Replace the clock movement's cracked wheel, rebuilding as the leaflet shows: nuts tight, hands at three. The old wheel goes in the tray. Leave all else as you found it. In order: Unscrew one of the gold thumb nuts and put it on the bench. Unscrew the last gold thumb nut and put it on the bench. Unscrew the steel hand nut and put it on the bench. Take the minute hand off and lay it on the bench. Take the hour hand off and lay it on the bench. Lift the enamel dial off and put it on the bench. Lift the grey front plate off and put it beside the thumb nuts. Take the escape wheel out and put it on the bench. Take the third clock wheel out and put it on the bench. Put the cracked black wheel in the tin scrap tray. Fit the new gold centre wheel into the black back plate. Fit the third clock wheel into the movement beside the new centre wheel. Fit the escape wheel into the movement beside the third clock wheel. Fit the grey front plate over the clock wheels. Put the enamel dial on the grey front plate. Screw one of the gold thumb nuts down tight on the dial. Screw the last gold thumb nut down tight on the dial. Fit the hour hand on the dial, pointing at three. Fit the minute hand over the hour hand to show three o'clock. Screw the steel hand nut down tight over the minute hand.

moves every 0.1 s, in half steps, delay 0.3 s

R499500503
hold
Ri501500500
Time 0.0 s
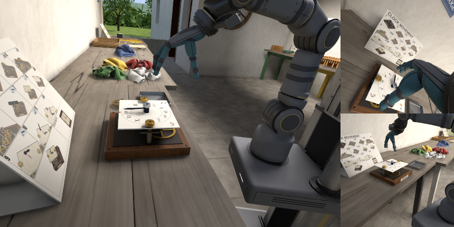C525 R506528367500600500400500508080t513490603i520589604m505590605e604498396

Rm501500500
Ri502500500m502500500
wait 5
R498494501
R498482501e500484500
R498464501e500466500
R498446501e500450500
R501432502e498444501
R501434502e498444501
R499440503e500444500
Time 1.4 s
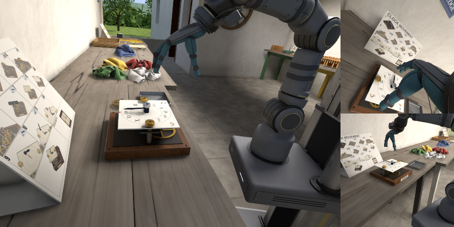C525 R506524367500600500400500508080t513490603i520589604m505590605e604494396

R499444503e500444500
R499444503e500444500
R498446501e500444500
R498448501e500444500
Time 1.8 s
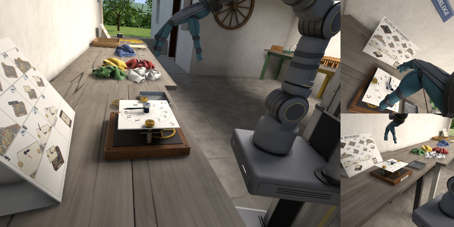C525 R506514367500600500400500508080t513490603i520589604m505590605e603485396

R498458501e503444501
hold
hold
R499496503
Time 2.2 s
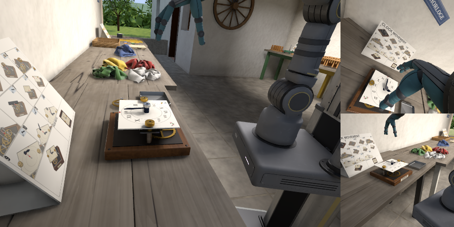C525 R506506367500600500400500508080t513490603i520589604m505590605e603476396

hold
hold
B498498505
B493491518
B486481535
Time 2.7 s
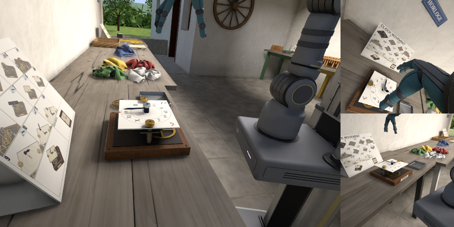C525 R506504367500600500400500508080t513490603i520589604m505590605e604474396

B480473551
B476468562
B475466566
B477467562
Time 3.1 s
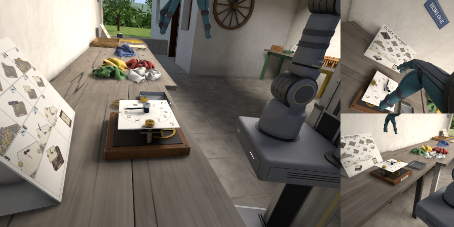C525 R512504364500600500400500502080t513490603i520589604m505590605e609474401

B481473551
B487482535
B494492517
hold
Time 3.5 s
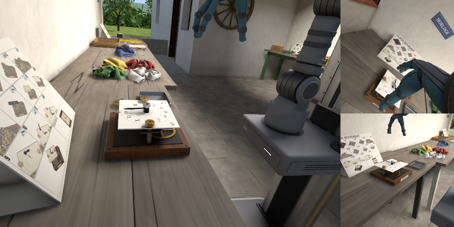C525 R531503359500600500401500484080t513490603i520589604m505590605e619474412

hold
hold
hold
hold
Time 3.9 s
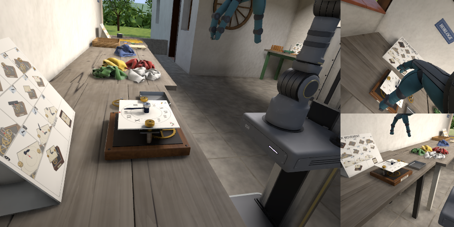C525 R535504358500600500402500479080t513490603i520589604m505590605e620474414

hold
R491508509500502500500t500505501i500492501m500494500
R481516515500506500500t500511501i500486501m500489500
R465532529500510500500t500512501i500486501m500488500
R449544538500514500500t500512500i500489500m500488500
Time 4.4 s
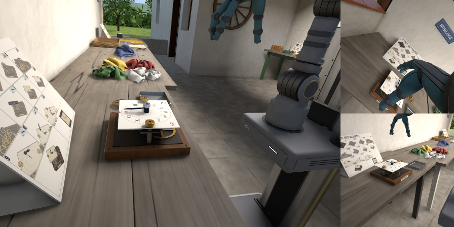C525 R535504358500600500402500479080t513491604i520587605m505588605e620474414

R433560552500518500500t500511500i500489500m500488500
R422572561500524500500t500512500i500490500m500488500
R415582569500526500500t500502500i500501500m500498500
R409586572500528500500t501514499i500495499m500494499
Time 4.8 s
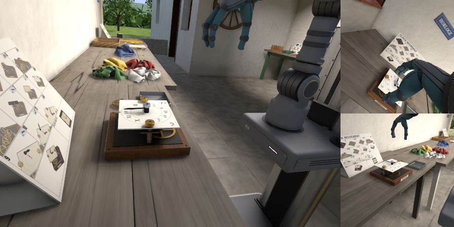C525 R528510363500600500401500486053t513505605i520570606m505573605e618474414

R408588574500528500500t500501500i500497500m500497500
R407588575500528500500t500504500m500495500
R408586574501528502500t500511498i500494499m500494499
R409584572501526502500t502528492i499486497m500487496
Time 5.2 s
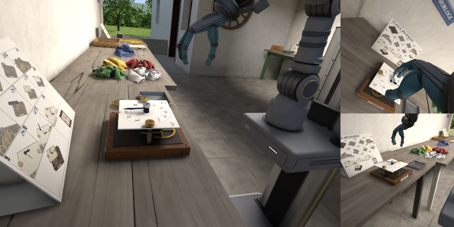C525 R515523374500600500400500501036t513516604i520564605m505565605e611474412

R419576563499524503500t500499500i500501500m500499500
R431566555498520501500i500505501
R445550544498516501500m500507502
R459536531501512502500m500503501
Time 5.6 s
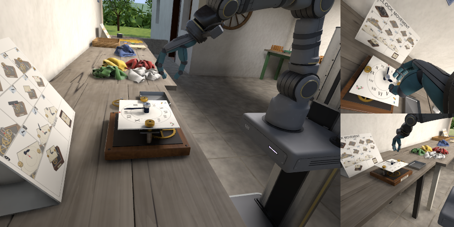C525 R501536385500600500401500515011t514532601i519555604m505556603e599477411

R476522520
hold
hold
R499500503500500500500
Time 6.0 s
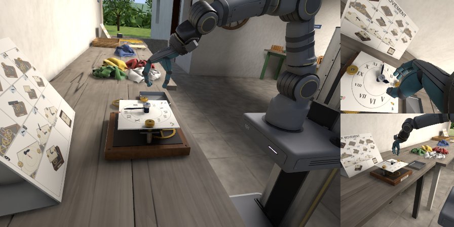C525 R493543391500600500403500523033t513516604i520563605m505563605e592480411

hold
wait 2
R504500498500506500500
R506502495500512500500
R512504492500520500500
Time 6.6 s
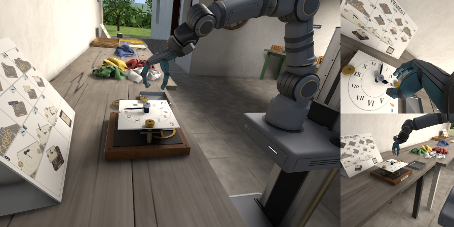C525 R493544392500600500403500523033t513516604i520563605m505563605e592480411

R516504491500526500500
R521506488500536500500
R528508483500546500500
R537512479500562500500
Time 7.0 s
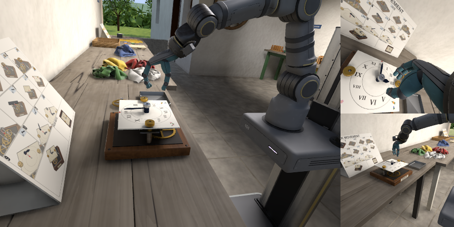C525 R494545391500600500405500532033t513516604i520563605m505563605e592480410

R547514472500576500500
R554516469500588500500
R560518467500596500500
R561520464502600499500
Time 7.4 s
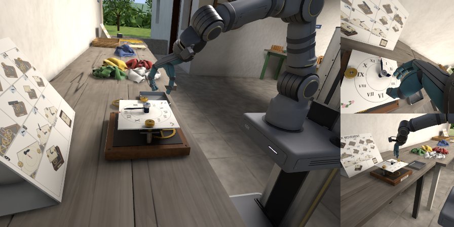C525 R500546387500600500419500559033t513516604i520563605m505563605e592481406

R562520463502604499500
R562520463502602499500
R562518463500600500500
R556518468499590498500
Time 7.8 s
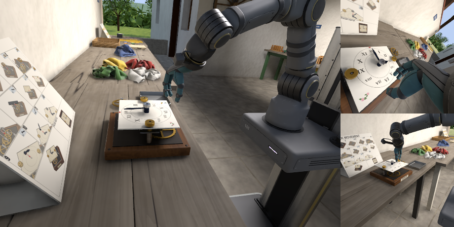C525 R509549382499600500460500592033t513516604i520563605m505563605e588485398

R549516472499580498500
R540514477499566498500
R531510482501552497500
R525508487499540498500
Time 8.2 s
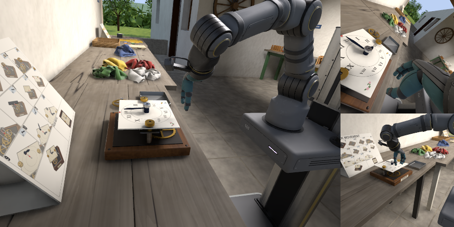C525 R518552376499600500510500599033t513516604i520563605m505563605e583490392

R518504492499530498500
R511502495
hold
hold
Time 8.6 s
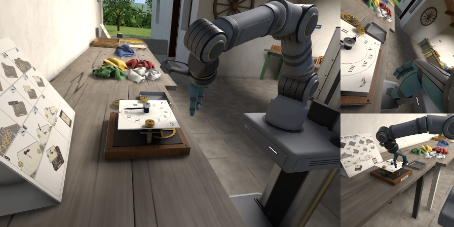C525 R523554374500600500536500593033t513516604i520563605m505563605e581493390

hold
B501500500
B509500500
B524500500
B540500500
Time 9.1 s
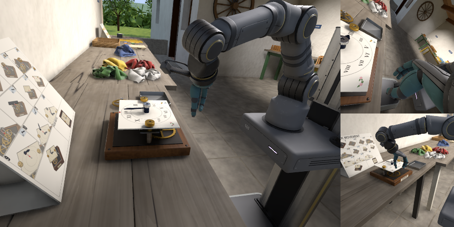C525 R523554373500600500539500592033t513516604i520563605m505563605e581494390

B551500500
B555500501
B552500501
B542500500
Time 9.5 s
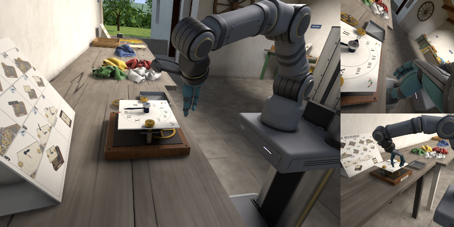C525 R512554371500600500539500592033t513516604i520563605m505563605e567494387

B528500500
hold
hold
hold
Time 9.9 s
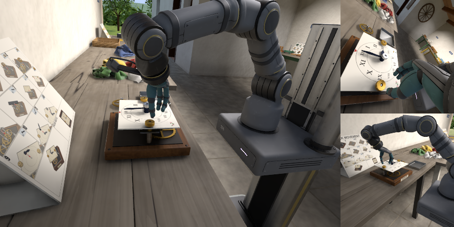C525 R493554367500600500539500592033t513516604i520563605m505563605e549494383

hold
hold
hold
R501502502500510500500
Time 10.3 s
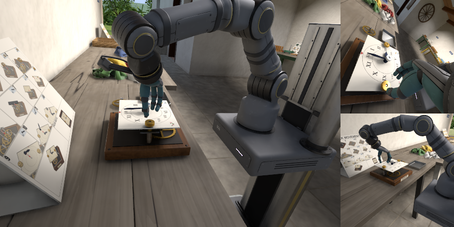C525 R492554366500600500539500592033t513516604i520563605m505563605e549494383

R501508502500522500500
R498514501500536500500
R498520501500546500500
R498522501500546500500
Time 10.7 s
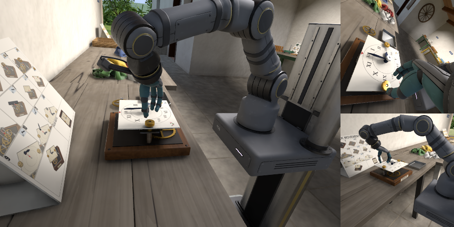C525 R492554366500600500541500591033t513516604i520563605m505563605e548494383

R501526502500540500500
R501528502500526500500
R501528502500516500500
R501524502
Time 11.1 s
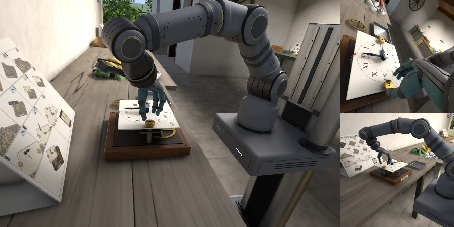C525 R492557366500600500561500579033t513516604i520563605m505563605e545498382

R498520501
hold
hold
R501502502
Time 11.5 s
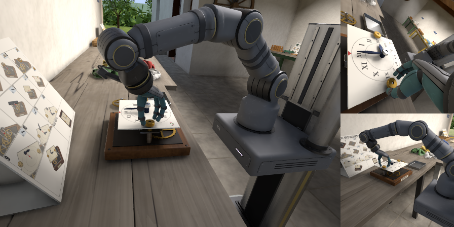C525 R492561366500600501568500573033t513516604i520563605m505563605e543500382

R501500502
hold
hold
hold
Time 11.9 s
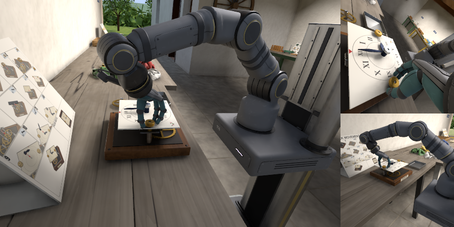C525 R492563366500600500568500573033t513516604i520563605m505563605e543500381

hold
R499498503
hold
hold
R499502503
R499504503
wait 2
R500498500
R502494499t500503500i500497500m500497500
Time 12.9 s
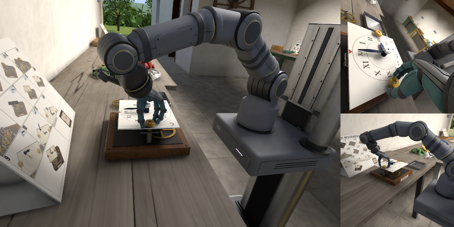C525 R492563366500600500568500573034t513516604i520563605m505562605e543500382

Rt500505500i500495500m500495500
Rt500505500i500495500m500495500
R501496502t500504500i500495500m500495500
Rt500504500i500495500m500495500
Rt500499500i500495500m500495500
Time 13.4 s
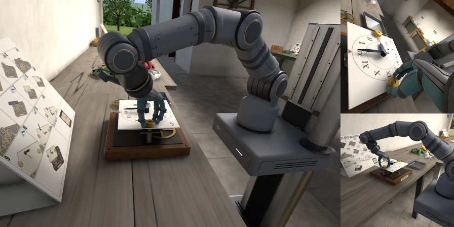C525 R492562366500600500568500573026t513520604i520558605m505558605e543500381

Rm500495500
Rt500507499i500497499m500498499
Rt502521494i499492497m500493496
Rt503532488i498486495m499488494
R500498500500498500500t504533486i498484494m499486493
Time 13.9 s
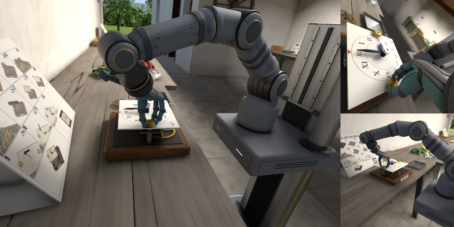C525 R492562366500600500568500573020t513521605i520554606m505554605e544500382

R501498502500488500500t504532486i497483494m499485493
R501498502500474500500
R501498502500456500500m500485493
R501498502500444500500i498483493
R501498502500434500500
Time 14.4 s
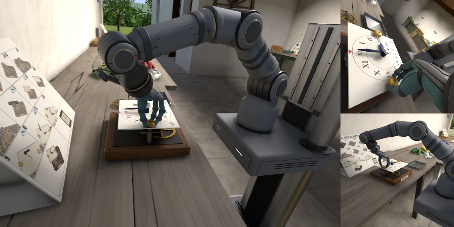C525 R492562366500600501566500575017t513523604i520553605m504553605e544499381

R500498504500426500500
R499498503500420500500
R497498503500420500500
R499498503500442500500
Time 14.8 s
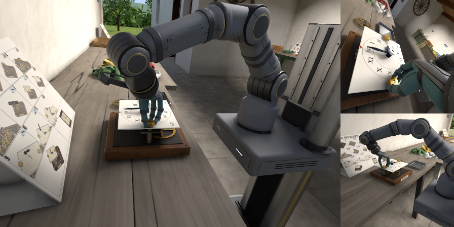C525 R492562366500600500540500592016t514523604i521553605m504552605e549495381

R499498503500466500500
hold
hold
Rt501532486
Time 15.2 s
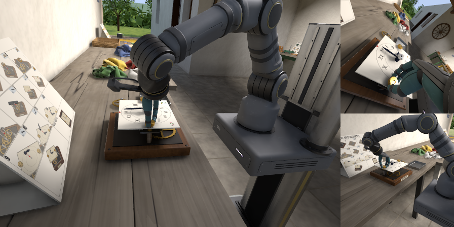C525 R492562366499600500502500600016t514523604i521553605m504552605e554489383

hold
R499498503500476500500t500527489i497486495m501489495
R499498503500434500500t500523491i497488496m501491496
R499498503500394500500t499521493i498490497m500492497
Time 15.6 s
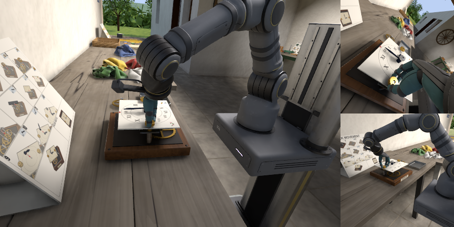C525 R492562366499600500499500600016t514523604i521553605m504552605e555489384

R499498503500368500500t500519494m500492497
R499498503500358500500t500518494i498491497m500493497
R499498503500356500500t501517495i498492497
R501498502500356500500t501516495m500494497
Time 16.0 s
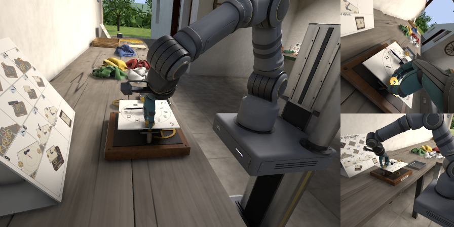C525 R492562366499600500464500593017t513523604i520553605m505553605e562483389

R501498502500358500500i499493498m500494498
R503498501500370500500t500515496
R501498502500392500500
R501498502498414501500i498491497
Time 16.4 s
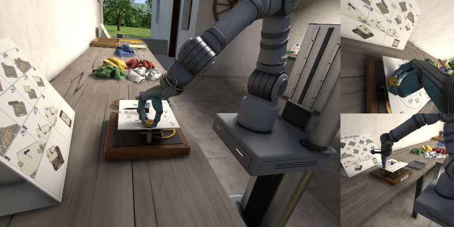C525 R492562366500600500409500540018t513522604i520553605m506553605e573476400

R501498502498428501500
R499498503498434501500
R499500503500434500500t500512497
R499500503500434500500
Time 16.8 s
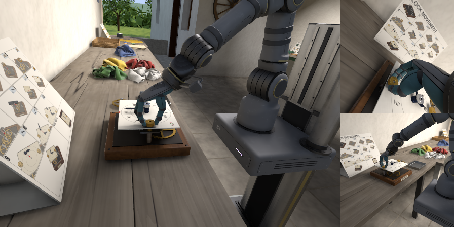C525 R492562366501600500402501482018t513524604i521555606m506555606e577475405

R499500503498432501500
R500498500497430499500
R500498500497414499500
R500498500497390499500
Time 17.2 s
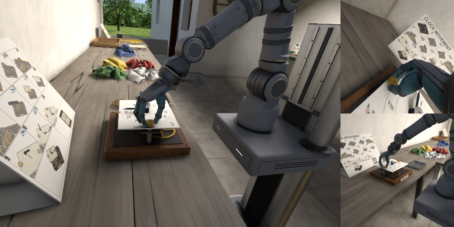C525 R492562366500600501414501448018t514524604i521555606m506555606e575475406

R500498500497370499500
R500498500495358498500
R501498502497354497500
R501498502497354497500
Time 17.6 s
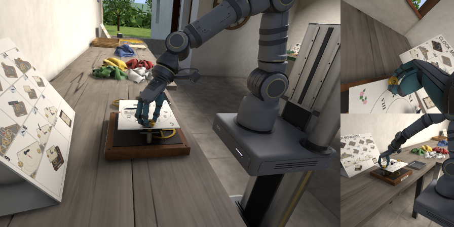C525 R492562366500600502449502414018t513524604i521555605m506555606e567477407

R499498503499354498500
R499498503499356498500
R500498504499356498500t501513496i498492498
R500498504499356498500
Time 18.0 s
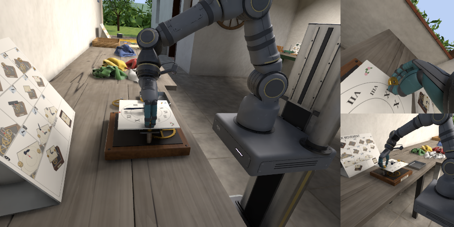C525 R492562366500600501526501403018t513523605i520554605m506554606e550486407

R500498504499356498500
R500498504502358499500t501512497i499492498
R499498503502390499500t500505499i500496499m500497499
R499498503502436499500t500499500i500501500m500501500
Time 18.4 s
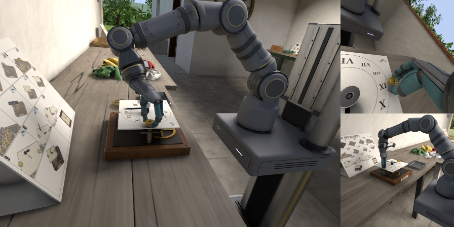C525 R492562366500600500587500451018t513523605i520554606m506554606e537498402

R499498503500506500500t500499500
R499500503500568500500t500499500i500502500m500502500
R499500503500612500500t500498500i500502500m500502500
R501498502500634500500t500496500i500504500m500503500
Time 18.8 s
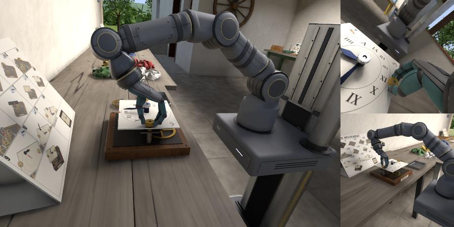C525 R492562366500600500600500505021t513522605i520555606m506555606e534503397

R501498502499644498500t500494500i500506500m500507499
R500496500497646499500t500496500
R500498500497648499500m500504500
R498498501498648501500m500501500
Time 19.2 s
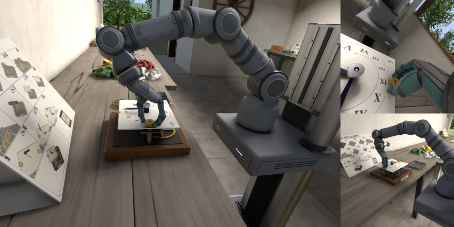C525 R492562366500600501588501452027t512519605i520559606m506559606e539495404

R499498503500648500500m500499500
R500498504500648500500
R500498504498646501500
R500500504498644501500
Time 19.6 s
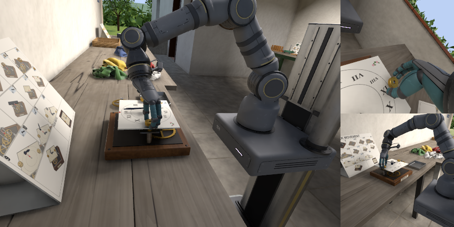C525 R492562366500600500528500404034t512516605i520563606m506564606e553483409

R500500504498628501500
R501500502498606501500
R501498502498588501500
R500498500501576502500
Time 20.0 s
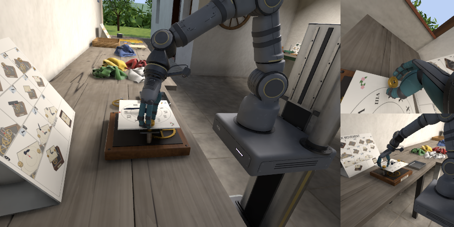C525 R492562366501600501451501413034t512516605i520563606m506563605e569476407

R499498498501570502500
R499498498499568503500
R497496499498566501500
R497498499498566501500
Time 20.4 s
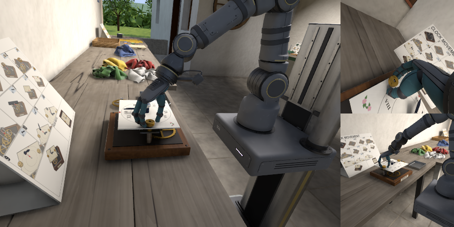C525 R492562367501600501415501447034t512516605i520563606m506563605e576475406

R496498502500572500500
R495498502501594502500
R495496502502614504500
R494496501502632504500
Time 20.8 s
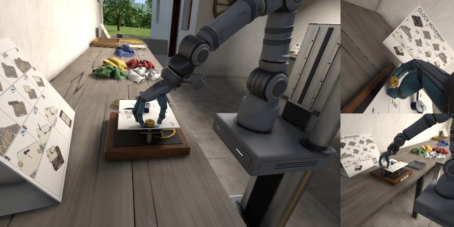C525 R492562366501600500402501480034t512516605i520563606m506563605e577475405

R496496500502640504500
R498498501502644504500
R500500500501646502500
R501500502502646499500
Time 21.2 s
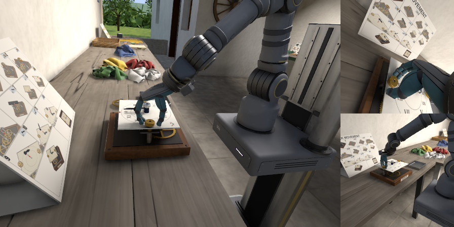C525 R492562366501600499408501540034t512516605i520563606m506563605e570477398

R503502501502646499500
R503502501501644497500
R502502499502644499500t500504500i500495500m500496500
R500500500499642498500t500506500i500493500m500495500
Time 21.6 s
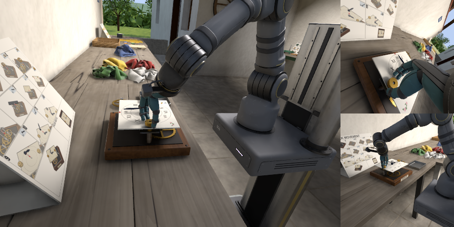C525 R491561366499600499465500594034t512516605i520563606m506563605e558485388

R500500500499632498500m500495500
R501500502499594498500t500505500i500493500m500495500
R501500502t501500500i500493500m500495500
Rt501500500i500495500m500495500
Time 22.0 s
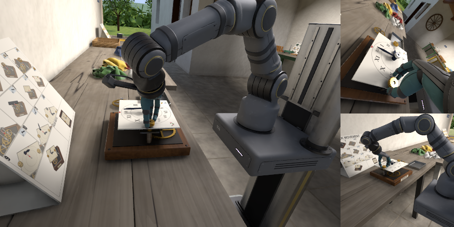C525 R492562366499600500542500591026t512520605i520558606m506559605e546497382

R499498503500506500500i499499499
R498498501t501508498i499496498m500498499
Rt501513497i499493498m499496498
Rt501517496i499491498m499494497
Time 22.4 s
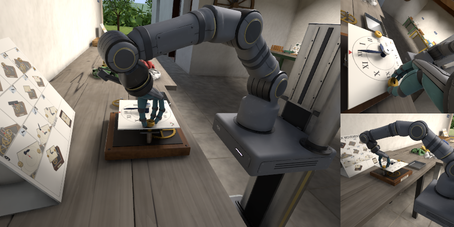C525 R492562366500600500568500574021t512520605i521553606m506555606e543500382

R500500500500472500500t501515496
R501500502500430500500i498491497m500493497
R500498500499390498500
R501498502499368498500
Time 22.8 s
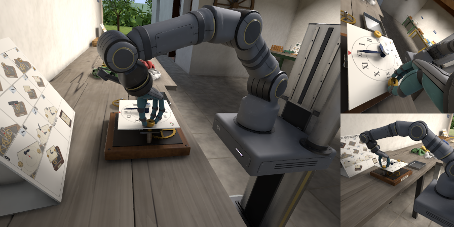C525 R492562366500600501568500573018t512522604i521553606m505555605e544500382

R500498500500358500500
R501498502500354500500
R503498501500352500500
R503498501500352500500
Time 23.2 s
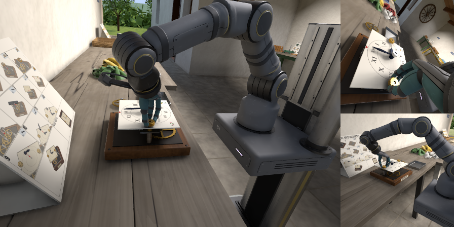C525 R491562366500600500519500598018t513522604i520552606m505554605e553491383

R503498501500354500500t499515496m500495498
R503498501500354500500
R503498503500358500500
R503498503501362502500
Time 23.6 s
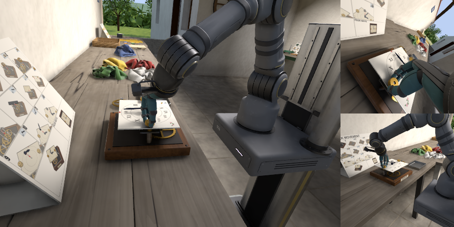C525 R491562366500600499443500582018t513522605i520552606m505554605e565480392

R504500505501374502500
R504500505501396502500
R502500505500414500500
R501500506500428500500t498512496m500492497
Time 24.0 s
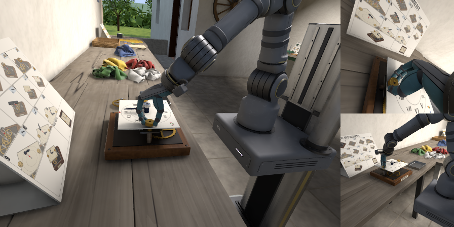C525 R492562366501600500402501520018t513522604i521553606m506554605e575475402

R499500507498432501500
R499500507499432503500
R499500507498432501500
R498498505498430501500
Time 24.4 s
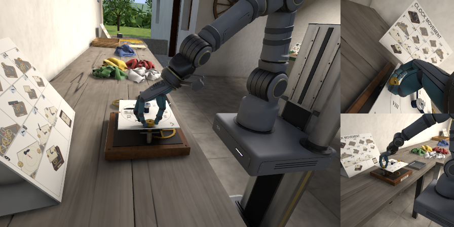C525 R492562366501600500404501472018t513524604i521554606m506556605e577475405

R498498505498428501500
R498498505498410501500
R497498503498388501500
R497498503498370501500
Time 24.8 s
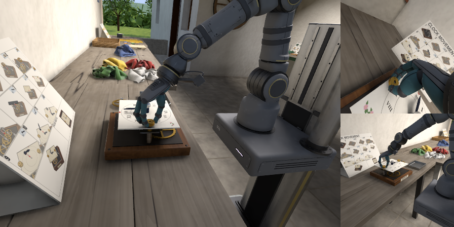C525 R492562366501600500421501439018t512524604i521554606m506556605e574475406

R497498503498360501500
R498498505497356499500
R498498505497354499500
R496498506497354499500
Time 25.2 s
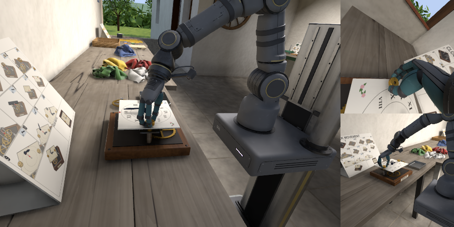C525 R492562366500600501469501405018t512523604i521553606m506555605e562479407

R495498504500354500500
R495498504500356500500
R497498503500356500500
R496498502500356500500
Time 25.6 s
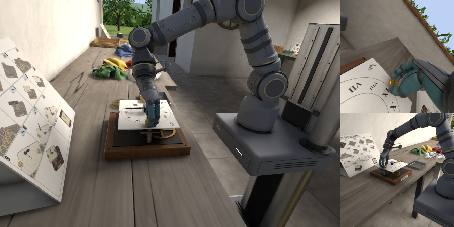C525 R492561366500600500546500411018t512522604i521552606m506555605e546489407

R496498502500358500500t500512497i499493498m499494498
R496498502501392497500t500505499i499497499m500498499
R498498501501440497500t500499500i500501500m501500500
R498500501502510499500m500501500
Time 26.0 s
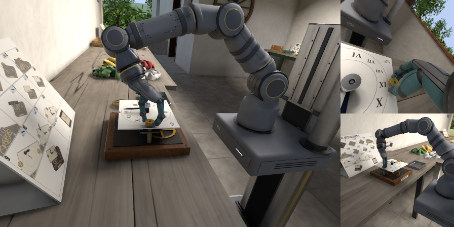C525 R492561366499600500596500471018t511522604i521552606m506555605e536500400

R498500501500572500500t500498500i500501500m500501500
R499500503500614500500t500498500i500502500m500502500
R498498501500636500500t500495500i500505500m500504500
R500498500500642500500i499509499m500506499
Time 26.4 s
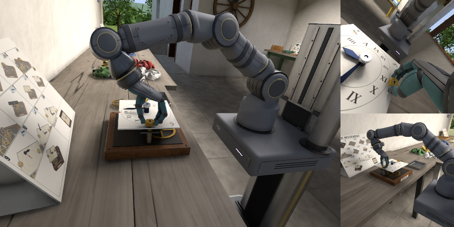C525 R492561366500600500600500499022t512521604i521554606m506556605e535502398

R500496500500646500500i499507499
R499498503498646501500t501499500m499502500
R499498503498646501500i500501500
R500498504498646501500
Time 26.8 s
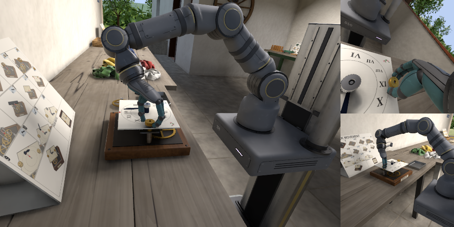C525 R492562366500600501575501434031t512517604i520561605m506561605e543492406

R500498504498646501500i500499500
R500498504498644501500
R500500504498642501500
R501500502498626501500
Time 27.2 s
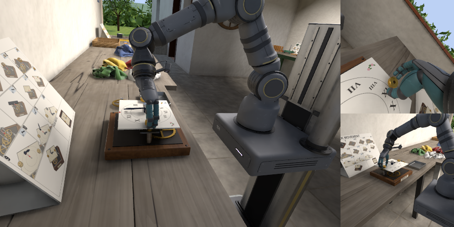C525 R492561366500600501505501400034t513516604i520563605m505562605e558481409

R501500502500604500500
R501498502500584500500
R498498501500574500500
R497498499499570503500
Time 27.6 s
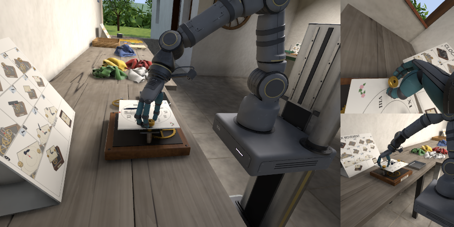C525 R492562366501600500435501424033t513516604i520563605m505562605e572476407

R499498498499568503500
R499496498499566503500
R497498499498566501500
R496498502500574500500
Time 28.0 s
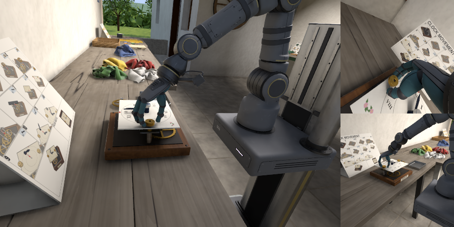C525 R492562367501600501410501456033t513516604i520563605m505562605e577475406

R495498502501596502500
R495496502502616504500
R494496501502632504500
R496496500502640504500
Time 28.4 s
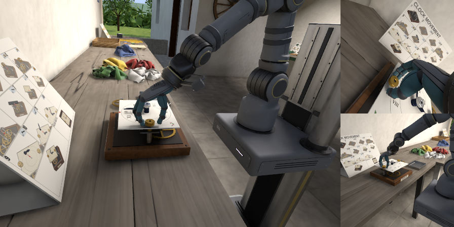C525 R492562366502600500400502492033t513516604i520563605m505562605e576475404

R498498501501644502500
R500500500503646501500
R503500501502646499500
R502502499502646499500
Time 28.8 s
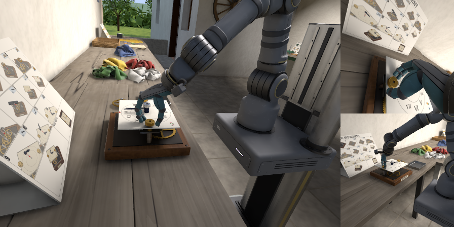C525 R492561366500600499419501559033t513516604i520563605m505562605e567479395

R503500501502644499500
R502502499502644499500t500503500i500497500m500496500
R500500500499642498500t500504500i500496500m500495500
R501500502499630498500t500504500i500496500m500495500
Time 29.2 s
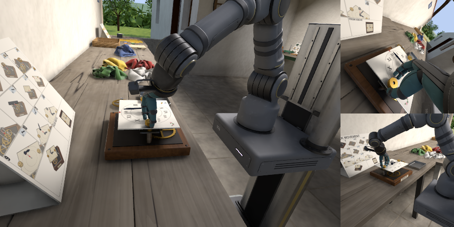C525 R492561366499600500486500599033t513516604i520563605m505562605e555488385

R499500503499590498500t500504500i500496500m500495500
Ri500496500m500495500
Rt500503500i500496500m500495500
Rt500498500i500496500m500499500
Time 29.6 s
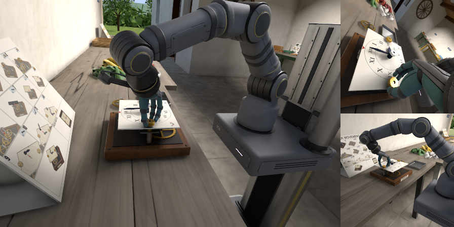C525 R492561366499600500558500582025t513520604i520559605m505557605e544499382

Ri500496500m500500499
Ri500495500
R498500501500470500500t501505499i500499499m500496499
R498498501500426500500t501510499i499497499m500494499
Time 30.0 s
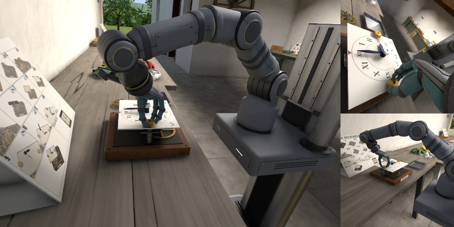C525 R492561366500600500568500573022t512520604i520554605m505555606e543500382

R500498500500386500500t501511498
R500498500500366500500i499496499m500494498
R501498502500358500500
R501498502500356500500
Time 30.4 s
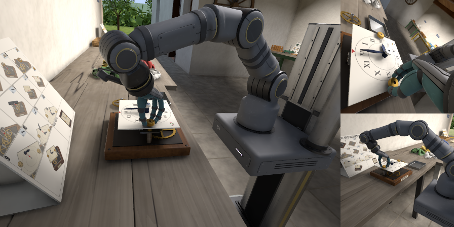C525 R492562366500600500551500586019t513522604i520553605m505554605e547496382

R501498502500356500500t499511497i499495498m500494497
R500498500501354502500t499513497m500493497
R501498502501356502500
R501498502500356500500
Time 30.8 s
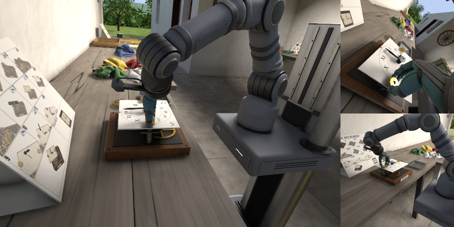C525 R492561366500600500477500597019t514521604i520553605m505553605e560484387

R501498502500360500500
R503498501500366500500
R503498503498378501500
R502498504498400501500
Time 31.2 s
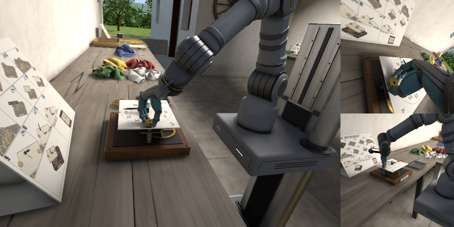C525 R492561366500600500415500552018t514522604i520553605m506553605e572477398

R500498504498418501500t498510497i499493498
R500498504498430501500
R500500504498434501500
R498500505498434501500
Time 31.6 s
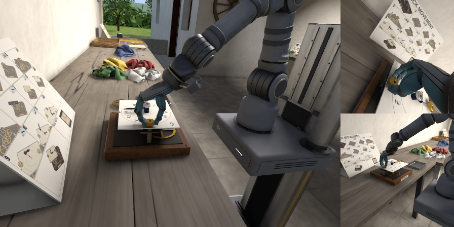C525 R492561366501600500401501489018t514524604i520555605m506555605e577475405

R497500503498432501500
R499498503497430499500t498509497m499490496
R499498503497426499500
R498498501497406499500
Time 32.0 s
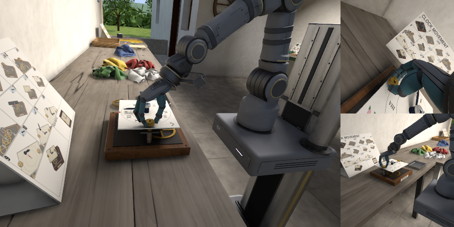C525 R492561366500600501412500453018t513524604i520555605m506555605e576475406

R496498502497384499500
R496498502497366499500
R497498503497358497500
R497498503497356497500
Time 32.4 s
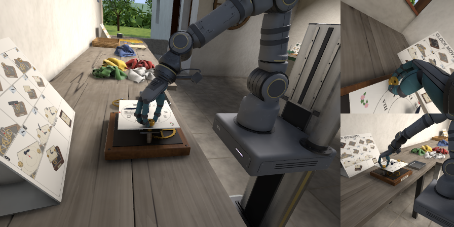C525 R492561366500600502440501420018t513524604i520555605m505555605e569476407

R498498505497356497500
R498498505497356497500
R497498503498356496500
R497498503499356498500
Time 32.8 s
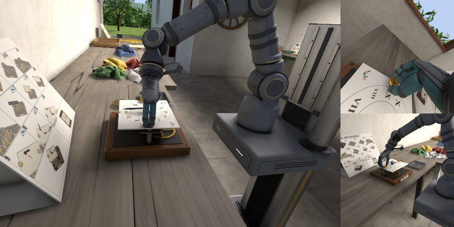C525 R492561366499600501513501401018t512523604i520554605m505554605e553484407

R497498503501358497500
R497498503501358497500
R497498503501364497500t498508498i500496499m500494498
R499498503501402497500t500503500i500499500m500498500
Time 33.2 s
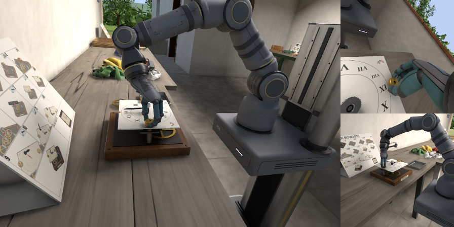C525 R492561366499600500580501440018t512522604i520553605m505554605e539495403

R498498501501454497500t500499500i500501500m500501500
R498498501502526499500t500499500i500501500
R499498503500582500500t500498500i500502500m500502500
R499498503500620500500t500498500i500502500m500502500
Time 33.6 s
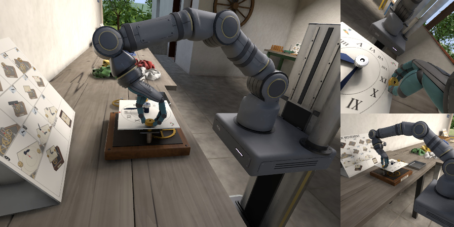C525 R492561366500600500600500503019t512522604i520554605m505554605e535503396

R501498502500638500500t500495500i500506500m500506500
R500498500499644498500t500496500i499506500m500507499
R499498503499646498500m501505500
R499496503497646499500i500502500
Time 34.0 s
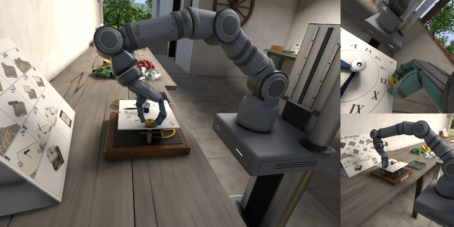C525 R492561366499600501593501464024t512520604i520557605m505557605e538497403

R499498503497646499500i500501500
R499498503498646501500
R499498503498646501500
R500498504500646500500
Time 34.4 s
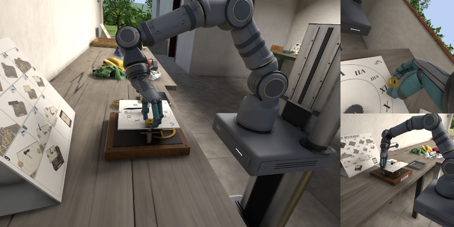C525 R492561366500600501540501408033t512516604i520562605m505563605e551485408

R502498504500642500500
R502498504498622501500
R501498502498600501500
R498498501499582503500
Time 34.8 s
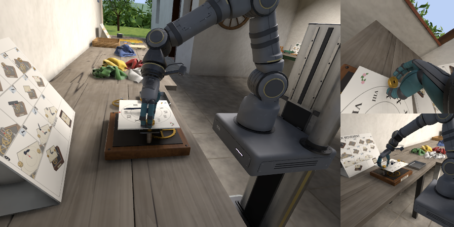C525 R492561366501600501462501407034t512516604i520562605m506563605e567477408

R497498499501572502500
R497498499499568503500
R499498498498566501500
R499498498498566501500
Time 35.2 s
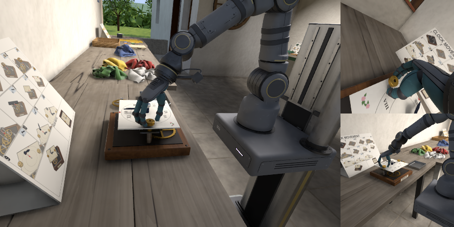C525 R492561367501600501418501442034t512516604i520562605m506563605e576475406

R497498499498566501500
R496498502501578502500
R495498502501600502500
R495496502501622502500
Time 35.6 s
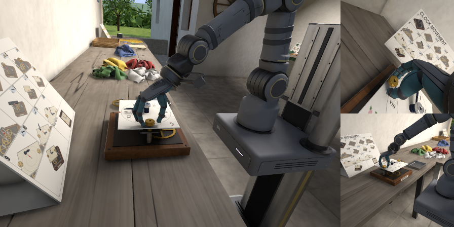C525 R492561366501600500403501474034t512516604i520562605m506563605e577475405

R494496501502636504500
R496496502502642504500
R498498501502644504500
R500500500503646501500
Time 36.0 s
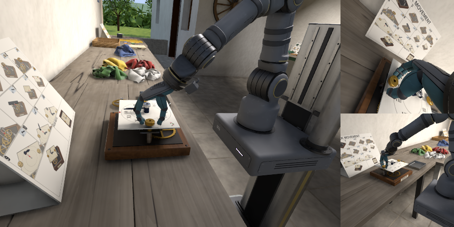C525 R492561366502600499404502528034t512516604i520562605m506563605e572476400

R502502499502646499500
R502502499501644497500
R503502501499644498500
R501500502500642500500t500505500i500496500m500495500
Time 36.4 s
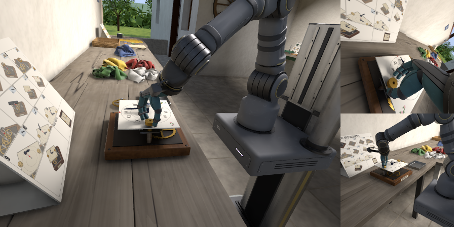C525 R491561366499600499452500588034t512516604i520562605m506563605e560483389

R501500502502642499500
R500500500501622497500i500496500m500495500
R500500500501582497500t500503500i500496500m500495500
R499500503499542498500t501499500i500496500m500495500
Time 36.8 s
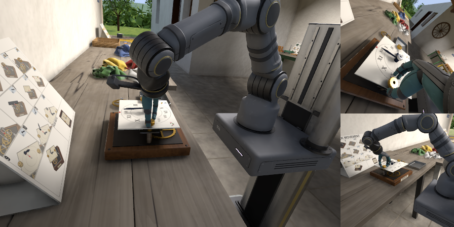C525 R492561366499600500529500596030t512518604i520561605m506561605e548494382

R499500503i500496500m500494500
Ri500496500m500497500
Rt500499500i500496500m500500499
R498500501500494500500t500502500i500499500m500497499
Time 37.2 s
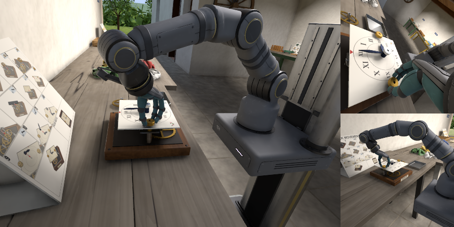C525 R492561366500600501568499574023t512520604i520556605m506555606e543500382

R498500501500460500500t500507499i500498499m500495498
R500500500500418500500t501512497i499495498m499492497
R500498500498382501500t501513497i499494498m499492497
R501498502500364500500m499491497
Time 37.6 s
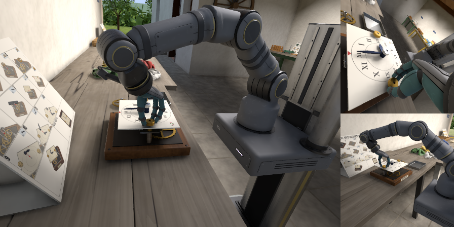C525 R492561366500600501567499574022t513519604i520554606m506554606e544499382

R500498500500356500500
R500498500500354500500t499512497
R500498500500354500500m501493498
R500498500500356500500
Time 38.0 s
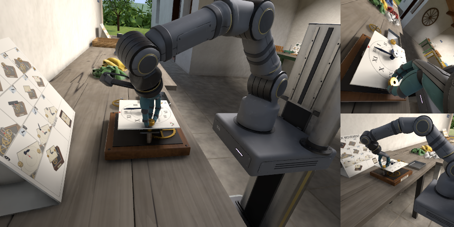C525 R492561366500600500513500599018t514521604i520553605m505552605e554489384

R501498502500356500500
R501498502500356500500
R503498501500360500500
R503498501500368500500
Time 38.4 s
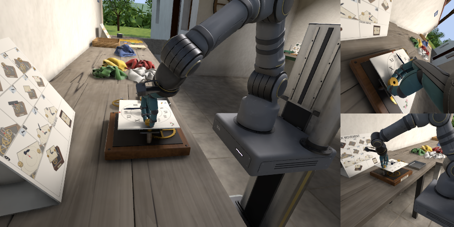C525 R491561366500600500438500578018t514521604i520553605m506553606e566479394

R503500501498384501500
R501498502498404501500t497511497i499493498m499492496
R501498502498420501500
R500500504498430501500
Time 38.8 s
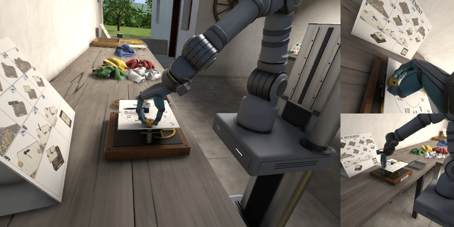C525 R492561366501600500401501514018t514523604i520554605m506554606e576475403

R500500504498434501500
R500500504498434501500
R500498504498432501500
R499498503497430499500
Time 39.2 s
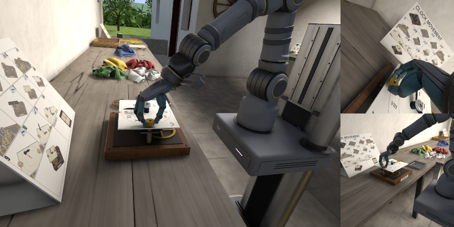C525 R492561366500600500405501468018t513523604i521554605m505555606e577475406

R499498503497422499500
R499498503497402497500t498508498m500489496
R498498501497380497500
R498498501497364497500
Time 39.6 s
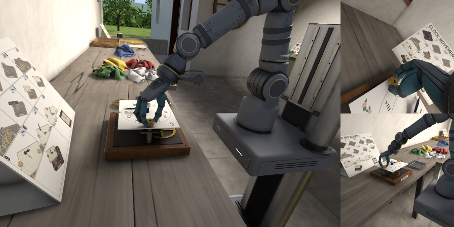C525 R492561366500600501423501436018t513524604i521555605m505555606e574475406

R499498503497358497500
R500498504497356497500
R498498505497356497500t499511497i499494498m500491496
R498498505498356496500
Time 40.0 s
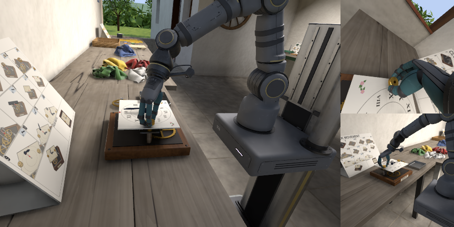C525 R492561366500600501477501403018t512522604i520553605m506554606e561479407

R498498505499356498500
R498498505499356498500
R497498503499356498500
R497498503501358497500
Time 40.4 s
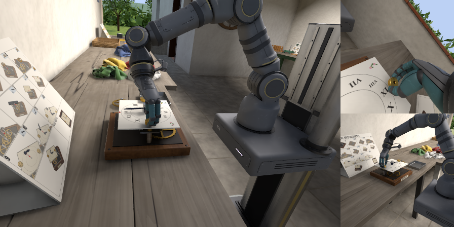C525 R492561366500600500554501416018t512522604i520553605m506554605e545490406

R497498503502372499500t501507498i499497499m499494498
R499498503502414499500t500502500i500499500m500498500
R498498501500468500500t500499500i500501500m500501500
R499498503500538500500t500498500i500501500
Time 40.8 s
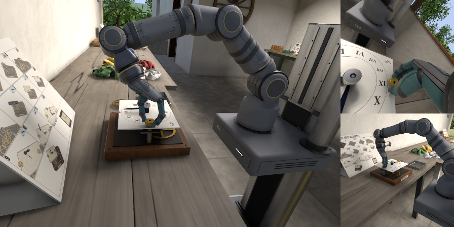C525 R492561366500600500598500479018t511522604i521553605m506554605e536501398

R499500503500592500500t500498500i500502500m500502500
R499498503500626500500t500497500i500502500m500502500
R500498500499642498500t500495500i500507500m500507499
R500498500499646498500t501497500m500507499
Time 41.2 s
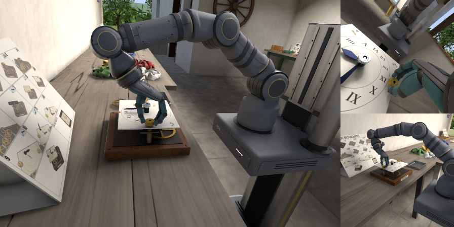C525 R492561366500600500600500493022t512520604i521555605m506556606e536501399

R500498500497648499500t501498500
R498498501497648499500i499502500m499501500
R499498503498648501500
R499498503497648499500
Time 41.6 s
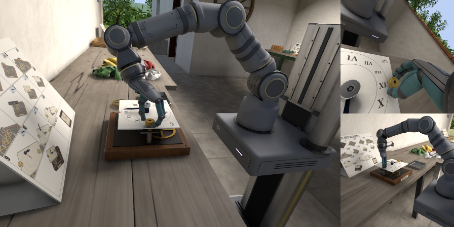C525 R492561366500600501569501428032t512517604i521561605m506563605e544490407

R499498503500648500500
R500498504500648500500
R502498504500640500500
R502498504498618501500
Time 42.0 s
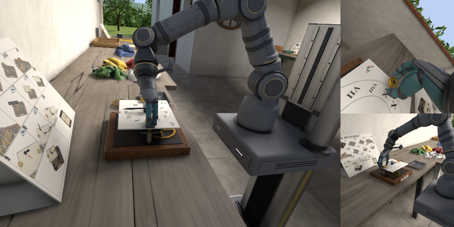C525 R492561366500600500496500400033t512516604i520562605m505563605e560480408

R501498502499596503500
R498498501499578503500
R497498499499570503500
R499498498498568501500
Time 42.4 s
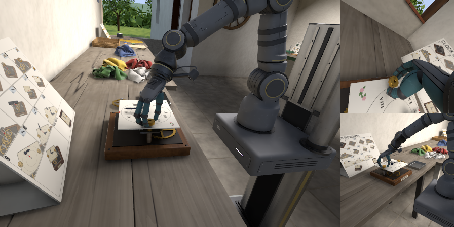C525 R492561367501600501430501429033t512516604i520562605m505563605e574475407

R499498498498566501500
R497498499498566501500
R496498500501566502500
R496498502501580502500
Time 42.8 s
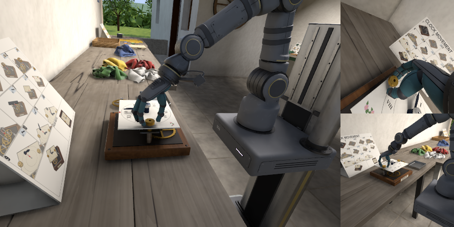C525 R492561367501600500408501461033t512516604i520562605m505563605e577475406

R496498502501604502500
R495496502502626504500
R494496501502640504500
R496496500502646504500
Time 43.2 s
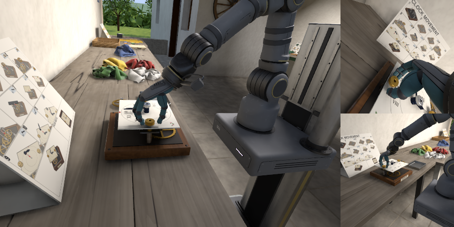C525 R492561366502600500400502498033t512516604i520562605m505563605e576475403

R498498501501648502500
R501500502503648501500
R503502501502646499500
R503502501502646499500t500505500i500496500m500495500
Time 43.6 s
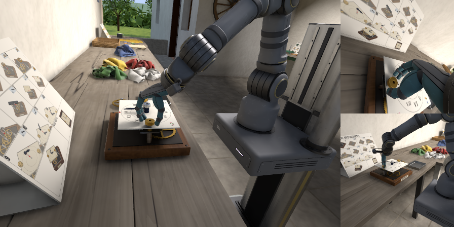C525 R491561366500600499425501567033t512516604i520562605m505563605e566479394

R502502499500644500500
R500500500502620499500i500496500m500495500
R500500500501578497500t500501500i500496500m500495500
Rt500498500i500496500m500495500
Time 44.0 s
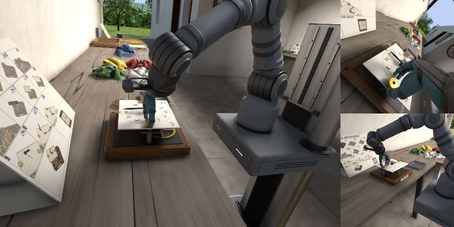C525 R492561366499600500497500600029t512518604i520561605m505561605e553490385

R501500502i500496500m500495500
Ri500496500m500497500
Ri500495500m500500499
Rt501501500i500499500m500499499
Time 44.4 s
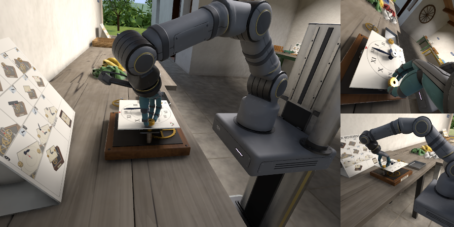C525 R492561366500600501539499592023t512519604i520556605m505555605e548495382

R500500500498480501500t501507499i500498499m500496499
R498500501498438501500t501512498i499496498m500494498
R500498500498396501500t501511498i499495498m500494498
R500498500500370500500t500507498i499496499m500495498
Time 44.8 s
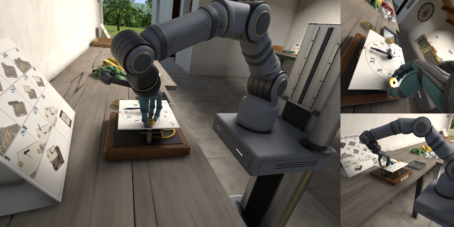C525 R492561366500600500538500592021t513520604i520554605m505554605e548495382

R500498500501358502500t500507498
R500498500501354502500t500509498m500494498
R501496502500354500500t500511498i499495499
R501496502500354500500t500511497
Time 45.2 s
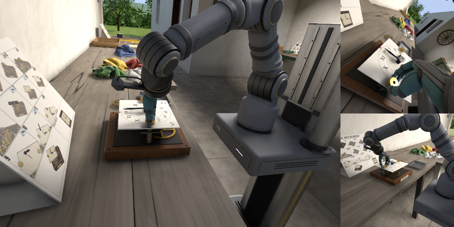C525 R492561366500600500478500598019t513521604i520553605m505553605e558486387

R501498502500356500500
R503498501500358500500t499511497i500494498m500494497
R503498501500368500500
R501498502500390500500
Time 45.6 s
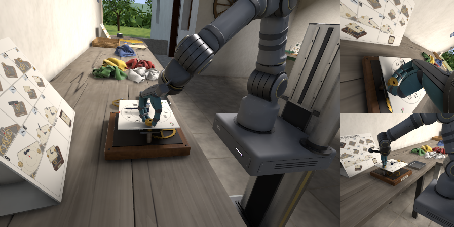C525 R492561366500600500415500552018t514522604i519554605m505553605e570477398

R501498502498410501500
R499498503498426501500t498508498i498492498m500491497
R499498503498432501500
R500498504498434501500
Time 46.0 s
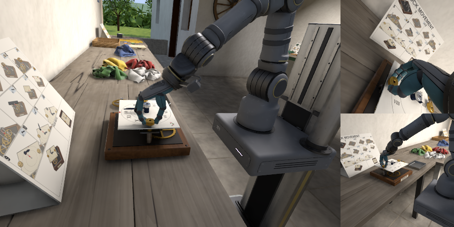C525 R492561366501600500401501489018t514523604i521555605m505555605e577475404

R500498504498434501500
R499498503498432501500
R499496503497430499500
R499496503497414499500
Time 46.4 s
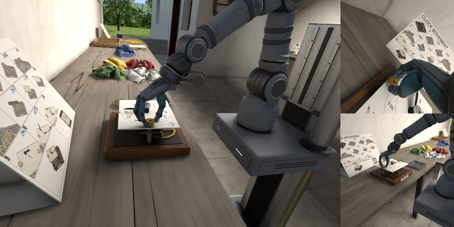C525 R492561366500600501412501453018t513523604i520555606m506555605e577475406

R499496503497392497500
R499496503497370497500
R499496503497358497500
R499496503497354497500
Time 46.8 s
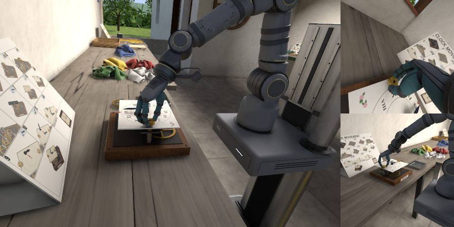C525 R492561366500600502441501419018t513523604i520555606m506555606e571476407

R499496503497354497500
R500496504497354497500
R498498505499354498500
R498498505499354498500t501510498i499495498
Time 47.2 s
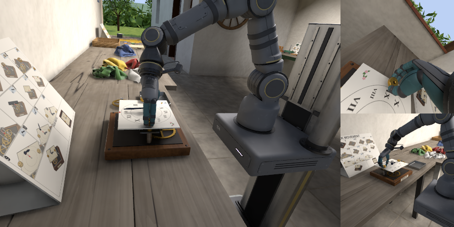C525 R492560366499600501515501401018t512522604i520553605m506554605e555482407

R497498503499356498500
R497498503501368497500
R497498503501386497500
R499494503502408499500
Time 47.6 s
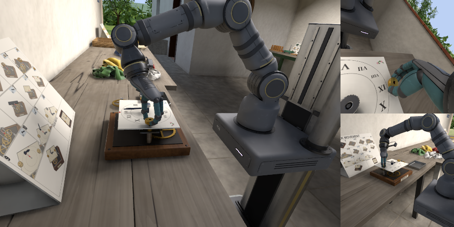C525 R492560366499600500582501443018t512522604i520553605m506553605e540494404

R499492503502426499500
R499488503500448500500
R498484501t502511497
R499482503
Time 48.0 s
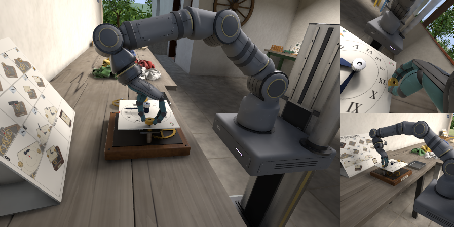C525 R492560366500600500600500496018t512522604i520553605m506553605e535502397

R498484501
hold
R500494500
hold
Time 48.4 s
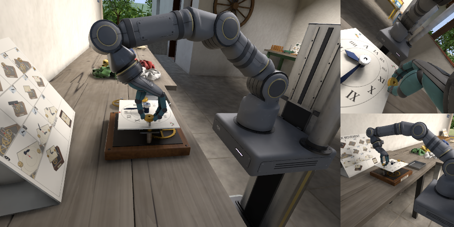C525 R492557366500600500600500509018t513521604i520553605m506553605e535502396

hold
R500492509500508500500
R498484521500516500500
R496478539500532500500e510478522
R494476555500546500500
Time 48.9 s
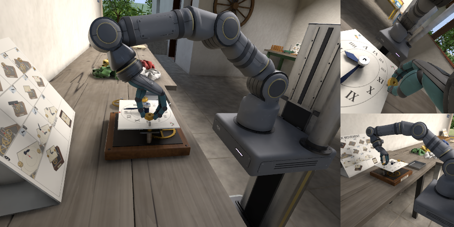C525 R492557366500600500600500508018t513521604i520553605m506553605e535502396

R492476576500564500500
R489474593500578500500
R488480609500592500500
R487488618499600498500
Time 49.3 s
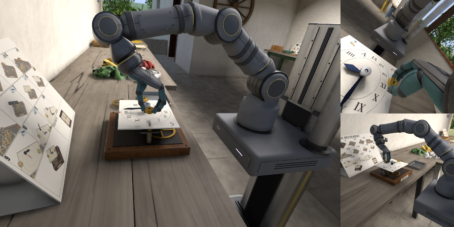C525 R491553374500600500599500486018t513521604i520553605m506553605e537498401

R487500622499604498500
R486508625499606498500
R486516625500606500500
R486520625500606500500
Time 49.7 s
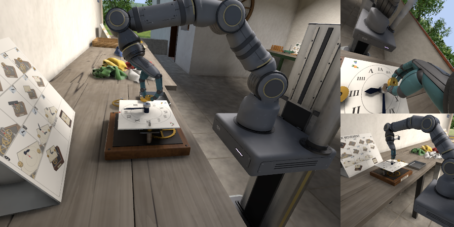C525 R489551391500600500579500439018t513521604i520553605m506553605e543491412

R488522624500606500500
R488524624500606500500i500496499
R486526625500606500500
R486530625500606500500
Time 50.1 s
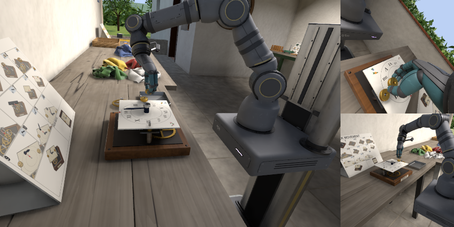C525 R487554411501600500532500405018t513521604i520553605m506553605e549487420

R486532625500606500500
R486532625503608501500
R488532624503608501500
R488534624502606499500
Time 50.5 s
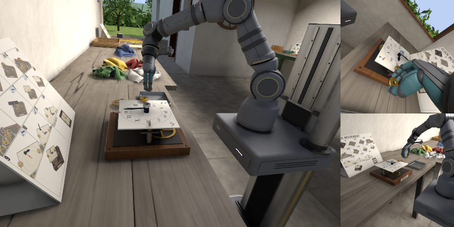C525 R485559430501600499474499403018t513521604i521553605m506553605e554485425

R488534624500606500500
R486534625500606500500
R485534623501606502500
R485534623503606501500
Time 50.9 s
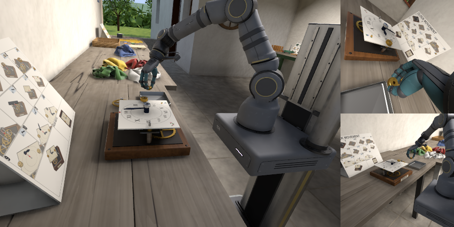C525 R483564450501600499425500434018t513521604i521553605m506553605e557484428

R487534622503606501500
R486534620502606499500e468518497
R486532614503600501500
R485532603503592501500
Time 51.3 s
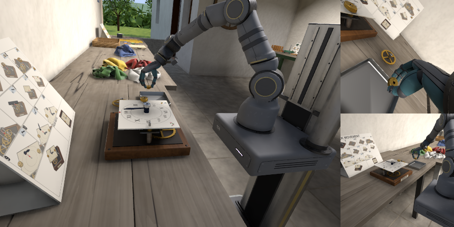C525 R481570470500600499401500487018t513521604i521553605m506553605e556485430

R487528587503578501500
R488526571503564501500
R489526553502548499500
R491528539502534499500
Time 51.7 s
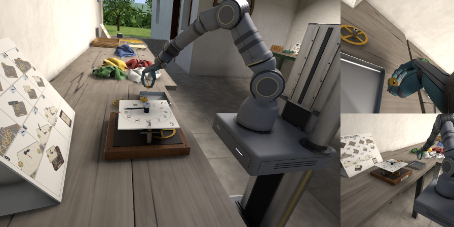C525 R479575488500600499408500539018t513521604i521553605m506553605e549490429

R494528525502522499500
R498528514
R498526505500506500500
R498520501t500509498i499497499m499494497
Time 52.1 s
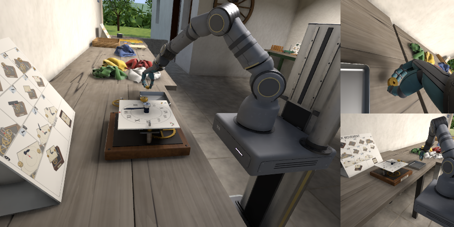C525 R478579495500600499419500559018t513521604i521553605m506553605e543495428

R498512501500502500500t500503499i500499500m500498499
Rt500499500i500501500m500501500
Rt500499500i500501500
Rt500498500i500502500m500502500
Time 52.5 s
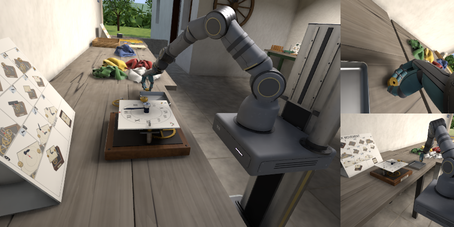C525 R478583496500600499421500561019t513521604i521553605m505553605e542496429

Rt500498500i500503500m500502500
Rt500495500i500507500m500508500
Ri500507500
Rt500498500
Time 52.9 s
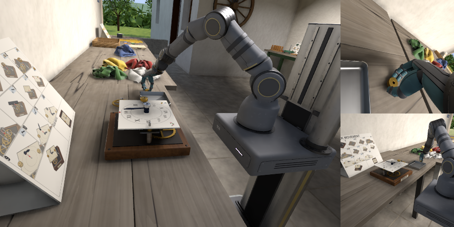C525 R478583496500600499421500562023t513519604i521555605m506555605e542497429

Ri499502500
Ri499501500
hold
hold
hold
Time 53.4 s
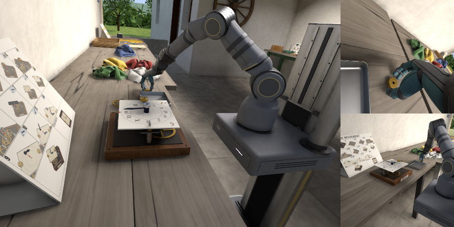C525 R478583496500600499421500562034t513515604i520562605m506562605e542497429

Re507496506
Re514492516
Re519490522
hold
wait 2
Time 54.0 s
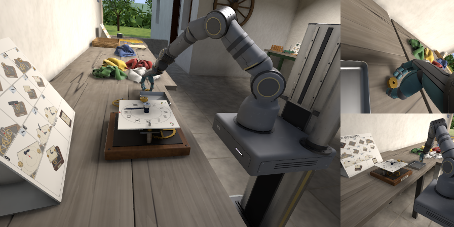C525 R478583496500600500421500562034t513515604i520562605m506562605e543496431

hold
hold
R499490498
R501480497
R500468491500504500500
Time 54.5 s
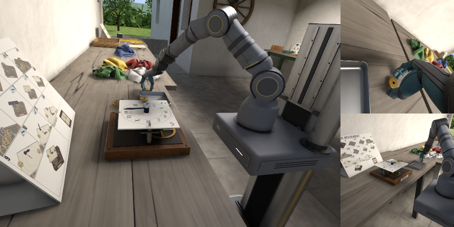C525 R478583496500600500421500562034t513515604i520562605m506562605e544495432

R502464484500508500500
R500464465500520500500
R502466446500530500500
R504468421502544499500
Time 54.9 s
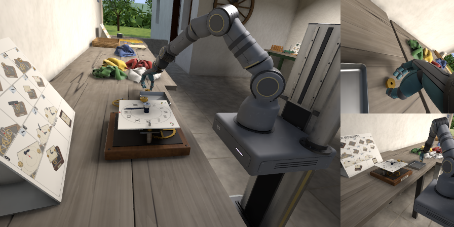C525 R478579495500600500422500563034t513515604i520562605m506562605e545494430

R506466401502556499500
R506464381501568497500
R504460369500576500500
R506454361502582499500
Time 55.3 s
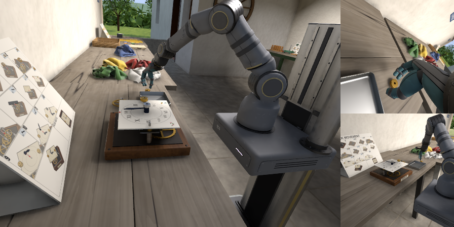C525 R479575485500600499436501577034t513516604i520562605m506562605e543491414

R506452357503584501500
R505452355504584500500
R507456354504584498500
R508458356501584497500
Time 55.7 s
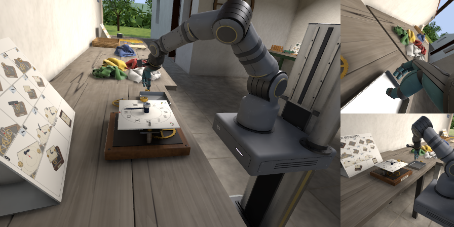C525 R480569464500600499474501596034t513516604i520562605m506562605e541499385

R508460356501584497500
R508462358501582497500
R508464362501580497500
R508470376499572498500
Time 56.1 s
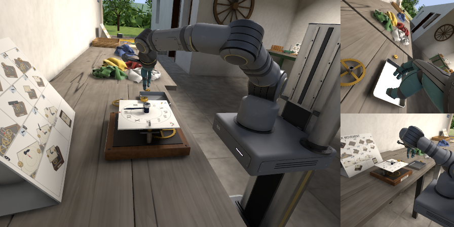C525 R480561441499600500519500598034t513516604i520562605m506562605e544509371

R507474394499562498500
R505482414498550496500
R505488432498540496500
R504492450497530499500
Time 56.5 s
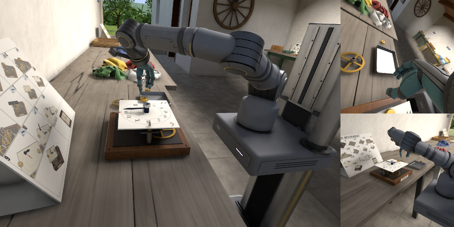C525 R482556421499600501556500583034t513516604i520562605m506562605e543513369

R502494462497522499500
R501496478497514499500
hold
R501500497
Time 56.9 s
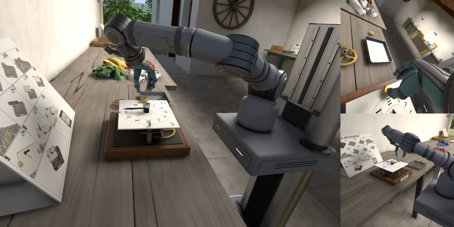C525 R482554411499600501571500571034t513516604i520562605m506562605e541515370

hold
R500500500
hold
hold
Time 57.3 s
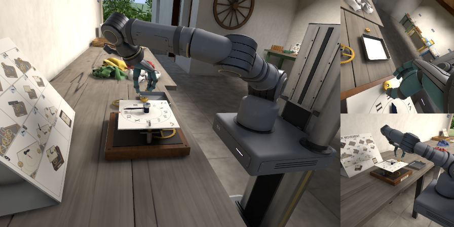C525 R482554409500600500573500568034t513516604i520562605m506562605e541515371

Re504474514
Re508452527
Re509436540
Re509438544
Re507442550
Re504448553
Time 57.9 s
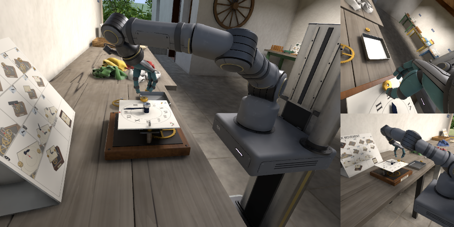C525 R482554409500600500573500568034t513516604i520562605m506562605e542509374

Re502454554
Re500460555
Re499468555
Re498472558
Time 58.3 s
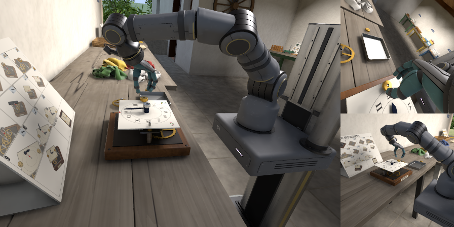C525 R482554409500600500573500568034t513516604i520562605m506562605e543501382

Re497478556
Re496482554
hold
hold
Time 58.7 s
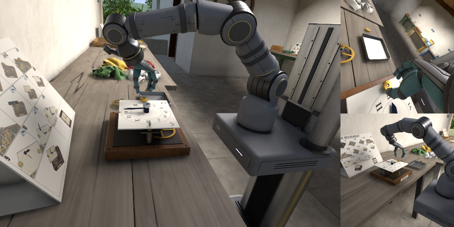C525 R482554409500600500573500568034t513516604i520562605m506562605e542496391

hold
hold
hold
R500502500500510500500
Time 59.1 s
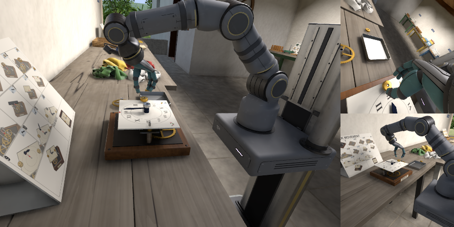C525 R482554409500600500573500568034t513516604i520562605m506562605e542495395

R500506500500522500500
R500512500500536500500
R502518499500544500500
R502520499500544500500
R502524499500538500500
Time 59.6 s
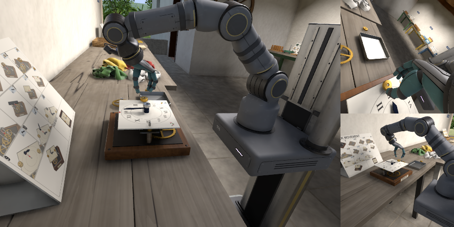C525 R482555409500600500579500561034t513516604i520562605m506562605e540496395

R500524500500528500500
R500526500
R500522500500510500500
R500518500t500502500i500498500m500497500
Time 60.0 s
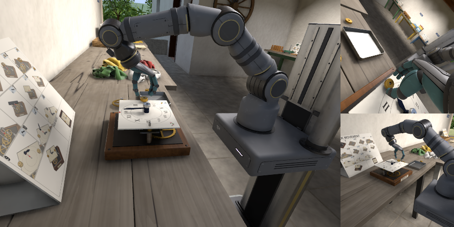C525 R483559409500600501590500543034t513516604i520562605m506562605e537499396

R500512500t500505500i500496500m500495500
Ri500496500m500495500
Rt500504500i500496500m500495500
Rt499504500i500496500m500495500
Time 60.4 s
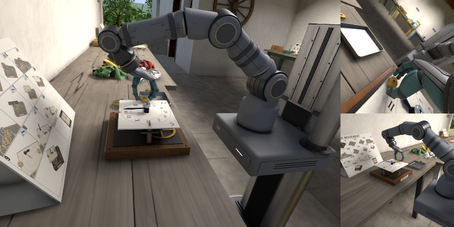C525 R483562409500600501592500539030t513517604i520561605m506560605e536501397

Ri500496500m500495500
Rt500504500i500501500m500499500
Rt500504499i500498499m500497498
Rt502516495i499491498m499491496
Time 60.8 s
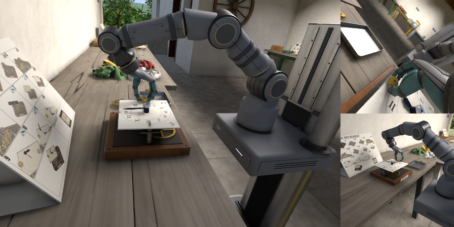C525 R483562409500600501592500539021t513522604i520557605m506555606e536501396

Rt503527489i498485495m499485493
R499498503500498500500t503530487i498484495m499483493
R499498503500486500500i498484495
R501498502500472500500
R501498502500456500500t504530487
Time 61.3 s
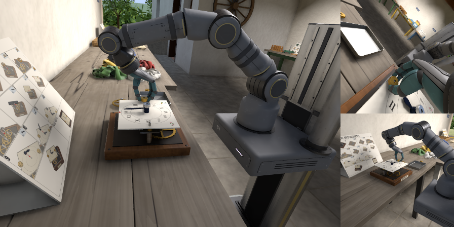C525 R483562409500600501592500539017t513525604i520555605m505554605e536501396

R499500503500444500500m499484492
R499500503500434500500
R499500503500428500500
R499498503500420500500e544456500
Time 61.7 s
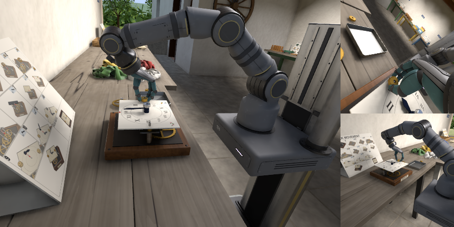C525 R483562409500600501583500556016t513524604i521555605m505553605e539498395

R499498503500420500500
R499498503500440500500
hold
Rt502530486i497485494
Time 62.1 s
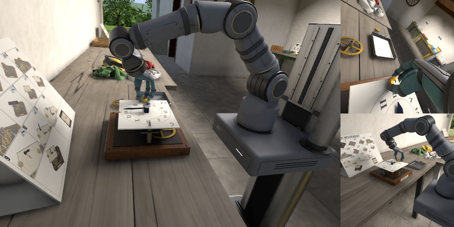C525 R483562409500600500553500585016t514524604i521554605m503553605e545492394

hold
hold
R497498503500456500500t501527488i498486495m502487494
R497498503500412500500t500523491i498488496m502489495
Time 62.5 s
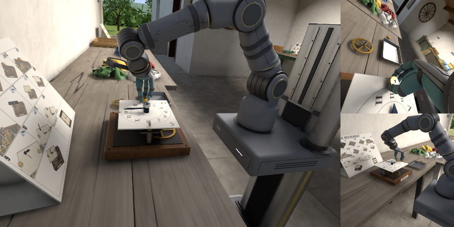C525 R483562409500600500540500592016t514524604i520554605m503553605e548489394

R499498503500374500500t500520493i499490497m502490496
R498498501500360500500t501518494i499492498m500491497
R498498501500356500500t502517495i499494498m500492497
R498498501500354500500t503516495m500493497
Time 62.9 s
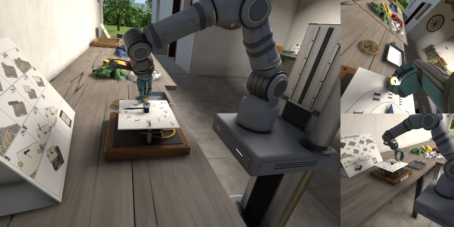C525 R483562409500600500506500600017t511523604i520554605m505553605e555484396

R498498501500356500500i499495498
R500500500500360500500t502515496
R499498498498380501500i499495499m500494498
R499498498499404503500t501514496
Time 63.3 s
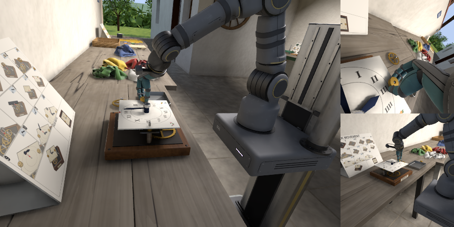C525 R483562409500600500433500574018t512523604i520554605m506553605e569477404

R497498499499424503500
R498498501501434502500
R498500501500436500500
R498500501500434500500
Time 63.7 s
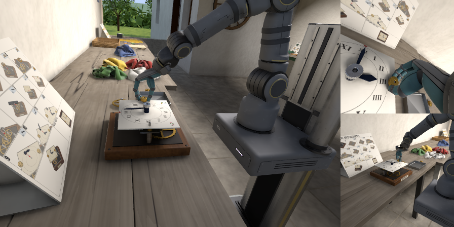C525 R483562409501600499403501524018t512524604i520555605m506554606e576475409

R498500501500432500500t502512496
R497498499501432502500
R497498499499428503500
R497498499499408503500
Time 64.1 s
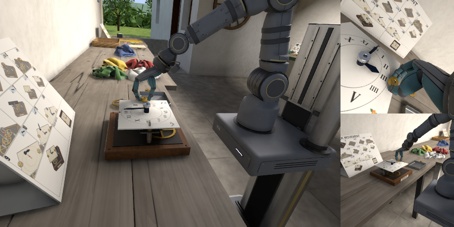C525 R483562409501600500401501489018t512524604i520555605m506554606e575475410

R497498499498384501500
R497498499498366501500
R497498499498356501500
R500498500498354501500
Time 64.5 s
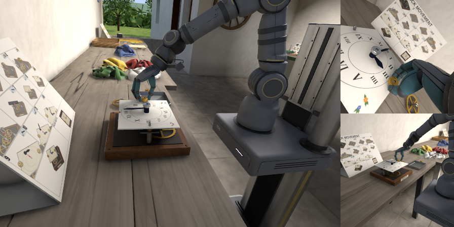C525 R483562409501600500416501446018t513523604i520555605m506554606e569476413

R500498500498354501500
R500498500500354500500
R501498502500354500500
R501498502500354500500
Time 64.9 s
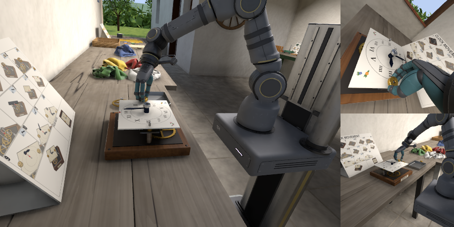C525 R482562409500600500479500402018t514522604i520554605m506553605e554484418

R501500502502354499500m500495498
R501500502502356499500t499513497
R499498503502364499500t499510498i499495499m500496499
R499498503501402497500t500503499i500498499m500498499
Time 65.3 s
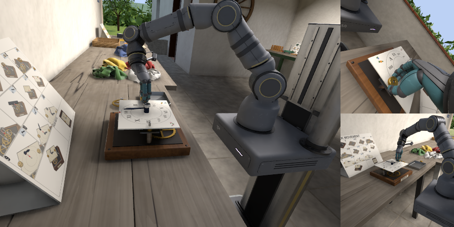C525 R482562409500600500556500417018t514523604i520555605m506553605e540495419

R499498503501454497500t501499500i500501500m500499500
R499500503500524500500t501498500i500501500m500500499
R499500503500582500500t500498500i500501500m500501500
R499500503501622502500t500497500i500502500m500502500
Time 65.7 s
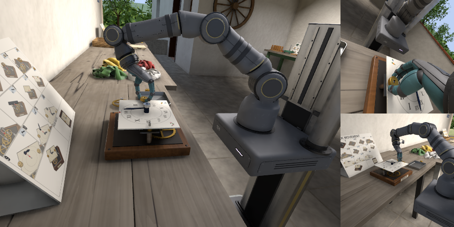C525 R482562409500600500593500463020t514522604i521556605m506555606e534502415

R500498500500640500500t500494500i499506500m500507500
R500498500500646500500i499506500m500508499
R500498500497648499500t499497500m500506499
R500498500498648501500m500502499
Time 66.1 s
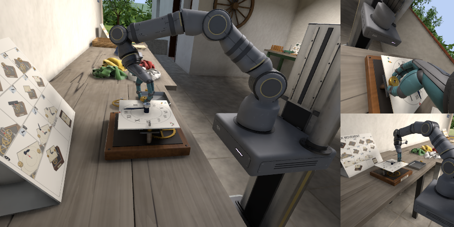C525 R482562409500600501564501423026t514519604i520559606m506558606e539497419

R499498503498648501500i500500499
R501498502500648500500m500499500
R502498504500648500500
R501498502498646501500
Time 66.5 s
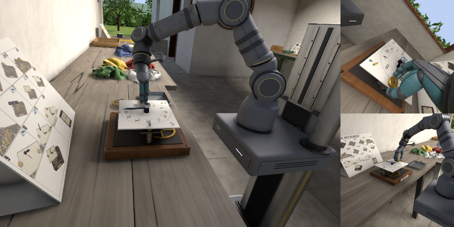C525 R482562409500600500490500401034t513516604i520563605m506563605e552485419

R501498502498642501500
R501498502498622501500
R501498502501600502500
R499498503501580502500
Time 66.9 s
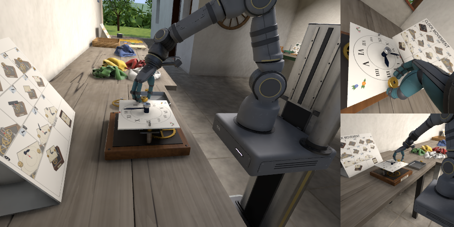C525 R482562409501600500422501438034t513516604i520563605m506563605e568477414

R498498501501572502500
R497498499499568503500
R497498499499566503500
R497498499499564503500
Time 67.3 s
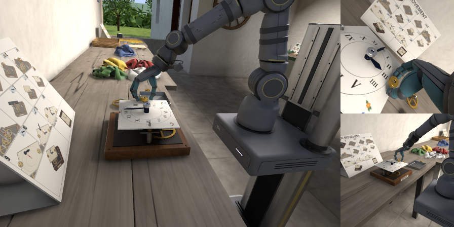C525 R483562409501600500401501484034t513516604i520563605m506563605e575475411

R497500499500564500500
R496500502500574500500
R496498502501598502500
R495498504503620501500
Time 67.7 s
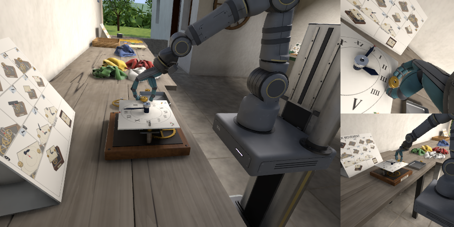C525 R483562409501600499402501519034t513516604i520563605m506563605e576475409

R495496502503636503500
R496496502503642503500
R498498501503646501500e411540444
R500500500503646501500
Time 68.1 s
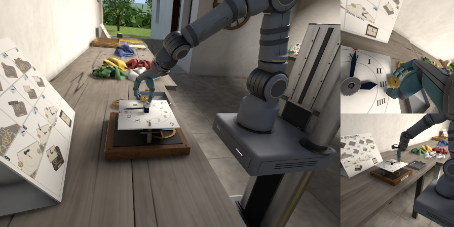C525 R483562409501600499428501570034t513516604i520563605m506563605e570476405

R502500499502646499500
R501502497502644499500
R501500497499644498500
R501502497499642498500t500504500i500497500m500496500
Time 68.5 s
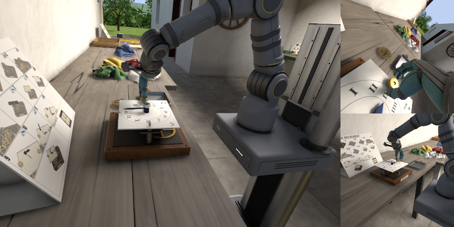C525 R482562409499600500500500600034t513516604i520563605m506563605e556483397

R500500500499642498500
R500500500499626498500i500496500m500495500
R500500500499586498500t500503500m500495500
Rt500503500i500497500m500495500
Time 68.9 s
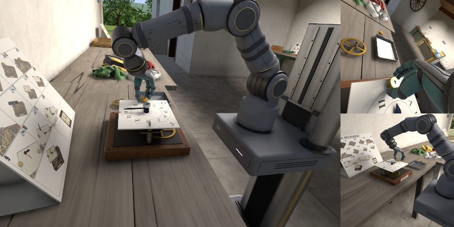C525 R482562409499600501571500570029t513518604i520561605m506560605e542495394

Rt500503500i500497500m500495500
Rt500503501i500497501m500501500
R498500501498502501500t500499501i500497501
Rt500498500i500499500
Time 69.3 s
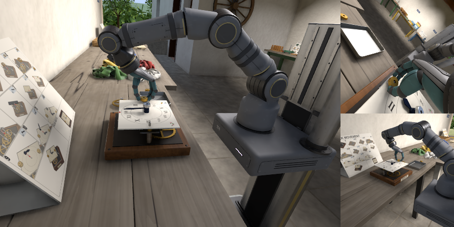C525 R483562409500600501592499540022t513521604i520557605m506556606e536501397

Rt500505498i500499499m499495499
R498500501500498500500t500509498i500497499m499494499
R500500500500464500500t500507499i500498500
R500500500500422500500t500506499i500497500
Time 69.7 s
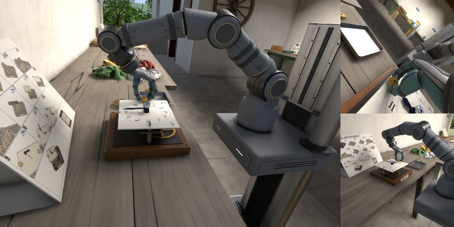C525 R483562409500600500592500539023t513521604i520557605m506557605e536501397

R501500502500384500500t501507498i499496499m500494498
R501500502500364500500t500508498
R499498503500356500500t500509498i499496499
R498498501500354500500
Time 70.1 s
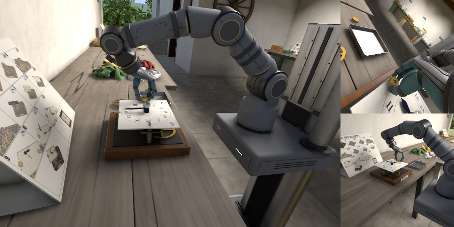C525 R482562409500600500576500565019t513523604i520556605m505555605e540496394

R498498501500356500500t500511497i500496499m500495498
R498498501500356500500t500513496m500494498
R498498501501356502500
R500500500501356502500
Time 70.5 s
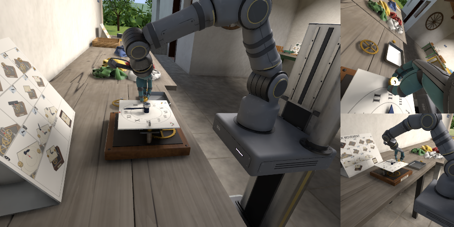C525 R483562409500600500507500600019t513523604i520555605m505554605e555484395

R500500500501360502500
R500500500500364500500
R500500500500380500500
R498498501498400501500
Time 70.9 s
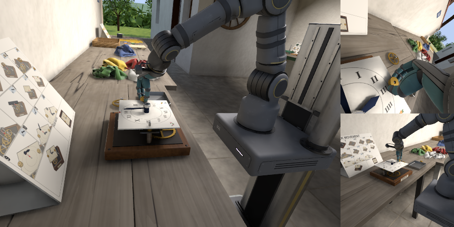C525 R483562409500600500434500575018t513523604i520554605m505554605e569477403

R498498501498420501500
R496498502499430503500t499511497i499495498
R496500502501434502500
R497500503501434502500
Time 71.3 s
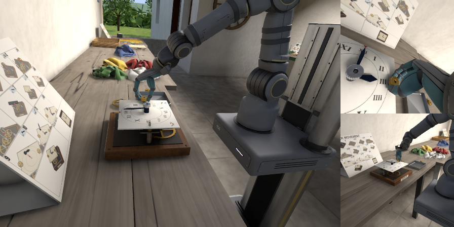C525 R483562409501600499403501525018t514524604i520555605m505555605e576475409

R496498502501432502500
R496498502500430500500
R497498499498424501500
R497498499498406501500
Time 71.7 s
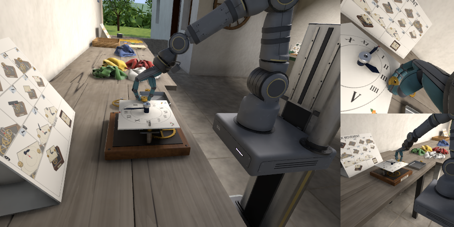C525 R483562409501600500401501489018t513524604i520555605m505555605e575475410

R496498500498384501500
R496498500498366501500
R497498499498356501500
R498498501498354501500
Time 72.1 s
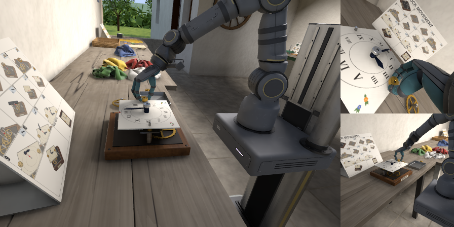C525 R483562409501600501417501445018t514523604i520555604m505555605e569476412

R498498501497354499500
R498498501497354499500t497513496i499496499
R498500501499354498500
R500500500499354498500
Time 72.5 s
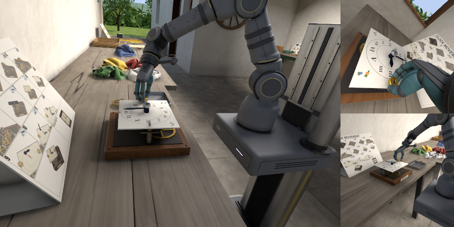C525 R483562409500600501479500402018t514523604i520555604m505554605e554483417

R500500500501354497500
R500498500502354499500
R498498501502362499500t498509498i499496499m500496498
R498498501502402499500t499503500i500499500m500498500
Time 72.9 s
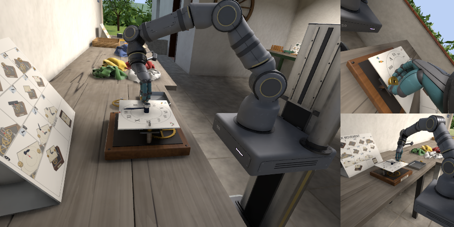C525 R483562409499600499556500417018t514523604i520555605m505554605e540495419

R498498501503454497500t500499500i500501500m500500499
R500498500504524498500t500498500i500501500m500501500
R501500502502580499500t500498500i500501500m500502500
R501500502502620499500t500497500i500502500m500502500
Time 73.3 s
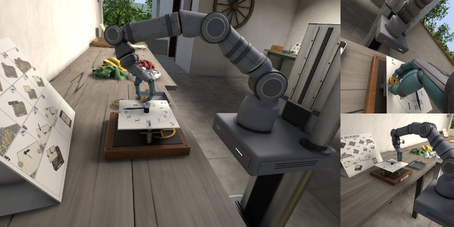C525 R482562409500600499593500462020t513523604i520557605m505555606e534502415

R501498502499636498500t500495500i500505500m500506500
R501498502499642498500
R501498502499644498500i500503500
R501498502500646500500
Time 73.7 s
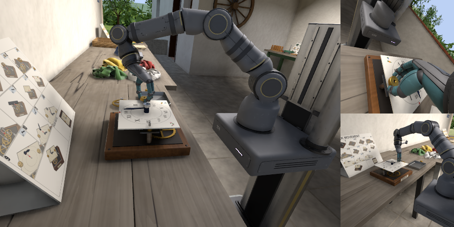C525 R482562409500600500563500422026t513520604i520560605m505558605e539496419

R501498502500646500500
R501498502500646500500t500499500
R501498502498644501500
R501498502498644501500
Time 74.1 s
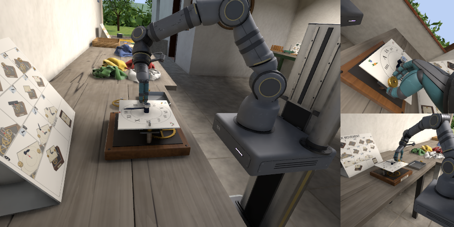C525 R482562409500600500489500401032t513517604i520562605m505562605e552485419

R502500504500640500500
R501500502500620500500
R501498502501598502500
R498498501501580502500
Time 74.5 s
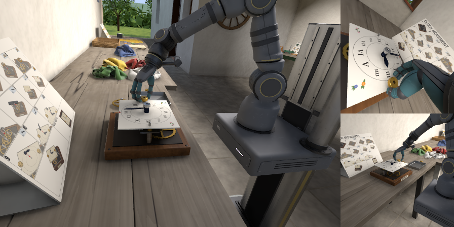C525 R482562409501600500421501438033t513516604i520562605m505562605e568477414

R498498501501572502500
R497498499501568502500
R497498499501566502500
R497498497499564503500
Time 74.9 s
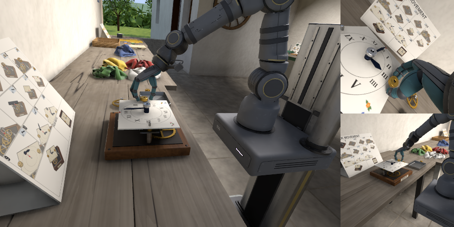C525 R483562409501600500401501484033t513516604i520562605m505562605e575475411

R497498499501564502500
R496498502501572502500
R497498503501594502500
R495498502501616502500
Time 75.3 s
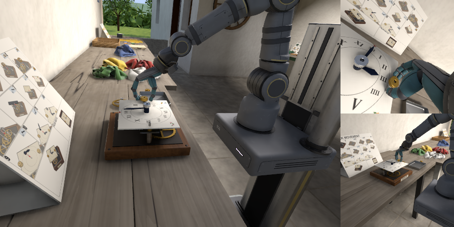C525 R483562409501600499402501519033t513516604i520562605m505562605e576475409

R495496502502634504500
R496496502503642501500
R498498501503644501500
R500500500502644499500
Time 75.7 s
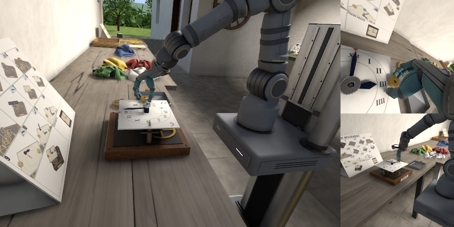C525 R483562409500600499427501569033t513516604i520562605m505562605e571476405

R502502499502644499500
R502502499500644500500
R501502497499644498500
R501500497499644498500t500503500i500497500m501496500
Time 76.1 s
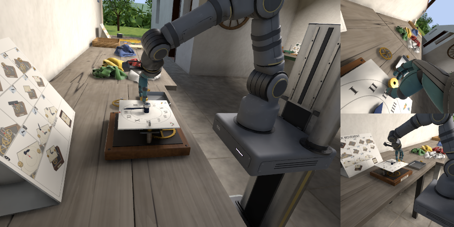C525 R482561410499600500498500600033t513516604i520562605m505562605e556483398

R499500498499644498500t500504500i500496500m501495500
R500500500499630498500i500496500m500495500
R500500500499590498500t499504500i500496500m500495500
Ri500496500m500495500
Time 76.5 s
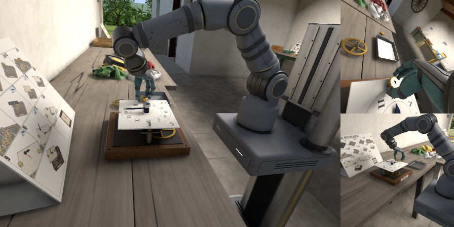C525 R482561409499600501570500572028t513518604i520560605m506559605e542495395

Rt500503500i500496500m500499500
Rt500501500i500496500
R498500501t500502500i499499500m500497499
Rt501507498i499497499m500494498
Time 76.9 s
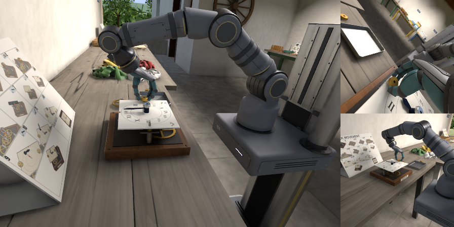C525 R483562409500600501592500540022t513521604i520556605m506556606e536500397

Rt501509498m500493498
R498500501500470500500t501509498i499495499m499493498
R499500503500426500500
R500500500500388500500
R500500500500366500500t500509498i500495499m500493498
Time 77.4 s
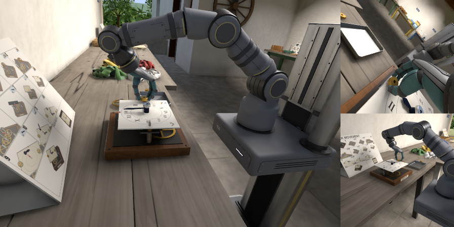C525 R483562409500600500592500540020t513523604i520556605m506556606e536500397

R498500501500358500500t500510498
R498498501500356500500t500511497
R498498501500354500500t500512496i499495498m500493497
R498500501500354500500t500513496
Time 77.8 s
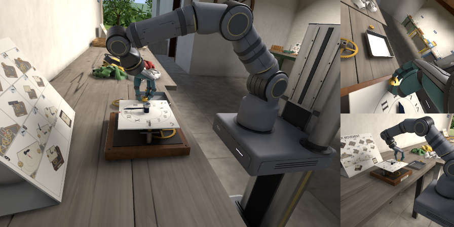C525 R483562409500600500556500583019t513523604i520555605m505554606e547490394

R498500501500356500500
R500500500500356500500
R500498500500360500500
R500500500500362500500
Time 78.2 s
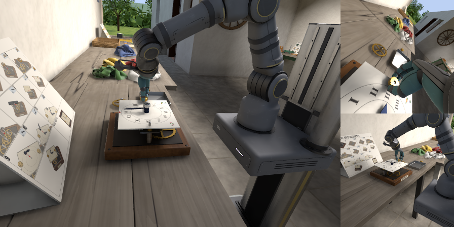C525 R482562409500600500479500598018t513522604i520554605m505554605e562480399

R500500500498378501500
R500498500499400503500
R498498501499420503500
R498498501499430503500t499511497i499494499
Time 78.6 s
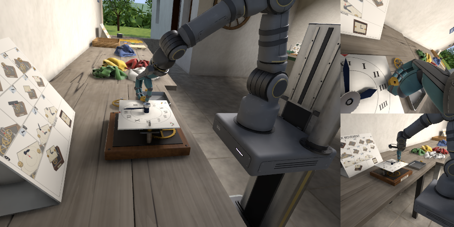C525 R483562409501600500417501555018t513523604i520554605m505554605e574475407

R497500503500434500500
R497500503500434500500
R497500503501432502500
R498498501499430503500
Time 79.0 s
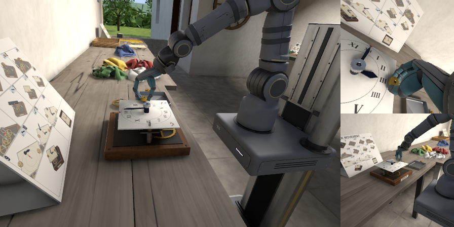C525 R483562409501600499401501512018t513524604i520555605m504555605e576475409

R498498501499426503500
R496498500498408501500t498511497m501493498
R496498500498386501500
R496498500498366501500
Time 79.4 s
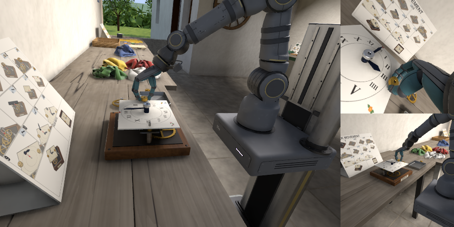C525 R483562409501600500403501476018t513524604i520555605m505554605e574475411

R498498501498358501500
R498500501498354501500
R498500501499354498500
R499500503499354498500
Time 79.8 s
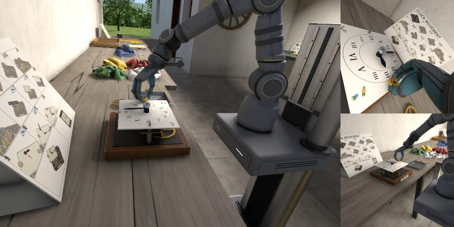C525 R483561409500600500434500425018t513522604i520554605m506554605e563479415

R499500503499354498500
R499500503499354498500
R499500503501354497500
R499500503502356499500
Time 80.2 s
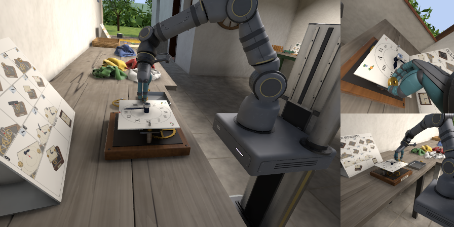C525 R483561409499600500507500400018t513522604i520554605m506553605e547488419

R498500501502360499500t498510497i499496498m500495498
R498498501502398499500t499504499i500498499m500498499
R498498501503446497500t500499500i500501500m500500499
R498498501504518498500t500498500m500501500
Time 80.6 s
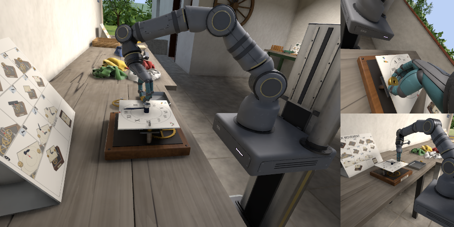C525 R483561409499600499576500435018t513523604i520555605m506554606e536499417

R499500503502576499500t500498500i500501500m500501500
R499500503502618499500t500497500i500502500m500502500
R499498503500636500500t500495500i499505500m500506500
R501498502499642498500t500495500i499506500m500508499
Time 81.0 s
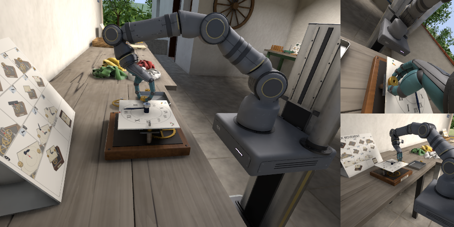C525 R482561409500600500590500456022t513521604i521557605m506556606e535501416

R501498502499644498500i500504500m500506500e581426501
R501498502499646498500m500502500
R501498502500646500500
R501498502500646500500
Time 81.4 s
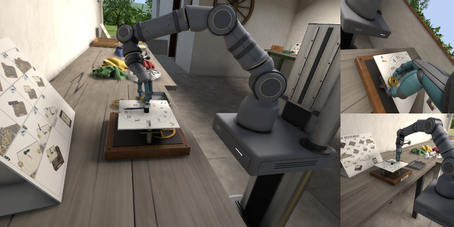C525 R482562409500600500539500408032t513517604i520562605m506562605e545491420

R502498504498644501500
R502498504498644501500
R502500504500640500500
R501500502501622502500
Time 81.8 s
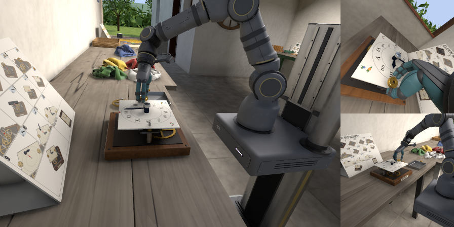C525 R482561409501600500461501408034t513516604i520563605m506563605e560480416

R501500502501600502500
R498498501501582502500
R497498499501574502500
R497498499501570502500
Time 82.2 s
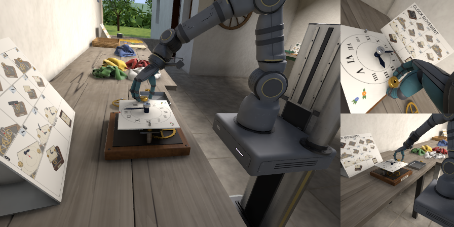C525 R483562409501600500409501458034t513516604i520563605m506563605e573475411

R497498497501566502500
R497498499499566503500
R496498500501564502500
R496498502501574502500
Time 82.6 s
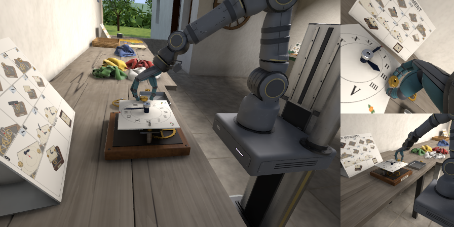C525 R483562409501600500400501498034t513516604i520563605m506563605e576475410

R495498502501594502500
R495498504501616502500
R495496502502632504500
R496496502503640501500
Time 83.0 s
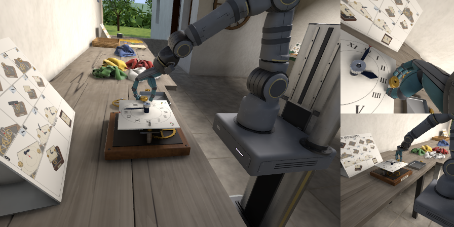C525 R483562409501600499406501534034t513516604i520563605m506563605e575475408

R498498501503644501500
R500500500502646499500
R502500499502646499500
R501500497500644500500
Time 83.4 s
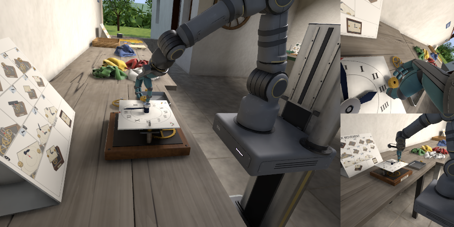C525 R482561409500600499450500587034t513516604i520563605m506563605e564479401

R501502497499644498500
R501502497499644498500t500503501i500496500m500496500
R500502500499644498500t500504501i500495500m500495500
R500500500499630498500t500505500i500495500m500495500
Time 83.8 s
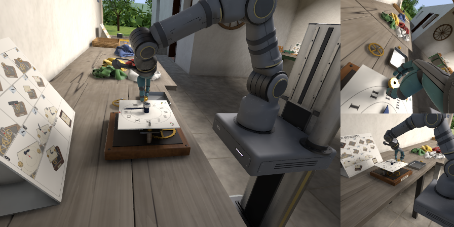C525 R482561409499600500527500596034t513516604i520563605m506563605e549488395

R500500500499590498500t500505500i500495500m500495500
Rt500505500i500495500m500495500
R500500500t500504500i500495500m500494500
Rt499500500i499499500m499498500
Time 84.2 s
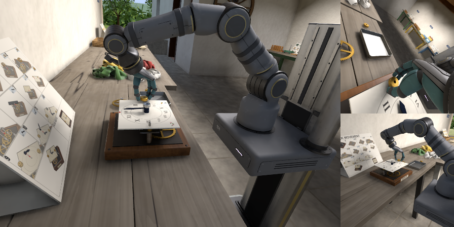C525 R482561409499600501586500551025t513520605i520558605m506558605e537499396

Rt500506498i499497499m499497498
Rt501511497i499495498m499495497
R498500501498470501500t501514496i499493498m500493497
R500500500498426501500
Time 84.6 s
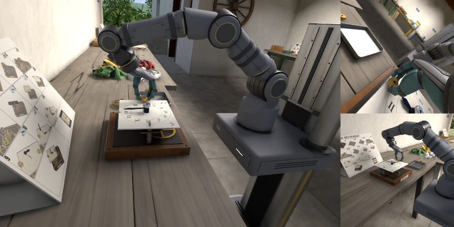C525 R483561409500600501592500539021t513521605i520555606m506556606e536501397

R500498500500386500500i499493498m500492497
R500498500500366500500
R500498500502358499500
R500498500500354500500
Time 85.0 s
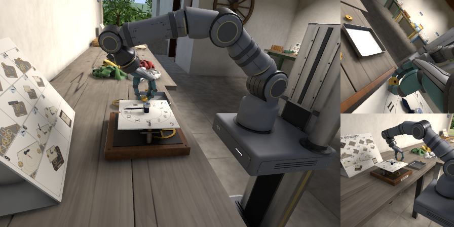C525 R482561409500600500582500557018t513524604i520555605m505556605e540496395

R500498500500354500500
R500498500500354500500
R500498500500354500500
R500500500501356502500
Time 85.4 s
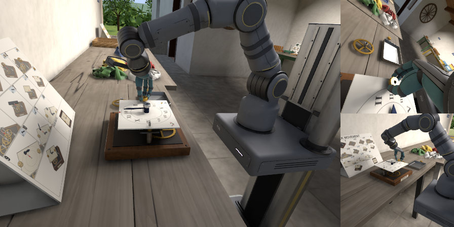C525 R482561409500600500519500598018t514523604i521554605m505555605e554485395

R501500502501360502500
R501500502500366500500
R501500502500378500500m500494498
R501498502500400500500
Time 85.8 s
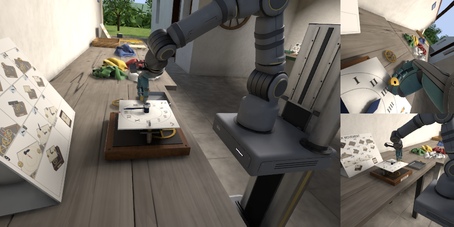C525 R482561409500600500443500582018t514523604i520553605m505555605e569477403

R501498502499418503500
R499500503499430503500
R499500503498434501500
R497500503500434500500
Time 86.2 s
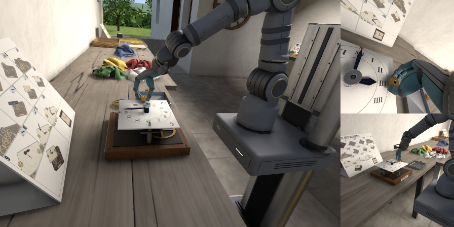C525 R483561409501600500405501531018t514523604i521554605m506555605e576475408

R497500503500434500500t499512497
R497500503498432501500
R496498502496428502500
R496498502496408500500
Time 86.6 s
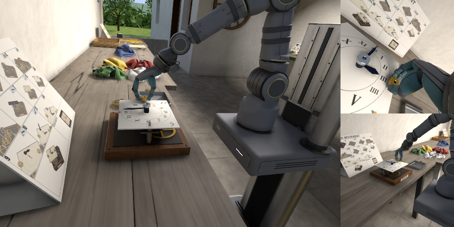C525 R483561409501600501400501494018t514524604i521554605m506555605e576475410

R496498500496386500500
R496498500496368500500
R496498500496360500500
R497498499496356500500
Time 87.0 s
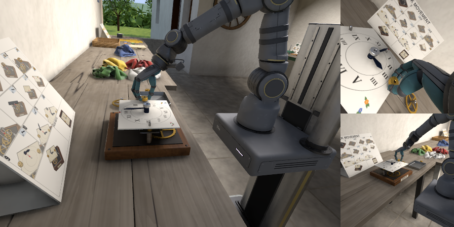C525 R483561409501600501412501453018t514524604i521555605m506555605e570476412

R498498501497356499500t498513496
R498498501497356499500
R498500501497356497500
R498500501498354496500
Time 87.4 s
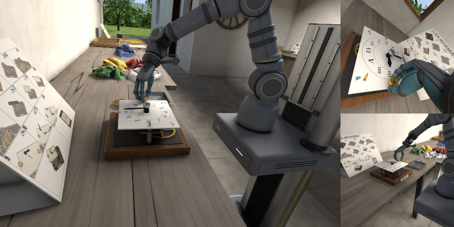C525 R483561409500600501469501405018t514523605i521554605m506555605e555483416

R498500501498354496500
R498498501499356498500
R498498501499362498500t499510497i499495499m500495499
R497498499499398498500t500504499i499498499m500498499
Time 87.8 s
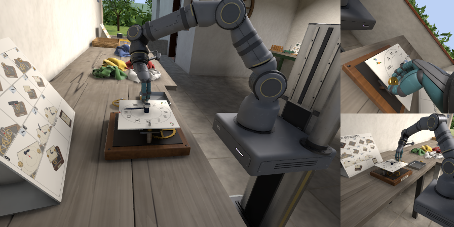C525 R483561409499600501546501411018t513523604i521554605m506555605e541494418

R497498499501448497500t500499500i500501500m500500499
R498500501501518497500t500498500m500501500
R500500500499578498500t500498500i500501500m500501500
R501500502499618498500t500497500i500502500m500502500
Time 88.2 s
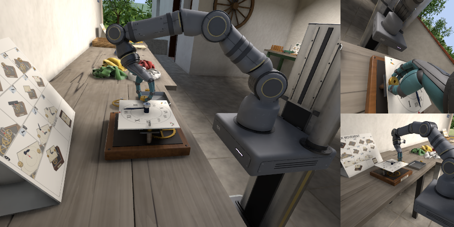C525 R483561409499600500592501461019t513523604i521555605m506556605e534501414

R500498500499638498500t500495500i500505500m500505500
R500498500499644498500i500505500m500506500
R500496500498648501500i499504500m500504500
R501498502498648501500
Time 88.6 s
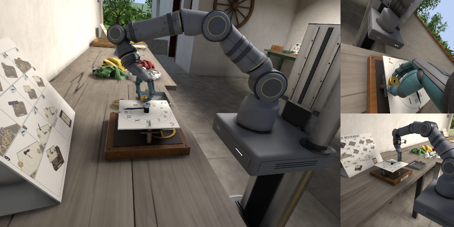C525 R482561409500600501571501430024t513520604i521558605m506558605e539496418

R501498502498648501500
R501498502498648501500
R501498502498646501500
R501498502498646501500
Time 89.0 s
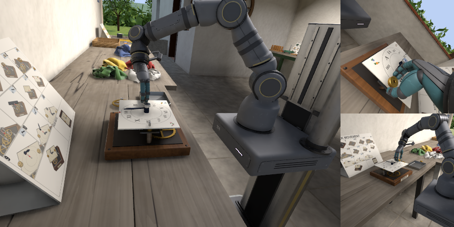C525 R482561409500600501500501400033t513517604i520562605m506563605e552485418

R501498502500642500500
R501498502500624500500
R498498501501600502500
R498498501501582502500
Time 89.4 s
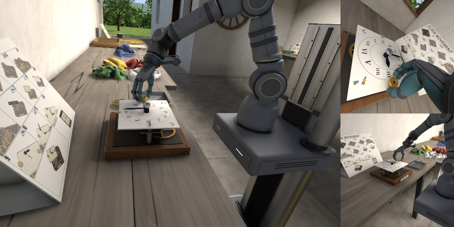C525 R483561409501600500428501431033t513517604i520562605m506563605e568477413

R497498499501572502500
R497498499499568503500
R497498497499566503500
R497498499499564503500
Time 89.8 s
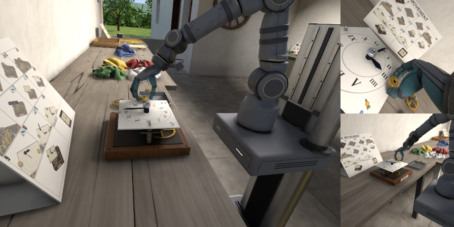C525 R483561409501600500402501481033t513517604i520562605m506563605e575475410

R496498500501566502500
R496498502501572502500
R495498504501594502500
R495498504501616502500
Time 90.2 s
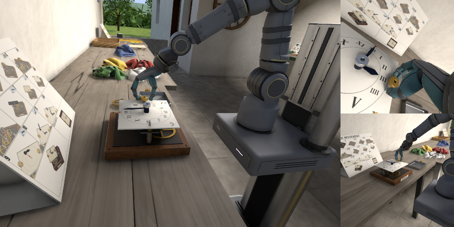C525 R483561409501600499401501516033t513517604i520562605m506563605e576475409

R495496502501634502500
R496498502503644501500
R498498501503646501500
R502500499502646499500e404552442
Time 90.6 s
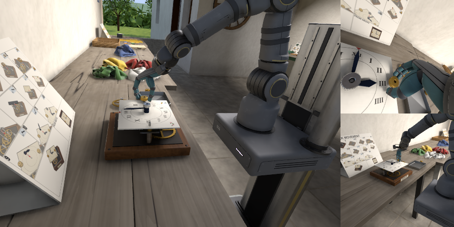C525 R483561409501600499422501563033t513517604i520562605m506563605e571476405

R501500497502646499500
R501502497502646499500t499503500i500496500m500496500
R501502497502646499500t499505500i500495500m500495500
R502502499499636498500i500495500m500495500
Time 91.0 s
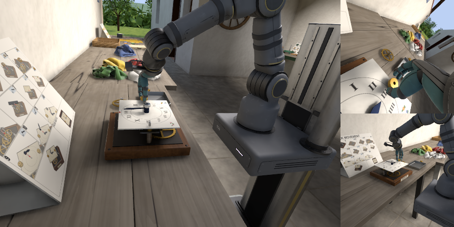C525 R482561410499600499490500600033t513517604i520562605m506563605e556483397

R500500500499596498500t500504500i500495500m500495500
R500500500t500504500i500495500m500495500
Rt500504500i500495500m500499500
Rt501500500i500499500m500498499
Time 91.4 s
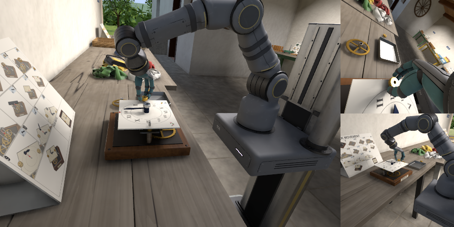C525 R482561409499600501563500578024t512521604i520558605m506558605e542494394

Rt501505499i499497499m500496498
Rt501509497i499495498m499494497
R500500500500474500500m499495498
R500500500500430500500t501509498m500494499
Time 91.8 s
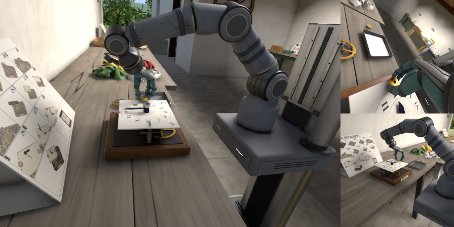C525 R483561409500600501574500568021t512522605i520555606m506556605e541496394

R500498500500390500500t501509498
R500498500500366500500m500495499
R498498501500356500500t500511498i499495499m500494498
R500498500500354500500t500512497i499494499
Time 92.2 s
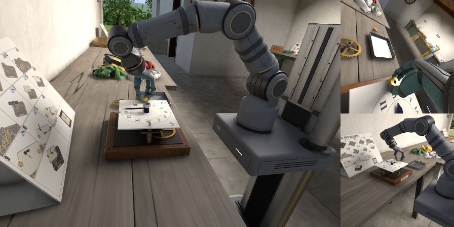C525 R483561409500600500552500585019t513523604i520554605m505555605e546491394

R500498500500354500500t501514496
R500498500500354500500
R500498500500356500500
R500498500500358500500
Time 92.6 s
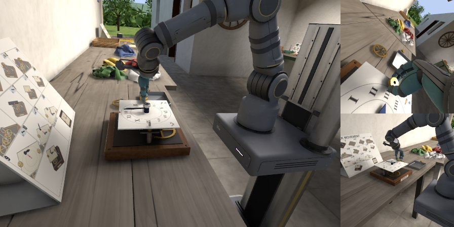C525 R482561409500600500476500597019t513522604i520553605m506554605e561480398

R500498500500372500500
R500498500498394501500
R499498503498416501500
R499498503499430503500t500512496i499493497m499493497
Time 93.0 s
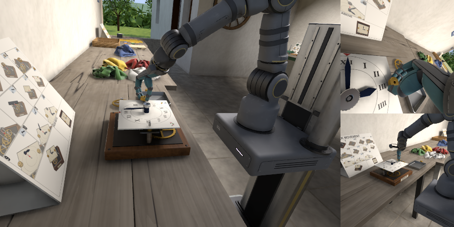C525 R483561409501600500415501552018t513523604i520554606m506555605e574475406

R497498503499436503500
R497498503500436500500
R497498503500434500500
R496496502498432501500
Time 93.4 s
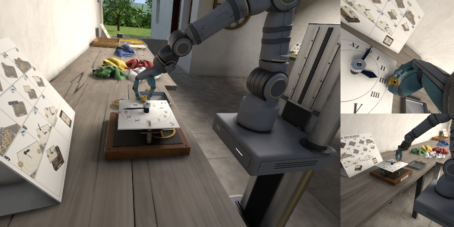C525 R483561409500600500401500510018t513524604i520554605m505555605e577475409

R496496502498432501500t499512497i499492498
R496496502496414502500
R496496502498392501500
R496496500496370502500
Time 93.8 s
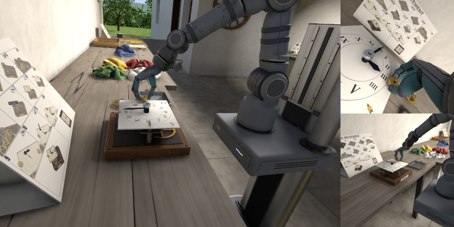C525 R483561409501600501403501474018t514524604i520555605m505555605e575475411

R496496500496358502500
R496496502496354500500
R496496502497354499500t498513496i499494498m501494498
R498496501497354499500
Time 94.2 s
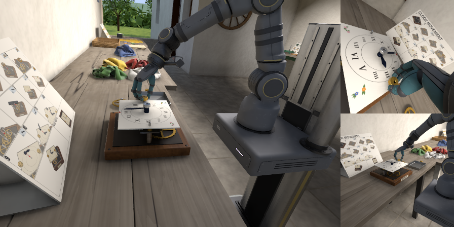C525 R483561409500600501437501422018t513523604i520554605m505554605e564478413

R498496501497354499500
R498496501499354498500
R498498501499354498500
R498498501501366497500
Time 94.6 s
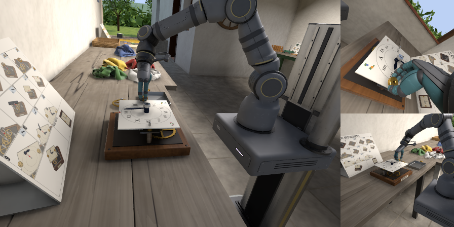C525 R483561409499600501512501401018t512523604i521554605m506555605e548487417

R498496501500382496500
R498494501501404497500
R498492501501424497500
R498488501501448497500
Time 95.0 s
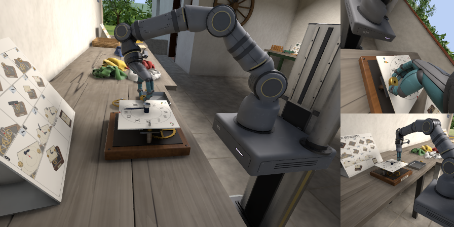C525 R483560409499600500577501436018t511523604i521554605m506555605e537498416

R500484500t502512497
R500482500
R500484500500496500500
hold
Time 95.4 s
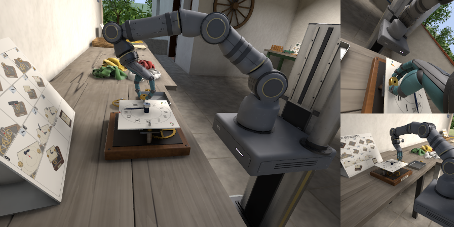C525 R482559409500600500594500466018t511524604i521554605m506556606e534502413

hold
hold
Rt503513497i498494499
hold
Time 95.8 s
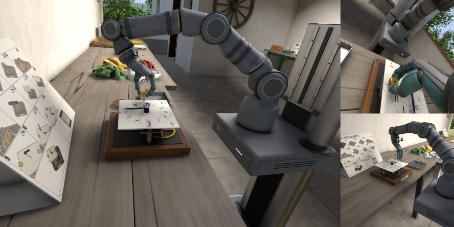C525 R482557409500600500595500468018t511523604i521554605m506556605e534501413

hold
R497494508500508500500t502511497m499494498
R492490517500520500500t501509497i499495498m499495498
R485490531500536500500
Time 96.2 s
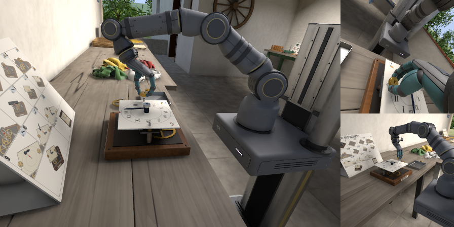C525 R482557409500600500595500467018t513523604i520554605m506555605e534501413

R480496544500550500500t501509498
R473504558500568500500i499495499
R469512569500582500500
R463518578500594500500
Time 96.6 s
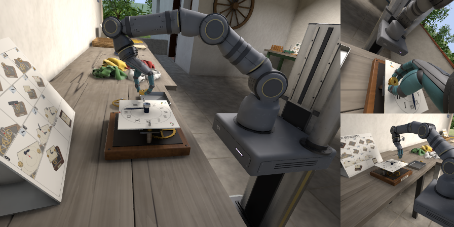C525 R481556413500600500588500453019t513523604i520554605m505555605e533503416

R461522583500600500500
R460524586498602501500t500511497
R461526588498604501500t501512496i499494498m500494498
R461526588498604501500t501514496i499493498
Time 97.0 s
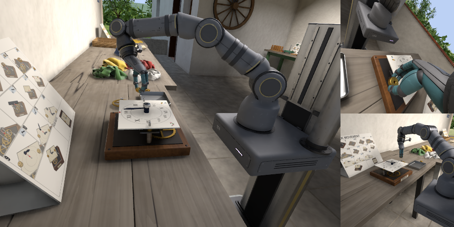C525 R475559424500600501557500418019t513523604i520554605m505555605e533506424

R459526589500606500500
R459526589500606500500
R458526587501606502500
R460526586501604502500e518482511
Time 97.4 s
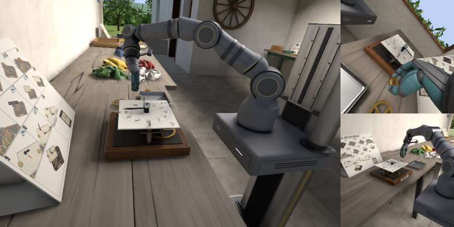C525 R469563438501600500503500400018t512523604i520554605m505555605e535507433

R460526586501604502500
R461526588501604502500
R459526589503606501500
R459526589503606501500
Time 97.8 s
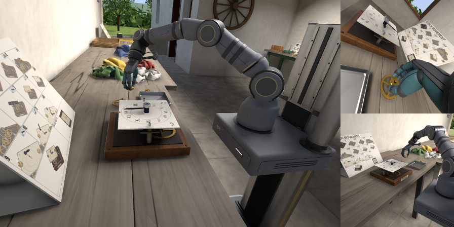C525 R462567451501600499448500414018t512523604i520554605m505555605e538505436

R458526587503606501500
R460526586501606502500
R459526584501604502500
R462524581503600501500
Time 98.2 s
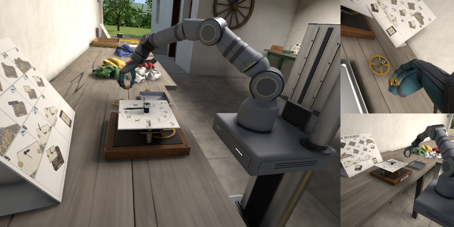C525 R456572466501600499410500457018t512523604i520554605m505555605e539504436

R462522576503592501500
R468520565503580501500
R472518554503568501500
R479518540503552501500
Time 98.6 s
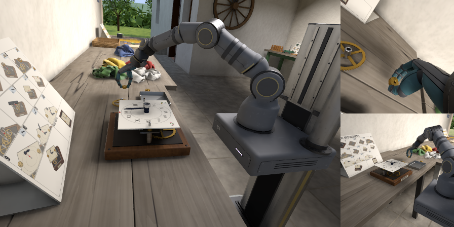C525 R450576479500600499401501511018t512523604i520554605m505555605e535507433

R482520528503538501500
R488524517502524499500
R493526510502514499500t500509498i499495499m500496499
R498524505
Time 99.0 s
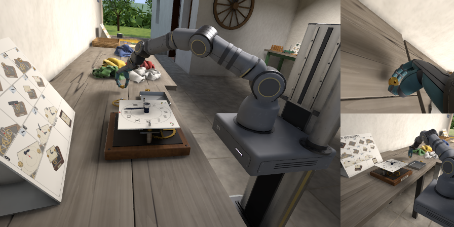C525 R446579487500600499410500543018t512523604i520554605m505555605e531514430

R499518503t500507498i499496499m500497499
R500512500t500503499i500499499m500499499
Rt501500500i500501500m500500499
Rt501499500i500501500m500501500
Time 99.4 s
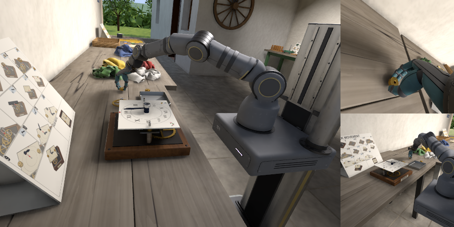C525 R445583488500600500412500548019t512523604i520554605m505556606e529517430

Rt501498500i500502500m500502500
R500498500t500498500i500502500m500503500
Rt500495500i500507500m500506500
Ri500506500
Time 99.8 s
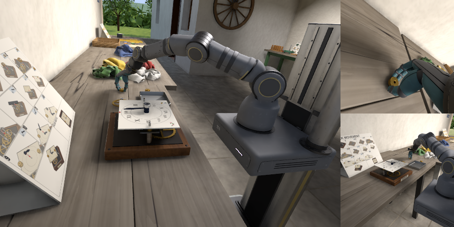C525 R445584488500600500412500548022t512521604i520556605m505557605e529518430

hold
Rm500501500
hold
hold
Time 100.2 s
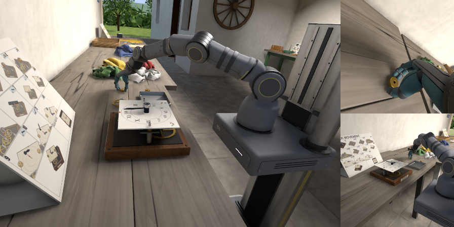C525 R445584488500600500412500548033t512516604i520563605m505563605e529518430

hold
hold
R499500498
hold
hold
hold
hold
Re509492509
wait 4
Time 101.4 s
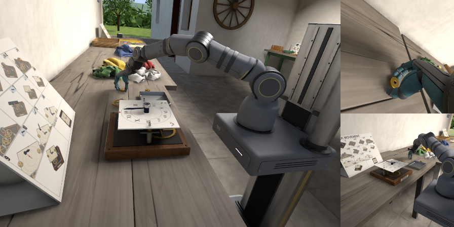C525 R445584488500600500412500548033t512516604i520563605m505563605e530517431

hold
R502490499
R501480497500502500500
R504470494500506500500
R505464487500510500500
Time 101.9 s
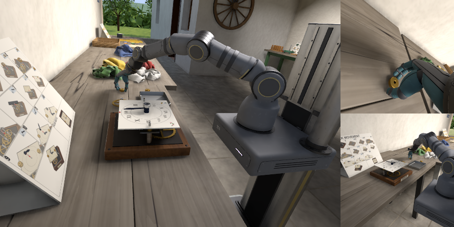C525 R445583488500600500412500548033t512516604i520563605m505563605e530517432

R511468475500522500500t501505500i500498500m500498500
R517472460500534500500t500502500
R524476441500552500500t501505499i500497499m500497499
R532476424500566500500t500499500i500499500m500499500
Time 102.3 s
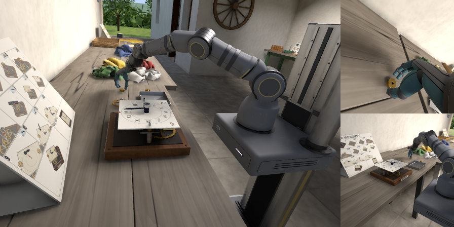C525 R446579486500600500415500553032t512517604i520562605m505562605e530513428

R538472408500580500500
R544468397502592499500
R547464389502600499500
R549462384502604499500
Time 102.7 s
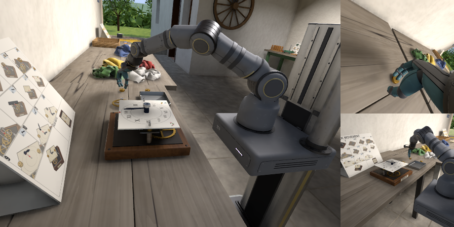C525 R451575476500600499436500576028t513519604i520560605m505560605e530508411

R550460381502606499500
R550462381503606497500
R548466382503604497500
R548468386503598497500
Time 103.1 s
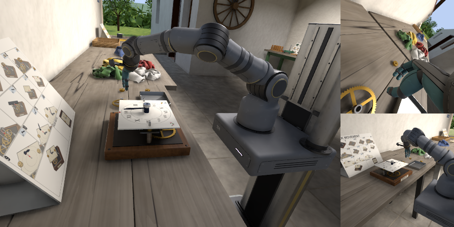C525 R458570458499600499485501599029t513518604i520560605m505560605e531512391

R544472397501586497500
R541474407499572498500
R541474405499550498500
R544472397499530498500
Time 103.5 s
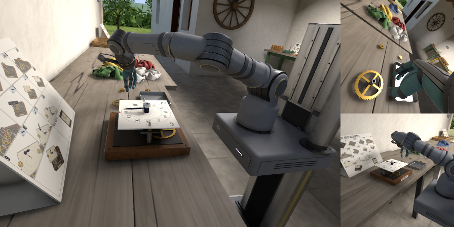C525 R465564440499600501538500593029t513518604i520560605m505560605e531517385

R548468386
R552466378
R554466372
R554466372e562480439
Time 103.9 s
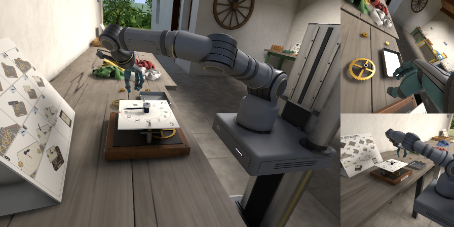C525 R472560424499600501557500582029t513518604i520560605m505561605e535515379

R551468380
R546470392
R538476408
R531482427
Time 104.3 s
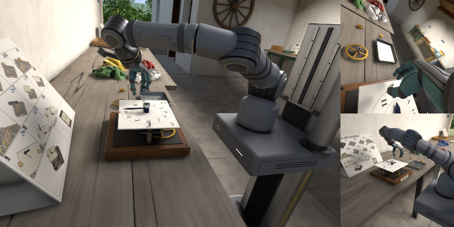C525 R480555404499600501558500582029t513518604i520560605m505561605e545511369

R524486445
R519490459499500498500
R511494475
hold
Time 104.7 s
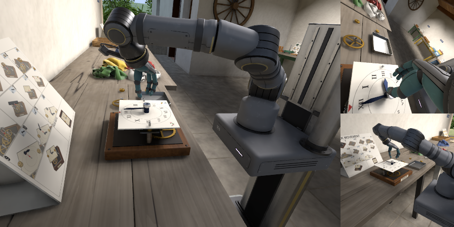C525 R486551391499600501558500582029t513518604i520560605m505560605e551509364

hold
hold
hold
hold
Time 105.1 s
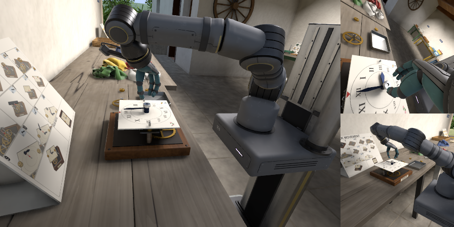C525 R487551387500600500558500582029t513518604i520560605m505560605e553509364

hold
hold
R499500503
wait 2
Re500492504
Re499472518
Re500456533
Re498446545
Re496448550
Re494452551
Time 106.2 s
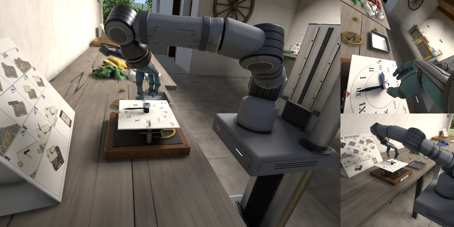C525 R487551387500600500558500582029t513518604i520560605m505560605e552506366

Re491458552
Re489464553
Re489468553
Re487474554
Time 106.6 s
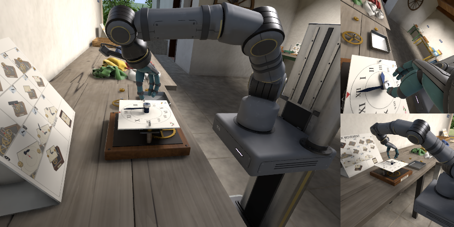C525 R487551388500600501558500582029t513518604i520560605m505560605e552498374

Re487480550
hold
hold
hold
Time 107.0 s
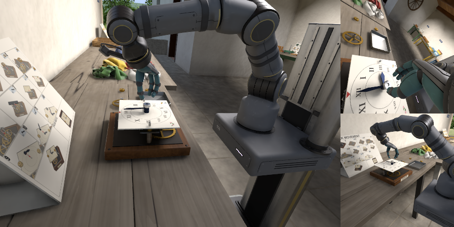C525 R487551388500600501558500582029t513518604i520560605m505560605e550494382

hold
hold
R501502502500510500500
R501506502500522500500
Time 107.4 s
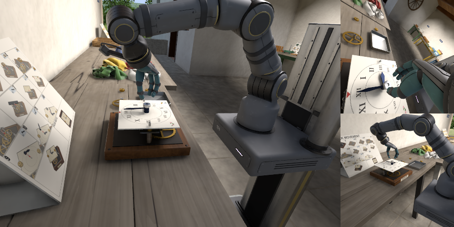C525 R487551387500600500558500582029t513518604i520560605m505560605e549493384

R501510502500536500500
R501514502500544500500
R501518502500544500500
R501522502499538498500
R501524502499528498500
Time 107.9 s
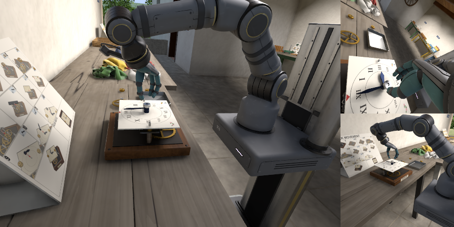C525 R487552388500600501567500574029t513518604i520560605m505560605e547495384

R501524502
R501520502500508500500
R501518502t500502500i500497500m500497500
Rt500504500i500495500m500495500
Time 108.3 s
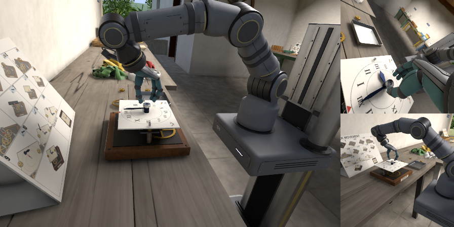C525 R487555388500600501581499559029t513518604i520560605m505560605e543498384

R498506501i500495500m500495500
Rt500504500i500495500m500495500
Rt500504500i500495500m500495500
Ri500495500m500495500
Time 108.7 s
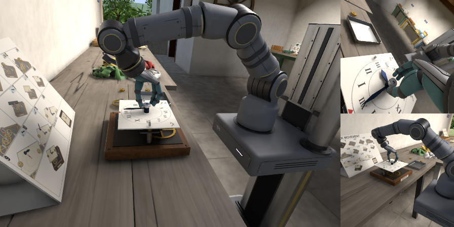C525 R487558388500600501582499557023t513521604i520557605m505557605e543499384

Rt500499500m500499500
Rt501511497i499494498m500495497
Rt502523491i498489495m499489494
Rt504532485i497485493m499485492
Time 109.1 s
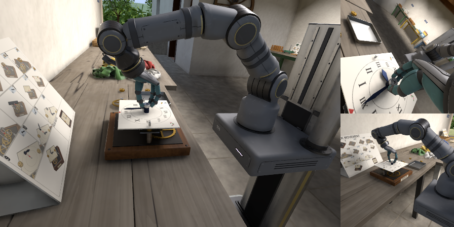C525 R487558388500600501582499557015t513524604i520552606m505552605e543499384

Rt503530486
R501498502498488501500i497484494
R501498502498474501500
R501498502500456500500
R503498501500444500500
R501498502500434500500
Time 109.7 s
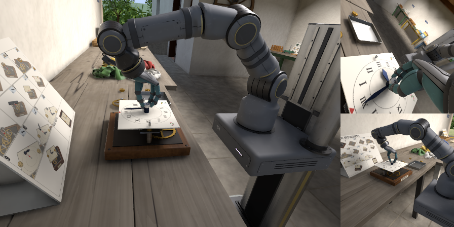C525 R487558388500600500579500561012t514526604i521551605m504551604e544498384

R501498502500426500500
R499498503500420500500
R499498503500420500500t497528487m501487494
R501498502500440500500
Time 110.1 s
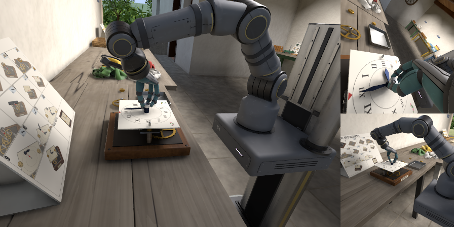C525 R487558388500600500555500583011t518526603i521550605m504550604e549494383

R501498502500464500500t493527487
hold
Rt492526487i497490495m499486493
hold
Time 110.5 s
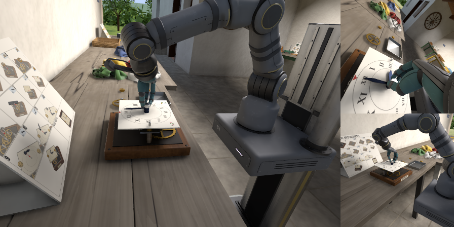C525 R487558388500600500522500597007t520529603i520547604m506551605e555488384

Rt490525488
Rt495513495i500495498m499493497
Rt501500500i501500500m499500500
Rt500499500i501501500m500501500
Rt499499500i500501500m500501500
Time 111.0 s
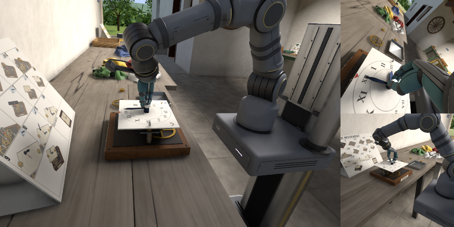C525 R486558388500600500520500598007t520529603i518547604m507551605e556488385

Rt498499500i500501500m500502500
R502500499t498498500i500501500m500502500
Rt495492500i500509500m500508499
Rt492490501i500511500m500507500
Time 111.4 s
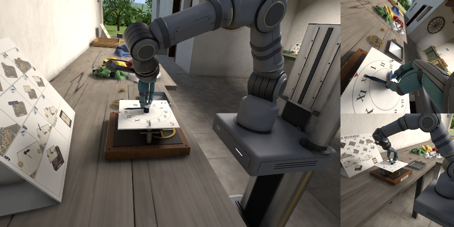C525 R487558388500600500520500598012t522527603i520550605m506553605e556488385

Rt491491501i499510500m499505500
Rt495497501i500504501
hold
R501500502i500499500
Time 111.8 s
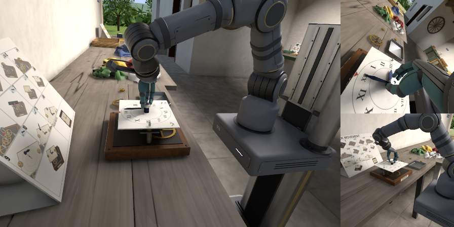C525 R487558388500600500520500598028t516519604i520559605m506560605e556488385

R503500501t500506500i500496500m500496500
Ri500495500
Rt500505500i500495500m500496500
Rt500505500i500495500m500496500
Ri500495500m500496500
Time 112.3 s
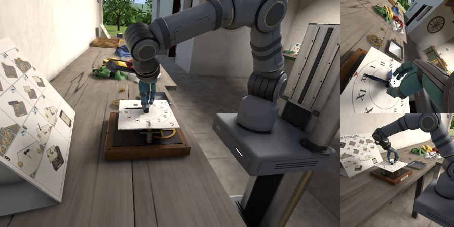C525 R487558388500600500520500598027t513520605i520560605m505559605e556488385

Rt500499500i500495500m500496500
Ri500494500m500496501
Ri500500499m500496501
Rm500495500
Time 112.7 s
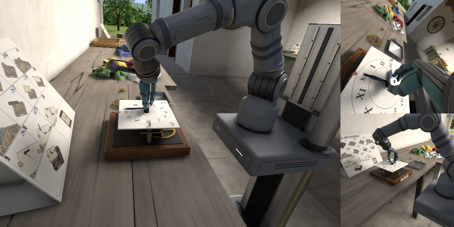C525 R488558388500600500520500598018t513523605i520554606m505554605e556488385

Rt500503499i500497499m500499499
Rt501518495i498489498m500492496
Rt502526491i498485496m499488494
R498498501500492500500t503529488i497484494m499486492
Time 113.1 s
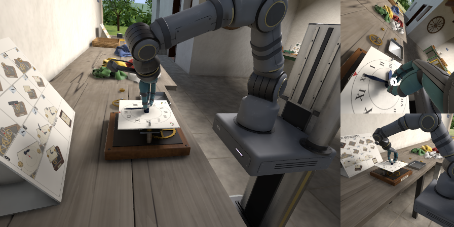C525 R488558388500600500520500598018t513521605i520553605m505551606e556488385

R496498500500480500500t504529487i497483493m499486492
R494498501500466500500t504529487
R492498501500458500500t504530486i496482492m500486493
R490498502500450500500t504533483i494480491m499484491
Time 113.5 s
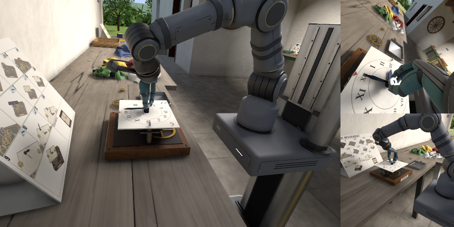C525 R488558388500600500519500598012t512525604i521551606m505549605e557487385

R492498501500446500500t505537480i493480490m498481490
R491498500498442501500t505539478m496481489
R496498500498438501500i492482491
R499500503500446500500m498480488
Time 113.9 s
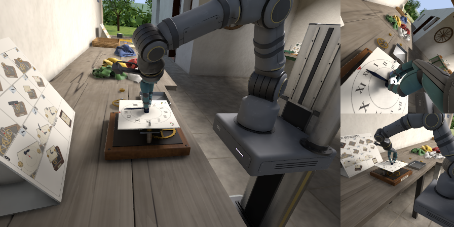C525 R488558388500600500496500600012t514524604i524548605m508550605e561484387

R501500502501464502500
Ri495479490m500481489
hold
hold
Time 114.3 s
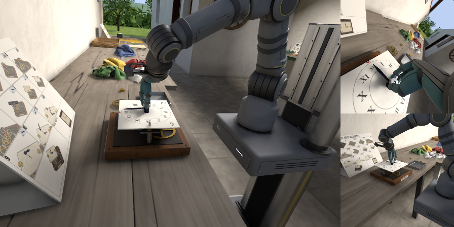C525 R487558388500600500466500594011t516526604i520549605m504550605e566480391

Rt500537479i494479489
Rt499529487i495484493m500486493
Rt499511497i498494498m500495498
Rt500499500i500501500m499500500
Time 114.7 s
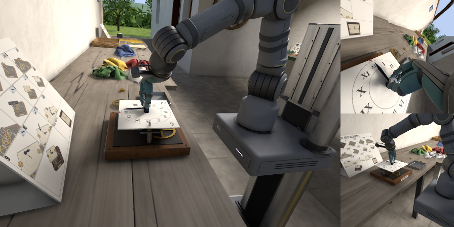C525 R487558388499600500462499592010t517526604i522549605m505549605e566480392

Ri499502500m498501500
R498500501t500499500i500502500m500502500
Rt500499500i500502500m500502500
Rt499496500i500507500m500506500
Rt497492500i498510500m500510500
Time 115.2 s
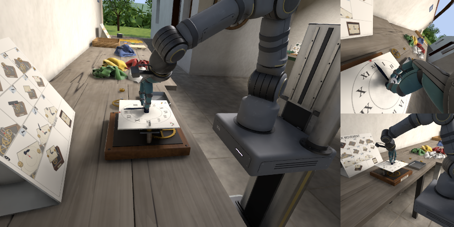C525 R487558388499600500462499592015t518524604i523552606m504551605e567480392

Rt496494500i498507500m501509500
Rt497498500m501504500
Rt498500500
Ri499500500
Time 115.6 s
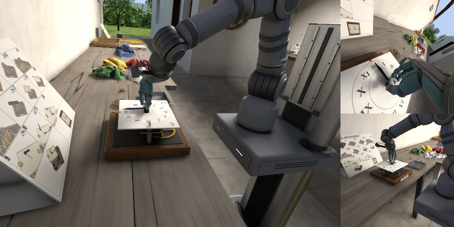C525 R487558388499600500462499592028t516518604i522559606m505559605e567480392

R501500502t499504500i499496500m500497500
Rt499505500i499494500m500495500
Ri500494500m500495500
Rt500504500i500494500m500495500
Rt500504500i500494500m500495500
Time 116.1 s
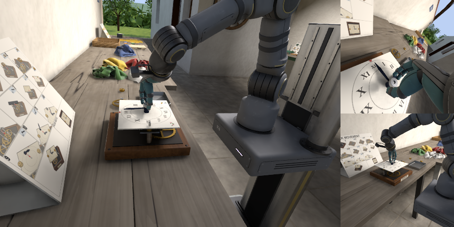C525 R487558388499600500462499592027t513519604i520559606m505560605e567480392

Rt500504500i500494500m500495500
Rt500499500i500499499m500495500
Rm500495500
Rt501513496i498491497m500495497
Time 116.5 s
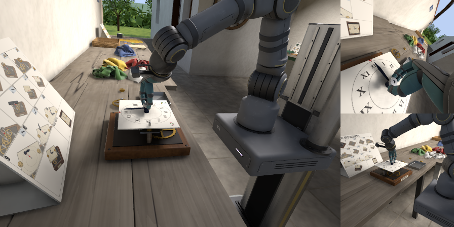C525 R487558388499600500462499592017t513523605i520553606m505553605e567480392

Rt502525491i498485496m499491495
R500498500499498498500t502526491i498485496m499491495
R498498501500486500500
R499498503500472500500t504523492
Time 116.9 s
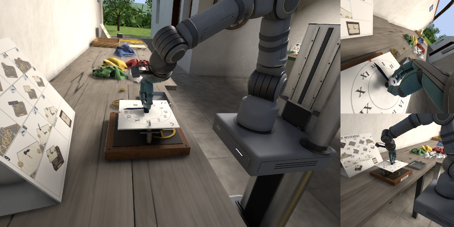C525 R487558388499600500462499592015t513523604i520552605m506550605e567480392

R499498503500456500500i496486494
R499498503500444500500
R498500501500434500500
R498500501500426500500
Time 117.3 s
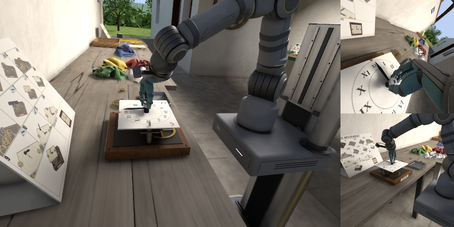C525 R487558388499600500454499589012t513525604i522551606m505550605e569479394

R498500501500420500500t500524490i497485494m500492496
R498498501500420500500t499526489i497484494m500491496
R497498499500440500500t497529487i496482493m500491496
Rt498531485i495481492m500489495
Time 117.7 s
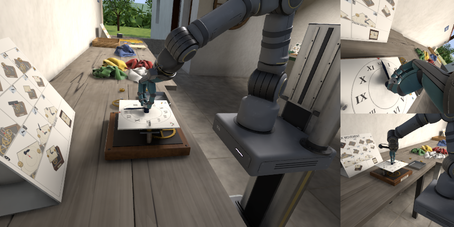C525 R487558388500600500426499567012t517525605i521551606m504549604e574476401

Rm500488494
Rt500531485
Rt499531485i500479491m500488493
hold
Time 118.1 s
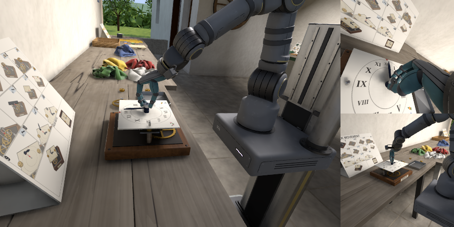C525 R487558388499600500409499541012t515525604i517552606m504550605e577475405

R501500502499482498500t498526489i499483494m500490495
R499500503499452498500t499522491i494492496m501491495
R500500504499424498500t501518493i494495498m501491496
R501500506499414498500t501516494m501491496
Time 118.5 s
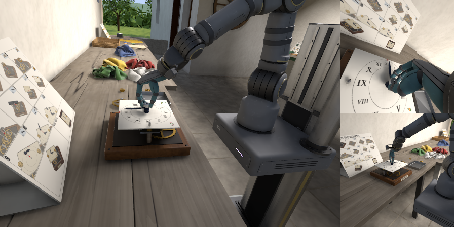C525 R487558387499600500408499540009t512526604i525545604m504551605e577475405

R499498507500418500500t501514495i497492497m500491496
R499498507501424502500t501513496m500491497
R499500507501428502500t501512496i497492497
R499500507498426501500
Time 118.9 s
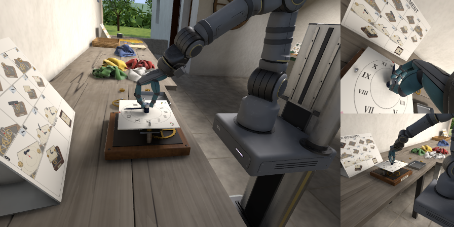C525 R487558387501600500400501503012t511526604i521549606m505554605e580474408

R498500505498420501500
R495498504498416501500t500511497m500492497
R495498504498402501500
R495498504498386501500
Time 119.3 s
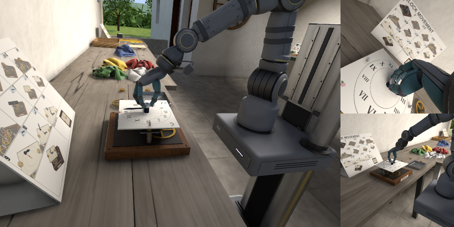C525 R488558387501600501407501464013t513526604i521551606m505553606e578474408

R495498504496370502500t499511497m500491496
R497498503496364502500
R497498503496360502500
R497498503497360499500
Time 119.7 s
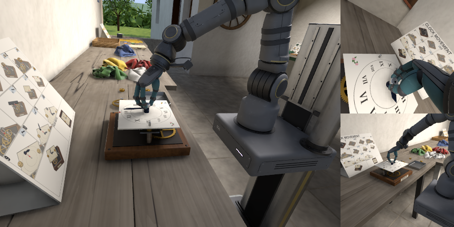C525 R488558388501600501439502421013t513526604i521551606m505553606e568477404

R497498503497360499500
R497498503499360498500
R496498502499360498500e418570480
R496500502499360498500
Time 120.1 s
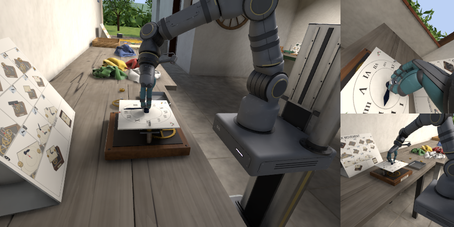C525 R488558388500600501510501400013t513525604i521550606m505552605e552485401

R498500501499360498500m500493497
R498500501499362498500t499511497i498492498e458548490
R498498501499392498500t500505499i499497499m500497499
R497498499499438498500t501500500i500501500m501500500e483516512
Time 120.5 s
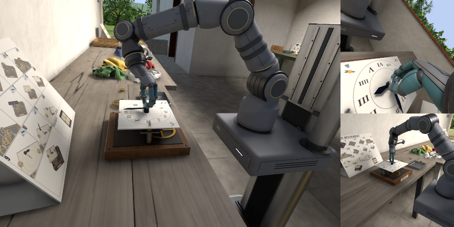C525 R487558388500600501576500435013t513525604i521550606m505553605e540495398

R497498499500506500500t500499500i500502500m500501500
R500498500500566500500t500498500i500502500m500501500
R500498500500610500500t500498500i500502500m500502500
R500498500500634500500t500496500i500503500m500503500
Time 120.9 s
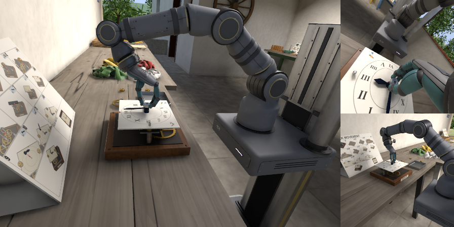C525 R487558388500600500599500483015t513524605i521551606m505554606e537499399

R498498501500642500500t500494500i500509499m500506500
R499498503498644501500t500496500i499508499
R501498502498644501500i499505500
R501498502498644501500i499501500
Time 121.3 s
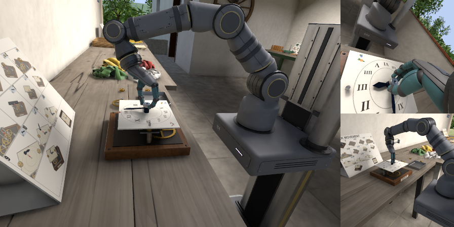C525 R487558388500600501575501433021t513521605i521555606m505557606e543492404

R501498502498644501500
R501498502498644501500
R501498502500644500500
R501500502500644500500
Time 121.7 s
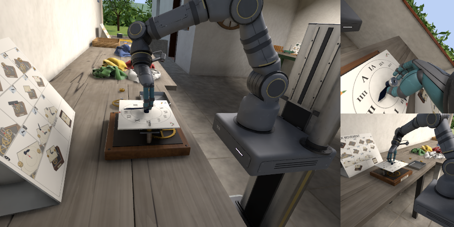C525 R487558388500600501505501400030t513518605i520561605m505561606e557481407

R501500502500628500500
R499498503499606503500
R498496501499588503500
R497498499499578503500
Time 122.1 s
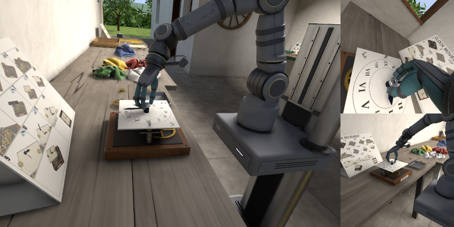C525 R487558388501600501432501426030t513518605i520561605m505561606e574475408

R497498499499574503500
R497498497499572503500
R497498497499570503500
R496498500501572502500
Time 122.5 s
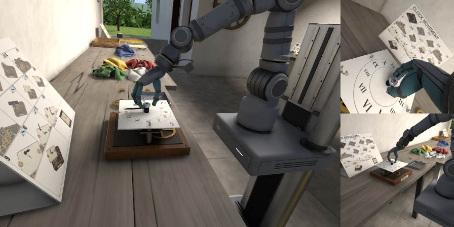C525 R488558388501600500405501468030t513518605i520561605m505561606e580474409

R496498502500586500500
R495496502501606502500
R495496502501626502500
R495496502502638504500
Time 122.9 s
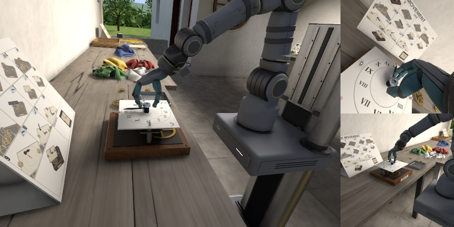C525 R488558388501600500400501506030t513518605i520561605m505561606e580474408

R496498502503642503500
R498498501503644501500
R500500500502644499500e409550434
R502500499502646499500
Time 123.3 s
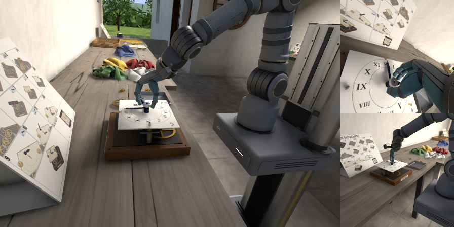C525 R487558388500600499425501567030t513518605i520561605m505561606e571476401

R502502499502644499500
R502502499502644499500t500501500m501499500
R500502500500644500500t500506500i500495500m501494500
R500500500499642498500
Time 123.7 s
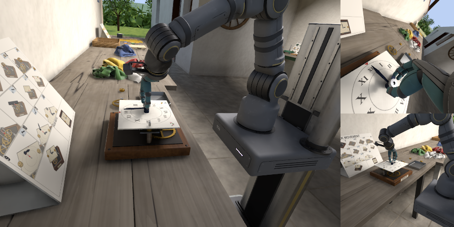C525 R487558388499600500495500600030t513518605i520561605m505561606e556485392

R500500500499616498500i500495500m500494500
R501500502499572498500t500504500i500495500m500494500
R501500502499534498500t500504500i500495500m500494500
Rt500499500i500495500m500498499
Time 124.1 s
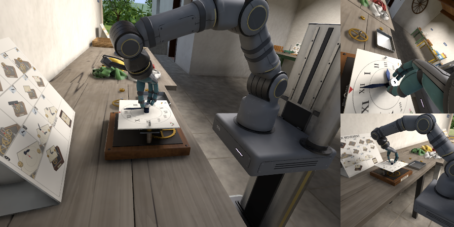C525 R487558388499600501567500574021t513523605i520557605m506556606e544495389

Ri500494500
R498500501t501507498i500498499m499496498
Rt501513497i499497499m499493498
Rt501513497i499498498
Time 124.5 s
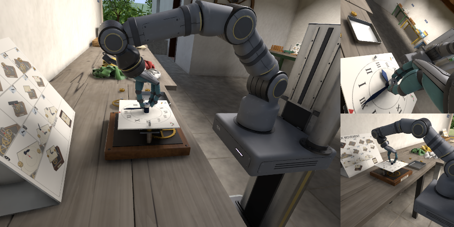C525 R487558388500600501582500557017t513522605i520552606m506553606e542497389

R498498501500490500500i499496499
R499500503500452500500
R501498502500410500500
R501498502500376500500i499495498m500493497
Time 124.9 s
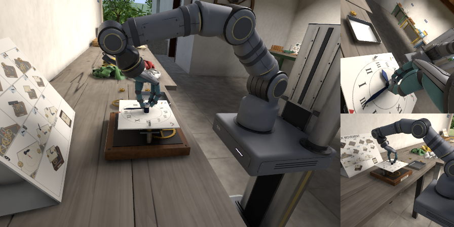C525 R487558388500600500582500557015t513525605i520552605m505552606e542497389

R501498502500362500500
R499498503500356500500t500512496
R499498503500356500500t500513496
R498498501500356500500t500515495i499495498m500493497
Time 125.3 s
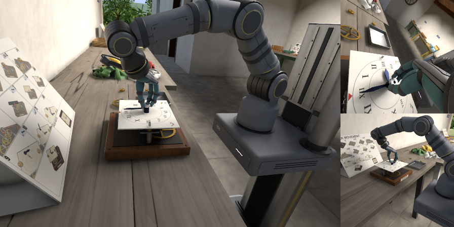C525 R487558388500600500548500588014t513524605i520552605m505552606e550490389

R500498500500356500500t500516495
R501498502500356500500
R501498502500356500500
R501498502500360500500
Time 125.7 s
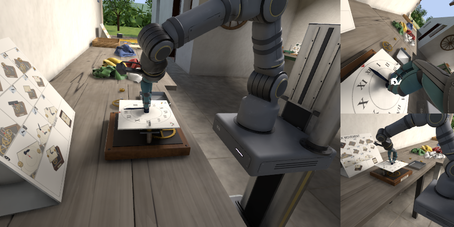C525 R487558388500600500471500596014t513524605i519551605m505551605e564480396

R501500502498366501500
R501498502498384501500
R499498503499404503500
R499498503499420503500t499513496i499492498
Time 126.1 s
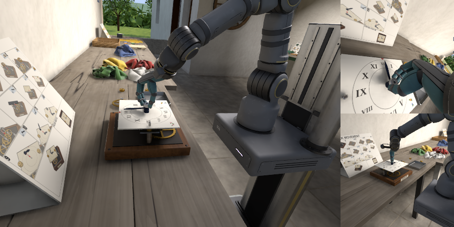C525 R487558388501600500412501547014t514525604i520552605m505552605e577475405

R497498503498428501500
R497498503498430501500
R497500503498430501500
R497498503498428501500
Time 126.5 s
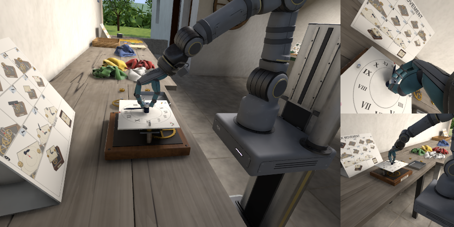C525 R488558388501600501400501494014t513526604i520553605m505553606e581474409

R496498502497426499500
R496498502497408499500
R496498502496386500500t498512496m500491497
R496498502496368500500
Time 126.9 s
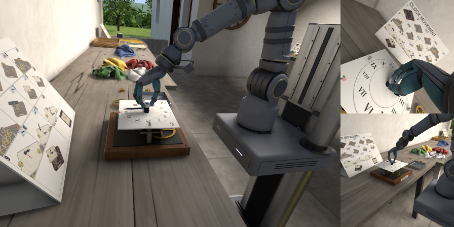C525 R488558388500600501410501457014t514526604i520553605m505553606e578475409

R498498501496358500500
R498498501496356500500
R498498501497354497500
R496498502497356497500
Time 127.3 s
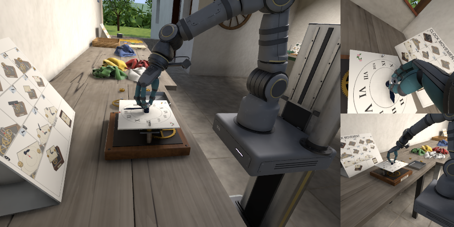C525 R487558388500600502451501413014t513526604i520553605m505553606e566478407

R499498503498356496500
R499498503498356496500
R499498503498356496500
R498498501499356498500
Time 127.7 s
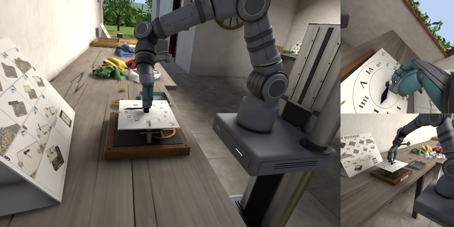C525 R487558388499600501528501404014t512525604i520552605m506552606e549487405

R498498501499362498500t500511497i499495498m500493497
R498498501499398498500t500504499i500498499m500497499
R498498501501448497500t500499500i500501500m500501500
R499498503500518500500t500499500i500501500
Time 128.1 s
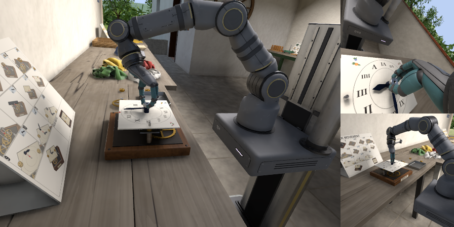C525 R487558388500600500588500453014t512525604i520552605m506553606e538497402

R501500502500578500500t500498500i500502500m500502500e518476516
R501500502500618500500t500498500i500502500m500502500
R500500500500636500500t500495500i500505500m500506499
R498498501500642500500t501494500i500506500m500506499
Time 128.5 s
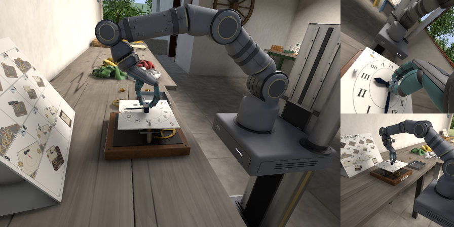C525 R487558388500600500597500476017t512524604i520554605m506555606e538498401

R498496501500644500500t501496500
R499496503498646501500m500502500
R501498502498646501500
R501498502498646501500
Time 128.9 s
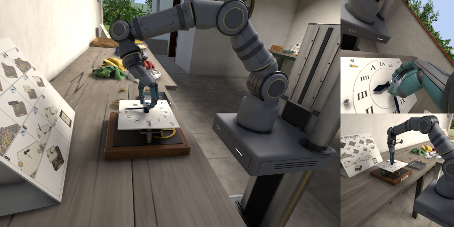C525 R487558388500600501557501418028t512519604i520559605m506560606e546489405

R501498502498644501500m500499500
R501498502498644501500
R501500502500640500500
R501500502500624500500
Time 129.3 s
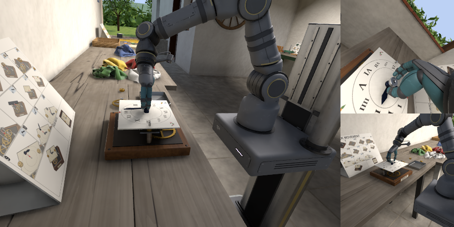C525 R487558388500600501481501402030t512518604i520560605m506561606e562479407

R499498503501602502500
R498498501499586503500
R497498499499576503500
R497498497499572503500
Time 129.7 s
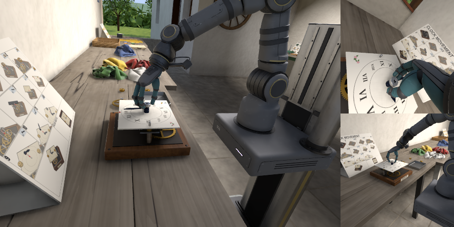C525 R488558388502600500419501441030t512518604i520561605m506560606e577475409

R497496497499572503500
R497498497501570502500
R497498499501574502500
R496498502501590502500
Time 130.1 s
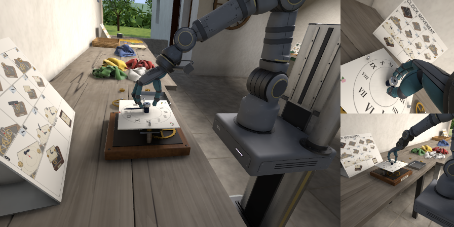C525 R488558388501600500402501479030t512518604i520561605m506560606e580474409

R495496502501610502500
R495496502502628504500
R495496502502638504500
R496498502502644504500
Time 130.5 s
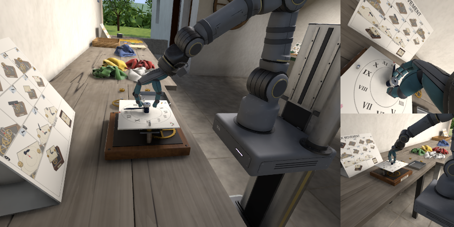C525 R488558388502600500402502522030t512518604i520561605m506560606e578475406

R498500501503646501500e411540433
R500500500502646499500
R502502499502646499500
R502500499502644499500
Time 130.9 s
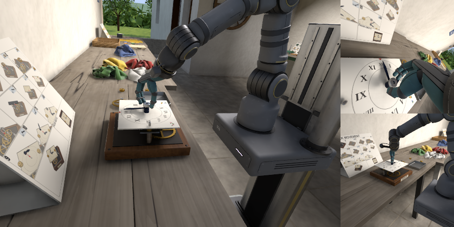C525 R487558388499600499443500582030t512518604i520561605m506560606e567478398

R502502499500644500500t500502500i500499500m500498500
R501500502499642498500t500505500i500495500m500494500
R500500500499640498500
R498500501499606498500t500504500i500495500m500494500
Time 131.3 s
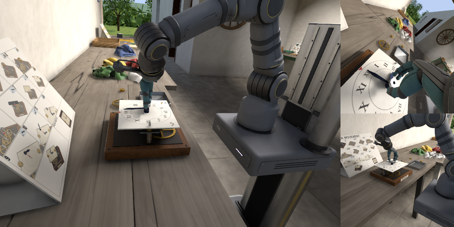C525 R487558388499600500519500598030t512518604i520560605m506560606e552488390

R498500501499564498500t500504500i500495500m500494500
Rt500504500i500495500m500494500
Rt500499500i500495500m500499499
Rt500501500i500499500m499497499
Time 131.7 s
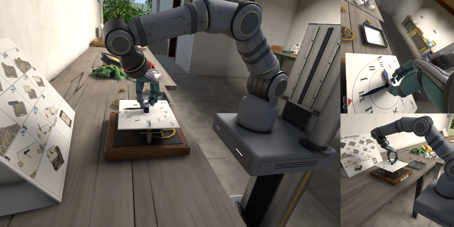C525 R487558388500600501578500563019t513522604i520555605m506554606e542497389

Rt501507498i499498499m499495497
R500500500500484500500t501512497i499497498m499493497
R500500500500444500500
R500500500500402500500t501510498i499496499m500493498
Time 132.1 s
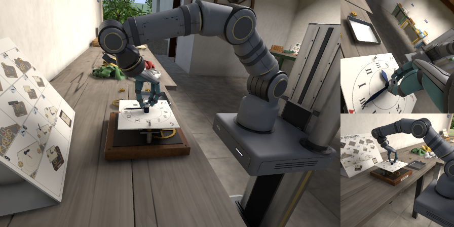C525 R487558388500600500582500557017t512522605i521552606m505553606e542497389

R500498500500372500500t500511497
R501498502500360500500t499512497i499495499m500492498
R501498502500356500500t499513496m500492497
R501498502500354500500
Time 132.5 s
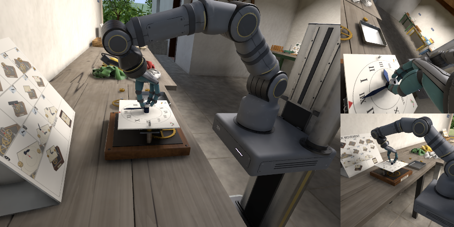C525 R487558388500600500561500579014t514525604i520552605m505552606e548492388

R501498502500352500500
R501500502500352500500t498514496
R501500502501354502500
R503500501501356502500
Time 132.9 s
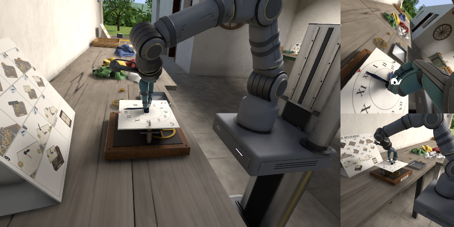C525 R487558388500600499488501599014t514524604i520551605m505552606e562481394

R503500501501360502500
R503500503500366500500
R502500504500386500500
R502500504501406502500
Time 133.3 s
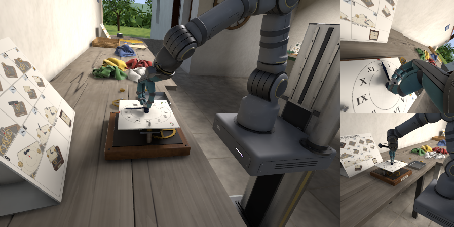C525 R487558387500600499421501561014t514524605i520551605m506552606e575475404

R500500504501420502500
R500500504501426502500t497512496
R498500505500428500500
R498500505498428501500
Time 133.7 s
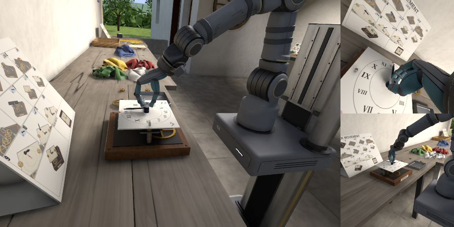C525 R487558387501600500400501503014t514525604i520552605m506553606e580474408

R498500505498426501500
R498500505496420502500
R497498503498402501500
R497498503498382501500
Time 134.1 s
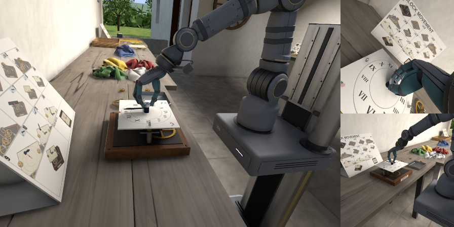C525 R487558387501600501406502465014t513525604i520552605m506553606e579474409

R498498501496364502500
R498498501496356502500
R499500503496354502500
R499500503497354499500
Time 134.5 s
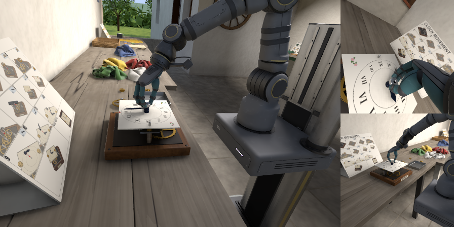C525 R487558388501600501438502422014t511526604i520553605m506553606e569477407

R499500503497354499500
R499500503499354498500
R499500503499356498500
R499500503499356498500
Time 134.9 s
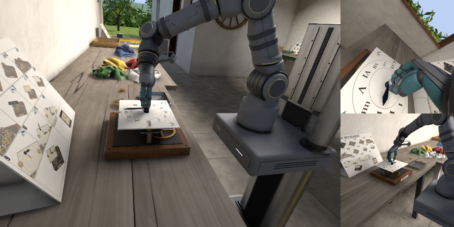C525 R487558388500600501512501401014t511525604i520552605m506552606e552485405

R499500503499356498500t501512496i499494498
R499500503499366498500t501509498i499496499m500494498
R499498503502406499500t500502500i500499500m500498500
R499498503502460499500t500499500i500501500m500501500
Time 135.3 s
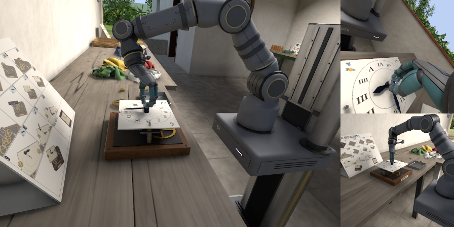C525 R487558388500600500579500439014t511525604i520552605m506552606e540495403

R499500503502530499500t500499500i500502500m500501500
R499500503500586500500t500498500i500502500m500502500
R499500503500622500500t500498500i500503500m500502500
R498498501498638501500t500494500i500506500m500508499
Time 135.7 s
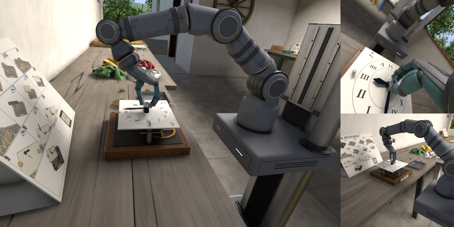C525 R487557388500600500598500482017t511523605i520553605m506554606e537498400

R500498500498644501500t501495500
R500498500497646499500t501497500m500505499e582432516
R501496502497648499500m500501500
R499496503497646499500t501500500m500499500
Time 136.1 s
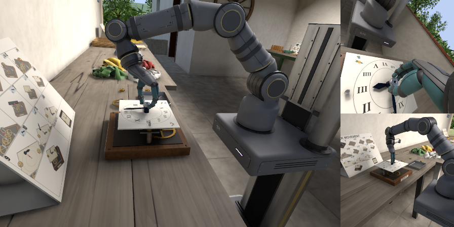C525 R487558388500600501570501429025t511520604i520558605m506559606e544491405

R499498503500646500500
R499498503500644500500
R501500502500644500500
R501498502498638501500
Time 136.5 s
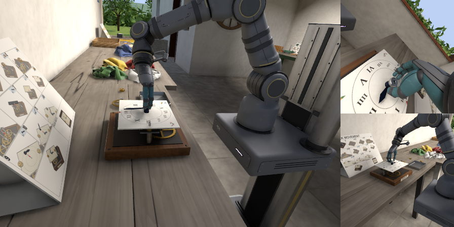C525 R487558388500600500497500400030t512518604i520560605m506561606e559481407

R501498502499620503500
R501498502499600503500
R500498500501584502500
R497498499501576502500
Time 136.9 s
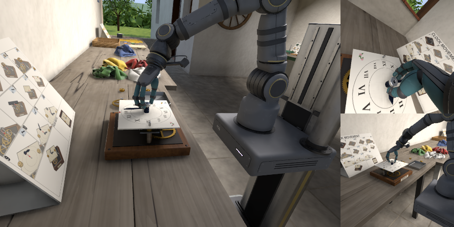C525 R487558388501600500427501431029t513518604i520560605m506561606e575475408

R497498497501572502500
R497498497499572503500
R497498499499572503500
R496498500501578502500
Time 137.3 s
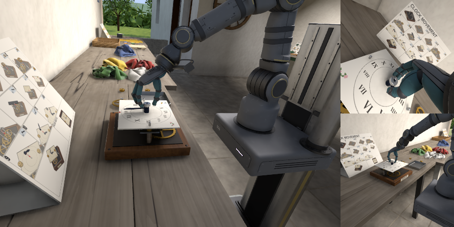C525 R488558388501600500404501472029t513518604i520560605m506561606e580474409

R495496502501596502500
R495496502501616502500
R495496502502634504500
R496498502502642504500
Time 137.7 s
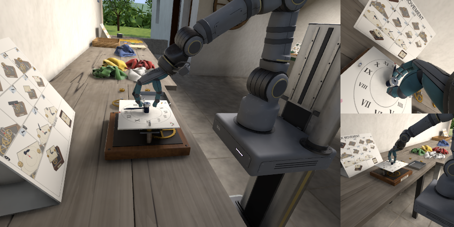C525 R488558388501600500401501512029t513518604i520560605m506561606e579474407

R496498502503644503500
R499500503503644501500
R501500502502646499500
R502502499500646500500
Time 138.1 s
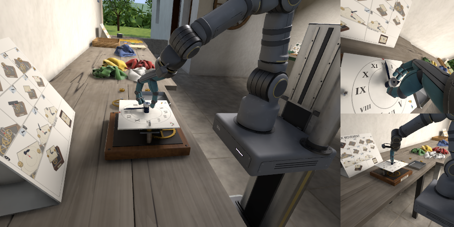C525 R487557388500600499432501573029t513518604i520560605m506561606e569477400

R502502499499644498500
R502502499499642498500t500503500i500496500m500496500
R500500500499642498500t500505500i500494500m500494500
R500500500501632497500t500505500m500494500
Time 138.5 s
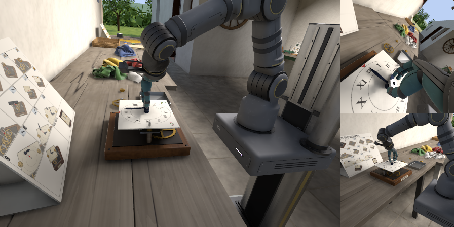C525 R487557388499600500505500600029t513518604i520560605m506561606e554486392

R498500501501596497500t500504500i500494500m500494500
Rt500504500i500494500m500494500
Rt500499500i500494500m500496500
Rt500502499i499498499m500497498
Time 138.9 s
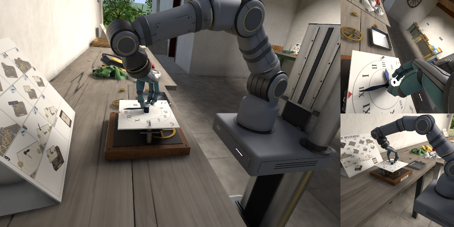C525 R487558388499600500573500569020t513522604i520555606m506555606e543496390

Rt501508498i499497498m499496497
Rt502514497i498495498m499494497
R500498500498472501500t502514496i499494498m499493497
R500498500498430501500t501513496i499493498m500492497
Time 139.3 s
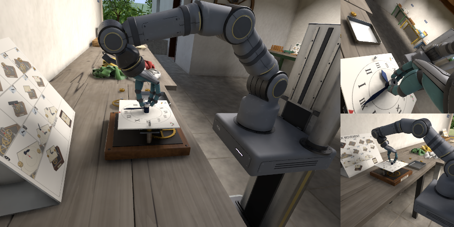C525 R487558388500600501582499557017t512523604i520552606m506553606e541497390

R501498502498390501500
R501498502500368500500
R501498502500358500500
R500498500503354501500
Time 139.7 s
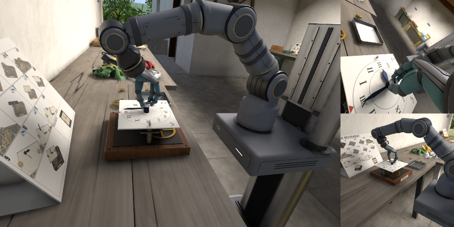C525 R487558388500600500570500572014t514525604i520551605m505553605e545494389

R500498500503352501500
R501498502503352501500
R501498502500354500500
R503498501500354500500
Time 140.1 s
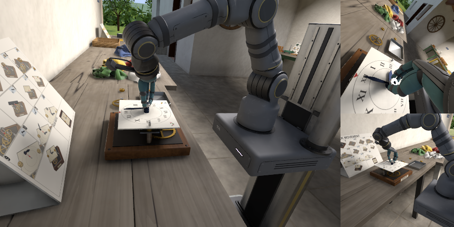C525 R487558388500600500502500600014t514524604i520550605m505552605e559483393

R503498501500356500500t498513496i499495498m500494498
R503498501500360500500
R503498503500372500500
R502498504501392502500
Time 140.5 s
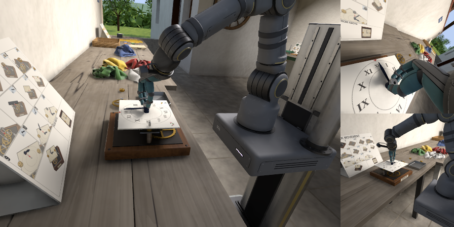C525 R487558388500600499430500571014t514524604i520550605m506552605e573476402

R502498504499410503500
R500498504499420503500
R500500504499424503500
R499500507501426502500
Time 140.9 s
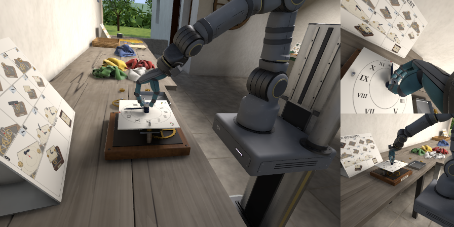C525 R487558387501600500401501511014t514525604i521551605m506553606e580474408

R498498505501426502500
R498498505498424501500
R497498503498410501500
R497498503498390501500
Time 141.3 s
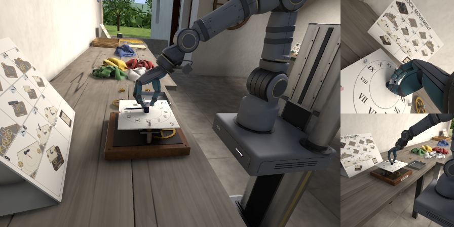C525 R487558387501600500405501470014t513525604i521552605m506553606e579474409

R497498503498370501500
R497498503496360502500
R497498503496356502500
R497498503496354500500
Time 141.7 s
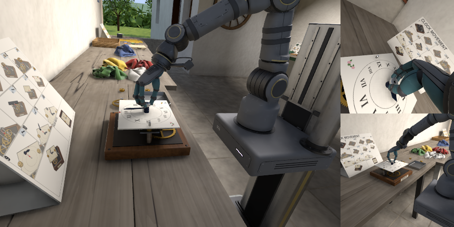C525 R488558387501600501431502428014t513525604i521551605m506553606e571476407

R497498503497354499500
R497500503499354498500
R497500503499354498500
R497498503499354498500
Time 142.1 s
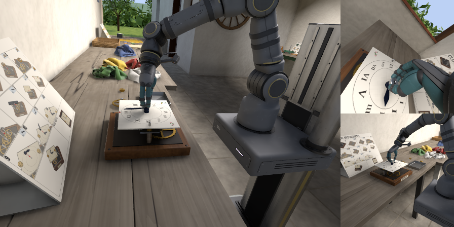C525 R487557388500600501502501400014t513525604i521551605m506553606e554483406

R496498502499356498500
R498498501499356498500t498511497
R498498501500384500500t499505499i499497500m500496499
Rt501500500i500501500m500499500
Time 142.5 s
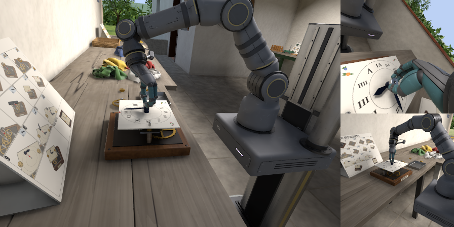C525 R487557388500600500573500432014t513525604i521551605m506553606e541494404

R498498501500496500500t500499500m500501500e499504492
R498500501500560500500t500499500i500502500m500502500
R498500501500608500500t499498500i500502500m500502500
R501498502500632500500t500497500i500503500m500503500
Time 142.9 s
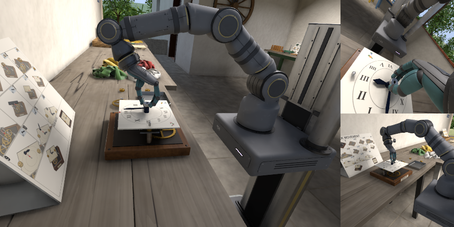C525 R487557388500600500599500483016t514524604i521552606m506554606e537498400

R501498502499642498500t500494500i500507499m500506499
R501498502497644499500t499496500i499506500
R499498503497644499500m499503499
R499498503498644501500
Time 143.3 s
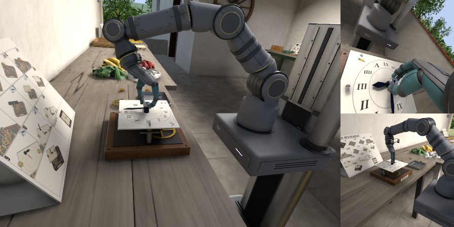C525 R487558388500600501576501435021t513522604i521555605m506557606e543492404

R501498502500644500500
R501498502500644500500
R501498502500644500500
R501498502500644500500
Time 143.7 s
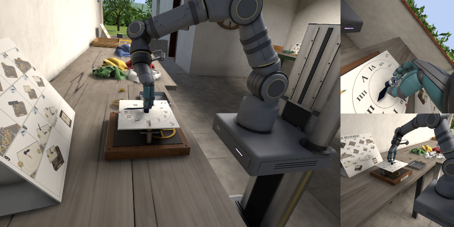C525 R487557388500600500507500400029t513519604i520561605m505561605e557482407

R501500502500630500500
R500498500499608503500
R498498501499588503500
R497498499499578503500
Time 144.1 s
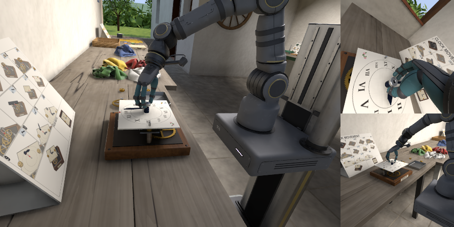C525 R487558388502600501433501425029t513518604i520561605m505561605e574475408

R497498499501574502500
R497496497501572502500
R497498497501572502500
R496498500499574503500
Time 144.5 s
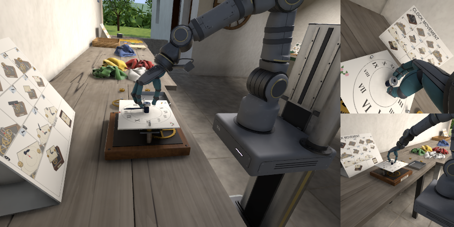C525 R488558388501600500406501467029t513518604i520561605m505561605e580474409

R496498502501588502500
R495496502501608502500
R495496502502626504500
R495496502502638504500
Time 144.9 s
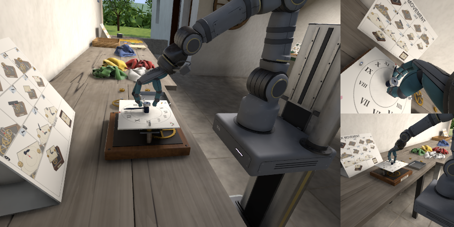C525 R488558388501600500400501506029t513518604i520561605m505561605e580474408

R496498502503642503500
R498498501503644501500e411538435
R500500500503646501500
R502500499502646499500
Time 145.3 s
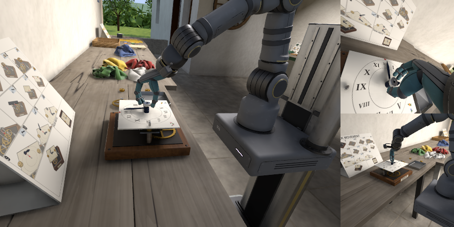C525 R487557388500600499425501566029t513518604i520561605m505561605e571477402

R502502499502644499500
R502502499501644497500t500501500i500499500
R500502500499642498500t500505500i500495500m500495500
R500500500499642498500
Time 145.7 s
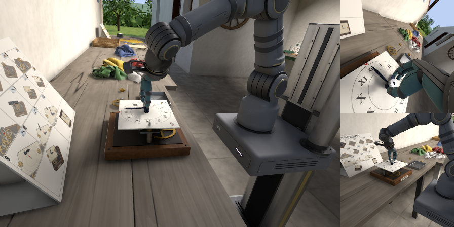C525 R487557388499600500495500600029t513518604i520561605m505561605e556485392

R499500503499616498500i500494500
R499500503499574498500t500504500i500494500m500495500
Ri500494500m500495500
R501498502t500501500i500494500m500495500
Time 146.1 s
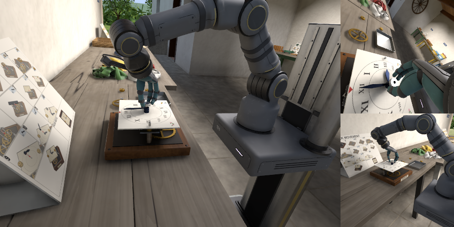C525 R487557388499600500567500574021t513522604i520557606m505557605e544495389

R500500500500502500500t500502499i500498499m500499499
Rt501508498i499497498m500498498
Rt502513497i499495498m500496498
Rt501514496i499494498m500495498
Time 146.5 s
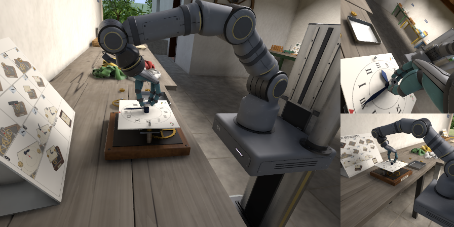C525 R487557388500600500582500557016t512523605i520551606m505553606e542497390

R501498502i499493498m500494498
R501498502500472500500i498492498
R501498502500430500500
R501498502500390500500
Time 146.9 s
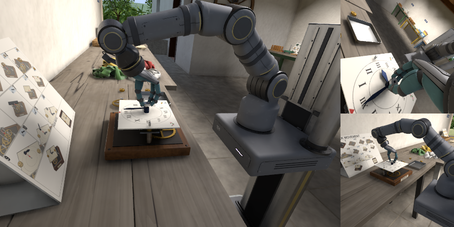C525 R487557388500600500582500557014t513525604i520552605m505553605e542497389

R501498502500368500500
R501498502500358500500
R501498502500354500500
R501498502500354500500
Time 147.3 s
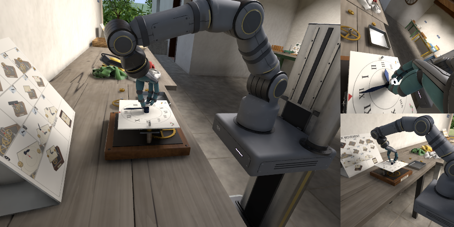C525 R487557388500600500548500588014t513525604i520551606m505553605e549491389

R501498502500354500500
R501498502501354502500
R501498502501354502500
R501498502501356502500
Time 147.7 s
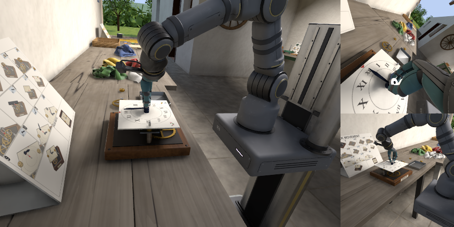C525 R487557388500600499472501596014t513524604i519551606m505552604e563481395

R501500502500360500500
R503500501500372500500
R502500504500392500500
R502498504499410503500
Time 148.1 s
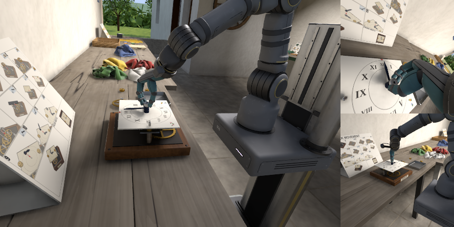C525 R487557387501600499412501548014t513524604i520551606m505552604e576475405

R500498504499422503500
R500500504499426503500
R498500505501428502500
R498498505500426500500
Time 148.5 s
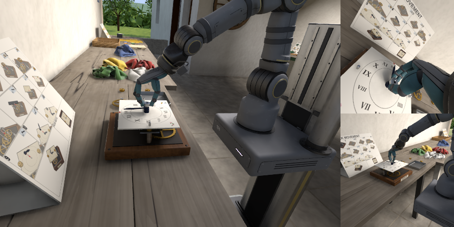C525 R487557387501600500400501494014t513526604i520552606m505553605e581474409

R497498503498424501500
R497498503498410501500
R497498503496390502500
R496498502496372502500
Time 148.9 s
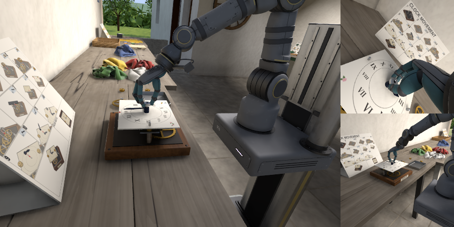C525 R487557388501600501410501456014t513526604i520553606m505553605e578475409

R496498502496360502500
R496498502496356502500
R499498503497354499500
R499500503497354499500
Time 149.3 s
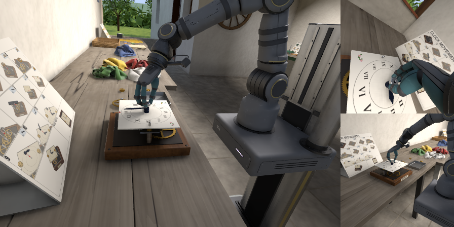C525 R487557388500600501454501411014t513526604i520552606m505553605e567477407

R499500503499354498500t499512497i499491497
R499500503499356498500
R499498503499356498500
R499498503499356498500
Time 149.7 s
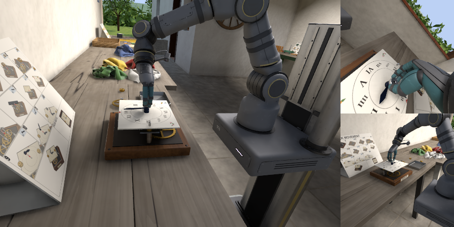C525 R487557388499600501532501405014t514525604i520552606m505553605e550486405

R498500501499356498500i499493497
R498498501499384498500t500506498i499497499m500498499
Rt501500500i500501500m499500500
R498498501502496499500t501499500i500501500m500501500
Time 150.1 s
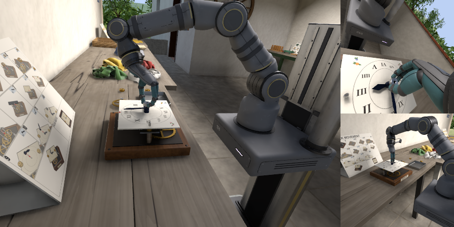C525 R487557388499600500590501456014t512525604i520551605m505553605e539496402

R500500500502560499500t501498500i500502500m500501500
R499500503500608500500t500498500i500502500m500502500
R501500502500632500500t500497500i500503500m500503500
R499498503498642501500t500495500i500507500m500506500
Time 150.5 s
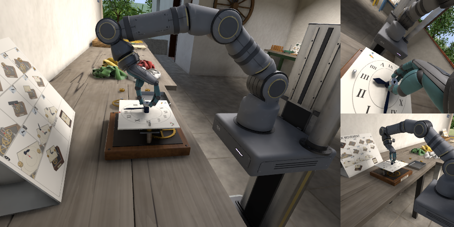C525 R487557388500600500596500474018t513523605i521553606m505555605e537498400

R501498502497644499500t500499500i500504500m500503500
R501496502497646499500t500506500i499494500m500495500
R501498502497646499500t500506500i499494500m500495500
R501498502499618498500t500506500i500493500m500495500
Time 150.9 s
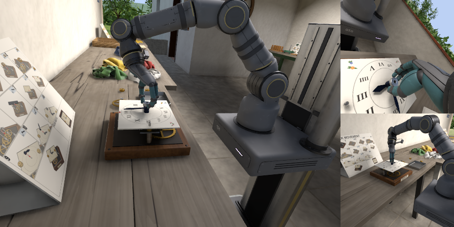C525 R487557388500600501554501416026t512520604i521559606m505559605e546489406

R499498503500574500500t501500500i500498499m500495500
R499498503500534500500t501502499i500497499m500499499
Rt501507498i499495499m500498499
Rt501513496i499493498m500496498
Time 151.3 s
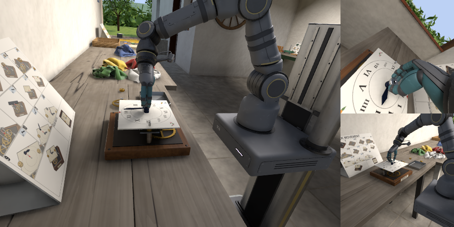C525 R487557388501600500489500401017t512524605i520553606m505554606e559481407

hold
R498500501500490500500t501512497i498492498m500495498
R498498501500450500500m500494498
R500498500500408500500
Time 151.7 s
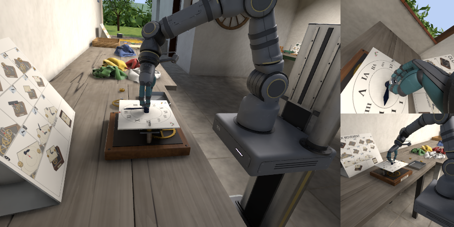C525 R487557388500600500484500401014t512526604i521553606m505554605e560480408

R498498501500374500500i499492497e413554487
R498498501500360500500t502513496i499491497
R498498501499356498500i499492497
R500498500499360498500
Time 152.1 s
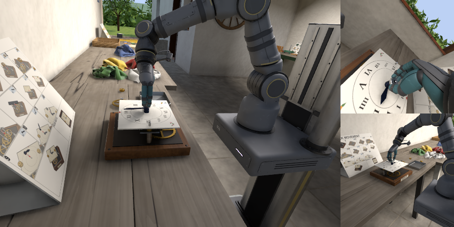C525 R487557388500600500522500402014t512526604i520553606m505553605e552484407

R500496500499374498500
R500496500499392498500
R500494500500414500500
R501492502500434500500
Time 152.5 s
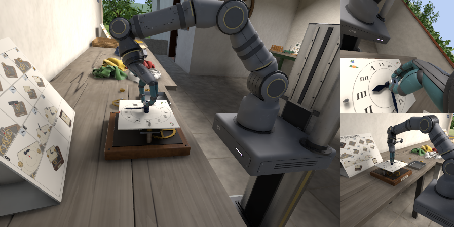C525 R487557388500600500584500445014t512526604i520552606m505553605e540494404

R501488502500458500500
R500484500
R498486501
hold
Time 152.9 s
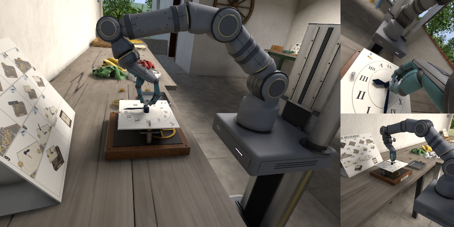C525 R487555388500600500599500484014t512526604i520552605m505553605e537498401

hold
R501498502
hold
hold
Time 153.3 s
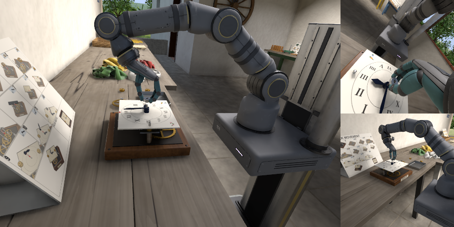C525 R487554388500600500599500487014t512526604i520552605m505553605e537498400

hold
R502494490500508500500
R505492478500516500500
R512494458500530500500
R518500437500542500500
R525508414500558500500e527476481
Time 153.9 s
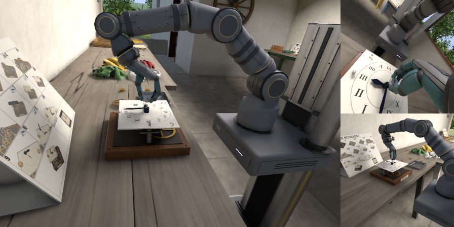C525 R487553387500600500599500484014t512526604i520552605m505553605e537498400

R528512397500572500500
R531516388500580500500
R532520387500580500500
R529536395497574499500
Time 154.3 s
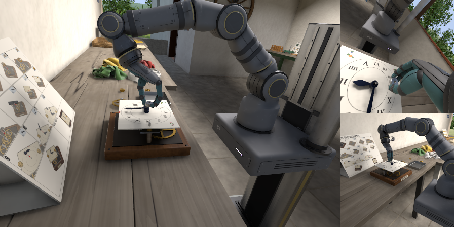C525 R491554375500600501591500458014t512526604i520552605m505553605e541495398

R527554404497568499500
R526576412497564499500
R524588417500560500500
R521588425500554500500
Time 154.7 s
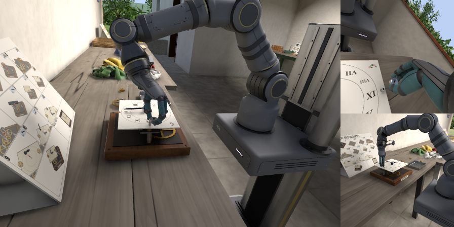C525 R495559357500600500566500425014t512526604i520552605m505553605e547490396

R518580437501546502500
R514566452499534503500
R511554466499524503500
R506544480498516501500
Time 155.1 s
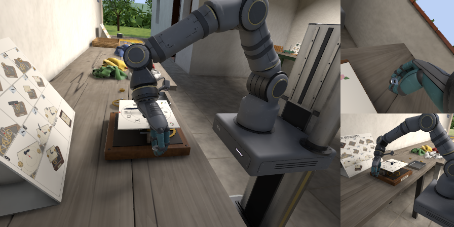C525 R499573345501600501540500408014t512526604i520552605m505553605e549489393

R504536489
R502530495
R499522498t503510497i499494498m500496498
Rt501503499i500498499m500498499
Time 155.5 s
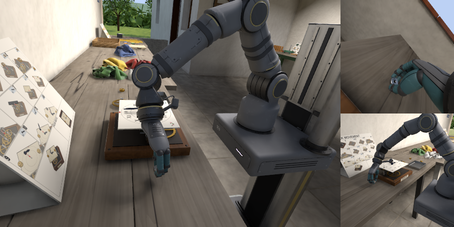C525 R500581340501600500529500404014t512526604i520552605m505553605e548490391

Rt500499500i500501500m500501500
Rt499499500i500501500m500502500
Rt499499500i500502500m500502500
Rt500498500i500502500m500503500
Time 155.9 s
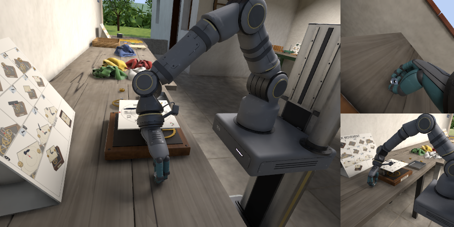C525 R500584340500600500529500404016t513524604i521553605m505554605e547491390

Rt500494500i499507500m500505500
Rm500505500
Rt500496500
hold
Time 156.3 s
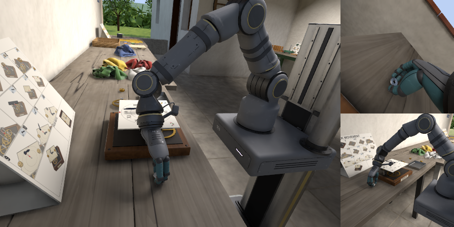C525 R500584340500600500529500404022t512522604i521556606m505557605e547492390

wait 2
R501490502
R501480502
R500468504
R497460508t501501500i500499500
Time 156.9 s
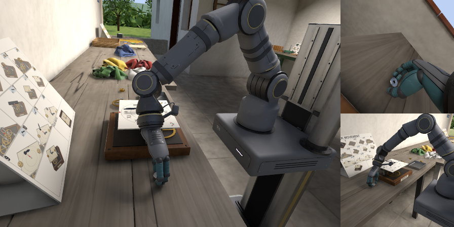C525 R500584340500600500529500404030t512518604i520561606m505561605e547491391

R494448520500496500500m500499500
R491438533500492500500e520480511
R485424550500488500500i500499500
R482414563500486500500
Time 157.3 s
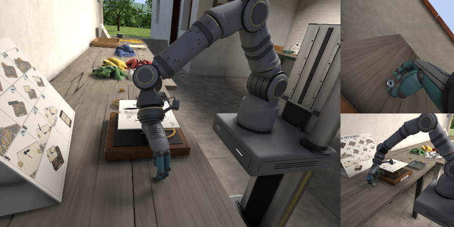C525 R500578341500600500529500404029t513518604i520560606m505560605e549489392

R480408573500484500500
R478410578500484500500
R476428588502482499500
R472448598502480499500
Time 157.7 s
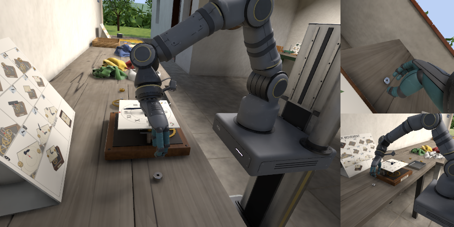C525 R498565349500600499536500407028t513519604i520560606m505560605e553486395

R469466611501476497500
R467474618499474498500
R469480612500474500500
R473482602500478500500
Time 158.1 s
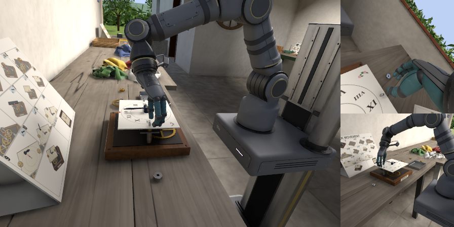C525 R494555364500600500546500411028t513519604i520560606m505560605e552485399

R478486582502482499500
R481490565502486499500
R485492550502490499500
R490494537500492500500
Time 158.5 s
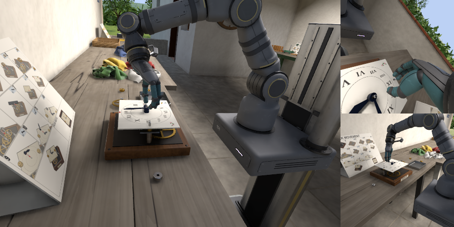C525 R489552381500600500557500418028t513519604i520560606m505560605e547488404

R493496523
hold
hold
hold
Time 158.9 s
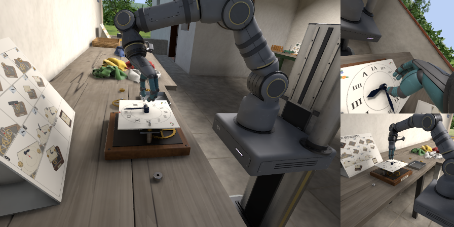C525 R487551387500600500561500421028t513519604i520560606m505560605e545489405

hold
R501510502500498500500
R501522502500496500500
R501532502
R500538500500496500500
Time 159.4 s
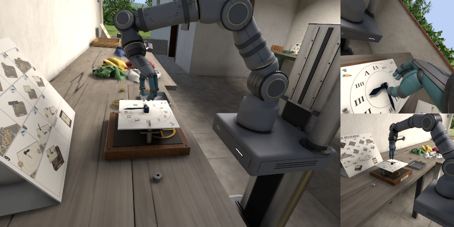C525 R487551388500600500561500421028t513519604i520560606m505560605e545490406

R500534500
R500530500
R500524500
R500518500
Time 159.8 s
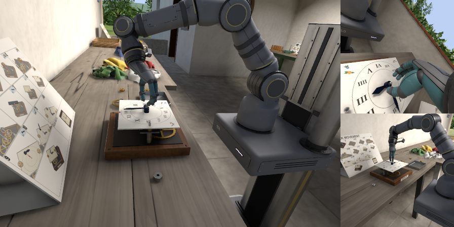C525 R487557388500600500563500422028t513519604i520560606m505560605e544491405

R500512500
hold
hold
Rt500503500i500496500m500498500
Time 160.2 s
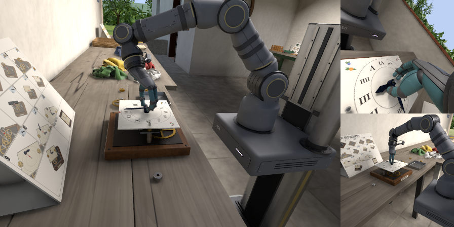C525 R487560388500600500563500423028t513519604i520560606m505560605e543491405

Rt500505500i500494500m500496500
Ri500494500m500496500
Rt500504500i500494500m500496500
Rt500504500i500494500m500496500
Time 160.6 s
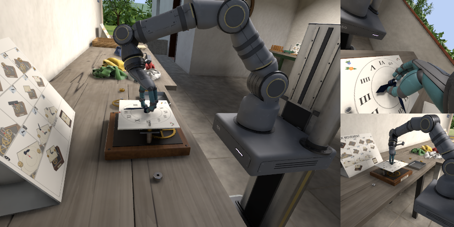C525 R487561388500600500563500423023t513521604i520556606m505558605e543492405

Rt500504500i500494500m500496500
Rt500504500i500494499m500495500
Rt500504500i500499499m500495500
Rt500499500m500497500
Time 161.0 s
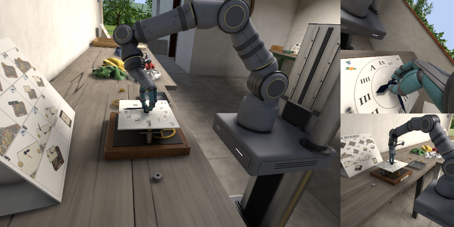C525 R487561388500600500563500423013t513526604i520550606m505553605e543491405

Rt500504499i499496499m500499499
R499498503m500500499
R499494503
R499488503
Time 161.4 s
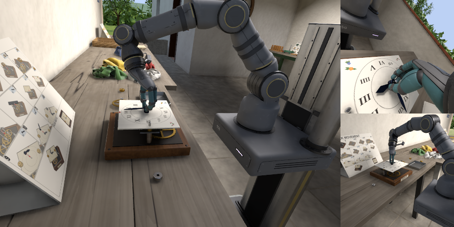C525 R487561388500600500563500423011t513526605i520549605m506551606e543491405

R498478501m500498499
R500472500
R498464501
R498462501e507494492
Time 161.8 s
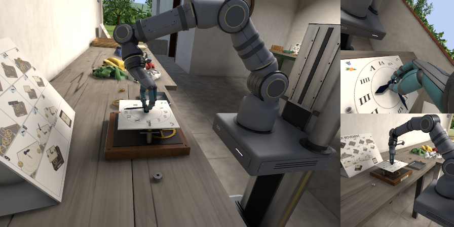C525 R487559388500600500563500423010t513527605i520548606m506552605e543491405

R498470501e506496493
R500484500
hold
R501498502
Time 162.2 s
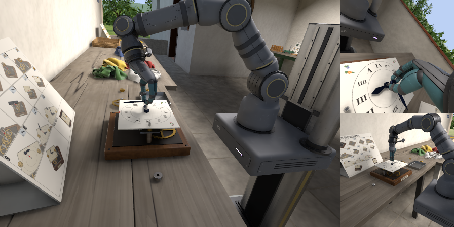C525 R487554388500600500563500422010t512527605i520548606m506551605e544490405

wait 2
R501498487
R503500468
R505502438500502500500
R508508415
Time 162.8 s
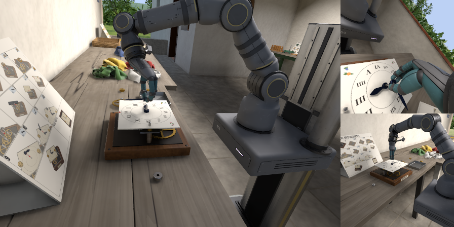C525 R487553388500600500563500423010t512527605i520548606m506551605e544490405

R510512390502504499500t502504499i499497499
R513520373503506501500
R514532366501506502500
R514544366501506502500
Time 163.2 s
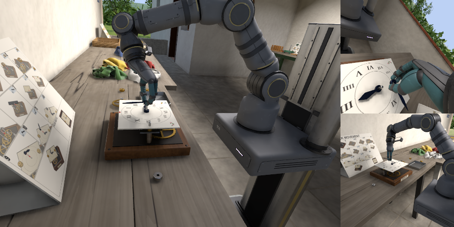C525 R488554378500600500563500422010t512527605i520548606m506551605e545490401

R514558371500506500500
R513570373
R513576378498506501500
R513578382
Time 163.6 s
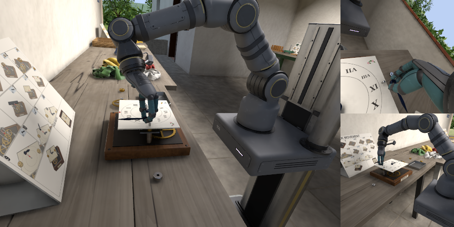C525 R490559357500600502560501420010t514526605i520548606m506551605e544492394

R511570394498504501500e485548447
R509562408500504500500
R506554431
R505546452
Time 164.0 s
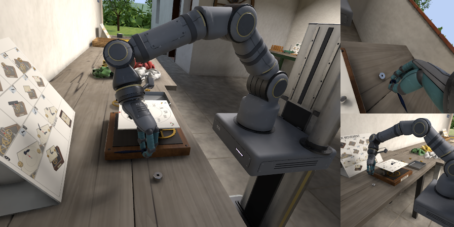C525 R492571338500600502558501419010t514526605i520548606m506551605e541499386

R502538471498502501500
R502532484
R501526493
R501520497t500503499i500498499m500499500
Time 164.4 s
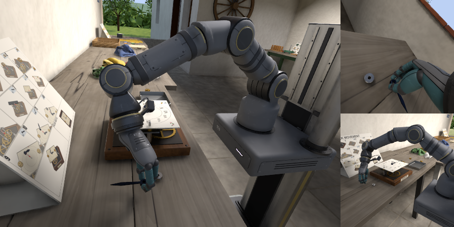C525 R493580326501600502557501418010t514526605i520548606m506551605e539506381

R500512500t500501500i500499500m500499500
Rt500499500i500501500m500501500
Rt500499500i500501500m500502500
Rt500498500i500502500m500503500
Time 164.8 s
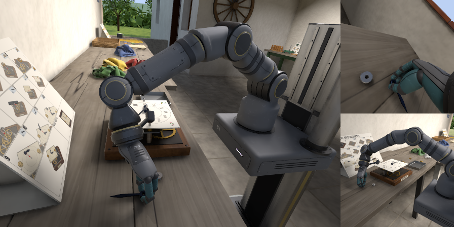C525 R493584325500600502557501418010t513526605i520548606m506551605e539507380

Rt500498500i500503500m500503500
Rt500495500i500508500m500506500
Rt500495500i500513500m500506500
Ri500513499
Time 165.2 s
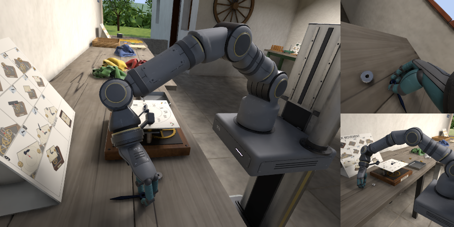C525 R493584325500600501557501418014t513524605i520549606m506553605e538508380

Ri499510499
Ri499504499
Ri500498500
Ri501496501
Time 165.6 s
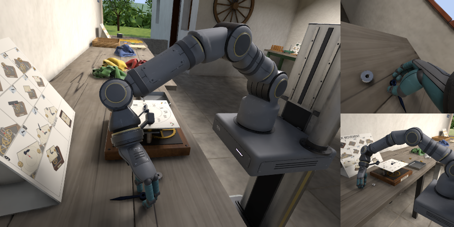C525 R493584325500600501557501418028t513520605i520562605m506559605e538508380

Rt500499499
hold
Ri500499500
Ri500499500
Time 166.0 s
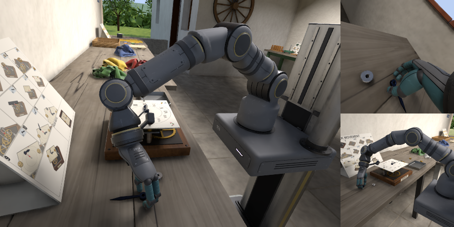C525 R493584325500600502557501418028t513519605i520561605m506560605e538508380

Rt500500501
Ri499498500
R499494503
R499486503
R500476504
R499466507500498500500i500501500
R499460518500496500500
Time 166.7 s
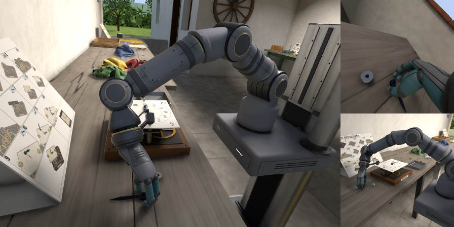C525 R493584325500600501557501418027t513519605i520559605m506560605e539507380

R497456532500490500500
R494454551500486500500
R492450569500480500500
R490444586500476500500
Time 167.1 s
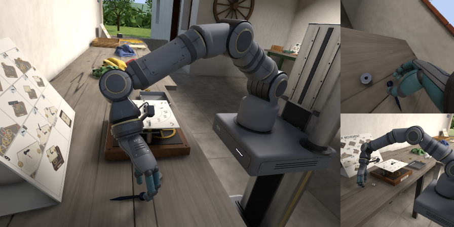C525 R493578327500600502558501419028t513519605i520560605m506560605e540505382

R491436601500472500500
R489430612499468498500
R489426617499466498500
R487432622499464498500
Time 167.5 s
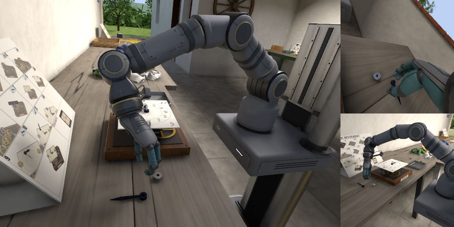C525 R492570339499600501567501426028t513519605i520560605m506560605e540500387

R487440627501462497500e499490531
R488452628501462497500
R487466627501464497500
R489476617500466500500
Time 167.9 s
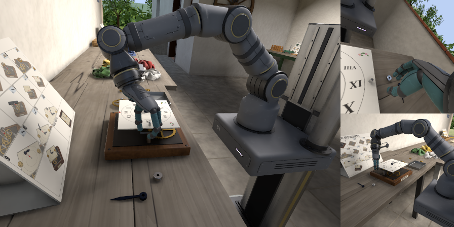C525 R490559358500600500580501440028t513519605i520560605m506560605e540497394

R489482602500470500500
R492486585500476500500
R493490567502480499500
R495494553500486500500
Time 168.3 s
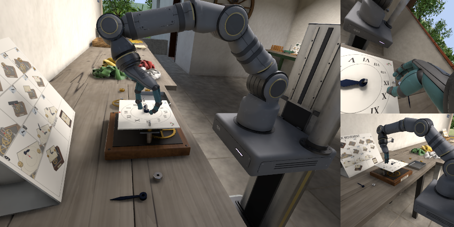C525 R488554376500600500590500457028t513519605i520560605m506560605e539496398

R496496539500488500500
R499498527
R498498516
hold
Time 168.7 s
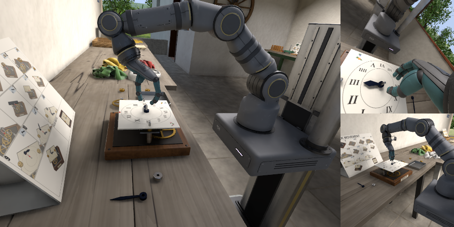C525 R487553386500600500594500465028t513519605i520560605m506560605e539497401

hold
hold
hold
R500512500
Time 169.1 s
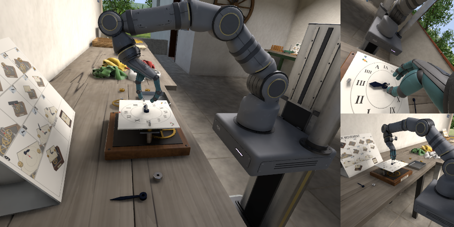C525 R487553388500600500594500467028t513519605i520560605m506560605e538497402

R500524500
R500536500
R500540500
R500536500502500499500
R501530502
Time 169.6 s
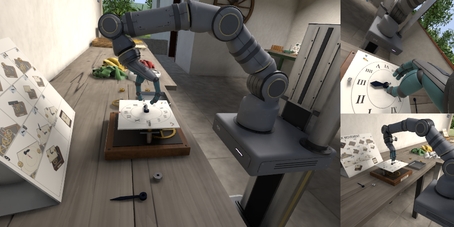C525 R487556388500600500594500467028t513519605i520560605m506560605e538497401

R500522500
R501518502
hold
hold
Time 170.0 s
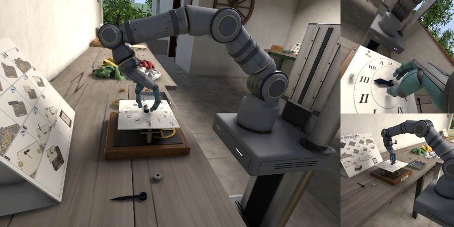C525 R487561388500600501594500467028t513519605i520560605m506560605e537498401

R498502501
Rt500504500i500497500m500498500
Rt500507500i500495500m500495500
Ri500495500
Rt500506499i500494500m500495500
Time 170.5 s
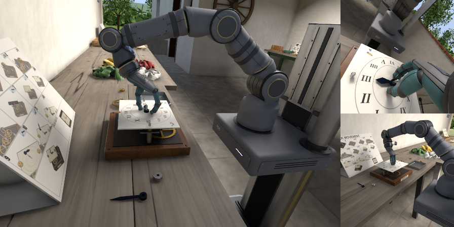C525 R487563388500600501594500467028t513519605i520560605m506560605e537499401

Rt500507499i500494500m500495500
Ri500494499m500495500
Ri500494500m500495500
Rt500499500i500499500m500495500
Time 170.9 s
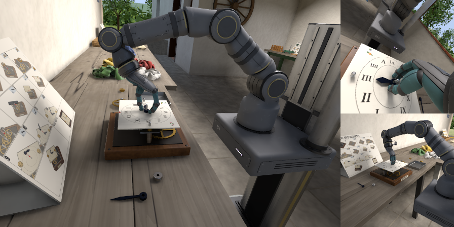C525 R487563388500600501594500467016t513525605i520553606m506554605e537499401

Rt500503499i500498499m500499499
Rt500505499
hold
R501496502t500504499
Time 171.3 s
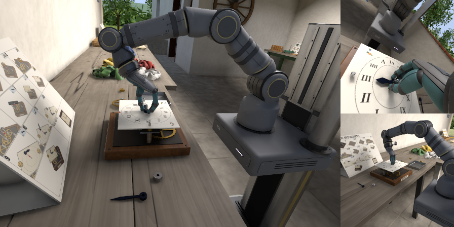C525 R487563388500600501594500467011t513526605i520551606m506550606e537499401

R501490502
R500484500t501504499
R500478500
R500470500
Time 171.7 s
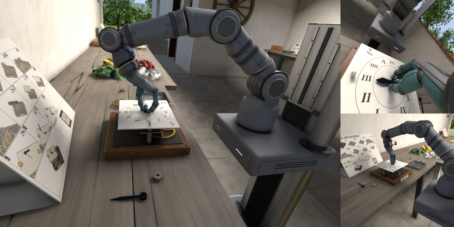C525 R487563388500600501594500467011t513527605i520551605m506551605e537499401

R500464500
R501460502
R501462502
R501472502
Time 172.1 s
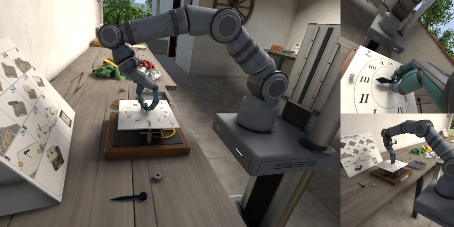C525 R487559388500600501594500467011t513527605i520551605m506551605e537498401

hold
hold
hold
hold
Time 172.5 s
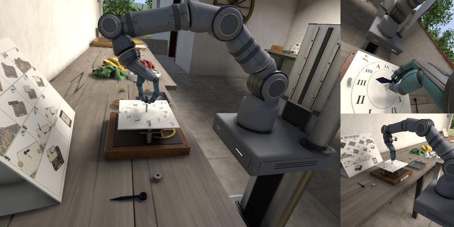C525 R487554388500600501594500467011t513527605i520551605m506551605e538497402

R501498488500502500500
R504496474500506500500
R509494452500510500500
R514496434499516498500
R521500410499522498500
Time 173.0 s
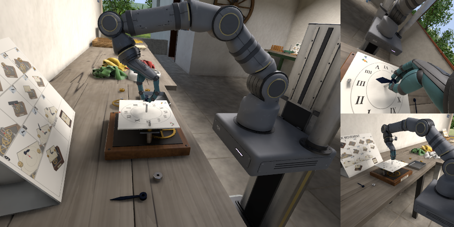C525 R487553387500600501594500466011t513527605i520551605m506551605e538497401

R523506391501526497500e517492464
R527512374502530499500e518494457
R530518366502532499500
R530528366500532500500
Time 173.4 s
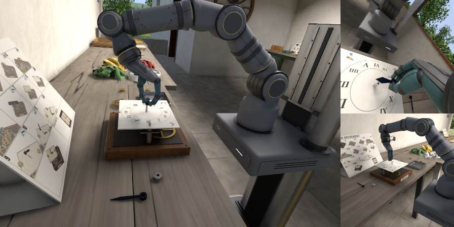C525 R490553376501600501591500458011t513527605i520551605m506551605e540496398

R530536366499532498500
R529548369499532498500
R528558371501532497500
R527564374502530499500
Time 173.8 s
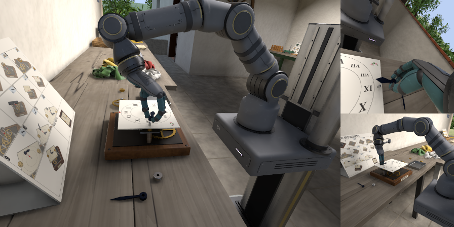C525 R494556355502600502582500443011t513527605i520551605m506551605e542496391

R526568377502530499500
R525566381500528500500
R524562388500528500500
R522554402500524500500
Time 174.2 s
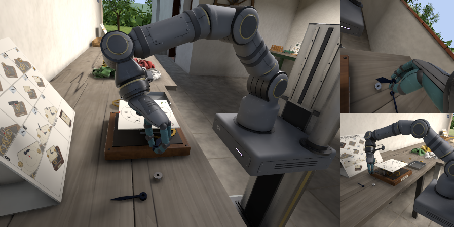C525 R498565334503600503572500430011t513527605i520551605m506551605e542499384

R518546419500520500500
R512540440498516501500
R509536456
R504534474498506501500
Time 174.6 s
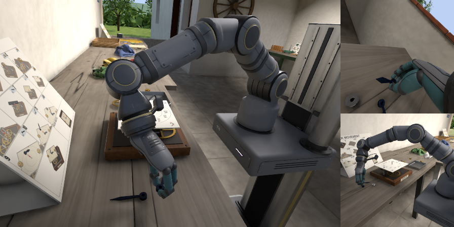C525 R502575317505600503561500421011t513527605i520551605m506551605e542505377

R502530486500504500500e502516484
R500524496
R499518498t501503499
R500512500t500501500i500499500m500499500
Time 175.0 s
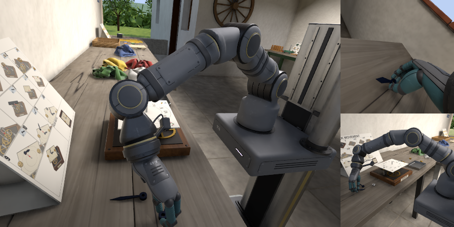C525 R504581310505600503556500417011t513527605i520551605m506551605e542509374

Rt500499500i500501500m500501500
Rt500499500i500502500m500502500
Rt500498500i500502500m500503500
Rt500497500i500503500m500503500
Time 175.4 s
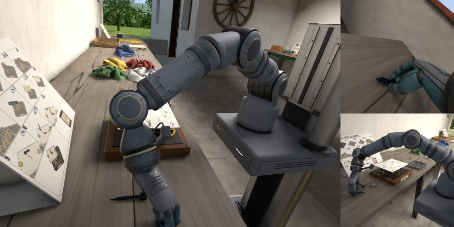C525 R504584309505600503555500417011t513527605i521551606m506551605e542510373

Rt500494500i500506500m500506500
Rt500494500i500506500m500506500
hold
hold
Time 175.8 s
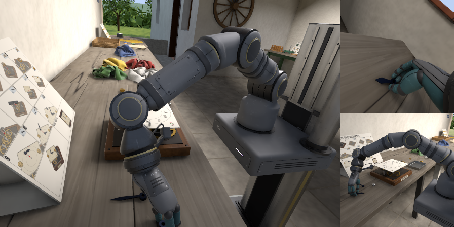C525 R504584309505600503555500417017t513524605i521554606m506554605e542510373

hold
hold
hold
hold
R499488503
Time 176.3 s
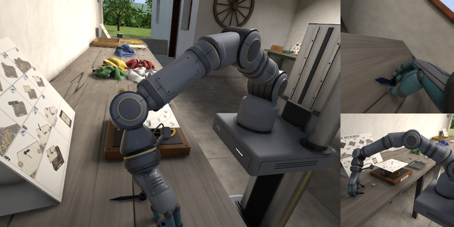C525 R504584309505600503555500417027t513519605i521559606m506560605e542510373

R499478503
R499464503
R501452502
R501436502
R501420502
R499410503
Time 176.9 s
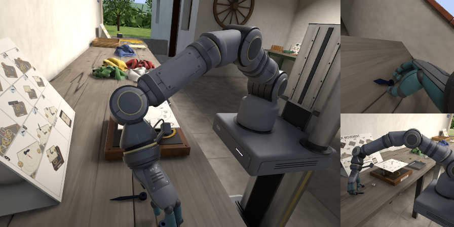C525 R504580309505600503555500417027t513519605i521559606m506560605e543508374

R499406503
R499418503500500500500
R501436502
R501460502
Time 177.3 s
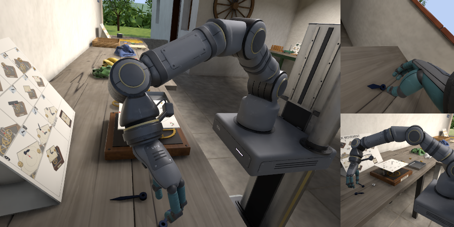C525 R504567309504600503555500417027t513519605i521559606m506560605e545504375

hold
hold
hold
hold
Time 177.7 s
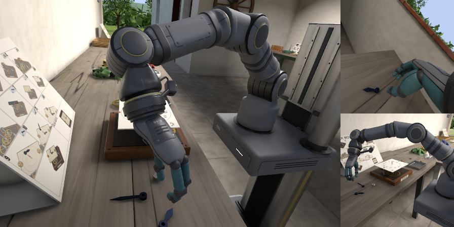C525 R504559309504600503555500417027t513519605i521559606m506560605e546502376

hold
B498495500
B494485500
B490474500
B486464500
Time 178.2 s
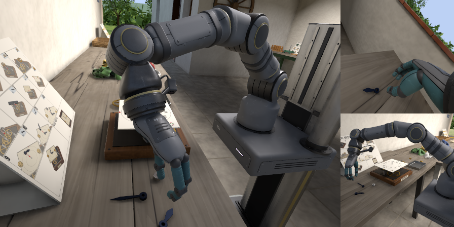C525 R504559309504600503555500417027t513519605i521559606m506560605e546502377

B482455500
R501498502 B478447500
B476441500
B475437499
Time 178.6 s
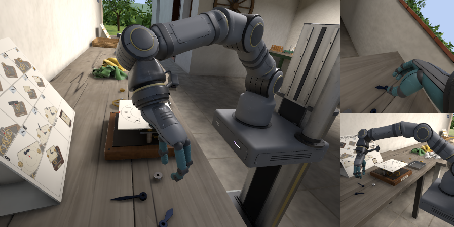C525 R506559324505600503555500417027t513519605i521559606m506560605e548502391

B474436499
B474436500
B475438500
B477442500
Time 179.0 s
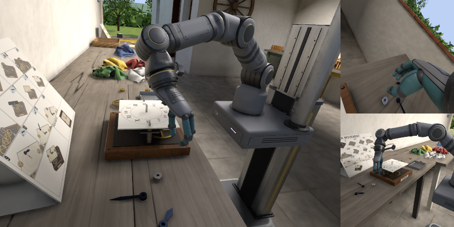C525 R511559351504600503555500417027t513519605i521559606m506560605e553502418

B480448500
B483456500
B486465500
B490476500
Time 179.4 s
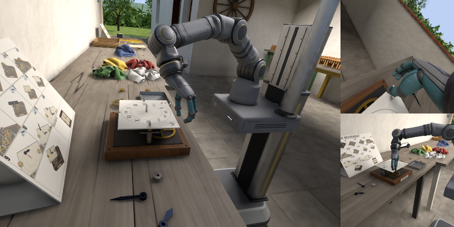C525 R516558377504600503555500417027t513519605i521559606m506560605e557502444

R499500498 B494487500
hold
hold
hold
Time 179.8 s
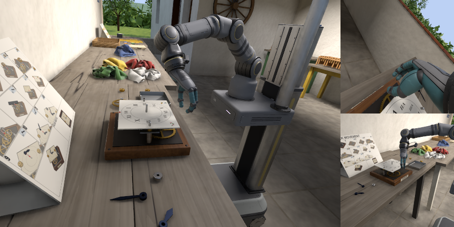C525 R518558389504600503555500417027t513519605i521559606m506560605e559502455

hold
hold
R502500504497494503500t500506500i499494500m500495500
R502500504496488506500
R501500506494480511500
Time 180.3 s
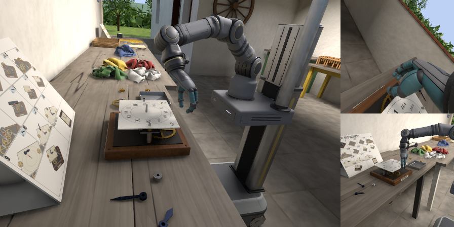C525 R518559388504600503555500417027t513519605i521559606m506560605e559502455

R501500508491474515500t500503499i500498499m500499500
R503502512490464522500t500504499i500498499m500499500
R506502513489454529500t499500500i501500500
R507504516489440540500i500501500
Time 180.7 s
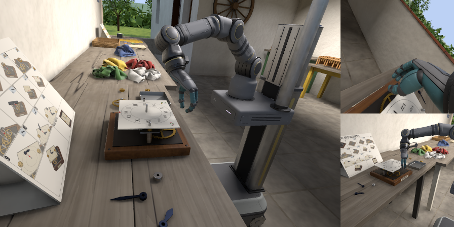C525 R518559389501600501561501421017t513525605i520554606m506555605e560501456

R508506518491428548500
R510506522494422555500t500499500
R509508525499418562500
R509508525505420566500
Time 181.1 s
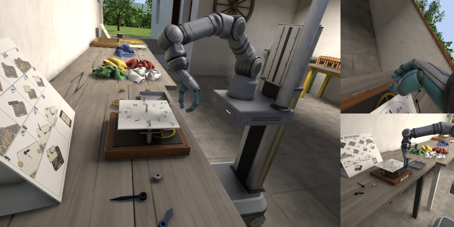C525 R518560390484599493579508439015t512526604i520553605m506554605e562497457

R509510525512422569500
R510510522517426571500
R510510522520430574500
R507508521522438573500
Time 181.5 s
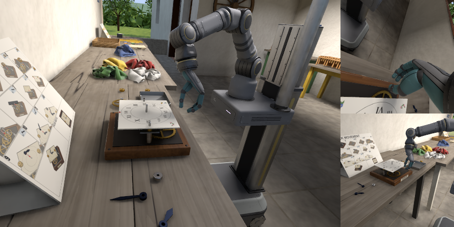C525 R519561393458589480590537477016t512525604i520554605m506554605e570490460

R507510521521448572500
R506512524511466572500
R507514525495482572500
R506514524482492563500
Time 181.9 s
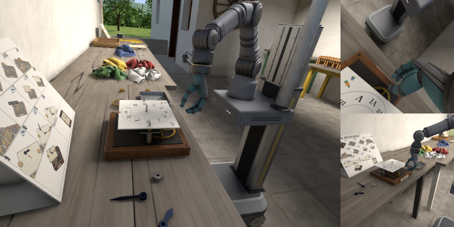C525 R519562396436570468569571514016t512525604i520554605m506554605e580484462

R507512521477498552500
R507512516478500543500
R507512515478500538500e557500481
R505512515480500538500e567506468
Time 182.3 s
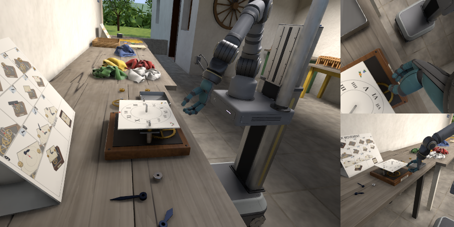C525 R519563400418541460536591520016t512525604i520554605m506554605e589479466

R504510514481498535500
R504508514484500532500
R503506512484500532500
R501506508483500530500
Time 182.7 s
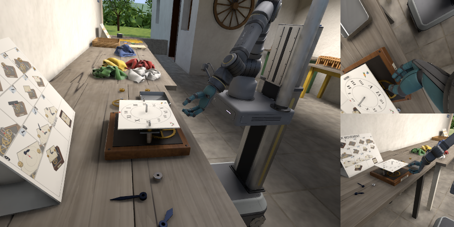C525 R520565402412517457515599509016t512525604i520554605m506554605e598480462

R492506501483498530500
R480506494484496527500
R468506488487498519500
R462502484492498512500
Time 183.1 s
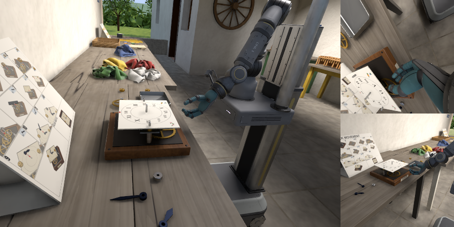C525 R520566404410498456497600501016t512525604i520554605m506554605e600482458

R470500487
hold
R490500498
R496500500
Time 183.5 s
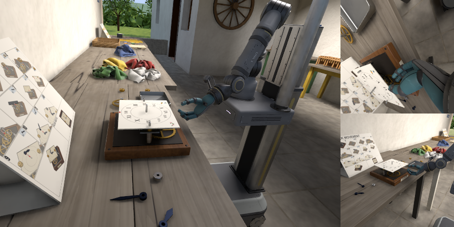C525 R516566402412486456487599494016t512525604i520554605m506554605e598485453

hold
hold
R489500496
R476500491499500498500
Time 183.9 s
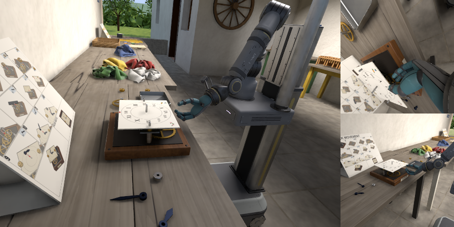C525 R514566401412485455486599494016t512525604i520554605m506554605e597485452

R457500482e487518477
R443500475
R439500472
R442498473
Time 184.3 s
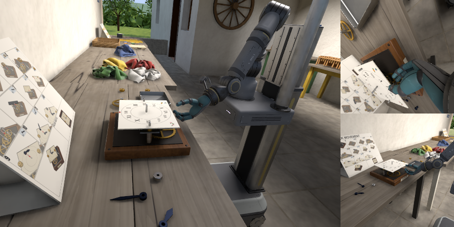C525 R511566400412485455487599494016t512525604i520554605m506554605e596486451

R451498478
R459498481
R467500486
R475500489
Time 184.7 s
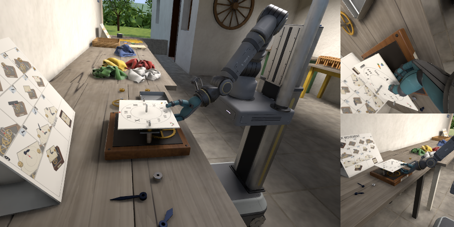C525 R502566395412486456487599494016t512525604i520554605m506554605e593490446

R484500494
hold
Rm499500500
R498500501498500501500t500502500i500499500m499498500
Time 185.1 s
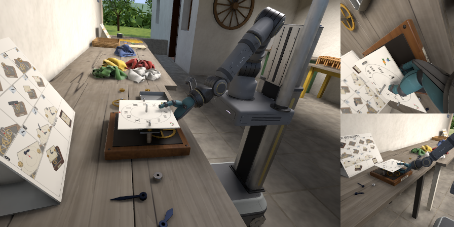C525 R498566393412486456487599494016t512525604i520554605m506554605e590492445

R498500501t500505500i500496500m500496500
Rm500496500
Rt500504500i500496500m500496500
Rt500504500i500496500m500496500
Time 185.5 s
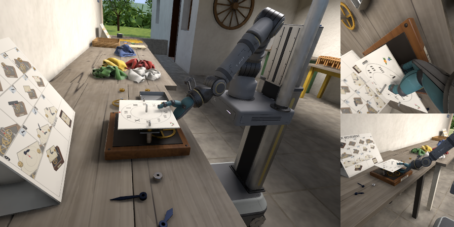C525 R497566393412485455487599494013t513526604i520553605m505552605e590492445

Rt500504500i500496500m500496500
Rt500504500i500496500m500496500
Rt500504500i500496500m500495500
Rt500499500i500495500m500501500
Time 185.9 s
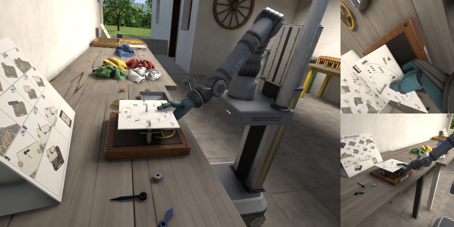C525 R497566393412485455487599493003t513532604i520548605m505547605e590492445

Rt500504499i500499500m500498499
Rt501511496i499497498m499495497
Rt502519493i498494497m499492496
Rt502519491i498492496m499491495
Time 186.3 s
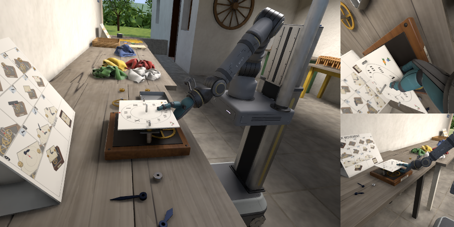C525 R497566393412485456487599493001t513531605i520545606m506546605e590492445

R499500503495500509500t502518492
R498500501490500518500i498491496
R499500503487500524500
R500496500487500525500i498492497
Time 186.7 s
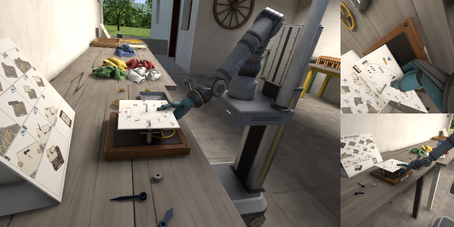C525 R497566393412484456486599493000t513534604i520545605m505545605e590493444

R501492502489500520500
R501488502492500517500
R499484503
R498482501
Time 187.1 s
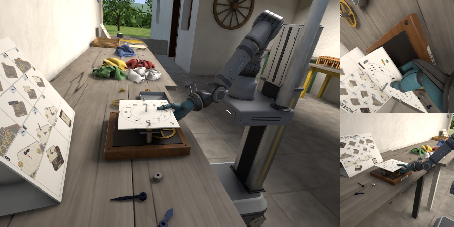C525 R497566393415471457474596487000t513534604i520545605m505545605e589495442

R498484501
hold
hold
hold
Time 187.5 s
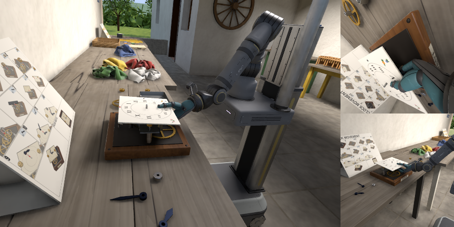C525 R497563393416466458470594485000t513534604i520545605m505545605e589495442

hold
R499490503
R499482503
R499474503498500501500
R499470503
R498468501e512486512
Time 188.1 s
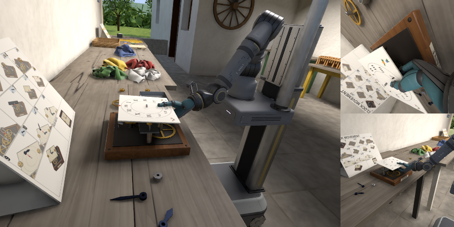C525 R497562393416466458470594485000t513534604i520545605m505545605e589494443

R498470501500500500500e512486512
R500472500501500497500e510486513
R501476502503498497500e508484514
R499482503e505488511
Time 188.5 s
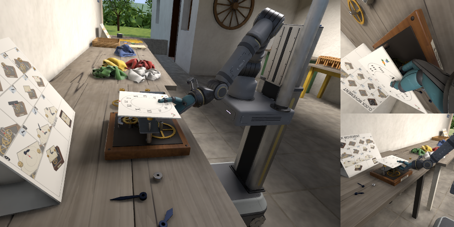C525 R497558393416466458470594485000t513534604i520545605m505545605e591492445

hold
R498496501500500500500
hold
R499498503
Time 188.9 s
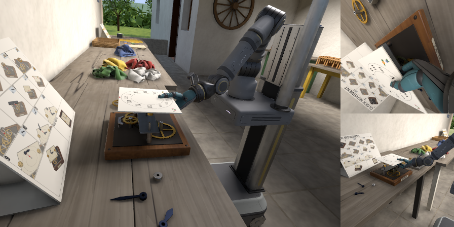C525 R497555393416468457472595486000t513534604i520545605m505545605e592490447

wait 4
R499496503
hold
hold
hold
R502484499
R508472494
R523468479
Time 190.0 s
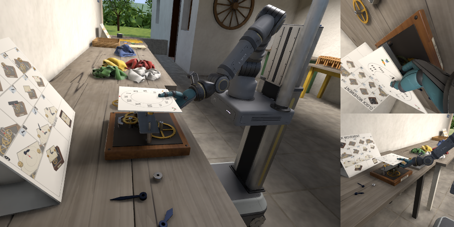C525 R497555393415469457472595486000t513534604i520545605m505545605e592490447

R539474460
R561488435500500500500t501517493i498491496
R577502417502500499500
R589514405e557534461
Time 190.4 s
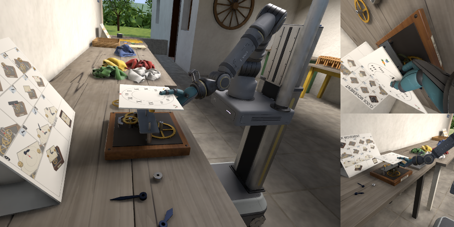C525 R499551391415469457472595486000t513534604i520545605m505545605e594488448

R597524399501500497500e555544457
R600532396
R600536396
R597540399502500499500
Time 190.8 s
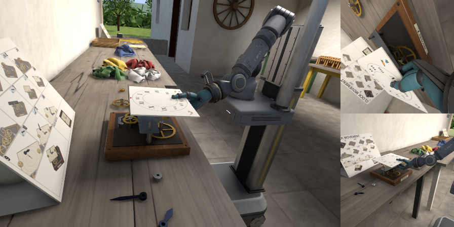C525 R511552378415469457472595487000t512534604i520545605m505545605e602493443

R594546403
R588562408501500497500
R582576415
R575584422
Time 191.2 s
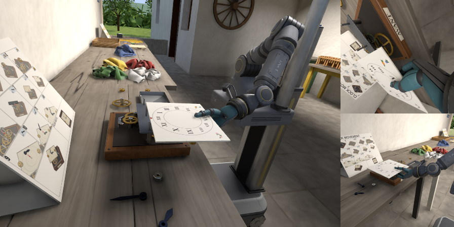C525 R527558361415471457473596488000t512534604i520545605m505545605e607501436

R565584431502500499500
R554574445
R540564458
R525550473
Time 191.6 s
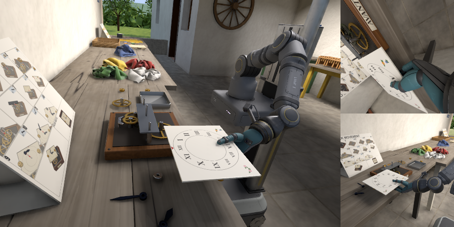C525 R540569347414472457474596488000t512534604i520545605m505545605e608515429

R515542484
R507532492
R504524498499498498500
R500514500501498493500
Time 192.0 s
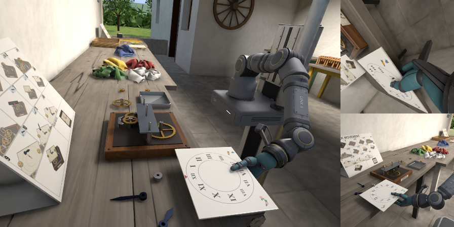C525 R547580340414472457475596489000t512534604i520545605m505545605e608526425

R499506503505498487500
R499498503509500481500
R499494503510500478500t501513495i498493497m500493497
Rt500505498i499498499m500498499
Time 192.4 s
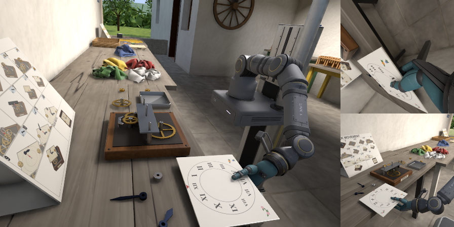C525 R547584340414474456477597489000t512534604i520545605m505545605e607527425

R500496500t500499500i500501500m500501500
Rt500499500i500501500m500502500
Rt500498500i500502500m500503500
Rt500498500i500502500m500503500
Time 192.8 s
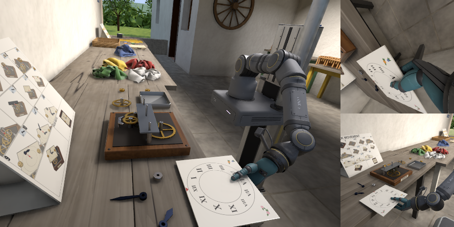C525 R547584340412485455487599494000t512533604i519545605m506545605e604524426

Rt500494500i500506500m500506500
Rt500494500i500507500
Ri500507500m500504500
Ri500503500
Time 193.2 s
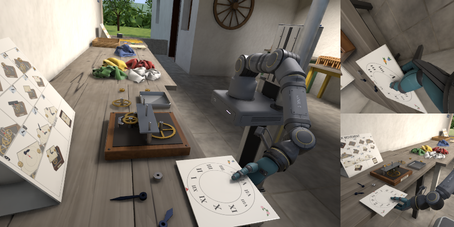C525 R548584339412486455487599494004t512531604i520548605m506548605e604524425

hold
Ri500499500
hold
hold
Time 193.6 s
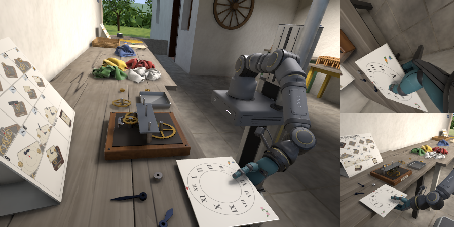C525 R548584339412486455487599494015t512525604i520554605m506553605e604524425

R507498506
R517498512
R528498518
R539498524
R551500530
R560498532
R558498531
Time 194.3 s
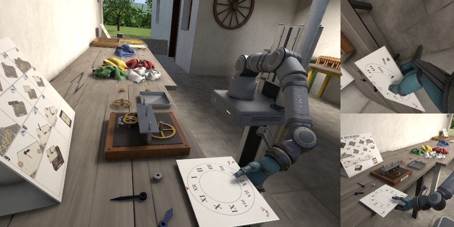C525 R551584341412486455487599494015t512525604i520554605m506553605e607521426

R547498527
R531500519
hold
hold
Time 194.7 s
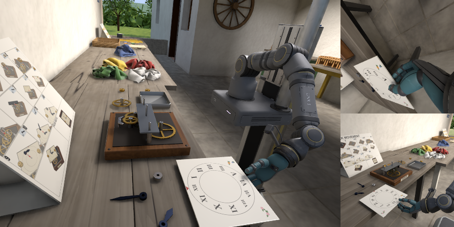C525 R560584346412486455487599494015t512525604i520554605m506553605e612517428

hold
hold
R499490503
R499478503
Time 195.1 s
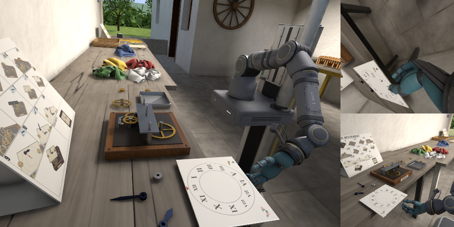C525 R563584347412486455487599494015t512525604i520554605m506553605e613516429

R498464501
R498452501
R496438502498500496500
R494432505499500492500t500496500i500503500m500504500
R486438508493498479500t500491500i500509500m500509500
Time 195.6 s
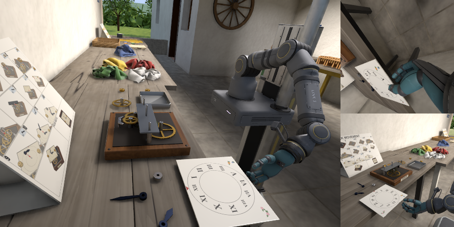C525 R563581347412486455487599494015t512525604i520554605m506553605e613514430

R477452513486498465500t500486500i500514500m500514500
R463466519479500444500t500483500i500517500m500517500
R452474526473504425500t500484500i500515500m500516500
R443476530469510411500
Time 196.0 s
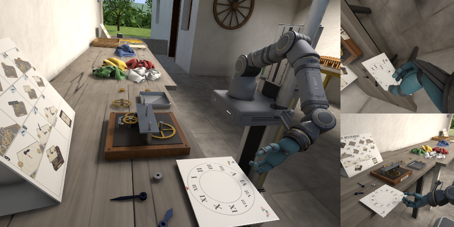C525 R562571348411490455493599492026t512520604i520559605m506559605e610504434

R438474532465516404500
R435472531463524403500
R433470530465530402500
R431472531467538403500
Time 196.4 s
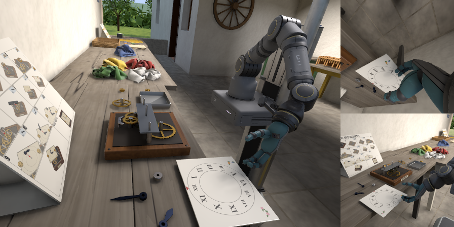C525 R555569352412520457532592478060t512503605i520576605m506576605e596493443

R430470529470544404500
R428472530475552406500
R428474530480558408500
R428476530486564410500
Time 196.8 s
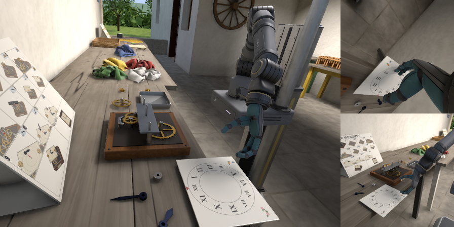C525 R545566357425556464566559454062t512502604i520577605m506577605e577490454

R428478530492568414500
R428480530500572417500
R429482532506574421500
R431484531511576427500
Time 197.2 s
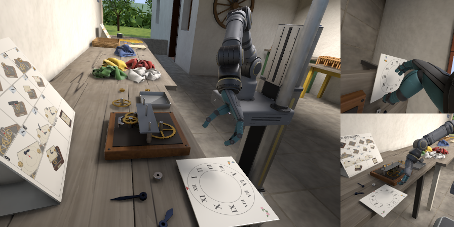C525 R535563362451584477566519427062t512502604i520577605m506577605e564494460

R434484530513576437500
R435486531511578456500
R432484535507582473500
R428484539503592488500
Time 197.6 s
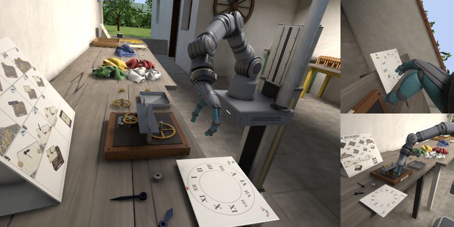C525 R525561367485599493535499406062t512502604i520577605m506577605e559499460

R421480544500600496500
R419482545500606500500
R416480547500608500500
R416488547501610502500
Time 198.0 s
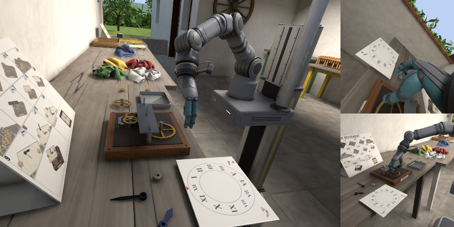C525 R515559373500600500489500401062t512502604i520577605m506577605e562496460

R418494546499608503500
R425500543499598503500
R433504537500588504500
R445504529502572504500
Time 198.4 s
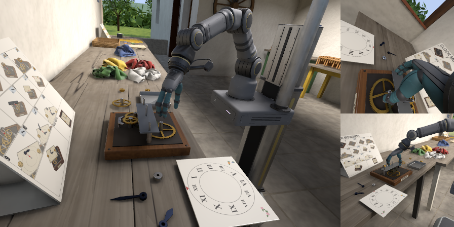C525 R502557380502600500435501424062t512502604i520577605m506577605e569493456

R456506524502558504500
R467504519501542502500
R476502515501530502500
R485500511500518500500
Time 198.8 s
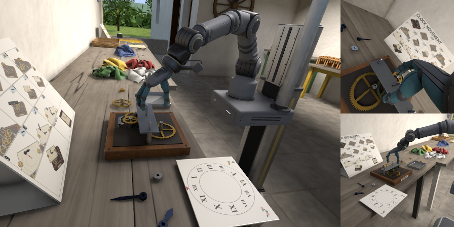C525 R491558386501600500408501462062t512502604i520577605m506577605e572497449

R494500505
R497500503500504500500
hold
hold
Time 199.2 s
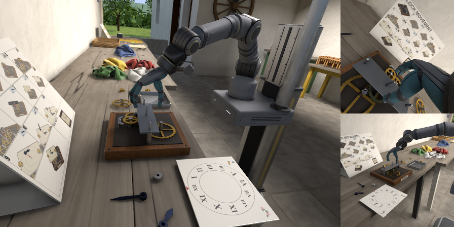C525 R487558388500600500403500478062t512502604i520577605m506577605e572499447

hold
R500512500
R500524500
R500536500
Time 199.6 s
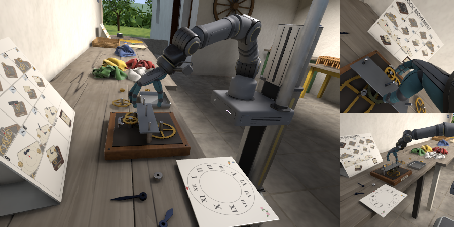C525 R487558388500600500402500479062t512502604i520577605m506577605e572499446

R499538503
R499536503
R499530503
R499524503501500502500
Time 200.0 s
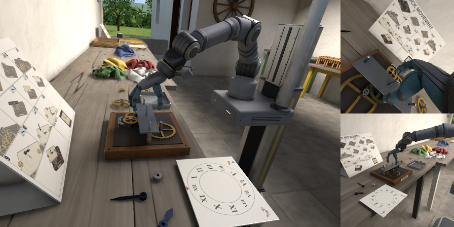C525 R487563387500600500402500479062t512502604i520577605m506577605e571501445

R499518503
hold
hold
hold
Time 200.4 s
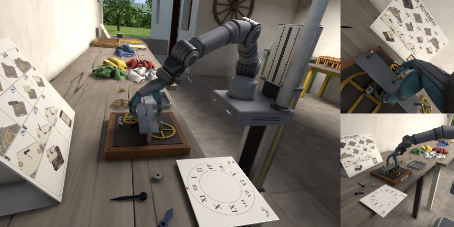C525 R487568388500600500402500479062t512502604i520577605m506577605e571502444

Rt500503500i500496500m500497500
Rt500505500i500494500m500495500
Rm500495500
Rt500505500i500494500m500495500
Rt500505500i500499500m500495500
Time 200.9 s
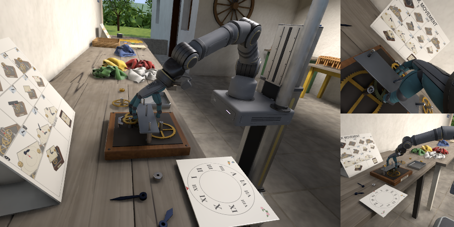C525 R487568388499600500402499479057t512504604i520573605m506575605e571502444

R501500502m500495500
Rt501505500i500497500m500498500
Rt501517499i500490500m499492499
Rt502529494i499484498m499487497
Rt502531493i499483498m499485496
Rt503532492i499482497m500483496
R499494503
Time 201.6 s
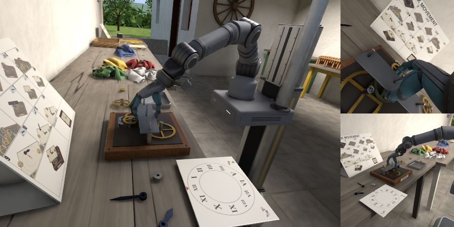C525 R487568388499600500402499479047t512510605i520570605m505570605e571502444

R499490503
R500484500t502531492
R500478500
R501474502
R499474503
R501478502
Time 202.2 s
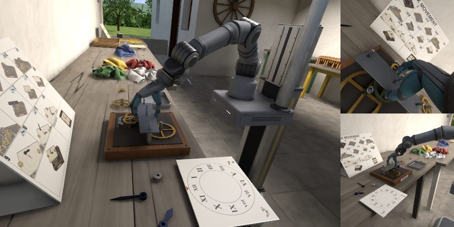C525 R487567387499600501402500479047t513509605i521570605m506570605e572502444

R501484502
hold
hold
hold
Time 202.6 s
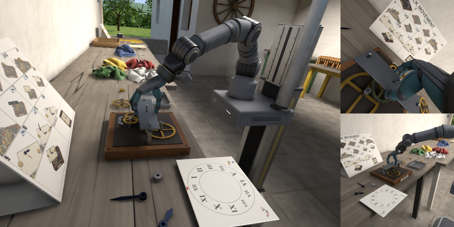C525 R487564387499600500402499479047t513509605i521570605m506570605e572501445

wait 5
R501488502
R501482502
R501472502
R501470502
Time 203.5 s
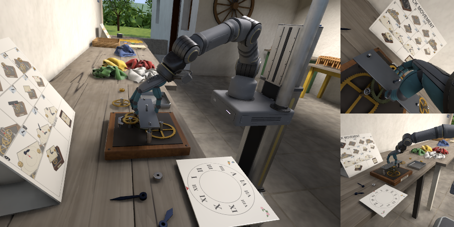C525 R487564387499600500402499479047t513509605i521570605m506570605e572501445

R501476502
hold
R501492502
hold
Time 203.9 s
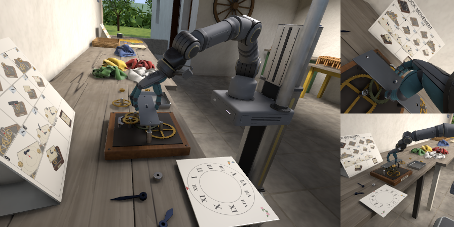C525 R487560387499600500402499479047t513509605i521570605m506570605e572500446

hold
R501496502
R501490502t503530494i498483498m499485497
R501482502t503528494i498484498m499486497
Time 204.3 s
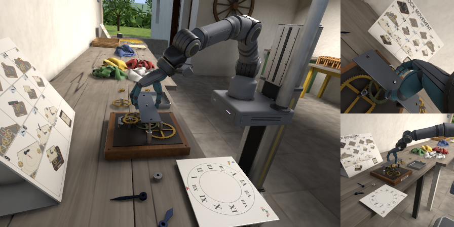C525 R487559387499600500402499479047t512509604i521570605m506570605e572500446

R501472502t503527494i498485498
R501466502t503526495m500487497
R501470502t503525495
R501478502
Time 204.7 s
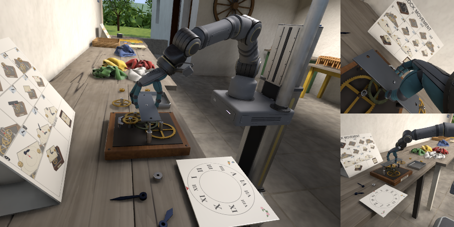C525 R487558387499600500402499479048t512509605i520570605m505570605e572499446

R499488503i499486498
hold
hold
hold
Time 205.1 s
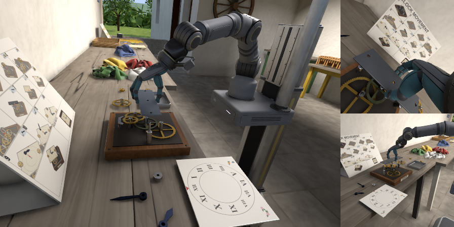C525 R488554387499600500402499479048t513509605i520570605m506570605e572499447

R499496512500508500500
R495496524500518500500t501524496m499488498
R490496542500530500500
R486496557500544500500
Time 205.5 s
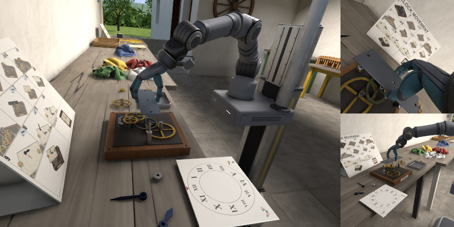C525 R487554388499600500402499479048t513509605i520570605m506570605e572499447

R482498576499558498500
R478500593499572498500
R473504611500584500500
R470510623502594499500
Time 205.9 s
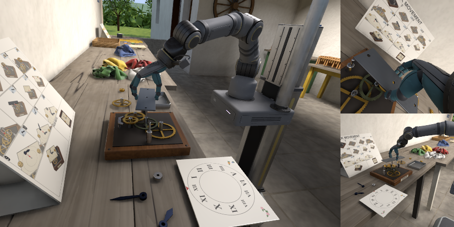C525 R486554395500600500400500500048t513508605i520569605m505569605e573498446

R469518630502600499500
R469524635502602499500
R469528635503602501500
R470530632503600501500
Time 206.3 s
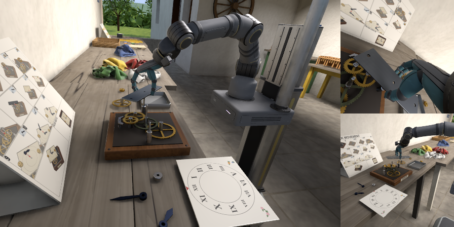C525 R481556413501600500412501547048t513508605i520569605m505569605e572501445

R472530622503594501500
R474528613502584499500
R476526603502564499500
R476524603502544499500
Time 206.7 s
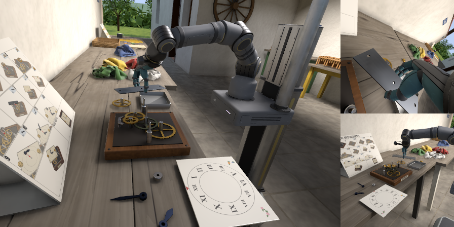C525 R476561434500600500449500586048t513508605i520569605m505569605e563509446

R475526610
R472528622
R469532630e488486523
R469534635
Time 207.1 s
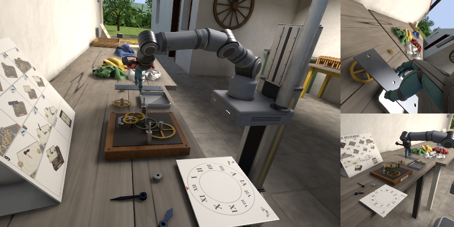C525 R472565450501600501477499597048t513508605i520569605m505569605e555514450

R469534635
R471532631
R474528617
R477526600
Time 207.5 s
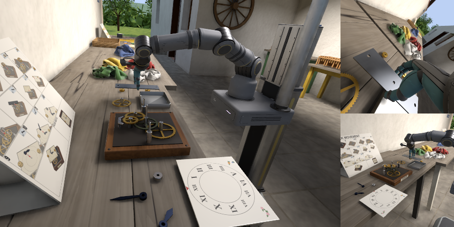C525 R467571471501600501478499598048t513508605i520569605m505569605e552512455

R482524576
R488524556
R492524536
R496524521
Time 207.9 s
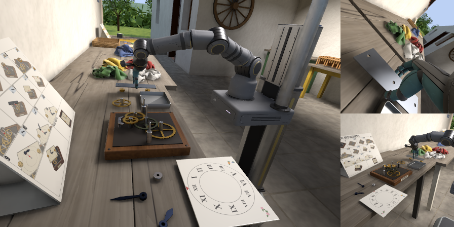C525 R463576488501600501478499598048t513508605i520569605m505569605e548513460

R499522512
R500520504t500519497i499490499m500492498
Rt500507500i500497500m500497500
Rt500499500i500501500m500501500
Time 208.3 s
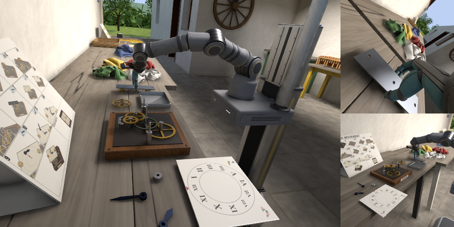C525 R462580492501600501478499598048t513508605i520569605m505569605e547515462

Rt500499500i500501500m500501500
R501498502t500499500i500502500m500502500
Rt500498500i500502500m500502500
Rt501494500i500506500m500505500
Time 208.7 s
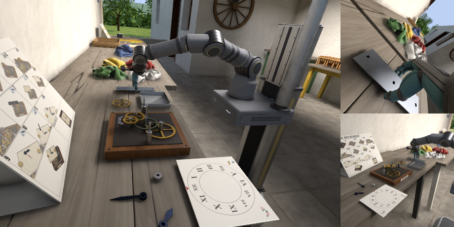C525 R462582492501600501478499598052t512506605i520571605m506571605e546516462

Ri500506500m500506500
Rt500497500i500504500m500504500
hold
hold
hold
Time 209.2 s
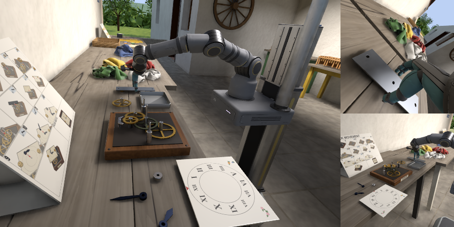C525 R462582492501600501478499598063t513501605i520577605m506577606e546516462

Rt500501500
R500498500
R500490500
R502480499
R506468495
R515462489
R531456475
R546454462
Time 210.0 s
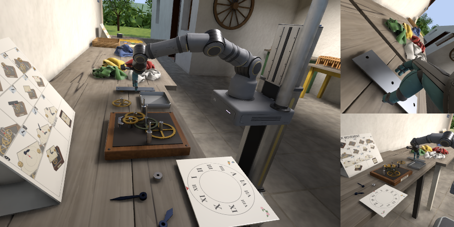C525 R463580492501600501478499598062t513501605i520577605m506577606e547515462

R560452449
R567452444499498498500
R558458450499486498500
R546468462499470498500
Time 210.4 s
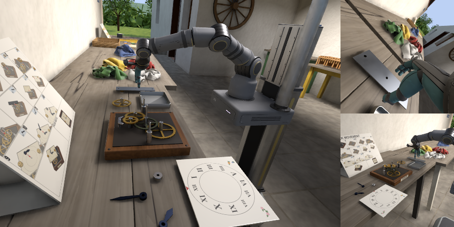C525 R469573487501600501478499597062t513501605i520577605m506577606e553507458

R533478472499448498500
R526482480499428498500
R523484483498412501500
R523484483498400501500
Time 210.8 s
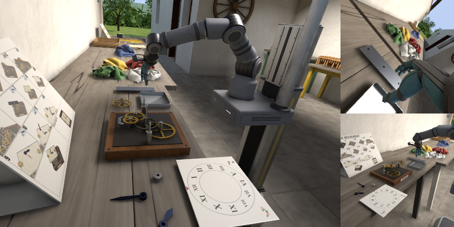C525 R477567480501600501465500594062t513501605i520577605m506577606e563498455

R525486482498396501500
R524486480497394499500
R524486480497394499500
R522484481497394499500
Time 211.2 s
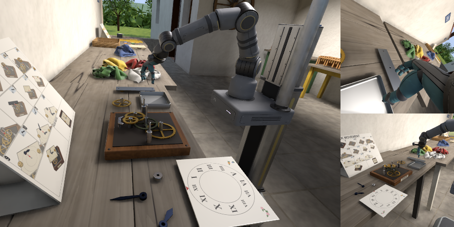C525 R480564477501600500424500565062t513501605i520577605m506577606e574486462

R520482482498396501500
R521480484499398503500
R519480485499396503500
R520480482498396501500
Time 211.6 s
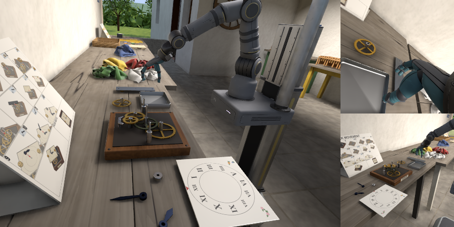C525 R484563473502600500401502512062t513501605i520577605m506577606e579479478

R518480481496394502500
R519480478496392500500
R519482478494392501500
R519482478494392501500
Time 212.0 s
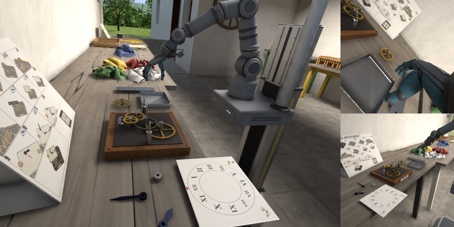C525 R488560471501600502410502457062t513501605i520577605m506577606e579477488

R518484481496398500500
R517484484495408498500
R516488486497422497500
R513490490497438497500
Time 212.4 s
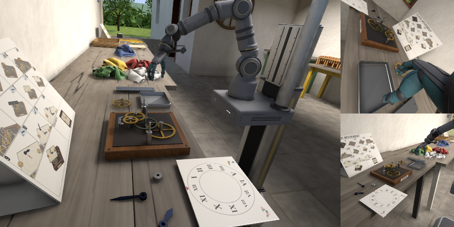C525 R491558468499600501448501414062t513501605i520577605m506577606e574480492

R510494493499452498500
R506494495500466500500
R505496496500478500500
hold
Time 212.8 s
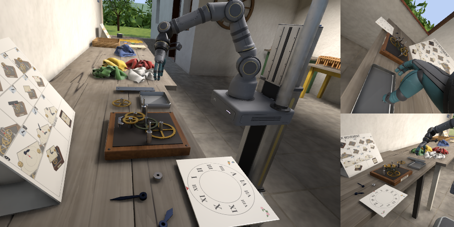C525 R493556465500600500485500401062t513501605i520577605m506577606e568483494

R500500500
hold
hold
hold
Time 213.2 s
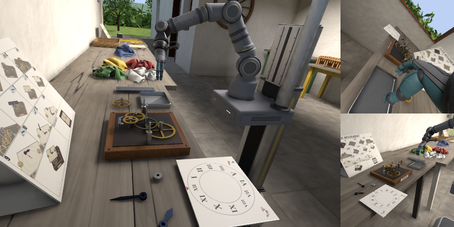C525 R494555465500600500494500400062t513501605i520577605m506577606e566484494

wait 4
R500500500 B501502500
B504508500
B508518500
B513529500
B518539500
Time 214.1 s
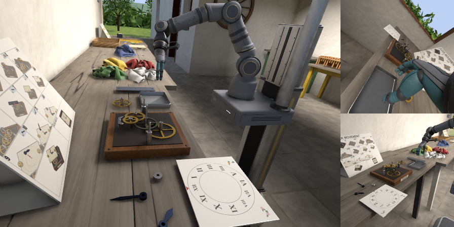C525 R494556465500600500494500400062t513501605i520577605m506577606e566484493

B522547500
B525554500
B527559500
B529562500
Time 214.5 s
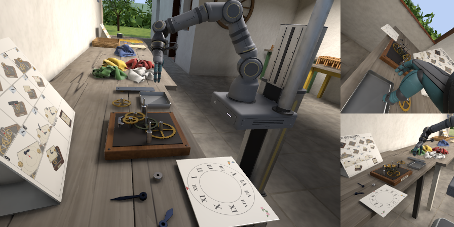C525 R491556451500600500494500400062t513501605i520577605m506577606e562484477

B530564500
B529563500
B528560500
B526556500
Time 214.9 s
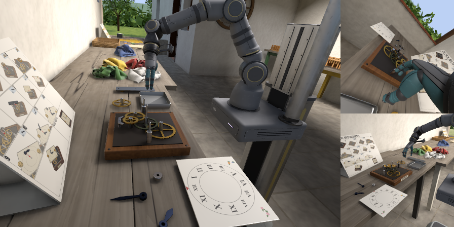C525 R485556424500600500494500400062t513501605i520577605m506577606e556484450

B523550500
B519542500
B515532500
B511523500
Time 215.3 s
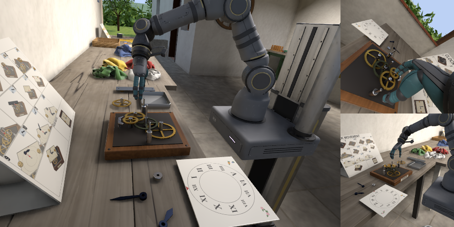C525 R479556398500600500494500400062t513501605i520577605m506577606e551484424

B506512500
hold
hold
hold
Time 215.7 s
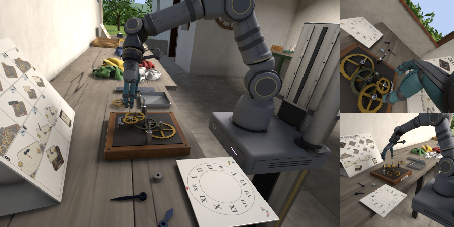C525 R476556385500600500494500400062t513501605i520577605m506577606e548484413

R499500498
hold
hold
hold
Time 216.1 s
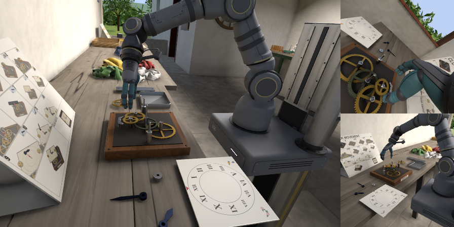C525 R476556385500600500494500400062t513501605i520577605m506577606e548484413

Rt500498500i499502500m499494499
Rt500495500i497506500m499477491
Rt500491499i494510499m499466475
Rt500490499i494510499m500468465
Rm501482467
hold
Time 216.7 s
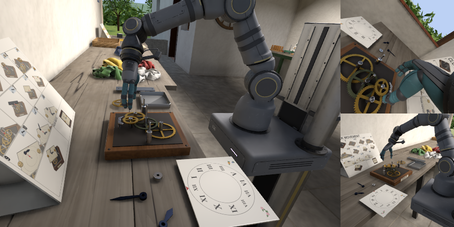C525 R475556384500600500494500400060t513498605i518581605m505562601e548484414

hold
Rm500500497
hold
hold
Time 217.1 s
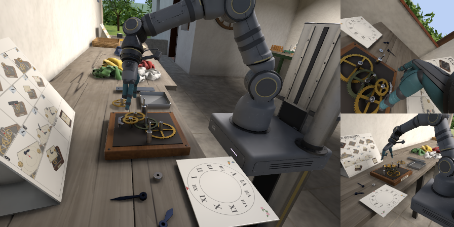C525 R475556384500600500494500400059t513490603i513588604m505537564e548484414

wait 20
R500506500500510500500t500508501i499496501
R500514500500522500500t500514501i499491501
R499528498500538500500t500515501i500488501
R499536498500550500500t500512500i500492499
R499540498500554500500t500512500
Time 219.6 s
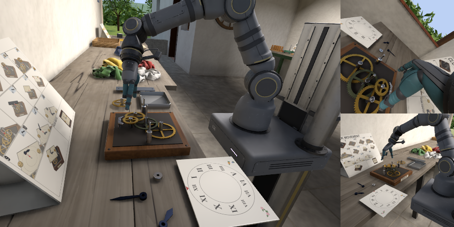C525 R475556384500600500492500400054t513494604i513584605m505537562e549483413

R499536498500550500500t500513500i500495499
R497530499500542500500t500512500i500490500
R498524501500534500500t500509500i500488500
R498518501501526502500t500508500i500488500
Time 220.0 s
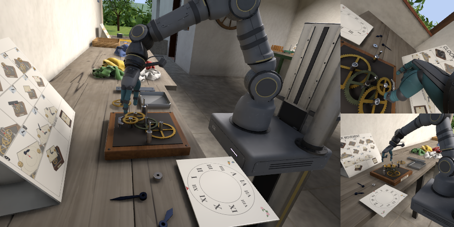C525 R475562384500600500467500406032t513510605i513573605m505537562e552481412

R500512500501518502500t500504500i500488500
Rt500503500i500494500
R500504500500506500500t500504500i500494500
Rt500505499i501494499
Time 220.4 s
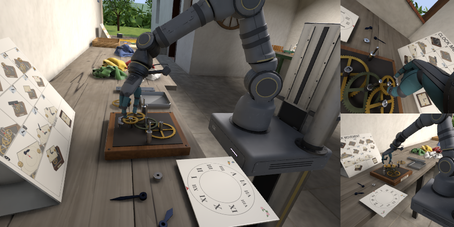C525 R475566384500600500450500414014t513521605i513560606m505537562e554480412

Rt500501500i500497500
Rt500505499i500495499
Rt499500500i500501500
Ri500501500
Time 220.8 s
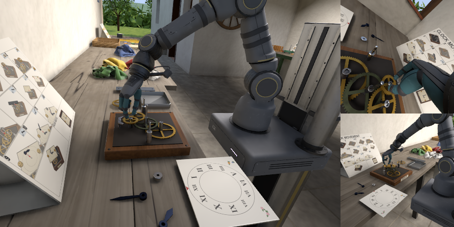C525 R475566384500600500447500415006t513526604i513552605m505537562e554480412

Rt500499500
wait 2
R500506500
R500514500500498500500
R500520500
R498518501
R498512501
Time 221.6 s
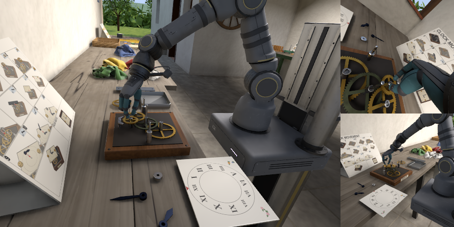C525 R475567384500600500447500415005t513526604i513552605m505537562e554480412

hold
hold
Rt500502500i500498500
Rt500504500i500496500
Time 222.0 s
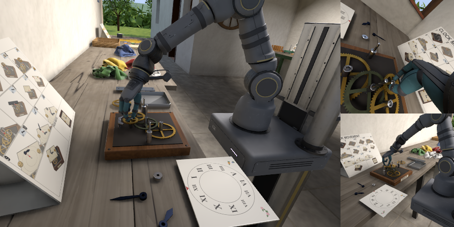C525 R475569384500600500447500415005t513526604i513552605m505537562e553481412

Rt500499500
Rt500499500i500499500
Rt501504499i501497499m500500499
Rm500500497
hold
R500494500t500504499i500497499m500500497
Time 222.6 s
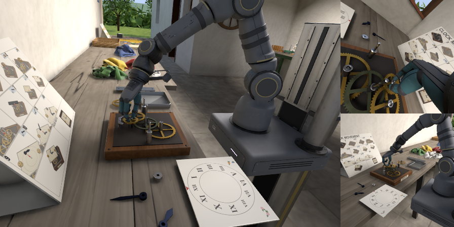C525 R475570384500600500447500415004t512526604i513549605m505537562e553481412

R500488500m500500498
R500480500m500500498
R501472502
R499464503
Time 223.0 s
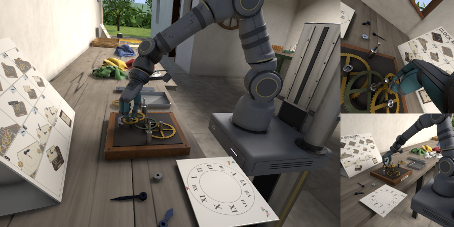C525 R475569384500600500447500415002t513528604i514549605m505537559e553481412

R498456501
R498452501
R500454500
R500468500
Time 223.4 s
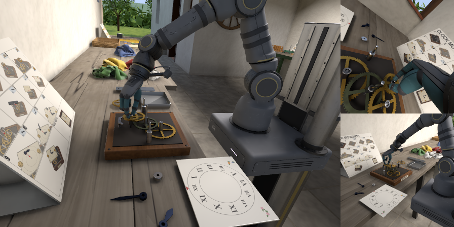C525 R475565384500600500447500415002t513528604i513549605m505537558e555480411

R500482500
hold
hold
hold
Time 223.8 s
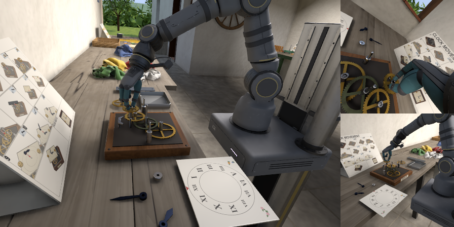C525 R475558384500600500447500415002t513528604i513549605m505537558e558479411

R496498491500496500500
R494496476499492498500
R487496456499486498500
R483496438499480498500
R476498417499472498500
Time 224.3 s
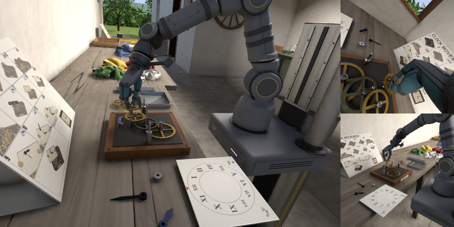C525 R475558383500600500448500415002t513528604i513549605m505537558e557479411

R473500400499466498500
R469512393499464498500
R470524390497464499500
R472542394497464499500
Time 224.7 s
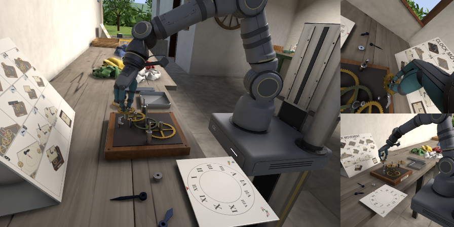C525 R472557373501600500458500409002t513528604i513549605m505537558e550482409

R472554399497466499500
R475560410498470501500
R480560426498474501500
R485554443498480501500
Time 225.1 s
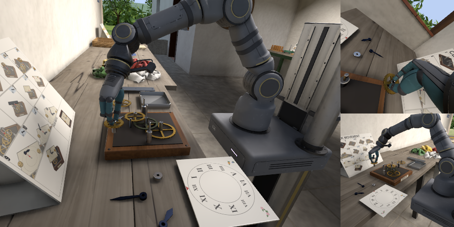C525 R468562356502600500478500403002t513528604i513549605m505537558e538491404

R489546461498486501500
R494540476
R497534488498496501500
R498526495
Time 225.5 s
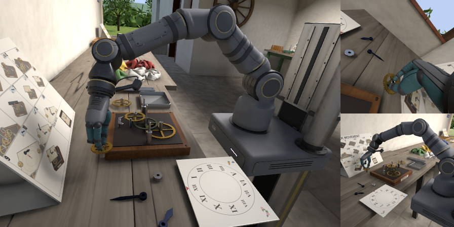C525 R464571344503600500492500400002t513528604i513549605m505537558e530501399

R499520498t500503499
R498510501500500500500t500501500i500499500
Rt500499500i500501500
Rt500499500i500501500
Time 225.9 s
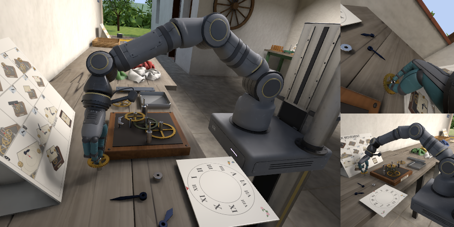C525 R464577341503600499494499400002t513528604i513549605m505537558e528504398

Rt500498500i500502500
Rt500497500i499503500
Rt500497500i499504500
Rm500500502
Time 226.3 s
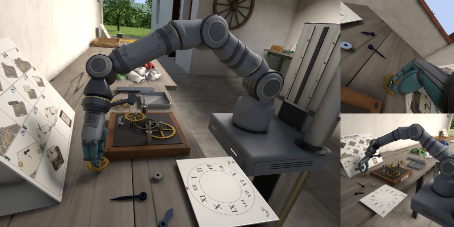C525 R464578341503600499494499400004t513527604i513550605m505537558e528505398

Ri500503500
R501494502i500503500
R501486502i500503500
R502476505i500503500
R503466512i500501500m500500501
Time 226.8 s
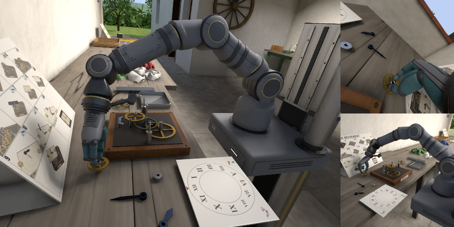C525 R463578341503600499494499400007t512525604i513553605m505537559e528505398

R505462526500502500500
R511460543m500500501
R517456567500504500500m500500501
R524452588501504502500m500500501
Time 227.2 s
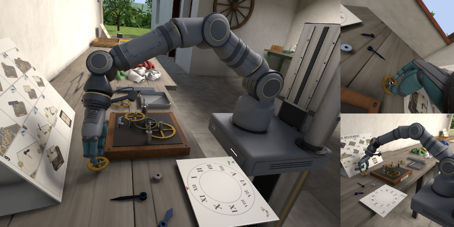C525 R464574342503600499494499400010t512524604i513556605m505537560e530502399

R529450608501506502500m500500501
R532456619501506502500m500500501
R533462628500506500500
R535468631502506499500
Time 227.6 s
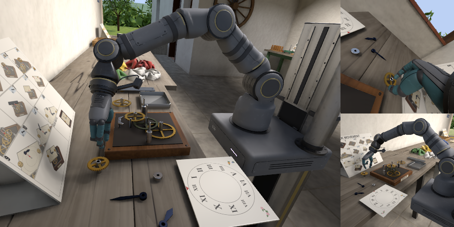C525 R466567353502600499492499400010t512524604i513556605m505537561e536494405

R533472628502506499500
R532476619503506501500
R526478602
R521482585500504500500
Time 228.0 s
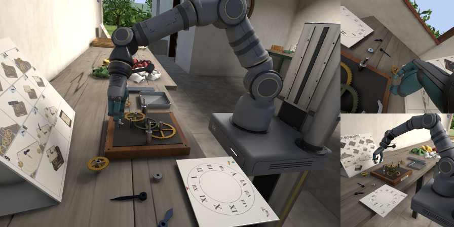C525 R472561373501600499488499401010t512524604i513556605m505537562e544486413

R516486565500504500500
R511490550
R508492533
R505496520
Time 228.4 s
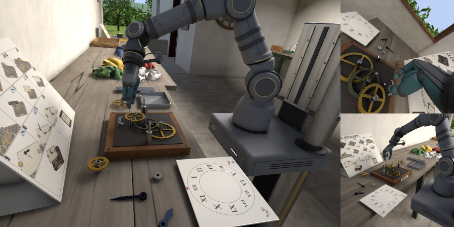C525 R476558389500600500486500401010t512524604i513556605m505537562e550483416

hold
hold
hold
hold
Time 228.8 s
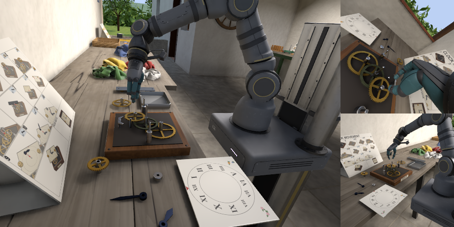C525 R477557394500600500485500401010t512524604i513556605m505537562e551482417

Rt500498500i500501500m500500501
Rt500492502i500509502m500500510
Rt500480502i502520502m499512530
Rt500472500i505527500m499531540
Rt501474497i506523497m500547531
Ri505514497m501539516
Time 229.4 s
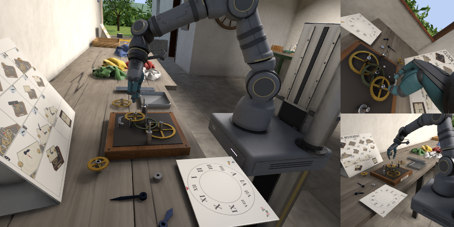C525 R477557394500600500485500401017t512519605i513561607m505536568e551482417

Rm501526503
hold
Rm501506499
hold
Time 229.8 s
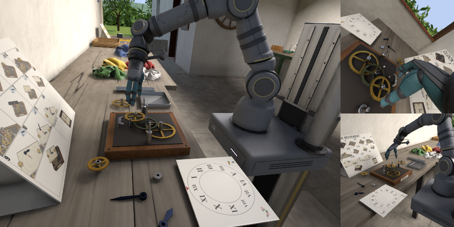C525 R477557394500600500485500401079t513492604i519586605m505581606e551482417

Rt500508502i500497501m500498500
Rt500514502i500491501m500491500
Rt500516501i500488501m500489500
Rt499512500i500489500m500489500
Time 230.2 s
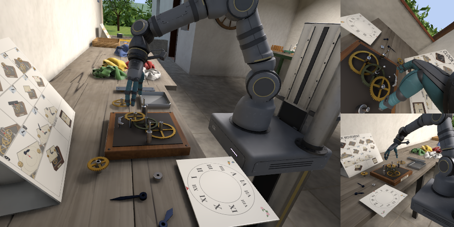C525 R477557394500600500485500401080t513490603i520589604m506589606e551482417

Rt499502500i501491500m500489500
Rt500503500i500497500m500495500
Rt500502500i500497500m500495500
Rt500505500i500501500m500500499
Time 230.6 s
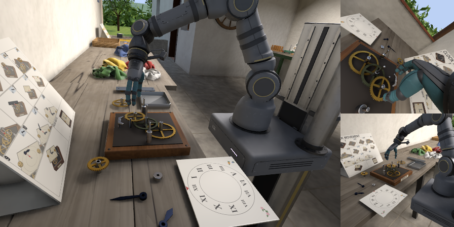C525 R477557394500600500485500401057t513506605i520575606m505577606e551482417

Rt500505500i500500499m500499500
Rt500499500i500501500
R500502500t500502500i500498500m500496500
R500512500i500497500m500497500
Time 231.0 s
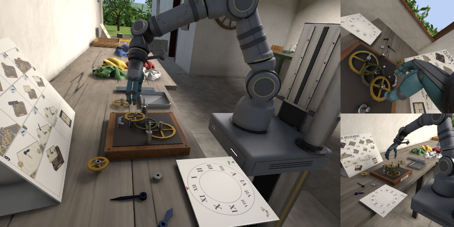C525 R477557394500600500485500401049t513510605i520573605m505572605e551482417

R500524500t500507500i500491500m500492500
R498538501500502500500t500510500i500489500m500489500
R499546503t500510500i500488500m500488500
R499548503t500502499i500499499m500498499
R501542502t500505498i500497499m500498499
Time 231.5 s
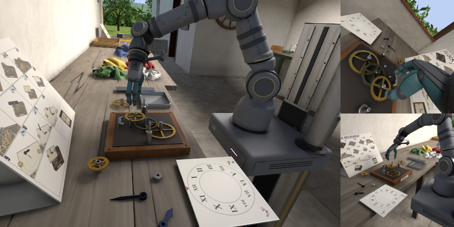C525 R477559394500600500485500401041t513513605i520567605m505567605e550483417

R500534500t500500499i500499500
R500526500t500504500i500496500m500496500
R498520501
R500516500t500503500
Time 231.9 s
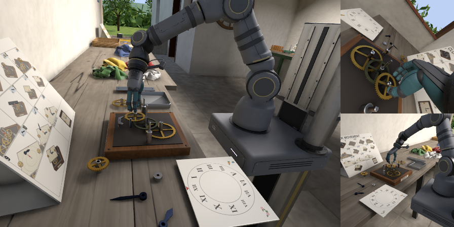C525 R477566394500600500484500401027t513520604i520561605m505560605e548484418

Rt500499500i500501500m500501500
Rt500503500i500498500m500499500
Rt500499500i500499500m500500501
Rt500502500i500499500m500499500
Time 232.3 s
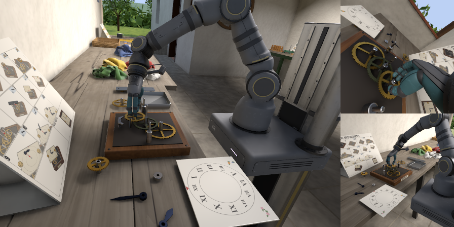C525 R477570394500600500484500401021t513523604i520557605m505556605e547485419

Rt500503500i500499500m500498500
R498500501i500496500m500495500
hold
Rt500503500i500496500m500495500
Ri500496500m500495500
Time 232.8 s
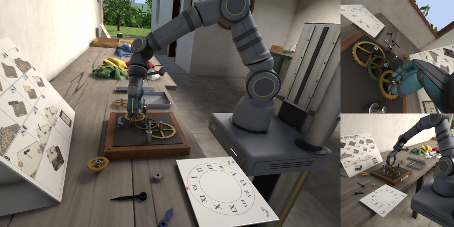C525 R477570394500600500484500401018t513525604i520556605m505555605e547485419

Rt500503500i500496500m500495500
Rt500503500i500496500m500495500
Rt500503500i500496500m500495499
Rt499498500i500496500m500500499
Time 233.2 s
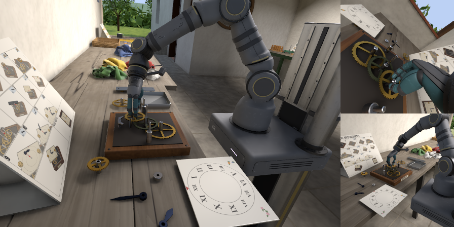C525 R477570394500600500484500401009t513528604i520551605m505549605e547485419

Rt500502499i500499500m500498499
Rt500505498
Rt500505499i499499499m500497499
R500494500t500503500
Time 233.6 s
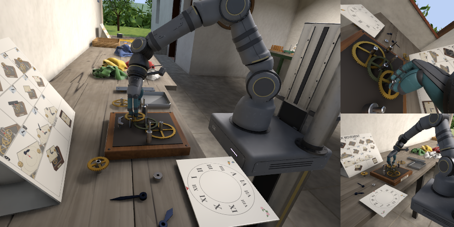C525 R477570394500600500484500401006t513528604i520548606m505547605e547485419

R500488500
R500478500
R500470500t500503499
R500462500
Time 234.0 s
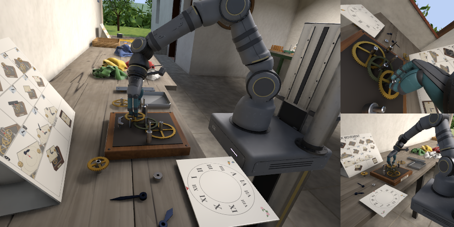C525 R477569394500600500484500401005t513529605i520549605m506547605e547485419

R500456500
R500452500
R500454500t500504499
R500468500m499497499
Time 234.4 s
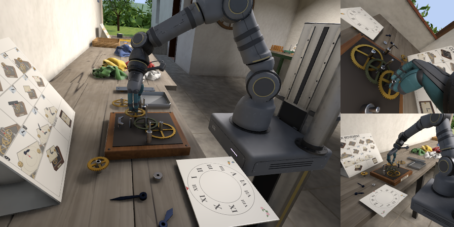C525 R477564394500600500484500401005t513529604i520548605m506546605e549484418

hold
hold
hold
R496500502
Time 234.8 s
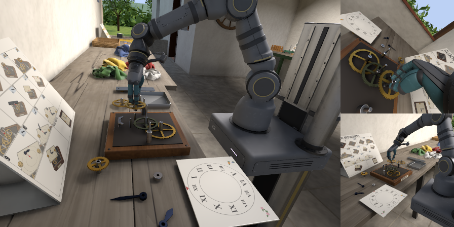C525 R477558394500600500484500401005t513529604i520548605m505546605e551482417

R488498499500504500500
R473498494502506499500
R453498488502512499500
R432500485501516497500
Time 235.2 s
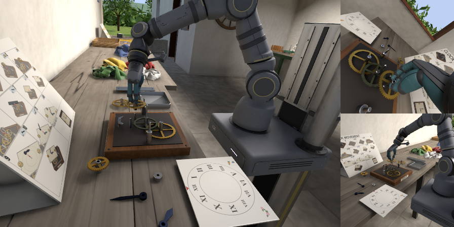C525 R477558394500600500483500401005t513529604i520548605m505546605e551483417

R414506480499522498500
R402516476499526498500
R396536474499526498500e426562483
R399556475499526498500
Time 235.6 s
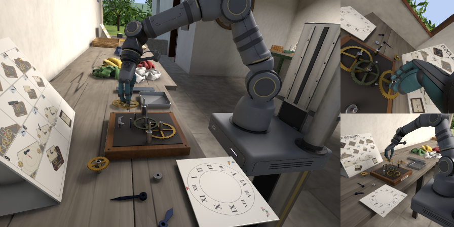C525 R468558392501600500476501403005t513529604i520548605m505546605e545486417

R411566479500522500500
R426566481500520500500
R445558485
R461552491500510500500
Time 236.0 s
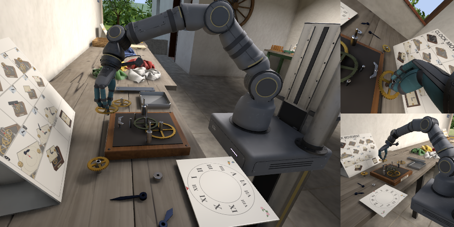C525 R452565388503600500463501407005t513529604i520548605m505546605e533497414

R476542495t499504499
R486534498501504502500
R493526499
R497520499t499503499i500499500
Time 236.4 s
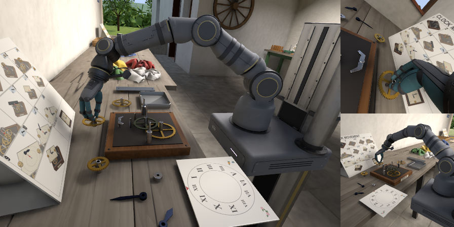C525 R445574386504600500457501410005t513529604i520548605m505546605e527505413

Rt500501500i500499500m500499500
Rt500499500i500501500m500501500
Rt500499500m500501500
Rt500498500i500503500m500502500
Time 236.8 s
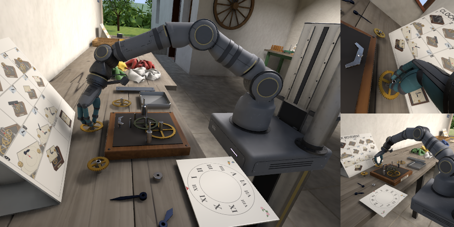C525 R444578386503600500456501410005t512529604i520549605m505546606e526507413

Rt500497500i500503500m500503500
Rt500494500i500506500m500508500
Ri500505500m500508500
Ri500504500
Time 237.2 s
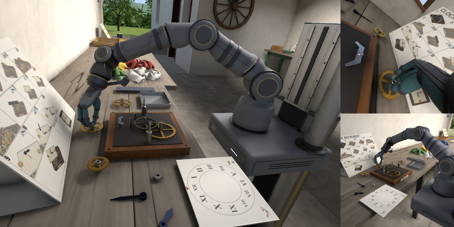C525 R444578386503600500456501410010t512527605i520551605m505548606e526507413

hold
hold
hold
hold
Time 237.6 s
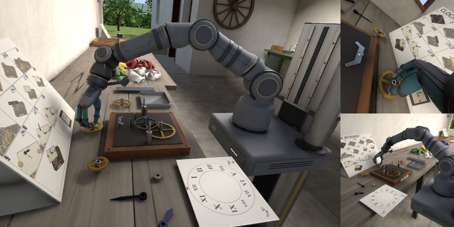C525 R444578386503600500456501410021t512522605i520556605m505556606e526507413

hold
R501490502
R501480502
R507468501
R516460502500498500500
R536454501498494501500
R556452503498488501500
R583446504498484501500
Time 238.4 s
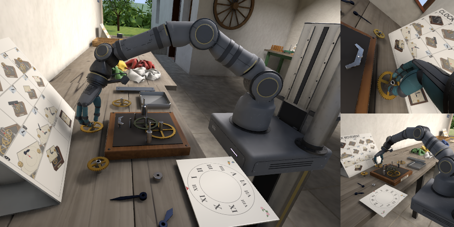C525 R444575386503600500456501410021t512522605i520556605m505556606e527505413

R604442506501478502500
R621438505501476502500
R628438506501474502500
R623442506500476500500
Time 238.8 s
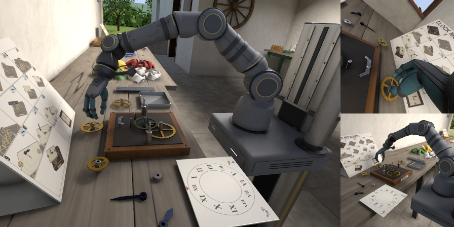C525 R453568386502600500462500408021t512522605i520556605m505556606e536494415

R613450506500476500500
R592460505499480498500
R576472503499484498500
R556482503499488498500
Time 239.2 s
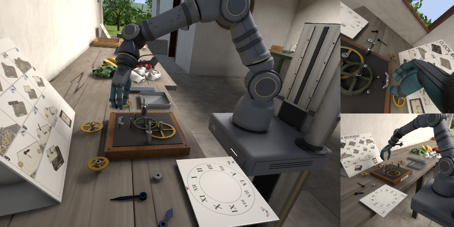C525 R473558387500600500474500403021t512522605i520556605m505556606e551482415

R543490503
R525496502500494500500
R513498501
hold
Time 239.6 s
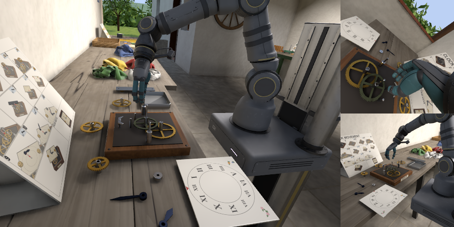C525 R485554388500600500482500402021t512522605i520556605m505556606e560478413

hold
hold
R498512501
R500528500501502497500
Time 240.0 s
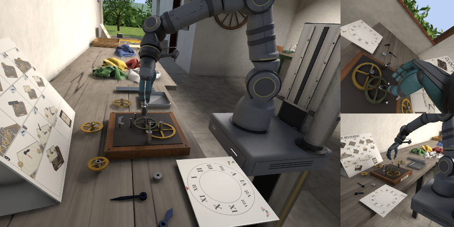C525 R487553388500600500484500401021t512522605i520556605m505556606e561477413

R500548500
R500562500
R500562500500500500500
R500556500
R500544500
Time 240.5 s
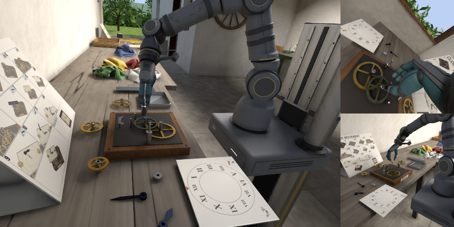C525 R487558388501600500484500401021t512522605i520556605m505556606e558478414

R500536500
R498526501
R500520500
hold
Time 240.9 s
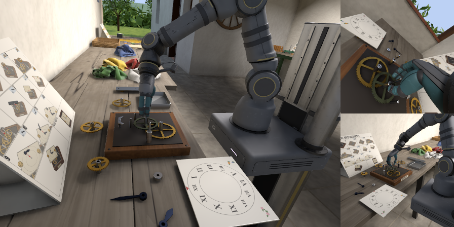C525 R487567388501600500484500401021t512522605i520556605m505556606e555480415

hold
hold
Rt500504500i500498500m501496500
Rt500506500i500495500m501494500
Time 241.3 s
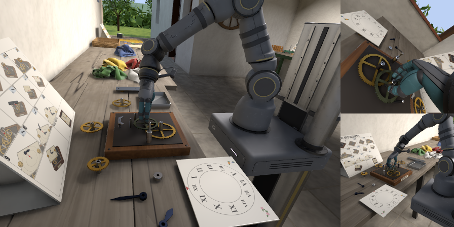C525 R487570388500600500484500401021t512522605i520556605m505556606e554481415

hold
Rt500505500i500495500m500494499
Rt500505500i500495500m500494499
Rt500505500i500495500m500494500
Rt501500500i500495500m499500500
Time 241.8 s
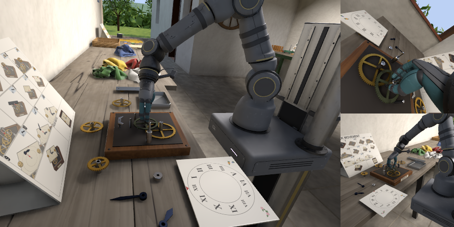C525 R487570388500600500484500401011t512527605i520552605m506551606e554481415

Ri500494500
Rt500506498i500499499m500496498
Rt500508498i499499499
Rm500496499
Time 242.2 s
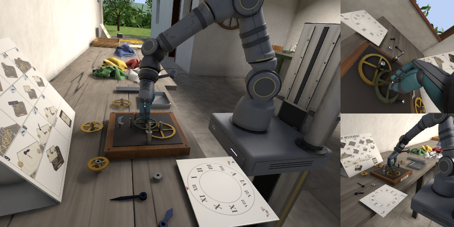C525 R487570388500600500484500401006t513528605i520547606m505548606e554481415

R499496503
R498490501t500505499
R498482501
R500474500
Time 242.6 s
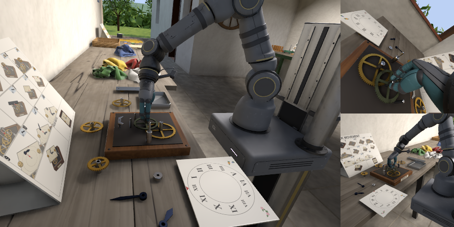C525 R487570388500600500484500401004t513530605i520547606m506547606e554481415

R500466500
R500458500
R498454501
R498450501
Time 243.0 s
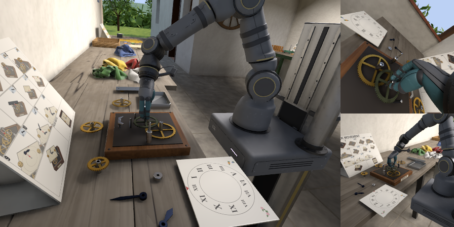C525 R487567388500600500484500401005t513530605i520548606m505547606e556480415

R500450500t500506498i500497499
R500448500
R500448500
R499448503m500496498
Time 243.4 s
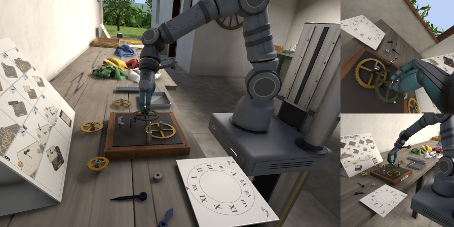C525 R487560388500600500484500401005t513530605i520548606m505547606e559478414

R499452503
R499456503
R500468500
hold
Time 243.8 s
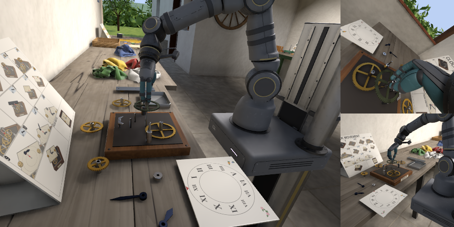C525 R487552388500600500484500401004t513530605i520547606m505547606e562477413

hold
hold
hold
R499500513500504500500
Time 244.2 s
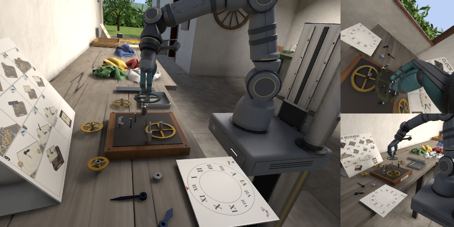C525 R487547388500600500484500401004t513530605i520547606m506547606e563477412

R499500527500508500500
R501502550501514502500
R500506568501518502500
R502514593501526502500
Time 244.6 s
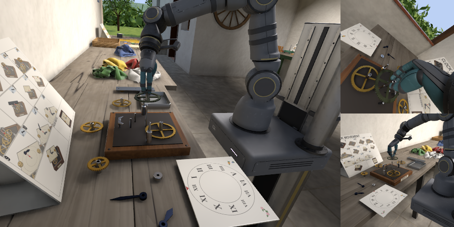C525 R487547389500600500482500402004t513530605i520547606m506547606e563477413

R503520613501532502500
R504526630501536502500
R503530639502538504500
R504536641502540504500
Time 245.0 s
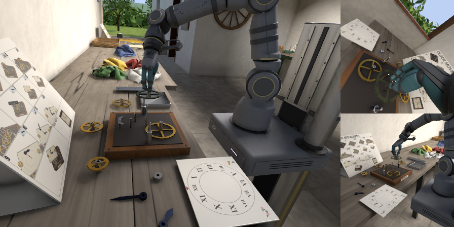C525 R488549402499600500470500405004t513530605i520547606m506547606e565476414

R505542643502540504500
R505546643502540504500
R502548642500540504500
R503548637500540504500
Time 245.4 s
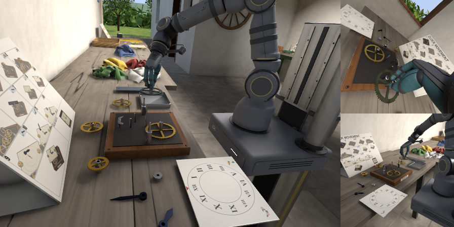C525 R488554424498600501451500413004t513530605i520547606m506547606e565477418

R504546630499538503500
R504540617501534502500
R503534599501528502500
R501526576501522502500t501506499
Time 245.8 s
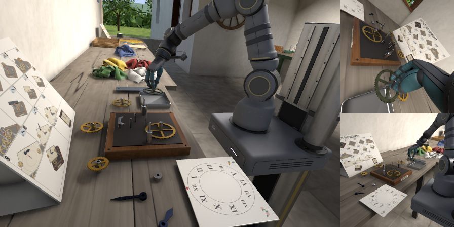C525 R489562446496600501433498426004t513530605i520547606m506547606e561479425

R502518554501516502500
R501510532
hold
hold
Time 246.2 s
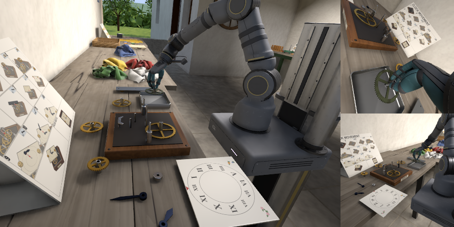C525 R489567460495600502424497436004t513530605i520547606m506547606e558482430

hold
hold
hold
hold
hold
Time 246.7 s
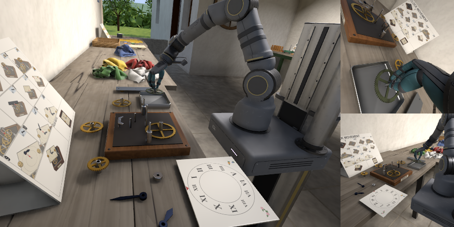C525 R490568462495600502422497437004t513530605i520547606m506547606e558483431

R497498497
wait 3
R500500500
hold
R500502500
R500512500499500498500
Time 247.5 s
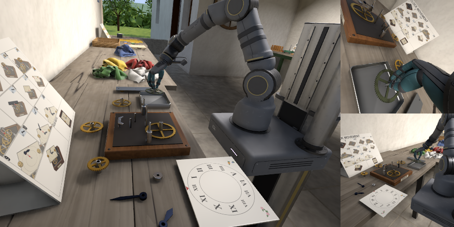C525 R489568462495600502422497437004t513530605i520547606m506547606e558483431

R498522501498500496500
R498534501
R497538499498500496500
R497536499498500496500
R498532501
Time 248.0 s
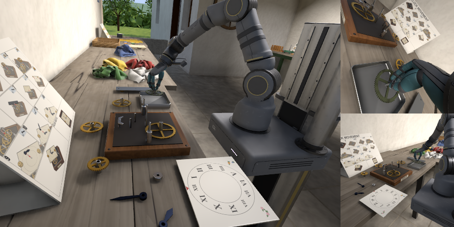C525 R489570462496600502422498437004t513530605i520547606m506547606e556484432

R498526501
R500520500t500504498i499498499
Rt500501500i500499500m500499500
R500504500t500499500i500501500m500501500
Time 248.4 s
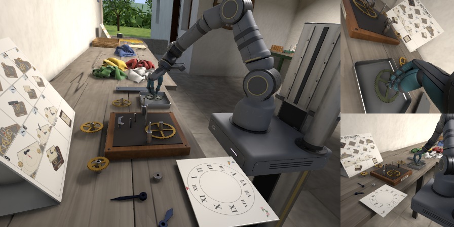C525 R489576462498600501422499437004t513530605i520547606m506547606e554486434

Rt500499500i500502500m500502500
Rt500498500i500502500m500502500
Rt500498500i500503500m500503500
Rt500495500i500505500m500506500
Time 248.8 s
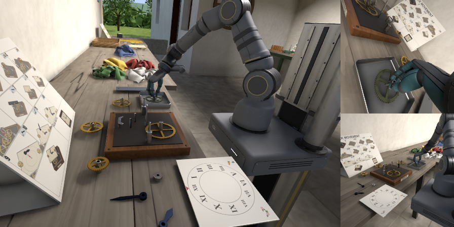C525 R489577462498600501422499437007t513528605i520548606m506548606e554486435

Rt500494500i500507500m500508500
Rm500506500
hold
Rt500499500
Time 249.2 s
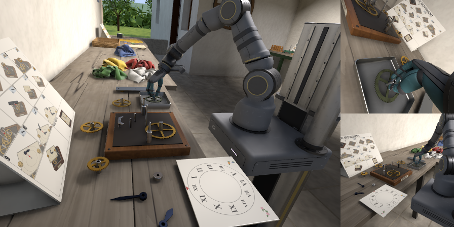C525 R489577462498600501422499437016t513524605i520553606m506554606e554486435

Rt500500499
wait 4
R499490498
R497482499
R494472496
R486468493500498500500
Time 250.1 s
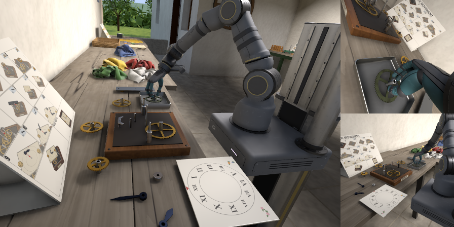C525 R489577462498600501422499437022t513522604i520557606m506557606e554486434

R471472485500494500500
R454478475499488498500
R433486464499484498500
R415490453499480498500
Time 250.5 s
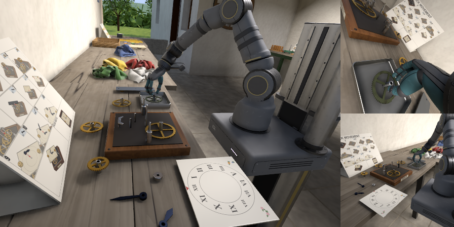C525 R488573461498600501423499437022t513522604i520557606m506557606e554485433

R399492447499476498500
R392492441499474498500
R398494445499476498500
R410494451500478500500
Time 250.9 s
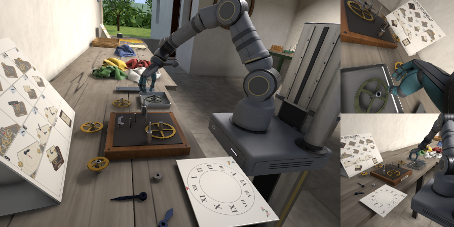C525 R478571456499600500428499430022t513522604i520557606m506557606e548489433

R426496459500484500500
R442496469500486500500
R456496476500490500500
R468498482500492500500
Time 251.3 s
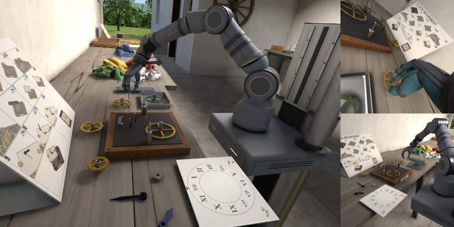C525 R462570447500600500438500421022t513522604i520557606m506557606e538498433

hold
R490500493
R497498497
hold
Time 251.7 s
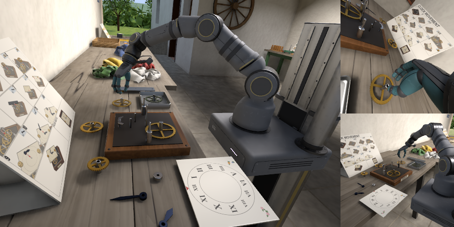C525 R455569443500600500443500418022t513522604i520557606m506557606e534502433

hold
hold
R502510505
R504522509501500502500
R507534510
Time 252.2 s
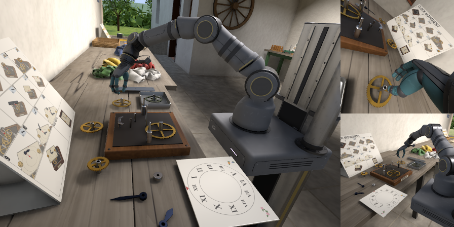C525 R454569443500600500444500417022t513522604i520557606m506557606e534503433

R506538508
R505536506
R502530504
R501522502
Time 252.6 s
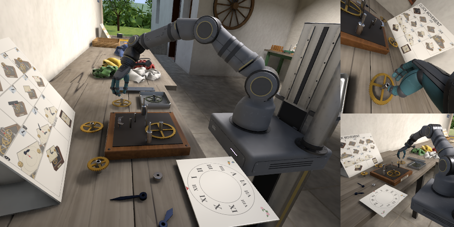C525 R455574444500600500444500417022t513522604i520557606m506557606e534503434

R500518500
hold
hold
hold
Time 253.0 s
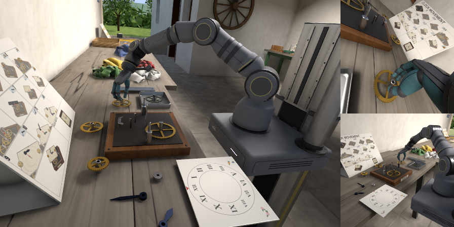C525 R455578444499600500444500417022t513522604i520557606m506557606e533505435

Rt500502500i500496499m500496499
Rt500505500i500494499m500494499
Ri500494500m500494500
Rt500504500m500495500
Rt500504500i500496500m500495500
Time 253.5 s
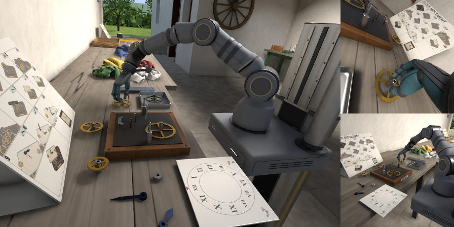C525 R455579444499600500444500417019t513523604i520555605m506555605e533505435

Rt500504500i500495500m500495500
Rt500504500i500495500m500495500
Rt500501500i499495500m500499500
Rt500503499i499499499m500498499
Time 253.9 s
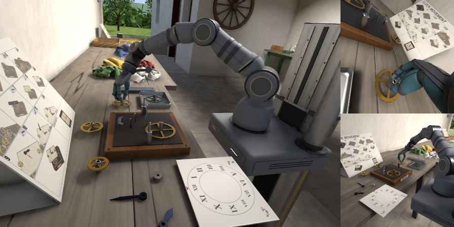C525 R455579444499600500444500417008t513528604i521549605m506549605e533505435

Rt500505498i499499498
Ri499499499
R500494500
R500488500t500503499
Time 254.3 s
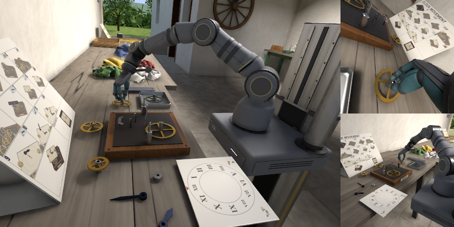C525 R455579444499600500444500417005t513528605i520547606m506547605e533505435

R500480500
R500474500
R500466500
R500464500
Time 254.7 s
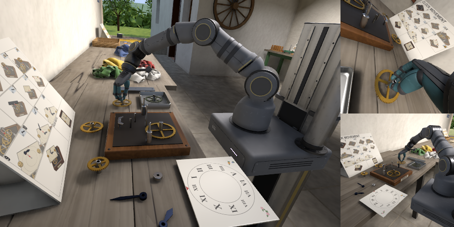C525 R455578444500600500444500417005t513529604i520548606m506547606e533505435

R499470498
Rt500504499
hold
Rm499497499
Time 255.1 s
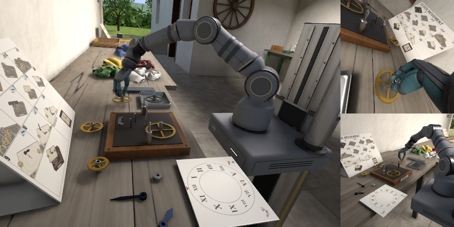C525 R455573444499600500444500417005t513529604i520547606m506547606e534503434

hold
hold
R505494491500498500500
R511486480500496500500
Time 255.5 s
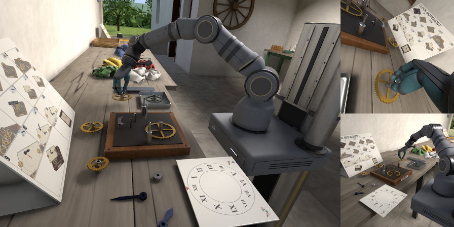C525 R455572444500600500444500417005t513529604i520547606m505547605e534503434

R520476462498492501500
R531466447498488501500
R541456431498484501500
R550446416498482501500
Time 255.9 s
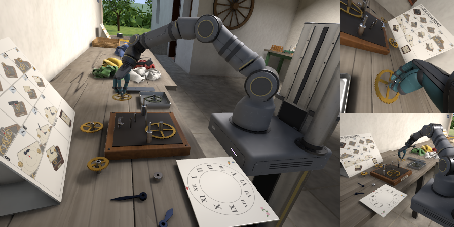C525 R456571443499600500445500417005t513529604i520547606m505546605e536500433

R555440403498478501500
R559436397497476499500
R562440393497476499500
R563444391496474500500
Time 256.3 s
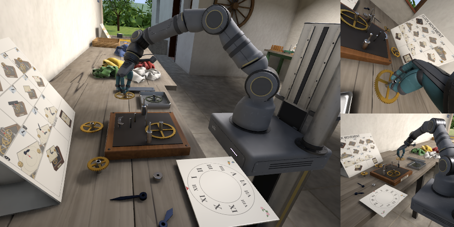C525 R462564432498600499452499413005t513529604i520547606m505546605e542491427

R564454388496474502500
R564462388496474502500
R560468394498476501500
R554474406497478499500
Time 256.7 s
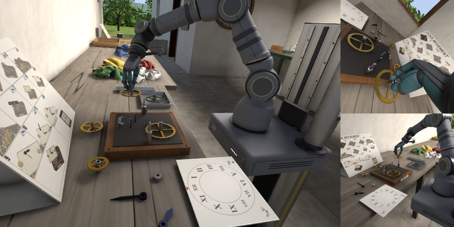C525 R472554415498600498464497407005t513529604i520547606m505546605e552483420

R545480420497482499500
R537484437497484499500
R528490450498488501500t499504499m500498499
R520492462498490501500
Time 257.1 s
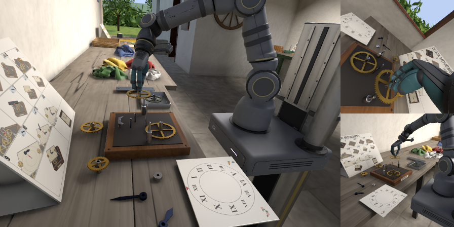C525 R481549398497600496476496403005t513529604i520547606m505546605e559478415

R515496471
R511498480500494500500
R507498486
hold
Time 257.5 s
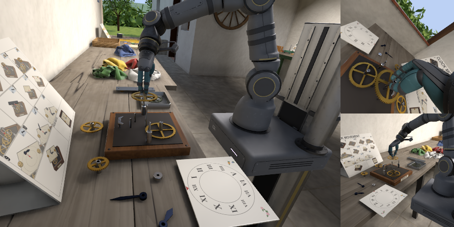C525 R486548390497600495483495402005t512529604i520547606m505546605e562477413

hold
hold
hold
hold
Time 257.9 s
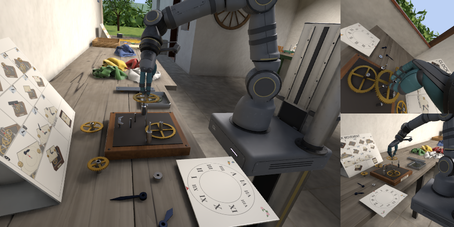C525 R487548387497600495485495401005t512529604i520547606m505546606e563477413

hold
R499500503
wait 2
R501502502502502499500
R503506501504502498500
R503512501
R503516501
R501518502
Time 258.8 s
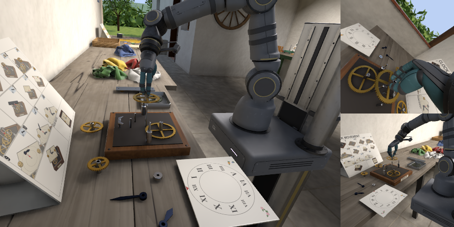C525 R487548388498600496484495401005t512529604i520547606m505546606e563477413

R499516503
hold
hold
hold
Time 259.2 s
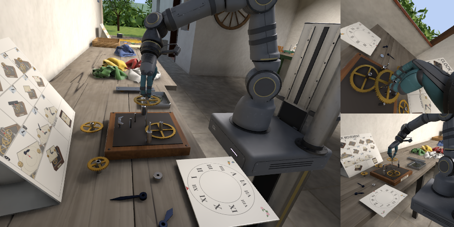C525 R487551388498600497484497401005t512529604i520547606m505546606e562477413

R500500500
hold
hold
R500512500
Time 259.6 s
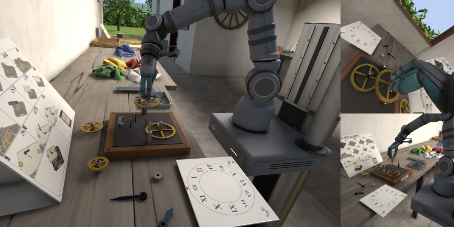C525 R487551388498600497484497401005t512529604i520547606m505546606e562477413

R500526500
R500538500
R498544501
R498546501
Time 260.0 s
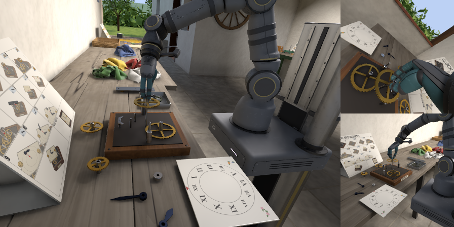C525 R487552388498600497484497401005t512529604i520547606m505546605e562477413

R499550503
R501550502
R501546502
R500540500
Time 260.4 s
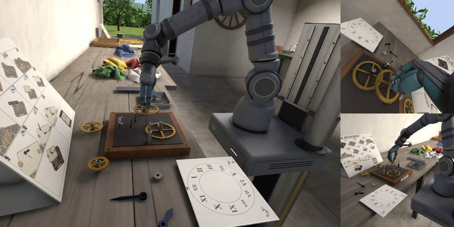C525 R487559388498600497484497401005t512529604i520547606m505547606e559478414

R500534500
R498526501
R500520500t500502499
Rt500501500i500499500m500499500
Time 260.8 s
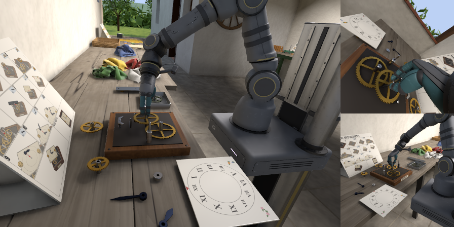C525 R487567388498600497484497401005t512529604i520547606m505547606e555480415

Rt500499500i500501500m500501500
Rt500499500i500502500m500502500
Rt500498500i500503500m500502500
Rt500497500i500503500m500503500
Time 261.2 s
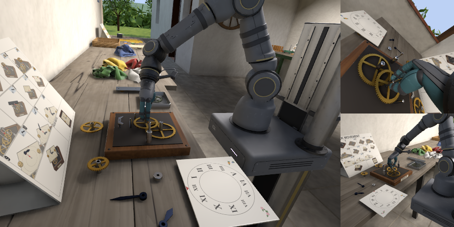C525 R487570388498600497484497401006t512529604i520548606m505547606e554480415

Rt500494500i500507500m500507500
Ri500507500m500508500
Rt501497500i500505500
hold
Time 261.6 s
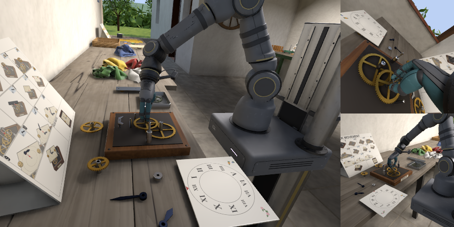C525 R487570388498600497484497401011t512526604i520551606m505550606e554480415

hold
Rm500500499
hold
hold
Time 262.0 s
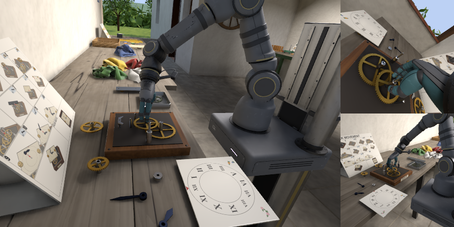C525 R487570388498600497484497401021t513522604i520557606m505557605e554480415

R499500503
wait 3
R500490500
R500480500
R500468500
R498456501
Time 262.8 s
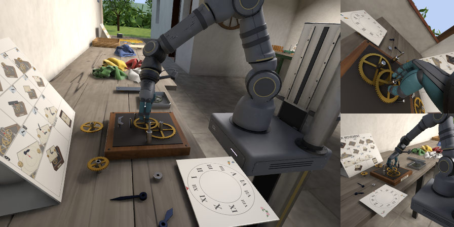C525 R487570388498600497484497401021t513522604i520557606m505557605e554480415

R498442501
R496430500
R489432500499502498500
R478446499501504497500
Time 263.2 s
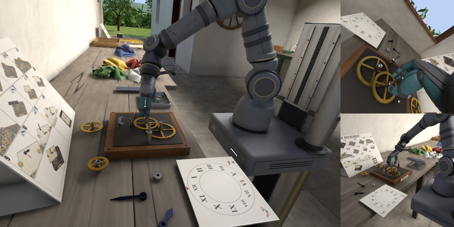C525 R487564388498600497484497401021t513522604i520557606m505557605e557479414

R457472497501510497500
R435498496502514499500
R411522496502518499500
R393538496502520499500
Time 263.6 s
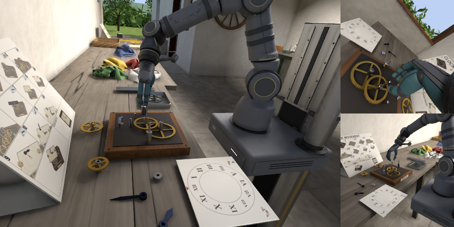C525 R485555388499600497482497402021t513522604i520557606m505557605e559478413

R380548497502524499500e405560499
R375552495502524499500e405570493
R382548496502524499500
R393544496501520502500
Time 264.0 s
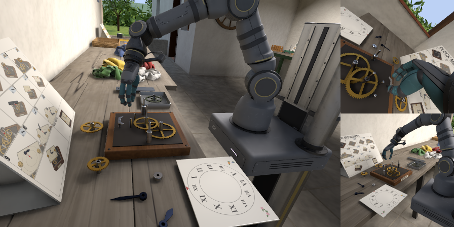C525 R469559387500600499472499404021t513522604i520557606m505557605e547485415

R413536497501518502500
R431528498501514502500
R449522499501510502500
R462516499501508502500
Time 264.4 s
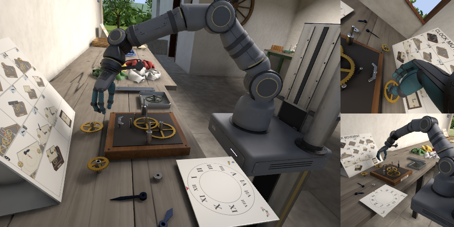C525 R452566387501600499461500408021t513522604i520557606m505557605e534496413

R476510500
hold
hold
hold
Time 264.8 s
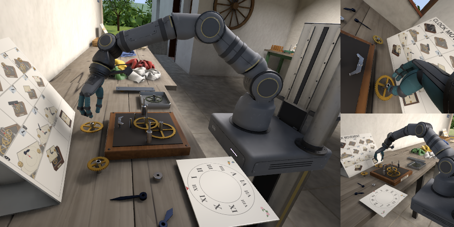C525 R445569386500600500456500410021t513522604i520557606m505557605e529502412

hold
R500510500
R498522501
R498534501500502500500
R498536501
R500534500
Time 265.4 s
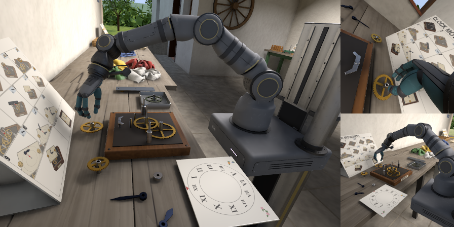C525 R444570386500600500456500410021t513522604i520557606m505557605e528503412

R500528500
R500522500
R500516500
R500510500
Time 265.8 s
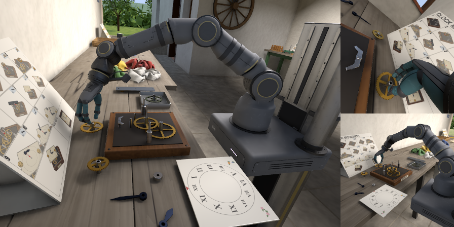C525 R444576386500600500455500411021t513522604i520557606m505557605e527505412

hold
hold
Rt500502500i500496499m500498500
Rt500504500i500494499m500496500
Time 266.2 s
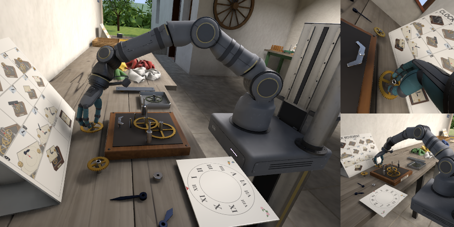C525 R444578386500600500455500411021t513522604i520557606m505557605e527506413

Rt500504500i500494500
Rt500504500m500496500
Rt500504500i500496500m500496500
Rt500504500i500495500m500496500
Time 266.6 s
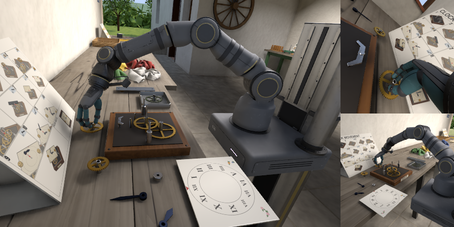C525 R444579386500600500455500411014t513525604i520552605m505554605e527506413

Rt500504500i500495500m500496500
Rt500504500i500495500m500496500
Rt500499500i500500499m500496500
hold
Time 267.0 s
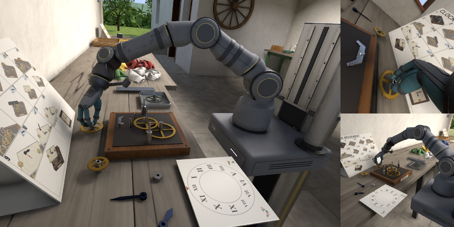C525 R444578386500600500455500411006t513529604i520548606m505549605e527506413

Rt500505498i499496499m500499499
Rt500507498m500501499
hold
R501496502m500499500
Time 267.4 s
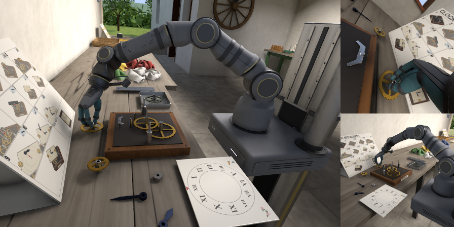C525 R444578386500600500455500411006t513528605i520547605m505547605e527506413

R501490502t501504499m500498499
R500480500
R500474500
R500466500
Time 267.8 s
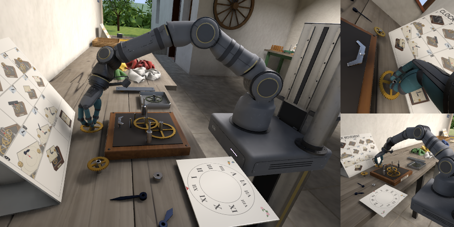C525 R444578386500600500455500411004t512530604i520546606m505548605e527505413

R500464500
R500470500
Rt502505499i499496498
hold
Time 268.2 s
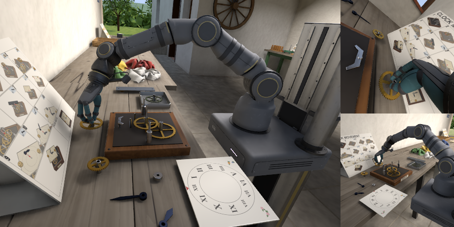C525 R444574386500600500455500411004t512530604i520546606m505548605e528504412

hold
hold
R511492504500496500500
R520482506499494498500
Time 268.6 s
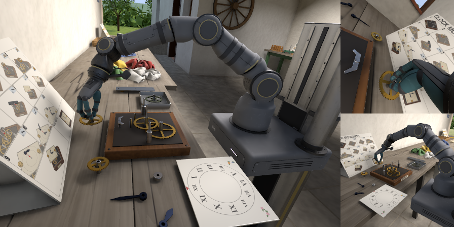C525 R444572386500600500455500411004t513530604i520546605m505548605e528503412

R540468511499490498500
R555454515498486496500
R575442521499480494500
R589436523499476494500
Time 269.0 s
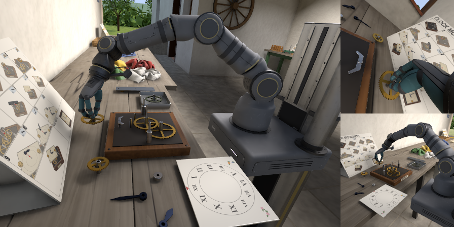C525 R447570387500600500458500409004t513530604i521546605m505548605e530501413

R598446524499474492500
R598462524497474493500
R589480521497476493500
R574492519498480495500
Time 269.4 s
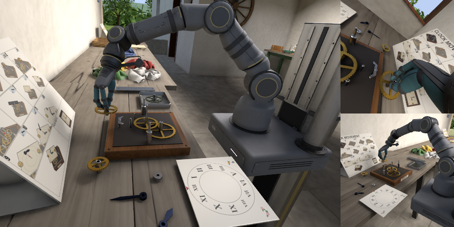C525 R459561390503600499468500405004t513530604i521546605m505548605e538491415

R559496515498484495500
R547500512498486495500
R535500509498490496500
R525500506499492498500
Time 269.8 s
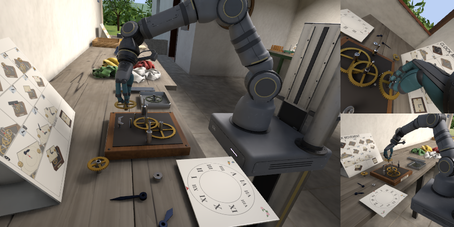C525 R472558393506600498479500402004t513530604i520545605m505548605e546486416

R515500504
hold
hold
hold
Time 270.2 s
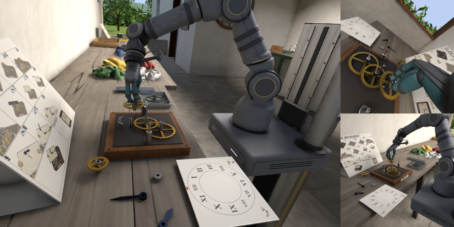C525 R477558394507600498484499401004t513530604i520545605m505548605e548484417

R500500500499500503500
R500504500498502505500
R500510500
R501514502498502505500
R501516502t500505499m500499500
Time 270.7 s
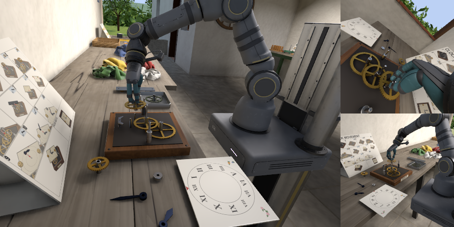C525 R478559394506600498484499401004t513530604i520545605m505548605e548484417

R501516502499500503500
R500510500
hold
hold
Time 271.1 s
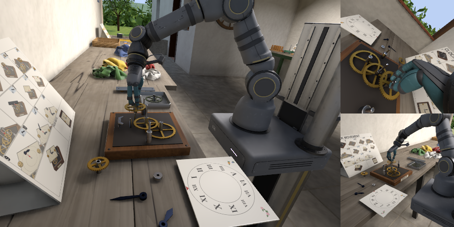C525 R478561394504600497484497401004t513530605i520545605m505548605e549484417

hold
R500514500
R500526500
R500534500
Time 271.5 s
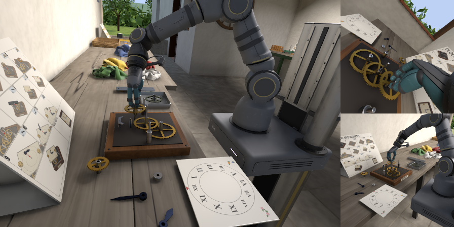C525 R478562394503600497484497401004t513530605i520545605m505549605e548484417

R500534500
R498528501
R498522501t501503499i499497499
Rt500501500i500499500m500499500
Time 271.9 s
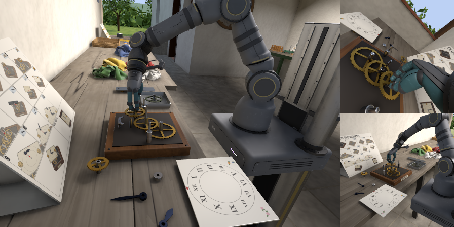C525 R478566394504600497484497401004t513530605i520545605m505549605e547485418

Rt500499500i500501500m500501500
Rt500499500i500501500m500502500
Rt500498500i500502500m500503500
Rt500498500i500503500m500503500
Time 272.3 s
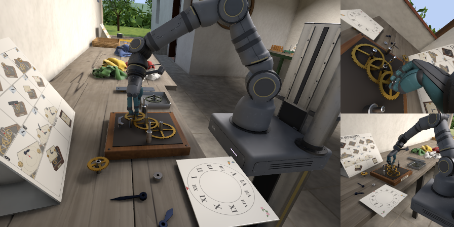C525 R477569394503600497484497401005t513529605i521546606m505549605e546486418

Rt500495500i500508500m500506500
Rt500494500i500509500
hold
hold
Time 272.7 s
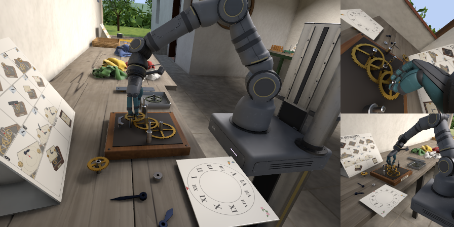C525 R477569394503600497484497401012t513526605i521550605m505553605e546486418

Rt500499500i499501500
hold
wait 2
R500492500
R499484498
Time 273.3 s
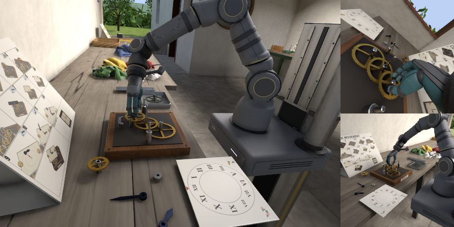C525 R477569394503600497484497401022t512522605i520557606m505556605e546486418

R499474492
R496470482
R491474465500498500500
R485482443501496502500
R478490418501494502500
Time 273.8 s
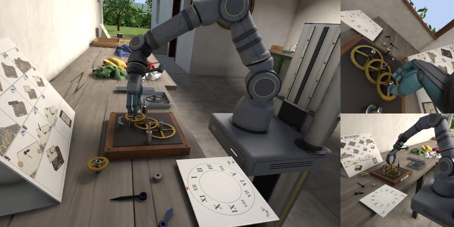C525 R477566393503600497484497401022t512522605i520557606m505556605e547485417

R474496398501494502500
R471500382501494502500
R469500373502492504500
R468502370502492504500
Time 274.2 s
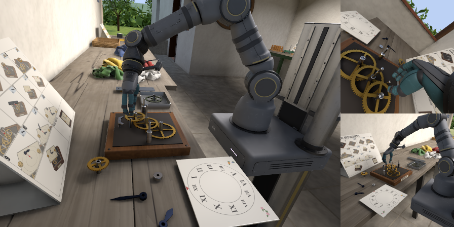C525 R474564382503600497486498401022t512522605i520557606m505556605e545486414

R466504371502494504500
R470512380502494504500e461540443
R474518393
R478520413501496502500
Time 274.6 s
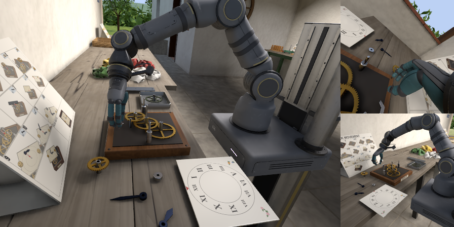C525 R469564362502600499491499400022t512522605i520557606m505556605e539491407

R482518431501496502500
R486514449
R492510462
R494506476
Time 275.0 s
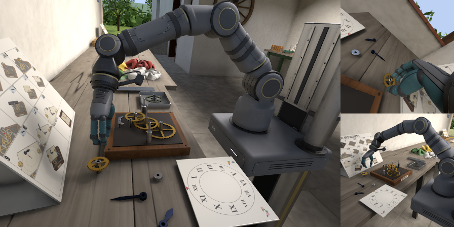C525 R465567346501600500493500400022t512522605i520557606m505556605e533497399

hold
hold
hold
hold
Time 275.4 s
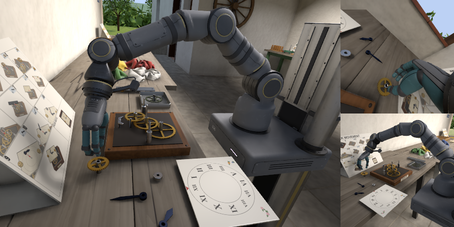C525 R464569341501600500494500400022t512522605i520557606m505556605e532500397

Ri500502500
Rt500493501i499510502m500493495
Rt500481501i497521501m499482480
Rt500473499i495527499m500481467
Rt500474497i495522496m500489465
Ri496513497m501497480
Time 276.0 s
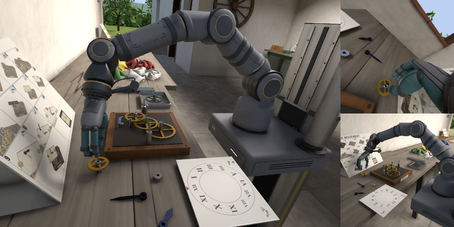C525 R464569341500600500494500400026t512518606i519563607m505552602e532500397

Rm501499492
Rm500500496
hold
hold
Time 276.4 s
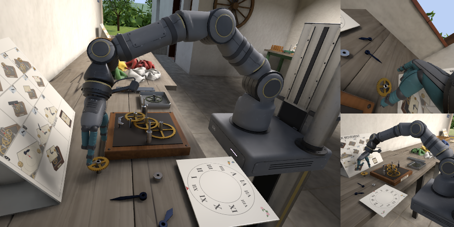C525 R464569341500600500494500400058t512491604i514587605m505537566e532500397

Rm500500499
R501502502t500511501i499494501
R499510503500504500500t500516501i499489501
R499516503500508500500t500516501i499488501
R500522504501510502500t500513500i500491499
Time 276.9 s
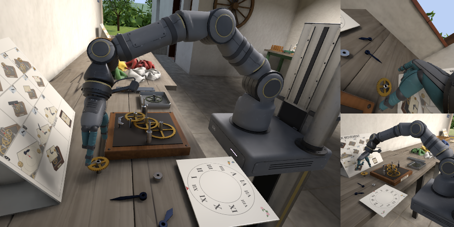C525 R464569341500600500494500400060t512489603i513588604m505537563e532500397

R500524504501512502500t500513500i500492499
R502522504501510502500t500513500i500490500
R499518503500508500500t500511500i500488500
R499514503500506500500t500509500i500488500
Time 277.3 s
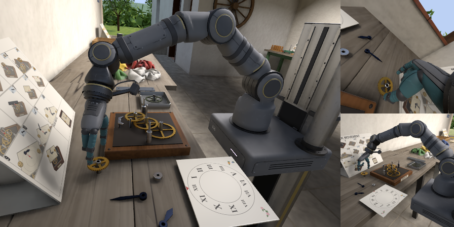C525 R464571342500600500490500400034t512508604i512574605m505536563e532500397

Rt500502500i500493500
R501504502500504500500t501502499i501495499m500500499
Rt500499500i500498500m500501500
R500500500t500503500i500496500
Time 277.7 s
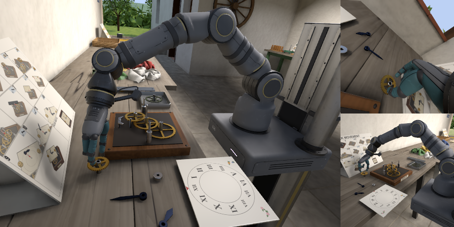C525 R464574342500600500486500401015t512521604i512561605m505536562e532500397

Rm500500501
Rt500504500i500495500
Rt500499500i500499500
Rt500504499i500495499m500500498
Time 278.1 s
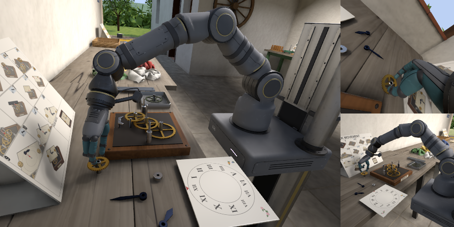C525 R464575342500600500484500401012t513522604i513557605m505537562e532500397

Rt500501500i500498500m500500499
Ri500498500
Rt500503499i500497499m500500499
Rt500499500i500499500m500500501
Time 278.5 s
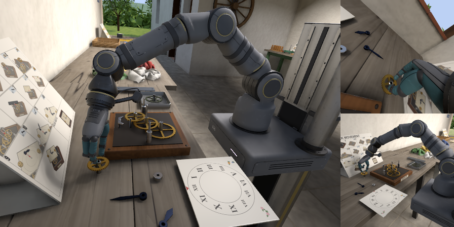C525 R464575342500600500484500401006t513525604i513552605m505537562e532500397

Rt500503499i500496499m500500499
Rm500500498
Rt500500501i500502501m500500501
Rt500499500i500501500
Rt500499501i500504501
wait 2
R500506500
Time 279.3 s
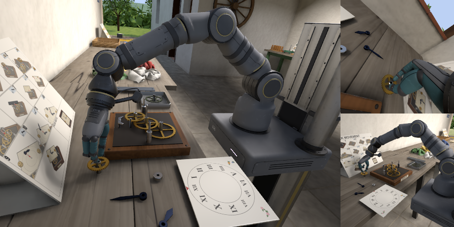C525 R464575342500600500484500401005t513526604i513551605m505536562e532500397

R500514500
R500518500
R500518500
hold
hold
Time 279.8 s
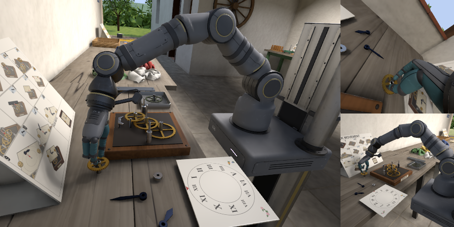C525 R464577342500600500484500401005t513526604i513553605m505536563e532500397

Ri499500500
Rt500502500i500498500
Rt500504500i500495500
Rt500499500
Rt500501500i500498500
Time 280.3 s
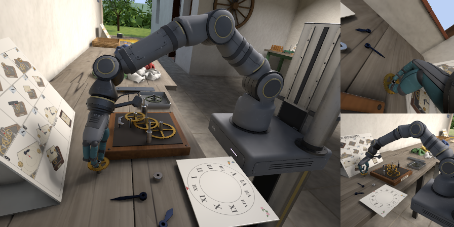C525 R464578342500600500484500401003t513527604i513552605m505536563e531501397

Rt501504499i501496498m500500498
R501494502i501497499m500500497
R501488502t501506499i501496499
R501480502m500500497
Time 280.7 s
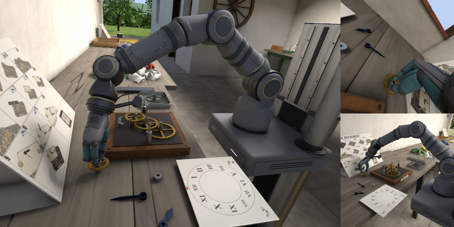C525 R464578342500600500484500401002t513528604i513550606m505537562e531501397

R500474500t500505499
R498468501i500495498m500500498
R498464501
R499472503
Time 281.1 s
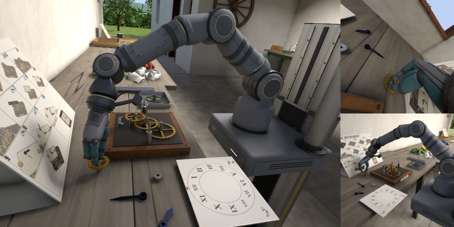C525 R464576342500600500484500401001t513529605i514550606m505537559e532500397

R501482502
hold
hold
hold
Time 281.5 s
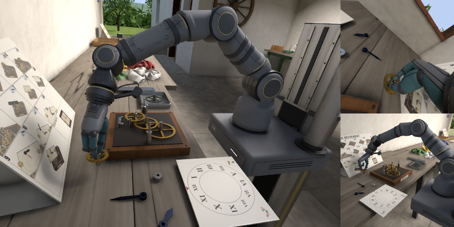C525 R464571342500600500484500401001t513529605i513550605m505537558e533498397

R504490514
R506480528499498498500
R513464553499496498500
R518450573499494498500
R525440594499494498500
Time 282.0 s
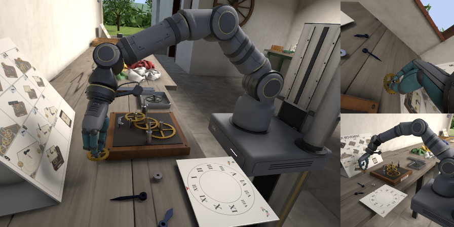C525 R464570343500600500484500401001t513529605i513550605m505537558e534497398

R529436608499492498500
R532448619499492498500
R534466623501492497500
R531484613501492497500
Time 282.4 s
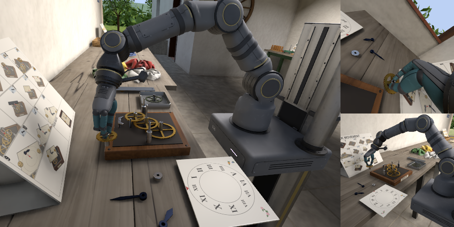C525 R468562356500600500487500401001t513529605i513550605m505537558e539491404

R527494600500492496500
R520498579
R515500563
R512500545499496498500
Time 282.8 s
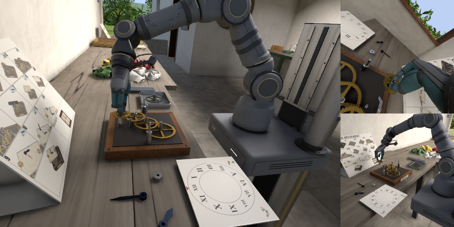C525 R473558374501600500492500400001t513529605i513550605m505537558e545486411

R508502533
R505500522
hold
R500498504502500499500
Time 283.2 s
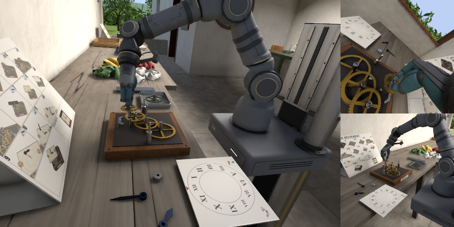C525 R475558383502600499494499400001t513529605i513550605m505537558e546485413

hold
hold
R500500500
R500502500
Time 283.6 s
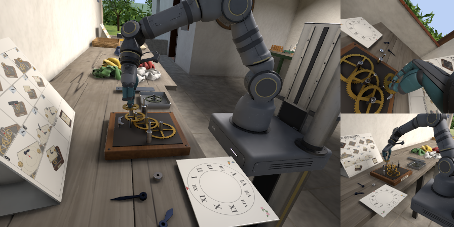C525 R475558384503600500494500400001t513529605i513550605m505537558e546485414

R500508500503500501500
R499514498
R499518498
R499520498503500501500
R500518500
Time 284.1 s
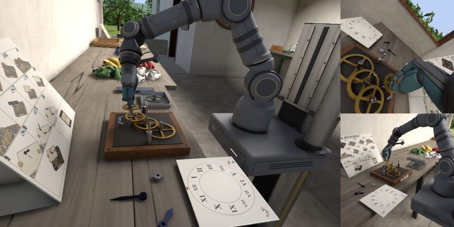C525 R475559384503600500494501400001t513529605i513550605m505537558e546485414

R500514500
hold
hold
hold
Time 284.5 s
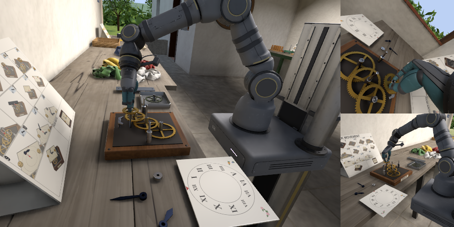C525 R475562384502600502494502400001t513529605i513550605m505537558e545486413

hold
R500512500
R500524500
R500534500
R501534502
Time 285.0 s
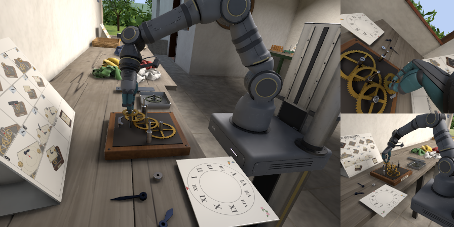C525 R475562384502600502494502400001t513529605i513550605m505537558e545486413

R501528502
R500522500t499503499i500497499
Rt500501500i500499500
R500504500t500499500i500501500
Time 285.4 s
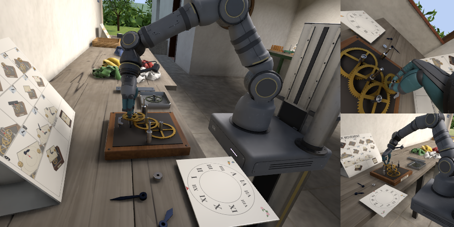C525 R475567384502600502494502400001t513529605i513550605m505537558e543487414

Rt500499500
Rt500498500i500502500
Rt500498500i499503500
Rt500495500i499505500
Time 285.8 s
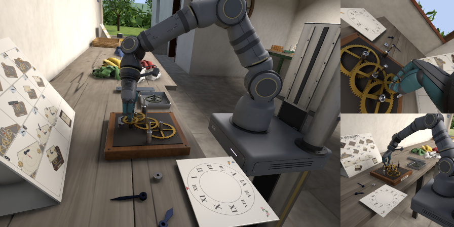C525 R475569384502600502494502400003t513527605i513550605m505537558e543488414

hold
Rt501494500i500505500
Ri500506500
Rt501494500
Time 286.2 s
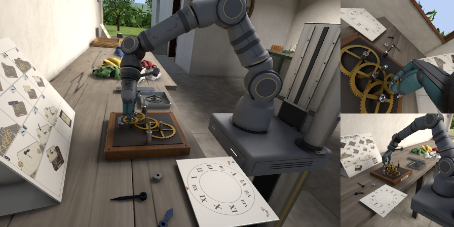C525 R475569384502600502494502400006t513526604i513552605m505537558e543488414

R498496501i499506501
R498488501500502500500t500496501i499504502m500500505
R499478503500506500500t500501500i500501500m500500504
R499470503500512500500t500505500i500498500m500500501
R496472506500526500500t500501500i500499500m500500502
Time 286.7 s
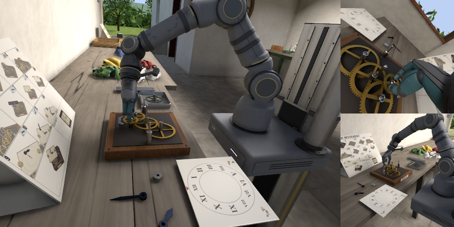C525 R475569384502600502494502400009t513524604i513555604m505537558e543488414

R491480509500542500500
R486490513501560502500m500500502
R482496515501576502500
R481498517501590502500
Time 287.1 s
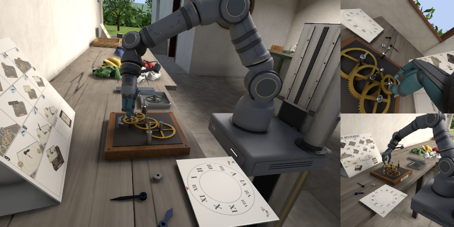C525 R475565384502600502486502401008t513525604i513555605m505536561e546485413

R480498520501600502500
R479498521502604504500
R477500521502604504500
R479500521502604504500
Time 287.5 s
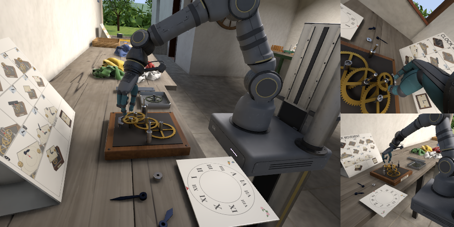C525 R472564386502600501447503415010t513523604i513556605m505536563e553481411

R479500521502602504500
R478500519502602504500
R477498517502602504500
R475498518502604504500e502516398
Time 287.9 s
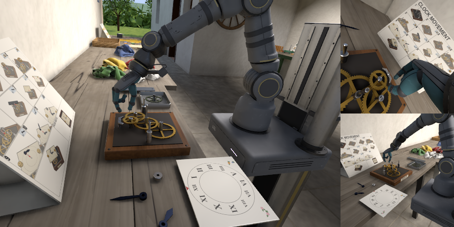C525 R469565390503600501409503458010t513523604i513556605m505536563e559478406

R474494520502606504500
R472494521504606505500
R472492521504606505500
R474494520506606504500
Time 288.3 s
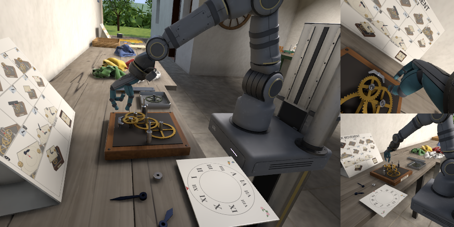C525 R466565393503600499401503513010t513523604i513556605m505536563e559480393

R477496521503606503500
R479498521503604503500
R480500518503596501500
R476504520503582501500
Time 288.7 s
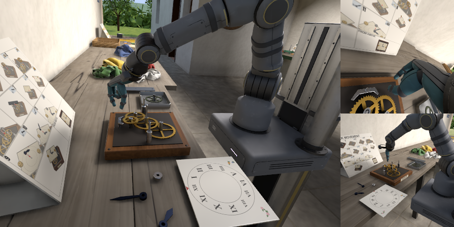C525 R462564396501600499424501565010t513523604i513556605m505536563e555489377

R470512527502560499500
R460522538500540500500
R448530550
R441536555
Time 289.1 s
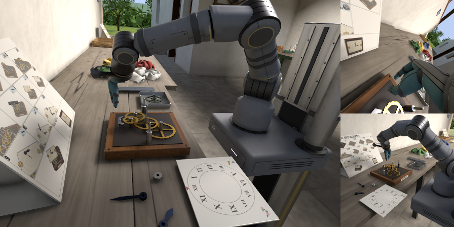C525 R458564399500600500466500594010t513523604i513556605m505536563e545500372

R443534554500502500500
R453528546
R462522537
R472516526
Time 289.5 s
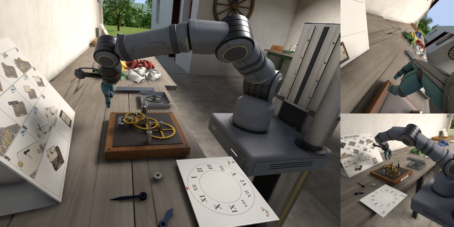C525 R450569406500600500479500598010t513523604i513556605m505536563e535509376

hold
hold
R499500503
hold
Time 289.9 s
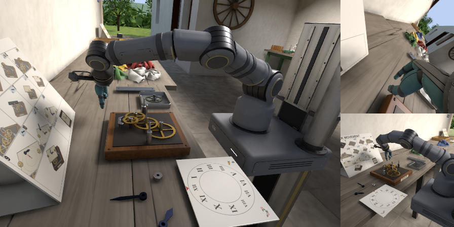C525 R444573412500600500479500598010t513523604i513556605m505536563e530513380

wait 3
B498496500
B494487500
B489476500
B484466500
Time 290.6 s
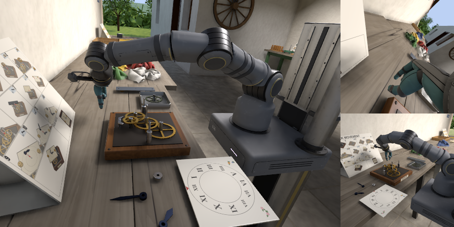C525 R444573412500600500479500598010t513523604i513556605m505536563e530513381

B479457500
B476450500
B473444500
B471440500
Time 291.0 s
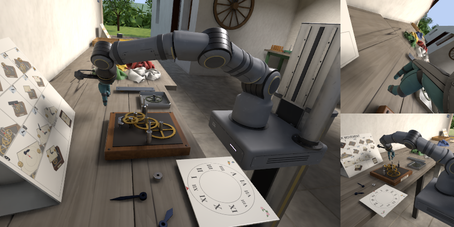C525 R446573424500600500479500598010t513523604i513556605m505536563e533513395

B470437500
B470437500
B471439500
B473442499
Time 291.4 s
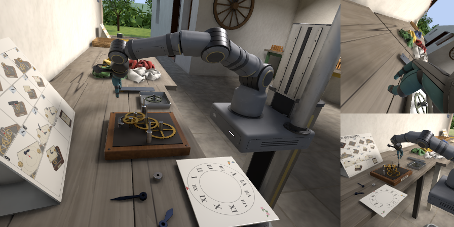C525 R453573449500600500479500598010t513523604i513556605m505536563e539513421

B475447499
B478454500
B482463500
B487473500
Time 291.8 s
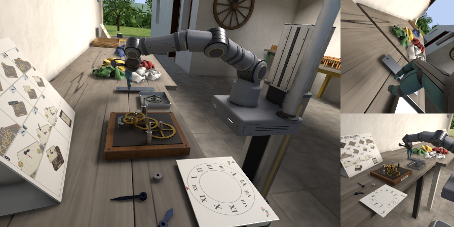C525 R459573476500600500479500598010t513523604i513556605m505536563e545513447

B492483500
hold
hold
hold
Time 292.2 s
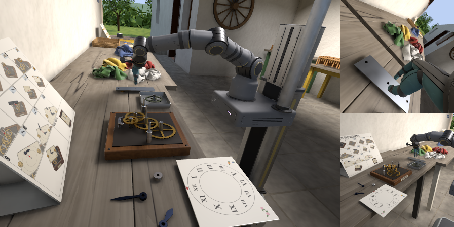C525 R463573492500600500479500598010t513523604i513556605m505536563e549513460

hold
hold
hold
Rt500496501i500506501m500500504
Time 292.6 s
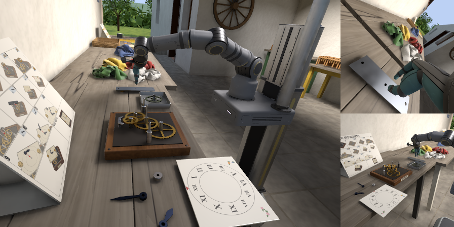C525 R463573492500600500479500598010t513523604i513556605m505536563e549513460

Rt499485502i501515502m499504519
Rt500478501i504525500m498522536
Rt500472498i504526498m498542537
Ri505518497m500549523
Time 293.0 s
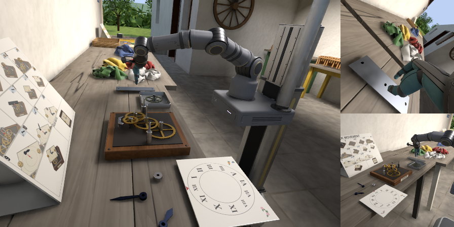C525 R463573492500600500479500598017t513519605i513562607m505536569e549513460

Rt500487497i504509498m502534507
Rt500495499i503503499m502516500
Rt500497499m501506499
hold
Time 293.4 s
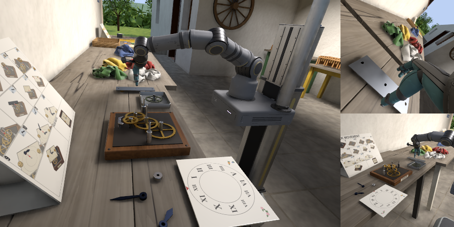C525 R463573492500600500479500598080t513492604i518586605m504584606e549513460

Rt500505501i500499500m500498500
R498508501t500510501i500493500m500491500
R497520499500498500500t500510501i500490500m500488500
R497532499t500507500m500494500
R497536499t500503500i501498499m500496500
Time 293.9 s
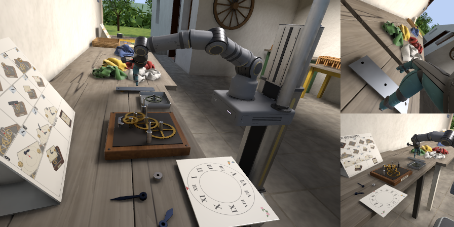C525 R463573492500600500479500598080t513492603i520585606m505588605e549514460

R498534501
R499530503
R499524503
R500518500
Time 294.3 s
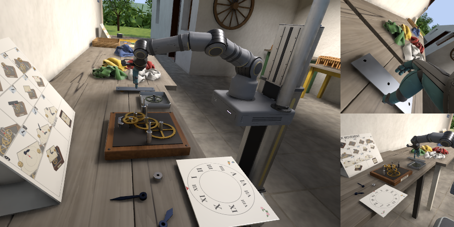C525 R463578492500600500478500598064t513501604i520577605m505578605e548516460

R500512500
hold
hold
Rt500503500i500497500m500498500
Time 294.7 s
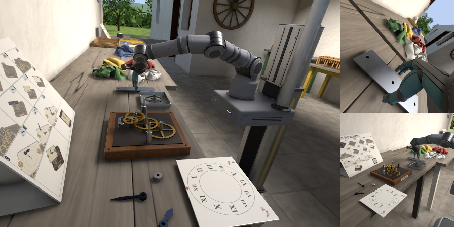C525 R462582492500600500478500598064t513501604i520578605m505577605e547517460

Rt500507500i500493500m500495500
hold
Rt500506500i500494500m500495500
Rt500506500i500499500m500495500
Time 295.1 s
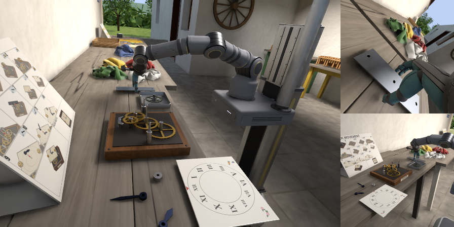C525 R462582492500600500478500598061t513502604i520576605m505576605e547517460

Rm500495500
Rt500507500i499496500m500497500
Rt501515499i499490500m500493499
Rt502524496i499486499m500489498
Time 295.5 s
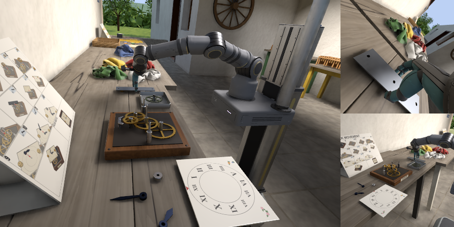C525 R462582492500600500478500598049t513509604i520571605m505571605e547517460

R501494502
R501490502t502524496i499486499m500488498
R501482502
R501474502
R500466500
R500458500
R498466501
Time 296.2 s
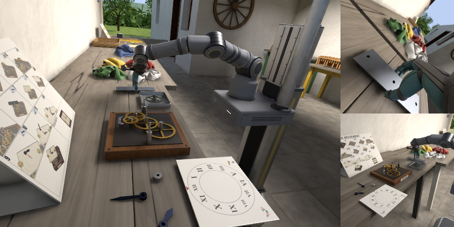C525 R463581492500600500478500598048t513509605i520570605m505571605e548517460

hold
R501490502
R501494502
hold
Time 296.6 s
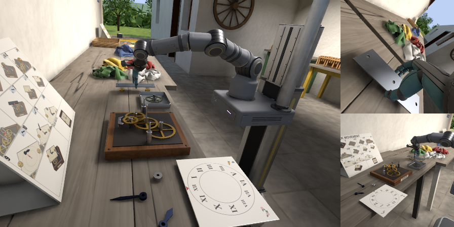C525 R462576492500600500478500598048t513509605i520570605m505571605e548515460

hold
hold
hold
hold
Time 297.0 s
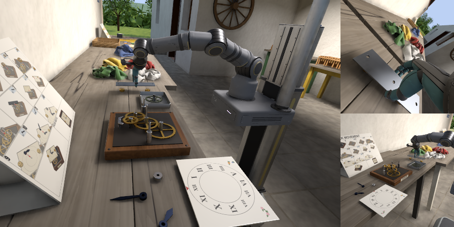C525 R462575492500600500478500598048t513509605i520570605m505571605e548514460

R501496502
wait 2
R503494492500496500500
R507492481500490500500
R510488463500484500500
R514482448500476500500
R518478428500470500500
R522472413500462500500
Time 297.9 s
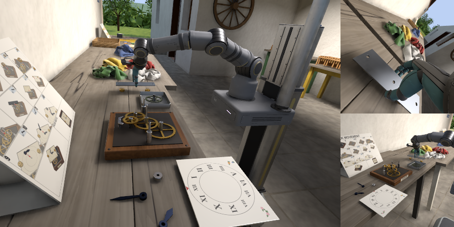C525 R463575490500600500475500597048t513509605i520570605m505571605e550513459

R527470398498456501500
R528466391498452501500
R528466387498450501500
R529466384500450500500
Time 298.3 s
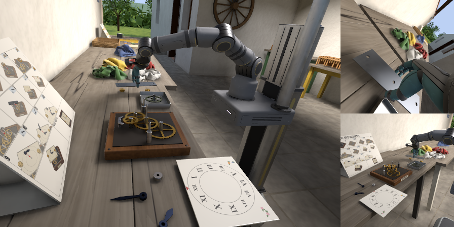C525 R466572479500600500459500591048t513509605i520570605m505571605e557507454

R529466384499450498500
R529466384499450498500
R527464385498450501500
R528466387498450501500
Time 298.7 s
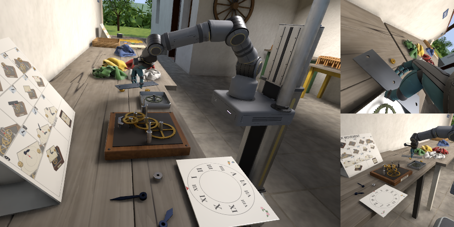C525 R470567461499600500436500577048t513509605i520570605m505571605e566500450

R530466386498450501500
R530466386498450501500
R527466385498450501500
R527468385498450501500
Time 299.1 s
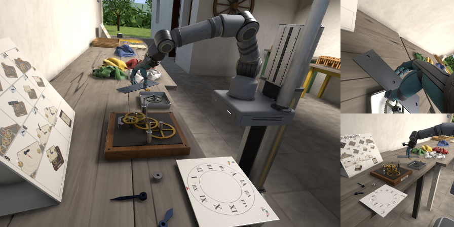C525 R474562442499600499417500556048t513509605i520570605m505571605e572496449

R527468385498450501500
R530472386500450500500
R528480387498452501500
R527488389498452501500
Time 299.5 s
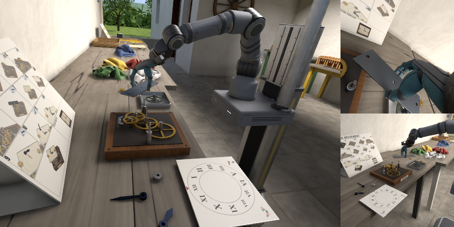C525 R479557424499600499405500532048t513509605i520570605m505571605e576494449

R524494397498454501500
R522496407498458501500
R520496423498466501500
R516496438498472501500
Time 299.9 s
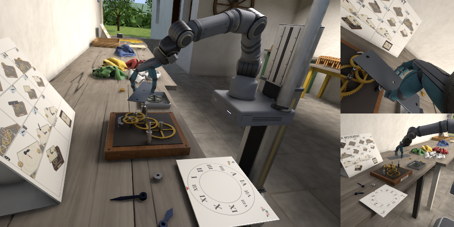C525 R483554405499600498400500505048t513509605i520570605m505570605e576495448

R512498453498480501500
R509498465498484501500t501525495
R506500475500488500500
R505502482500492500500
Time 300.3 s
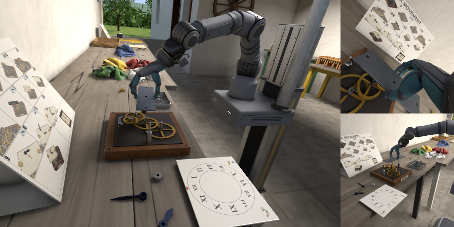C525 R486554392499600498401499486048t513509605i520570605m505570605e574497447

R502502490500494500500
hold
hold
hold
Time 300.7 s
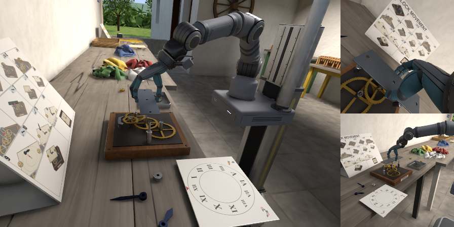C525 R487555388499600498402499480048t512510605i520570605m505571605e573498446

R500500500500502500500
R499502498502504499500
R499506498
R500506500
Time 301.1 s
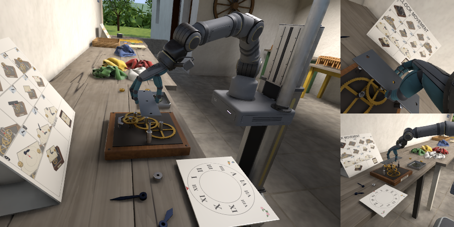C525 R487555388499600498402499479048t512510605i520570605m505571605e573498446

R501506502
R501504502
R501504502
hold
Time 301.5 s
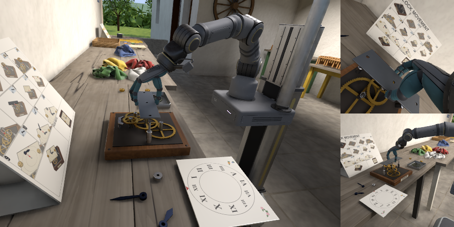C525 R487557387500600499402499480048t512510605i520570605m505571605e573500445

R499502503
R499500503
hold
hold
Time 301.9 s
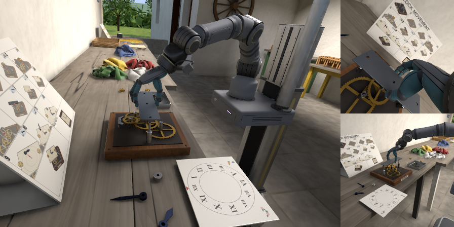C525 R487557387500600499402499480048t512510605i520570605m505571605e573500445

R500496504
R498494505
hold
R499496503
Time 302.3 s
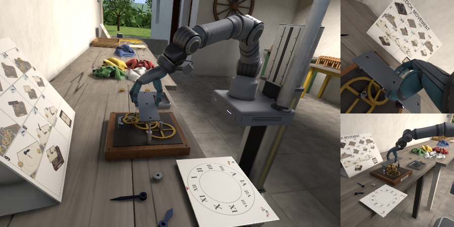C525 R487557387500600499402499480048t512510605i520570605m505571605e573500445

R501498502
R501500502
hold
hold
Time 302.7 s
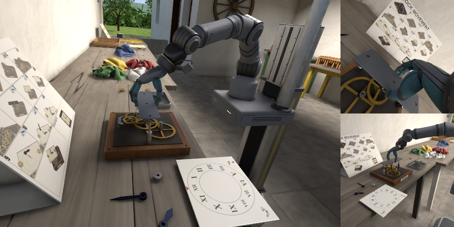C525 R487557387500600499402499480048t512510605i520570605m505571605e573500445

hold
R501502502
R501506502
R501510502
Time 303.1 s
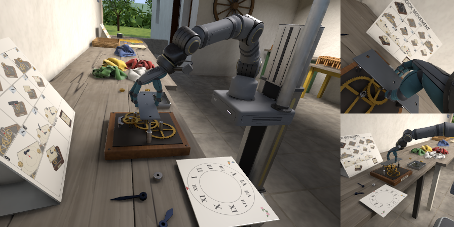C525 R487558388500600499402499480048t512510605i520570605m505571605e573500445

R499510503
R499510503
R499508503t503524495m499489498
R499506503
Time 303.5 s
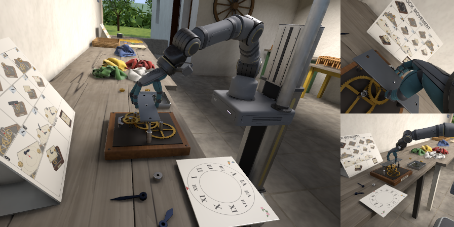C525 R487559387500600499402499480048t512510605i520570605m505571605e573500445

R501504502
R501502502
hold
hold
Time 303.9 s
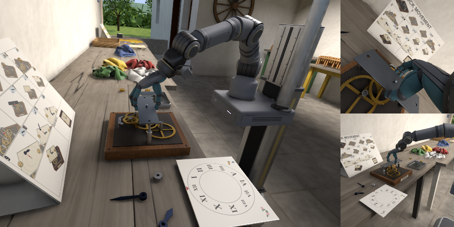C525 R487561388500600499402499480048t513510604i520571605m505571605e573500444

R499500503500498500500
R499496503500496500500
R499496503500498500500
R500496500500502500500
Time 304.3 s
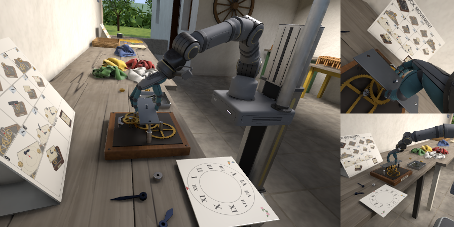C525 R487562387500600499402499480048t513510604i520571605m504571605e573500444

R500496500
hold
hold
hold
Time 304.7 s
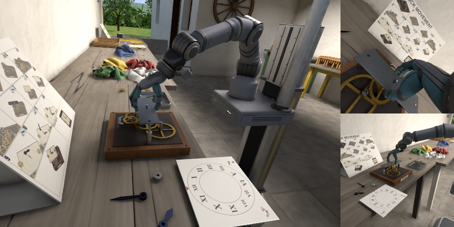C525 R487561387500600499402499480048t513510604i520571605m504571605e573500444

R499498503500496500500t501524496
R500498504
R500500504
R500500504500502500500
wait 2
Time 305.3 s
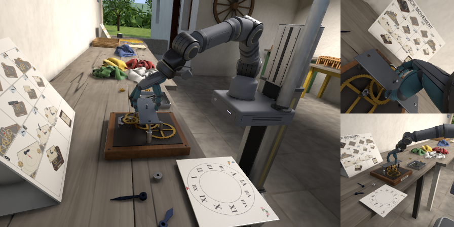C525 R487562388500600499402500479048t513510604i520570605m504571605e573500445

hold
R501496502500498500500
hold
hold
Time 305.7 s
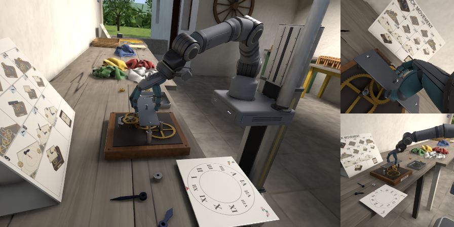C525 R487562388500600499402500480048t513509605i520570605m504571605e573500444

hold
R498508501
R499518503
R499524503
R501524502
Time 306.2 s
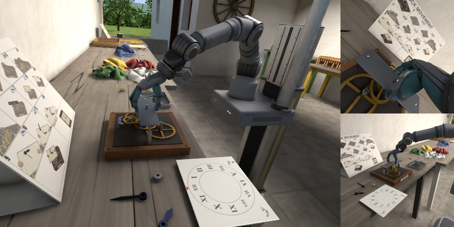C525 R487562388500600499402500479048t513509605i520570605m504571605e573500444

R501520502
R501518502t500519497i500490499m500492499
Rt500506500i500497500m500497500
Rt500499500i500501500m500501500
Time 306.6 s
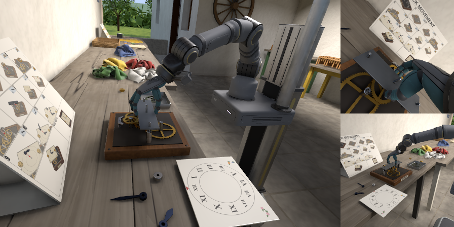C525 R487566388500600499402500479048t513509605i520570605m504571605e573502444

Rt500499500i500501500m500501500
Rt500499500i500502500m500502500
Rt500498500i500502500m500502500
Rt500493500i500506500m500505500
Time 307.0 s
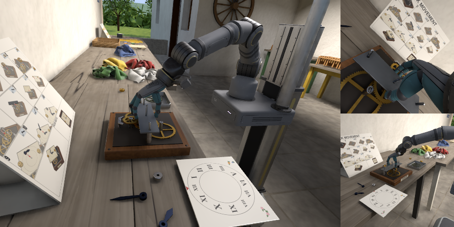C525 R487568388500600499402499479052t512507605i521573605m504573606e573502443

Rm500506500
Ri499503500m501503500
Rt500499500
hold
Ri500499500
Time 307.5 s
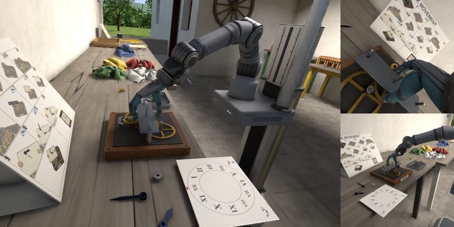C525 R487568388500600499402499479064t512501605i520578605m505578606e573502443

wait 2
R499490503
R501480502498498501500
R503470501498492501500
R508468499497484503500t500501500i500498500m500498500
R514474496497470508500t500507500i500492500m500492500
R523482492495454513500t500511500i500489500m500488500
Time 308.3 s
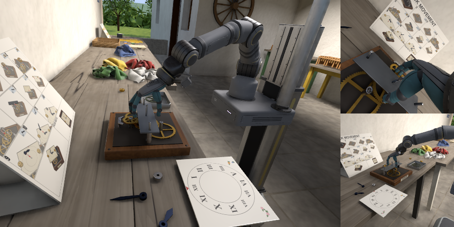C525 R487566388499600499402499478063t512501605i520577605m505578606e573501444

R533492490495436518500t500510500i500489500m500488500
R539496489496422521500t500510500i500488500m500488500
R546498486499410527500t500510500i500488500m500487500
R549498482501404530500t500510500i500494500m500494500
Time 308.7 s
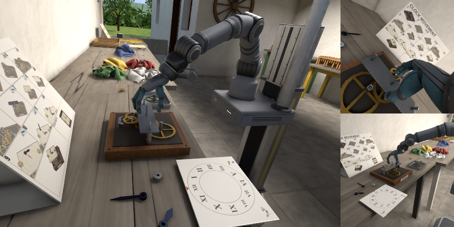C525 R490563386494600496410493458044t512510605i520567605m505567606e574495449

R551496481504402533500t500510500i500494500m500494500
R551494481506402537500t501504499i500496499m500496499
R549492482508402538500t500501500i500497500m500497500
R549492482511402539500t500503499i500498499m500498499
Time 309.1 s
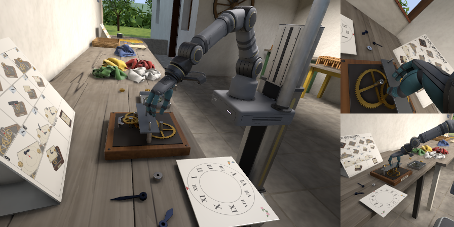C525 R498563383482598491443483420022t512521605i520557606m505556606e568490462

R546494481515404539500t501512497i499495499m500495498
R546498481519404542500t500501500i500499500m500499500
R547502483523406542500t501507498i500497499m500497499
R547504483526408543500t499496501i501503501m500503501
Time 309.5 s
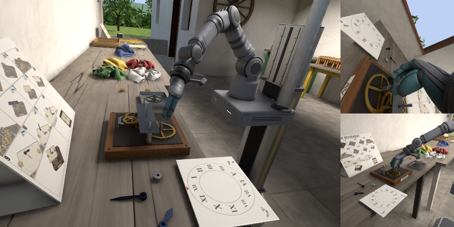C525 R505563380468593485496483402013t513526604i520552605m505552605e557493475

R549506482531410545500
R549506482534412546500i500503501
R551506481537416549500
R549506482540418550500
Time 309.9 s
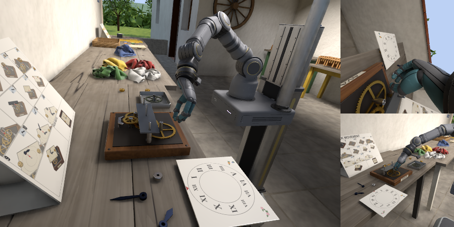C525 R513563377455587478547502412012t513527604i520553605m505552605e551499477

R549506482544420553500
R549506482546424554500
R549506482549426555500
R551506481550428557500
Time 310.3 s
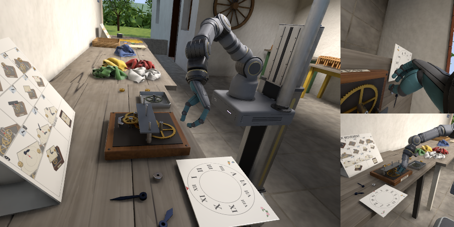C525 R520564373444578472576535445015t512526604i520554605m505553605e552501470

R549506482551432556500
R547504483551438556500
R545504484543450551500
R547504483532464547500
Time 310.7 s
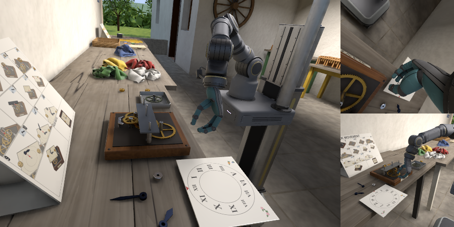C525 R528565370434568467574567491015t512526604i520554605m505553605e558500460

R560506477513478544500
R575510471497490547500
R597516463483496554500
R612520456473500558500
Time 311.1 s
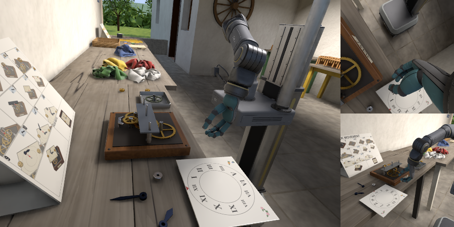C525 R535566367426556463551583522015t512526604i520554605m505553605e566499451

R617524454472500559500
R612530456471500557500
R598548460472500550500
R586564466476498544500
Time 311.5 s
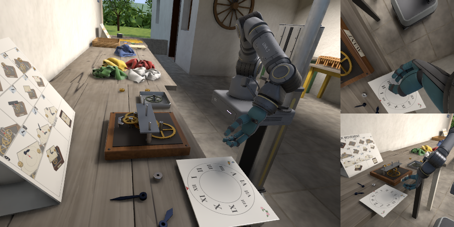C525 R551568360413527458523596513015t512526604i520554605m505554605e578497444

R568576471481498535500
R553574476485498529500
R528562479488500523500
R505546478491500515500
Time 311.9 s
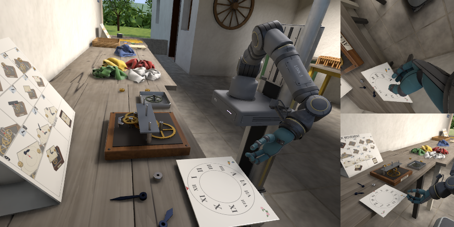C525 R565576354410498456498600500015t512526604i520554605m505554605e591506433

R481526478495500509500
R469512479
R472504486
hold
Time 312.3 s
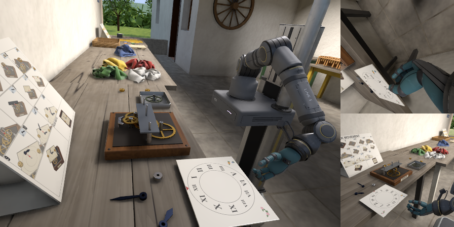C525 R568584350411486457487599495015t512526604i520554605m505554605e596516428

hold
hold
hold
hold
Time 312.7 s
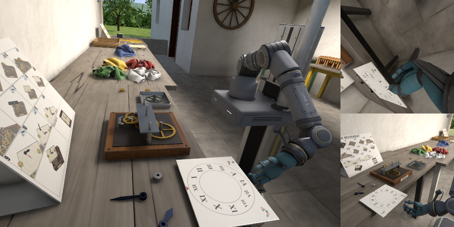C525 R565585348411485456487599494015t512526604i520554605m505554605e595517427

R498498501
R493498499
R481498493498500501500
R465500485
R450500476
R439500472
R439498472
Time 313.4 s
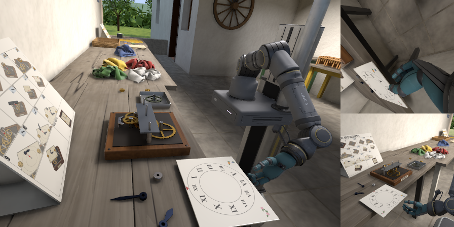C525 R563585347411485456486599494015t512526604i520554605m505554605e594518427

R445498476
R453498479
R462498484
R470498487
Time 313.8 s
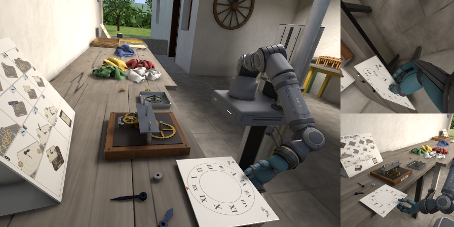C525 R554585343411485457486599494015t512526604i520554605m505554605e591522426

R481498491
R489500496
hold
hold
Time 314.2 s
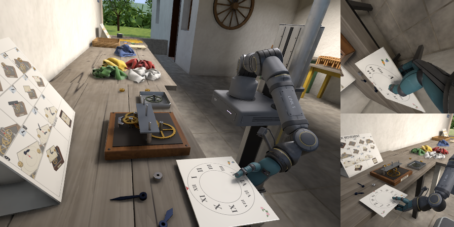C525 R549585340411485456486599494015t512526604i520554605m505554605e590525426

Rt500504500i500495500m500495500
hold
Ri500494500m500495500
Rt500504500i500494500m500495500
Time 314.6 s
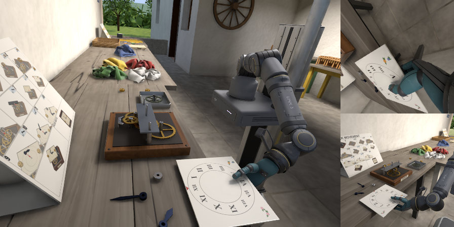C525 R548585340411485456486599494014t512526604i520553606m505553605e590525426

Ri500494500m500495500
Rt500503501i500494500m500495500
Rt500504500i500499499m500495499
Rt501504499i499497499m500498499
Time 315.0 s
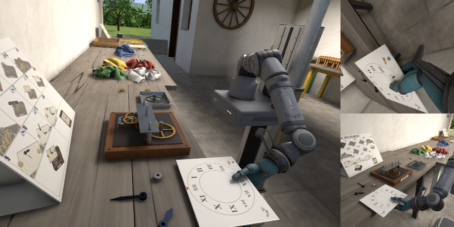C525 R548585340411485456486599494002t513531604i520546606m505546606e590525426

Rt501511495i498494497m499496497
Rt502517492i497490496m499493495
R498498501497500503500t502517492m499492495
R498500501492500512500t502517493i498490496m499492496
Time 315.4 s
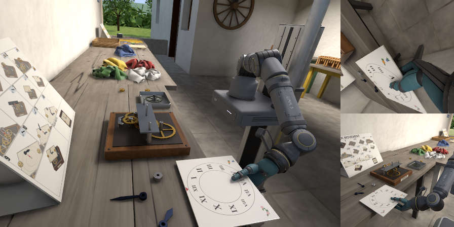C525 R548585340411485456486599494000t513532604i520544606m506544605e590525426

R498498501489500518500
R499496503488500523500
R499488503491500519500
R499480503
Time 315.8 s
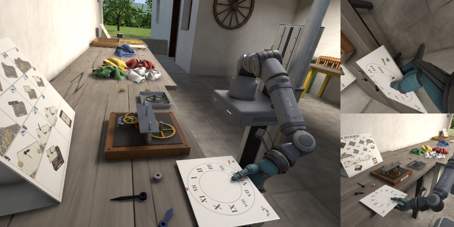C525 R548585339412480457482598491000t513533604i520544605m505544605e591526425

R498472501
R498464501e492480506
R498462501
R497464503498500501500
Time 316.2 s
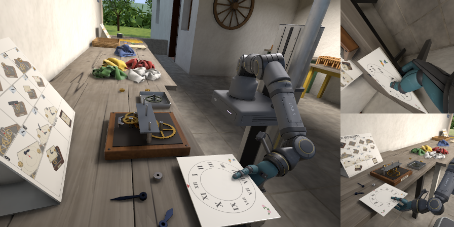C525 R548582340414471458474596488000t513532604i520543605m504544605e592527425

R499472503
R499482503
R498490501
R498494501
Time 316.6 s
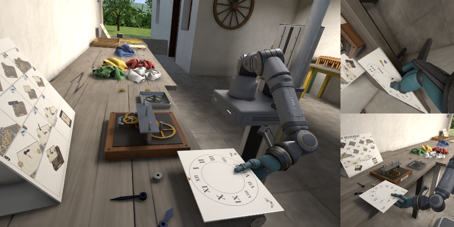C525 R548577340414471458474596487000t513532604i520543605m504544605e591523426

hold
hold
hold
hold
R492488510
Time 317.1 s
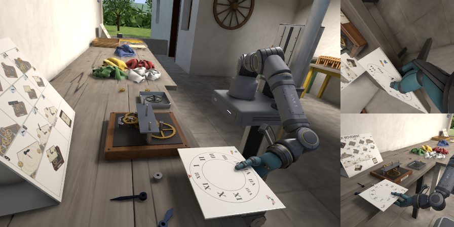C525 R548576340414471458474596487000t513532604i520543605m504544605e591522426

R481478522
R464462538
R450448551
R436432566
R425424578
R415426589
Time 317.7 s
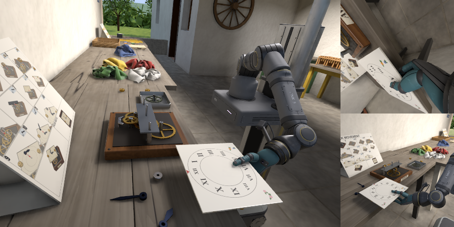C525 R545573343414470458474596487000t513532604i520543605m504544605e589515429

R409434596
R405444600
R404452603
R402458603
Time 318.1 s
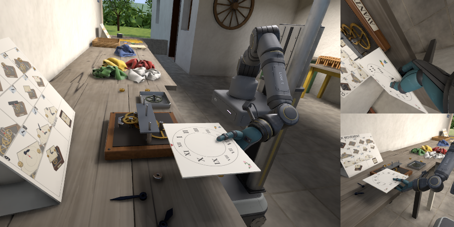C525 R533562355414471457474596487000t513532604i520543605m504544605e584500439

R400460604
R400466604
R404472603500502500500
R413484594t501518493i497490496m500493497
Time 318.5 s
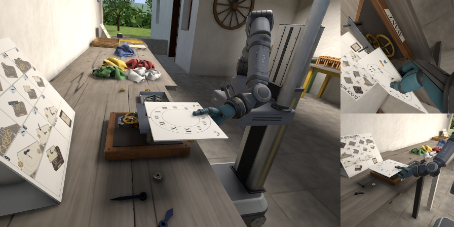C525 R518554371414470457474596487000t513532604i520543605m504544605e581490450

R424496580
R445514558
R464528538
R483536521
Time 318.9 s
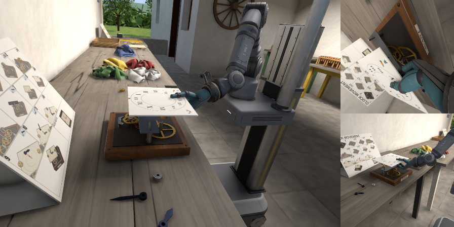C525 R503551386414471458474596487000t512532604i520543605m504544605e579486458

R492534510
R496524506499500498500
hold
hold
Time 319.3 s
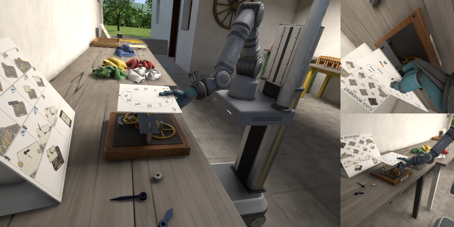C525 R497555392414471458474596487000t512533604i520543606m505544605e576487458

hold
hold
R502498504496498500500
R504500505492498497500
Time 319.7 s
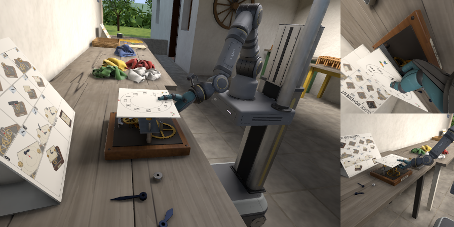C525 R497558392414472458475596487000t512533604i520543606m505544605e575488457

R504504505492498497500
R502508504
R499512503
R499514503
R498514501
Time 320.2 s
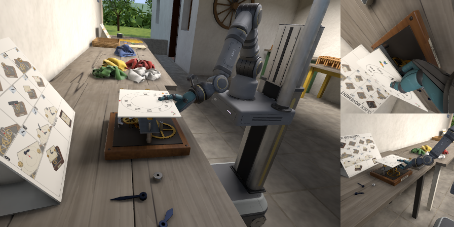C525 R498558393414472458476596484000t512533604i520543606m505544605e575488458

R498510501
hold
R499504503
hold
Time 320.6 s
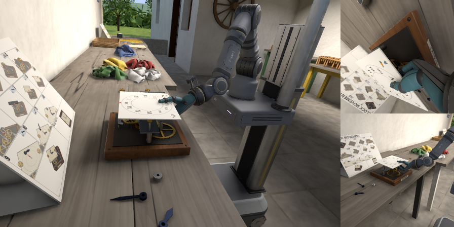C525 R498560393414472458476596483000t512533604i520543605m505544605e574489457

hold
hold
R501492502
R501486502
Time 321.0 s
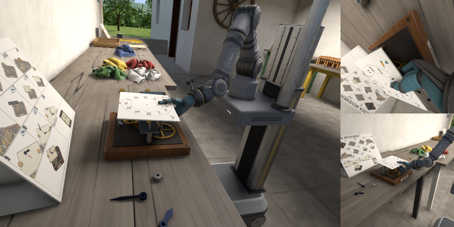C525 R498561393414471458476596483000t512533604i520543605m505544605e573489457

R501480502
R501478502t502518492i497489495m500492496
R499478503
R499482503
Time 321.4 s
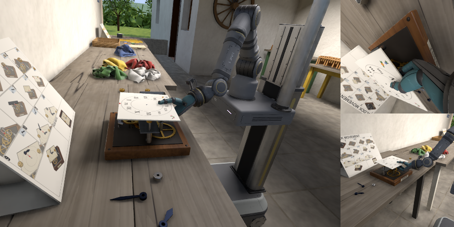C525 R498560393414472458477596483000t512533604i520543606m505544605e574489457

hold
hold
hold
hold
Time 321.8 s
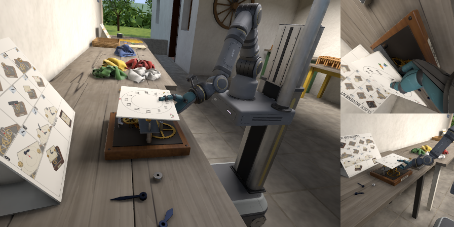C525 R498558393414472458477596483000t512532604i522541605m505544605e575487458

R498498501495496498500t503519492i494490495
R499500503490494493500
R499500503487492491500
R499500503486492489500t504519492i497490496m499493496
R498498501490492492500
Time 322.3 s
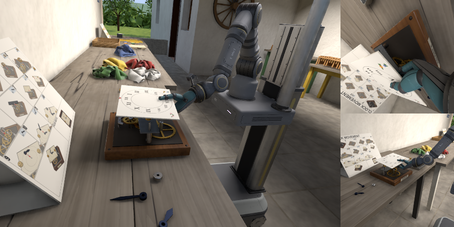C525 R498557393414472458477596482000t512532604i521542605m505544605e575487459

hold
R499498503
hold
hold
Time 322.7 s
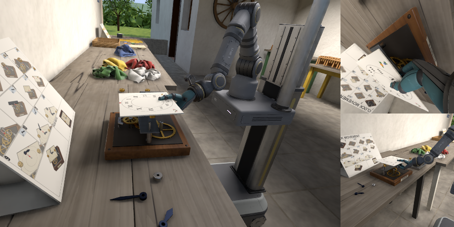C525 R498558393414474456484596475000t512532604i518543606m505544605e574486461

hold
R498498501502502504500
R498498501504506505500
R498498501509508509500
R499498503511512510500
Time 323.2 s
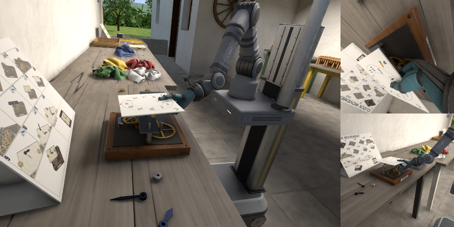C525 R498558393414474455484595475000t512532604i518543606m505544605e574486461

R499498503511510510500
R499498503510510508500
hold
hold
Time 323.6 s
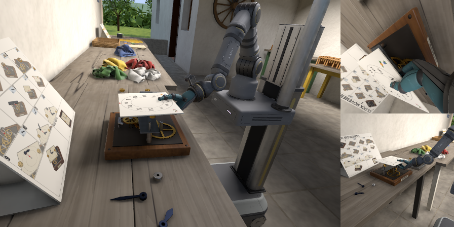C525 R497558393414473458479596480000t512532604i518543606m505544605e575487459

hold
Rt502519492i499490496
hold
hold
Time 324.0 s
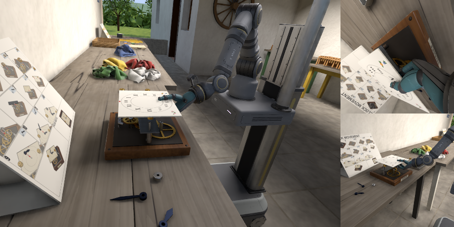C525 R497558393413472460476596485000t512532604i518543606m505544605e575488457

R501496502
R501496502499502503500
R501500502
R500506500
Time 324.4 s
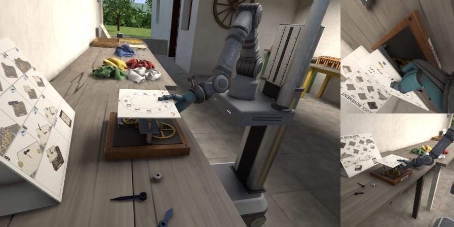C525 R497558393413472460476596485000t512533604i520543606m505545605e575488457

R498512501
R498514501
R499514503
R499512503
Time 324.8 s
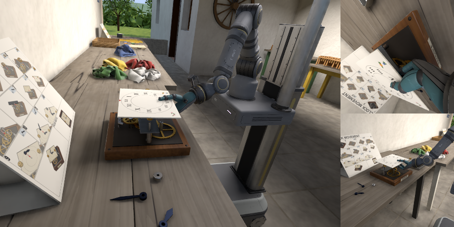C525 R497558393413471461475596485000t512533604i520543606m505545605e575489457

R501508502
Ri497489495
hold
hold
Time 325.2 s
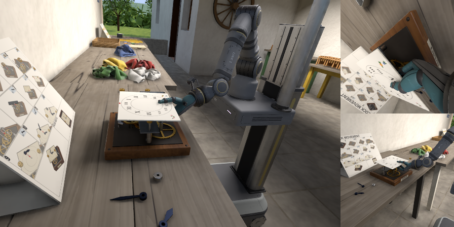C525 R497561393413471461475596485000t512533604i520543606m505544605e574490456

R500498504500498500500
hold
R500500504
R501500502498502501500
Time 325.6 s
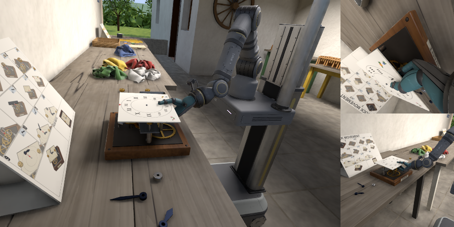C525 R497561393413471460475596485000t512533604i520543606m505544605e574490456

hold
R501500502
R499500503500500500500
hold
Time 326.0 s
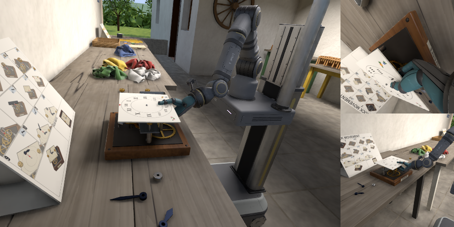C525 R497562393413471461475596485000t512533604i520543606m505544605e573490456

hold
hold
hold
hold
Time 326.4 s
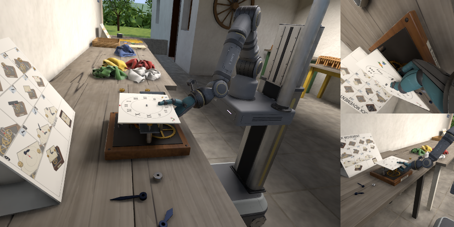C525 R497562393413471460476596485000t512533604i520543606m505544605e573490455

hold
R500496504
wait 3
R499500503
R499506503
R500512504
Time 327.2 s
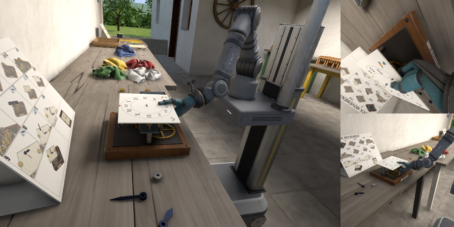C525 R497562393413472460476596485000t511533604i520543606m505545605e573490456

R500516504
R499516503
R499516503
R499510503506500493500
R500506504512500488500
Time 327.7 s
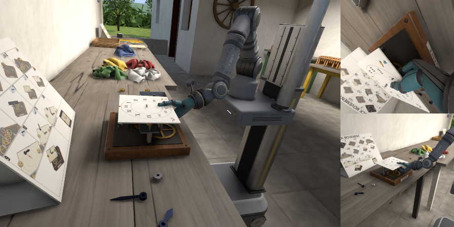C525 R497564393413471460475596485000t512533604i520543606m505544605e572491455

R500500504516502482500t504519491m500493497
R502496504518502481500t503514494i498492496m500495498
R501494502513502485500t501505499i499497499m500499500
R501496502507500490500t499499500i499500500m500501500
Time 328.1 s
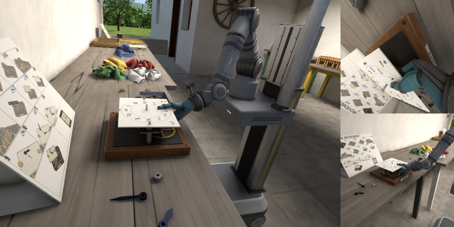C525 R497566393412476460479597488000t512533604i520543606m505544605e573491455

Rt499499500i500501500m500502500
Rt500498500i500501500m500502500
Rt500498500i500502500m500503500
Rt500494500i500507500m500506500
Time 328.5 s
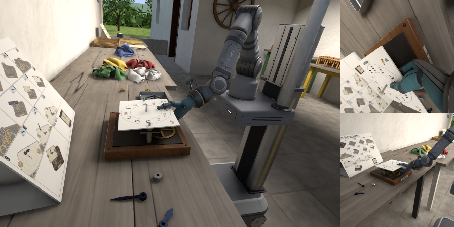C525 R497566393410486459487599495001t512531604i519545606m505545605e575489456

R499498503i500510499m500507500
Rt501497500i500510498
Rt501499500i500505499
Ri501500500
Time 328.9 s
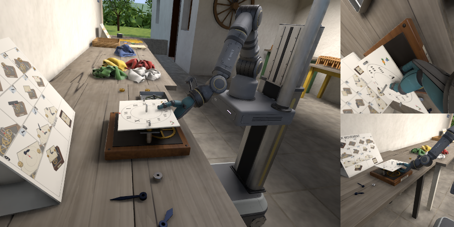C525 R497566393410486459487599495009t512527604i520549606m505549605e575489456

Ri500498501
hold
Rm501500500
Ri500499500
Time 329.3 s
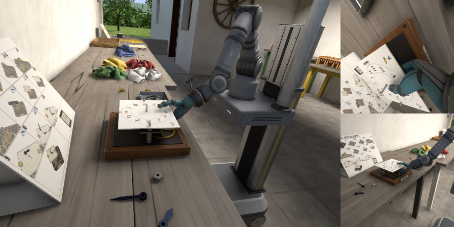C525 R497566393410486459487599495016t512525604i520555605m505553605e575489456

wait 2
R507500506
R518500510
R532500516
R540498521
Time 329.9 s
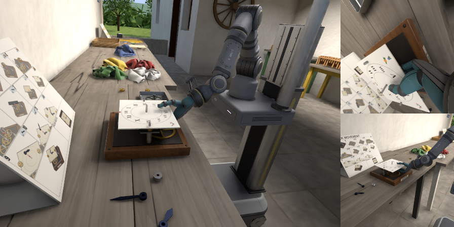C525 R498566393410486459487599495015t512525604i520554605m506553605e575489456

R554498526
R562498531
R560498530
R549498526
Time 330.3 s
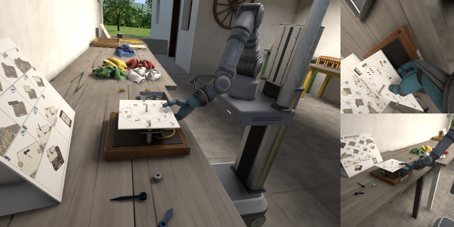C525 R503566396410486459487599495015t512525604i520553605m506553605e577487458

R532500516
hold
hold
hold
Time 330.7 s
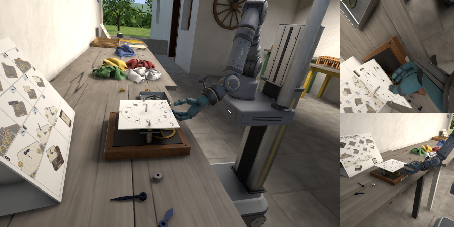C525 R512566400410486459487599495015t512525604i520553605m506553605e581484460

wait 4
R498500501
hold
hold
R498490501
R499480503
R499466503
R500456504
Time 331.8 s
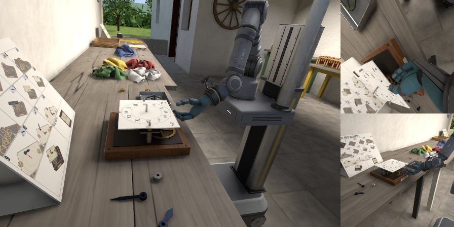C525 R513566400410486459487599495015t512525604i520553605m506553605e581484460

R498448510503500497500
R497450517503500492500
R497462517e514484540
R497478512502500495500e493492534
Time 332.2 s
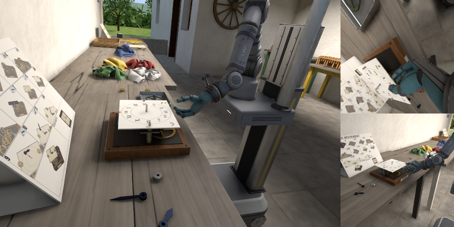C525 R513561400410486459487599495015t512525604i520553605m506553605e584481464

Re477500526
Re469504523
Re464506523
Re462508524
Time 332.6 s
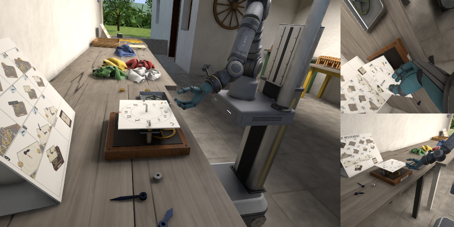C525 R513555402410490458491600496015t512525604i520553605m506553605e585479470

Re457510526
Re453512528
Re446518531
Re441522535
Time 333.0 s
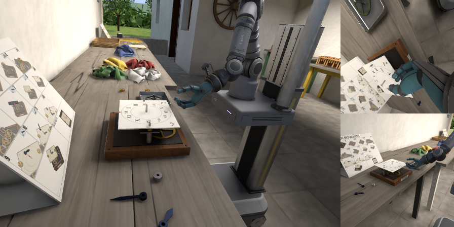C525 R513555403409491459491600497015t512525604i520553605m506553605e579480473

R499498503t500498500i500502500m500502500e437528540
R495494524505500491500t500492500i500507500m500508500e469510549
R493490552510500478500t500491500i500509500m500509500e518484555
R488488585519500463500e574458557
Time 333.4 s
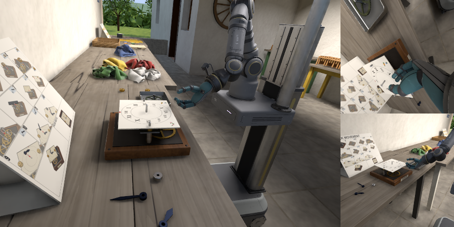C525 R513555403410491458491600497015t512525604i520553605m506553605e570483479

R488488609522500451500e599454554
R485488618524502445500e576470567
R483488622525500443500
R481486623526500440500
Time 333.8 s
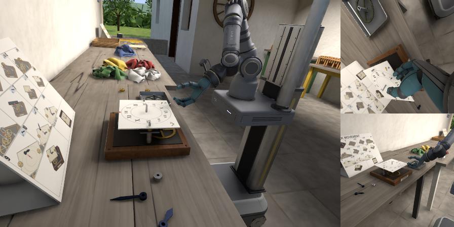C525 R511555411409505459504600504032t512517604i520562605m506562605e576479488

R479484633526498436500
R480484641528498430500
R480488645530498430500
R480490645531500427500
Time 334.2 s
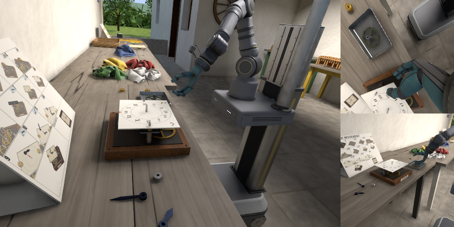C525 R509554431415538463534593517033t512516604i520563605m506563605e577481504

R479492643532500429500
R477494640531500431500
R478494631530500434500
R480496616524506441500
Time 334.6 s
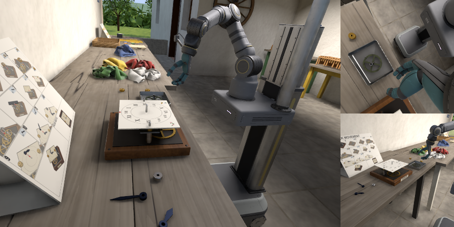C525 R506553453436571471564570530034t512516604i520563605m506563605e569489515

R484498597516516449500
R486498581511534456500
R487498574505554458500
R487498569503574459500
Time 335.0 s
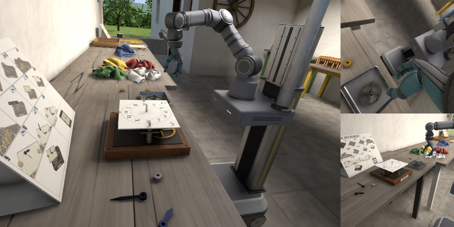C525 R504552474464592483584540537034t512516604i520563605m506563605e562495515

R486498572503586459500
R485498575505594463500
R487498578506598469500
R488498580505602476500
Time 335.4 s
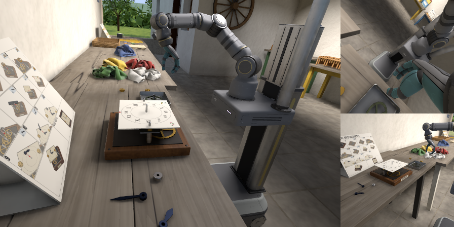C525 R503552486483598493598517511034t512516604i520563605m506563605e556501515

R489498582502604486500
R489498584501606493500
R490498586499606498500
R492498585500606500500
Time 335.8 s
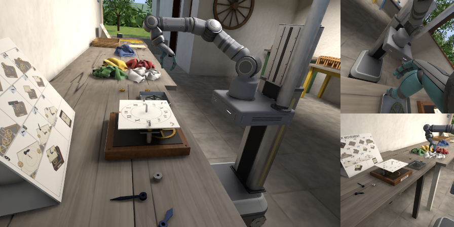C525 R501552499498600500591501458034t512516604i520563605m506563605e554506518

R491498583500606500500
R489498584500606500500
R489496584500606500500
R490496586500606500500
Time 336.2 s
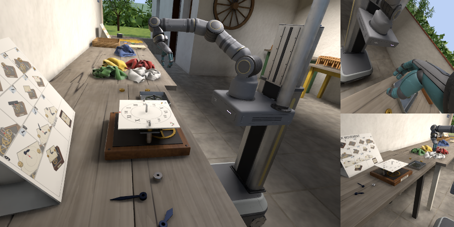C525 R500552512500600500552500415034t512516604i520563605m506563605e562504527

R490496586501608502500
R490498586501608502500
R490498586501606502500
R489498584500606500500
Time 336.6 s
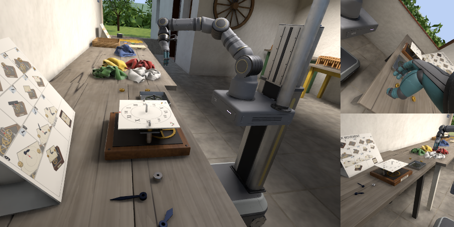C525 R498551525501600500496500400034t512516604i520563605m506563605e572500531

R489496584500606500500
R491496583500606500500
R491496583501606502500
R491498583501606502500
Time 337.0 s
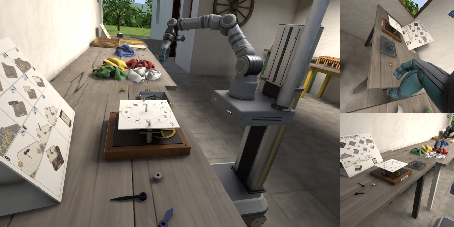C525 R496551539501600500441500419034t512516604i520563605m506563605e581493531

R489498584501606502500
R489498584501606502500
R489496584501606502500
R490496579503600501500
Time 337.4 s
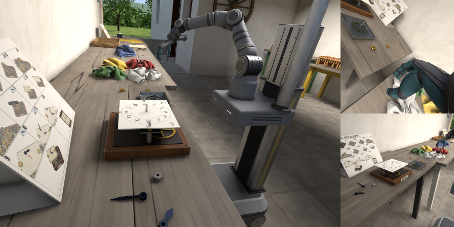C525 R495551552501600499406500465034t512516604i520563605m506563605e585488526

R490496570502592499500
R490496560502578499500
R491496548503564501500
R492496536503548501500
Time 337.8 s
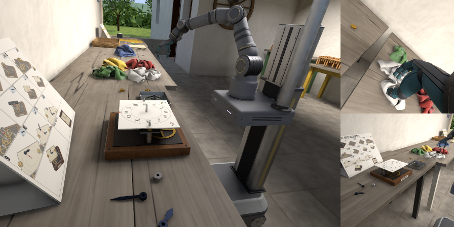C525 R494551565500600499402500522034t512516604i520563605m506563605e582485519

R494498527503536501500
R496498520502526499500
hold
hold
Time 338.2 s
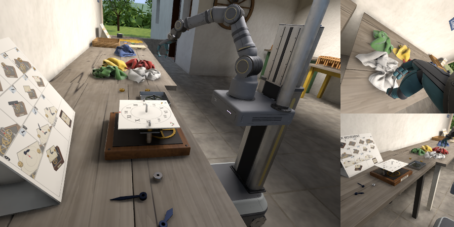C525 R493550573499600499416500554034t512516604i520563605m506563605e577485516

hold
hold
hold
hold
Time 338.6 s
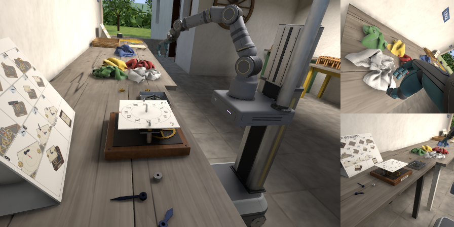C525 R492550575500600500421500561034t512516604i520563605m506563605e576485515

hold
R501502497
hold
hold
R499500498
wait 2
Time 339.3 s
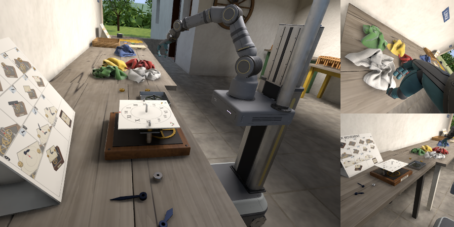C525 R493550575500600500421500561034t512516604i520563605m506563605e576485515

B501502500
B504508500
B508519500
B512530500
B516541500
B520549500
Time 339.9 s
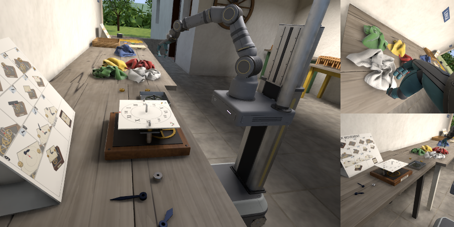C525 R492550572500600500421500561034t512516604i520563605m506563605e575485511

B523555499
B525560499
B526564499
B526565500
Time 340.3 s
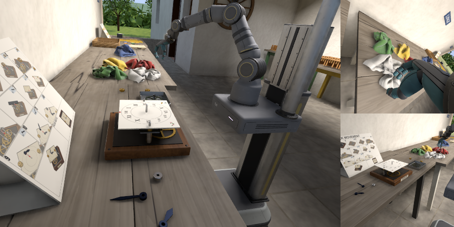C525 R488550551500600500421500561034t512516604i520563605m506563605e571485491

B526563500
B525560500
B523555499
B520548499
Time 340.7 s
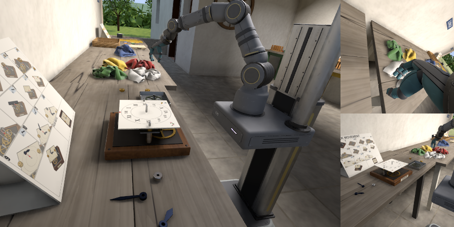C525 R483550523500600500421500561034t512516604i520563605m506563605e566485463

B516540500
B512530500
B508519500
B503508500
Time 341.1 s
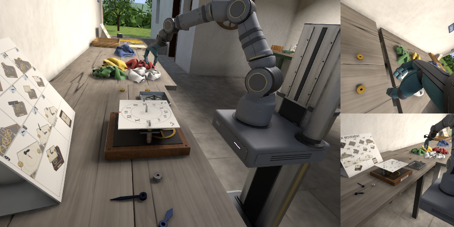C525 R479550501500600500421500562034t512516604i520563605m506563605e562485442

hold
hold
hold
hold
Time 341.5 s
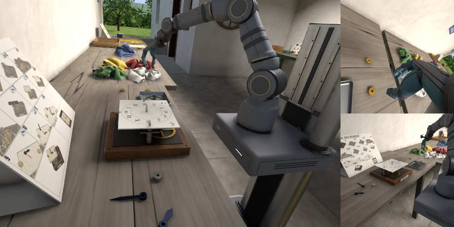C525 R478550496500600500421500562034t512516604i520563605m506563605e562485436

hold
hold
R499512498
R499528498
R499554498
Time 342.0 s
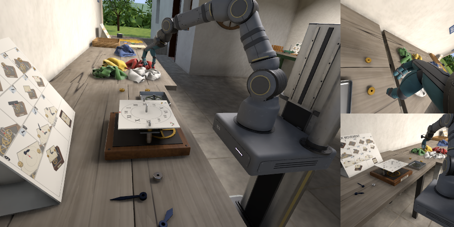C525 R478550496500600500421500562034t512516604i520563605m506563605e562485436

R499574498
R498596496
R498606496
R498604496
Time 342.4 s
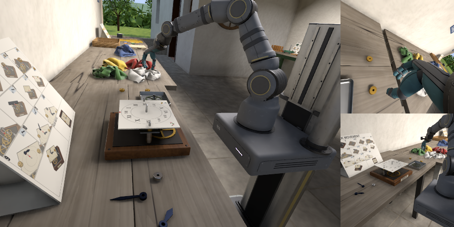C525 R478557496500600500421500562034t512516604i520563605m506563605e560486437

R499590498
R499572498
R501558497
R501544497
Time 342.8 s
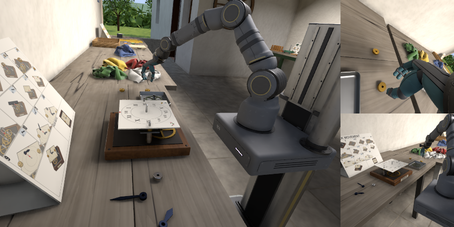C525 R478573496500600500421500562034t512516604i520563605m506563605e556490440

R500534500
R500524500
R498518501
R499510498
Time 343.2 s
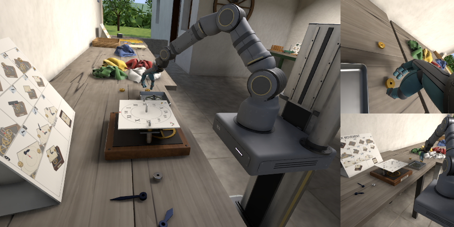C525 R478581496500600500421500562034t512516604i520563605m506563605e554493442

R499506498
hold
Rt500503500i500497500m500497500
Rt500505500i500495500m500495500
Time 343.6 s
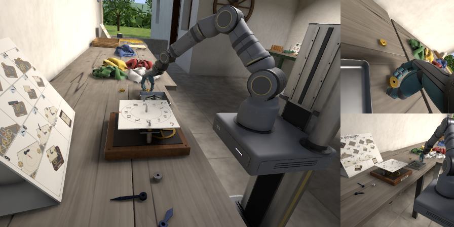C525 R478584496500600500421500562034t512516604i520563605m506563605e553494442

Ri500495500m500495500
Rt500504500i500495500m500495500
Rt500504500i500495500m500495500
Ri500495500m500495500
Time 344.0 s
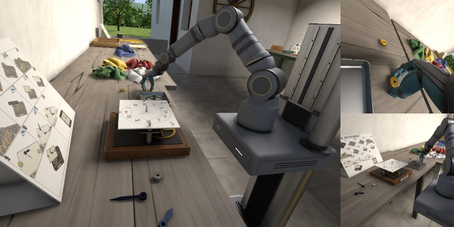C525 R478584496500600500421500562026t512520604i520559605m506559605e553494442

Rt500499500m500499500
Rt501504499i500498499m499498499
Rt501508498i500498499m499497498
R500494500
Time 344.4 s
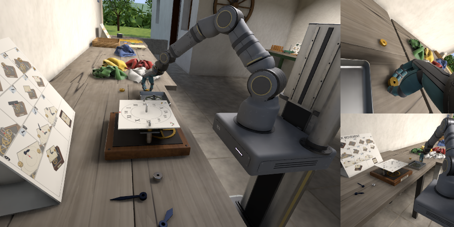C525 R478584496500600500421500562021t512521605i520555606m506555606e553494442

R500488500i499497499m500497499
R500480500i499496499
R500474500
R500466500
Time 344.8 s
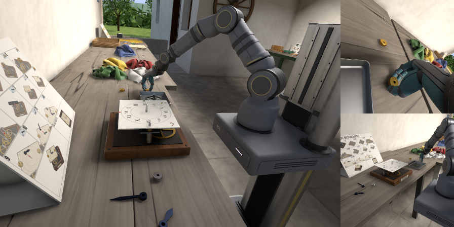C525 R478583496500600500421500562019t513522604i520555605m505555605e553494442

R498464501
R498472501
hold
hold
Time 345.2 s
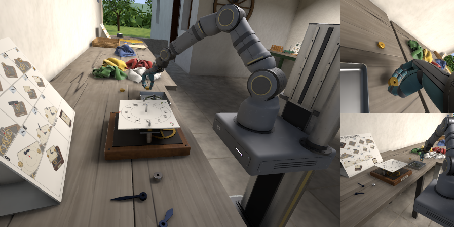C525 R478579496500600500421500562019t513522604i520555605m505555605e555492441

hold
hold
R502494484
R505490467
R507482438
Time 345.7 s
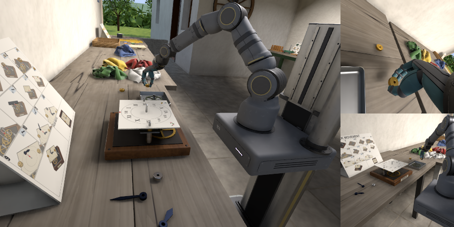C525 R478577496500600500421500562019t513522604i520555605m505555605e555491441

R508476415
R510470390
R513466373
R515464362
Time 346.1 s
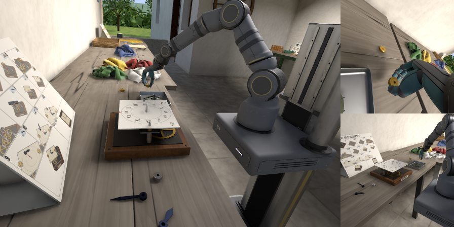C525 R479575488500600500421500562019t513522604i520555605m505555605e556487435

R517462357
R517462357
R515462357t499507499
R515464364
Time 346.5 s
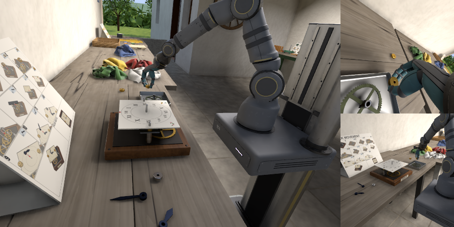C525 R481569467499600500421499562019t513522604i520555605m505555605e561480421

R513468373499496498500
R511474394500484500500
R510478414500468500500
R507484429499448498500
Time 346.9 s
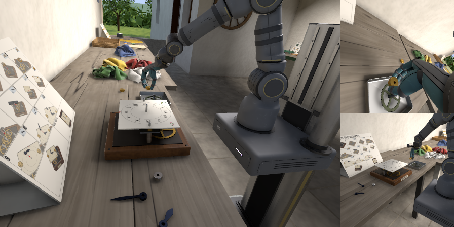C525 R483563445499600500421499561019t511522604i520554605m505555605e570476412

R506484436499432498500
R504484441499424498500
R506484445500420500500
R504484446500416500500
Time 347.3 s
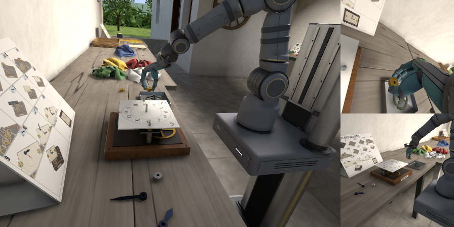C525 R485560432500600500409500542019t511522604i520554605m505555605e577475411

R505482438498408501500
R503480433499400503500t502507498
R503480429497394503500
R502482427497390503500
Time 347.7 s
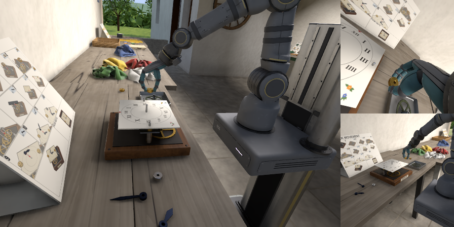C525 R486558423501600501400501498019t511522604i520554605m505555605e579474412

R504484426498390501500
R504484426498390501500
R506486425497392499500
R507486427497392499500
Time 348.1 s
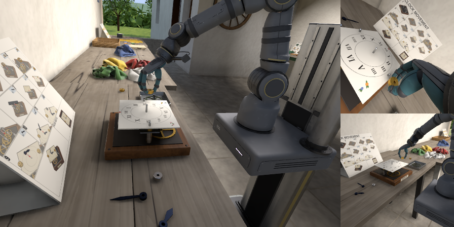C525 R487556412500600501418501443019t512522604i520554605m505555605e575475412

R507488427497392499500
R507488427497392499500
R507490427497392499500
R507494427499392498500
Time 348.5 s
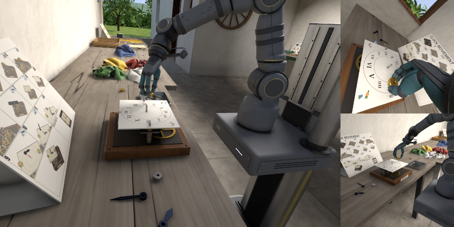C525 R488553400500600501463501407019t512523604i520554605m505555605e566477411

R508498426500392500500
R508502426500392500500
R509506428498394501500
R507510429499396498500
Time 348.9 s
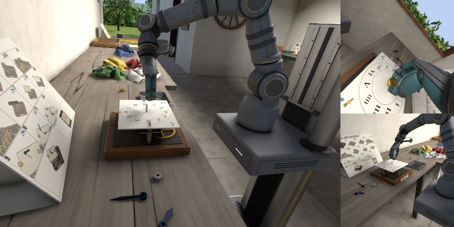C525 R489552388500600500522500403019t512523604i520554605m505555605e555482409

R506512431499400498500
R506512436499408498500
R506510445500420500500
R504508456500434500500
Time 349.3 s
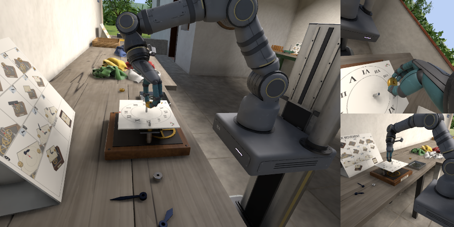C525 R491554377500600500572500431019t512523604i520554605m505555605e545490404

R505506467500450500500
R502504475500462500500
R503502481500472500500
R501502487500480500500
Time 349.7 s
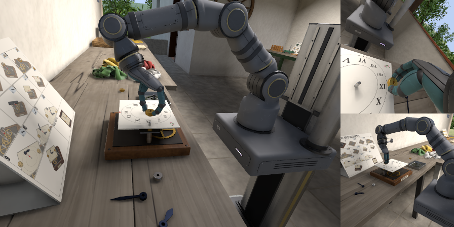C525 R492555369500600500594500465019t512523604i520554605m505555605e539496398

hold
hold
R500500500500498500500
hold
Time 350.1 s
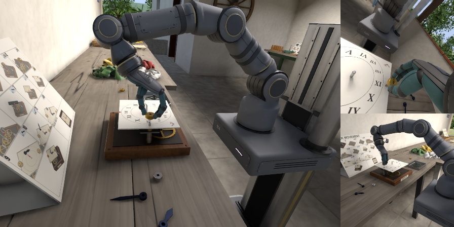C525 R492556366500600500597500478019t512523604i520554605m505555605e538499396

Rt499507499
hold
hold
R501498502
hold
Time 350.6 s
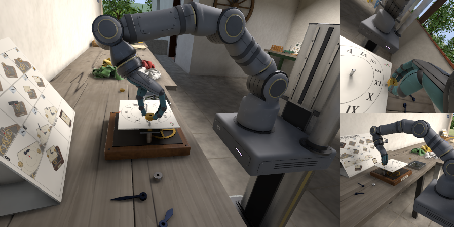C525 R492556366500600500598500479019t512522604i520554605m505555605e538499396

R502496504
hold
R499498503
Rt502507498
hold
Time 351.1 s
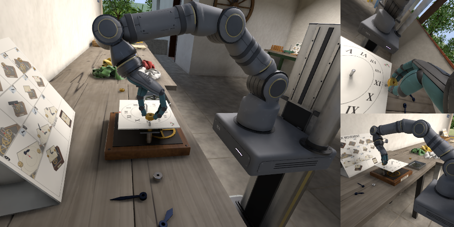C525 R492556366500600500598500479019t511522605i520554605m505555605e538499396

hold
R501500502500494500500
R501502502500482500500
R503504501500470500500
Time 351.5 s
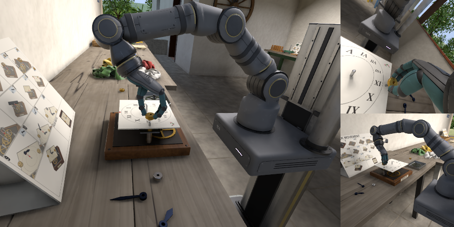C525 R492556366500600500598500478019t512523604i520554605m505555605e538499396

R503506501500462500500
R503510501500462500500
R501516502500466500500
R499518503500476500500
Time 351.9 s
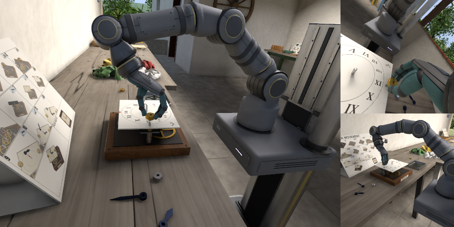C525 R492556366500600500599500488019t512523604i520554605m505555605e537500394

R501518502500484500500
R501514502
hold
hold
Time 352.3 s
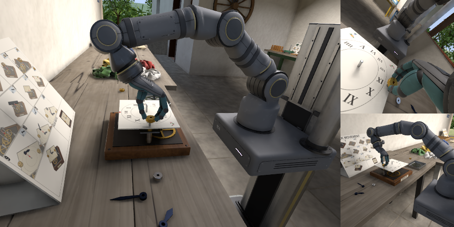C525 R492558366500600500600500506019t512523604i520554605m505555605e537501393

hold
hold
R498496501
R498486501
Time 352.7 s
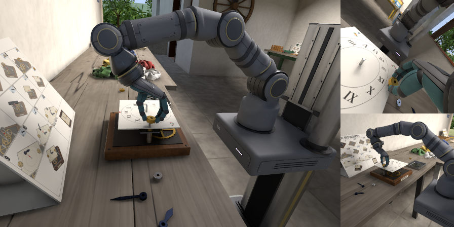C525 R493559366500600500600500509019t512523604i520555605m505555605e537501393

R496480502
R496478502
R496482502
R498490501
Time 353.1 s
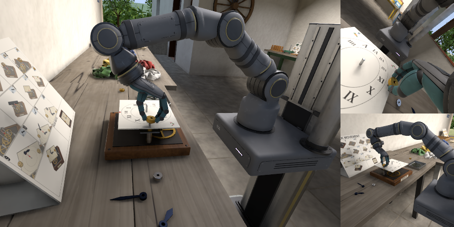C525 R492558366500600500600500508019t512523604i520555605m505555605e537501393

hold
hold
R500508500t499506499
R500518500
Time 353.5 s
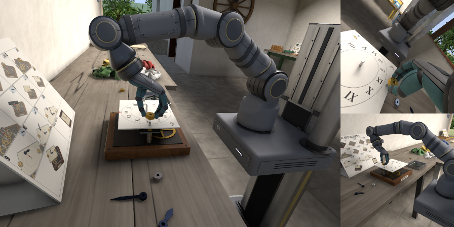C525 R492556366500600500600500508019t512523604i520555605m505555605e537502393

R500524500
R499522503
R499514503
hold
hold
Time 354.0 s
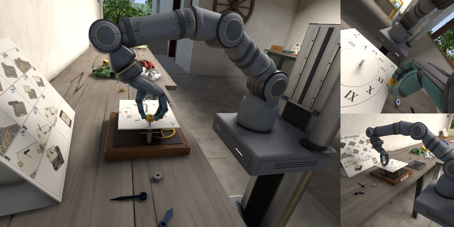C525 R492559366500600500600500508019t511522604i520554605m505555605e536502393

Rt501507498
hold
hold
R500504500t502510497i499495498m500494498
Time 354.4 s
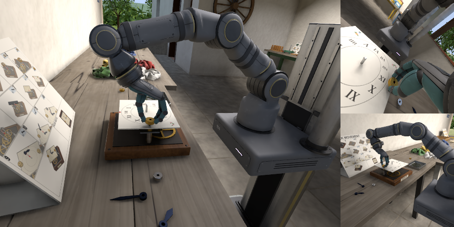C525 R492560366500600500600500508019t511522604i520554605m505555605e536502393

R500506500500506500500t502513497i499493498m500493498
R500506500500544500500
R498504501498586501500
R499502503498622501500
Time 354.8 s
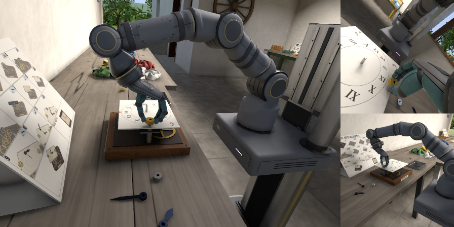C525 R492560366500600500600500508019t512523604i520554605m505555605e536502393

R499502503500638500500
R499502503500644500500
R499502503499644498500
R499502503499646498500
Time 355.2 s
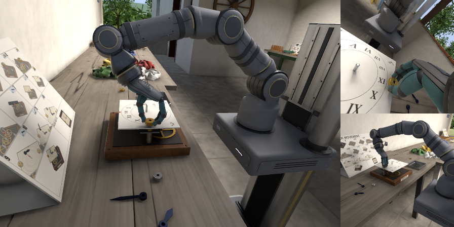C525 R492561366500600500594500465018t512523604i520554605m505554605e539496399

R499502503499646498500
R499502503500646500500
R499502503500646500500
R499502503500644500500
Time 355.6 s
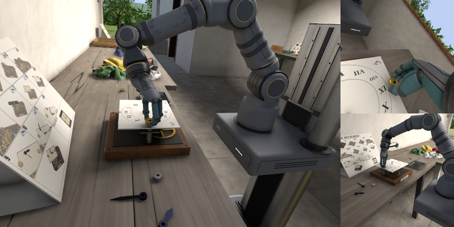C525 R492561366500600500541500409018t512523604i520554605m505554605e551485405

R500502504500640500500
R500502504501622502500
R502502504499600503500
R499502503501582502500
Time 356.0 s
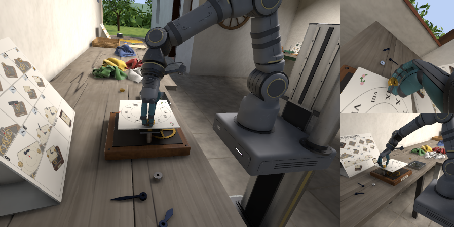C525 R492561366501600500463501407018t512523604i520554605m505554605e568477406

R499502503501574502500
R501504502500568500500
R501502502500566500500
R500502500500564500500
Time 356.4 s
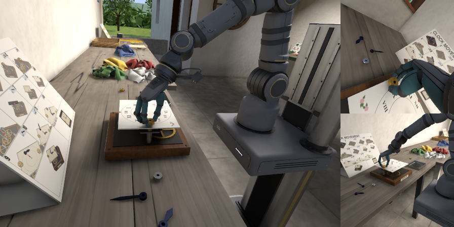C525 R492561366501600500419500442018t512523604i520554605m505555605e576475406

R500502500500566500500
R499504503503578501500
R499502503503598501500
R497502503503620501500
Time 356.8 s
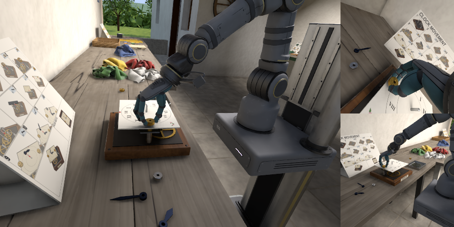C525 R492561366501600499403500474018t512524604i520554605m505555605e578475405

R497502503503634503500
R497502503503642503500e443532418
R499502503504644500500t503513496
R501502502504646498500
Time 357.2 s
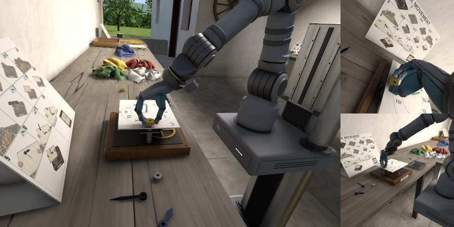C525 R492561366501600498404501527018t512524604i520554605m505555605e574476399

R500502500504646498500
R500502500502646499500
R500502500502644499500
R500502500501644497500
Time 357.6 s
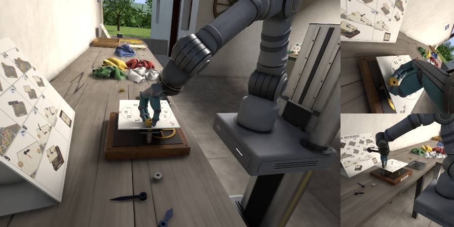C525 R492561366500600499452501587018t513522604i520553605m505554605e563483386

R500502500501644497500
R500502500501622497500t501508498i499497499m500497499
R500502500501580497500t500501500i500499500m500499500
R498502501501518497500t500499500i500501500m500501500
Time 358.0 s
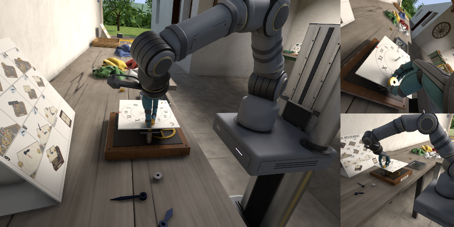C525 R492561366499600500529501596018t512522604i520553605m505554605e551495378

R498502501499450498500t500498500i500501500m500501500
R498502501499400498500t501498500i500502500m500502500
R500500500500370500500t501497500i500503500m500502500
R500498500500360500500t500495500i500507500m500507500
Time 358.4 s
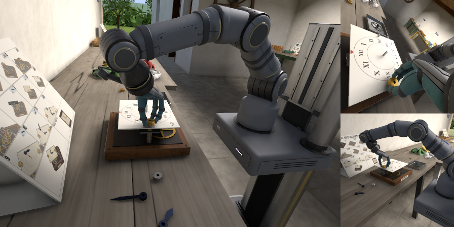C525 R492561366500600500564500577021t512521605i520554605m505555605e547499378

R500498500502356499500t500496500
R501496502502354499500
R502498499503354501500m500501500
R502498499501354502500
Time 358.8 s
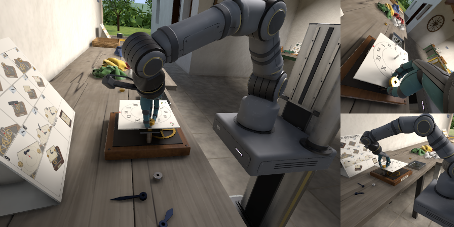C525 R491562366500600499502501600029t512517604i520560605m505560605e558488381

R502498499500356500500
R502498499500358500500
R501498502500364500500
R501500502498374501500
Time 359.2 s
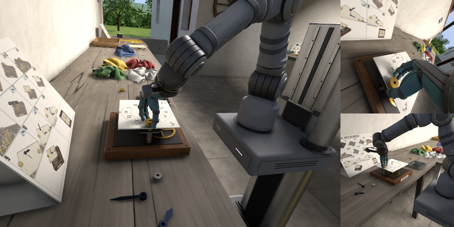C525 R491562366500600500430500571034t512516604i520562605m505563605e570478392

R501498502498394501500
R499498503498414501500
R496498502498428501500
R495498502498434501500
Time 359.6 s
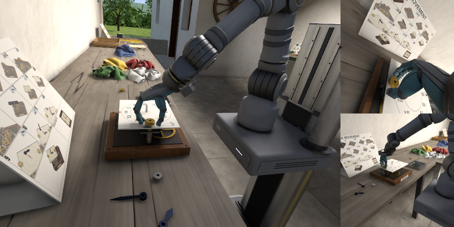C525 R492562366501600500400501505034t512516604i520562605m505562605e577475403

R495498502499434503500
R495498502499432503500
R496498502499430503500
R497498499498428501500
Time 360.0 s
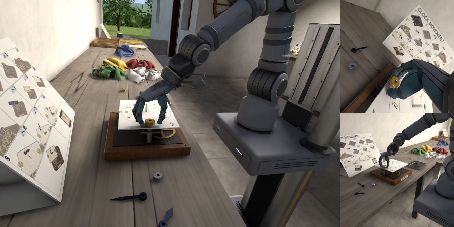C525 R492562366501600500406501465034t512516604i520562605m505562605e577475405

R497496499498414501500
R497498497498392501500
R497498499498372501500
R497498499498360501500
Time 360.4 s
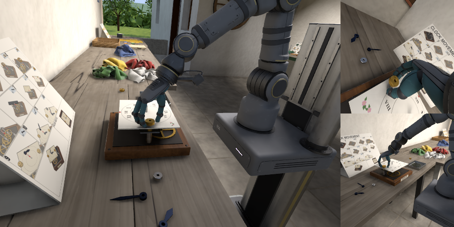C525 R492562366501600501426501433034t512516604i520562605m505562605e573475405

R498498501497356499500
R499500503497356499500
R500500504499356498500
R500500504499356498500
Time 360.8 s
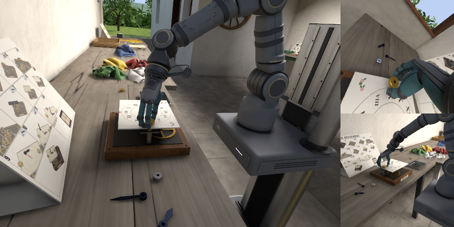C525 R492561366500600501485501401034t512516604i520562605m505562605e559480405

R500500504500356500500
R499502503500356500500t500501500m500499500
R499502503502358499500t500506500i500496500m500495500
R500500500502358499500m500495500
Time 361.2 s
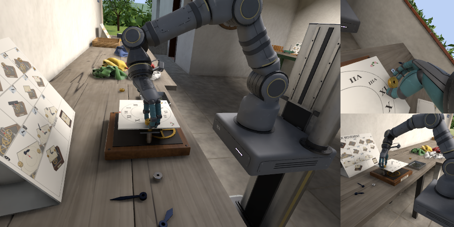C525 R492561366500600500560500420034t512516604i520562605m505562605e544491402

R500500500502386499500t500505500i500496500m500495500
R500498500502426499500t500504500i500496500m500495500
Rt500504500i500496500m500495500
Rt500499500i500496500m500499500
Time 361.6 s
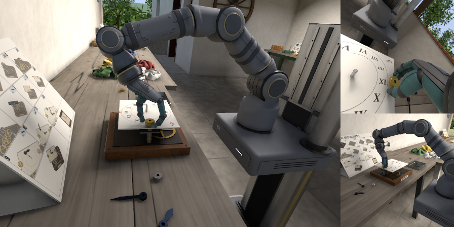C525 R492561366500600499599500486025t512520604i520559605m505558605e536501395

Rt500499500i500495500m500500499
Rt500505499i499499500m500496499
R499500503500510500500t501510498i499497499m500494498
R499500503500548500500t501511497i499496498m500493498
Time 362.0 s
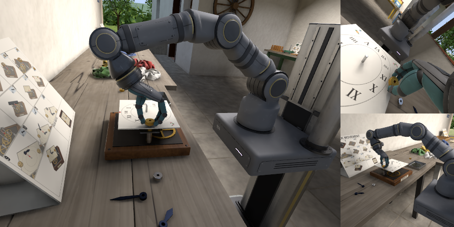C525 R492561366500600500600500509022t513521605i521556605m505556606e535503393

R501500502500592500500
R501500502500624500500i499495499
R500498500500640500500t501511497m500493497e547434545
R498498501500644500500t501512497i499495499m500492497
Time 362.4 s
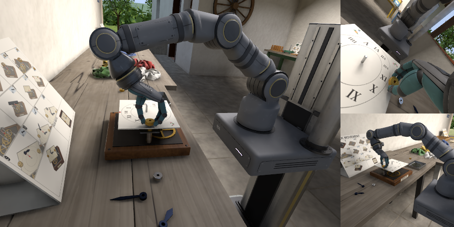C525 R492562366500600500600500497019t513523604i520555605m505555606e536501395

R498498501498646501500t502514496i499494498
R498498501498646501500
R499498503498646501500
R499498503499644498500i499495499
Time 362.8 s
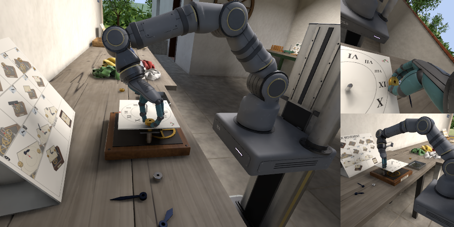C525 R492562366500600501572501430019t512523604i520554605m506555605e544490402

R499498503500644500500
R499500503500644500500
R501500502498640501500
R501500502498620501500
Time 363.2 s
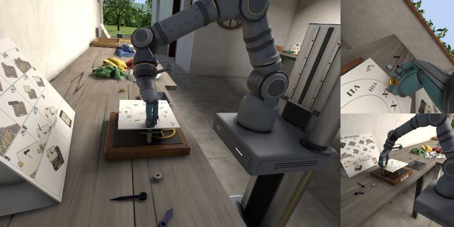C525 R492562366500600500500500400018t513523604i520554605m506554605e560480405

R501500502501598502500
R499500503501580502500
R498500501501572502500
R498500501501568502500
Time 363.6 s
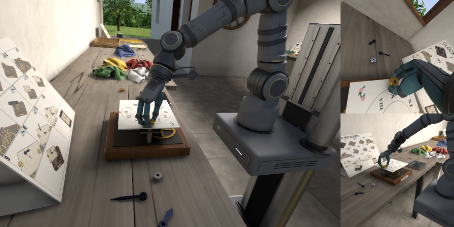C525 R492562366501600500433500426018t512523604i520555605m506555605e573475406

R500500500500564500500
R500500500500564500500
R498500501501562502500
R498500501503576501500t502512497i499493498m499490496
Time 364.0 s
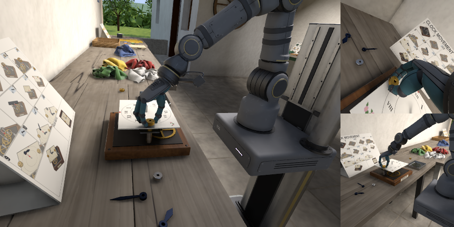C525 R492562366501600500409500459018t513524604i520555605m506555605e577475405

R496500502503598501500
R496498502503620501500
R496498502503634503500
R496498502505642502500
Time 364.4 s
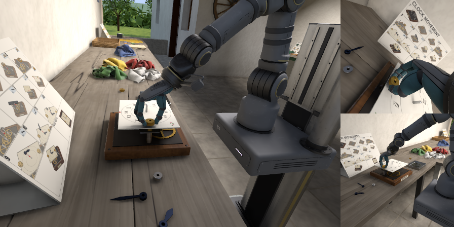C525 R492562366501600499400501495018t512525604i521555605m505556606e577475403

R496498502505644502500
R498498501504644500500i499494498m500492497
R498500501503644501500
R500500500502644499500
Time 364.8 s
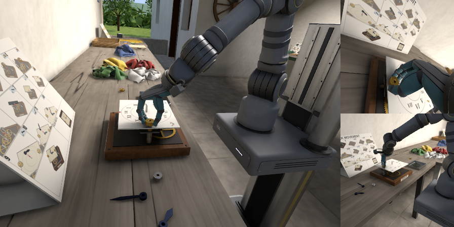C525 R492562366500600498422501562018t513523604i521554605m505554605e569479392

R501500502502644499500
R500498500501644497500
R498498501501644497500
R498498501501624497500t501508498i499497499m500496498
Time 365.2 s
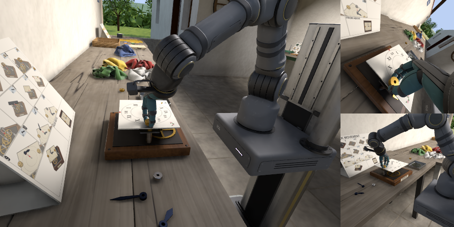C525 R492562366499600499489501599018t512523604i521554605m505554605e557489381

Rt500501500i500499500m500499500
R499498503501518497500t500499500i500501500m500501500
R501498502500450500500t500498500i500501500m500501500
R501500502500400500500t501498500i500502500m500501500
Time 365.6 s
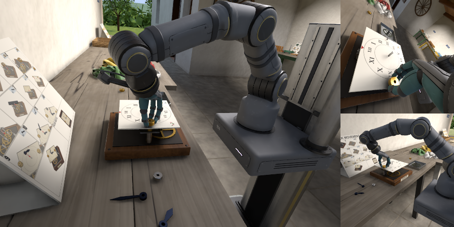C525 R492562366499600500560501580019t512523604i521554605m505555605e546499378

R500498500500370500500t501497500i500503500m500502500
R498498501502360499500t500494500i500506500m500506500
R498498501502356499500t500496500
R501498502502354499500i499504500
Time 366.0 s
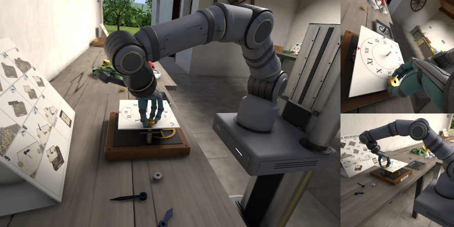C525 R492562366499600500539501592023t512520605i521556605m505557606e552494378

R501498502500354500500
R502498499500354500500
R500498500500356500500
R502500499500358500500
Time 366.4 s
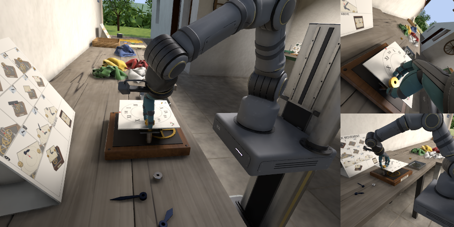C525 R491562366500600500463500593033t512516605i520562605m505562606e564483386

R503500501498364501500
R503500501498374501500
R501498502498394501500
R497498503499414503500
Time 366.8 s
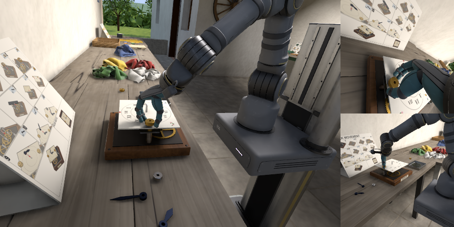C525 R492562366501600500408501539033t512516605i520562605m505562606e574476399

R495498504499428503500
R495496504499434503500
R497498503501434502500
R496498502500432500500
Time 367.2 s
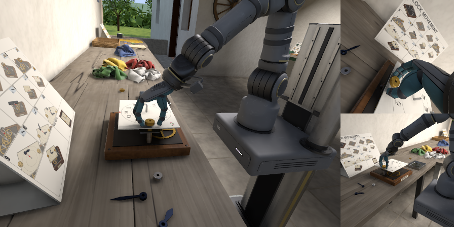C525 R492562366501600500402501482033t512516605i520562605m505562606e577475404

R496498500498430501500
R497498497498428501500
R497496497496412502500
R497498499498392501500
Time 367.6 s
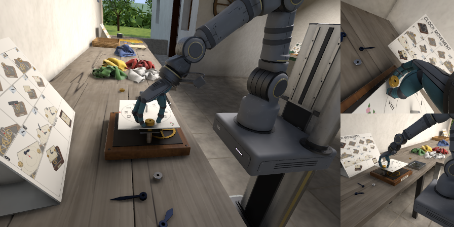C525 R492562367501600501414501449033t512516605i520562605m505562606e575475405

R497498499498372501500
R498498501498360501500
R498498501497356499500
R499500503497356499500
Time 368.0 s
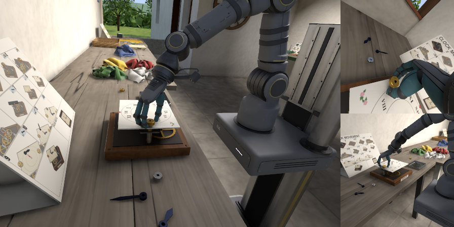C525 R492562366501600501449501414033t512516605i520562605m505562606e567477406

R500500504499356498500
R500502504499356498500
R500500504500356500500
R499500503500356500500t500502500m500499500e429578455
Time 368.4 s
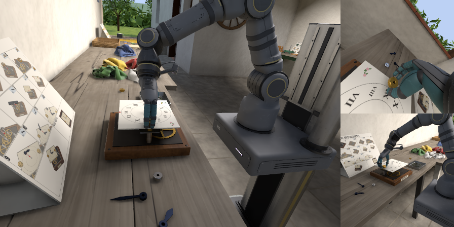C525 R492561366500600500524500403033t512516605i520562605m505562606e551485404

R499500503502358499500t500506500i500496500m500494500
R500500500502358499500
R500500500502384499500t500505500i500496500m500494500
R500500500502426499500t500505500i500496500m500494500
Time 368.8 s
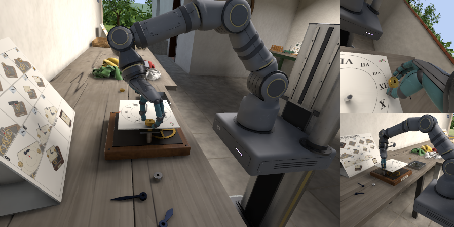C525 R492561366499600499586500449032t512517605i520562605m505562606e539497399

Rt500499500i500496500m500494500
Ri500496500m500500499
Ri500496500
Rt500506499i500499500m500496499
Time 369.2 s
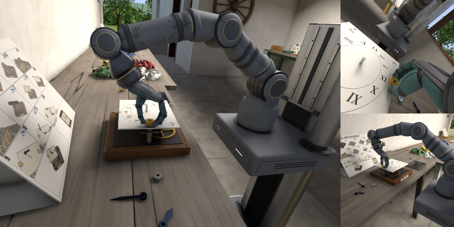C525 R492562366500600500600500506021t513522605i520557605m505556606e536503393

Rt501511498i499497499m500493498
hold
R499500503500528500500t501510498i499496499m500493498
R499500503500570500500
R499500503500610500500
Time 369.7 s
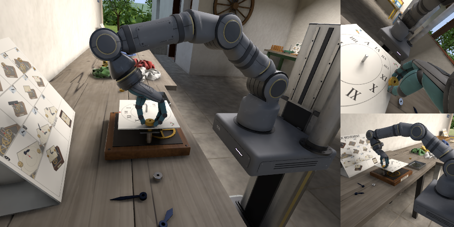C525 R492562366500600500600500509020t513522605i520555605m505555606e536503393

R499500503500634500500t501511497i500495499m500492497
R498498501500642500500t501513497e553428544
R498498501499646498500t501514496i499494498m500491496
R499498503497646499500
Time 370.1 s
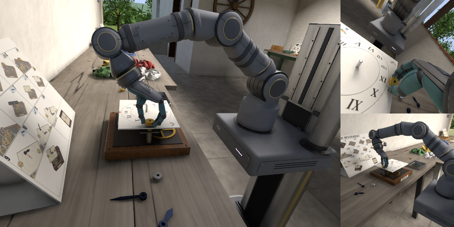C525 R492562366500600500596500472019t513522605i520555605m505555606e538498398

R499500503498646501500
R499498503498646501500
R501498502500646500500
R501498502500646500500
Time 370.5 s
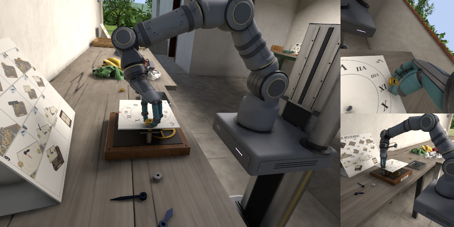C525 R492562366500600500548500412019t512522605i520555605m506554605e549486404

R501500502500644500500
R501500502498630501500
R502500504498608501500
R502500504500588500500
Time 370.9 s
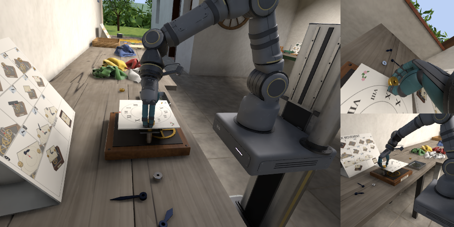C525 R492562366500600501470501404019t512522605i520554605m506554605e566477405

R501500502500576500500
R500498500501570502500
R500500500501566502500
R500498500501564502500t503513497
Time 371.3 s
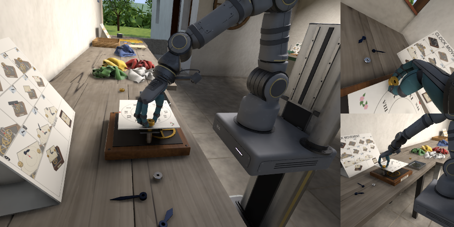C525 R492562366501600500421501438019t512523604i520555605m506555605e575475405

R500500500501562502500
R500500500500568500500
R500500500503586501500
R498498501503608501500
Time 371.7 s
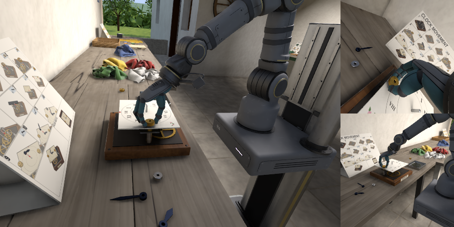C525 R492562366501600499404500471019t512523604i520556605m506555605e577474404

R497498499503628503500
R496498500503638503500
R497498499503644503500
R498498501504646500500
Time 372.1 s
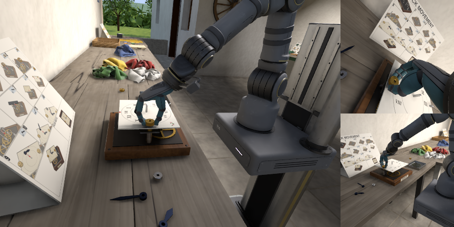C525 R492562366501600499402502518019t513524605i520556605m506555605e574476400

R498500501504646500500t502514496i500495499m499491497
R498500501504644498500
R498500501502644499500
R498500501502644499500
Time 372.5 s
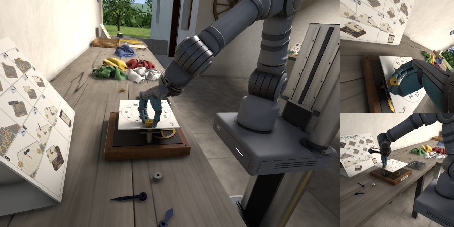C525 R492562366500600499443501582019t513523605i520555605m506554605e565482387

R498500501501644497500
R498500501501640497500t502512497i499497499m500493497
R498498501501602497500t501504499i500499500m500497499
R498498501501552497500t500499500i500501500m500501500
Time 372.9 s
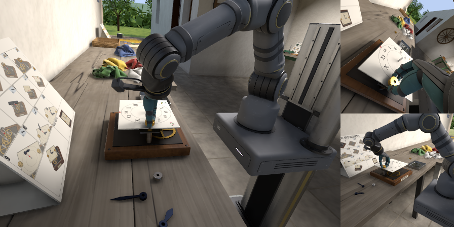C525 R492562366499600499519501598019t513522605i520555605m505554606e553493379

R498498501501482497500t500498500
R499500503501424497500t500498500i500502500m500501500
R499500503502382499500t500498500i500502500m500502500
R499498503502364499500t500495500i500505500m500506500
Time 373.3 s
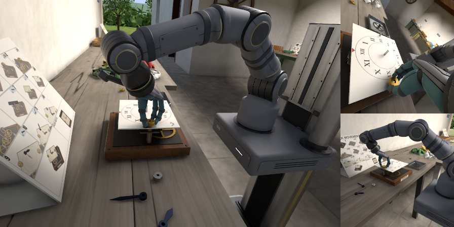C525 R492562366499600500565501576021t512521605i520556605m505556606e546499378

R500498500500356500500t500495500i500505500m500507499
R500498500500354500500m500505499
R502498499500354500500t500499500
R502498499503354501500
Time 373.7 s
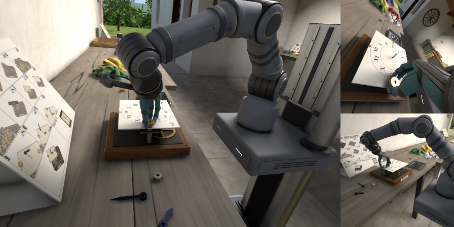C525 R491562366500600500512500599028t512518605i520560605m505559606e557490380

R503498501501356502500
R502498499500356500500
R501498502500362500500
R501500502500368500500
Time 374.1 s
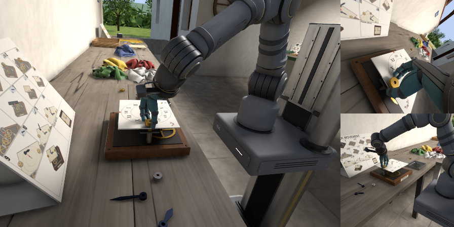C525 R491562366500600500437500578034t512516605i520562605m505563605e568479391

R501500502498384501500
R499498503498404501500
R496496502498422501500
R495496502499432503500
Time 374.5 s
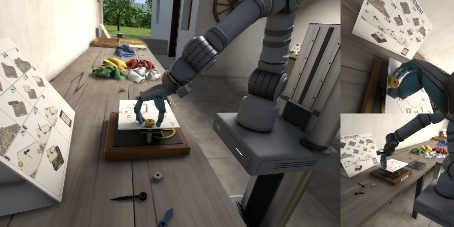C525 R492562366501600500401501513034t512516605i520562605m505563605e576475402

R495498502499436503500
R496498502499434503500
R496498502500432500500
R497498499498430501500
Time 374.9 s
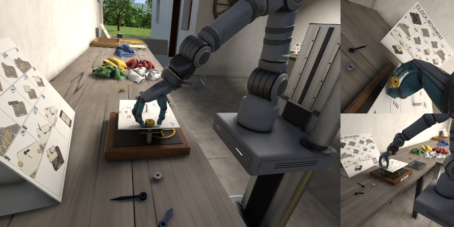C525 R492562366501600500405501469034t512516605i520562605m505563605e577475405

R497496499498424501500
R497498499498406501500
R497498499498384501500
R497498499498368501500
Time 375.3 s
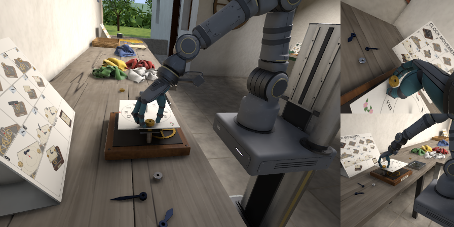C525 R492562366501600501422501437034t512516605i520562605m505563605e574475406

R497498499497358499500
R498500501497356499500
R499500503497356499500
R500502504499356498500
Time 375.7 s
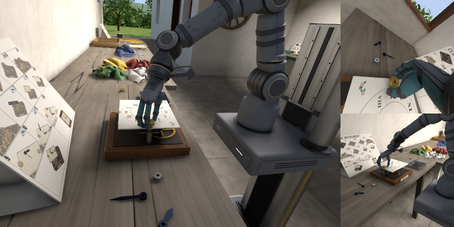C525 R492562366500600501473501404034t512516605i520562605m505563605e562479405

R500500504500356500500
R500500504500356500500e423578460
R499500503500356500500t500505500i500497500m500498500
R501500502502358499500t500507500i500495500m500495500
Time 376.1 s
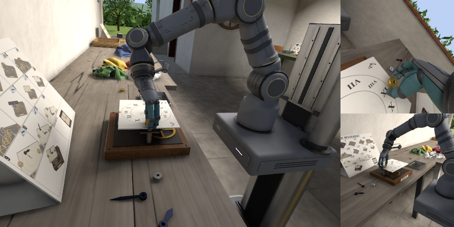C525 R492562366500600500550500413034t512516605i520562605m505563605e545489403

R500500500502364499500i500495500
R500500500502402499500t500506500i500495500m500495500
R500500500502444499500t500500499i500495500m500495500
Ri500495500
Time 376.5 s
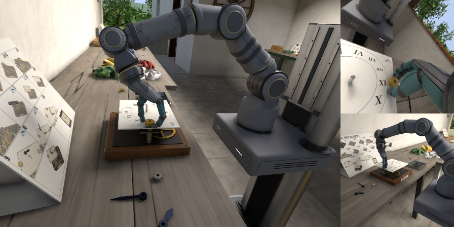C525 R492562366500600499597500475026t512521605i520559605m505560605e537500396

Rt500502499i500499500m500501500
Rt500508498i499498499m500499499
Rt501514497i499496498m500497498
R500498500500522500500t501516496i499494498m500494498
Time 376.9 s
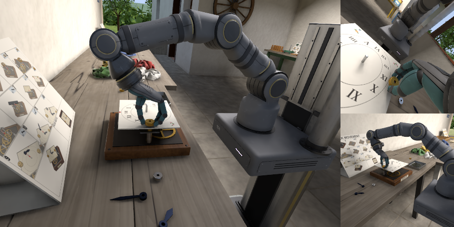C525 R492562366500600500600500508021t513521604i521555606m505556605e536503393

R500498500500564500500
R501498502500606500500i499493498
R501498502500632500500t501513496
R500498500500642500500
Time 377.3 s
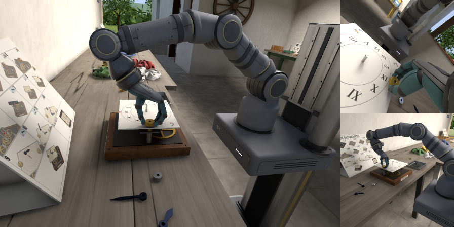C525 R492562366500600500600500498018t513524604i521555605m505556605e536502394

R500498500500644500500e567424538
R500498500498644501500
R500498500498644501500
R500498500498644501500
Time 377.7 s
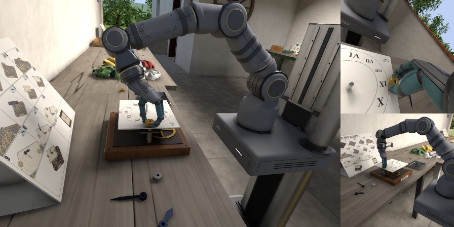C525 R492562366500600501572501431018t512524604i521555605m505556605e542492402

R500498500499644498500
R498498501500644500500t502514496
R498500501500644500500
R498498501499632503500
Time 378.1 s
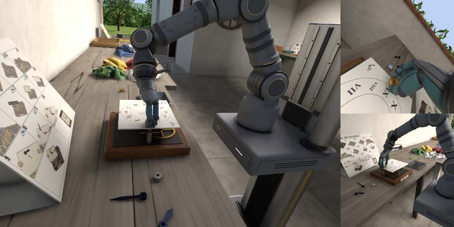C525 R492562366500600500502500400018t512523604i521554605m505555605e557481405

R499500503499610503500
R499500503499588503500
R499500503500574500500
R498498501500570500500
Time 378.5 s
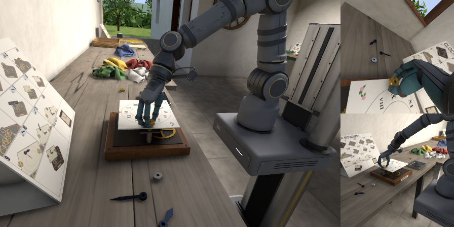C525 R492562366501600500434501425018t512524604i521554605m505555605e572476406

R498498501500566500500
R497498499498566501500
R497500499498564501500
R498500501499566503500
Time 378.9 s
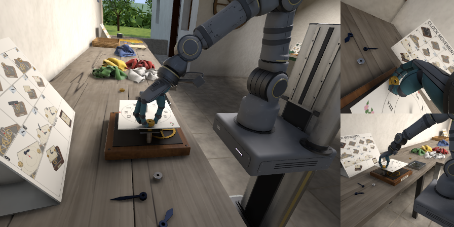C525 R492562366501600501410501457018t513525604i521555605m505556605e576475405

R496500502501584502500
R496498502501606502500t503512497m500494498
R495498502501626502500
R496498502502638504500
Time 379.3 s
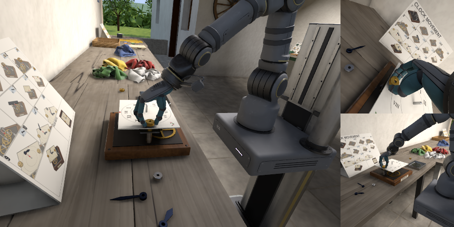C525 R492562366501600500400501491018t512525604i521555605m505556605e577475403

R496498502502644504500
R499498503503646501500
R499500503502646499500
R499500503502646499500
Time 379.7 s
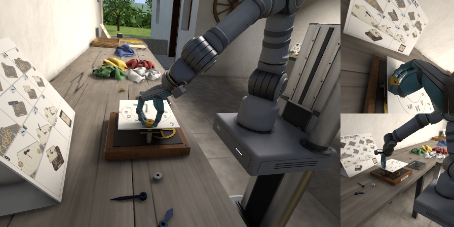C525 R492562366500600499419500558018t513523604i521554605m506555605e571478394

R499500503500646500500
R501500502500646500500
R501500502499646498500
R501500502499644498500i499495499m500496499
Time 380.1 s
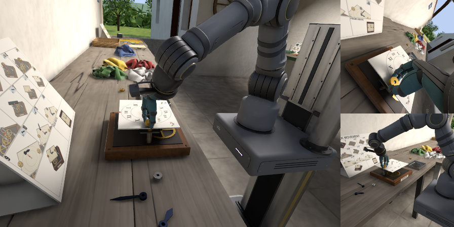C525 R492562366499600500485500599018t512523605i520554605m506555605e559487382

R501498502498612496500t501506499i499498500m500498500
R501498502498564496500t500499500i500500499m500501500
R499500503498496496500i500501500
R501500502499434498500t500498500i500502500m500502500
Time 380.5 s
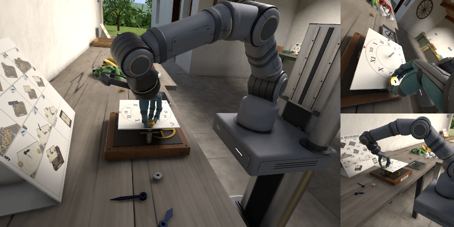C525 R492562366499600501558500582019t512523605i521554605m506555605e548498377

R500500500499390498500t501498500i500502500m500502500
R500498500500366500500t500496500i500504500m500504500
R500498500500358500500t500494500i500506500m500505500
R500498500500354500500t500496500
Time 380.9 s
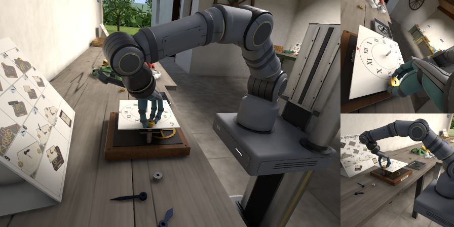C525 R492562366500600500542500591023t512520605i520556605m506557605e550496377

R500498500500354500500
R502498499500354500500
R502498499500356500500
R503500501500356500500
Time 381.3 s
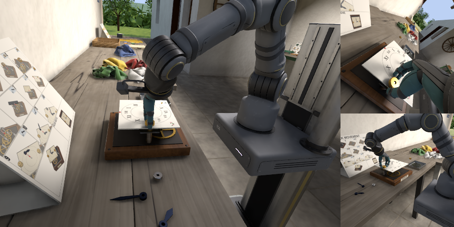C525 R491562366500600500467500594033t512516605i521562605m506562605e562485384

R503500501500360500500
R503500501500366500500
R503498501500380500500
R501498502498400501500
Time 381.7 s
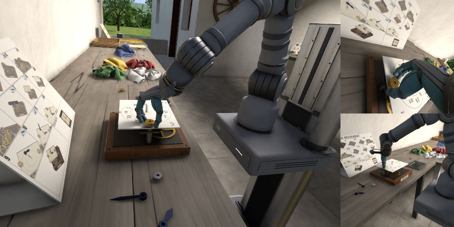C525 R492562366500600500409500542033t512516605i520562605m506562605e573477396

R497498503498418501500
R495498502498430501500
R495498502499436503500
R497498503499436503500
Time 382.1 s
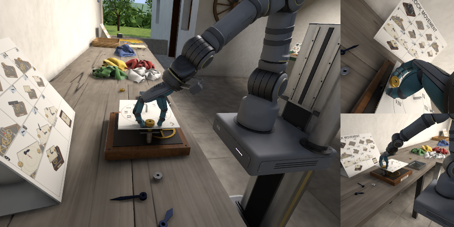C525 R492562366501600500401501484034t512516605i520562605m506562605e577475404

R496498502499432503500
R498498501498430501500
R497496497498426501500
R497496497498410501500
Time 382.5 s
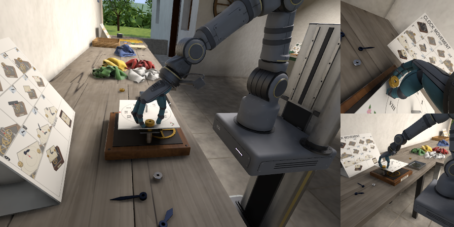C525 R492562366501600501413501451034t512516605i520562605m506562605e576475405

R497498497498388501500
R497498499498370501500
R498498501497360499500
R499498503497356499500
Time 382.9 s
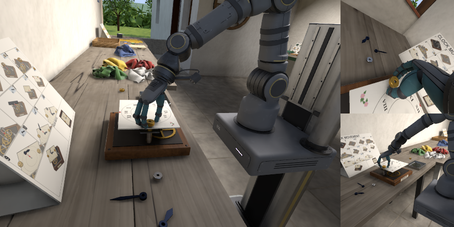C525 R492562366500600501445501417034t512516605i520562605m506562605e570476405

R500500504499356498500
R500502504499356498500
R499502503500356500500
R499502503500356500500e419576462
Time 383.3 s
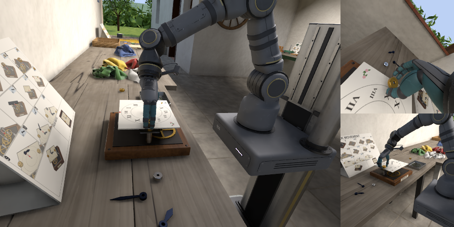C525 R492562366500600500518500402034t512516605i520562605m506562605e554483405

R499500503500356500500t500503500i500499500m500499500
R499500503502358499500t500507500i500496500m500495500
R501500502502360499500
R500500500502392499500t500506500i499496500m500495500
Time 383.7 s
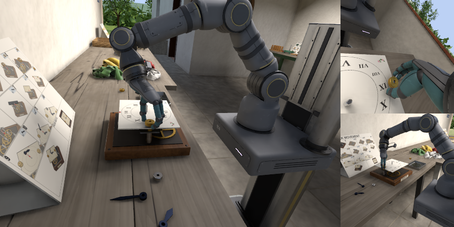C525 R492562366499600499583500444033t512516605i520562605m506562605e540495400

Rt500505500i499496500m500495500
R500498500502472499500t500500499i500496500m500495500
Ri500496500m500501500
Rt500503499i501500500m500499499
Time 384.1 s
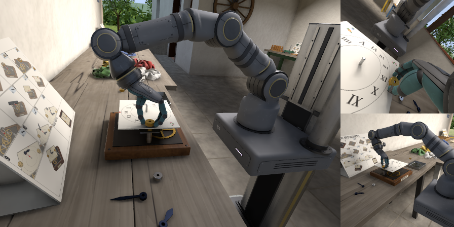C525 R492562366500600500600500505022t513522605i520557605m506557605e536502393

Rt500510498i500499499m500497498
R499500503500516500500t500513498i499497499m500494498
R501500502500558500500t500511498i499496499
R501500502500598500500
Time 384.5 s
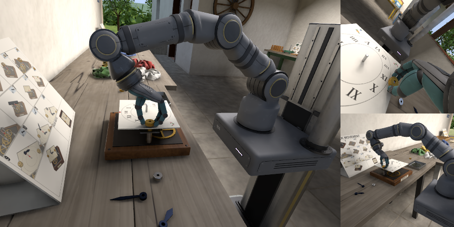C525 R492562366500600500600500509021t513523604i520556605m506556605e536503393

R501500502500628500500
R500498500500640500500t502512497i499496499m499494498e549432546
R500498500500644500500t503514496i499495499m499493498
R500498500498646501500
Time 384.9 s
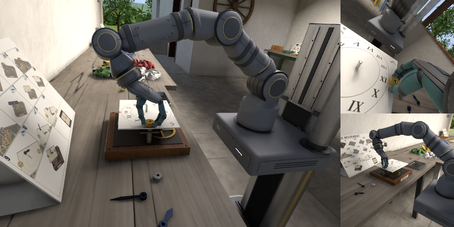C525 R492562366500600500595500468019t512524605i520555605m506556605e537499398

R500498500498644501500
R500498500498644501500
R500498500499644498500t501515496
R500500500499644498500
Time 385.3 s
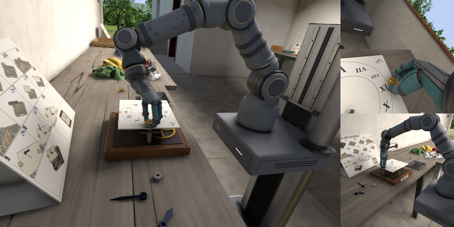C525 R492562366500600500544501410018t513524605i520555605m505555605e548487404

R500500500500644500500
R501500502501636502500
R499498503501614502500
R498500501499592503500
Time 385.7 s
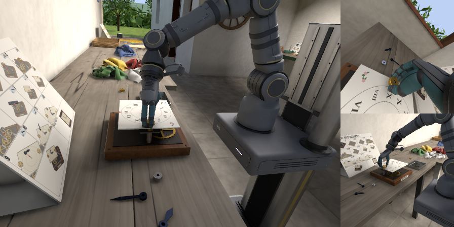C525 R492562366501600500467501406018t513523605i520555605m505555605e564478405

R498500501499576503500
R498500501501570502500
R497500499500566500500
R497500499498566501500t502513496i499493498
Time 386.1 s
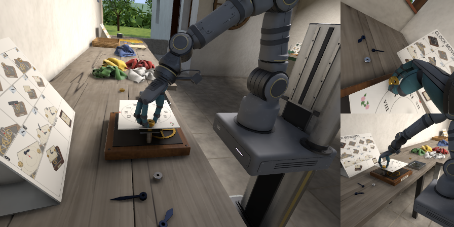C525 R492562366501600500420501440018t513525605i520556605m505556605e574475405

R497500499498564501500
R497500499499566503500
R498500501501580502500
R496498502501602502500
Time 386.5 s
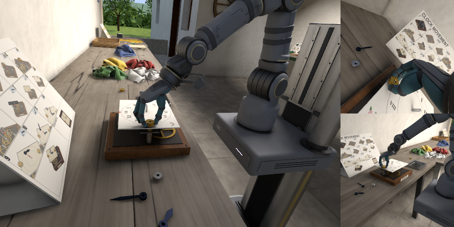C525 R492562366501600500404501471018t513525605i520556605m505556605e577475404

R496498502501622502500
R495498502501636502500
R496498502501642502500
R496498502503646501500
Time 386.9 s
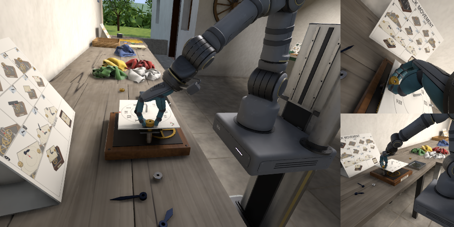C525 R492562366501600499402501520018t513525604i520556605m505556605e575475400

R499498503503646501500
R499500503502646499500
R499500503502646499500
R499500503499646498500
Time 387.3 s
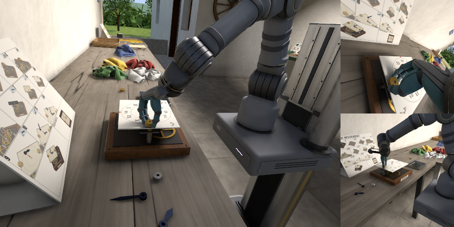C525 R492562366499600499444500583018t512523605i520554605m505555605e566481388

R499500503499646498500
R501498502499646498500
R501498502501620497500t502507498i499498499m500497499
R501498502498576496500t501500500i500499500m500499500
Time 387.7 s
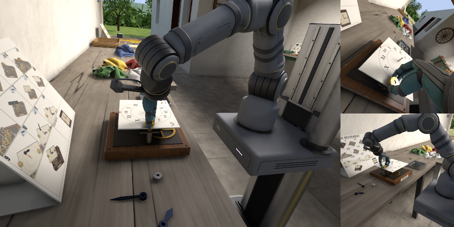C525 R492562366499600500520500598018t512523605i520554605m505555605e554492378

R501498502498512496500t500499500i500501500m500501500
R501498502498446496500t500499500i500502500m500502500
R500500500499396498500t500498500i500502500m500502500
R500500500500368500500t500498500i500503500m500503500
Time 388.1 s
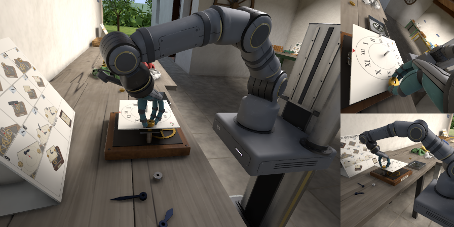C525 R492562366499600501565500576021t512522605i520555605m505556606e546500377

R500498500500358500500t500494500i500506501m500505500
R501498502500356500500t501495500
R502498499500354500500t501497500i500504500
R502498499500354500500
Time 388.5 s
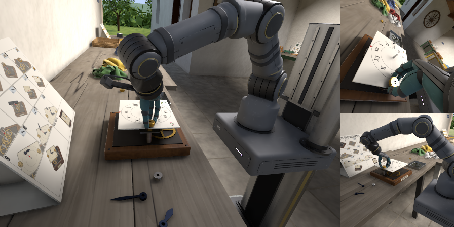C525 R491562366499600500510500600027t512519605i520559605m505559606e556491379

R502498499500354500500t500507500i500494500m501495500
R502500499502356499500i500495500
R503500501500380500500t500507500i500495500m500494500
R503500501500422500500t500501500i500494500m500494500
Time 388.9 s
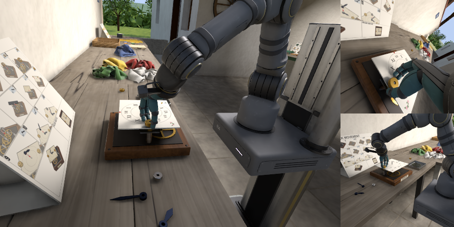C525 R491562366500600500435500576031t513517605i520561605m505561606e568480389

Ri500494500m500494500
Rt500502499i500498499m500499499
Rt500508498i499498499m500498498
R500498500500500500500t501513497i499496499m500496498
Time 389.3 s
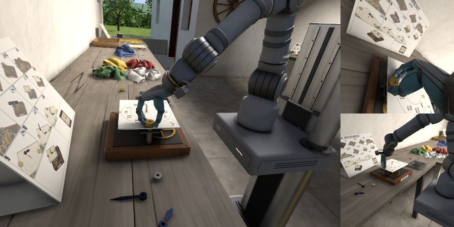C525 R492562366500600500406500533021t513521605i521555606m506555606e574476398

R500498500500504500500t501517495i498492498m499492497
R498498501500526500500t502523492i498488496m499489495
R498498501500552500500t503523492i498487496m499488495
R498498501500574500500t503524491
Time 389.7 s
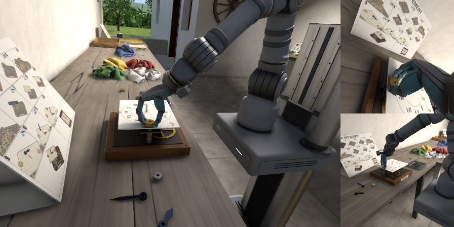C525 R492562366500600500405500532019t513523604i520555606m505555605e574476398

R498498501500584500500
R498498501500588500500i498488496
R499498503500588500500
R499498503500588500500
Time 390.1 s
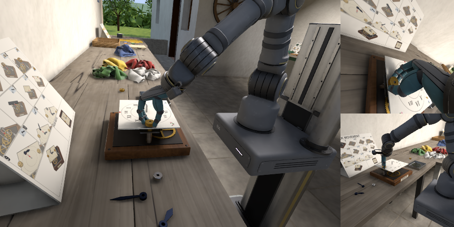C525 R492562366500600500421500561017t512524604i520554605m505554605e570478393

R499498503500586500500
R499498503500588500500
R499498503500582500500
R499498503500560500500
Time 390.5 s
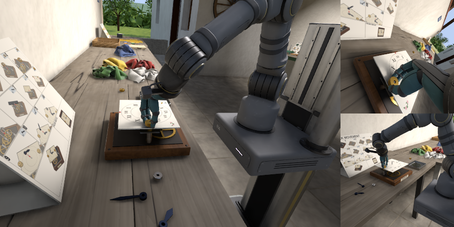C525 R492562366500600500458500591017t512524604i520554605m505554605e564483385

R499498503500534500500
hold
hold
hold
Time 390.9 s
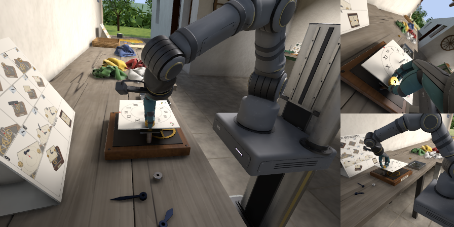C525 R492562366500600500493500600017t512524604i520554605m505554605e558488380

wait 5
R499498503500522500500
R499498503500542500500
R499498503500560500500
R499498503500564500500
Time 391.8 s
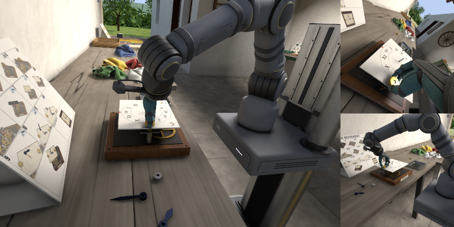C525 R492562366500600500497500600017t512524604i520554605m505554605e558489380

R499498503500548500500
Rt506524491
hold
hold
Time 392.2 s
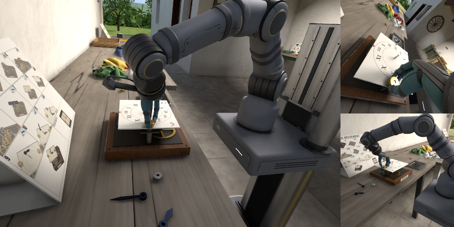C525 R492562366499600500528500596017t511524604i520554605m505554605e553494377

hold
R499498503499530498500
R499498503499552498500
R499498503499552498500
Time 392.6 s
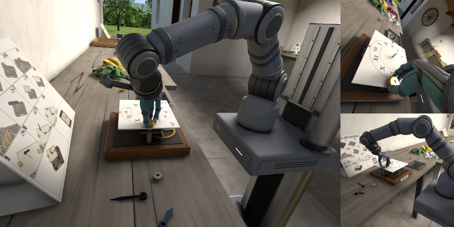C525 R492562366499600500532500595017t512524604i520554605m505554605e552495377

hold
R499496503500514500500
hold
hold
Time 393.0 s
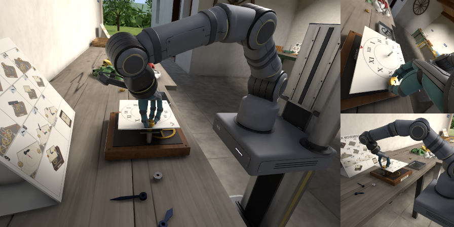C525 R492562366500600500553500585017t512524604i520554605m505554605e548498377

hold
R499498503500500500500t503513497i499493498m500494498
R499498503500490500500t501500500i500500501m500499500
R499498503500452500500t500499500i500501500m500501500
R499498503500410500500t500499500i500502500m500502500
R501498502500376500500t500499499i500502499m500502499
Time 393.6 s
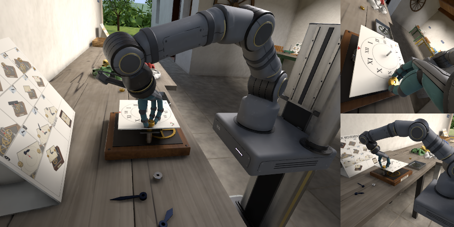C525 R492562366500600500554500584018t511523605i520554605m505555605e548499377

R501498502500360500500t500498500i500503500m500503500
R503498501500354500500t500494500i500507500m500506500
R503498501500352500500t501494500i500506500
R502500499500352500500m501504500
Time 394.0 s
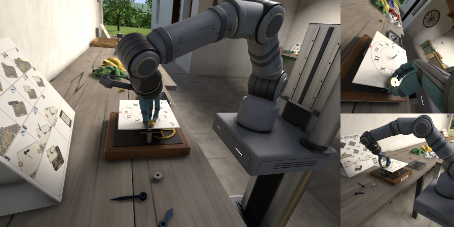C525 R491562366500600500511500599023t512520604i520556605m505557605e557490379

R502500499500354500500t501505500i500495500m501496500
R502500499500354500500i500495500
R503498501500360500500i500495500m500495500
R501498502499398503500t500505500i500494500m500494500
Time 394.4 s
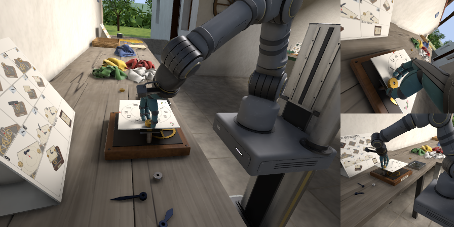C525 R491562366500600500436500577035t512514604i520562605m505562605e569479390

R501498502499442503500t500505500m500494500
Rt499500500i500494500m500494500
Rt500504499i499498499m500499499
Rt500509498i499495499m500497498
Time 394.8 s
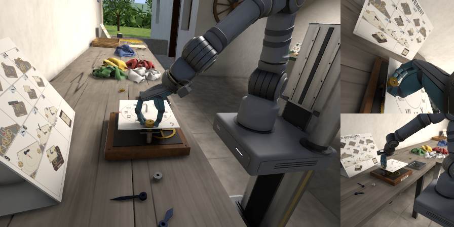C525 R492562366500600500402500518022t513521605i520556606m505556606e576475401

Rt501515496i499494498m500495497
R498498501500516500500t501520493i498490496m499491496
R498498501500542500500t502524491i498487495m499489495
R498498501500566500500t502516495i498491497m500492497
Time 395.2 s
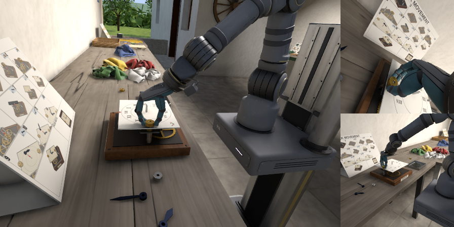C525 R492562366499600500401499512019t513522605i520555606m505554605e576475401

R498498501500582500500m500493497
R498498501500590500500t505518494i498490497m500492497
R499498503500592500500t505517495i499492498m500493497
R499498503500576500500t507519494i499491497m500492496
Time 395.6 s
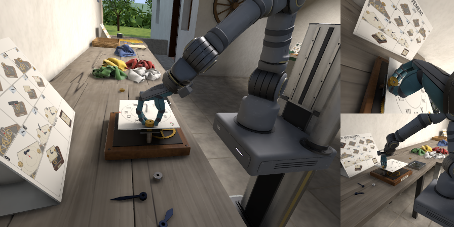C525 R492562366500600500408500539018t510523604i520554605m505554605e573476397

R501498502500550500500t508522493i498491497m499490496
Rt509524491i498490496m499489495
hold
hold
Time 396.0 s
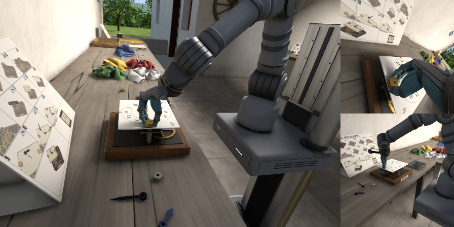C525 R492562366500600500433500574017t509523604i521552605m506554605e568480390

Rt510523492m499488495
R500498504500498500500t508517495i497492498m499491497
R500498504500490500500t503506499i499497499m500497499
R500498504500480500500t500499500i500501500m501500500
R500498504500482500500t500499500m500501500
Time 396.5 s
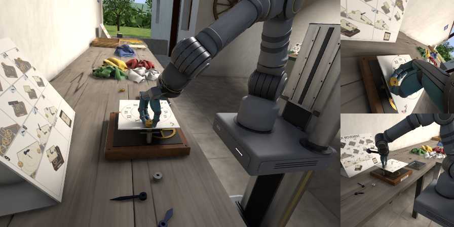C525 R492562366500600500435500576017t509524604i521553605m505554605e568480389

Rt500499500i500502500m500502500
Rt500499500i500502500m500503500
Rt500495500i500506500m500506500
Rt502494500i499507500m500506500
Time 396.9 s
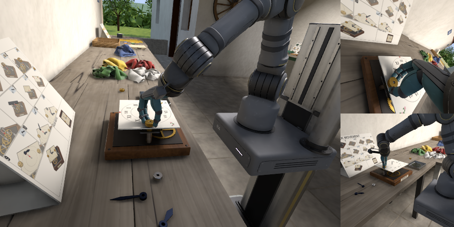C525 R492562366500600500429500570021t509521604i522555605m505556605e569479391

Rt503495500
Rt503498500
Rt502500500
R499500498
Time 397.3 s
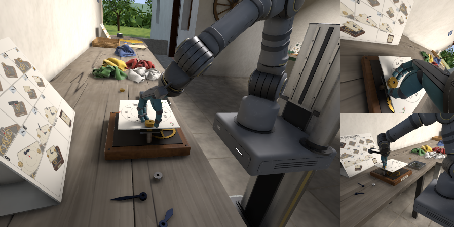C525 R492562366500600500429500570033t510516604i521561605m505562605e569479391

hold
hold
R498500501
hold
hold
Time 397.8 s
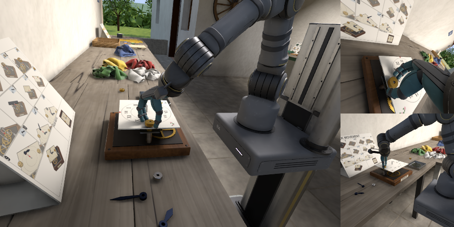C525 R492562366500600500429500570034t512516604i521562605m505562605e569479391

R498500501t500505500i499495500m500495500
R497502499500502500500
R497502499500514500500t500505500i500495500m500495500
R498502501500530500500t500504500i500495500m500495500
R498500501500548500500t500504500i500496500m500495500
R499500503500558500500t500499500i500495500m500495500
R499500503500568500500t501500500i500499500m500499499
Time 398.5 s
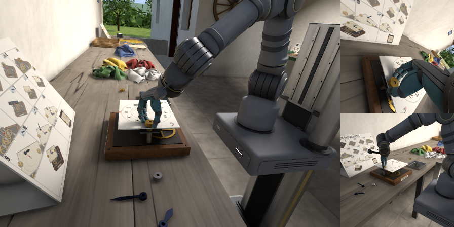C525 R491562366499600500431500572024t512520604i520557605m505557605e568480389

R501500502500572500500t502513497i499495499m499493497
R503500501500556500500t503527491i498490496m499488494
Rt504534485i498485494m499483492
hold
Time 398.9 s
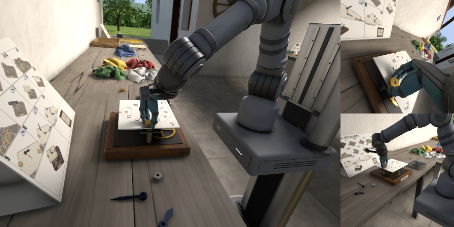C525 R491562366499600500457500590021t512520605i520554605m506556606e563484384

Rt506532485i497484494m499482492
hold
hold
R502498504499522498500t507530486
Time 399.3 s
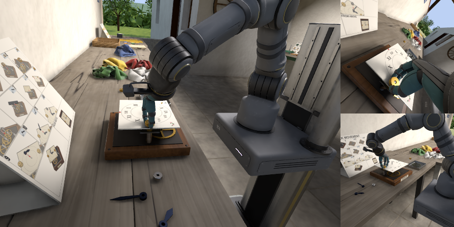C525 R491562366499600500475499597016t511524604i521553605m505555605e561486382

R502498504499544498500
R502498504499564498500t507529487i498485494m501483492
R503498503500566500500m501484493
R503498503500550500500t508529488i498486495
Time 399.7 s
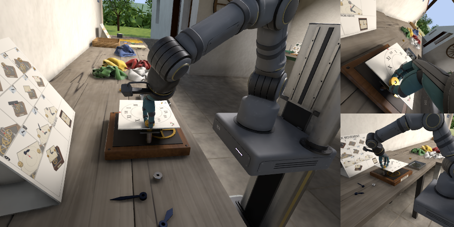C525 R491562366500600500484500599016t510524604i520553605m504554605e560487381

Rt510529488i497487495
R503498501t511528488m497483492
hold
hold
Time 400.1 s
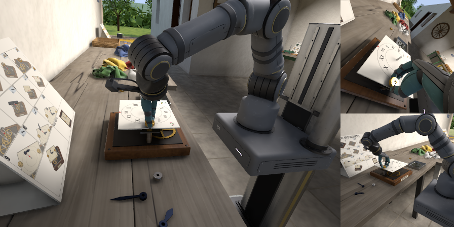C525 R491562366500600500513500599016t507524604i522551605m507555606e555492378

Rt513528488
R503498501500510500500
R503498501500526500500
R501498502500542500500
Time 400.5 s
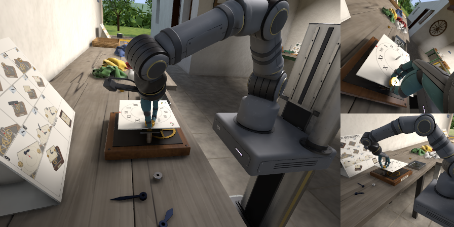C525 R491562366500600500514500599016t508524604i522551605m504555606e555492378

R501498502500552500500
R501498502499546498500
hold
hold
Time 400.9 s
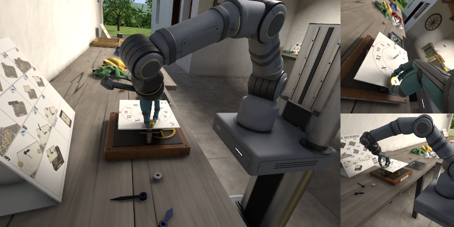C525 R491562366500600501531499595015t513525604i522551605m503554605e552495377

R504498500500506500500
hold
hold
R504498500498490501500t506521492i497490496m501487494
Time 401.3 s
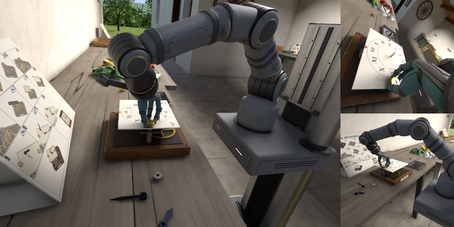C525 R491562366500600501543499590015t513525604i522551605m503555605e550497376

R504498500498480501500t502507498i499497499m501495498
R504498500500480500500t500499500i500501500m500501500
Rt500499500i500501500
R503498501t500499500i500502500m499502500
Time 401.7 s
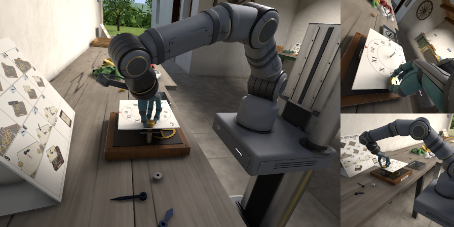C525 R491562366500600500540500592016t513524604i522551605m504555605e550496377

Rt500499500i499502500m499502500
Rt500495500i500506500m500505500
Rt500493500i500509500m501506500
Ri498508500m502504500
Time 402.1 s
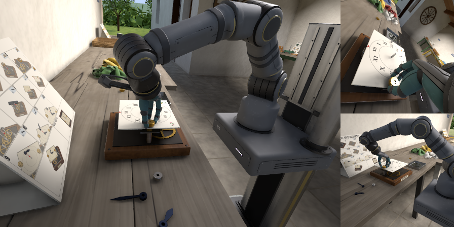C525 R492562366500600501535499594021t513521604i523554605m503557606e551496377

R499496503t500497500i498504500
R499488503i498501500
R499478503t500501500
R497468508498498501500
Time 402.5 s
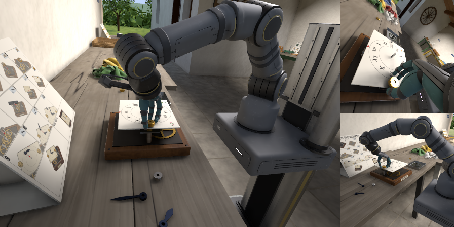C525 R492562366500600501535499594034t513515604i521563605m504563606e552495377

R494462516498494501500
R487464534500490500500
R480470553500484500500
R472476574500476500500
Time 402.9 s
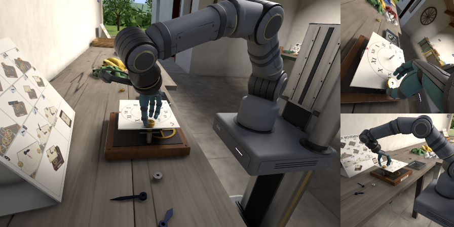C525 R491558367500600500534500594034t513516604i520563605m505563606e552494378

R466484594500470500500
R459492613500462500500
R454504626500458500500
R450512632500456500500
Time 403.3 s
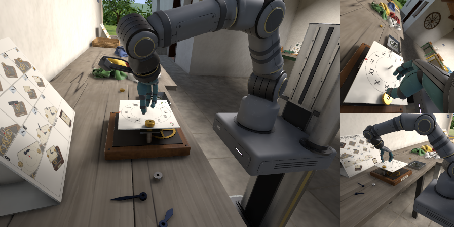C525 R487554377500600500523500597033t513516604i520563605m505563606e554490382

R448520638500456500500
R448524638500454500500
R448526638500454500500
R450528637501454502500
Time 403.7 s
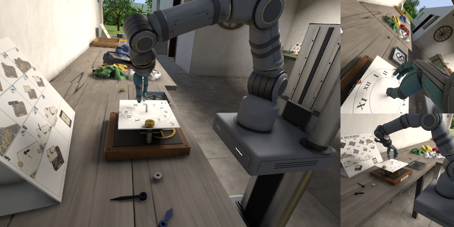C525 R480555397500600500500500600033t513516604i520563605m505563606e555486390

R450528637501454502500
R448528638501454502500
R448528638501454502500
R448528638501456502500
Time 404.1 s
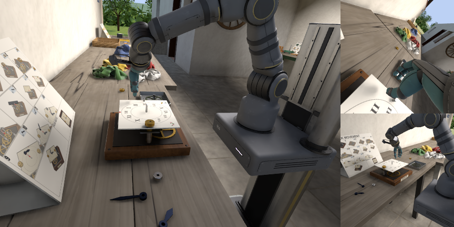C525 R472560418500600500475500597033t513516604i520563605m505563606e554484396

R448528638501456502500
R448528638501456502500
R446528638501454502500
R447528640499454503500
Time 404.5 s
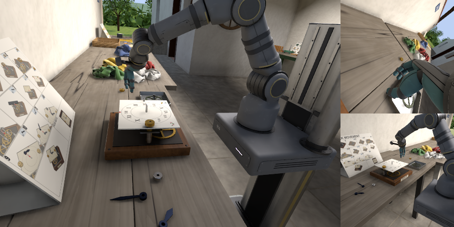C525 R464564440501600500452500588033t513516604i520563605m505563606e549486404

R448528638499454503500
R450526632499456503500
R453524624499460503500
R458522611499464503500
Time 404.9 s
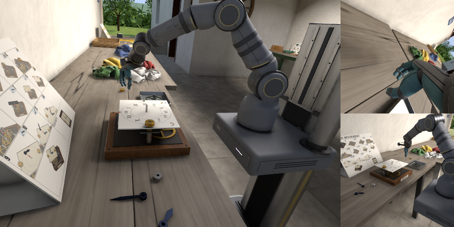C525 R456569461501600500432501573033t513516604i520563605m505563606e543492418

R464518595499470503500
R473514576499476503500
R478512558499482503500
R484508542499486503500
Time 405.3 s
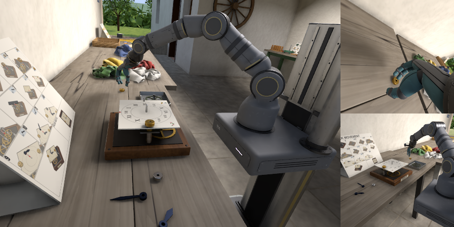C525 R449572479501600500418501557033t513516604i520563605m505563606e539502434

R487506530501490502500
R493504519
hold
hold
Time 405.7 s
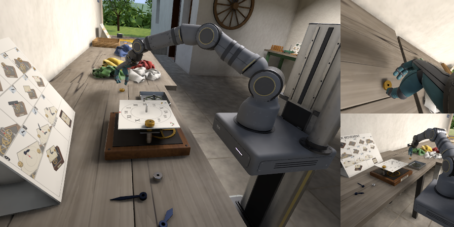C525 R446574487500600500413500549033t513516604i520563605m505563606e538510442

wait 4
R501498497
hold
hold
hold
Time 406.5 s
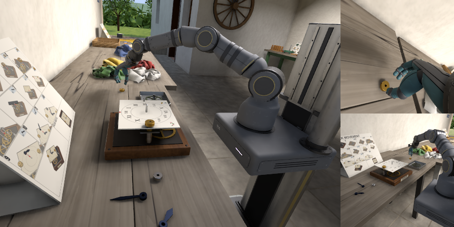C525 R445574489500600500413500549033t513516604i520563605m505563606e538512442

R500512500
R502524499498500501500
R502536499
R501538497
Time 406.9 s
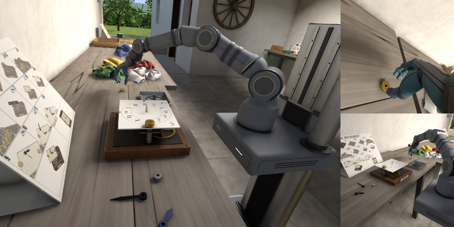C525 R445574488500600500413500549033t513516604i520563605m505563606e538511442

R501534497
R499530498
R500522500
R500518500
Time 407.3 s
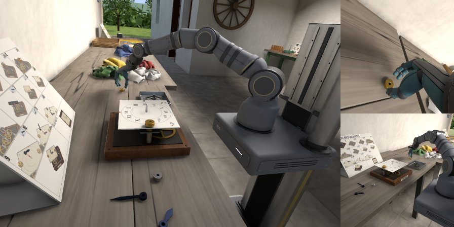C525 R446580488500600500413500549033t513516604i520563605m505563606e537513443

hold
hold
hold
Rt500502500i500498500m501497499
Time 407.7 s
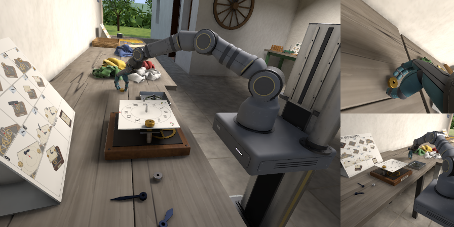C525 R446583488500600500413500549033t513516604i520563605m505563606e537514443

Rt500504500i500496500m501494499
Rt500504500i500496500m500495500
Rt500504500i500496500m500496500
Rt500504500i500496500m500496500
Ri500496500m500495500
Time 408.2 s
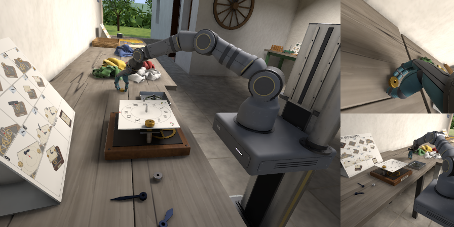C525 R446584488500600500413500549028t513518604i520560605m506559605e537514443

Rt500504500i500496500m499500500
Rt499499500i500496500m500501500
Rt500501500i499500500m500499500
Rt500505499i499499499m500496499
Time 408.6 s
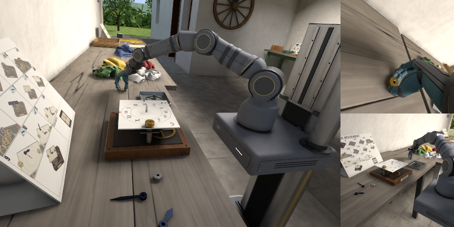C525 R446584488500600500413500549021t513521604i520556605m505555606e537514443

hold
R500494500
R500488500i500498500
R500480500
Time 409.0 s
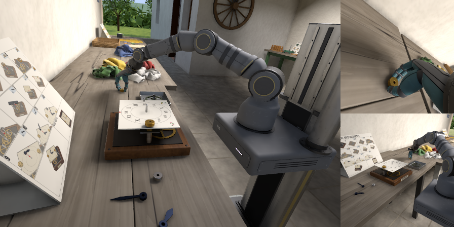C525 R446584488500600500413500549020t513522605i520555605m505555605e537514443

R500474500
R500466500
R500464500
R500472500
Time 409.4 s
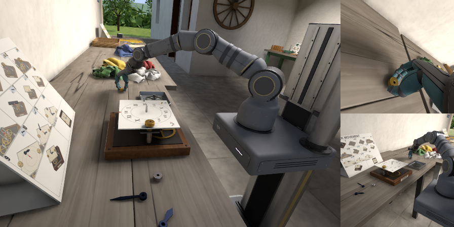C525 R446582488500600500413500549020t513522605i520555605m505555605e537513443

R499484498
hold
Rt500506499m500497499
R500498500
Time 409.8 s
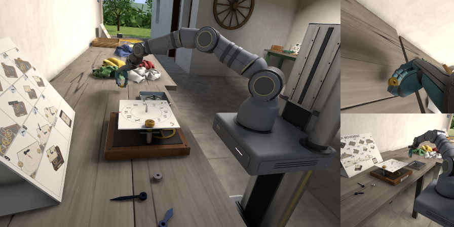C525 R446577488500600500413500549020t513522605i520555605m505555605e538512443

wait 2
R503496492500492500500m500496499
R508494483500482500500i500497499
R516490468500466500500
R522486455500450500500
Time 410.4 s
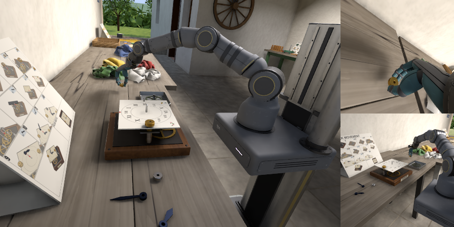C525 R446577488500600500413500548020t513522605i520555605m505555605e538512443

R529482439500432500500
R536476424500418500500t500507498
R540472414500406500500e560486550
R543468406500398500500
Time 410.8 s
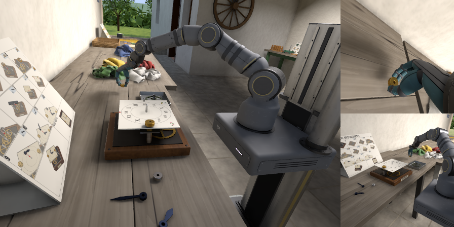C525 R448575483500600500405500531019t513522605i520554605m505555606e543507446

R544468403498394501500
R546468403498392501500
R546468403498392501500
R546470403498392501500
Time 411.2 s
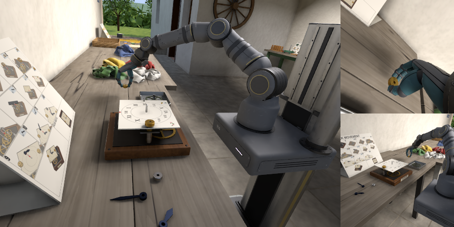C525 R454572470500600500402500482019t513522604i520555605m505555606e552505453

R546470403497392499500
R546470403497394499500
R546470403499394498500
R546472403499394498500
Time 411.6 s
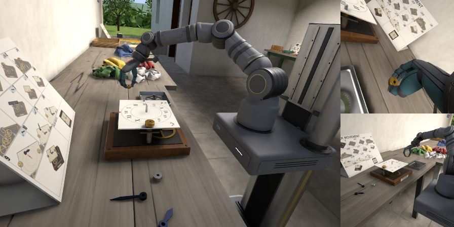C525 R461567454499600501428500430019t513522604i520555605m505555606e553507455

R546472403499392498500
R547472404499392498500
R547472404499392498500
R547472404499396498500
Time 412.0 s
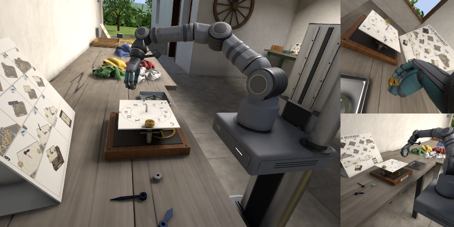C525 R469562439499600500478500402019t513522604i520555605m505555606e548509452

R543476410499402498500
R538480419501412497500e465506457
R531486433501426497500
R526492446501440497500
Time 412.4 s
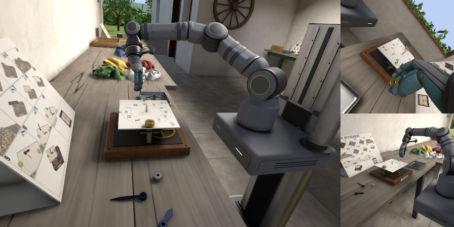C525 R476558424499600500535500406019t513522604i520555605m505555606e541509445

R521496458499454498500
R516498467499464498500
R511500475500474500500
R508500483500482500500
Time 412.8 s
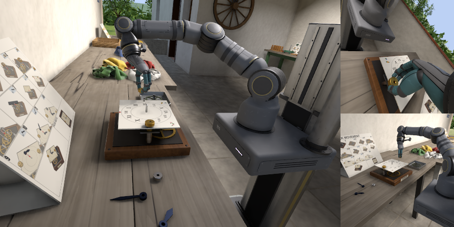C525 R481556413500600500570500428019t513522604i520555605m505555606e537510440

R507498490500488500500
hold
hold
R500500500
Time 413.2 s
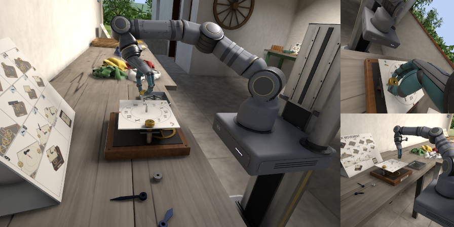C525 R483556409500600500579500439019t513522604i520555605m505555606e536510438

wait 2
Rt501507499
hold
Re501486488
Re504472474
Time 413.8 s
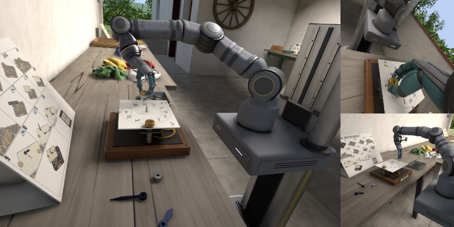C525 R483556409500600500581500441019t513522604i520555605m505555606e536509438

Re505464463
Re504462456
Re504466454
Re503468453
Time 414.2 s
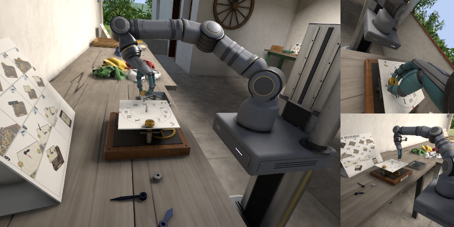C525 R483556409500600500580500441019t513523605i520555605m505555606e537506435

Re503472453
Re500476452
R500498500e500482452
Re498486451
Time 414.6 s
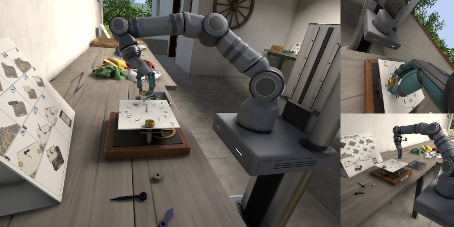C525 R483556409500600500580500441019t513523605i520555605m505555606e537501428

Re497490455
hold
hold
hold
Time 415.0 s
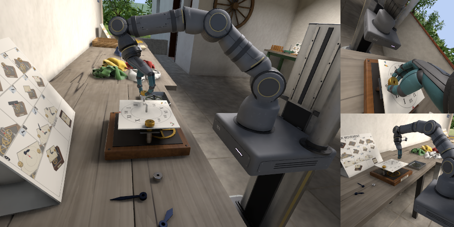C525 R483556409500600500580500441019t513523605i520555605m505555606e537499420

hold
hold
R498500501500490500500
R499502503500478500500
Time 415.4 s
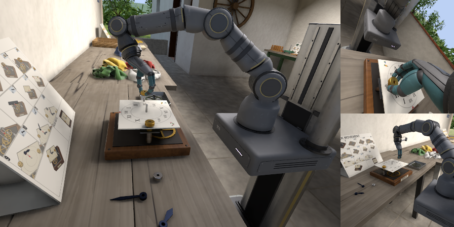C525 R483556409500600500580500441019t513523605i520555605m505555606e537498418

R499506503500466500500
R501508502500460500500
R500512500500464500500
R500514500500470500500
R500518500502480499500
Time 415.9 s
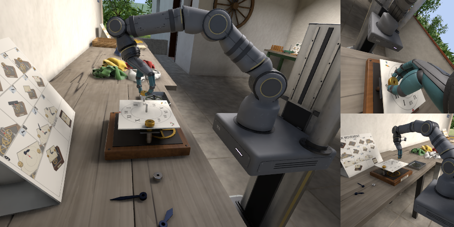C525 R483556409500600500587500450019t513523605i520555605m505555606e535500417

R501516502502488499500
R500512500500494500500
hold
hold
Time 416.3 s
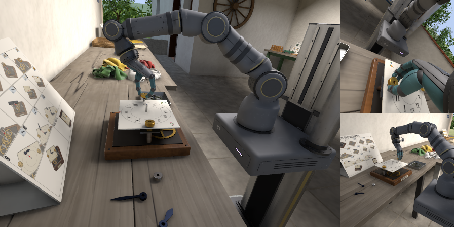C525 R483559409500600500594500465019t513523605i520555605m505555606e534502416

hold
R501500502
hold
hold
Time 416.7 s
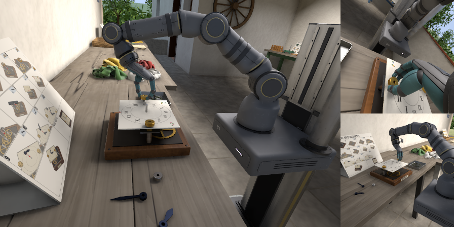C525 R483560409500600500594500467019t513522605i520555605m505555606e534502416

R500504500t500510497i499496499m500494497
R500506500500506500500t501513496i499494499m500493497
R500506500500544500500
R501504502500586500500t501514496i499493498m500492497
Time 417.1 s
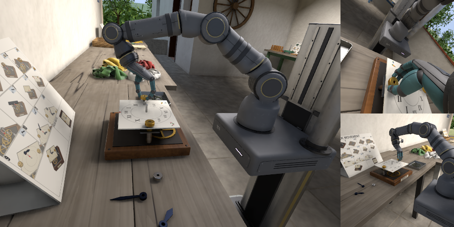C525 R483560409500600500594500467019t513523605i520555605m505555605e534502416

R501500502500622500500i499494498
R500500500500638500500
R498500501500644500500
R498500501498646501500
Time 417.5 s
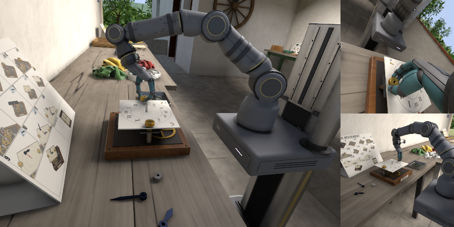C525 R483561409500600500577500436018t513523604i520554605m505554605e537499419

R498500501498646501500
R499500503498646501500
R501500502498644501500
R501500502500644500500
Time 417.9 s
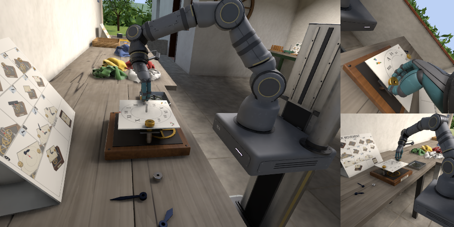C525 R483561409500600500509500400018t513523604i520554605m506554605e549487421

R501500502500644500500
R499500503500640500500
R501500502500622500500
R501500502500600500500
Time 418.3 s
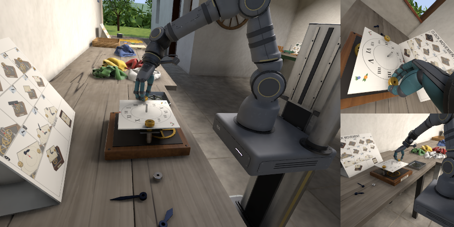C525 R483561409500600500435501424018t513523604i520554605m506554605e565478416

R501500502501582502500
R501500502501572502500
R500502500501568502500
R498502501500564500500
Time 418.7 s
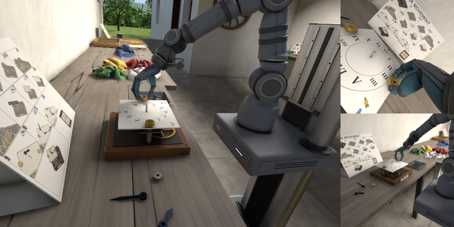C525 R483561409501600500403501475018t513524604i521555605m506555605e575475411

R498502501500564500500
R498500501502562499500
R498500501502574499500
R498500501504596500500
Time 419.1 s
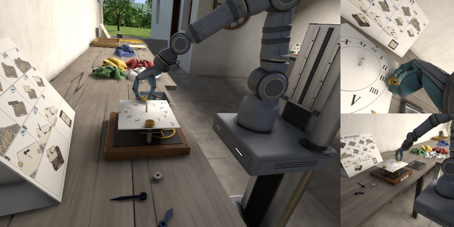C525 R483561409500600499401501512018t513524604i521555605m506555605e577475410

R496500502504618500500
R496500502505634502500
R497500503504640500500
R497500503504644500500
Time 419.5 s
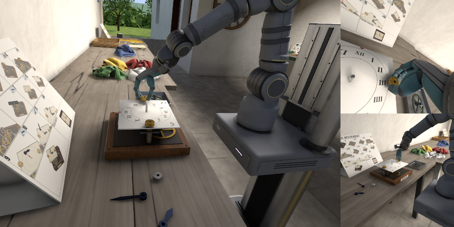C525 R483561409501600498417502556018t513524604i521555605m506555605e573475407

R499500503504644498500
R498500501504646498500
R498500501503644497500
R498500501503644497500
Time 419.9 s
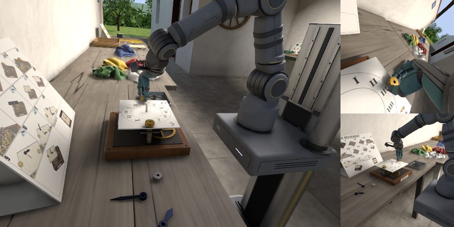C525 R483561409499600499480501598018t513523604i520554605m506554605e560480402

R498502501501644497500
R500502500501644497500
R498500501501626497500t502509498i499497499m500496499
R498500501501584497500t500501500i500499500m500499500
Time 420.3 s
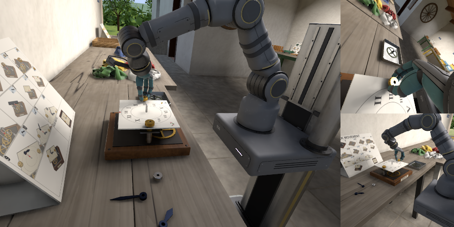C525 R483561409499600500556501583018t512523604i520554605m505554605e545491398

R498500501501526497500t500499500i500501500m500501500
R500502500499458498500t500498500i500501500
R500502500499404498500t501498500i500502500m500501500
R500500500500372500500t501497500i500503500m500502500
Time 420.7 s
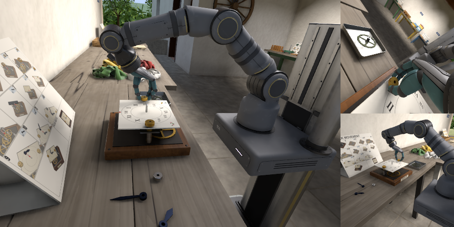C525 R483561409500600501591500542020t512522604i520555605m506556606e537499400

R498498501500360500500t500495500i500506500m500507500
R500496500502356499500
R500496500502354499500i500504500
R500498500502354499500m500501500
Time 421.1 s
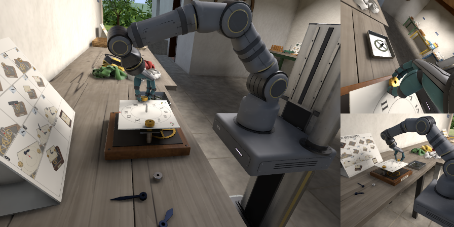C525 R483562409499600500553501585027t513519604i520558605m506558605e545491397

R499498498500354500500
R500498500500356500500
R502498499500358500500t501500500
R502500499501364502500
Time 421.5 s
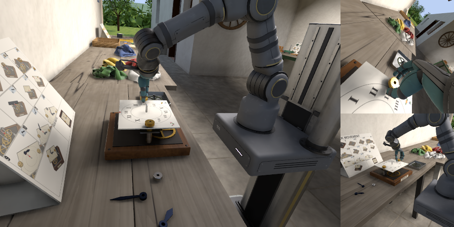C525 R482562410500600500476500597033t512516604i520562605m505563605e560480401

R502500499498372501500
R500500500498392501500
R498498501499412503500
R496496502499428503500
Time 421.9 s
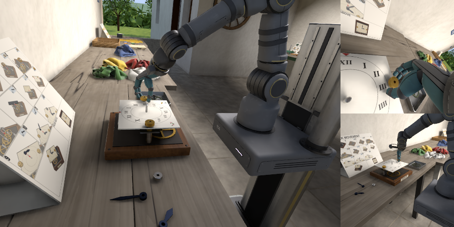C525 R483562409501600500416501554033t513516604i520562605m505563605e573475407

R497496503501434502500
R498498505501436502500
R497498503501434502500
R496498502499432503500
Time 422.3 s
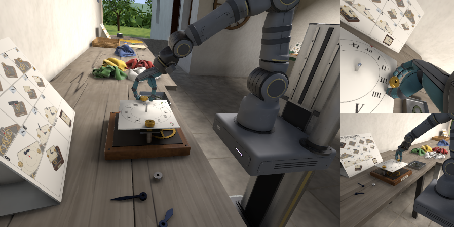C525 R483562409501600500401501512033t513516604i520562605m505563605e576475410

R496498500498428501500
R496498500498418501500
R495498498498396501500
R496498500499376503500
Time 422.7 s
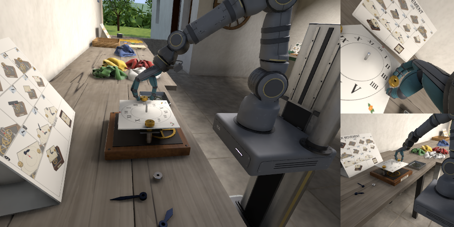C525 R483562410501600500403501476033t513516604i520562605m505563605e574475411

R496498500499362503500
R498498501498358501500
R501500502498356501500
R501502502497356499500
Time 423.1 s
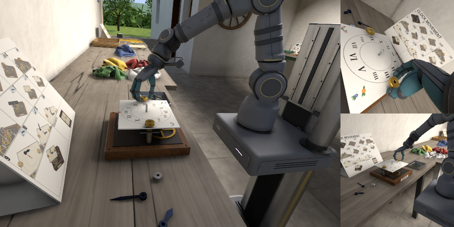C525 R483561409500600501435501424033t513516604i520562605m505563605e565478415

R502502504499356498500
R501502502499356498500
R501500502500356500500
R501500502500358500500t500505500i500496500m500495500
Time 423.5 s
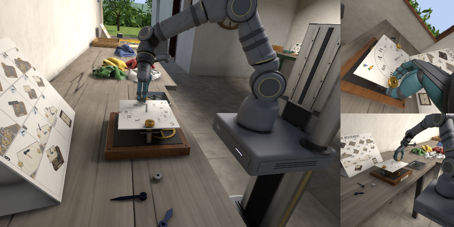C525 R482561409500600500508500400033t513516604i520562605m505563605e549487420

R501500502502358499500
R500500500502378499500t500505500i500496500m500494500
R499500498501418497500t500504500i500496500m500494500
Rt500504500i500496500m500494500
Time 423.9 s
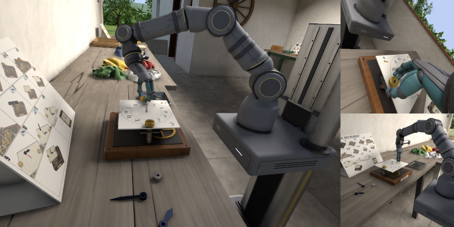C525 R483561409499600499577500436027t513519604i520559605m505559606e537498419

Rt500504500i500496500m500500499
Rt499499500m500501499
Rt500505499i499499500m500496499
Rt500509497i499497499m500492498
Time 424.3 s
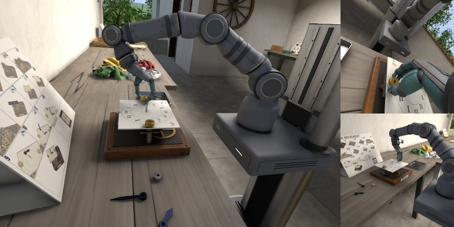C525 R483561409501600500594499466021t513522605i521556605m505556606e534503416

Rt500509498m500493498
R498498501501520502500t500509498i499496499
R499500503501560502500
R499500503501602502500
R499500503500628500500
R498498501500642500500t501510498m499493498
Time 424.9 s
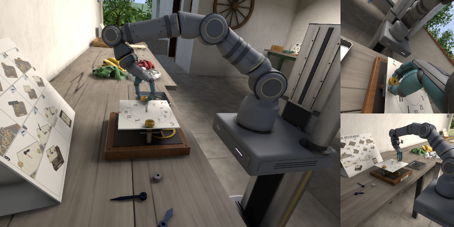C525 R483562409500600500593500462019t513523604i520555605m506555606e534502417

R498498501497646499500t501511497i499495499
R498498501498646501500t502512496i499494498m499492497
R498498501498646501500
R498498501500644500500
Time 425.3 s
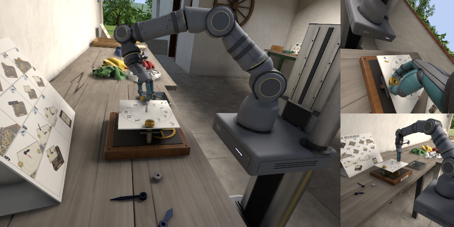C525 R483562409500600501549501413019t513523604i520555605m505555606e543492421

R499498503500644500500t500513497i499495499m500494498
R499498503500644500500
R501500502500644500500
R501500502499634503500
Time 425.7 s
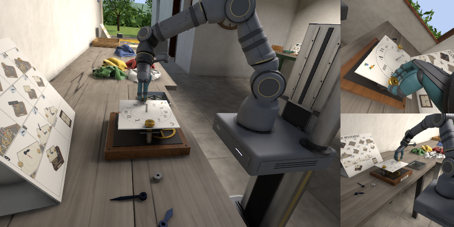C525 R483562409500600500472501404018t514523604i520554605m505554605e558481419

R499500503499612503500
R499500503501592502500
R499500503500576500500
R498500501500570500500t501508498i500496499m500495499
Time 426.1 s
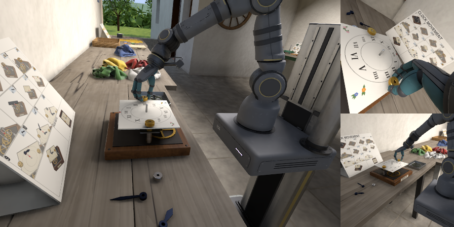C525 R483562409501600500413501451018t512523604i520555605m505554605e572476413

R498500501500568500500t501509497i499495498m500494498
R498500501501566502500t501511497i499494498m500493498
R498500501501566502500m500492497
R498498501501566502500
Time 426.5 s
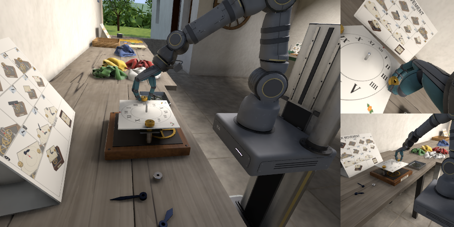C525 R483562409501600500400501492018t513524604i520555605m505555606e576475410

R498500501500580500500
R496500502501604502500
R497498503501624502500
R497498503503638503500
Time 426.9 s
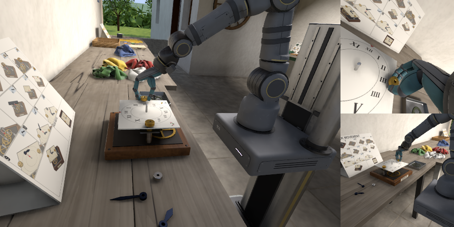C525 R483562409501600500404501527018t513524604i520555605m505555606e576475409

R497498503503644501500
R499500503503646501500t501513496m500494498
R500500500502646499500
R500500500502646499500
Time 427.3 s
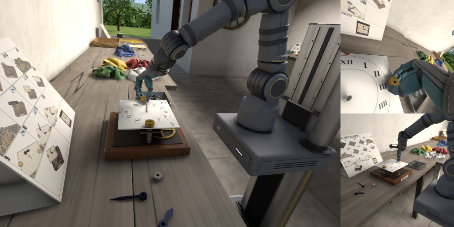C525 R483562409500600499440501580018t512523604i520554605m505554605e566478404

R500500500499646498500
R500500500499646498500
R500500500499646498500
R500500500499644498500t504513497i499497499
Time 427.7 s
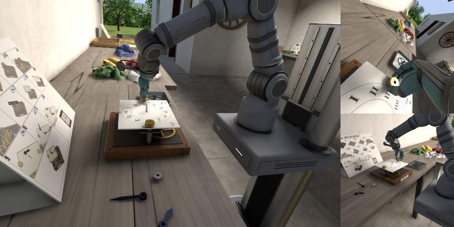C525 R482562409499600500515500599018t511522604i520553605m505554606e551486398

R500500500499616498500t502506499i500498500m500497499
Rt500499500i500499500m500499500
R500498500497504499500i500501500m500501500
R500498500497440499500t500498500m500501500
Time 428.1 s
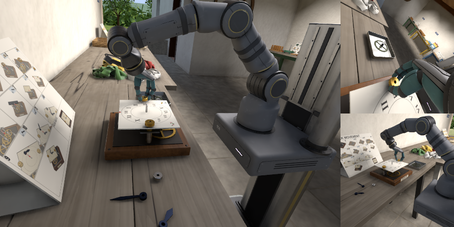C525 R483562409499600501581500559018t511523604i520554605m505555606e538498398

R500500500497392499500t500498500i500502500m500502500
R500500500499368498500t500496500i500503500m500503500
R500498500499358498500t501494500i500507500m500507499
R500498500499356498500t502496500i500506500m500506499
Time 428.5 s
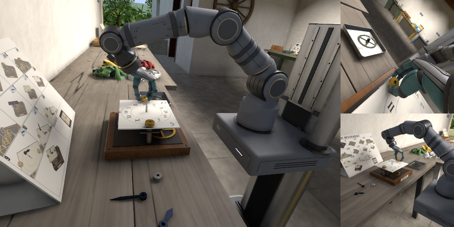C525 R483562409499600501582500557022t511521604i520556605m505557606e540496397

R500498500500354500500m501504499
R502498499500356500500t501500500m501501500
R501500497500356500500
R501500497500356500500
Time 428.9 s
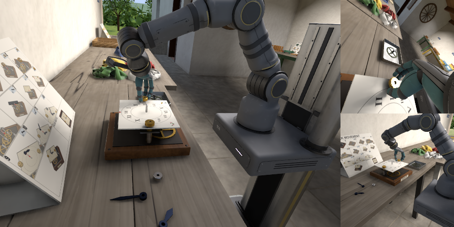C525 R482562410500600500520500598033t512516604i520562605m505563605e553485398

R502500499500360500500
R502500499501366502500
R502498499498378501500
R500498500499398503500
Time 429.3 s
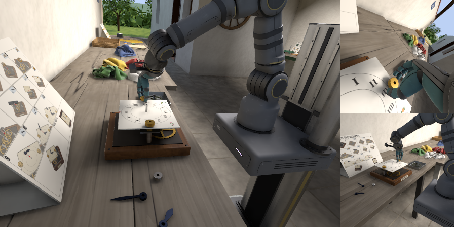C525 R482562409501600500444501583034t512516604i520562605m506563605e568477404

R498496501499416503500
R497498503499430503500
R497498503501436502500
R497498503501436502500
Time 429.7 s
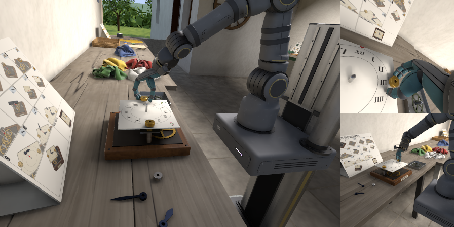C525 R483562409501600500405501531034t512516604i520562605m506563605e576475409

R497498503501432502500
R496498502500430500500
R496498500498428501500
R495498498498412501500
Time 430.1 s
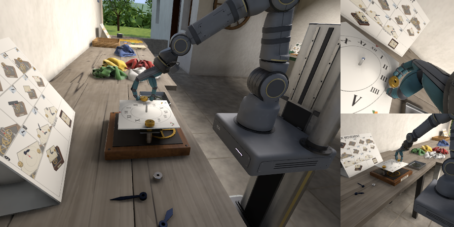C525 R483562409501600500400501496034t512516604i520562605m506563605e576475410

R497498499498390501500
R496498500499370503500
R496498502496360502500
R498500501496356502500
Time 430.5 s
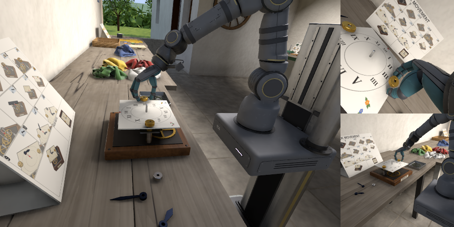C525 R483562409501600501410501456034t512516604i520562605m506563605e570476413

R501500502498356501500
R501500502500356500500
R501500502500356500500
R501502502501356497500
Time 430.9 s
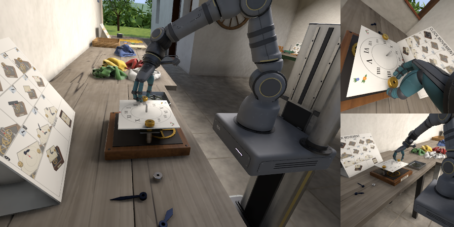C525 R482562409500600500465500406034t512516604i520562605m506563605e555483418

R501502502501356497500t500501500m500498500
R501500502501358497500t500505500i500496500m500495500
R500500500499360498500m500495500
R500500500499390498500t500504500i500496500m500495500
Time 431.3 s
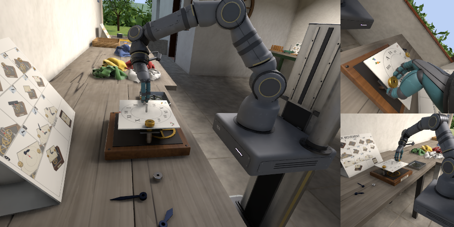C525 R483562409499600500543500410034t512516604i520562605m506563605e541494420

R500500500502432499500t500504500i500496500m500495500
Ri500496500m500494500
Rt500504500i500496500m500499499
Rt500499500i500496500m500500499
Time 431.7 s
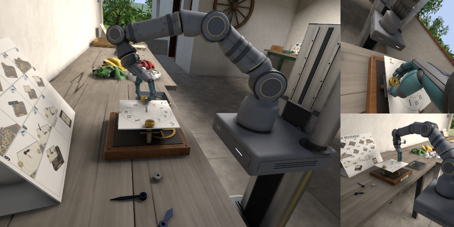C525 R483562409500600499591499459024t512521604i520558605m506557605e534502416

Rt500503500i500499500m500497499
R498500501500500500500t501508498i499497499m499493498
Rt501511497
R498500501500530500500t501509497i499496499
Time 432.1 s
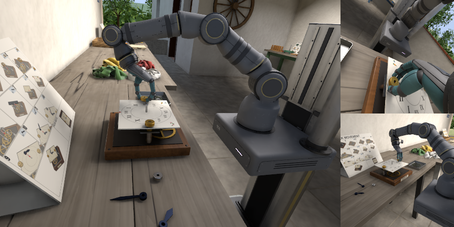C525 R483562409500600500594500466020t513522605i520555605m506556605e534502416

R500500500500574500500t500508498
R500498500500614500500t500508498m500493498
R500498500500634500500t500509498i499495499
R500498500498642501500t501511497
R498498501498644501500t501512496i499495498m500492497
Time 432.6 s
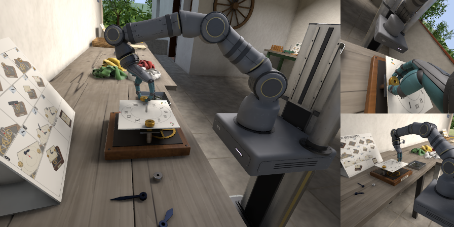C525 R483562409500600501580500441019t512523604i520555605m505555605e536500418

R498498501498646501500
R498498501498644501500
R498498501500644500500t501513497m500493498
R499498503500644500500
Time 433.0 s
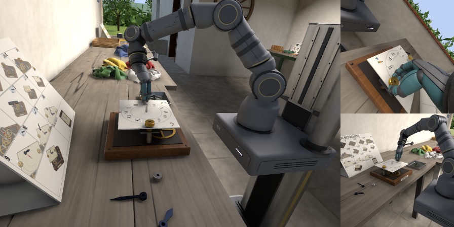C525 R483562409500600500515500401019t513523604i520555605m505554605e548488421

R499498503500644500500
R499500503500644500500
R499500503501628502500
R499500503501606502500
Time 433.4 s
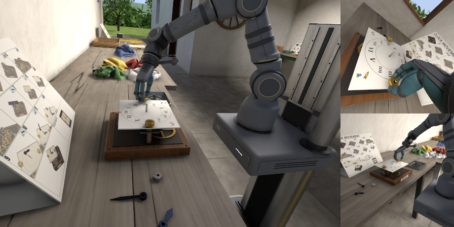C525 R483562409501600500440501420019t512523604i520554604m505554606e563479416

R499500503501584502500
R499500503500574500500
R498500501500568500500
R498500501498566501500
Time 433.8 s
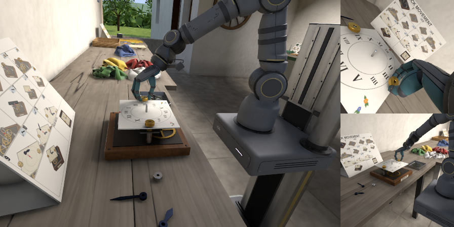C525 R483562409501600500404501471018t512523604i520555605m505555606e574475412

R498498501499566503500
R498500501499566503500
R498500501501570502500
R498500501501588502500
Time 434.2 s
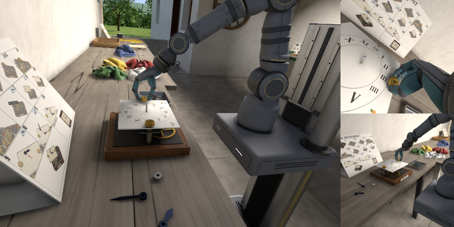C525 R483562409501600500400501508018t513524604i520555605m505555606e576475410

R496498502503610501500
R497498503503628501500
R497498503503640501500
R497498503503644501500
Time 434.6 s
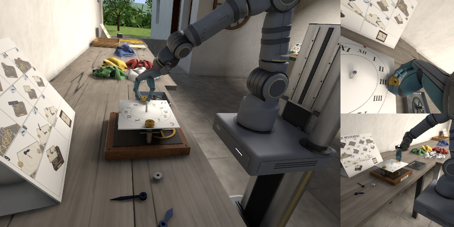C525 R483562409501600499413501550018t512524604i520555605m505555606e574475407

R499500503502646499500
R500500500502646499500
R500500500500646500500
R500500500500646500500
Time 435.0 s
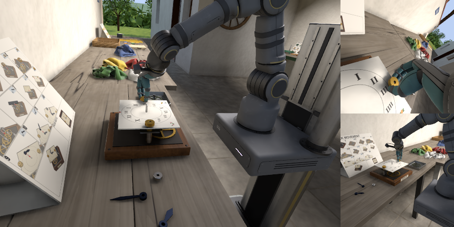C525 R483562409500600500472500596019t511522604i520554604m505554606e561480401

R500500500499646498500
R500500500499646498500
R500500500499640498500t503511497i500497500m500495498
R500500500499602498500t501504499i500499500m500498499
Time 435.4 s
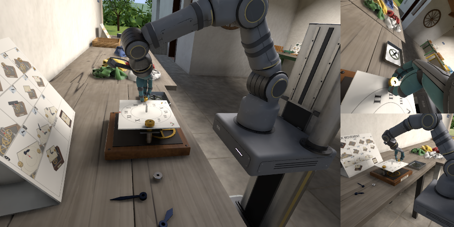C525 R483562409499600501549500587019t511522604i520554604m505554606e546490396

R498500501497552497500t500499500i500500499m500500499
R498500501497482499500t500498500i500501500m500501500
R500500500497424499500t500498500i500502500m500501500
R500498500499384498500t501497500i500503500m500502500
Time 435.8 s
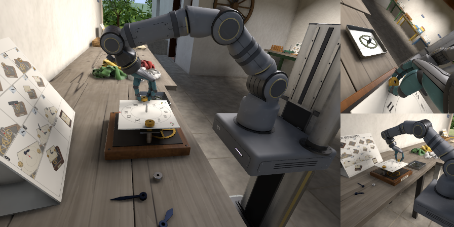C525 R483562409500600501590500543020t510522604i520555605m506556606e537499398

R500498500499364498500t500495500i500505500m500505500
R500498500500358500500t501495500i500506500m500506499
R502498499500354500500t501497500
R501498497500354500500t502499500
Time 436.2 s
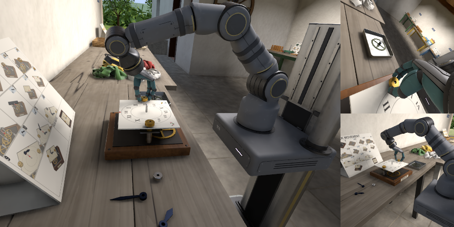C525 R482562410500600500560500580026t511519604i520558604m506559606e544493396

R501498497500354500500i500501501
R501500497500356500500
R502500499500356500500
R502500499500362500500
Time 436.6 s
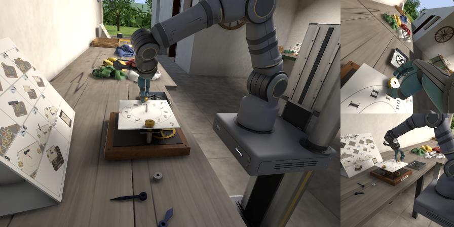C525 R482562409500600500484500599034t512516604i520562605m506563605e559481399

R502500499500368500500
R502500499500384500500
R501498502499404503500
R497496503499422503500
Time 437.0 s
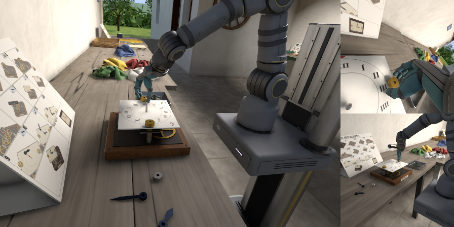C525 R483562409501600500420501560034t513516604i520563606m506563605e572476406

R495496504499432503500
R497498503500436500500
R497500503500434500500
R496498502501432502500
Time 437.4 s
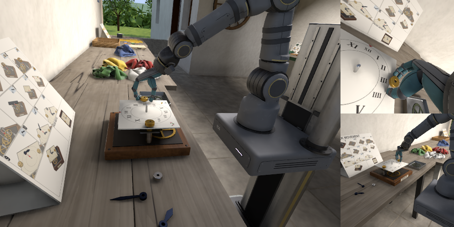C525 R483562409501600500401501515034t513516604i520563606m506563605e576475409

R496498500499430503500
R496496500499424503500
R497498499498406501500
R497498499498384501500
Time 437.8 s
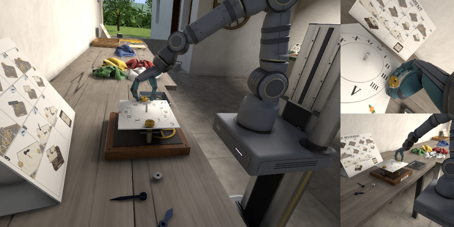C525 R483562409501600501402501479034t513516604i520563606m506563605e574475411

R497498499498366501500
R498498501496358502500e405540543
R498500501498356501500
R499500503498356501500
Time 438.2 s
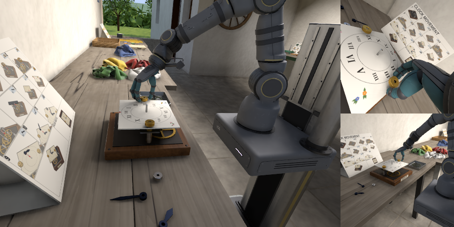C525 R483562409501600501429501430034t513516604i520563606m506563605e566478414

R499502503500356500500
R501502502499356498500
R501502502499356498500
R501500502499358498500t500503500i500496500m500498500
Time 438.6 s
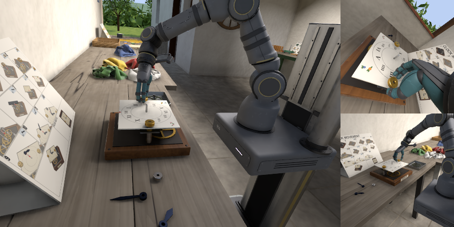C525 R482562409499600500500500400034t513516604i520563606m506563605e550486420

R501500502502358499500t500505500i500494500m500495500
R501500502502364499500i500494499
R500500500502400499500t500504500i500494499m500495500
Rt500504500i500494500m500495500
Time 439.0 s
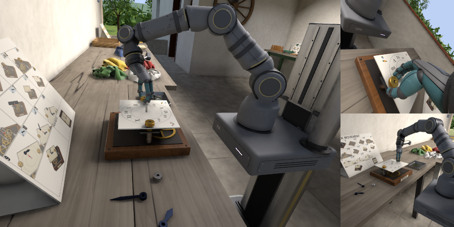C525 R483562409499600499571500430029t513518604i520560606m506561605e538498420

Ri500501500
Rt500499500i499500500m499500500
Rt500504499i499497499m500498499
Rt501509498i499494499m500496499
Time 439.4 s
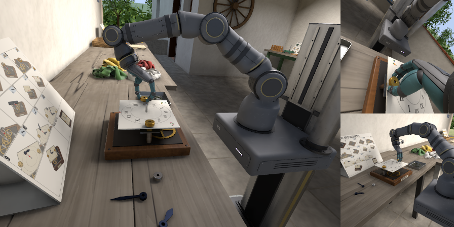C525 R483562409500600500594500466021t513522604i521556606m506556605e534502416

Rt500507499i500496499m500497499
R500498500500506500500t500508498i500495499m500496499
R500498500500544500500m500496498
R500500500500586500500t500509497i499494498m500494498
R500500500500622500500
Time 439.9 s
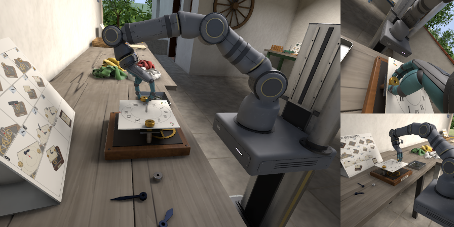C525 R483562409500600500594500466020t513523604i520555605m505556605e534502416

R500498500500636500500t501510497i499494498
R498498501498642501500t502511498i499494499
R498498501498644501500t502513497m499493498
R498498501498646501500i498493499
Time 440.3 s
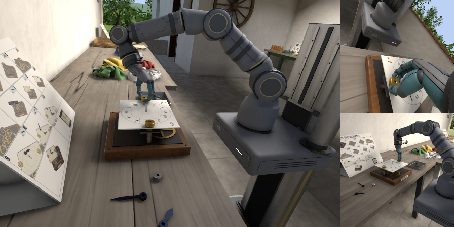C525 R483562409500600501563501423019t512523604i520554605m506556605e539496421

R498498501497646499500i498493498
R498498501498644501500
R498500501500644500500
R498500501500644500500
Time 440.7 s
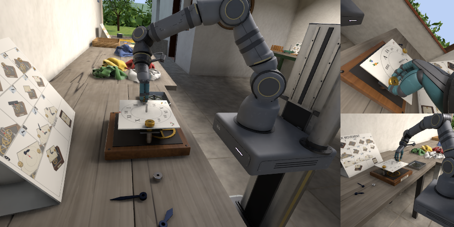C525 R483562409500600500489500401018t513523604i520554606m505554605e553485421

R499500503500640500500
R499500503500620500500
R499500503501598502500
R499500503501582502500
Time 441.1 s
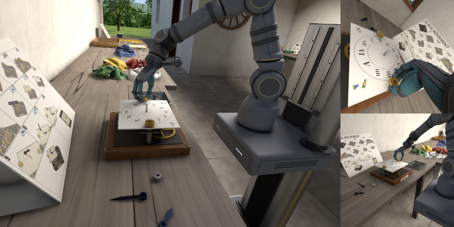C525 R483562409501600500422501438018t513523604i520554605m505554605e568477415

R499500503501572502500
R499500503500568500500
R498498501498564501500
R498500501498564501500
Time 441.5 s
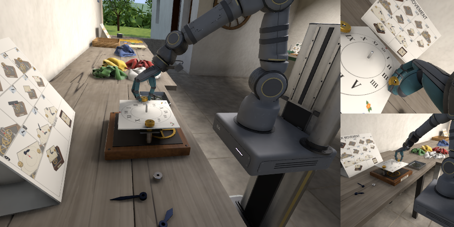C525 R483562409501600500401501484018t513524604i520555605m505555605e575475411

R498500501501564502500
R498500501501572502500
R497500503503592501500
R497498503503614501500
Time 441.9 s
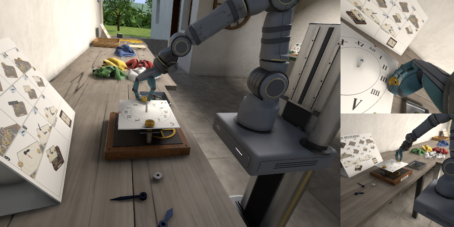C525 R483562409501600499402501518018t512524604i520555605m504555605e576474409

R497498503503632501500
R497498503503642501500
R499498503503644501500
R499500503503646501500
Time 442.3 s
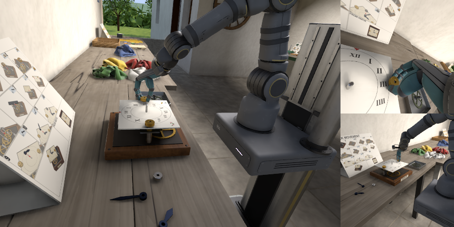C525 R483562409501600499426501567018t513523604i520555605m505555605e571476406

R501500502502646499500
R501500502500646500500t503514496m501496498
R501500502499644498500
R500500500499644498500
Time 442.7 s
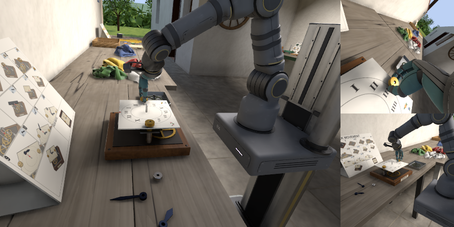C525 R482562409499600500496500600018t512522604i520553605m504554605e556482399

R500500500499644498500
R500500500499634498500t502510498i499496499m500496499
R498500501499594498500t501503500i500499500m500499500
R498498501497540499500t500499500i500501500m500501500
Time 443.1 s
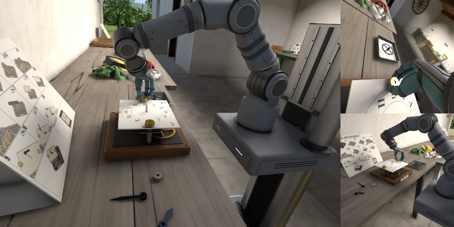C525 R483562409499600501568500573018t512523604i520554605m506555605e542494396

R498500501497470499500t500498500
R500500500498414501500t500498500i500501500m500501500
R500500500500378500500t500497500i500502500m500502500
R500498500500362500500t500494500i500507500m500506500
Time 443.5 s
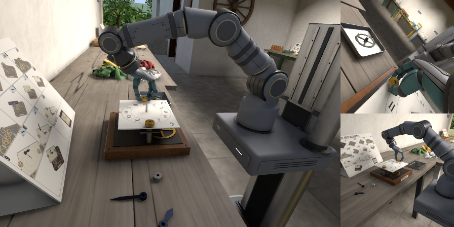C525 R482562409500600500589500546022t512521605i520555605m506557605e537499398

R500498500500356500500t501495500
R500498500500354500500t501497500
R502498499500354500500m500501500
R501498497502354499500
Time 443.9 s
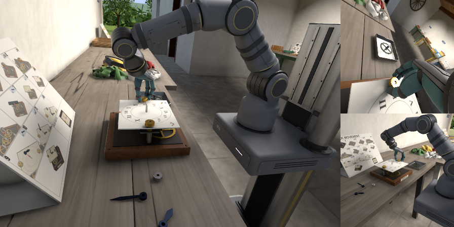C525 R482562409500600500539500592031t512517605i520561605m506561605e548489396

R501500497500356500500
R501500497500356500500
R502500499500362500500
R502500499500368500500
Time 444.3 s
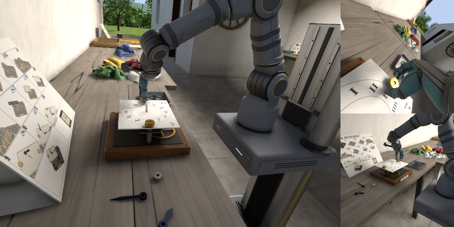C525 R482562409500600500462500592034t512516605i520563605m506563605e563479401

R501498502500388500500
R499498503499410503500
R497496503499426503500
R497498503499434503500
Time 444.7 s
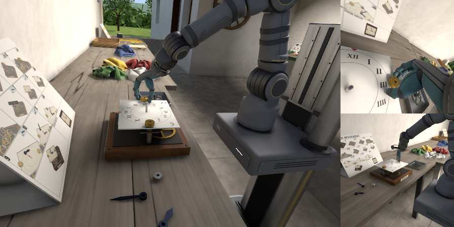C525 R483563409501600500410501543034t512516605i520563605m506563605e574475407

R497498503501436502500
R497498503501434502500
R496498502500432500500
R497498499498430501500
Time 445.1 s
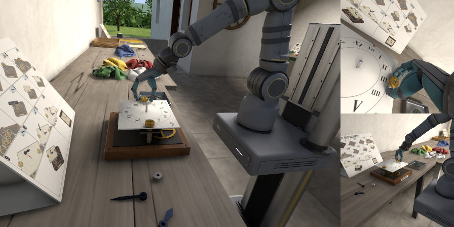C525 R483562409501600500400501505034t512516605i520563605m506563605e576474410

R497498497498424501500
R497498499499404503500
R496498500499382503500
R496498502496366502500
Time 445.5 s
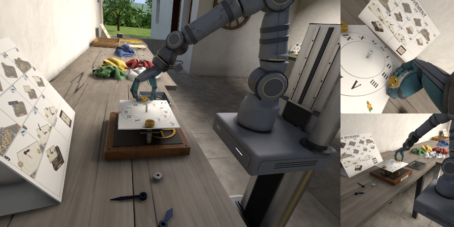C525 R483562409501600500405501468034t512516605i520563605m506563605e573475412

R498498501498358501500
R498500501498356501500
R501500502500356500500
R501500502499356498500
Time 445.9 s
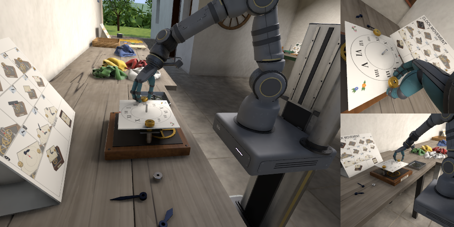C525 R482562409500600500446500416034t512516605i520563605m506563605e562479416

R501500502499356498500
R501502502499356498500
R501502502499358498500t500504500i500496500m500496500
R501500502502358499500t500506500i500495500m500495500
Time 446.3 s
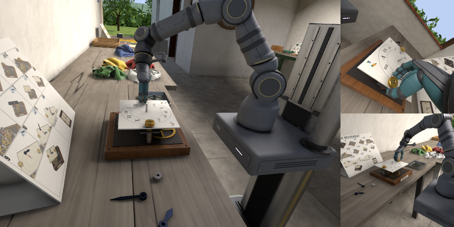C525 R482562409500600500522500402034t512516605i520563605m506563605e546489421

R500500500502368499500i500494500m500495500
R498500501502406499500t500505500i500494500m500495500
R500500500502448499500t500504500i500494500m500495500
Rt500504500i500496500m500497500
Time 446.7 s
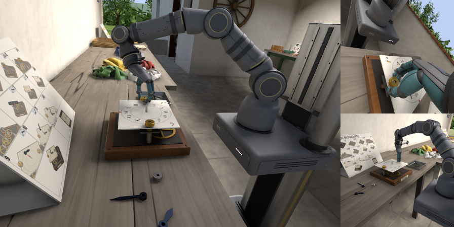C525 R483562409499600500584500446025t513520605i520558606m506558605e536500418

R500498500500494500500t500503499i500497499m500498499
Rt501508498i499496498m500496498
R498500501t501513496i499493498m500494497
Rt501513496
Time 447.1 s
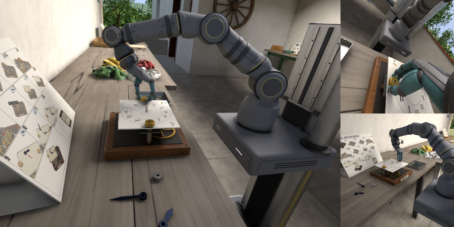C525 R483562409500600500594500466021t513522605i520555606m505556606e534502416

Rt501514496i499492498m499493498
R500498500500526500500
R500498500500570500500t500508498i499494498m500495498
R500498500500610500500
R500498500500634500500
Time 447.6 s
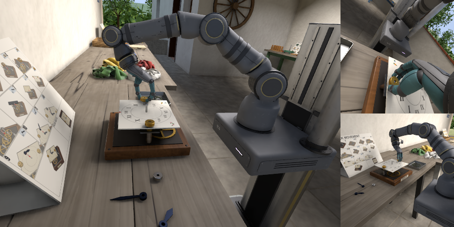C525 R483562409500600500594500465019t513524604i521555606m505556605e534502416

R498498501500642500500t500510497m500494498
R498498501500644500500t501512497i498493498
R498498501498644501500t501514496m499493498
R498498501498644501500
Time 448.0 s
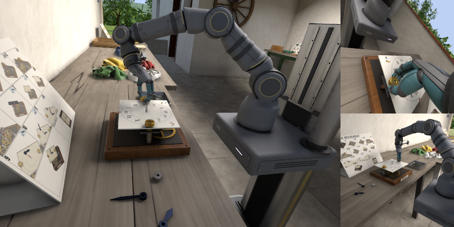C525 R483562409500600500554501416019t513523604i521554605m506556605e541494421

R498498501498644501500
R498498501500646500500
R498498501500644500500
R499498503500644500500
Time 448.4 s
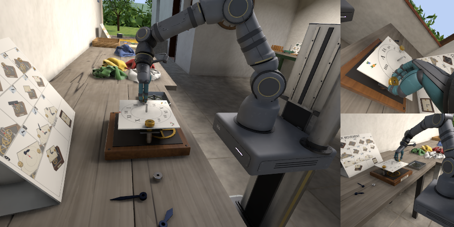C525 R483562409500600500478500402019t513523604i520554605m505555605e555483420

R499498503500630500500
R499498503501608502500
R499500503501586502500
R499500503501574502500
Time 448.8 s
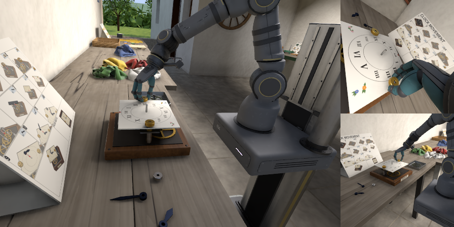C525 R483562409501600500415501447018t512523604i520554605m505555605e569476414

R499498503499570503500
R498498501498566501500
R498498501498564501500
R498500501500564500500
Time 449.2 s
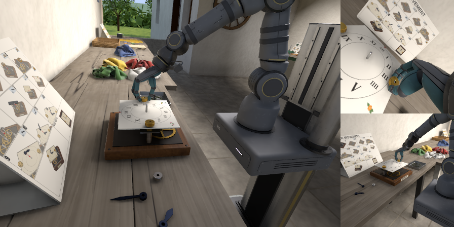C525 R483562409501600500401501489018t512524604i520555605m505555605e575475411

R499498503501566502500
R497498503503582501500
R497498503503606501500
R497498503503626501500
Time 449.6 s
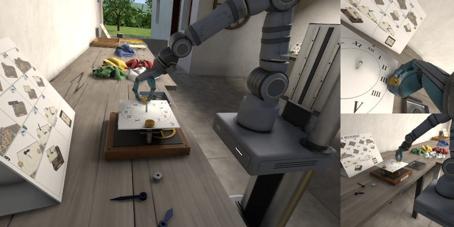C525 R483562409501600499403501524018t512524604i520555605m505556605e576475409

R497498503503638501500
R497498503501644502500
R499498503501646502500
R499498503503646501500
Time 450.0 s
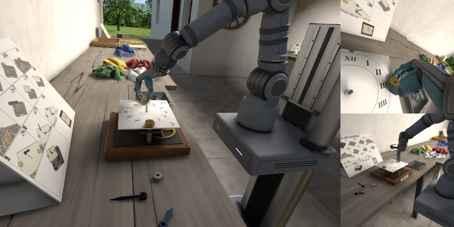C525 R483562409501600499434501575018t512523604i520554605m505555605e569476405

R501498502502644499500
R501498502502644499500
R501498502500644500500
R501498502499646498500t504514496
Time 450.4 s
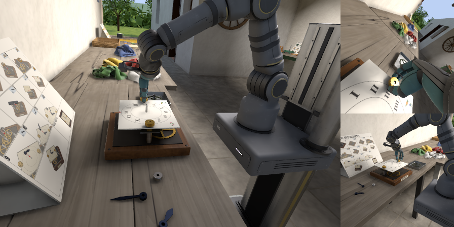C525 R482562409499600500508500600018t511523604i520553605m505555605e554484398

R500498500497644499500t504513497i499495499m500494498
R500498500497612499500t502506499i500498499m500497499
R500498500497564499500t499500500i500501500m500501500
R500498500497496499500t500499500
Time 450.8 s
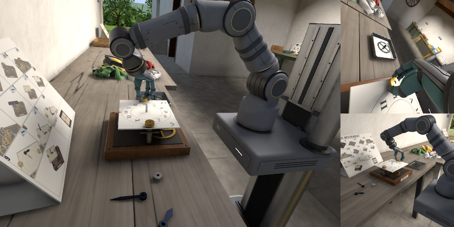C525 R483562409500600501577500564018t511523604i520554605m505555605e540496396

R500500500498434501500t501498500i500502500m500501500
R500500500500388500500t501498500i500502500m500502500
R500500500500366500500t500496500i500504500m500504500
R500498500500358500500t501494500i500506500m500506500
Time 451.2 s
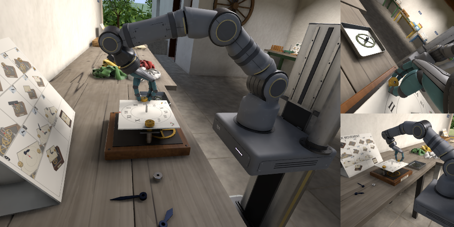C525 R483562409500600500585500552022t511521604i520555605m505556606e538498397

R500498500500354500500t501496500
R500498500500354500500
R500498500500354500500t501503500i500499500m500498499
R501500497500354500500t501506500i500495500m500494499
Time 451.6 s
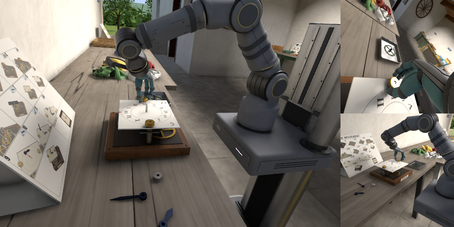C525 R482562409500600500528500596032t512516604i520561605m505562606e550487396

R501500497500356500500
R502500499501386502500t500505500i500495500m500495500
R502498499501430502500t500499500i500495500m500496500
Ri500495500m500496500
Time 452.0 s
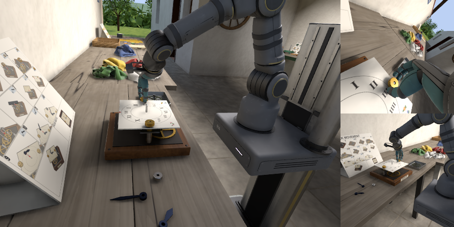C525 R482562409500600500451500587025t513520604i520558605m505558605e565478402

Ri499500500m500495500
Rt500505499i499498499m500499499
Rt501510498i499496498m500497498
Rt501515496i499493498m500495497
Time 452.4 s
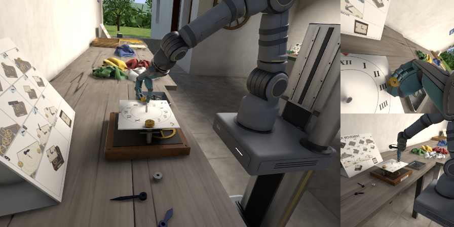C525 R483562409500600500427500568022t513519605i520555606m505554605e571476405

R498500501500514500500t502520494i499490497m500491496
R498500501500540500500t502522493i499488497m500490496
R498500501500564500500t503522493i498488496m500490496
R498498501500580500500t504523492i498488496m500489496
R498500501500586500500
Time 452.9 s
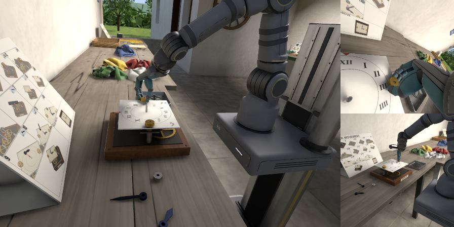C525 R483562409500600500429500570018t512523604i520554605m505554604e570476404

R498500501500588500500
R501500502500588500500
R501500502500586500500t507516495i498494498m499492497
R501500502500586500500
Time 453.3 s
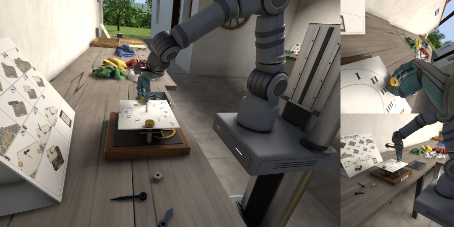C525 R482562409499600500464500593018t510523604i520553605m506554605e562480400

R501500502499586498500t509518494i498492498m499490496
R500500500499574498500t508521493i498491497m499489495
Rt509523492i498490497m499488495
R500500500502524499500
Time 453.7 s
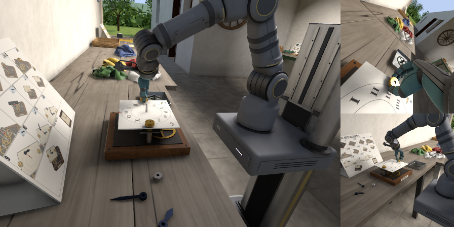C525 R482562409499600500510500599018t510523604i520553605m506555605e553485396

hold
hold
hold
R503500501498528501500
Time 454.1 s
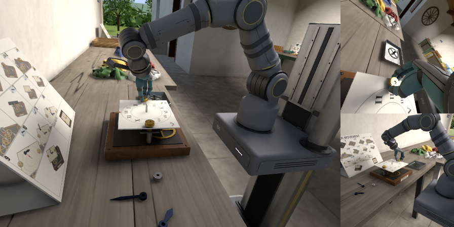C525 R482562409500600500536500593017t510523604i520552605m506555605e548489395

R503500501498552501500t510523492
R501500502500552500500
hold
hold
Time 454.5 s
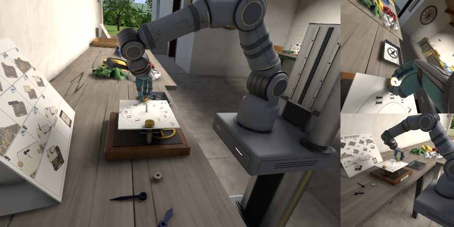C525 R482562409500600500542500591017t510523604i520553605m506555605e547490395

R502500499t511523491i498490496
hold
hold
R500498500498530501500t512523491
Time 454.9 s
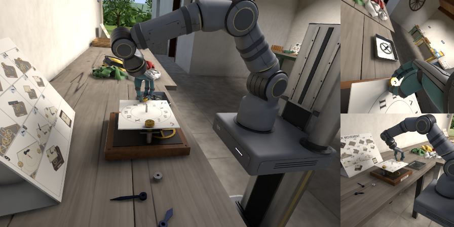C525 R482562409500600501558499582017t510523604i520552605m506555605e544492395

R500498500498554501500
R501498502500554500500
R502500499
Rt501517494m499486494
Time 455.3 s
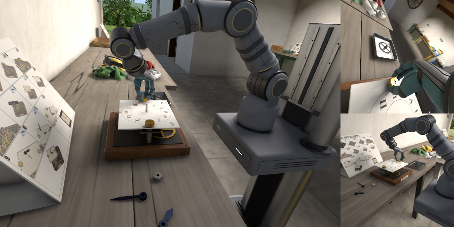C525 R482562409500600500566500575017t513524604i521552605m506555605e542494395

Rt492511496i499494498m499490496
hold
Rt492506498i499492498m499489496
R502498490498494501500t493503499i499494498m500490496
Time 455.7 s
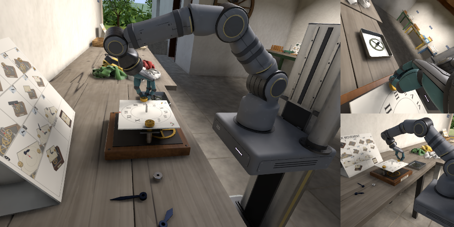C525 R482562411500600501577499564000t524540598i519548603m505553604e540496396

R502498490498482501500t493492503i500503500m500498498
R502498490498478501500t491480505i501512501m500507500
Rt491476506i501515502m500510501
R500498489t489472506i500512501m500510501
R499500487499494498500t485470505
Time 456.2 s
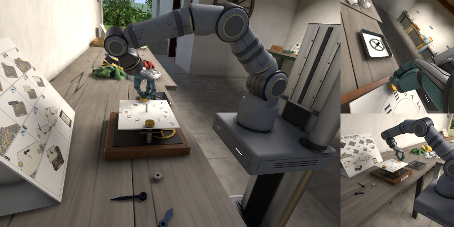C525 R482562411500600501574500567000t524540599i520549604m505553604e541495395

Rt482469503m500502500
Rt487484500
Rt499502500
Rt504509500
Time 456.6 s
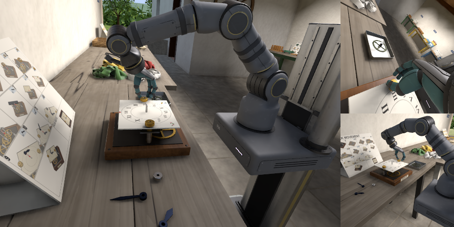C525 R483562409500600500571500571035t515515605i520562605m505563605e541495395

Rt505510500
R499500503
R500500504
hold
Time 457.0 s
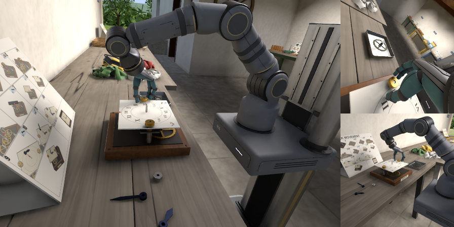C525 R483562409500600500570499571038t511512604i520563605m505563605e541495395

hold
hold
hold
R500490500
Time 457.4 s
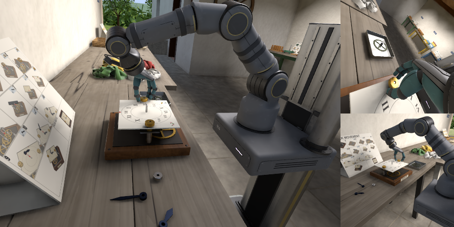C525 R483562410500600500570499571034t512516604i520563605m505563605e541495395

R500482500500498500500
R499470498500494500500e510490508
R500466496498486501500t500502500i500498500m500497500
R502468490498470501500t501502500i500499500m500499500
R505476482498452501500t501510499i500496500m500495499
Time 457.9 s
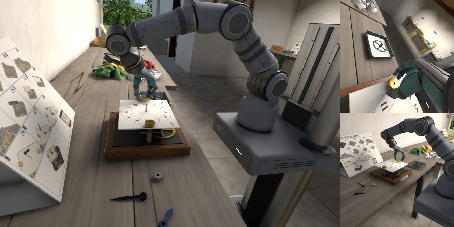C525 R483560409500600500569499572034t512516604i520563605m505563605e542494395

R507484473498432501500t501500500i500500501m501500500
R508486464499416503500t501508499i500496500m500495499
R509488461499404503500t500498500i500499500m500500501
R509488456499398503500t499498501
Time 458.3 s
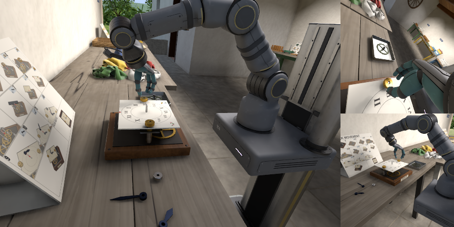C525 R483556407500600499552501585025t513521604i520560605m505560605e547490395

R511490456497394503500t499496501i500501500
R511490456497394503500m500501500
R511494456498394505500
R511496456500394504500
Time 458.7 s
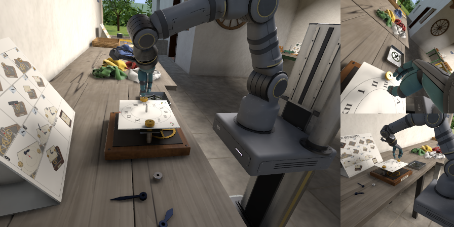C525 R484554400499600498501502600027t513520605i520559605m505559606e559482397

R511498456500394504500
R511498456498394505500
R510498458498394505500
R510498458499394507500
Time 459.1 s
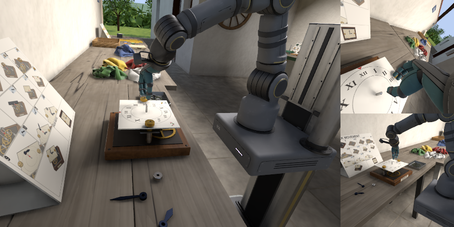C525 R486553393498600497445502583028t513519605i520560605m505560605e571476402

R509500456499394507500
R509500456499396507500
R509502461499402507500
R507502466499410507500
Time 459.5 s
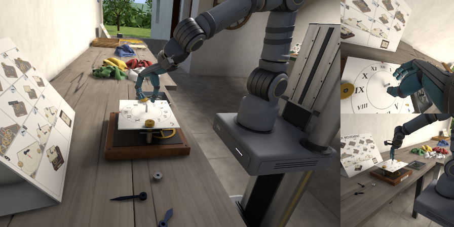C525 R488553386498600495408500539028t513519605i520560605m505560605e580474407

R506502469499418507500
R504500470499422507500
R504502470499424507500
R505502467500418509500
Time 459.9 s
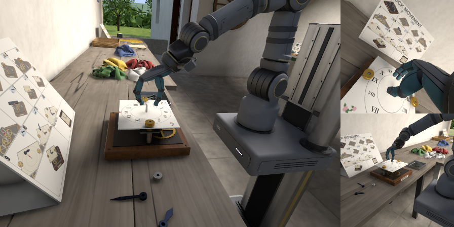C525 R490554380498600494401497488028t513519605i520560605m505560605e583474410

R505500463500410509500
R505500458499400512500
R504498454497396512500
R505500454497392512500
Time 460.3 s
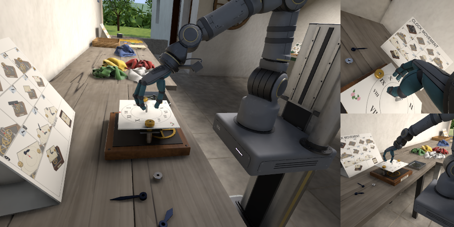C525 R491555375498600493415494447028t513519605i520560605m505560605e581474409

R506500455499392513500
R509502456499392513500e429526451
R509504456501394513500
R509504456500394511500
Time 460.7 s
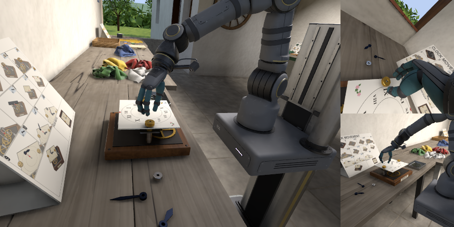C525 R492555367496600491458490410028t513519605i520560605m505560605e572476403

R509506456502396510500
R508506459502404510500
R511506460502418510500
R510512454501438508500
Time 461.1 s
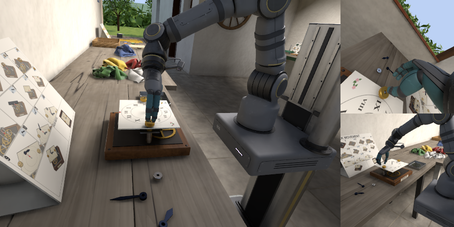C525 R493555360495599489516490402028t513519605i520560605m505560605e560481396

R514520439500460504500
R518532417
R524542397498492501500
R526550383
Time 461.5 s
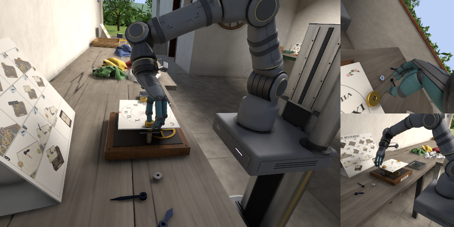C525 R495557353494599489553493415028t513519605i520560605m505560605e554486391

R528554373e495530445
R528552373
R527550380
R525542394
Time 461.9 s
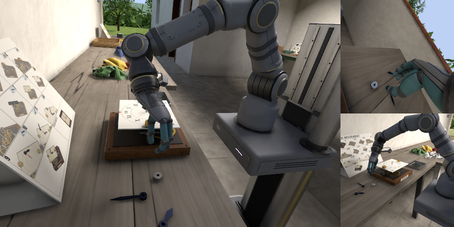C525 R499564335495599488556493417028t513519605i520560605m505560605e552490385

R519536415
R516526434
R511520451
R509514465
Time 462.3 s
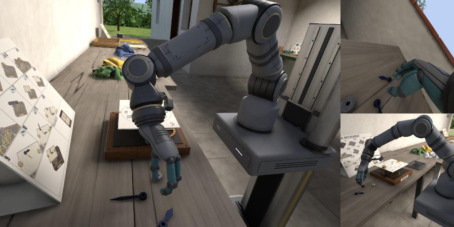C525 R503572317495599488556493417028t513519605i520560605m505560605e551496377

hold
hold
hold
hold
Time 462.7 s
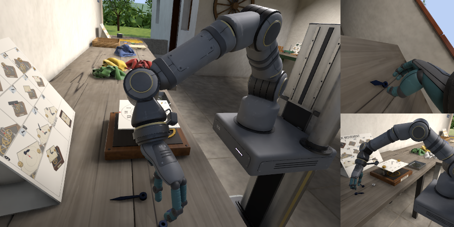C525 R504575310495599488556493417028t513519605i520560605m505560605e551499374

R498510501
R498522496
R498534496
R498536496
R500534500
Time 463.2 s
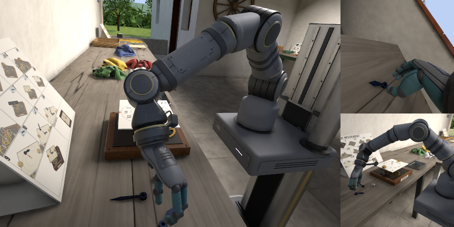C525 R504576310494599488556493417028t513519605i520560605m505560605e550499373

R500528500
R501522502
R499518503
hold
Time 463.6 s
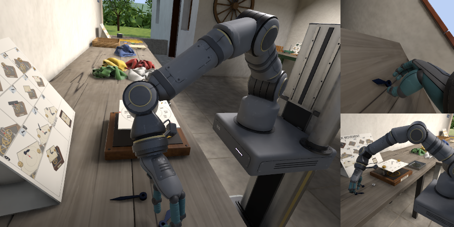C525 R504581309494599488556493417028t513519605i520560605m505560605e549502372

hold
hold
Rt500504500i500498500m500497500
Rt500506500i500495500m500495500
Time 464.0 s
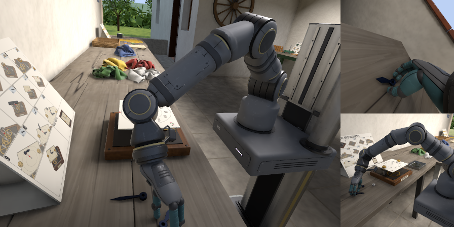C525 R504584309494599488556493417028t513519605i520560605m505560605e548503372

Rm500495500
R500500500t500505500i500495500m500495500
Rt500505500i500495500m500495500
Rt500505500i500495500m500495500
Rt500505500i500495500m500495500
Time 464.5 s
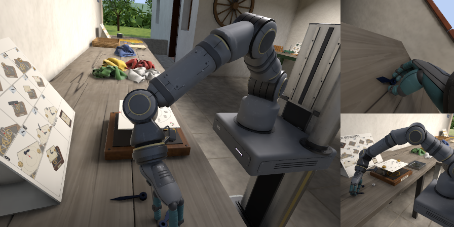C525 R504584309494599488556493417018t513524605i520555605m505555605e548503372

Rt500501500i500499500m500494500
Rt501504499i500498499m500499499
Rt501505498m500499498
hold
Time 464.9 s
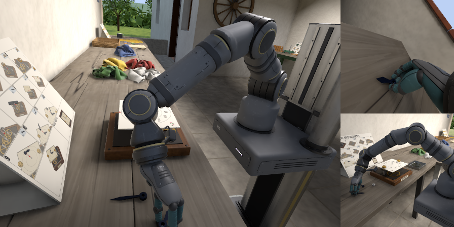C525 R504584309494599488556493417011t512527605i520551606m505550606e548503372

R499496503m500499499
R501488502
R501480502
R500472500
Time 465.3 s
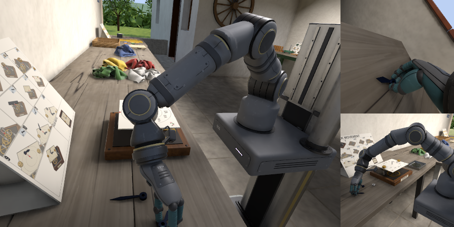C525 R504584309494599488556493417010t513528604i520551605m505550605e548503372

R498466501
R498464501e513488499
R499472503e512492497
Re507496497
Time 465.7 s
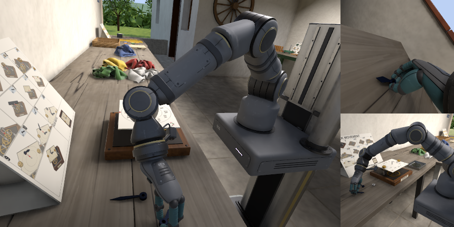C525 R504581309494599488556493417010t513528604i521551605m505550605e549501373

hold
hold
hold
R497494512503498501500
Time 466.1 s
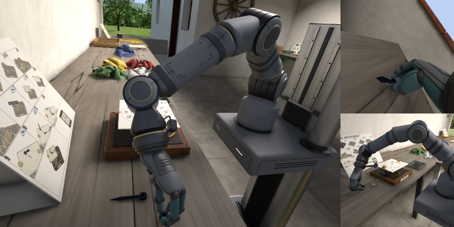C525 R504577309494599488555493417010t513528604i521551605m505550605e550500372

R494486525503494501500
R489476544504490500500
R487466563504484500500
R481456585506478499500
R476446603506474499500
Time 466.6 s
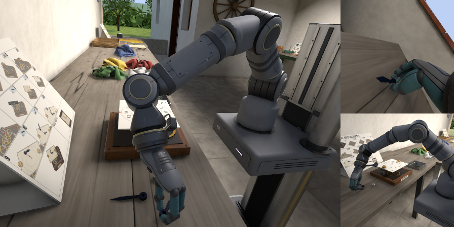C525 R504576311494599489557494418010t513528604i521551605m505550605e550499373

R473438615508472499500
R472434622508470499500
R472432627508468499500
R471434630510466498500
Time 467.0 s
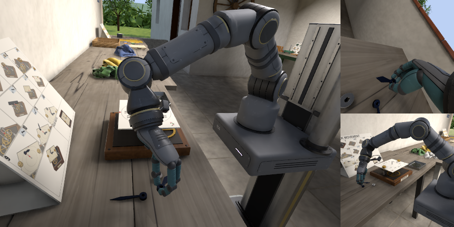C525 R501569324495599491566496425010t513528604i521551605m506550605e549496379

R470442632510466498500e483500530
R469454637510466498500e479506527
R470468638509464496500e475510527
R470476638509464496500e469514529
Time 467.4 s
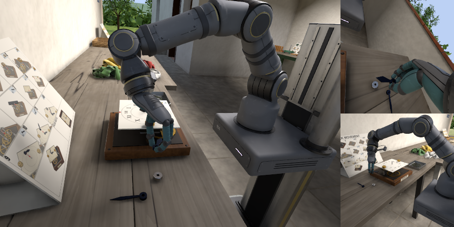C525 R496559344497600495578499437010t513528604i521551605m506550605e547494385

R471484631509466496500e468518527
R474490617509470496500e470518531
R478496598507476497500e473516532
R482498581505480498500e477512532
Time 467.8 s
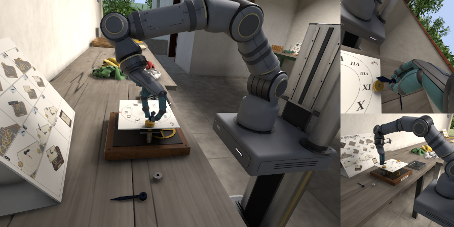C525 R492554366499600499588500453010t513528604i521551605m506550605e543495389

R487500563504484498500e482508528
R489500549504488498500t499504499i499497499e487506524
R491500535502490499500e489506520
R494500525502494499500e491504515
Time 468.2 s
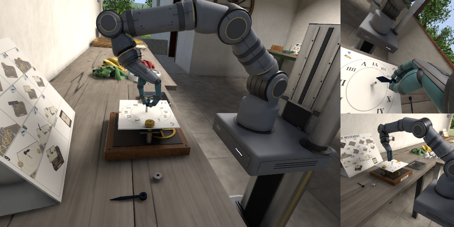C525 R488553381500600502594500466010t513528604i521551605m506550605e539498394

R497500517
hold
hold
hold
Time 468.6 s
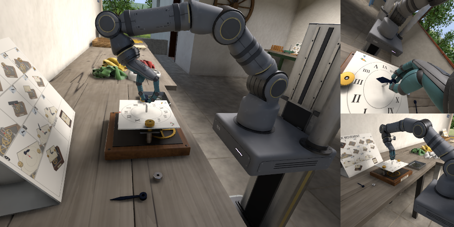C525 R487553387501600503596500471010t512528604i520551605m506550605e538498397

hold
R500502500500502500500
R501506502499504498500
R501512502499506498500
R501516502499506498500
R501518502
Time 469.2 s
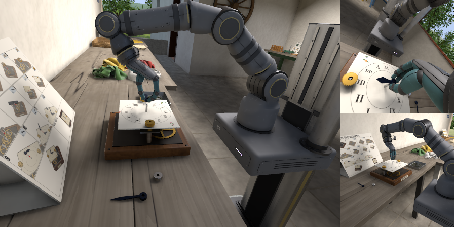C525 R487553387501600504596500470010t512528604i520551605m506550605e538498397

R501516502
Rt501504499
R499506503
hold
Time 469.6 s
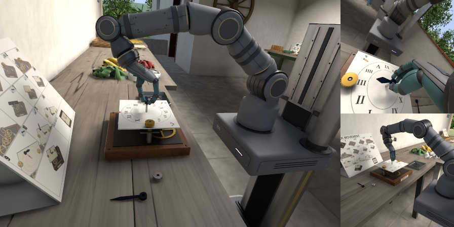C525 R487556388502600503595499468010t512528604i520551605m506550605e537499398

hold
R500500500
hold
hold
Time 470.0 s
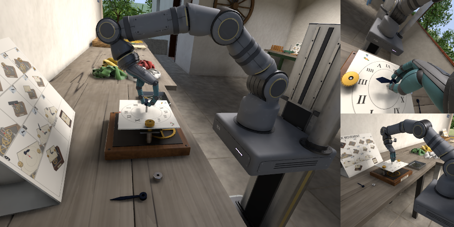C525 R487557388502600503595499468010t512527604i520551605m505550605e537499398

hold
R502498499
hold
hold
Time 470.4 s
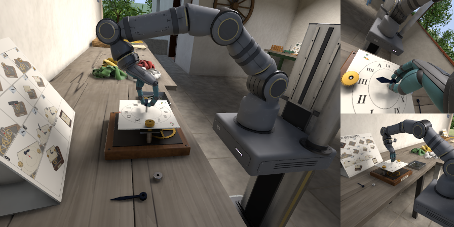C525 R487557388502600503595499468010t512527604i520551605m505550605e537499398

hold
R500508500
R500518500
R501526502
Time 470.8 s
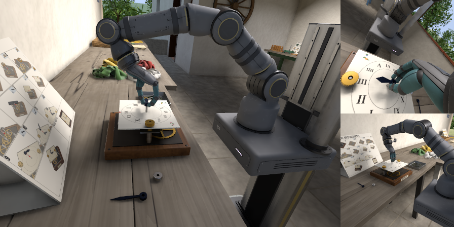C525 R487557387502600503595499468010t512527604i520551605m505550605e537499398

R501526502
R501522502
R500516500
R500510500
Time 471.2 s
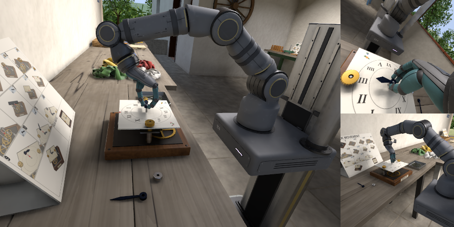C525 R487560387502600503595499468010t512527604i520551605m505550605e537499397

hold
hold
hold
R501500502500498500500
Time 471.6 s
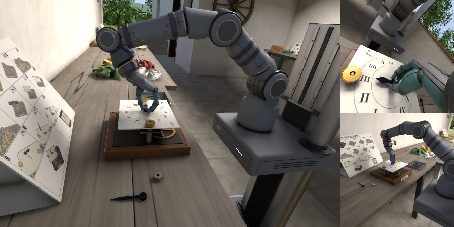C525 R487562387502600503595499468010t512527604i520551605m505550605e537500397

R501500502500496500500t501503499
Rt500501500i500499500m500499500
Rt500499500i500501500m500501500
Rt500499500i500502500m500502500
R500498500t500498500i500502500m500503500
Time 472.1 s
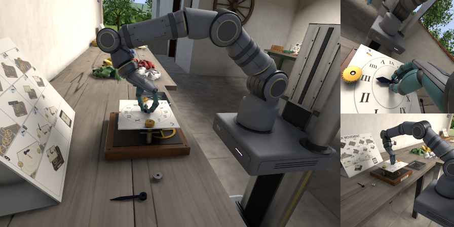C525 R487563387502600503595499469010t512527604i520551605m505550605e537500397

Rt500498500i500503500m500503500
Rt500495500i500506500m500506500
Rt500494500i500506500m500507500
hold
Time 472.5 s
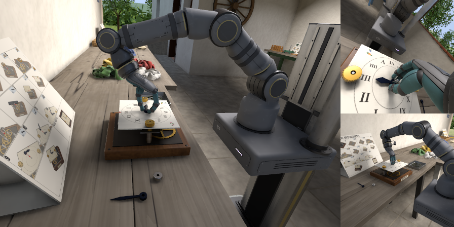C525 R487562387502600503595499469014t512525605i520553605m505552605e537500397

hold
Ri500501500
hold
hold
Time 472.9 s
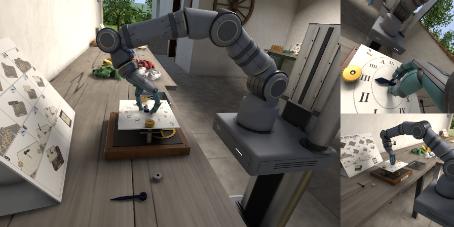C525 R487562387502600503595499469027t512519605i520559605m506559605e537500397

hold
R501490502
R501480502
R500468500
R499460498
R500456489500504500500
R502460475500506500500
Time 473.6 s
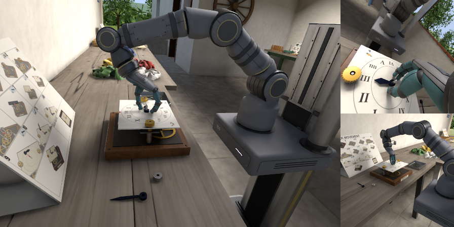C525 R488561387502600503595499469028t512519605i520559605m506560605e537499397

R504474454500512500500
R506490431499518498500
R509504408501526497500
R509512388500530496500
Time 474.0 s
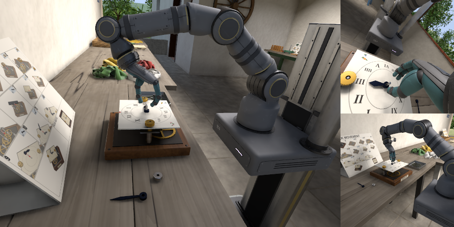C525 R488554385502600503595499467028t512519605i520559605m506560605e538498397

R510520377501534497500
R512528370499536498500
R513542367499536498500
R512554370498536496500e501526453
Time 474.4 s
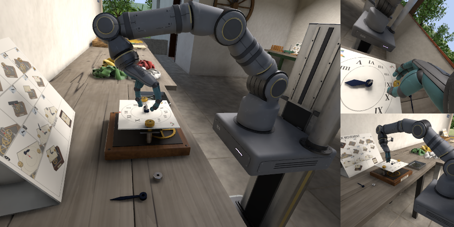C525 R489555371504600504589498455028t512519605i520559605m506560605e538500393

R511562374498536496500
R510562381501534497500
R509556393501530497500
R506548407499526498500
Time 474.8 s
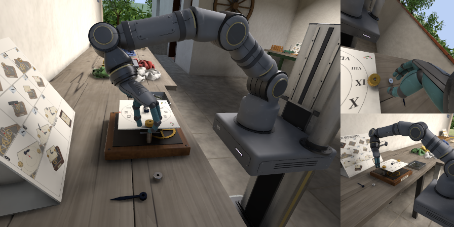C525 R491561350506600503579497439028t512519605i520559605m506560605e538503386

R506540425499522498500
R505532443500518500500
R504524456500512500500
R503516468498510501500
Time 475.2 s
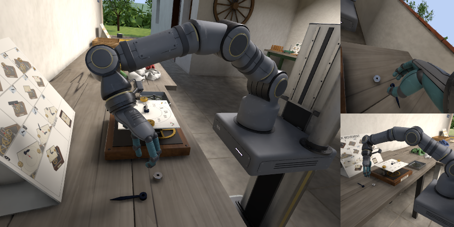C525 R492570333508600503568496427028t512519605i520559605m506560605e537509380

hold
R500504491
hold
R500500500500500500500
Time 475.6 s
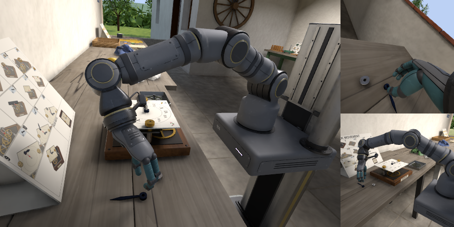C525 R493574325509600502562496422028t512519605i520559605m506560605e537511378

hold
hold
R499508503500502500500
R498520505500504500500
R498532505501506502500
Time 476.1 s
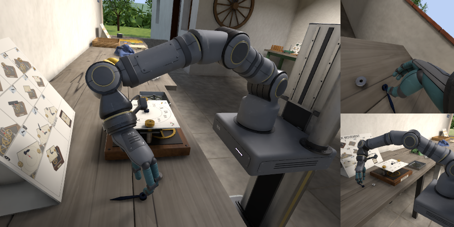C525 R493575324509600502562496421028t512519605i520559605m506560605e537511378

R498536505
R499536503500504500500
R499530503500502500500
R499524503
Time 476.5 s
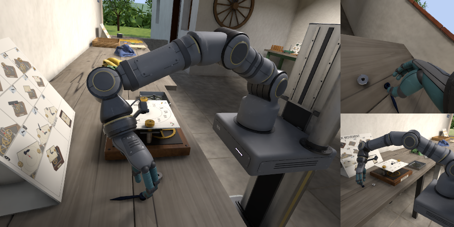C525 R493579325508600502560497420028t512519605i520559605m506560605e537511378

R501518502
R501512502
hold
hold
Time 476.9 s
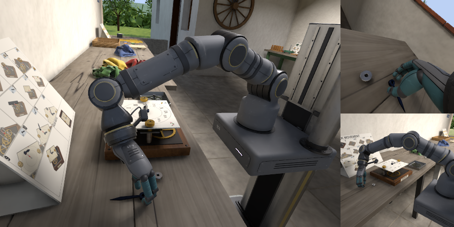C525 R493583325508600502559497419028t512519605i520559605m506560605e537513378

Rt501504500i500498500m500498500
Rt501506500i500496500m500496500
Ri500496500m500496500
Rt500505500i500496500m500496500
Rt500505500i500496500m500496500
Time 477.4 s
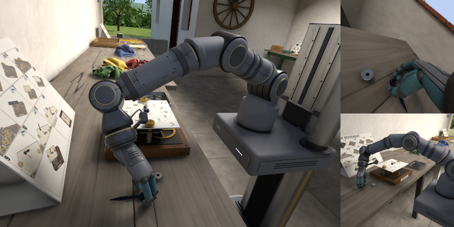C525 R493584325508600502559497419024t513521605i520558605m505558605e536513378

Rt500505500i500496500m500496500
Rt500505500i500495500m500496500
Rt500505500i500495500m500495500
Rt500500499i500495500m500501500
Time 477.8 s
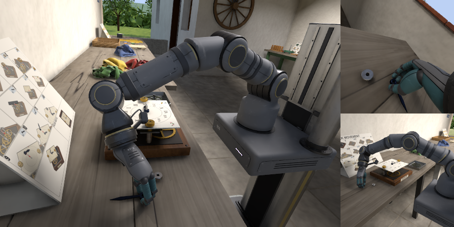C525 R493584325508600502559497419013t513527605i520553605m505553605e536513378

Rt500505498i499499499m500499499
Rt500506498
R498494501m500498499
R498486501i500498500
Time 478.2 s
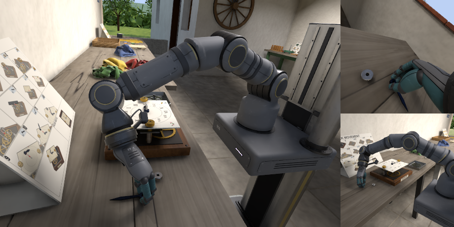C525 R493584325508600502559497419011t513527605i521550606m506552605e536513378

R499478503
R501472502
R501468502
R501466502
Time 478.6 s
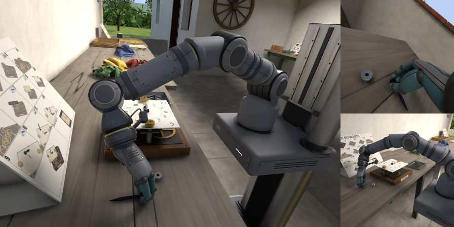C525 R493583325508600502559497419010t513529604i520551606m506552605e537513378

R500472500
hold
hold
hold
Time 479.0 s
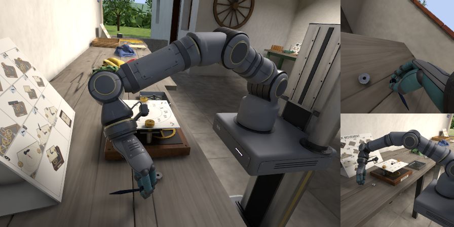C525 R493578325508600502559497419010t513529604i521551606m506552605e537511378

hold
R498492516
R498482529t501504499i499497498
R495466553
R493452573501500502500e517452528
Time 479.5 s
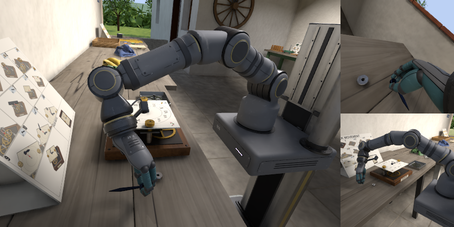C525 R493577325508600502559497419010t513529604i521551606m506552605e538510378

R493440595e521442537
R490432610502500504500e523440542
R490424619e524442548
R490424623499500503500e523450551
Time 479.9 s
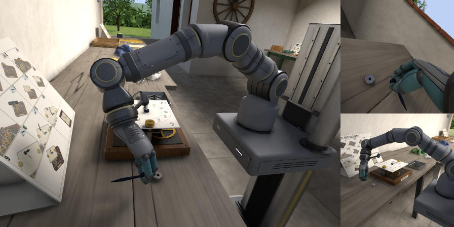C525 R492572333508600502559497419010t513529605i520551605m506552605e540504383

R490432629499500503500
R490446634501500502500
R488460635501500502500
R488472630501500502500
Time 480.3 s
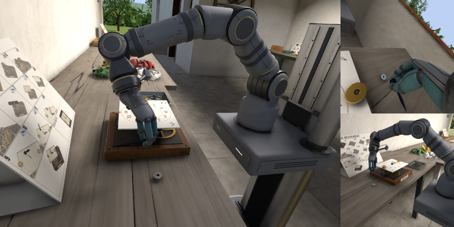C525 R490561351506600502559498419010t513529605i520551605m506552605e543495391

R489482617
R492488598501500502500
R495492577
R496496559
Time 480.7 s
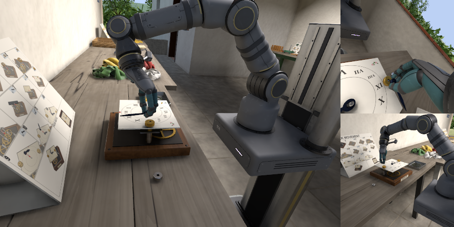C525 R488554372504600502559499419010t513529605i520551605m506552605e545491398

R496498544501500502500
R495500533
hold
R499500512
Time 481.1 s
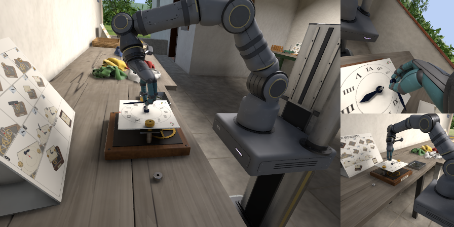C525 R488553384503600502559499419010t513529605i520551605m506552605e544491402

hold
hold
hold
hold
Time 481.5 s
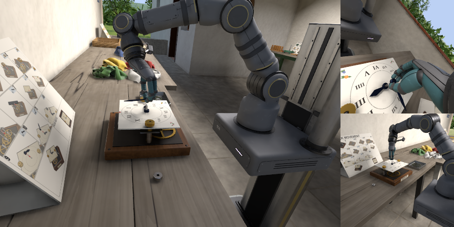C525 R487553388502600502559500419010t513529605i520551605m506552605e544491403

R500500500501498502500
R500502500500496504500
R502506499500492509500
R502508499498492510500
R503510501498492510500
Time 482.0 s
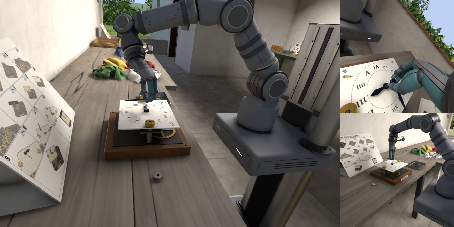C525 R487553388502600502559501419010t513529605i520551605m506552605e544490402

R501512502
R501514502500496504500
R500516500
hold
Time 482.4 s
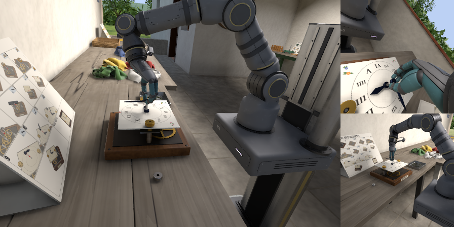C525 R487555388497600501562503422010t513529605i520551605m506552605e546489402

hold
hold
hold
R500508500
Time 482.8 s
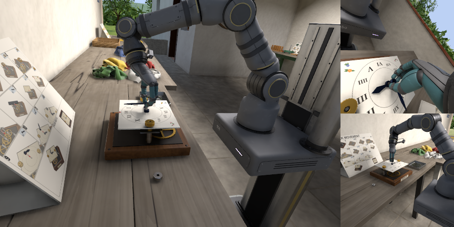C525 R487557388496600501563504422010t513529605i520551605m506552605e546489402

R500516500
R500522500
R501520502
R501514502
hold
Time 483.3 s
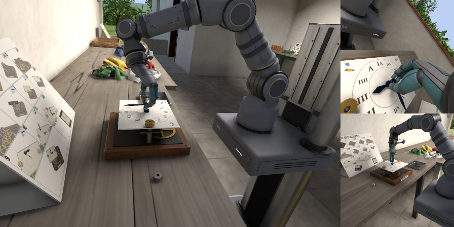C525 R487559388496600501563504422010t513528605i520550605m506552605e545490402

hold
hold
Rt501505499i500498500m500498500
Rt501504499i500499500
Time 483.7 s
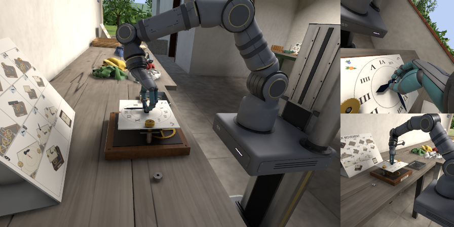C525 R487561388496600501563504422010t513528605i520550605m506552605e545490402

Rt500501500m500499500
R498498501t500499500i500501500m500501500
Rt500499500i500502500m500502500
Rt500498500i500502500m500503500
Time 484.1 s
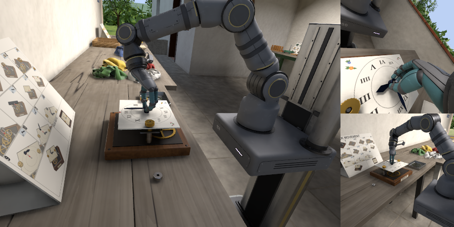C525 R487561388496600501563504422010t513528605i520550605m506552605e545490402

R500500500t500498500i500503500m500503500
Rt500493500i500506500m500506500
Rt500493500i500506500
hold
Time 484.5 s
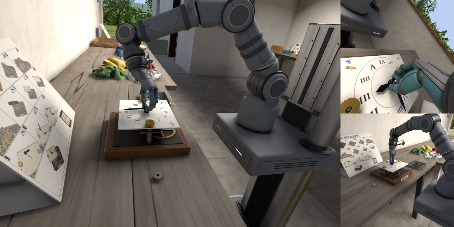C525 R487561388496600501563504422015t513526605i520553605m506554605e545490402

hold
Ri500501500
hold
hold
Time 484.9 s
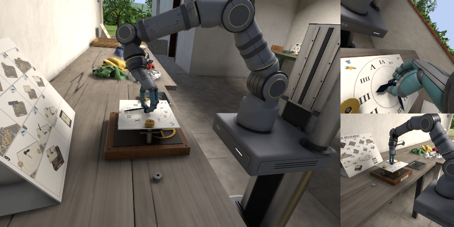C525 R487561388496600501563504422027t513519605i520559605m506559605e545490402

hold
R500490500
R500480500
R500468500500502500500
R502462495e510492493
R505464482500506500500
R510472463499508498500t500499499i500502500m500501500
R517484440497514499500
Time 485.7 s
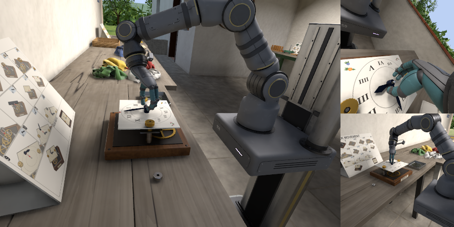C525 R487558388496600501563504422027t513519605i520559605m506559605e546489402

R522496418497518497500t500499500
R528506395498524496500
R532512380498528496500
R533516378498528496500
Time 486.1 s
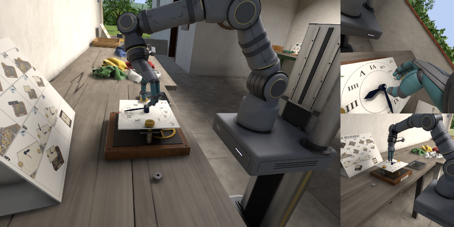C525 R489554381496600501559503419029t513518604i520561605m506560605e549487400

R532520385497526497500
R528536397497524499500
R525554410497522499500
R521568420499518498500
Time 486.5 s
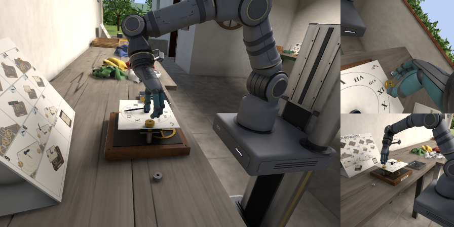C525 R494556363498600501547502412030t512518605i520561605m506560605e554485396

R519574430499516498500
R516566442499514498500
R513554455499512498500e493514475
R509540467e495510478
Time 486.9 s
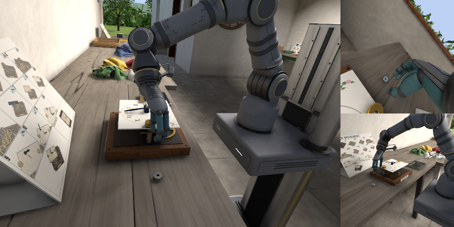C525 R498564348499600501536501407030t512518605i520561605m506560605e554486392

R506530475498506501500
R504518485
R501510493
hold
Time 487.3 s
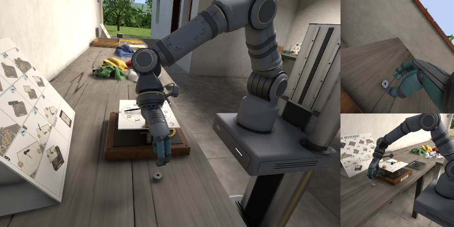C525 R500573341501600500530500405030t512518605i520561605m506560605e552488389

hold
hold
hold
hold
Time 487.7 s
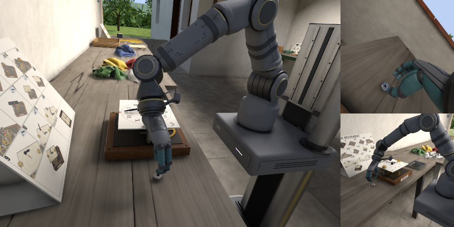C525 R500575339500600500529500404030t512518605i520561605m506560605e552488388

R500510504
R501522508
R500534509
R501538506502500499500
R500534504
R501530502
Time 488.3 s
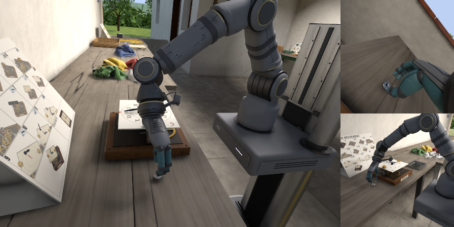C525 R500577340500600500529500404030t512518605i520561605m506560605e551489388

R499522503
R499518503
hold
hold
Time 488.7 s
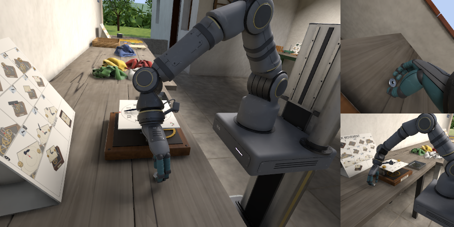C525 R500583340500600501529501404030t512518605i520561605m506560605e549491387

hold
Rt500504500i500498500m500497500
Rt500506500i500496500m500495500
Rt500506500m500495500
Rt500505500i500496500m500495500
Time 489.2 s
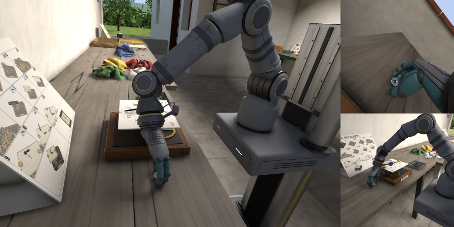C525 R500584340500600501529501404029t512518605i520561605m506560605e549491387

Rt500505500i500496500m500495500
Rt500503500i500496500m500499500
Rt500500499i500496500
Ri500496500
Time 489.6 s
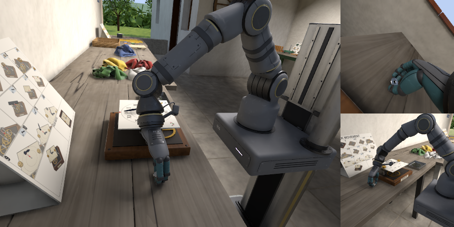C525 R500584340500600501529501404018t513524605i520556605m506555606e549491387

R500500500t500503499i499500500m500498499
Rt501509499i499499500m500496499
R500498500
R500494500i500498499
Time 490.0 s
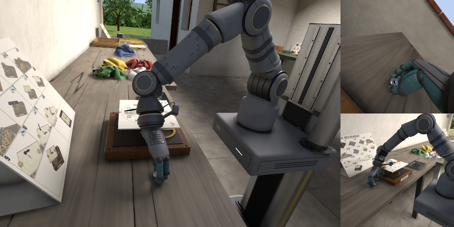C525 R500584340500600501529501404017t512523604i521553605m506555606e549491387

R501488502
R499480503t500506498m499496498
R499474503i499497499m499495498
R498468501
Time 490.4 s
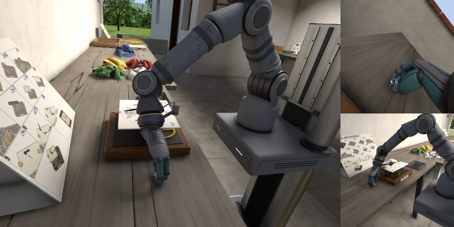C525 R500583340500600501529501404015t513526605i520554605m506555606e549491387

R500464500
R500472500
Rt500507498
hold
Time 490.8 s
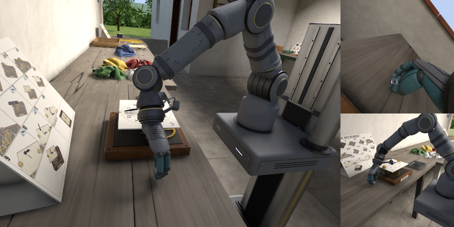C525 R500579340500600501529501404015t513526605i520554605m505554605e551489388

hold
hold
R499490507500498500500
R496480515500494500500
R493464527500488500500
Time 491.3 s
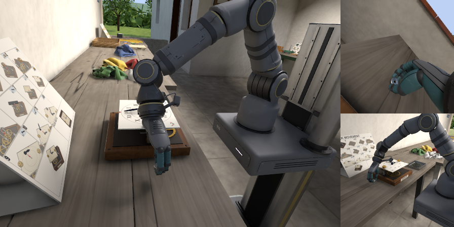C525 R500577340500600501529501404015t513526605i520554605m505554605e551489388

R490452535499482498500
R486438548499476498500
R482426558499470498500
R480420568500466500500
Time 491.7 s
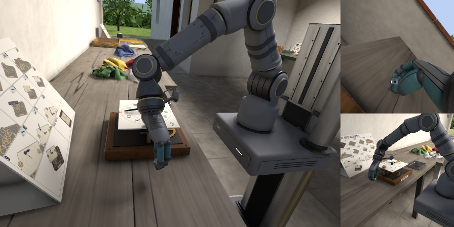C525 R500573343500600501534501406015t513526604i520554605m505554605e552488390

R481420574500464500500
R480436577500462500500
R479454580500460500500
R476472583499458498500e471520509
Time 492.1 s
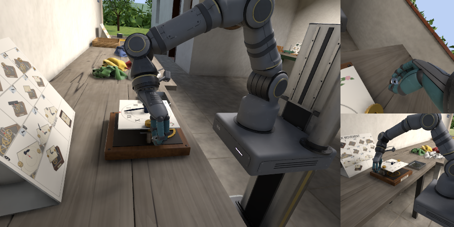C525 R497561353500600500550500413015t513526604i520554605m505554605e552487393

R476482588499456498500
R475486590502454499500
R476488588500456500500t499507498
R478488582500458500500
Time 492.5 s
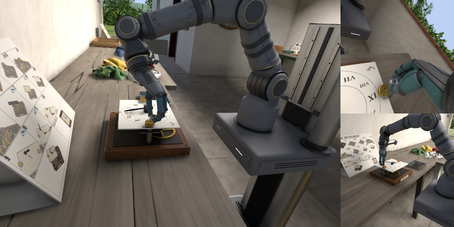C525 R493555366500600500568500427015t513526604i520554605m505554605e548489396

R480492573500464500500
R483494560502470499500
R487496550502476499500
R489496538502480499500
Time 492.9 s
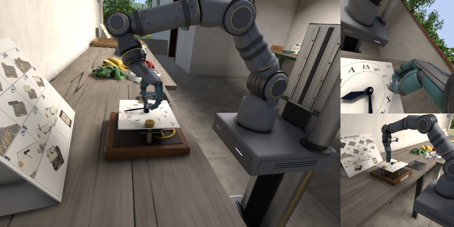C525 R490553379500600499583500444015t512526604i520554605m505554605e543493398

R492498530500484500500
R495498522500488500500
R495500518500492500500
hold
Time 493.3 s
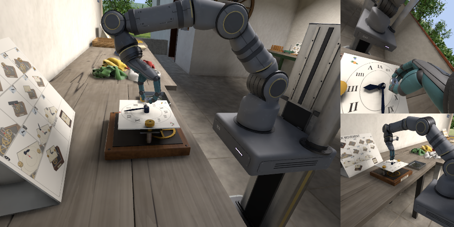C525 R488552386500600500589500455015t512526604i520554605m505554605e540495400

hold
hold
hold
R500500500500488500500
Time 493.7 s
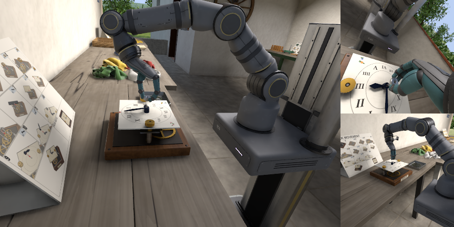C525 R487553388500600500591500458015t512526604i520554605m505554605e539496400

R498502501500478500500
R498506501500466500500
R497508503500460500500
R499512503500462500500e491512500
R499514503500470500500e493510503
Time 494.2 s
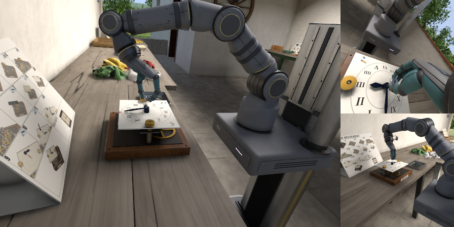C525 R487553388500600500594500467015t512526604i520554605m505554605e538497399

R499518503500480500500e494506507
R498518501500488500500e494506507
hold
hold
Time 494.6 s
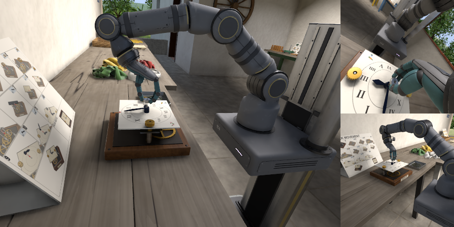C525 R487555388500600500599500485015t512526604i520554605m505554605e537499399

hold
R501500502t501504499
hold
hold
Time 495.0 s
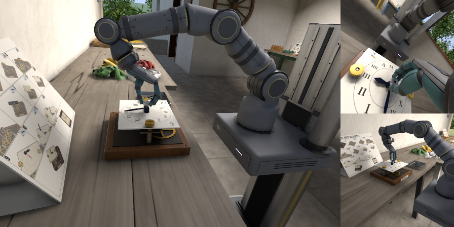C525 R487557388500600500599500487015t511526604i520554605m505554605e536499400

Rt501505499i500498500m500496499
R499500503t502509498i500497499m500495498
R499502503t502511498i500496499m500494498
R499502503500522500500t502510498
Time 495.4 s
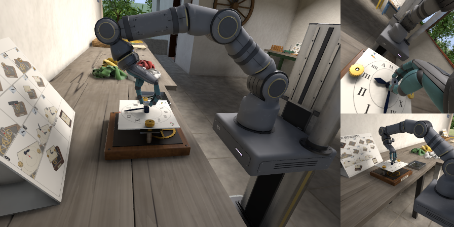C525 R487557388500600500599500487015t512525604i520553605m505554605e537499400

R499502503500564500500t502511497i499496499m500493497
R499500503500606500500t502512496i499495498m500492496
R499500503500632500500t502513496i499494498m500491496
R499498503500642500500
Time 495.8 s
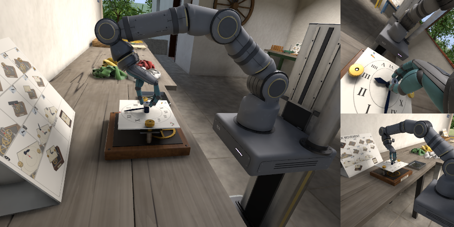C525 R487557388500600500597500477014t512526605i520553605m505554606e537498401

R498498501500646500500
R498498501500648500500
R498498501498648501500
R498498501498646501500
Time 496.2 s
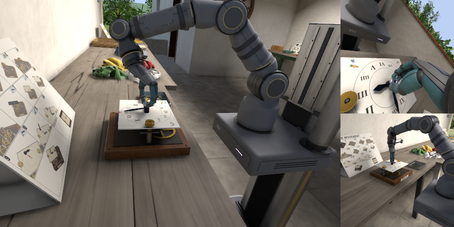C525 R487557388500600501558501418014t512527604i521553605m505554605e545490406

R499498503498646501500
R499500503498646501500
R499500503500646500500t499513496m500494498
R499500503500634500500
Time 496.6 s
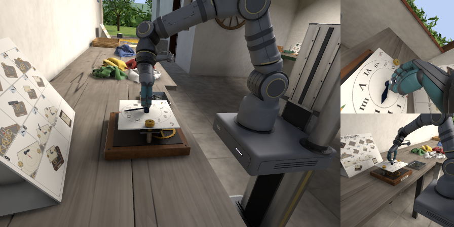C525 R487557388500600501481501402014t514526605i521553605m505553605e560480408

R499500503501612502500
R497500503499594503500
R497500503499582503500
R496500502499576503500
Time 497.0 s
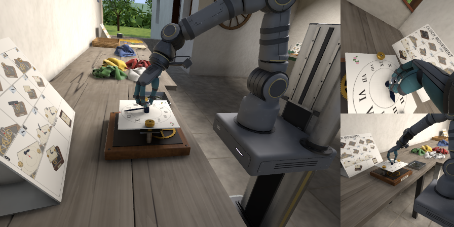C525 R488557388501600501419501441014t513527605i521553605m506554605e576475409

R496500502501574502500
R496500502501572502500
R496500502500574500500
R496500502500588500500
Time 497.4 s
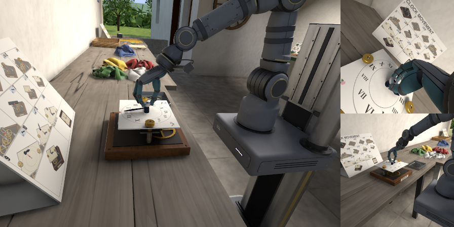C525 R488557388501600500402501480014t513527605i521553605m506554605e580474409

R495500504501608502500
R495500504502626504500
R495498504502638504500
R495498504503644503500
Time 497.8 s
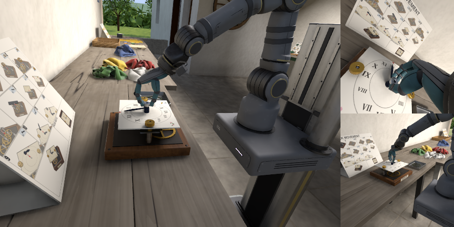C525 R488558387502600499403502525014t512527604i521553605m506554605e579474407

R497500503503646501500
R499500503502646499500t502515496e405548435
R500500504502646499500
R502500504502646499500
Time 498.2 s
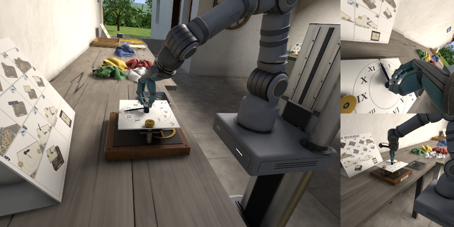C525 R487557387500600499447500585014t511525605i520551604m506553605e567478400

R501500502501646497500
R501500502499646498500
R501500502499646498500t504514496i499497499
R501500502499616498500t502507499i499498500m500497499
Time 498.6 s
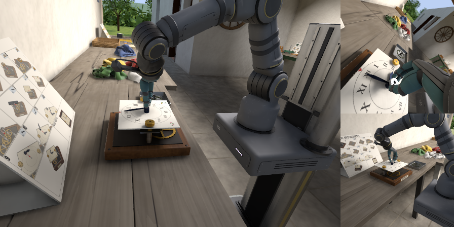C525 R487557388499600500524500597014t511525605i520551604m506553605e553487391

Rt500499500i500499500m500499500
R501500502499504498500i500501500m500501500
R500500500499440498500t500498500i500502500m500502500
R500500500499392498500t500498500i500503500m500502500
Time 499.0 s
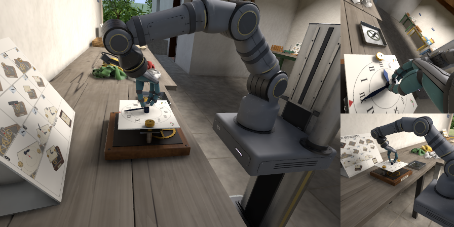C525 R487557388499600501579500562015t511524605i520552605m506553605e542496390

R502500499499368498500t500497500i500504500m500503500
R502498499499358498500t501494499i500507500m500506500
R500498500500356500500t501496499i500505500
R500498500500354500500m500503500
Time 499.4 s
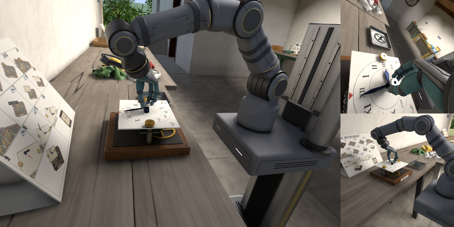C525 R487558388500600500546500589021t511521605i520555605m506556605e548491389

R500500500500354500500
R502500499500356500500t501500500i500501501
R502500499500356500500
R502498499500360500500
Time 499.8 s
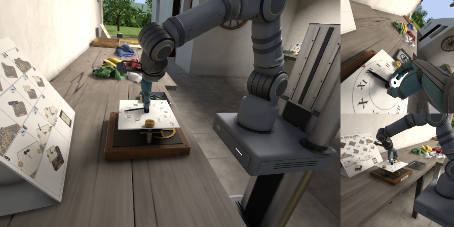C525 R487558388500600500469500595029t512518604i520560605m506561605e563480395

R502498499500366500500
R503498501498378501500
R501498502498396501500
R497498503497412503500
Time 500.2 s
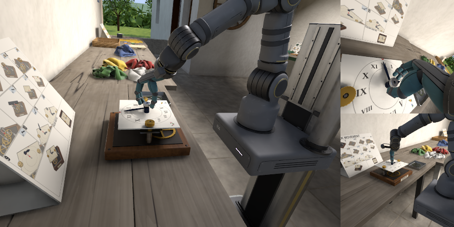C525 R487558387501600500411501546030t513518604i520561606m506561605e576475405

R495498504499424503500
R495498504499428503500
R495498504501426502500
R496498502499424503500
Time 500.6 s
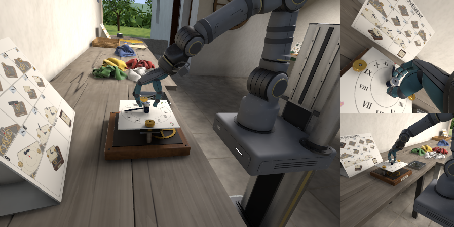C525 R488558387501600500400501494030t513518604i520561606m506561605e581474408

R496498500498424501500
R496496500498412501500
R495496498498392501500
R496496500496372502500
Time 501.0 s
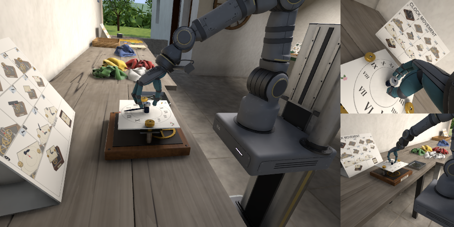C525 R488558388501600501410501456030t513518604i520561606m506561605e578474409

R497498499496360502500
R497498499496356502500
R500500500498356501500
R501500502499356498500
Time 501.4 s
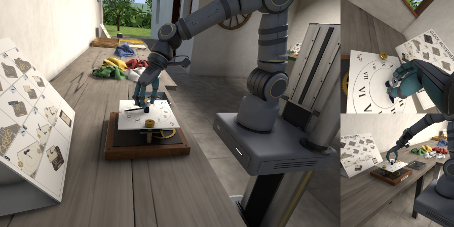C525 R487557388500600501453501412030t513518604i520561606m506561605e567477407

R501502502499356498500
R501502502499356498500
R499502503499356498500
R501500502499356498500t500505500i500493500m500495500
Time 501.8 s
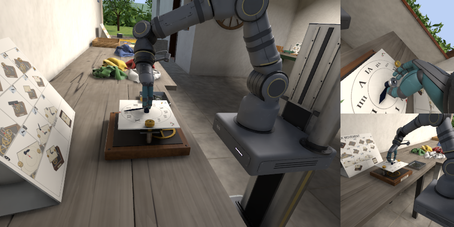C525 R487557387500600500531500405030t513518604i520561606m506561605e550485406

R501500502500358500500
R500498500500382500500t500505500i500493500m500495500
R500498500502424499500t500504500i500493500m500494500
R500498500502462499500t500504500i500493500m500494500
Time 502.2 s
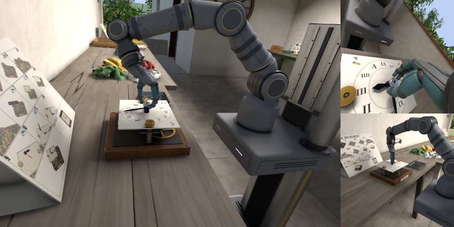C525 R487558388500600500589500455023t513521604i520556606m506557605e539496403

Rt500504500i499498499m500494500
R498500501t500503499i499496498m500498499
Rt501509497i498494497m500497497
Rt501513495i499491497m499494496
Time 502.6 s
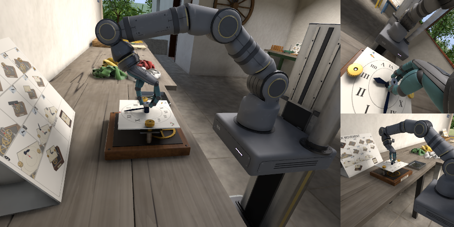C525 R487557388500600500599500487016t513523605i521552607m506553606e537499400

R498500501500508500500t501513496
R498500501500544500500
R501500502500586500500m500494498
R501498502500620500500
R501498502500638500500e550444528
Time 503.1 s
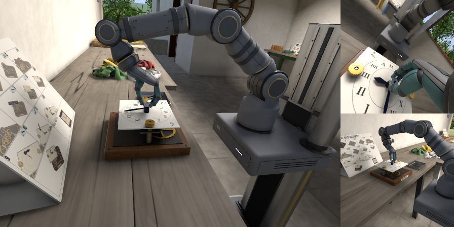C525 R487558388500600500599500486014t513525604i521551606m505552605e537499400

R498498501500644500500
R498498501498646501500
R498498501498646501500
R499498503498644501500
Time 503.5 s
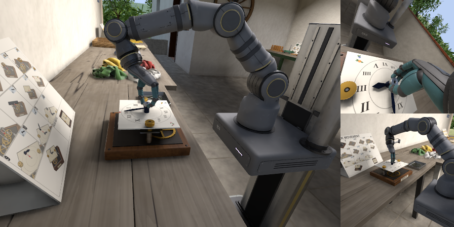C525 R487558388500600501572500431014t512525604i521551605m505552605e543491405

R499498503498644501500
R499500503500644500500
R499500503500644500500
R501500502500640500500
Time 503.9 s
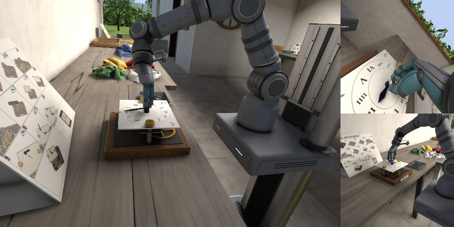C525 R487558387500600500501500400014t512525604i521551605m505552605e558481407

R501500502500622500500
R499500503499602503500
R499500503499586503500
R499500503501578502500t504511497i497491497
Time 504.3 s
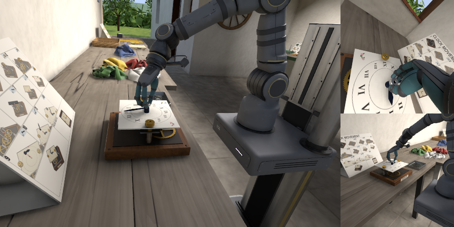C525 R487558387501600501430501429014t512525604i521551605m505552605e574475408

R498500501501572502500
R498500501501570502500
R498500501501570502500
R499500503502574499500
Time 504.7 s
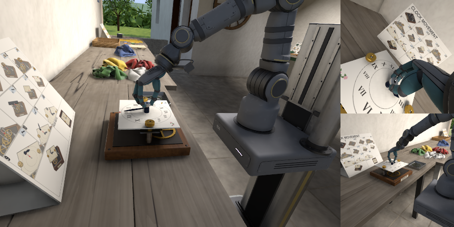C525 R487558388501600500404501471014t513526604i521552606m505553605e580474409

R499500503502590499500
R499498503503612501500
R497498503503630501500
R497498503505640502500
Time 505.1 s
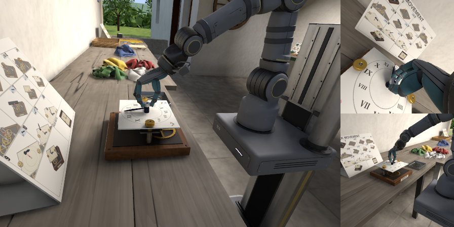C525 R487558387501600499400501509014t513526604i520552606m505553605e580474408

R499498503504644500500
R498500501504644500500
R500500500503644501500
R500500500502644499500
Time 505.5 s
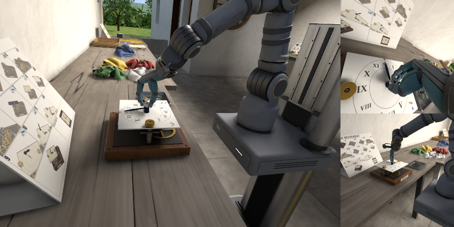C525 R487558388500600498429501570014t514525604i520552606m505552605e570477401

R500500500502644499500t501512496m500496498
R500500500501644497500
R500500500501644497500
R500500500501638497500t501510498i499493498
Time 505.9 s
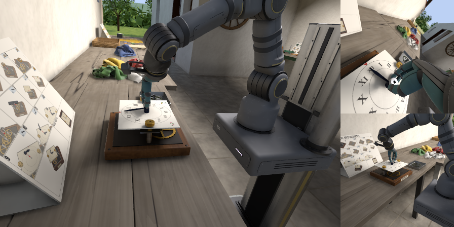C525 R487558388499600499501501600014t514524604i520551606m505552605e555485392

R500498500502602499500t501504499i499497499m500498499
R498498501500552500500t500499500i500501500m500501500
R499500503500480500500m500501500
R501500502500422500500t501498500i500502500m500502500
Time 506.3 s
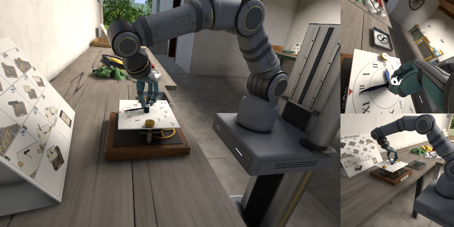C525 R487558388500600500571500570014t513524604i521551606m505552605e543496390

R501500502500382500500t501497500i500502500m500502500
R500498500500364500500t500495500i500506500m500506500
R500498500500356500500t500494500i500507499m500506500
R500498500500354500500t500497500
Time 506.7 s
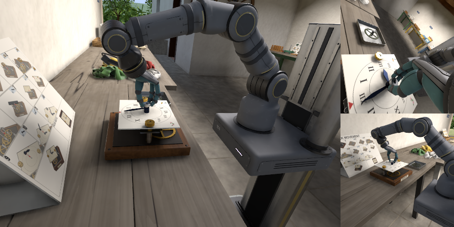C525 R487558388500600500565500576018t513522604i521554606m505554605e546492390

R500498500500354500500t500499500
R500498500502354499500
R500498500501356502500
R502498499501356502500
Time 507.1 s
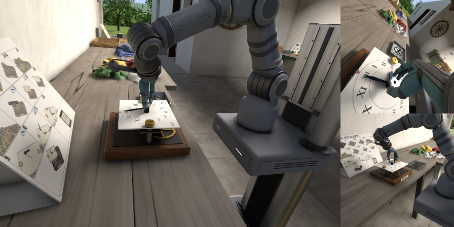C525 R487558388500600499493501600030t513517604i521560605m505560605e560482394

R503498501500362500500
R503500501500366500500
R501500502500382500500
R499498503499402503500
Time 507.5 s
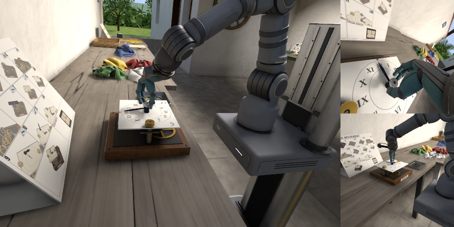C525 R487558388500600500424500565030t513518604i521561605m505561605e574475403

R497496503499418503500
R495496504498426501500
R495498504498428501500
R495498502498428501500
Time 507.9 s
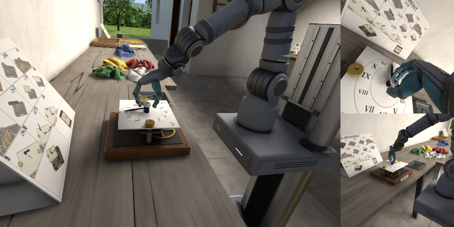C525 R488558387501600500400501507030t513518604i521561605m505561605e580474408

R496498502499426503500
R497498499499424503500
R497498499499408503500
R497498497498388501500
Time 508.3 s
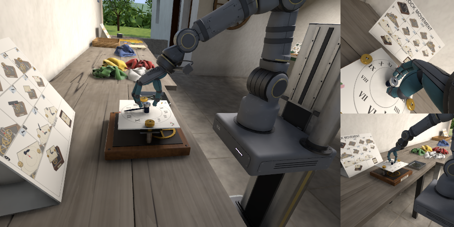C525 R488558388501600500405501468030t513518604i521561605m505561605e579474409

R496498500496368502500
R496498500496360502500
R498498501496356502500
R500500500498356501500
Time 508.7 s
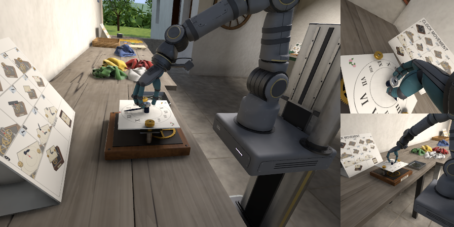C525 R488558388501600501433501426030t513518604i521561605m505561605e570476408

R501500502499354498500
R499500503499356498500
R499500503499356498500
R501500502499356498500m500499500
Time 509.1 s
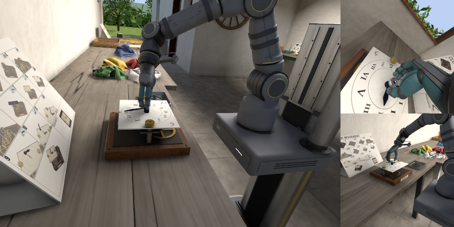C525 R487558387499600500505500400030t513518604i521561605m505561605e553483407

R501500502502356499500t500505500i499496500m500495500
R501500502502358499500
R500500500502390499500m500495500
R500500500501432497500t499503500i500496500m500495500
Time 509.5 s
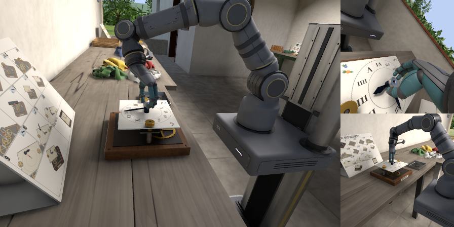C525 R487558388500600500575500434030t513518604i521561605m505560605e540494404

Rt499503500m500495500
Ri500496500m500495500
Rt500498500i500496500m500500499
Rm500501499
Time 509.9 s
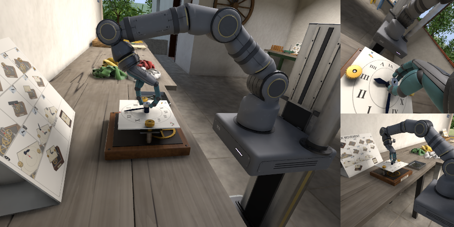C525 R487558388500600500599500485019t513523604i520556605m505554605e537499400

R498500501501514502500t500501500i500501500m500498499e503496497
R498500501501552502500t501507499i500499499m500495499
R498500501501594502500t501512497i499496498m500493498
R499500503498626501500t501511497i499495499m500493498
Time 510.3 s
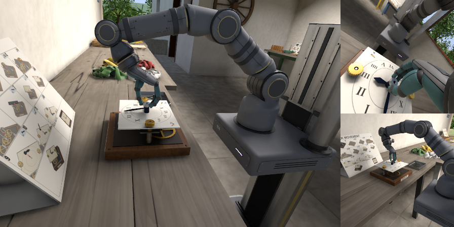C525 R487558388501600500599499487019t513521604i520553605m505554605e537499400

R499498503498640501500t501511497i499495499m500493497
R501498502497644499500t501511497m500492497
R501498502497646499500
R499498503497646499500
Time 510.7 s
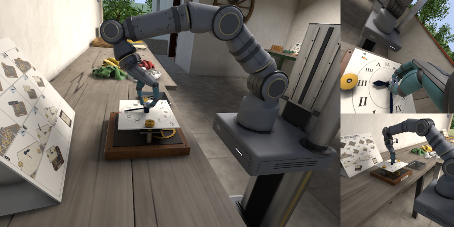C525 R487558388500600501582501443015t513525604i520553605m505552605e541493404

R499498503500646500500t502512497
R501498502500646500500
R501498502500646500500
R501500502498646501500
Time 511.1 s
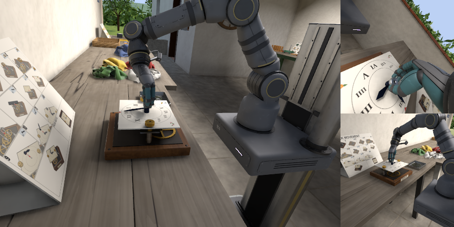C525 R487558387500600500517500402014t512525604i520552605m506552605e554483407

R501500502498638501500
R501500502500620500500
R501498502500598500500
R501500502501582502500
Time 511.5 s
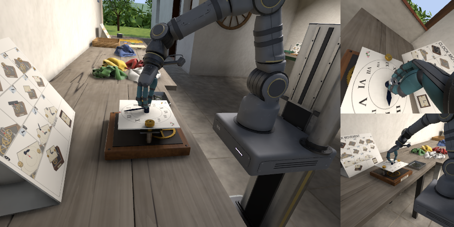C525 R487558388500600500441501419014t513525604i520552605m506552605e572476408

R500500500501576502500
R500500500501572502500
R499498498501570502500
R499500498501570502500
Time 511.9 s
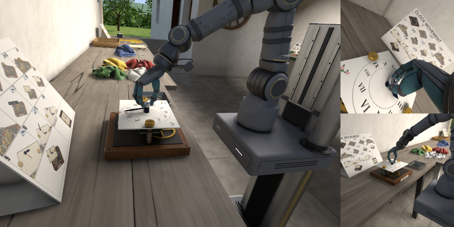C525 R487558388501600500407501463014t514526604i520554605m506552605e579474409

R500500500501576502500
R498500501501596502500
R498498501503616501500
R496498502503632501500
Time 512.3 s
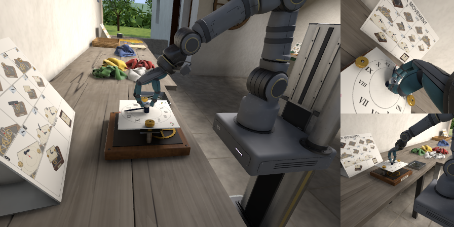C525 R487558388501600499400501501014t513526604i520553605m506553605e580474408

R498498501503640503500
R498498501503644503500
R498498501504644500500e409544434
R498500501504646498500
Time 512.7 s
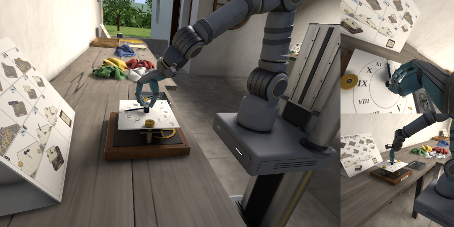C525 R487558388501600498419502558014t513525604i520553605m506552605e572476403

R498500501504646498500
R498500501502646499500
R500500500501644497500
R500500500501644497500
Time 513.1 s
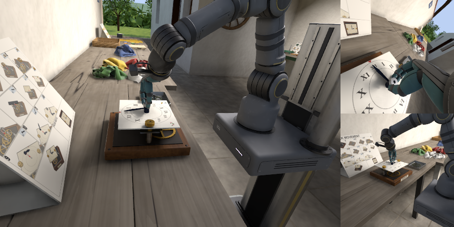C525 R487558388499600499485501599014t513524604i520552605m506552605e558483393

R498498501501634497500t501509498i500497499m499495498
R498498501501594497500t500502500i500499500m500498500
R499498503501540497500t500499500i500501500m500501500
R501500502499468498500t501498500
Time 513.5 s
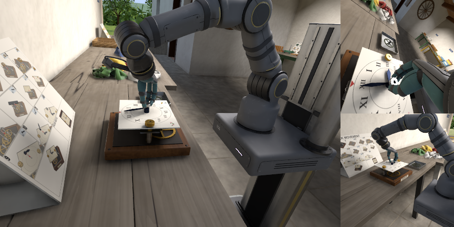C525 R487558388499600500560501580014t512525604i520552605m506552605e545494389

R501500502499414498500t501498500i500502500m500501499
R500498500500376500500t501498500i500503500m500502500
R500498500500362500500t500494500i500506500m500508500
R500498500502356499500m500507500
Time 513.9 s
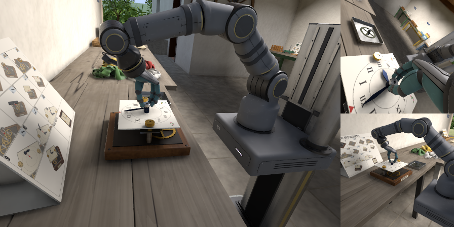C525 R487558388500600500573500568018t512523605i520553605m506554606e545494389

R500498500502356499500t500497500i500504500m500505500
R500498500502354499500m500501500
R500498500500354500500
R500498500500356500500
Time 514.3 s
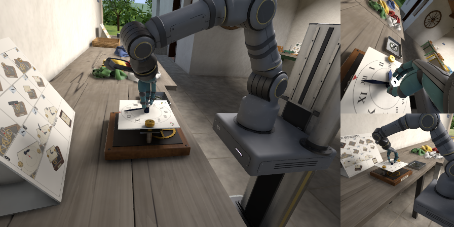C525 R487558388500600500509500600029t512518605i520559605m506560605e557484392

R503500501500358500500
R502500499501364502500
R503500501498370501500
R501498502498386501500
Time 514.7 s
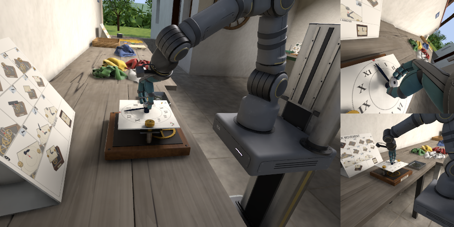C525 R487558388501600500435500576030t512517605i520560605m506561605e571476401

R499498503498404501500
R495496504499420503500
R495498502499428503500
R495498504499430503500
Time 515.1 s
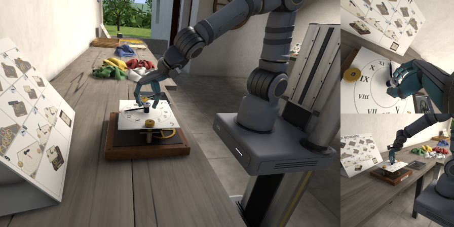C525 R488558387501600500401501516030t512517605i520560605m506561605e580474408

R496498502501428502500
R496498502499426503500
R496496500498424501500
R496496500498408501500
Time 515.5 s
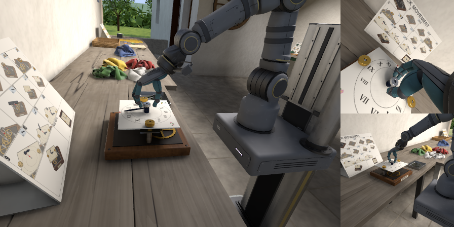C525 R488558388501600500403501476030t512517605i520560605m506561605e580474409

R497496497498386501500
R497498499498368501500
R497498499496358502500
R498500501496356502500
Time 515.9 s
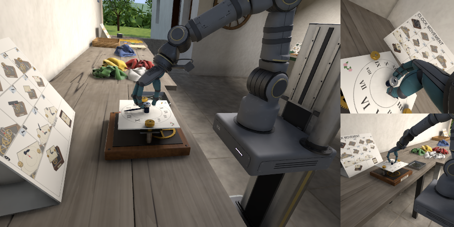C525 R488558388501600501422501437030t512517605i520560605m506561605e573475408

R499500503497356499500
R501502502499356498500
R501502502499356498500
R501502502499356498500
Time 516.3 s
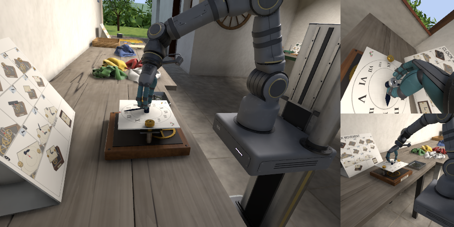C525 R487558387500600500487500401030t512517605i520560605m506561605e557481406

R499500503499356498500t500503500i500499500m500498500
R499500503500358500500t500506500i500496500m500494500
R499500503500360500500
R500500500502394499500t500505500i500496500m500494500
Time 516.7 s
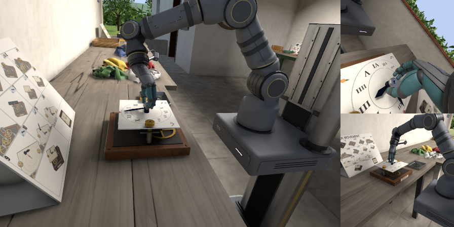C525 R487558388500600500562500422030t512518605i520560605m506561605e542492404

R500498500502436499500t500505500i500496500m500494500
R500498500502472499500t500504500i500496501m500499500
Rt500499500i500496500
Ri500495500
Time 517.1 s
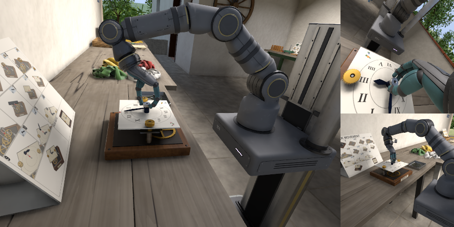C525 R487558388500600500598500480019t513523605i520556605m506555606e537499400

Rt500505499i500498499m499496499
R500500500500516500500t501511497i499497499m499494498
R500500500500558500500t501514497i499496499m499493498
R500500500500600500500t501512497i499495499m500494498e521470523
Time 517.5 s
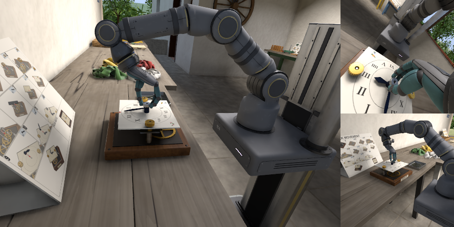C525 R487558388500600500599500488018t513523605i521553606m506555606e537499400

R501498502500628500500t500511497
R501498502498640501500t501512496i499494498
R500498500498644501500t501512497i499495498
R498498501498644501500t502513496i499494498
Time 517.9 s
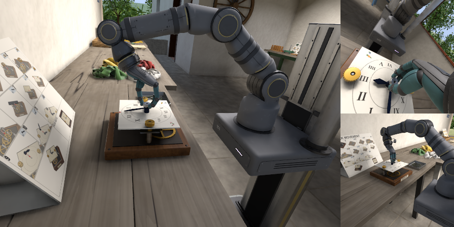C525 R487558388500600501590500457014t513525605i520552606m505553606e539495403

R498498501499644498500t502515496m500493497
R498498501499644498500t502515495i498494498
R500498500500644500500
R501498502498644501500
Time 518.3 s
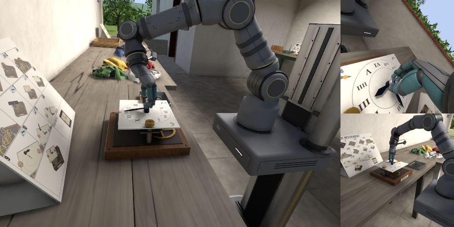C525 R487558388500600500534501406014t512525605i521552605m505553606e551485406

R501500502501644502500
R499500503500636500500
R499500503501616502500
R499498503499596503500
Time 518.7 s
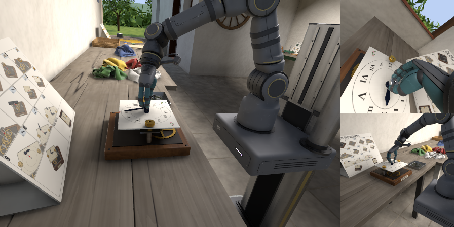C525 R487558388501600500456500410014t512525604i520552605m506552605e568477408

R499498503501582502500
R498498501501574502500
R498500501501570502500t502513496i499491497
R498500501501570502500
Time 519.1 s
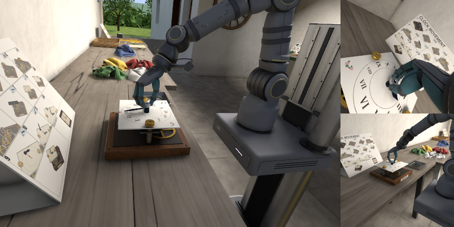C525 R488558388501600500411501454014t512526604i520553605m506553606e579474409

R498500501501570502500
R498498501502578499500
R496498502503596501500
R496498502503618501500
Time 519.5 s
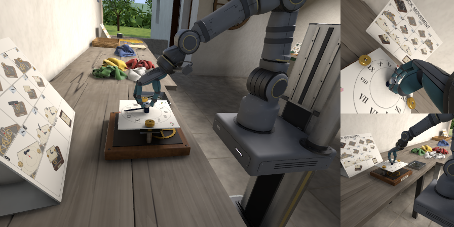C525 R488558388501600499400501492014t512526604i521553605m506554606e581474408

R496498502505634502500
R497498503505642502500
R497498503504644500500
R497498503504644500500t504514496m499492497e408544432
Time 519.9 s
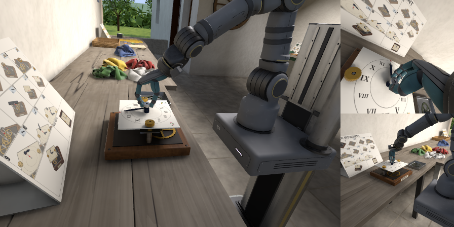C525 R488558387501600498410502544014t512527604i521553605m506554606e575475404

R499498503502644499500
R499498503502644499500
R498498501502644499500
R498500501502644499500
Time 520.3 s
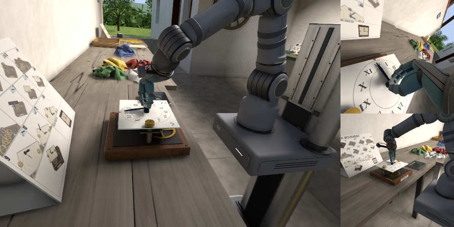C525 R487558388500600499468501595014t513525605i521552605m506552605e561481395

R499500503502644499500
R499498503501630497500t501510498i499496499m500496499
R499498503501588497500t500502500i500499500m500499500
R499498503499532498500t500499500i500501500m500501500
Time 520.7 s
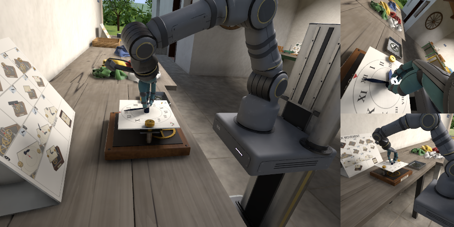C525 R487558388499600500545501589014t513525605i521552605m505552605e548491389

R501500502500462500500t501499500i500501500m500501500
R501500502500410500500t501498499i500502499m500502499
R500498500500376500500t501498500i500503500m500502500
R498498501500362500500t500494499i500507500m500507499
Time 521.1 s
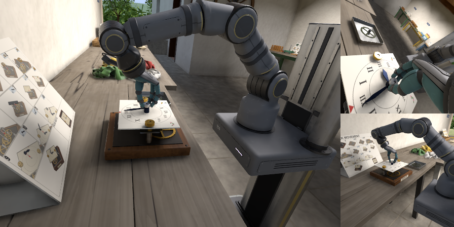C525 R487558388500600500579500561017t512523605i521553605m505554606e543496389

R498498501500356500500m500506500
R500498500500354500500t499497500i499504500
R500498500502354499500
R500498500502354499500
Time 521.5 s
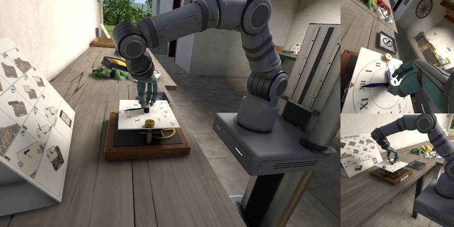C525 R487558388500600500527500596025t513520604i521558605m505558605e554486390

R500498500501354502500
R502500499500358500500
R503500501498364501500
R503500501500370500500
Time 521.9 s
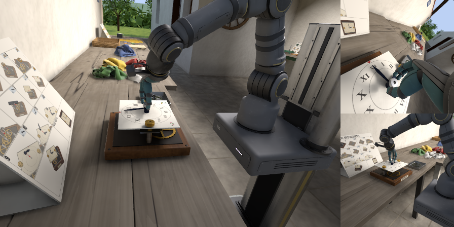C525 R487558388500600500450500587030t513518605i520560605m505561605e568477398

R501498502498388501500
R499496503499406503500
R496496502499422503500
R495498504499428503500
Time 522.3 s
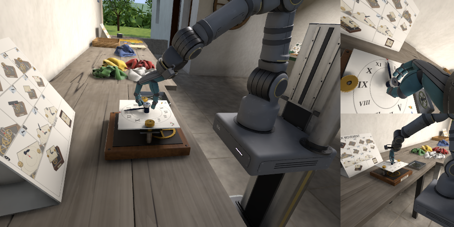C525 R488559387501600500404501529030t513518605i520560605m505561605e579474407

R497498503500428500500
R497498503500428500500
R496498500498426501500
R495498498497422503500
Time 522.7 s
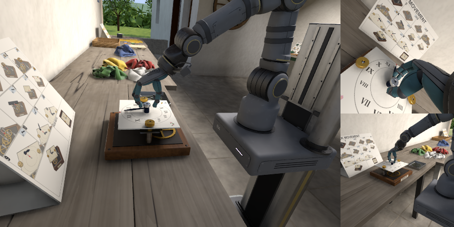C525 R488558388501600500401501485030t513518605i520560605m505561605e580474409

R495498498497406503500
R497496499497384503500
R497496499498368501500
R497498499498358501500
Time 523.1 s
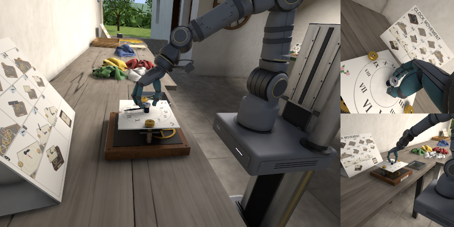C525 R488558388501600500415501447030t513518605i520560605m505561605e576475408

R498500501498356501500
R499500503497356499500
R501502502499356498500
R501502502499356498500t500504500i500499500m500498500
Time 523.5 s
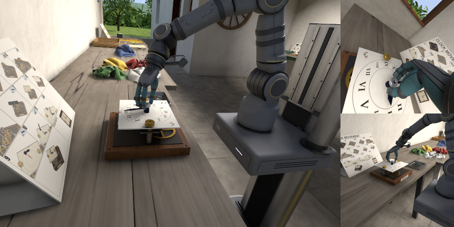C525 R487558387500600501470501405030t513518605i520560605m505561605e561479406

R501502502499356498500t500507500i500496500m500495500
R501500502499362498500m500495500
R499500503499398498500t500506500i500496500m500495500
R499498503500440500500t500502500i500496500m500495500
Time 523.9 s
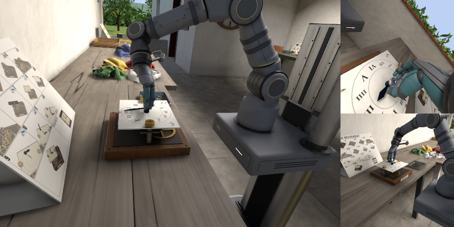C525 R487558387499600500547500412027t513519605i520560605m505560605e545489405

Rt500499500i500496500m500495500
R500500500502492499500i500496500m500500499
R500500500t500502499i500501500m500499499
Rt500508498i499499499m500497498
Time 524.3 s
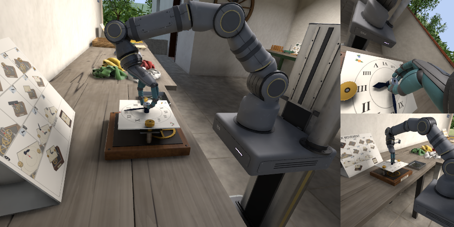C525 R487558388500600500586500448017t513524605i520555605m505554606e539495403

Rt501512497i499496499m500494498
R501500502500520500500
R501498502500562500500
R501498502500604500500
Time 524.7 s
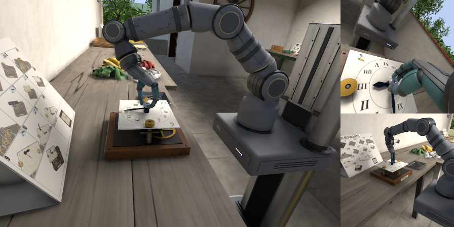C525 R487558388500600500587500450016t513525604i520554605m505554605e539496403

R501498502500632500500e569438517
R500498500500642500500t501511497m500494498
R500498500498646501500t501512496i499495498
R500498500498646501500t502514496m500493498
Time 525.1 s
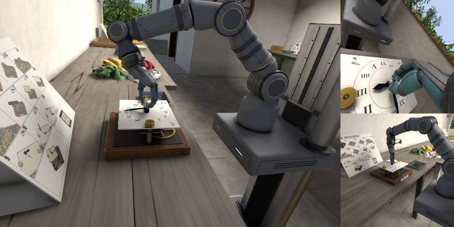C525 R487558388500600500565500424015t512525604i520553605m505553605e544490405

R501498502498646501500
R501498502500646500500
R501500502500646500500
R501500502500636500500
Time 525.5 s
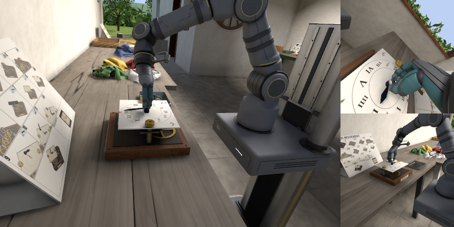C525 R487558388500600500491500400014t513525604i520553605m506552605e560480407

R501500502501614502500
R500498500501592502500
R500498500501576502500
R500498500501570502500
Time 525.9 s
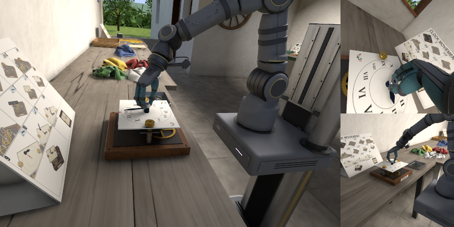C525 R487558388501600500423501436014t513526604i520554605m506553605e575475408

R499500498501568502500
R497500499501568502500t500512496i499493498m499492496
R497500499501568502500
R498498501501574502500
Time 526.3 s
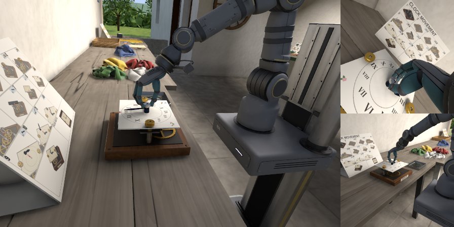C525 R488558388501600500403501475014t513527604i520554605m506554606e580474409

R496498502503596501500
R496498502503618501500
R495498502503636501500
R496498502505634502500
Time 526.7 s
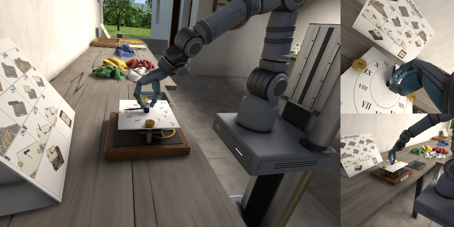C525 R488558387501600499401501513014t512527604i520554605m505554605e579474407

R498498501505598502500
R499498503
hold
Rt503511497i499496499m500493498
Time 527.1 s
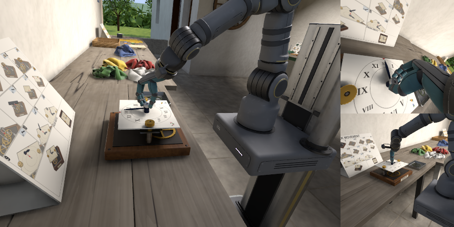C525 R487558387500600499432501574014t512526604i520553605m505553605e570477400

R499498503t503510497i500497499m500494498
Rt503512497i499496499m500493498
R499498503500518500500t503521492i499491497m499489495
R499498503500544500500t505532485i497486495m499484492
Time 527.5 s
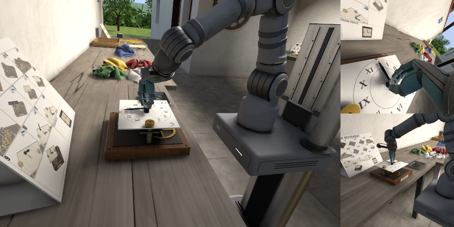C525 R487558387500600500444500583014t512525604i520553605m505553605e568478399

R499498503500570500500t505533484i497485494m499483491
R499498503500584500500
R499498503500590500500i498486495
R498498501500590500500t508533483
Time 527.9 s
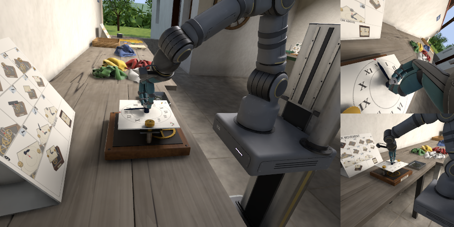C525 R487558387500600500455500589013t512526604i520552605m506552605e565479397

R498498501500574500500t511534483m495482490
R498498501500546500500
hold
R498498501500508500500t515532484m500485493
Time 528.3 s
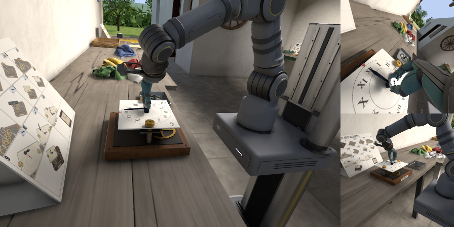C525 R487558388500600500502500600011t506527603i520551604m509552605e556485391

Rt515531484i496485494m501488494
hold
Rt510522491i498488496m498491496
Rt502507498i500496499m499497499
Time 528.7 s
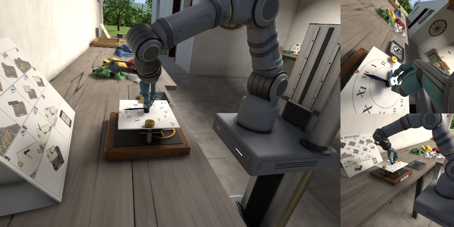C525 R488558387500600501516499599009t507529603i521552605m506549604e554486390

R493498503t499499500i501500500m500501500
Rt499499500i501501500m501502500
Rt500499500i501502500m501502500
Rt501499500i501502500m501502500
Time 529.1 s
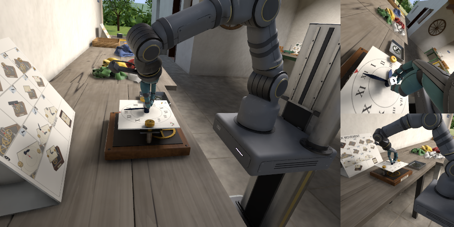C525 R488558387500600501517499599012t507527604i521554606m505550604e554486390

Rt502493500i500506500m500506500
Rt505491500i499506500m500510500
Rt507492500i499504499m499510500
Rt504497501i499501500m500504501
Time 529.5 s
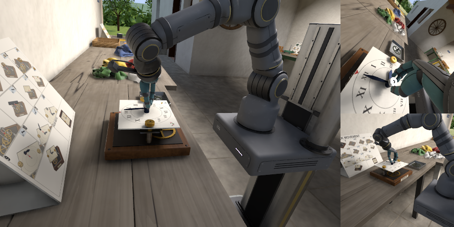C525 R487558388500600501517499599019t506524604i522557606m506554604e554486390

R499500503500494500500
R498500501500476500500
R498500501500458500500t501504500i500497500m500498500
R498500501500462500500t501507500i500494500m500495500
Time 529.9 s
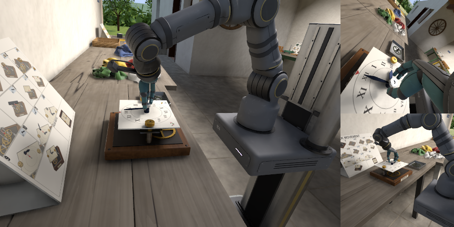C525 R487558388500600501516499599031t512517604i520561605m506562605e554486391

Rm500495500
Rt500505500i500494500m500495500
Rt500505500i500494500m500495500
Rt500499500i500494500m500495500
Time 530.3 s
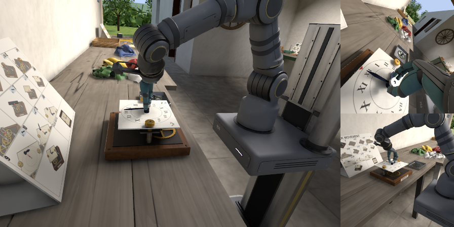C525 R487558388500600501498499600021t513522605i520556606m506557605e557484392

Rm500495500
Rt501510497i499495498m499497498
Rt502524492i498490496m499492496
Rt504535484i497485493m499487493
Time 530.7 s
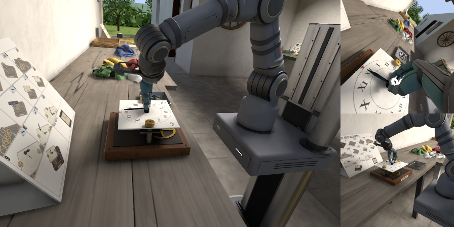C525 R487558388500600501497499600017t513522605i521551606m506553606e557484392

R500498500500502500500t504534483i496484493m499486493
R499498503500516500500i496483493m499485493
R499498503499532498500
R500498504499550498500t505532484i497482492m501485492
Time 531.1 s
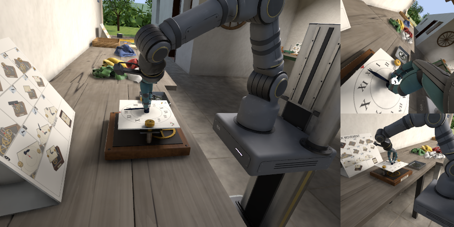C525 R487558387499600501497499600012t513526604i521550605m505552605e557484392

R500498504500560500500m501484492
R502498505500570500500
R502498504500572500500t508532484i494488494
R503498503500554500500
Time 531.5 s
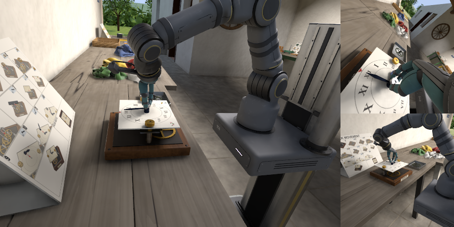C525 R487558387500600500518500598010t510527604i523547604m506554605e553487390

R503498503500532500500
Rt512532484m500481491
R505498502
hold
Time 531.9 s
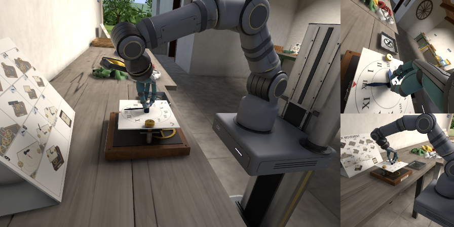C525 R486558388500600501547500588010t507527604i522546604m504554605e548491389

Rt512531485i495486494m495482491
R501498502500494500500t505516495i497493498m497491497
R501496502500484500500t499500500i500499500m499500500
R501496502500480500500t499499500i500500499m500501500
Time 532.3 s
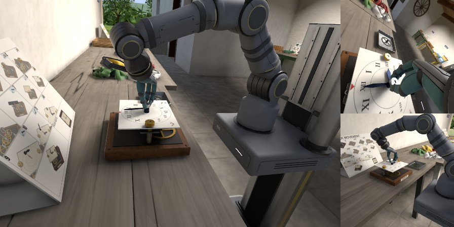C525 R487558388500600501549499587011t509526604i522548605m510554605e548491389

Rt499499499i500501499m501502499
Rt500499499i500502499m501502499
Rt500498499i500503500m501503500
Rt502492500i500510500m499508500
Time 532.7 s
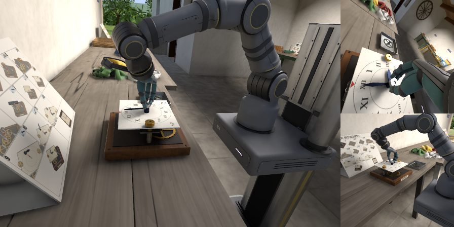C525 R487558388500600501541499591016t508523604i523550605m509555605e549490389

R501500502t503494501i499510501m498505501
Rt503496501i498507501m497502500
Rt503500501i497502501m497499500
R500498500t502501500i498500500
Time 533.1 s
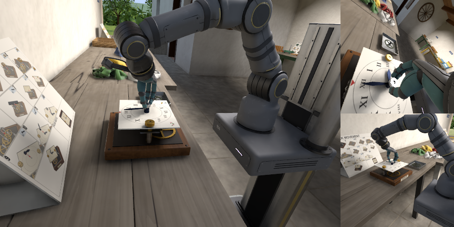C525 R487558388500600501541499591029t510518604i523558605m509561605e550490389

R500490500i499500500
R500478500m499500500
R501464502500498500500
R502456504500494500500t500497500i500504500m500503500
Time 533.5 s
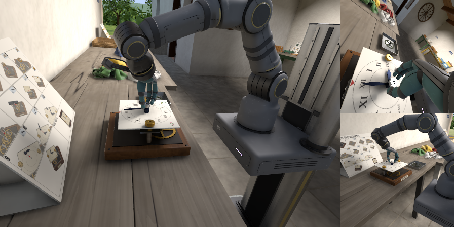C525 R487558388500600501541499591029t512518604i520560605m506561605e550490389

R510452508500484500500t500491500i500509500m500509500
R522450514499470498500t500490500i500509500m500509500
R538452520499448498500m500507500
R552454527500430500500
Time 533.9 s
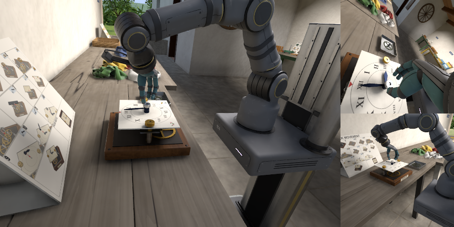C525 R488552388500600501538499593035t512515604i520564605m506564605e552488390

R563454533500416500500
R568456535500410500500
R565458532500414500500
R557464529500424500500
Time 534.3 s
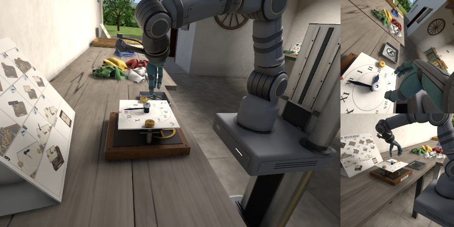C525 R495544391500600500506500600049t512508604i520570605m506571605e565479397

R543472522502442499500
R530480517502458499500
hold
hold
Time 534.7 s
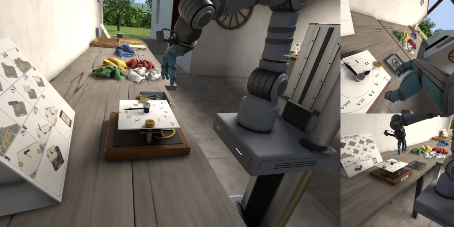C525 R504538396499600500463500593049t512508604i520570605m506571605e584474409

R501498502
hold
R500500500
hold
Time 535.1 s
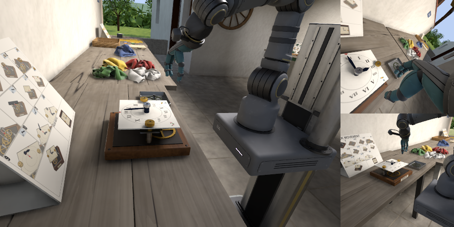C525 R506537397499600500454499589049t512508604i520570605m506571605e589474412

hold
hold
hold
hold
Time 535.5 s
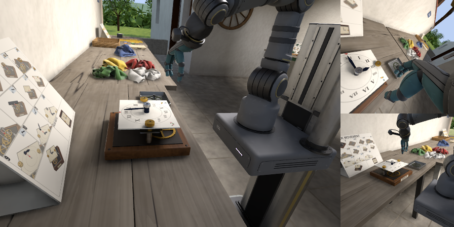C525 R507537397500600500454499589049t512508604i520570605m506571605e589474412

hold
hold
hold
hold
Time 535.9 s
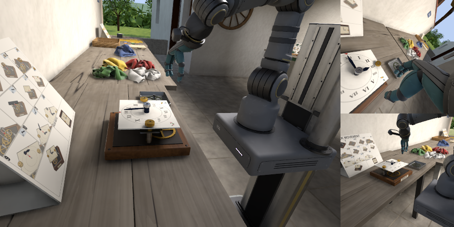C525 R507537397500600500454499589049t512508604i520570605m506571605e589474412

done
